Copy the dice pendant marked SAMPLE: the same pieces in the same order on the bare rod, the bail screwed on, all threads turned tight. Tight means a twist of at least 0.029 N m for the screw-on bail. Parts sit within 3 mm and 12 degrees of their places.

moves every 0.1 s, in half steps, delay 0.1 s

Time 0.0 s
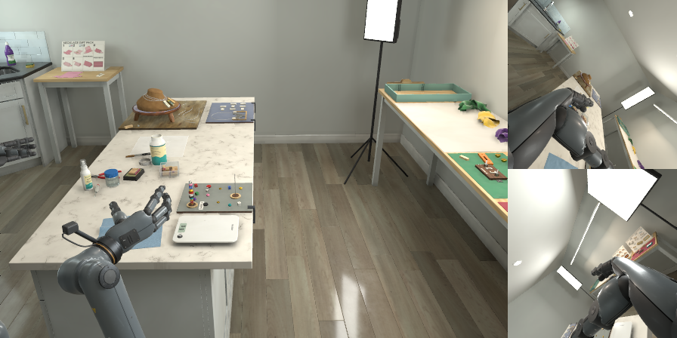C525 R430622470485490598597482513096t517487622i529606624m506607625r482607621e442712393 L325623555592500539538487409096t517513622i529394624m506393625r482393621e246695528

hold
R500498500 L500496500
R500490500e500490500 L500490500e500490500
R500480500e500480500 L500480500e500480500
R499470499e500470500 L499470499e500470500
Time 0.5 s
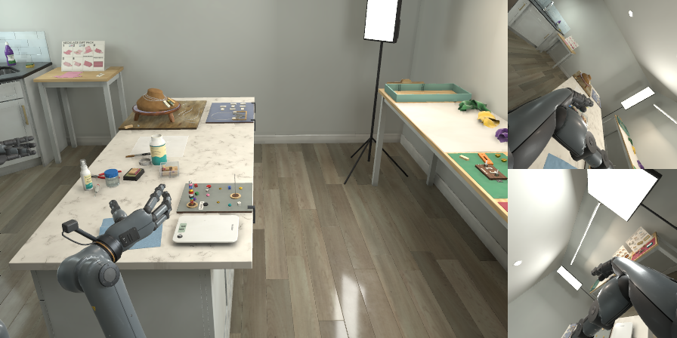C525 R430621470485491598597482513096t517487622i529606624m506607625r482607621e443711393 L325621555592501539538487409096t517513622i529394624m506393625r482393621e246694528

R499462499e500462500 L499462499e500462500
R500452500e503452500 L500452500e500452500
R500452500e503450500 L500452500e500450500
R500454500e503454500 L500454500e500454500
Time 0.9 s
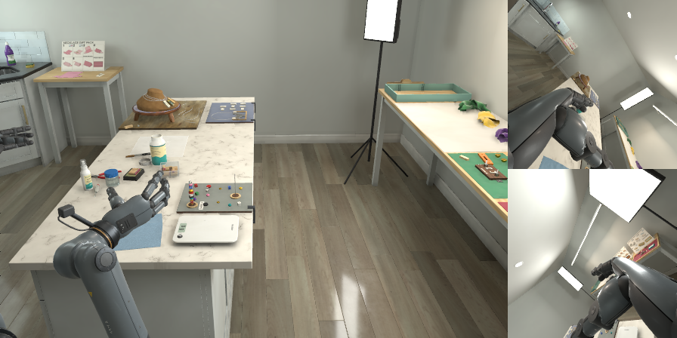C525 R430611470485491598597482513096t517487622i529606624m506607625r482607621e443702393 L325612555592501539538487409096t517513622i529394624m506393625r482393621e246685528

R500458500e501458501 L500458500e500458500
R500462500e500462500 L500462500e500462500
R500466500e499466499 L500466500e500466500
R500466500e497466500 L500466500e500466500
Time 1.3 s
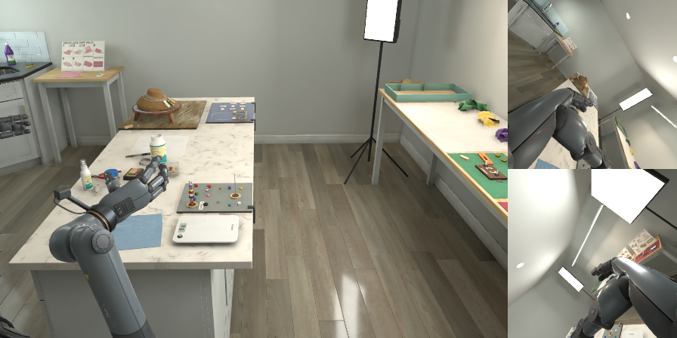C525 R430603470485491598597482513096t517487622i529606624m506607625r482607621e443692393 L325603555592501539538487409096t517513622i529394624m506393625r482393621e246675528

R500460500e499462501 L500460500e500462500
R500458500e500458500 L500458500e500458500
R500456500e500456500 L499458499e500458500
R500456500e500456500 L500456497e500456500
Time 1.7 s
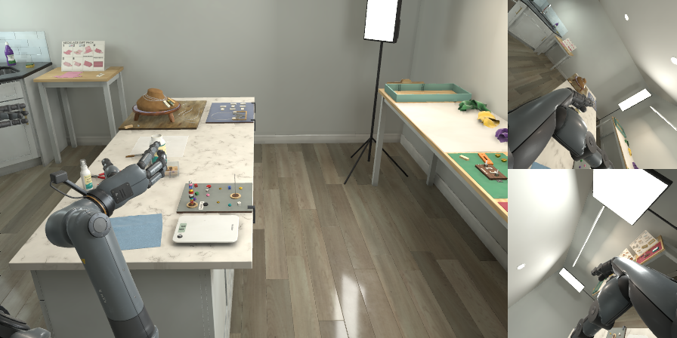C525 R430592470485491598597482513096t517487622i529606624m506607625r482607621e443681393 L325593555592501539538487409096t517513622i529394624m506393625r482393621e246665528

R499458499e500458500 L501456499e500456500
R500462497e499464499 L500462500e500462500
R501458499e500458500 L500460500e500460500
R500458500e500458500 L500460500e500460500
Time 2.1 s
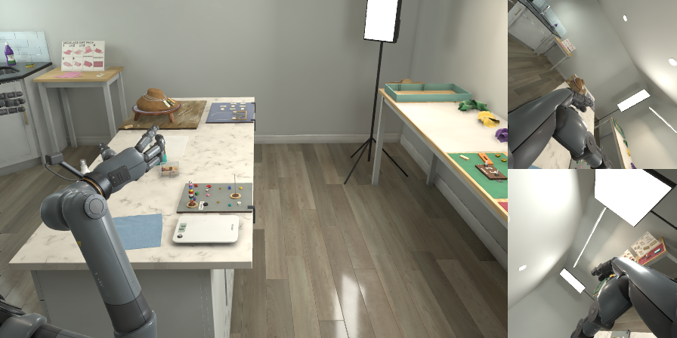C525 R430584470485491598597482513096t517487622i529606624m506607625r482607621e443674393 L325585555592501539538487409096t517513622i529394624m506393625r482393621e246657528

R499458501e500458500 L500458500e500458500
R500460500e500460500 L500460500e500460500
R500462500e500464500 L500462500e500462500
R500462500e500462500 L500462500e500462500
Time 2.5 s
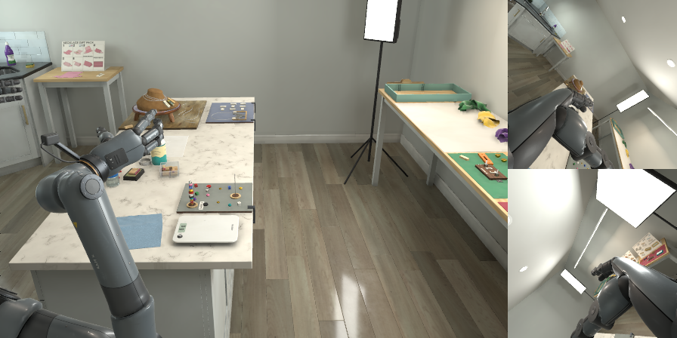C525 R430574470485491598597482513096t517487622i529606624m506607625r482607621e443663393 L325575555592501539538487409096t517513622i529394624m506393625r482393621e246646528

R500462500e500462500 L500460500e500462500
R500466500e497468500 L500466500e501468501
R500476500e494478497 L500476500e503478500
R500488500e496488499 L500488500
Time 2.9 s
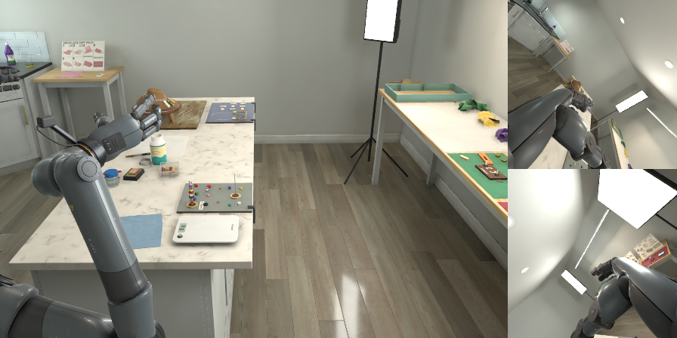C525 R430567470485491598597482513096t517487622i529606624m506607625r482607621e443657393 L325568555592500539538487409096t517513622i529394624m506393625r482393621e246640528

R500496500 L500494500
R500498500 L500498500
hold
hold
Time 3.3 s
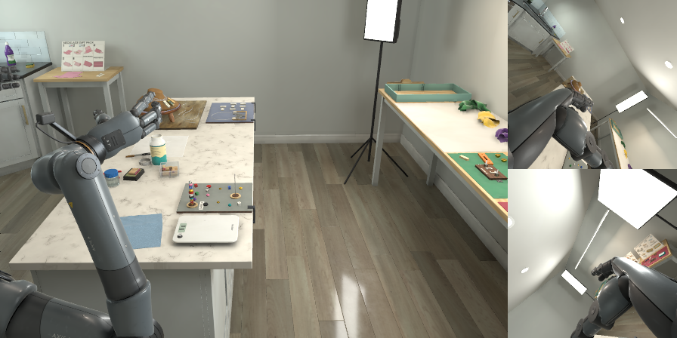C525 R430567470485491598597482513096t517487622i529606624m506607625r482607621e442656393 L325567555592501539538487409096t517513622i529394624m506393625r482393621e246639528

hold
B501500496
B504500489
B508500478
B511500468
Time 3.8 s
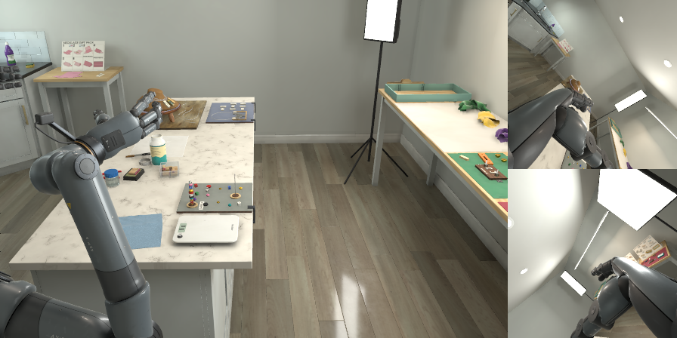C525 R431566468487490599598482511096t517487622i529606624m506607625r482607621e443656392 L327567555593500537536487408096t517513622i529394623m506393625r482393621e248639530

R506502500 L508500503 B514499459
B517499451
R503500497 B519499444
B521499439
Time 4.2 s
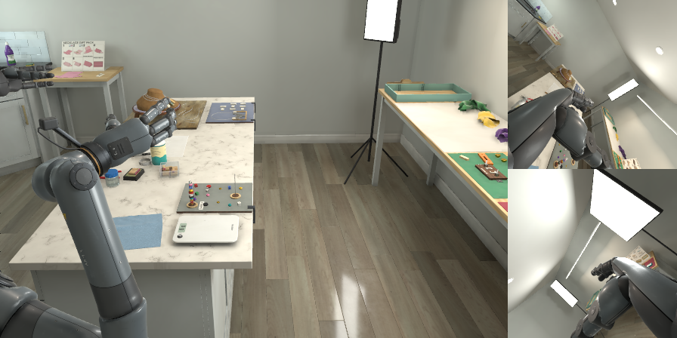C525 R443567456502491600598482496096t517487622i529606624m506607625r482607621e442656378 L355567558598500522522487403096t517513622i529394623m506393625r482393621e272639546

B523498432
B525498428
L504500499 B526498425
R503500497 B528498423
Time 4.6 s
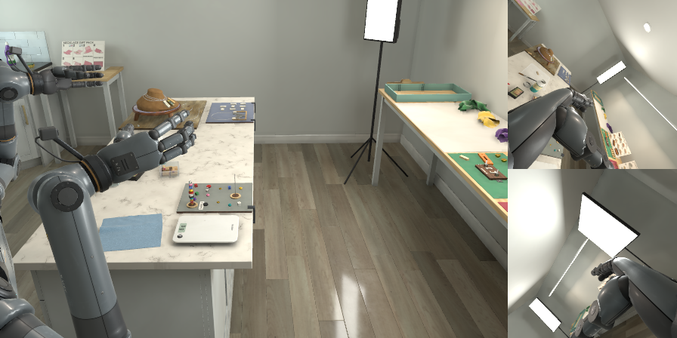C525 R456567435524491597595482475096t517487622i529606624m506607625r482607621e438656359 L392567555600500500500487401096t517513622i529394623m506393625r482393621e309639560

B528498421
L500498497 B528498421
B527498422
B526498424
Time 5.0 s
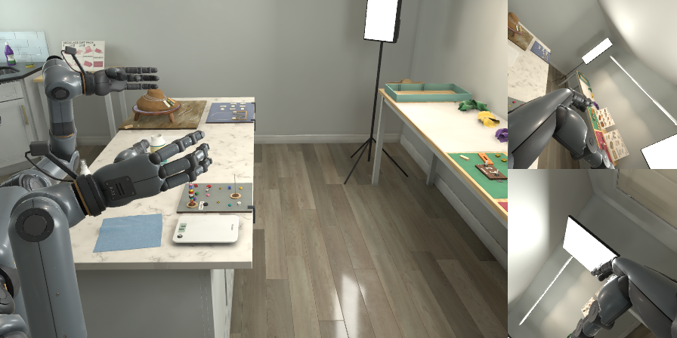C525 R465567410547491588586482452096t517487622i529606624m506607625r482607621e429656341 L432567541597501476476487404096t517513622i529394623m506393625r482393621e352638567

B525498427
B524498432
B523498437
B520498445
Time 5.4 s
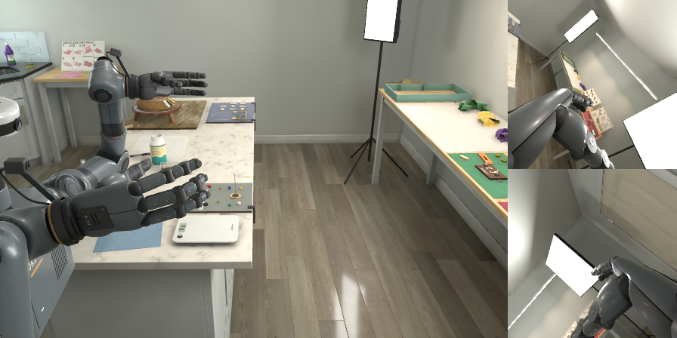C525 R467567386565491576574482435096t517487622i529606624m506607625r482607621e417656326 L464567521589501455456487411096t517513622i529394623m506393625r482393621e392638564

B517499453
L494498503 B514499460
R497498503 B511499468
L494500503 B508499476
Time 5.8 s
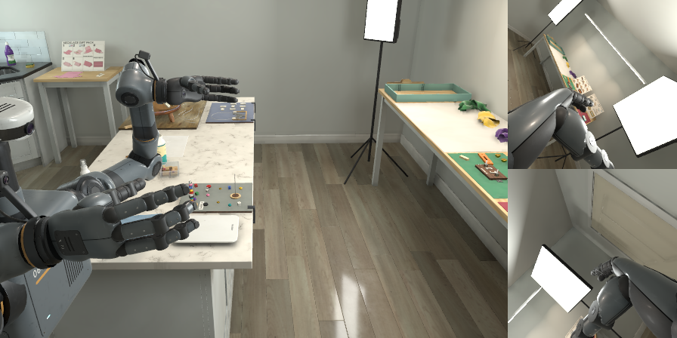C525 R466567372574491567565482426096t517487622i529606623m506607625r482607621e409656319 L480567506583501444445487418096t517513622i529394623m506393625r482393621e414638558

B505499485
R500500503 L497500503
B505499500
B513499502
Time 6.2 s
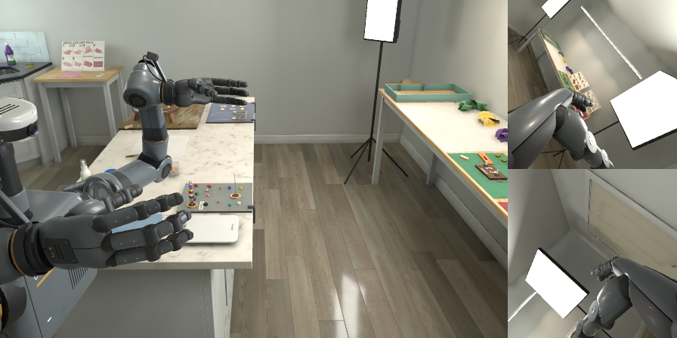C525 R466567369575491565563482424096t517487622i529606624m506607625r482607621e407656318 L483567503582501442443487419096t517513622i529394623m506393625r482393621e418639556

R503500500 B523499505
B531499509
B539500513
B546500515
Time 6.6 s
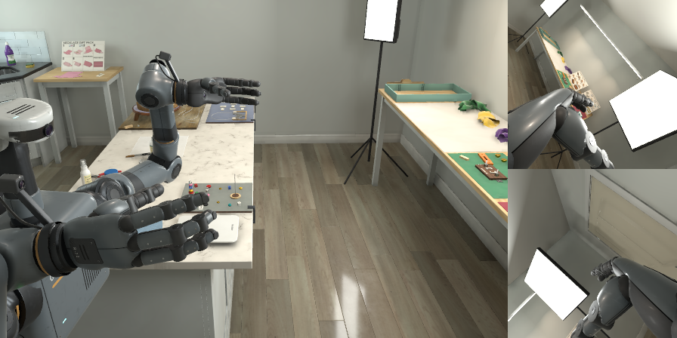C525 R480566368575490565563482425096t517487622i529606623m506607625r482607621e422656316 L495567502582501443443487419096t517513622i529394623m506393625r482393621e431639555

B552501516
B558501516
B562501516
B565501515
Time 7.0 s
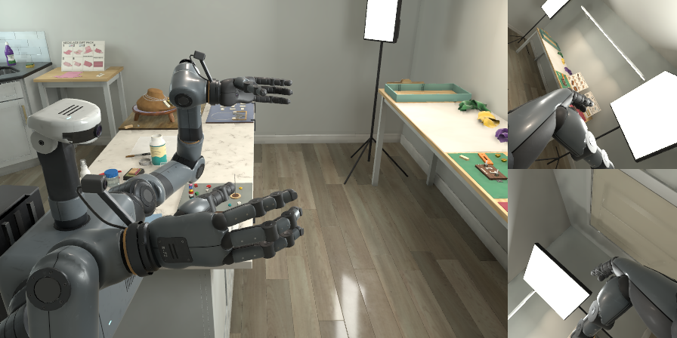C525 R507566369573491568566482427096t517487622i529606623m506607625r482607621e451656315 L518567504584500446446487417096t517513622i529394623m506393625r482393621e451639554

B569502517
B569502517
B568502515
B567502513
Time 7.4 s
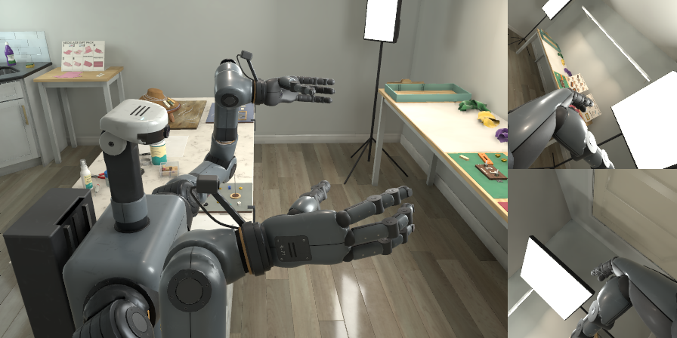C525 R536567371570491571569482430096t517487622i529606623m506607625r482607621e477656315 L542567506586501449450487415096t517513622i529394623m506393625r482393621e470639554

B565502512
B561502510
B556501509
B549501507
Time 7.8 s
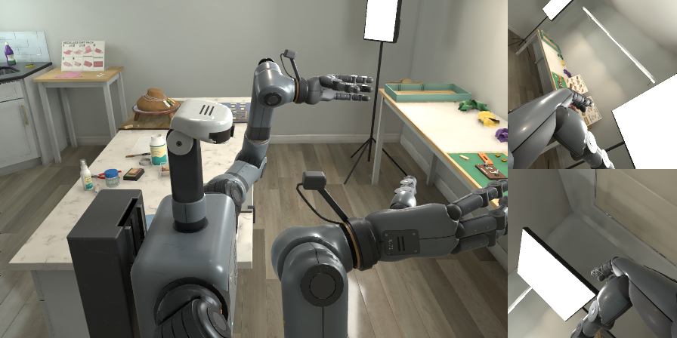C525 R567567375567491574572482433096t517487622i529606623m506607625r482607621e511656316 L567567510588501453453487413096t517513622i529394623m506393625r482393621e493639554

B543501506
B535501506
B527501504
B518501502
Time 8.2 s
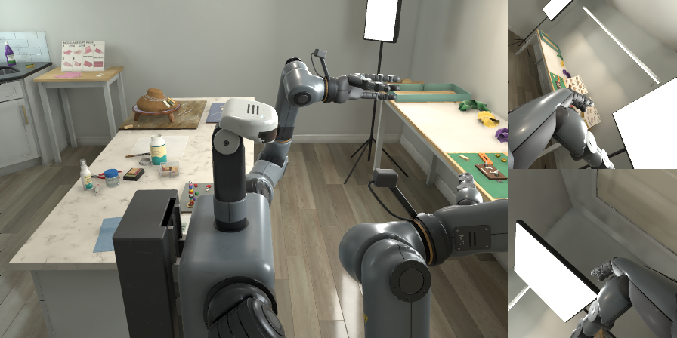C525 R587567377565491575573482434096t517487622i529606623m506607625r482607621e536656318 L584567513589501455455487412096t517513622i529394623m506393625r482393621e512639555

B510501500
hold
hold
hold
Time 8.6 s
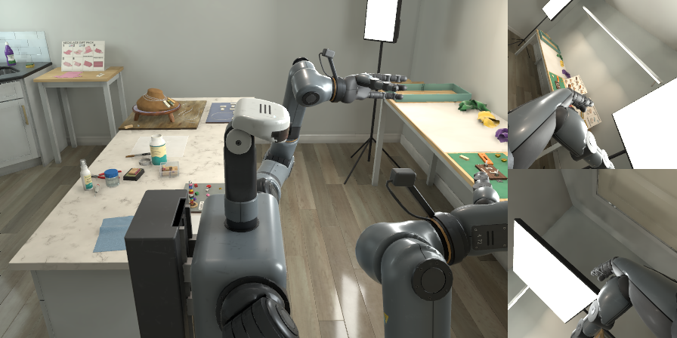C525 R590567377565491575573482434096t517487622i529606623m506607625r482607621e539656318 L586567512589501455455487412096t517513622i529394623m506393625r482393621e515639555

hold
hold
B500500500
B503500503
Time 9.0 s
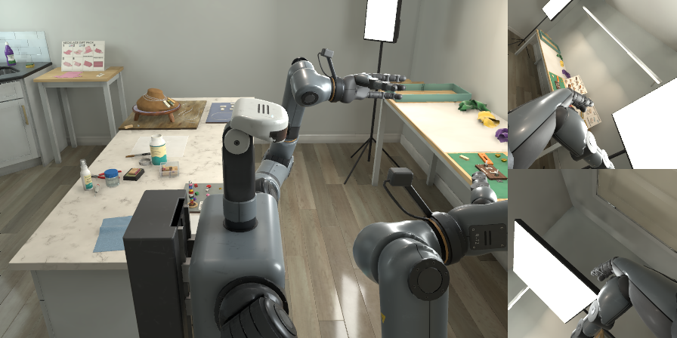C525 R589567377565491575573482434096t517487622i529606623m506607625r482607621e538656318 L586567512589501455455487412096t517513622i529394623m506393625r482393621e515639555

B508500510
B514500518
B520500525
B525501530
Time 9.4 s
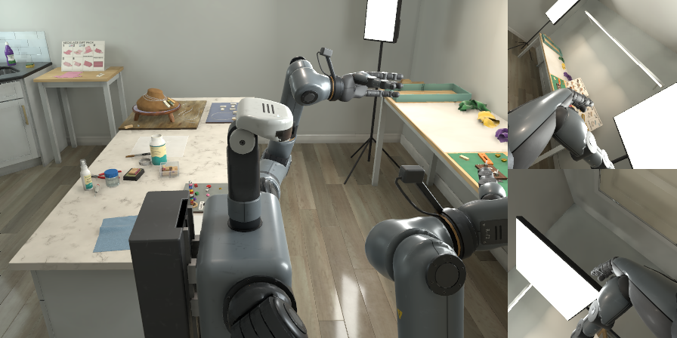C525 R594566382562490578576482437096t517487622i529606624m506607625r482607621e545656320 L586567516591500458459487410096t517513622i529394623m506393625r482393621e514639556

L506502503 B530501536
R503500503 L500500503 B535501540
B540501546
B544502555
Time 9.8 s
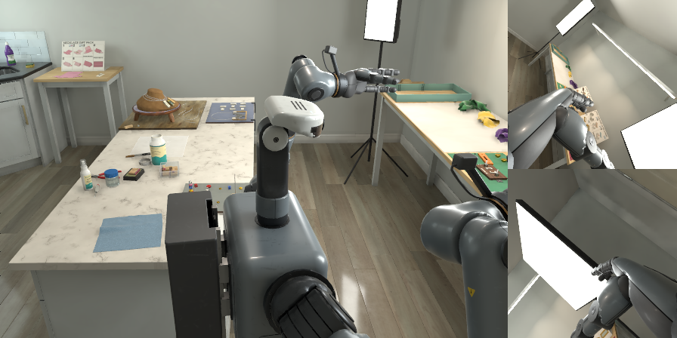C525 R617566400551490586584482448096t517487622i529606623m506607625r482607621e578655332 L589567532596500471471487405096t517513622i529394623m506393625r482393621e512639562

B548503562
B552503565
L500502506 B555503567
R499500504 B559504573
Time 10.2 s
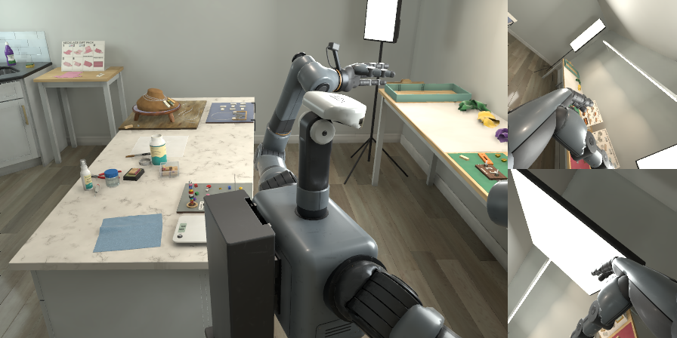C525 R640566426535491593591482463096t517487622i529606623m506607625r482607621e608655349 L590567552599500488488487402096t517513622i529394623m506393625r482393621e509639567

B560505577
B562505578
L497502506 B563505577
B566505579
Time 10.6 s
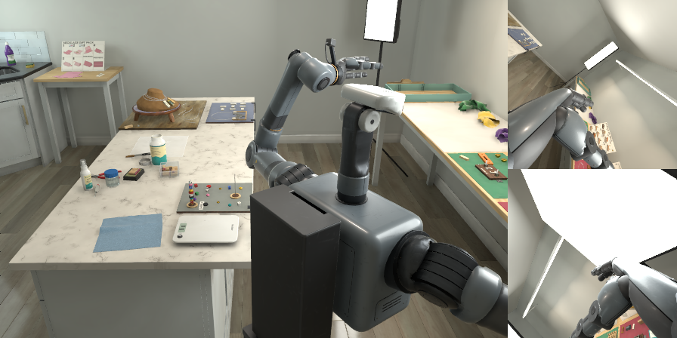C525 R666567474509491599598482489096t517487622i529606623m506607625r482607621e659655396 L584567582599501515515487402096t517513622i529394623m506393625r482393621e501639575

B566505582
B566505582
B566506582
B564505579
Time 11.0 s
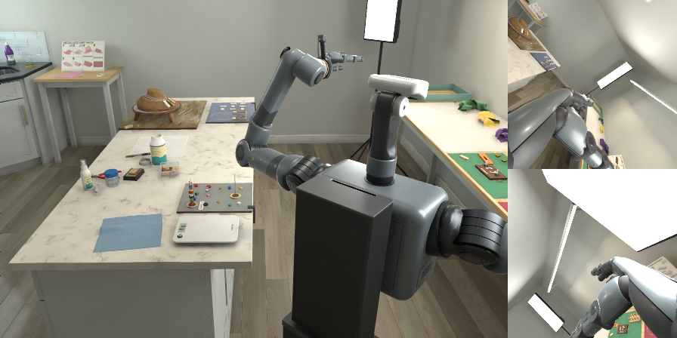C525 R678567524483491598597482515096t517487622i529606623m506607625r482607621e691655447 L571567607592501540540487409096t517513622i529394623m506393625r482393621e492639580

B563505577
B561505575
B559505574
B556505569
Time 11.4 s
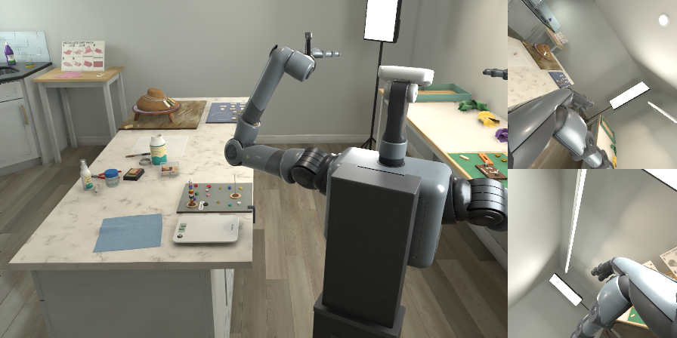C525 R677567567463491593592482535096t517487622i529606623m506607625r482607621e705655487 L555567625581501558558487419096t517513622i529394623m506393625r482393621e486639582

L497500500 B553504564
B549504557
R497498494 B545503552
B540503547
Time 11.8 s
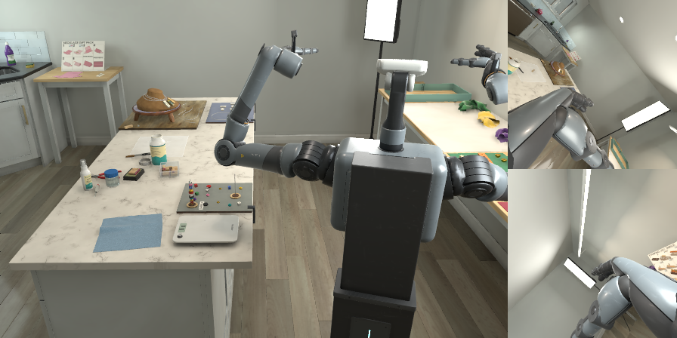C525 R666567611443491582582482555096t517487622i529606623m506607625r482607621e712655547 L534567641566501575574487434096t517513622i529394623m506393625r482393621e476639582

B535502540
L501498496 B531502533
R500498494 B526502527
B520501520
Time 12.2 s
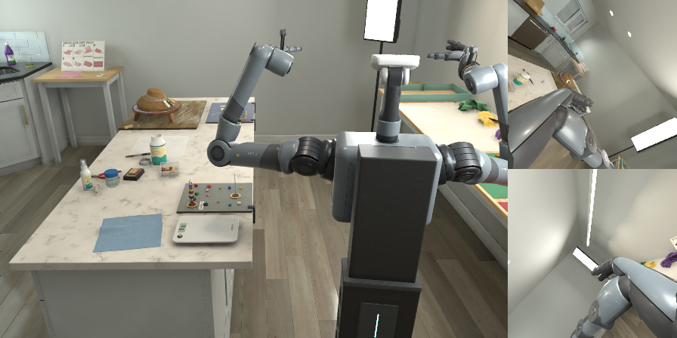C525 R656567634433491574574482565096t517487622i529606623m506607625r482607621e709656576 L522567647556501583582487445096t517513622i529394623m506393625r482393621e471639581

B515501512
R503498492 B509501507
B503501503
L501498496 B501501504
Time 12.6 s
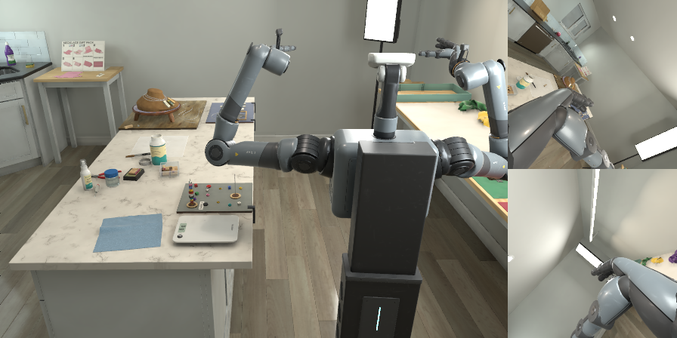C525 R654567640431491572573482566096t517487622i529606623m506607625r482607621e708656583 L519567650554501584584487447096t517513622i529394623m506393625r482393621e470639583

B501501511
B501501520
R497500506 L497502503 B502501528
B503501534
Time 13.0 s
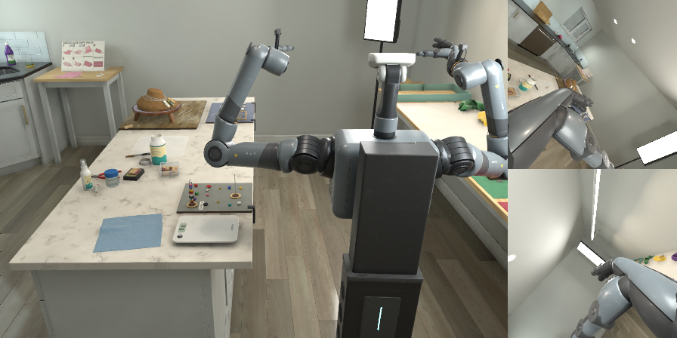C525 R651567642429491570570482569096t517487622i529606623m506607625r482607621e707656587 L516567647551501586585487450096t517513622i529394623m506393625r482393621e469639580

B503501539
R499500499 L499500499 B503501544
B504501551
B504501556
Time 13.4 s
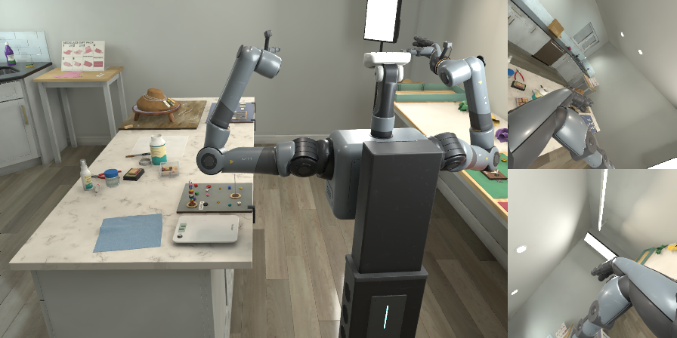C525 R634566652419490558559482579096t517487622i529606623m506607625r482607621e697655607 L499567636537500593592487463096t517513622i529394623m506393625r482393621e463639562

L497500500 B505501560
B505501564
R497500500 L499500499 B505501569
B506501574
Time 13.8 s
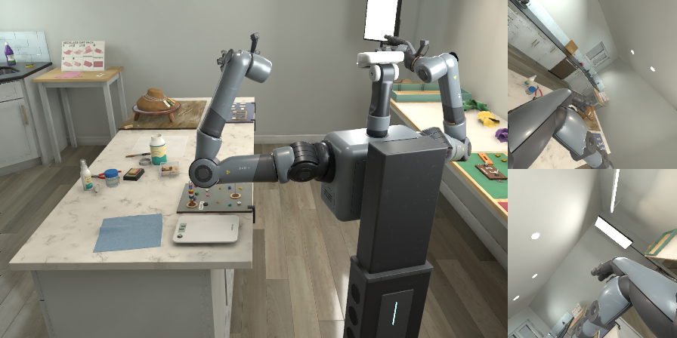C525 R609567660409491541542482589096t517487622i529606623m506607625r482607621e681655629 L480567618518501598598487482096t517513622i529394623m506393625r482393621e460639538

B506502576
B506502578
B506502579
B506502581
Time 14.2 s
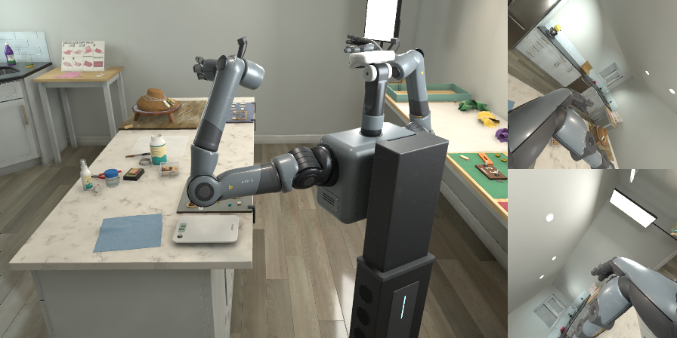C525 R578567664402491518519482596096t517487622i529606623m506607625r482607621e655655651 L463567592494501600599487506096t517513622i529394623m506393625r482393621e463639509

B506502582
B506502581
B506502581
B506502579
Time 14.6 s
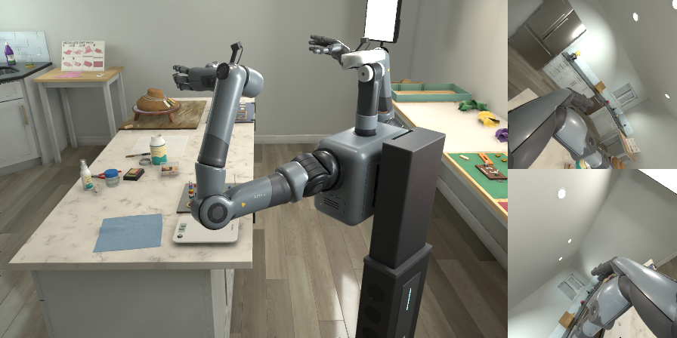C525 R545567659401491493494482598096t517487622i529606623m506607625r482607621e624655666 L453567561469500595594487531096t517513622i529394623m506393625r482393621e473639481

B505502576
B505502573
B505502571
B505502568
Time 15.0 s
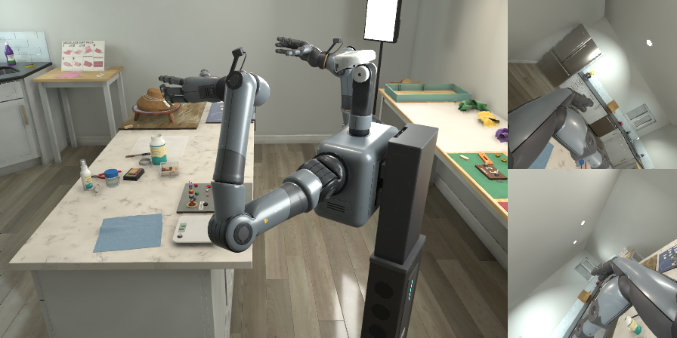C525 R518567648405491470472482594096t517487622i529606623m506607625r482607621e592655673 L450567531448500585585487552096t517513622i529394623m506393625r482393621e488639458

B504502561
B503502556
B503502552
B502502546
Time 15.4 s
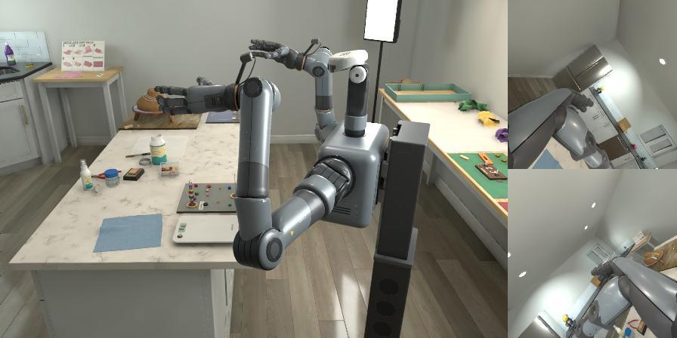C525 R500567637411491456458482589096t517487622i529606623m506607625r482607621e573655674 L452567511435501576575487564096t517513622i529394623m506393625r482393621e500639446

R501500501 B501502540
R501500501 B501503533
B501503527
R501500501 L500500503 B500503519
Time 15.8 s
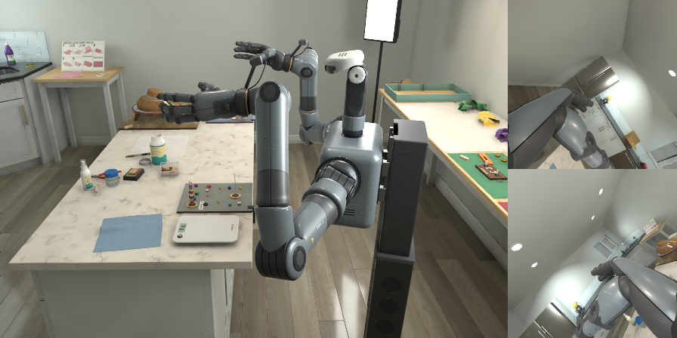C525 R489567627417491445447482583096t517487622i529606623m506607625r482607621e554656671 L456567496426500568567487573096t517513622i529394623m506393625r482393621e513639436

B499503511
R503500503 L501498504
hold
hold
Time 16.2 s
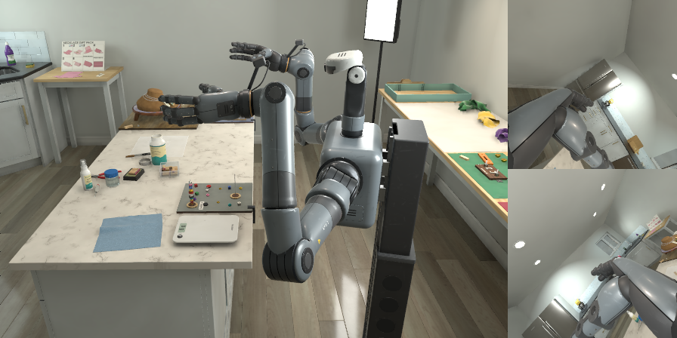C525 R488567626418491444446482582096t517487622i529606623m506607625r482607621e552656671 L457567494425500566566487574096t517513622i529394623m506393625r482393621e515639435

hold
B500500500
Rm500498500
Rm500481499r501490501
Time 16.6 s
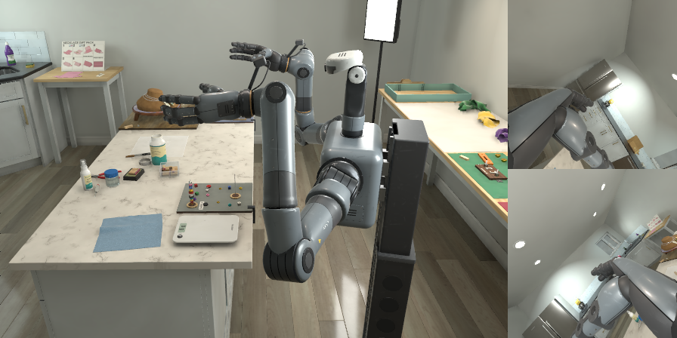C525 R488567626418491443446482582096t517487622i529606623m506607625r482607621e552656671 L457567494425500566566487574096t517513622i529394623m506393625r482393621e515639435

Rm500456486r504458495
Ri500499500m500445464r505437468
Rm500460458r503450449
Rm500483470r501478455
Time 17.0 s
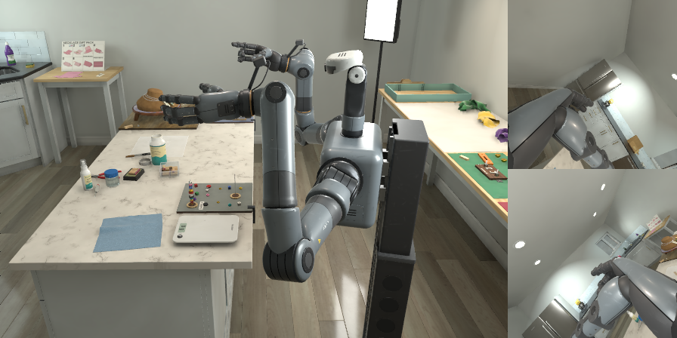C525 R488567626418491444446482582075t517487622i529605624m506553599r487550602e552656671 L457567494425500566566487574096t517513622i529394623m506393625r482393621e515639435

hold
Rm500498494r500500492
Ri500499501m500499495
R501510504503500497500t500506502i499489502
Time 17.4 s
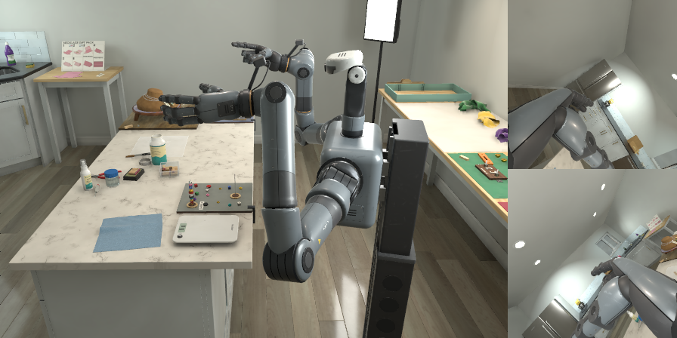C525 R488567626418491444446482582071t517487622i529605624m506543577r487540567e552656671 L457567494425500566566487574096t517513622i529394623m506393625r482393621e515639435

R500524508504498493500t500511502i498484500
R497542517509496489500t500512501i499487498
R494560523512496483500t500511499i499490492
R494576528514494478500t500510494i499489486
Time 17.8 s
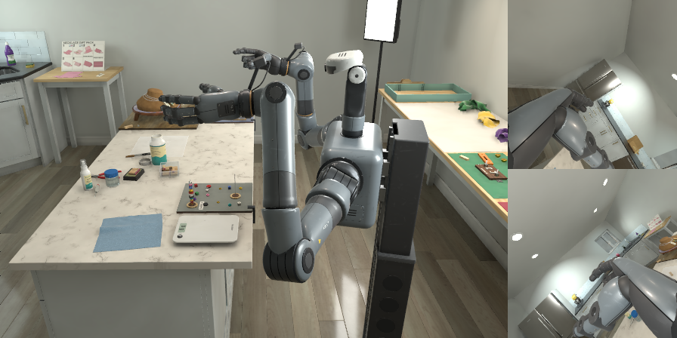C525 R487576629419501441442482580048t517501624i527586622m506543575r487540567e557662670 L457567494425500566566487574096t517513622i529394623m506393625r482393621e515639435

R493584530517494475500t500512487i499489487e538548485
R490588532517494475500t500511485i499490492
R490590532519492473500t500510490i499490498
R490590532519492473500t500510496i499495500
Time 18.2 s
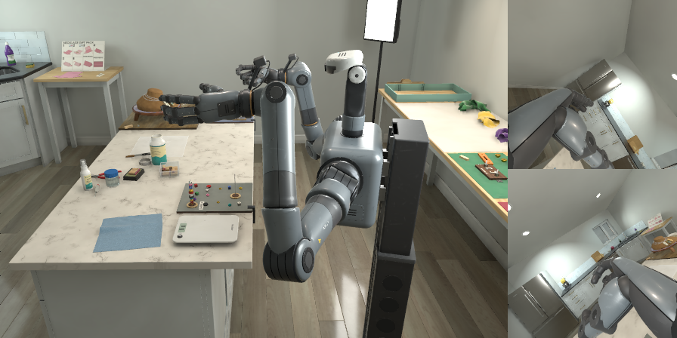C525 R486594635424521439436483575028t517514610i526574609m506543575r487540567e564670667 L457567494425500566566487574096t517513622i529394623m506393625r482393621e515639435

R491590531519494473500t500510499i499495500e540526489
R491590531519494473500t500504499i500498499e535520491
R490590530517494472500t501505498i500491497m500500498r500501498e537514492
R490590532516494473500t500500499i500497500m500501500r500501500e535508493
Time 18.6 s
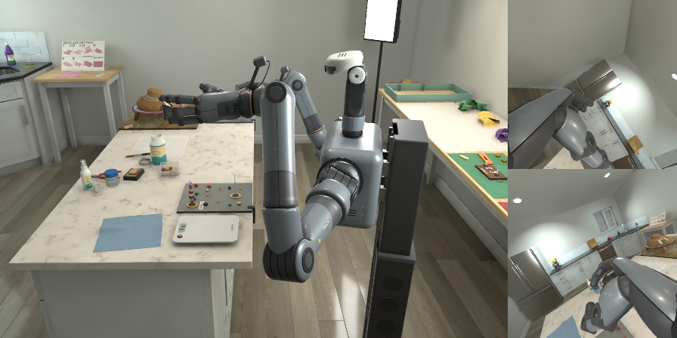C525 R484614642433544440429487569016t517524608i526567609m506543575r487540567e573676665 L457567494425500566566487574096t517513622i529394623m506393625r482393621e515639435

R490590532519494473500t500502500r500500501e534506495
R491588531519492473500t499502501m500500501
R490590532519492473500t500504499i500496498m500500499r500500499
R488588531517494475500t501510497i499490495m500500497r500500497
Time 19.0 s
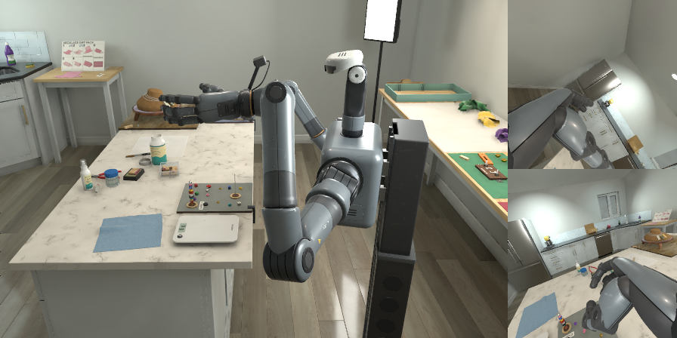C525 R483635649448564443423493563011t517527607i526564609m506544575r487540567e581677663 L457567494425500566566487574096t517513622i529394623m506393625r482393621e515639435

R490590530519494473500t500500501i500502501m500500501r500499500e518494504
R490588530519494473500t500498501r500500501e513492504
R488588531517494475500m500500502e511488506
R491582528516494476500e508488509
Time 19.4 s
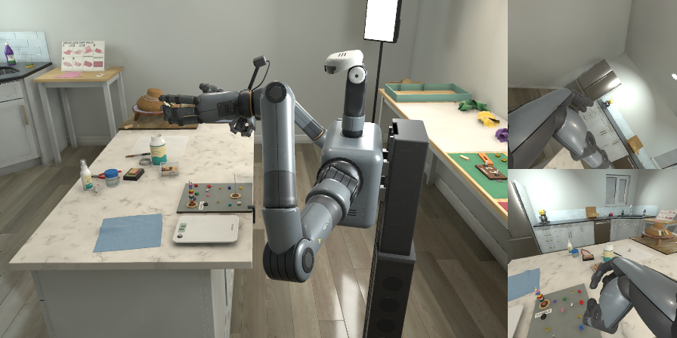C525 R481658657467581452418501558010t517528607i526565609m506544575r487540566e586675664 L457567494425500566566487574096t517513622i529394623m506393625r482393621e515639435

R494572525514496478500e503490509
R493560521513496482500
R493544515510496487500
R496530510506498492500
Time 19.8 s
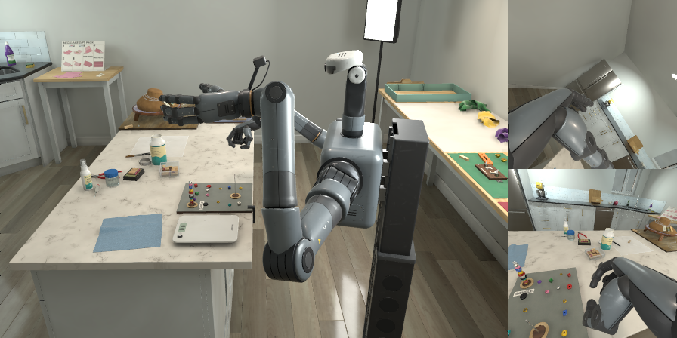C525 R480672662481589459417507555011t517528607i526565609m506544575r487540566e586673666 L457567494425500566566487574096t517513622i529394623m506393625r482393621e515639435

R500516506504500496500
R500508503503500497500
R500504500
hold
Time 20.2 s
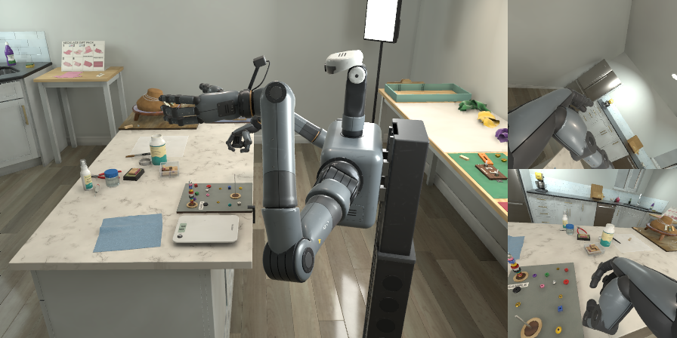C525 R480675663483591461417509555011t517528607i526565609m506544575r487540566e586673666 L457567494425500566566487574096t517513622i529394623m506393625r482393621e515639435

R500500500
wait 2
R496502490500506500500i500499499
R492502477501512499500t500503500i500497499m500500499r500500499
R488504464501520496500t500500501i500499500m500499500r500500501
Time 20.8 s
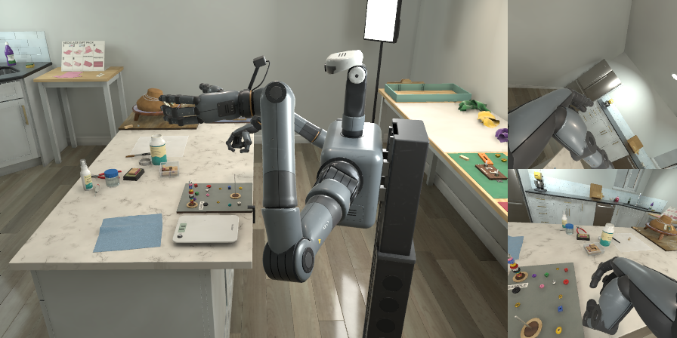C525 R479675662483590461418509557011t517528607i526565609m506544575r487540566e586673666 L457567494425500566566487574096t517513622i529394623m506393625r482393621e515639435

R482506453501524496500t500502500i500498500m500500499r500500499e475500503
R478506446501528496500t500499500i500501500m500500501r500500501e463502502
R478508440501532496500e455498502
R477508439503534494500e443496502
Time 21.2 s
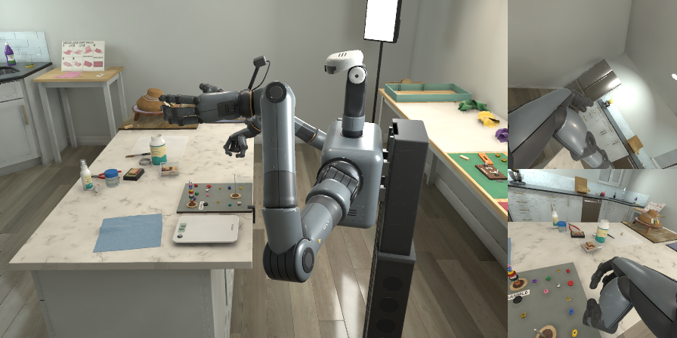C525 R475677651478592467432510573008t518529607i525564609m506544575r487540566e578672667 L457567494425500566566487574096t517513622i529394623m506393625r482393621e515639435

R474508436501534496500e433484506
R474508436500534494500e429468513
R478508438500532494500e424460510
R477508439501532496500e415462502
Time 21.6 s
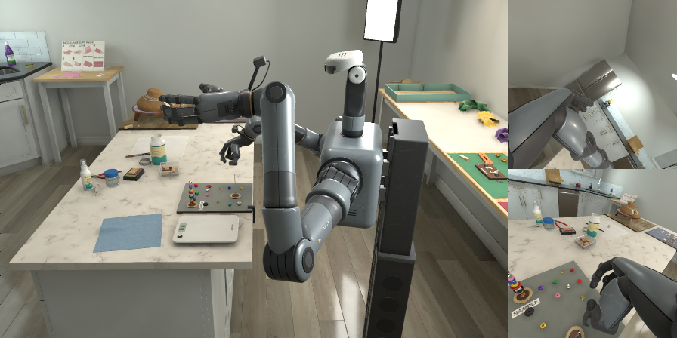C525 R469679637474593474453511588010t517528607i526564609m506544575r487540567e563666669 L457567494425501566566487574096t517513622i529394623m506393625r482393621e515639435

R477510439501534496500e410466490
R478514440500532494500e413470482
R479520445500530494500e420476475
R482528453501528496500e431474475
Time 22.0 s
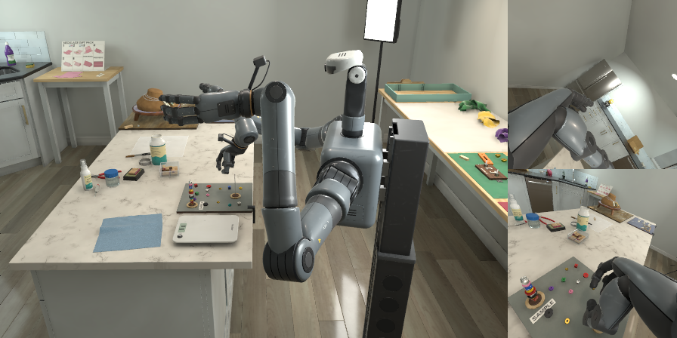C525 R465681626472594482474511596010t517528607i526564609m506544575r487540567e548661667 L457567494425501566566487574096t517513622i529394623m506393625r482393621e515639435

R485534459501528496500e437460481
R488542467500530494500e442456481
R490550473500530494500e448466475
R493552482501528496500e459480475
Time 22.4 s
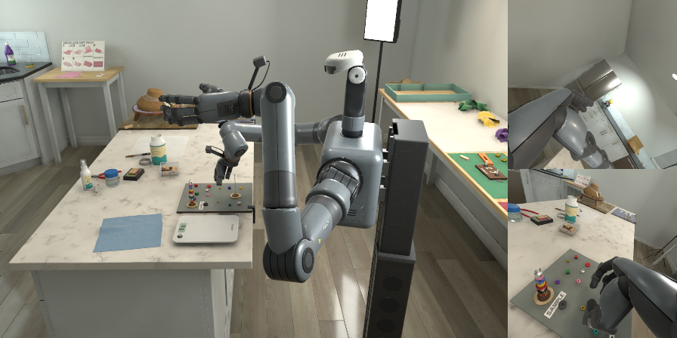C525 R461690617472596491500510600010t517528607i526564609m506544575r487540567e531652661 L457567494425500566566487574096t517513622i529394623m506393625r482393621e515639435

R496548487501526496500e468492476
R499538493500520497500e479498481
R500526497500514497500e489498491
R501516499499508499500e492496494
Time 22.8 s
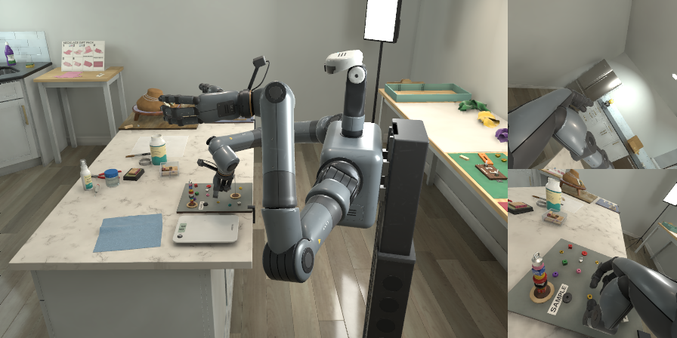C525 R460700614474596497518508598010t517528607i526564609m506544575r487540567e526651656 L457567494425501566566487574096t517513622i529394623m506393625r482393621e515639435

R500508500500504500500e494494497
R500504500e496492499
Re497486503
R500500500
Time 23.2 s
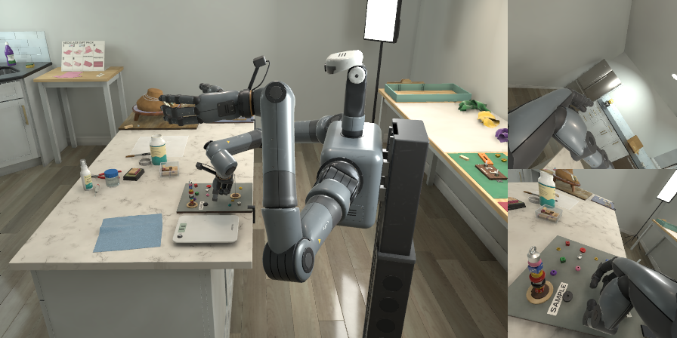C525 R460702614474597498521508597010t517528607i526564609m506544575r487540567e524649656 L457567494425500566566487574096t517513622i529394623m506393625r482393621e515639435

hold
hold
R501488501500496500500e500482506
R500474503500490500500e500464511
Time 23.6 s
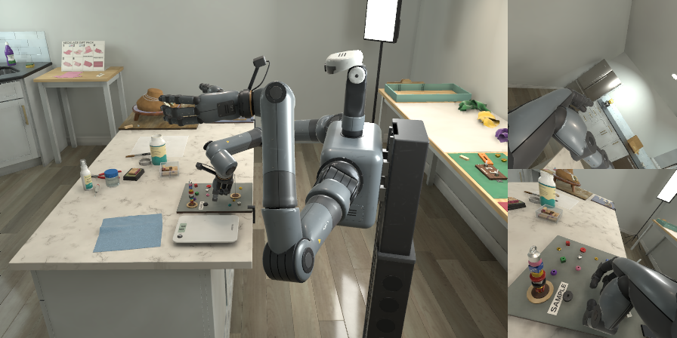C525 R460702614474597497521508598010t517528607i526564609m506544575r487540567e524647657 L457567494425500566566487574096t517513622i529394623m506393625r482393621e515639435

R501464507500486500500e504450518
R503464511499486499500e508448520
R503468517499488499500e511452517
R501478521500488500500e515456519
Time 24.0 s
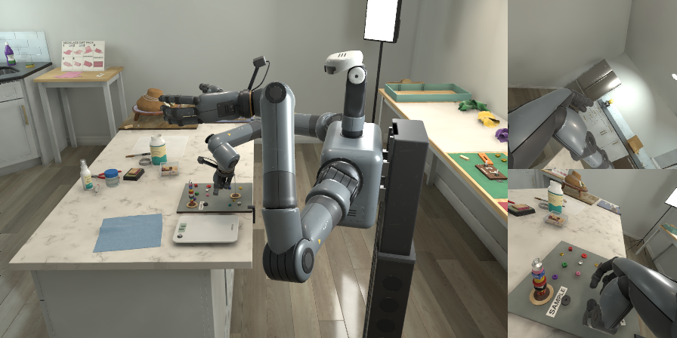C525 R461695616474597495512508599010t517528607i526564609m506544575r487540567e525639660 L457567494425500566566487574096t517513622i529394623m506393625r482393621e515639435

R502486528500488500500
R502490537500486500500
R504500550500482500500
R505512559500478500500
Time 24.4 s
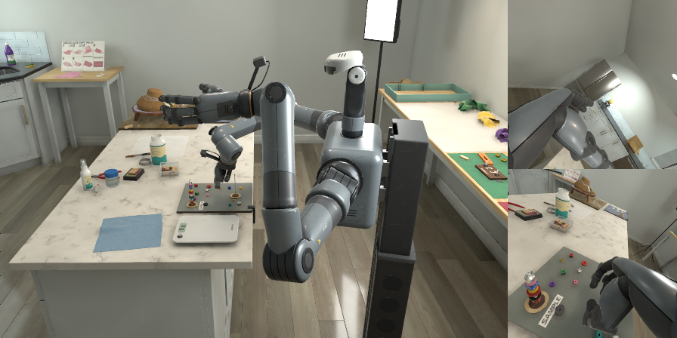C525 R461691623475597492501509600010t517528607i526564609m506544575r487540567e533631667 L457567494425500566566487574096t517513622i529394623m506393625r482393621e515639435

R505522571500474500500
R506530578500472500500
R506532572500472500500
R505530557500476500500
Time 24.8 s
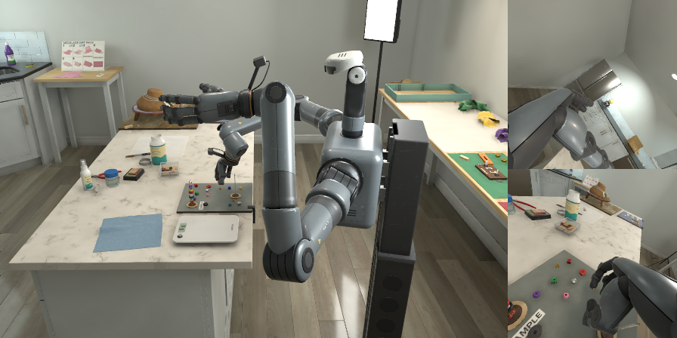C525 R462696636477597488484509598010t517528607i526564609m506544575r487540567e544629673 L457567494425500566566487574096t517513622i529394623m506393625r482393621e515639435

R502524534501484501500
R500516517501492501500
R499508507
R500504503
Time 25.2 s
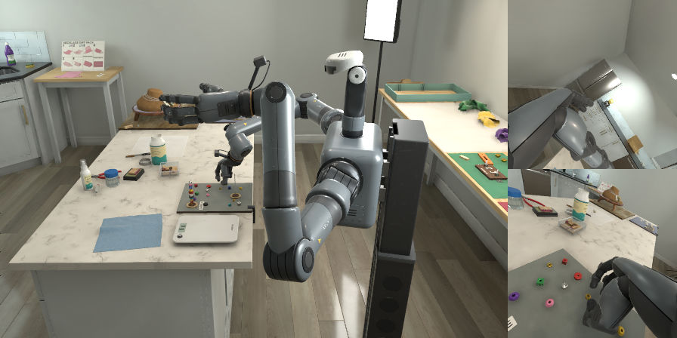C525 R463701645479597485471508595010t517528607i526564609m506544575r487540567e552628676 L457567494425500566566487574096t517513622i529394623m506393625r482393621e515639435

R501502501500500500500
hold
hold
hold
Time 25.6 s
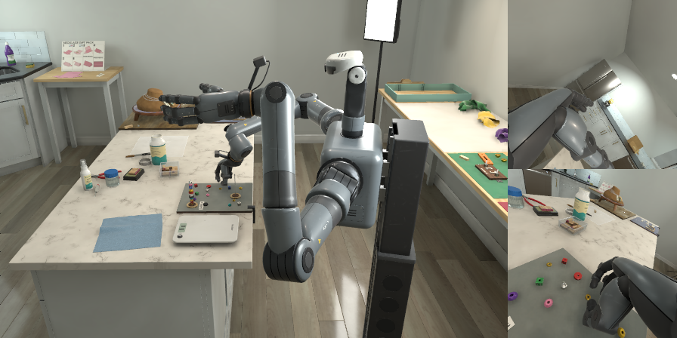C525 R463702645479597485470508595010t517528607i526564609m506544575r487540567e552628676 L457567494425500566566487574096t517513622i529394623m506393625r482393621e515639435

R500500500
R500504503
R501508504
R501508504
R500508506
R500510506
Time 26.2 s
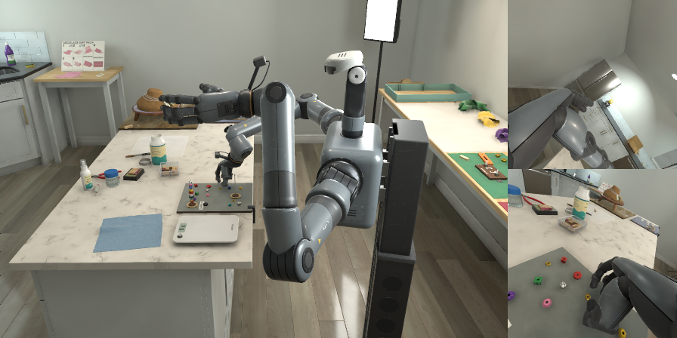C525 R463703646479597485470508595010t517528607i526564609m506544575r487540567e552629676 L457567494425500566566487574096t517513622i529394623m506393625r482393621e515639435

R500510503
R500508503
R501508504
R501510504
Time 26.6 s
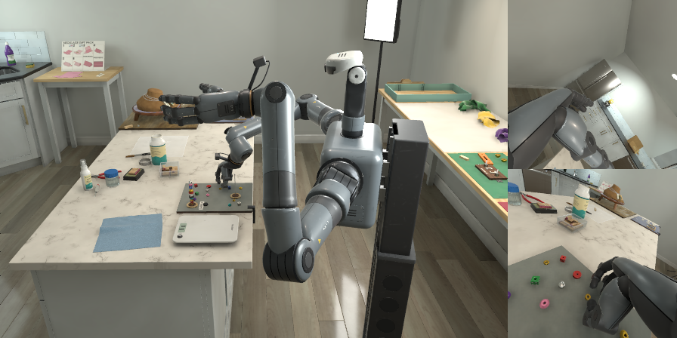C525 R463706647479597485470508595010t517528607i526564609m506544575r487540567e552629676 L457567494425500566566487574096t517513622i529394623m506393625r482393621e515639435

R500510503
R501510501
R501510501
R500510500
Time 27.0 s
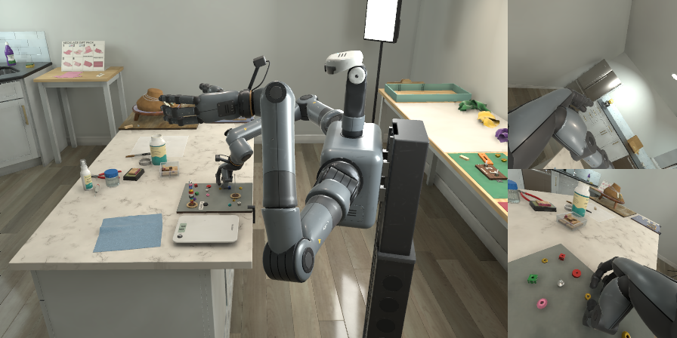C525 R463707648479597485471508595010t517528607i526564609m506544575r487540567e552630676 L457567494425500566566487574096t517513622i529394623m506393625r482393621e515639435

R500510500
R500510500
R500510500
R500500500i500500501
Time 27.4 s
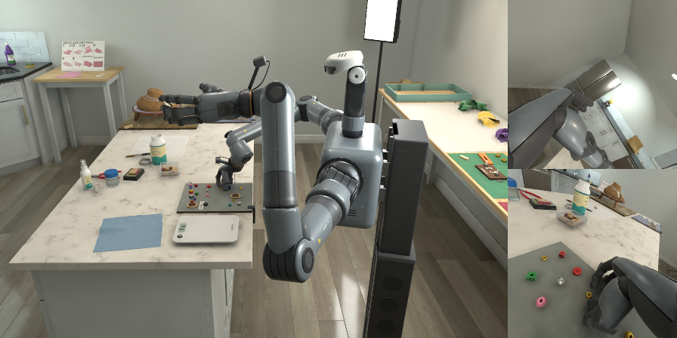C525 R463709648479597485470508595009t517528607i526564608m506544575r487540567e552631676 L457567494425500566566487574096t517513622i529394623m506393625r482393621e515639435

hold
Ri500500501
R500500500
hold
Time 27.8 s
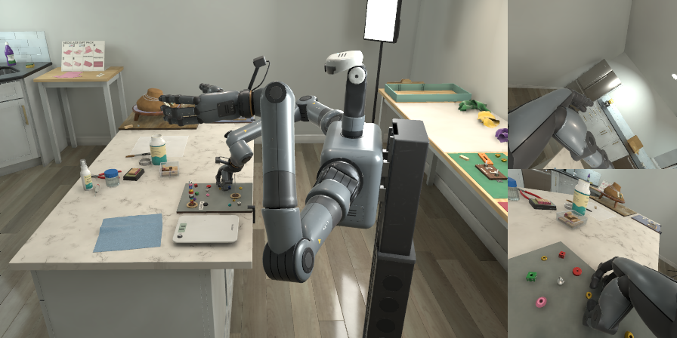C525 R463709648479597485470508595009t517528607i525564609m506544575r487540567e552631676 L457567494425500566566487574096t517513622i529394623m506393625r482393621e515639435

hold
Rt500504500i500496500
Rt500505500i500495500
Ri500495500
Ri500495500
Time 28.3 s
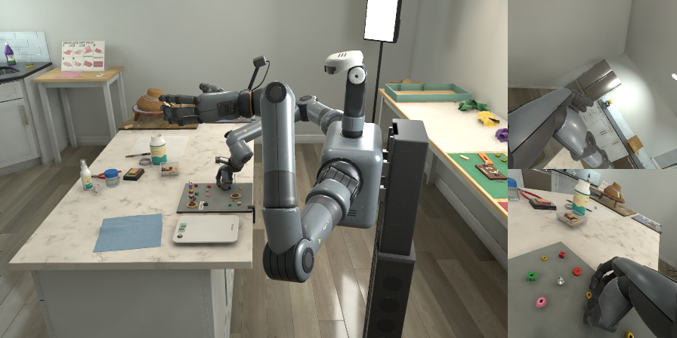C525 R463709648479597485470508595003t517532607i525559609m506544575r487540567e552631676 L457567494425500566566487574096t517513622i529394623m506393625r482393621e515639435

Rt500502500i500495500
Rt500502500i500495500
Rt500503500i500495500
Rt500499500i500499500m500500499
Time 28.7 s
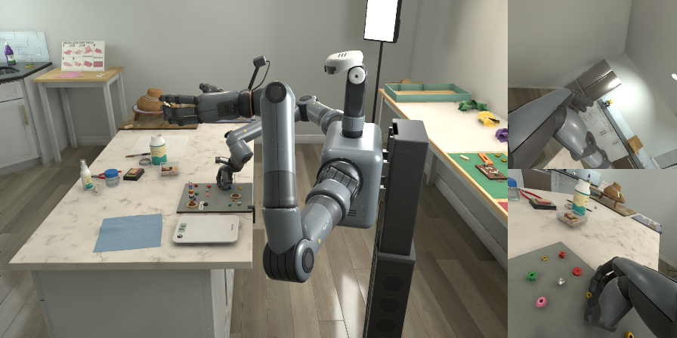C525 R463709648479597485470508595000t517534608i525555609m506544575r487540567e552631676 L457567494425500566566487574096t517513622i529394623m506393625r482393621e515639435

Rt500502498i500498498m500500498r500500498
Rt501503498i500497497m500500497r500500497
R500502500t501505498i500496498m500500497r500500497
R500502500m500500497r500500497
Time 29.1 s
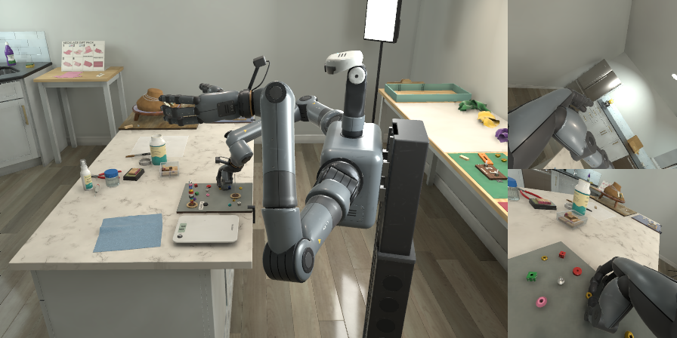C525 R463709648479597485470508595000t517533607i525555609m506544572r487541564e552631676 L457567494425500566566487574096t517513622i529394623m506393625r482393621e515639435

R500504500m500500497r500500497
Rm500500497r500500497
hold
Rm500500497r500500497
hold
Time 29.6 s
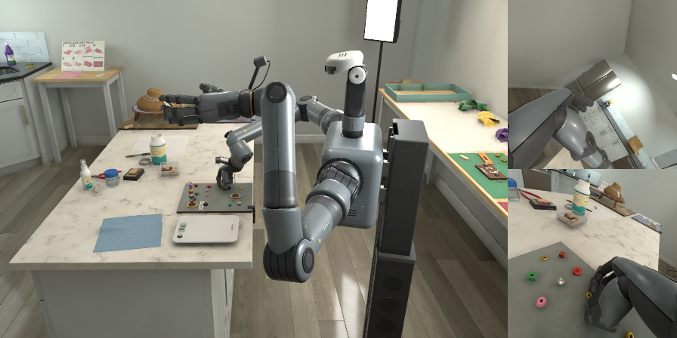C525 R463709648479597485470508595000t517533607i525555609m506544569r487541561e552631676 L457567494425500566566487574096t517513622i529394623m506393625r482393621e515639435

hold
R500490500m500501498r500501499
R500474500
R500452500500498500500
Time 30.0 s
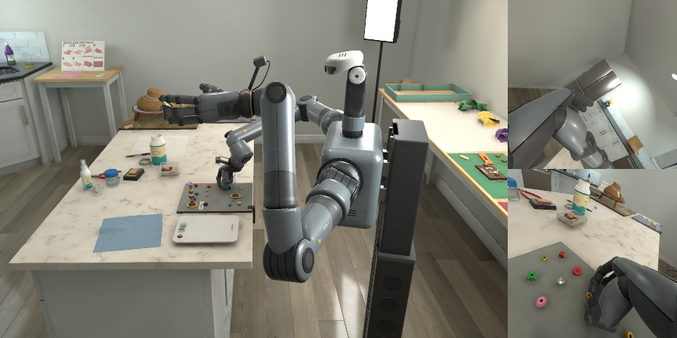C525 R463708648479597485471508595000t517534608i525555609m506544566r487541558e552630676 L457567494425501566566487574096t517513622i529394623m506393625r482393621e515639435

R501438499500496500500
R507436496t501503499i500497498
R511438489t500503499m500499502r500500501
R519442482500498500500r500500502
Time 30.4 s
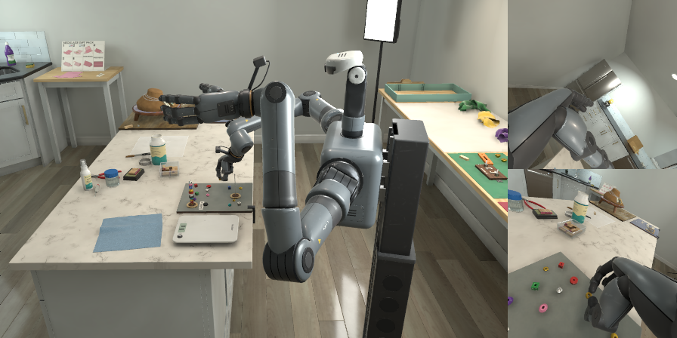C525 R464697648479597485469508595000t517534608i525555609m506545565r487541558e555625676 L457567494425500566566487574096t517513622i529394623m506393625r482393621e515639435

R527450473m500499502
R537458464499498499500m500500502r500500502
R546464458
R547474457500498500500
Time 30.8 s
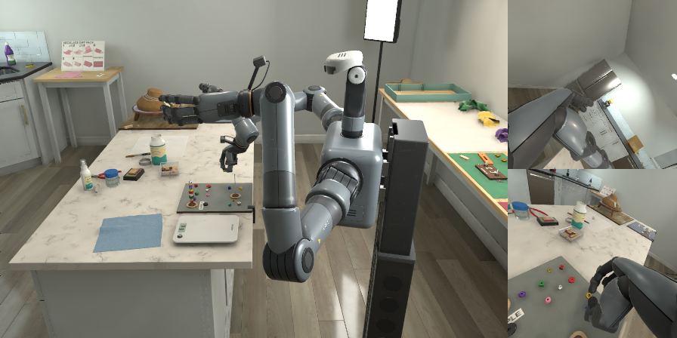C525 R470685642480597484468509594000t517533608i525554609m506544568r487541560e559620677 L457567494425500566566487574096t517513622i529394623m506393625r482393621e515639435

R543482458
R536490465501498499500
R529494472t501503499
R519496482i500498499
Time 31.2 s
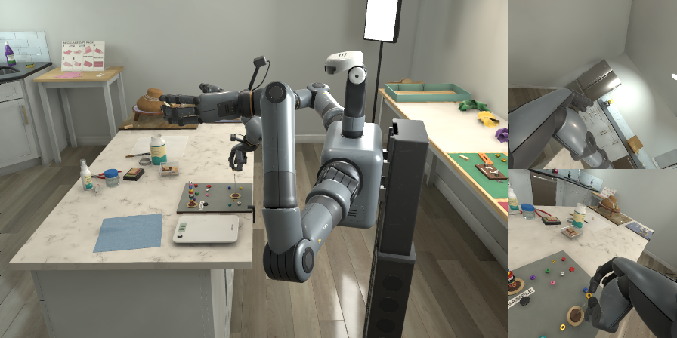C525 R479681633480597485467508594000t517533608i525554609m506544569r487541561e561618677 L457567494425500566566487574096t517513622i529394623m506393625r482393621e515639435

R511498489
hold
R501500499499498499500
hold
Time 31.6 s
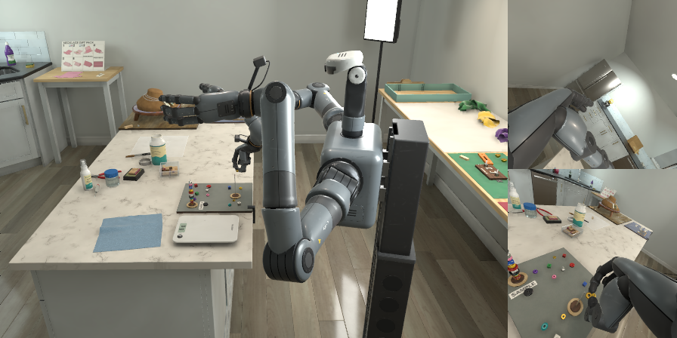C525 R482680630480597484466508594000t517533608i525554609m506544569r487541561e561618677 L457567494425500566566487574096t517513622i529394623m506393625r482393621e515639435

R500500500
hold
hold
R497500500
R494502500
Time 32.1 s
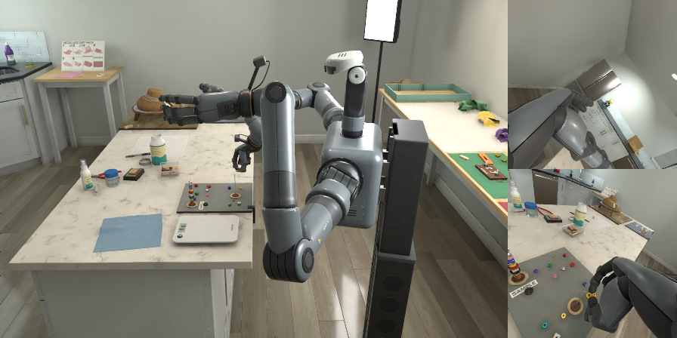C525 R482680630481597484466509594000t517533608i525554609m506544569r487541561e561618677 L457567494425500566566487574096t517513622i529394623m506393625r482393621e515639435

R492502500
R492502500
R493504501
R494508503
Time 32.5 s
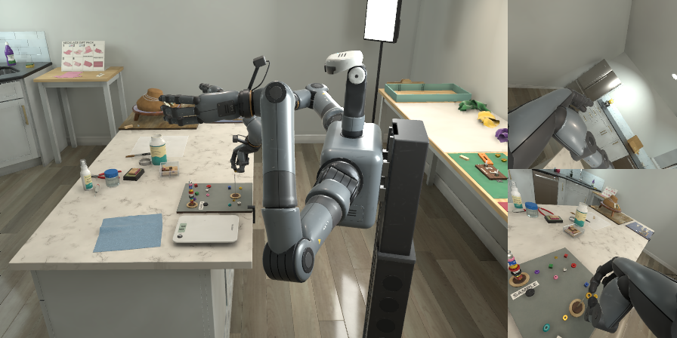C525 R480681630481597484466509594000t517533608i525554609m506544569r487541561e559619677 L457567494425500566566487574096t517513622i529394623m506393625r482393621e515639435

R497508503
R499508504
R500508506
R500508506
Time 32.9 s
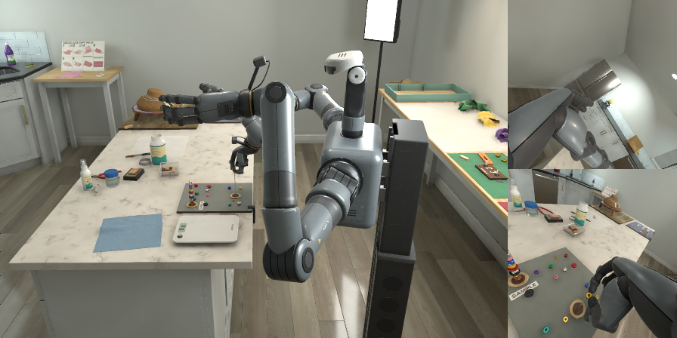C525 R479683631481597484466509594000t517533608i525554609m506544569r487541561e559619677 L457567494425500566566487574096t517513622i529394623m506393625r482393621e515639435

R500508503
R500508500
R500506500
R500506500
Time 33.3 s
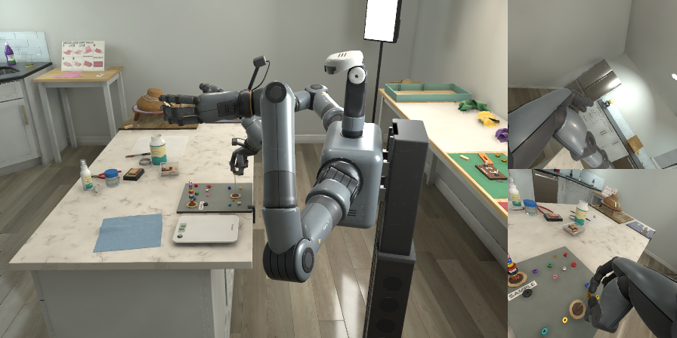C525 R479685631481597484466509594000t517533608i525554609m506544569r487541561e559620677 L457567494425500566566487574096t517513622i529394623m506393625r482393621e515639435

hold
R500502500
hold
hold
hold
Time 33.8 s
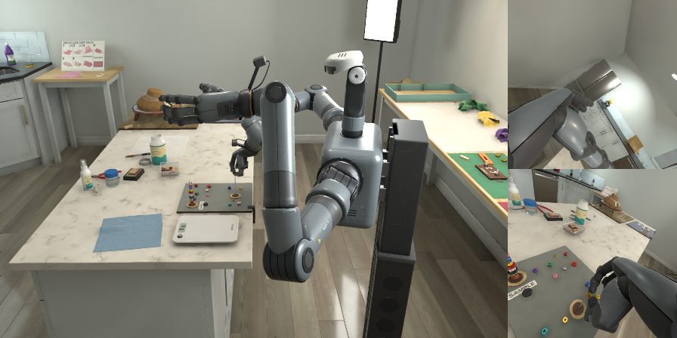C525 R479685631481597484466509594000t517533608i525554609m506544569r487541561e559620677 L457567494425500566566487574096t517513622i529394623m506393625r482393621e515639435

R500514500
R500530500
R501544501
R501552501
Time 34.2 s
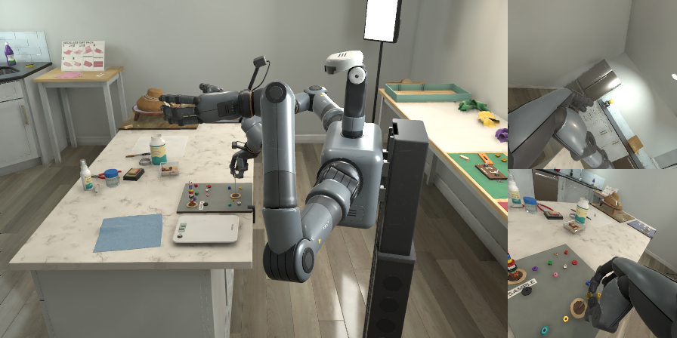C525 R479690631481597484466509594000t517533608i525554609m506544569r487541561e558622677 L457567494425500566566487574096t517513622i529394623m506393625r482393621e515639435

R500554500
R500554500
R500546500
R500536500e489510497
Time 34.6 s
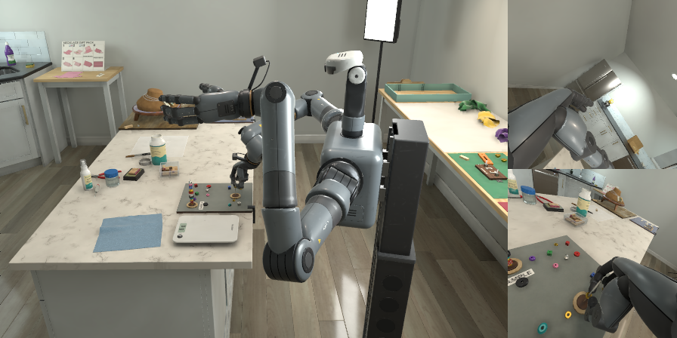C525 R479700631481597484466509594000t517533608i525554609m506544569r487541561e556627677 L457567494425501566566487574096t517513622i529394623m506393625r482393621e515639435

R500522500
R500510500
R500504500
hold
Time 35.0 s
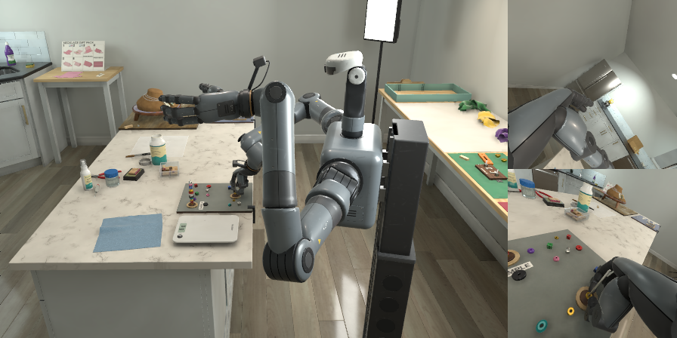C525 R479706631481597484466509594000t517533608i525554609m506544569r487541561e555628677 L457567494425501566566487574096t517513622i529394623m506393625r482393621e515639435

hold
hold
R500500500
R500502500t501501500i500499500
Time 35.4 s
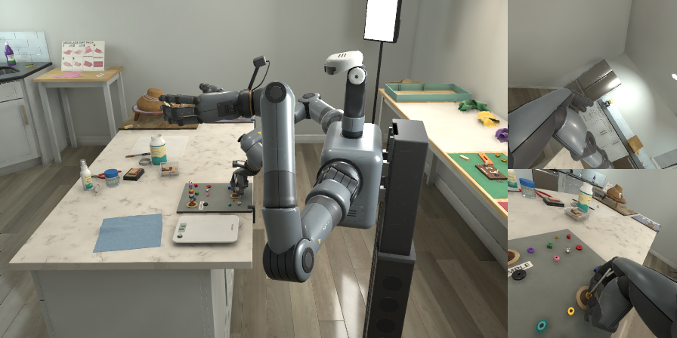C525 R479706631481597484466509594000t517533608i525554609m506544569r487541561e555628677 L457567494425500566566487574096t517513622i529394623m506393625r482393621e515639435

Rt500499500i500501500
R500502500
R500500500t499498500i500502500
R500496500t500494500i501508500m500500503r500499502
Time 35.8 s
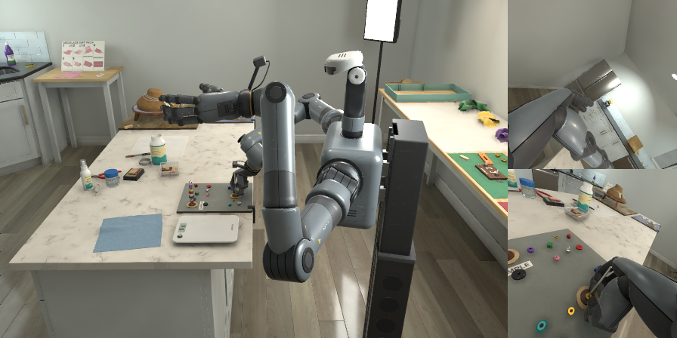C525 R479706631481597484466509594000t517533608i525555609m506544569r487541561e555629677 L457567494425500566566487574096t517513622i529394623m506393625r482393621e515639435

R500482500t500495500i501509500m500500504r500499504
R503464500t500497500m500500505r500499504
R503444500r500500503
R500430500r500500502
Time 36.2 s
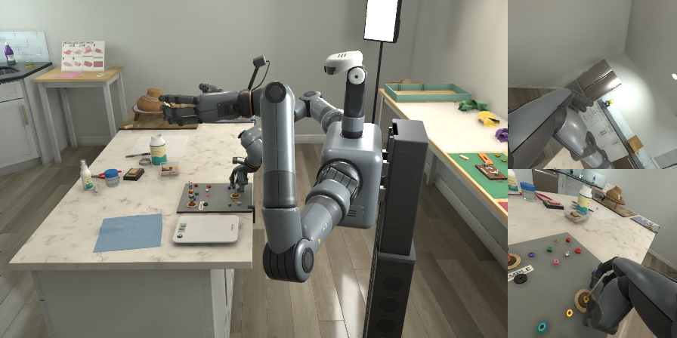C525 R480699632480597484466509594010t517528608i526564609m506544574r487540565e557625677 L457567494425500566566487574096t517513622i529394623m506393625r482393621e515639435

R500422500499502501500m500500501
R497426500500504503500
R491448503
R487472504500502500500t500501500
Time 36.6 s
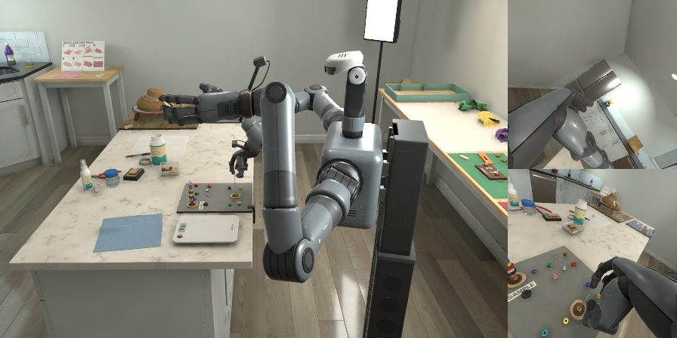C525 R479685632479596484467508594010t517528608i526565609m506544575r487540566e559620677 L457567494425500566566487574096t517513622i529394623m506393625r482393621e515639435

R480486508499502501500
R472496511499502501500
R455508516500504503500
R436520523499508504500
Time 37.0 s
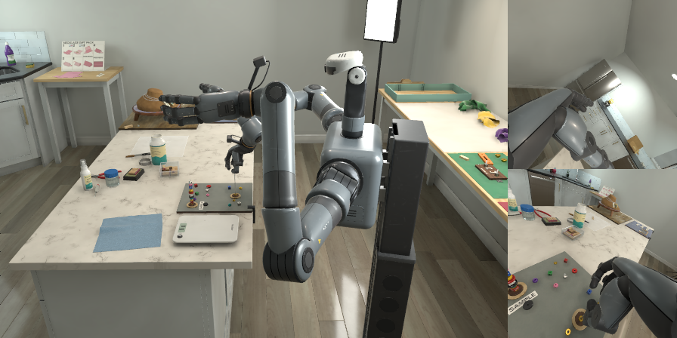C525 R472683634477596484469508595009t517529608i526565609m506544575r487540566e556621676 L457567494425500566566487574096t517513622i529394623m506393625r482393621e515639435

R423532527497508506500
R419538529499508507500
R418540530500510506500
R418540530500510506500
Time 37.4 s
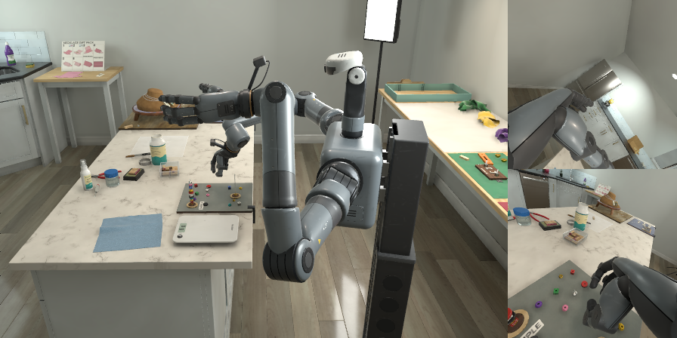C525 R457690640473595484474509596009t517529608i526565609m506544575r487540566e548626674 L457567494425501566566487574096t517513622i529394623m506393625r482393621e515639435

R418542530499508507500
R422542529499508507500
R442538526500508506500
R463534522500506506500
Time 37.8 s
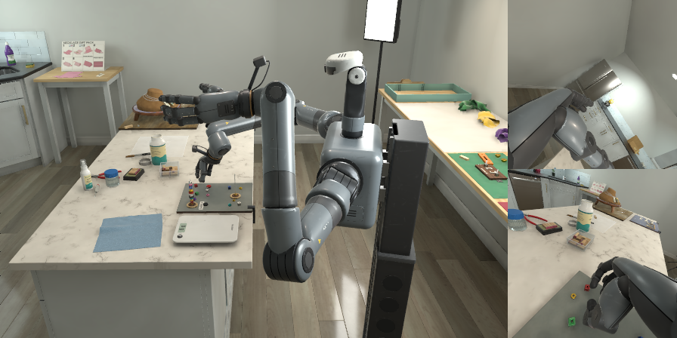C525 R438700647469594486481509598009t517529608i526565609m506544575r487540566e536634668 L457567494425501566566487574096t517513622i529394623m506393625r482393621e515639435

R481524515
R493514510500502503500
R497506506
R499504501
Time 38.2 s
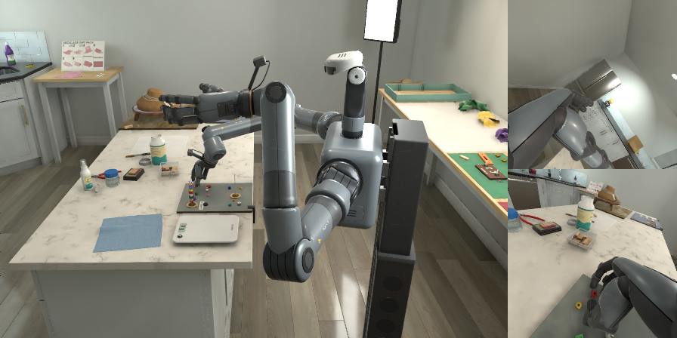C525 R435703649467593486483509598009t517529608i526565609m506544575r487540566e534636667 L457567494425500566566487574096t517513622i529394623m506393625r482393621e515639435

hold
hold
R501500499
hold
hold
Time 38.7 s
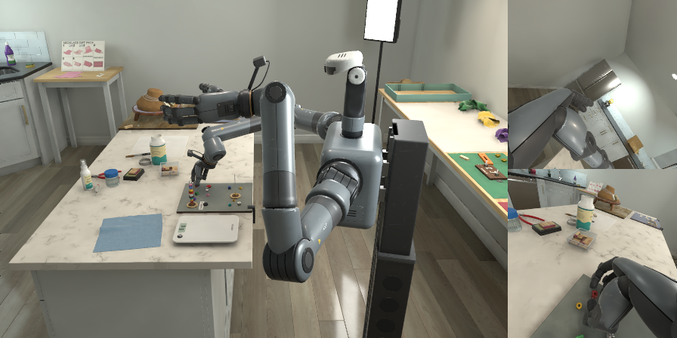C525 R435704649467593486483509598009t517529608i526565609m506544575r487540566e534637667 L457567494425500566566487574096t517513622i529394623m506393625r482393621e515639435

hold
R501506507
R504512513
R504516513
R503516511
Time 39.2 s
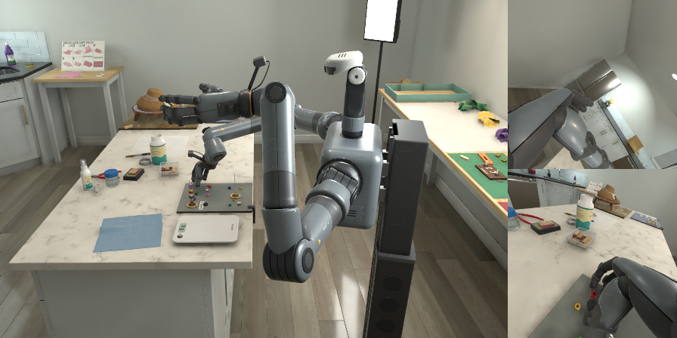C525 R436705651467593486483509598009t517529608i526565609m506544575r487540566e535637668 L457567494425500566566487574096t517513622i529394623m506393625r482393621e515639435

R503516509
R501514504
R500510503
R500506500
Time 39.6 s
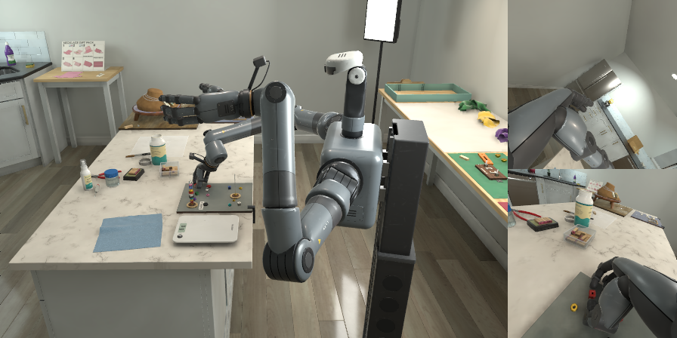C525 R436709652467593486483509598009t517529608i526565609m506544575r487540566e535638668 L457567494425500566566487574096t517513622i529394623m506393625r482393621e515639435

hold
R500502500
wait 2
Rt500504500i499495500
hold
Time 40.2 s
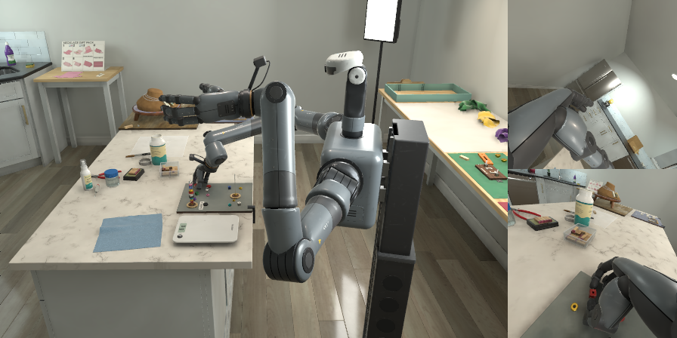C525 R436709652467593486483509598009t517529608i526565609m506544575r487540566e535639667 L457567494425500566566487574096t517513622i529394623m506393625r482393621e515639435

Ri499495500
Ri500495500
Rt500501500i500495500
Rt500498500i500499500
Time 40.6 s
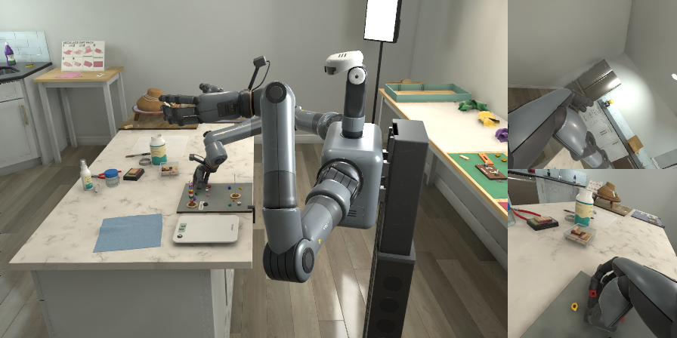C525 R436709652467593486483509598002t517532608i525558609m506544575r487540566e535639667 L457567494425500566566487574096t517513622i529394623m506393625r482393621e515639435

Rt500500499i500499498
Rt501503498i500497497m500500497r500500497
Rt501505498i500495497
Rt501504499i500497499m500500497r500500497
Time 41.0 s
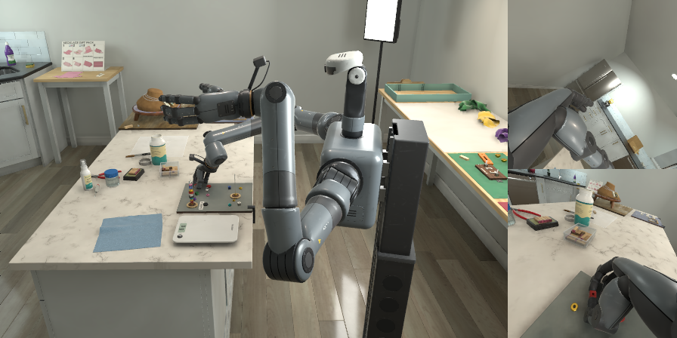C525 R436709652467593486483509598002t518532607i525557608m506544574r487540566e535639667 L457567494425500566566487574096t517513622i529394623m506393625r482393621e515639435

Rt500503500m500500497r500500497
Rt500502500i500498500m500500497r500500497
Rm500500497
Rm500500497r500501498
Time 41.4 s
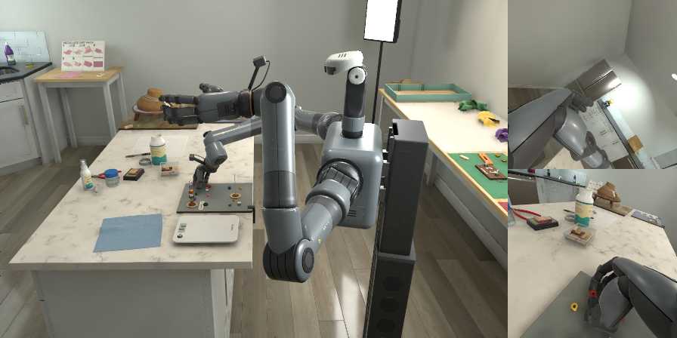C525 R436709652467593486483509598001t517533607i525557609m506544570r487540561e535639667 L457567494425500566566487574096t517513622i529394623m506393625r482393621e515639435

Rr500501499
R501496499
R503492500
R506484497t500503499i500496498m500500501
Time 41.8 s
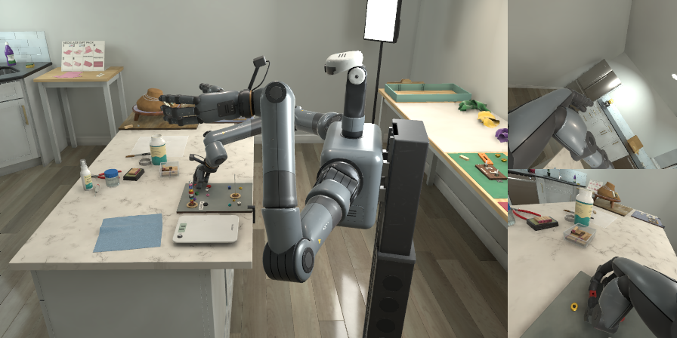C525 R436709652467593486483509598001t517533607i525557609m506544567r487541560e535638668 L457567494425500566566487574096t517513622i529394623m506393625r482393621e515639435

R510478496
R524466488500498500500
R547452477500494500500
R565444470500492500500
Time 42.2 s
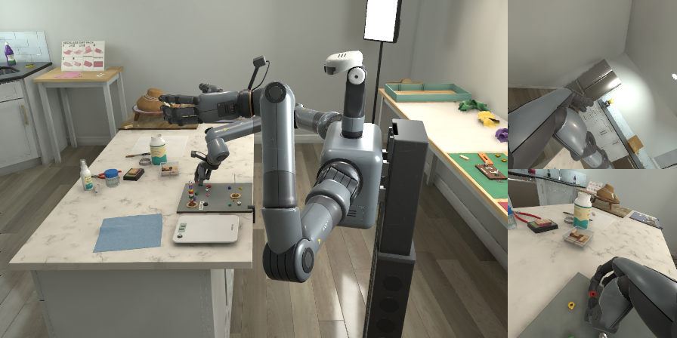C525 R440703650467593486482509598001t517533607i525556609m506544568r487541560e540634671 L457567494425501566566487574096t517513622i529394623m506393625r482393621e515639435

R573446466500492500500m500500499
R575450463500492500500t501504499i500496498r500501499
R577454464501492499500t501505499i499495498m500501498r500501498
R577456464500490497500t501505498m500501498
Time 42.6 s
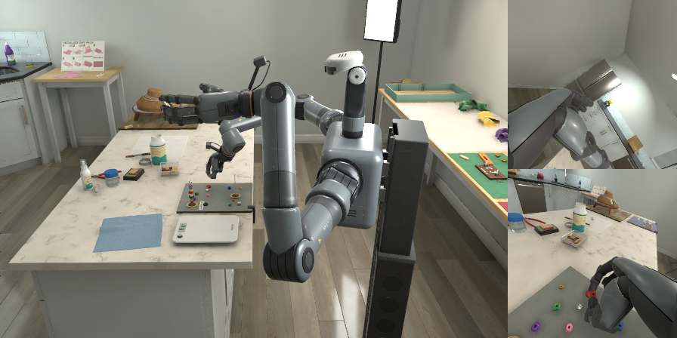C525 R456691642467593484476508597001t517533607i525556609m506544567r487542559e551626675 L457567494425500566566487574096t517513622i529394623m506393625r482393621e515639435

R575456463500490497500t501506498i499494497m500500497r500501498
R578458463499492499500m500500498
R580462461499492499500
R567472468500492497500e541464502
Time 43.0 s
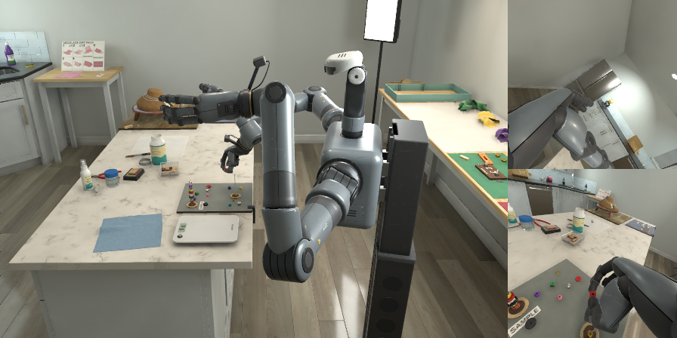C525 R471683635468593482470508595001t517533607i525556609m506545564r486543557e560621677 L457567494425500566566487574096t517513622i529394623m506393625r482393621e515639435

R541488479
R520500489500498500500
R509506494t501505498
R503504497499498499500t501503499i500496498
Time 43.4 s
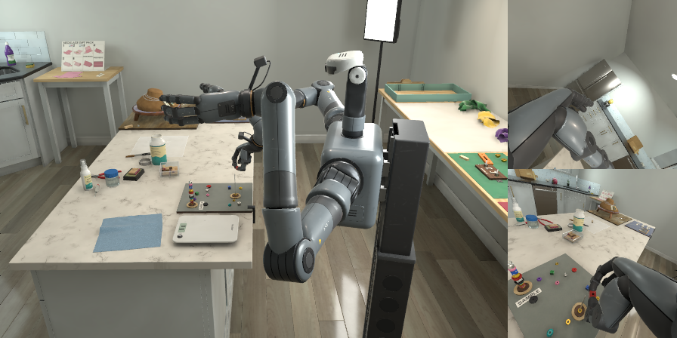C525 R481679630469593481467508594001t517533608i525556609m506545564r486543557e566616677 L457567494425500566566487574096t517513622i529394623m506393625r482393621e515639435

R501502499i500497498m500500501r500499501
R501502501m500500502r500499502
Rm500499503
Rr500499502
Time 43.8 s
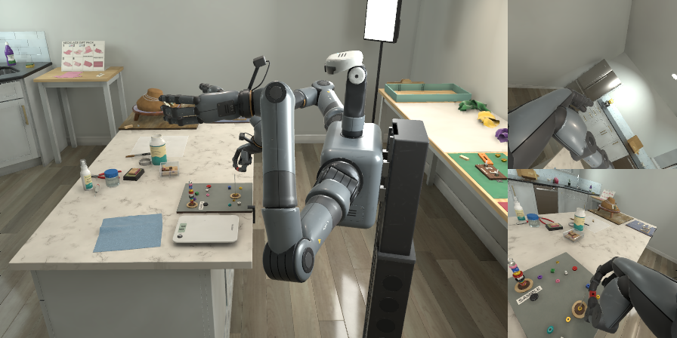C525 R482680630470593481466508594001t517533608i525556609m506545565r487542558e566616677 L457567494425500566566487574096t517513622i529394623m506393625r482393621e515639435

hold
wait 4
R499500499
R494502497
R492502497
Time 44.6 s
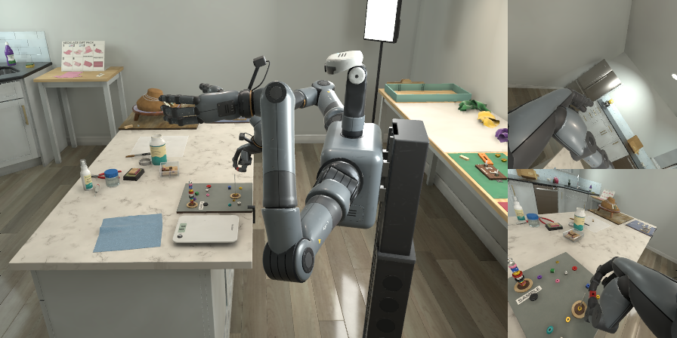C525 R482680630470593481466509594001t517533608i525556609m506544567r487541560e566616677 L457567494425500566566487574096t517513622i529394623m506393625r482393621e515639435

R490502498
R490502498
R490502498
R492504500
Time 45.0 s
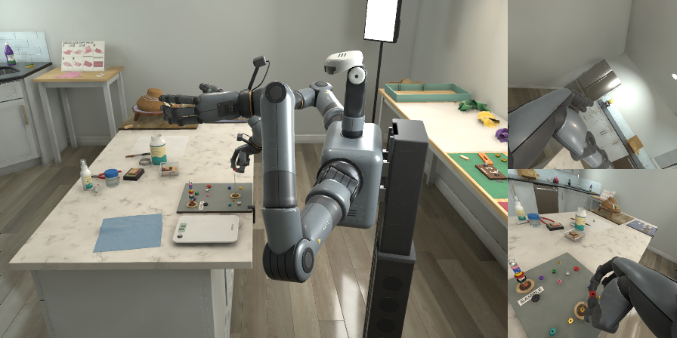C525 R479681629470593481466509594001t517533608i525556609m506544567r487541560e563617677 L457567494425500566566487574096t517513622i529394623m506393625r482393621e515639435

R494506503
R497508503
R500508503
R501508504
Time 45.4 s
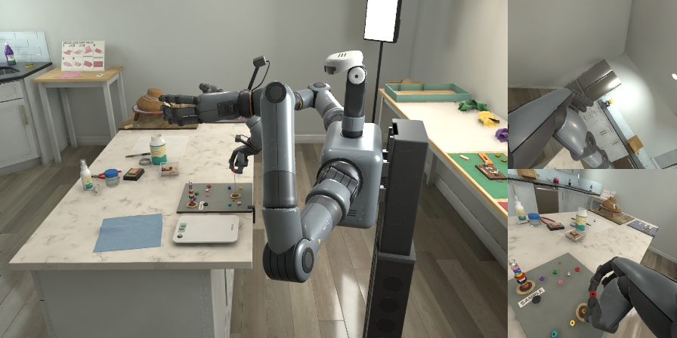C525 R478682630470593481466508594001t517533608i525556609m506544567r487541560e562618677 L457567494425500566566487574096t517513622i529394623m506393625r482393621e515639435

R500510506
R499510504
R499508501
R500508500
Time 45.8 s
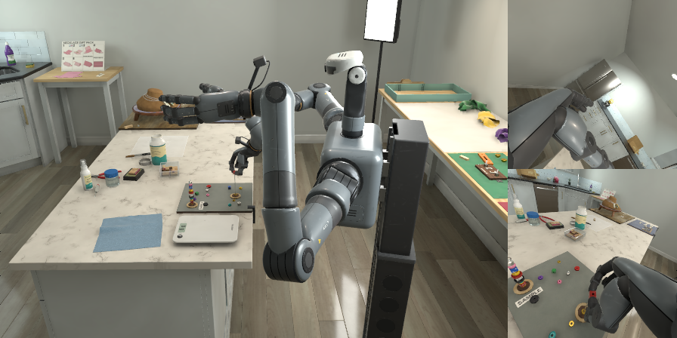C525 R478684631470593481466508594001t517533608i525556609m506544567r487541560e563619677 L457567494425500566566487574096t517513622i529394623m506393625r482393621e515639435

R500510500
R500510500
R500510500
hold
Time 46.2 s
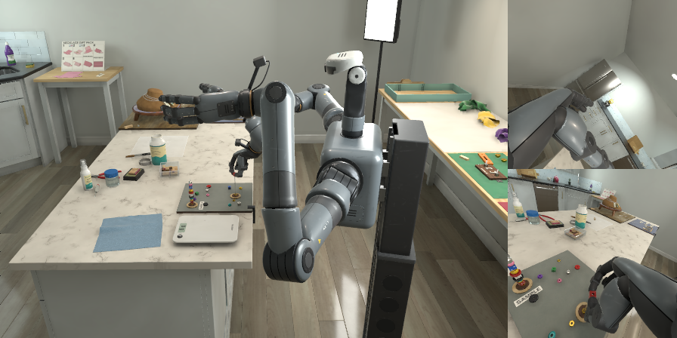C525 R478686631470593481466508594001t517533608i525556609m506544567r487541560e562620677 L457567494425500566566487574096t517513622i529394623m506393625r482393621e515639435

R500502500
hold
hold
R501518499
R500538500
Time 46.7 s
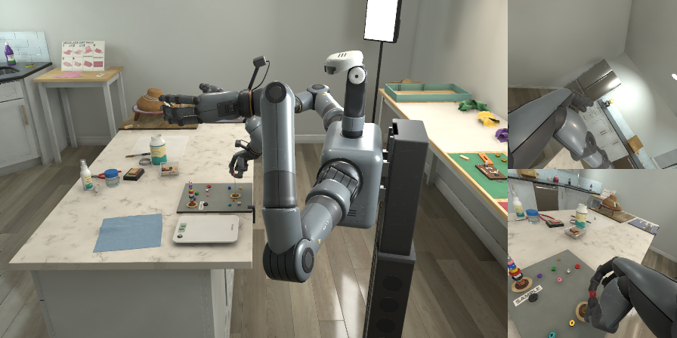C525 R478687631470593481466508594001t517533608i525556609m506544567r487541560e562620677 L457567494425500566566487574096t517513622i529394623m506393625r482393621e515639435

R499554501
R500562500
R501556499
R501544501
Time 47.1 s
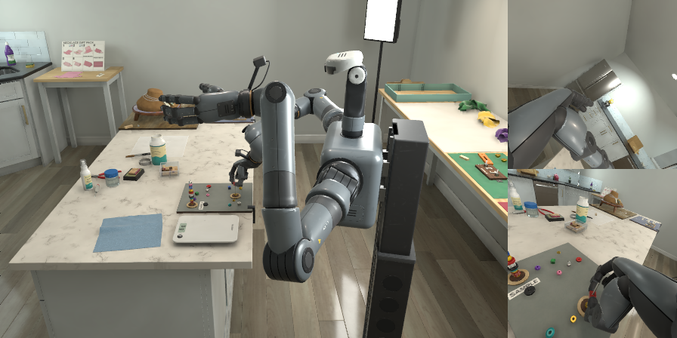C525 R478698631470593481466509594001t517533608i525556609m506544567r487541560e559625677 L457567494425501566566487574096t517513622i529394623m506393625r482393621e515639435

R500526500
R500514500
R500506500
hold
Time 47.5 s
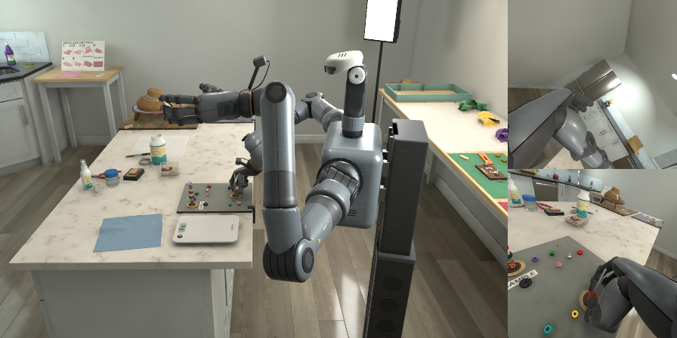C525 R478705631470593481466508594001t517533608i525556609m506544567r487541560e558628677 L457567494425500566566487574096t517513622i529394623m506393625r482393621e515639435

hold
R500500500t501502499
R500502500t500501500i500499500
Rt500499500i500501500
R500502500t500499500i500502500
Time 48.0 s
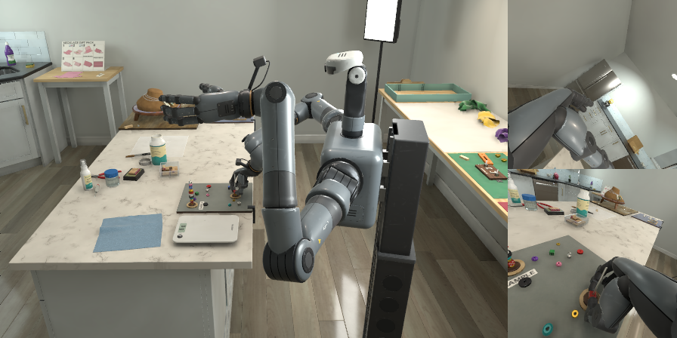C525 R478705631470593481466508594002t517532608i525557610m506544567r487541560e558628677 L457567494425500566566487574096t517513622i529394623m506393625r482393621e515639435

R500500500t500498500i500502500
R500496500t500497500i500502500
R499486501t500495500i500506500m500500501r500500501
R494476500t500498500m500500504r500499504
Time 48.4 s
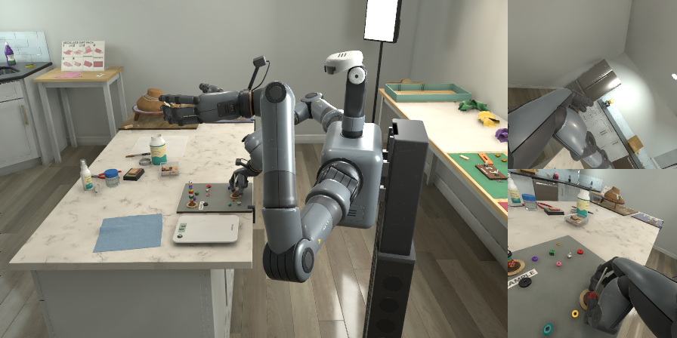C525 R478704631470593481466508594007t517529608i525560609m506544567r487541560e558628677 L457567494425500566566487574096t517513622i529394623m506393625r482393621e515639435

R486464500501492499500m500500506r500499505
R472456500501484499500m500500505r500499505
R456450501503476497500m500500504r500500503
R443446502504468496500
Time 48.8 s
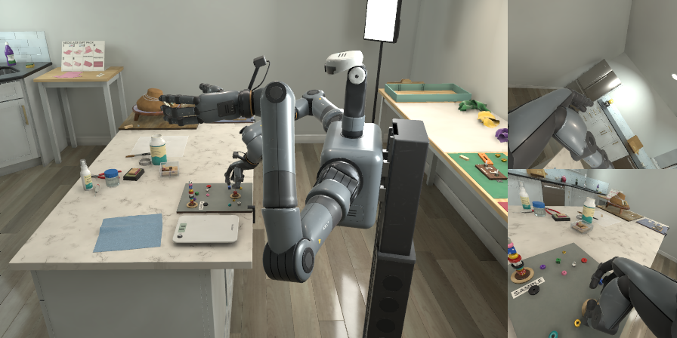C525 R472695631474594479456508589009t517528608i526564610m506544573r487540566e558624677 L457567494425500566566487574096t517513622i529394623m506393625r482393621e515639435

R436450503504464496500r500500501
R433454503503464497500
R431458503503464497500
R429464505503466497500
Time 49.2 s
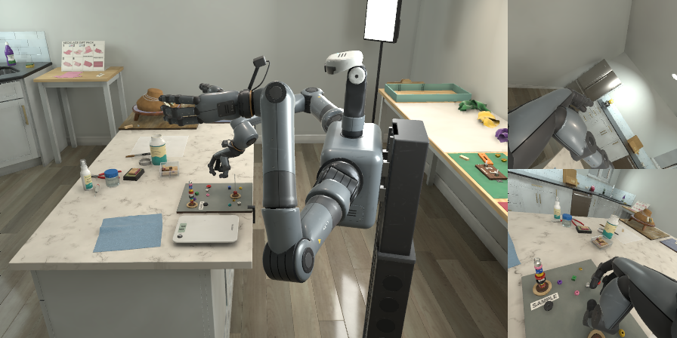C525 R457685631483595475433507574009t517528608i526564610m506544575r487540567e554623676 L457567494425500566566487574096t517513622i529394623m506393625r482393621e515639435

R433480509503470497500
R442496512503472497500
R453508515504476499500
R460520516503480500500
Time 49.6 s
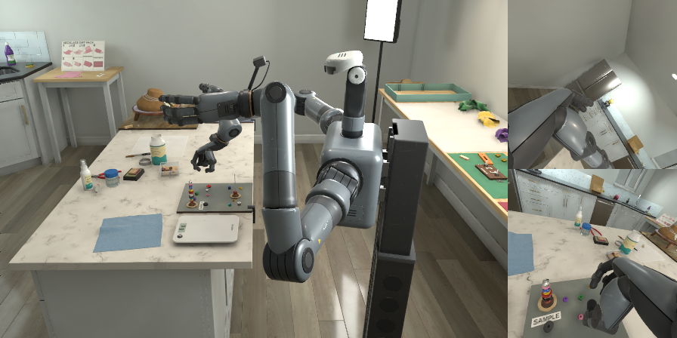C525 R444683634491596475419508559009t517528608i526564610m506544575r487540567e547625674 L457567494425501566566487574096t517513622i529394623m506393625r482393621e515639435

R466540519501484499500
R467556526501488499500
R470564529500492500500e480522491
R476564529e483524491
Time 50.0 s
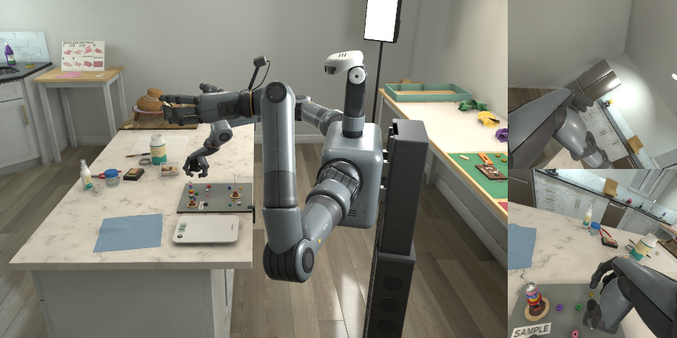C525 R437694639495597475414509550009t517528608i526564610m506544575r487540567e543631672 L457567494425501566566487574096t517513622i529394623m506393625r482393621e515639435

R483550522
R490538515
R493522510
R496512504
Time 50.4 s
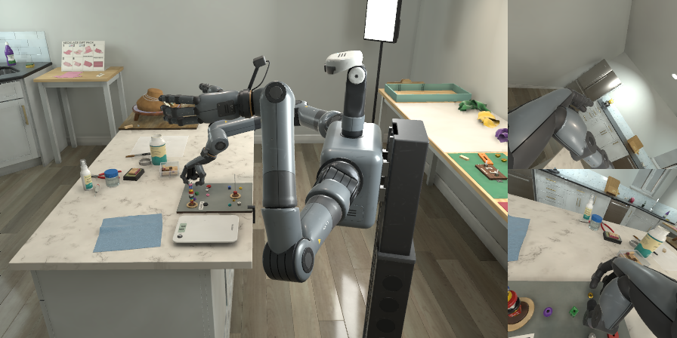C525 R434703643494596474414508550009t517528608i526564610m506544575r487540567e541635671 L457567494425501566566487574096t517513622i529394623m506393625r482393621e515639435

R499506501
hold
hold
R500500500
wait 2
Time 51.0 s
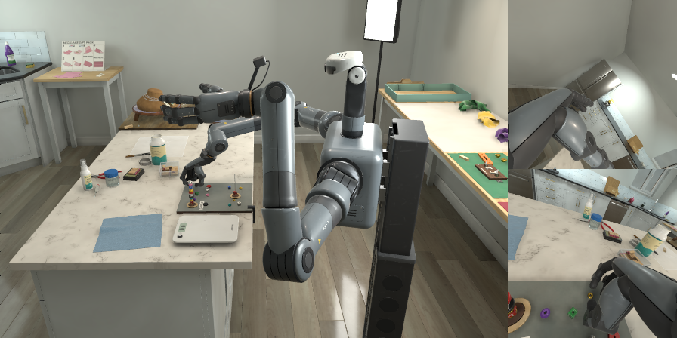C525 R434704643494597474414508550009t517528608i526564610m506544575r487540567e540635671 L457567494425500566566487574096t517513622i529394623m506393625r482393621e515639435

R499506504
R496514507
R496520510
R496520510
R496516507
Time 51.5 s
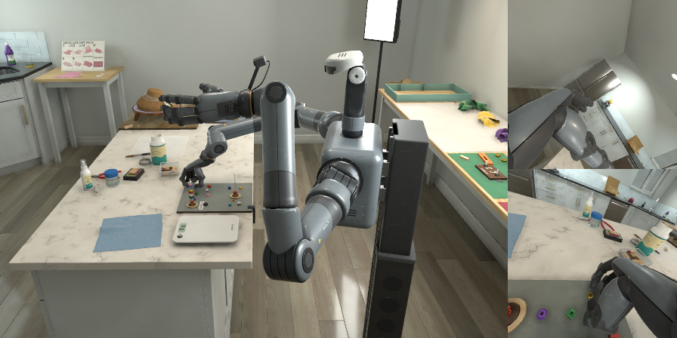C525 R433707645494597474414508550009t517528608i526564610m506544575r487540567e540637670 L457567494425500566566487574096t517513622i529394623m506393625r482393621e515639435

R497512503
R500506500
R500504500
hold
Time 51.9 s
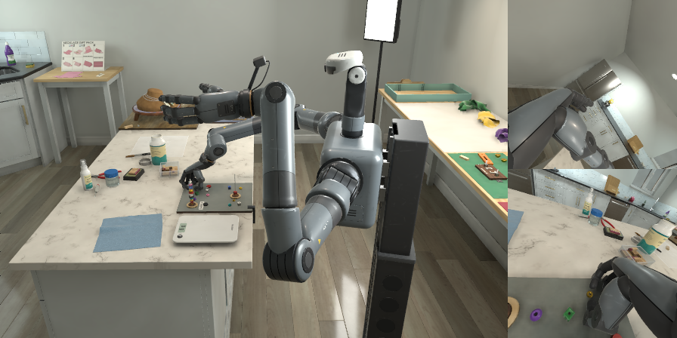C525 R433709645494597474414508550009t517528608i526564610m506544575r487540567e539638670 L457567494425500566566487574096t517513622i529394623m506393625r482393621e515639435

hold
Rt501502500i500497500
Rt500505500i499495500
Rt500504500i499495500
Rt500503500i500495500
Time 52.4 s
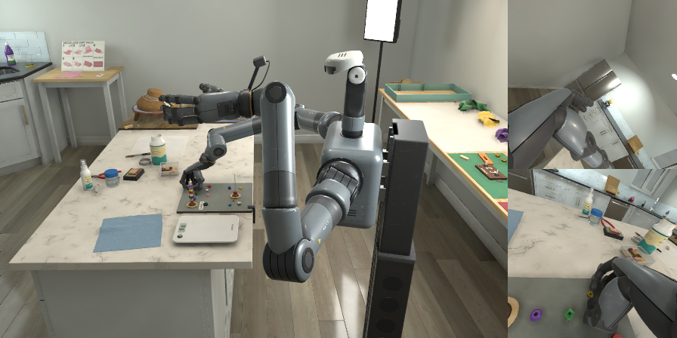C525 R433709645494597475414508550004t517531608i525560609m506544575r487540567e539638670 L457567494425500566566487574096t517513622i529394623m506393625r482393621e515639435

Rt500502500i499495500
Rt500502500i499495500
Rt500503500i499495500
Rt500500499i500499499
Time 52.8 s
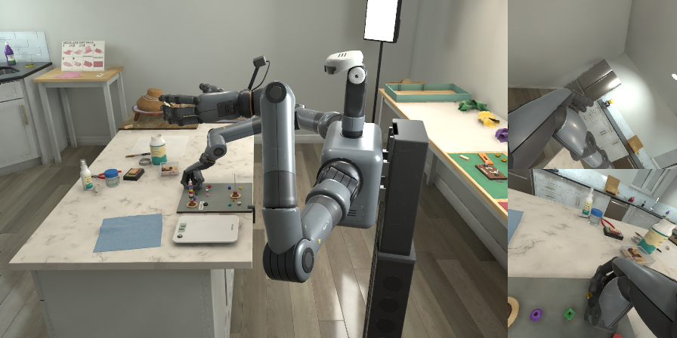C525 R433709645494597475414508550000t517534608i525555610m506544575r487540567e539638670 L457567494425500566566487574096t517513622i529394623m506393625r482393621e515639435

Rt501502498i500497497m500500499r500500499
R500504500t501503498i500496497m500500497r500500497
Rt501504498
Rm500500497r500500497
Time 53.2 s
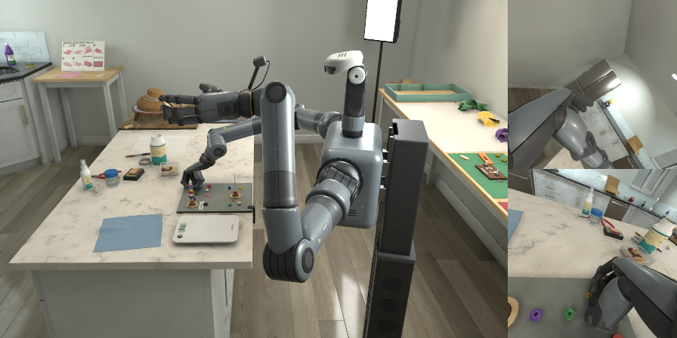C525 R433709645494597475414508550000t517533607i525554609m506544572r487540564e539638670 L457567494425500566566487574096t517513622i529394623m506393625r482393621e515639435

Rm500500497r500500497
R500504500m500500497r500500497
hold
Rm500500497r500501497
hold
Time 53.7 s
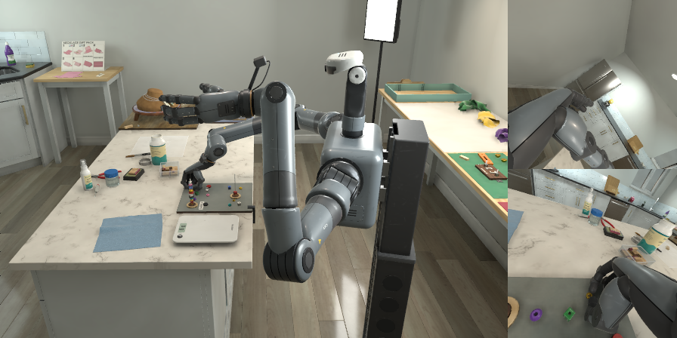C525 R433710645494597474414508550000t517533607i525554609m506544569r487540561e539638670 L457567494425500566566487574096t517513622i529394623m506393625r482393621e515639435

R501502501
Rm500501498r500501499
hold
R500502500
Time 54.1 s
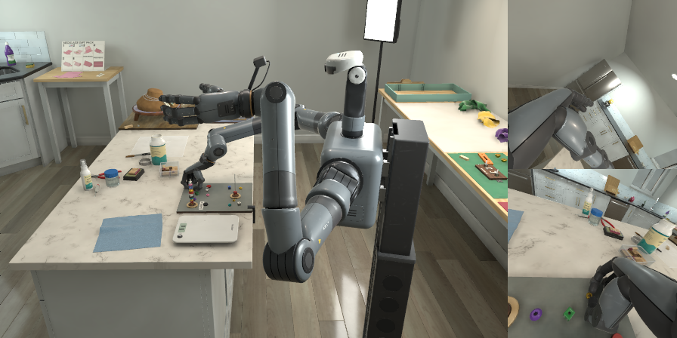C525 R433710645494597474414508550000t517533607i525554609m506545565r487542558e539638670 L457567494425500566566487574096t517513622i529394623m506393625r482393621e515639435

R500498500
R501492499
R503482500
R507472499
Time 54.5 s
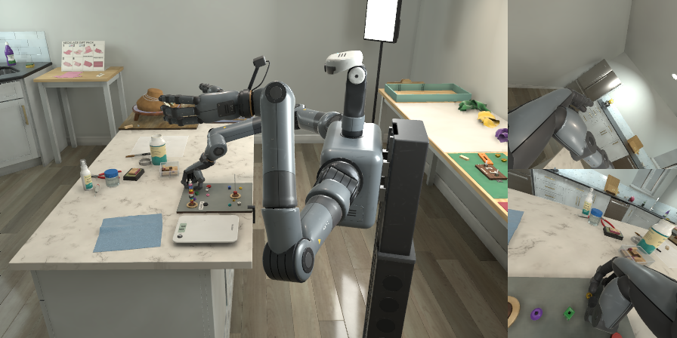C525 R433709645494597475414508550000t517533607i525554609m506545565r487542558e539638670 L457567494425501566566487574096t517513622i529394623m506393625r482393621e515639435

R514466495
R528458492
R545450489
R564448485
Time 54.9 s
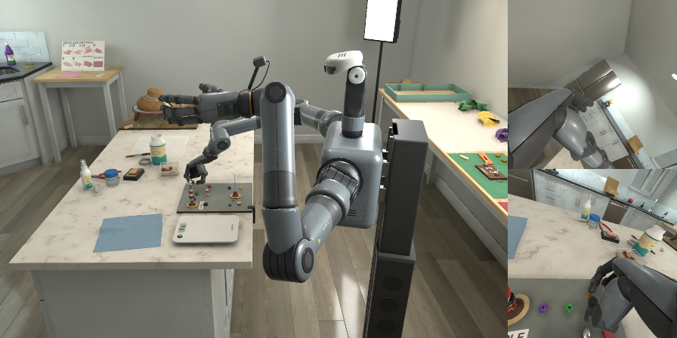C525 R438700644494597475414508550000t517533607i525554609m506545565r487542558e543634672 L457567494425500566566487574096t517513622i529394623m506393625r482393621e515639435

R577450481
R585456478
R588462478
R588468478
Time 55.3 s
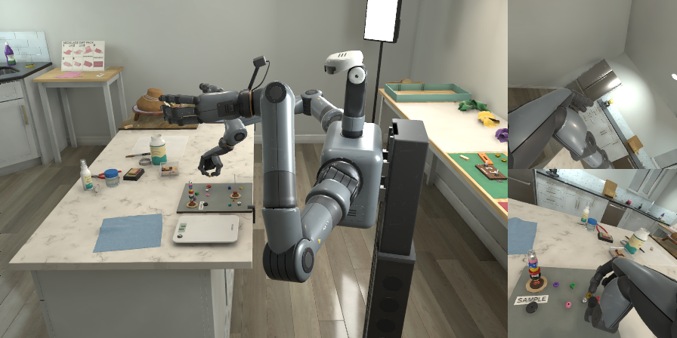C525 R457689639493597475414507551000t517533607i525554609m506545565r487542558e560623677 L457567494425500566566487574096t517513622i529394623m506393625r482393621e515639435

R588470478
R581472480
R570476482
R554482486500500497500
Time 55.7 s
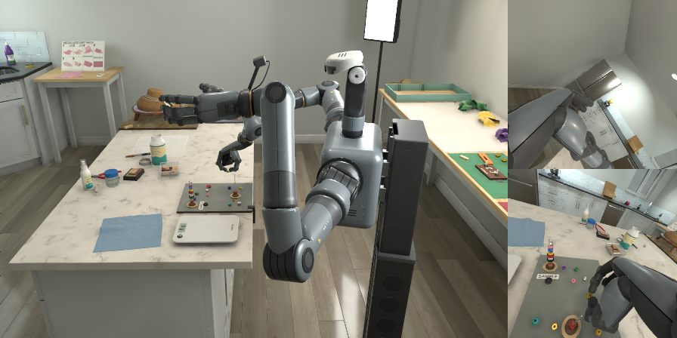C525 R475683635494597475414508551000t517533607i525554609m506545565r487542558e575614677 L457567494425500566566487574096t517513622i529394623m506393625r482393621e515639435

R538486491
R524492493
R514496497
hold
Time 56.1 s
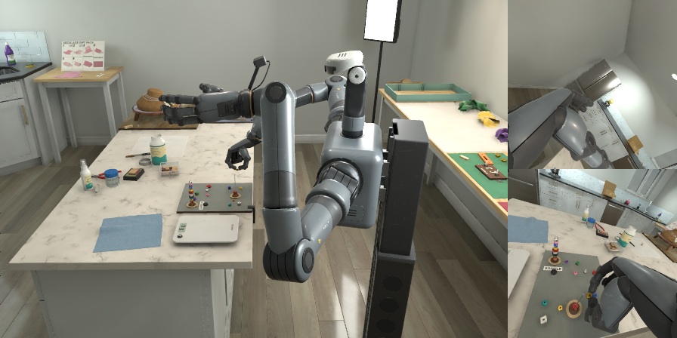C525 R481680633494597475414508551000t517533607i525554609m506545565r487542558e580611676 L457567494425500566566487574096t517513622i529394623m506393625r482393621e515639435

R503500500
hold
R500500500
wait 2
R499500499
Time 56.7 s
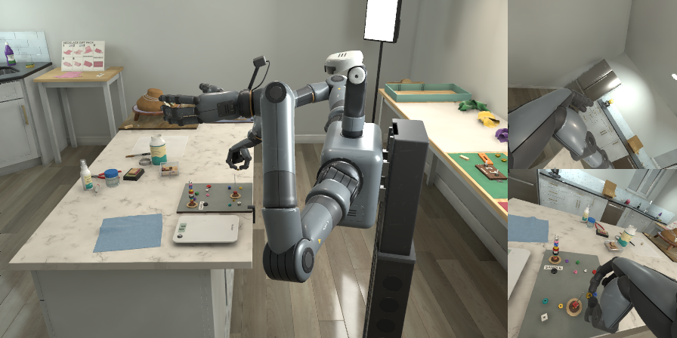C525 R481680633495597475414508551000t517533607i525554609m506545565r487542558e580611676 L457567494425500566566487574096t517513622i529394623m506393625r482393621e515639435

R496500496
R494500494
R496502493
R494502491
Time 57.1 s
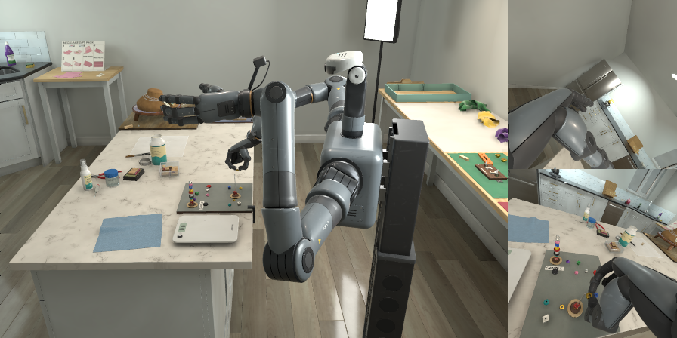C525 R480681632495597475414509551000t517533607i525554609m506545565r487542558e579612677 L457567494425500566566487574096t517513622i529394623m506393625r482393621e515639435

R494502491
R494504494
R496506499
R496508501
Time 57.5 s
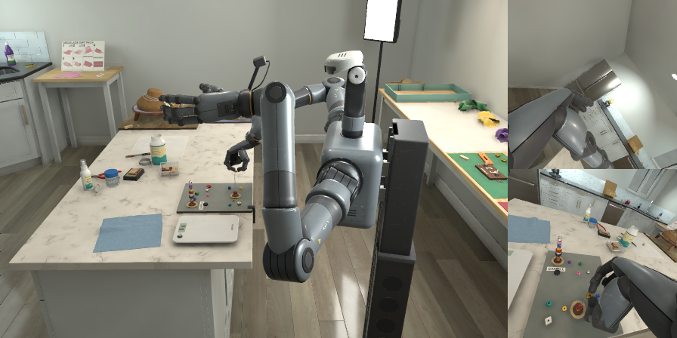C525 R479681631495597475414508551000t517533607i525554609m506545565r487542558e577613677 L457567494425500566566487574096t517513622i529394623m506393625r482393621e515639435

R497508503
R497508503
R497508503
R499508501
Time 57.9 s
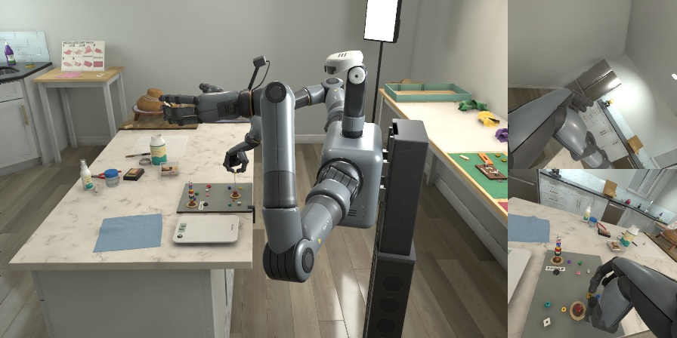C525 R478683632495597475414509551000t517533607i525554609m506545565r487542558e576614677 L457567494425500566566487574096t517513622i529394623m506393625r482393621e515639435

R500508503
R501506501
R500506500
hold
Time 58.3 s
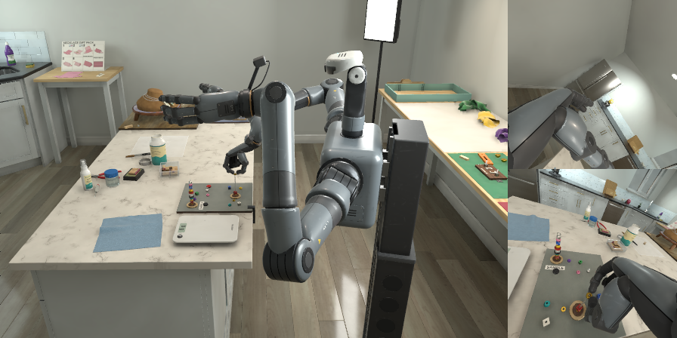C525 R478685632495597475414508551000t517533607i525554609m506545565r487542558e576614677 L457567494425500566566487574096t517513622i529394623m506393625r482393621e515639435

hold
R500500500
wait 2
R500516500
R500534500
R500550500
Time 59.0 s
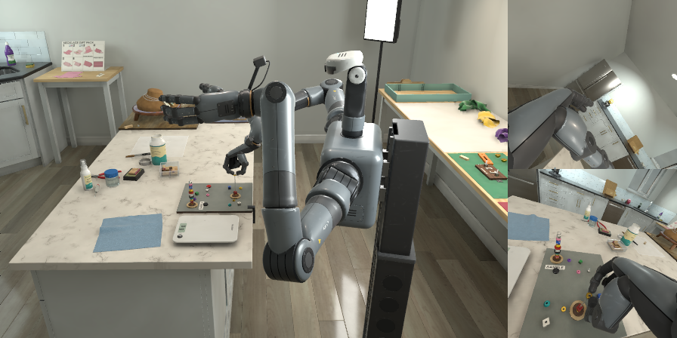C525 R478688632495597475414509551000t517533607i525554609m506545565r487542558e575616678 L457567494425500566566487574096t517513622i529394623m506393625r482393621e515639435

R500558500
R500552500
R500542500
R500526500e489506500
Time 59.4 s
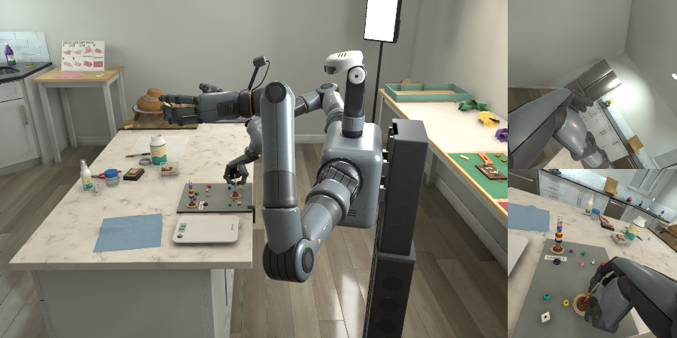C525 R478698632495597475414509551000t517533607i525554609m506545565r487542558e572619678 L457567494425501566566487574096t517513622i529394623m506393625r482393621e515639435

R500514500
R500504500
hold
hold
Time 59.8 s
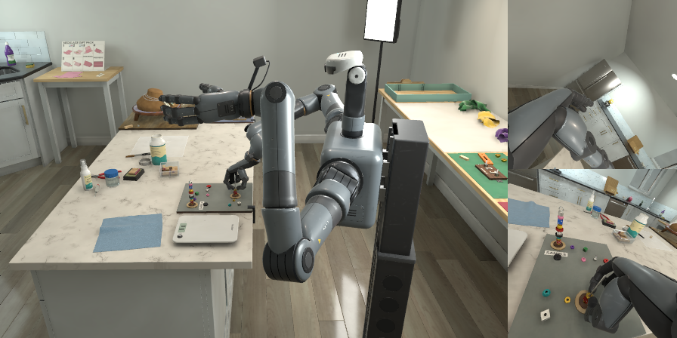C525 R478702632495597475414508551000t517533607i525554609m506545565r487542558e571621678 L457567494425500566566487574096t517513622i529394623m506393625r482393621e515639435

R500500500t501503499i500497499
R500502500t500501500i500499500
Rt500499500i500501500
R500502500t500498500i500502500
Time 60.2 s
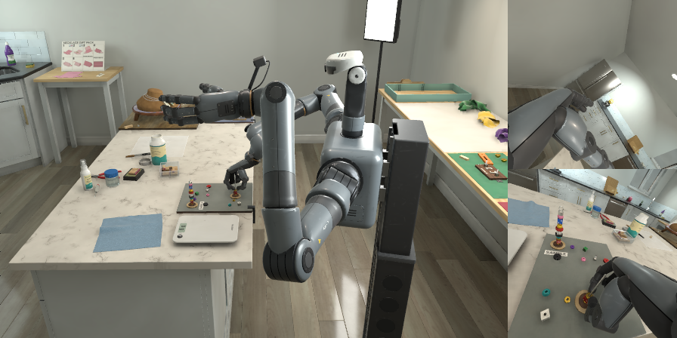C525 R478702632495597475414508551000t517533607i525554609m506545565r487542558e570621678 L457567494425500566566487574096t517513622i529394623m506393625r482393621e515639435

Rt500497500i500503500
R500496500t500494500i501509500m500499504r500499503
R501482499500504500500i501509500m500499507r500499505
R501464499501510501500t500497500m500499507r500499506
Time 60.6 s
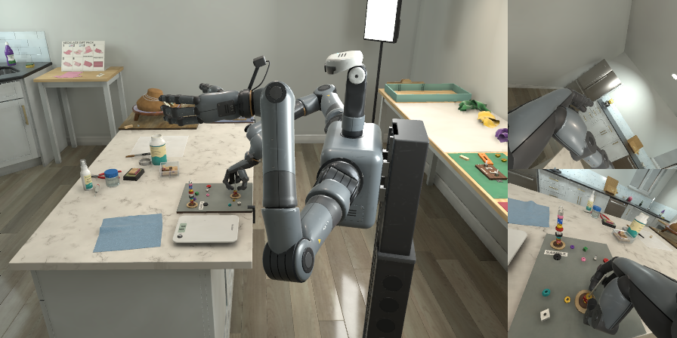C525 R478701632494597475415509552009t517528607i525562609m506544569r487541561e571620678 L457567494425501566566487574096t517513622i529394623m506393625r482393621e515639435

R501446499501516501500m500500505r500499505
R501434496500520500500m500500503
R500436486500520500500r500500502
R497444477500518500500
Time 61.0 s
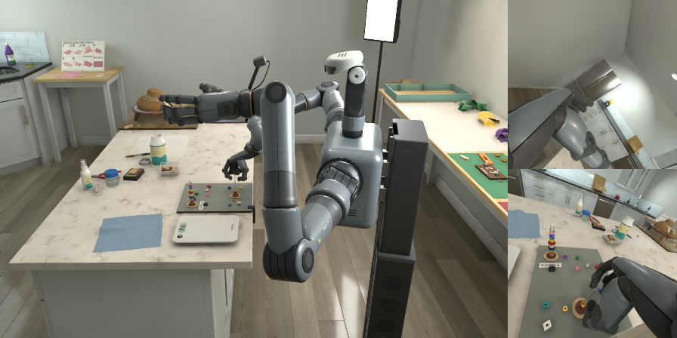C525 R478689631491597476422507562011t517527607i526565609m506543574r487540566e572617678 L457567494425500566566487574096t517513622i529394623m506393625r482393621e515639435

R496462473500516500500
R495480469500512500500
R493492462500512500500
R492502455500514500500
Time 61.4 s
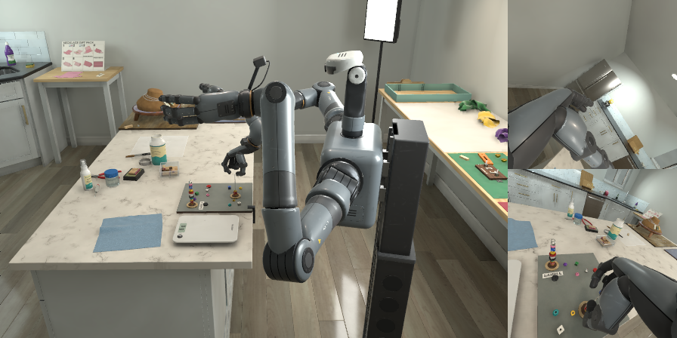C525 R477682625488597478429507570011t517527607i526565609m506543574r487540566e567617678 L457567494425500566566487574096t517513622i529394623m506393625r482393621e515639435

R491518448500518500500m500500501
R491532445500520500500
R491542453501520501500
R493552465501518501500e437536478
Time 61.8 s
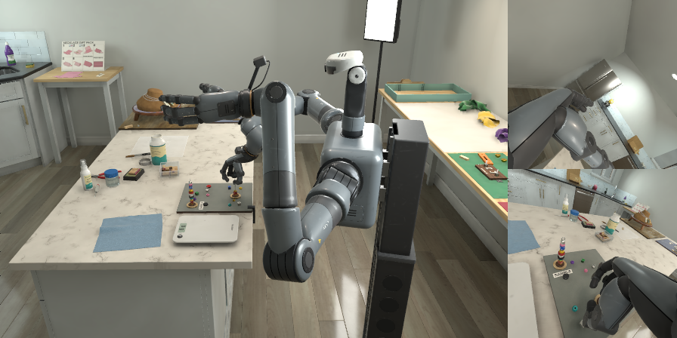C525 R475687614485597480439507579011t517527607i526565609m506543575r487540566e552624675 L457567494425501566566487574096t517513622i529394623m506393625r482393621e515639435

R497556475500518500500
R499554484499518501500
R500550492500516500500
R501538496500512500500
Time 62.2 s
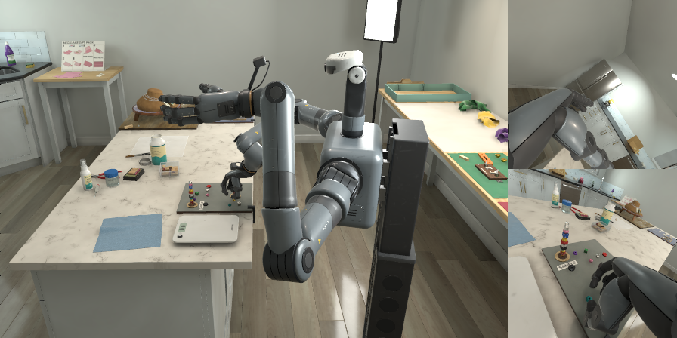C525 R474699609481597482451507587011t517527607i526565609m506543575r487540566e540633671 L457567494425501566566487574096t517513622i529394623m506393625r482393621e515639435

R500524497
R500514500500504500500
R500506500
hold
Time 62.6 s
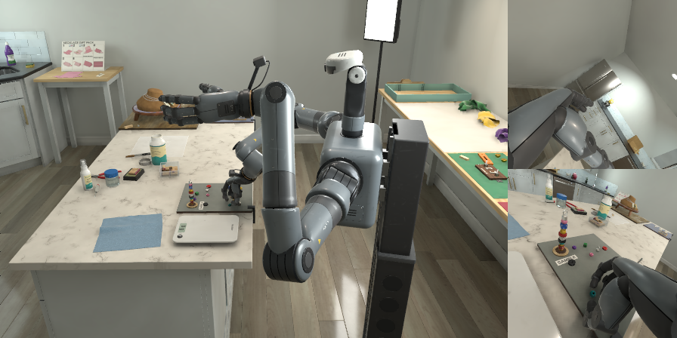C525 R474704608480597483455506589011t517527607i526565609m506543575r487540566e538636669 L457567494425500566566487574096t517513622i529394623m506393625r482393621e515639435

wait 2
R500506508
R500514514
R501518516
R500516514
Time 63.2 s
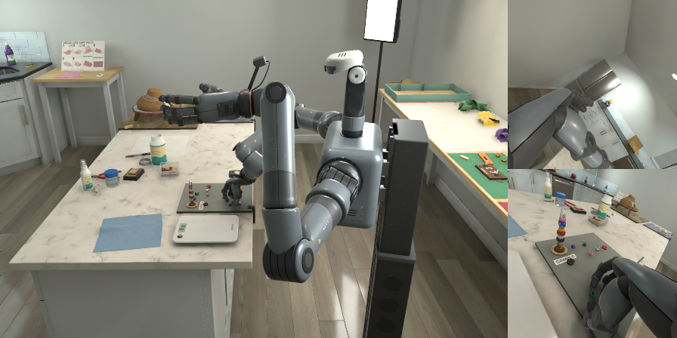C525 R474706610481597483455506589011t517527607i526565609m506543575r487540566e539637670 L457567494425500566566487574096t517513622i529394623m506393625r482393621e515639435

R500514508
R500512503
R500508500
R500506500
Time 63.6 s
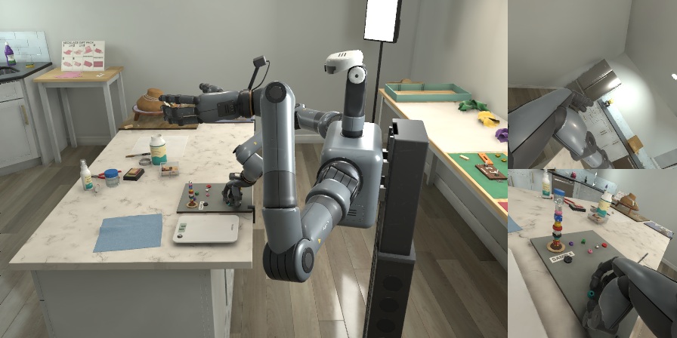C525 R474709612481597483455506589011t517527607i526565609m506543575r487540566e540638670 L457567494425500566566487574096t517513622i529394623m506393625r482393621e515639435

hold
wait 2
Rt501502500i500498500
Rt500505500i499495500
R500502500500500500500
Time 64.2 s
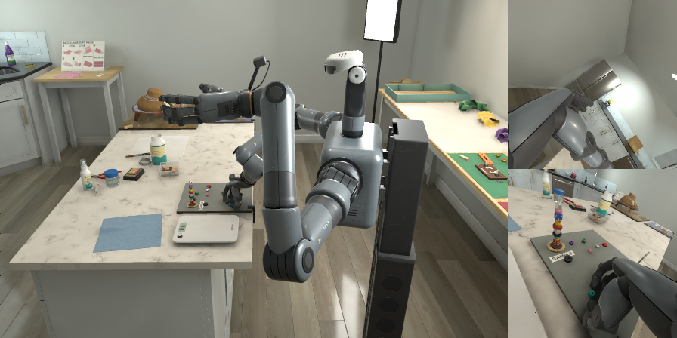C525 R474709612480597483455506589010t517528607i526564609m506543575r487540566e540638670 L457567494425500566566487574096t517513622i529394623m506393625r482393621e515639435

Ri500495500
Ri499495500
Rt500501500
Rt500499500
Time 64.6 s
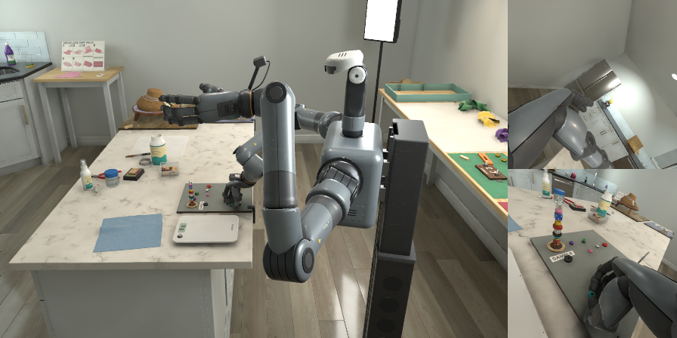C525 R474709612480597483455506589002t517532607i525557609m506543575r487540566e540638670 L457567494425500566566487574096t517513622i529394623m506393625r482393621e515639435

Rt501500499i500499499m500500499
Rt501502499i500498498m500500497r500500497
hold
Rt500503500i500497500m500500497r500500497
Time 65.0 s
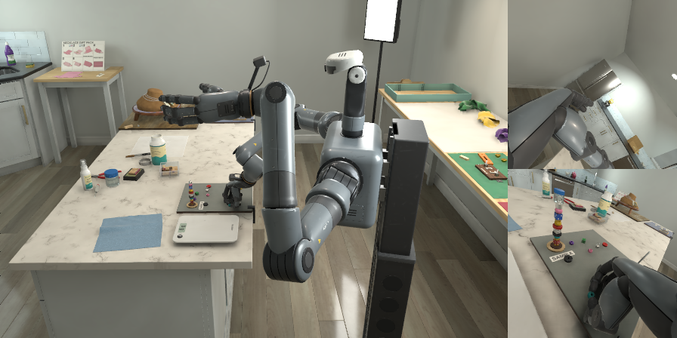C525 R474709612480597483455506589002t518532606i525556608m506543573r487540564e540638670 L457567494425500566566487574096t517513622i529394623m506393625r482393621e515639435

Rt500502500i500499500m500500497r500500497
Rm500500497
R500500500i500499500r500501498
R500490500
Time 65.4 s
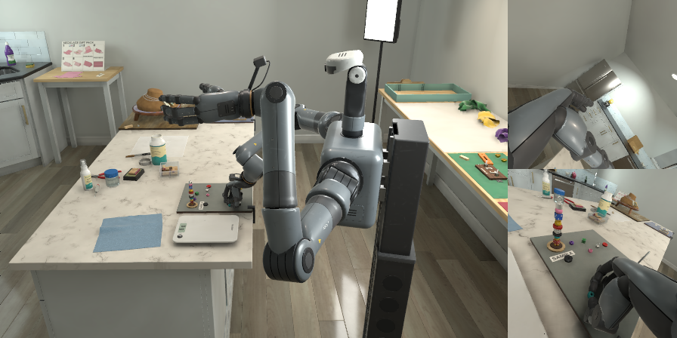C525 R474709612480597483455506589002t517532607i525556608m506544570r487540561e540638670 L457567494425500566566487574096t517513622i529394623m506393625r482393621e515639435

R500476500
R500456500t500502500i500497499
R501440501500502500500
R503436506t500503500
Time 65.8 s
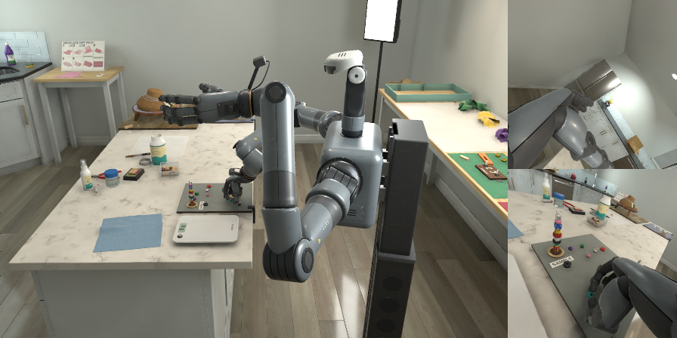C525 R474702612480597483455506589001t517532607i525556609m506543569r487541561e540636671 L457567494425500566566487574096t517513622i529394623m506393625r482393621e515639435

R506436509
R510442519500502500500t501503499
R511450526
R514458534
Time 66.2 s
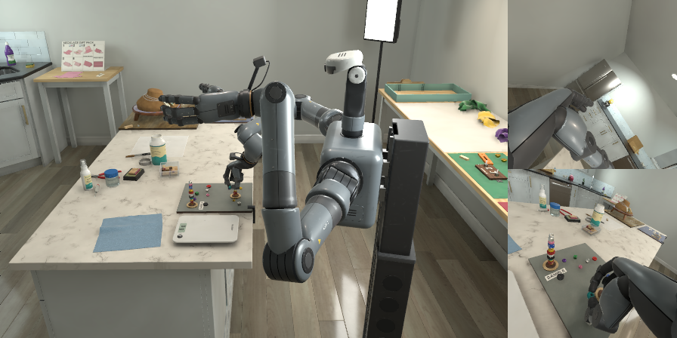C525 R475689615480597484457506590000t517533608i525556609m506543569r487541561e544628673 L457567494425500566566487574096t517513622i529394623m506393625r482393621e515639435

R516464540
R519472545500502500500
R521480547
R518486541
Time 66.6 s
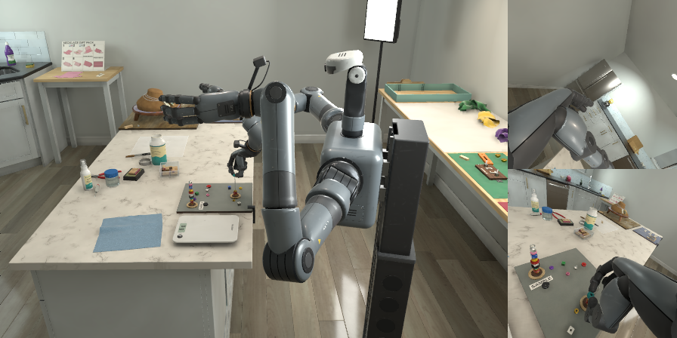C525 R480681625479596484458506590000t517533608i525556609m506543569r487541561e558620677 L457567494425500566566487574096t517513622i529394623m506393625r482393621e515639435

R514490534
R508494523
R504498513
R503500506
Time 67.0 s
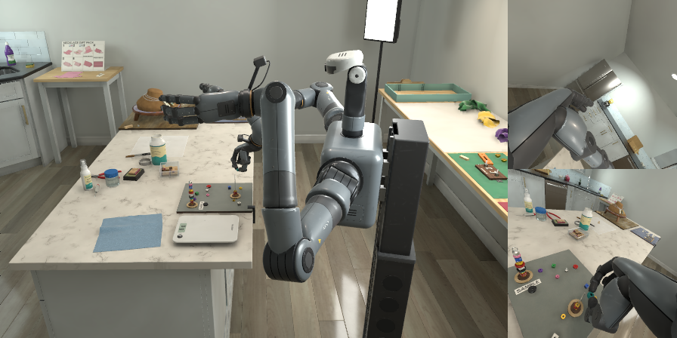C525 R482680631480596484458506590000t517533608i525556609m506543569r487541561e565617677 L457567494425500566566487574096t517513622i529394623m506393625r482393621e515639435

hold
hold
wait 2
R497500500
R493500499
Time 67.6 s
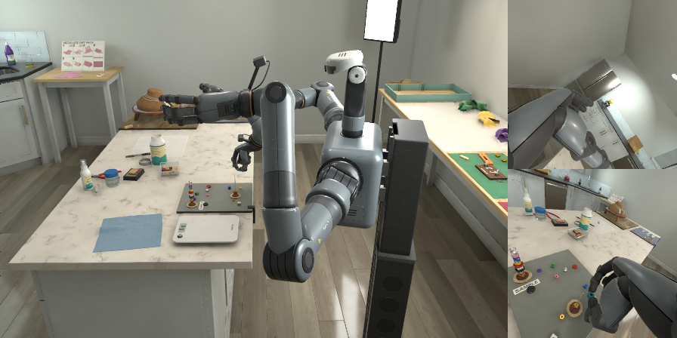C525 R482680631480597484458506590000t517533608i525556609m506543569r487541561e565617677 L457567494425500566566487574096t517513622i529394623m506393625r482393621e515639435

R492502497
R492502497
R492502497
R492504497
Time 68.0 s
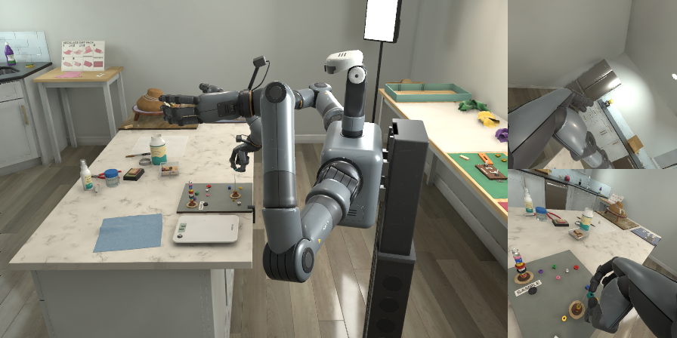C525 R480680630480597484458506590000t517533608i525556609m506543569r487541561e563618677 L457567494425500566566487574096t517513622i529394623m506393625r482393621e515639435

R493506499
R496506501
R497508503
R499510504
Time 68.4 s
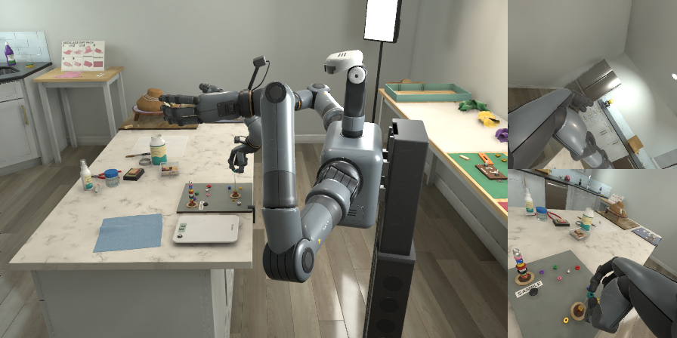C525 R479682630480597484458506590000t517533608i525556609m506543569r487541561e561619677 L457567494425500566566487574096t517513622i529394623m506393625r482393621e515639435

R500510506
R500508506
R499508504
R499508501
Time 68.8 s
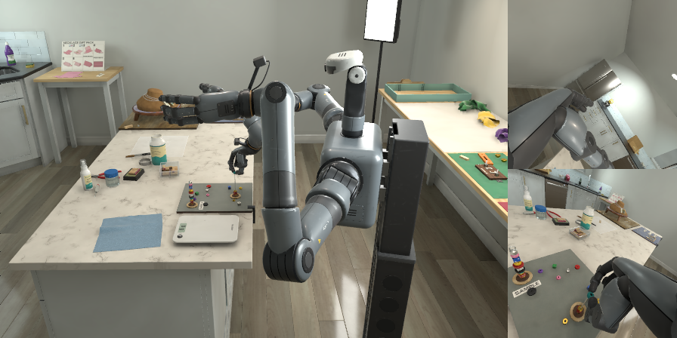C525 R479684631480597484458506590000t517533608i525556609m506543569r487541561e562620677 L457567494425500566566487574096t517513622i529394623m506393625r482393621e515639435

R500506500
R500506500
R500508500
R500508500
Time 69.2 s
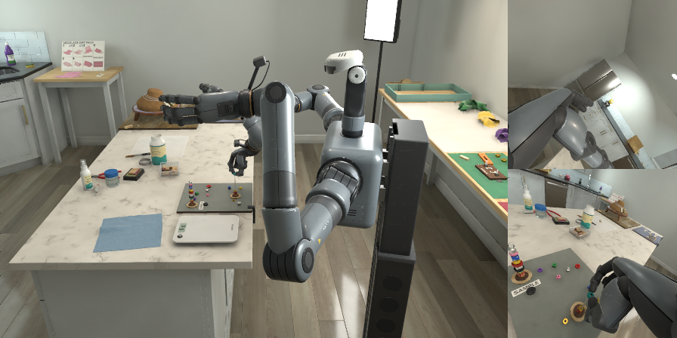C525 R478685631480597484458506590000t517533608i525556609m506543569r487541561e561620677 L457567494425500566566487574096t517513622i529394623m506393625r482393621e515639435

hold
R500502500
hold
hold
hold
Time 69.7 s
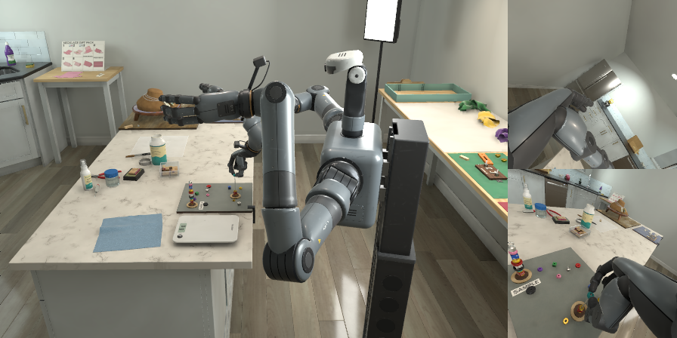C525 R478686631480597484458506590000t517533608i525556609m506543569r487541561e561621677 L457567494425500566566487574096t517513622i529394623m506393625r482393621e515639435

R500514500
R500530500
R500542500
R500550500
R500546500
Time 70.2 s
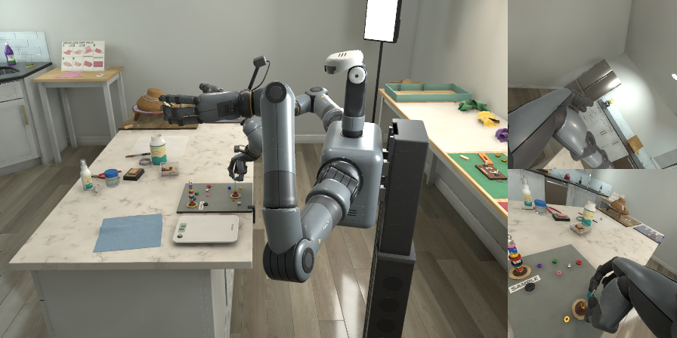C525 R478692631480597484458506590000t517533608i525556609m506543569r487541561e560623677 L457567494425500566566487574096t517513622i529394623m506393625r482393621e515639435

R501534499
R501522501
R500512500
hold
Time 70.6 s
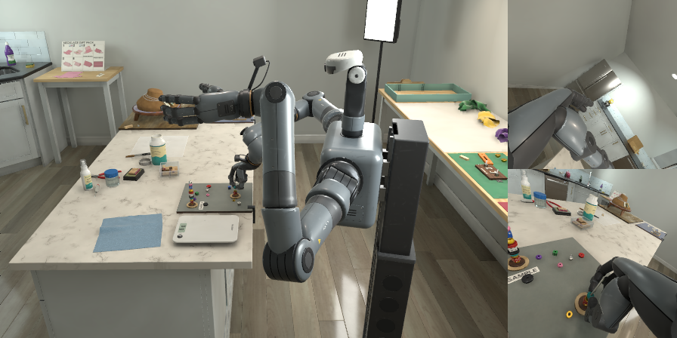C525 R479700631480597484458506590000t517533608i525556609m506543569r487541561e559627677 L457567494425501566566487574096t517513622i529394623m506393625r482393621e515639435

hold
hold
Rt501501499i500499499
R500502500t500501500i500499500
Rt500499500i500501500
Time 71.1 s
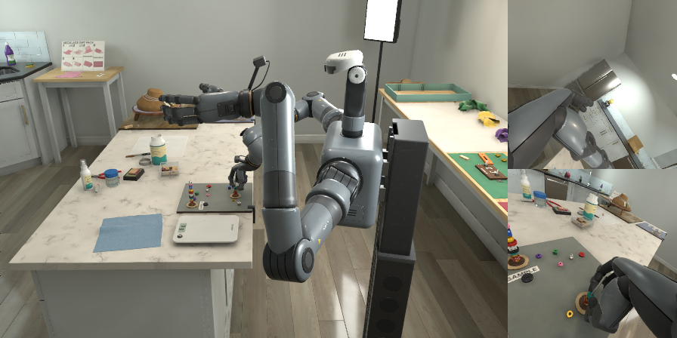C525 R478701631480597484458506590000t517533607i525556609m506543569r487541561e558627677 L457567494425500566566487574096t517513622i529394623m506393625r482393621e515639435

R500502500t500498500i500502500
Rt500497500i500503500
R501496501t500497500i500503500
R501482501t500492501i501510500m500500502r500499503
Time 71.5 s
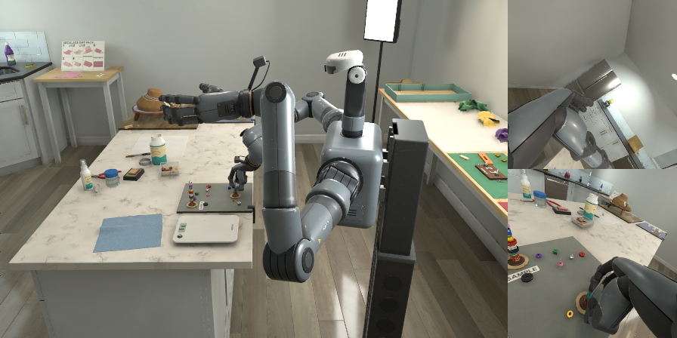C525 R478701631480597484458506590004t517530608i525558609m506543569r487541561e559627677 L457567494425500566566487574096t517513622i529394623m506393625r482393621e515639435

R501464499t501494500m500500504r500499504
R500444497t501497500m500500504r500499504
R497432497m500500503r500500503
R492438494r500500502
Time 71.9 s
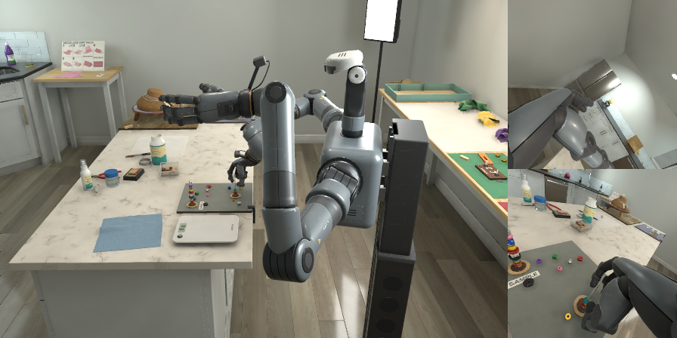C525 R478692631479597484458506590015t517525608i526568609m506543573r487540565e560623677 L457567494425500566566487574096t517513622i529394623m506393625r482393621e515639435

R486454491499498501500m500500501
R482472487499496501500r500500501
R479488484499496501500
R469500480499496501500
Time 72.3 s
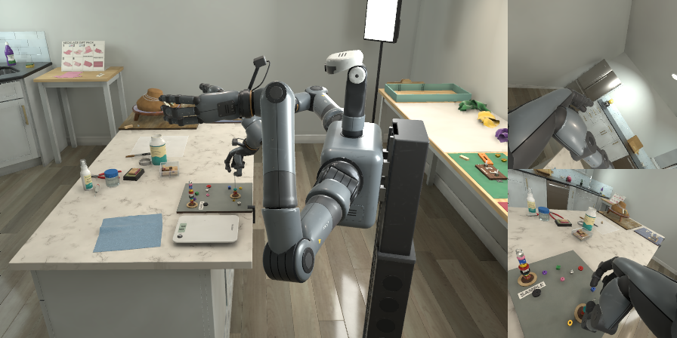C525 R476683629479596483457507590015t518525608i526568609m506543574r487540566e559621677 L457567494425500566566487574096t517513622i529394623m506393625r482393621e515639435

R461512474497494503500e461516491
R449530465496492504500e451522487
R443546458496490504500
R438556457494490506500
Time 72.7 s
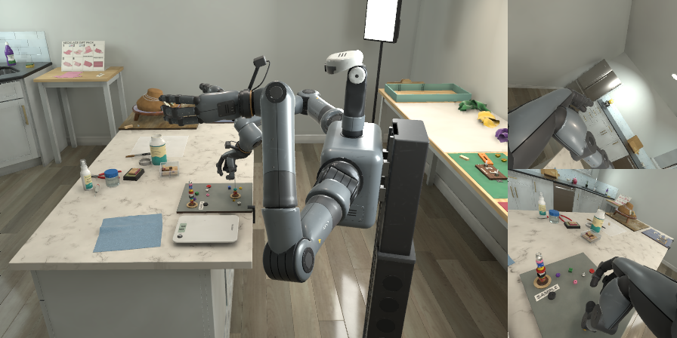C525 R466687622478595479452508587015t518525608i526568609m506543574r487540567e547627674 L457567494425500566566487574096t517513622i529394623m506393625r482393621e515639435

R438564457494490506500
R448560464497490506500
R462552473497492506500
R480534486
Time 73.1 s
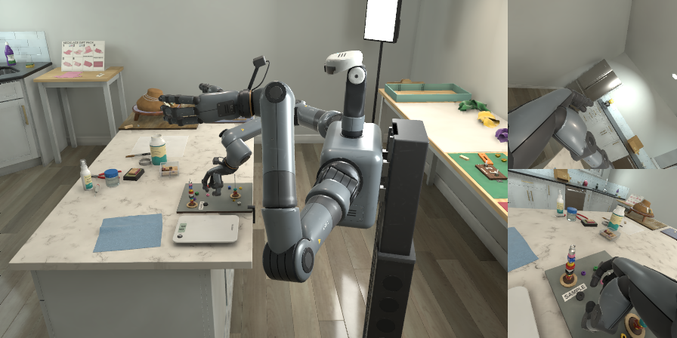C525 R453700613477594475445509583015t518525608i526568609m506543574r487540567e537636669 L457567494425501566566487574096t517513622i529394623m506393625r482393621e515639435

R494516497
R499506501
hold
hold
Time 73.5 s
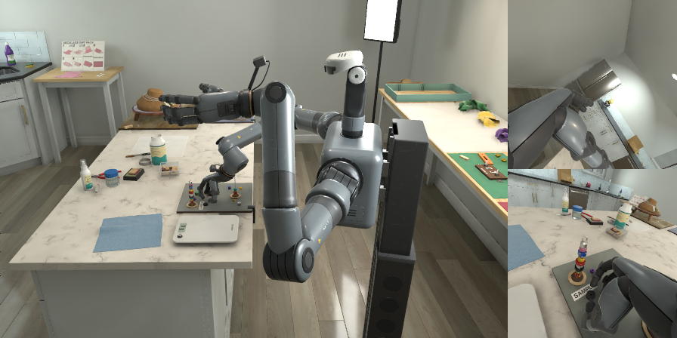C525 R451704612476594474444509582015t518525608i526568609m506543574r487540567e536638668 L457567494425500566566487574096t517513622i529394623m506393625r482393621e515639435

hold
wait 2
R500508503
R499514507
R497520508
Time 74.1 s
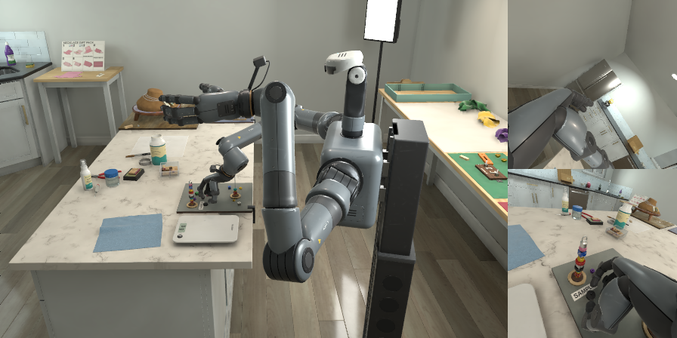C525 R451705613476594474444509582015t518525608i526568609m506543574r487540567e536638668 L457567494425500566566487574096t517513622i529394623m506393625r482393621e515639435

R497520511
R499516507
R499512504
R499508501
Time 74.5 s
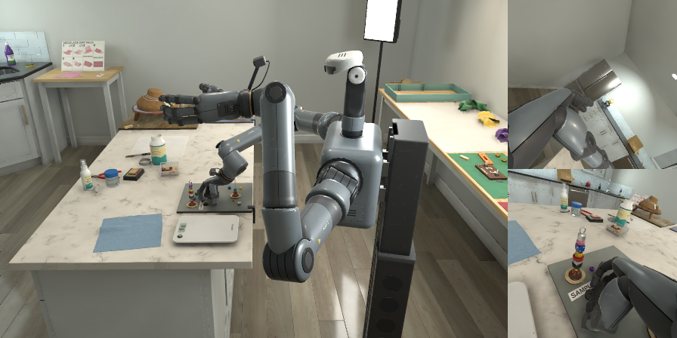C525 R451709614476593474444509582015t518525608i526568609m506543574r487540567e537639668 L457567494425501566566487574096t517513622i529394623m506393625r482393621e515639435

R500506500
hold
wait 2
Rt500505500i500496500
hold
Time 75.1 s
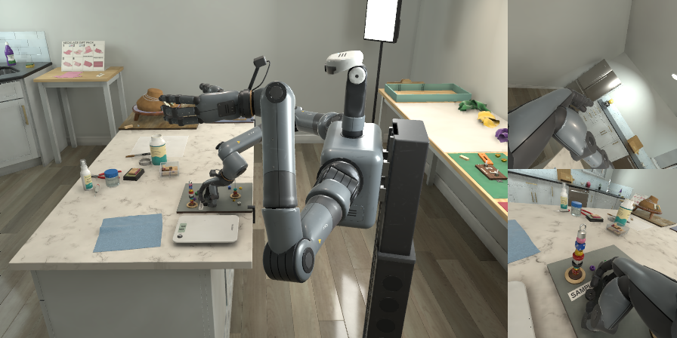C525 R450709615476593474444508582013t518526608i526567609m506543574r487540567e537640668 L457567494425500566566487574096t517513622i529394623m506393625r482393621e515639435

Ri500495500
Ri500496500
Ri499496500
Rt499502500i499496500
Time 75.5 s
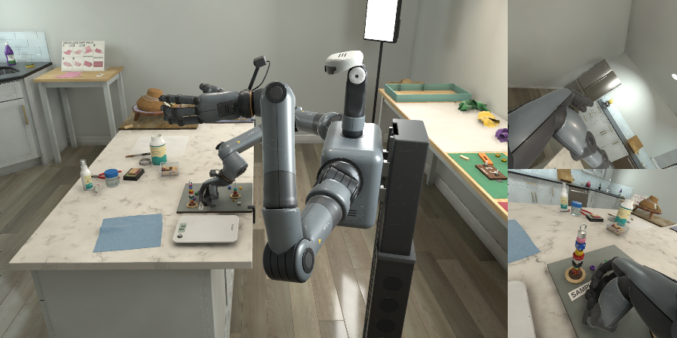C525 R451709614476593474444509582006t518530607i525561609m506543574r487540567e537640668 L457567494425500566566487574096t517513622i529394623m506393625r482393621e515639435

Rt499503500i500498500
Rt500500499r500500499
R501502501t500501499i500498499m500500497r500500497
hold
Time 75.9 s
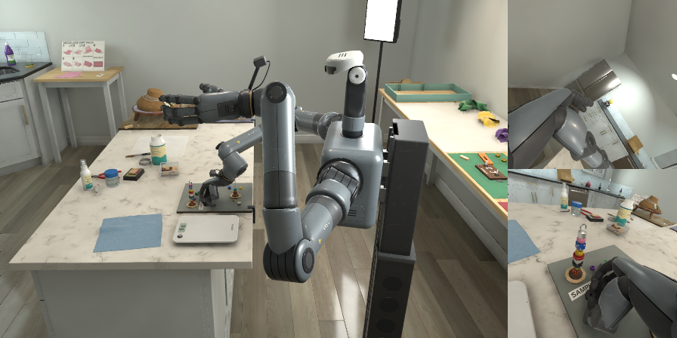C525 R451709615476593474444509582006t518530607i525560609m506543574r487540565e537640668 L457567494425500566566487574096t517513622i529394623m506393625r482393621e515639435

Rt500503500i500497499m500500497r500500497
Rm500500497r500500497
Rm500500497r500500497
Rm500500497r500501498
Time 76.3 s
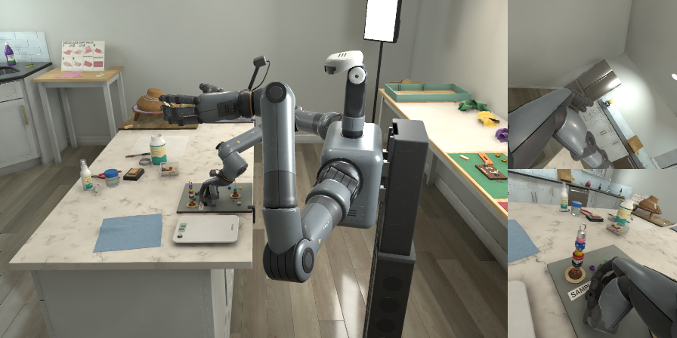C525 R451709615476593474444509582005t518530607i525560609m506543570r487540562e537640668 L457567494425500566566487574096t517513622i529394623m506393625r482393621e515639435

hold
R500494500
R500484500
R500470500i500497499m500501500r500500499
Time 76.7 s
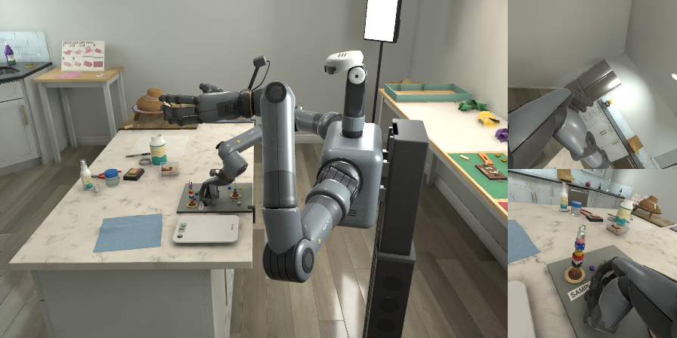C525 R451709615476594474444509582005t517530608i525559609m506543568r487541561e537639668 L457567494425500566566487574096t517513622i529394623m506393625r482393621e515639435

R501456501
R506446503500498500500r500500501
R515442507m500500501r500500501
R524444513
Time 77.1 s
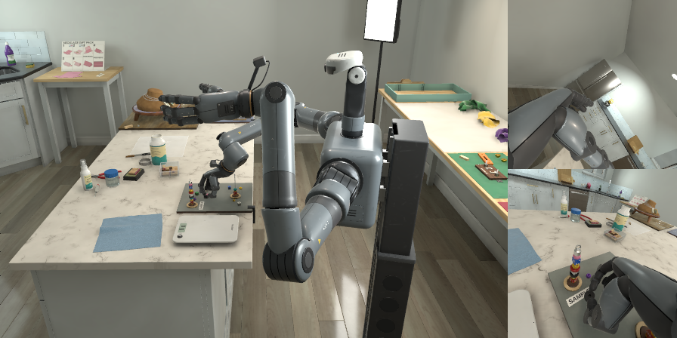C525 R452697615476594474443509582005t517530608i525559609m506544568r487541561e539634670 L457567494425500566566487574096t517513622i529394623m506393625r482393621e515639435

R528452517
R538458522
R551460529
R562464535
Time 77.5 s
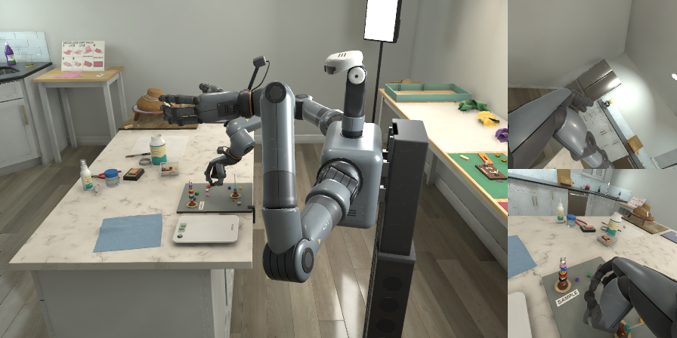C525 R459688619476593474443509582005t517530608i525559609m506544568r487541561e546629673 L457567494425500566566487574096t517513622i529394623m506393625r482393621e515639435

R570470540500498500500
R570478540
R563484536
R552488530t501503499
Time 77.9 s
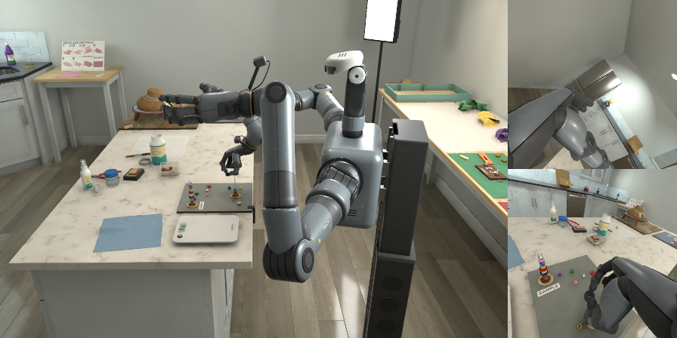C525 R474682628476593473443508582005t517530608i525559609m506544568r487541561e564619678 L457567494425500566566487574096t517513622i529394623m506393625r482393621e515639435

R539492523
R527494516
R515496510
R508498506
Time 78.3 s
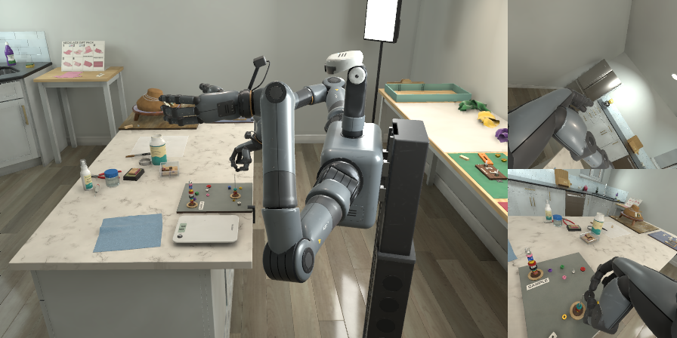C525 R482680633476593473443509581005t517530608i525559609m506544568r487541561e578612677 L457567494425500566566487574096t517513622i529394623m506393625r482393621e515639435

hold
hold
R500500500
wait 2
R499500499
R494500497
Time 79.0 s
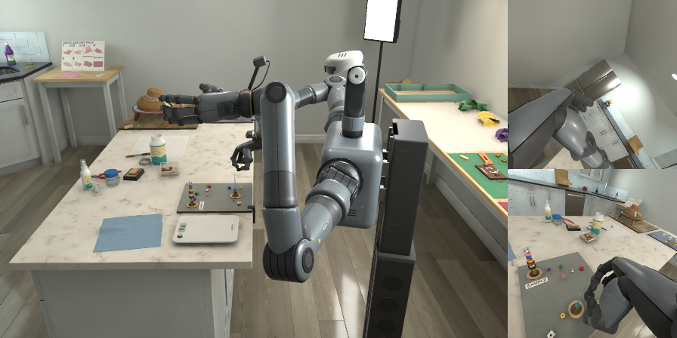C525 R483680633476593473443509581005t517530608i525559609m506544568r487541561e578612677 L457567494425500566566487574096t517513622i529394623m506393625r482393621e515639435

R493500496
R492502494
R493502493
R493500493
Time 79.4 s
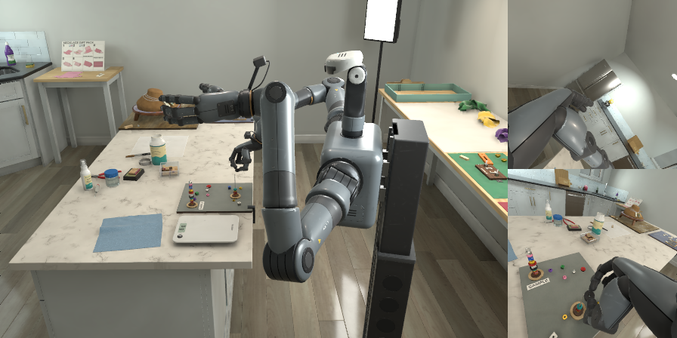C525 R481680632476593473443509581005t517530608i525559609m506544568r487541561e576613677 L457567494425500566566487574096t517513622i529394623m506393625r482393621e515639435

R493500496
R493502496
R493504496
R496506499
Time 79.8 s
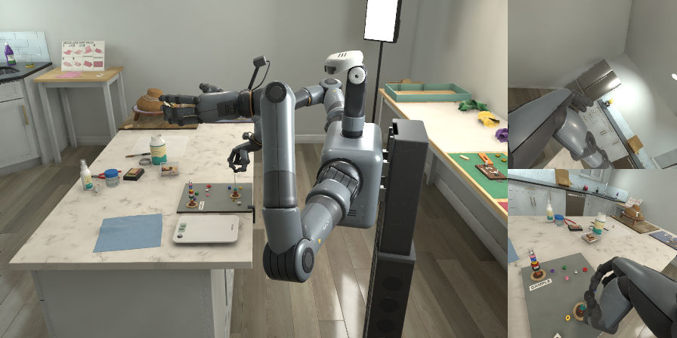C525 R479681631476593473443509582005t517530608i525559609m506544568r487541561e573615677 L457567494425500566566487574096t517513622i529394623m506393625r482393621e515639435

R496508501
R497508503
R500508503
R500508503
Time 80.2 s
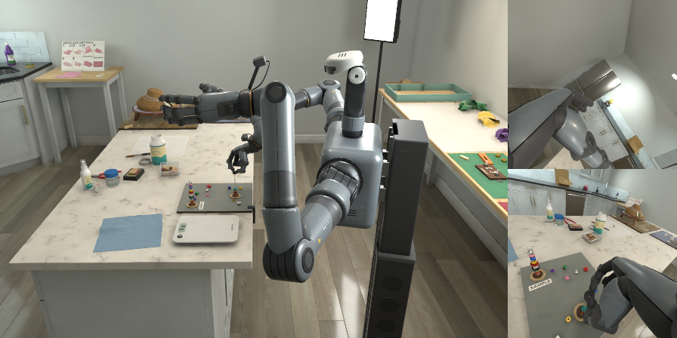C525 R479682631476593473443509582005t517530608i525559609m506544568r487541561e573615678 L457567494425500566566487574096t517513622i529394623m506393625r482393621e515639435

R499508501
R499508501
R499508501
R500508500
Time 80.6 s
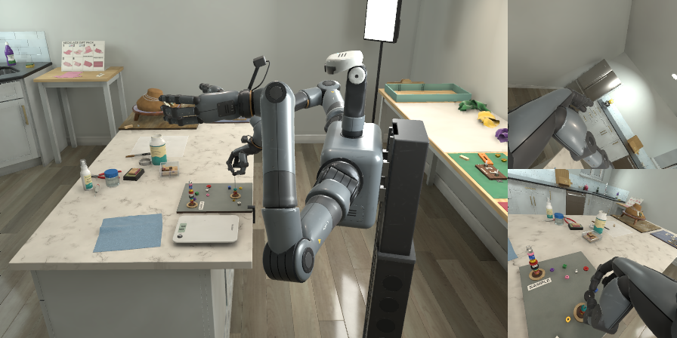C525 R479684631476593473443509581005t517530608i525559609m506544568r487541561e572616678 L457567494425500566566487574096t517513622i529394623m506393625r482393621e515639435

hold
R501502501
hold
hold
R500500500
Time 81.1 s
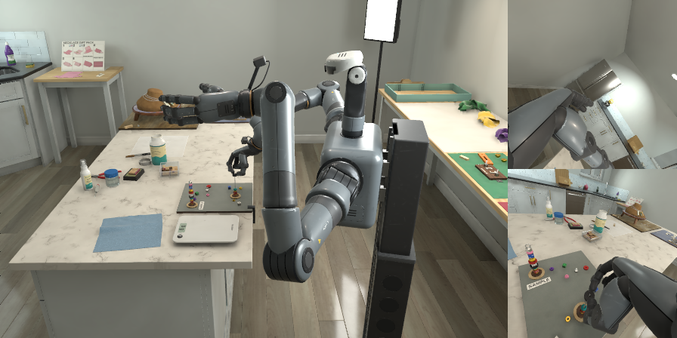C525 R479685632476593473443509581005t517530608i525559609m506544568r487541561e572616678 L457567494425500566566487574096t517513622i529394623m506393625r482393621e515639435

R500506500
R500518500
R500532500
R500544500
R500544500
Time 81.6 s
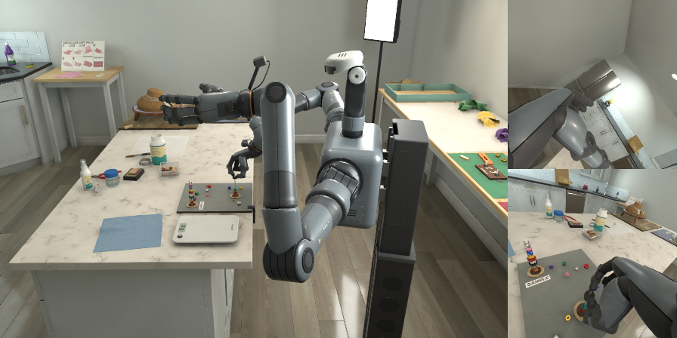C525 R479689632476593473443509582005t517530608i525559609m506544568r487541561e571618678 L457567494425500566566487574096t517513622i529394623m506393625r482393621e515639435

R500536500
R500526500
R500514500
hold
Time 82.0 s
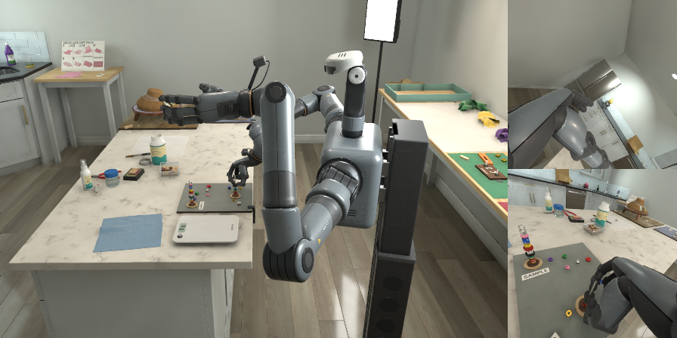C525 R479697632476593473443509581005t517530608i525559609m506544568r487541561e569622678 L457567494425501566566487574096t517513622i529394623m506393625r482393621e515639435

R500502500
hold
hold
hold
Rt501501499i500499499
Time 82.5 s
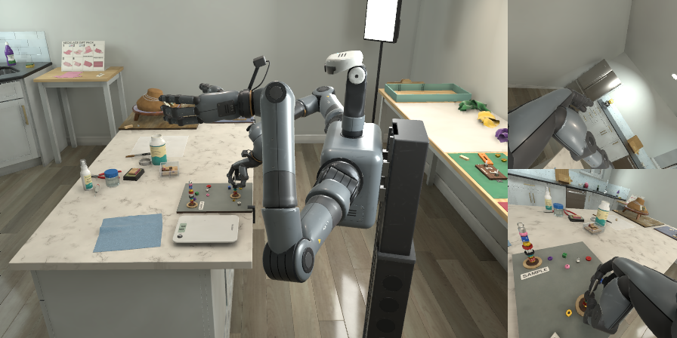C525 R479698632476593473443509581005t517530608i525559609m506544568r487541561e569622678 L457567494425500566566487574096t517513622i529394623m506393625r482393621e515639435

R501502499t500501500i500499500
Rt500499500i500501500
R500502500t500498500i500502500
Rt500497500i500503500
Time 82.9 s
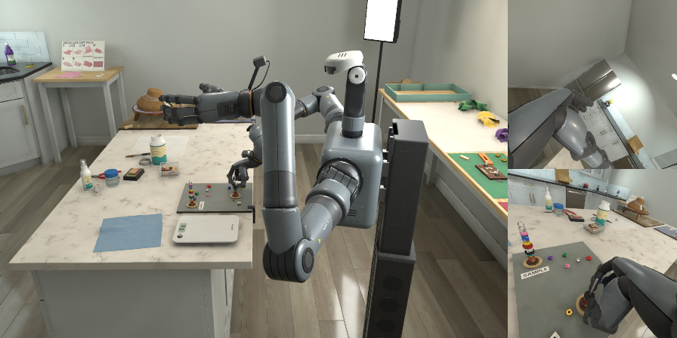C525 R479698631476593473443509581006t518530608i525559609m506544568r487541561e569622678 L457567494425500566566487574096t517513622i529394623m506393625r482393621e515639435

R500496500t500497500i501505500m500500503r500499503
R501482499500506500500t500499500m500500505r500499504
R501464499500512500500m500500505r500499504
R501446496500518500500r500500503
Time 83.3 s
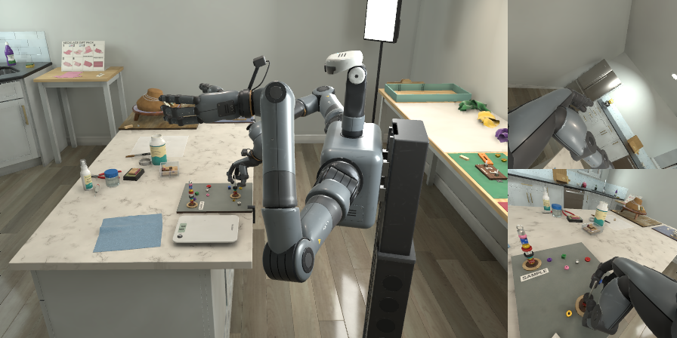C525 R479696631476593474445509583011t518527608i526564609m506544572r487540564e569622678 L457567494425500566566487574096t517513622i529394623m506393625r482393621e515639435

R501434493500522500500
R502440487500520500500m500500501
R504452482500516500500e479488496
R504468479500514500500
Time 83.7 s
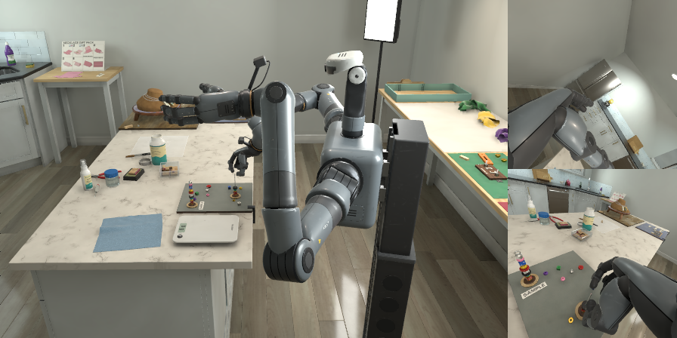C525 R479683629472593478458509590011t518527608i526565609m506544574r487540566e567619678 L457567494425500566566487574096t517513622i529394623m506393625r482393621e515639435

R503484475500512500500
R503496469500510500500
R506506463500512500500
R508522453500518500500
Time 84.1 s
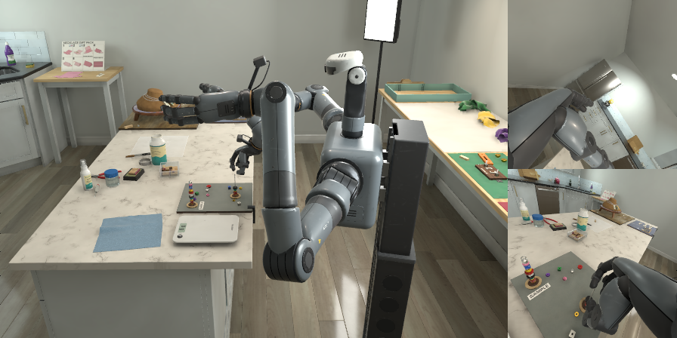C525 R480680623470593481467508594011t518527608i526565609m506544575r487540566e560620677 L457567494425500566566487574096t517513622i529394623m506393625r482393621e515639435

R508536448500522500500
R506550452500522500500
R505558462500522500500
R505562473499522499500
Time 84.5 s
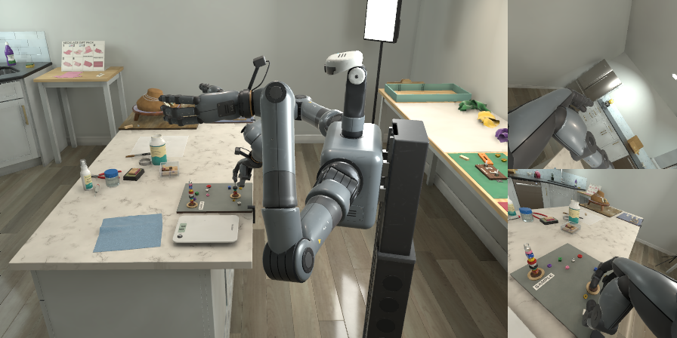C525 R481690612466593487484508598011t518527608i526565609m506544575r487540566e540632671 L457567494425501566566487574096t517513622i529394623m506393625r482393621e515639435

R504562482499522499500e458534474
R503554489500518500500e465518476
R500540494500514500500e473504481
R500524497500508500500e482494487
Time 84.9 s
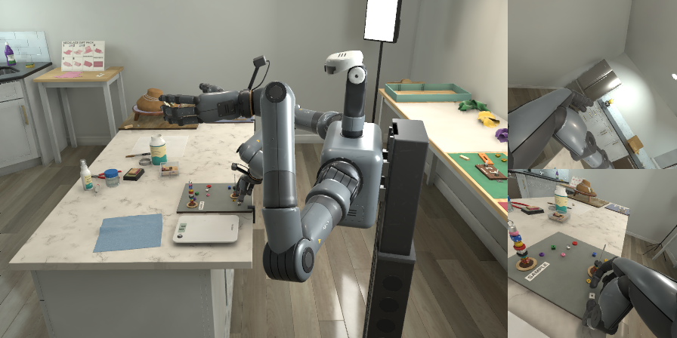C525 R482701610465593491497508600011t518527608i526565609m506544575r487540566e534637667 L457567494425501566566487574096t517513622i529394623m506393625r482393621e515639435

R500512500500504500500e490494493
R501506501e497498497
Re500498500
hold
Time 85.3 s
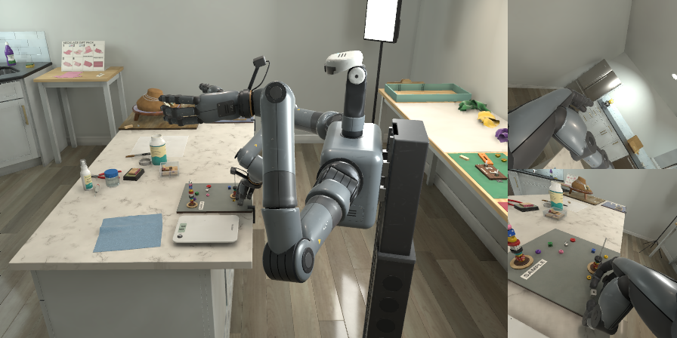C525 R482704610465593492501508600011t518527608i526565609m506544575r487540566e531636665 L457567494425500566566487574096t517513622i529394623m506393625r482393621e515639435

R500500500
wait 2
R501508507
R503514514
R503516514
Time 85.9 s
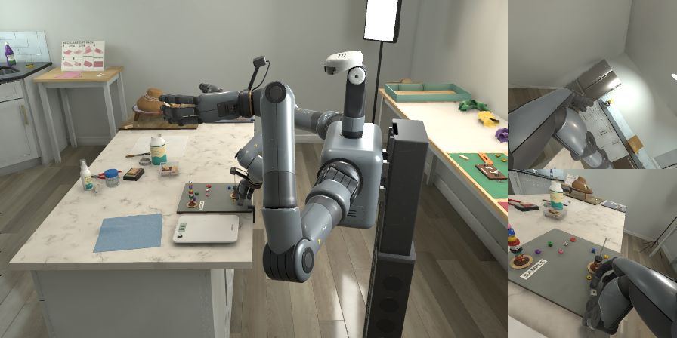C525 R482705611465593492500508600011t518527608i526565609m506544575r487540566e532636666 L457567494425500566566487574096t517513622i529394623m506393625r482393621e515639435

R503516511
R501514507
R500512506
R500510503
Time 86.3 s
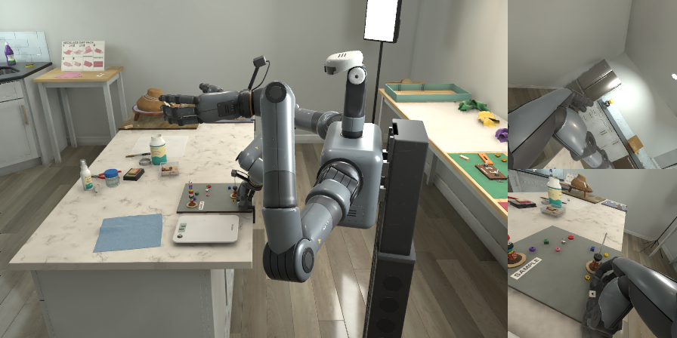C525 R482708613465593492500508600011t518527608i526565609m506544575r487540566e534637667 L457567494425500566566487574096t517513622i529394623m506393625r482393621e515639435

R500508500
hold
hold
hold
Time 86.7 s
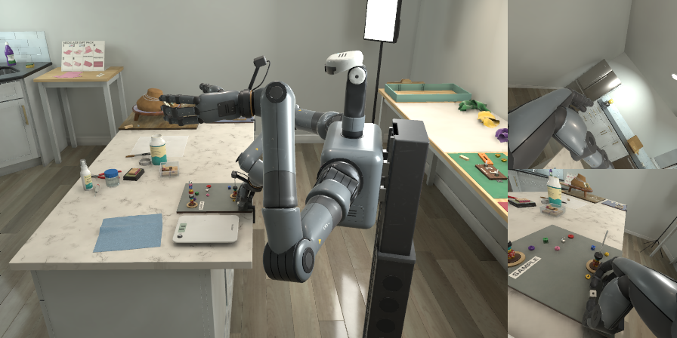C525 R482709613465593492500508600011t518528607i526565609m506544575r487540566e534637666 L457567494425500566566487574096t517513622i529394623m506393625r482393621e515639435

Rt500502500i500498500
Rt500505500i500496500
Ri500496500
Ri499496500
Ri499496500
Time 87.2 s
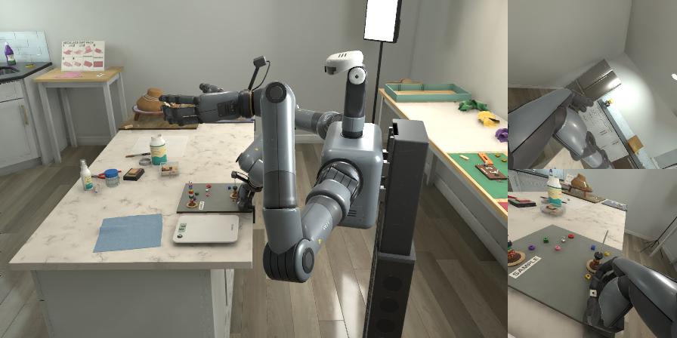C525 R482709613465593492500508600005t518532607i525561608m506544575r487540566e534637666 L457567494425500566566487574096t517513622i529394623m506393625r482393621e515639435

Ri499496501
Rt499502501i499496501
Rt499499500i500500499
Rt500501499i500499498m500500499r500500499
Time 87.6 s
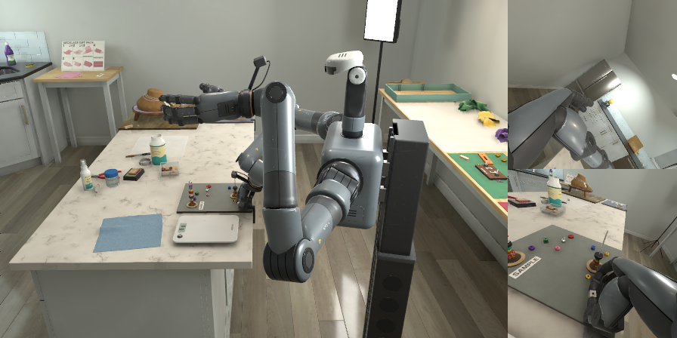C525 R482709613465593492500508600002t518532608i525557609m506544575r487540566e534637666 L457567494425500566566487574096t517513622i529394623m506393625r482393621e515639435

Rt500504498i500497497m500500497r500500497
Ri500496498
Rt500505499i500495499m500500497r500500497
Rm500500497r500500497
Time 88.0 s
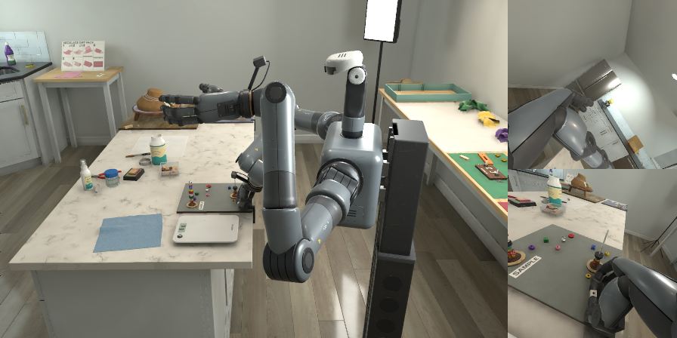C525 R482709613465593492500508600001t518533606i525557608m506544572r487540563e534637666 L457567494425500566566487574096t517513622i529394623m506393625r482393621e515639435

Rm500500497
Rt500506499i499495498m500500497r500500497
R501502501m500500497
R501492501500498500500m500500497r500501497
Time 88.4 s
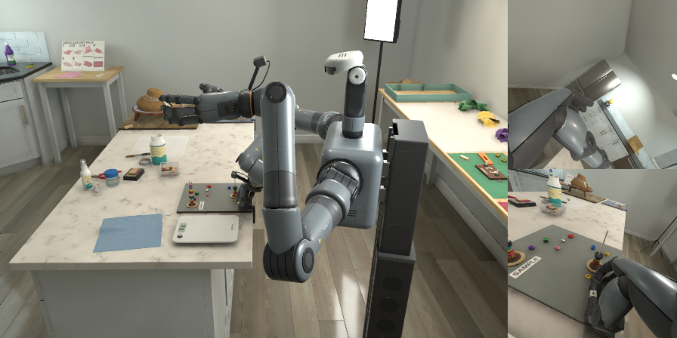C525 R482709613465593492500508600001t518533607i525557609m506544568r487540560e534637666 L457567494425500566566487574096t517513622i529394623m506393625r482393621e515639435

R501478501500494500500
R499458501500490500500t501505498m500500497r500501498
R500440503500486500500t501503499i500496498m500501498r500501499
R501430507500482500500t501502499m500501500r500501501
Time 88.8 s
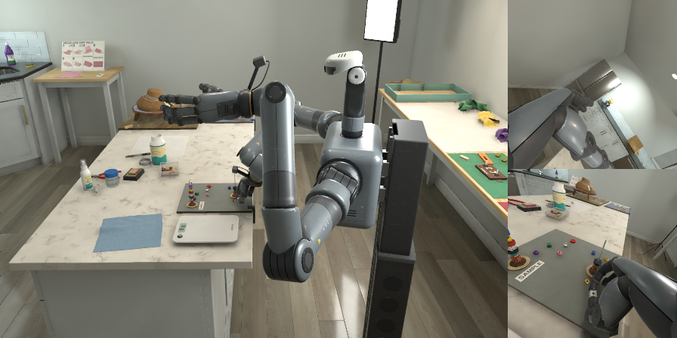C525 R482703613465593490495508600000t517534607i525557609m506544565r487542557e535634668 L457567494425500566566487574096t517513622i529394623m506393625r482393621e515639435

R500424514500480500500m500500502r500500502
R498430524500482500500
R498442533501484499500m500499502
R498452541501484499500
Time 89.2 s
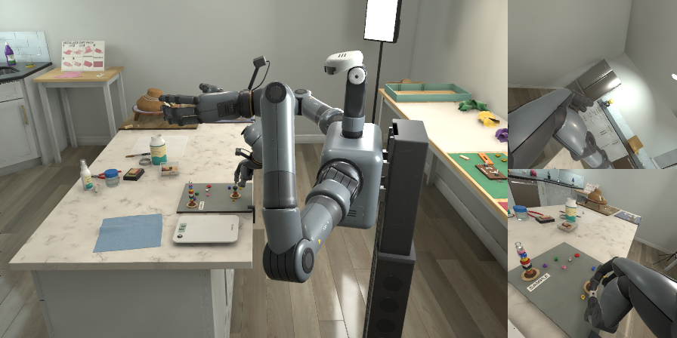C525 R482687617467593486481508598001t517533607i525557609m506544566r487542559e544623672 L457567494425500566566487574096t517513622i529394623m506393625r482393621e515639435

R497460548500484500500
R498472552500486500500
R499482548500488500500
R498492533500492500500
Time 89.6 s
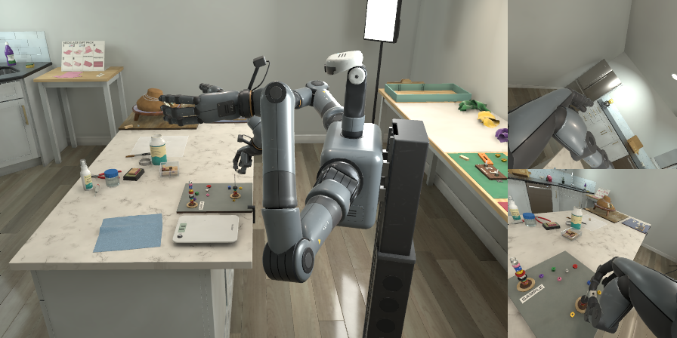C525 R482679629470594482469508595001t517533607i525557609m506544567r487542559e563614677 L457567494425500566566487574096t517513622i529394623m506393625r482393621e515639435

R497502517500496500500
R499506507500498500500
R500506503
R500504500
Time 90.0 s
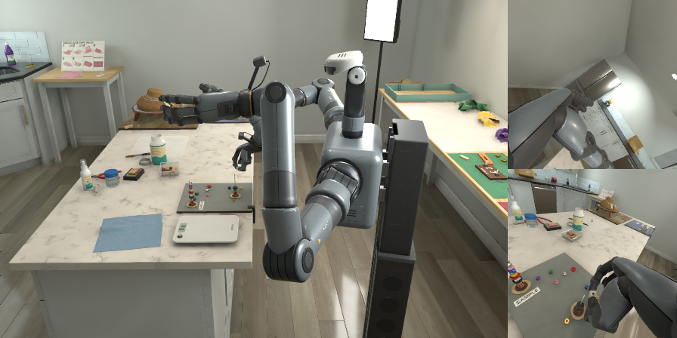C525 R481680631470594481467508594001t517533607i525557609m506544567r487542559e566614677 L457567494425501566566487574096t517513622i529394623m506393625r482393621e515639435

R500504500500498500500
hold
R501502501
hold
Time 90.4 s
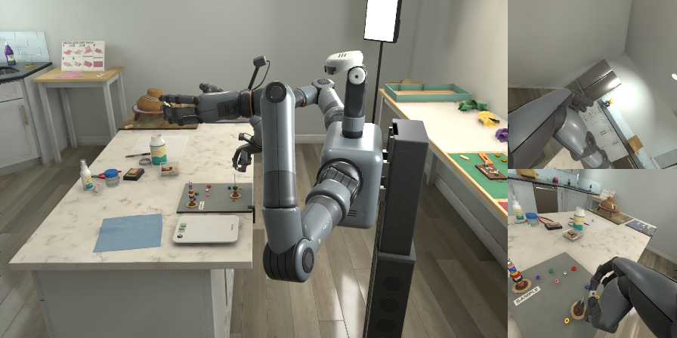C525 R482680631470594481466508594001t517533607i525557609m506544567r487542559e566614677 L457567494425500566566487574096t517513622i529394623m506393625r482393621e515639435

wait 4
R499500499
R494500497
R490500496
R490502496
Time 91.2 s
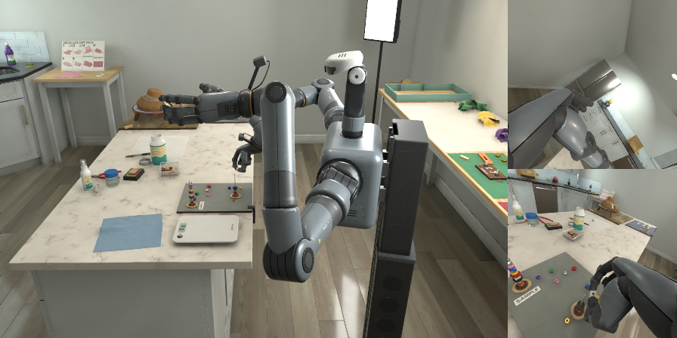C525 R481681631470594481466508594001t517533607i525557609m506544567r487542559e565614677 L457567494425500566566487574096t517513622i529394623m506393625r482393621e515639435

R492502494
R492502494
R492502497
R494506500
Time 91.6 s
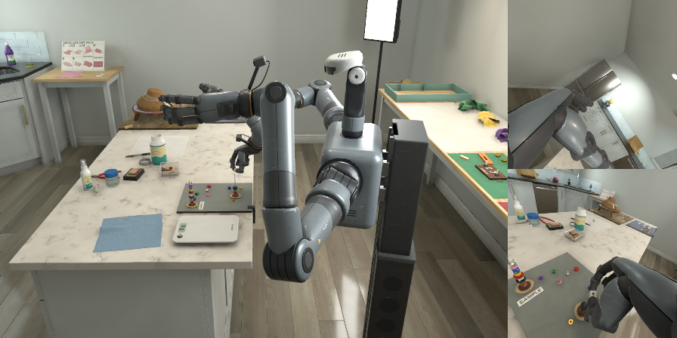C525 R479681630470594481466508594001t517533607i525557609m506544567r487542559e563615677 L457567494425500566566487574096t517513622i529394623m506393625r482393621e515639435

R497508503
R499508504
R499508504
R500508503
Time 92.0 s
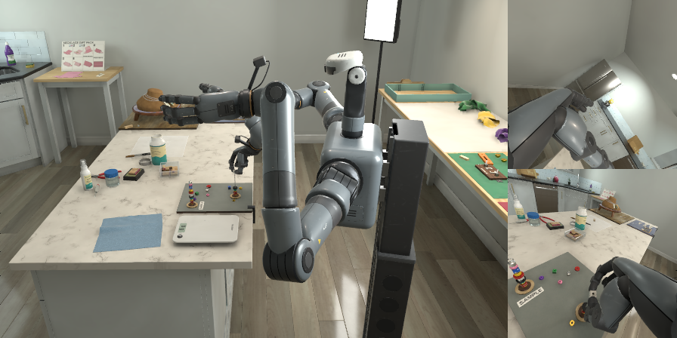C525 R478683630471594481466508594001t517533607i525557609m506544567r487542559e562616677 L457567494425500566566487574096t517513622i529394623m506393625r482393621e515639435

R500508503
R500510503
R500510500
R500510500
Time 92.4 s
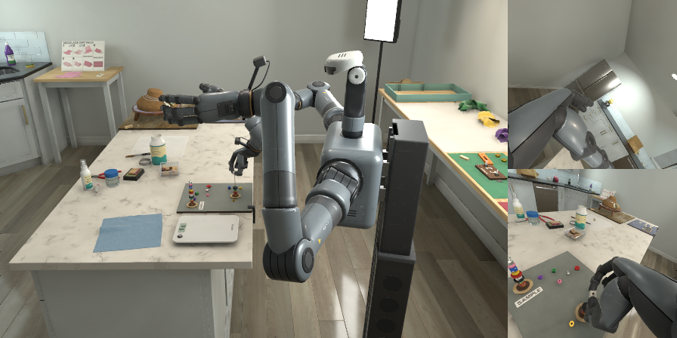C525 R478684631470594481466508594001t517533607i525557609m506544567r487542559e562617677 L457567494425500566566487574096t517513622i529394623m506393625r482393621e515639435

R500510500
R500510500
R500508500
hold
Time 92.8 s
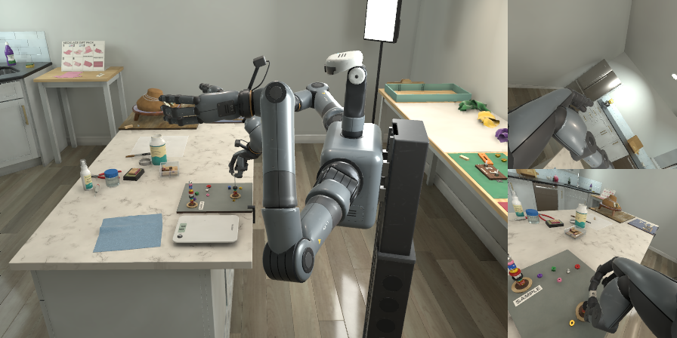C525 R478687631470594481466508594001t517533607i525557609m506544567r487542559e561618677 L457567494425500566566487574096t517513622i529394623m506393625r482393621e515639435

hold
hold
R501514499
R500532500
R500540500
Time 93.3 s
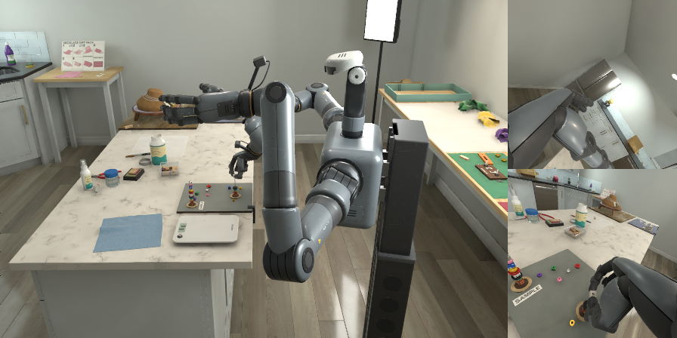C525 R478689630470594481466508594001t517533607i525557609m506544567r487542559e560619677 L457567494425500566566487574096t517513622i529394623m506393625r482393621e515639435

R501538501
R501526501
R500514500
hold
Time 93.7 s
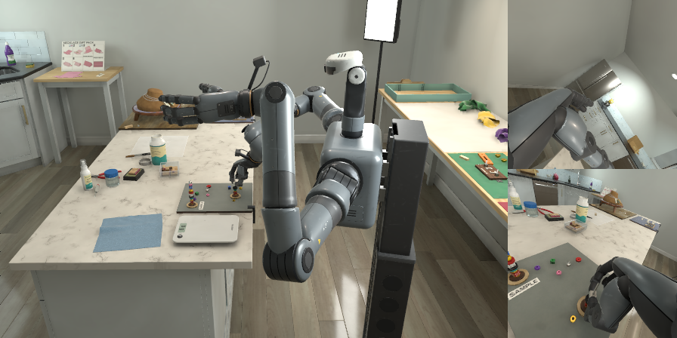C525 R478696631471594481466509594001t517533607i525557609m506544567r487542559e559622677 L457567494425501566566487574096t517513622i529394623m506393625r482393621e515639435

hold
hold
R500500500t501501499i500498499
R500502500t500501500i500499500
Rt500499500i500501500
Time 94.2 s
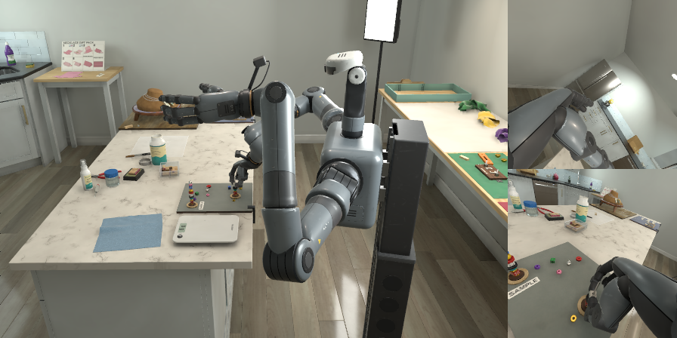C525 R478697631470594481466508594001t517533607i525557609m506544567r487542559e559622677 L457567494425500566566487574096t517513622i529394623m506393625r482393621e515639435

R500502500t500498500i500502500
Rt500497500i500503500
R501496501t500497500i500503500
R501482501499498501500t500492501i501509500m500500503r500499503
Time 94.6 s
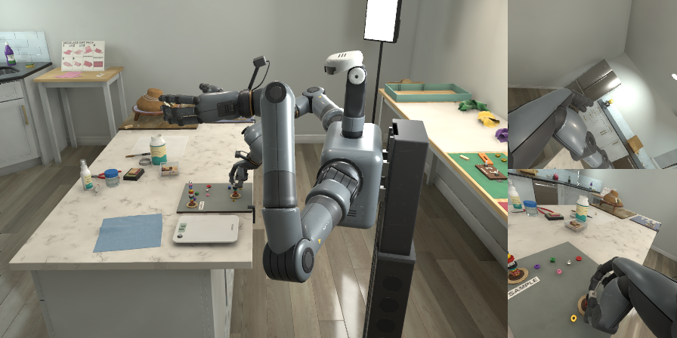C525 R478697631470594481466508594005t517530607i525559609m506544567r487542559e559622677 L457567494425500566566487574096t517513622i529394623m506393625r482393621e515639435

R500466500499496501500t500494501m500500505r500499505
R499454501500494500500t500497500m500500506r500499505e516472499
R497448503500492500500r500499504
R491454506500492500500m500500503
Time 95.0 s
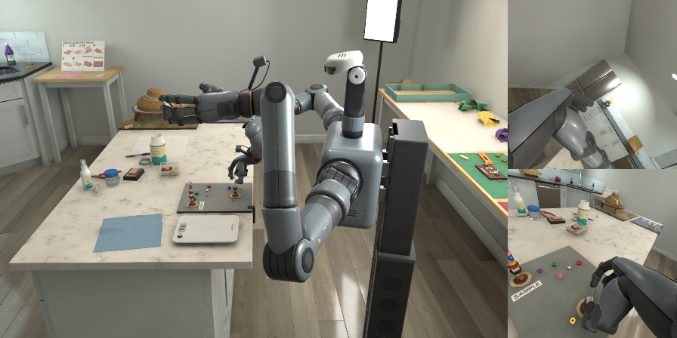C525 R478691631470593480464509593015t517524608i526567609m506544572r487541564e561619677 L457567494425500566566487574096t517513622i529394623m506393625r482393621e515639435

R486466508500494500500r500500502
R481480513500496500500
R480490514500496500500
R476500518500496500500
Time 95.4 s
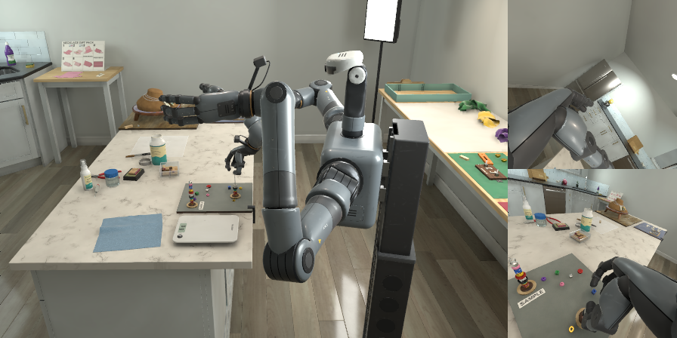C525 R475683633471593478459509591015t517525608i526568609m506544575r487540566e564615677 L457567494425500566566487574096t517513622i529394623m506393625r482393621e515639435

R469508522500494500500
R454526531500492500500
R443544539499488501500
R439554543499486501500
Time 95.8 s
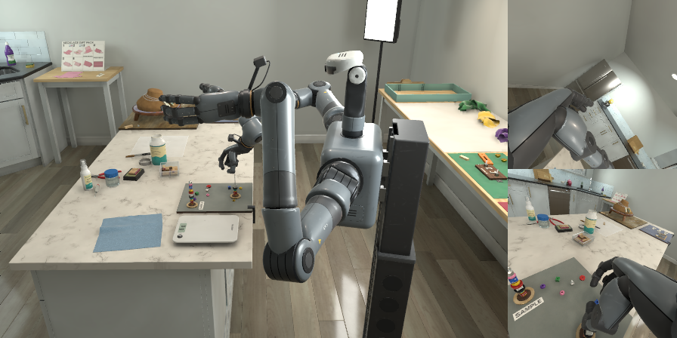C525 R466686638473593477454509588015t517525608i526568609m506544575r487540567e561619677 L457567494425500566566487574096t517513622i529394623m506393625r482393621e515639435

R440558542500488500500
R447554538501490501500
R457550533500490503500
R473538524500492503500
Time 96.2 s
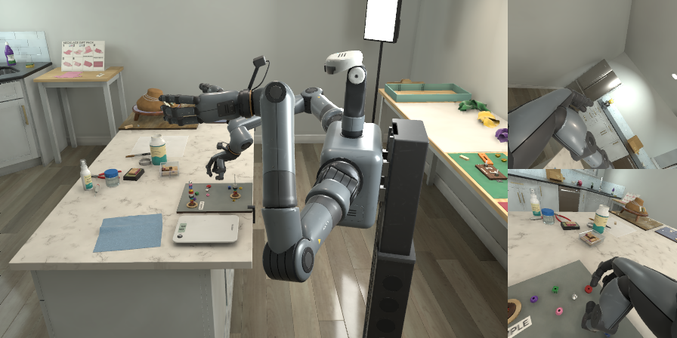C525 R455697646475593474447509584015t517525608i526568609m506544575r487540567e556624677 L457567494425501566566487574096t517513622i529394623m506393625r482393621e515639435

R484528515
R493514507500498500500
R497506503500498500500
R499502501
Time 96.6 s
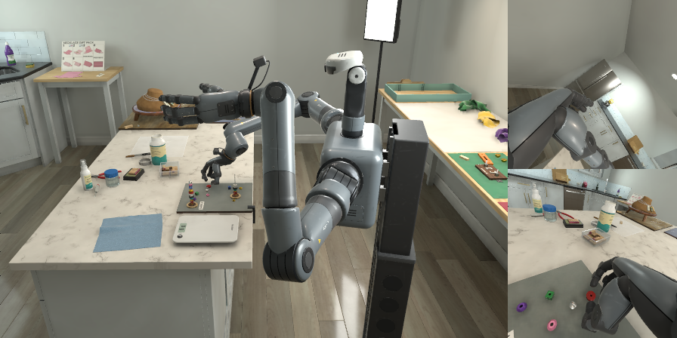C525 R451704650476593473443509582015t517525608i526568609m506544575r487540567e554627676 L457567494425501566566487574096t517513622i529394623m506393625r482393621e515639435

hold
hold
R500512506
R498522510
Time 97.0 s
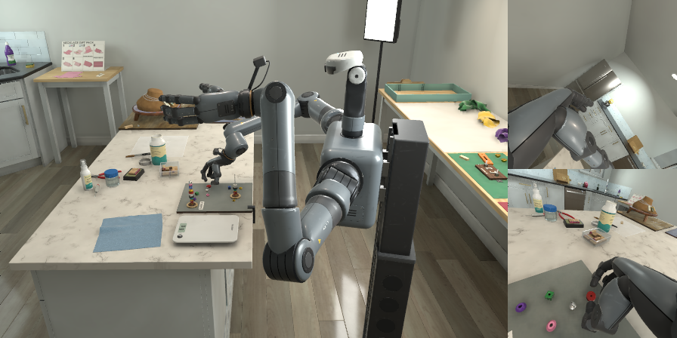C525 R450705651476593473443509582015t517525608i526568609m506544575r487540567e553627676 L457567494425500566566487574096t517513622i529394623m506393625r482393621e515639435

R498524510
R497520508
R499516504
R500510500
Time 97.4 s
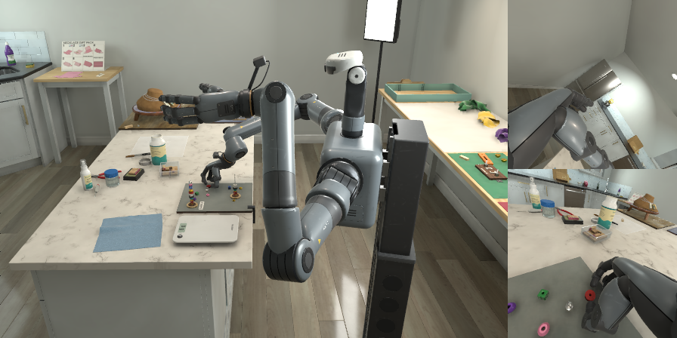C525 R450709653476593473443509582015t517525608i526568609m506544575r487540567e553629676 L457567494425501566566487574096t517513622i529394623m506393625r482393621e515639435

hold
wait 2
Rt500503500i500498500
Rt500505500i500495500
hold
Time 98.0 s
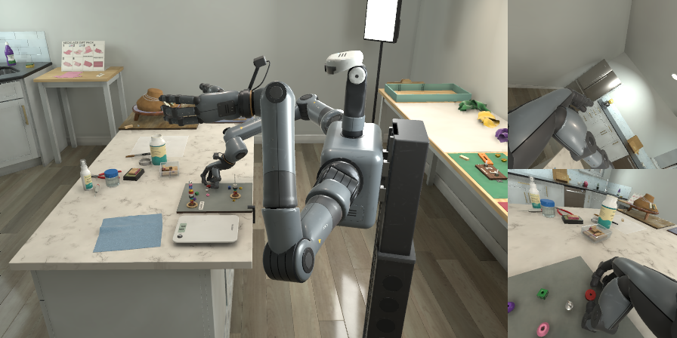C525 R450709652475593473443509582014t517525608i526567609m506544575r487540567e553630676 L457567494425500566566487574096t517513622i529394623m506393625r482393621e515639435

Ri500495500
Ri500495500
Rt500501500i500495500
Rt500502500i500495500
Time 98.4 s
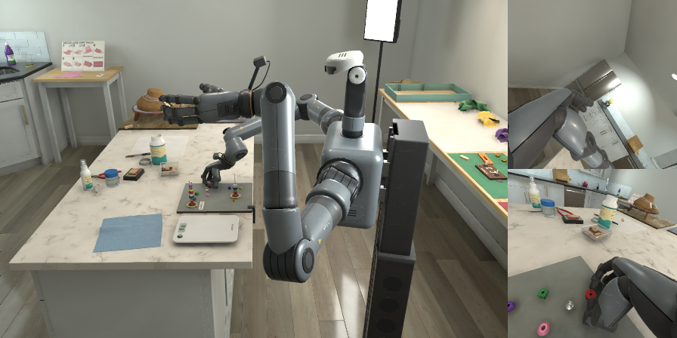C525 R450709652475593473443509582007t518530607i525561609m506544575r487540567e553630676 L457567494425500566566487574096t517513622i529394623m506393625r482393621e515639435

Rt500500499i500499499
Rt500501499m500500497r500500497
hold
Rt500503499i500497499m500500497r500500497
Rt500503500m500500497r500500497
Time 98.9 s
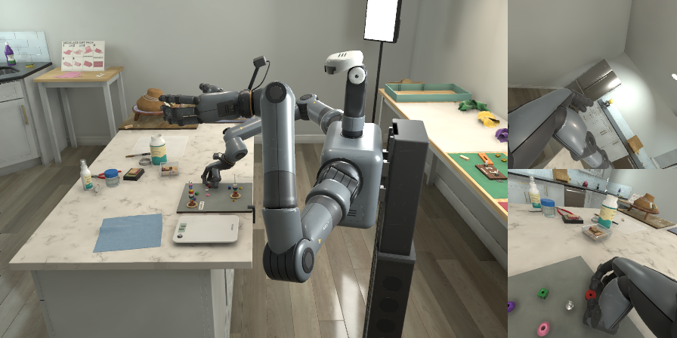C525 R450710652476593473443509582006t518530607i525560608m506544572r487540564e553630676 L457567494425500566566487574096t517513622i529394623m506393625r482393621e515639435

hold
R500498500m500500497r500501497
R500490500
R503478500t500502499m500500498
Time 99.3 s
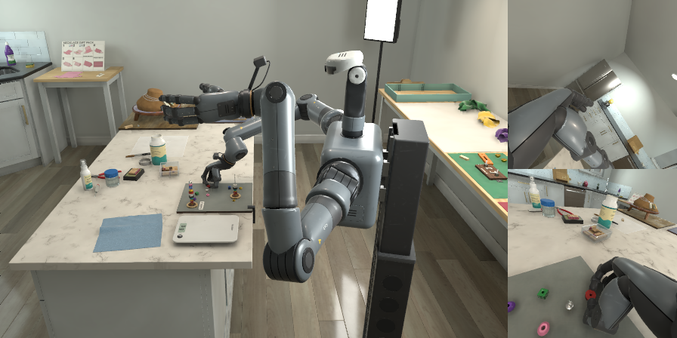C525 R450709652476593473443509582006t517530607i525560609m506544569r487541560e553629676 L457567494425500566566487574096t517513622i529394623m506393625r482393621e515639435

R506462497t500502499
R513452493m500500501r500500501
R523442486i500498499m500500501
R534436481
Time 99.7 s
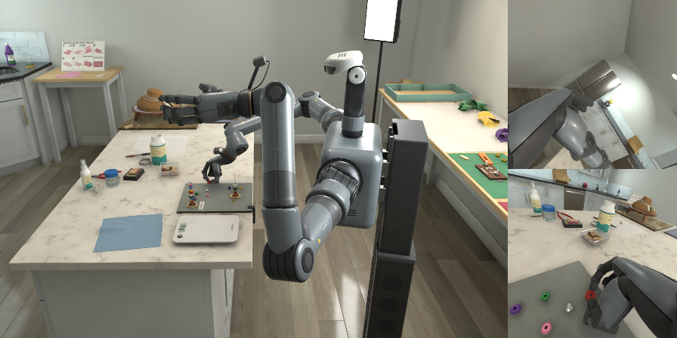C525 R451702652475593473443509582006t517529607i525559609m506544568r487541560e555626677 L457567494425500566566487574096t517513622i529394623m506393625r482393621e515639435

R544440474
R553448468
R564454463500498497500
R573456457
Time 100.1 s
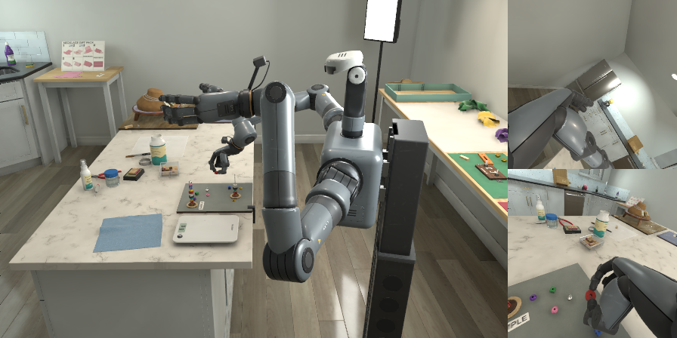C525 R461689646475593473443509582006t517530607i525559609m506544568r487541561e564619678 L457567494425500566566487574096t517513622i529394623m506393625r482393621e515639435

R577458456t501503499i500497499
R574464456
R560480464m500500499r500500499
R540494475t501504499i500496499
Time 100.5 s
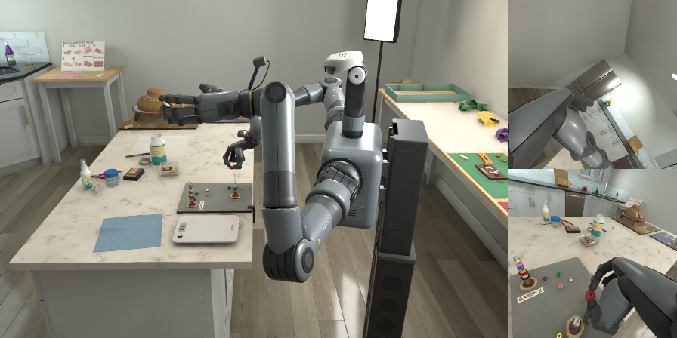C525 R477680637476593473443509581006t517530607i525559609m506544568r487541561e575612677 L457567494425500566566487574096t517513622i529394623m506393625r482393621e515639435

R520500489t501503499i500497499
R507504496
Rm500500501r500500501
hold
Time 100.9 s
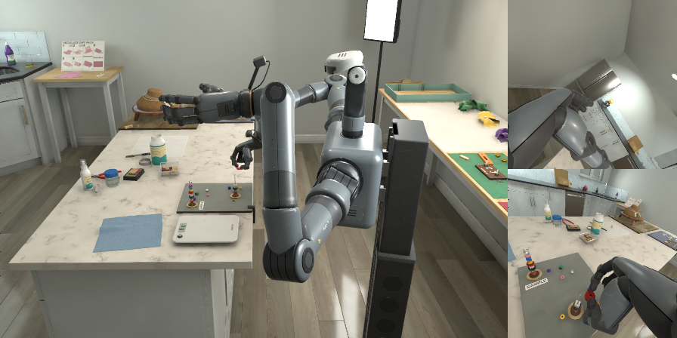C525 R483679633476593473443509581005t518530607i525559609m506544568r487541560e579610676 L457567494425500566566487574096t517513622i529394623m506393625r482393621e515639435

R500502500
hold
hold
hold
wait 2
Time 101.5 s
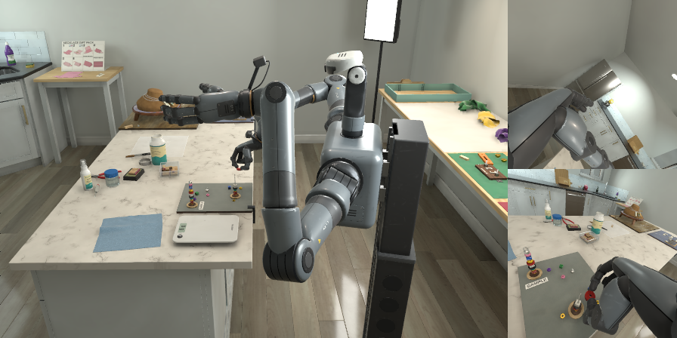C525 R483680633477593473443509581005t518530607i525559609m506544568r487541561e578610676 L457567494425500566566487574096t517513622i529394623m506393625r482393621e515639435

hold
R499500499
R496500496
R494500494
R493502493
R492502494
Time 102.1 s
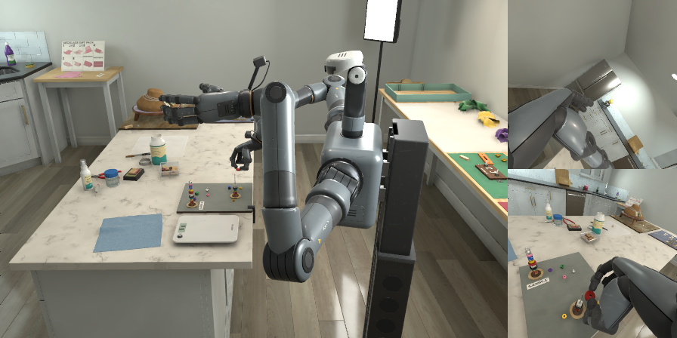C525 R481680632477593473443509581005t518530607i525559609m506544568r487541561e576611677 L457567494425500566566487574096t517513622i529394623m506393625r482393621e515639435

R492500494
R493500493
R494502494
R493502496
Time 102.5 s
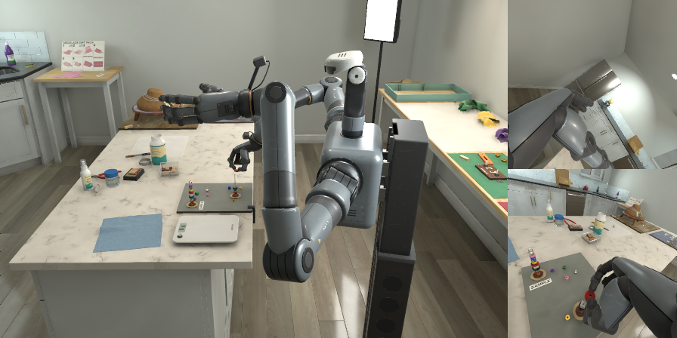C525 R480680631477593473443509581005t518530607i525559609m506544568r487541561e574612677 L457567494425500566566487574096t517513622i529394623m506393625r482393621e515639435

R493506499
R496508501
R499508504
R499508504
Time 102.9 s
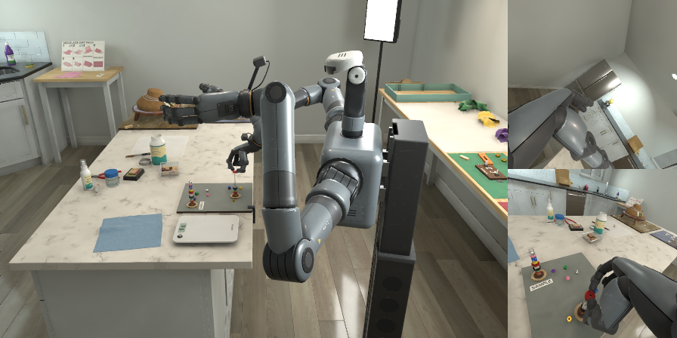C525 R479682631477593473443509581005t518530607i525559609m506544568r487541561e572613677 L457567494425501566566487574096t517513622i529394623m506393625r482393621e515639435

R500510503
R499508501
R499508501
R500508500
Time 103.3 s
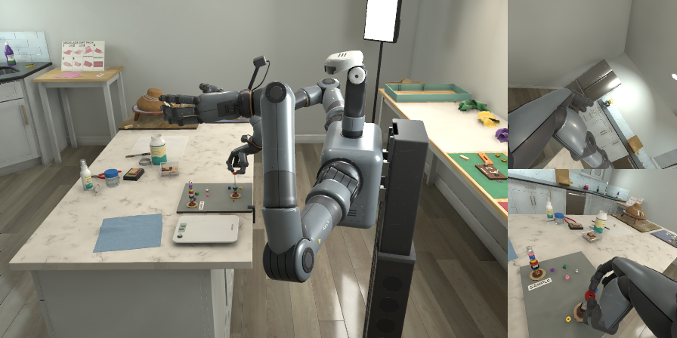C525 R478684631477593473443509581005t518530607i525559609m506544568r487541561e572614677 L457567494425500566566487574096t517513622i529394623m506393625r482393621e515639435

R500508500
hold
R500502500
hold
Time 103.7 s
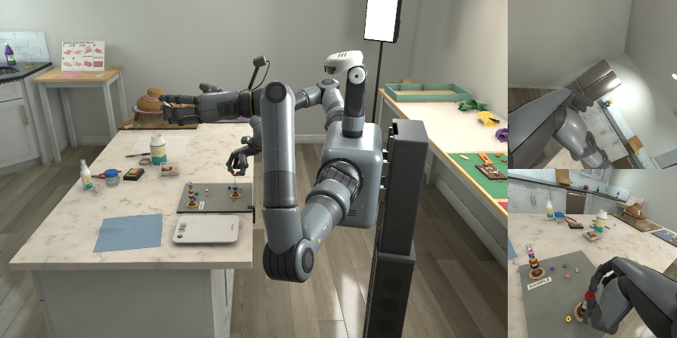C525 R478685631477593473443509581005t518530607i525559609m506544568r487541561e572614677 L457567494425500566566487574096t517513622i529394623m506393625r482393621e515639435

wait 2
R500514500
R500528500
R500534500
R500532500
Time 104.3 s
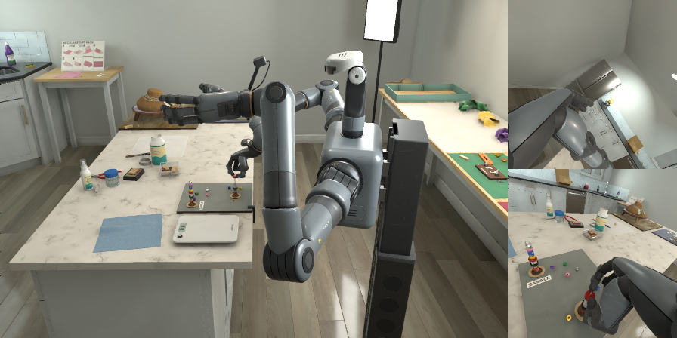C525 R478689631477593473443509581005t518530607i525559609m506544568r487541561e570617678 L457567494425500566566487574096t517513622i529394623m506393625r482393621e515639435

R500522500
R500510500
R500504500e496494499
hold
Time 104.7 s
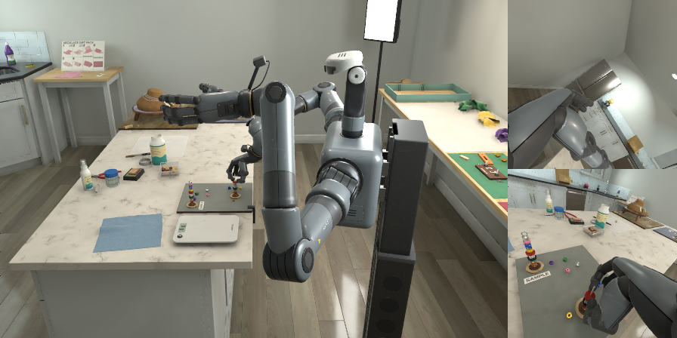C525 R478693631477593473443509581005t518530607i525559609m506544568r487541561e569617678 L457567494425500566566487574096t517513622i529394623m506393625r482393621e515639435

hold
hold
Rt500501500i500498499
R500502500t500501500i500499500
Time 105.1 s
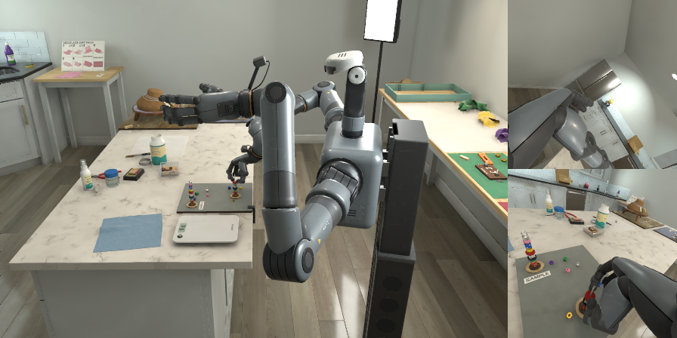C525 R478693631477593473443509581005t518530607i525559609m506544568r487541561e569617678 L457567494425500566566487574096t517513622i529394623m506393625r482393621e515639435

Rt500499500i500501500
R500502500t500498500i500502500
Rt500497500i500503500
R500498500t500497500i501506500m500500503r500499503
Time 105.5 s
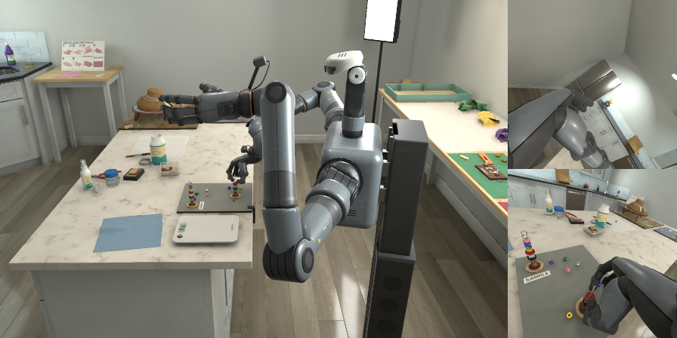C525 R478694631477593473443509581007t518529607i525560609m506544568r487541561e568617678 L457567494425500566566487574096t517513622i529394623m506393625r482393621e515639435

R501496501t500499500m500500505r500499504
R501494501m500500505r500499504
R501494501r500500503
R501496501
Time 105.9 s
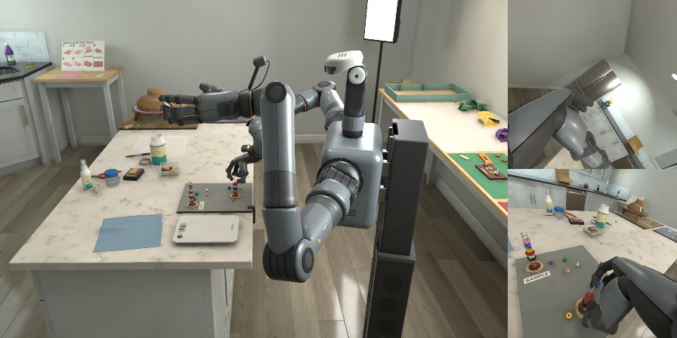C525 R478693632477593473442509581011t518527608i526565609m506544574r487540565e569617678 L457567494425500566566487574096t517513622i529394623m506393625r482393621e515639435

R503498503m500500501
R504500504
R507504510
R513510519499500501500
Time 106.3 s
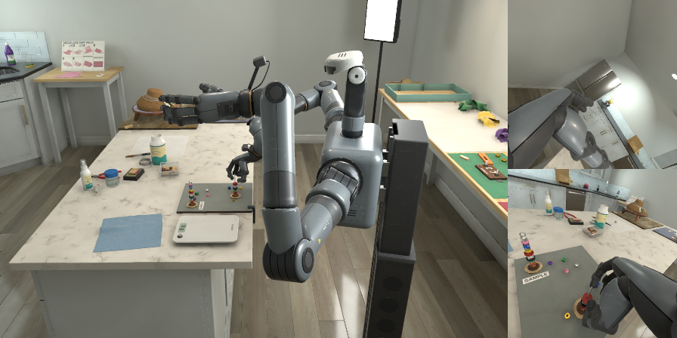C525 R479693633477593473443509581011t518527608i526565609m506544575r487540566e571616678 L457567494425500566566487574096t517513622i529394623m506393625r482393621e515639435

R521526536497500503500
R528540548496500504500
R522538543
R512532530497500503500
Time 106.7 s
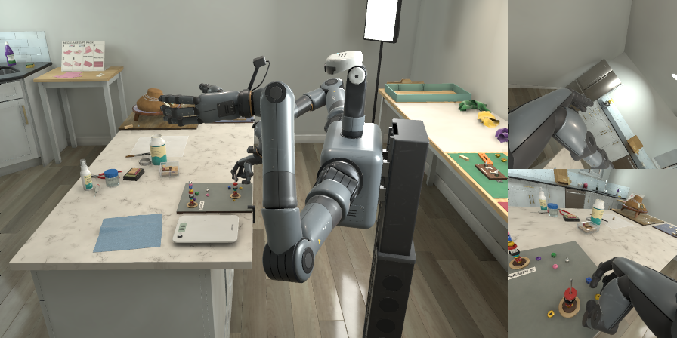C525 R484700641474592471442510581011t518527608i526565609m506544575r487540566e578614677 L457567494425500566566487574096t517513622i529394623m506393625r482393621e515639435

R504524518
R498516510
R499508504
R499504501
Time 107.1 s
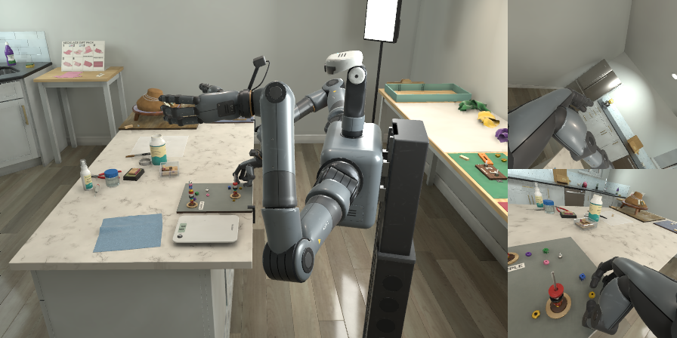C525 R484704644474592470442510581011t518527608i526565609m506544575r487540566e579615677 L457567494425501566566487574096t517513622i529394623m506393625r482393621e515639435

hold
hold
R500500500
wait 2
R499506504
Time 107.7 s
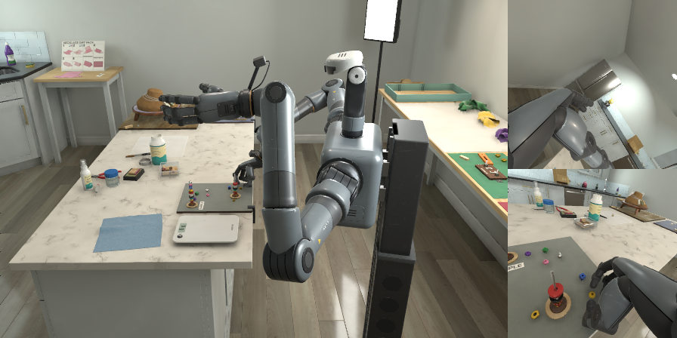C525 R484704644474592470442510581011t518527608i526565609m506544575r487540566e579615677 L457567494425500566566487574096t517513622i529394623m506393625r482393621e515639435

R496514510
R496518510
R496518507
R496514504
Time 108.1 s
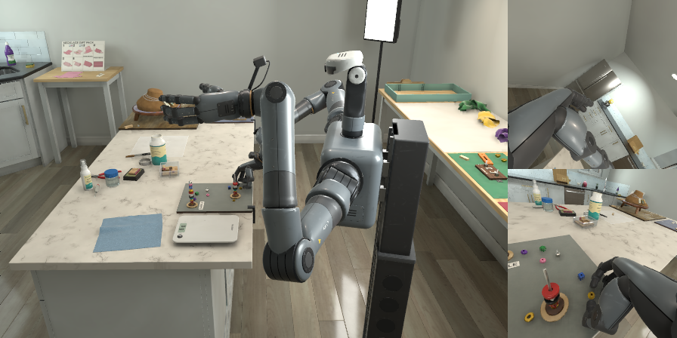C525 R483708646474592470442510581011t518527608i526565609m506544575r487540566e577617678 L457567494425501566566487574096t517513622i529394623m506393625r482393621e515639435

R497512503
R501508501
R500506500
hold
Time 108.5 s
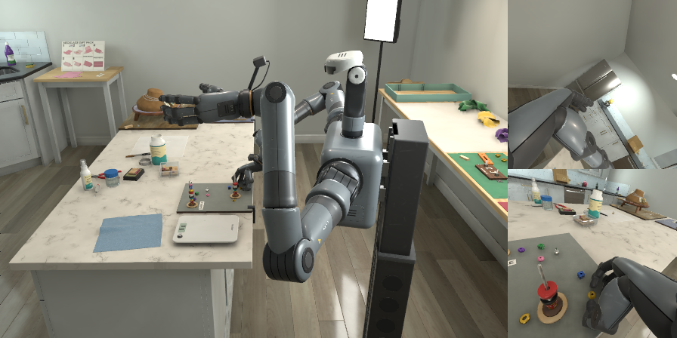C525 R483709646474592470442510581011t518527607i526565609m506544575r487540566e577618678 L457567494425500566566487574096t517513622i529394623m506393625r482393621e515639435

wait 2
Rt500503500i500498500
Rt500505500i500495500
hold
Ri500496500
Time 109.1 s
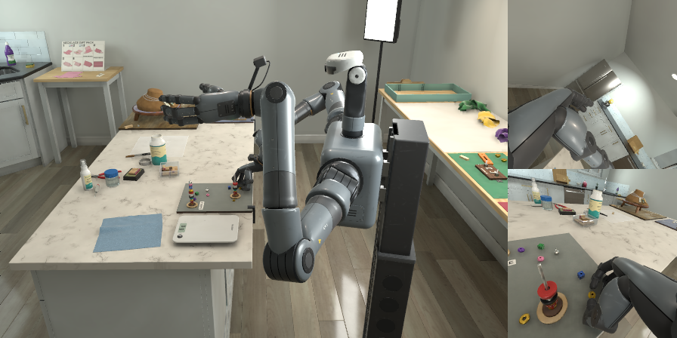C525 R483709646474592470442510581005t518531607i525561608m506544575r487540566e576618678 L457567494425500566566487574096t517513622i529394623m506393625r482393621e515639435

Ri499496500
Ri499496500
Rt499502501i499496501
Rt499499500i500501500
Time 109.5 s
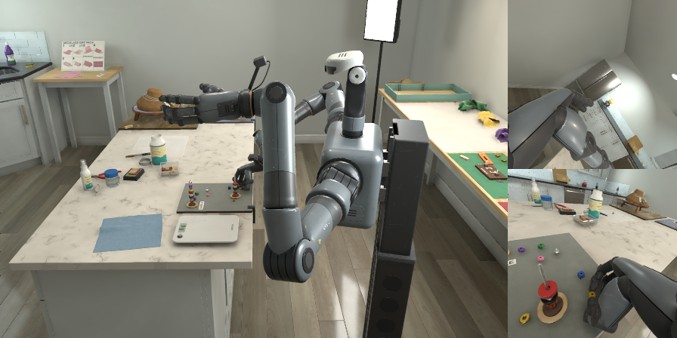C525 R483709646474592470442510581002t518532607i525557609m506544575r487540566e576618678 L457567494425500566566487574096t517513622i529394623m506393625r482393621e515639435

Rt500501500i500499499m500500499r500500499
Rt500502499i500498498m500500497r500500497
R501504501t500503499i500496498
Ri500497499m500500497r500500497
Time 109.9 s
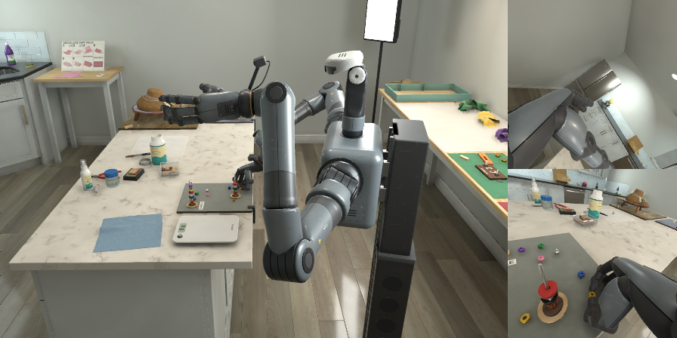C525 R483709646474592470442510581001t518533606i525557608m506544572r487540564e576618678 L457567494425500566566487574096t517513622i529394623m506393625r482393621e515639435

Rm500500497r500500497
Ri500497499m500500497
Rt500503500m500500497r500500497
R500502500m500500497
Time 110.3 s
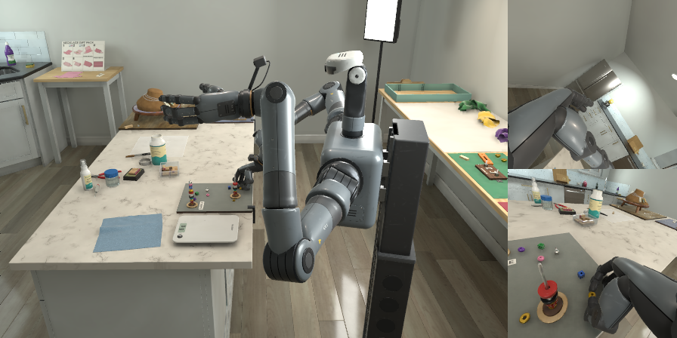C525 R483709646474592470442510581001t518533606i525556608m506544569r487541561e576618678 L457567494425500566566487574096t517513622i529394623m506393625r482393621e515639435

R500496500
R500486497m500501498r500501499
R499466490499500501500
R499448482t501502500i500498500r500501500
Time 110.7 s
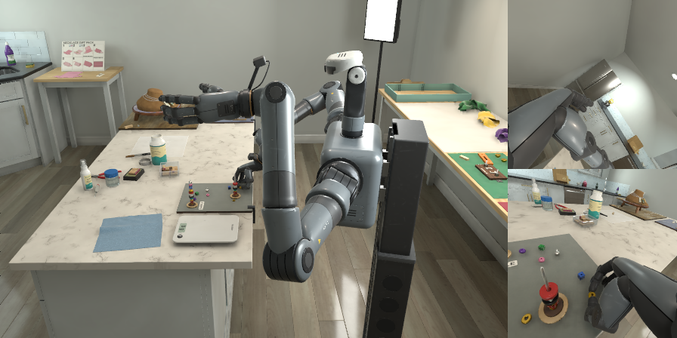C525 R483706645473591469442510581001t517533607i525556608m506545566r487541559e578616678 L457567494425501566566487574096t517513622i529394623m506393625r482393621e515639435

R499430470m500499501r500500501
R499420459i500498499m500499502r500500502
R498426458i500497498
R498434463
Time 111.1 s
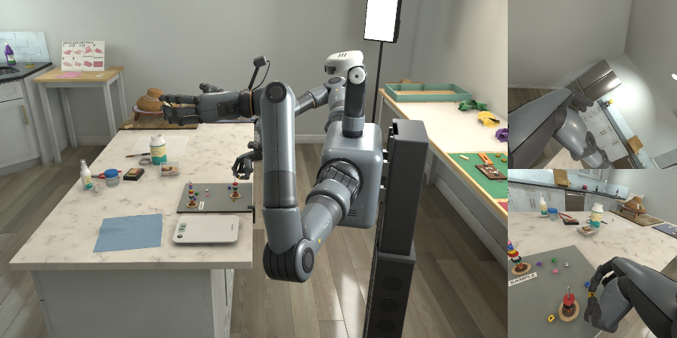C525 R483692639473591470442510581000t517533607i525556609m506544567r487541560e580613677 L457567494425500566566487574096t517513622i529394623m506393625r482393621e515639435

R496450473t501503499i500496498m500500501
R496462479i500497499
R499476484497500500500
R500486492
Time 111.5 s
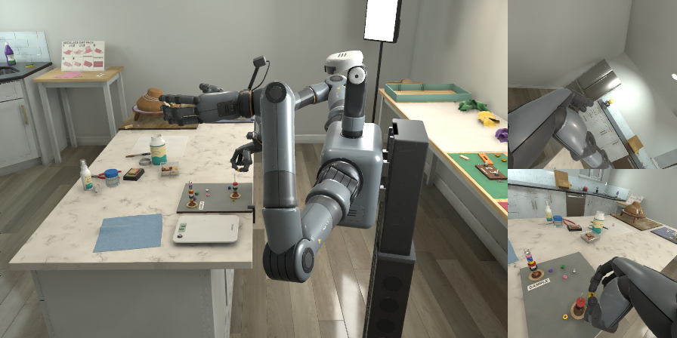C525 R482681633473591469442510581000t518533607i525556609m506544568r487542561e579611676 L457567494425500566566487574096t517513622i529394623m506393625r482393621e515639435

hold
R500498500
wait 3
R499500499
R493502496
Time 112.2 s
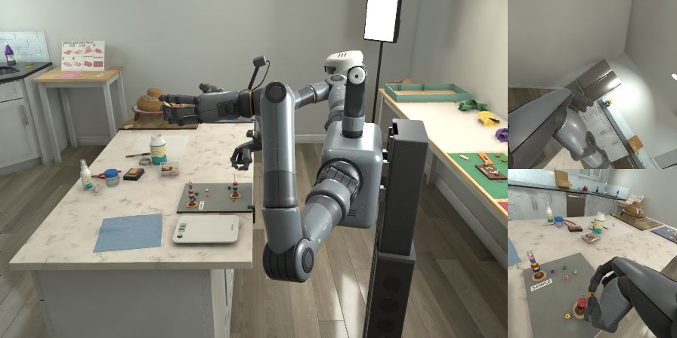C525 R482680632473591469442511581000t518533607i525556609m506544568r487542561e580610676 L457567494425500566566487574096t517513622i529394623m506393625r482393621e515639435

R492502494
R492502494
R492502494
R492500494
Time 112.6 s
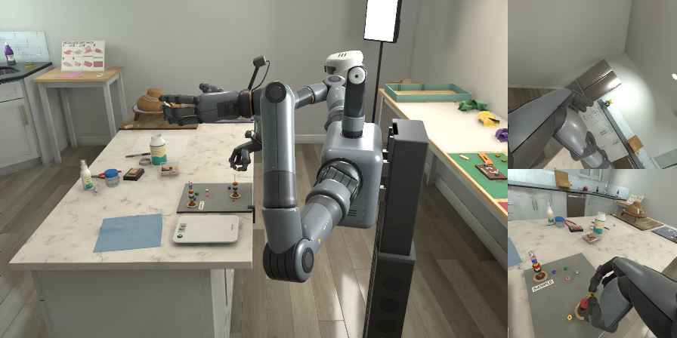C525 R480681631473591468442511581000t518533607i525556609m506544568r487542561e576612677 L457567494425501566566487574096t517513622i529394623m506393625r482393621e515639435

R493502496
R493506496
R494508500
R497508503
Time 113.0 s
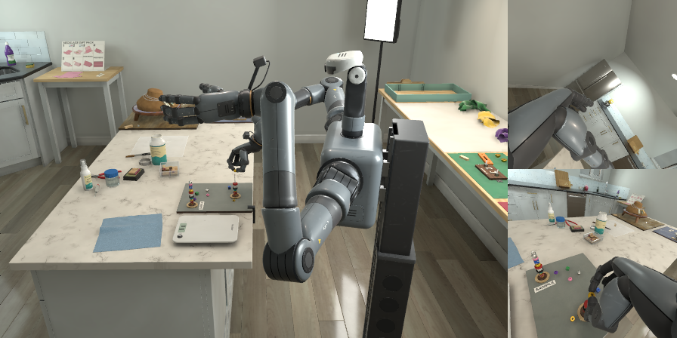C525 R479681630473591469442511581000t518533607i525556609m506544568r487542561e574613677 L457567494425500566566487574096t517513622i529394623m506393625r482393621e515639435

R497510503
R497510503
R500510503
R501508501
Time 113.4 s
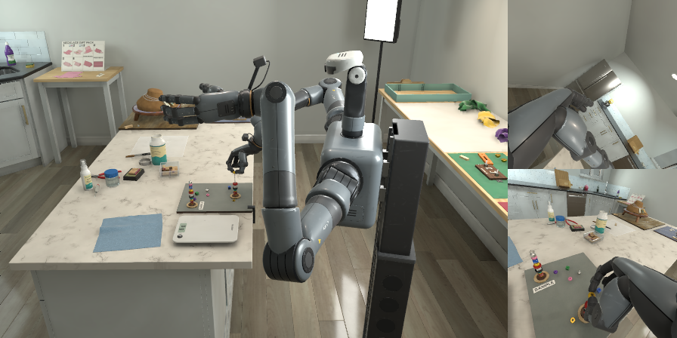C525 R478683631473591468442511581000t518533607i525556609m506544568r487542561e574614677 L457567494425500566566487574096t517513622i529394623m506393625r482393621e515639435

R500506500
R500506500
R500508500
R500508500
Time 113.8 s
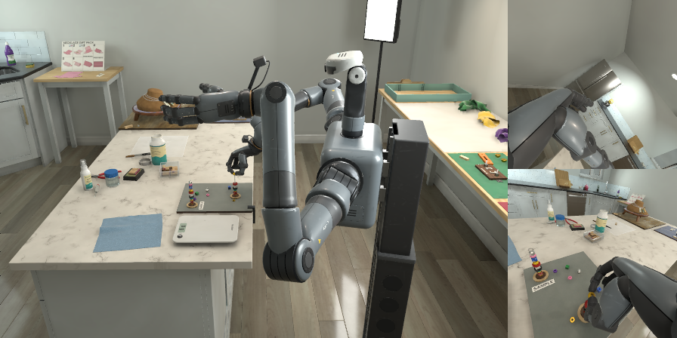C525 R478685631473591469442511581000t518533607i525556609m506544568r487542561e573614677 L457567494425500566566487574096t517513622i529394623m506393625r482393621e515639435

R500506500
hold
hold
hold
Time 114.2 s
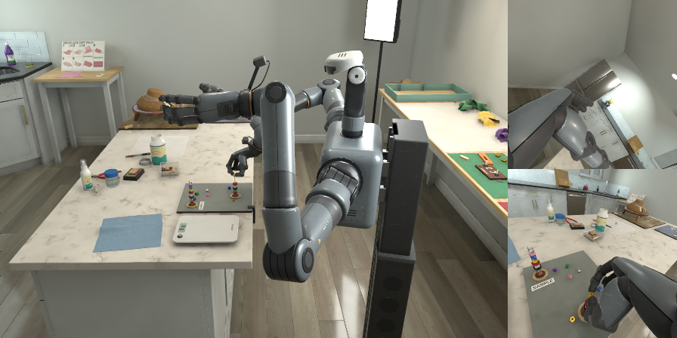C525 R478686631473591469442511581000t518533607i525556609m506544568r487542561e573615677 L457567494425500566566487574096t517513622i529394623m506393625r482393621e515639435

R500506500
R500514500
R500522500
R500524500e489504500
R500520500
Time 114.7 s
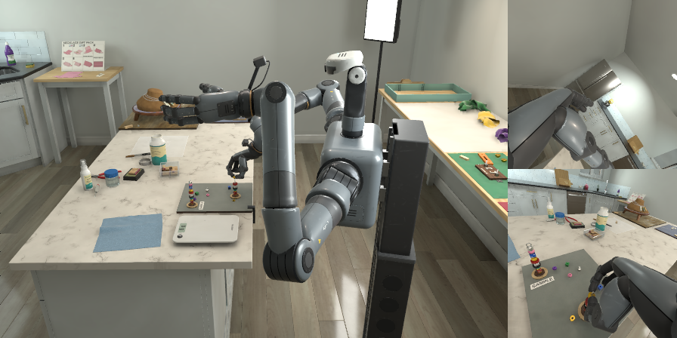C525 R478689631473591469442511581000t518533607i525556609m506544568r487542561e572616678 L457567494425500566566487574096t517513622i529394623m506393625r482393621e515639435

R500512500
hold
hold
hold
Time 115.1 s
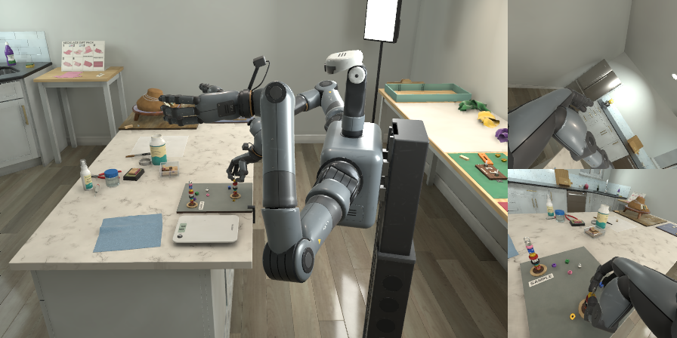C525 R478692631473591469442511581000t518533607i525556609m506544568r487542561e571616678 L457567494425500566566487574096t517513622i529394623m506393625r482393621e515639435

R500502500t501501500i500498499
Rt500501500i500499500
R500502500t500499500i500501500
Rt500498500i500502500
Rt500497500i500503500
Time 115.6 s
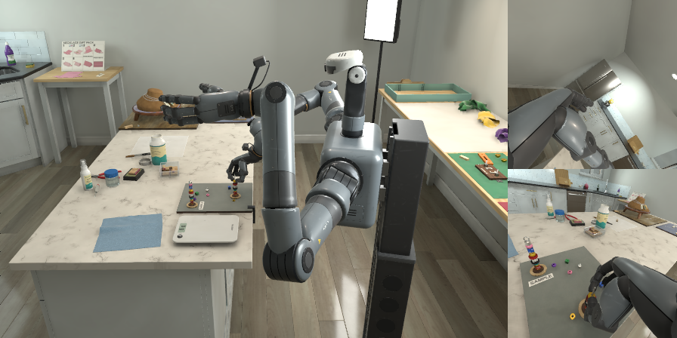C525 R478692631473591469442511581001t517533608i525557610m506544568r487542561e571616678 L457567494425500566566487574096t517513622i529394623m506393625r482393621e515639435

R500498500500502500500t500497500i500503500
R500494500500508500500t500496500i501506500m500500503r500499502
R500490500500514500500t500498500m500500504r500499504
R500488500500520497500i500503499m500500505r500499504
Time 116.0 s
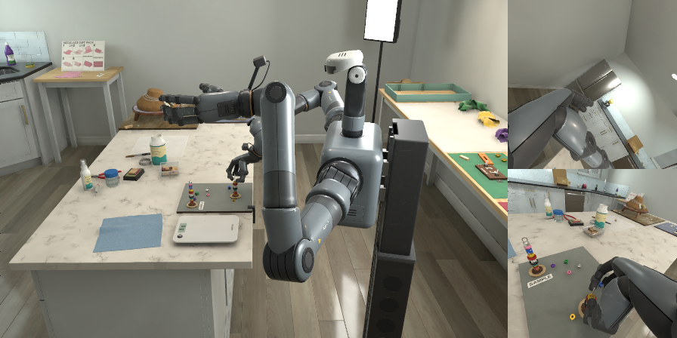C525 R478692631472591469445511583007t517529608i525561610m506544569r487541561e570617678 L457567494425500566566487574096t517513622i529394623m506393625r482393621e515639435

R501484499500526497500r500500503
R501480499500532497500m500500502r500500502
R501478499499536496500m500500501
R500478497499536496500r500500501
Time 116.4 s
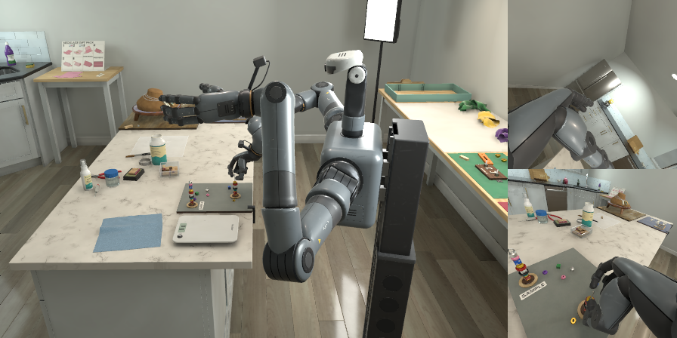C525 R478689631468592475462512592009t517528608i526564609m506544574r487540566e565618678 L457567494425500566566487574096t517513622i529394623m506393625r482393621e515639435

R500478497499536496500
R501478496497536497500
R500478497499536499500
R500478497500536497500e458498488
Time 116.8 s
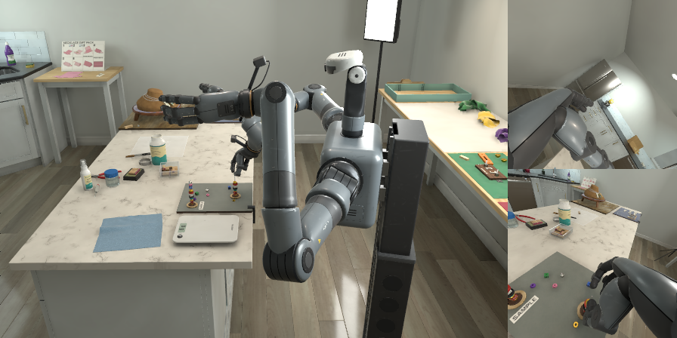C525 R478683631464592484492514599009t517528608i526564609m506544574r487540566e555620676 L457567494425501566566487574096t517513622i529394623m506393625r482393621e515639435

R500478494499536496500e455500485
R497478491499536496500
R496482490499536496500
R495484486499536496500e451496478
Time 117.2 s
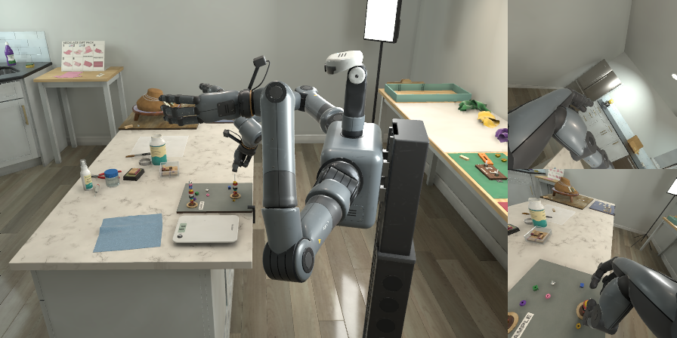C525 R478679630464593492517514598009t517528608i526564609m506544574r487540566e547620674 L457567494425500566566487574096t517513622i529394623m506393625r482393621e515639435

R493486482499536496500e451476473
R493490479499536496500e451474470
R492496477499536496500e452472465
R490502479499534496500e457476467
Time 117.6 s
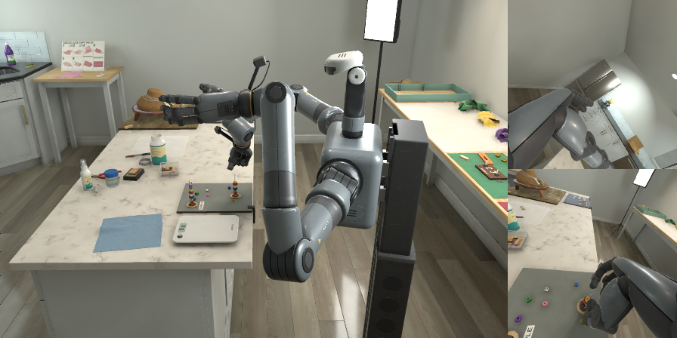C525 R476675626466594503547514587009t517528608i526564609m506544574r487540566e534615666 L457567494425500566566487574096t517513622i529394623m506393625r482393621e515639435

R490504479499534499500e461478466
R492508480499536499500e464476466
R493512482499536496500e468480467
R495516486499536496500e472480469
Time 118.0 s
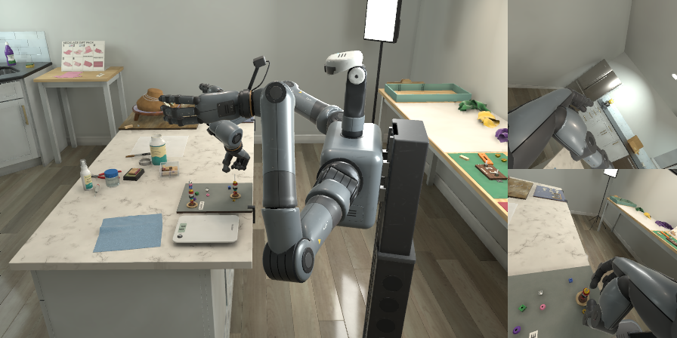C525 R474677622470595511569513571009t517528608i526564609m506544574r487540566e526611658 L457567494425500566566487574096t517513622i529394623m506393625r482393621e515639435

R494520491497536497500e478482471
R496522496497536497500e481484474
R499522499497534497500e483488477
R499522499497534497500e486500486
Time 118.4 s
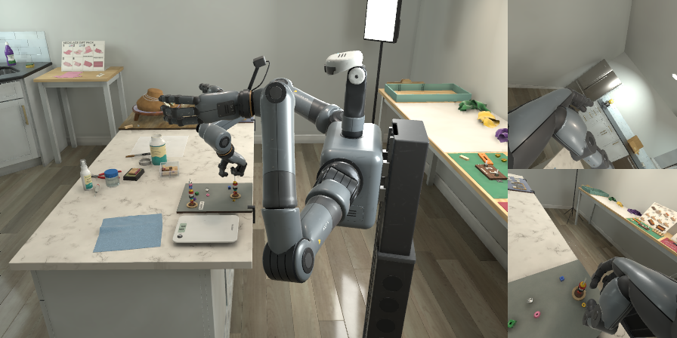C525 R473681620477596518586512549009t517528608i526564609m506544574r487540566e521607652 L457567494425500566566487574096t517513622i529394623m506393625r482393621e515639435

R500522500499536496500
R499522501499536496500
R499522501497534497500
R499522501497536497500
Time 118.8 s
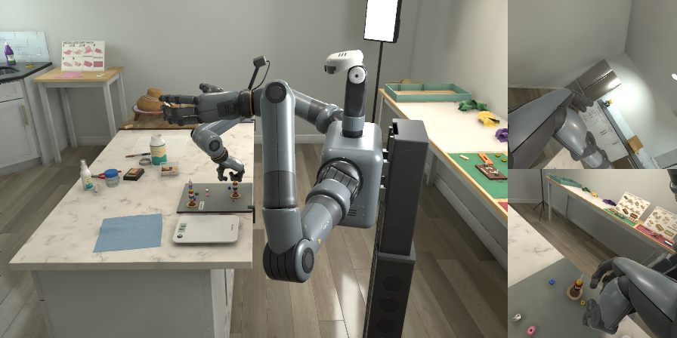C525 R473686620485596523597510523009t517528608i526564609m506544574r487540566e519611651 L457567494425500566566487574096t517513622i529394623m506393625r482393621e515639435

R501524501500534497500
R501536501499524499500
R500546503499516499500
R501548504
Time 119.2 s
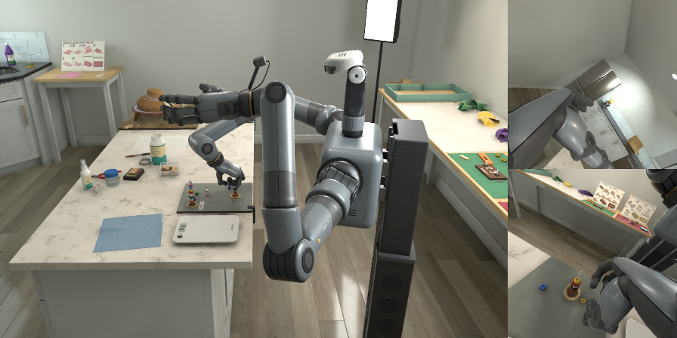C525 R474692620491597525600508503009t517528608i526564609m506544574r487540566e517616651 L457567494425501566566487574096t517513622i529394623m506393625r482393621e515639435

R501546504
R501536501
R501526501
R500516500
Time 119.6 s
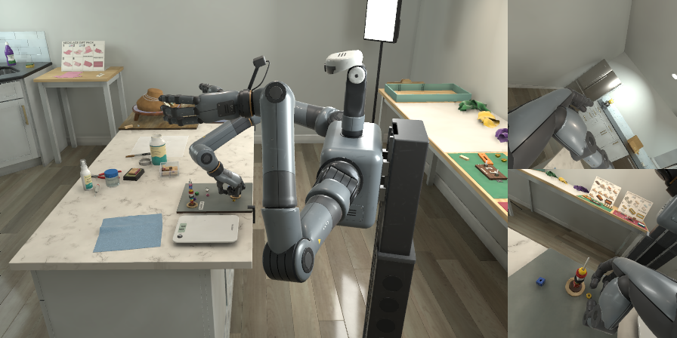C525 R474702621493597525600507500009t517528608i526564609m506544574r487540566e516621650 L457567494425501566566487574096t517513622i529394623m506393625r482393621e515639435

R500508500
hold
hold
R500500500
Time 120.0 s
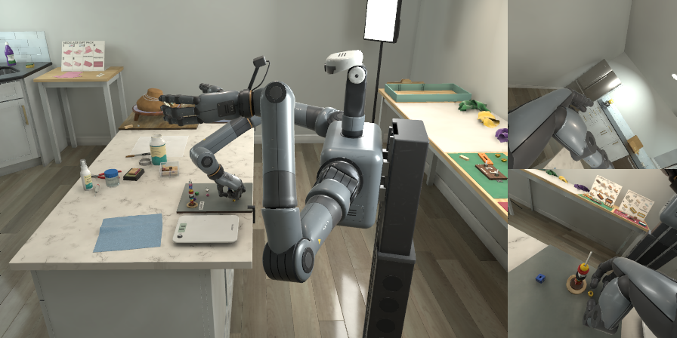C525 R474704621493597525600508500009t517528608i526564609m506544574r487540566e516622650 L457567494425500566566487574096t517513622i529394623m506393625r482393621e515639435

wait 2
R507508499
R511514497
R514518497
R514520497
R510518499
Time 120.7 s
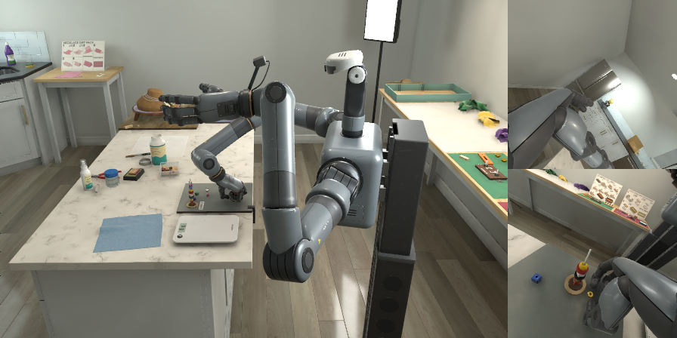C525 R476707621493597525600508500009t517528608i526564609m506544574r487540566e516623651 L457567494425500566566487574096t517513622i529394623m506393625r482393621e515639435

R506512500
hold
R500506500
R500506500i500501501
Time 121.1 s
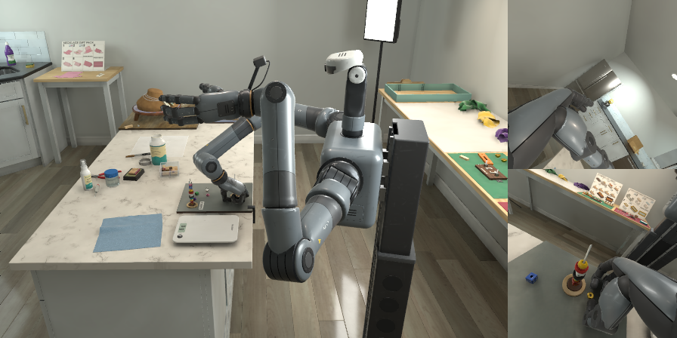C525 R477709621493597525600508500009t517528608i525563608m506544574r487540566e516624651 L457567494425500566566487574096t517513622i529394623m506393625r482393621e515639435

hold
Ri500502502
hold
Rt500503500i500499502
R500504500t500505500i500496501
hold
Rt500503500i500495500
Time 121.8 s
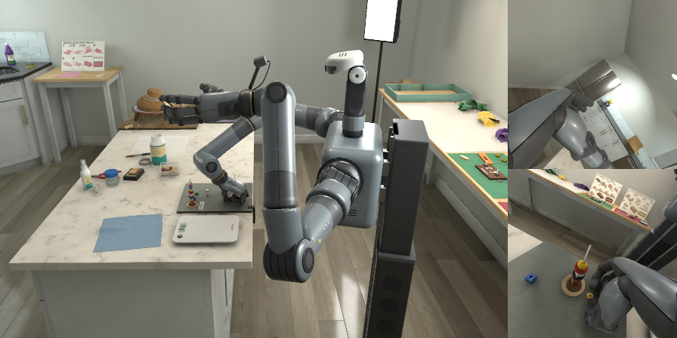C525 R478709620493597525600507500004t517532608i525561609m506544574r487540566e516624651 L457567494425500566566487574096t517513622i529394623m506393625r482393621e515639435

R497502500t500502500i500496500
Rt500502500i500496501
Rt500503500i500496500
R500504500t500499500i500500501
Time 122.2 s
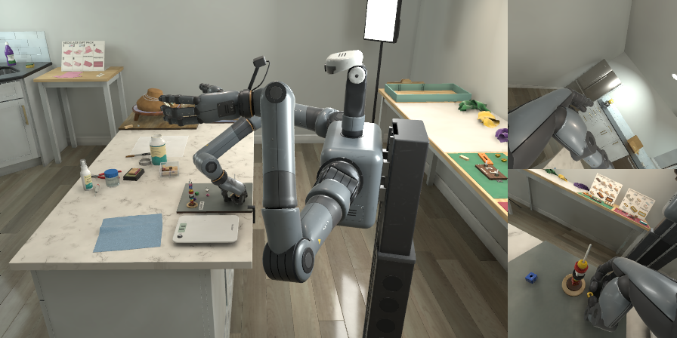C525 R477709620493597525600508500000t518534608i525556609m506544574r487540566e516624651 L457567494425500566566487574096t517513622i529394623m506393625r482393621e515639435

R500504500t500501499i500498499m500500499r500500499
Rt500503498i500497498m500500497r500500497
R499502501
Rt500504499i500496499m500500497r500500497
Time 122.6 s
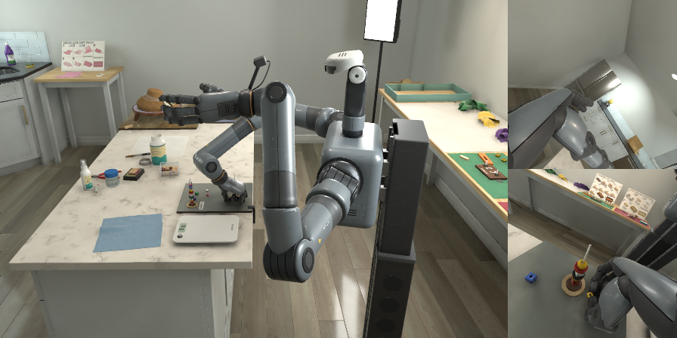C525 R477709620493597525600508500000t518534607i525556608m506544572r487540565e516624651 L457567494425500566566487574096t517513622i529394623m506393625r482393621e515639435

Rm500500497r500500497
Rm500500497r500500497
hold
R500500500m500500497r500501497
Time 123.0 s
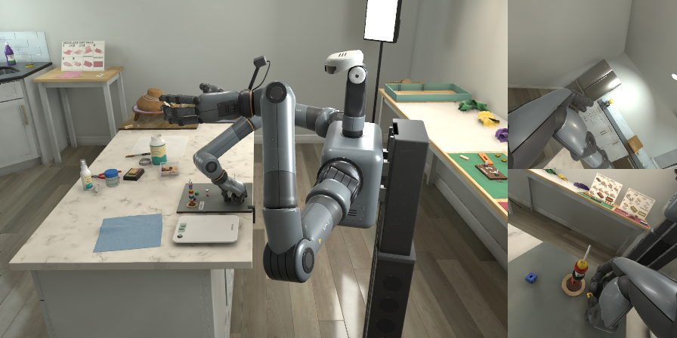C525 R477709620493597525600508500000t517534608i525555609m506544569r487540561e516624651 L457567494425500566566487574096t517513622i529394623m506393625r482393621e515639435

R500492500
R500484500i500497498m500501498
R500478500500494500500t501503498i500498498
R501474499500484500500m500500501r500500501
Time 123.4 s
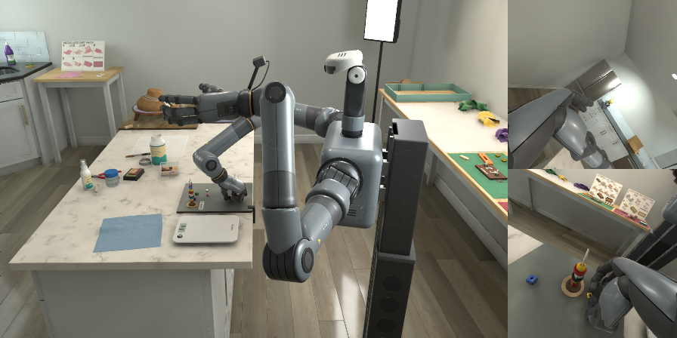C525 R477706620492597524600508502000t517534608i525555609m506544566r487541558e517622651 L457567494425501566566487574096t517513622i529394623m506393625r482393621e515639435

R501470496500474500500i500498499m500500502r500500502
R501472496500466500500t500503499
R501472496500464500500
R501472496500464500500
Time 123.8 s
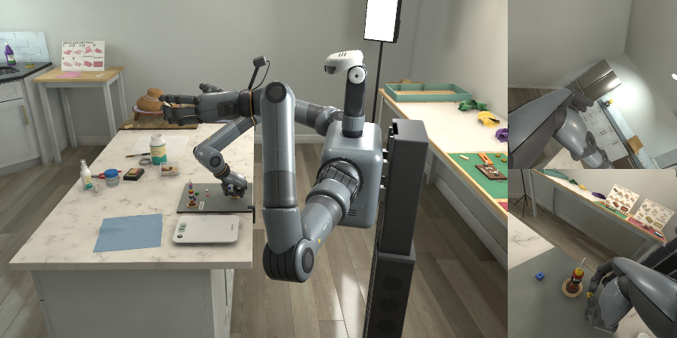C525 R477701620487597522597508522000t517534608i525556609m506544568r487541560e517619651 L457567494425500566566487574096t517513622i529394623m506393625r482393621e515639435

R501472496501464501500
R501474496501462501500
R503474497500462500500
R501472499501464499500
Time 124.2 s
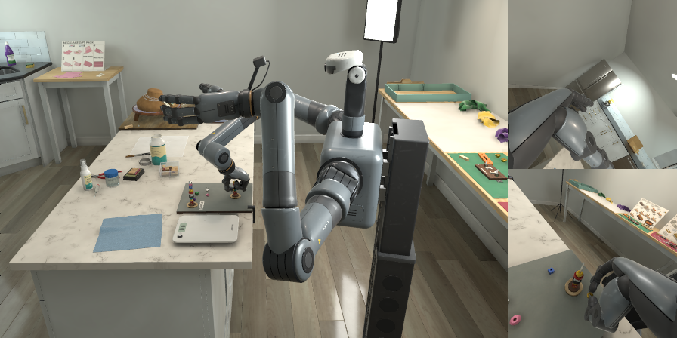C525 R478694618480597517585508551000t517534608i525556609m506544568r487541560e519612652 L457567494425500566566487574096t517513622i529394623m506393625r482393621e515639435

R501472499501464499500
R501472499500464500500
R501474501500464500500
R501472504500462500500
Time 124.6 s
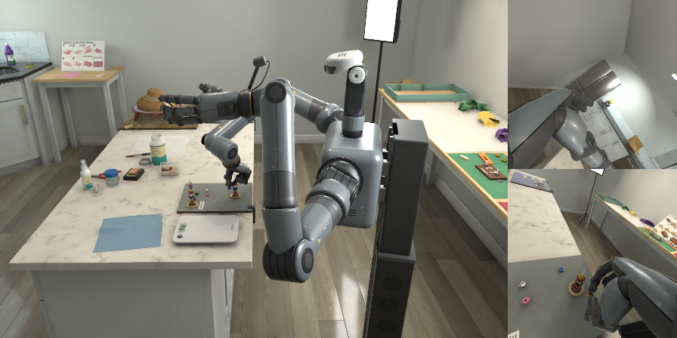C525 R478688618477597511568508573000t517534608i525556609m506544568r487541560e522607653 L457567494425500566566487574096t517513622i529394623m506393625r482393621e515639435

R503472506500464500500
R503472506500464500500t501503499i500497498
R504476510501464501500i500496498e531476517
R505480517501464501500t501504499m500500499e537476520
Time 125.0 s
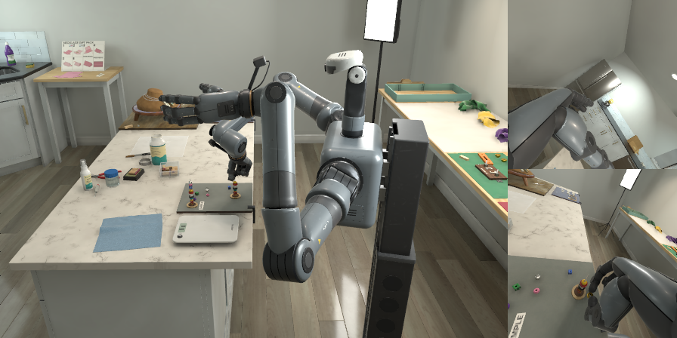C525 R478682620474597504544508589000t517534608i525556609m506544568r487541560e528602657 L457567494425500566566487574096t517513622i529394623m506393625r482393621e515639435

R507486521500466500500t501505498i500496498r500500499e541482525
R510490524500466500500m500500498r500500498
R511496526500466500500r500501498
R510500527500464500500
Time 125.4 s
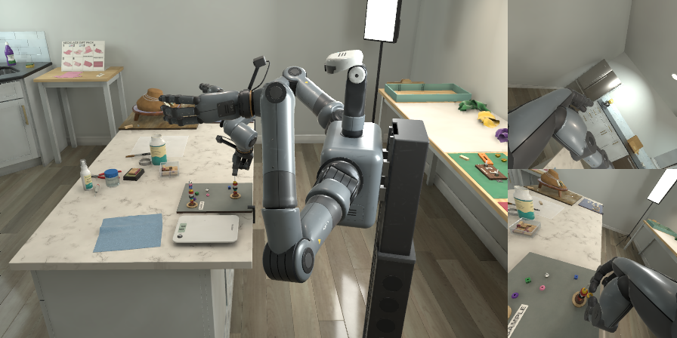C525 R480680624474597496519509598000t517534608i525556609m506544566r487542559e538599663 L457567494425500566566487574096t517513622i529394623m506393625r482393621e515639435

R508502526500466500500
R507502521500472500500
R507502516501480501500
R506502511501484501500t501504498
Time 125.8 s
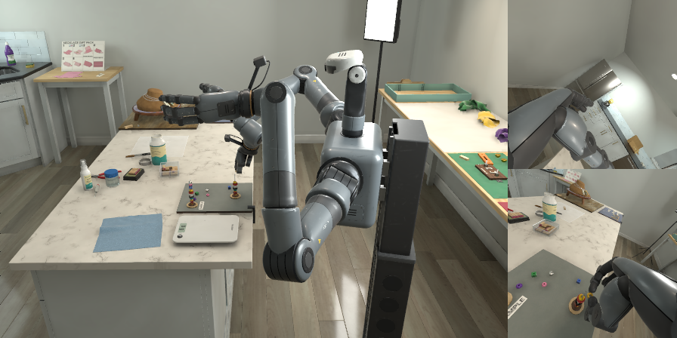C525 R481680629476597491499509600000t517534608i525556609m506544566r487542558e547599667 L457567494425500566566487574096t517513622i529394623m506393625r482393621e515639435

R501502507500490500500t501503499i500497499m500500501r500499501
R500500506500494500500r500499502
Rm500500502
hold
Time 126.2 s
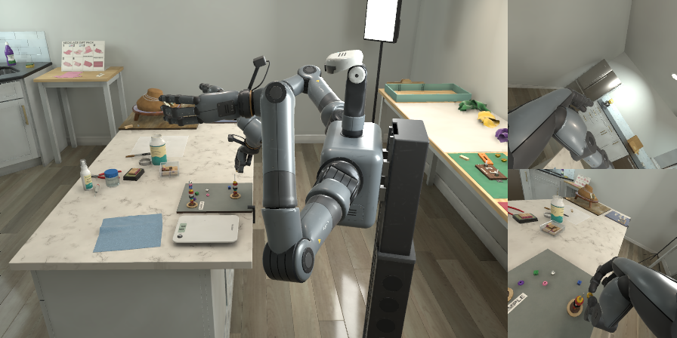C525 R482680630476597490492508599000t518534608i525555609m506544567r487541560e551599669 L457567494425500566566487574096t517513622i529394623m506393625r482393621e515639435

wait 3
R500502500
R494502500
R492502500
R490502498
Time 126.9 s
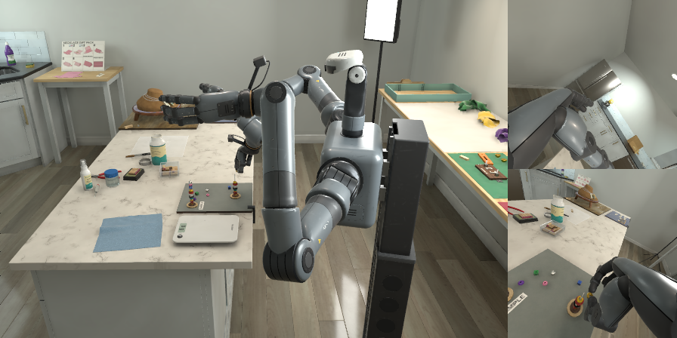C525 R481681630476597490492508599000t518534608i525555609m506544568r487541560e550600669 L457567494425500566566487574096t517513622i529394623m506393625r482393621e515639435

R492502500
R492502500
R494504500
R497506503
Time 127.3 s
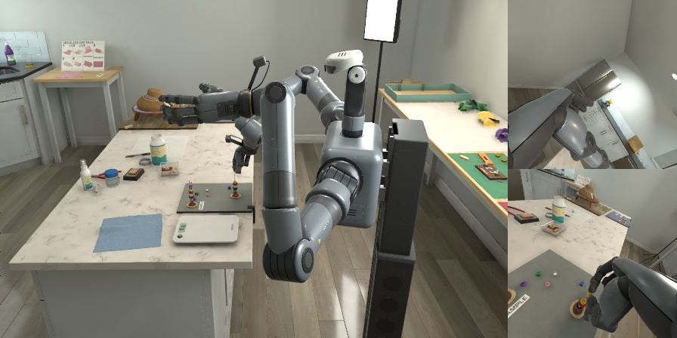C525 R479681630476597490492508599000t518534608i525555609m506544568r487541560e549600669 L457567494425500566566487574096t517513622i529394623m506393625r482393621e515639435

R499508504
R501510504
R501510504
R501508504
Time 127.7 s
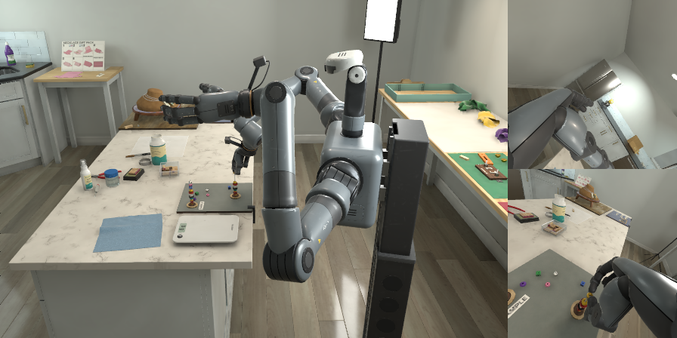C525 R479683631476597490492509599000t518534608i525555609m506544568r487541560e548601669 L457567494425500566566487574096t517513622i529394623m506393625r482393621e515639435

R501506504
R501506501
R500506500
R500506500
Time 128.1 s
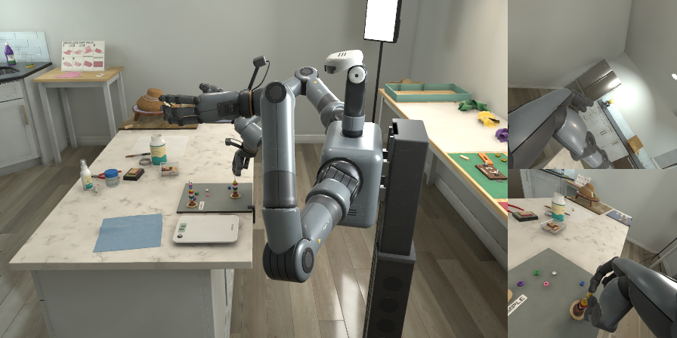C525 R479685631476597490492508599000t518534608i525555609m506544568r487541560e548601669 L457567494425500566566487574096t517513622i529394623m506393625r482393621e515639435

R500504500
hold
hold
R500506500
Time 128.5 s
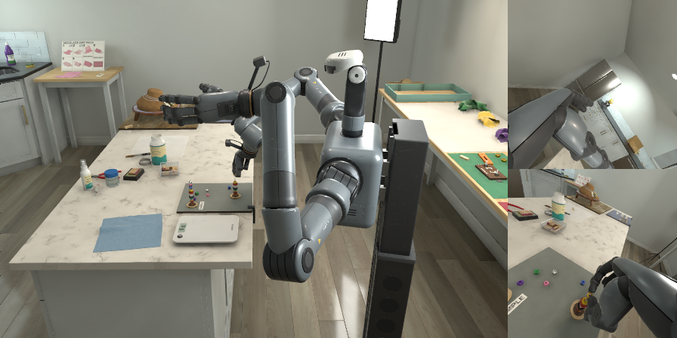C525 R479685631476597490492508599000t518534608i525555609m506544568r487541560e548601669 L457567494425500566566487574096t517513622i529394623m506393625r482393621e515639435

R500512500
R500518500
R500520500
R500516500
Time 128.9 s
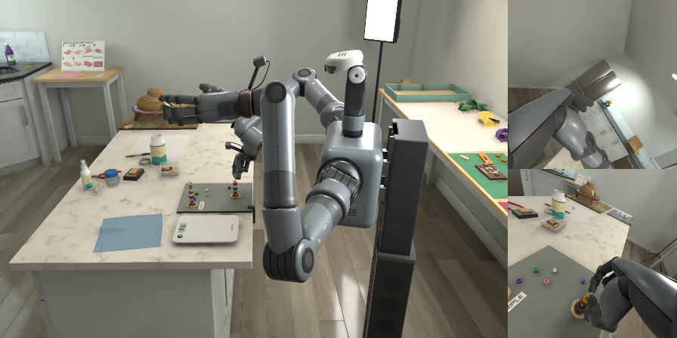C525 R479689631476597490492508599000t518534608i525555609m506544568r487541560e547602669 L457567494425500566566487574096t517513622i529394623m506393625r482393621e515639435

R500510500
hold
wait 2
R500502500t500502499i500499499
Rt500501500i500499500
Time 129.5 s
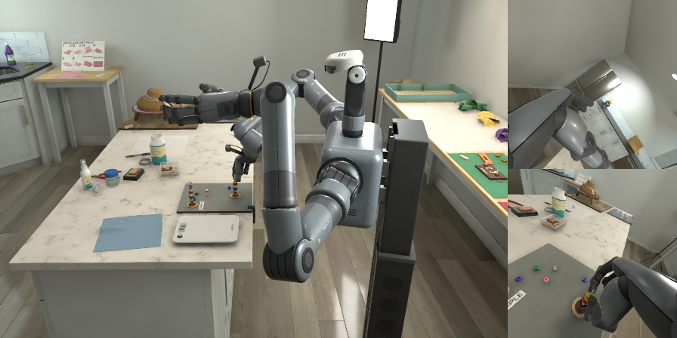C525 R479690631476597490492508599000t518534608i525555609m506544568r487541560e546603669 L457567494425500566566487574096t517513622i529394623m506393625r482393621e515639435

R501502501t500499500i500501500
R501502501t500498500i500502500
R500500500t500496500i501506500m500500501r500500501
R500498500500498500500t500494500i501508500m500499504r500499504
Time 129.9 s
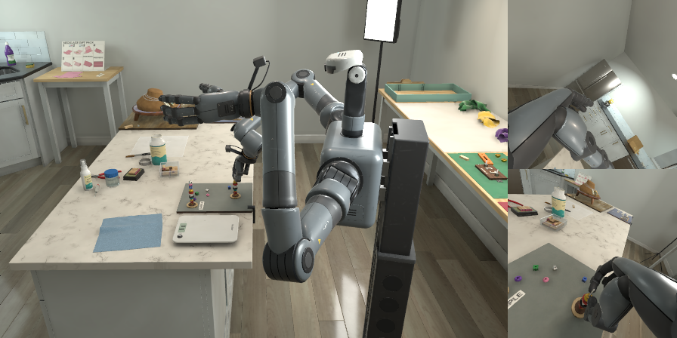C525 R479691631476597490492508599002t518532608i525557609m506544568r487541560e546603669 L457567494425500566566487574096t517513622i529394623m506393625r482393621e515639435

R500494500500496500500t500496500m500499505r500499505
R501492501500492500500m500500505r500499504
R501490504499488501500r500500503
R501490510499486501500
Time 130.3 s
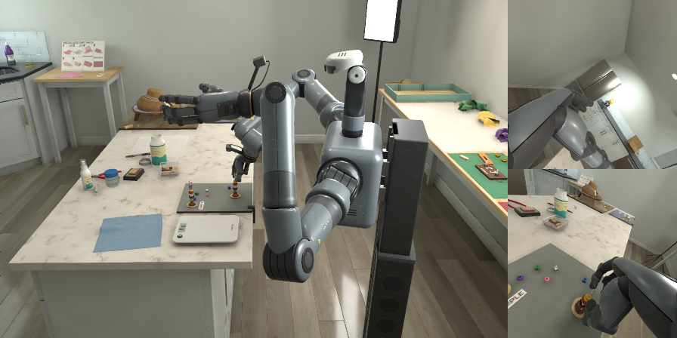C525 R479690631476597489488508599009t518528608i525564609m506543573r487540565e547603669 L457567494425500566566487574096t517513622i529394623m506393625r482393621e515639435

R504488518497478503500m500500501
R505488526497470503500t500501499
R505492528497470503500
R504498527499472504500
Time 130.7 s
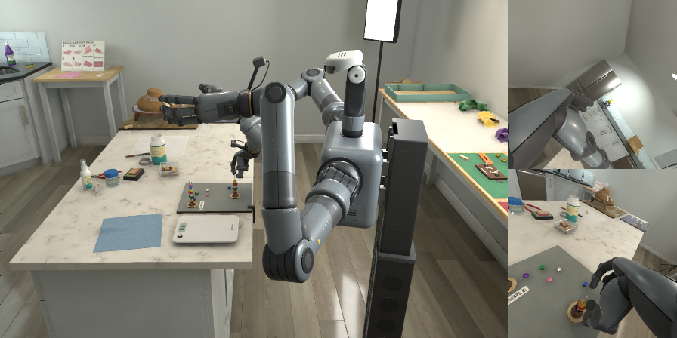C525 R480687635477596482469510595010t518528608i526564609m506544575r487541567e562603673 L457567494425500566566487574096t517513622i529394623m506393625r482393621e515639435

R503502523499476504500
R498506518497478503500
R496512518497476503500
R493518518497472503500
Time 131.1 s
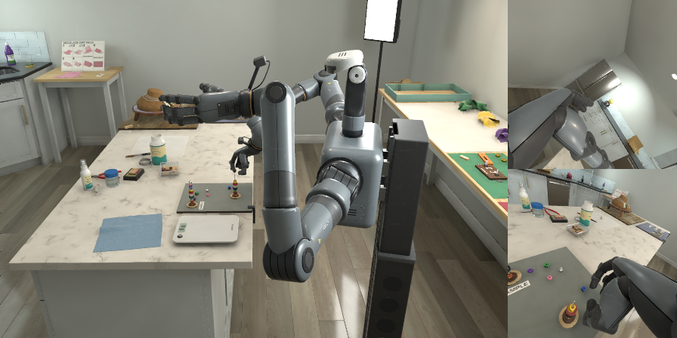C525 R480688639479595477454511588009t518529607i526564609m506544575r487541567e569604675 L457567494425500566566487574096t517513622i529394623m506393625r482393621e515639435

R491524517497468503500
R488528517496466504500
R487530515496466504500
R486530511496464504500
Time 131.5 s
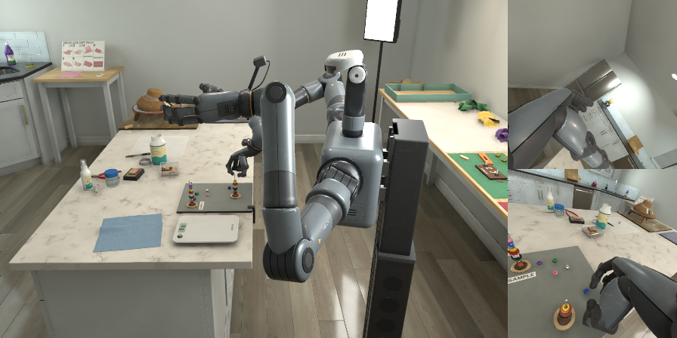C525 R478693643483594470434512574009t518529607i526564609m506544575r487541567e575607676 L457567494425500566566487574096t517513622i529394623m506393625r482393621e515639435

R486528508496464504500
R486528508497466506500
R487526507497468506500e483502500
R490522507497472503500e484504501
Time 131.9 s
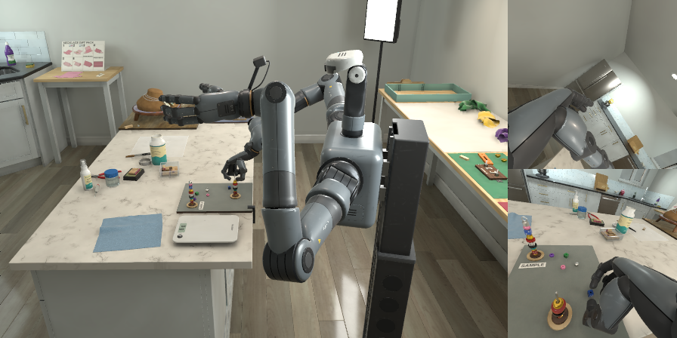C525 R475700645490592463415511551009t518529607i526564609m506544575r487541567e573609676 L457567494425501566566487574096t517513622i529394623m506393625r482393621e515639435

R491516506497478503500
R496514504499484504500
R496508501500490503500
R497504500
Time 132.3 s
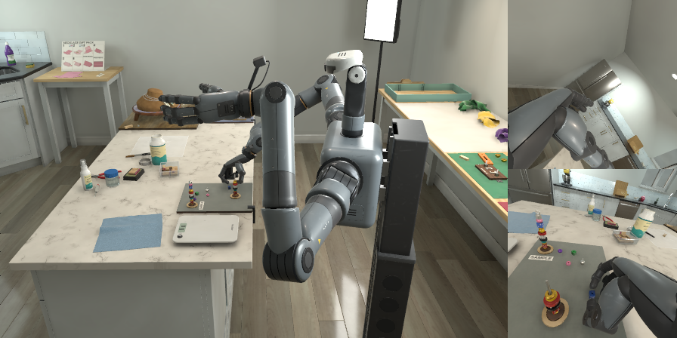C525 R474703646493592460408510538009t518529607i526564609m506544575r487541567e571610677 L457567494425501566566487574096t517513622i529394623m506393625r482393621e515639435

R500502500500498500500
R500500500
hold
hold
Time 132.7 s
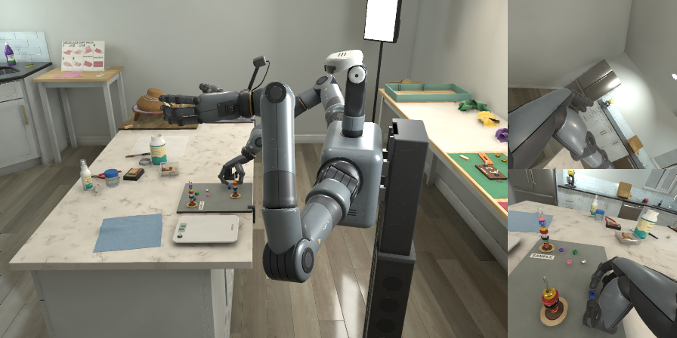C525 R473704646494592460407510536009t518529607i526564609m506544575r487541567e571611677 L457567494425500566566487574096t517513622i529394623m506393625r482393621e515639435

R497506500
R493512501
R491516503
R493518504
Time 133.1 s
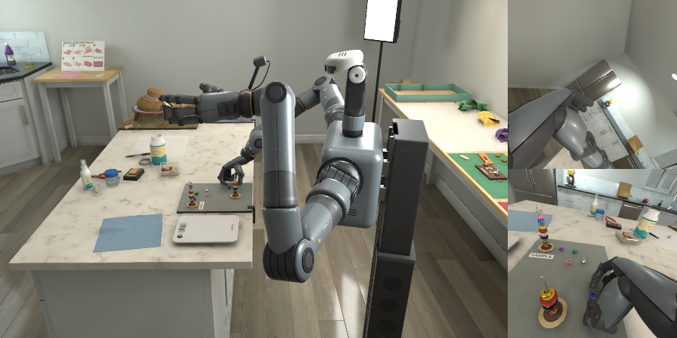C525 R472706647494592460407510536009t518529607i526564609m506544575r487541567e569612677 L457567494425500566566487574096t517513622i529394623m506393625r482393621e515639435

R496516501
R497512500
R500510500
R500506500
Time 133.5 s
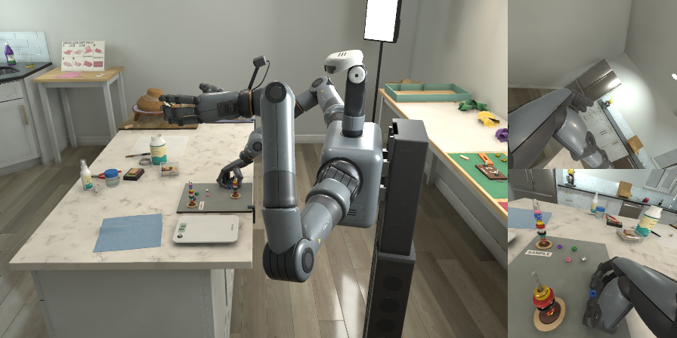C525 R471709647494592460407510536009t518529607i526564609m506544575r487541567e567613677 L457567494425500566566487574096t517513622i529394623m506393625r482393621e515639435

R501504501
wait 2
Rt500504500i500495500
hold
Ri500495500
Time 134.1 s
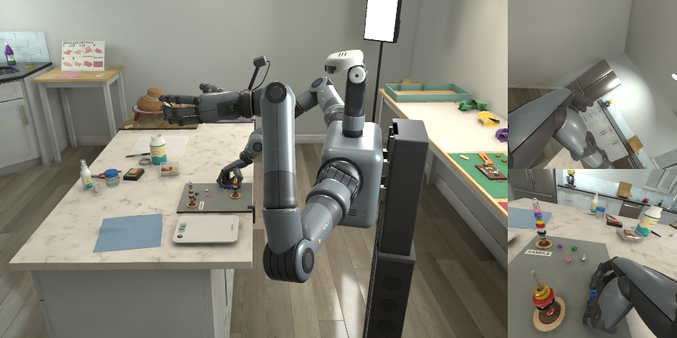C525 R471709647494592460407509536008t518529607i525563609m506544575r487541567e566613677 L457567494425500566566487574096t517513622i529394623m506393625r482393621e515639435

Ri499495500
Ri499495500
Rt499498500i500500499
Rt500501499i500499498m500500499r500500499
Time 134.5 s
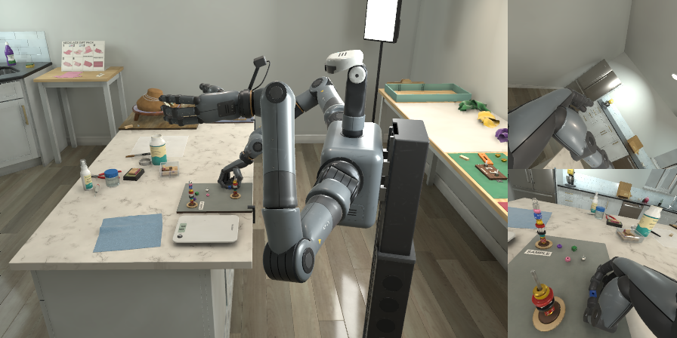C525 R471709647494592460407509536002t518532607i525557609m506544575r487541567e566613677 L457567494425500566566487574096t517513622i529394623m506393625r482393621e515639435

Rt500504499i500497498m500500497r500500497
Rt500504499i500496498
R500502500t500505499i500495498m500500497r500500497
Rt500505499m500500497r500500497
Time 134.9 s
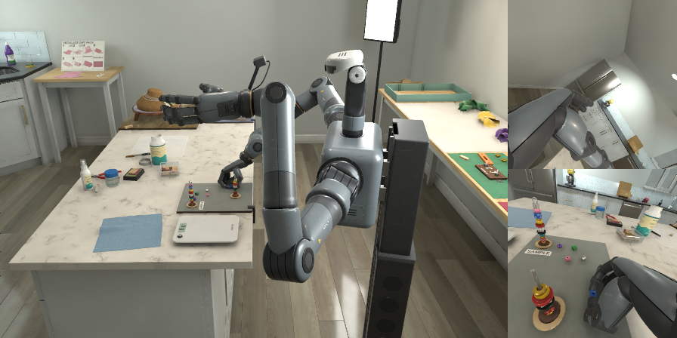C525 R472710647494592460407510536002t518533606i525557608m506544572r487541564e566613677 L457567494425500566566487574096t517513622i529394623m506393625r482393621e515639435

Rm500500497r500500497
Ri500495498m500500497r500500497
R500498500m500500497r500500497
R501492499
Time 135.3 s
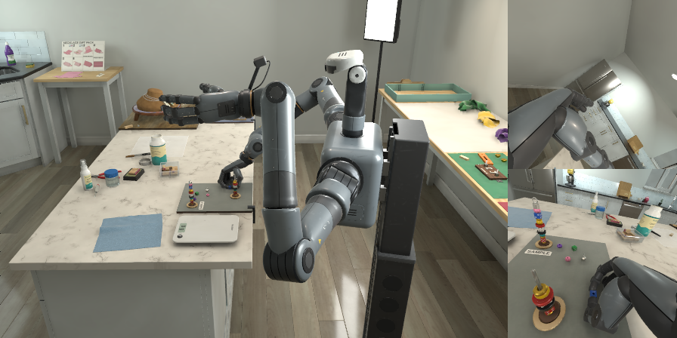C525 R472709647494592460407510536001t518533607i525557608m506544568r487541560e567613677 L457567494425500566566487574096t517513622i529394623m506393625r482393621e515639435

R503478494500502500500m500500497r500501498
R509460489499506501500t501503499i500497499
R517442478499508501500t501502499r500501500
R524424465500510500500m500500501
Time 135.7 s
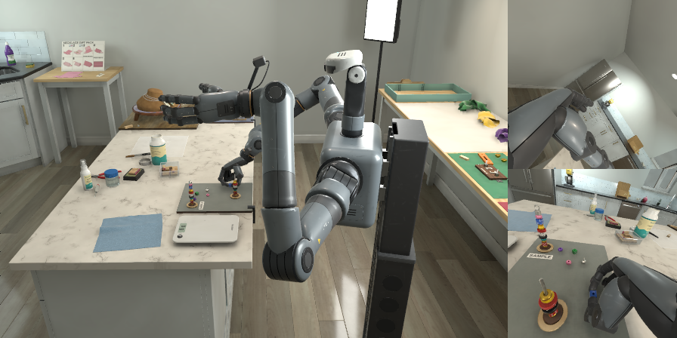C525 R473703645493591460408510539001t518533607i525557609m506544565r487542558e572610676 L457567494425501566566487574096t517513622i529394623m506393625r482393621e515639435

R527420459500512500500t500503499r500500501
R527426459500512500500i500496498
R523440466499508499500t500504499m500501499r500501500
R517456475499506499500t501505498i500495497r500501499
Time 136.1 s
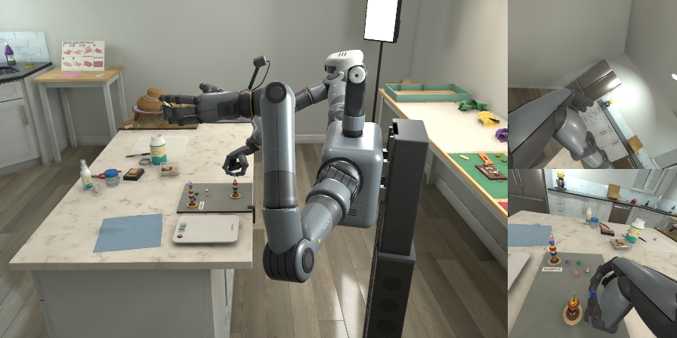C525 R478688637489591461412509546001t517533607i525556609m506544566r487542559e580607675 L457567494425500566566487574096t517513622i529394623m506393625r482393621e515639435

R510472482t501506498m500501498r500501498
R506482489500502500500t501504499i500496498
R504490493t501502500i500498499m500499500r500499500
Rm500499502r500499502
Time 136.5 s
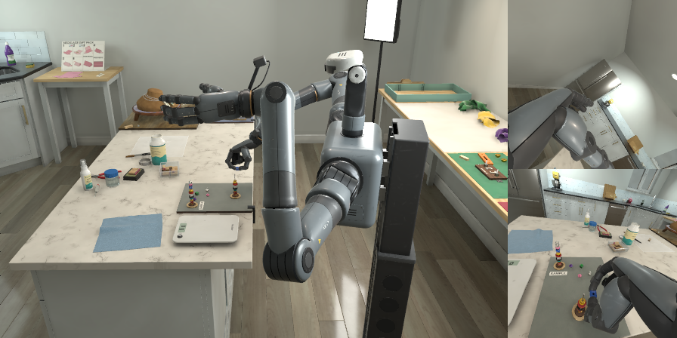C525 R480681633487591461413509549002t517533607i525556609m506545564r486543557e585607675 L457567494425500566566487574096t517513622i529394623m506393625r482393621e515639435

Rt501502499
R500500500m500500502r500500502
hold
hold
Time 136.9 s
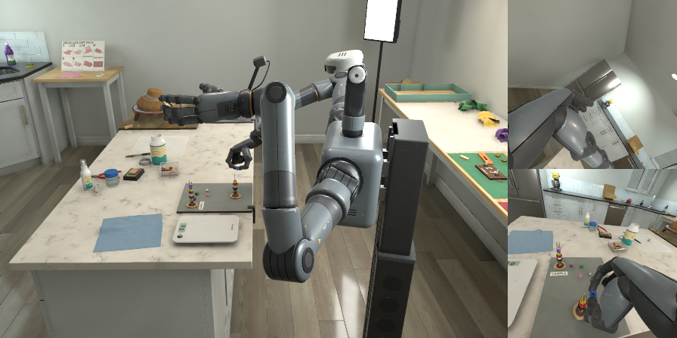C525 R481681633487591461413509549002t518532607i525556609m506544566r487542559e585607675 L457567494425500566566487574096t517513622i529394623m506393625r482393621e515639435

R499500499
R497500494
R494500491
R494500491
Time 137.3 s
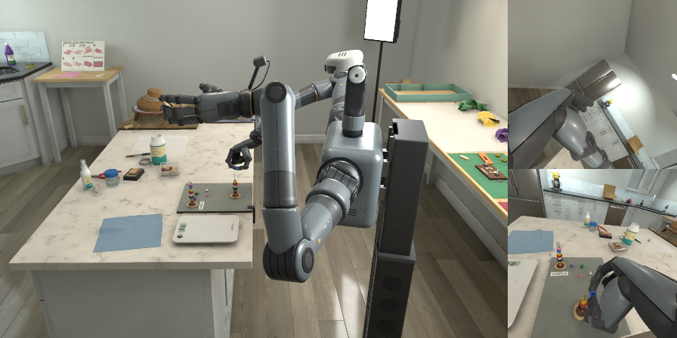C525 R480681632488591461413509549002t518532607i525556609m506544567r487542559e584606675 L457567494425500566566487574096t517513622i529394623m506393625r482393621e515639435

R494502491
R494502491
R496502493
R494504494
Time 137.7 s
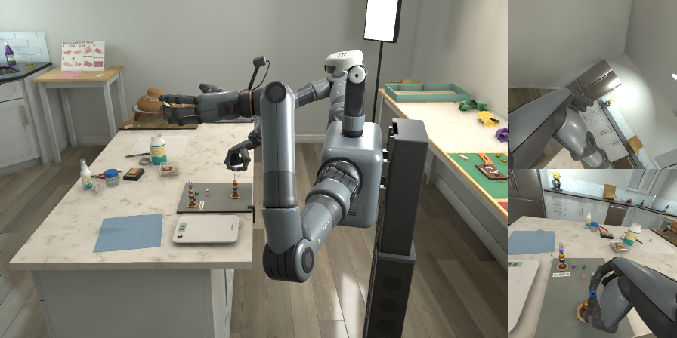C525 R479681630488591461413509549002t518532607i525556609m506544567r487542559e581606675 L457567494425500566566487574096t517513622i529394623m506393625r482393621e515639435

R494508497
R496510501
R497510503
R497508503
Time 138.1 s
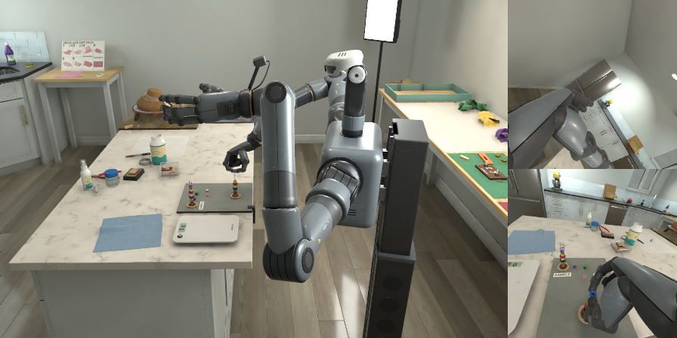C525 R478683630488591461413509549002t518532607i525556609m506544567r487542559e579606675 L457567494425500566566487574096t517513622i529394623m506393625r482393621e515639435

R499508501
R500510500
R500510500
R500508500
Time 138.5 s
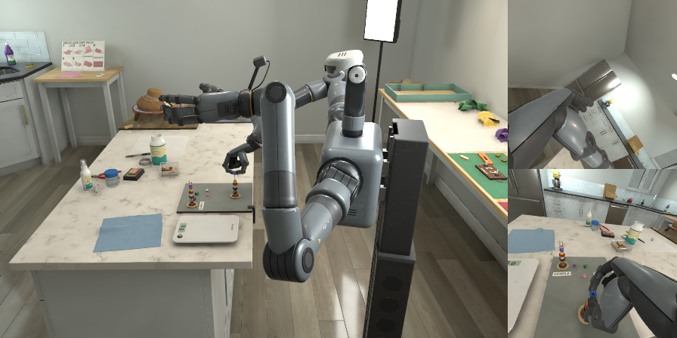C525 R477685630488591461413509549002t518532607i525556609m506544567r487542559e578606675 L457567494425500566566487574096t517513622i529394623m506393625r482393621e515639435

R500508500
R500510500
R500510500e492494497
R500508500
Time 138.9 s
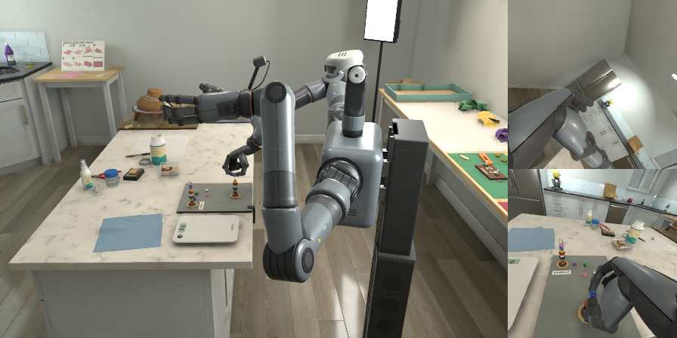C525 R477687630488591461413509549002t518532607i525556609m506544567r487542560e577606675 L457567494425500566566487574096t517513622i529394623m506393625r482393621e515639435

R500508500
R500510500
R500506500
hold
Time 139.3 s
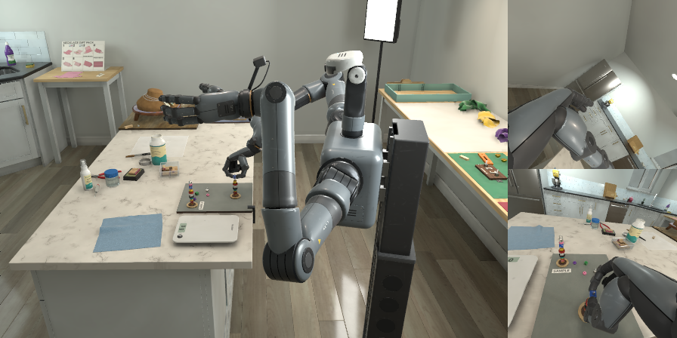C525 R477689630488591461413509549002t518532607i525556609m506544567r487542560e576606675 L457567494425500566566487574096t517513622i529394623m506393625r482393621e515639435

hold
R500500500
hold
Ri500498499
R500502500t500501500i500499500
Rt500499500i500501500
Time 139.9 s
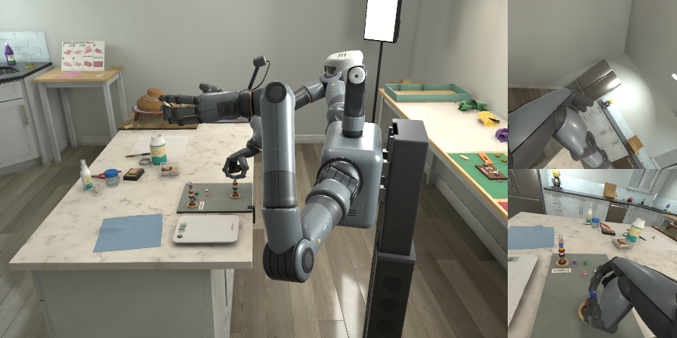C525 R477689630488591461413509549002t518532607i525557609m506544567r487542559e576606675 L457567494425500566566487574096t517513622i529394623m506393625r482393621e515639435

R500502500t500498500i500502500
Rt500497500i500502500
Rt500497500i500503500
R500496500500502500500t500495500i501507500m500500502r500499502
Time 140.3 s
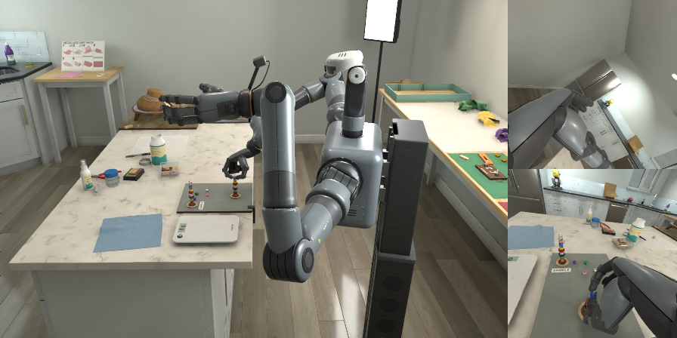C525 R477689630488591461413509549005t518530607i525559609m506544567r487542560e575606675 L457567494425500566566487574096t517513622i529394623m506393625r482393621e515639435

R501492499500508500500t500498500m500499505r500499504
R501486499500514500500m500500506r500499505
R500478500499520499500m500500505r500499504
R496472499500526500500m500500503r500500503
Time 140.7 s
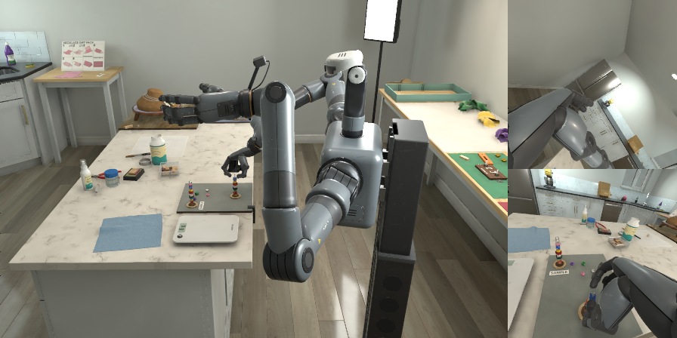C525 R477686630484591462419510557011t518527607i526565609m506544573r487540565e576605675 L457567494425500566566487574096t517513622i529394623m506393625r482393621e515639435

R492474500500526500500m500500502r500500502
R489480500500524500500
R486486497501522499500
R483492497501520499500
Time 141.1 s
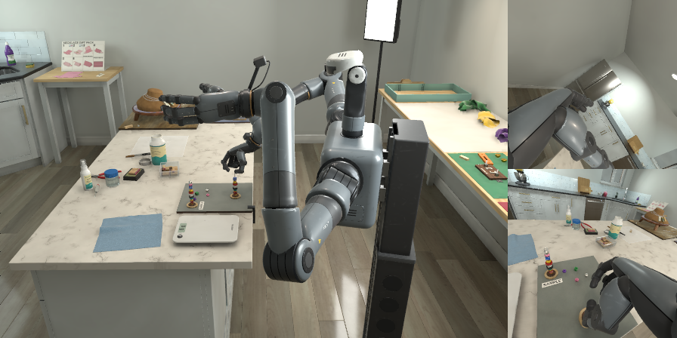C525 R475682630478591465430510570011t518527607i526565609m506544575r487540566e574604675 L457567494425500566566487574096t517513622i529394623m506393625r482393621e515639435

R482498498500520500500
R479504498500520500500
R476510498500526500500
R473514498499530499500
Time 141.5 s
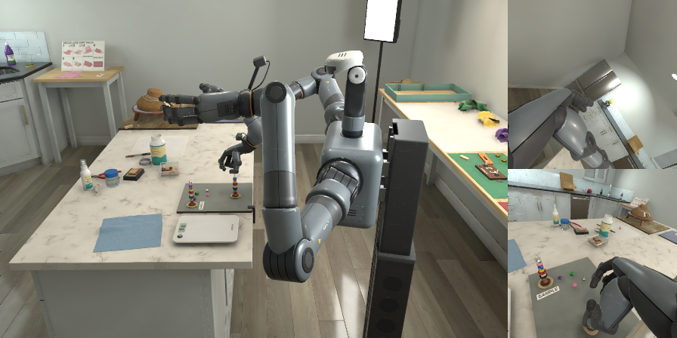C525 R471682630473591470442510581011t518527607i526565609m506544575r487540567e566602674 L457567494425500566566487574096t517513622i529394623m506393625r482393621e515639435

R472518497499532499500
R473522495500534500500e428494478
R473524495500536500500
R472522497500536500500
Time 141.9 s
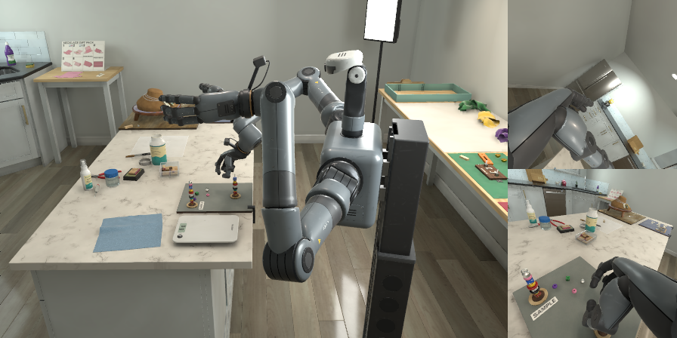C525 R464686630466591477464510593011t518527607i526565609m506544575r487540567e551601670 L457567494425501566566487574096t517513622i529394623m506393625r482393621e515639435

R475524497500534500500
R476524498500534500500
R476526498500536500500
R475526497500536500500
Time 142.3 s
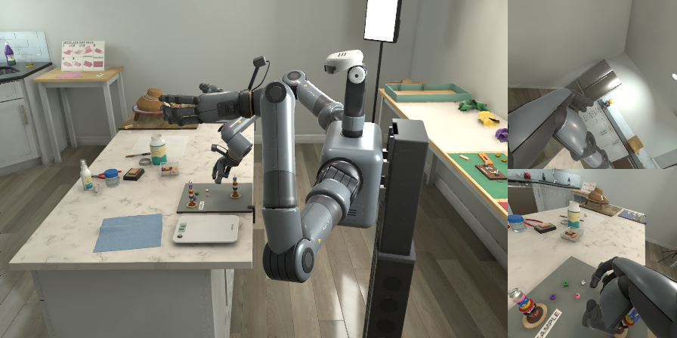C525 R458692630461591488494510599011t518527607i526565609m506544575r487540567e534604662 L457567494425501566566487574096t517513622i529394623m506393625r482393621e515639435

R475526497499534499500
R475524497499534499500
R477526497500534500500
R480528497499534501500
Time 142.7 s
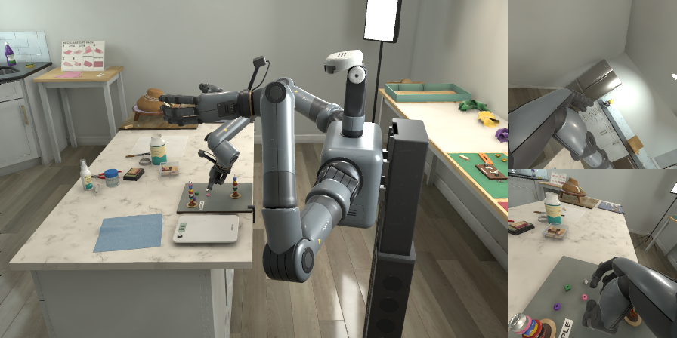C525 R452698629460592499521510597011t518527607i526565609m506544575r487540567e523610655 L457567494425501566566487574096t517513622i529394623m506393625r482393621e515639435

R483526497499530501500
R486522497500526500500
R492516500500518500500
R496512499500512500500
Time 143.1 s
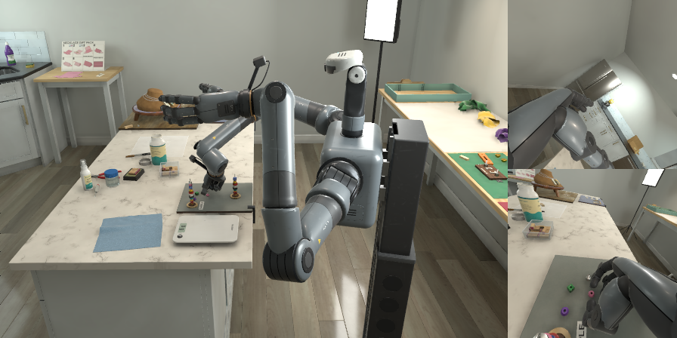C525 R449703629460591506538511592011t518527607i526565609m506544575r487540567e518615651 L457567494425501566566487574096t517513622i529394623m506393625r482393621e515639435

R500506500500506500500
R500502500500502500500
hold
hold
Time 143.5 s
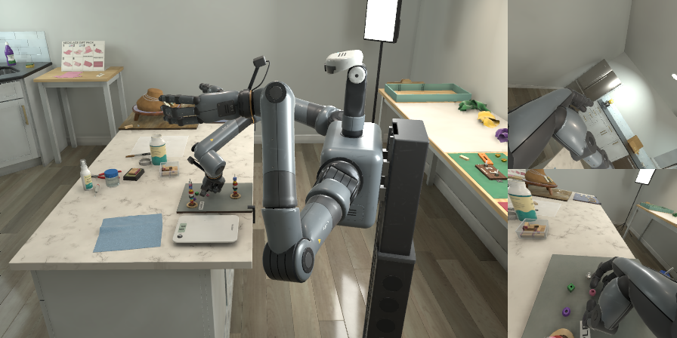C525 R449704629460592507542511590011t518527607i526565609m506544575r487540567e516616649 L457567494425500566566487574096t517513622i529394623m506393625r482393621e515639435

hold
R503506509
R507514516
R507518516
R505518514
R503516509
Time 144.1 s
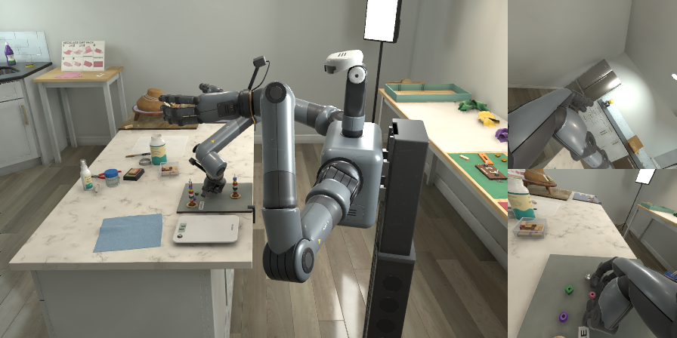C525 R450707631460591508542511590011t518527607i526565609m506544575r487540567e517617651 L457567494425500566566487574096t517513622i529394623m506393625r482393621e515639435

R503512503
R501508501
R501506501
hold
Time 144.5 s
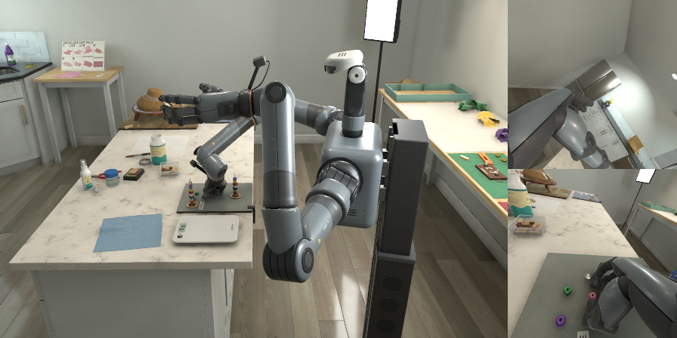C525 R450709633460591508542511590011t518527607i526565609m506544575r487540567e517618651 L457567494425500566566487574096t517513622i529394623m506393625r482393621e515639435

hold
Rt500502501i500498501
Rt500505501i500496501
Rt500504500
Ri500495500
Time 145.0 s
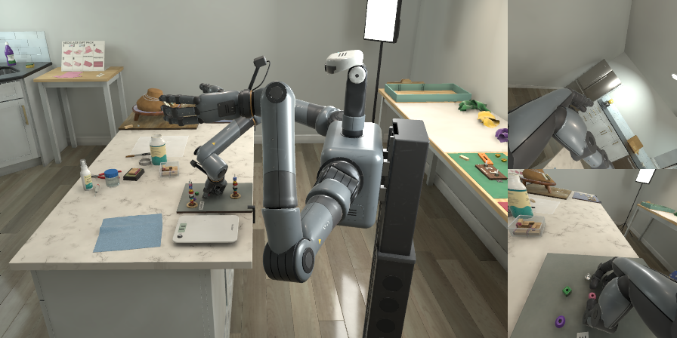C525 R450709633460591508542511590006t518531608i525561609m506544575r487540567e517618651 L457567494425500566566487574096t517513622i529394623m506393625r482393621e515639435

Rt499502500i499495500
hold
Rt499502500i499496500
Rt500499500i500499500
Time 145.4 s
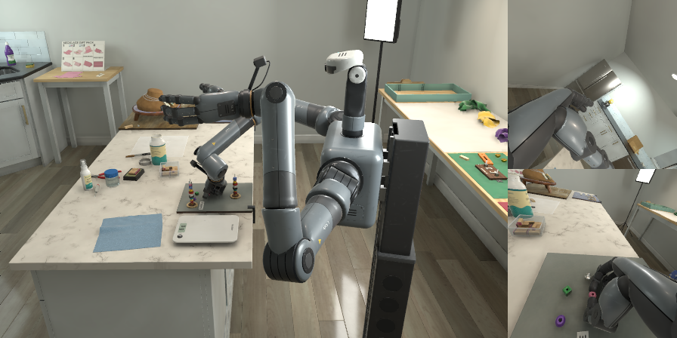C525 R450709633460591508542511590002t518532607i525557609m506544575r487540567e517618651 L457567494425500566566487574096t517513622i529394623m506393625r482393621e515639435

R500506500t500501499i500498499m500500498r500500498
Rt500502499i500498498m500500497r500500497
Rt500504499i500497499m500500497
Rm500500497r500500497
Rm500500497r500500497
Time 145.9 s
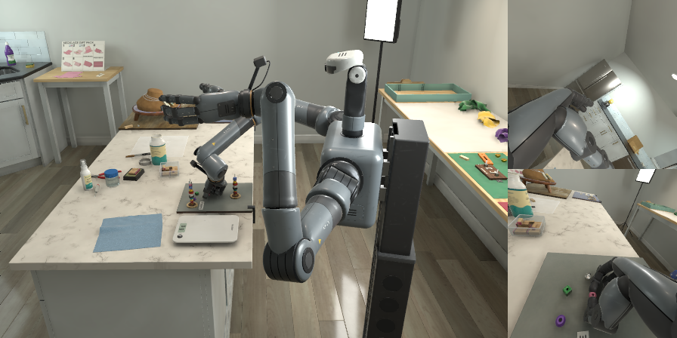C525 R450709633460591508542511590001t518533607i525556608m506544572r487540564e517619651 L457567494425500566566487574096t517513622i529394623m506393625r482393621e515639435

hold
Ri500497499m500500497r500500497
R500502500
R500494500500496500500m500500497r500501498
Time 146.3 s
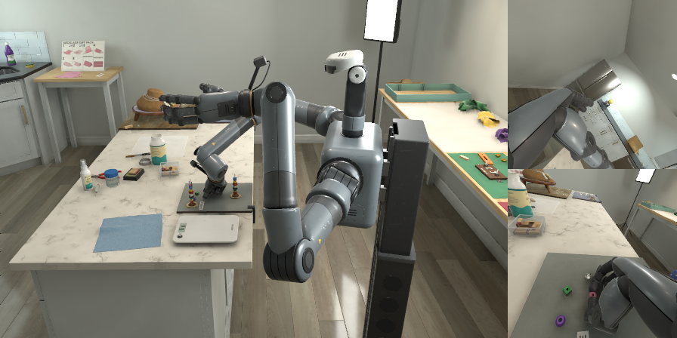C525 R450709633460591508542511590001t518533607i525556608m506544568r487541560e517619651 L457567494425500566566487574096t517513622i529394623m506393625r482393621e515639435

R500480500500490500500
R501460501500484500500t501502500i500498499
R503444503500480500500t501501500m500500501r500500501e525458517
R507438501500476500500m500500502
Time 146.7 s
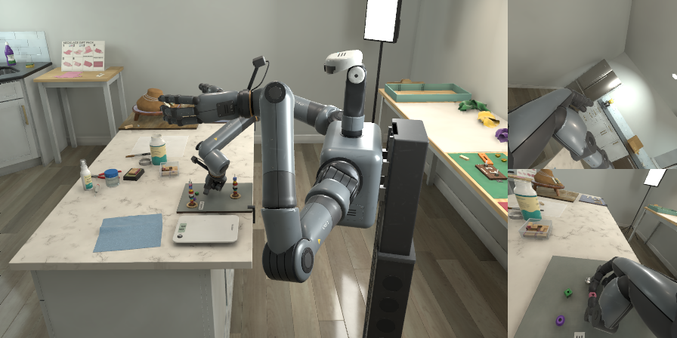C525 R450703633460591504534511594001t517533607i525556609m506544566r487541559e519615653 L457567494425501566566487574096t517513622i529394623m506393625r482393621e515639435

R514440500500476500500r500500502
R523446500500476500500t500502499
R531452500500476500500
R544458499500476500500
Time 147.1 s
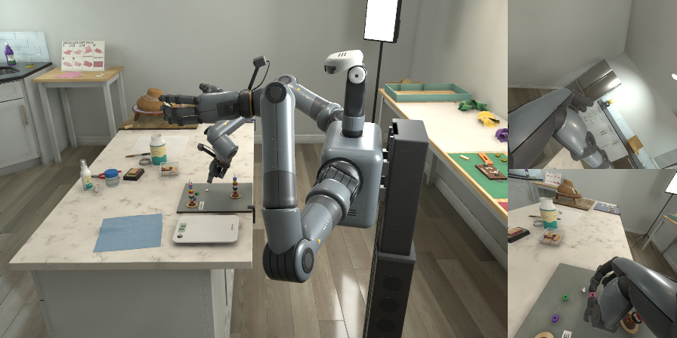C525 R454691633460591496516511598001t518533607i525556609m506544568r487541561e528606658 L457567494425500566566487574096t517513622i529394623m506393625r482393621e515639435

R554464498501474501500
R565468498503472500500m500500501
R572476499501470499500t501503499i500496498
R569484499500472500500m500500499r500500499
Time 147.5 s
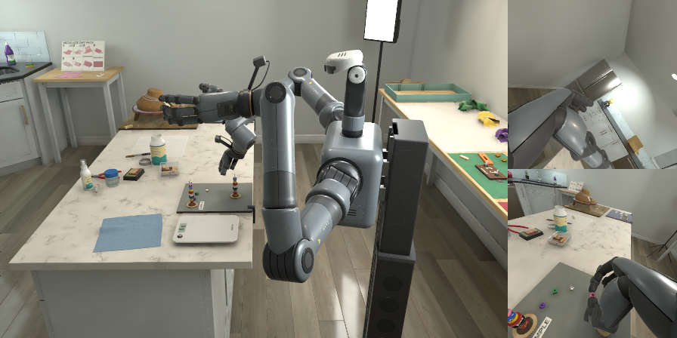C525 R469682632461591488492510599001t517533607i525556609m506544568r487541561e547600668 L457567494425500566566487574096t517513622i529394623m506393625r482393621e515639435

R562490498500476500500t501504499m500500498r500500498
R548494498499480499500
R535496499499484499500m500500498r500501498
R523498500501490499500
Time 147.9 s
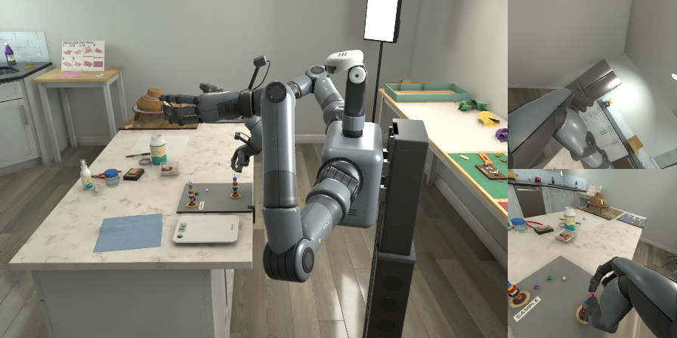C525 R479681631464591481477511597000t518533607i525556609m506544567r487541559e559600672 L457567494425500566566487574096t517513622i529394623m506393625r482393621e515639435

R511500500t500502500i500497499m500500501r500500501
R506500500500498500500
Rm500500502r500499502
Ri500497498
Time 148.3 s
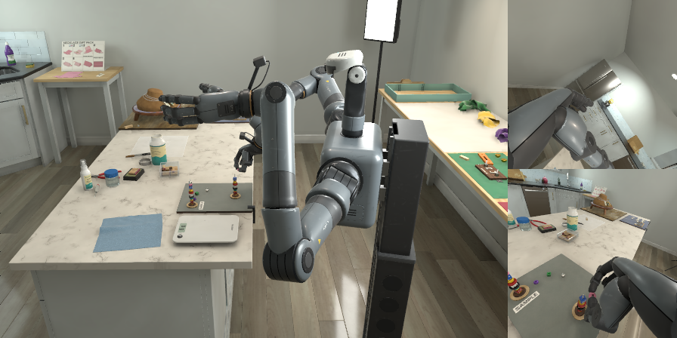C525 R482680631464591480474510596001t517533608i525556609m506544567r487542560e564601673 L457567494425500566566487574096t517513622i529394623m506393625r482393621e515639435

hold
hold
R497500500
R494500497
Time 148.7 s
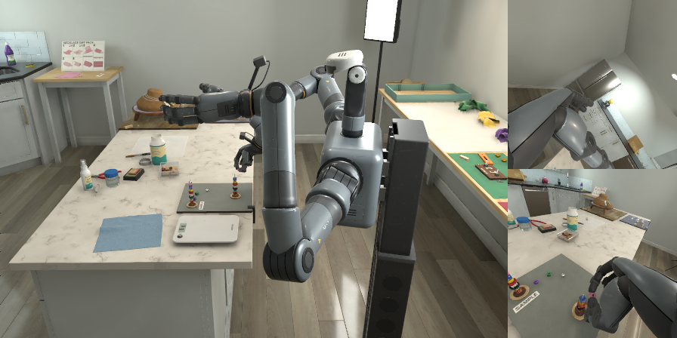C525 R482680631464591480474510596001t517533608i525555609m506544568r487541560e564601673 L457567494425500566566487574096t517513622i529394623m506393625r482393621e515639435

R492502497
R490502496
R490500496
R490500496
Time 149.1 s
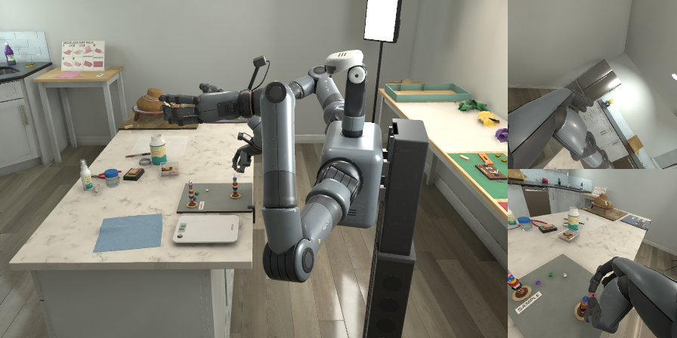C525 R480681630464591480474510596001t517533608i525555609m506544568r487541560e562601673 L457567494425500566566487574096t517513622i529394623m506393625r482393621e515639435

R492504497e486492494
R493506499
R494506500
R497508503
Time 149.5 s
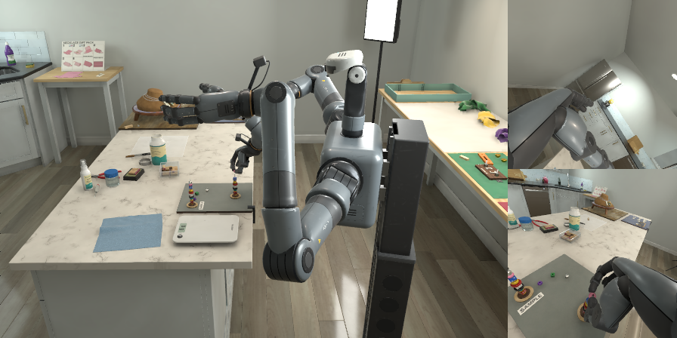C525 R478682630464591480474510596001t517533608i525555609m506544568r487541560e559600672 L457567494425500566566487574096t517513622i529394623m506393625r482393621e515639435

R499510504
R499510504
R500510503
R501510501
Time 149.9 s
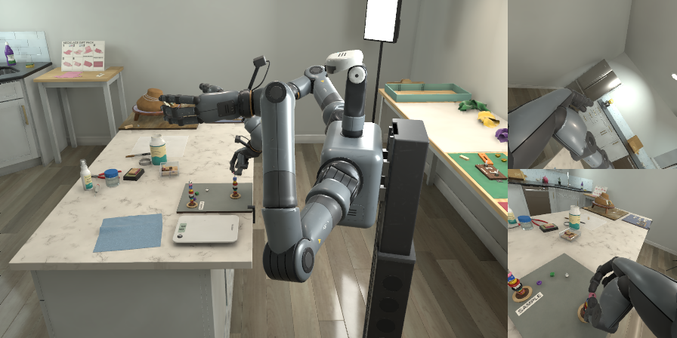C525 R478684631464591480474510596001t517533608i525555609m506544568r487541560e558600672 L457567494425500566566487574096t517513622i529394623m506393625r482393621e515639435

R500510500
R500510500
R500506500
R500504500
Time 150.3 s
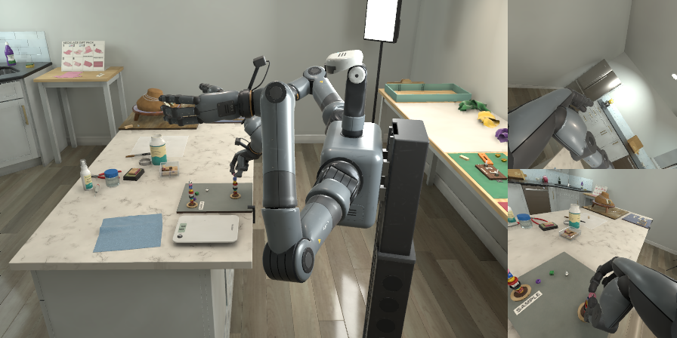C525 R478686631464591480474510596001t517533608i525555609m506544568r487541560e557601672 L457567494425500566566487574096t517513622i529394623m506393625r482393621e515639435

hold
hold
hold
Rt501501499i500499499
Rt500499500i500499500
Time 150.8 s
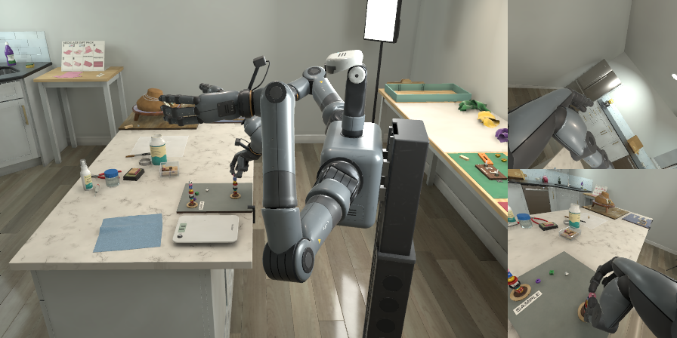C525 R478686631464591480474510596001t517533608i525556609m506544568r487541560e557601672 L457567494425500566566487574096t517513622i529394623m506393625r482393621e515639435

R500502500i500501500
Rt500498500i500502500
Rt500498500i500503500
R501498501t500497500i500503500
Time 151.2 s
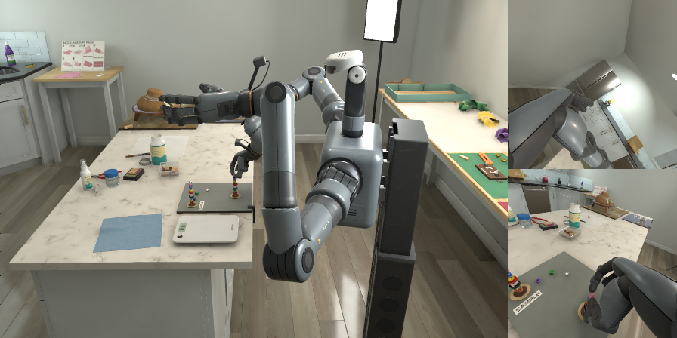C525 R478687631464591480474510596004t517530608i525558609m506544568r487541560e557601672 L457567494425500566566487574096t517513622i529394623m506393625r482393621e515639435

R501494501t500495500i501508500m500500503r500499503
R500488500t500497500m500500505r500499504
R500480500t500499500m500500505r500499505
R497472500i500501500m500500504
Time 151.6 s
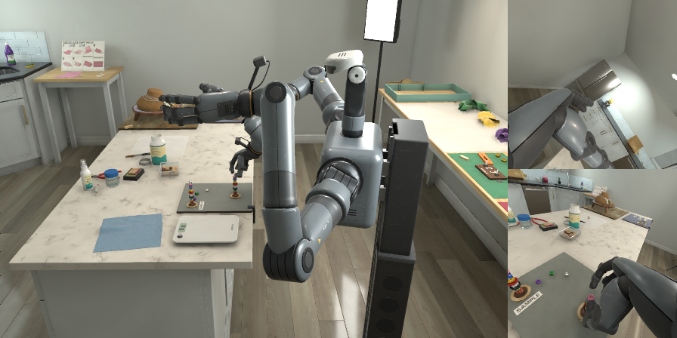C525 R478685631464591480474510596011t517527608i526565609m506544572r487540563e558601672 L457567494425500566566487574096t517513622i529394623m506393625r482393621e515639435

R493468501500506497500r500500502
R486468503500512494500
R479472504502518490500
R472472505502522487500
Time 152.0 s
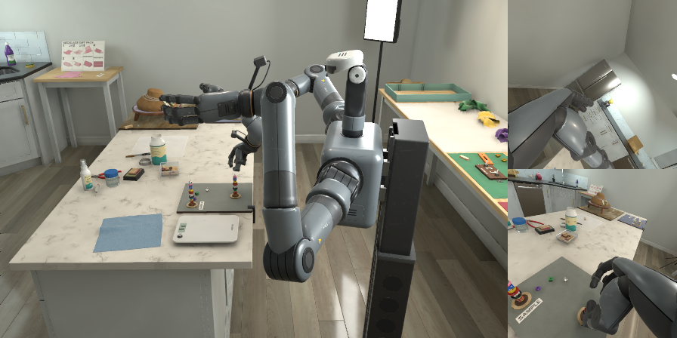C525 R476678631466592483480511597011t517527608i526565609m506544574r487540566e558599671 L457567494425500566566487574096t517513622i529394623m506393625r482393621e515639435

R467474507502526484500
R465476509500530483500
R467480507500526486500
R474486505502520490500
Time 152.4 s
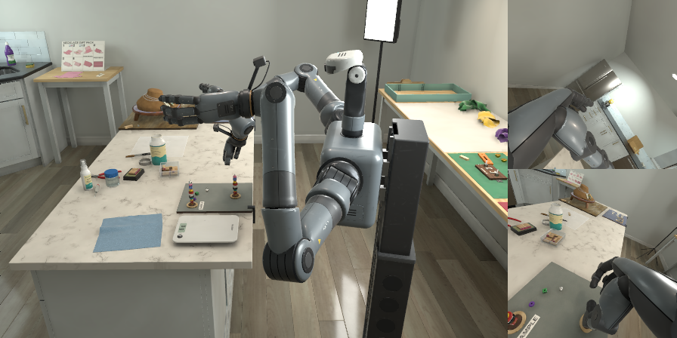C525 R468672633475596490504511599011t517527608i526565609m506544574r487540566e544597665 L457567494425501566566487574096t517513622i529394623m506393625r482393621e515639435

R487494501500510494500
R497498500
hold
hold
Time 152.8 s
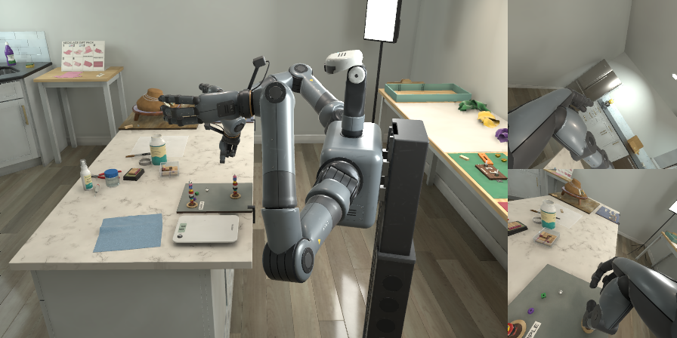C525 R466671634478597491509511599011t517527608i526565609m506544574r487540566e541597664 L457567494425501566566487574096t517513622i529394623m506393625r482393621e515639435

hold
hold
Rt500500501i500501502
Rt500494508i501509510
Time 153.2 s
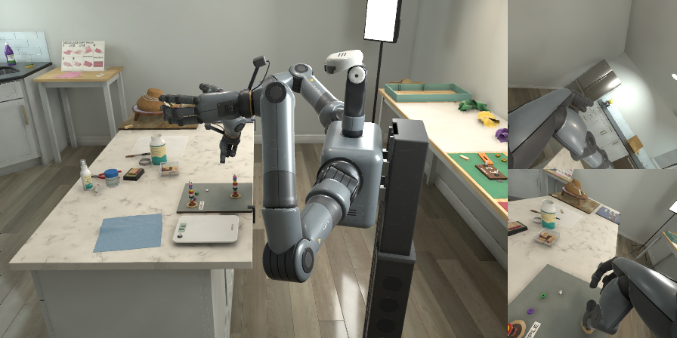C525 R466671634477597491509511599011t517527608i526565610m506544574r487540566e542597664 L457567494425500566566487574096t517513622i529394623m506393625r482393621e515639435

Rt500479515i502524516
Rt500467513i503532512
Rt500469505i502526503
Rt500480499i501514498
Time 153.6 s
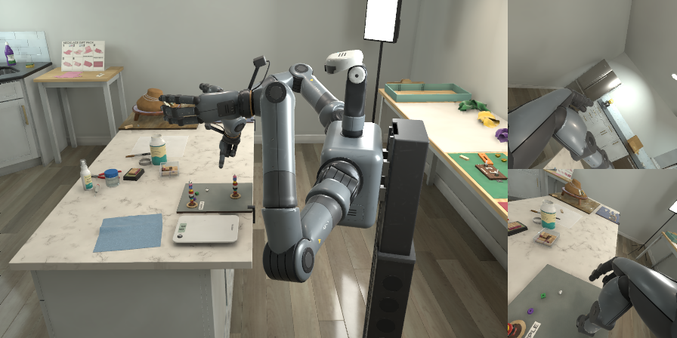C525 R466671634477597491509511599060t517496624i528600626m506544574r487540566e542597664 L457567494425500566566487574096t517513622i529394623m506393625r482393621e515639435

Ri500506498
hold
hold
R490510504503506497500t500505502i499495501e483496488
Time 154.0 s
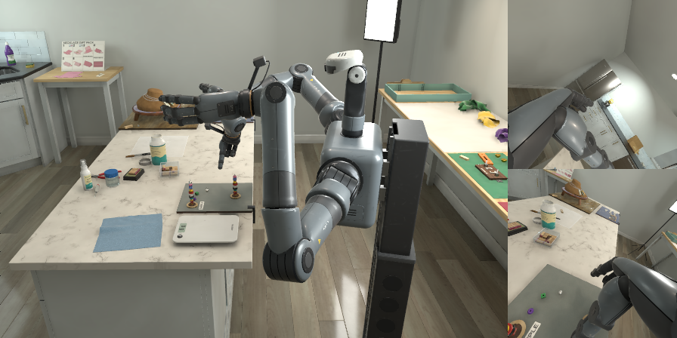C525 R466671634477597491509511599070t517487622i529604624m506544574r487540566e542597664 L457567494425500566566487574096t517513622i529394623m506393625r482393621e515639435

R480520505501510493500t500510502i499488501
R467532507502516490500t500512501
R459542509502520490500t500511501i499493499
R452550511502524487500i499493499
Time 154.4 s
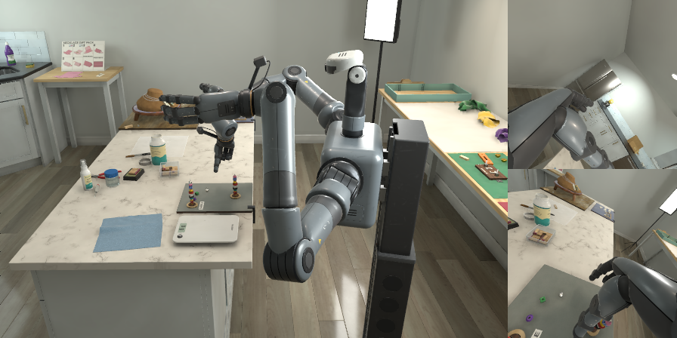C525 R460678636483598495521508597052t517499625i528591626m506544574r487540566e532599659 L457567494425500566566487574096t517513622i529394623m506393625r482393621e515639435

R449556514502528484500t500503499i499491500
R449558514502528484500t500503498i499490499
R450556512503528486500t500507499i499489500
R459552509503524489500t500510500i499488500
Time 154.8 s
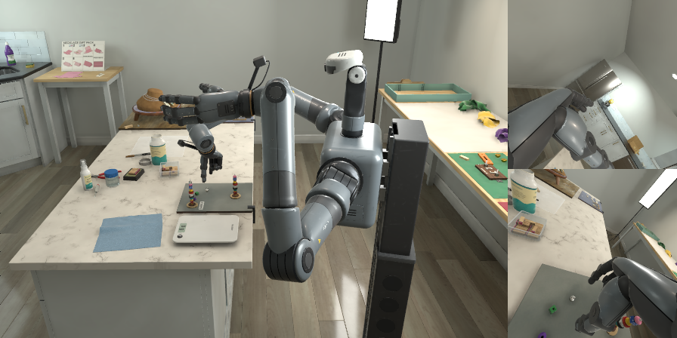C525 R449690639495600499542503591039t517506624i526579625m506544574r487540566e516610648 L457567494425501566566487574096t517513622i529394623m506393625r482393621e515639435

R470546507502520490500t500511500i499490500
R483530505500512494500t500510500
R493516504500506497500t500508500i500497500
R500506503t500509500
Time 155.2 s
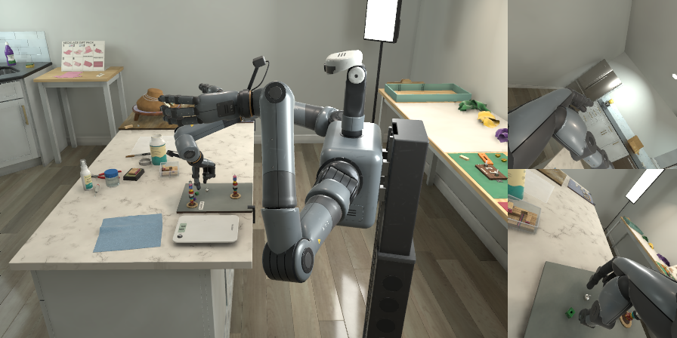C525 R445698640501600500551500586023t517517624i526569625m506544574r487540566e511618642 L457567494425501566566487574096t517513622i529394623m506393625r482393621e515639435

R500504500501502501500t500501499i500496499
R500500500t500501500i500499500
R500500500500500500500t500501500
Rt500506499i500497499m500500499r500500499
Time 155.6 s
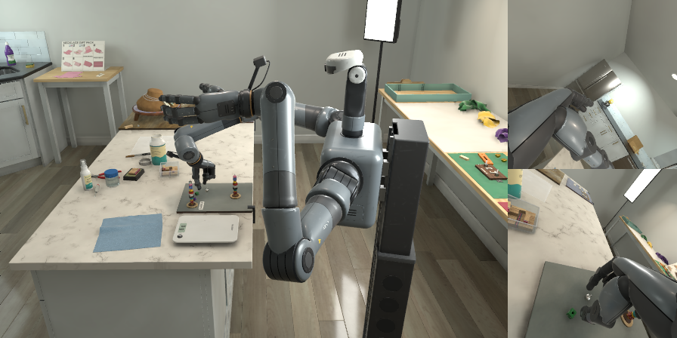C525 R445698640500600501552499585018t517521624i525567625m506544574r487540566e510619641 L457567494425500566566487574096t517513622i529394623m506393625r482393621e515639435

Rt500502500i500501500m500500501r500500501
Rt500501500m500500501r500500501
hold
R501500501
R507504504
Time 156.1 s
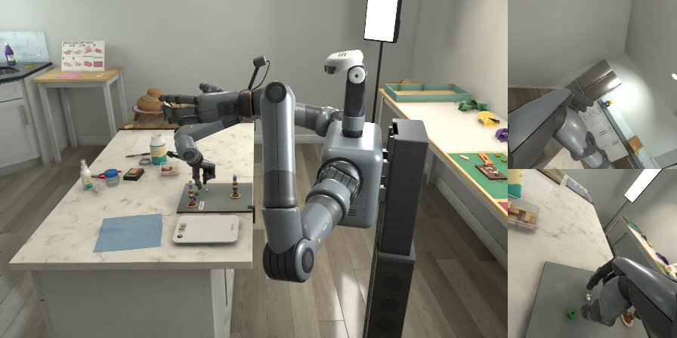C525 R445698640500600501552499585016t517524623i525568625m506544575r487540567e510619641 L457567494425500566566487574096t517513622i529394623m506393625r482393621e515639435

R514508506
R517510506499500501500
R515510507
R513512507
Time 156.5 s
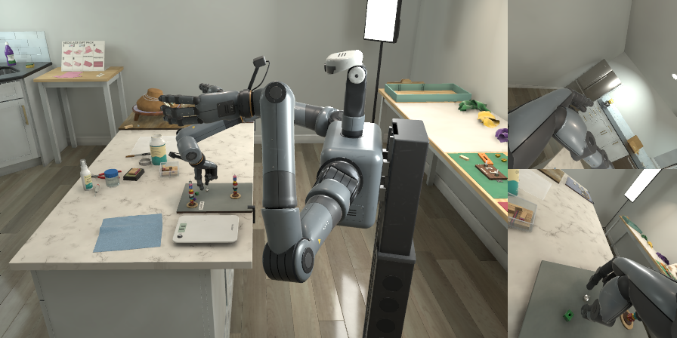C525 R448700641500600500552500585016t517524623i525568625m506544575r487540567e512618644 L457567494425500566566487574096t517513622i529394623m506393625r482393621e515639435

R510512504
R504508501
R501508501
R501508501
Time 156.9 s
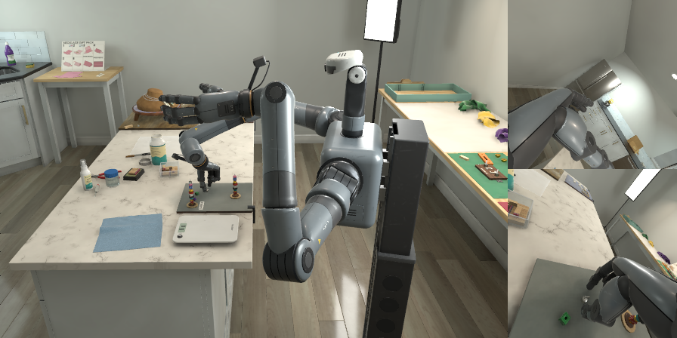C525 R449702642500600500552500585016t517524623i525568625m506544575r487540567e513619645 L457567494425500566566487574096t517513622i529394623m506393625r482393621e515639435

hold
R500502500
hold
hold
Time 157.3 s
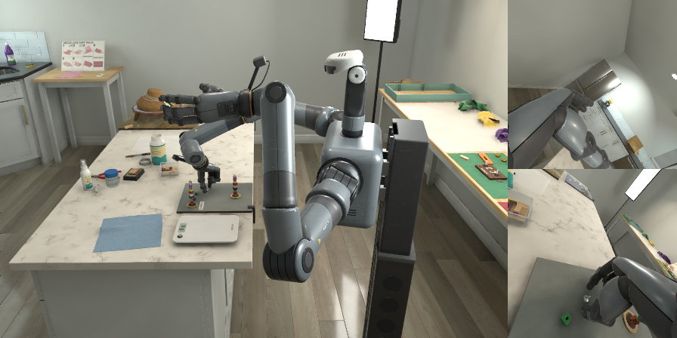C525 R450703642500600500552500585016t517524623i525568625m506544575r487540567e512619645 L457567494425500566566487574096t517513622i529394623m506393625r482393621e515639435

hold
Rt500505500i500495500
hold
Ri500495500
Rt500504500i500495500
Ri500495500
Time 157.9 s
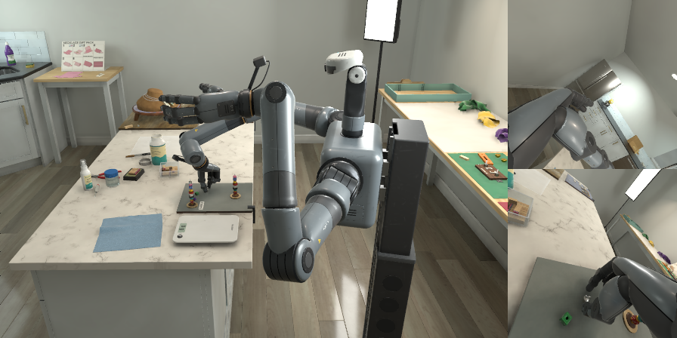C525 R450703642500600500552500585008t517529623i525563625m506544575r487540567e512619645 L457567494425500566566487574096t517513622i529394623m506393625r482393621e515639435

Rt500504500i500495500
Rt500504500i500495500
Rt500504500i500494500
Rt500504500i500494500
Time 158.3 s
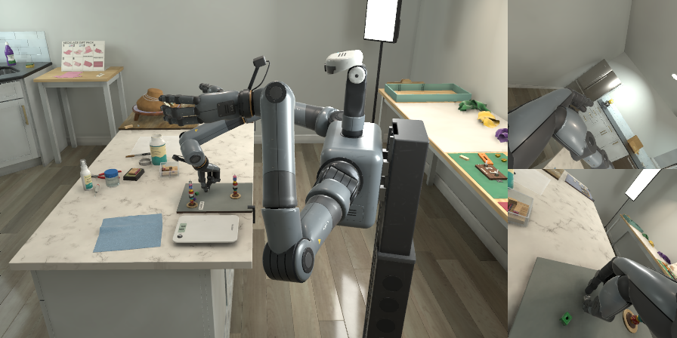C525 R450703642500600500552500585002t517533623i524557625m506544575r487540567e512619645 L457567494425500566566487574096t517513622i529394623m506393625r482393621e515639435

Rt500504500i500495499
Rt500502499
Rt501506498i500494497m500500497r500500498
Ri500494497r500500497
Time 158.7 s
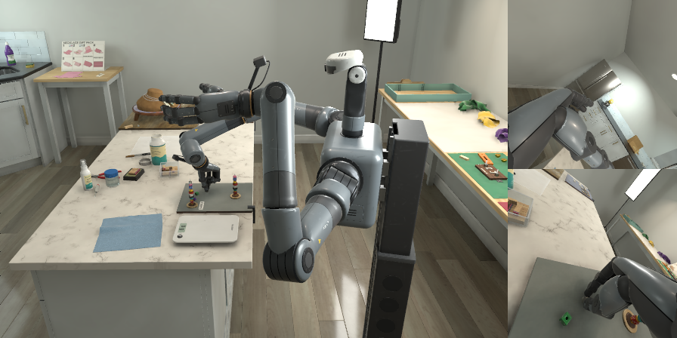C525 R450703642500600500552500585000t517535624i524553625m506544575r487540567e512619645 L457567494425500566566487574096t517513622i529394623m506393625r482393621e515639435

Ri500495498m500500497r500500497
Rt501503500i500498500m500500497r500500497
Rm500500497r500500497
Rm500500497r500501498
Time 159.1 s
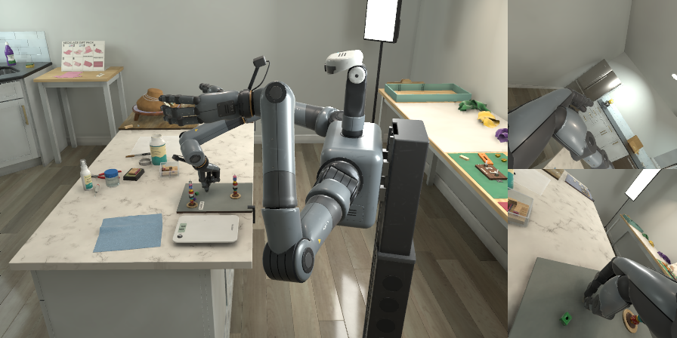C525 R450703642500600500552500585000t516537623i524550624m506544571r487540563e512619645 L457567494425500566566487574096t517513622i529394623m506393625r482393621e515639435

R500500500500498500500t501504499i500497499r500501498
R501498501500494500500t501505498i500496498m500500498
R503492500500486500500i500495498m500500498r500501498
R503484500500480500500t501506498i500494498m500500498r500501498
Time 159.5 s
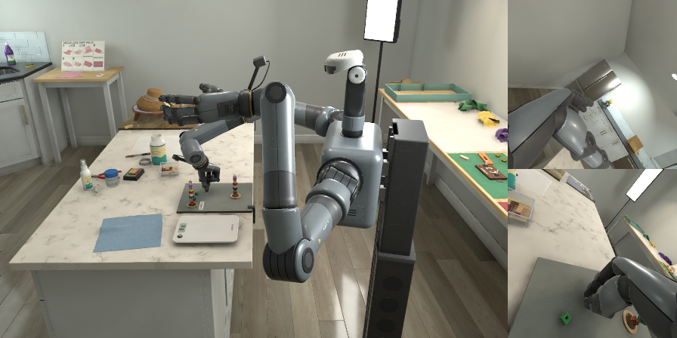C525 R450703642500600500550500587000t516537623i524550624m506544568r487541561e513619645 L457567494425500566566487574096t517513622i529394623m506393625r482393621e515639435

R503478500500474500500
R504476499500470500500m500501498r500500499
R507474499500466500500r500500499
R509474497500464500500t502506498i500494497
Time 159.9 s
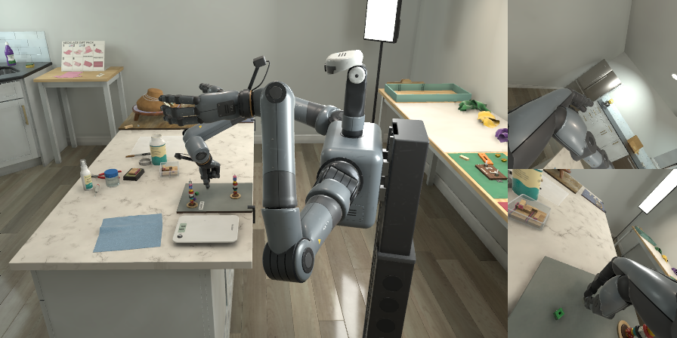C525 R450698642500600500530500596000t516538623i524549624m506545565r487542559e517612650 L457567494425500566566487574096t517513622i529394623m506393625r482393621e515639435

R511476497500464500500m500500499r500501499
R511478497500466500500m500500499r500501499
R513476496500466500500m500500499
R514478495500466500500e531470517
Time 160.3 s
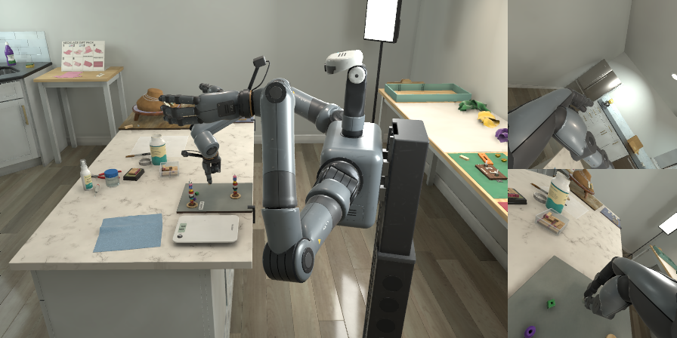C525 R452694641500600500506500600000t516538623i524549624m506545564r486543557e522608653 L457567494425500566566487574096t517513622i529394623m506393625r482393621e515639435

R514480495501466501500
R516480496500466500500
R516480496500464500500
R517480495500464500500
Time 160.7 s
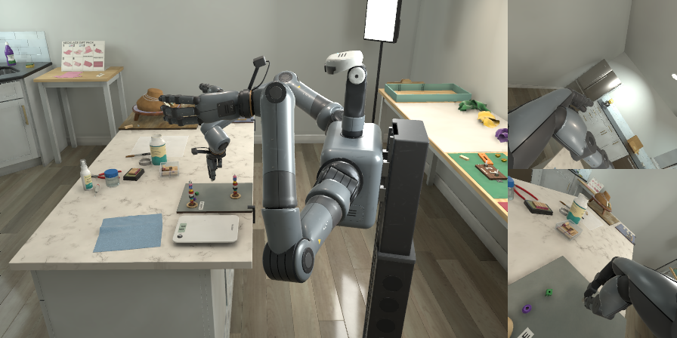C525 R456689640500600500480500598000t516538623i524549624m506545564r486543557e529602658 L457567494425500566566487574096t517513622i529394623m506393625r482393621e515639435

R520482495500466500500
R517482495500466500500
R517484495501466499500
R518484493500464500500
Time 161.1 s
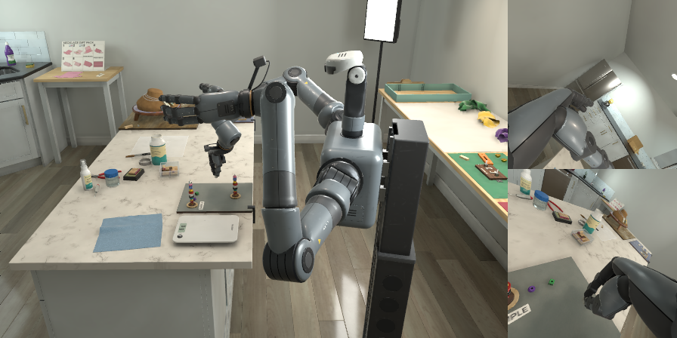C525 R460685639500600500451500587000t516538623i524549624m506545564r486543557e540599664 L457567494425500566566487574096t517513622i529394623m506393625r482393621e515639435

R518484493500464500500
R520484495500466500500
R518486493500466500500
R518486493500464500500
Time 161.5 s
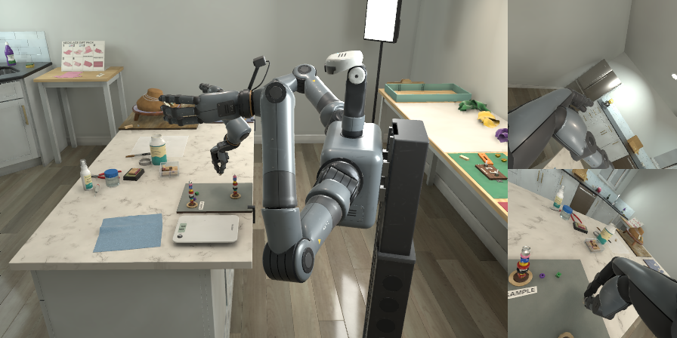C525 R464681637500600500429500571000t516538623i524549624m506545564r486543557e550598668 L457567494425500566566487574096t517513622i529394623m506393625r482393621e515639435

R520486492500464500500
R520484492500466500500
R520486495500466500500e544502510
R520486495500464500500e547502510
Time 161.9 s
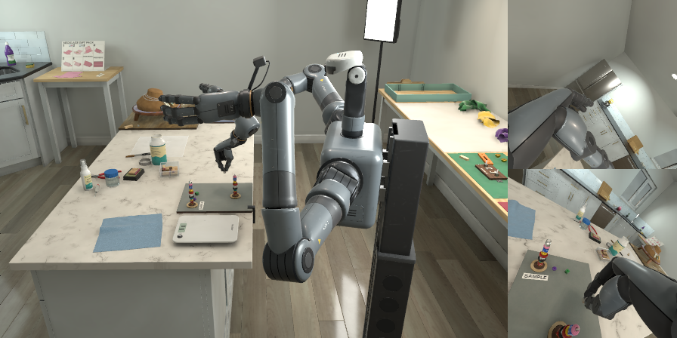C525 R468678635500600500413500549000t516538623i524549624m506545564r486543557e560599671 L457567494425500566566487574096t517513622i529394623m506393625r482393621e515639435

R520488492500464500500
R520488492500466500500
R520488492500466500500
R520490492499466499500
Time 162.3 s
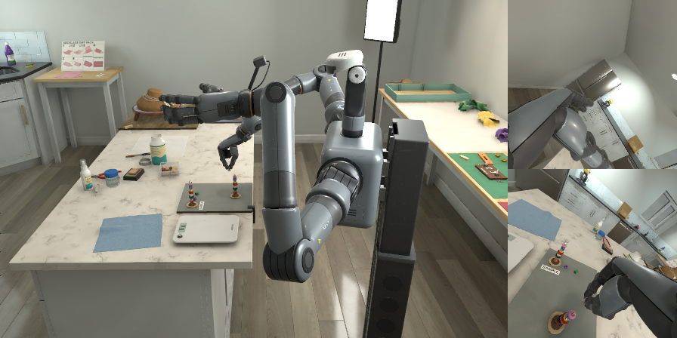C525 R472676634500600500404500527000t516538623i524549624m506545564r486543557e568600673 L457567494425500566566487574096t517513622i529394623m506393625r482393621e515639435

R523492492499466499500
R524494490500464500500
R520496492500468500500
R514500495500476500500
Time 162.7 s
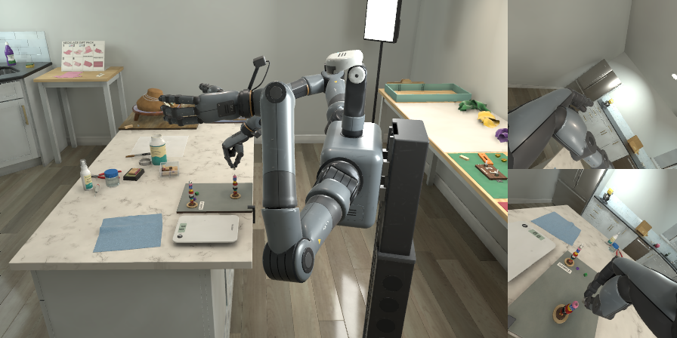C525 R477673632500600500400500501000t516538623i524549624m506545564r486543557e576603674 L457567494425500566566487574096t517513622i529394623m506393625r482393621e515639435

R509504497500484500500
R504506499500490500500
R501504499499494499500
R500504500499494499500
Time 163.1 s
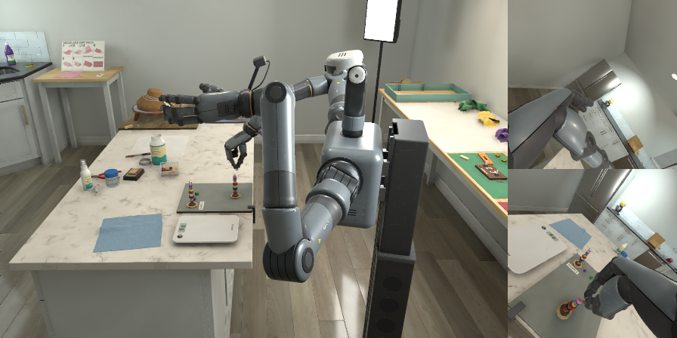C525 R479674631500600500401500487000t516538623i524549624m506545564r486543557e579604674 L457567494425500566566487574096t517513622i529394623m506393625r482393621e515639435

hold
R501502499500498500500
hold
R500500500500498500500
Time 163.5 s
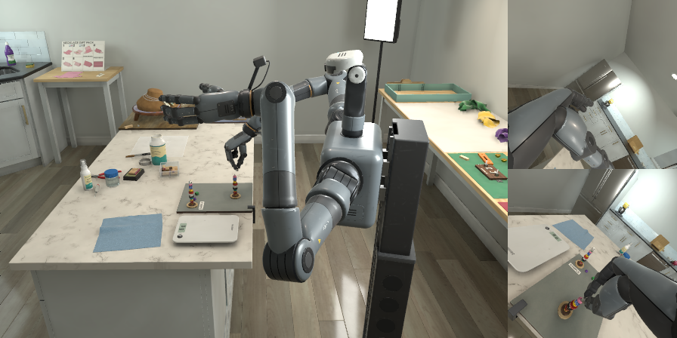C525 R479675631500600500401500484000t516538623i524549624m506545564r486543557e579604675 L457567494425500566566487574096t517513622i529394623m506393625r482393621e515639435

hold
hold
hold
hold
R499502499t503506499r500500499
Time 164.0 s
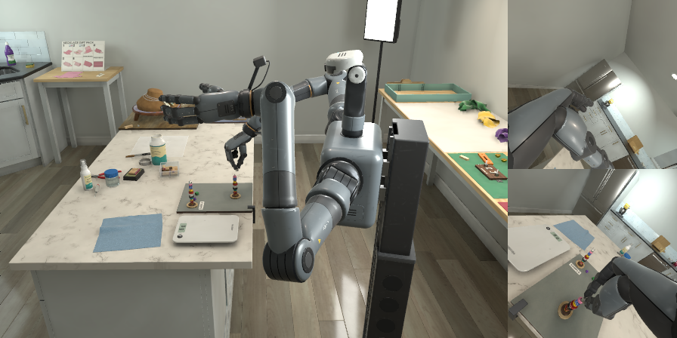C525 R479675631500600500401500483000t516538623i524549624m506545564r486543557e579604675 L457567494425500566566487574096t517513622i529394623m506393625r482393621e515639435

R497504497
R496506499
R494504500
R497504500
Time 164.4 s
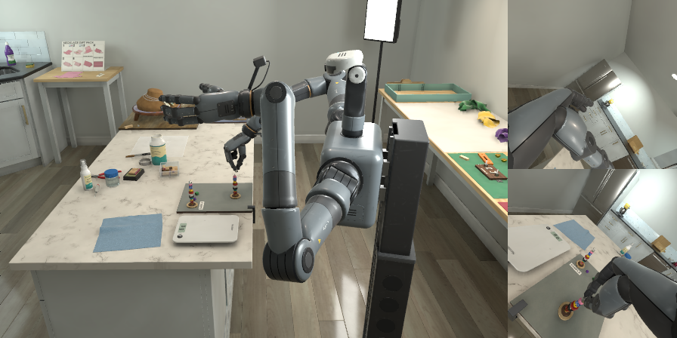C525 R478676630500600500401500483000t517538623i524549624m506545564r486543556e578604675 L457567494425500566566487574096t517513622i529394623m506393625r482393621e515639435

R497504500501500501500
R496506501
R496506501
R497506503
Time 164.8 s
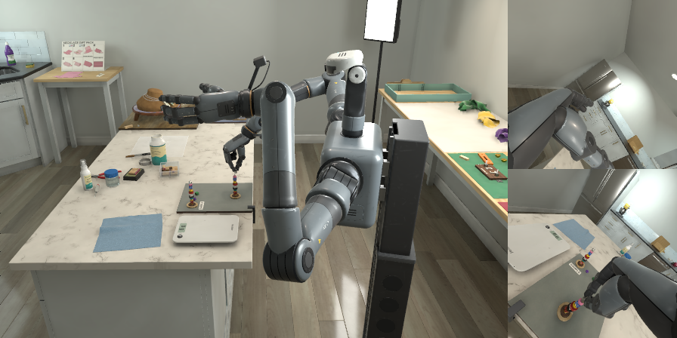C525 R478677631500600500401500483000t517538623i524550624m506545564r486543556e577604675 L457567494425500566566487574096t517513622i529394623m506393625r482393621e515639435

R497506503
R496506501
R496506501
R497506503
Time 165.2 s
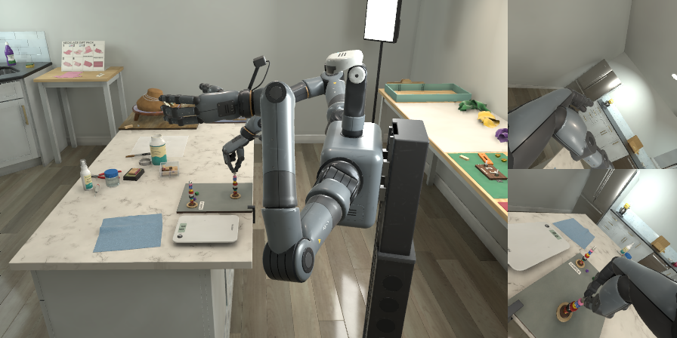C525 R477678631500600500401500483000t517538623i524550624m506545564r486543556e575604675 L457567494425500566566487574096t517513622i529394623m506393625r482393621e515639435

R497506503
R496506501
R496506501
R500500500
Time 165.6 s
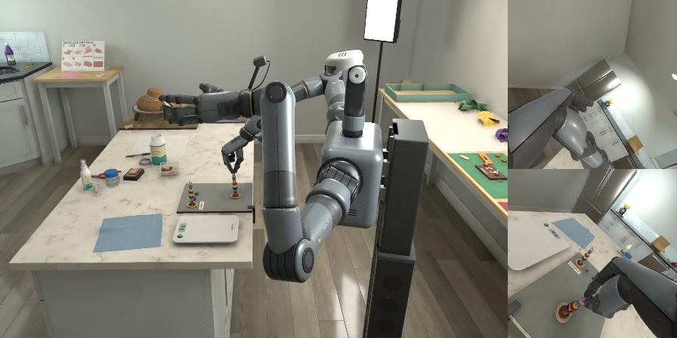C525 R476679631500600500401500483000t517538623i524549624m506545564r486543556e574604675 L457567494425500566566487574096t517513622i529394623m506393625r482393621e515639435

R503500500
hold
hold
hold
hold
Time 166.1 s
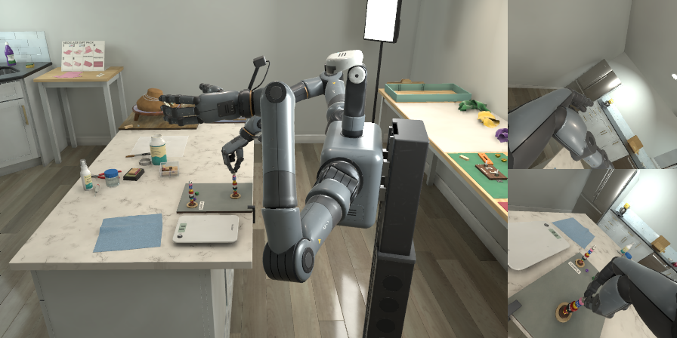C525 R476679631500600500401500483000t517538623i524549624m506545564r486543556e575604675 L457567494425500566566487574096t517513622i529394623m506393625r482393621e515639435

hold
R500504500500512500500
R503504500499530499500
R504504499499550499500
R503504500500572500500t502507497i500494498
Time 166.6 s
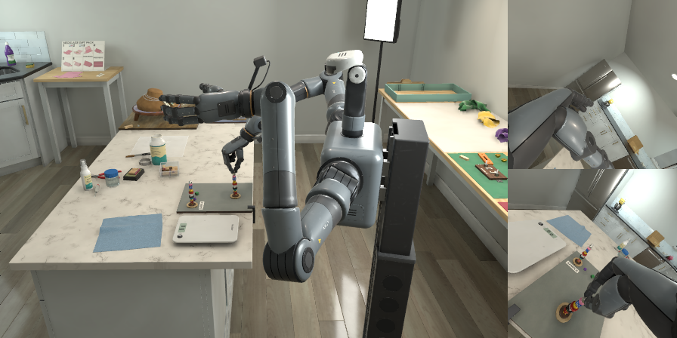C525 R477679631500600500400500499000t517538623i524549624m506545564r486543556e573603674 L457567494425500566566487574096t517513622i529394623m506393625r482393621e515639435

R500504500500588500500
R500504500500600500500
R501502499500602500500
R501502499501606499500
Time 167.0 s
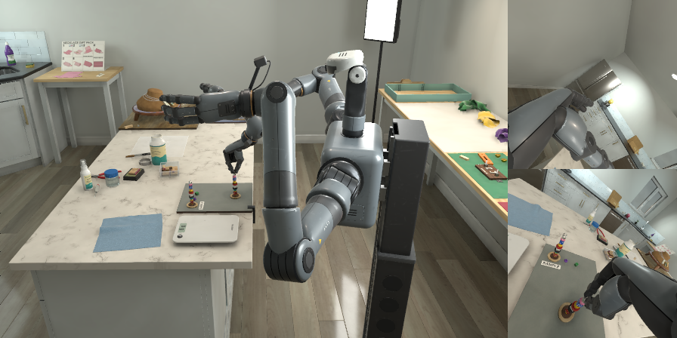C525 R477679631500600499415501553000t516538623i524549624m506545564r486543556e563600673 L457567494425500566566487574096t517513622i529394623m506393625r482393621e515639435

R501504499501604499500
R503504497500604500500
R504504496499604499500
R503504497500604497500
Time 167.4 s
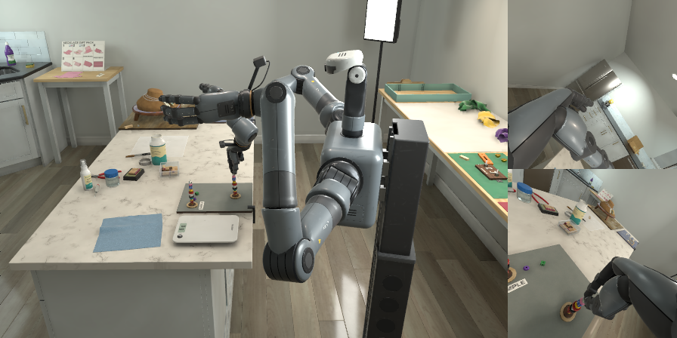C525 R478679631499600499488501599000t516538623i524549624m506545564r486543556e538600663 L457567494425500566566487574096t517513622i529394623m506393625r482393621e515639435

R501506496500604497500
R500506497499604499500
R500504497499604499500
R500504497499604499500
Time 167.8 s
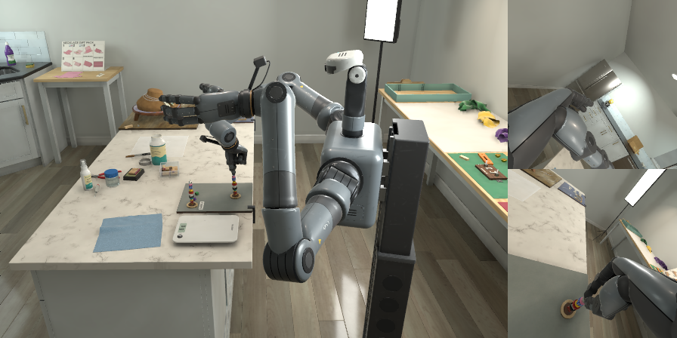C525 R478679630499600500553501585000t516538623i524549624m506545564r486543556e529605659 L457567494425500566566487574096t517513622i529394623m506393625r482393621e515639435

R499506499499596499500
R497506500499570499500
R500504500499546499500
R500504500500536500500
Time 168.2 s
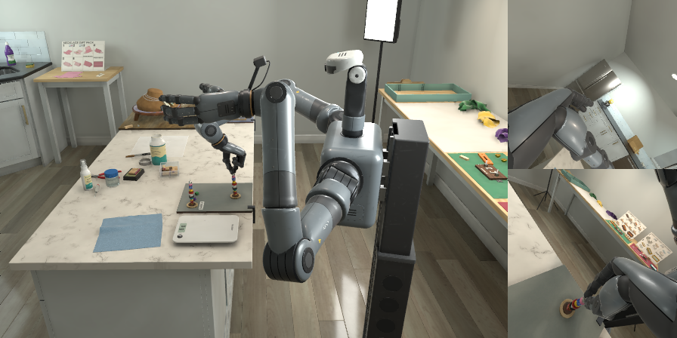C525 R478679630500600500596500529000t516538623i524548624m506545564r486543556e526611659 L457567494425500566566487574096t517513622i529394623m506393625r482393621e515639435

R499504499500534500500
R497504500497534500500
R499506501497534500500
R499504501500534500500
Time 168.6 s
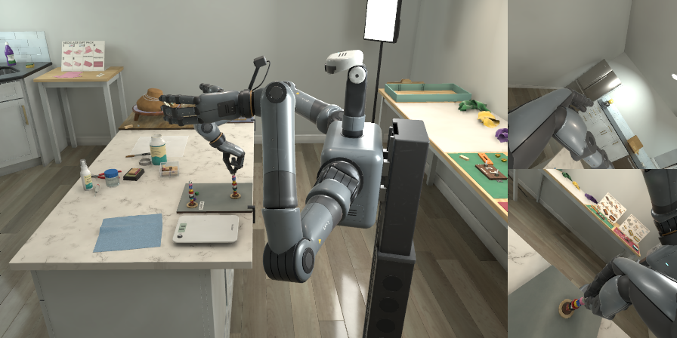C525 R478679629500600500600500504000t516537623i524548624m506545564r486543556e527613661 L457567494425500566566487574096t517513622i529394623m506393625r482393621e515639435

R499504501500534500500
R497504500499534501500
R497504500499534501500
R499506501499536499500
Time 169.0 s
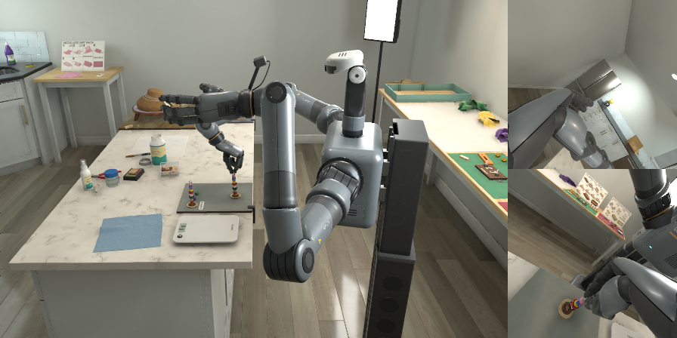C525 R477679629500600500598501482000t516537623i524548624m506545564r486543556e529614662 L457567494425500566566487574096t517513622i529394623m506393625r482393621e515639435

R499504501499536499500
R499504501499534501500
R499504501499534501500
R499504501500534500500
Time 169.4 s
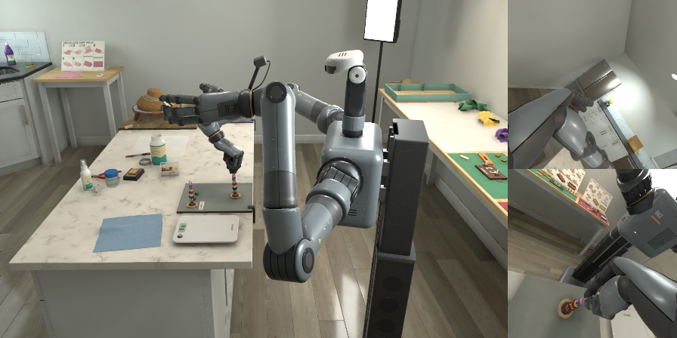C525 R477679629500600500589500454000t516537623i524548624m506545564r486543556e532616665 L457567494425500566566487574096t517513622i529394623m506393625r482393621e515639435

R499504501500534500500
R499504501499536501500
R499504501499534501500
R499504504500540500500
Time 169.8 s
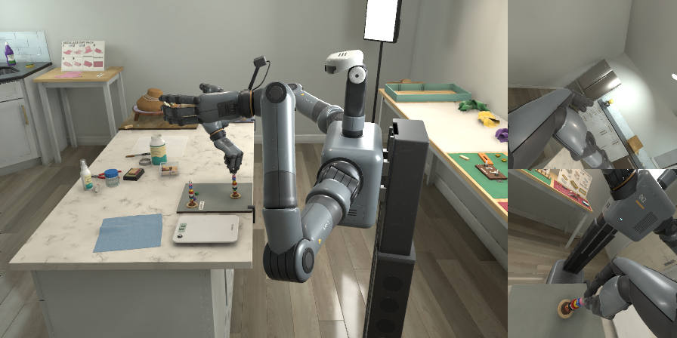C525 R477679629500600500577500436000t516537623i524548624m506545564r486543556e535616667 L457567494425500566566487574096t517513622i529394623m506393625r482393621e515639435

R497506503500564500500
R497504503497590500500
R500504506497600500500
R500504506499602501500
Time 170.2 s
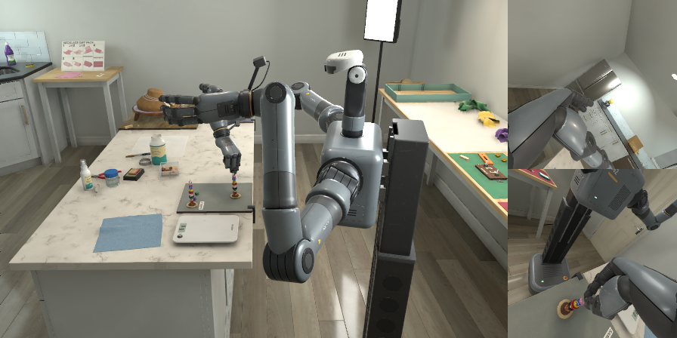C525 R477679629500600501529501404000t516538623i524548624m506545564r486543556e549616673 L457567494425500566566487574096t517513622i529394623m506393625r482393621e515639435

R500504503499580501500
R500502503499554501500
R499504501499540501500
R499504501499536501500
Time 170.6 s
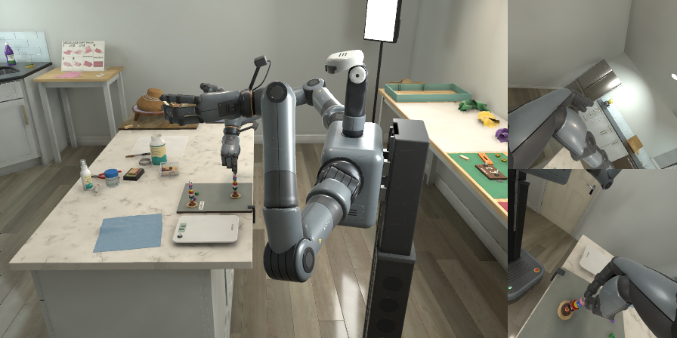C525 R477679630500600501477501403000t516538623i524548624m506545564r486543556e561613676 L457567494425500566566487574096t517513622i529394623m506393625r482393621e515639435

R500504503500534500500
R501504504500534500500
R501504504500546500500
R501504504500574500500
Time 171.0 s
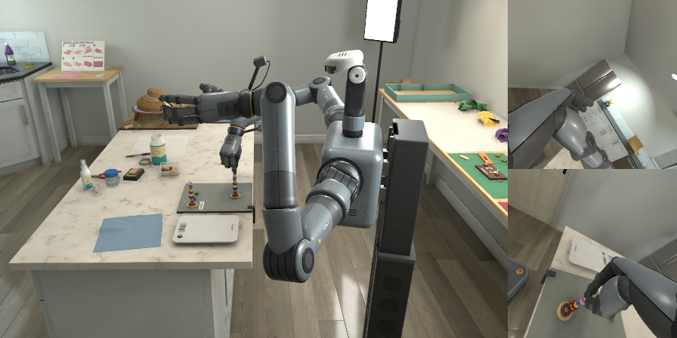C525 R477679630500600501451501413000t516538623i524548624m506545564r486543556e567612677 L457567494425500566566487574096t517513622i529394623m506393625r482393621e515639435

R503502503499588501500
R504502501499576501500t504507498
R501502501499552501500
R499504501500526500500
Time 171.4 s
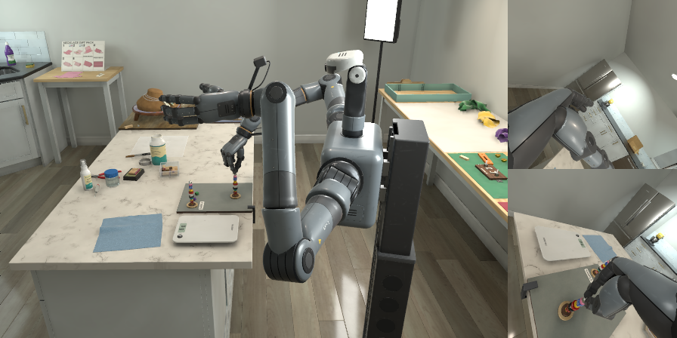C525 R477679630500600500414500448000t516538623i524548624m506545564r486543556e575609676 L457567494425500566566487574096t517513622i529394623m506393625r482393621e515639435

R499502501500508500500
hold
hold
R501502501500496500500t502504499i500497499
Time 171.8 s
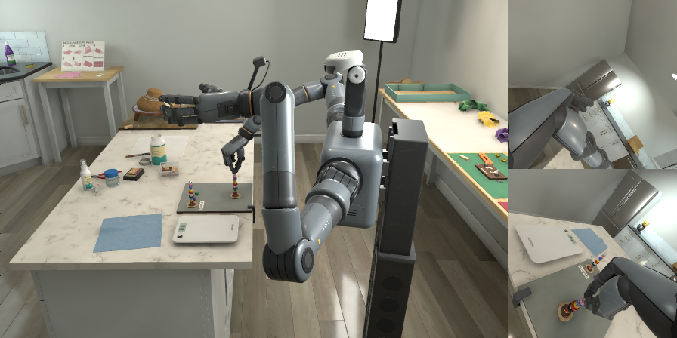C525 R477679631500600500409500459000t517537623i524549624m506545564r486543556e576608676 L457567494425500566566487574096t517513622i529394623m506393625r482393621e515639435

R500502500500490500500t500501500i500499500
R500502500501482499500t500499500i500501500
R500504500501474499500t500499500i500502500
R499504499500458500500t500498500i500503500
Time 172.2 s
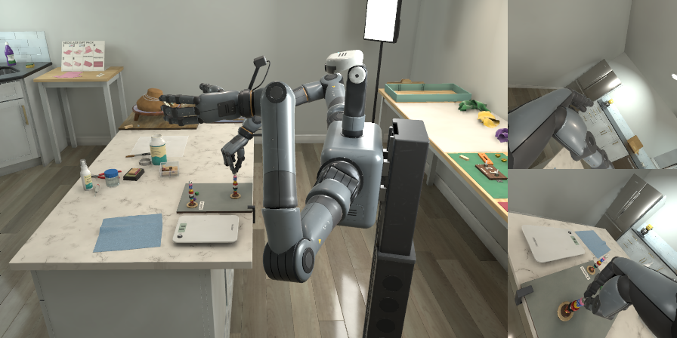C525 R477679631500600500412500452000t516536623i524549624m506545564r486543556e575609676 L457567494425500566566487574096t517513622i529394623m506393625r482393621e515639435

R499502499500440500500t500497500i500503500
R497502500500416500500t501491500i501513500m500499503r500499503
R497502497500398500500t501487500i502518500m500499507r500498506
R497502497500394500500t501491500i502519500m500499507r500497507
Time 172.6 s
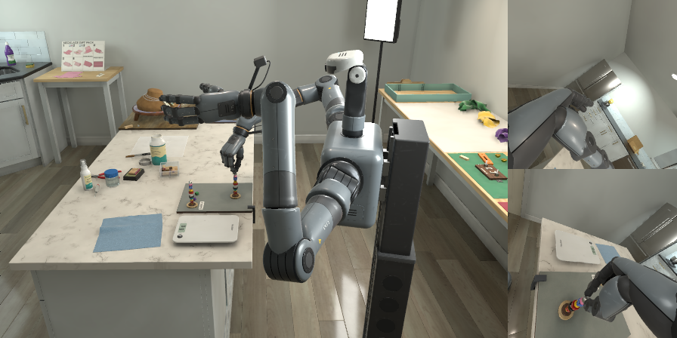C525 R477679630500600501450501413004t516530623i524557624m506544566r487542558e565613677 L457567494425500566566487574096t517513622i529394623m506393625r482393621e515639435

R499500496500394500500t500498501i501507501m500500506r500499506e411520486
R500498494500392500500t500502501i500499501m500500504r500500504
R500496494501392501500m500500503r500500503
R501498496503392500500t500502500
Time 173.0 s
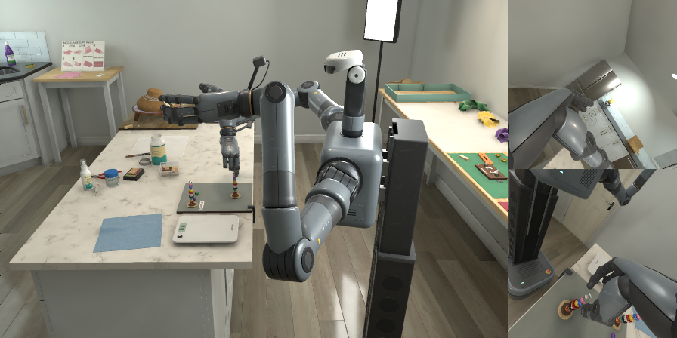C525 R477680630500600500529500404014t517525624i525568625m506544573r487540565e546618673 L457567494425501566566487574096t517513622i529394623m506393625r482393621e515639435

R503498497503392500500e418500459
R503500497503392500500
R503498497503390500500
R503498497503392500500e452482463
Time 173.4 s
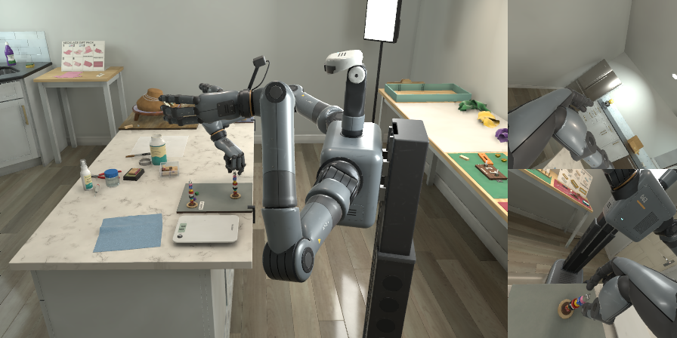C525 R478680629499600499585500447012t517526624i525566625m506544574r487540566e534618666 L457567494425501566566487574096t517513622i529394623m506393625r482393621e515639435

R501498499503392500500e465452461
R503498500503392500500e478426460
R504496501503392500500e491422465
R503498503503392500500e503440477
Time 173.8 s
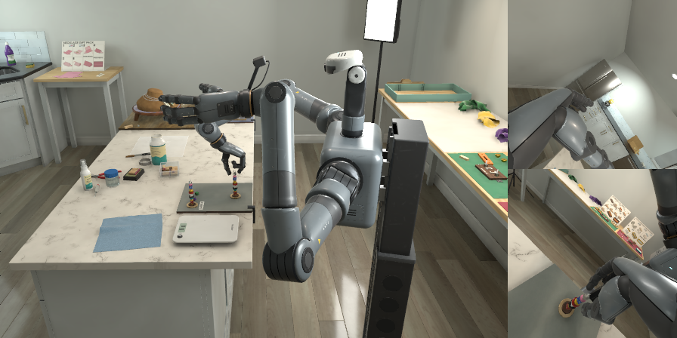C525 R478680629500600499597501526012t517526624i525566625m506544574r487540567e527608658 L457567494425501566566487574096t517513622i529394623m506393625r482393621e515639435

R503500503503394500500
R501498504500394500500
R500498506500394500500e541468516
R501498504503394500500
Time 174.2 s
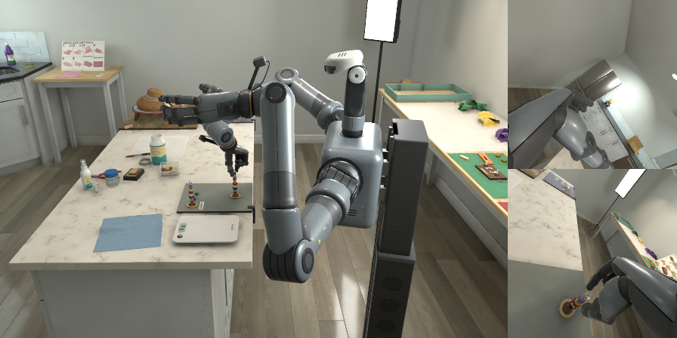C525 R478679630500600499538501593012t517526624i525566625m506544574r487540567e533597658 L457567494425500566566487574096t517513622i529394623m506393625r482393621e515639435

R501498501503394500500
R499498501500394500500
R497498503500392500500
R499500504500394500500
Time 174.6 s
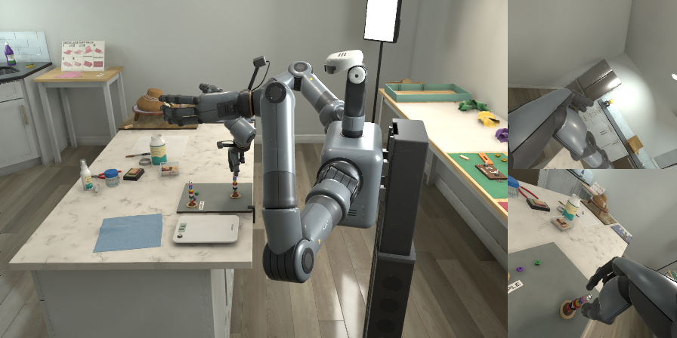C525 R478679630500600500468500595012t517526624i525566625m506544574r487540567e544595664 L457567494425500566566487574096t517513622i529394623m506393625r482393621e515639435

R499500504500396500500
R499500501501400501500
R499500501500404500500
R497500503500416500500
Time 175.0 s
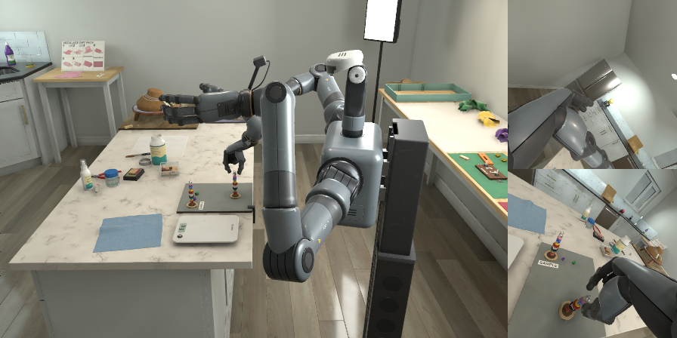C525 R478679631501600501410500543012t517526624i525566625m506544574r487540567e565599673 L457567494425500566566487574096t517513622i529394623m506393625r482393621e515639435

R496500504499430501500
R497500503497450500500
R497500503497470500500
R499500501499484499500
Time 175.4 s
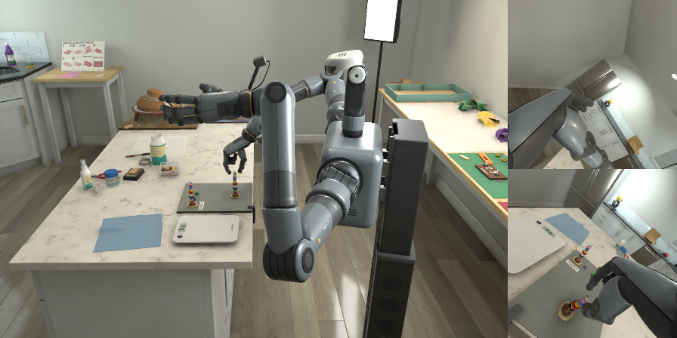C525 R478679631500600501400500490012t517526624i525566625m506544574r487540567e575604675 L457567494425500566566487574096t517513622i529394623m506393625r482393621e515639435

hold
hold
R499500501499500501500
hold
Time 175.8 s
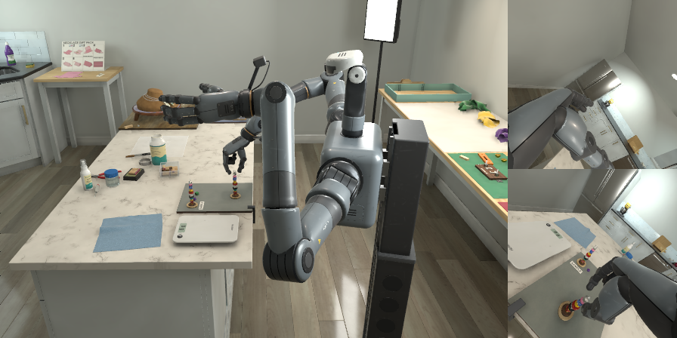C525 R477679631500600500402500483012t517526624i525566625m506544574r487540567e575604675 L457567494425500566566487574096t517513622i529394623m506393625r482393621e515639435

hold
R501500501t500502500
R501500501t500505500i500496500
R501500501t500505500
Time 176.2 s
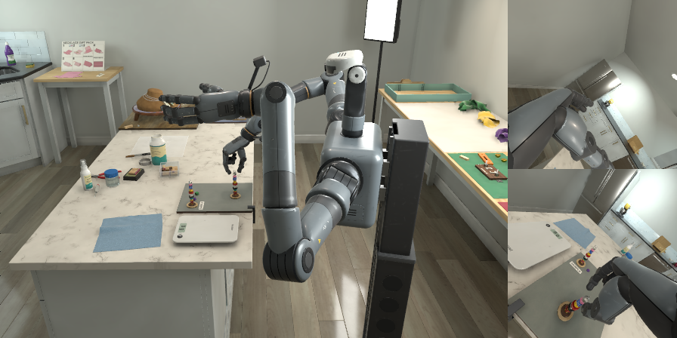C525 R477679631500600500402500483011t517527624i525566625m506544574r487540567e576604675 L457567494425500566566487574096t517513622i529394623m506393625r482393621e515639435

Rt500505500i500495500
Rt500505500i500495500
Rt500505500i500495500
Rt500505500i500495500
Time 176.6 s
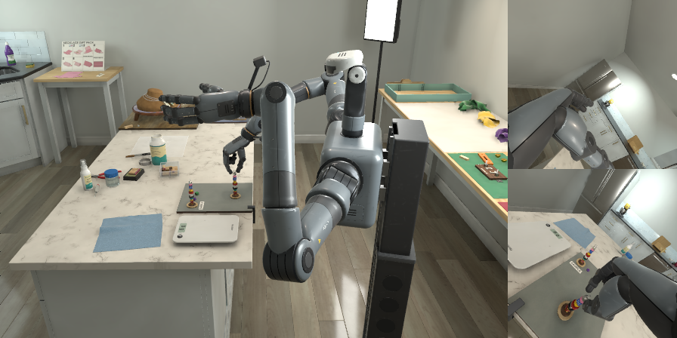C525 R477679631500600500402500483002t517534624i525560625m506544574r487540567e576604675 L457567494425500566566487574096t517513622i529394623m506393625r482393621e515639435

Rt500505500i500495500
Rt500505500i500495500
Rt500502499i500498499
Rt501505498i500495498r500500499
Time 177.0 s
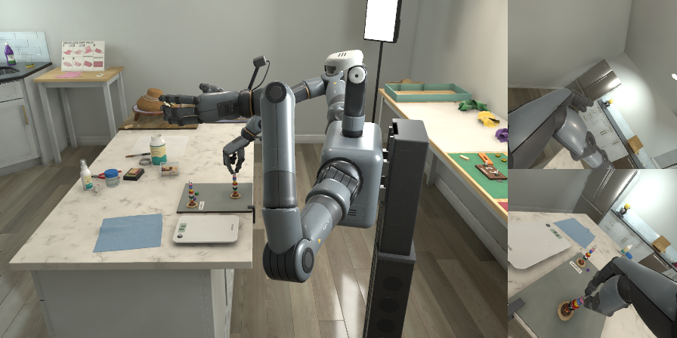C525 R477679631500600500402500483000t517538624i524556625m506544574r487540567e576604675 L457567494425500566566487574096t517513622i529394623m506393625r482393621e515639435

Rt501507497i499494497m500500497r500500497
hold
Rt501506498i500494498m500500497r500500497
R500500500500502500500t501506498i499494498m500500497r500500497
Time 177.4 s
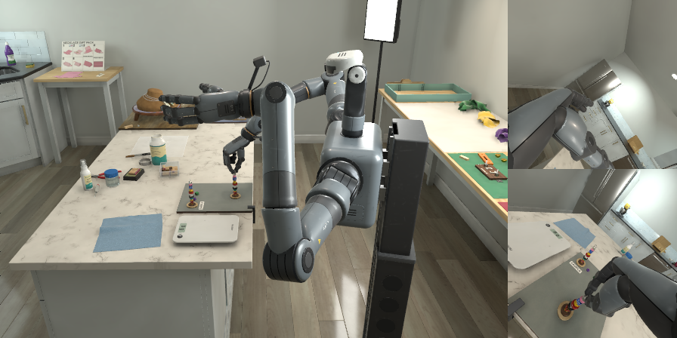C525 R477679631500600500402500483000t516541623i524553624m506544572r487540564e576604675 L457567494425500566566487574096t517513622i529394623m506393625r482393621e515639435

R500502500500514500500t502507498i500493497m500500497r500500497
R500504500501530499500t502508498i499492497m500500497r500500497
R503506500500552497500
R504506499499572499500t502508497m500500497r500501498
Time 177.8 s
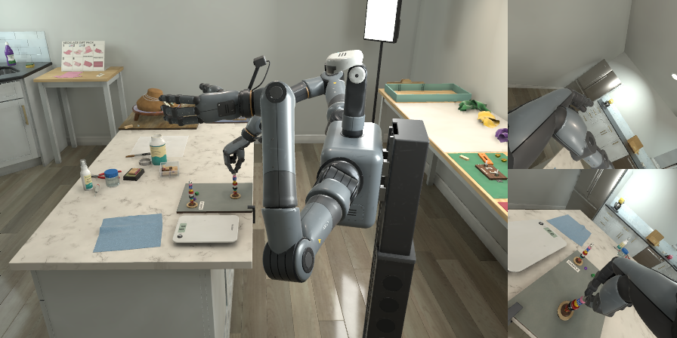C525 R477679631500600500400500494000t516541623i524552624m506544568r487540560e575604675 L457567494425500566566487574096t517513622i529394623m506393625r482393621e515639435

R503504500500590500500
R501504501500600500500
R500504500500604500500m500501498r500501498
R501504499500602497500
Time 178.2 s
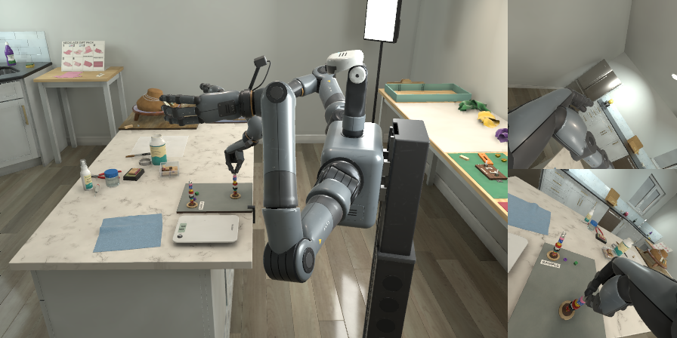C525 R478679631500600499417501555000t515541622i524552624m506544566r487541559e563600673 L457567494425500566566487574096t517513622i529394623m506393625r482393621e515639435

R503504497500604497500
R504506496500604497500
R504506496500604497500t504508497m500500499r500501499
R501506496500602497500
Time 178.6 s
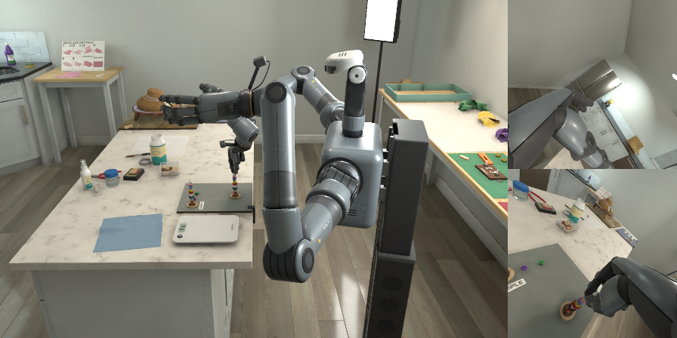C525 R478679631499600499480501598000t515541622i524552624m506545564r487542557e542600665 L457567494425500566566487574096t517513622i529394623m506393625r482393621e515639435

R500506497500588497500
R501506499499560499500
R501506499499540499500
R501506499497534497500
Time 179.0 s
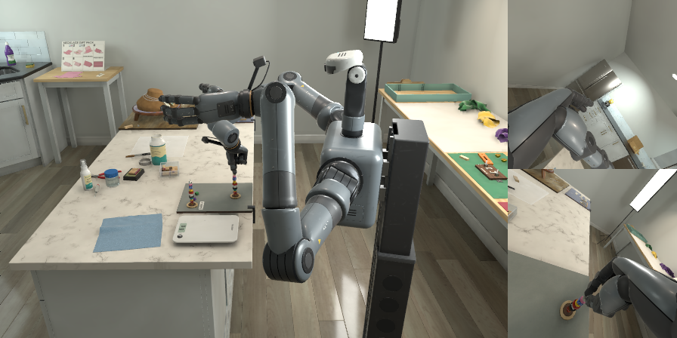C525 R478679630499600500545500589000t516541622i524552624m506545563r486543556e530604660 L457567494425500566566487574096t517513622i529394623m506393625r482393621e515639435

R501504499497534497500
R499506499499534499500
R499506499499534499500
R500506500499534499500
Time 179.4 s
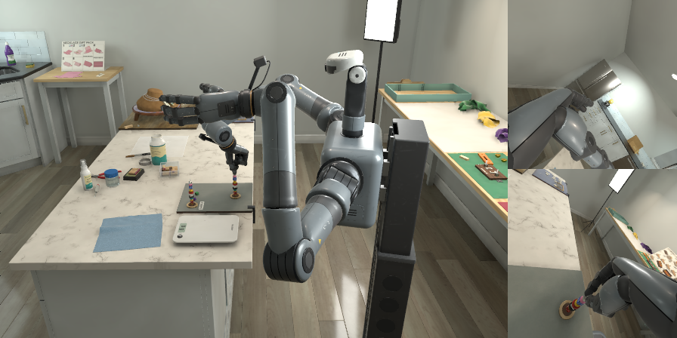C525 R479679630499600500564500577000t516541622i524552624m506545563r486543556e529606659 L457567494425500566566487574096t517513622i529394623m506393625r482393621e515639435

R500506500499532499500
R500506500497532500500
R499506499497534500500
R499504499499534499500
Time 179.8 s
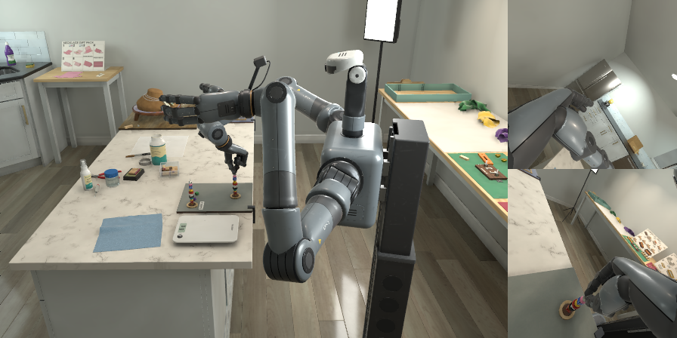C525 R479679630499600501583500556000t516541622i524552624m506545563r486543556e527609659 L457567494425500566566487574096t517513622i529394623m506393625r482393621e515639435

R499506499499534499500
R500506500497534500500
R500506500497534500500
R500506500497534500500
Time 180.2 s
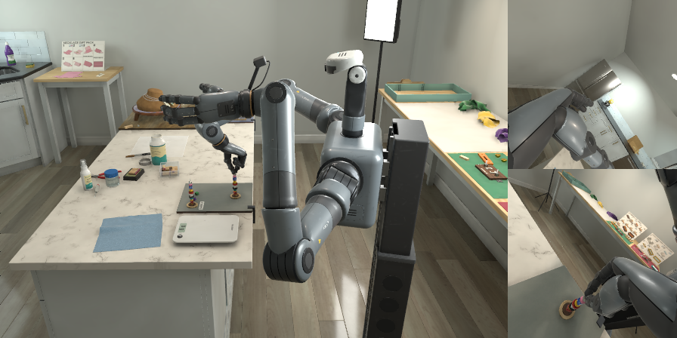C525 R478679630499600501594500535000t516541622i524552624m506545563r486543556e527610659 L457567494425500566566487574096t517513622i529394623m506393625r482393621e515639435

R499504499497534500500
R497506500497534500500
R497506500497534500500
R499504501497534500500
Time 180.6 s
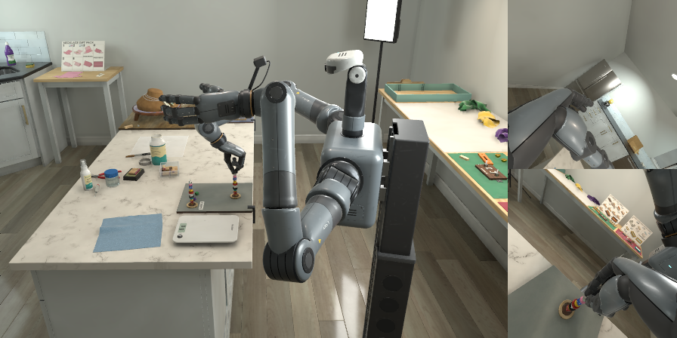C525 R478679630499600501600501507000t516541622i524552624m506545563r486543556e528613661 L457567494425500566566487574096t517513622i529394623m506393625r482393621e515639435

R500504500497532500500
R497506500497534500500
R497506500497534500500
R499504501500534500500
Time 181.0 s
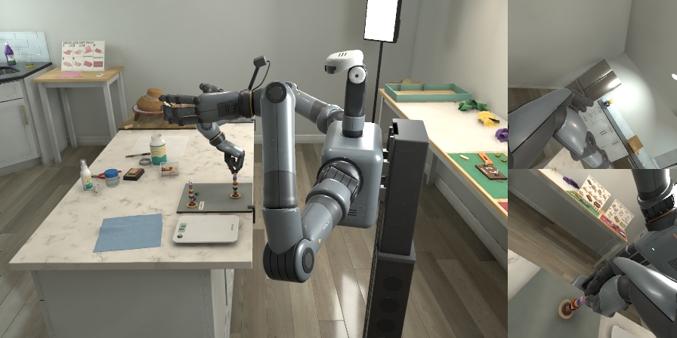C525 R478679630500600500598500482000t516541622i524552624m506545563r486543556e529614662 L457567494425500566566487574096t517513622i529394623m506393625r482393621e515639435

R499506501500534500500
R499506501497536500500
R499504501496560501500
R497506503499588501500
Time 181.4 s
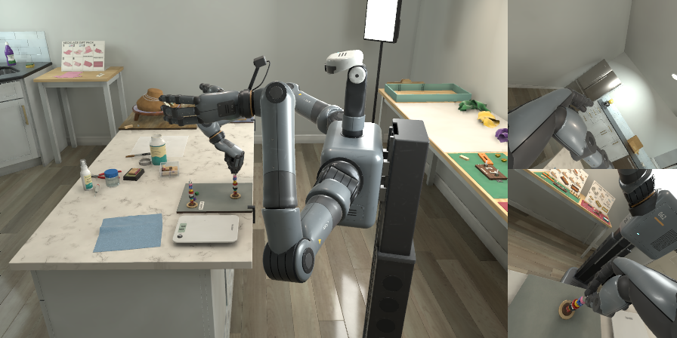C525 R478679630500600501589500455000t516541622i524552624m506545563r486543556e533616666 L457567494425500566566487574096t517513622i529394623m506393625r482393621e515639435

R497504503499602501500
R497504503496604501500
R497504503496584501500
R499504504499556501500
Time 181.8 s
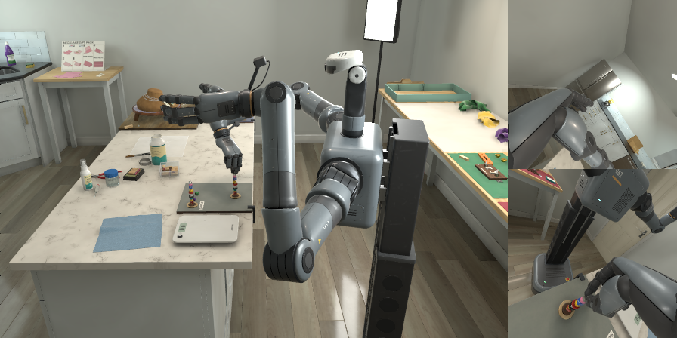C525 R477679630500600501535501407000t516541622i524552624m506545563r486543556e547616673 L457567494425500566566487574096t517513622i529394623m506393625r482393621e515639435

R497506503499538501500
R496504501499534501500
R499504501499534501500
R500504503499534501500
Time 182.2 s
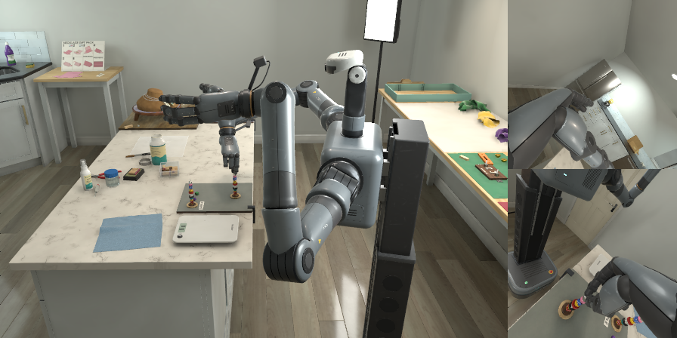C525 R477679630500600501509501400000t516541622i524552624m506545563r486543556e552615674 L457567494425500566566487574096t517513622i529394623m506393625r482393621e515639435

R501504504499544501500t504508498i499493497
R499504504499572501500
R500504506499594501500
R503504506499602501500
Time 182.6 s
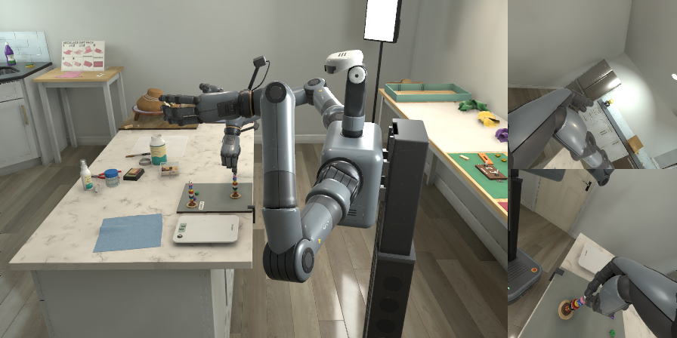C525 R477679630501600501471501404000t516541623i524551624m506545563r486543556e562613676 L457567494425500566566487574096t517513622i529394623m506393625r482393621e515639435

R501504504499600501500
R500504503499580501500
R499504501499558501500
R499504501500532500500
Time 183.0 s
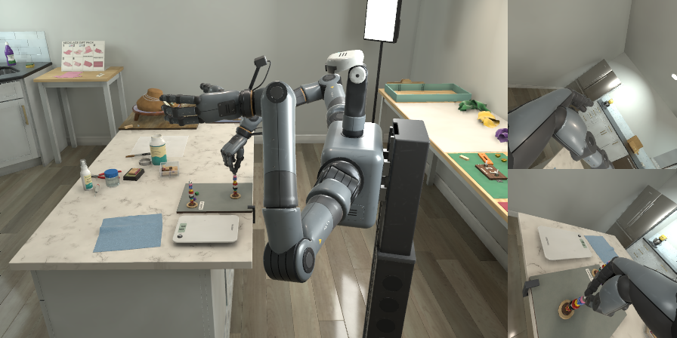C525 R477679631501600500413501450000t516541623i524551624m506545563r486543556e575609676 L457567494425500566566487574096t517513622i529394623m506393625r482393621e515639435

hold
hold
R500500500
R500502500500496500500t502504499i500497499
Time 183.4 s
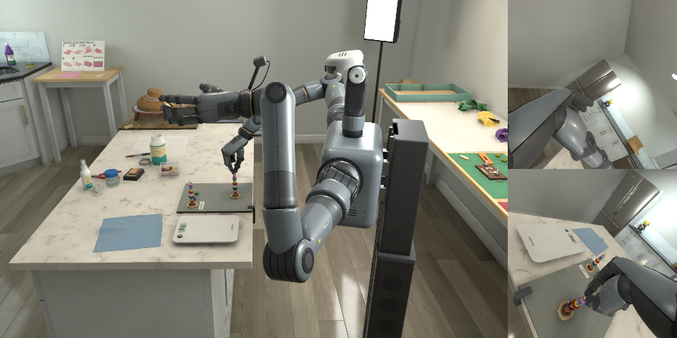C525 R477679631501600500409501459000t516541623i524551624m506545563r486543556e575608676 L457567494425500566566487574096t517513622i529394623m506393625r482393621e515639435

R501504501500490500500t499500500i500501500
R501504501500482500500t500499500
R500504500500474500500t500498500i500501500
R499504501500458500500t500497500i500502500
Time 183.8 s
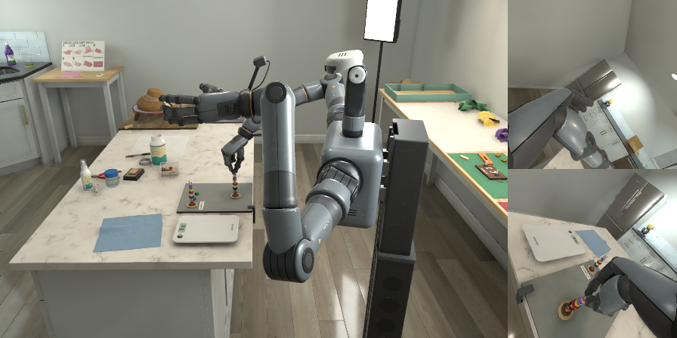C525 R477679631500600500412500452000t516540623i524553624m506545563r486543556e575609676 L457567494425500566566487574096t517513622i529394623m506393625r482393621e515639435

R499502501500440500500t500496500i500504500
R497502500500420500500t501489500i501512500m500499505r500498504
R497502497500406500500t501487500i501515501m500498507r500499505
R499500496500402500500t501492500i501513501m500499508r500500506
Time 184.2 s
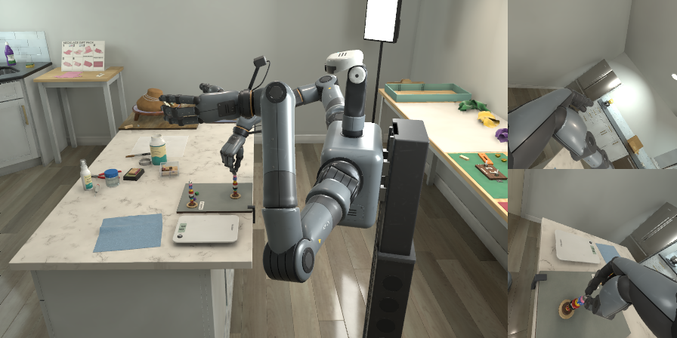C525 R477680631501600500449501414004t516532623i525561624m506544566r487542558e565613677 L457567494425500566566487574096t517513622i529394623m506393625r482393621e515639435

R499500496500402500500i500504501m500500506r500499506
R501500496501400501500i500499500m500501504r500499505e415516482
R501498496503400500500i500497500
R500498497503400500500m500501502r500500502
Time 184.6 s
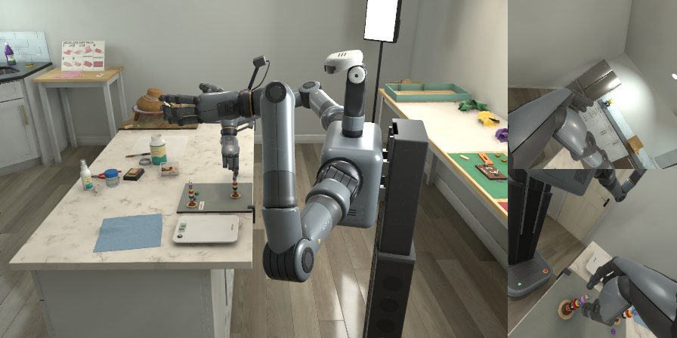C525 R477680630500600500512500401013t517526623i525568625m506543573r487541565e553617675 L457567494425501566566487574096t517513622i529394623m506393625r482393621e515639435

R501500499501400499500m500500501
R503498497501400499500
R503498497503400500500e441490463
R503498500504402501500
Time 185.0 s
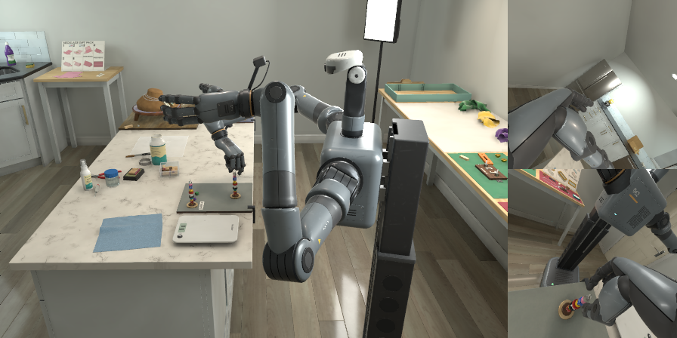C525 R478680630500600499578500437012t517526623i525566625m506544575r487541567e536619668 L457567494425501566566487574096t517513622i529394623m506393625r482393621e515639435

R503498500504400501500e464474468
R503500500503400500500e471446464
R503500500503404500500e481428463
R503498503503416500500e492434469
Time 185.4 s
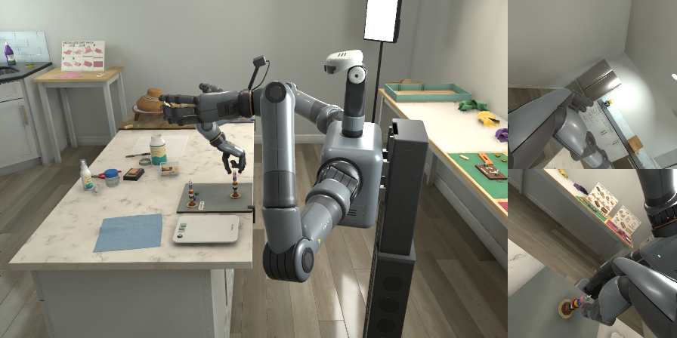C525 R478679630500600499600500507012t517526623i525566625m506544575r487541567e528612660 L457567494425500566566487574096t517513622i529394623m506393625r482393621e515639435

R503498503501432501500
R501498501500454500500
R501498501500474500500
R500500503500488500500
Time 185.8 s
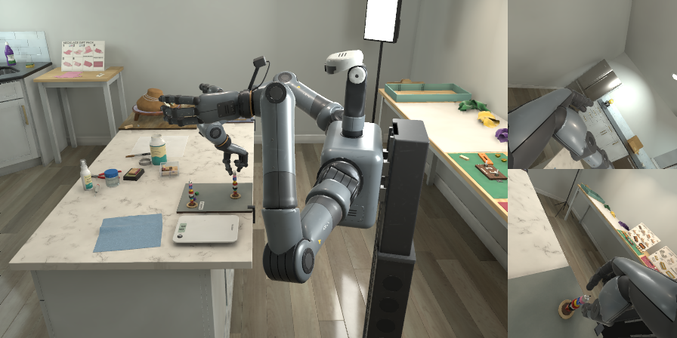C525 R479679630500600500581500558012t517526623i525566625m506544575r487541567e527602656 L457567494425500566566487574096t517513622i529394623m506393625r482393621e515639435

R500500500500496500500
hold
hold
hold
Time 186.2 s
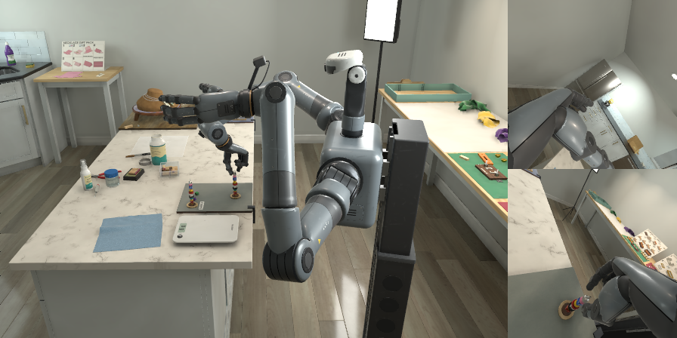C525 R479679630500600500579500561012t517526623i525566625m506544575r487541567e528602657 L457567494425500566566487574096t517513622i529394623m506393625r482393621e515639435

hold
Rt500503500i500496500
hold
Rt500503500i500496500
Rt500503500i500496500
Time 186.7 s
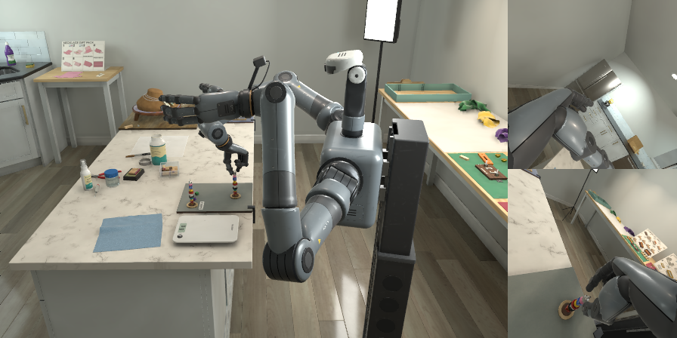C525 R479679630500600500579500561008t517529623i525563625m506544575r487541567e528602657 L457567494425500566566487574096t517513622i529394623m506393625r482393621e515639435

Ri500496500
Rt500503500i500496500
Rt500503500i500495500
Ri500495500
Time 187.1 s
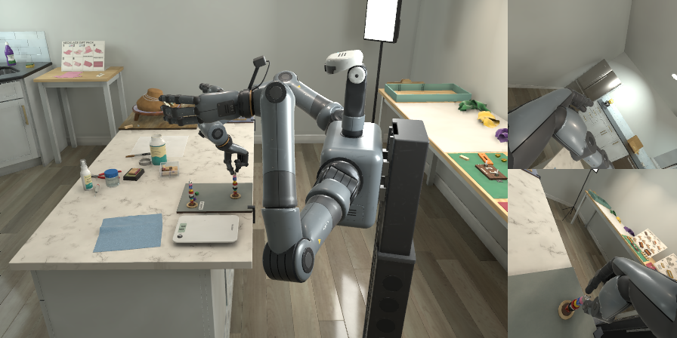C525 R479679630500600500579500561002t517533623i524557625m506544575r487541567e528602657 L457567494425500566566487574096t517513622i529394623m506393625r482393621e515639435

Rt500503501i500495500
Rt500503501i500495500
Rt500504500
Rt500502499i500497499
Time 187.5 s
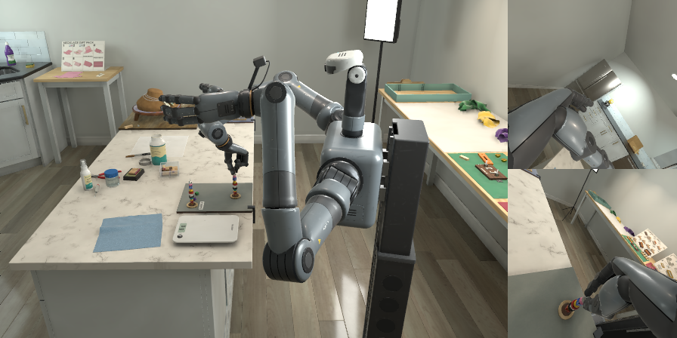C525 R479679630500600500579500561000t517535624i524553625m506544575r487541567e528602657 L457567494425500566566487574096t517513622i529394623m506393625r482393621e515639435

Rt500506498i499494497m500500499r500500499
Ri500494497m500500497r500500497
Rt501507498i500494498
Rt501507498i499494498m500500497r500500497
Rt501508498i499493498m500500497r500500497
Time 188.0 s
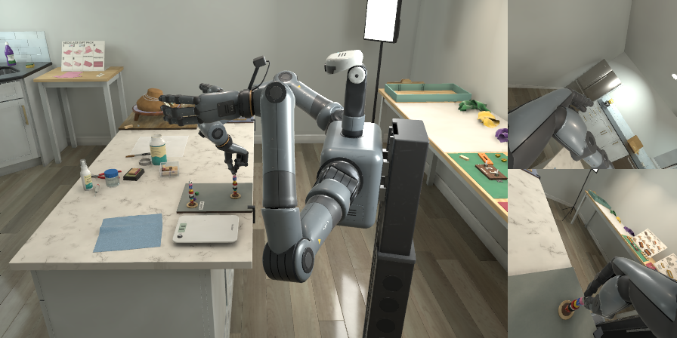C525 R479679630500600500579500561000t516537623i524550624m506544572r487541564e528602657 L457567494425500566566487574096t517513622i529394623m506393625r482393621e515639435

Rt501509498i499492497m500500497r500500497
Rt502509497i499491496m500500497r500500497
R500502500500508500500t503510497i499491496m500500497r500500497
R500504500500522500500
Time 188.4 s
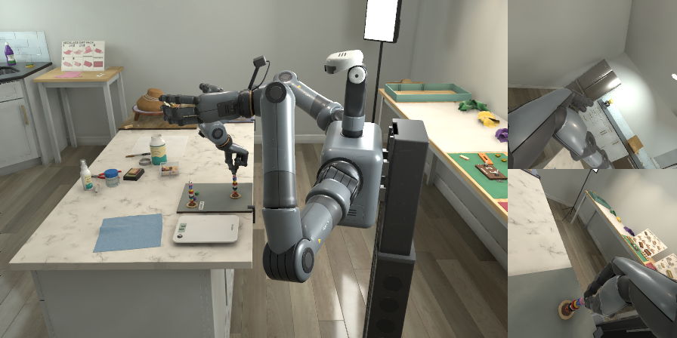C525 R479679630500600500581500559000t515538623i524548624m506544568r487541560e527602657 L457567494425500566566487574096t517513622i529394623m506393625r482393621e515639435

R499504499500544500500m500500497r500501498
R497506500500566500500
R497506500497584500500
R497506500497594500500m500501498r500501499
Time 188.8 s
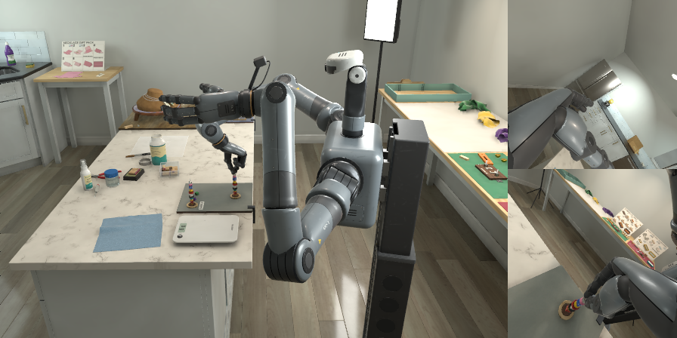C525 R479679630500600500597500525000t515538623i524548624m506544565r487542558e527605657 L457567494425500566566487574096t517513622i529394623m506393625r482393621e515639435

R496506501499598499500
R497506503500602500500
R497504503499604501500
R497504503497602500500
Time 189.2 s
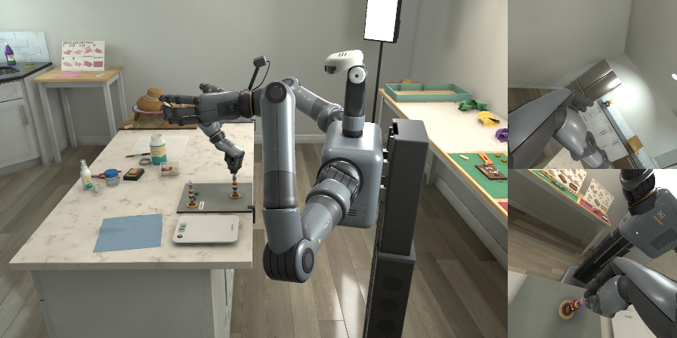C525 R478679630499600501583501444000t515538623i524548624m506545563r486543557e534610665 L457567494425500566566487574096t517513622i529394623m506393625r482393621e515639435

R496504504497602500500
R499504504499602501500
R499506504499602501500
R499504504497604500500
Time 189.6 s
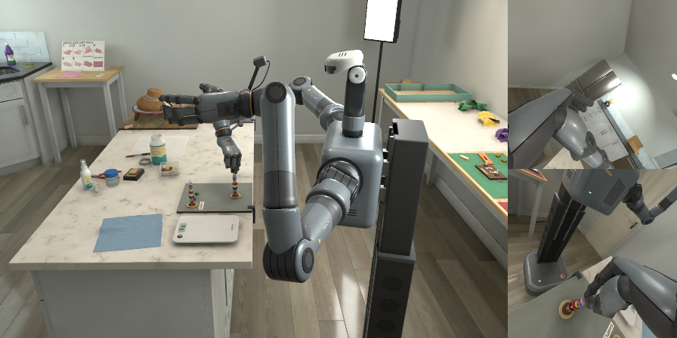C525 R477679630500600501520501402000t515538623i524548624m506545563r486543557e549611672 L457567494425500566566487574096t517513622i529394623m506393625r482393621e515639435

R500504506497602500500t505510497
R500504506499604501500
R500504506499604501500
R501504504499602501500
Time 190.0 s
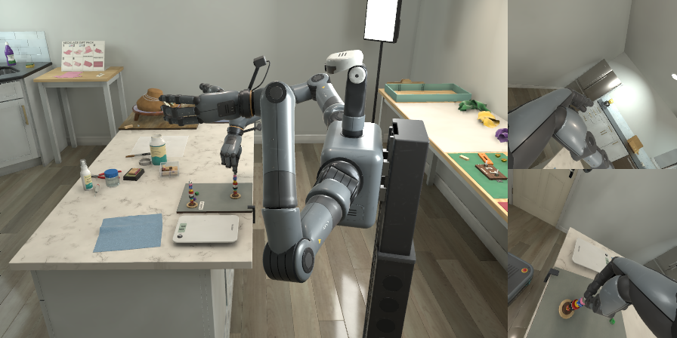C525 R477679631501600501455501411000t515538623i524548624m506545563r486543557e563609675 L457567494425500566566487574096t517513622i529394623m506393625r482393621e515639435

R503504503499592501500
R501504501499572501500
R500504503499548501500
hold
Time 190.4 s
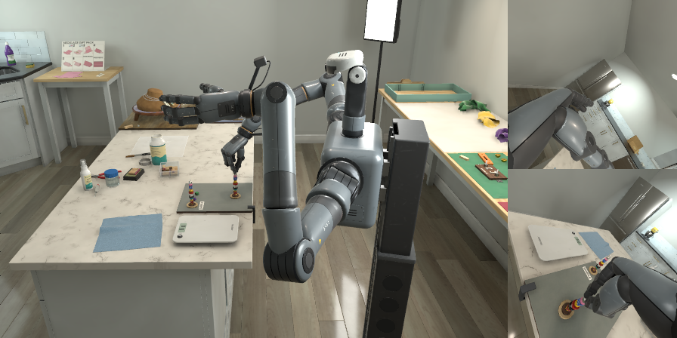C525 R477679631501600500412501453000t515538623i524548624m506545563r486543557e575607675 L457567494425500566566487574096t517513622i529394623m506393625r482393621e515639435

R499504501500506500500
hold
R501504501
hold
R500502500500498500500t503505499i500496499
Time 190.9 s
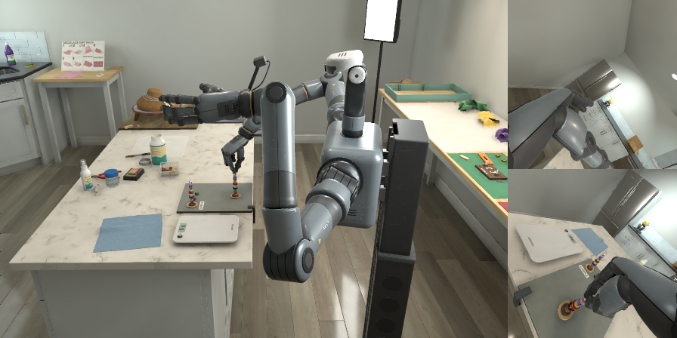C525 R477679631500600500409500459000t515538623i524548624m506545563r486543557e575606675 L457567494425500566566487574096t517513622i529394623m506393625r482393621e515639435

R501502501500494500500t500501500i500499500
R501504501503486500500t500499500i500501500
R501504501503478500500t500498500i500502500
R501504499500464500500i500503500
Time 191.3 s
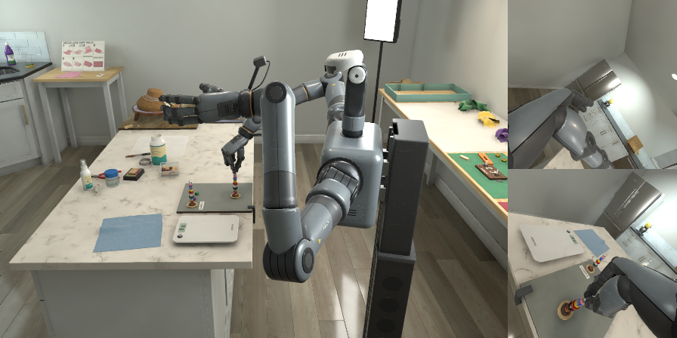C525 R477679631500600500412500452000t515536624i524548624m506545563r486543557e575607675 L457567494425500566566487574096t517513622i529394623m506393625r482393621e515639435

R500504500500448500500t501498499i501508501
R500504500501428499500t502492499i502517500m500499504r500499504
R499506499501408499500t502488500i502524499m500500506r500499505
R499506496500394500500t502491501i503527498m500500506r500499505
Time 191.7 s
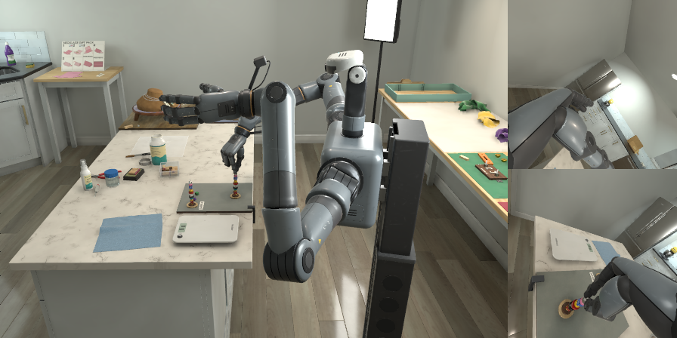C525 R478679631501600501442501419003t516531623i524556625m506544566r487542559e567609676 L457567494425500566566487574096t517513622i529394623m506393625r482393621e515639435

R499500496500392500500t500498500i501514499m500500506r500499505
R499498496500392500500i500499501m500500505r500499505e408510481
R500498494500392500500t500502500i499492501m500500504
R503498494501392499500i499493501
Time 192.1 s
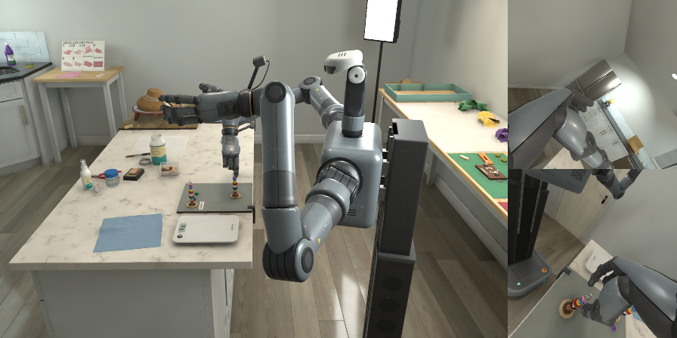C525 R477680631500600500509500400017t517526623i526574624m506544572r487541565e553612674 L457567494425501566566487574096t517513622i529394623m506393625r482393621e515639435

R504500496501392499500
R503500497503392500500
R503500500503394500500i500499500e438490460
R503498500503392500500
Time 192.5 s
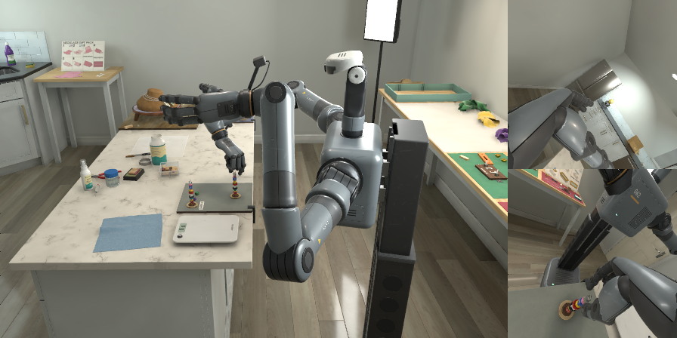C525 R478680630499600500579500439013t517526623i525567625m506544574r487540567e536614667 L457567494425501566566487574096t517513622i529394623m506393625r482393621e515639435

R504498499503392500500
R504500499503390500500e475472471
R503498500503390500500e486452472
R503498503503392500500e499438473
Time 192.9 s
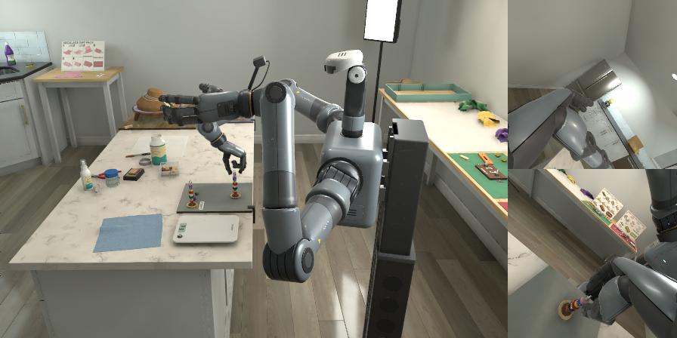C525 R479680630500600499599501516013t517526624i525566625m506544574r487540567e528609660 L457567494425500566566487574096t517513622i529394623m506393625r482393621e515639435

R503498503503394500500
R503498503501394501500
R501500504501394501500e535468513
R501500504501394501500
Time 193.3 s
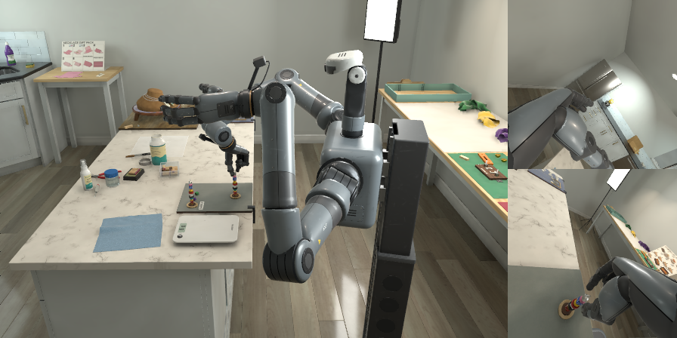C525 R479680630500600500555501583013t517526624i525566625m506544574r487540567e530599657 L457567494425500566566487574096t517513622i529394623m506393625r482393621e515639435

R501498504501394499500
R500498503501392499500
R499498504501392501500
R499498504501394501500
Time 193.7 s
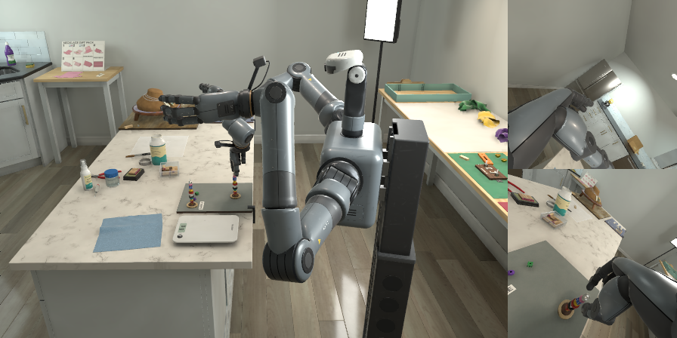C525 R479680631500600500467501594013t517526624i525566625m506544574r487540567e548595666 L457567494425500566566487574096t517513622i529394623m506393625r482393621e515639435

R500498503500396500500
R499500501500398500500
R499500501500402500500
R499500501500410500500
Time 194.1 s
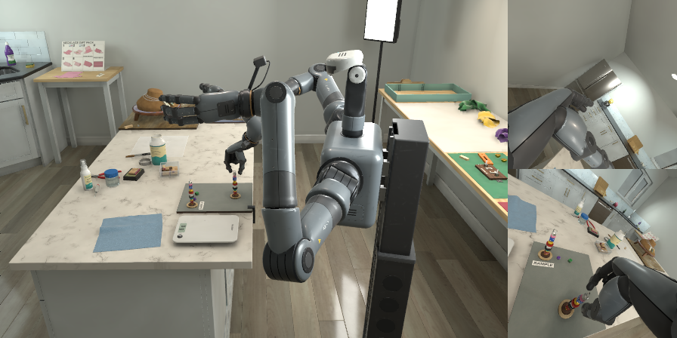C525 R479679631501600500414500551013t517526624i525566625m506544574r487540567e564599672 L457567494425500566566487574096t517513622i529394623m506393625r482393621e515639435

R497500503500422500500
R496500504497440500500
R497500503497462500500
R497500503499478501500
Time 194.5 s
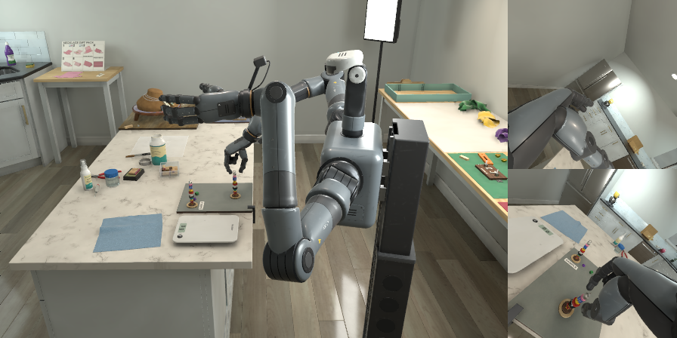C525 R478679631501600501401501490013t517526624i525566625m506544574r487540567e576604675 L457567494425500566566487574096t517513622i529394623m506393625r482393621e515639435

R499500501499490501500
R500500500499496499500
R500500500
hold
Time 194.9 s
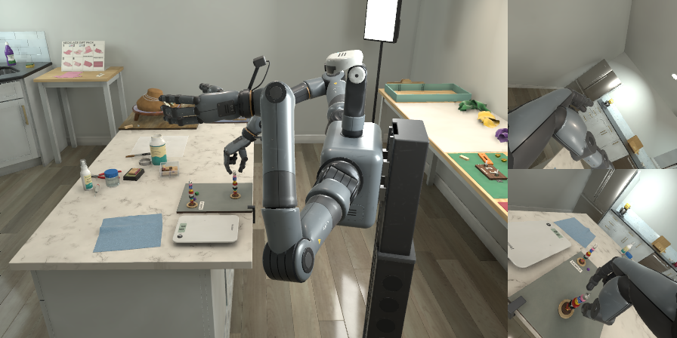C525 R478679631500600500402500482013t517526624i525566625m506544574r487540567e577605675 L457567494425500566566487574096t517513622i529394623m506393625r482393621e515639435

hold
Rt500501500
Rt500505500i500496500
hold
Rt500505500i500496500
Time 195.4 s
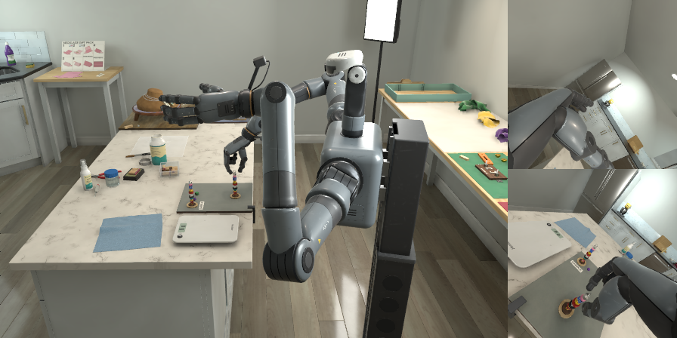C525 R478679631501600500402501482008t517530624i525563625m506544574r487540567e577605675 L457567494425500566566487574096t517513622i529394623m506393625r482393621e515639435

Rt500504500i500496500
Rt500504500i500496500
Rt500504500i500496500
Rt500504500i500495500
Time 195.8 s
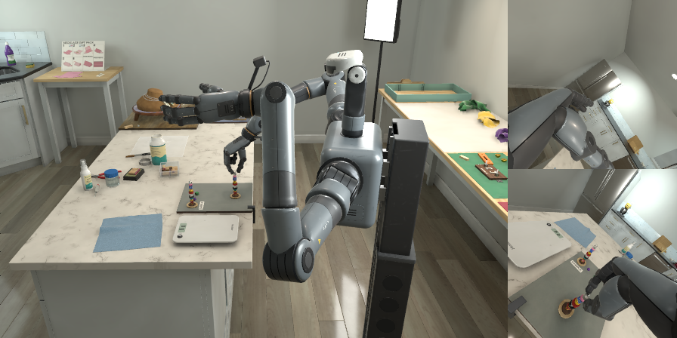C525 R478679631501600500402501482001t517534624i525559625m506544574r487540567e577605675 L457567494425500566566487574096t517513622i529394623m506393625r482393621e515639435

Rt500504500i500495500
Rt500504500i500497500
Rt501502499i500498499
Rt501506497i500494497m500499499r500500498
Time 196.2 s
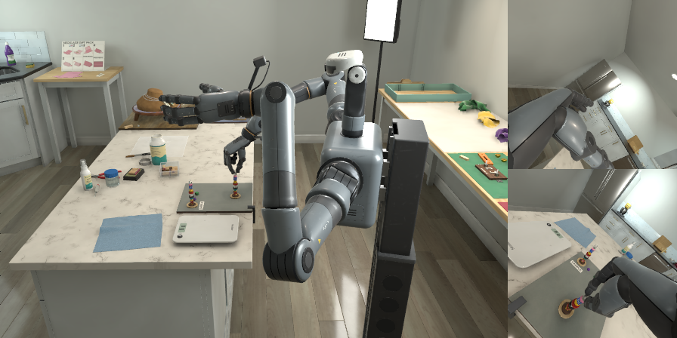C525 R478679631500600500402500482000t517537624i524556625m506544574r487540567e577605675 L457567494425500566566487574096t517513622i529394623m506393625r482393621e515639435

Rt501509497i499490496m500500497r500500497
Rt501509497
Rm500500497r500500497
Rm500500497r500500497
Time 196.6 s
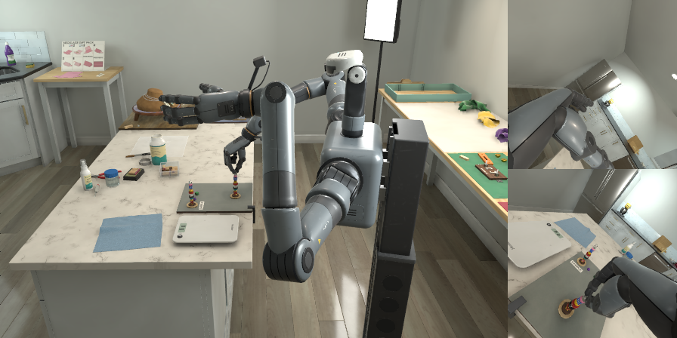C525 R478679631501600500402500482000t516540622i524552624m506544572r487540564e577605675 L457567494425500566566487574096t517513622i529394623m506393625r482393621e515639435

Rm500500497r500500497
Rm500500497r500500497
R501502501500512500500m500500497
R501504501500528500500m500500497r500501497
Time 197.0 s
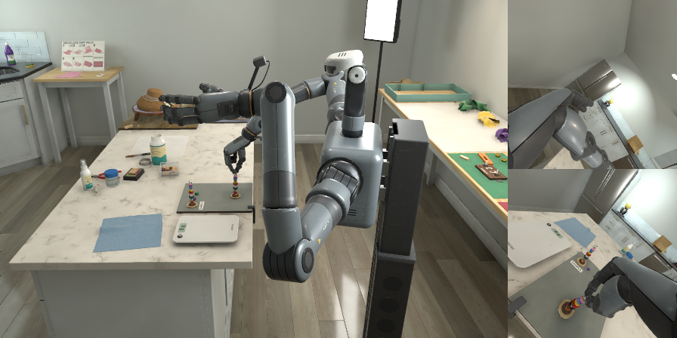C525 R478679632500600500401500484000t516541622i524552624m506544568r487541560e577605675 L457567494425500566566487574096t517513622i529394623m506393625r482393621e515639435

R503506500500548500500i500495498m500500497
R504504499499568499500t503506498m500500497
R503504500500586497500t503507498i500494498m500501498r500501499
R501504499501598499500
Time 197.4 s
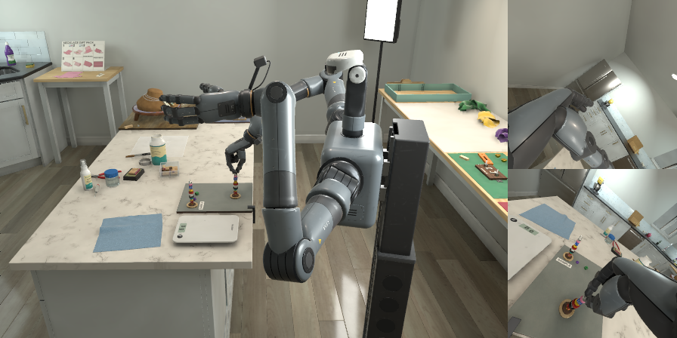C525 R479680632501600499403501525000t516541622i524552624m506544564r487542557e573603674 L457567494425500566566487574096t517513622i529394623m506393625r482393621e515639435

R501504499500602500500r500501499
R501504499500604500500
R503506497500604497500
R504506496500604497500
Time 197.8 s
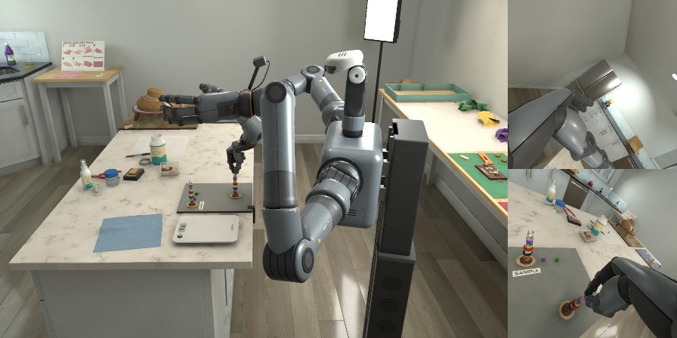C525 R479679631499600499449501586000t516541622i524552624m506545563r486543556e554600670 L457567494425500566566487574096t517513622i529394623m506393625r482393621e515639435

R504504496500604497500
R503506497500602497500
R501506496500604497500
R501506496497604497500
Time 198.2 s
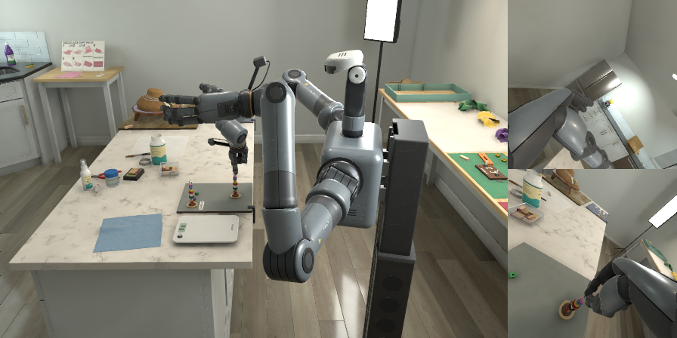C525 R479679631499600500525500597000t516541622i524552624m506545563r486543556e536602663 L457567494425500566566487574096t517513622i529394623m506393625r482393621e515639435

R500506497497602497500
R500506497497602497500
R500506497499604499500
R499506499497604500500
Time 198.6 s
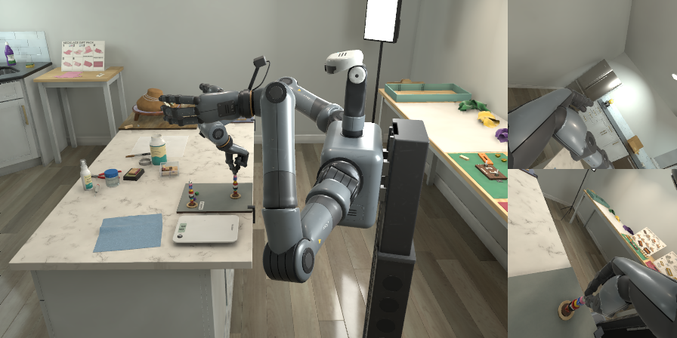C525 R479679630499600501586500552000t516541622i524552624m506545563r486543556e528608660 L457567494425500566566487574096t517513622i529394623m506393625r482393621e515639435

R497506500496606499500
R499506501496604499500
R499506501497604500500
R497506503497606500500
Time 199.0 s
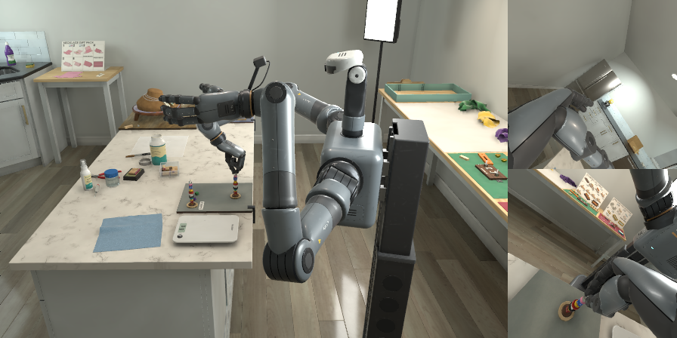C525 R479679630500600501597501475000t516541622i524552624m506545563r486543556e530614663 L457567494425500566566487574096t517513622i529394623m506393625r482393621e515639435

R497506503497602500500
R497504503497580500500
R497504503497554500500
R499506501499538501500t502507498i499493497
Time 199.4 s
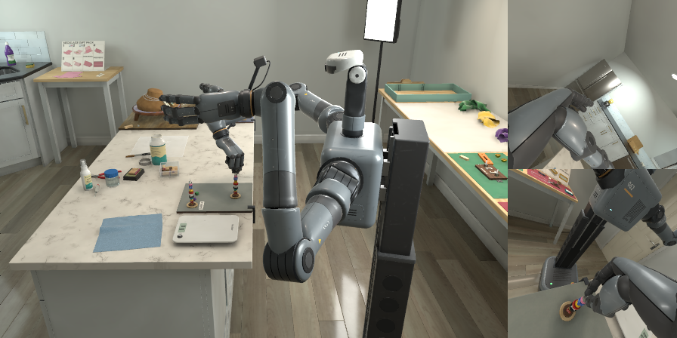C525 R478679630500600501562501421000t516541622i524552624m506545563r486543556e539616669 L457567494425500566566487574096t517513622i529394623m506393625r482393621e515639435

R497504500499534501500
R499504501499534501500
R500504503499534501500
R500504503499534501500
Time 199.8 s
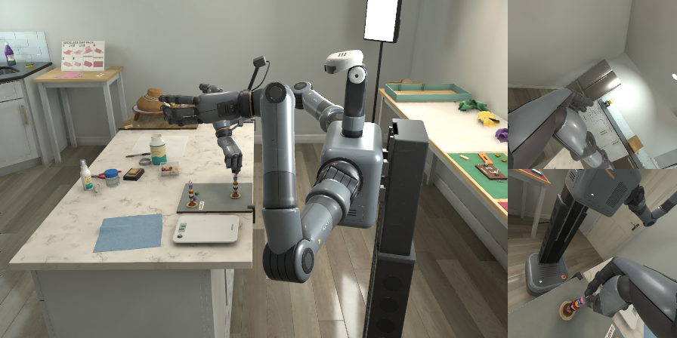C525 R478679630500600501539501408000t515541622i524551623m506545563r486543556e545616672 L457567494425500566566487574096t517513622i529394623m506393625r482393621e515639435

R497504503497534500500
R499504501497534500500
R500504503499534501500
R500504503499534501500
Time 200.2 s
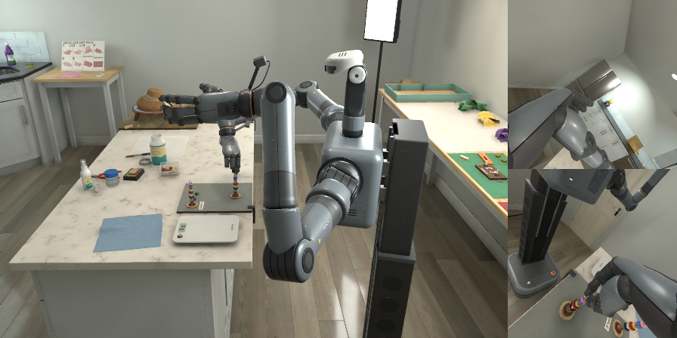C525 R478680630500600501511501401000t515541622i524551623m506545563r486543556e553615675 L457567494425500566566487574096t517513622i529394623m506393625r482393621e515639435

R500504503499534501500
R500504503500540500500
R499504504500564500500
R499504504499590501500
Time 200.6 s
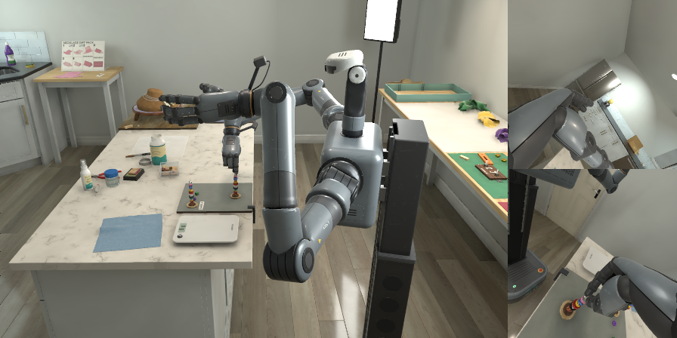C525 R478680630501600501476501403000t515541622i524551623m506545563r486543556e561614676 L457567494425500566566487574096t517513622i529394623m506393625r482393621e515639435

R503504506499600501500
R504504504499602501500
R501504504499588501500
R500504503499566501500
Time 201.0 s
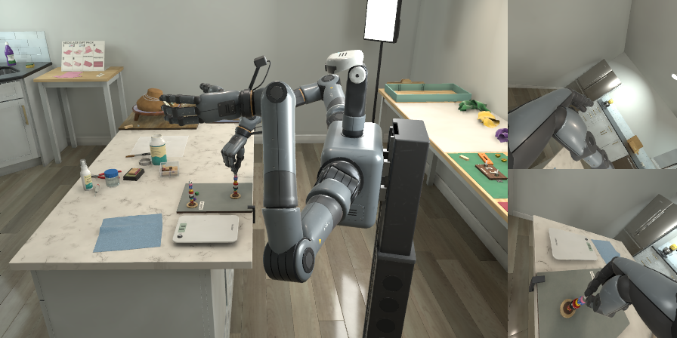C525 R478680631501600500418501443000t515541622i524551623m506545563r486543556e575609676 L458567494425500566566487574096t517513622i529394623m506393625r482393621e515639435

R499502501499538501500
R499502501500514500500
hold
hold
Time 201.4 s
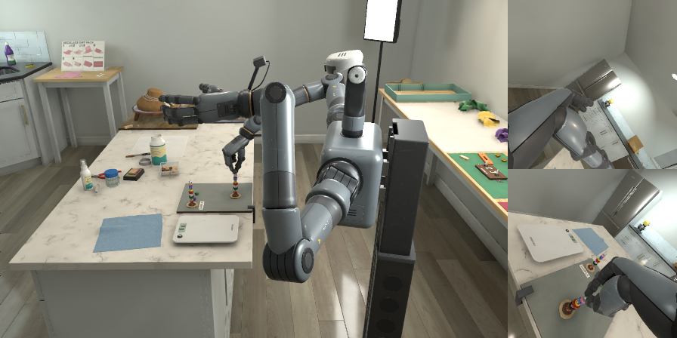C525 R478680631501600500409500459000t515541622i524551623m506545563r486543556e577608676 L457567494425500566566487574096t517513622i529394623m506393625r482393621e515639435

R501502501501496501500i499494498
R500502500501490501500t501503499i500498499
R500502500500482500500t500499500i500501500
R499502501500474500500i500501500
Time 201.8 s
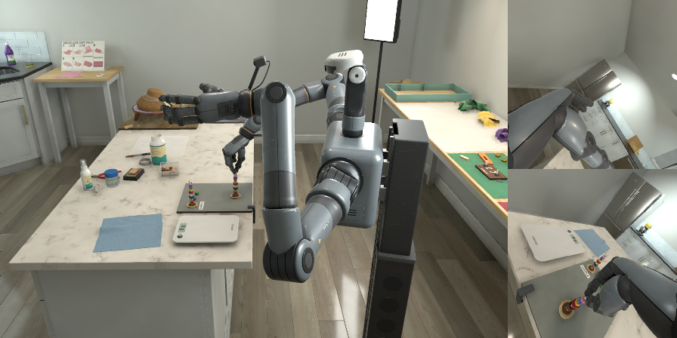C525 R478680631500600500411500454000t515541622i524552624m506545563r486543556e577609676 L457567494425500566566487574096t517513622i529394623m506393625r482393621e515639435

R499502501500458500500t500498500i500502500
R500504500501440499500t500498500i500502500
R499502499501420499500t500495500i500505500m500500501r500500501
R497502497500406500500t501488501i501513501m500499505r500499505
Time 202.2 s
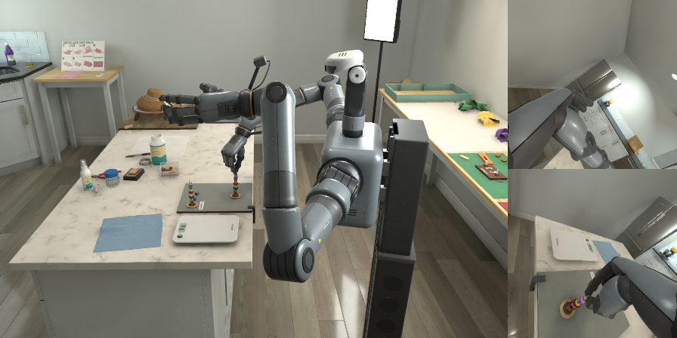C525 R478680631501600501434501425000t515538623i524554623m506545563r486543556e573610677 L457567494425500566566487574096t517513622i529394623m506393625r482393621e515639435

R497502497500398500500t502488501i502515501m500500506r500497506
R499500496500396500500t502493501i501510501m500500506r500498507e414520489
R499498496500398500500i500502500m500500506r500499505
R500498494500400500500i500498500m500499505r500500504
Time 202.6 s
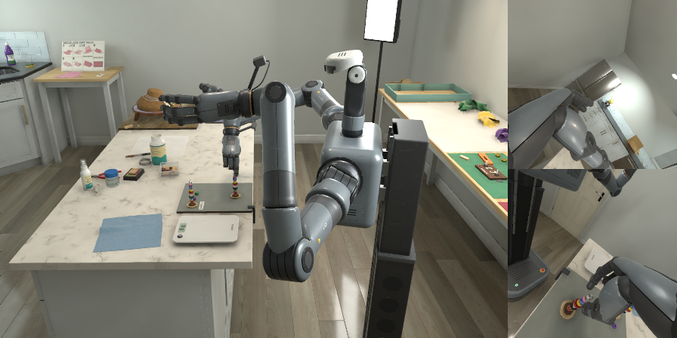C525 R478680630500600500513500401013t517527624i525568625m506544571r487540564e553616675 L457567494425501566566487574096t517513622i529394623m506393625r482393621e515639435

R501498496501398499500
R503500497503400500500
R501500499503400500500m500500501e434496464
R501498499503398500500
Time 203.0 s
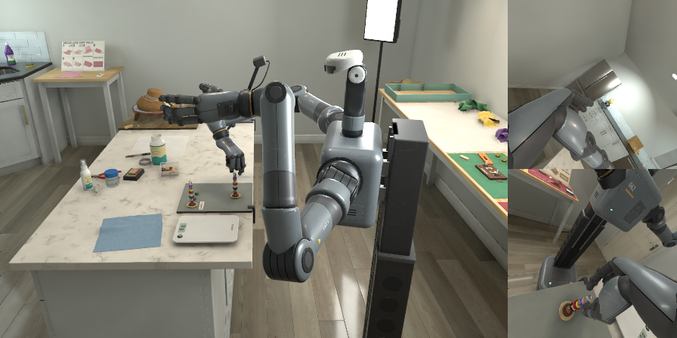C525 R478680630499600500572500431012t517527624i525566624m506544574r487540566e540619670 L457567494425501566566487574096t517513622i529394623m506393625r482393621e515639435

R503498497503398500500
R503500497503398500500e462472467
R503498500503398500500e471444464
R501498501503402500500e482428464
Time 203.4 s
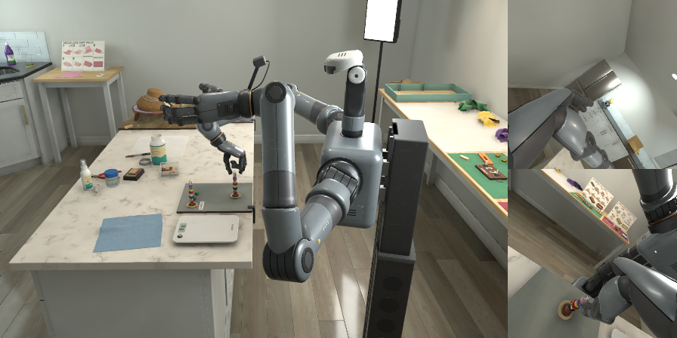C525 R479680630499600499600501502012t517527624i525566624m506544575r487540566e529615663 L457567494425501566566487574096t517513622i529394623m506393625r482393621e515639435

R503498500503416500500e492434469
R501498501500432500500
R501498501500454500500
R501500501500476500500
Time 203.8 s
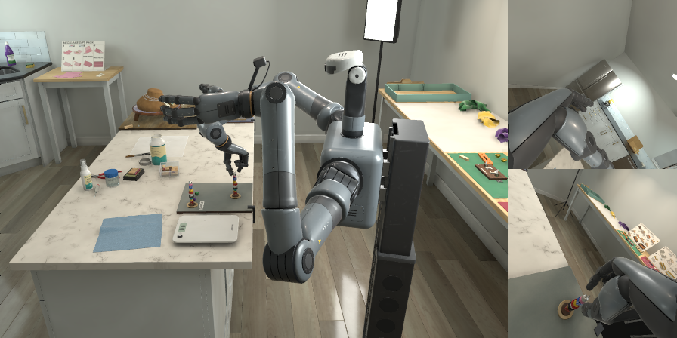C525 R479679630500600500582500557012t517527624i525566624m506544575r487540566e527603657 L457567494425500566566487574096t517513622i529394623m506393625r482393621e515639435

R500500503500490500500
R499500501500496500500
hold
hold
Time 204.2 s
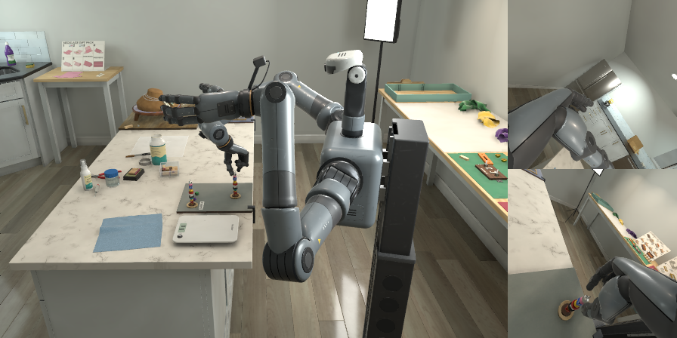C525 R479679630500600500577500564012t517527624i525566624m506544575r487540566e528602657 L457567494425500566566487574096t517513622i529394623m506393625r482393621e515639435

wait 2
Rt500506500i500497501
hold
Rt500506500i500495500
Rt500505500i499493500
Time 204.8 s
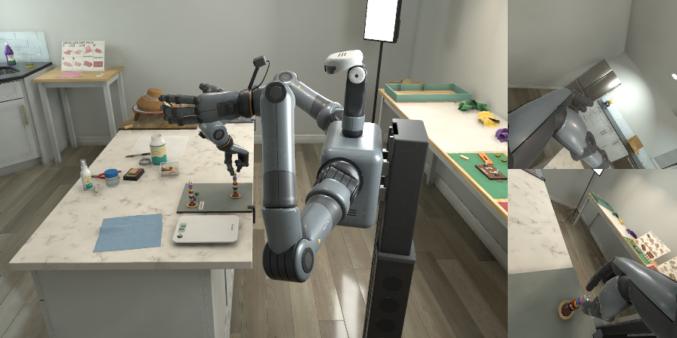C525 R479679630500600500577500564006t517532624i525563625m506544575r487540566e528602657 L457567494425500566566487574096t517513622i529394623m506393625r482393621e515639435

Rt500505500i499494500
Rt500505500i499494500
Rt500506500i499493500
Rt500503499i499496499
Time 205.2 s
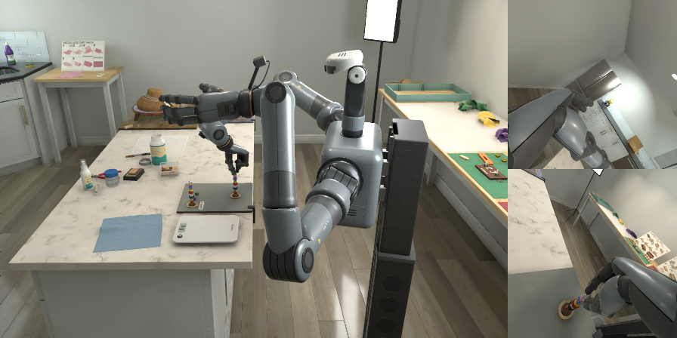C525 R479679630500600500577500564000t517536624i524557626m506544575r487540566e528602657 L457567494425500566566487574096t517513622i529394623m506393625r482393621e515639435

Rt501506497i499493496m500500498r500500499
Rt501506497i499493496m500500497r500500497
Rt501508498i499493498m500500497
R500500500m500500497r500500497
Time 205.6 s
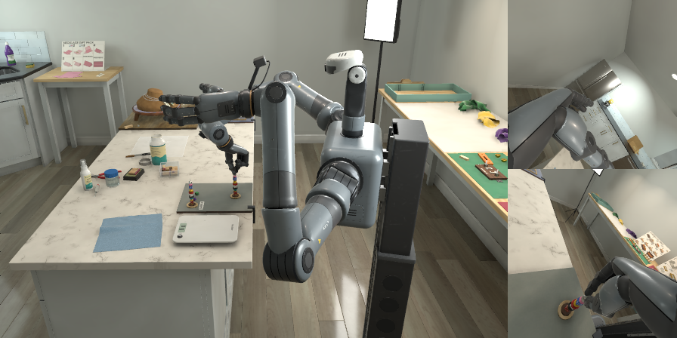C525 R479679630500600500577500564000t516539623i524553624m506544573r487540565e528602657 L457567494425500566566487574096t517513622i529394623m506393625r482393621e515639435

Rt501508498i499493498m500500497r500500497
Rt502508498i499492497m500500497r500500497
Rm500500497r500500497
R500502500500508500500t502504499i500497499m500500497r500501498
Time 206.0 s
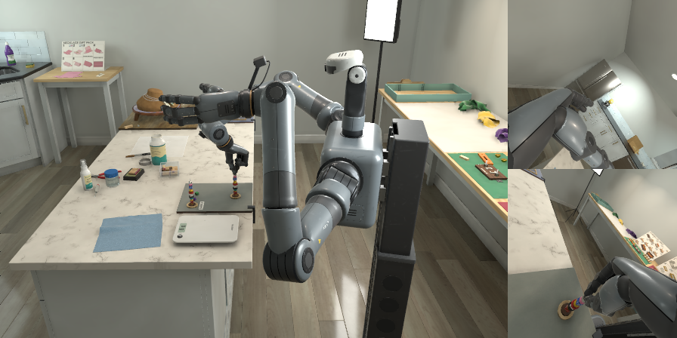C525 R479679630500600500577500564000t516540623i524551624m506544569r487540561e528602657 L457567494425500566566487574096t517513622i529394623m506393625r482393621e515639435

R500504500500522500500
R499506499500544500500t503506498i500495498r500501499
R499506499500566500500t503507498m500501499r500501499
R497504500497584500500t503508497i500493497m500501498r500501498
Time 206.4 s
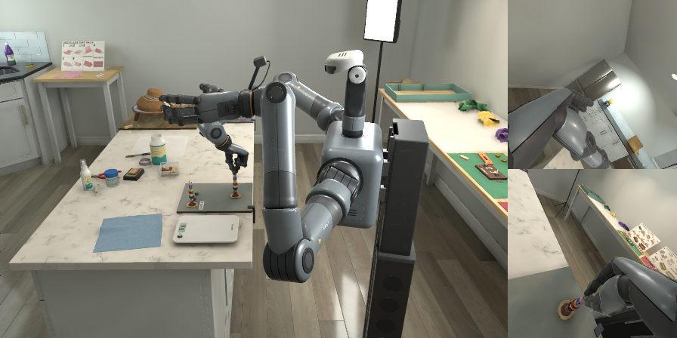C525 R479679630500600500587500549000t516540623i524552625m506544567r487541559e527604657 L457567494425500566566487574096t517513622i529394623m506393625r482393621e515639435

R497504500497594500500t503509497i500492497
R499506501499600501500t503510496i499491496m500500498
R497504503500604500500t503510497r500501499
R497504503499604499500
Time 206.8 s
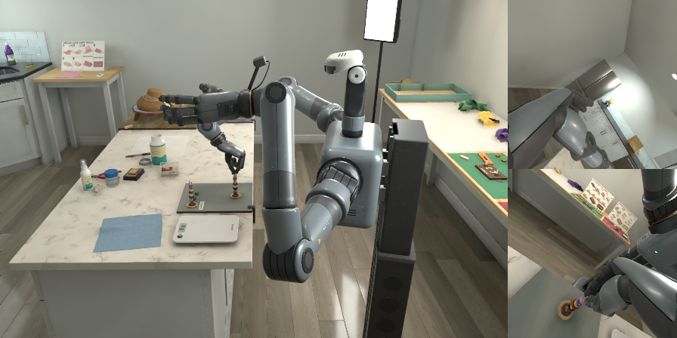C525 R479679630499600501596501473000t515540623i524551624m506545564r487542557e531610662 L457567494425500566566487574096t517513622i529394623m506393625r482393621e515639435

R497504503497604500500i499492497
R497504503497606500500
R499504504499604501500
R499504504499604501500
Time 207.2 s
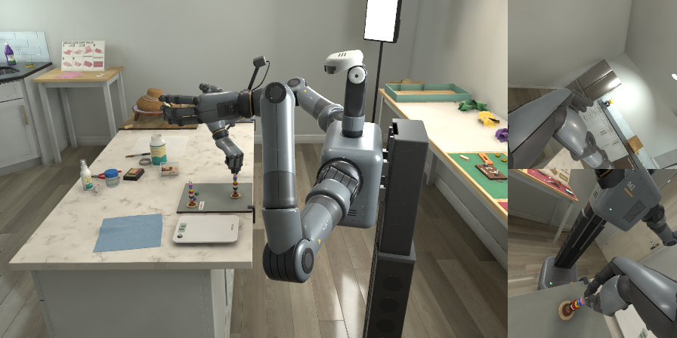C525 R478679630500600501549501413000t515541623i524551624m506545564r486543557e545611671 L457567494425500566566487574096t517513622i529394623m506393625r482393621e515639435

R499504504499604501500
R500504506497604500500
R500502506497604500500
R501504504499604501500
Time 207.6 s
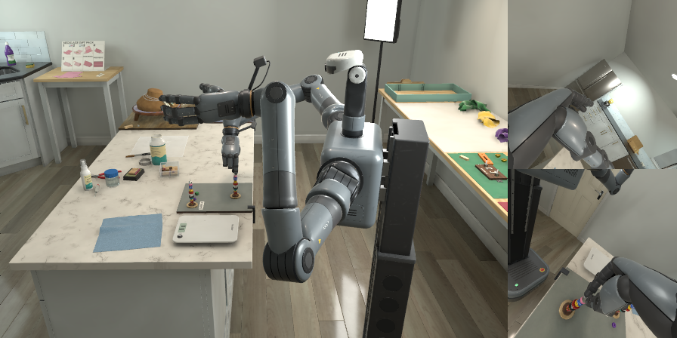C525 R478679630501600501474501403000t515541623i524551624m506545564r486543557e563609676 L457567494425500566566487574096t517513622i529394623m506393625r482393621e515639435

R501504504499604501500
R503502503499592501500
R501502501499572501500t505509497
R500502500499548501500
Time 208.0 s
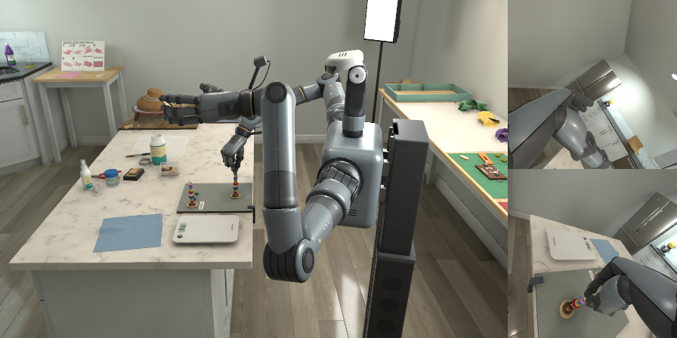C525 R478679631501600500417501445000t515541623i524550624m506545564r486543557e575607676 L457567494425500566566487574096t517513622i529394623m506393625r482393621e515639435

Rt503509497
hold
R500502503
R500502503500500500500
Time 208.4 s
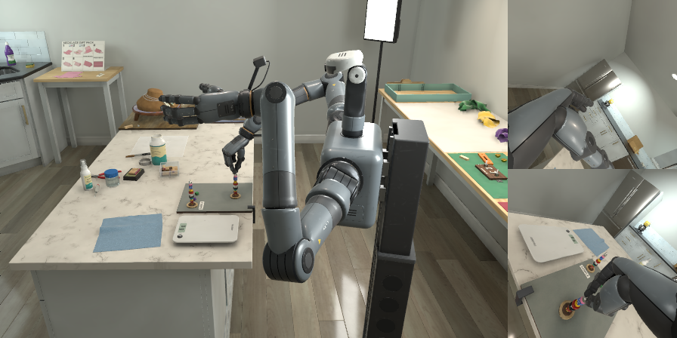C525 R478679631500600500409500458000t514541623i524550624m506545564r486543557e576606675 L457567494425500566566487574096t517513622i529394623m506393625r482393621e515639435

Rt503507498i499494497m500500501
R500502500500494500500t503498499i500503499m500499505r500498504
R500502500501486501500t502489501i501512501m500500506r500499505
R500502500500478500500t502486501i501515501m500499508r500497507
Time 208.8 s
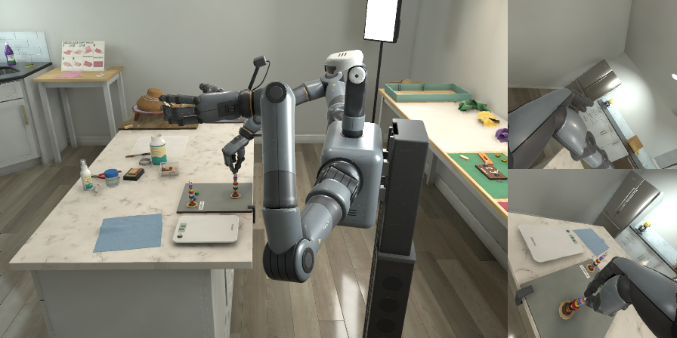C525 R478680631500600500410500456000t515540623i524551624m506544565r487542558e576607675 L457567494425500566566487574096t517513622i529394623m506393625r482393621e515639435

R500500500501466499500t501487501i501514501m500500506r500499507
R499500499501450499500t501494500i501507500m500500505r500499505
R499500499500430500500i500502500
R499500499500412500500i500499500
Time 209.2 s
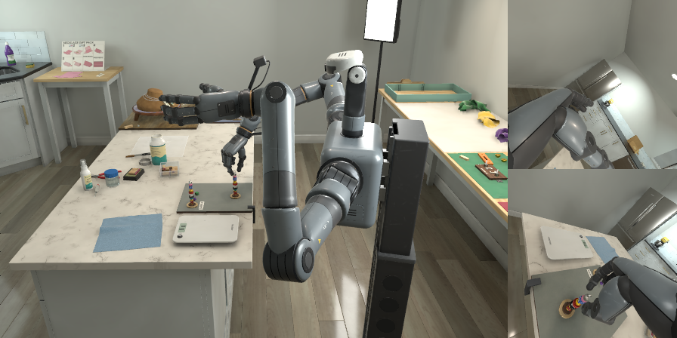C525 R478680631501600500424501434013t517526624i525567625m506544574r487540566e573608676 L457567494425500566566487574096t517513622i529394623m506393625r482393621e515639435

R499502499500400500500
R499502496501396501500e417510489
R499500496501396501500
R500498497503396500500
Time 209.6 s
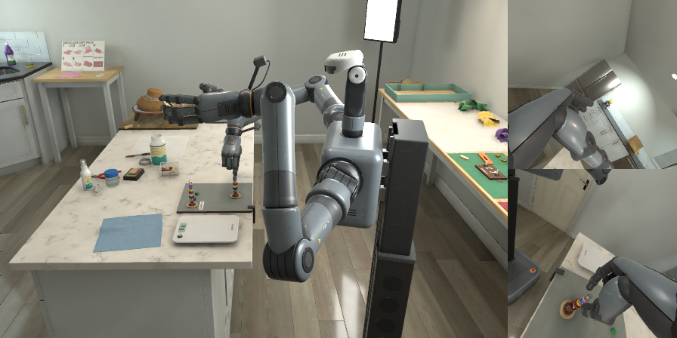C525 R478680630500600500497500400013t517526624i525566625m506544575r487540567e554611674 L457567494425501566566487574096t517513622i529394623m506393625r482393621e515639435

R503500497503398500500
R503502497503398500500
R501500499503396500500e426498461
R503500500503394500500
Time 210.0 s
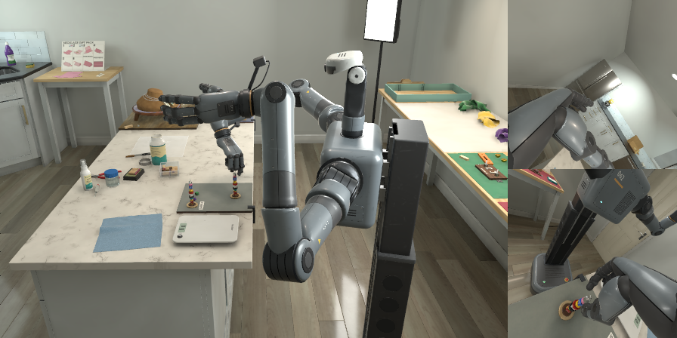C525 R478680630499600499561500421013t517526624i525566625m506544575r487540567e541613669 L457567494425501566566487574096t517513622i529394623m506393625r482393621e515639435

R503500500503394500500
R504500501504396501500
R503500503504396501500e471476470
R503500503504396501500e482456470
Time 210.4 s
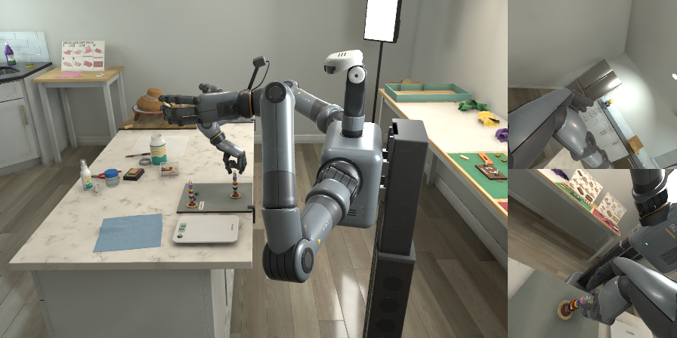C525 R479680630500600498599500488013t517526624i525566625m506544575r487540567e530612662 L457567494425501566566487574096t517513622i529394623m506393625r482393621e515639435

R503498503504406501500e493446473
R503498503504420501500e500452480
R500498503501442501500
R500500503500466500500
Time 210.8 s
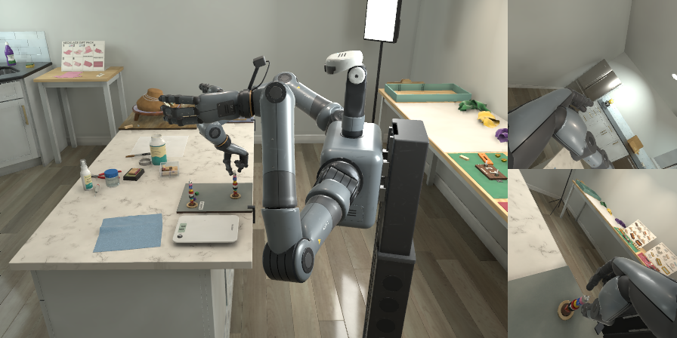C525 R479679630500600500580500560013t517526624i525566625m506544575r487540567e528601656 L457567494425500566566487574096t517513622i529394623m506393625r482393621e515639435

R500502503500482500500
hold
R499498501501498501500
R500498500
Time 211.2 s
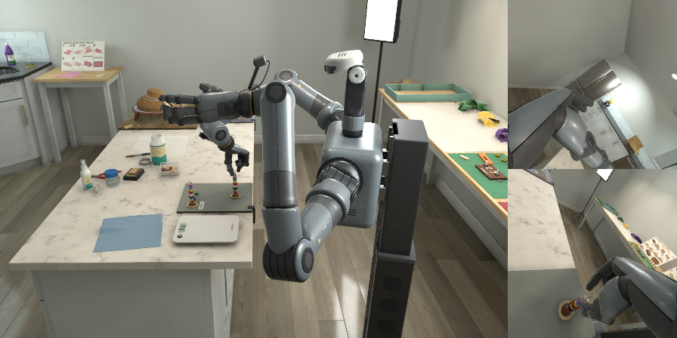C525 R479680631500600499572500569013t517526624i525566625m506544575r487540567e528601656 L457567494425501566566487574096t517513622i529394623m506393625r482393621e515639435

R501500499500500500500
hold
hold
Rt500505500i500496500
hold
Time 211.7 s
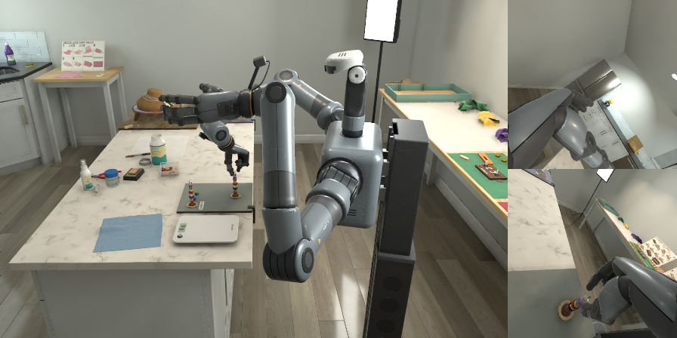C525 R479680631500600500572500569013t517526624i525566625m506544575r487540567e528601656 L457567494425500566566487574096t517513622i529394623m506393625r482393621e515639435

Ri500496500
Rt500504500i500495500
Rt500504500
Rt500504500i500495500
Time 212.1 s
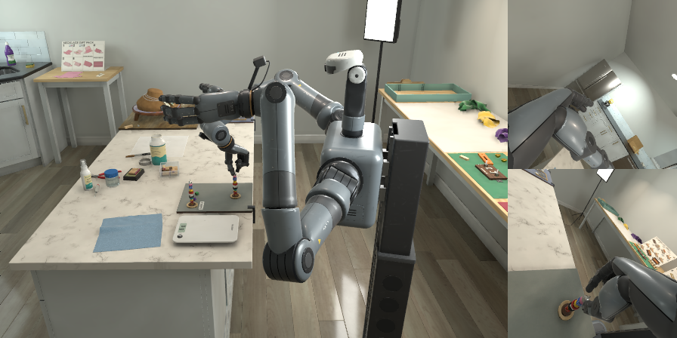C525 R479680630500600500572500569005t517531624i525561625m506544575r487540567e528601656 L457567494425500566566487574096t517513622i529394623m506393625r482393621e515639435

Rt500504500i500495500
Rt499504500i499495500
Rt499500500i500498500
Rt501504498i500496498m500500499r500500499
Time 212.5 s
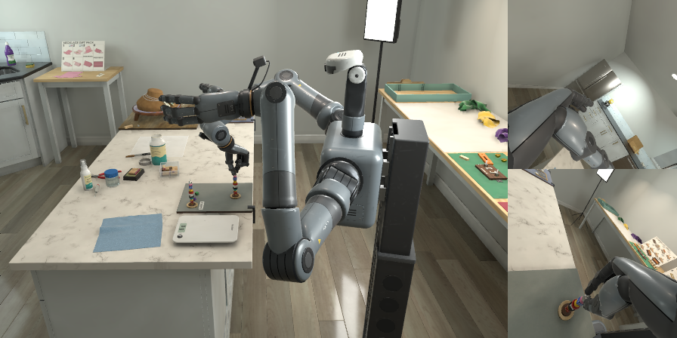C525 R479679630500600500572500569000t517535624i524556625m506544575r487540567e528601656 L457567494425500566566487574096t517513622i529394623m506393625r482393621e515639435

Rt501507498i499494497m500500497r500500497
hold
Ri500495499m500500497r500500497
Rm500500497r500500497
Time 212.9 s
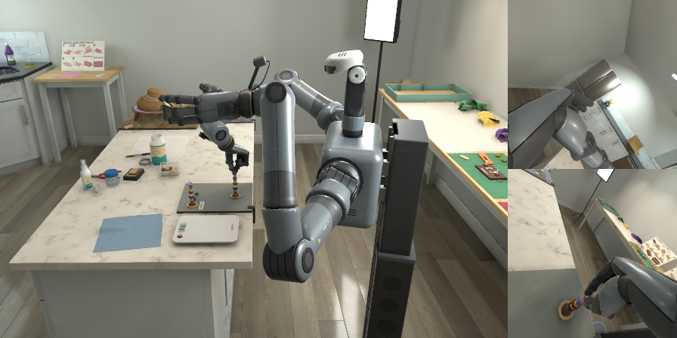C525 R479679630500600500572500569000t517538623i524553624m506544573r487540564e528601656 L457567494425500566566487574096t517513622i529394623m506393625r482393621e515639435

Rm500500497
Rt501505498i500496498m500500497r500501498
hold
R499502501500508500500
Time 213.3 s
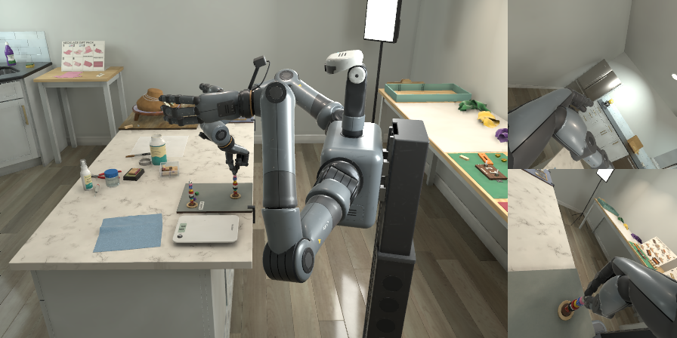C525 R479679630500600500572500569000t517538623i524552624m506544569r487541561e528601656 L457567494425500566566487574096t517513622i529394623m506393625r482393621e515639435

R500504500500522500500
R500504500500544500500
R499504499499566499500
R497504500497582500500
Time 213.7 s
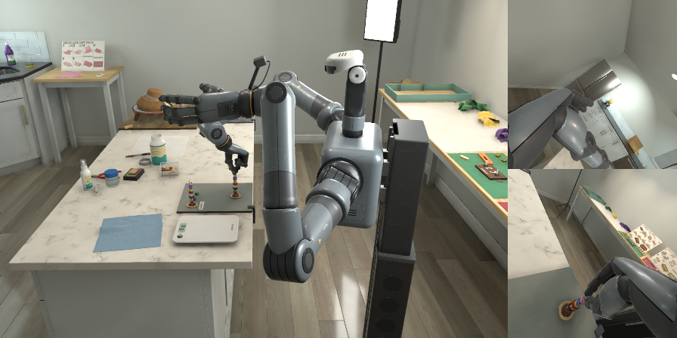C525 R479680630500600500590500543000t516539622i524551624m506544568r487541561e527604657 L457567494425500566566487574096t517513622i529394623m506393625r482393621e515639435

R497504500499594501500t502507498i499494498m500500499r500501499
R497504500500600500500t502508498i499493498m500500498r500501498
R499504501499602499500
R497504503497600500500t503509498i499493497m500500497r500501497
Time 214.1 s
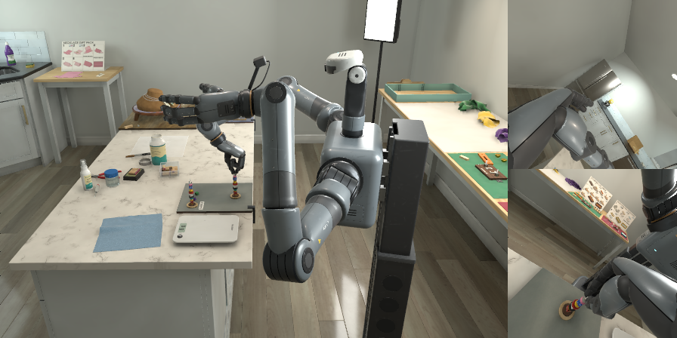C525 R479680630500600501596501472000t515539623i524550624m506544566r487542559e530609661 L457567494425500566566487574096t517513622i529394623m506393625r482393621e515639435

R497504503497602500500
R497504503497602500500
R499504504499602501500
R499504504499602501500
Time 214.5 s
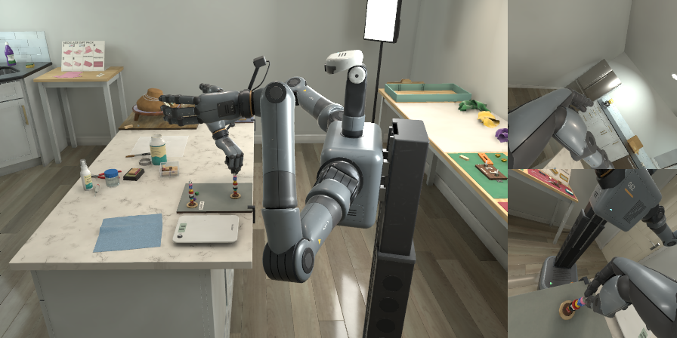C525 R478680630500600501549501413000t515540623i524550624m506544564r486543557e543610670 L457567494425500566566487574096t517513622i529394623m506393625r482393621e515639435

R499504504497600500500
R499502504497602500500
R500502506499600501500
R501504504499600501500
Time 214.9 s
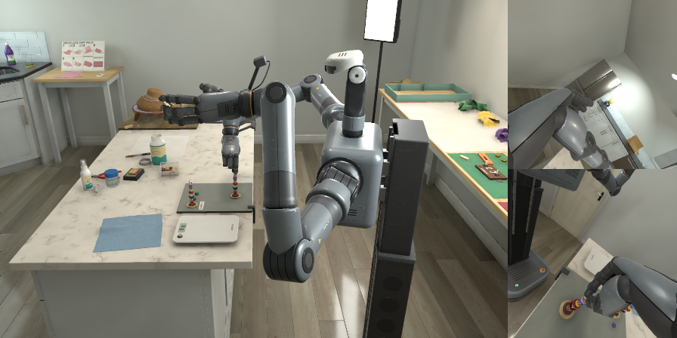C525 R478680631501600501476501403000t515540623i524550624m506544564r486543557e561609675 L457567494425500566566487574096t517513622i529394623m506393625r482393621e515639435

R501504504499602501500
R501502504499602501500
R503502503499586501500
R501502501499566501500
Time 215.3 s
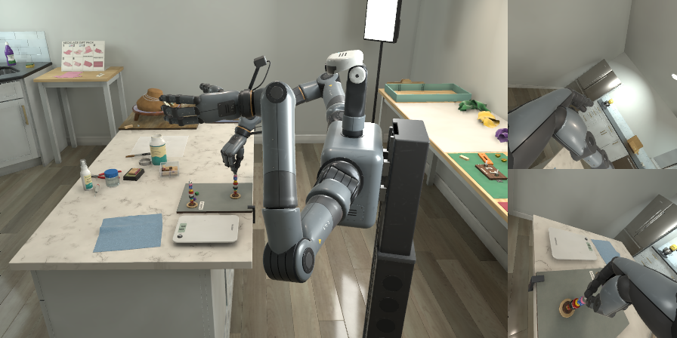C525 R478680631501600500417501444000t514540623i524550623m506544564r486543557e574607676 L457567494425500566566487574096t517513622i529394623m506393625r482393621e515639435

R499502501499538501500
hold
hold
hold
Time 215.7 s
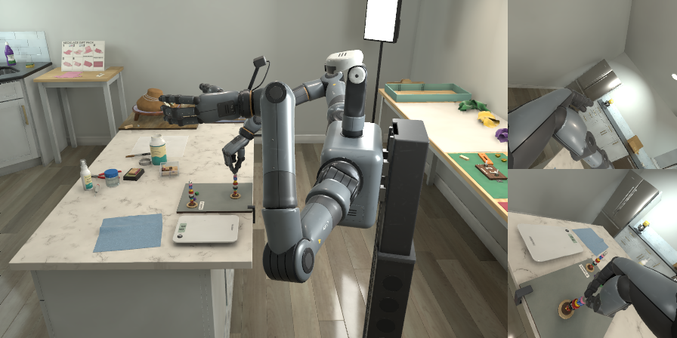C525 R478680631500600500409500458000t514540623i524550623m506544564r486543557e576606675 L457567494425500566566487574096t517513622i529394623m506393625r482393621e515639435

R500502500500496500500t502505499i500496499
R500502500501490499500t500501500i500499500
R500502500501482499500t500499500i500501500
R500502500500474500500t500498500i500502500
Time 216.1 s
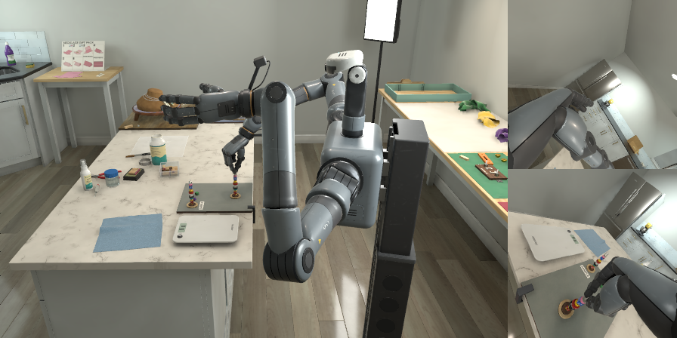C525 R478680631500600500411500454000t513540623i524550624m506544564r486543557e576606675 L457567494425500566566487574096t517513622i529394623m506393625r482393621e515639435

R500502500500458500500t501498500i500502500
R499502499501440499500t501497500i500503500
R499502499501418499500t502492500i501510500m500500503r500499503
R497502497500402500500t502487500i501516501m500500506r500499505
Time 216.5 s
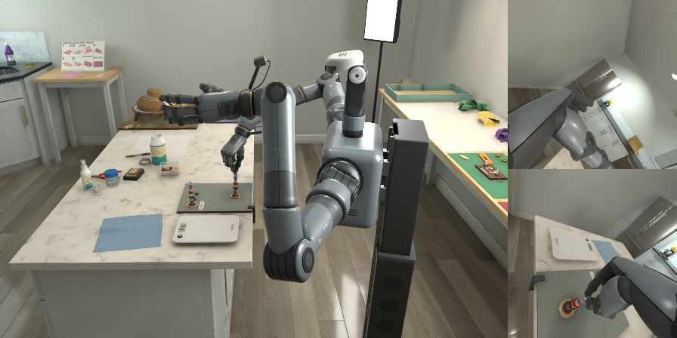C525 R478680631501600501441501420000t514535623i524554623m506544565r486543557e569608676 L457567494425500566566487574096t517513622i529394623m506393625r482393621e515639435

R497502494499394501500t502490501i502517501m500500506r500499505
R499500496500394500500t501495501i501510501m500500506r500499505e411512486
R500498494500394500500i500501500m500500505r500499505
R500496494500396500500i500497501r500499504
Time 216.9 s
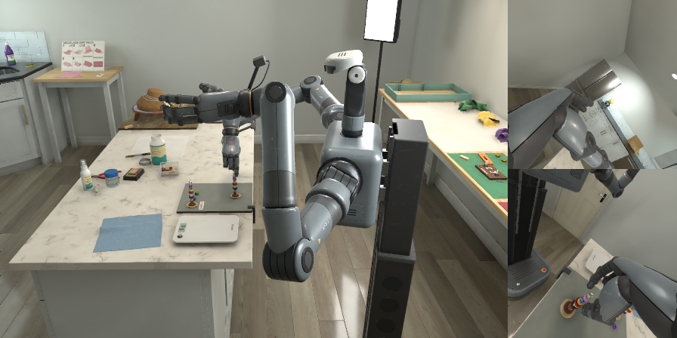C525 R478680631500600501507501400015t516526624i526570625m506544572r487541563e556611675 L457567494425501566566487574096t517513622i529394623m506393625r482393621e515639435

R501498496501396499500t501501500m500500502
R503500497501394499500i500498500e423498461
R503500497503394500500
R503498497503396500500
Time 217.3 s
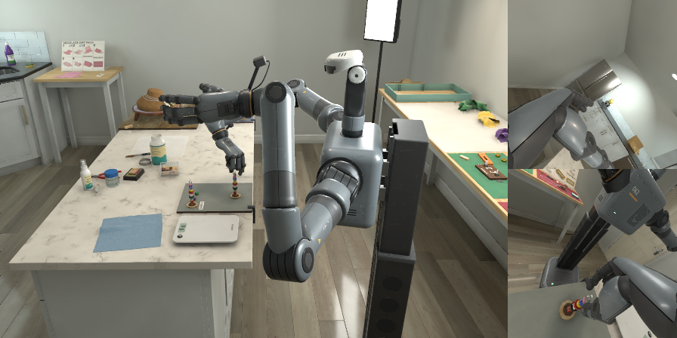C525 R478680630499600500582500443012t517527624i525566625m506544575r487540566e535612666 L457567494425501566566487574096t517513622i529394623m506393625r482393621e515639435

R503496497503394500500
R504498499503394500500
R503498500503394500500e476466470
R503498500501398499500e488454473
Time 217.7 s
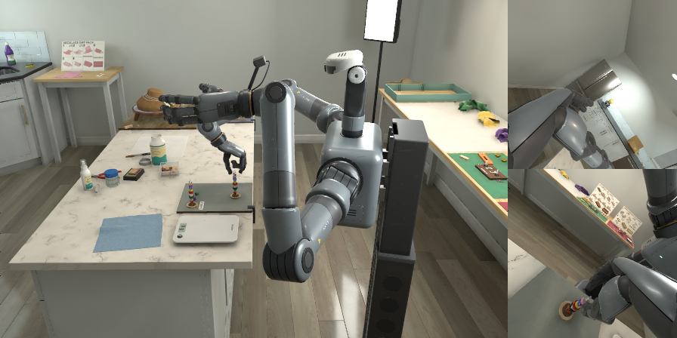C525 R479680630499600500600501509012t517527624i525566625m506544575r487540567e529611661 L457567494425500566566487574096t517513622i529394623m506393625r482393621e515639435

R503496500501412499500
R501498501501430501500
R501500501501454501500
R501500501500476500500
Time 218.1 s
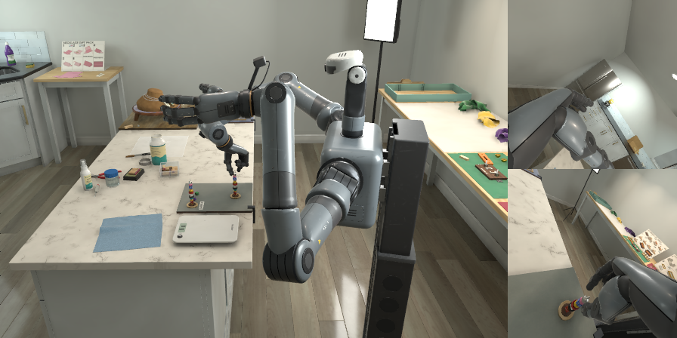C525 R479679630499600500576501565012t517527624i525566625m506544575r487540567e528603658 L457567494425500566566487574096t517513622i529394623m506393625r482393621e515639435

R500500500500488500500
hold
hold
hold
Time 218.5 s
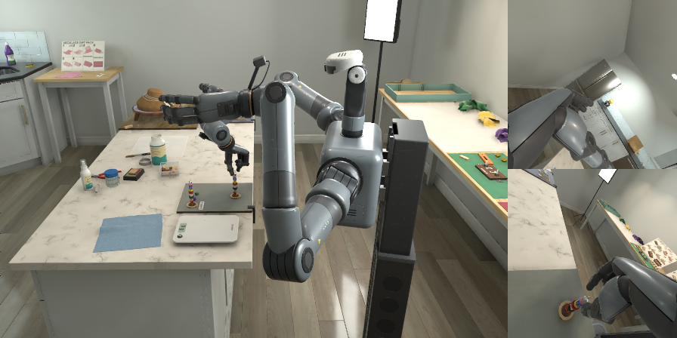C525 R479679631500600500571501571012t517527624i525566625m506544575r487540567e529603658 L457567494425500566566487574096t517513622i529394623m506393625r482393621e515639435

hold
Rt500503500i500498500
Rt500506500i500496500
Ri500496500
Rt500505500i500495500
Rt500505500i500495500
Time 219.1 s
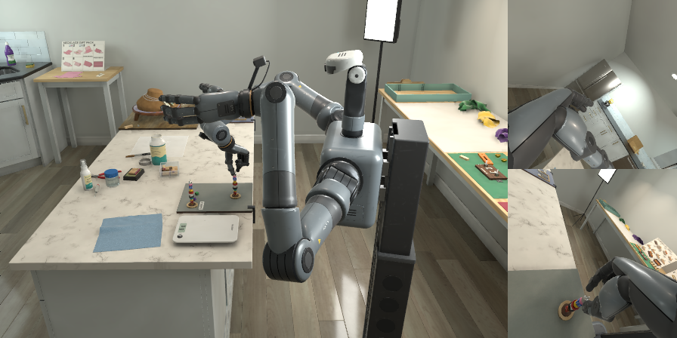C525 R479679630500600500571500571005t517532624i525562625m506544575r487540567e529603658 L457567494425500566566487574096t517513622i529394623m506393625r482393621e515639435

Rt500505500i500495500
Rt500505500i500495500
Rt500505500i500495500
Rt500501500i500497500
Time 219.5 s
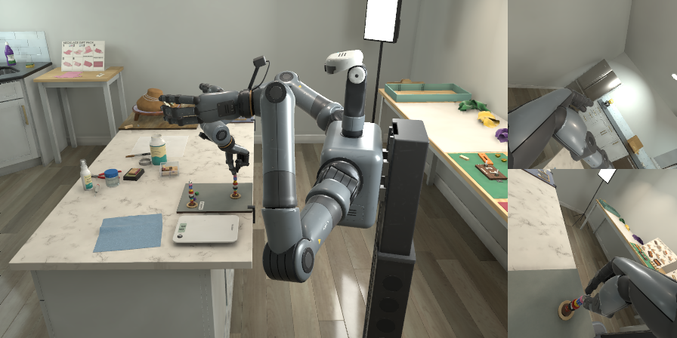C525 R479679630500600500571500571000t517537624i524557625m506544575r487540567e529603658 L457567494425500566566487574096t517513622i529394623m506393625r482393621e515639435

Rt501505498i500496498
Rt501507497i500494497m500500497r500500498
Rr500500497
Rt501507498i500494498m500500497
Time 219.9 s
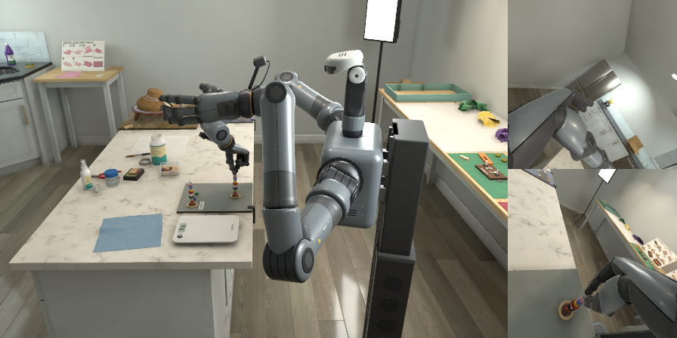C525 R479679630500600500571500571000t517539623i524554624m506544574r487540566e529603658 L457567494425500566566487574096t517513622i529394623m506393625r482393621e515639435

Rt501507498i500494498m500500497r500500497
Rm500500497r500500497
R500500500500502500500t501503499i500497499m500500497r500500497
R500502500500514500500m500500497r500501498
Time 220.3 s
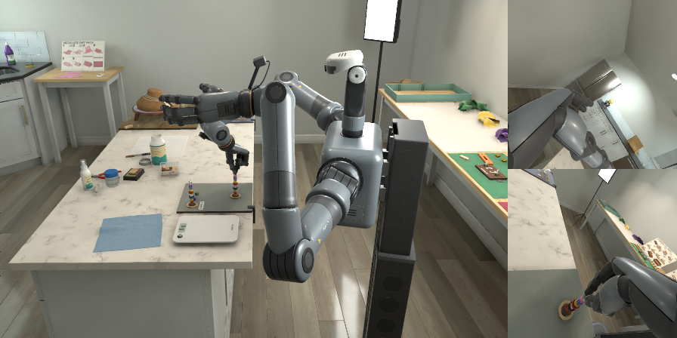C525 R479679630500600500571500570000t516541623i524553624m506544569r487540562e529603658 L457567494425500566566487574096t517513622i529394623m506393625r482393621e515639435

R500504500500532500500
R497506500499554499500t502504499
R497506500499574499500t502505499i500496499r500501499
R499506501500588500500t502506498i499495498m500501499
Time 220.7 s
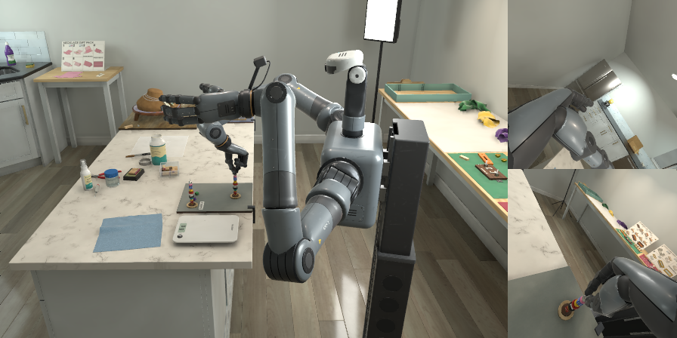C525 R479680630500600500593500538000t515541623i524553624m506544567r487542560e527606658 L457567494425500566566487574096t517513622i529394623m506393625r482393621e515639435

R499504501499594501500t502507498i499494498m500501498r500501498
R497504503497596500500t503505499i500496499
R497504503497598500500m500499500
R497504503500598500500i500496498r500499501
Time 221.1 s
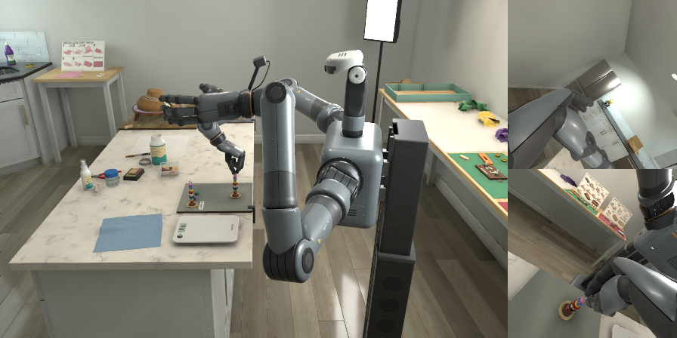C525 R478680630500600500595500468000t514541623i524552624m506545565r486543558e531611663 L457567494425500566566487574096t517513622i529394623m506393625r482393621e515639435

R497504503500596500500m500500501
R497502503497582500500t504506498i500494498
R497502503497562500500t504507498
R499504501499534501500t504508497i499492497m500500499r500501499
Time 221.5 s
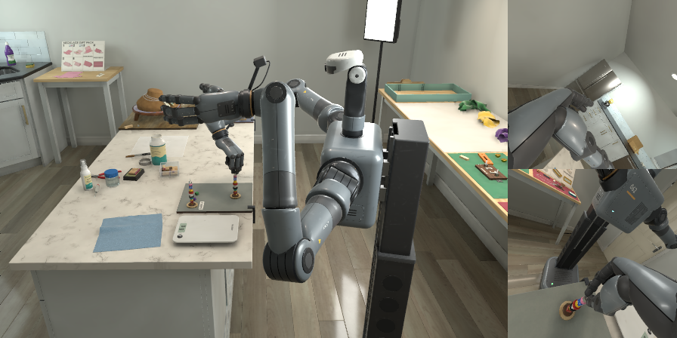C525 R478680630500600501560500420000t514542623i524552624m506544566r487542559e540612669 L457567494425500566566487574096t517513622i529394623m506393625r482393621e515639435

R500504500500512500500
hold
Rm500501498r500500498
hold
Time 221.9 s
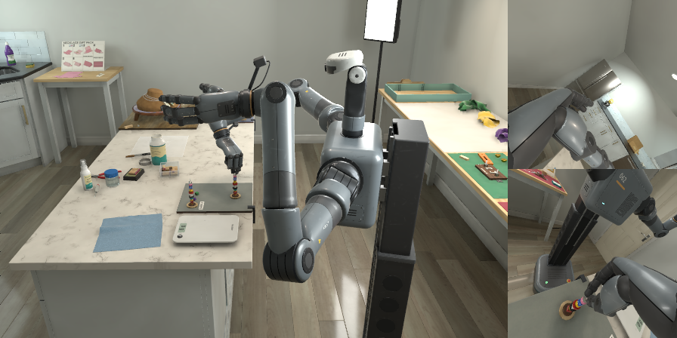C525 R478680630500600501556500417000t513542622i524551624m506544565r487543558e541613669 L457567494425500566566487574096t517513622i529394623m506393625r482393621e515639435

R500502503499498501500t504506498i499494497m500500499r500500499
R501502501499494501500t504497500i500503500m500499504r500499504
R501502501500488500500t503486501i501513501m500498507r500497507
R500502500500480500500t503483501i502517501m500500506r500499506
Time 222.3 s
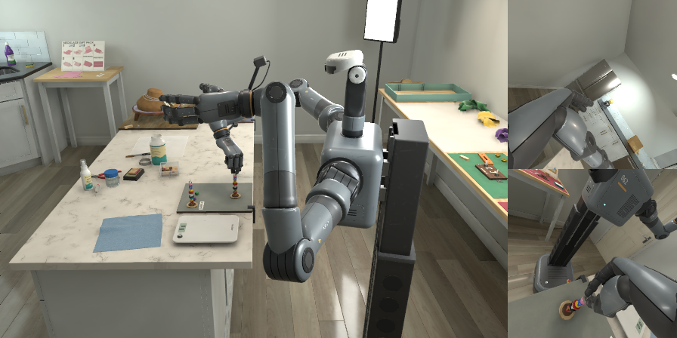C525 R478680630500600500559500419000t514540622i524554624m506544566r487542559e541613669 L457567494425500566566487574096t517513622i529394623m506393625r482393621e515639435

R500502500501468501500t502483501i501515501m500500506r500500506
R501498499501452501500t502488501i501507501m500500505r500500504
R501492499501440499500t500496500e465490476
R501486499501434499500t500501500
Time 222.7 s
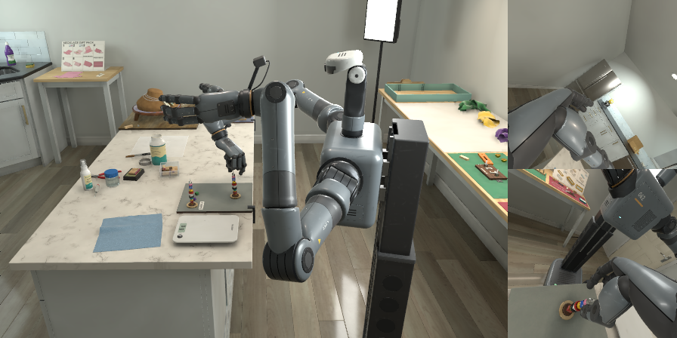C525 R478679630499600500580500439019t517521624i526570625m506544574r487540566e537613667 L457567494425501566566487574096t517513622i529394623m506393625r482393621e515639435

R501482499500432500500
R503482500501434501500
R503486500503434500500
R503488500503430500500e483472477
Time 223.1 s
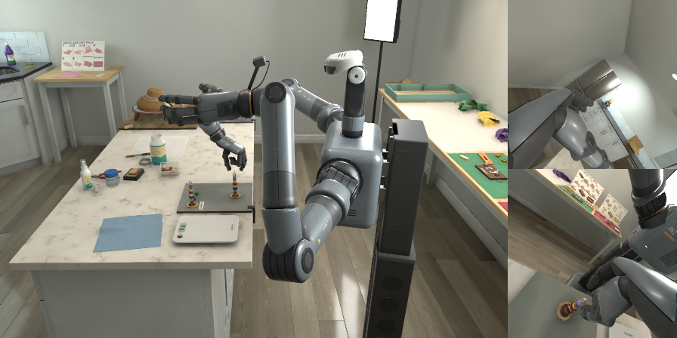C525 R479676630499600500600501493017t517523623i526570625m506544575r487540567e530609661 L457567494425500566566487574096t517513622i529394623m506393625r482393621e515639435

R503492500501440499500e490464479
R500496500500472500500e494480489
R500500500500492500500
hold
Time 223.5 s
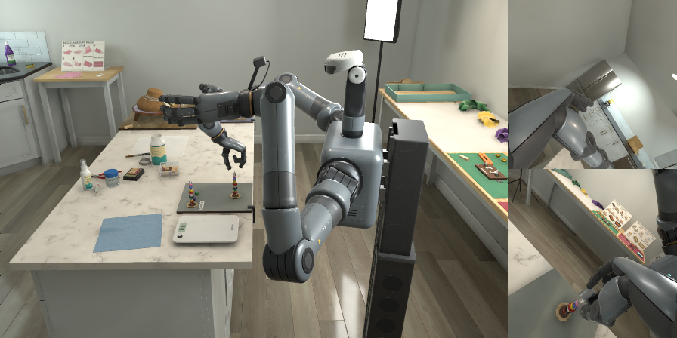C525 R479674630500600500598500520017t517523623i526570625m506544575r487540567e528605658 L457567494425500566566487574096t517513622i529394623m506393625r482393621e515639435

hold
hold
hold
Rt499497501i500504501m500500504
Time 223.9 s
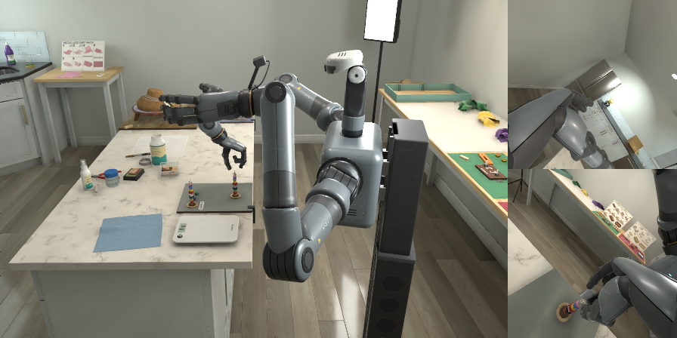C525 R479675630500600500598500520017t517523623i526570625m506544575r487540567e528605658 L457567494425501566566487574096t517513622i529394623m506393625r482393621e515639435

Rt499487502i501516502m500504520
Rt500474501i503528500m500526542
Rt501471498i503528497m500550542
Rt501477496i502519496m500557526
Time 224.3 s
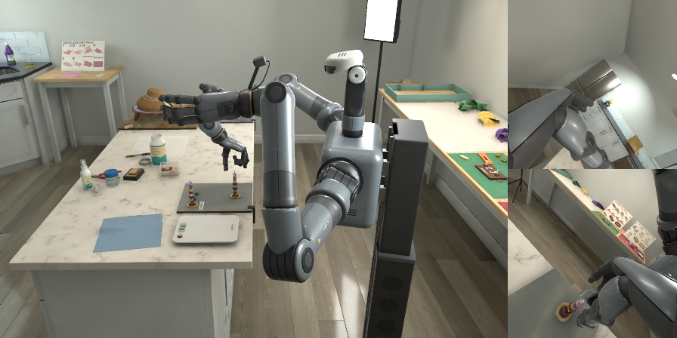C525 R479675630500600500598500520067t517499625i528596626m506568617r487540567e528605658 L457567494425501566566487574096t517513622i529394623m506393625r482393621e515639435

Rt500488497i501510498m500533508
Rm500518500
hold
R500500500500498500500t500501501i500498501m500499500
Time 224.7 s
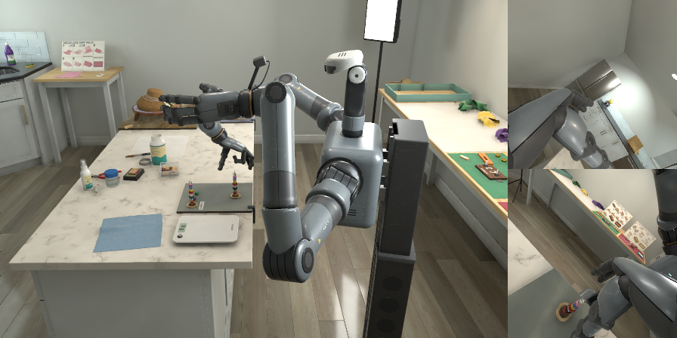C525 R479675630500600500598500520096t517487622i529605624m506606625r487540567e528605658 L457567494425500566566487574096t517513622i529394623m506393625r482393621e515639435

R500502500500476500500t500507502i499494501m500490500e497486491
R500504500500450500500t500513502i499489501m500489500e497468483
R499506499501434501500t500513501i499487500m500489499
R499508499501426501500i499489500m500489500
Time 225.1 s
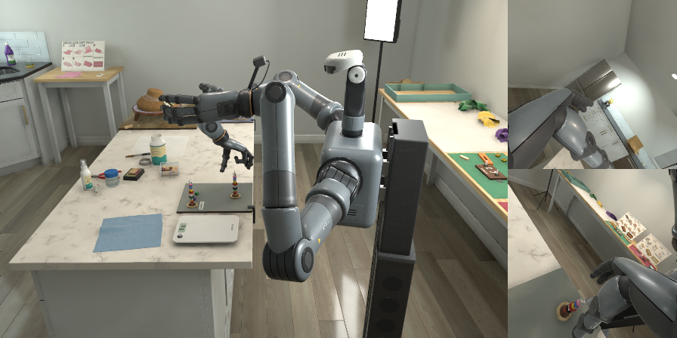C525 R479676630500600500587501550080t517498624i528593625m506594625r487540567e528600656 L457567494425500566566487574096t517513622i529394623m506393625r482393621e515639435

R499512499501424501500i499489500m500488500
R500516500501424499500i499489500m500488500
R500520500501424499500t500503498i499489500m500488500
R500518500501426501500t500509500i499489500m500488500
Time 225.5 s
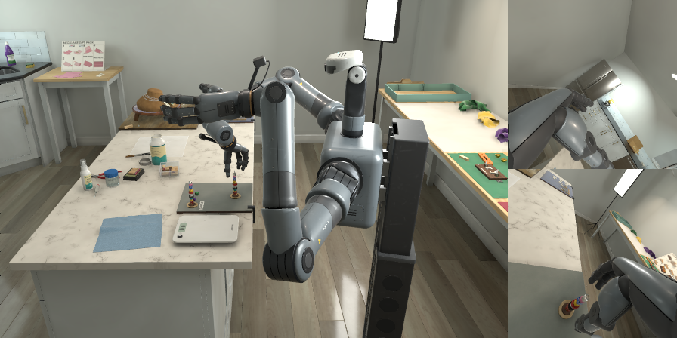C525 R478679630500600500551500586062t517503624i527581625m506581625r487540567e529598656 L457567494425500566566487574096t517513622i529394623m506393625r482393621e515639435

R500514500501430501500t500511500i499489500m500490500e527484513
R500512500500438500500t499511500i499494500m500495500e527486513
R500508500500454500500t499511500i500496500m500497500
R501506501500472500500t500511500
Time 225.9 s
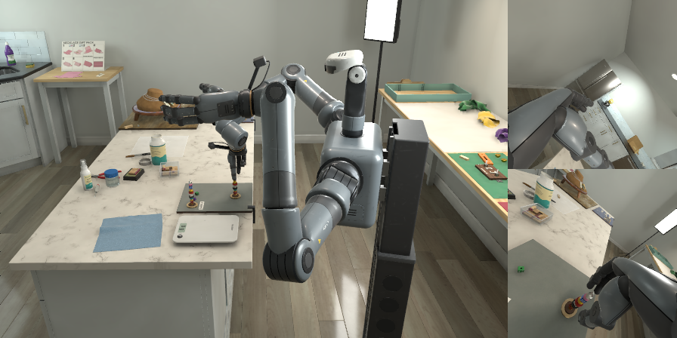C525 R478682630500600500503500600038t517515624i526570625m506570625r487540567e534596659 L457567494425500566566487574096t517513622i529394623m506393625r482393621e515639435

R499504501500488500500t500502499i500497499m500497499
R499500501500496500500t500501500i500500499m500499500
Rt500501500i500500499
R500500500t501506500i500499500m500499500r500500499
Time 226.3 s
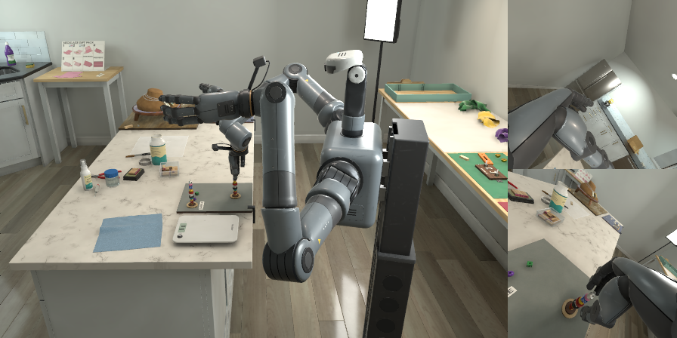C525 R478682630500600500493500600031t517521624i525568624m506568624r487540567e537596660 L457567494425501566566487574096t517513622i529394623m506393625r482393621e515639435

Rt500502500i500501501m500501500r500500501
Rt500503500m500500499r500500501
Ri500499500m500498500
Rt500505500i499494500m500496500
Rt500505500
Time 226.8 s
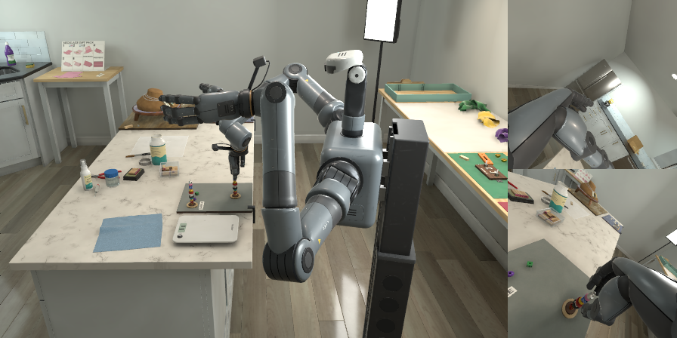C525 R478683630500600500493500600023t517527624i525566625m506566624r487540567e536596660 L457567494425500566566487574096t517513622i529394623m506393625r482393621e515639435

Rt500505500i500495500m500496500r500500499
Rt500504500i499494500m500496500
Rt500504500i499494500m500496500
Rt500504500i499494500m500496500
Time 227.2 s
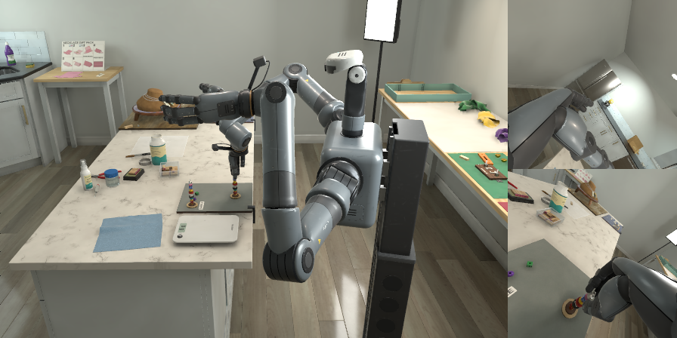C525 R478683630500600500493500600011t517532624i525559625m506561624r487540566e536596660 L457567494425500566566487574096t517513622i529394623m506393625r482393621e515639435

Rt500505500i499494500m500496500
Rt499500500i500498499m500496500
Rt500499500i500499499m500495500
Rm500495500
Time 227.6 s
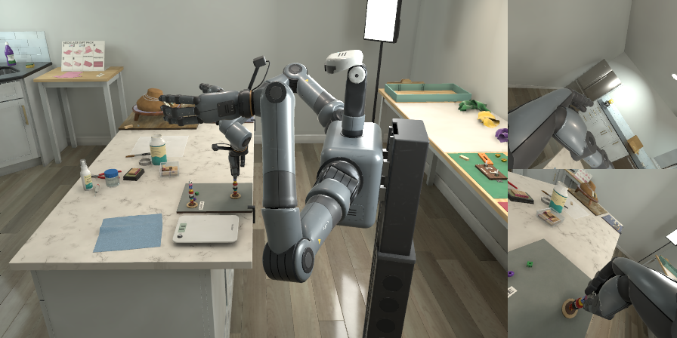C525 R478682630500600500493500600007t516533624i524556625m506556624r487540566e536596660 L457567494425500566566487574096t517513622i529394623m506393625r482393621e515639435

Rm500495500
Rt501508498i500497499m500500499
Rt501512497i500495498m500499498r500500497
Rt501513496i499494498m500498498
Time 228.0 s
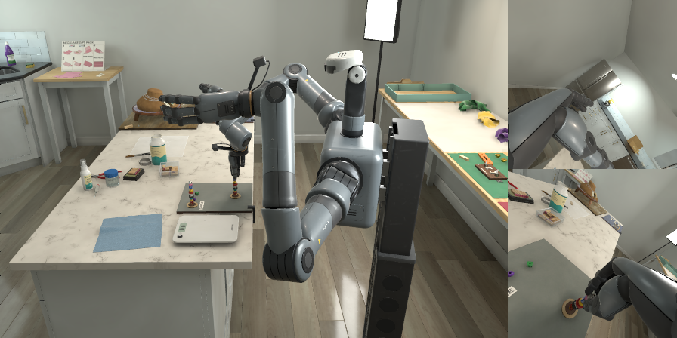C525 R478683630500600500493500600003t517535623i524556625m506554624r487540566e536596660 L457567494425500566566487574096t517513622i529394623m506393625r482393621e515639435

Rt501512496i499493497m500495497r500500497
Rr500500497
Rr500500497
Rr500500497
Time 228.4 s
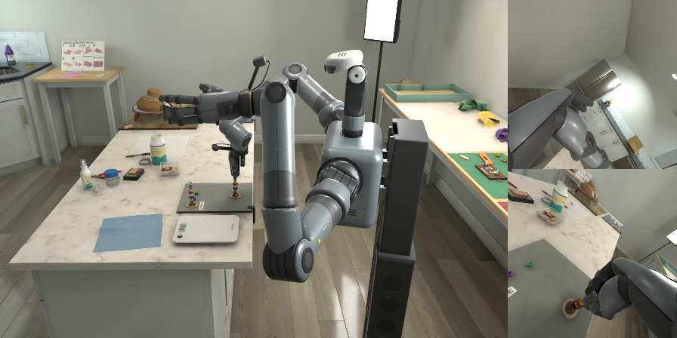C525 R478683630500600500493500600002t516536623i524556624m506553623r487540561e536596660 L457567494425500566566487574096t517513622i529394623m506393625r482393621e515639435

R500500500500502500500
R500504500500514500500m500496498r500501497
R500508500500530500500
R500508500500552500500
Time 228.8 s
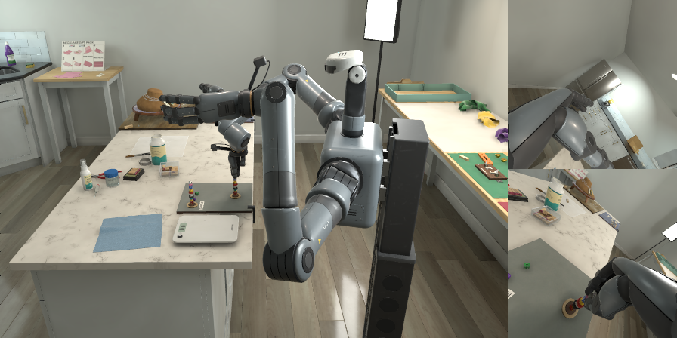C525 R478683630500600500501500600002t516537623i524556624m506553623r487541558e535596660 L457567494425500566566487574096t517513622i529394623m506393625r482393621e515639435

R499508501499572499500t502512496i499492498m500495498r500501499
R499508501499586499500t503514495i499491497
R500508503499594499500t504516494m500494497r500501499
R500508503499596499500m500493497r500501499
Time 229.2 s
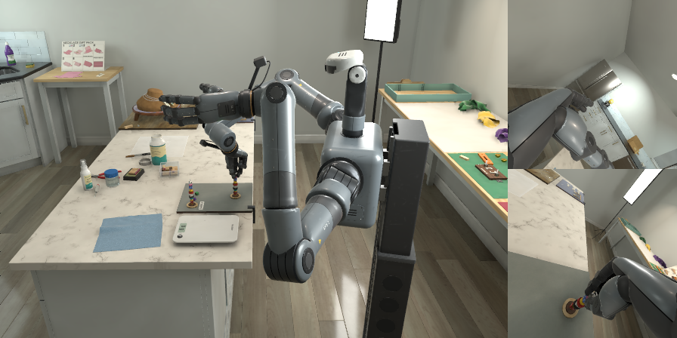C525 R478683630500600500562500579000t516537623i524555624m506553623r487542557e527602656 L457567494425500566566487574096t517513622i529394623m506393625r482393621e515639435

R500508503500596500500t504515495i499491496
R500508503500596500500i499490496m500495498
R501508504497596500500
R501508504497596500500
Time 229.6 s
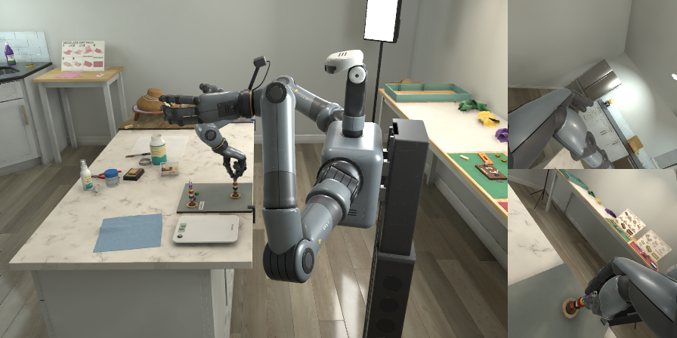C525 R478683630500600500598500518000t516537623i524555624m506551623r486543556e526608658 L457567494425500566566487574096t517513622i529394623m506393625r482393621e515639435

R501508504499596501500
R501508504500596500500
R503508503499596499500i499489496m500498499
R503506503497584500500
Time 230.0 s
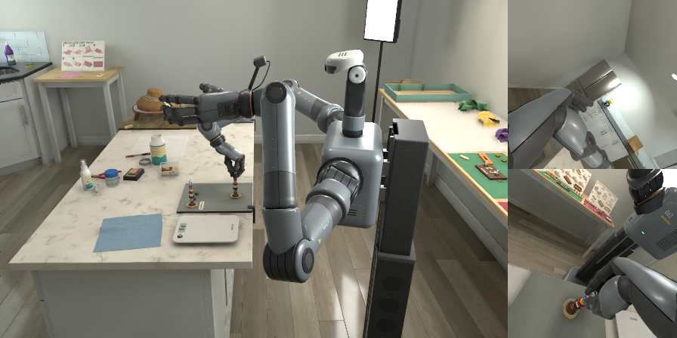C525 R478683631500600501586501449000t516537623i524555624m506551622r486543556e533612664 L457567494425500566566487574096t517513622i529394623m506393625r482393621e515639435

R501508501497570500500
R501508501499552499500
R500508503500536500500
R500508503500520500500
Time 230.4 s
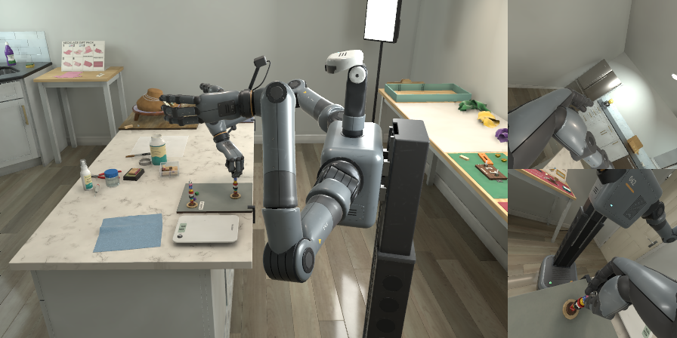C525 R478683631500600500558500419000t517537623i524556625m506551622r486543556e540613669 L457567494425500566566487574096t517513622i529394623m506393625r482393621e515639435

hold
hold
R499500501
hold
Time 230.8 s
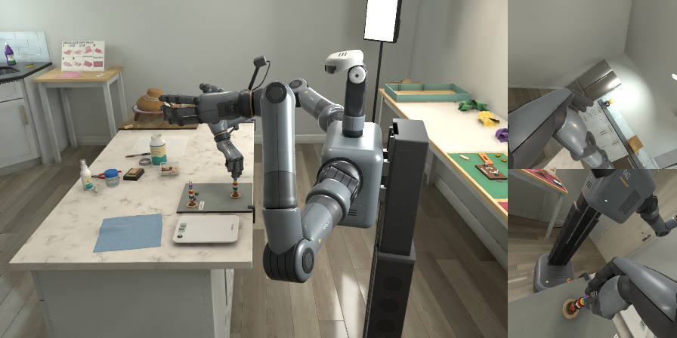C525 R478683631500600500556500417000t517538623i524556625m506551623r486543556e541613669 L457567494425500566566487574096t517513622i529394623m506393625r482393621e515639435

hold
Ri499487495m500499500
R500500500
hold
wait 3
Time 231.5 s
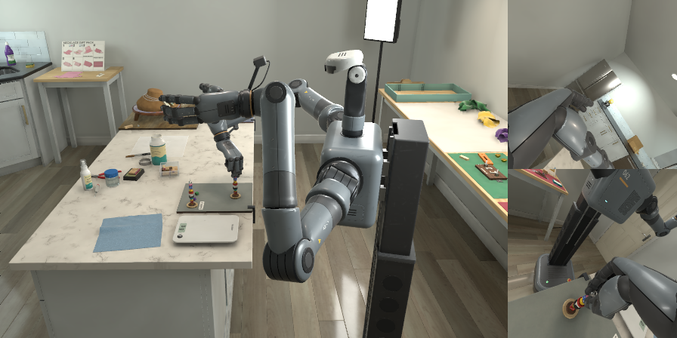C525 R478683631500600500556500417000t517538623i524556625m506550623r486543556e541613669 L457567494425500566566487574096t517513622i529394623m506393625r482393621e515639435

R503504500500496500500t501508498i499493497
R503508500500492500500t500501500i500499500m500499500
R501508501500484500500t500499500i500501500m500501500
R501508501500474500500t500499499i500502500m500503500
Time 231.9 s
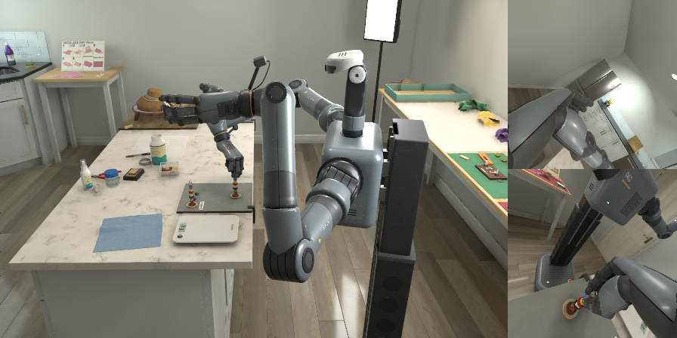C525 R478683631500600500559500420000t517536623i524557625m506549622r486543556e540613669 L457567494425500566566487574096t517513622i529394623m506393625r482393621e515639435

R500508500503456500500t500499500i500502500m500504501
R497506500503440500500t500498500i500503500m500505502
R499506499501422499500t500492500i501508499m500516502r500499503
R499504499500406500500t500487500i501512499m500519502r500498506
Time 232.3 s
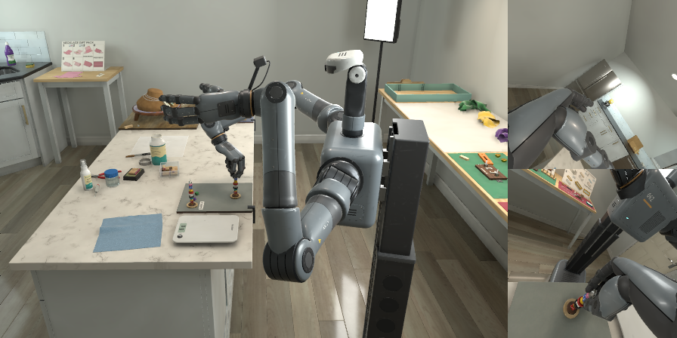C525 R478684631500600500585501447007t517534623i525561625m506553622r486543556e535614666 L457567494425500566566487574096t517513622i529394623m506393625r482393621e515639435

R499498499500400500500i501509499m500515501r500497507e462484467
R500496497503398500500t500496500i500503500m500506501r500499506
R501496496503398500500t500501500m500500501r500500504
R500496497503398500500r500500503
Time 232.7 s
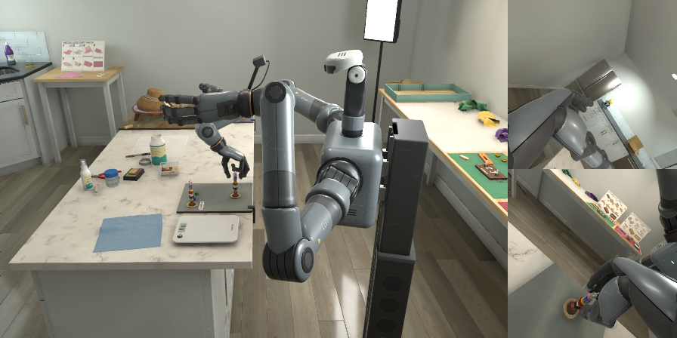C525 R478684631500600500596500528030t517524623i526570624m506570624r487540565e526610659 L457567494425500566566487574096t517513622i529394623m506393625r482393621e515639435

R499496499501398501500i500499500e502468490
R501494499501402501500
R501494499503402500500
R501496499501402499500
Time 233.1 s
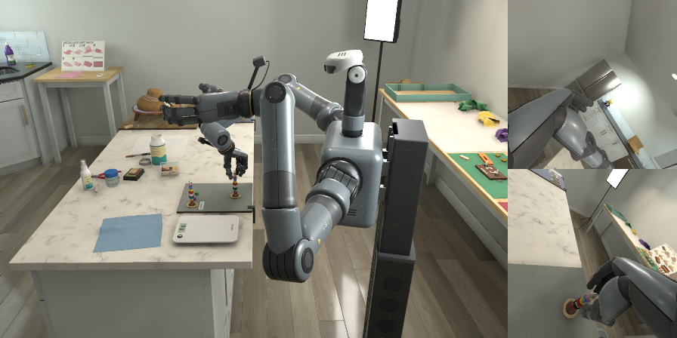C525 R478683631499600500557501582028t517525623i526569624m506568625r487540567e528605658 L457567494425500566566487574096t517513622i529394623m506393625r482393621e515639435

R501496499501414499500
R501496499500434500500e534478515
R500498500500456500500
R500500500500474500500
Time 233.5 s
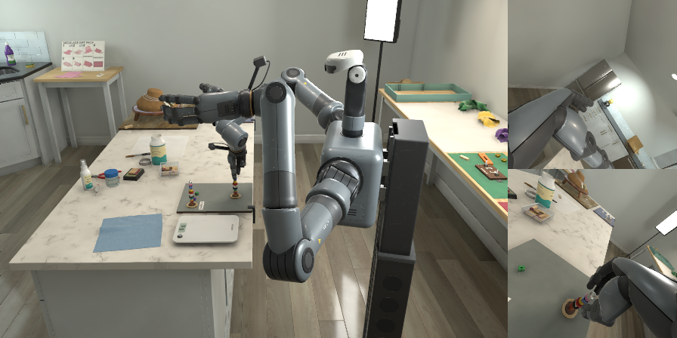C525 R478682630500600500499500600028t517525623i526569624m506568625r487540567e536599662 L457567494425500566566487574096t517513622i529394623m506393625r482393621e515639435

R500500500500488500500
hold
hold
Rt500501500i500498500m500497500
Rt500504500i500496500m500495500
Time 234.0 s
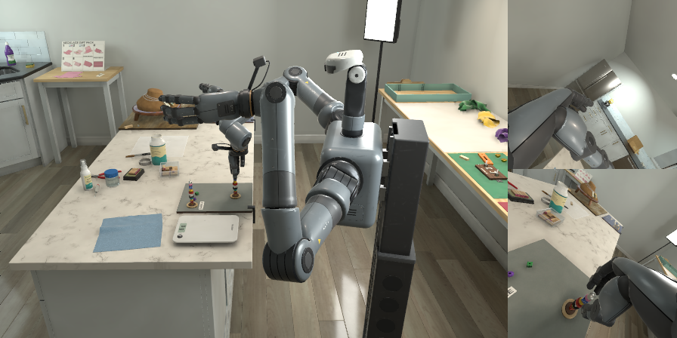C525 R478682630500600500493500600027t517525623i526569624m506568625r487540567e537599662 L457567494425500566566487574096t517513622i529394623m506393625r482393621e515639435

Rm500495500
Rt500503500i500496500m500495500
Rt500503500i500496500m500495500
Rt500503500i500496500m500495500
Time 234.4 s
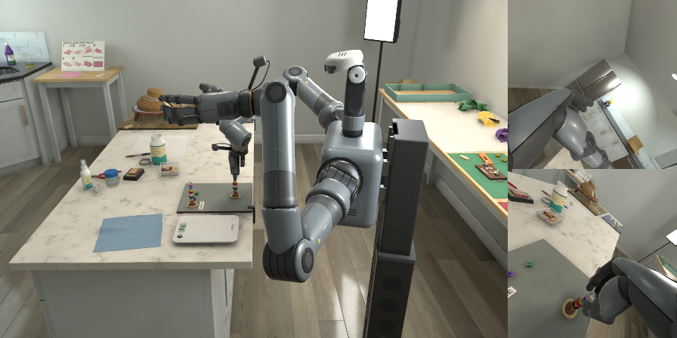C525 R478682630500600500493500600017t517529623i525563624m506561625r487540567e537599662 L457567494425500566566487574096t517513622i529394623m506393625r482393621e515639435

Rt500503500i500496500m500495500
Rt500503500i500496500m500495500
Rt500503500i500496500m500495500
Rt500504500i500496500m500495500
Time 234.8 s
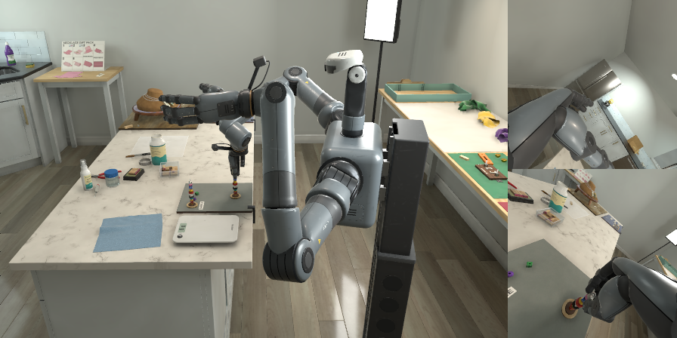C525 R478682630500600500494500600008t517533623i525558624m506555625r487540567e537599662 L457567494425500566566487574096t517513622i529394623m506393625r482393621e515639435

Ri500496500
Rt500499500
Rt500506498i500498499m500497498r500500499
Rt501513496i500495498m500494497r500500497
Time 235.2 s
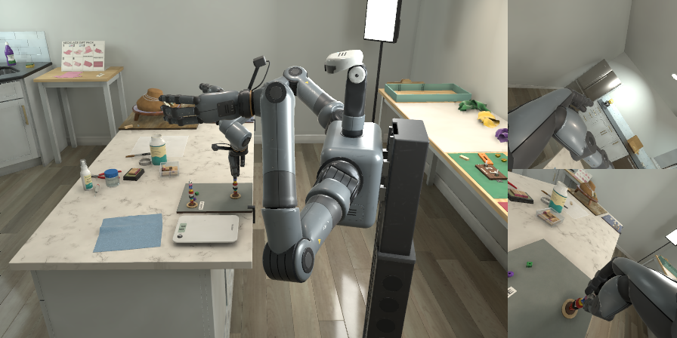C525 R478682630500600500493500600004t517533623i524556625m506552625r487540566e537599662 L457567494425500566566487574096t517513622i529394623m506393625r482393621e515639435

Rt502519494i499493497m500492496
Rt502517494m500492496r500500497
Ri499489496r500500497
Ri499488496m500496498r500500497
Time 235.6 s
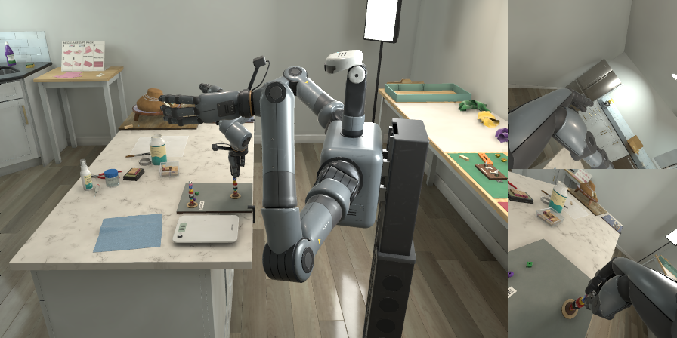C525 R478683630500600500494500600000t517538622i524557625m506548623r487540563e537599662 L457567494425501566566487574096t517513622i529394623m506393625r482393621e515639435

Rr500500497
R501500499500502500500t502514495r500500497
R500504500500514500500
R500508500500532500500i499488495r500501498
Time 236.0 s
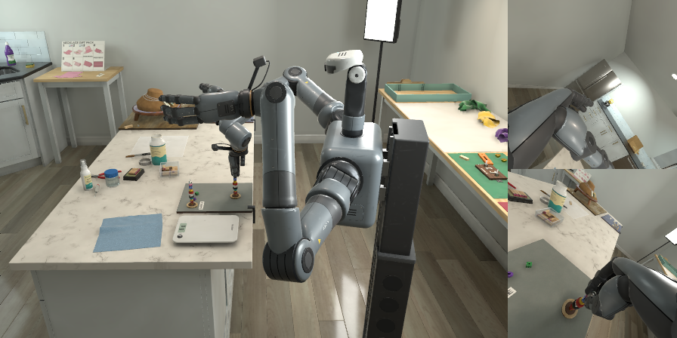C525 R478683630500600500496500600000t517538622i524557625m506548623r487540559e537599662 L457567494425500566566487574096t517513622i529394623m506393625r482393621e515639435

R500510500499556499500
R499512501499574499500
R499510504499586499500i499490496m500498499r500501499
R500508503499594499500
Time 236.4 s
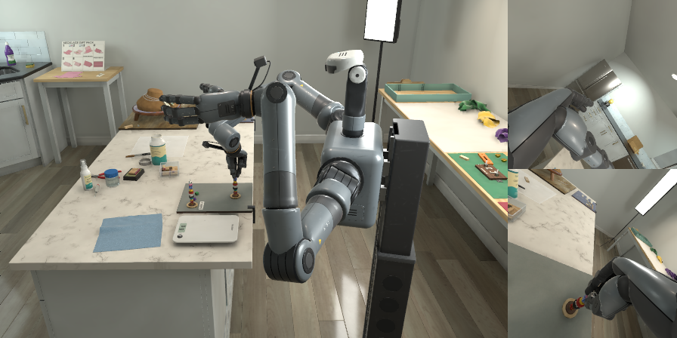C525 R478683630500600500548500588000t516538623i524556624m506547622r487541557e529604658 L457567494425500566566487574096t517513622i529394623m506393625r482393621e515639435

R500508503499596499500
R501510504497596500500t503515494m500499500r500501499
R501510504499596501500
R501508504499596499500
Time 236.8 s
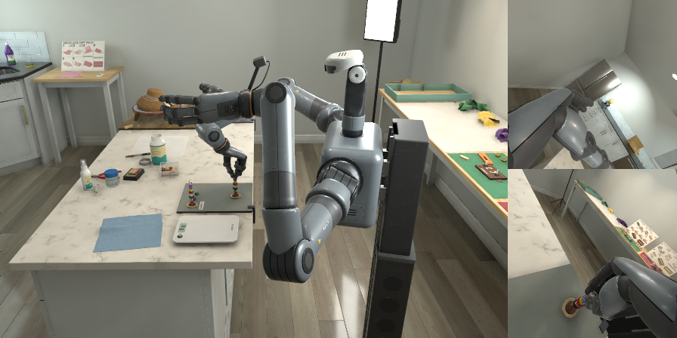C525 R478683630499600500594501534000t516538622i524556624m506547622r486543556e526610659 L457567494425500566566487574096t517513622i529394623m506393625r482393621e515639435

R501508504499596499500
R501508504499596499500t504515495i499488495m500499500
R501508504497596500500
R501508504499592501500
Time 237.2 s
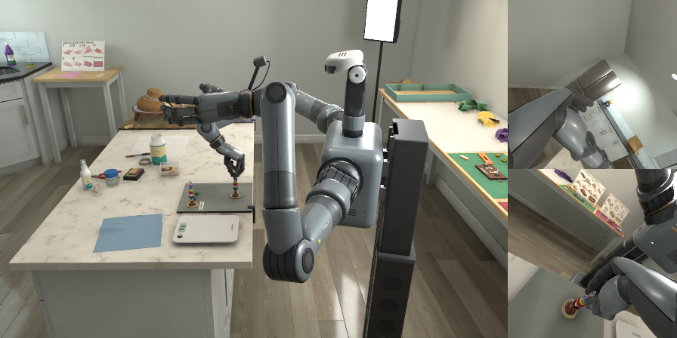C525 R478683631500600500593500464000t516538622i524556624m506547623r486543556e531615664 L457567494425500566566487574096t517513622i529394623m506393625r482393621e515639435

R501508504500566500500i499490496
R501508504499540499500
R500508503499526499500
R499500499500498500500i499488495m500500501
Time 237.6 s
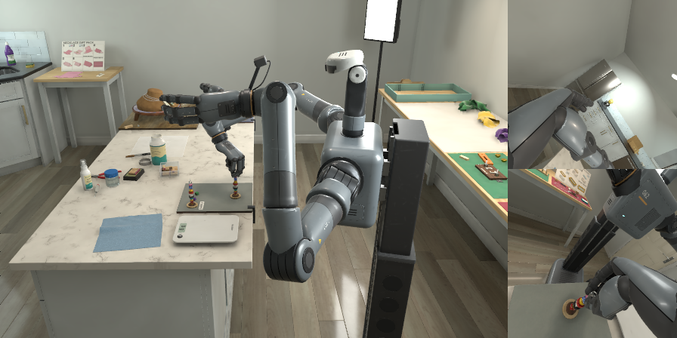C525 R478683631500600500575500434000t517538623i524556624m506547623r486543556e536616667 L457567494425500566566487574096t517513622i529394623m506393625r482393621e515639435

hold
R499502501
hold
hold
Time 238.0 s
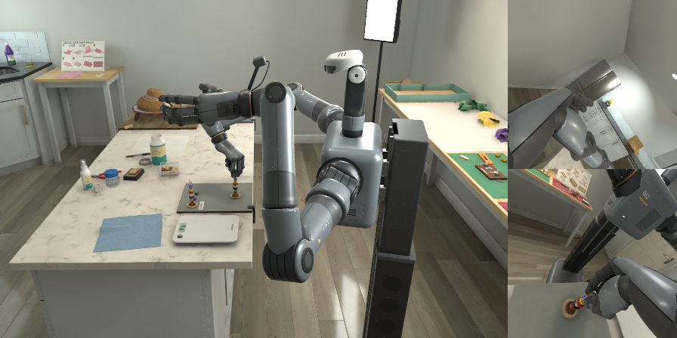C525 R478683631500600500578500437000t517538622i524557624m506547624r486543556e536616667 L457567494425500566566487574096t517513622i529394623m506393625r482393621e515639435

R500502500500496500500t503512496i499489496
R500502500500490500500t501505499i500495499
R500502500500482500500t500499500i500501500
R500502500500474500500m500502500
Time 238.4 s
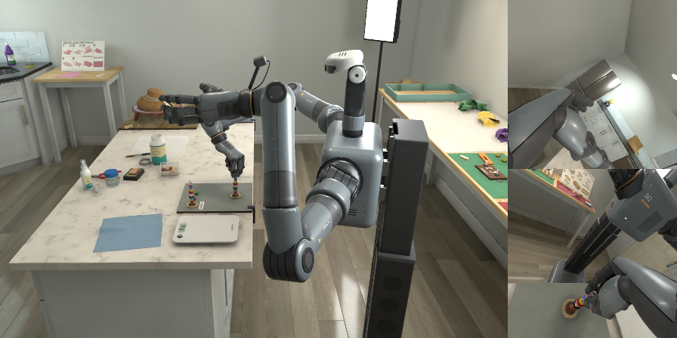C525 R478683631500600500582500443000t517537623i524558625m506547624r486543556e535616666 L457567494425500566566487574096t517513622i529394623m506393625r482393621e515639435

R500502500501458501500t500499499i500501499m500503500
R500502500501440501500t500498499i500502499m500504500
R499500499501422499500t500496500i500504500m500507501r500500501
R499500499501408499500t500489501i501510500m500519501r500499505e469482471
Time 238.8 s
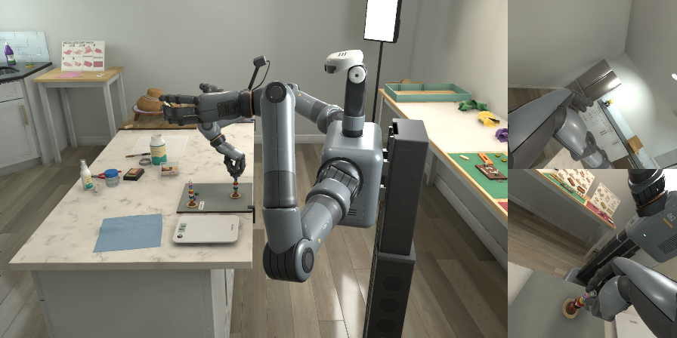C525 R478683631499600500597501475004t517535622i525561624m506550623r486543556e531615664 L457567494425500566566487574096t517513622i529394623m506393625r482393621e515639435

R499500499501400501500t500489501i501511500m500520501r500497506e476460470
R500498497501400501500t500493501i500505500m500513501r500498507e486444472
R503496497503400500500m500504500r500499505e496444476
R503498497503400500500i500498500r500500504
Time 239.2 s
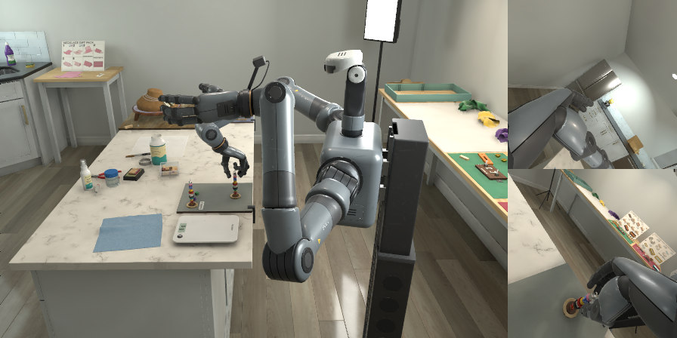C525 R478683631499600499588501548029t517525623i526570624m506569624r487540563e526608658 L457567494425500566566487574096t517513622i529394623m506393625r482393621e515639435

R501498499500402500500m500499500
R500498500500400500500
R500498500503402500500e537472517
R501498499503404500500
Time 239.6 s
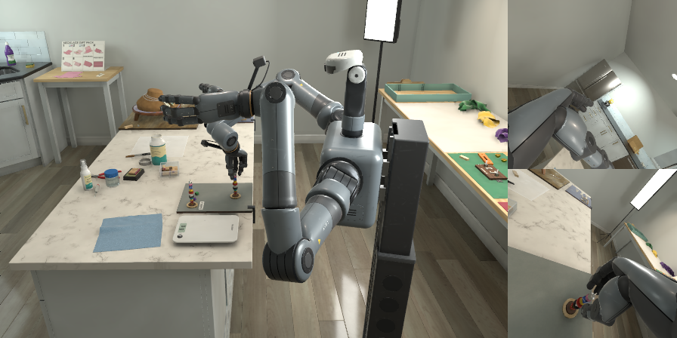C525 R478683630500600500521500598028t517525624i525569624m506568624r487540566e532599659 L457567494425500566566487574096t517513622i529394623m506393625r482393621e515639435

R501498499500416500500
R503498500500434500500
R501500501500456500500
R501500501500474500500
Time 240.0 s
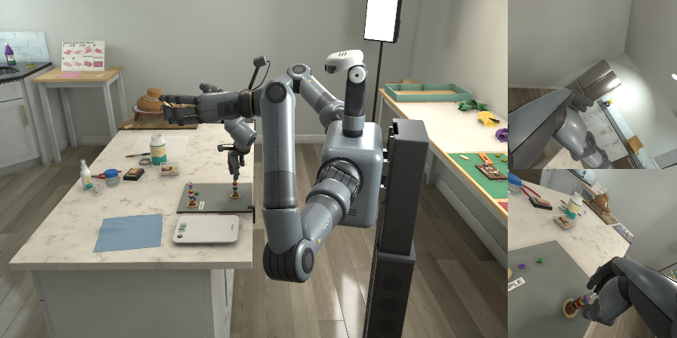C525 R478682630500600500472500596028t517525624i525569624m506568624r487540566e540597663 L457567494425500566566487574096t517513622i529394623m506393625r482393621e515639435

R500500500500488500500
R499500499500496500500
hold
hold
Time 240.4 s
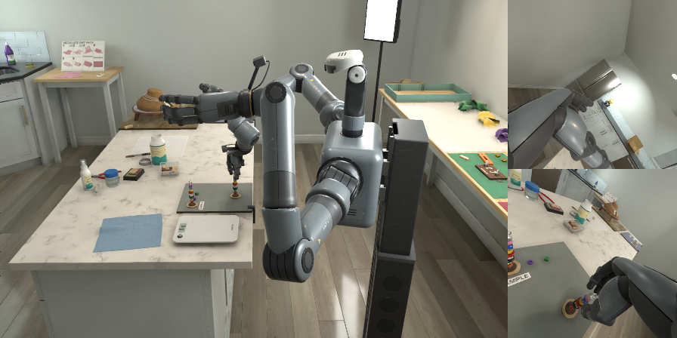C525 R478683630500600500464500593028t517525624i525569624m506568624r487540566e543597665 L457567494425500566566487574096t517513622i529394623m506393625r482393621e515639435

R501500501
hold
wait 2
Rt500505500i500496500m500496500
hold
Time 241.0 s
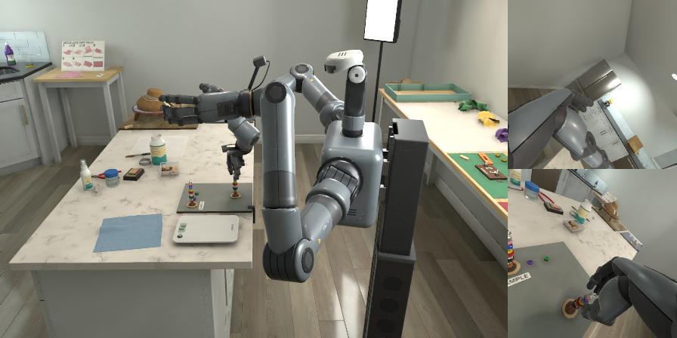C525 R478683630500600499464501593026t517526624i525568624m506567624r487540566e543597665 L457567494425500566566487574096t517513622i529394623m506393625r482393621e515639435

Rt500505500i500496500m500495500
Rt500504500i500496500m500495500
Rt500504500i500496500m500495500
Rt500504500i500496500m500495500
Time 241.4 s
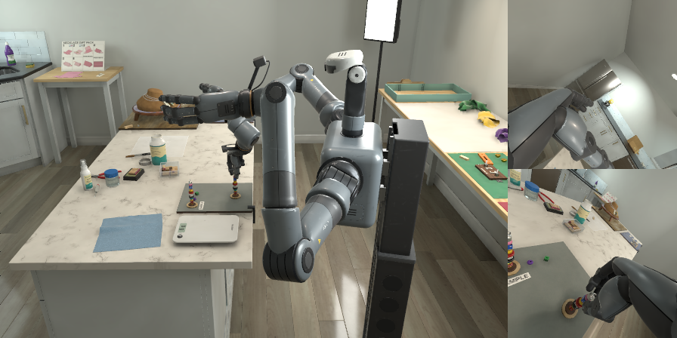C525 R478683630500600499464501593015t517531624i525563624m506562624r487540566e543597665 L457567494425500566566487574096t517513622i529394623m506393625r482393621e515639435

Rt500504500i500496500m500495500
Rt500505500i500496500m500495500
Rt500505500i500495500m500495500
Rt499500500i500499500m500495500
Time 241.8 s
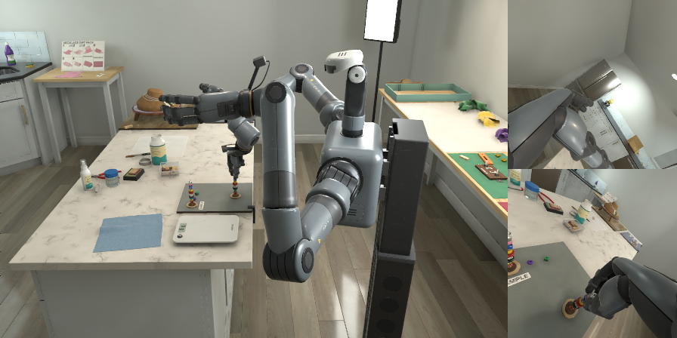C525 R478683630500600499464501593005t517536624i525558625m506555625r487540566e543597665 L457567494425500566566487574096t517513622i529394623m506393625r482393621e515639435

Rt500504498i500498499m500499499
Rt501512496i500495498m500497498r500500498
Rt502515495i500494498m500497497r500500497
Rt502512496m500495497
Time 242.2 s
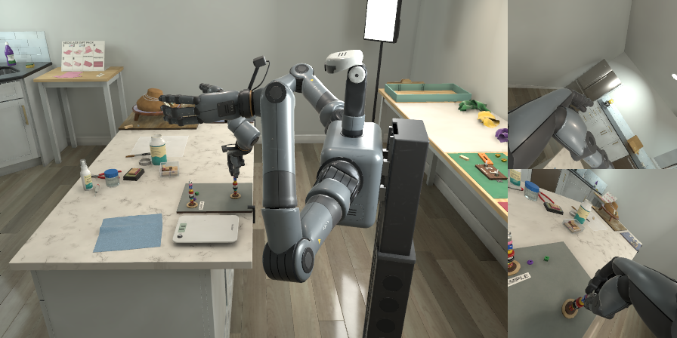C525 R478683630500600499464501593003t517537623i524558625m506554624r487540565e543597665 L457567494425500566566487574096t517513622i529394623m506393625r482393621e515639435

Rt502511496i499493497r500500497
Ri499491497m500497499r500500497
Rm500498500r500500497
hold
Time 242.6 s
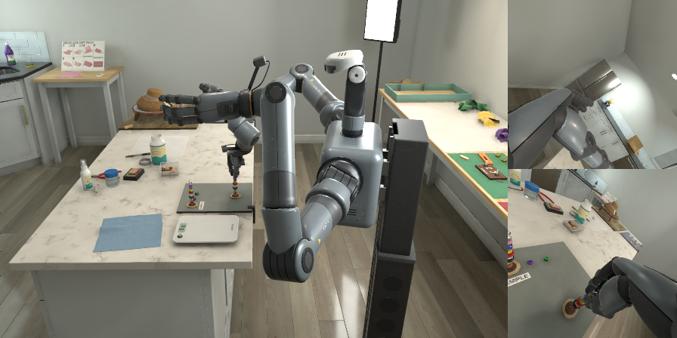C525 R478683630500600500464500593000t517539623i525558625m506552623r487540561e543597665 L457567494425500566566487574096t517513622i529394623m506393625r482393621e515639435

Rr500501497
R500502500500508500500
R500506500500524500500
R500510500500544500500m500499499r500501498
R499512501499566499500t502512496i499491497m500499499
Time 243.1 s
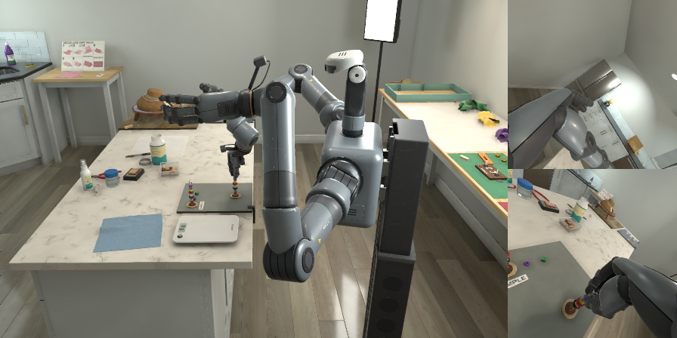C525 R478683630500600500472500596000t517539623i524558625m506551623r487541558e541597664 L457567494425500566566487574096t517513622i529394623m506393625r482393621e515639435

R499510501499582499500t503514495i499490496m500498499r500501499
R499508501499590499500t503516494
R500508503499594499500i499490496r500501500
R501508504499596499500
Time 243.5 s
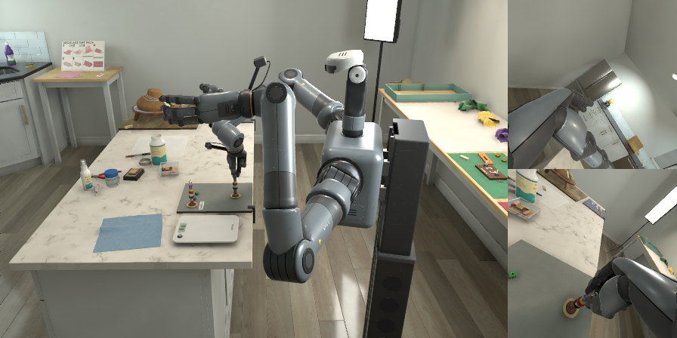C525 R478683630499600500537500593000t516539623i524557624m506551622r486542557e529603658 L457567494425500566566487574096t517513622i529394623m506393625r482393621e515639435

R501510504499596499500i499491497
R500508503499596499500
R500508503497598500500
R501510504497598500500t506515494
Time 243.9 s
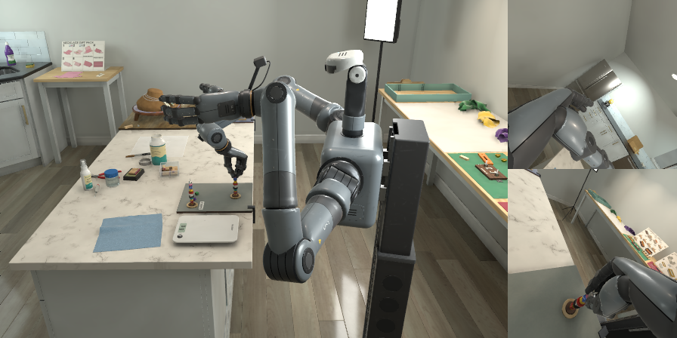C525 R478683630499600500589500545000t515539622i524557624m506551622r486543557e526609658 L457567494425500566566487574096t517513622i529394623m506393625r482393621e515639435

R501508504499596499500
R501508504500596500500t504516494i499491497m500496498
R501508504499590501500
R501508504497578500500
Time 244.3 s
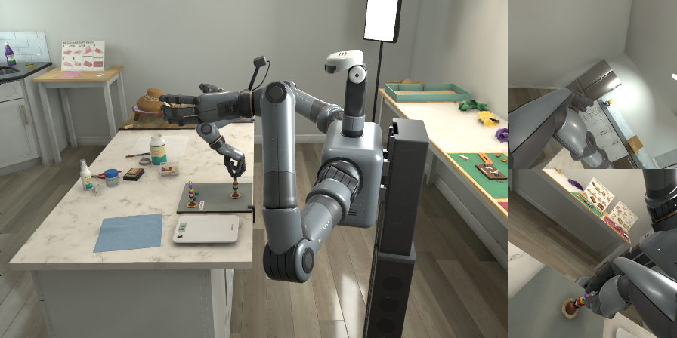C525 R478683631499600501599501483000t516540622i524558625m506551622r486543557e529613662 L457567494425500566566487574096t517513622i529394623m506393625r482393621e515639435

R501508504499562499500
R501508501500542500500
R501508501500526500500
hold
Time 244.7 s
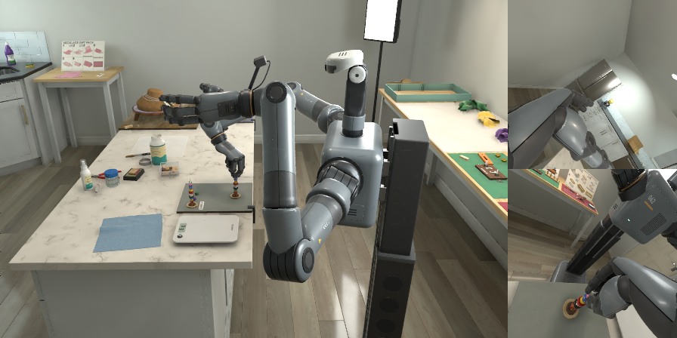C525 R478683631499600501581501441000t515540622i525558625m506550621r486543557e535615666 L457567494425500566566487574096t517513622i529394623m506393625r482393621e515639435

R500500500500498500500t504514495m500499500
hold
Ri499488495
hold
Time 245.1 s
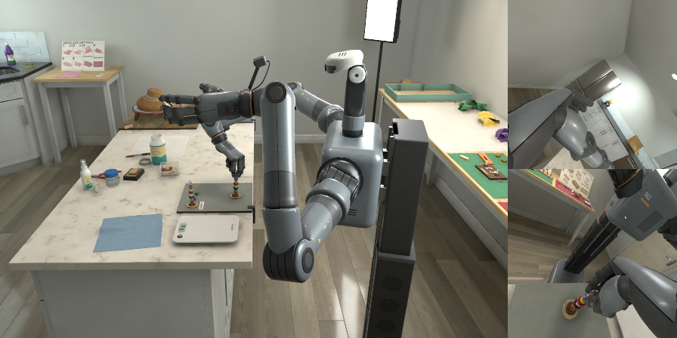C525 R478683631500600501579501439000t516542622i525560625m506548621r486543557e535615667 L457567494425500566566487574096t517513622i529394623m506393625r482393621e515639435

hold
Rt503510497m500501501
Rt502505498i499493498
R499502501500496500500t500501500i500499500m500501500
R499502501500488500500t500499500i500501500
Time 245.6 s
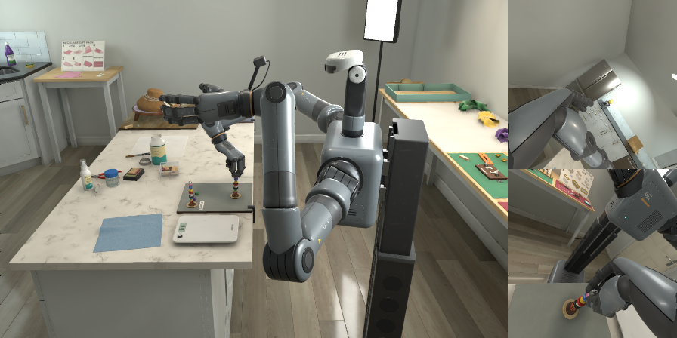C525 R478683631500600501579501439000t516541622i525560625m506548622r486543557e535615667 L457567494425500566566487574096t517513622i529394623m506393625r482393621e515639435

R499502499500480500500t500499500i500501500m500502500
R499502499500466500500t500498499i500501499m500503500
R499502499500450500500t500497500i500502500m500504501
R500502500501432501500t500491500i501507499m500515502r500499503
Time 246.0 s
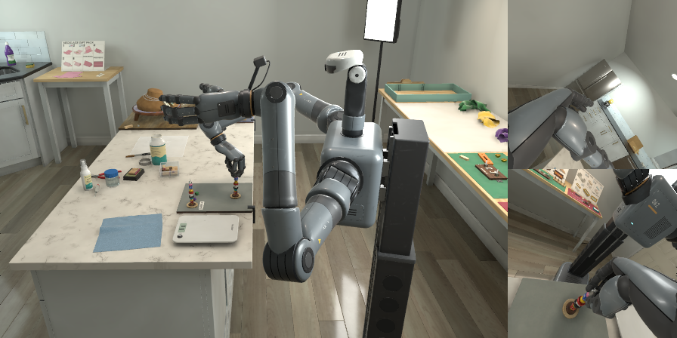C525 R478683631500600500590500457001t516539622i525563625m506550621r486543557e531615664 L457567494425500566566487574096t517513622i529394623m506393625r482393621e515639435

R499500499501416501500t500488501i501510499m500519502r500498506
R500498497501406501500t501490501i501507499m500516502r500497507e475478474
R500498497503400500500t501493501i500501500m500507502r500499506e482458473
R500498497503400500500i500497501r500500504
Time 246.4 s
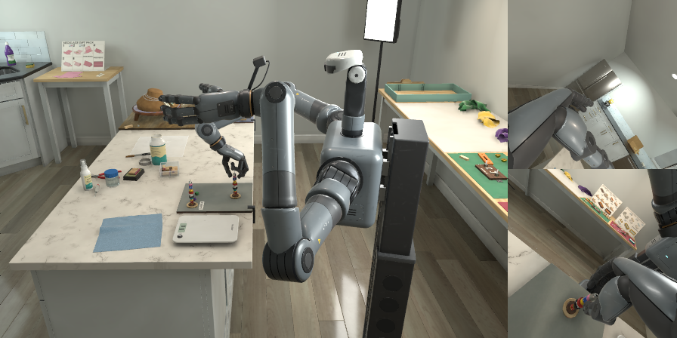C525 R478683631499600500599501511025t516529623i526572624m506567623r487541562e527612660 L457567494425501566566487574096t517513622i529394623m506393625r482393621e515639435

R500498497501400499500m500499501e503462489
R501498499500400500500i500498500m500499500
R501498499501400501500
R503498500501402501500
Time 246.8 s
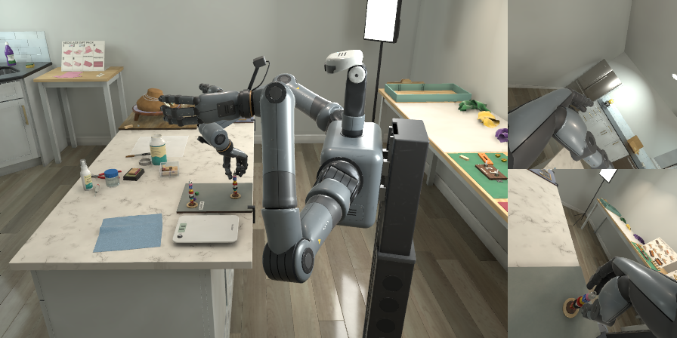C525 R478683630499600499563501577027t517525623i526569625m506569625r487541566e527604657 L457567494425500566566487574096t517513622i529394623m506393625r482393621e515639435

R501498499501400499500
R501498499501408499500e548478523
R501498499501422501500
R503498500501442501500r500500501
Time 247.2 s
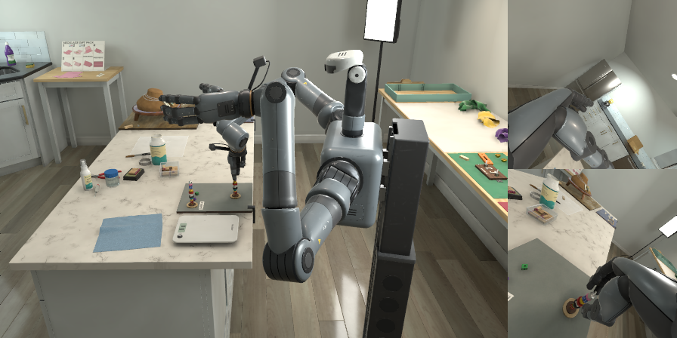C525 R478683630500600499487501599027t517525623i525568625m506568624r487541566e539598663 L457567494425500566566487574096t517513622i529394623m506393625r482393621e515639435

R501500501500464500500
R500500500500480500500
R500500500500492500500
hold
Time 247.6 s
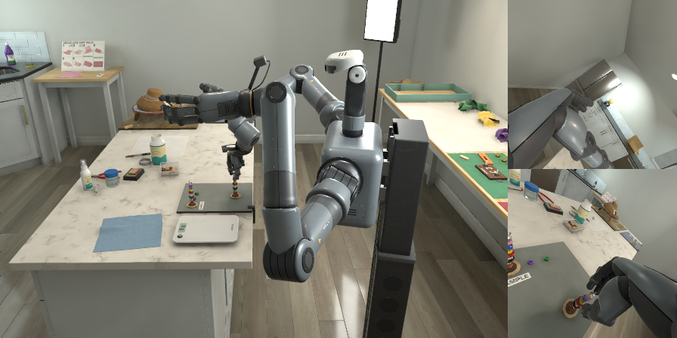C525 R478683630500600500463500593027t517525623i525568625m506568624r487541567e544598666 L457567494425500566566487574096t517513622i529394623m506393625r482393621e515639435

hold
R500500500
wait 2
Rt500504500i500495500m500495500
hold
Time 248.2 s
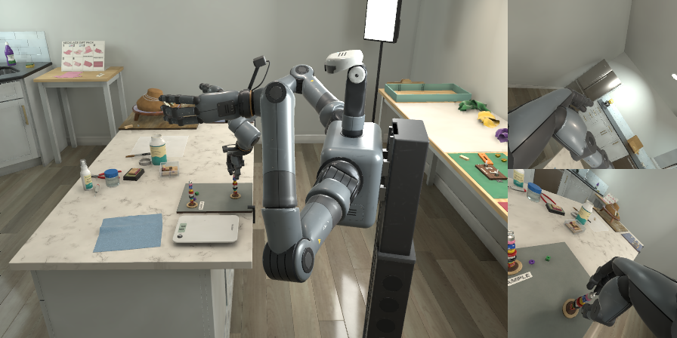C525 R478683630500600499463500593025t517526623i525567625m506567624r487541567e543598666 L457567494425500566566487574096t517513622i529394623m506393625r482393621e515639435

Rt500504500i500495500m500495500
Rt500503500i500495500m500495500
Rt500503500i500495500m500495500
Rt500503500i500495500m500495500
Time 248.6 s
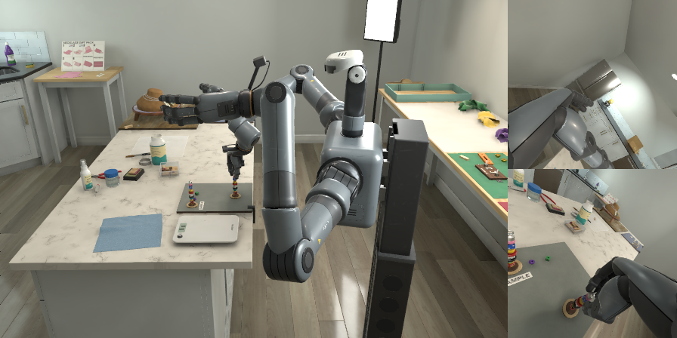C525 R478683630500600499463500593015t517530623i525561625m506561625r487541567e543598666 L457567494425500566566487574096t517513622i529394623m506393625r482393621e515639435

Rt500504500i500495500m500495500
Rt500504500i499495500m500495500
Rt500504500i499494500m500495500
Rt500501500i500498500m500499500
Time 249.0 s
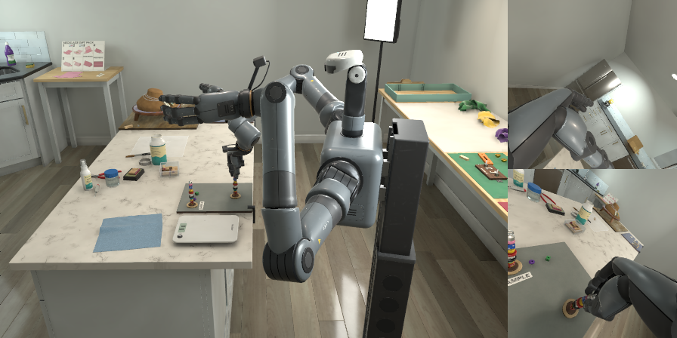C525 R478683630500600499463500593006t517534624i524556625m506555625r487541567e543598666 L457567494425500566566487574096t517513622i529394623m506393625r482393621e515639435

Rt501506498i500497498m500498498r500500498
Rt501510496i500495497m500497497r500500497
Rt501512496i500494497m500496497
Rr500500497
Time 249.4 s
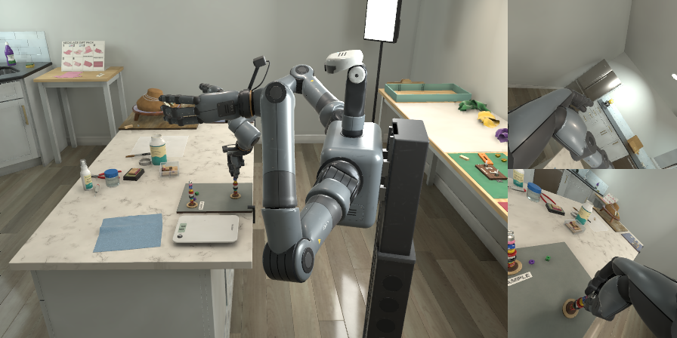C525 R478683630500600499463500593003t517535623i524555625m506554624r487541565e543598666 L457567494425500566566487574096t517513622i529394623m506393625r482393621e515639435

Ri499493498r500500497
Rm500495498r500500497
Rt502510497r500500497
R500500500500502500500
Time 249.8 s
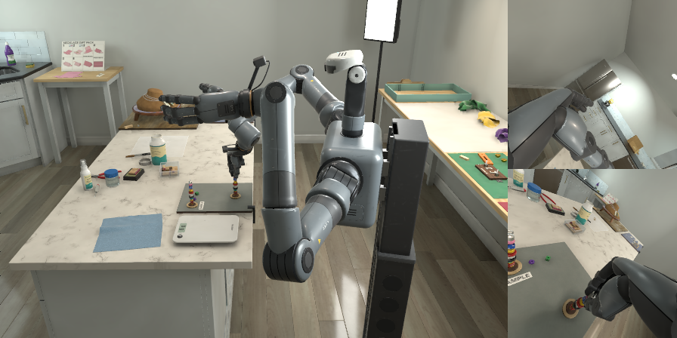C525 R478683630500600499463500593003t516536623i524555625m506554624r487541561e543598666 L457567494425500566566487574096t517513622i529394623m506393625r482393621e515639435

R500504500500516500500r500501497
R500508500499534499500
R499510499499556499500
R499510499499576499500t502512496i499493497r500501498
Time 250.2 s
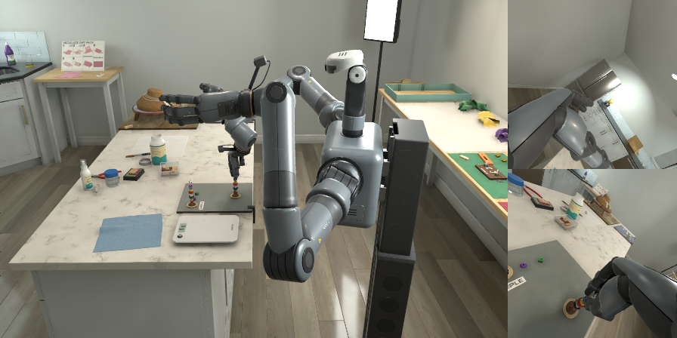C525 R478683630500600499487501599002t516536623i524555625m506553623r487542558e538599663 L457567494425500566566487574096t517513622i529394623m506393625r482393621e515639435

R499510501499588499500t503514496i499492497m500495498
R500508503499594499500t504516495i499492497m500494498
R500508503499596499500t503515495m500494497
R500510503499596499500
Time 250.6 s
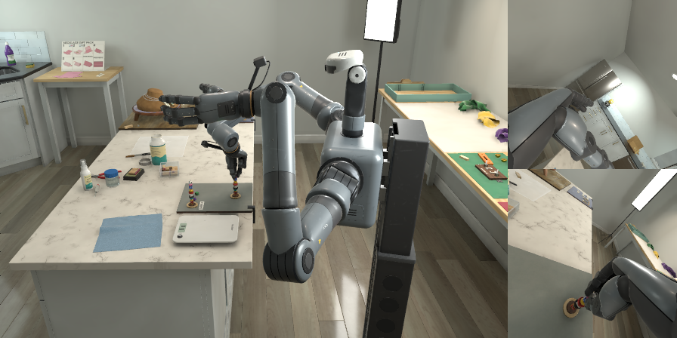C525 R478683630499600500554501584001t515537623i524553624m506554624r486543556e528605658 L457567494425500566566487574096t517513622i529394623m506393625r482393621e515639435

R501508501499596499500
R501508501499596499500
R500508503500596500500
R500508503500594500500
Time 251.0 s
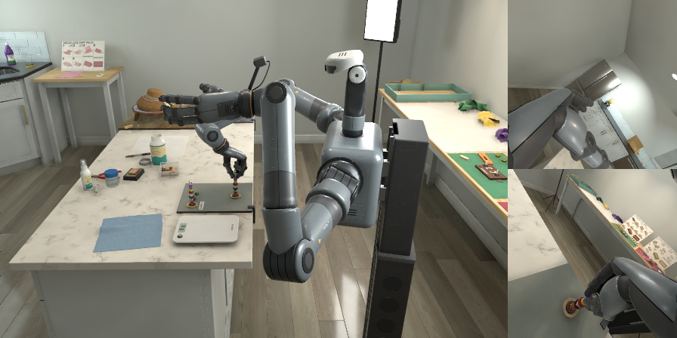C525 R478683630499600501596501528000t515537623i524550623m506555624r486543556e526611659 L457567494425500566566487574096t517513622i529394623m506393625r482393621e515639435

R500508503497596500500t504515495i500497499
R501510504497596500500
R501510504499582499500i500501500m500490496
R500508503500568500500
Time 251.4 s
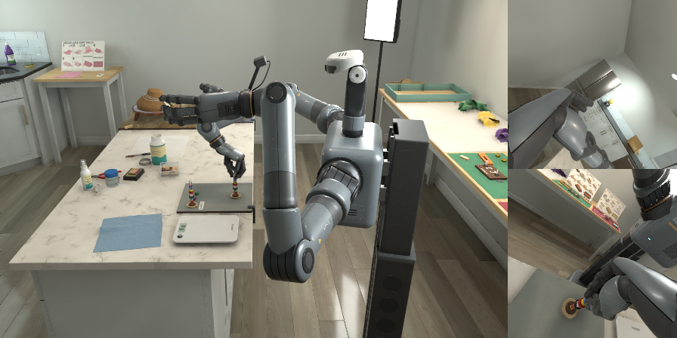C525 R478683631500600501592500462000t516537623i524548622m506556624r486543556e531616664 L457567494425500566566487574096t517513622i529394623m506393625r482393621e515639435

R500508503500550500500
R500508503500532500500
R499508501500516500500
R499500501500496500500
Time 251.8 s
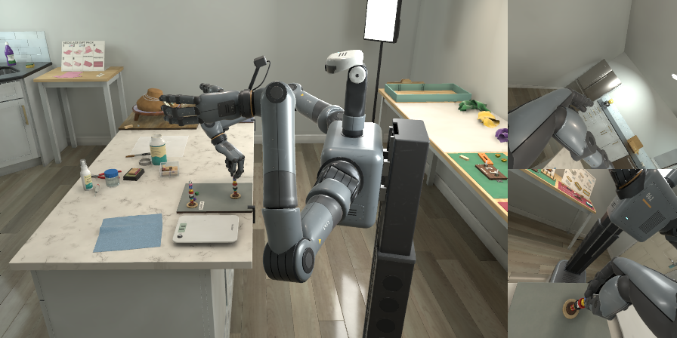C525 R478683631500600501580501440000t516537623i524549622m506557624r486543556e535616667 L457567494425500566566487574096t517513622i529394623m506393625r482393621e515639435

hold
Rm500487493
R500502500t499512495m500489495
Rm500487494
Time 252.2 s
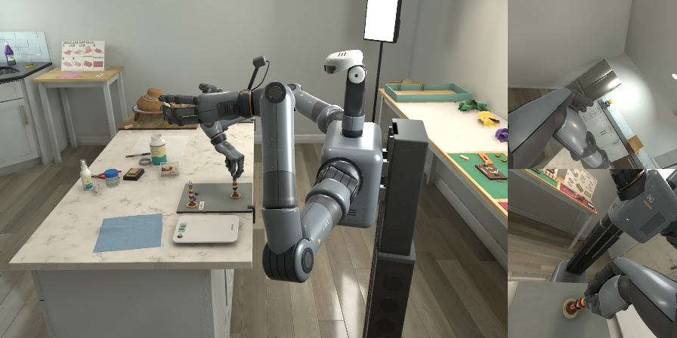C525 R478683631500600501582501442000t518539622i524550623m506557625r486543556e534616666 L457567494425500566566487574096t517513622i529394623m506393625r482393621e515639435

Rt498510496i500501500m500490495
R500502500t498507497i500502501m500491496
Rt498508497
Rt499506498i500501501m500493497
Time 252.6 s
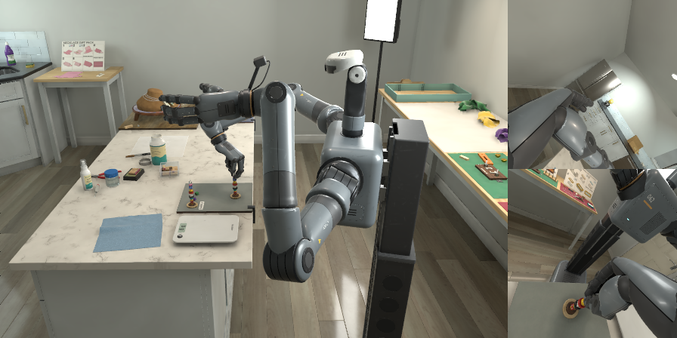C525 R478683631500600501582501442000t518538622i524551623m506557625r486543556e534616666 L457567494425500566566487574096t517513622i529394623m506393625r482393621e515639435

Rt500502499i500499499m500498499
Rt501500500i500500499m500501500
Rt500499500i500501499m500501500
Rt500499500i500502500m500502500
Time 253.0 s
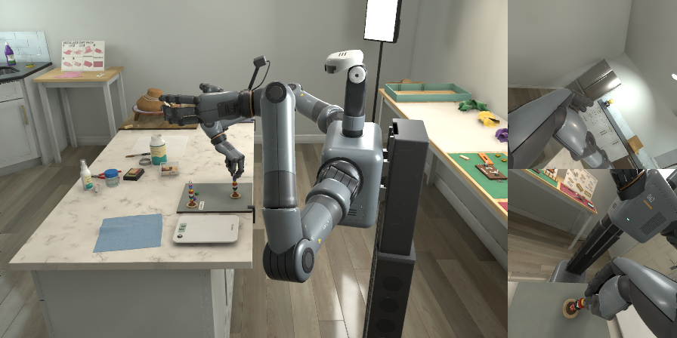C525 R478683631500600501582501442001t518537622i524551623m506558625r486543556e534616666 L457567494425500566566487574096t517513622i529394623m506393625r482393621e515639435

Rt499498500i500503500m500503500
Rt499493500i501510501m500507500r500499502
Rt499485501i502518502m500514500r500499505
Rt499484501i502519502m500515500r500499505
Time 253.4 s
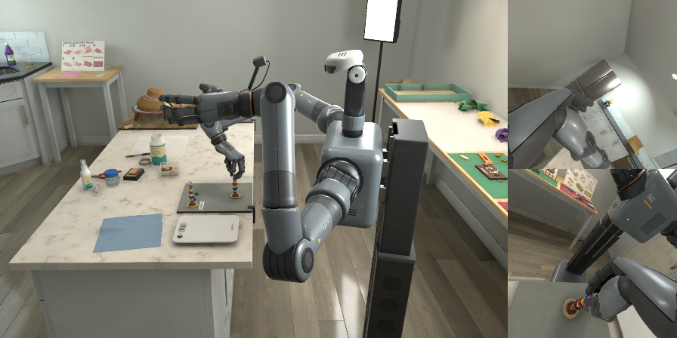C525 R478684631500600501582501442013t518532623i525558623m506563625r487542557e534616666 L457567494425500566566487574096t517513622i529394623m506393625r482393621e515639435

Rt499489501m500509500r500499506
Rr500499505
Ri500502500r500499504
Rr500500503
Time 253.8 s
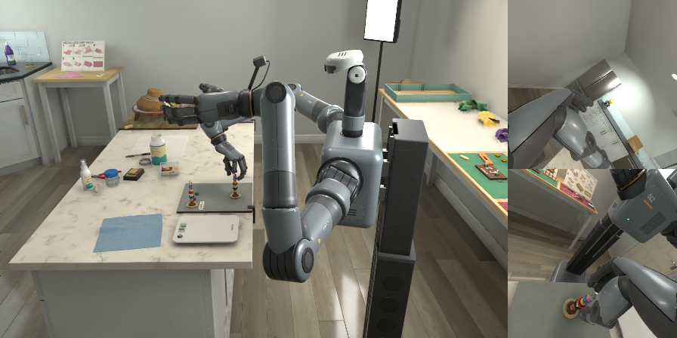C525 R478684631500600501582501442040t517518624i526574625m506575625r487540565e534616666 L457567494425500566566487574096t517513622i529394623m506393625r482393621e515639435

hold
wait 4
R500496500
R500486500
R500476500
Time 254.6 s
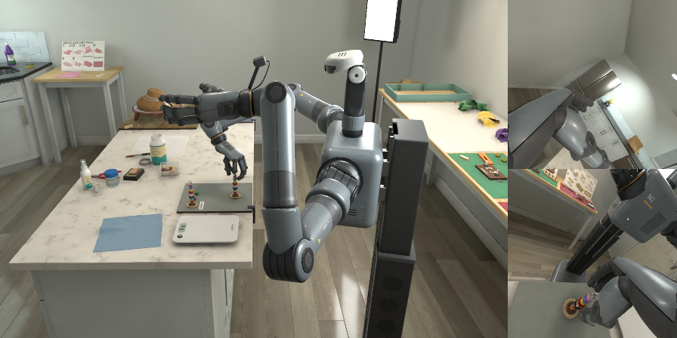C525 R478683631500600501582501442041t516518624i526575625m506575625r487541567e535616666 L457567494425500566566487574096t517513622i529394623m506393625r482393621e515639435

R500460500
R503446500500496500500
R503442500500486500500
R506442500500476500500
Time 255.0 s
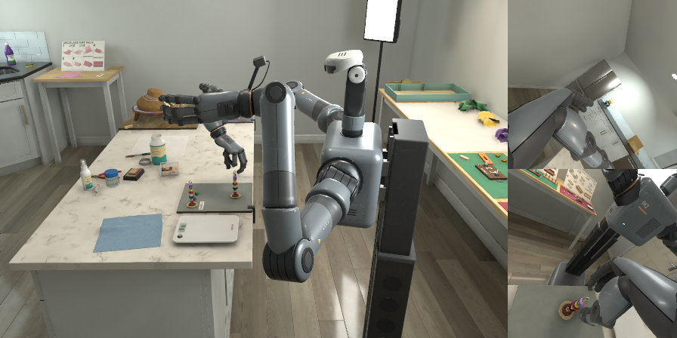C525 R478675631500600501582501443041t516518624i526575625m506575625r487541567e536613666 L457567494425500566566487574096t517513622i529394623m506393625r482393621e515639435

R510446499500470500500
R514450497501470499500
R523452497501468499500
R527456496499468499500
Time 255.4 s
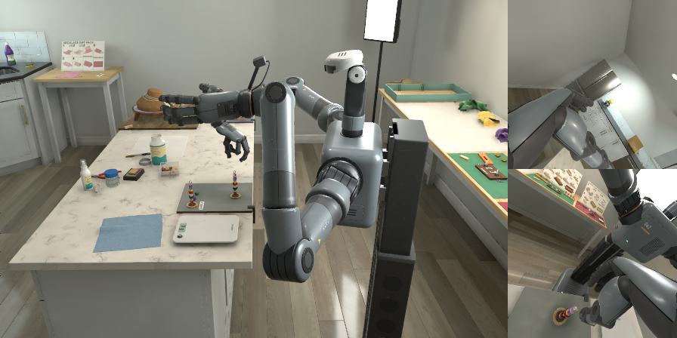C525 R480663631499600501592501461041t516518624i526575625m506575625r487541567e535609665 L457567494425500566566487574096t517513622i529394623m506393625r482393621e515639435

R528460498499470499500e513468496
R527468499501474499500e516456493
R523474497501480499500e514460492
R517482497500486500500e511472494
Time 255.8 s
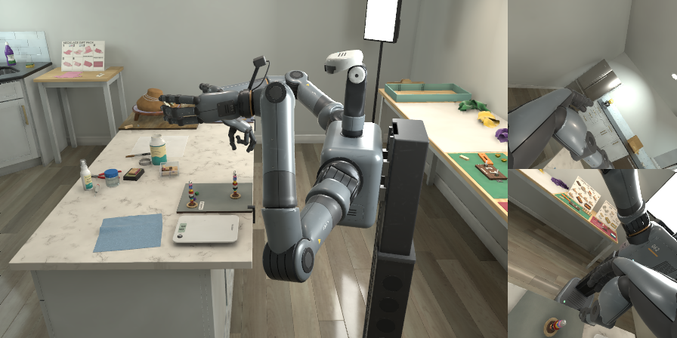C525 R486653630500600500599500485041t516518624i526575625m506575625r487541567e539600664 L457567494425500566566487574096t517513622i529394623m506393625r482393621e515639435

R510490499500492500500e507482496
R506494500500496500500e504486496
hold
hold
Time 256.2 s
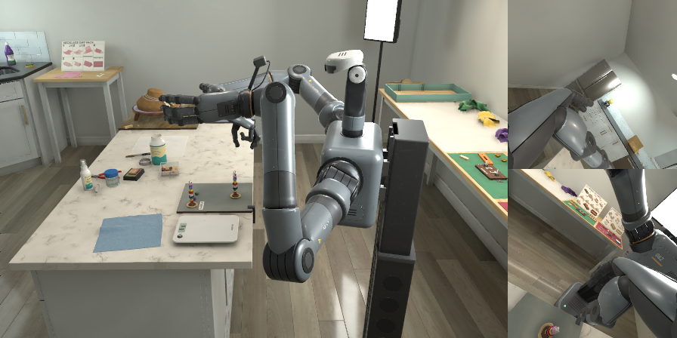C525 R489651630500600500600500491041t516518624i526575625m506575625r487541567e540597663 L457567494425500566566487574096t517513622i529394623m506393625r482393621e515639435

hold
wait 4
R500500500500498500500
hold
hold
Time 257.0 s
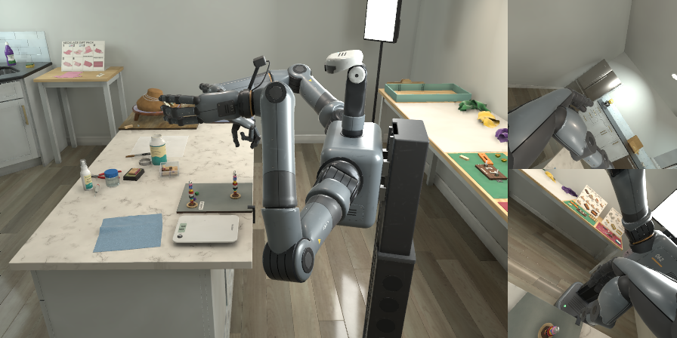C525 R488651630500600500600500491041t516518624i526575625m506575625r487541567e540597663 L457567494425500566566487574096t517513622i529394623m506393625r482393621e515639435

hold
hold
hold
hold
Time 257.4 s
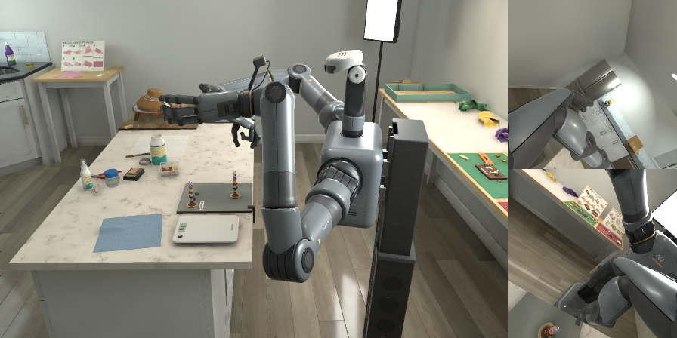C525 R488651630500600500600500491041t516518624i526575625m506575625r487541567e540597663 L457567494425500566566487574096t517513622i529394623m506393625r482393621e515639435

hold
hold
hold
hold
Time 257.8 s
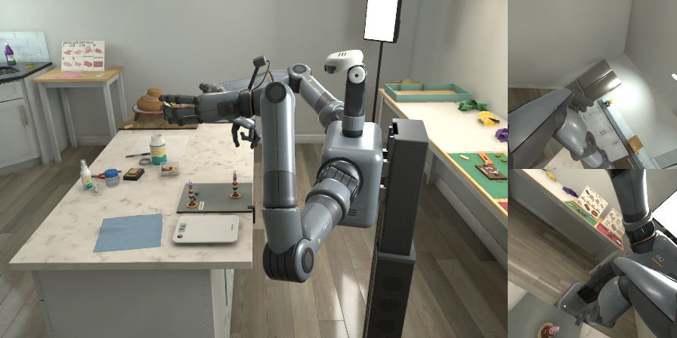C525 R488651630500600500600500491041t516518624i526575625m506575625r487541567e540597663 L457567494425500566566487574096t517513622i529394623m506393625r482393621e515639435

done
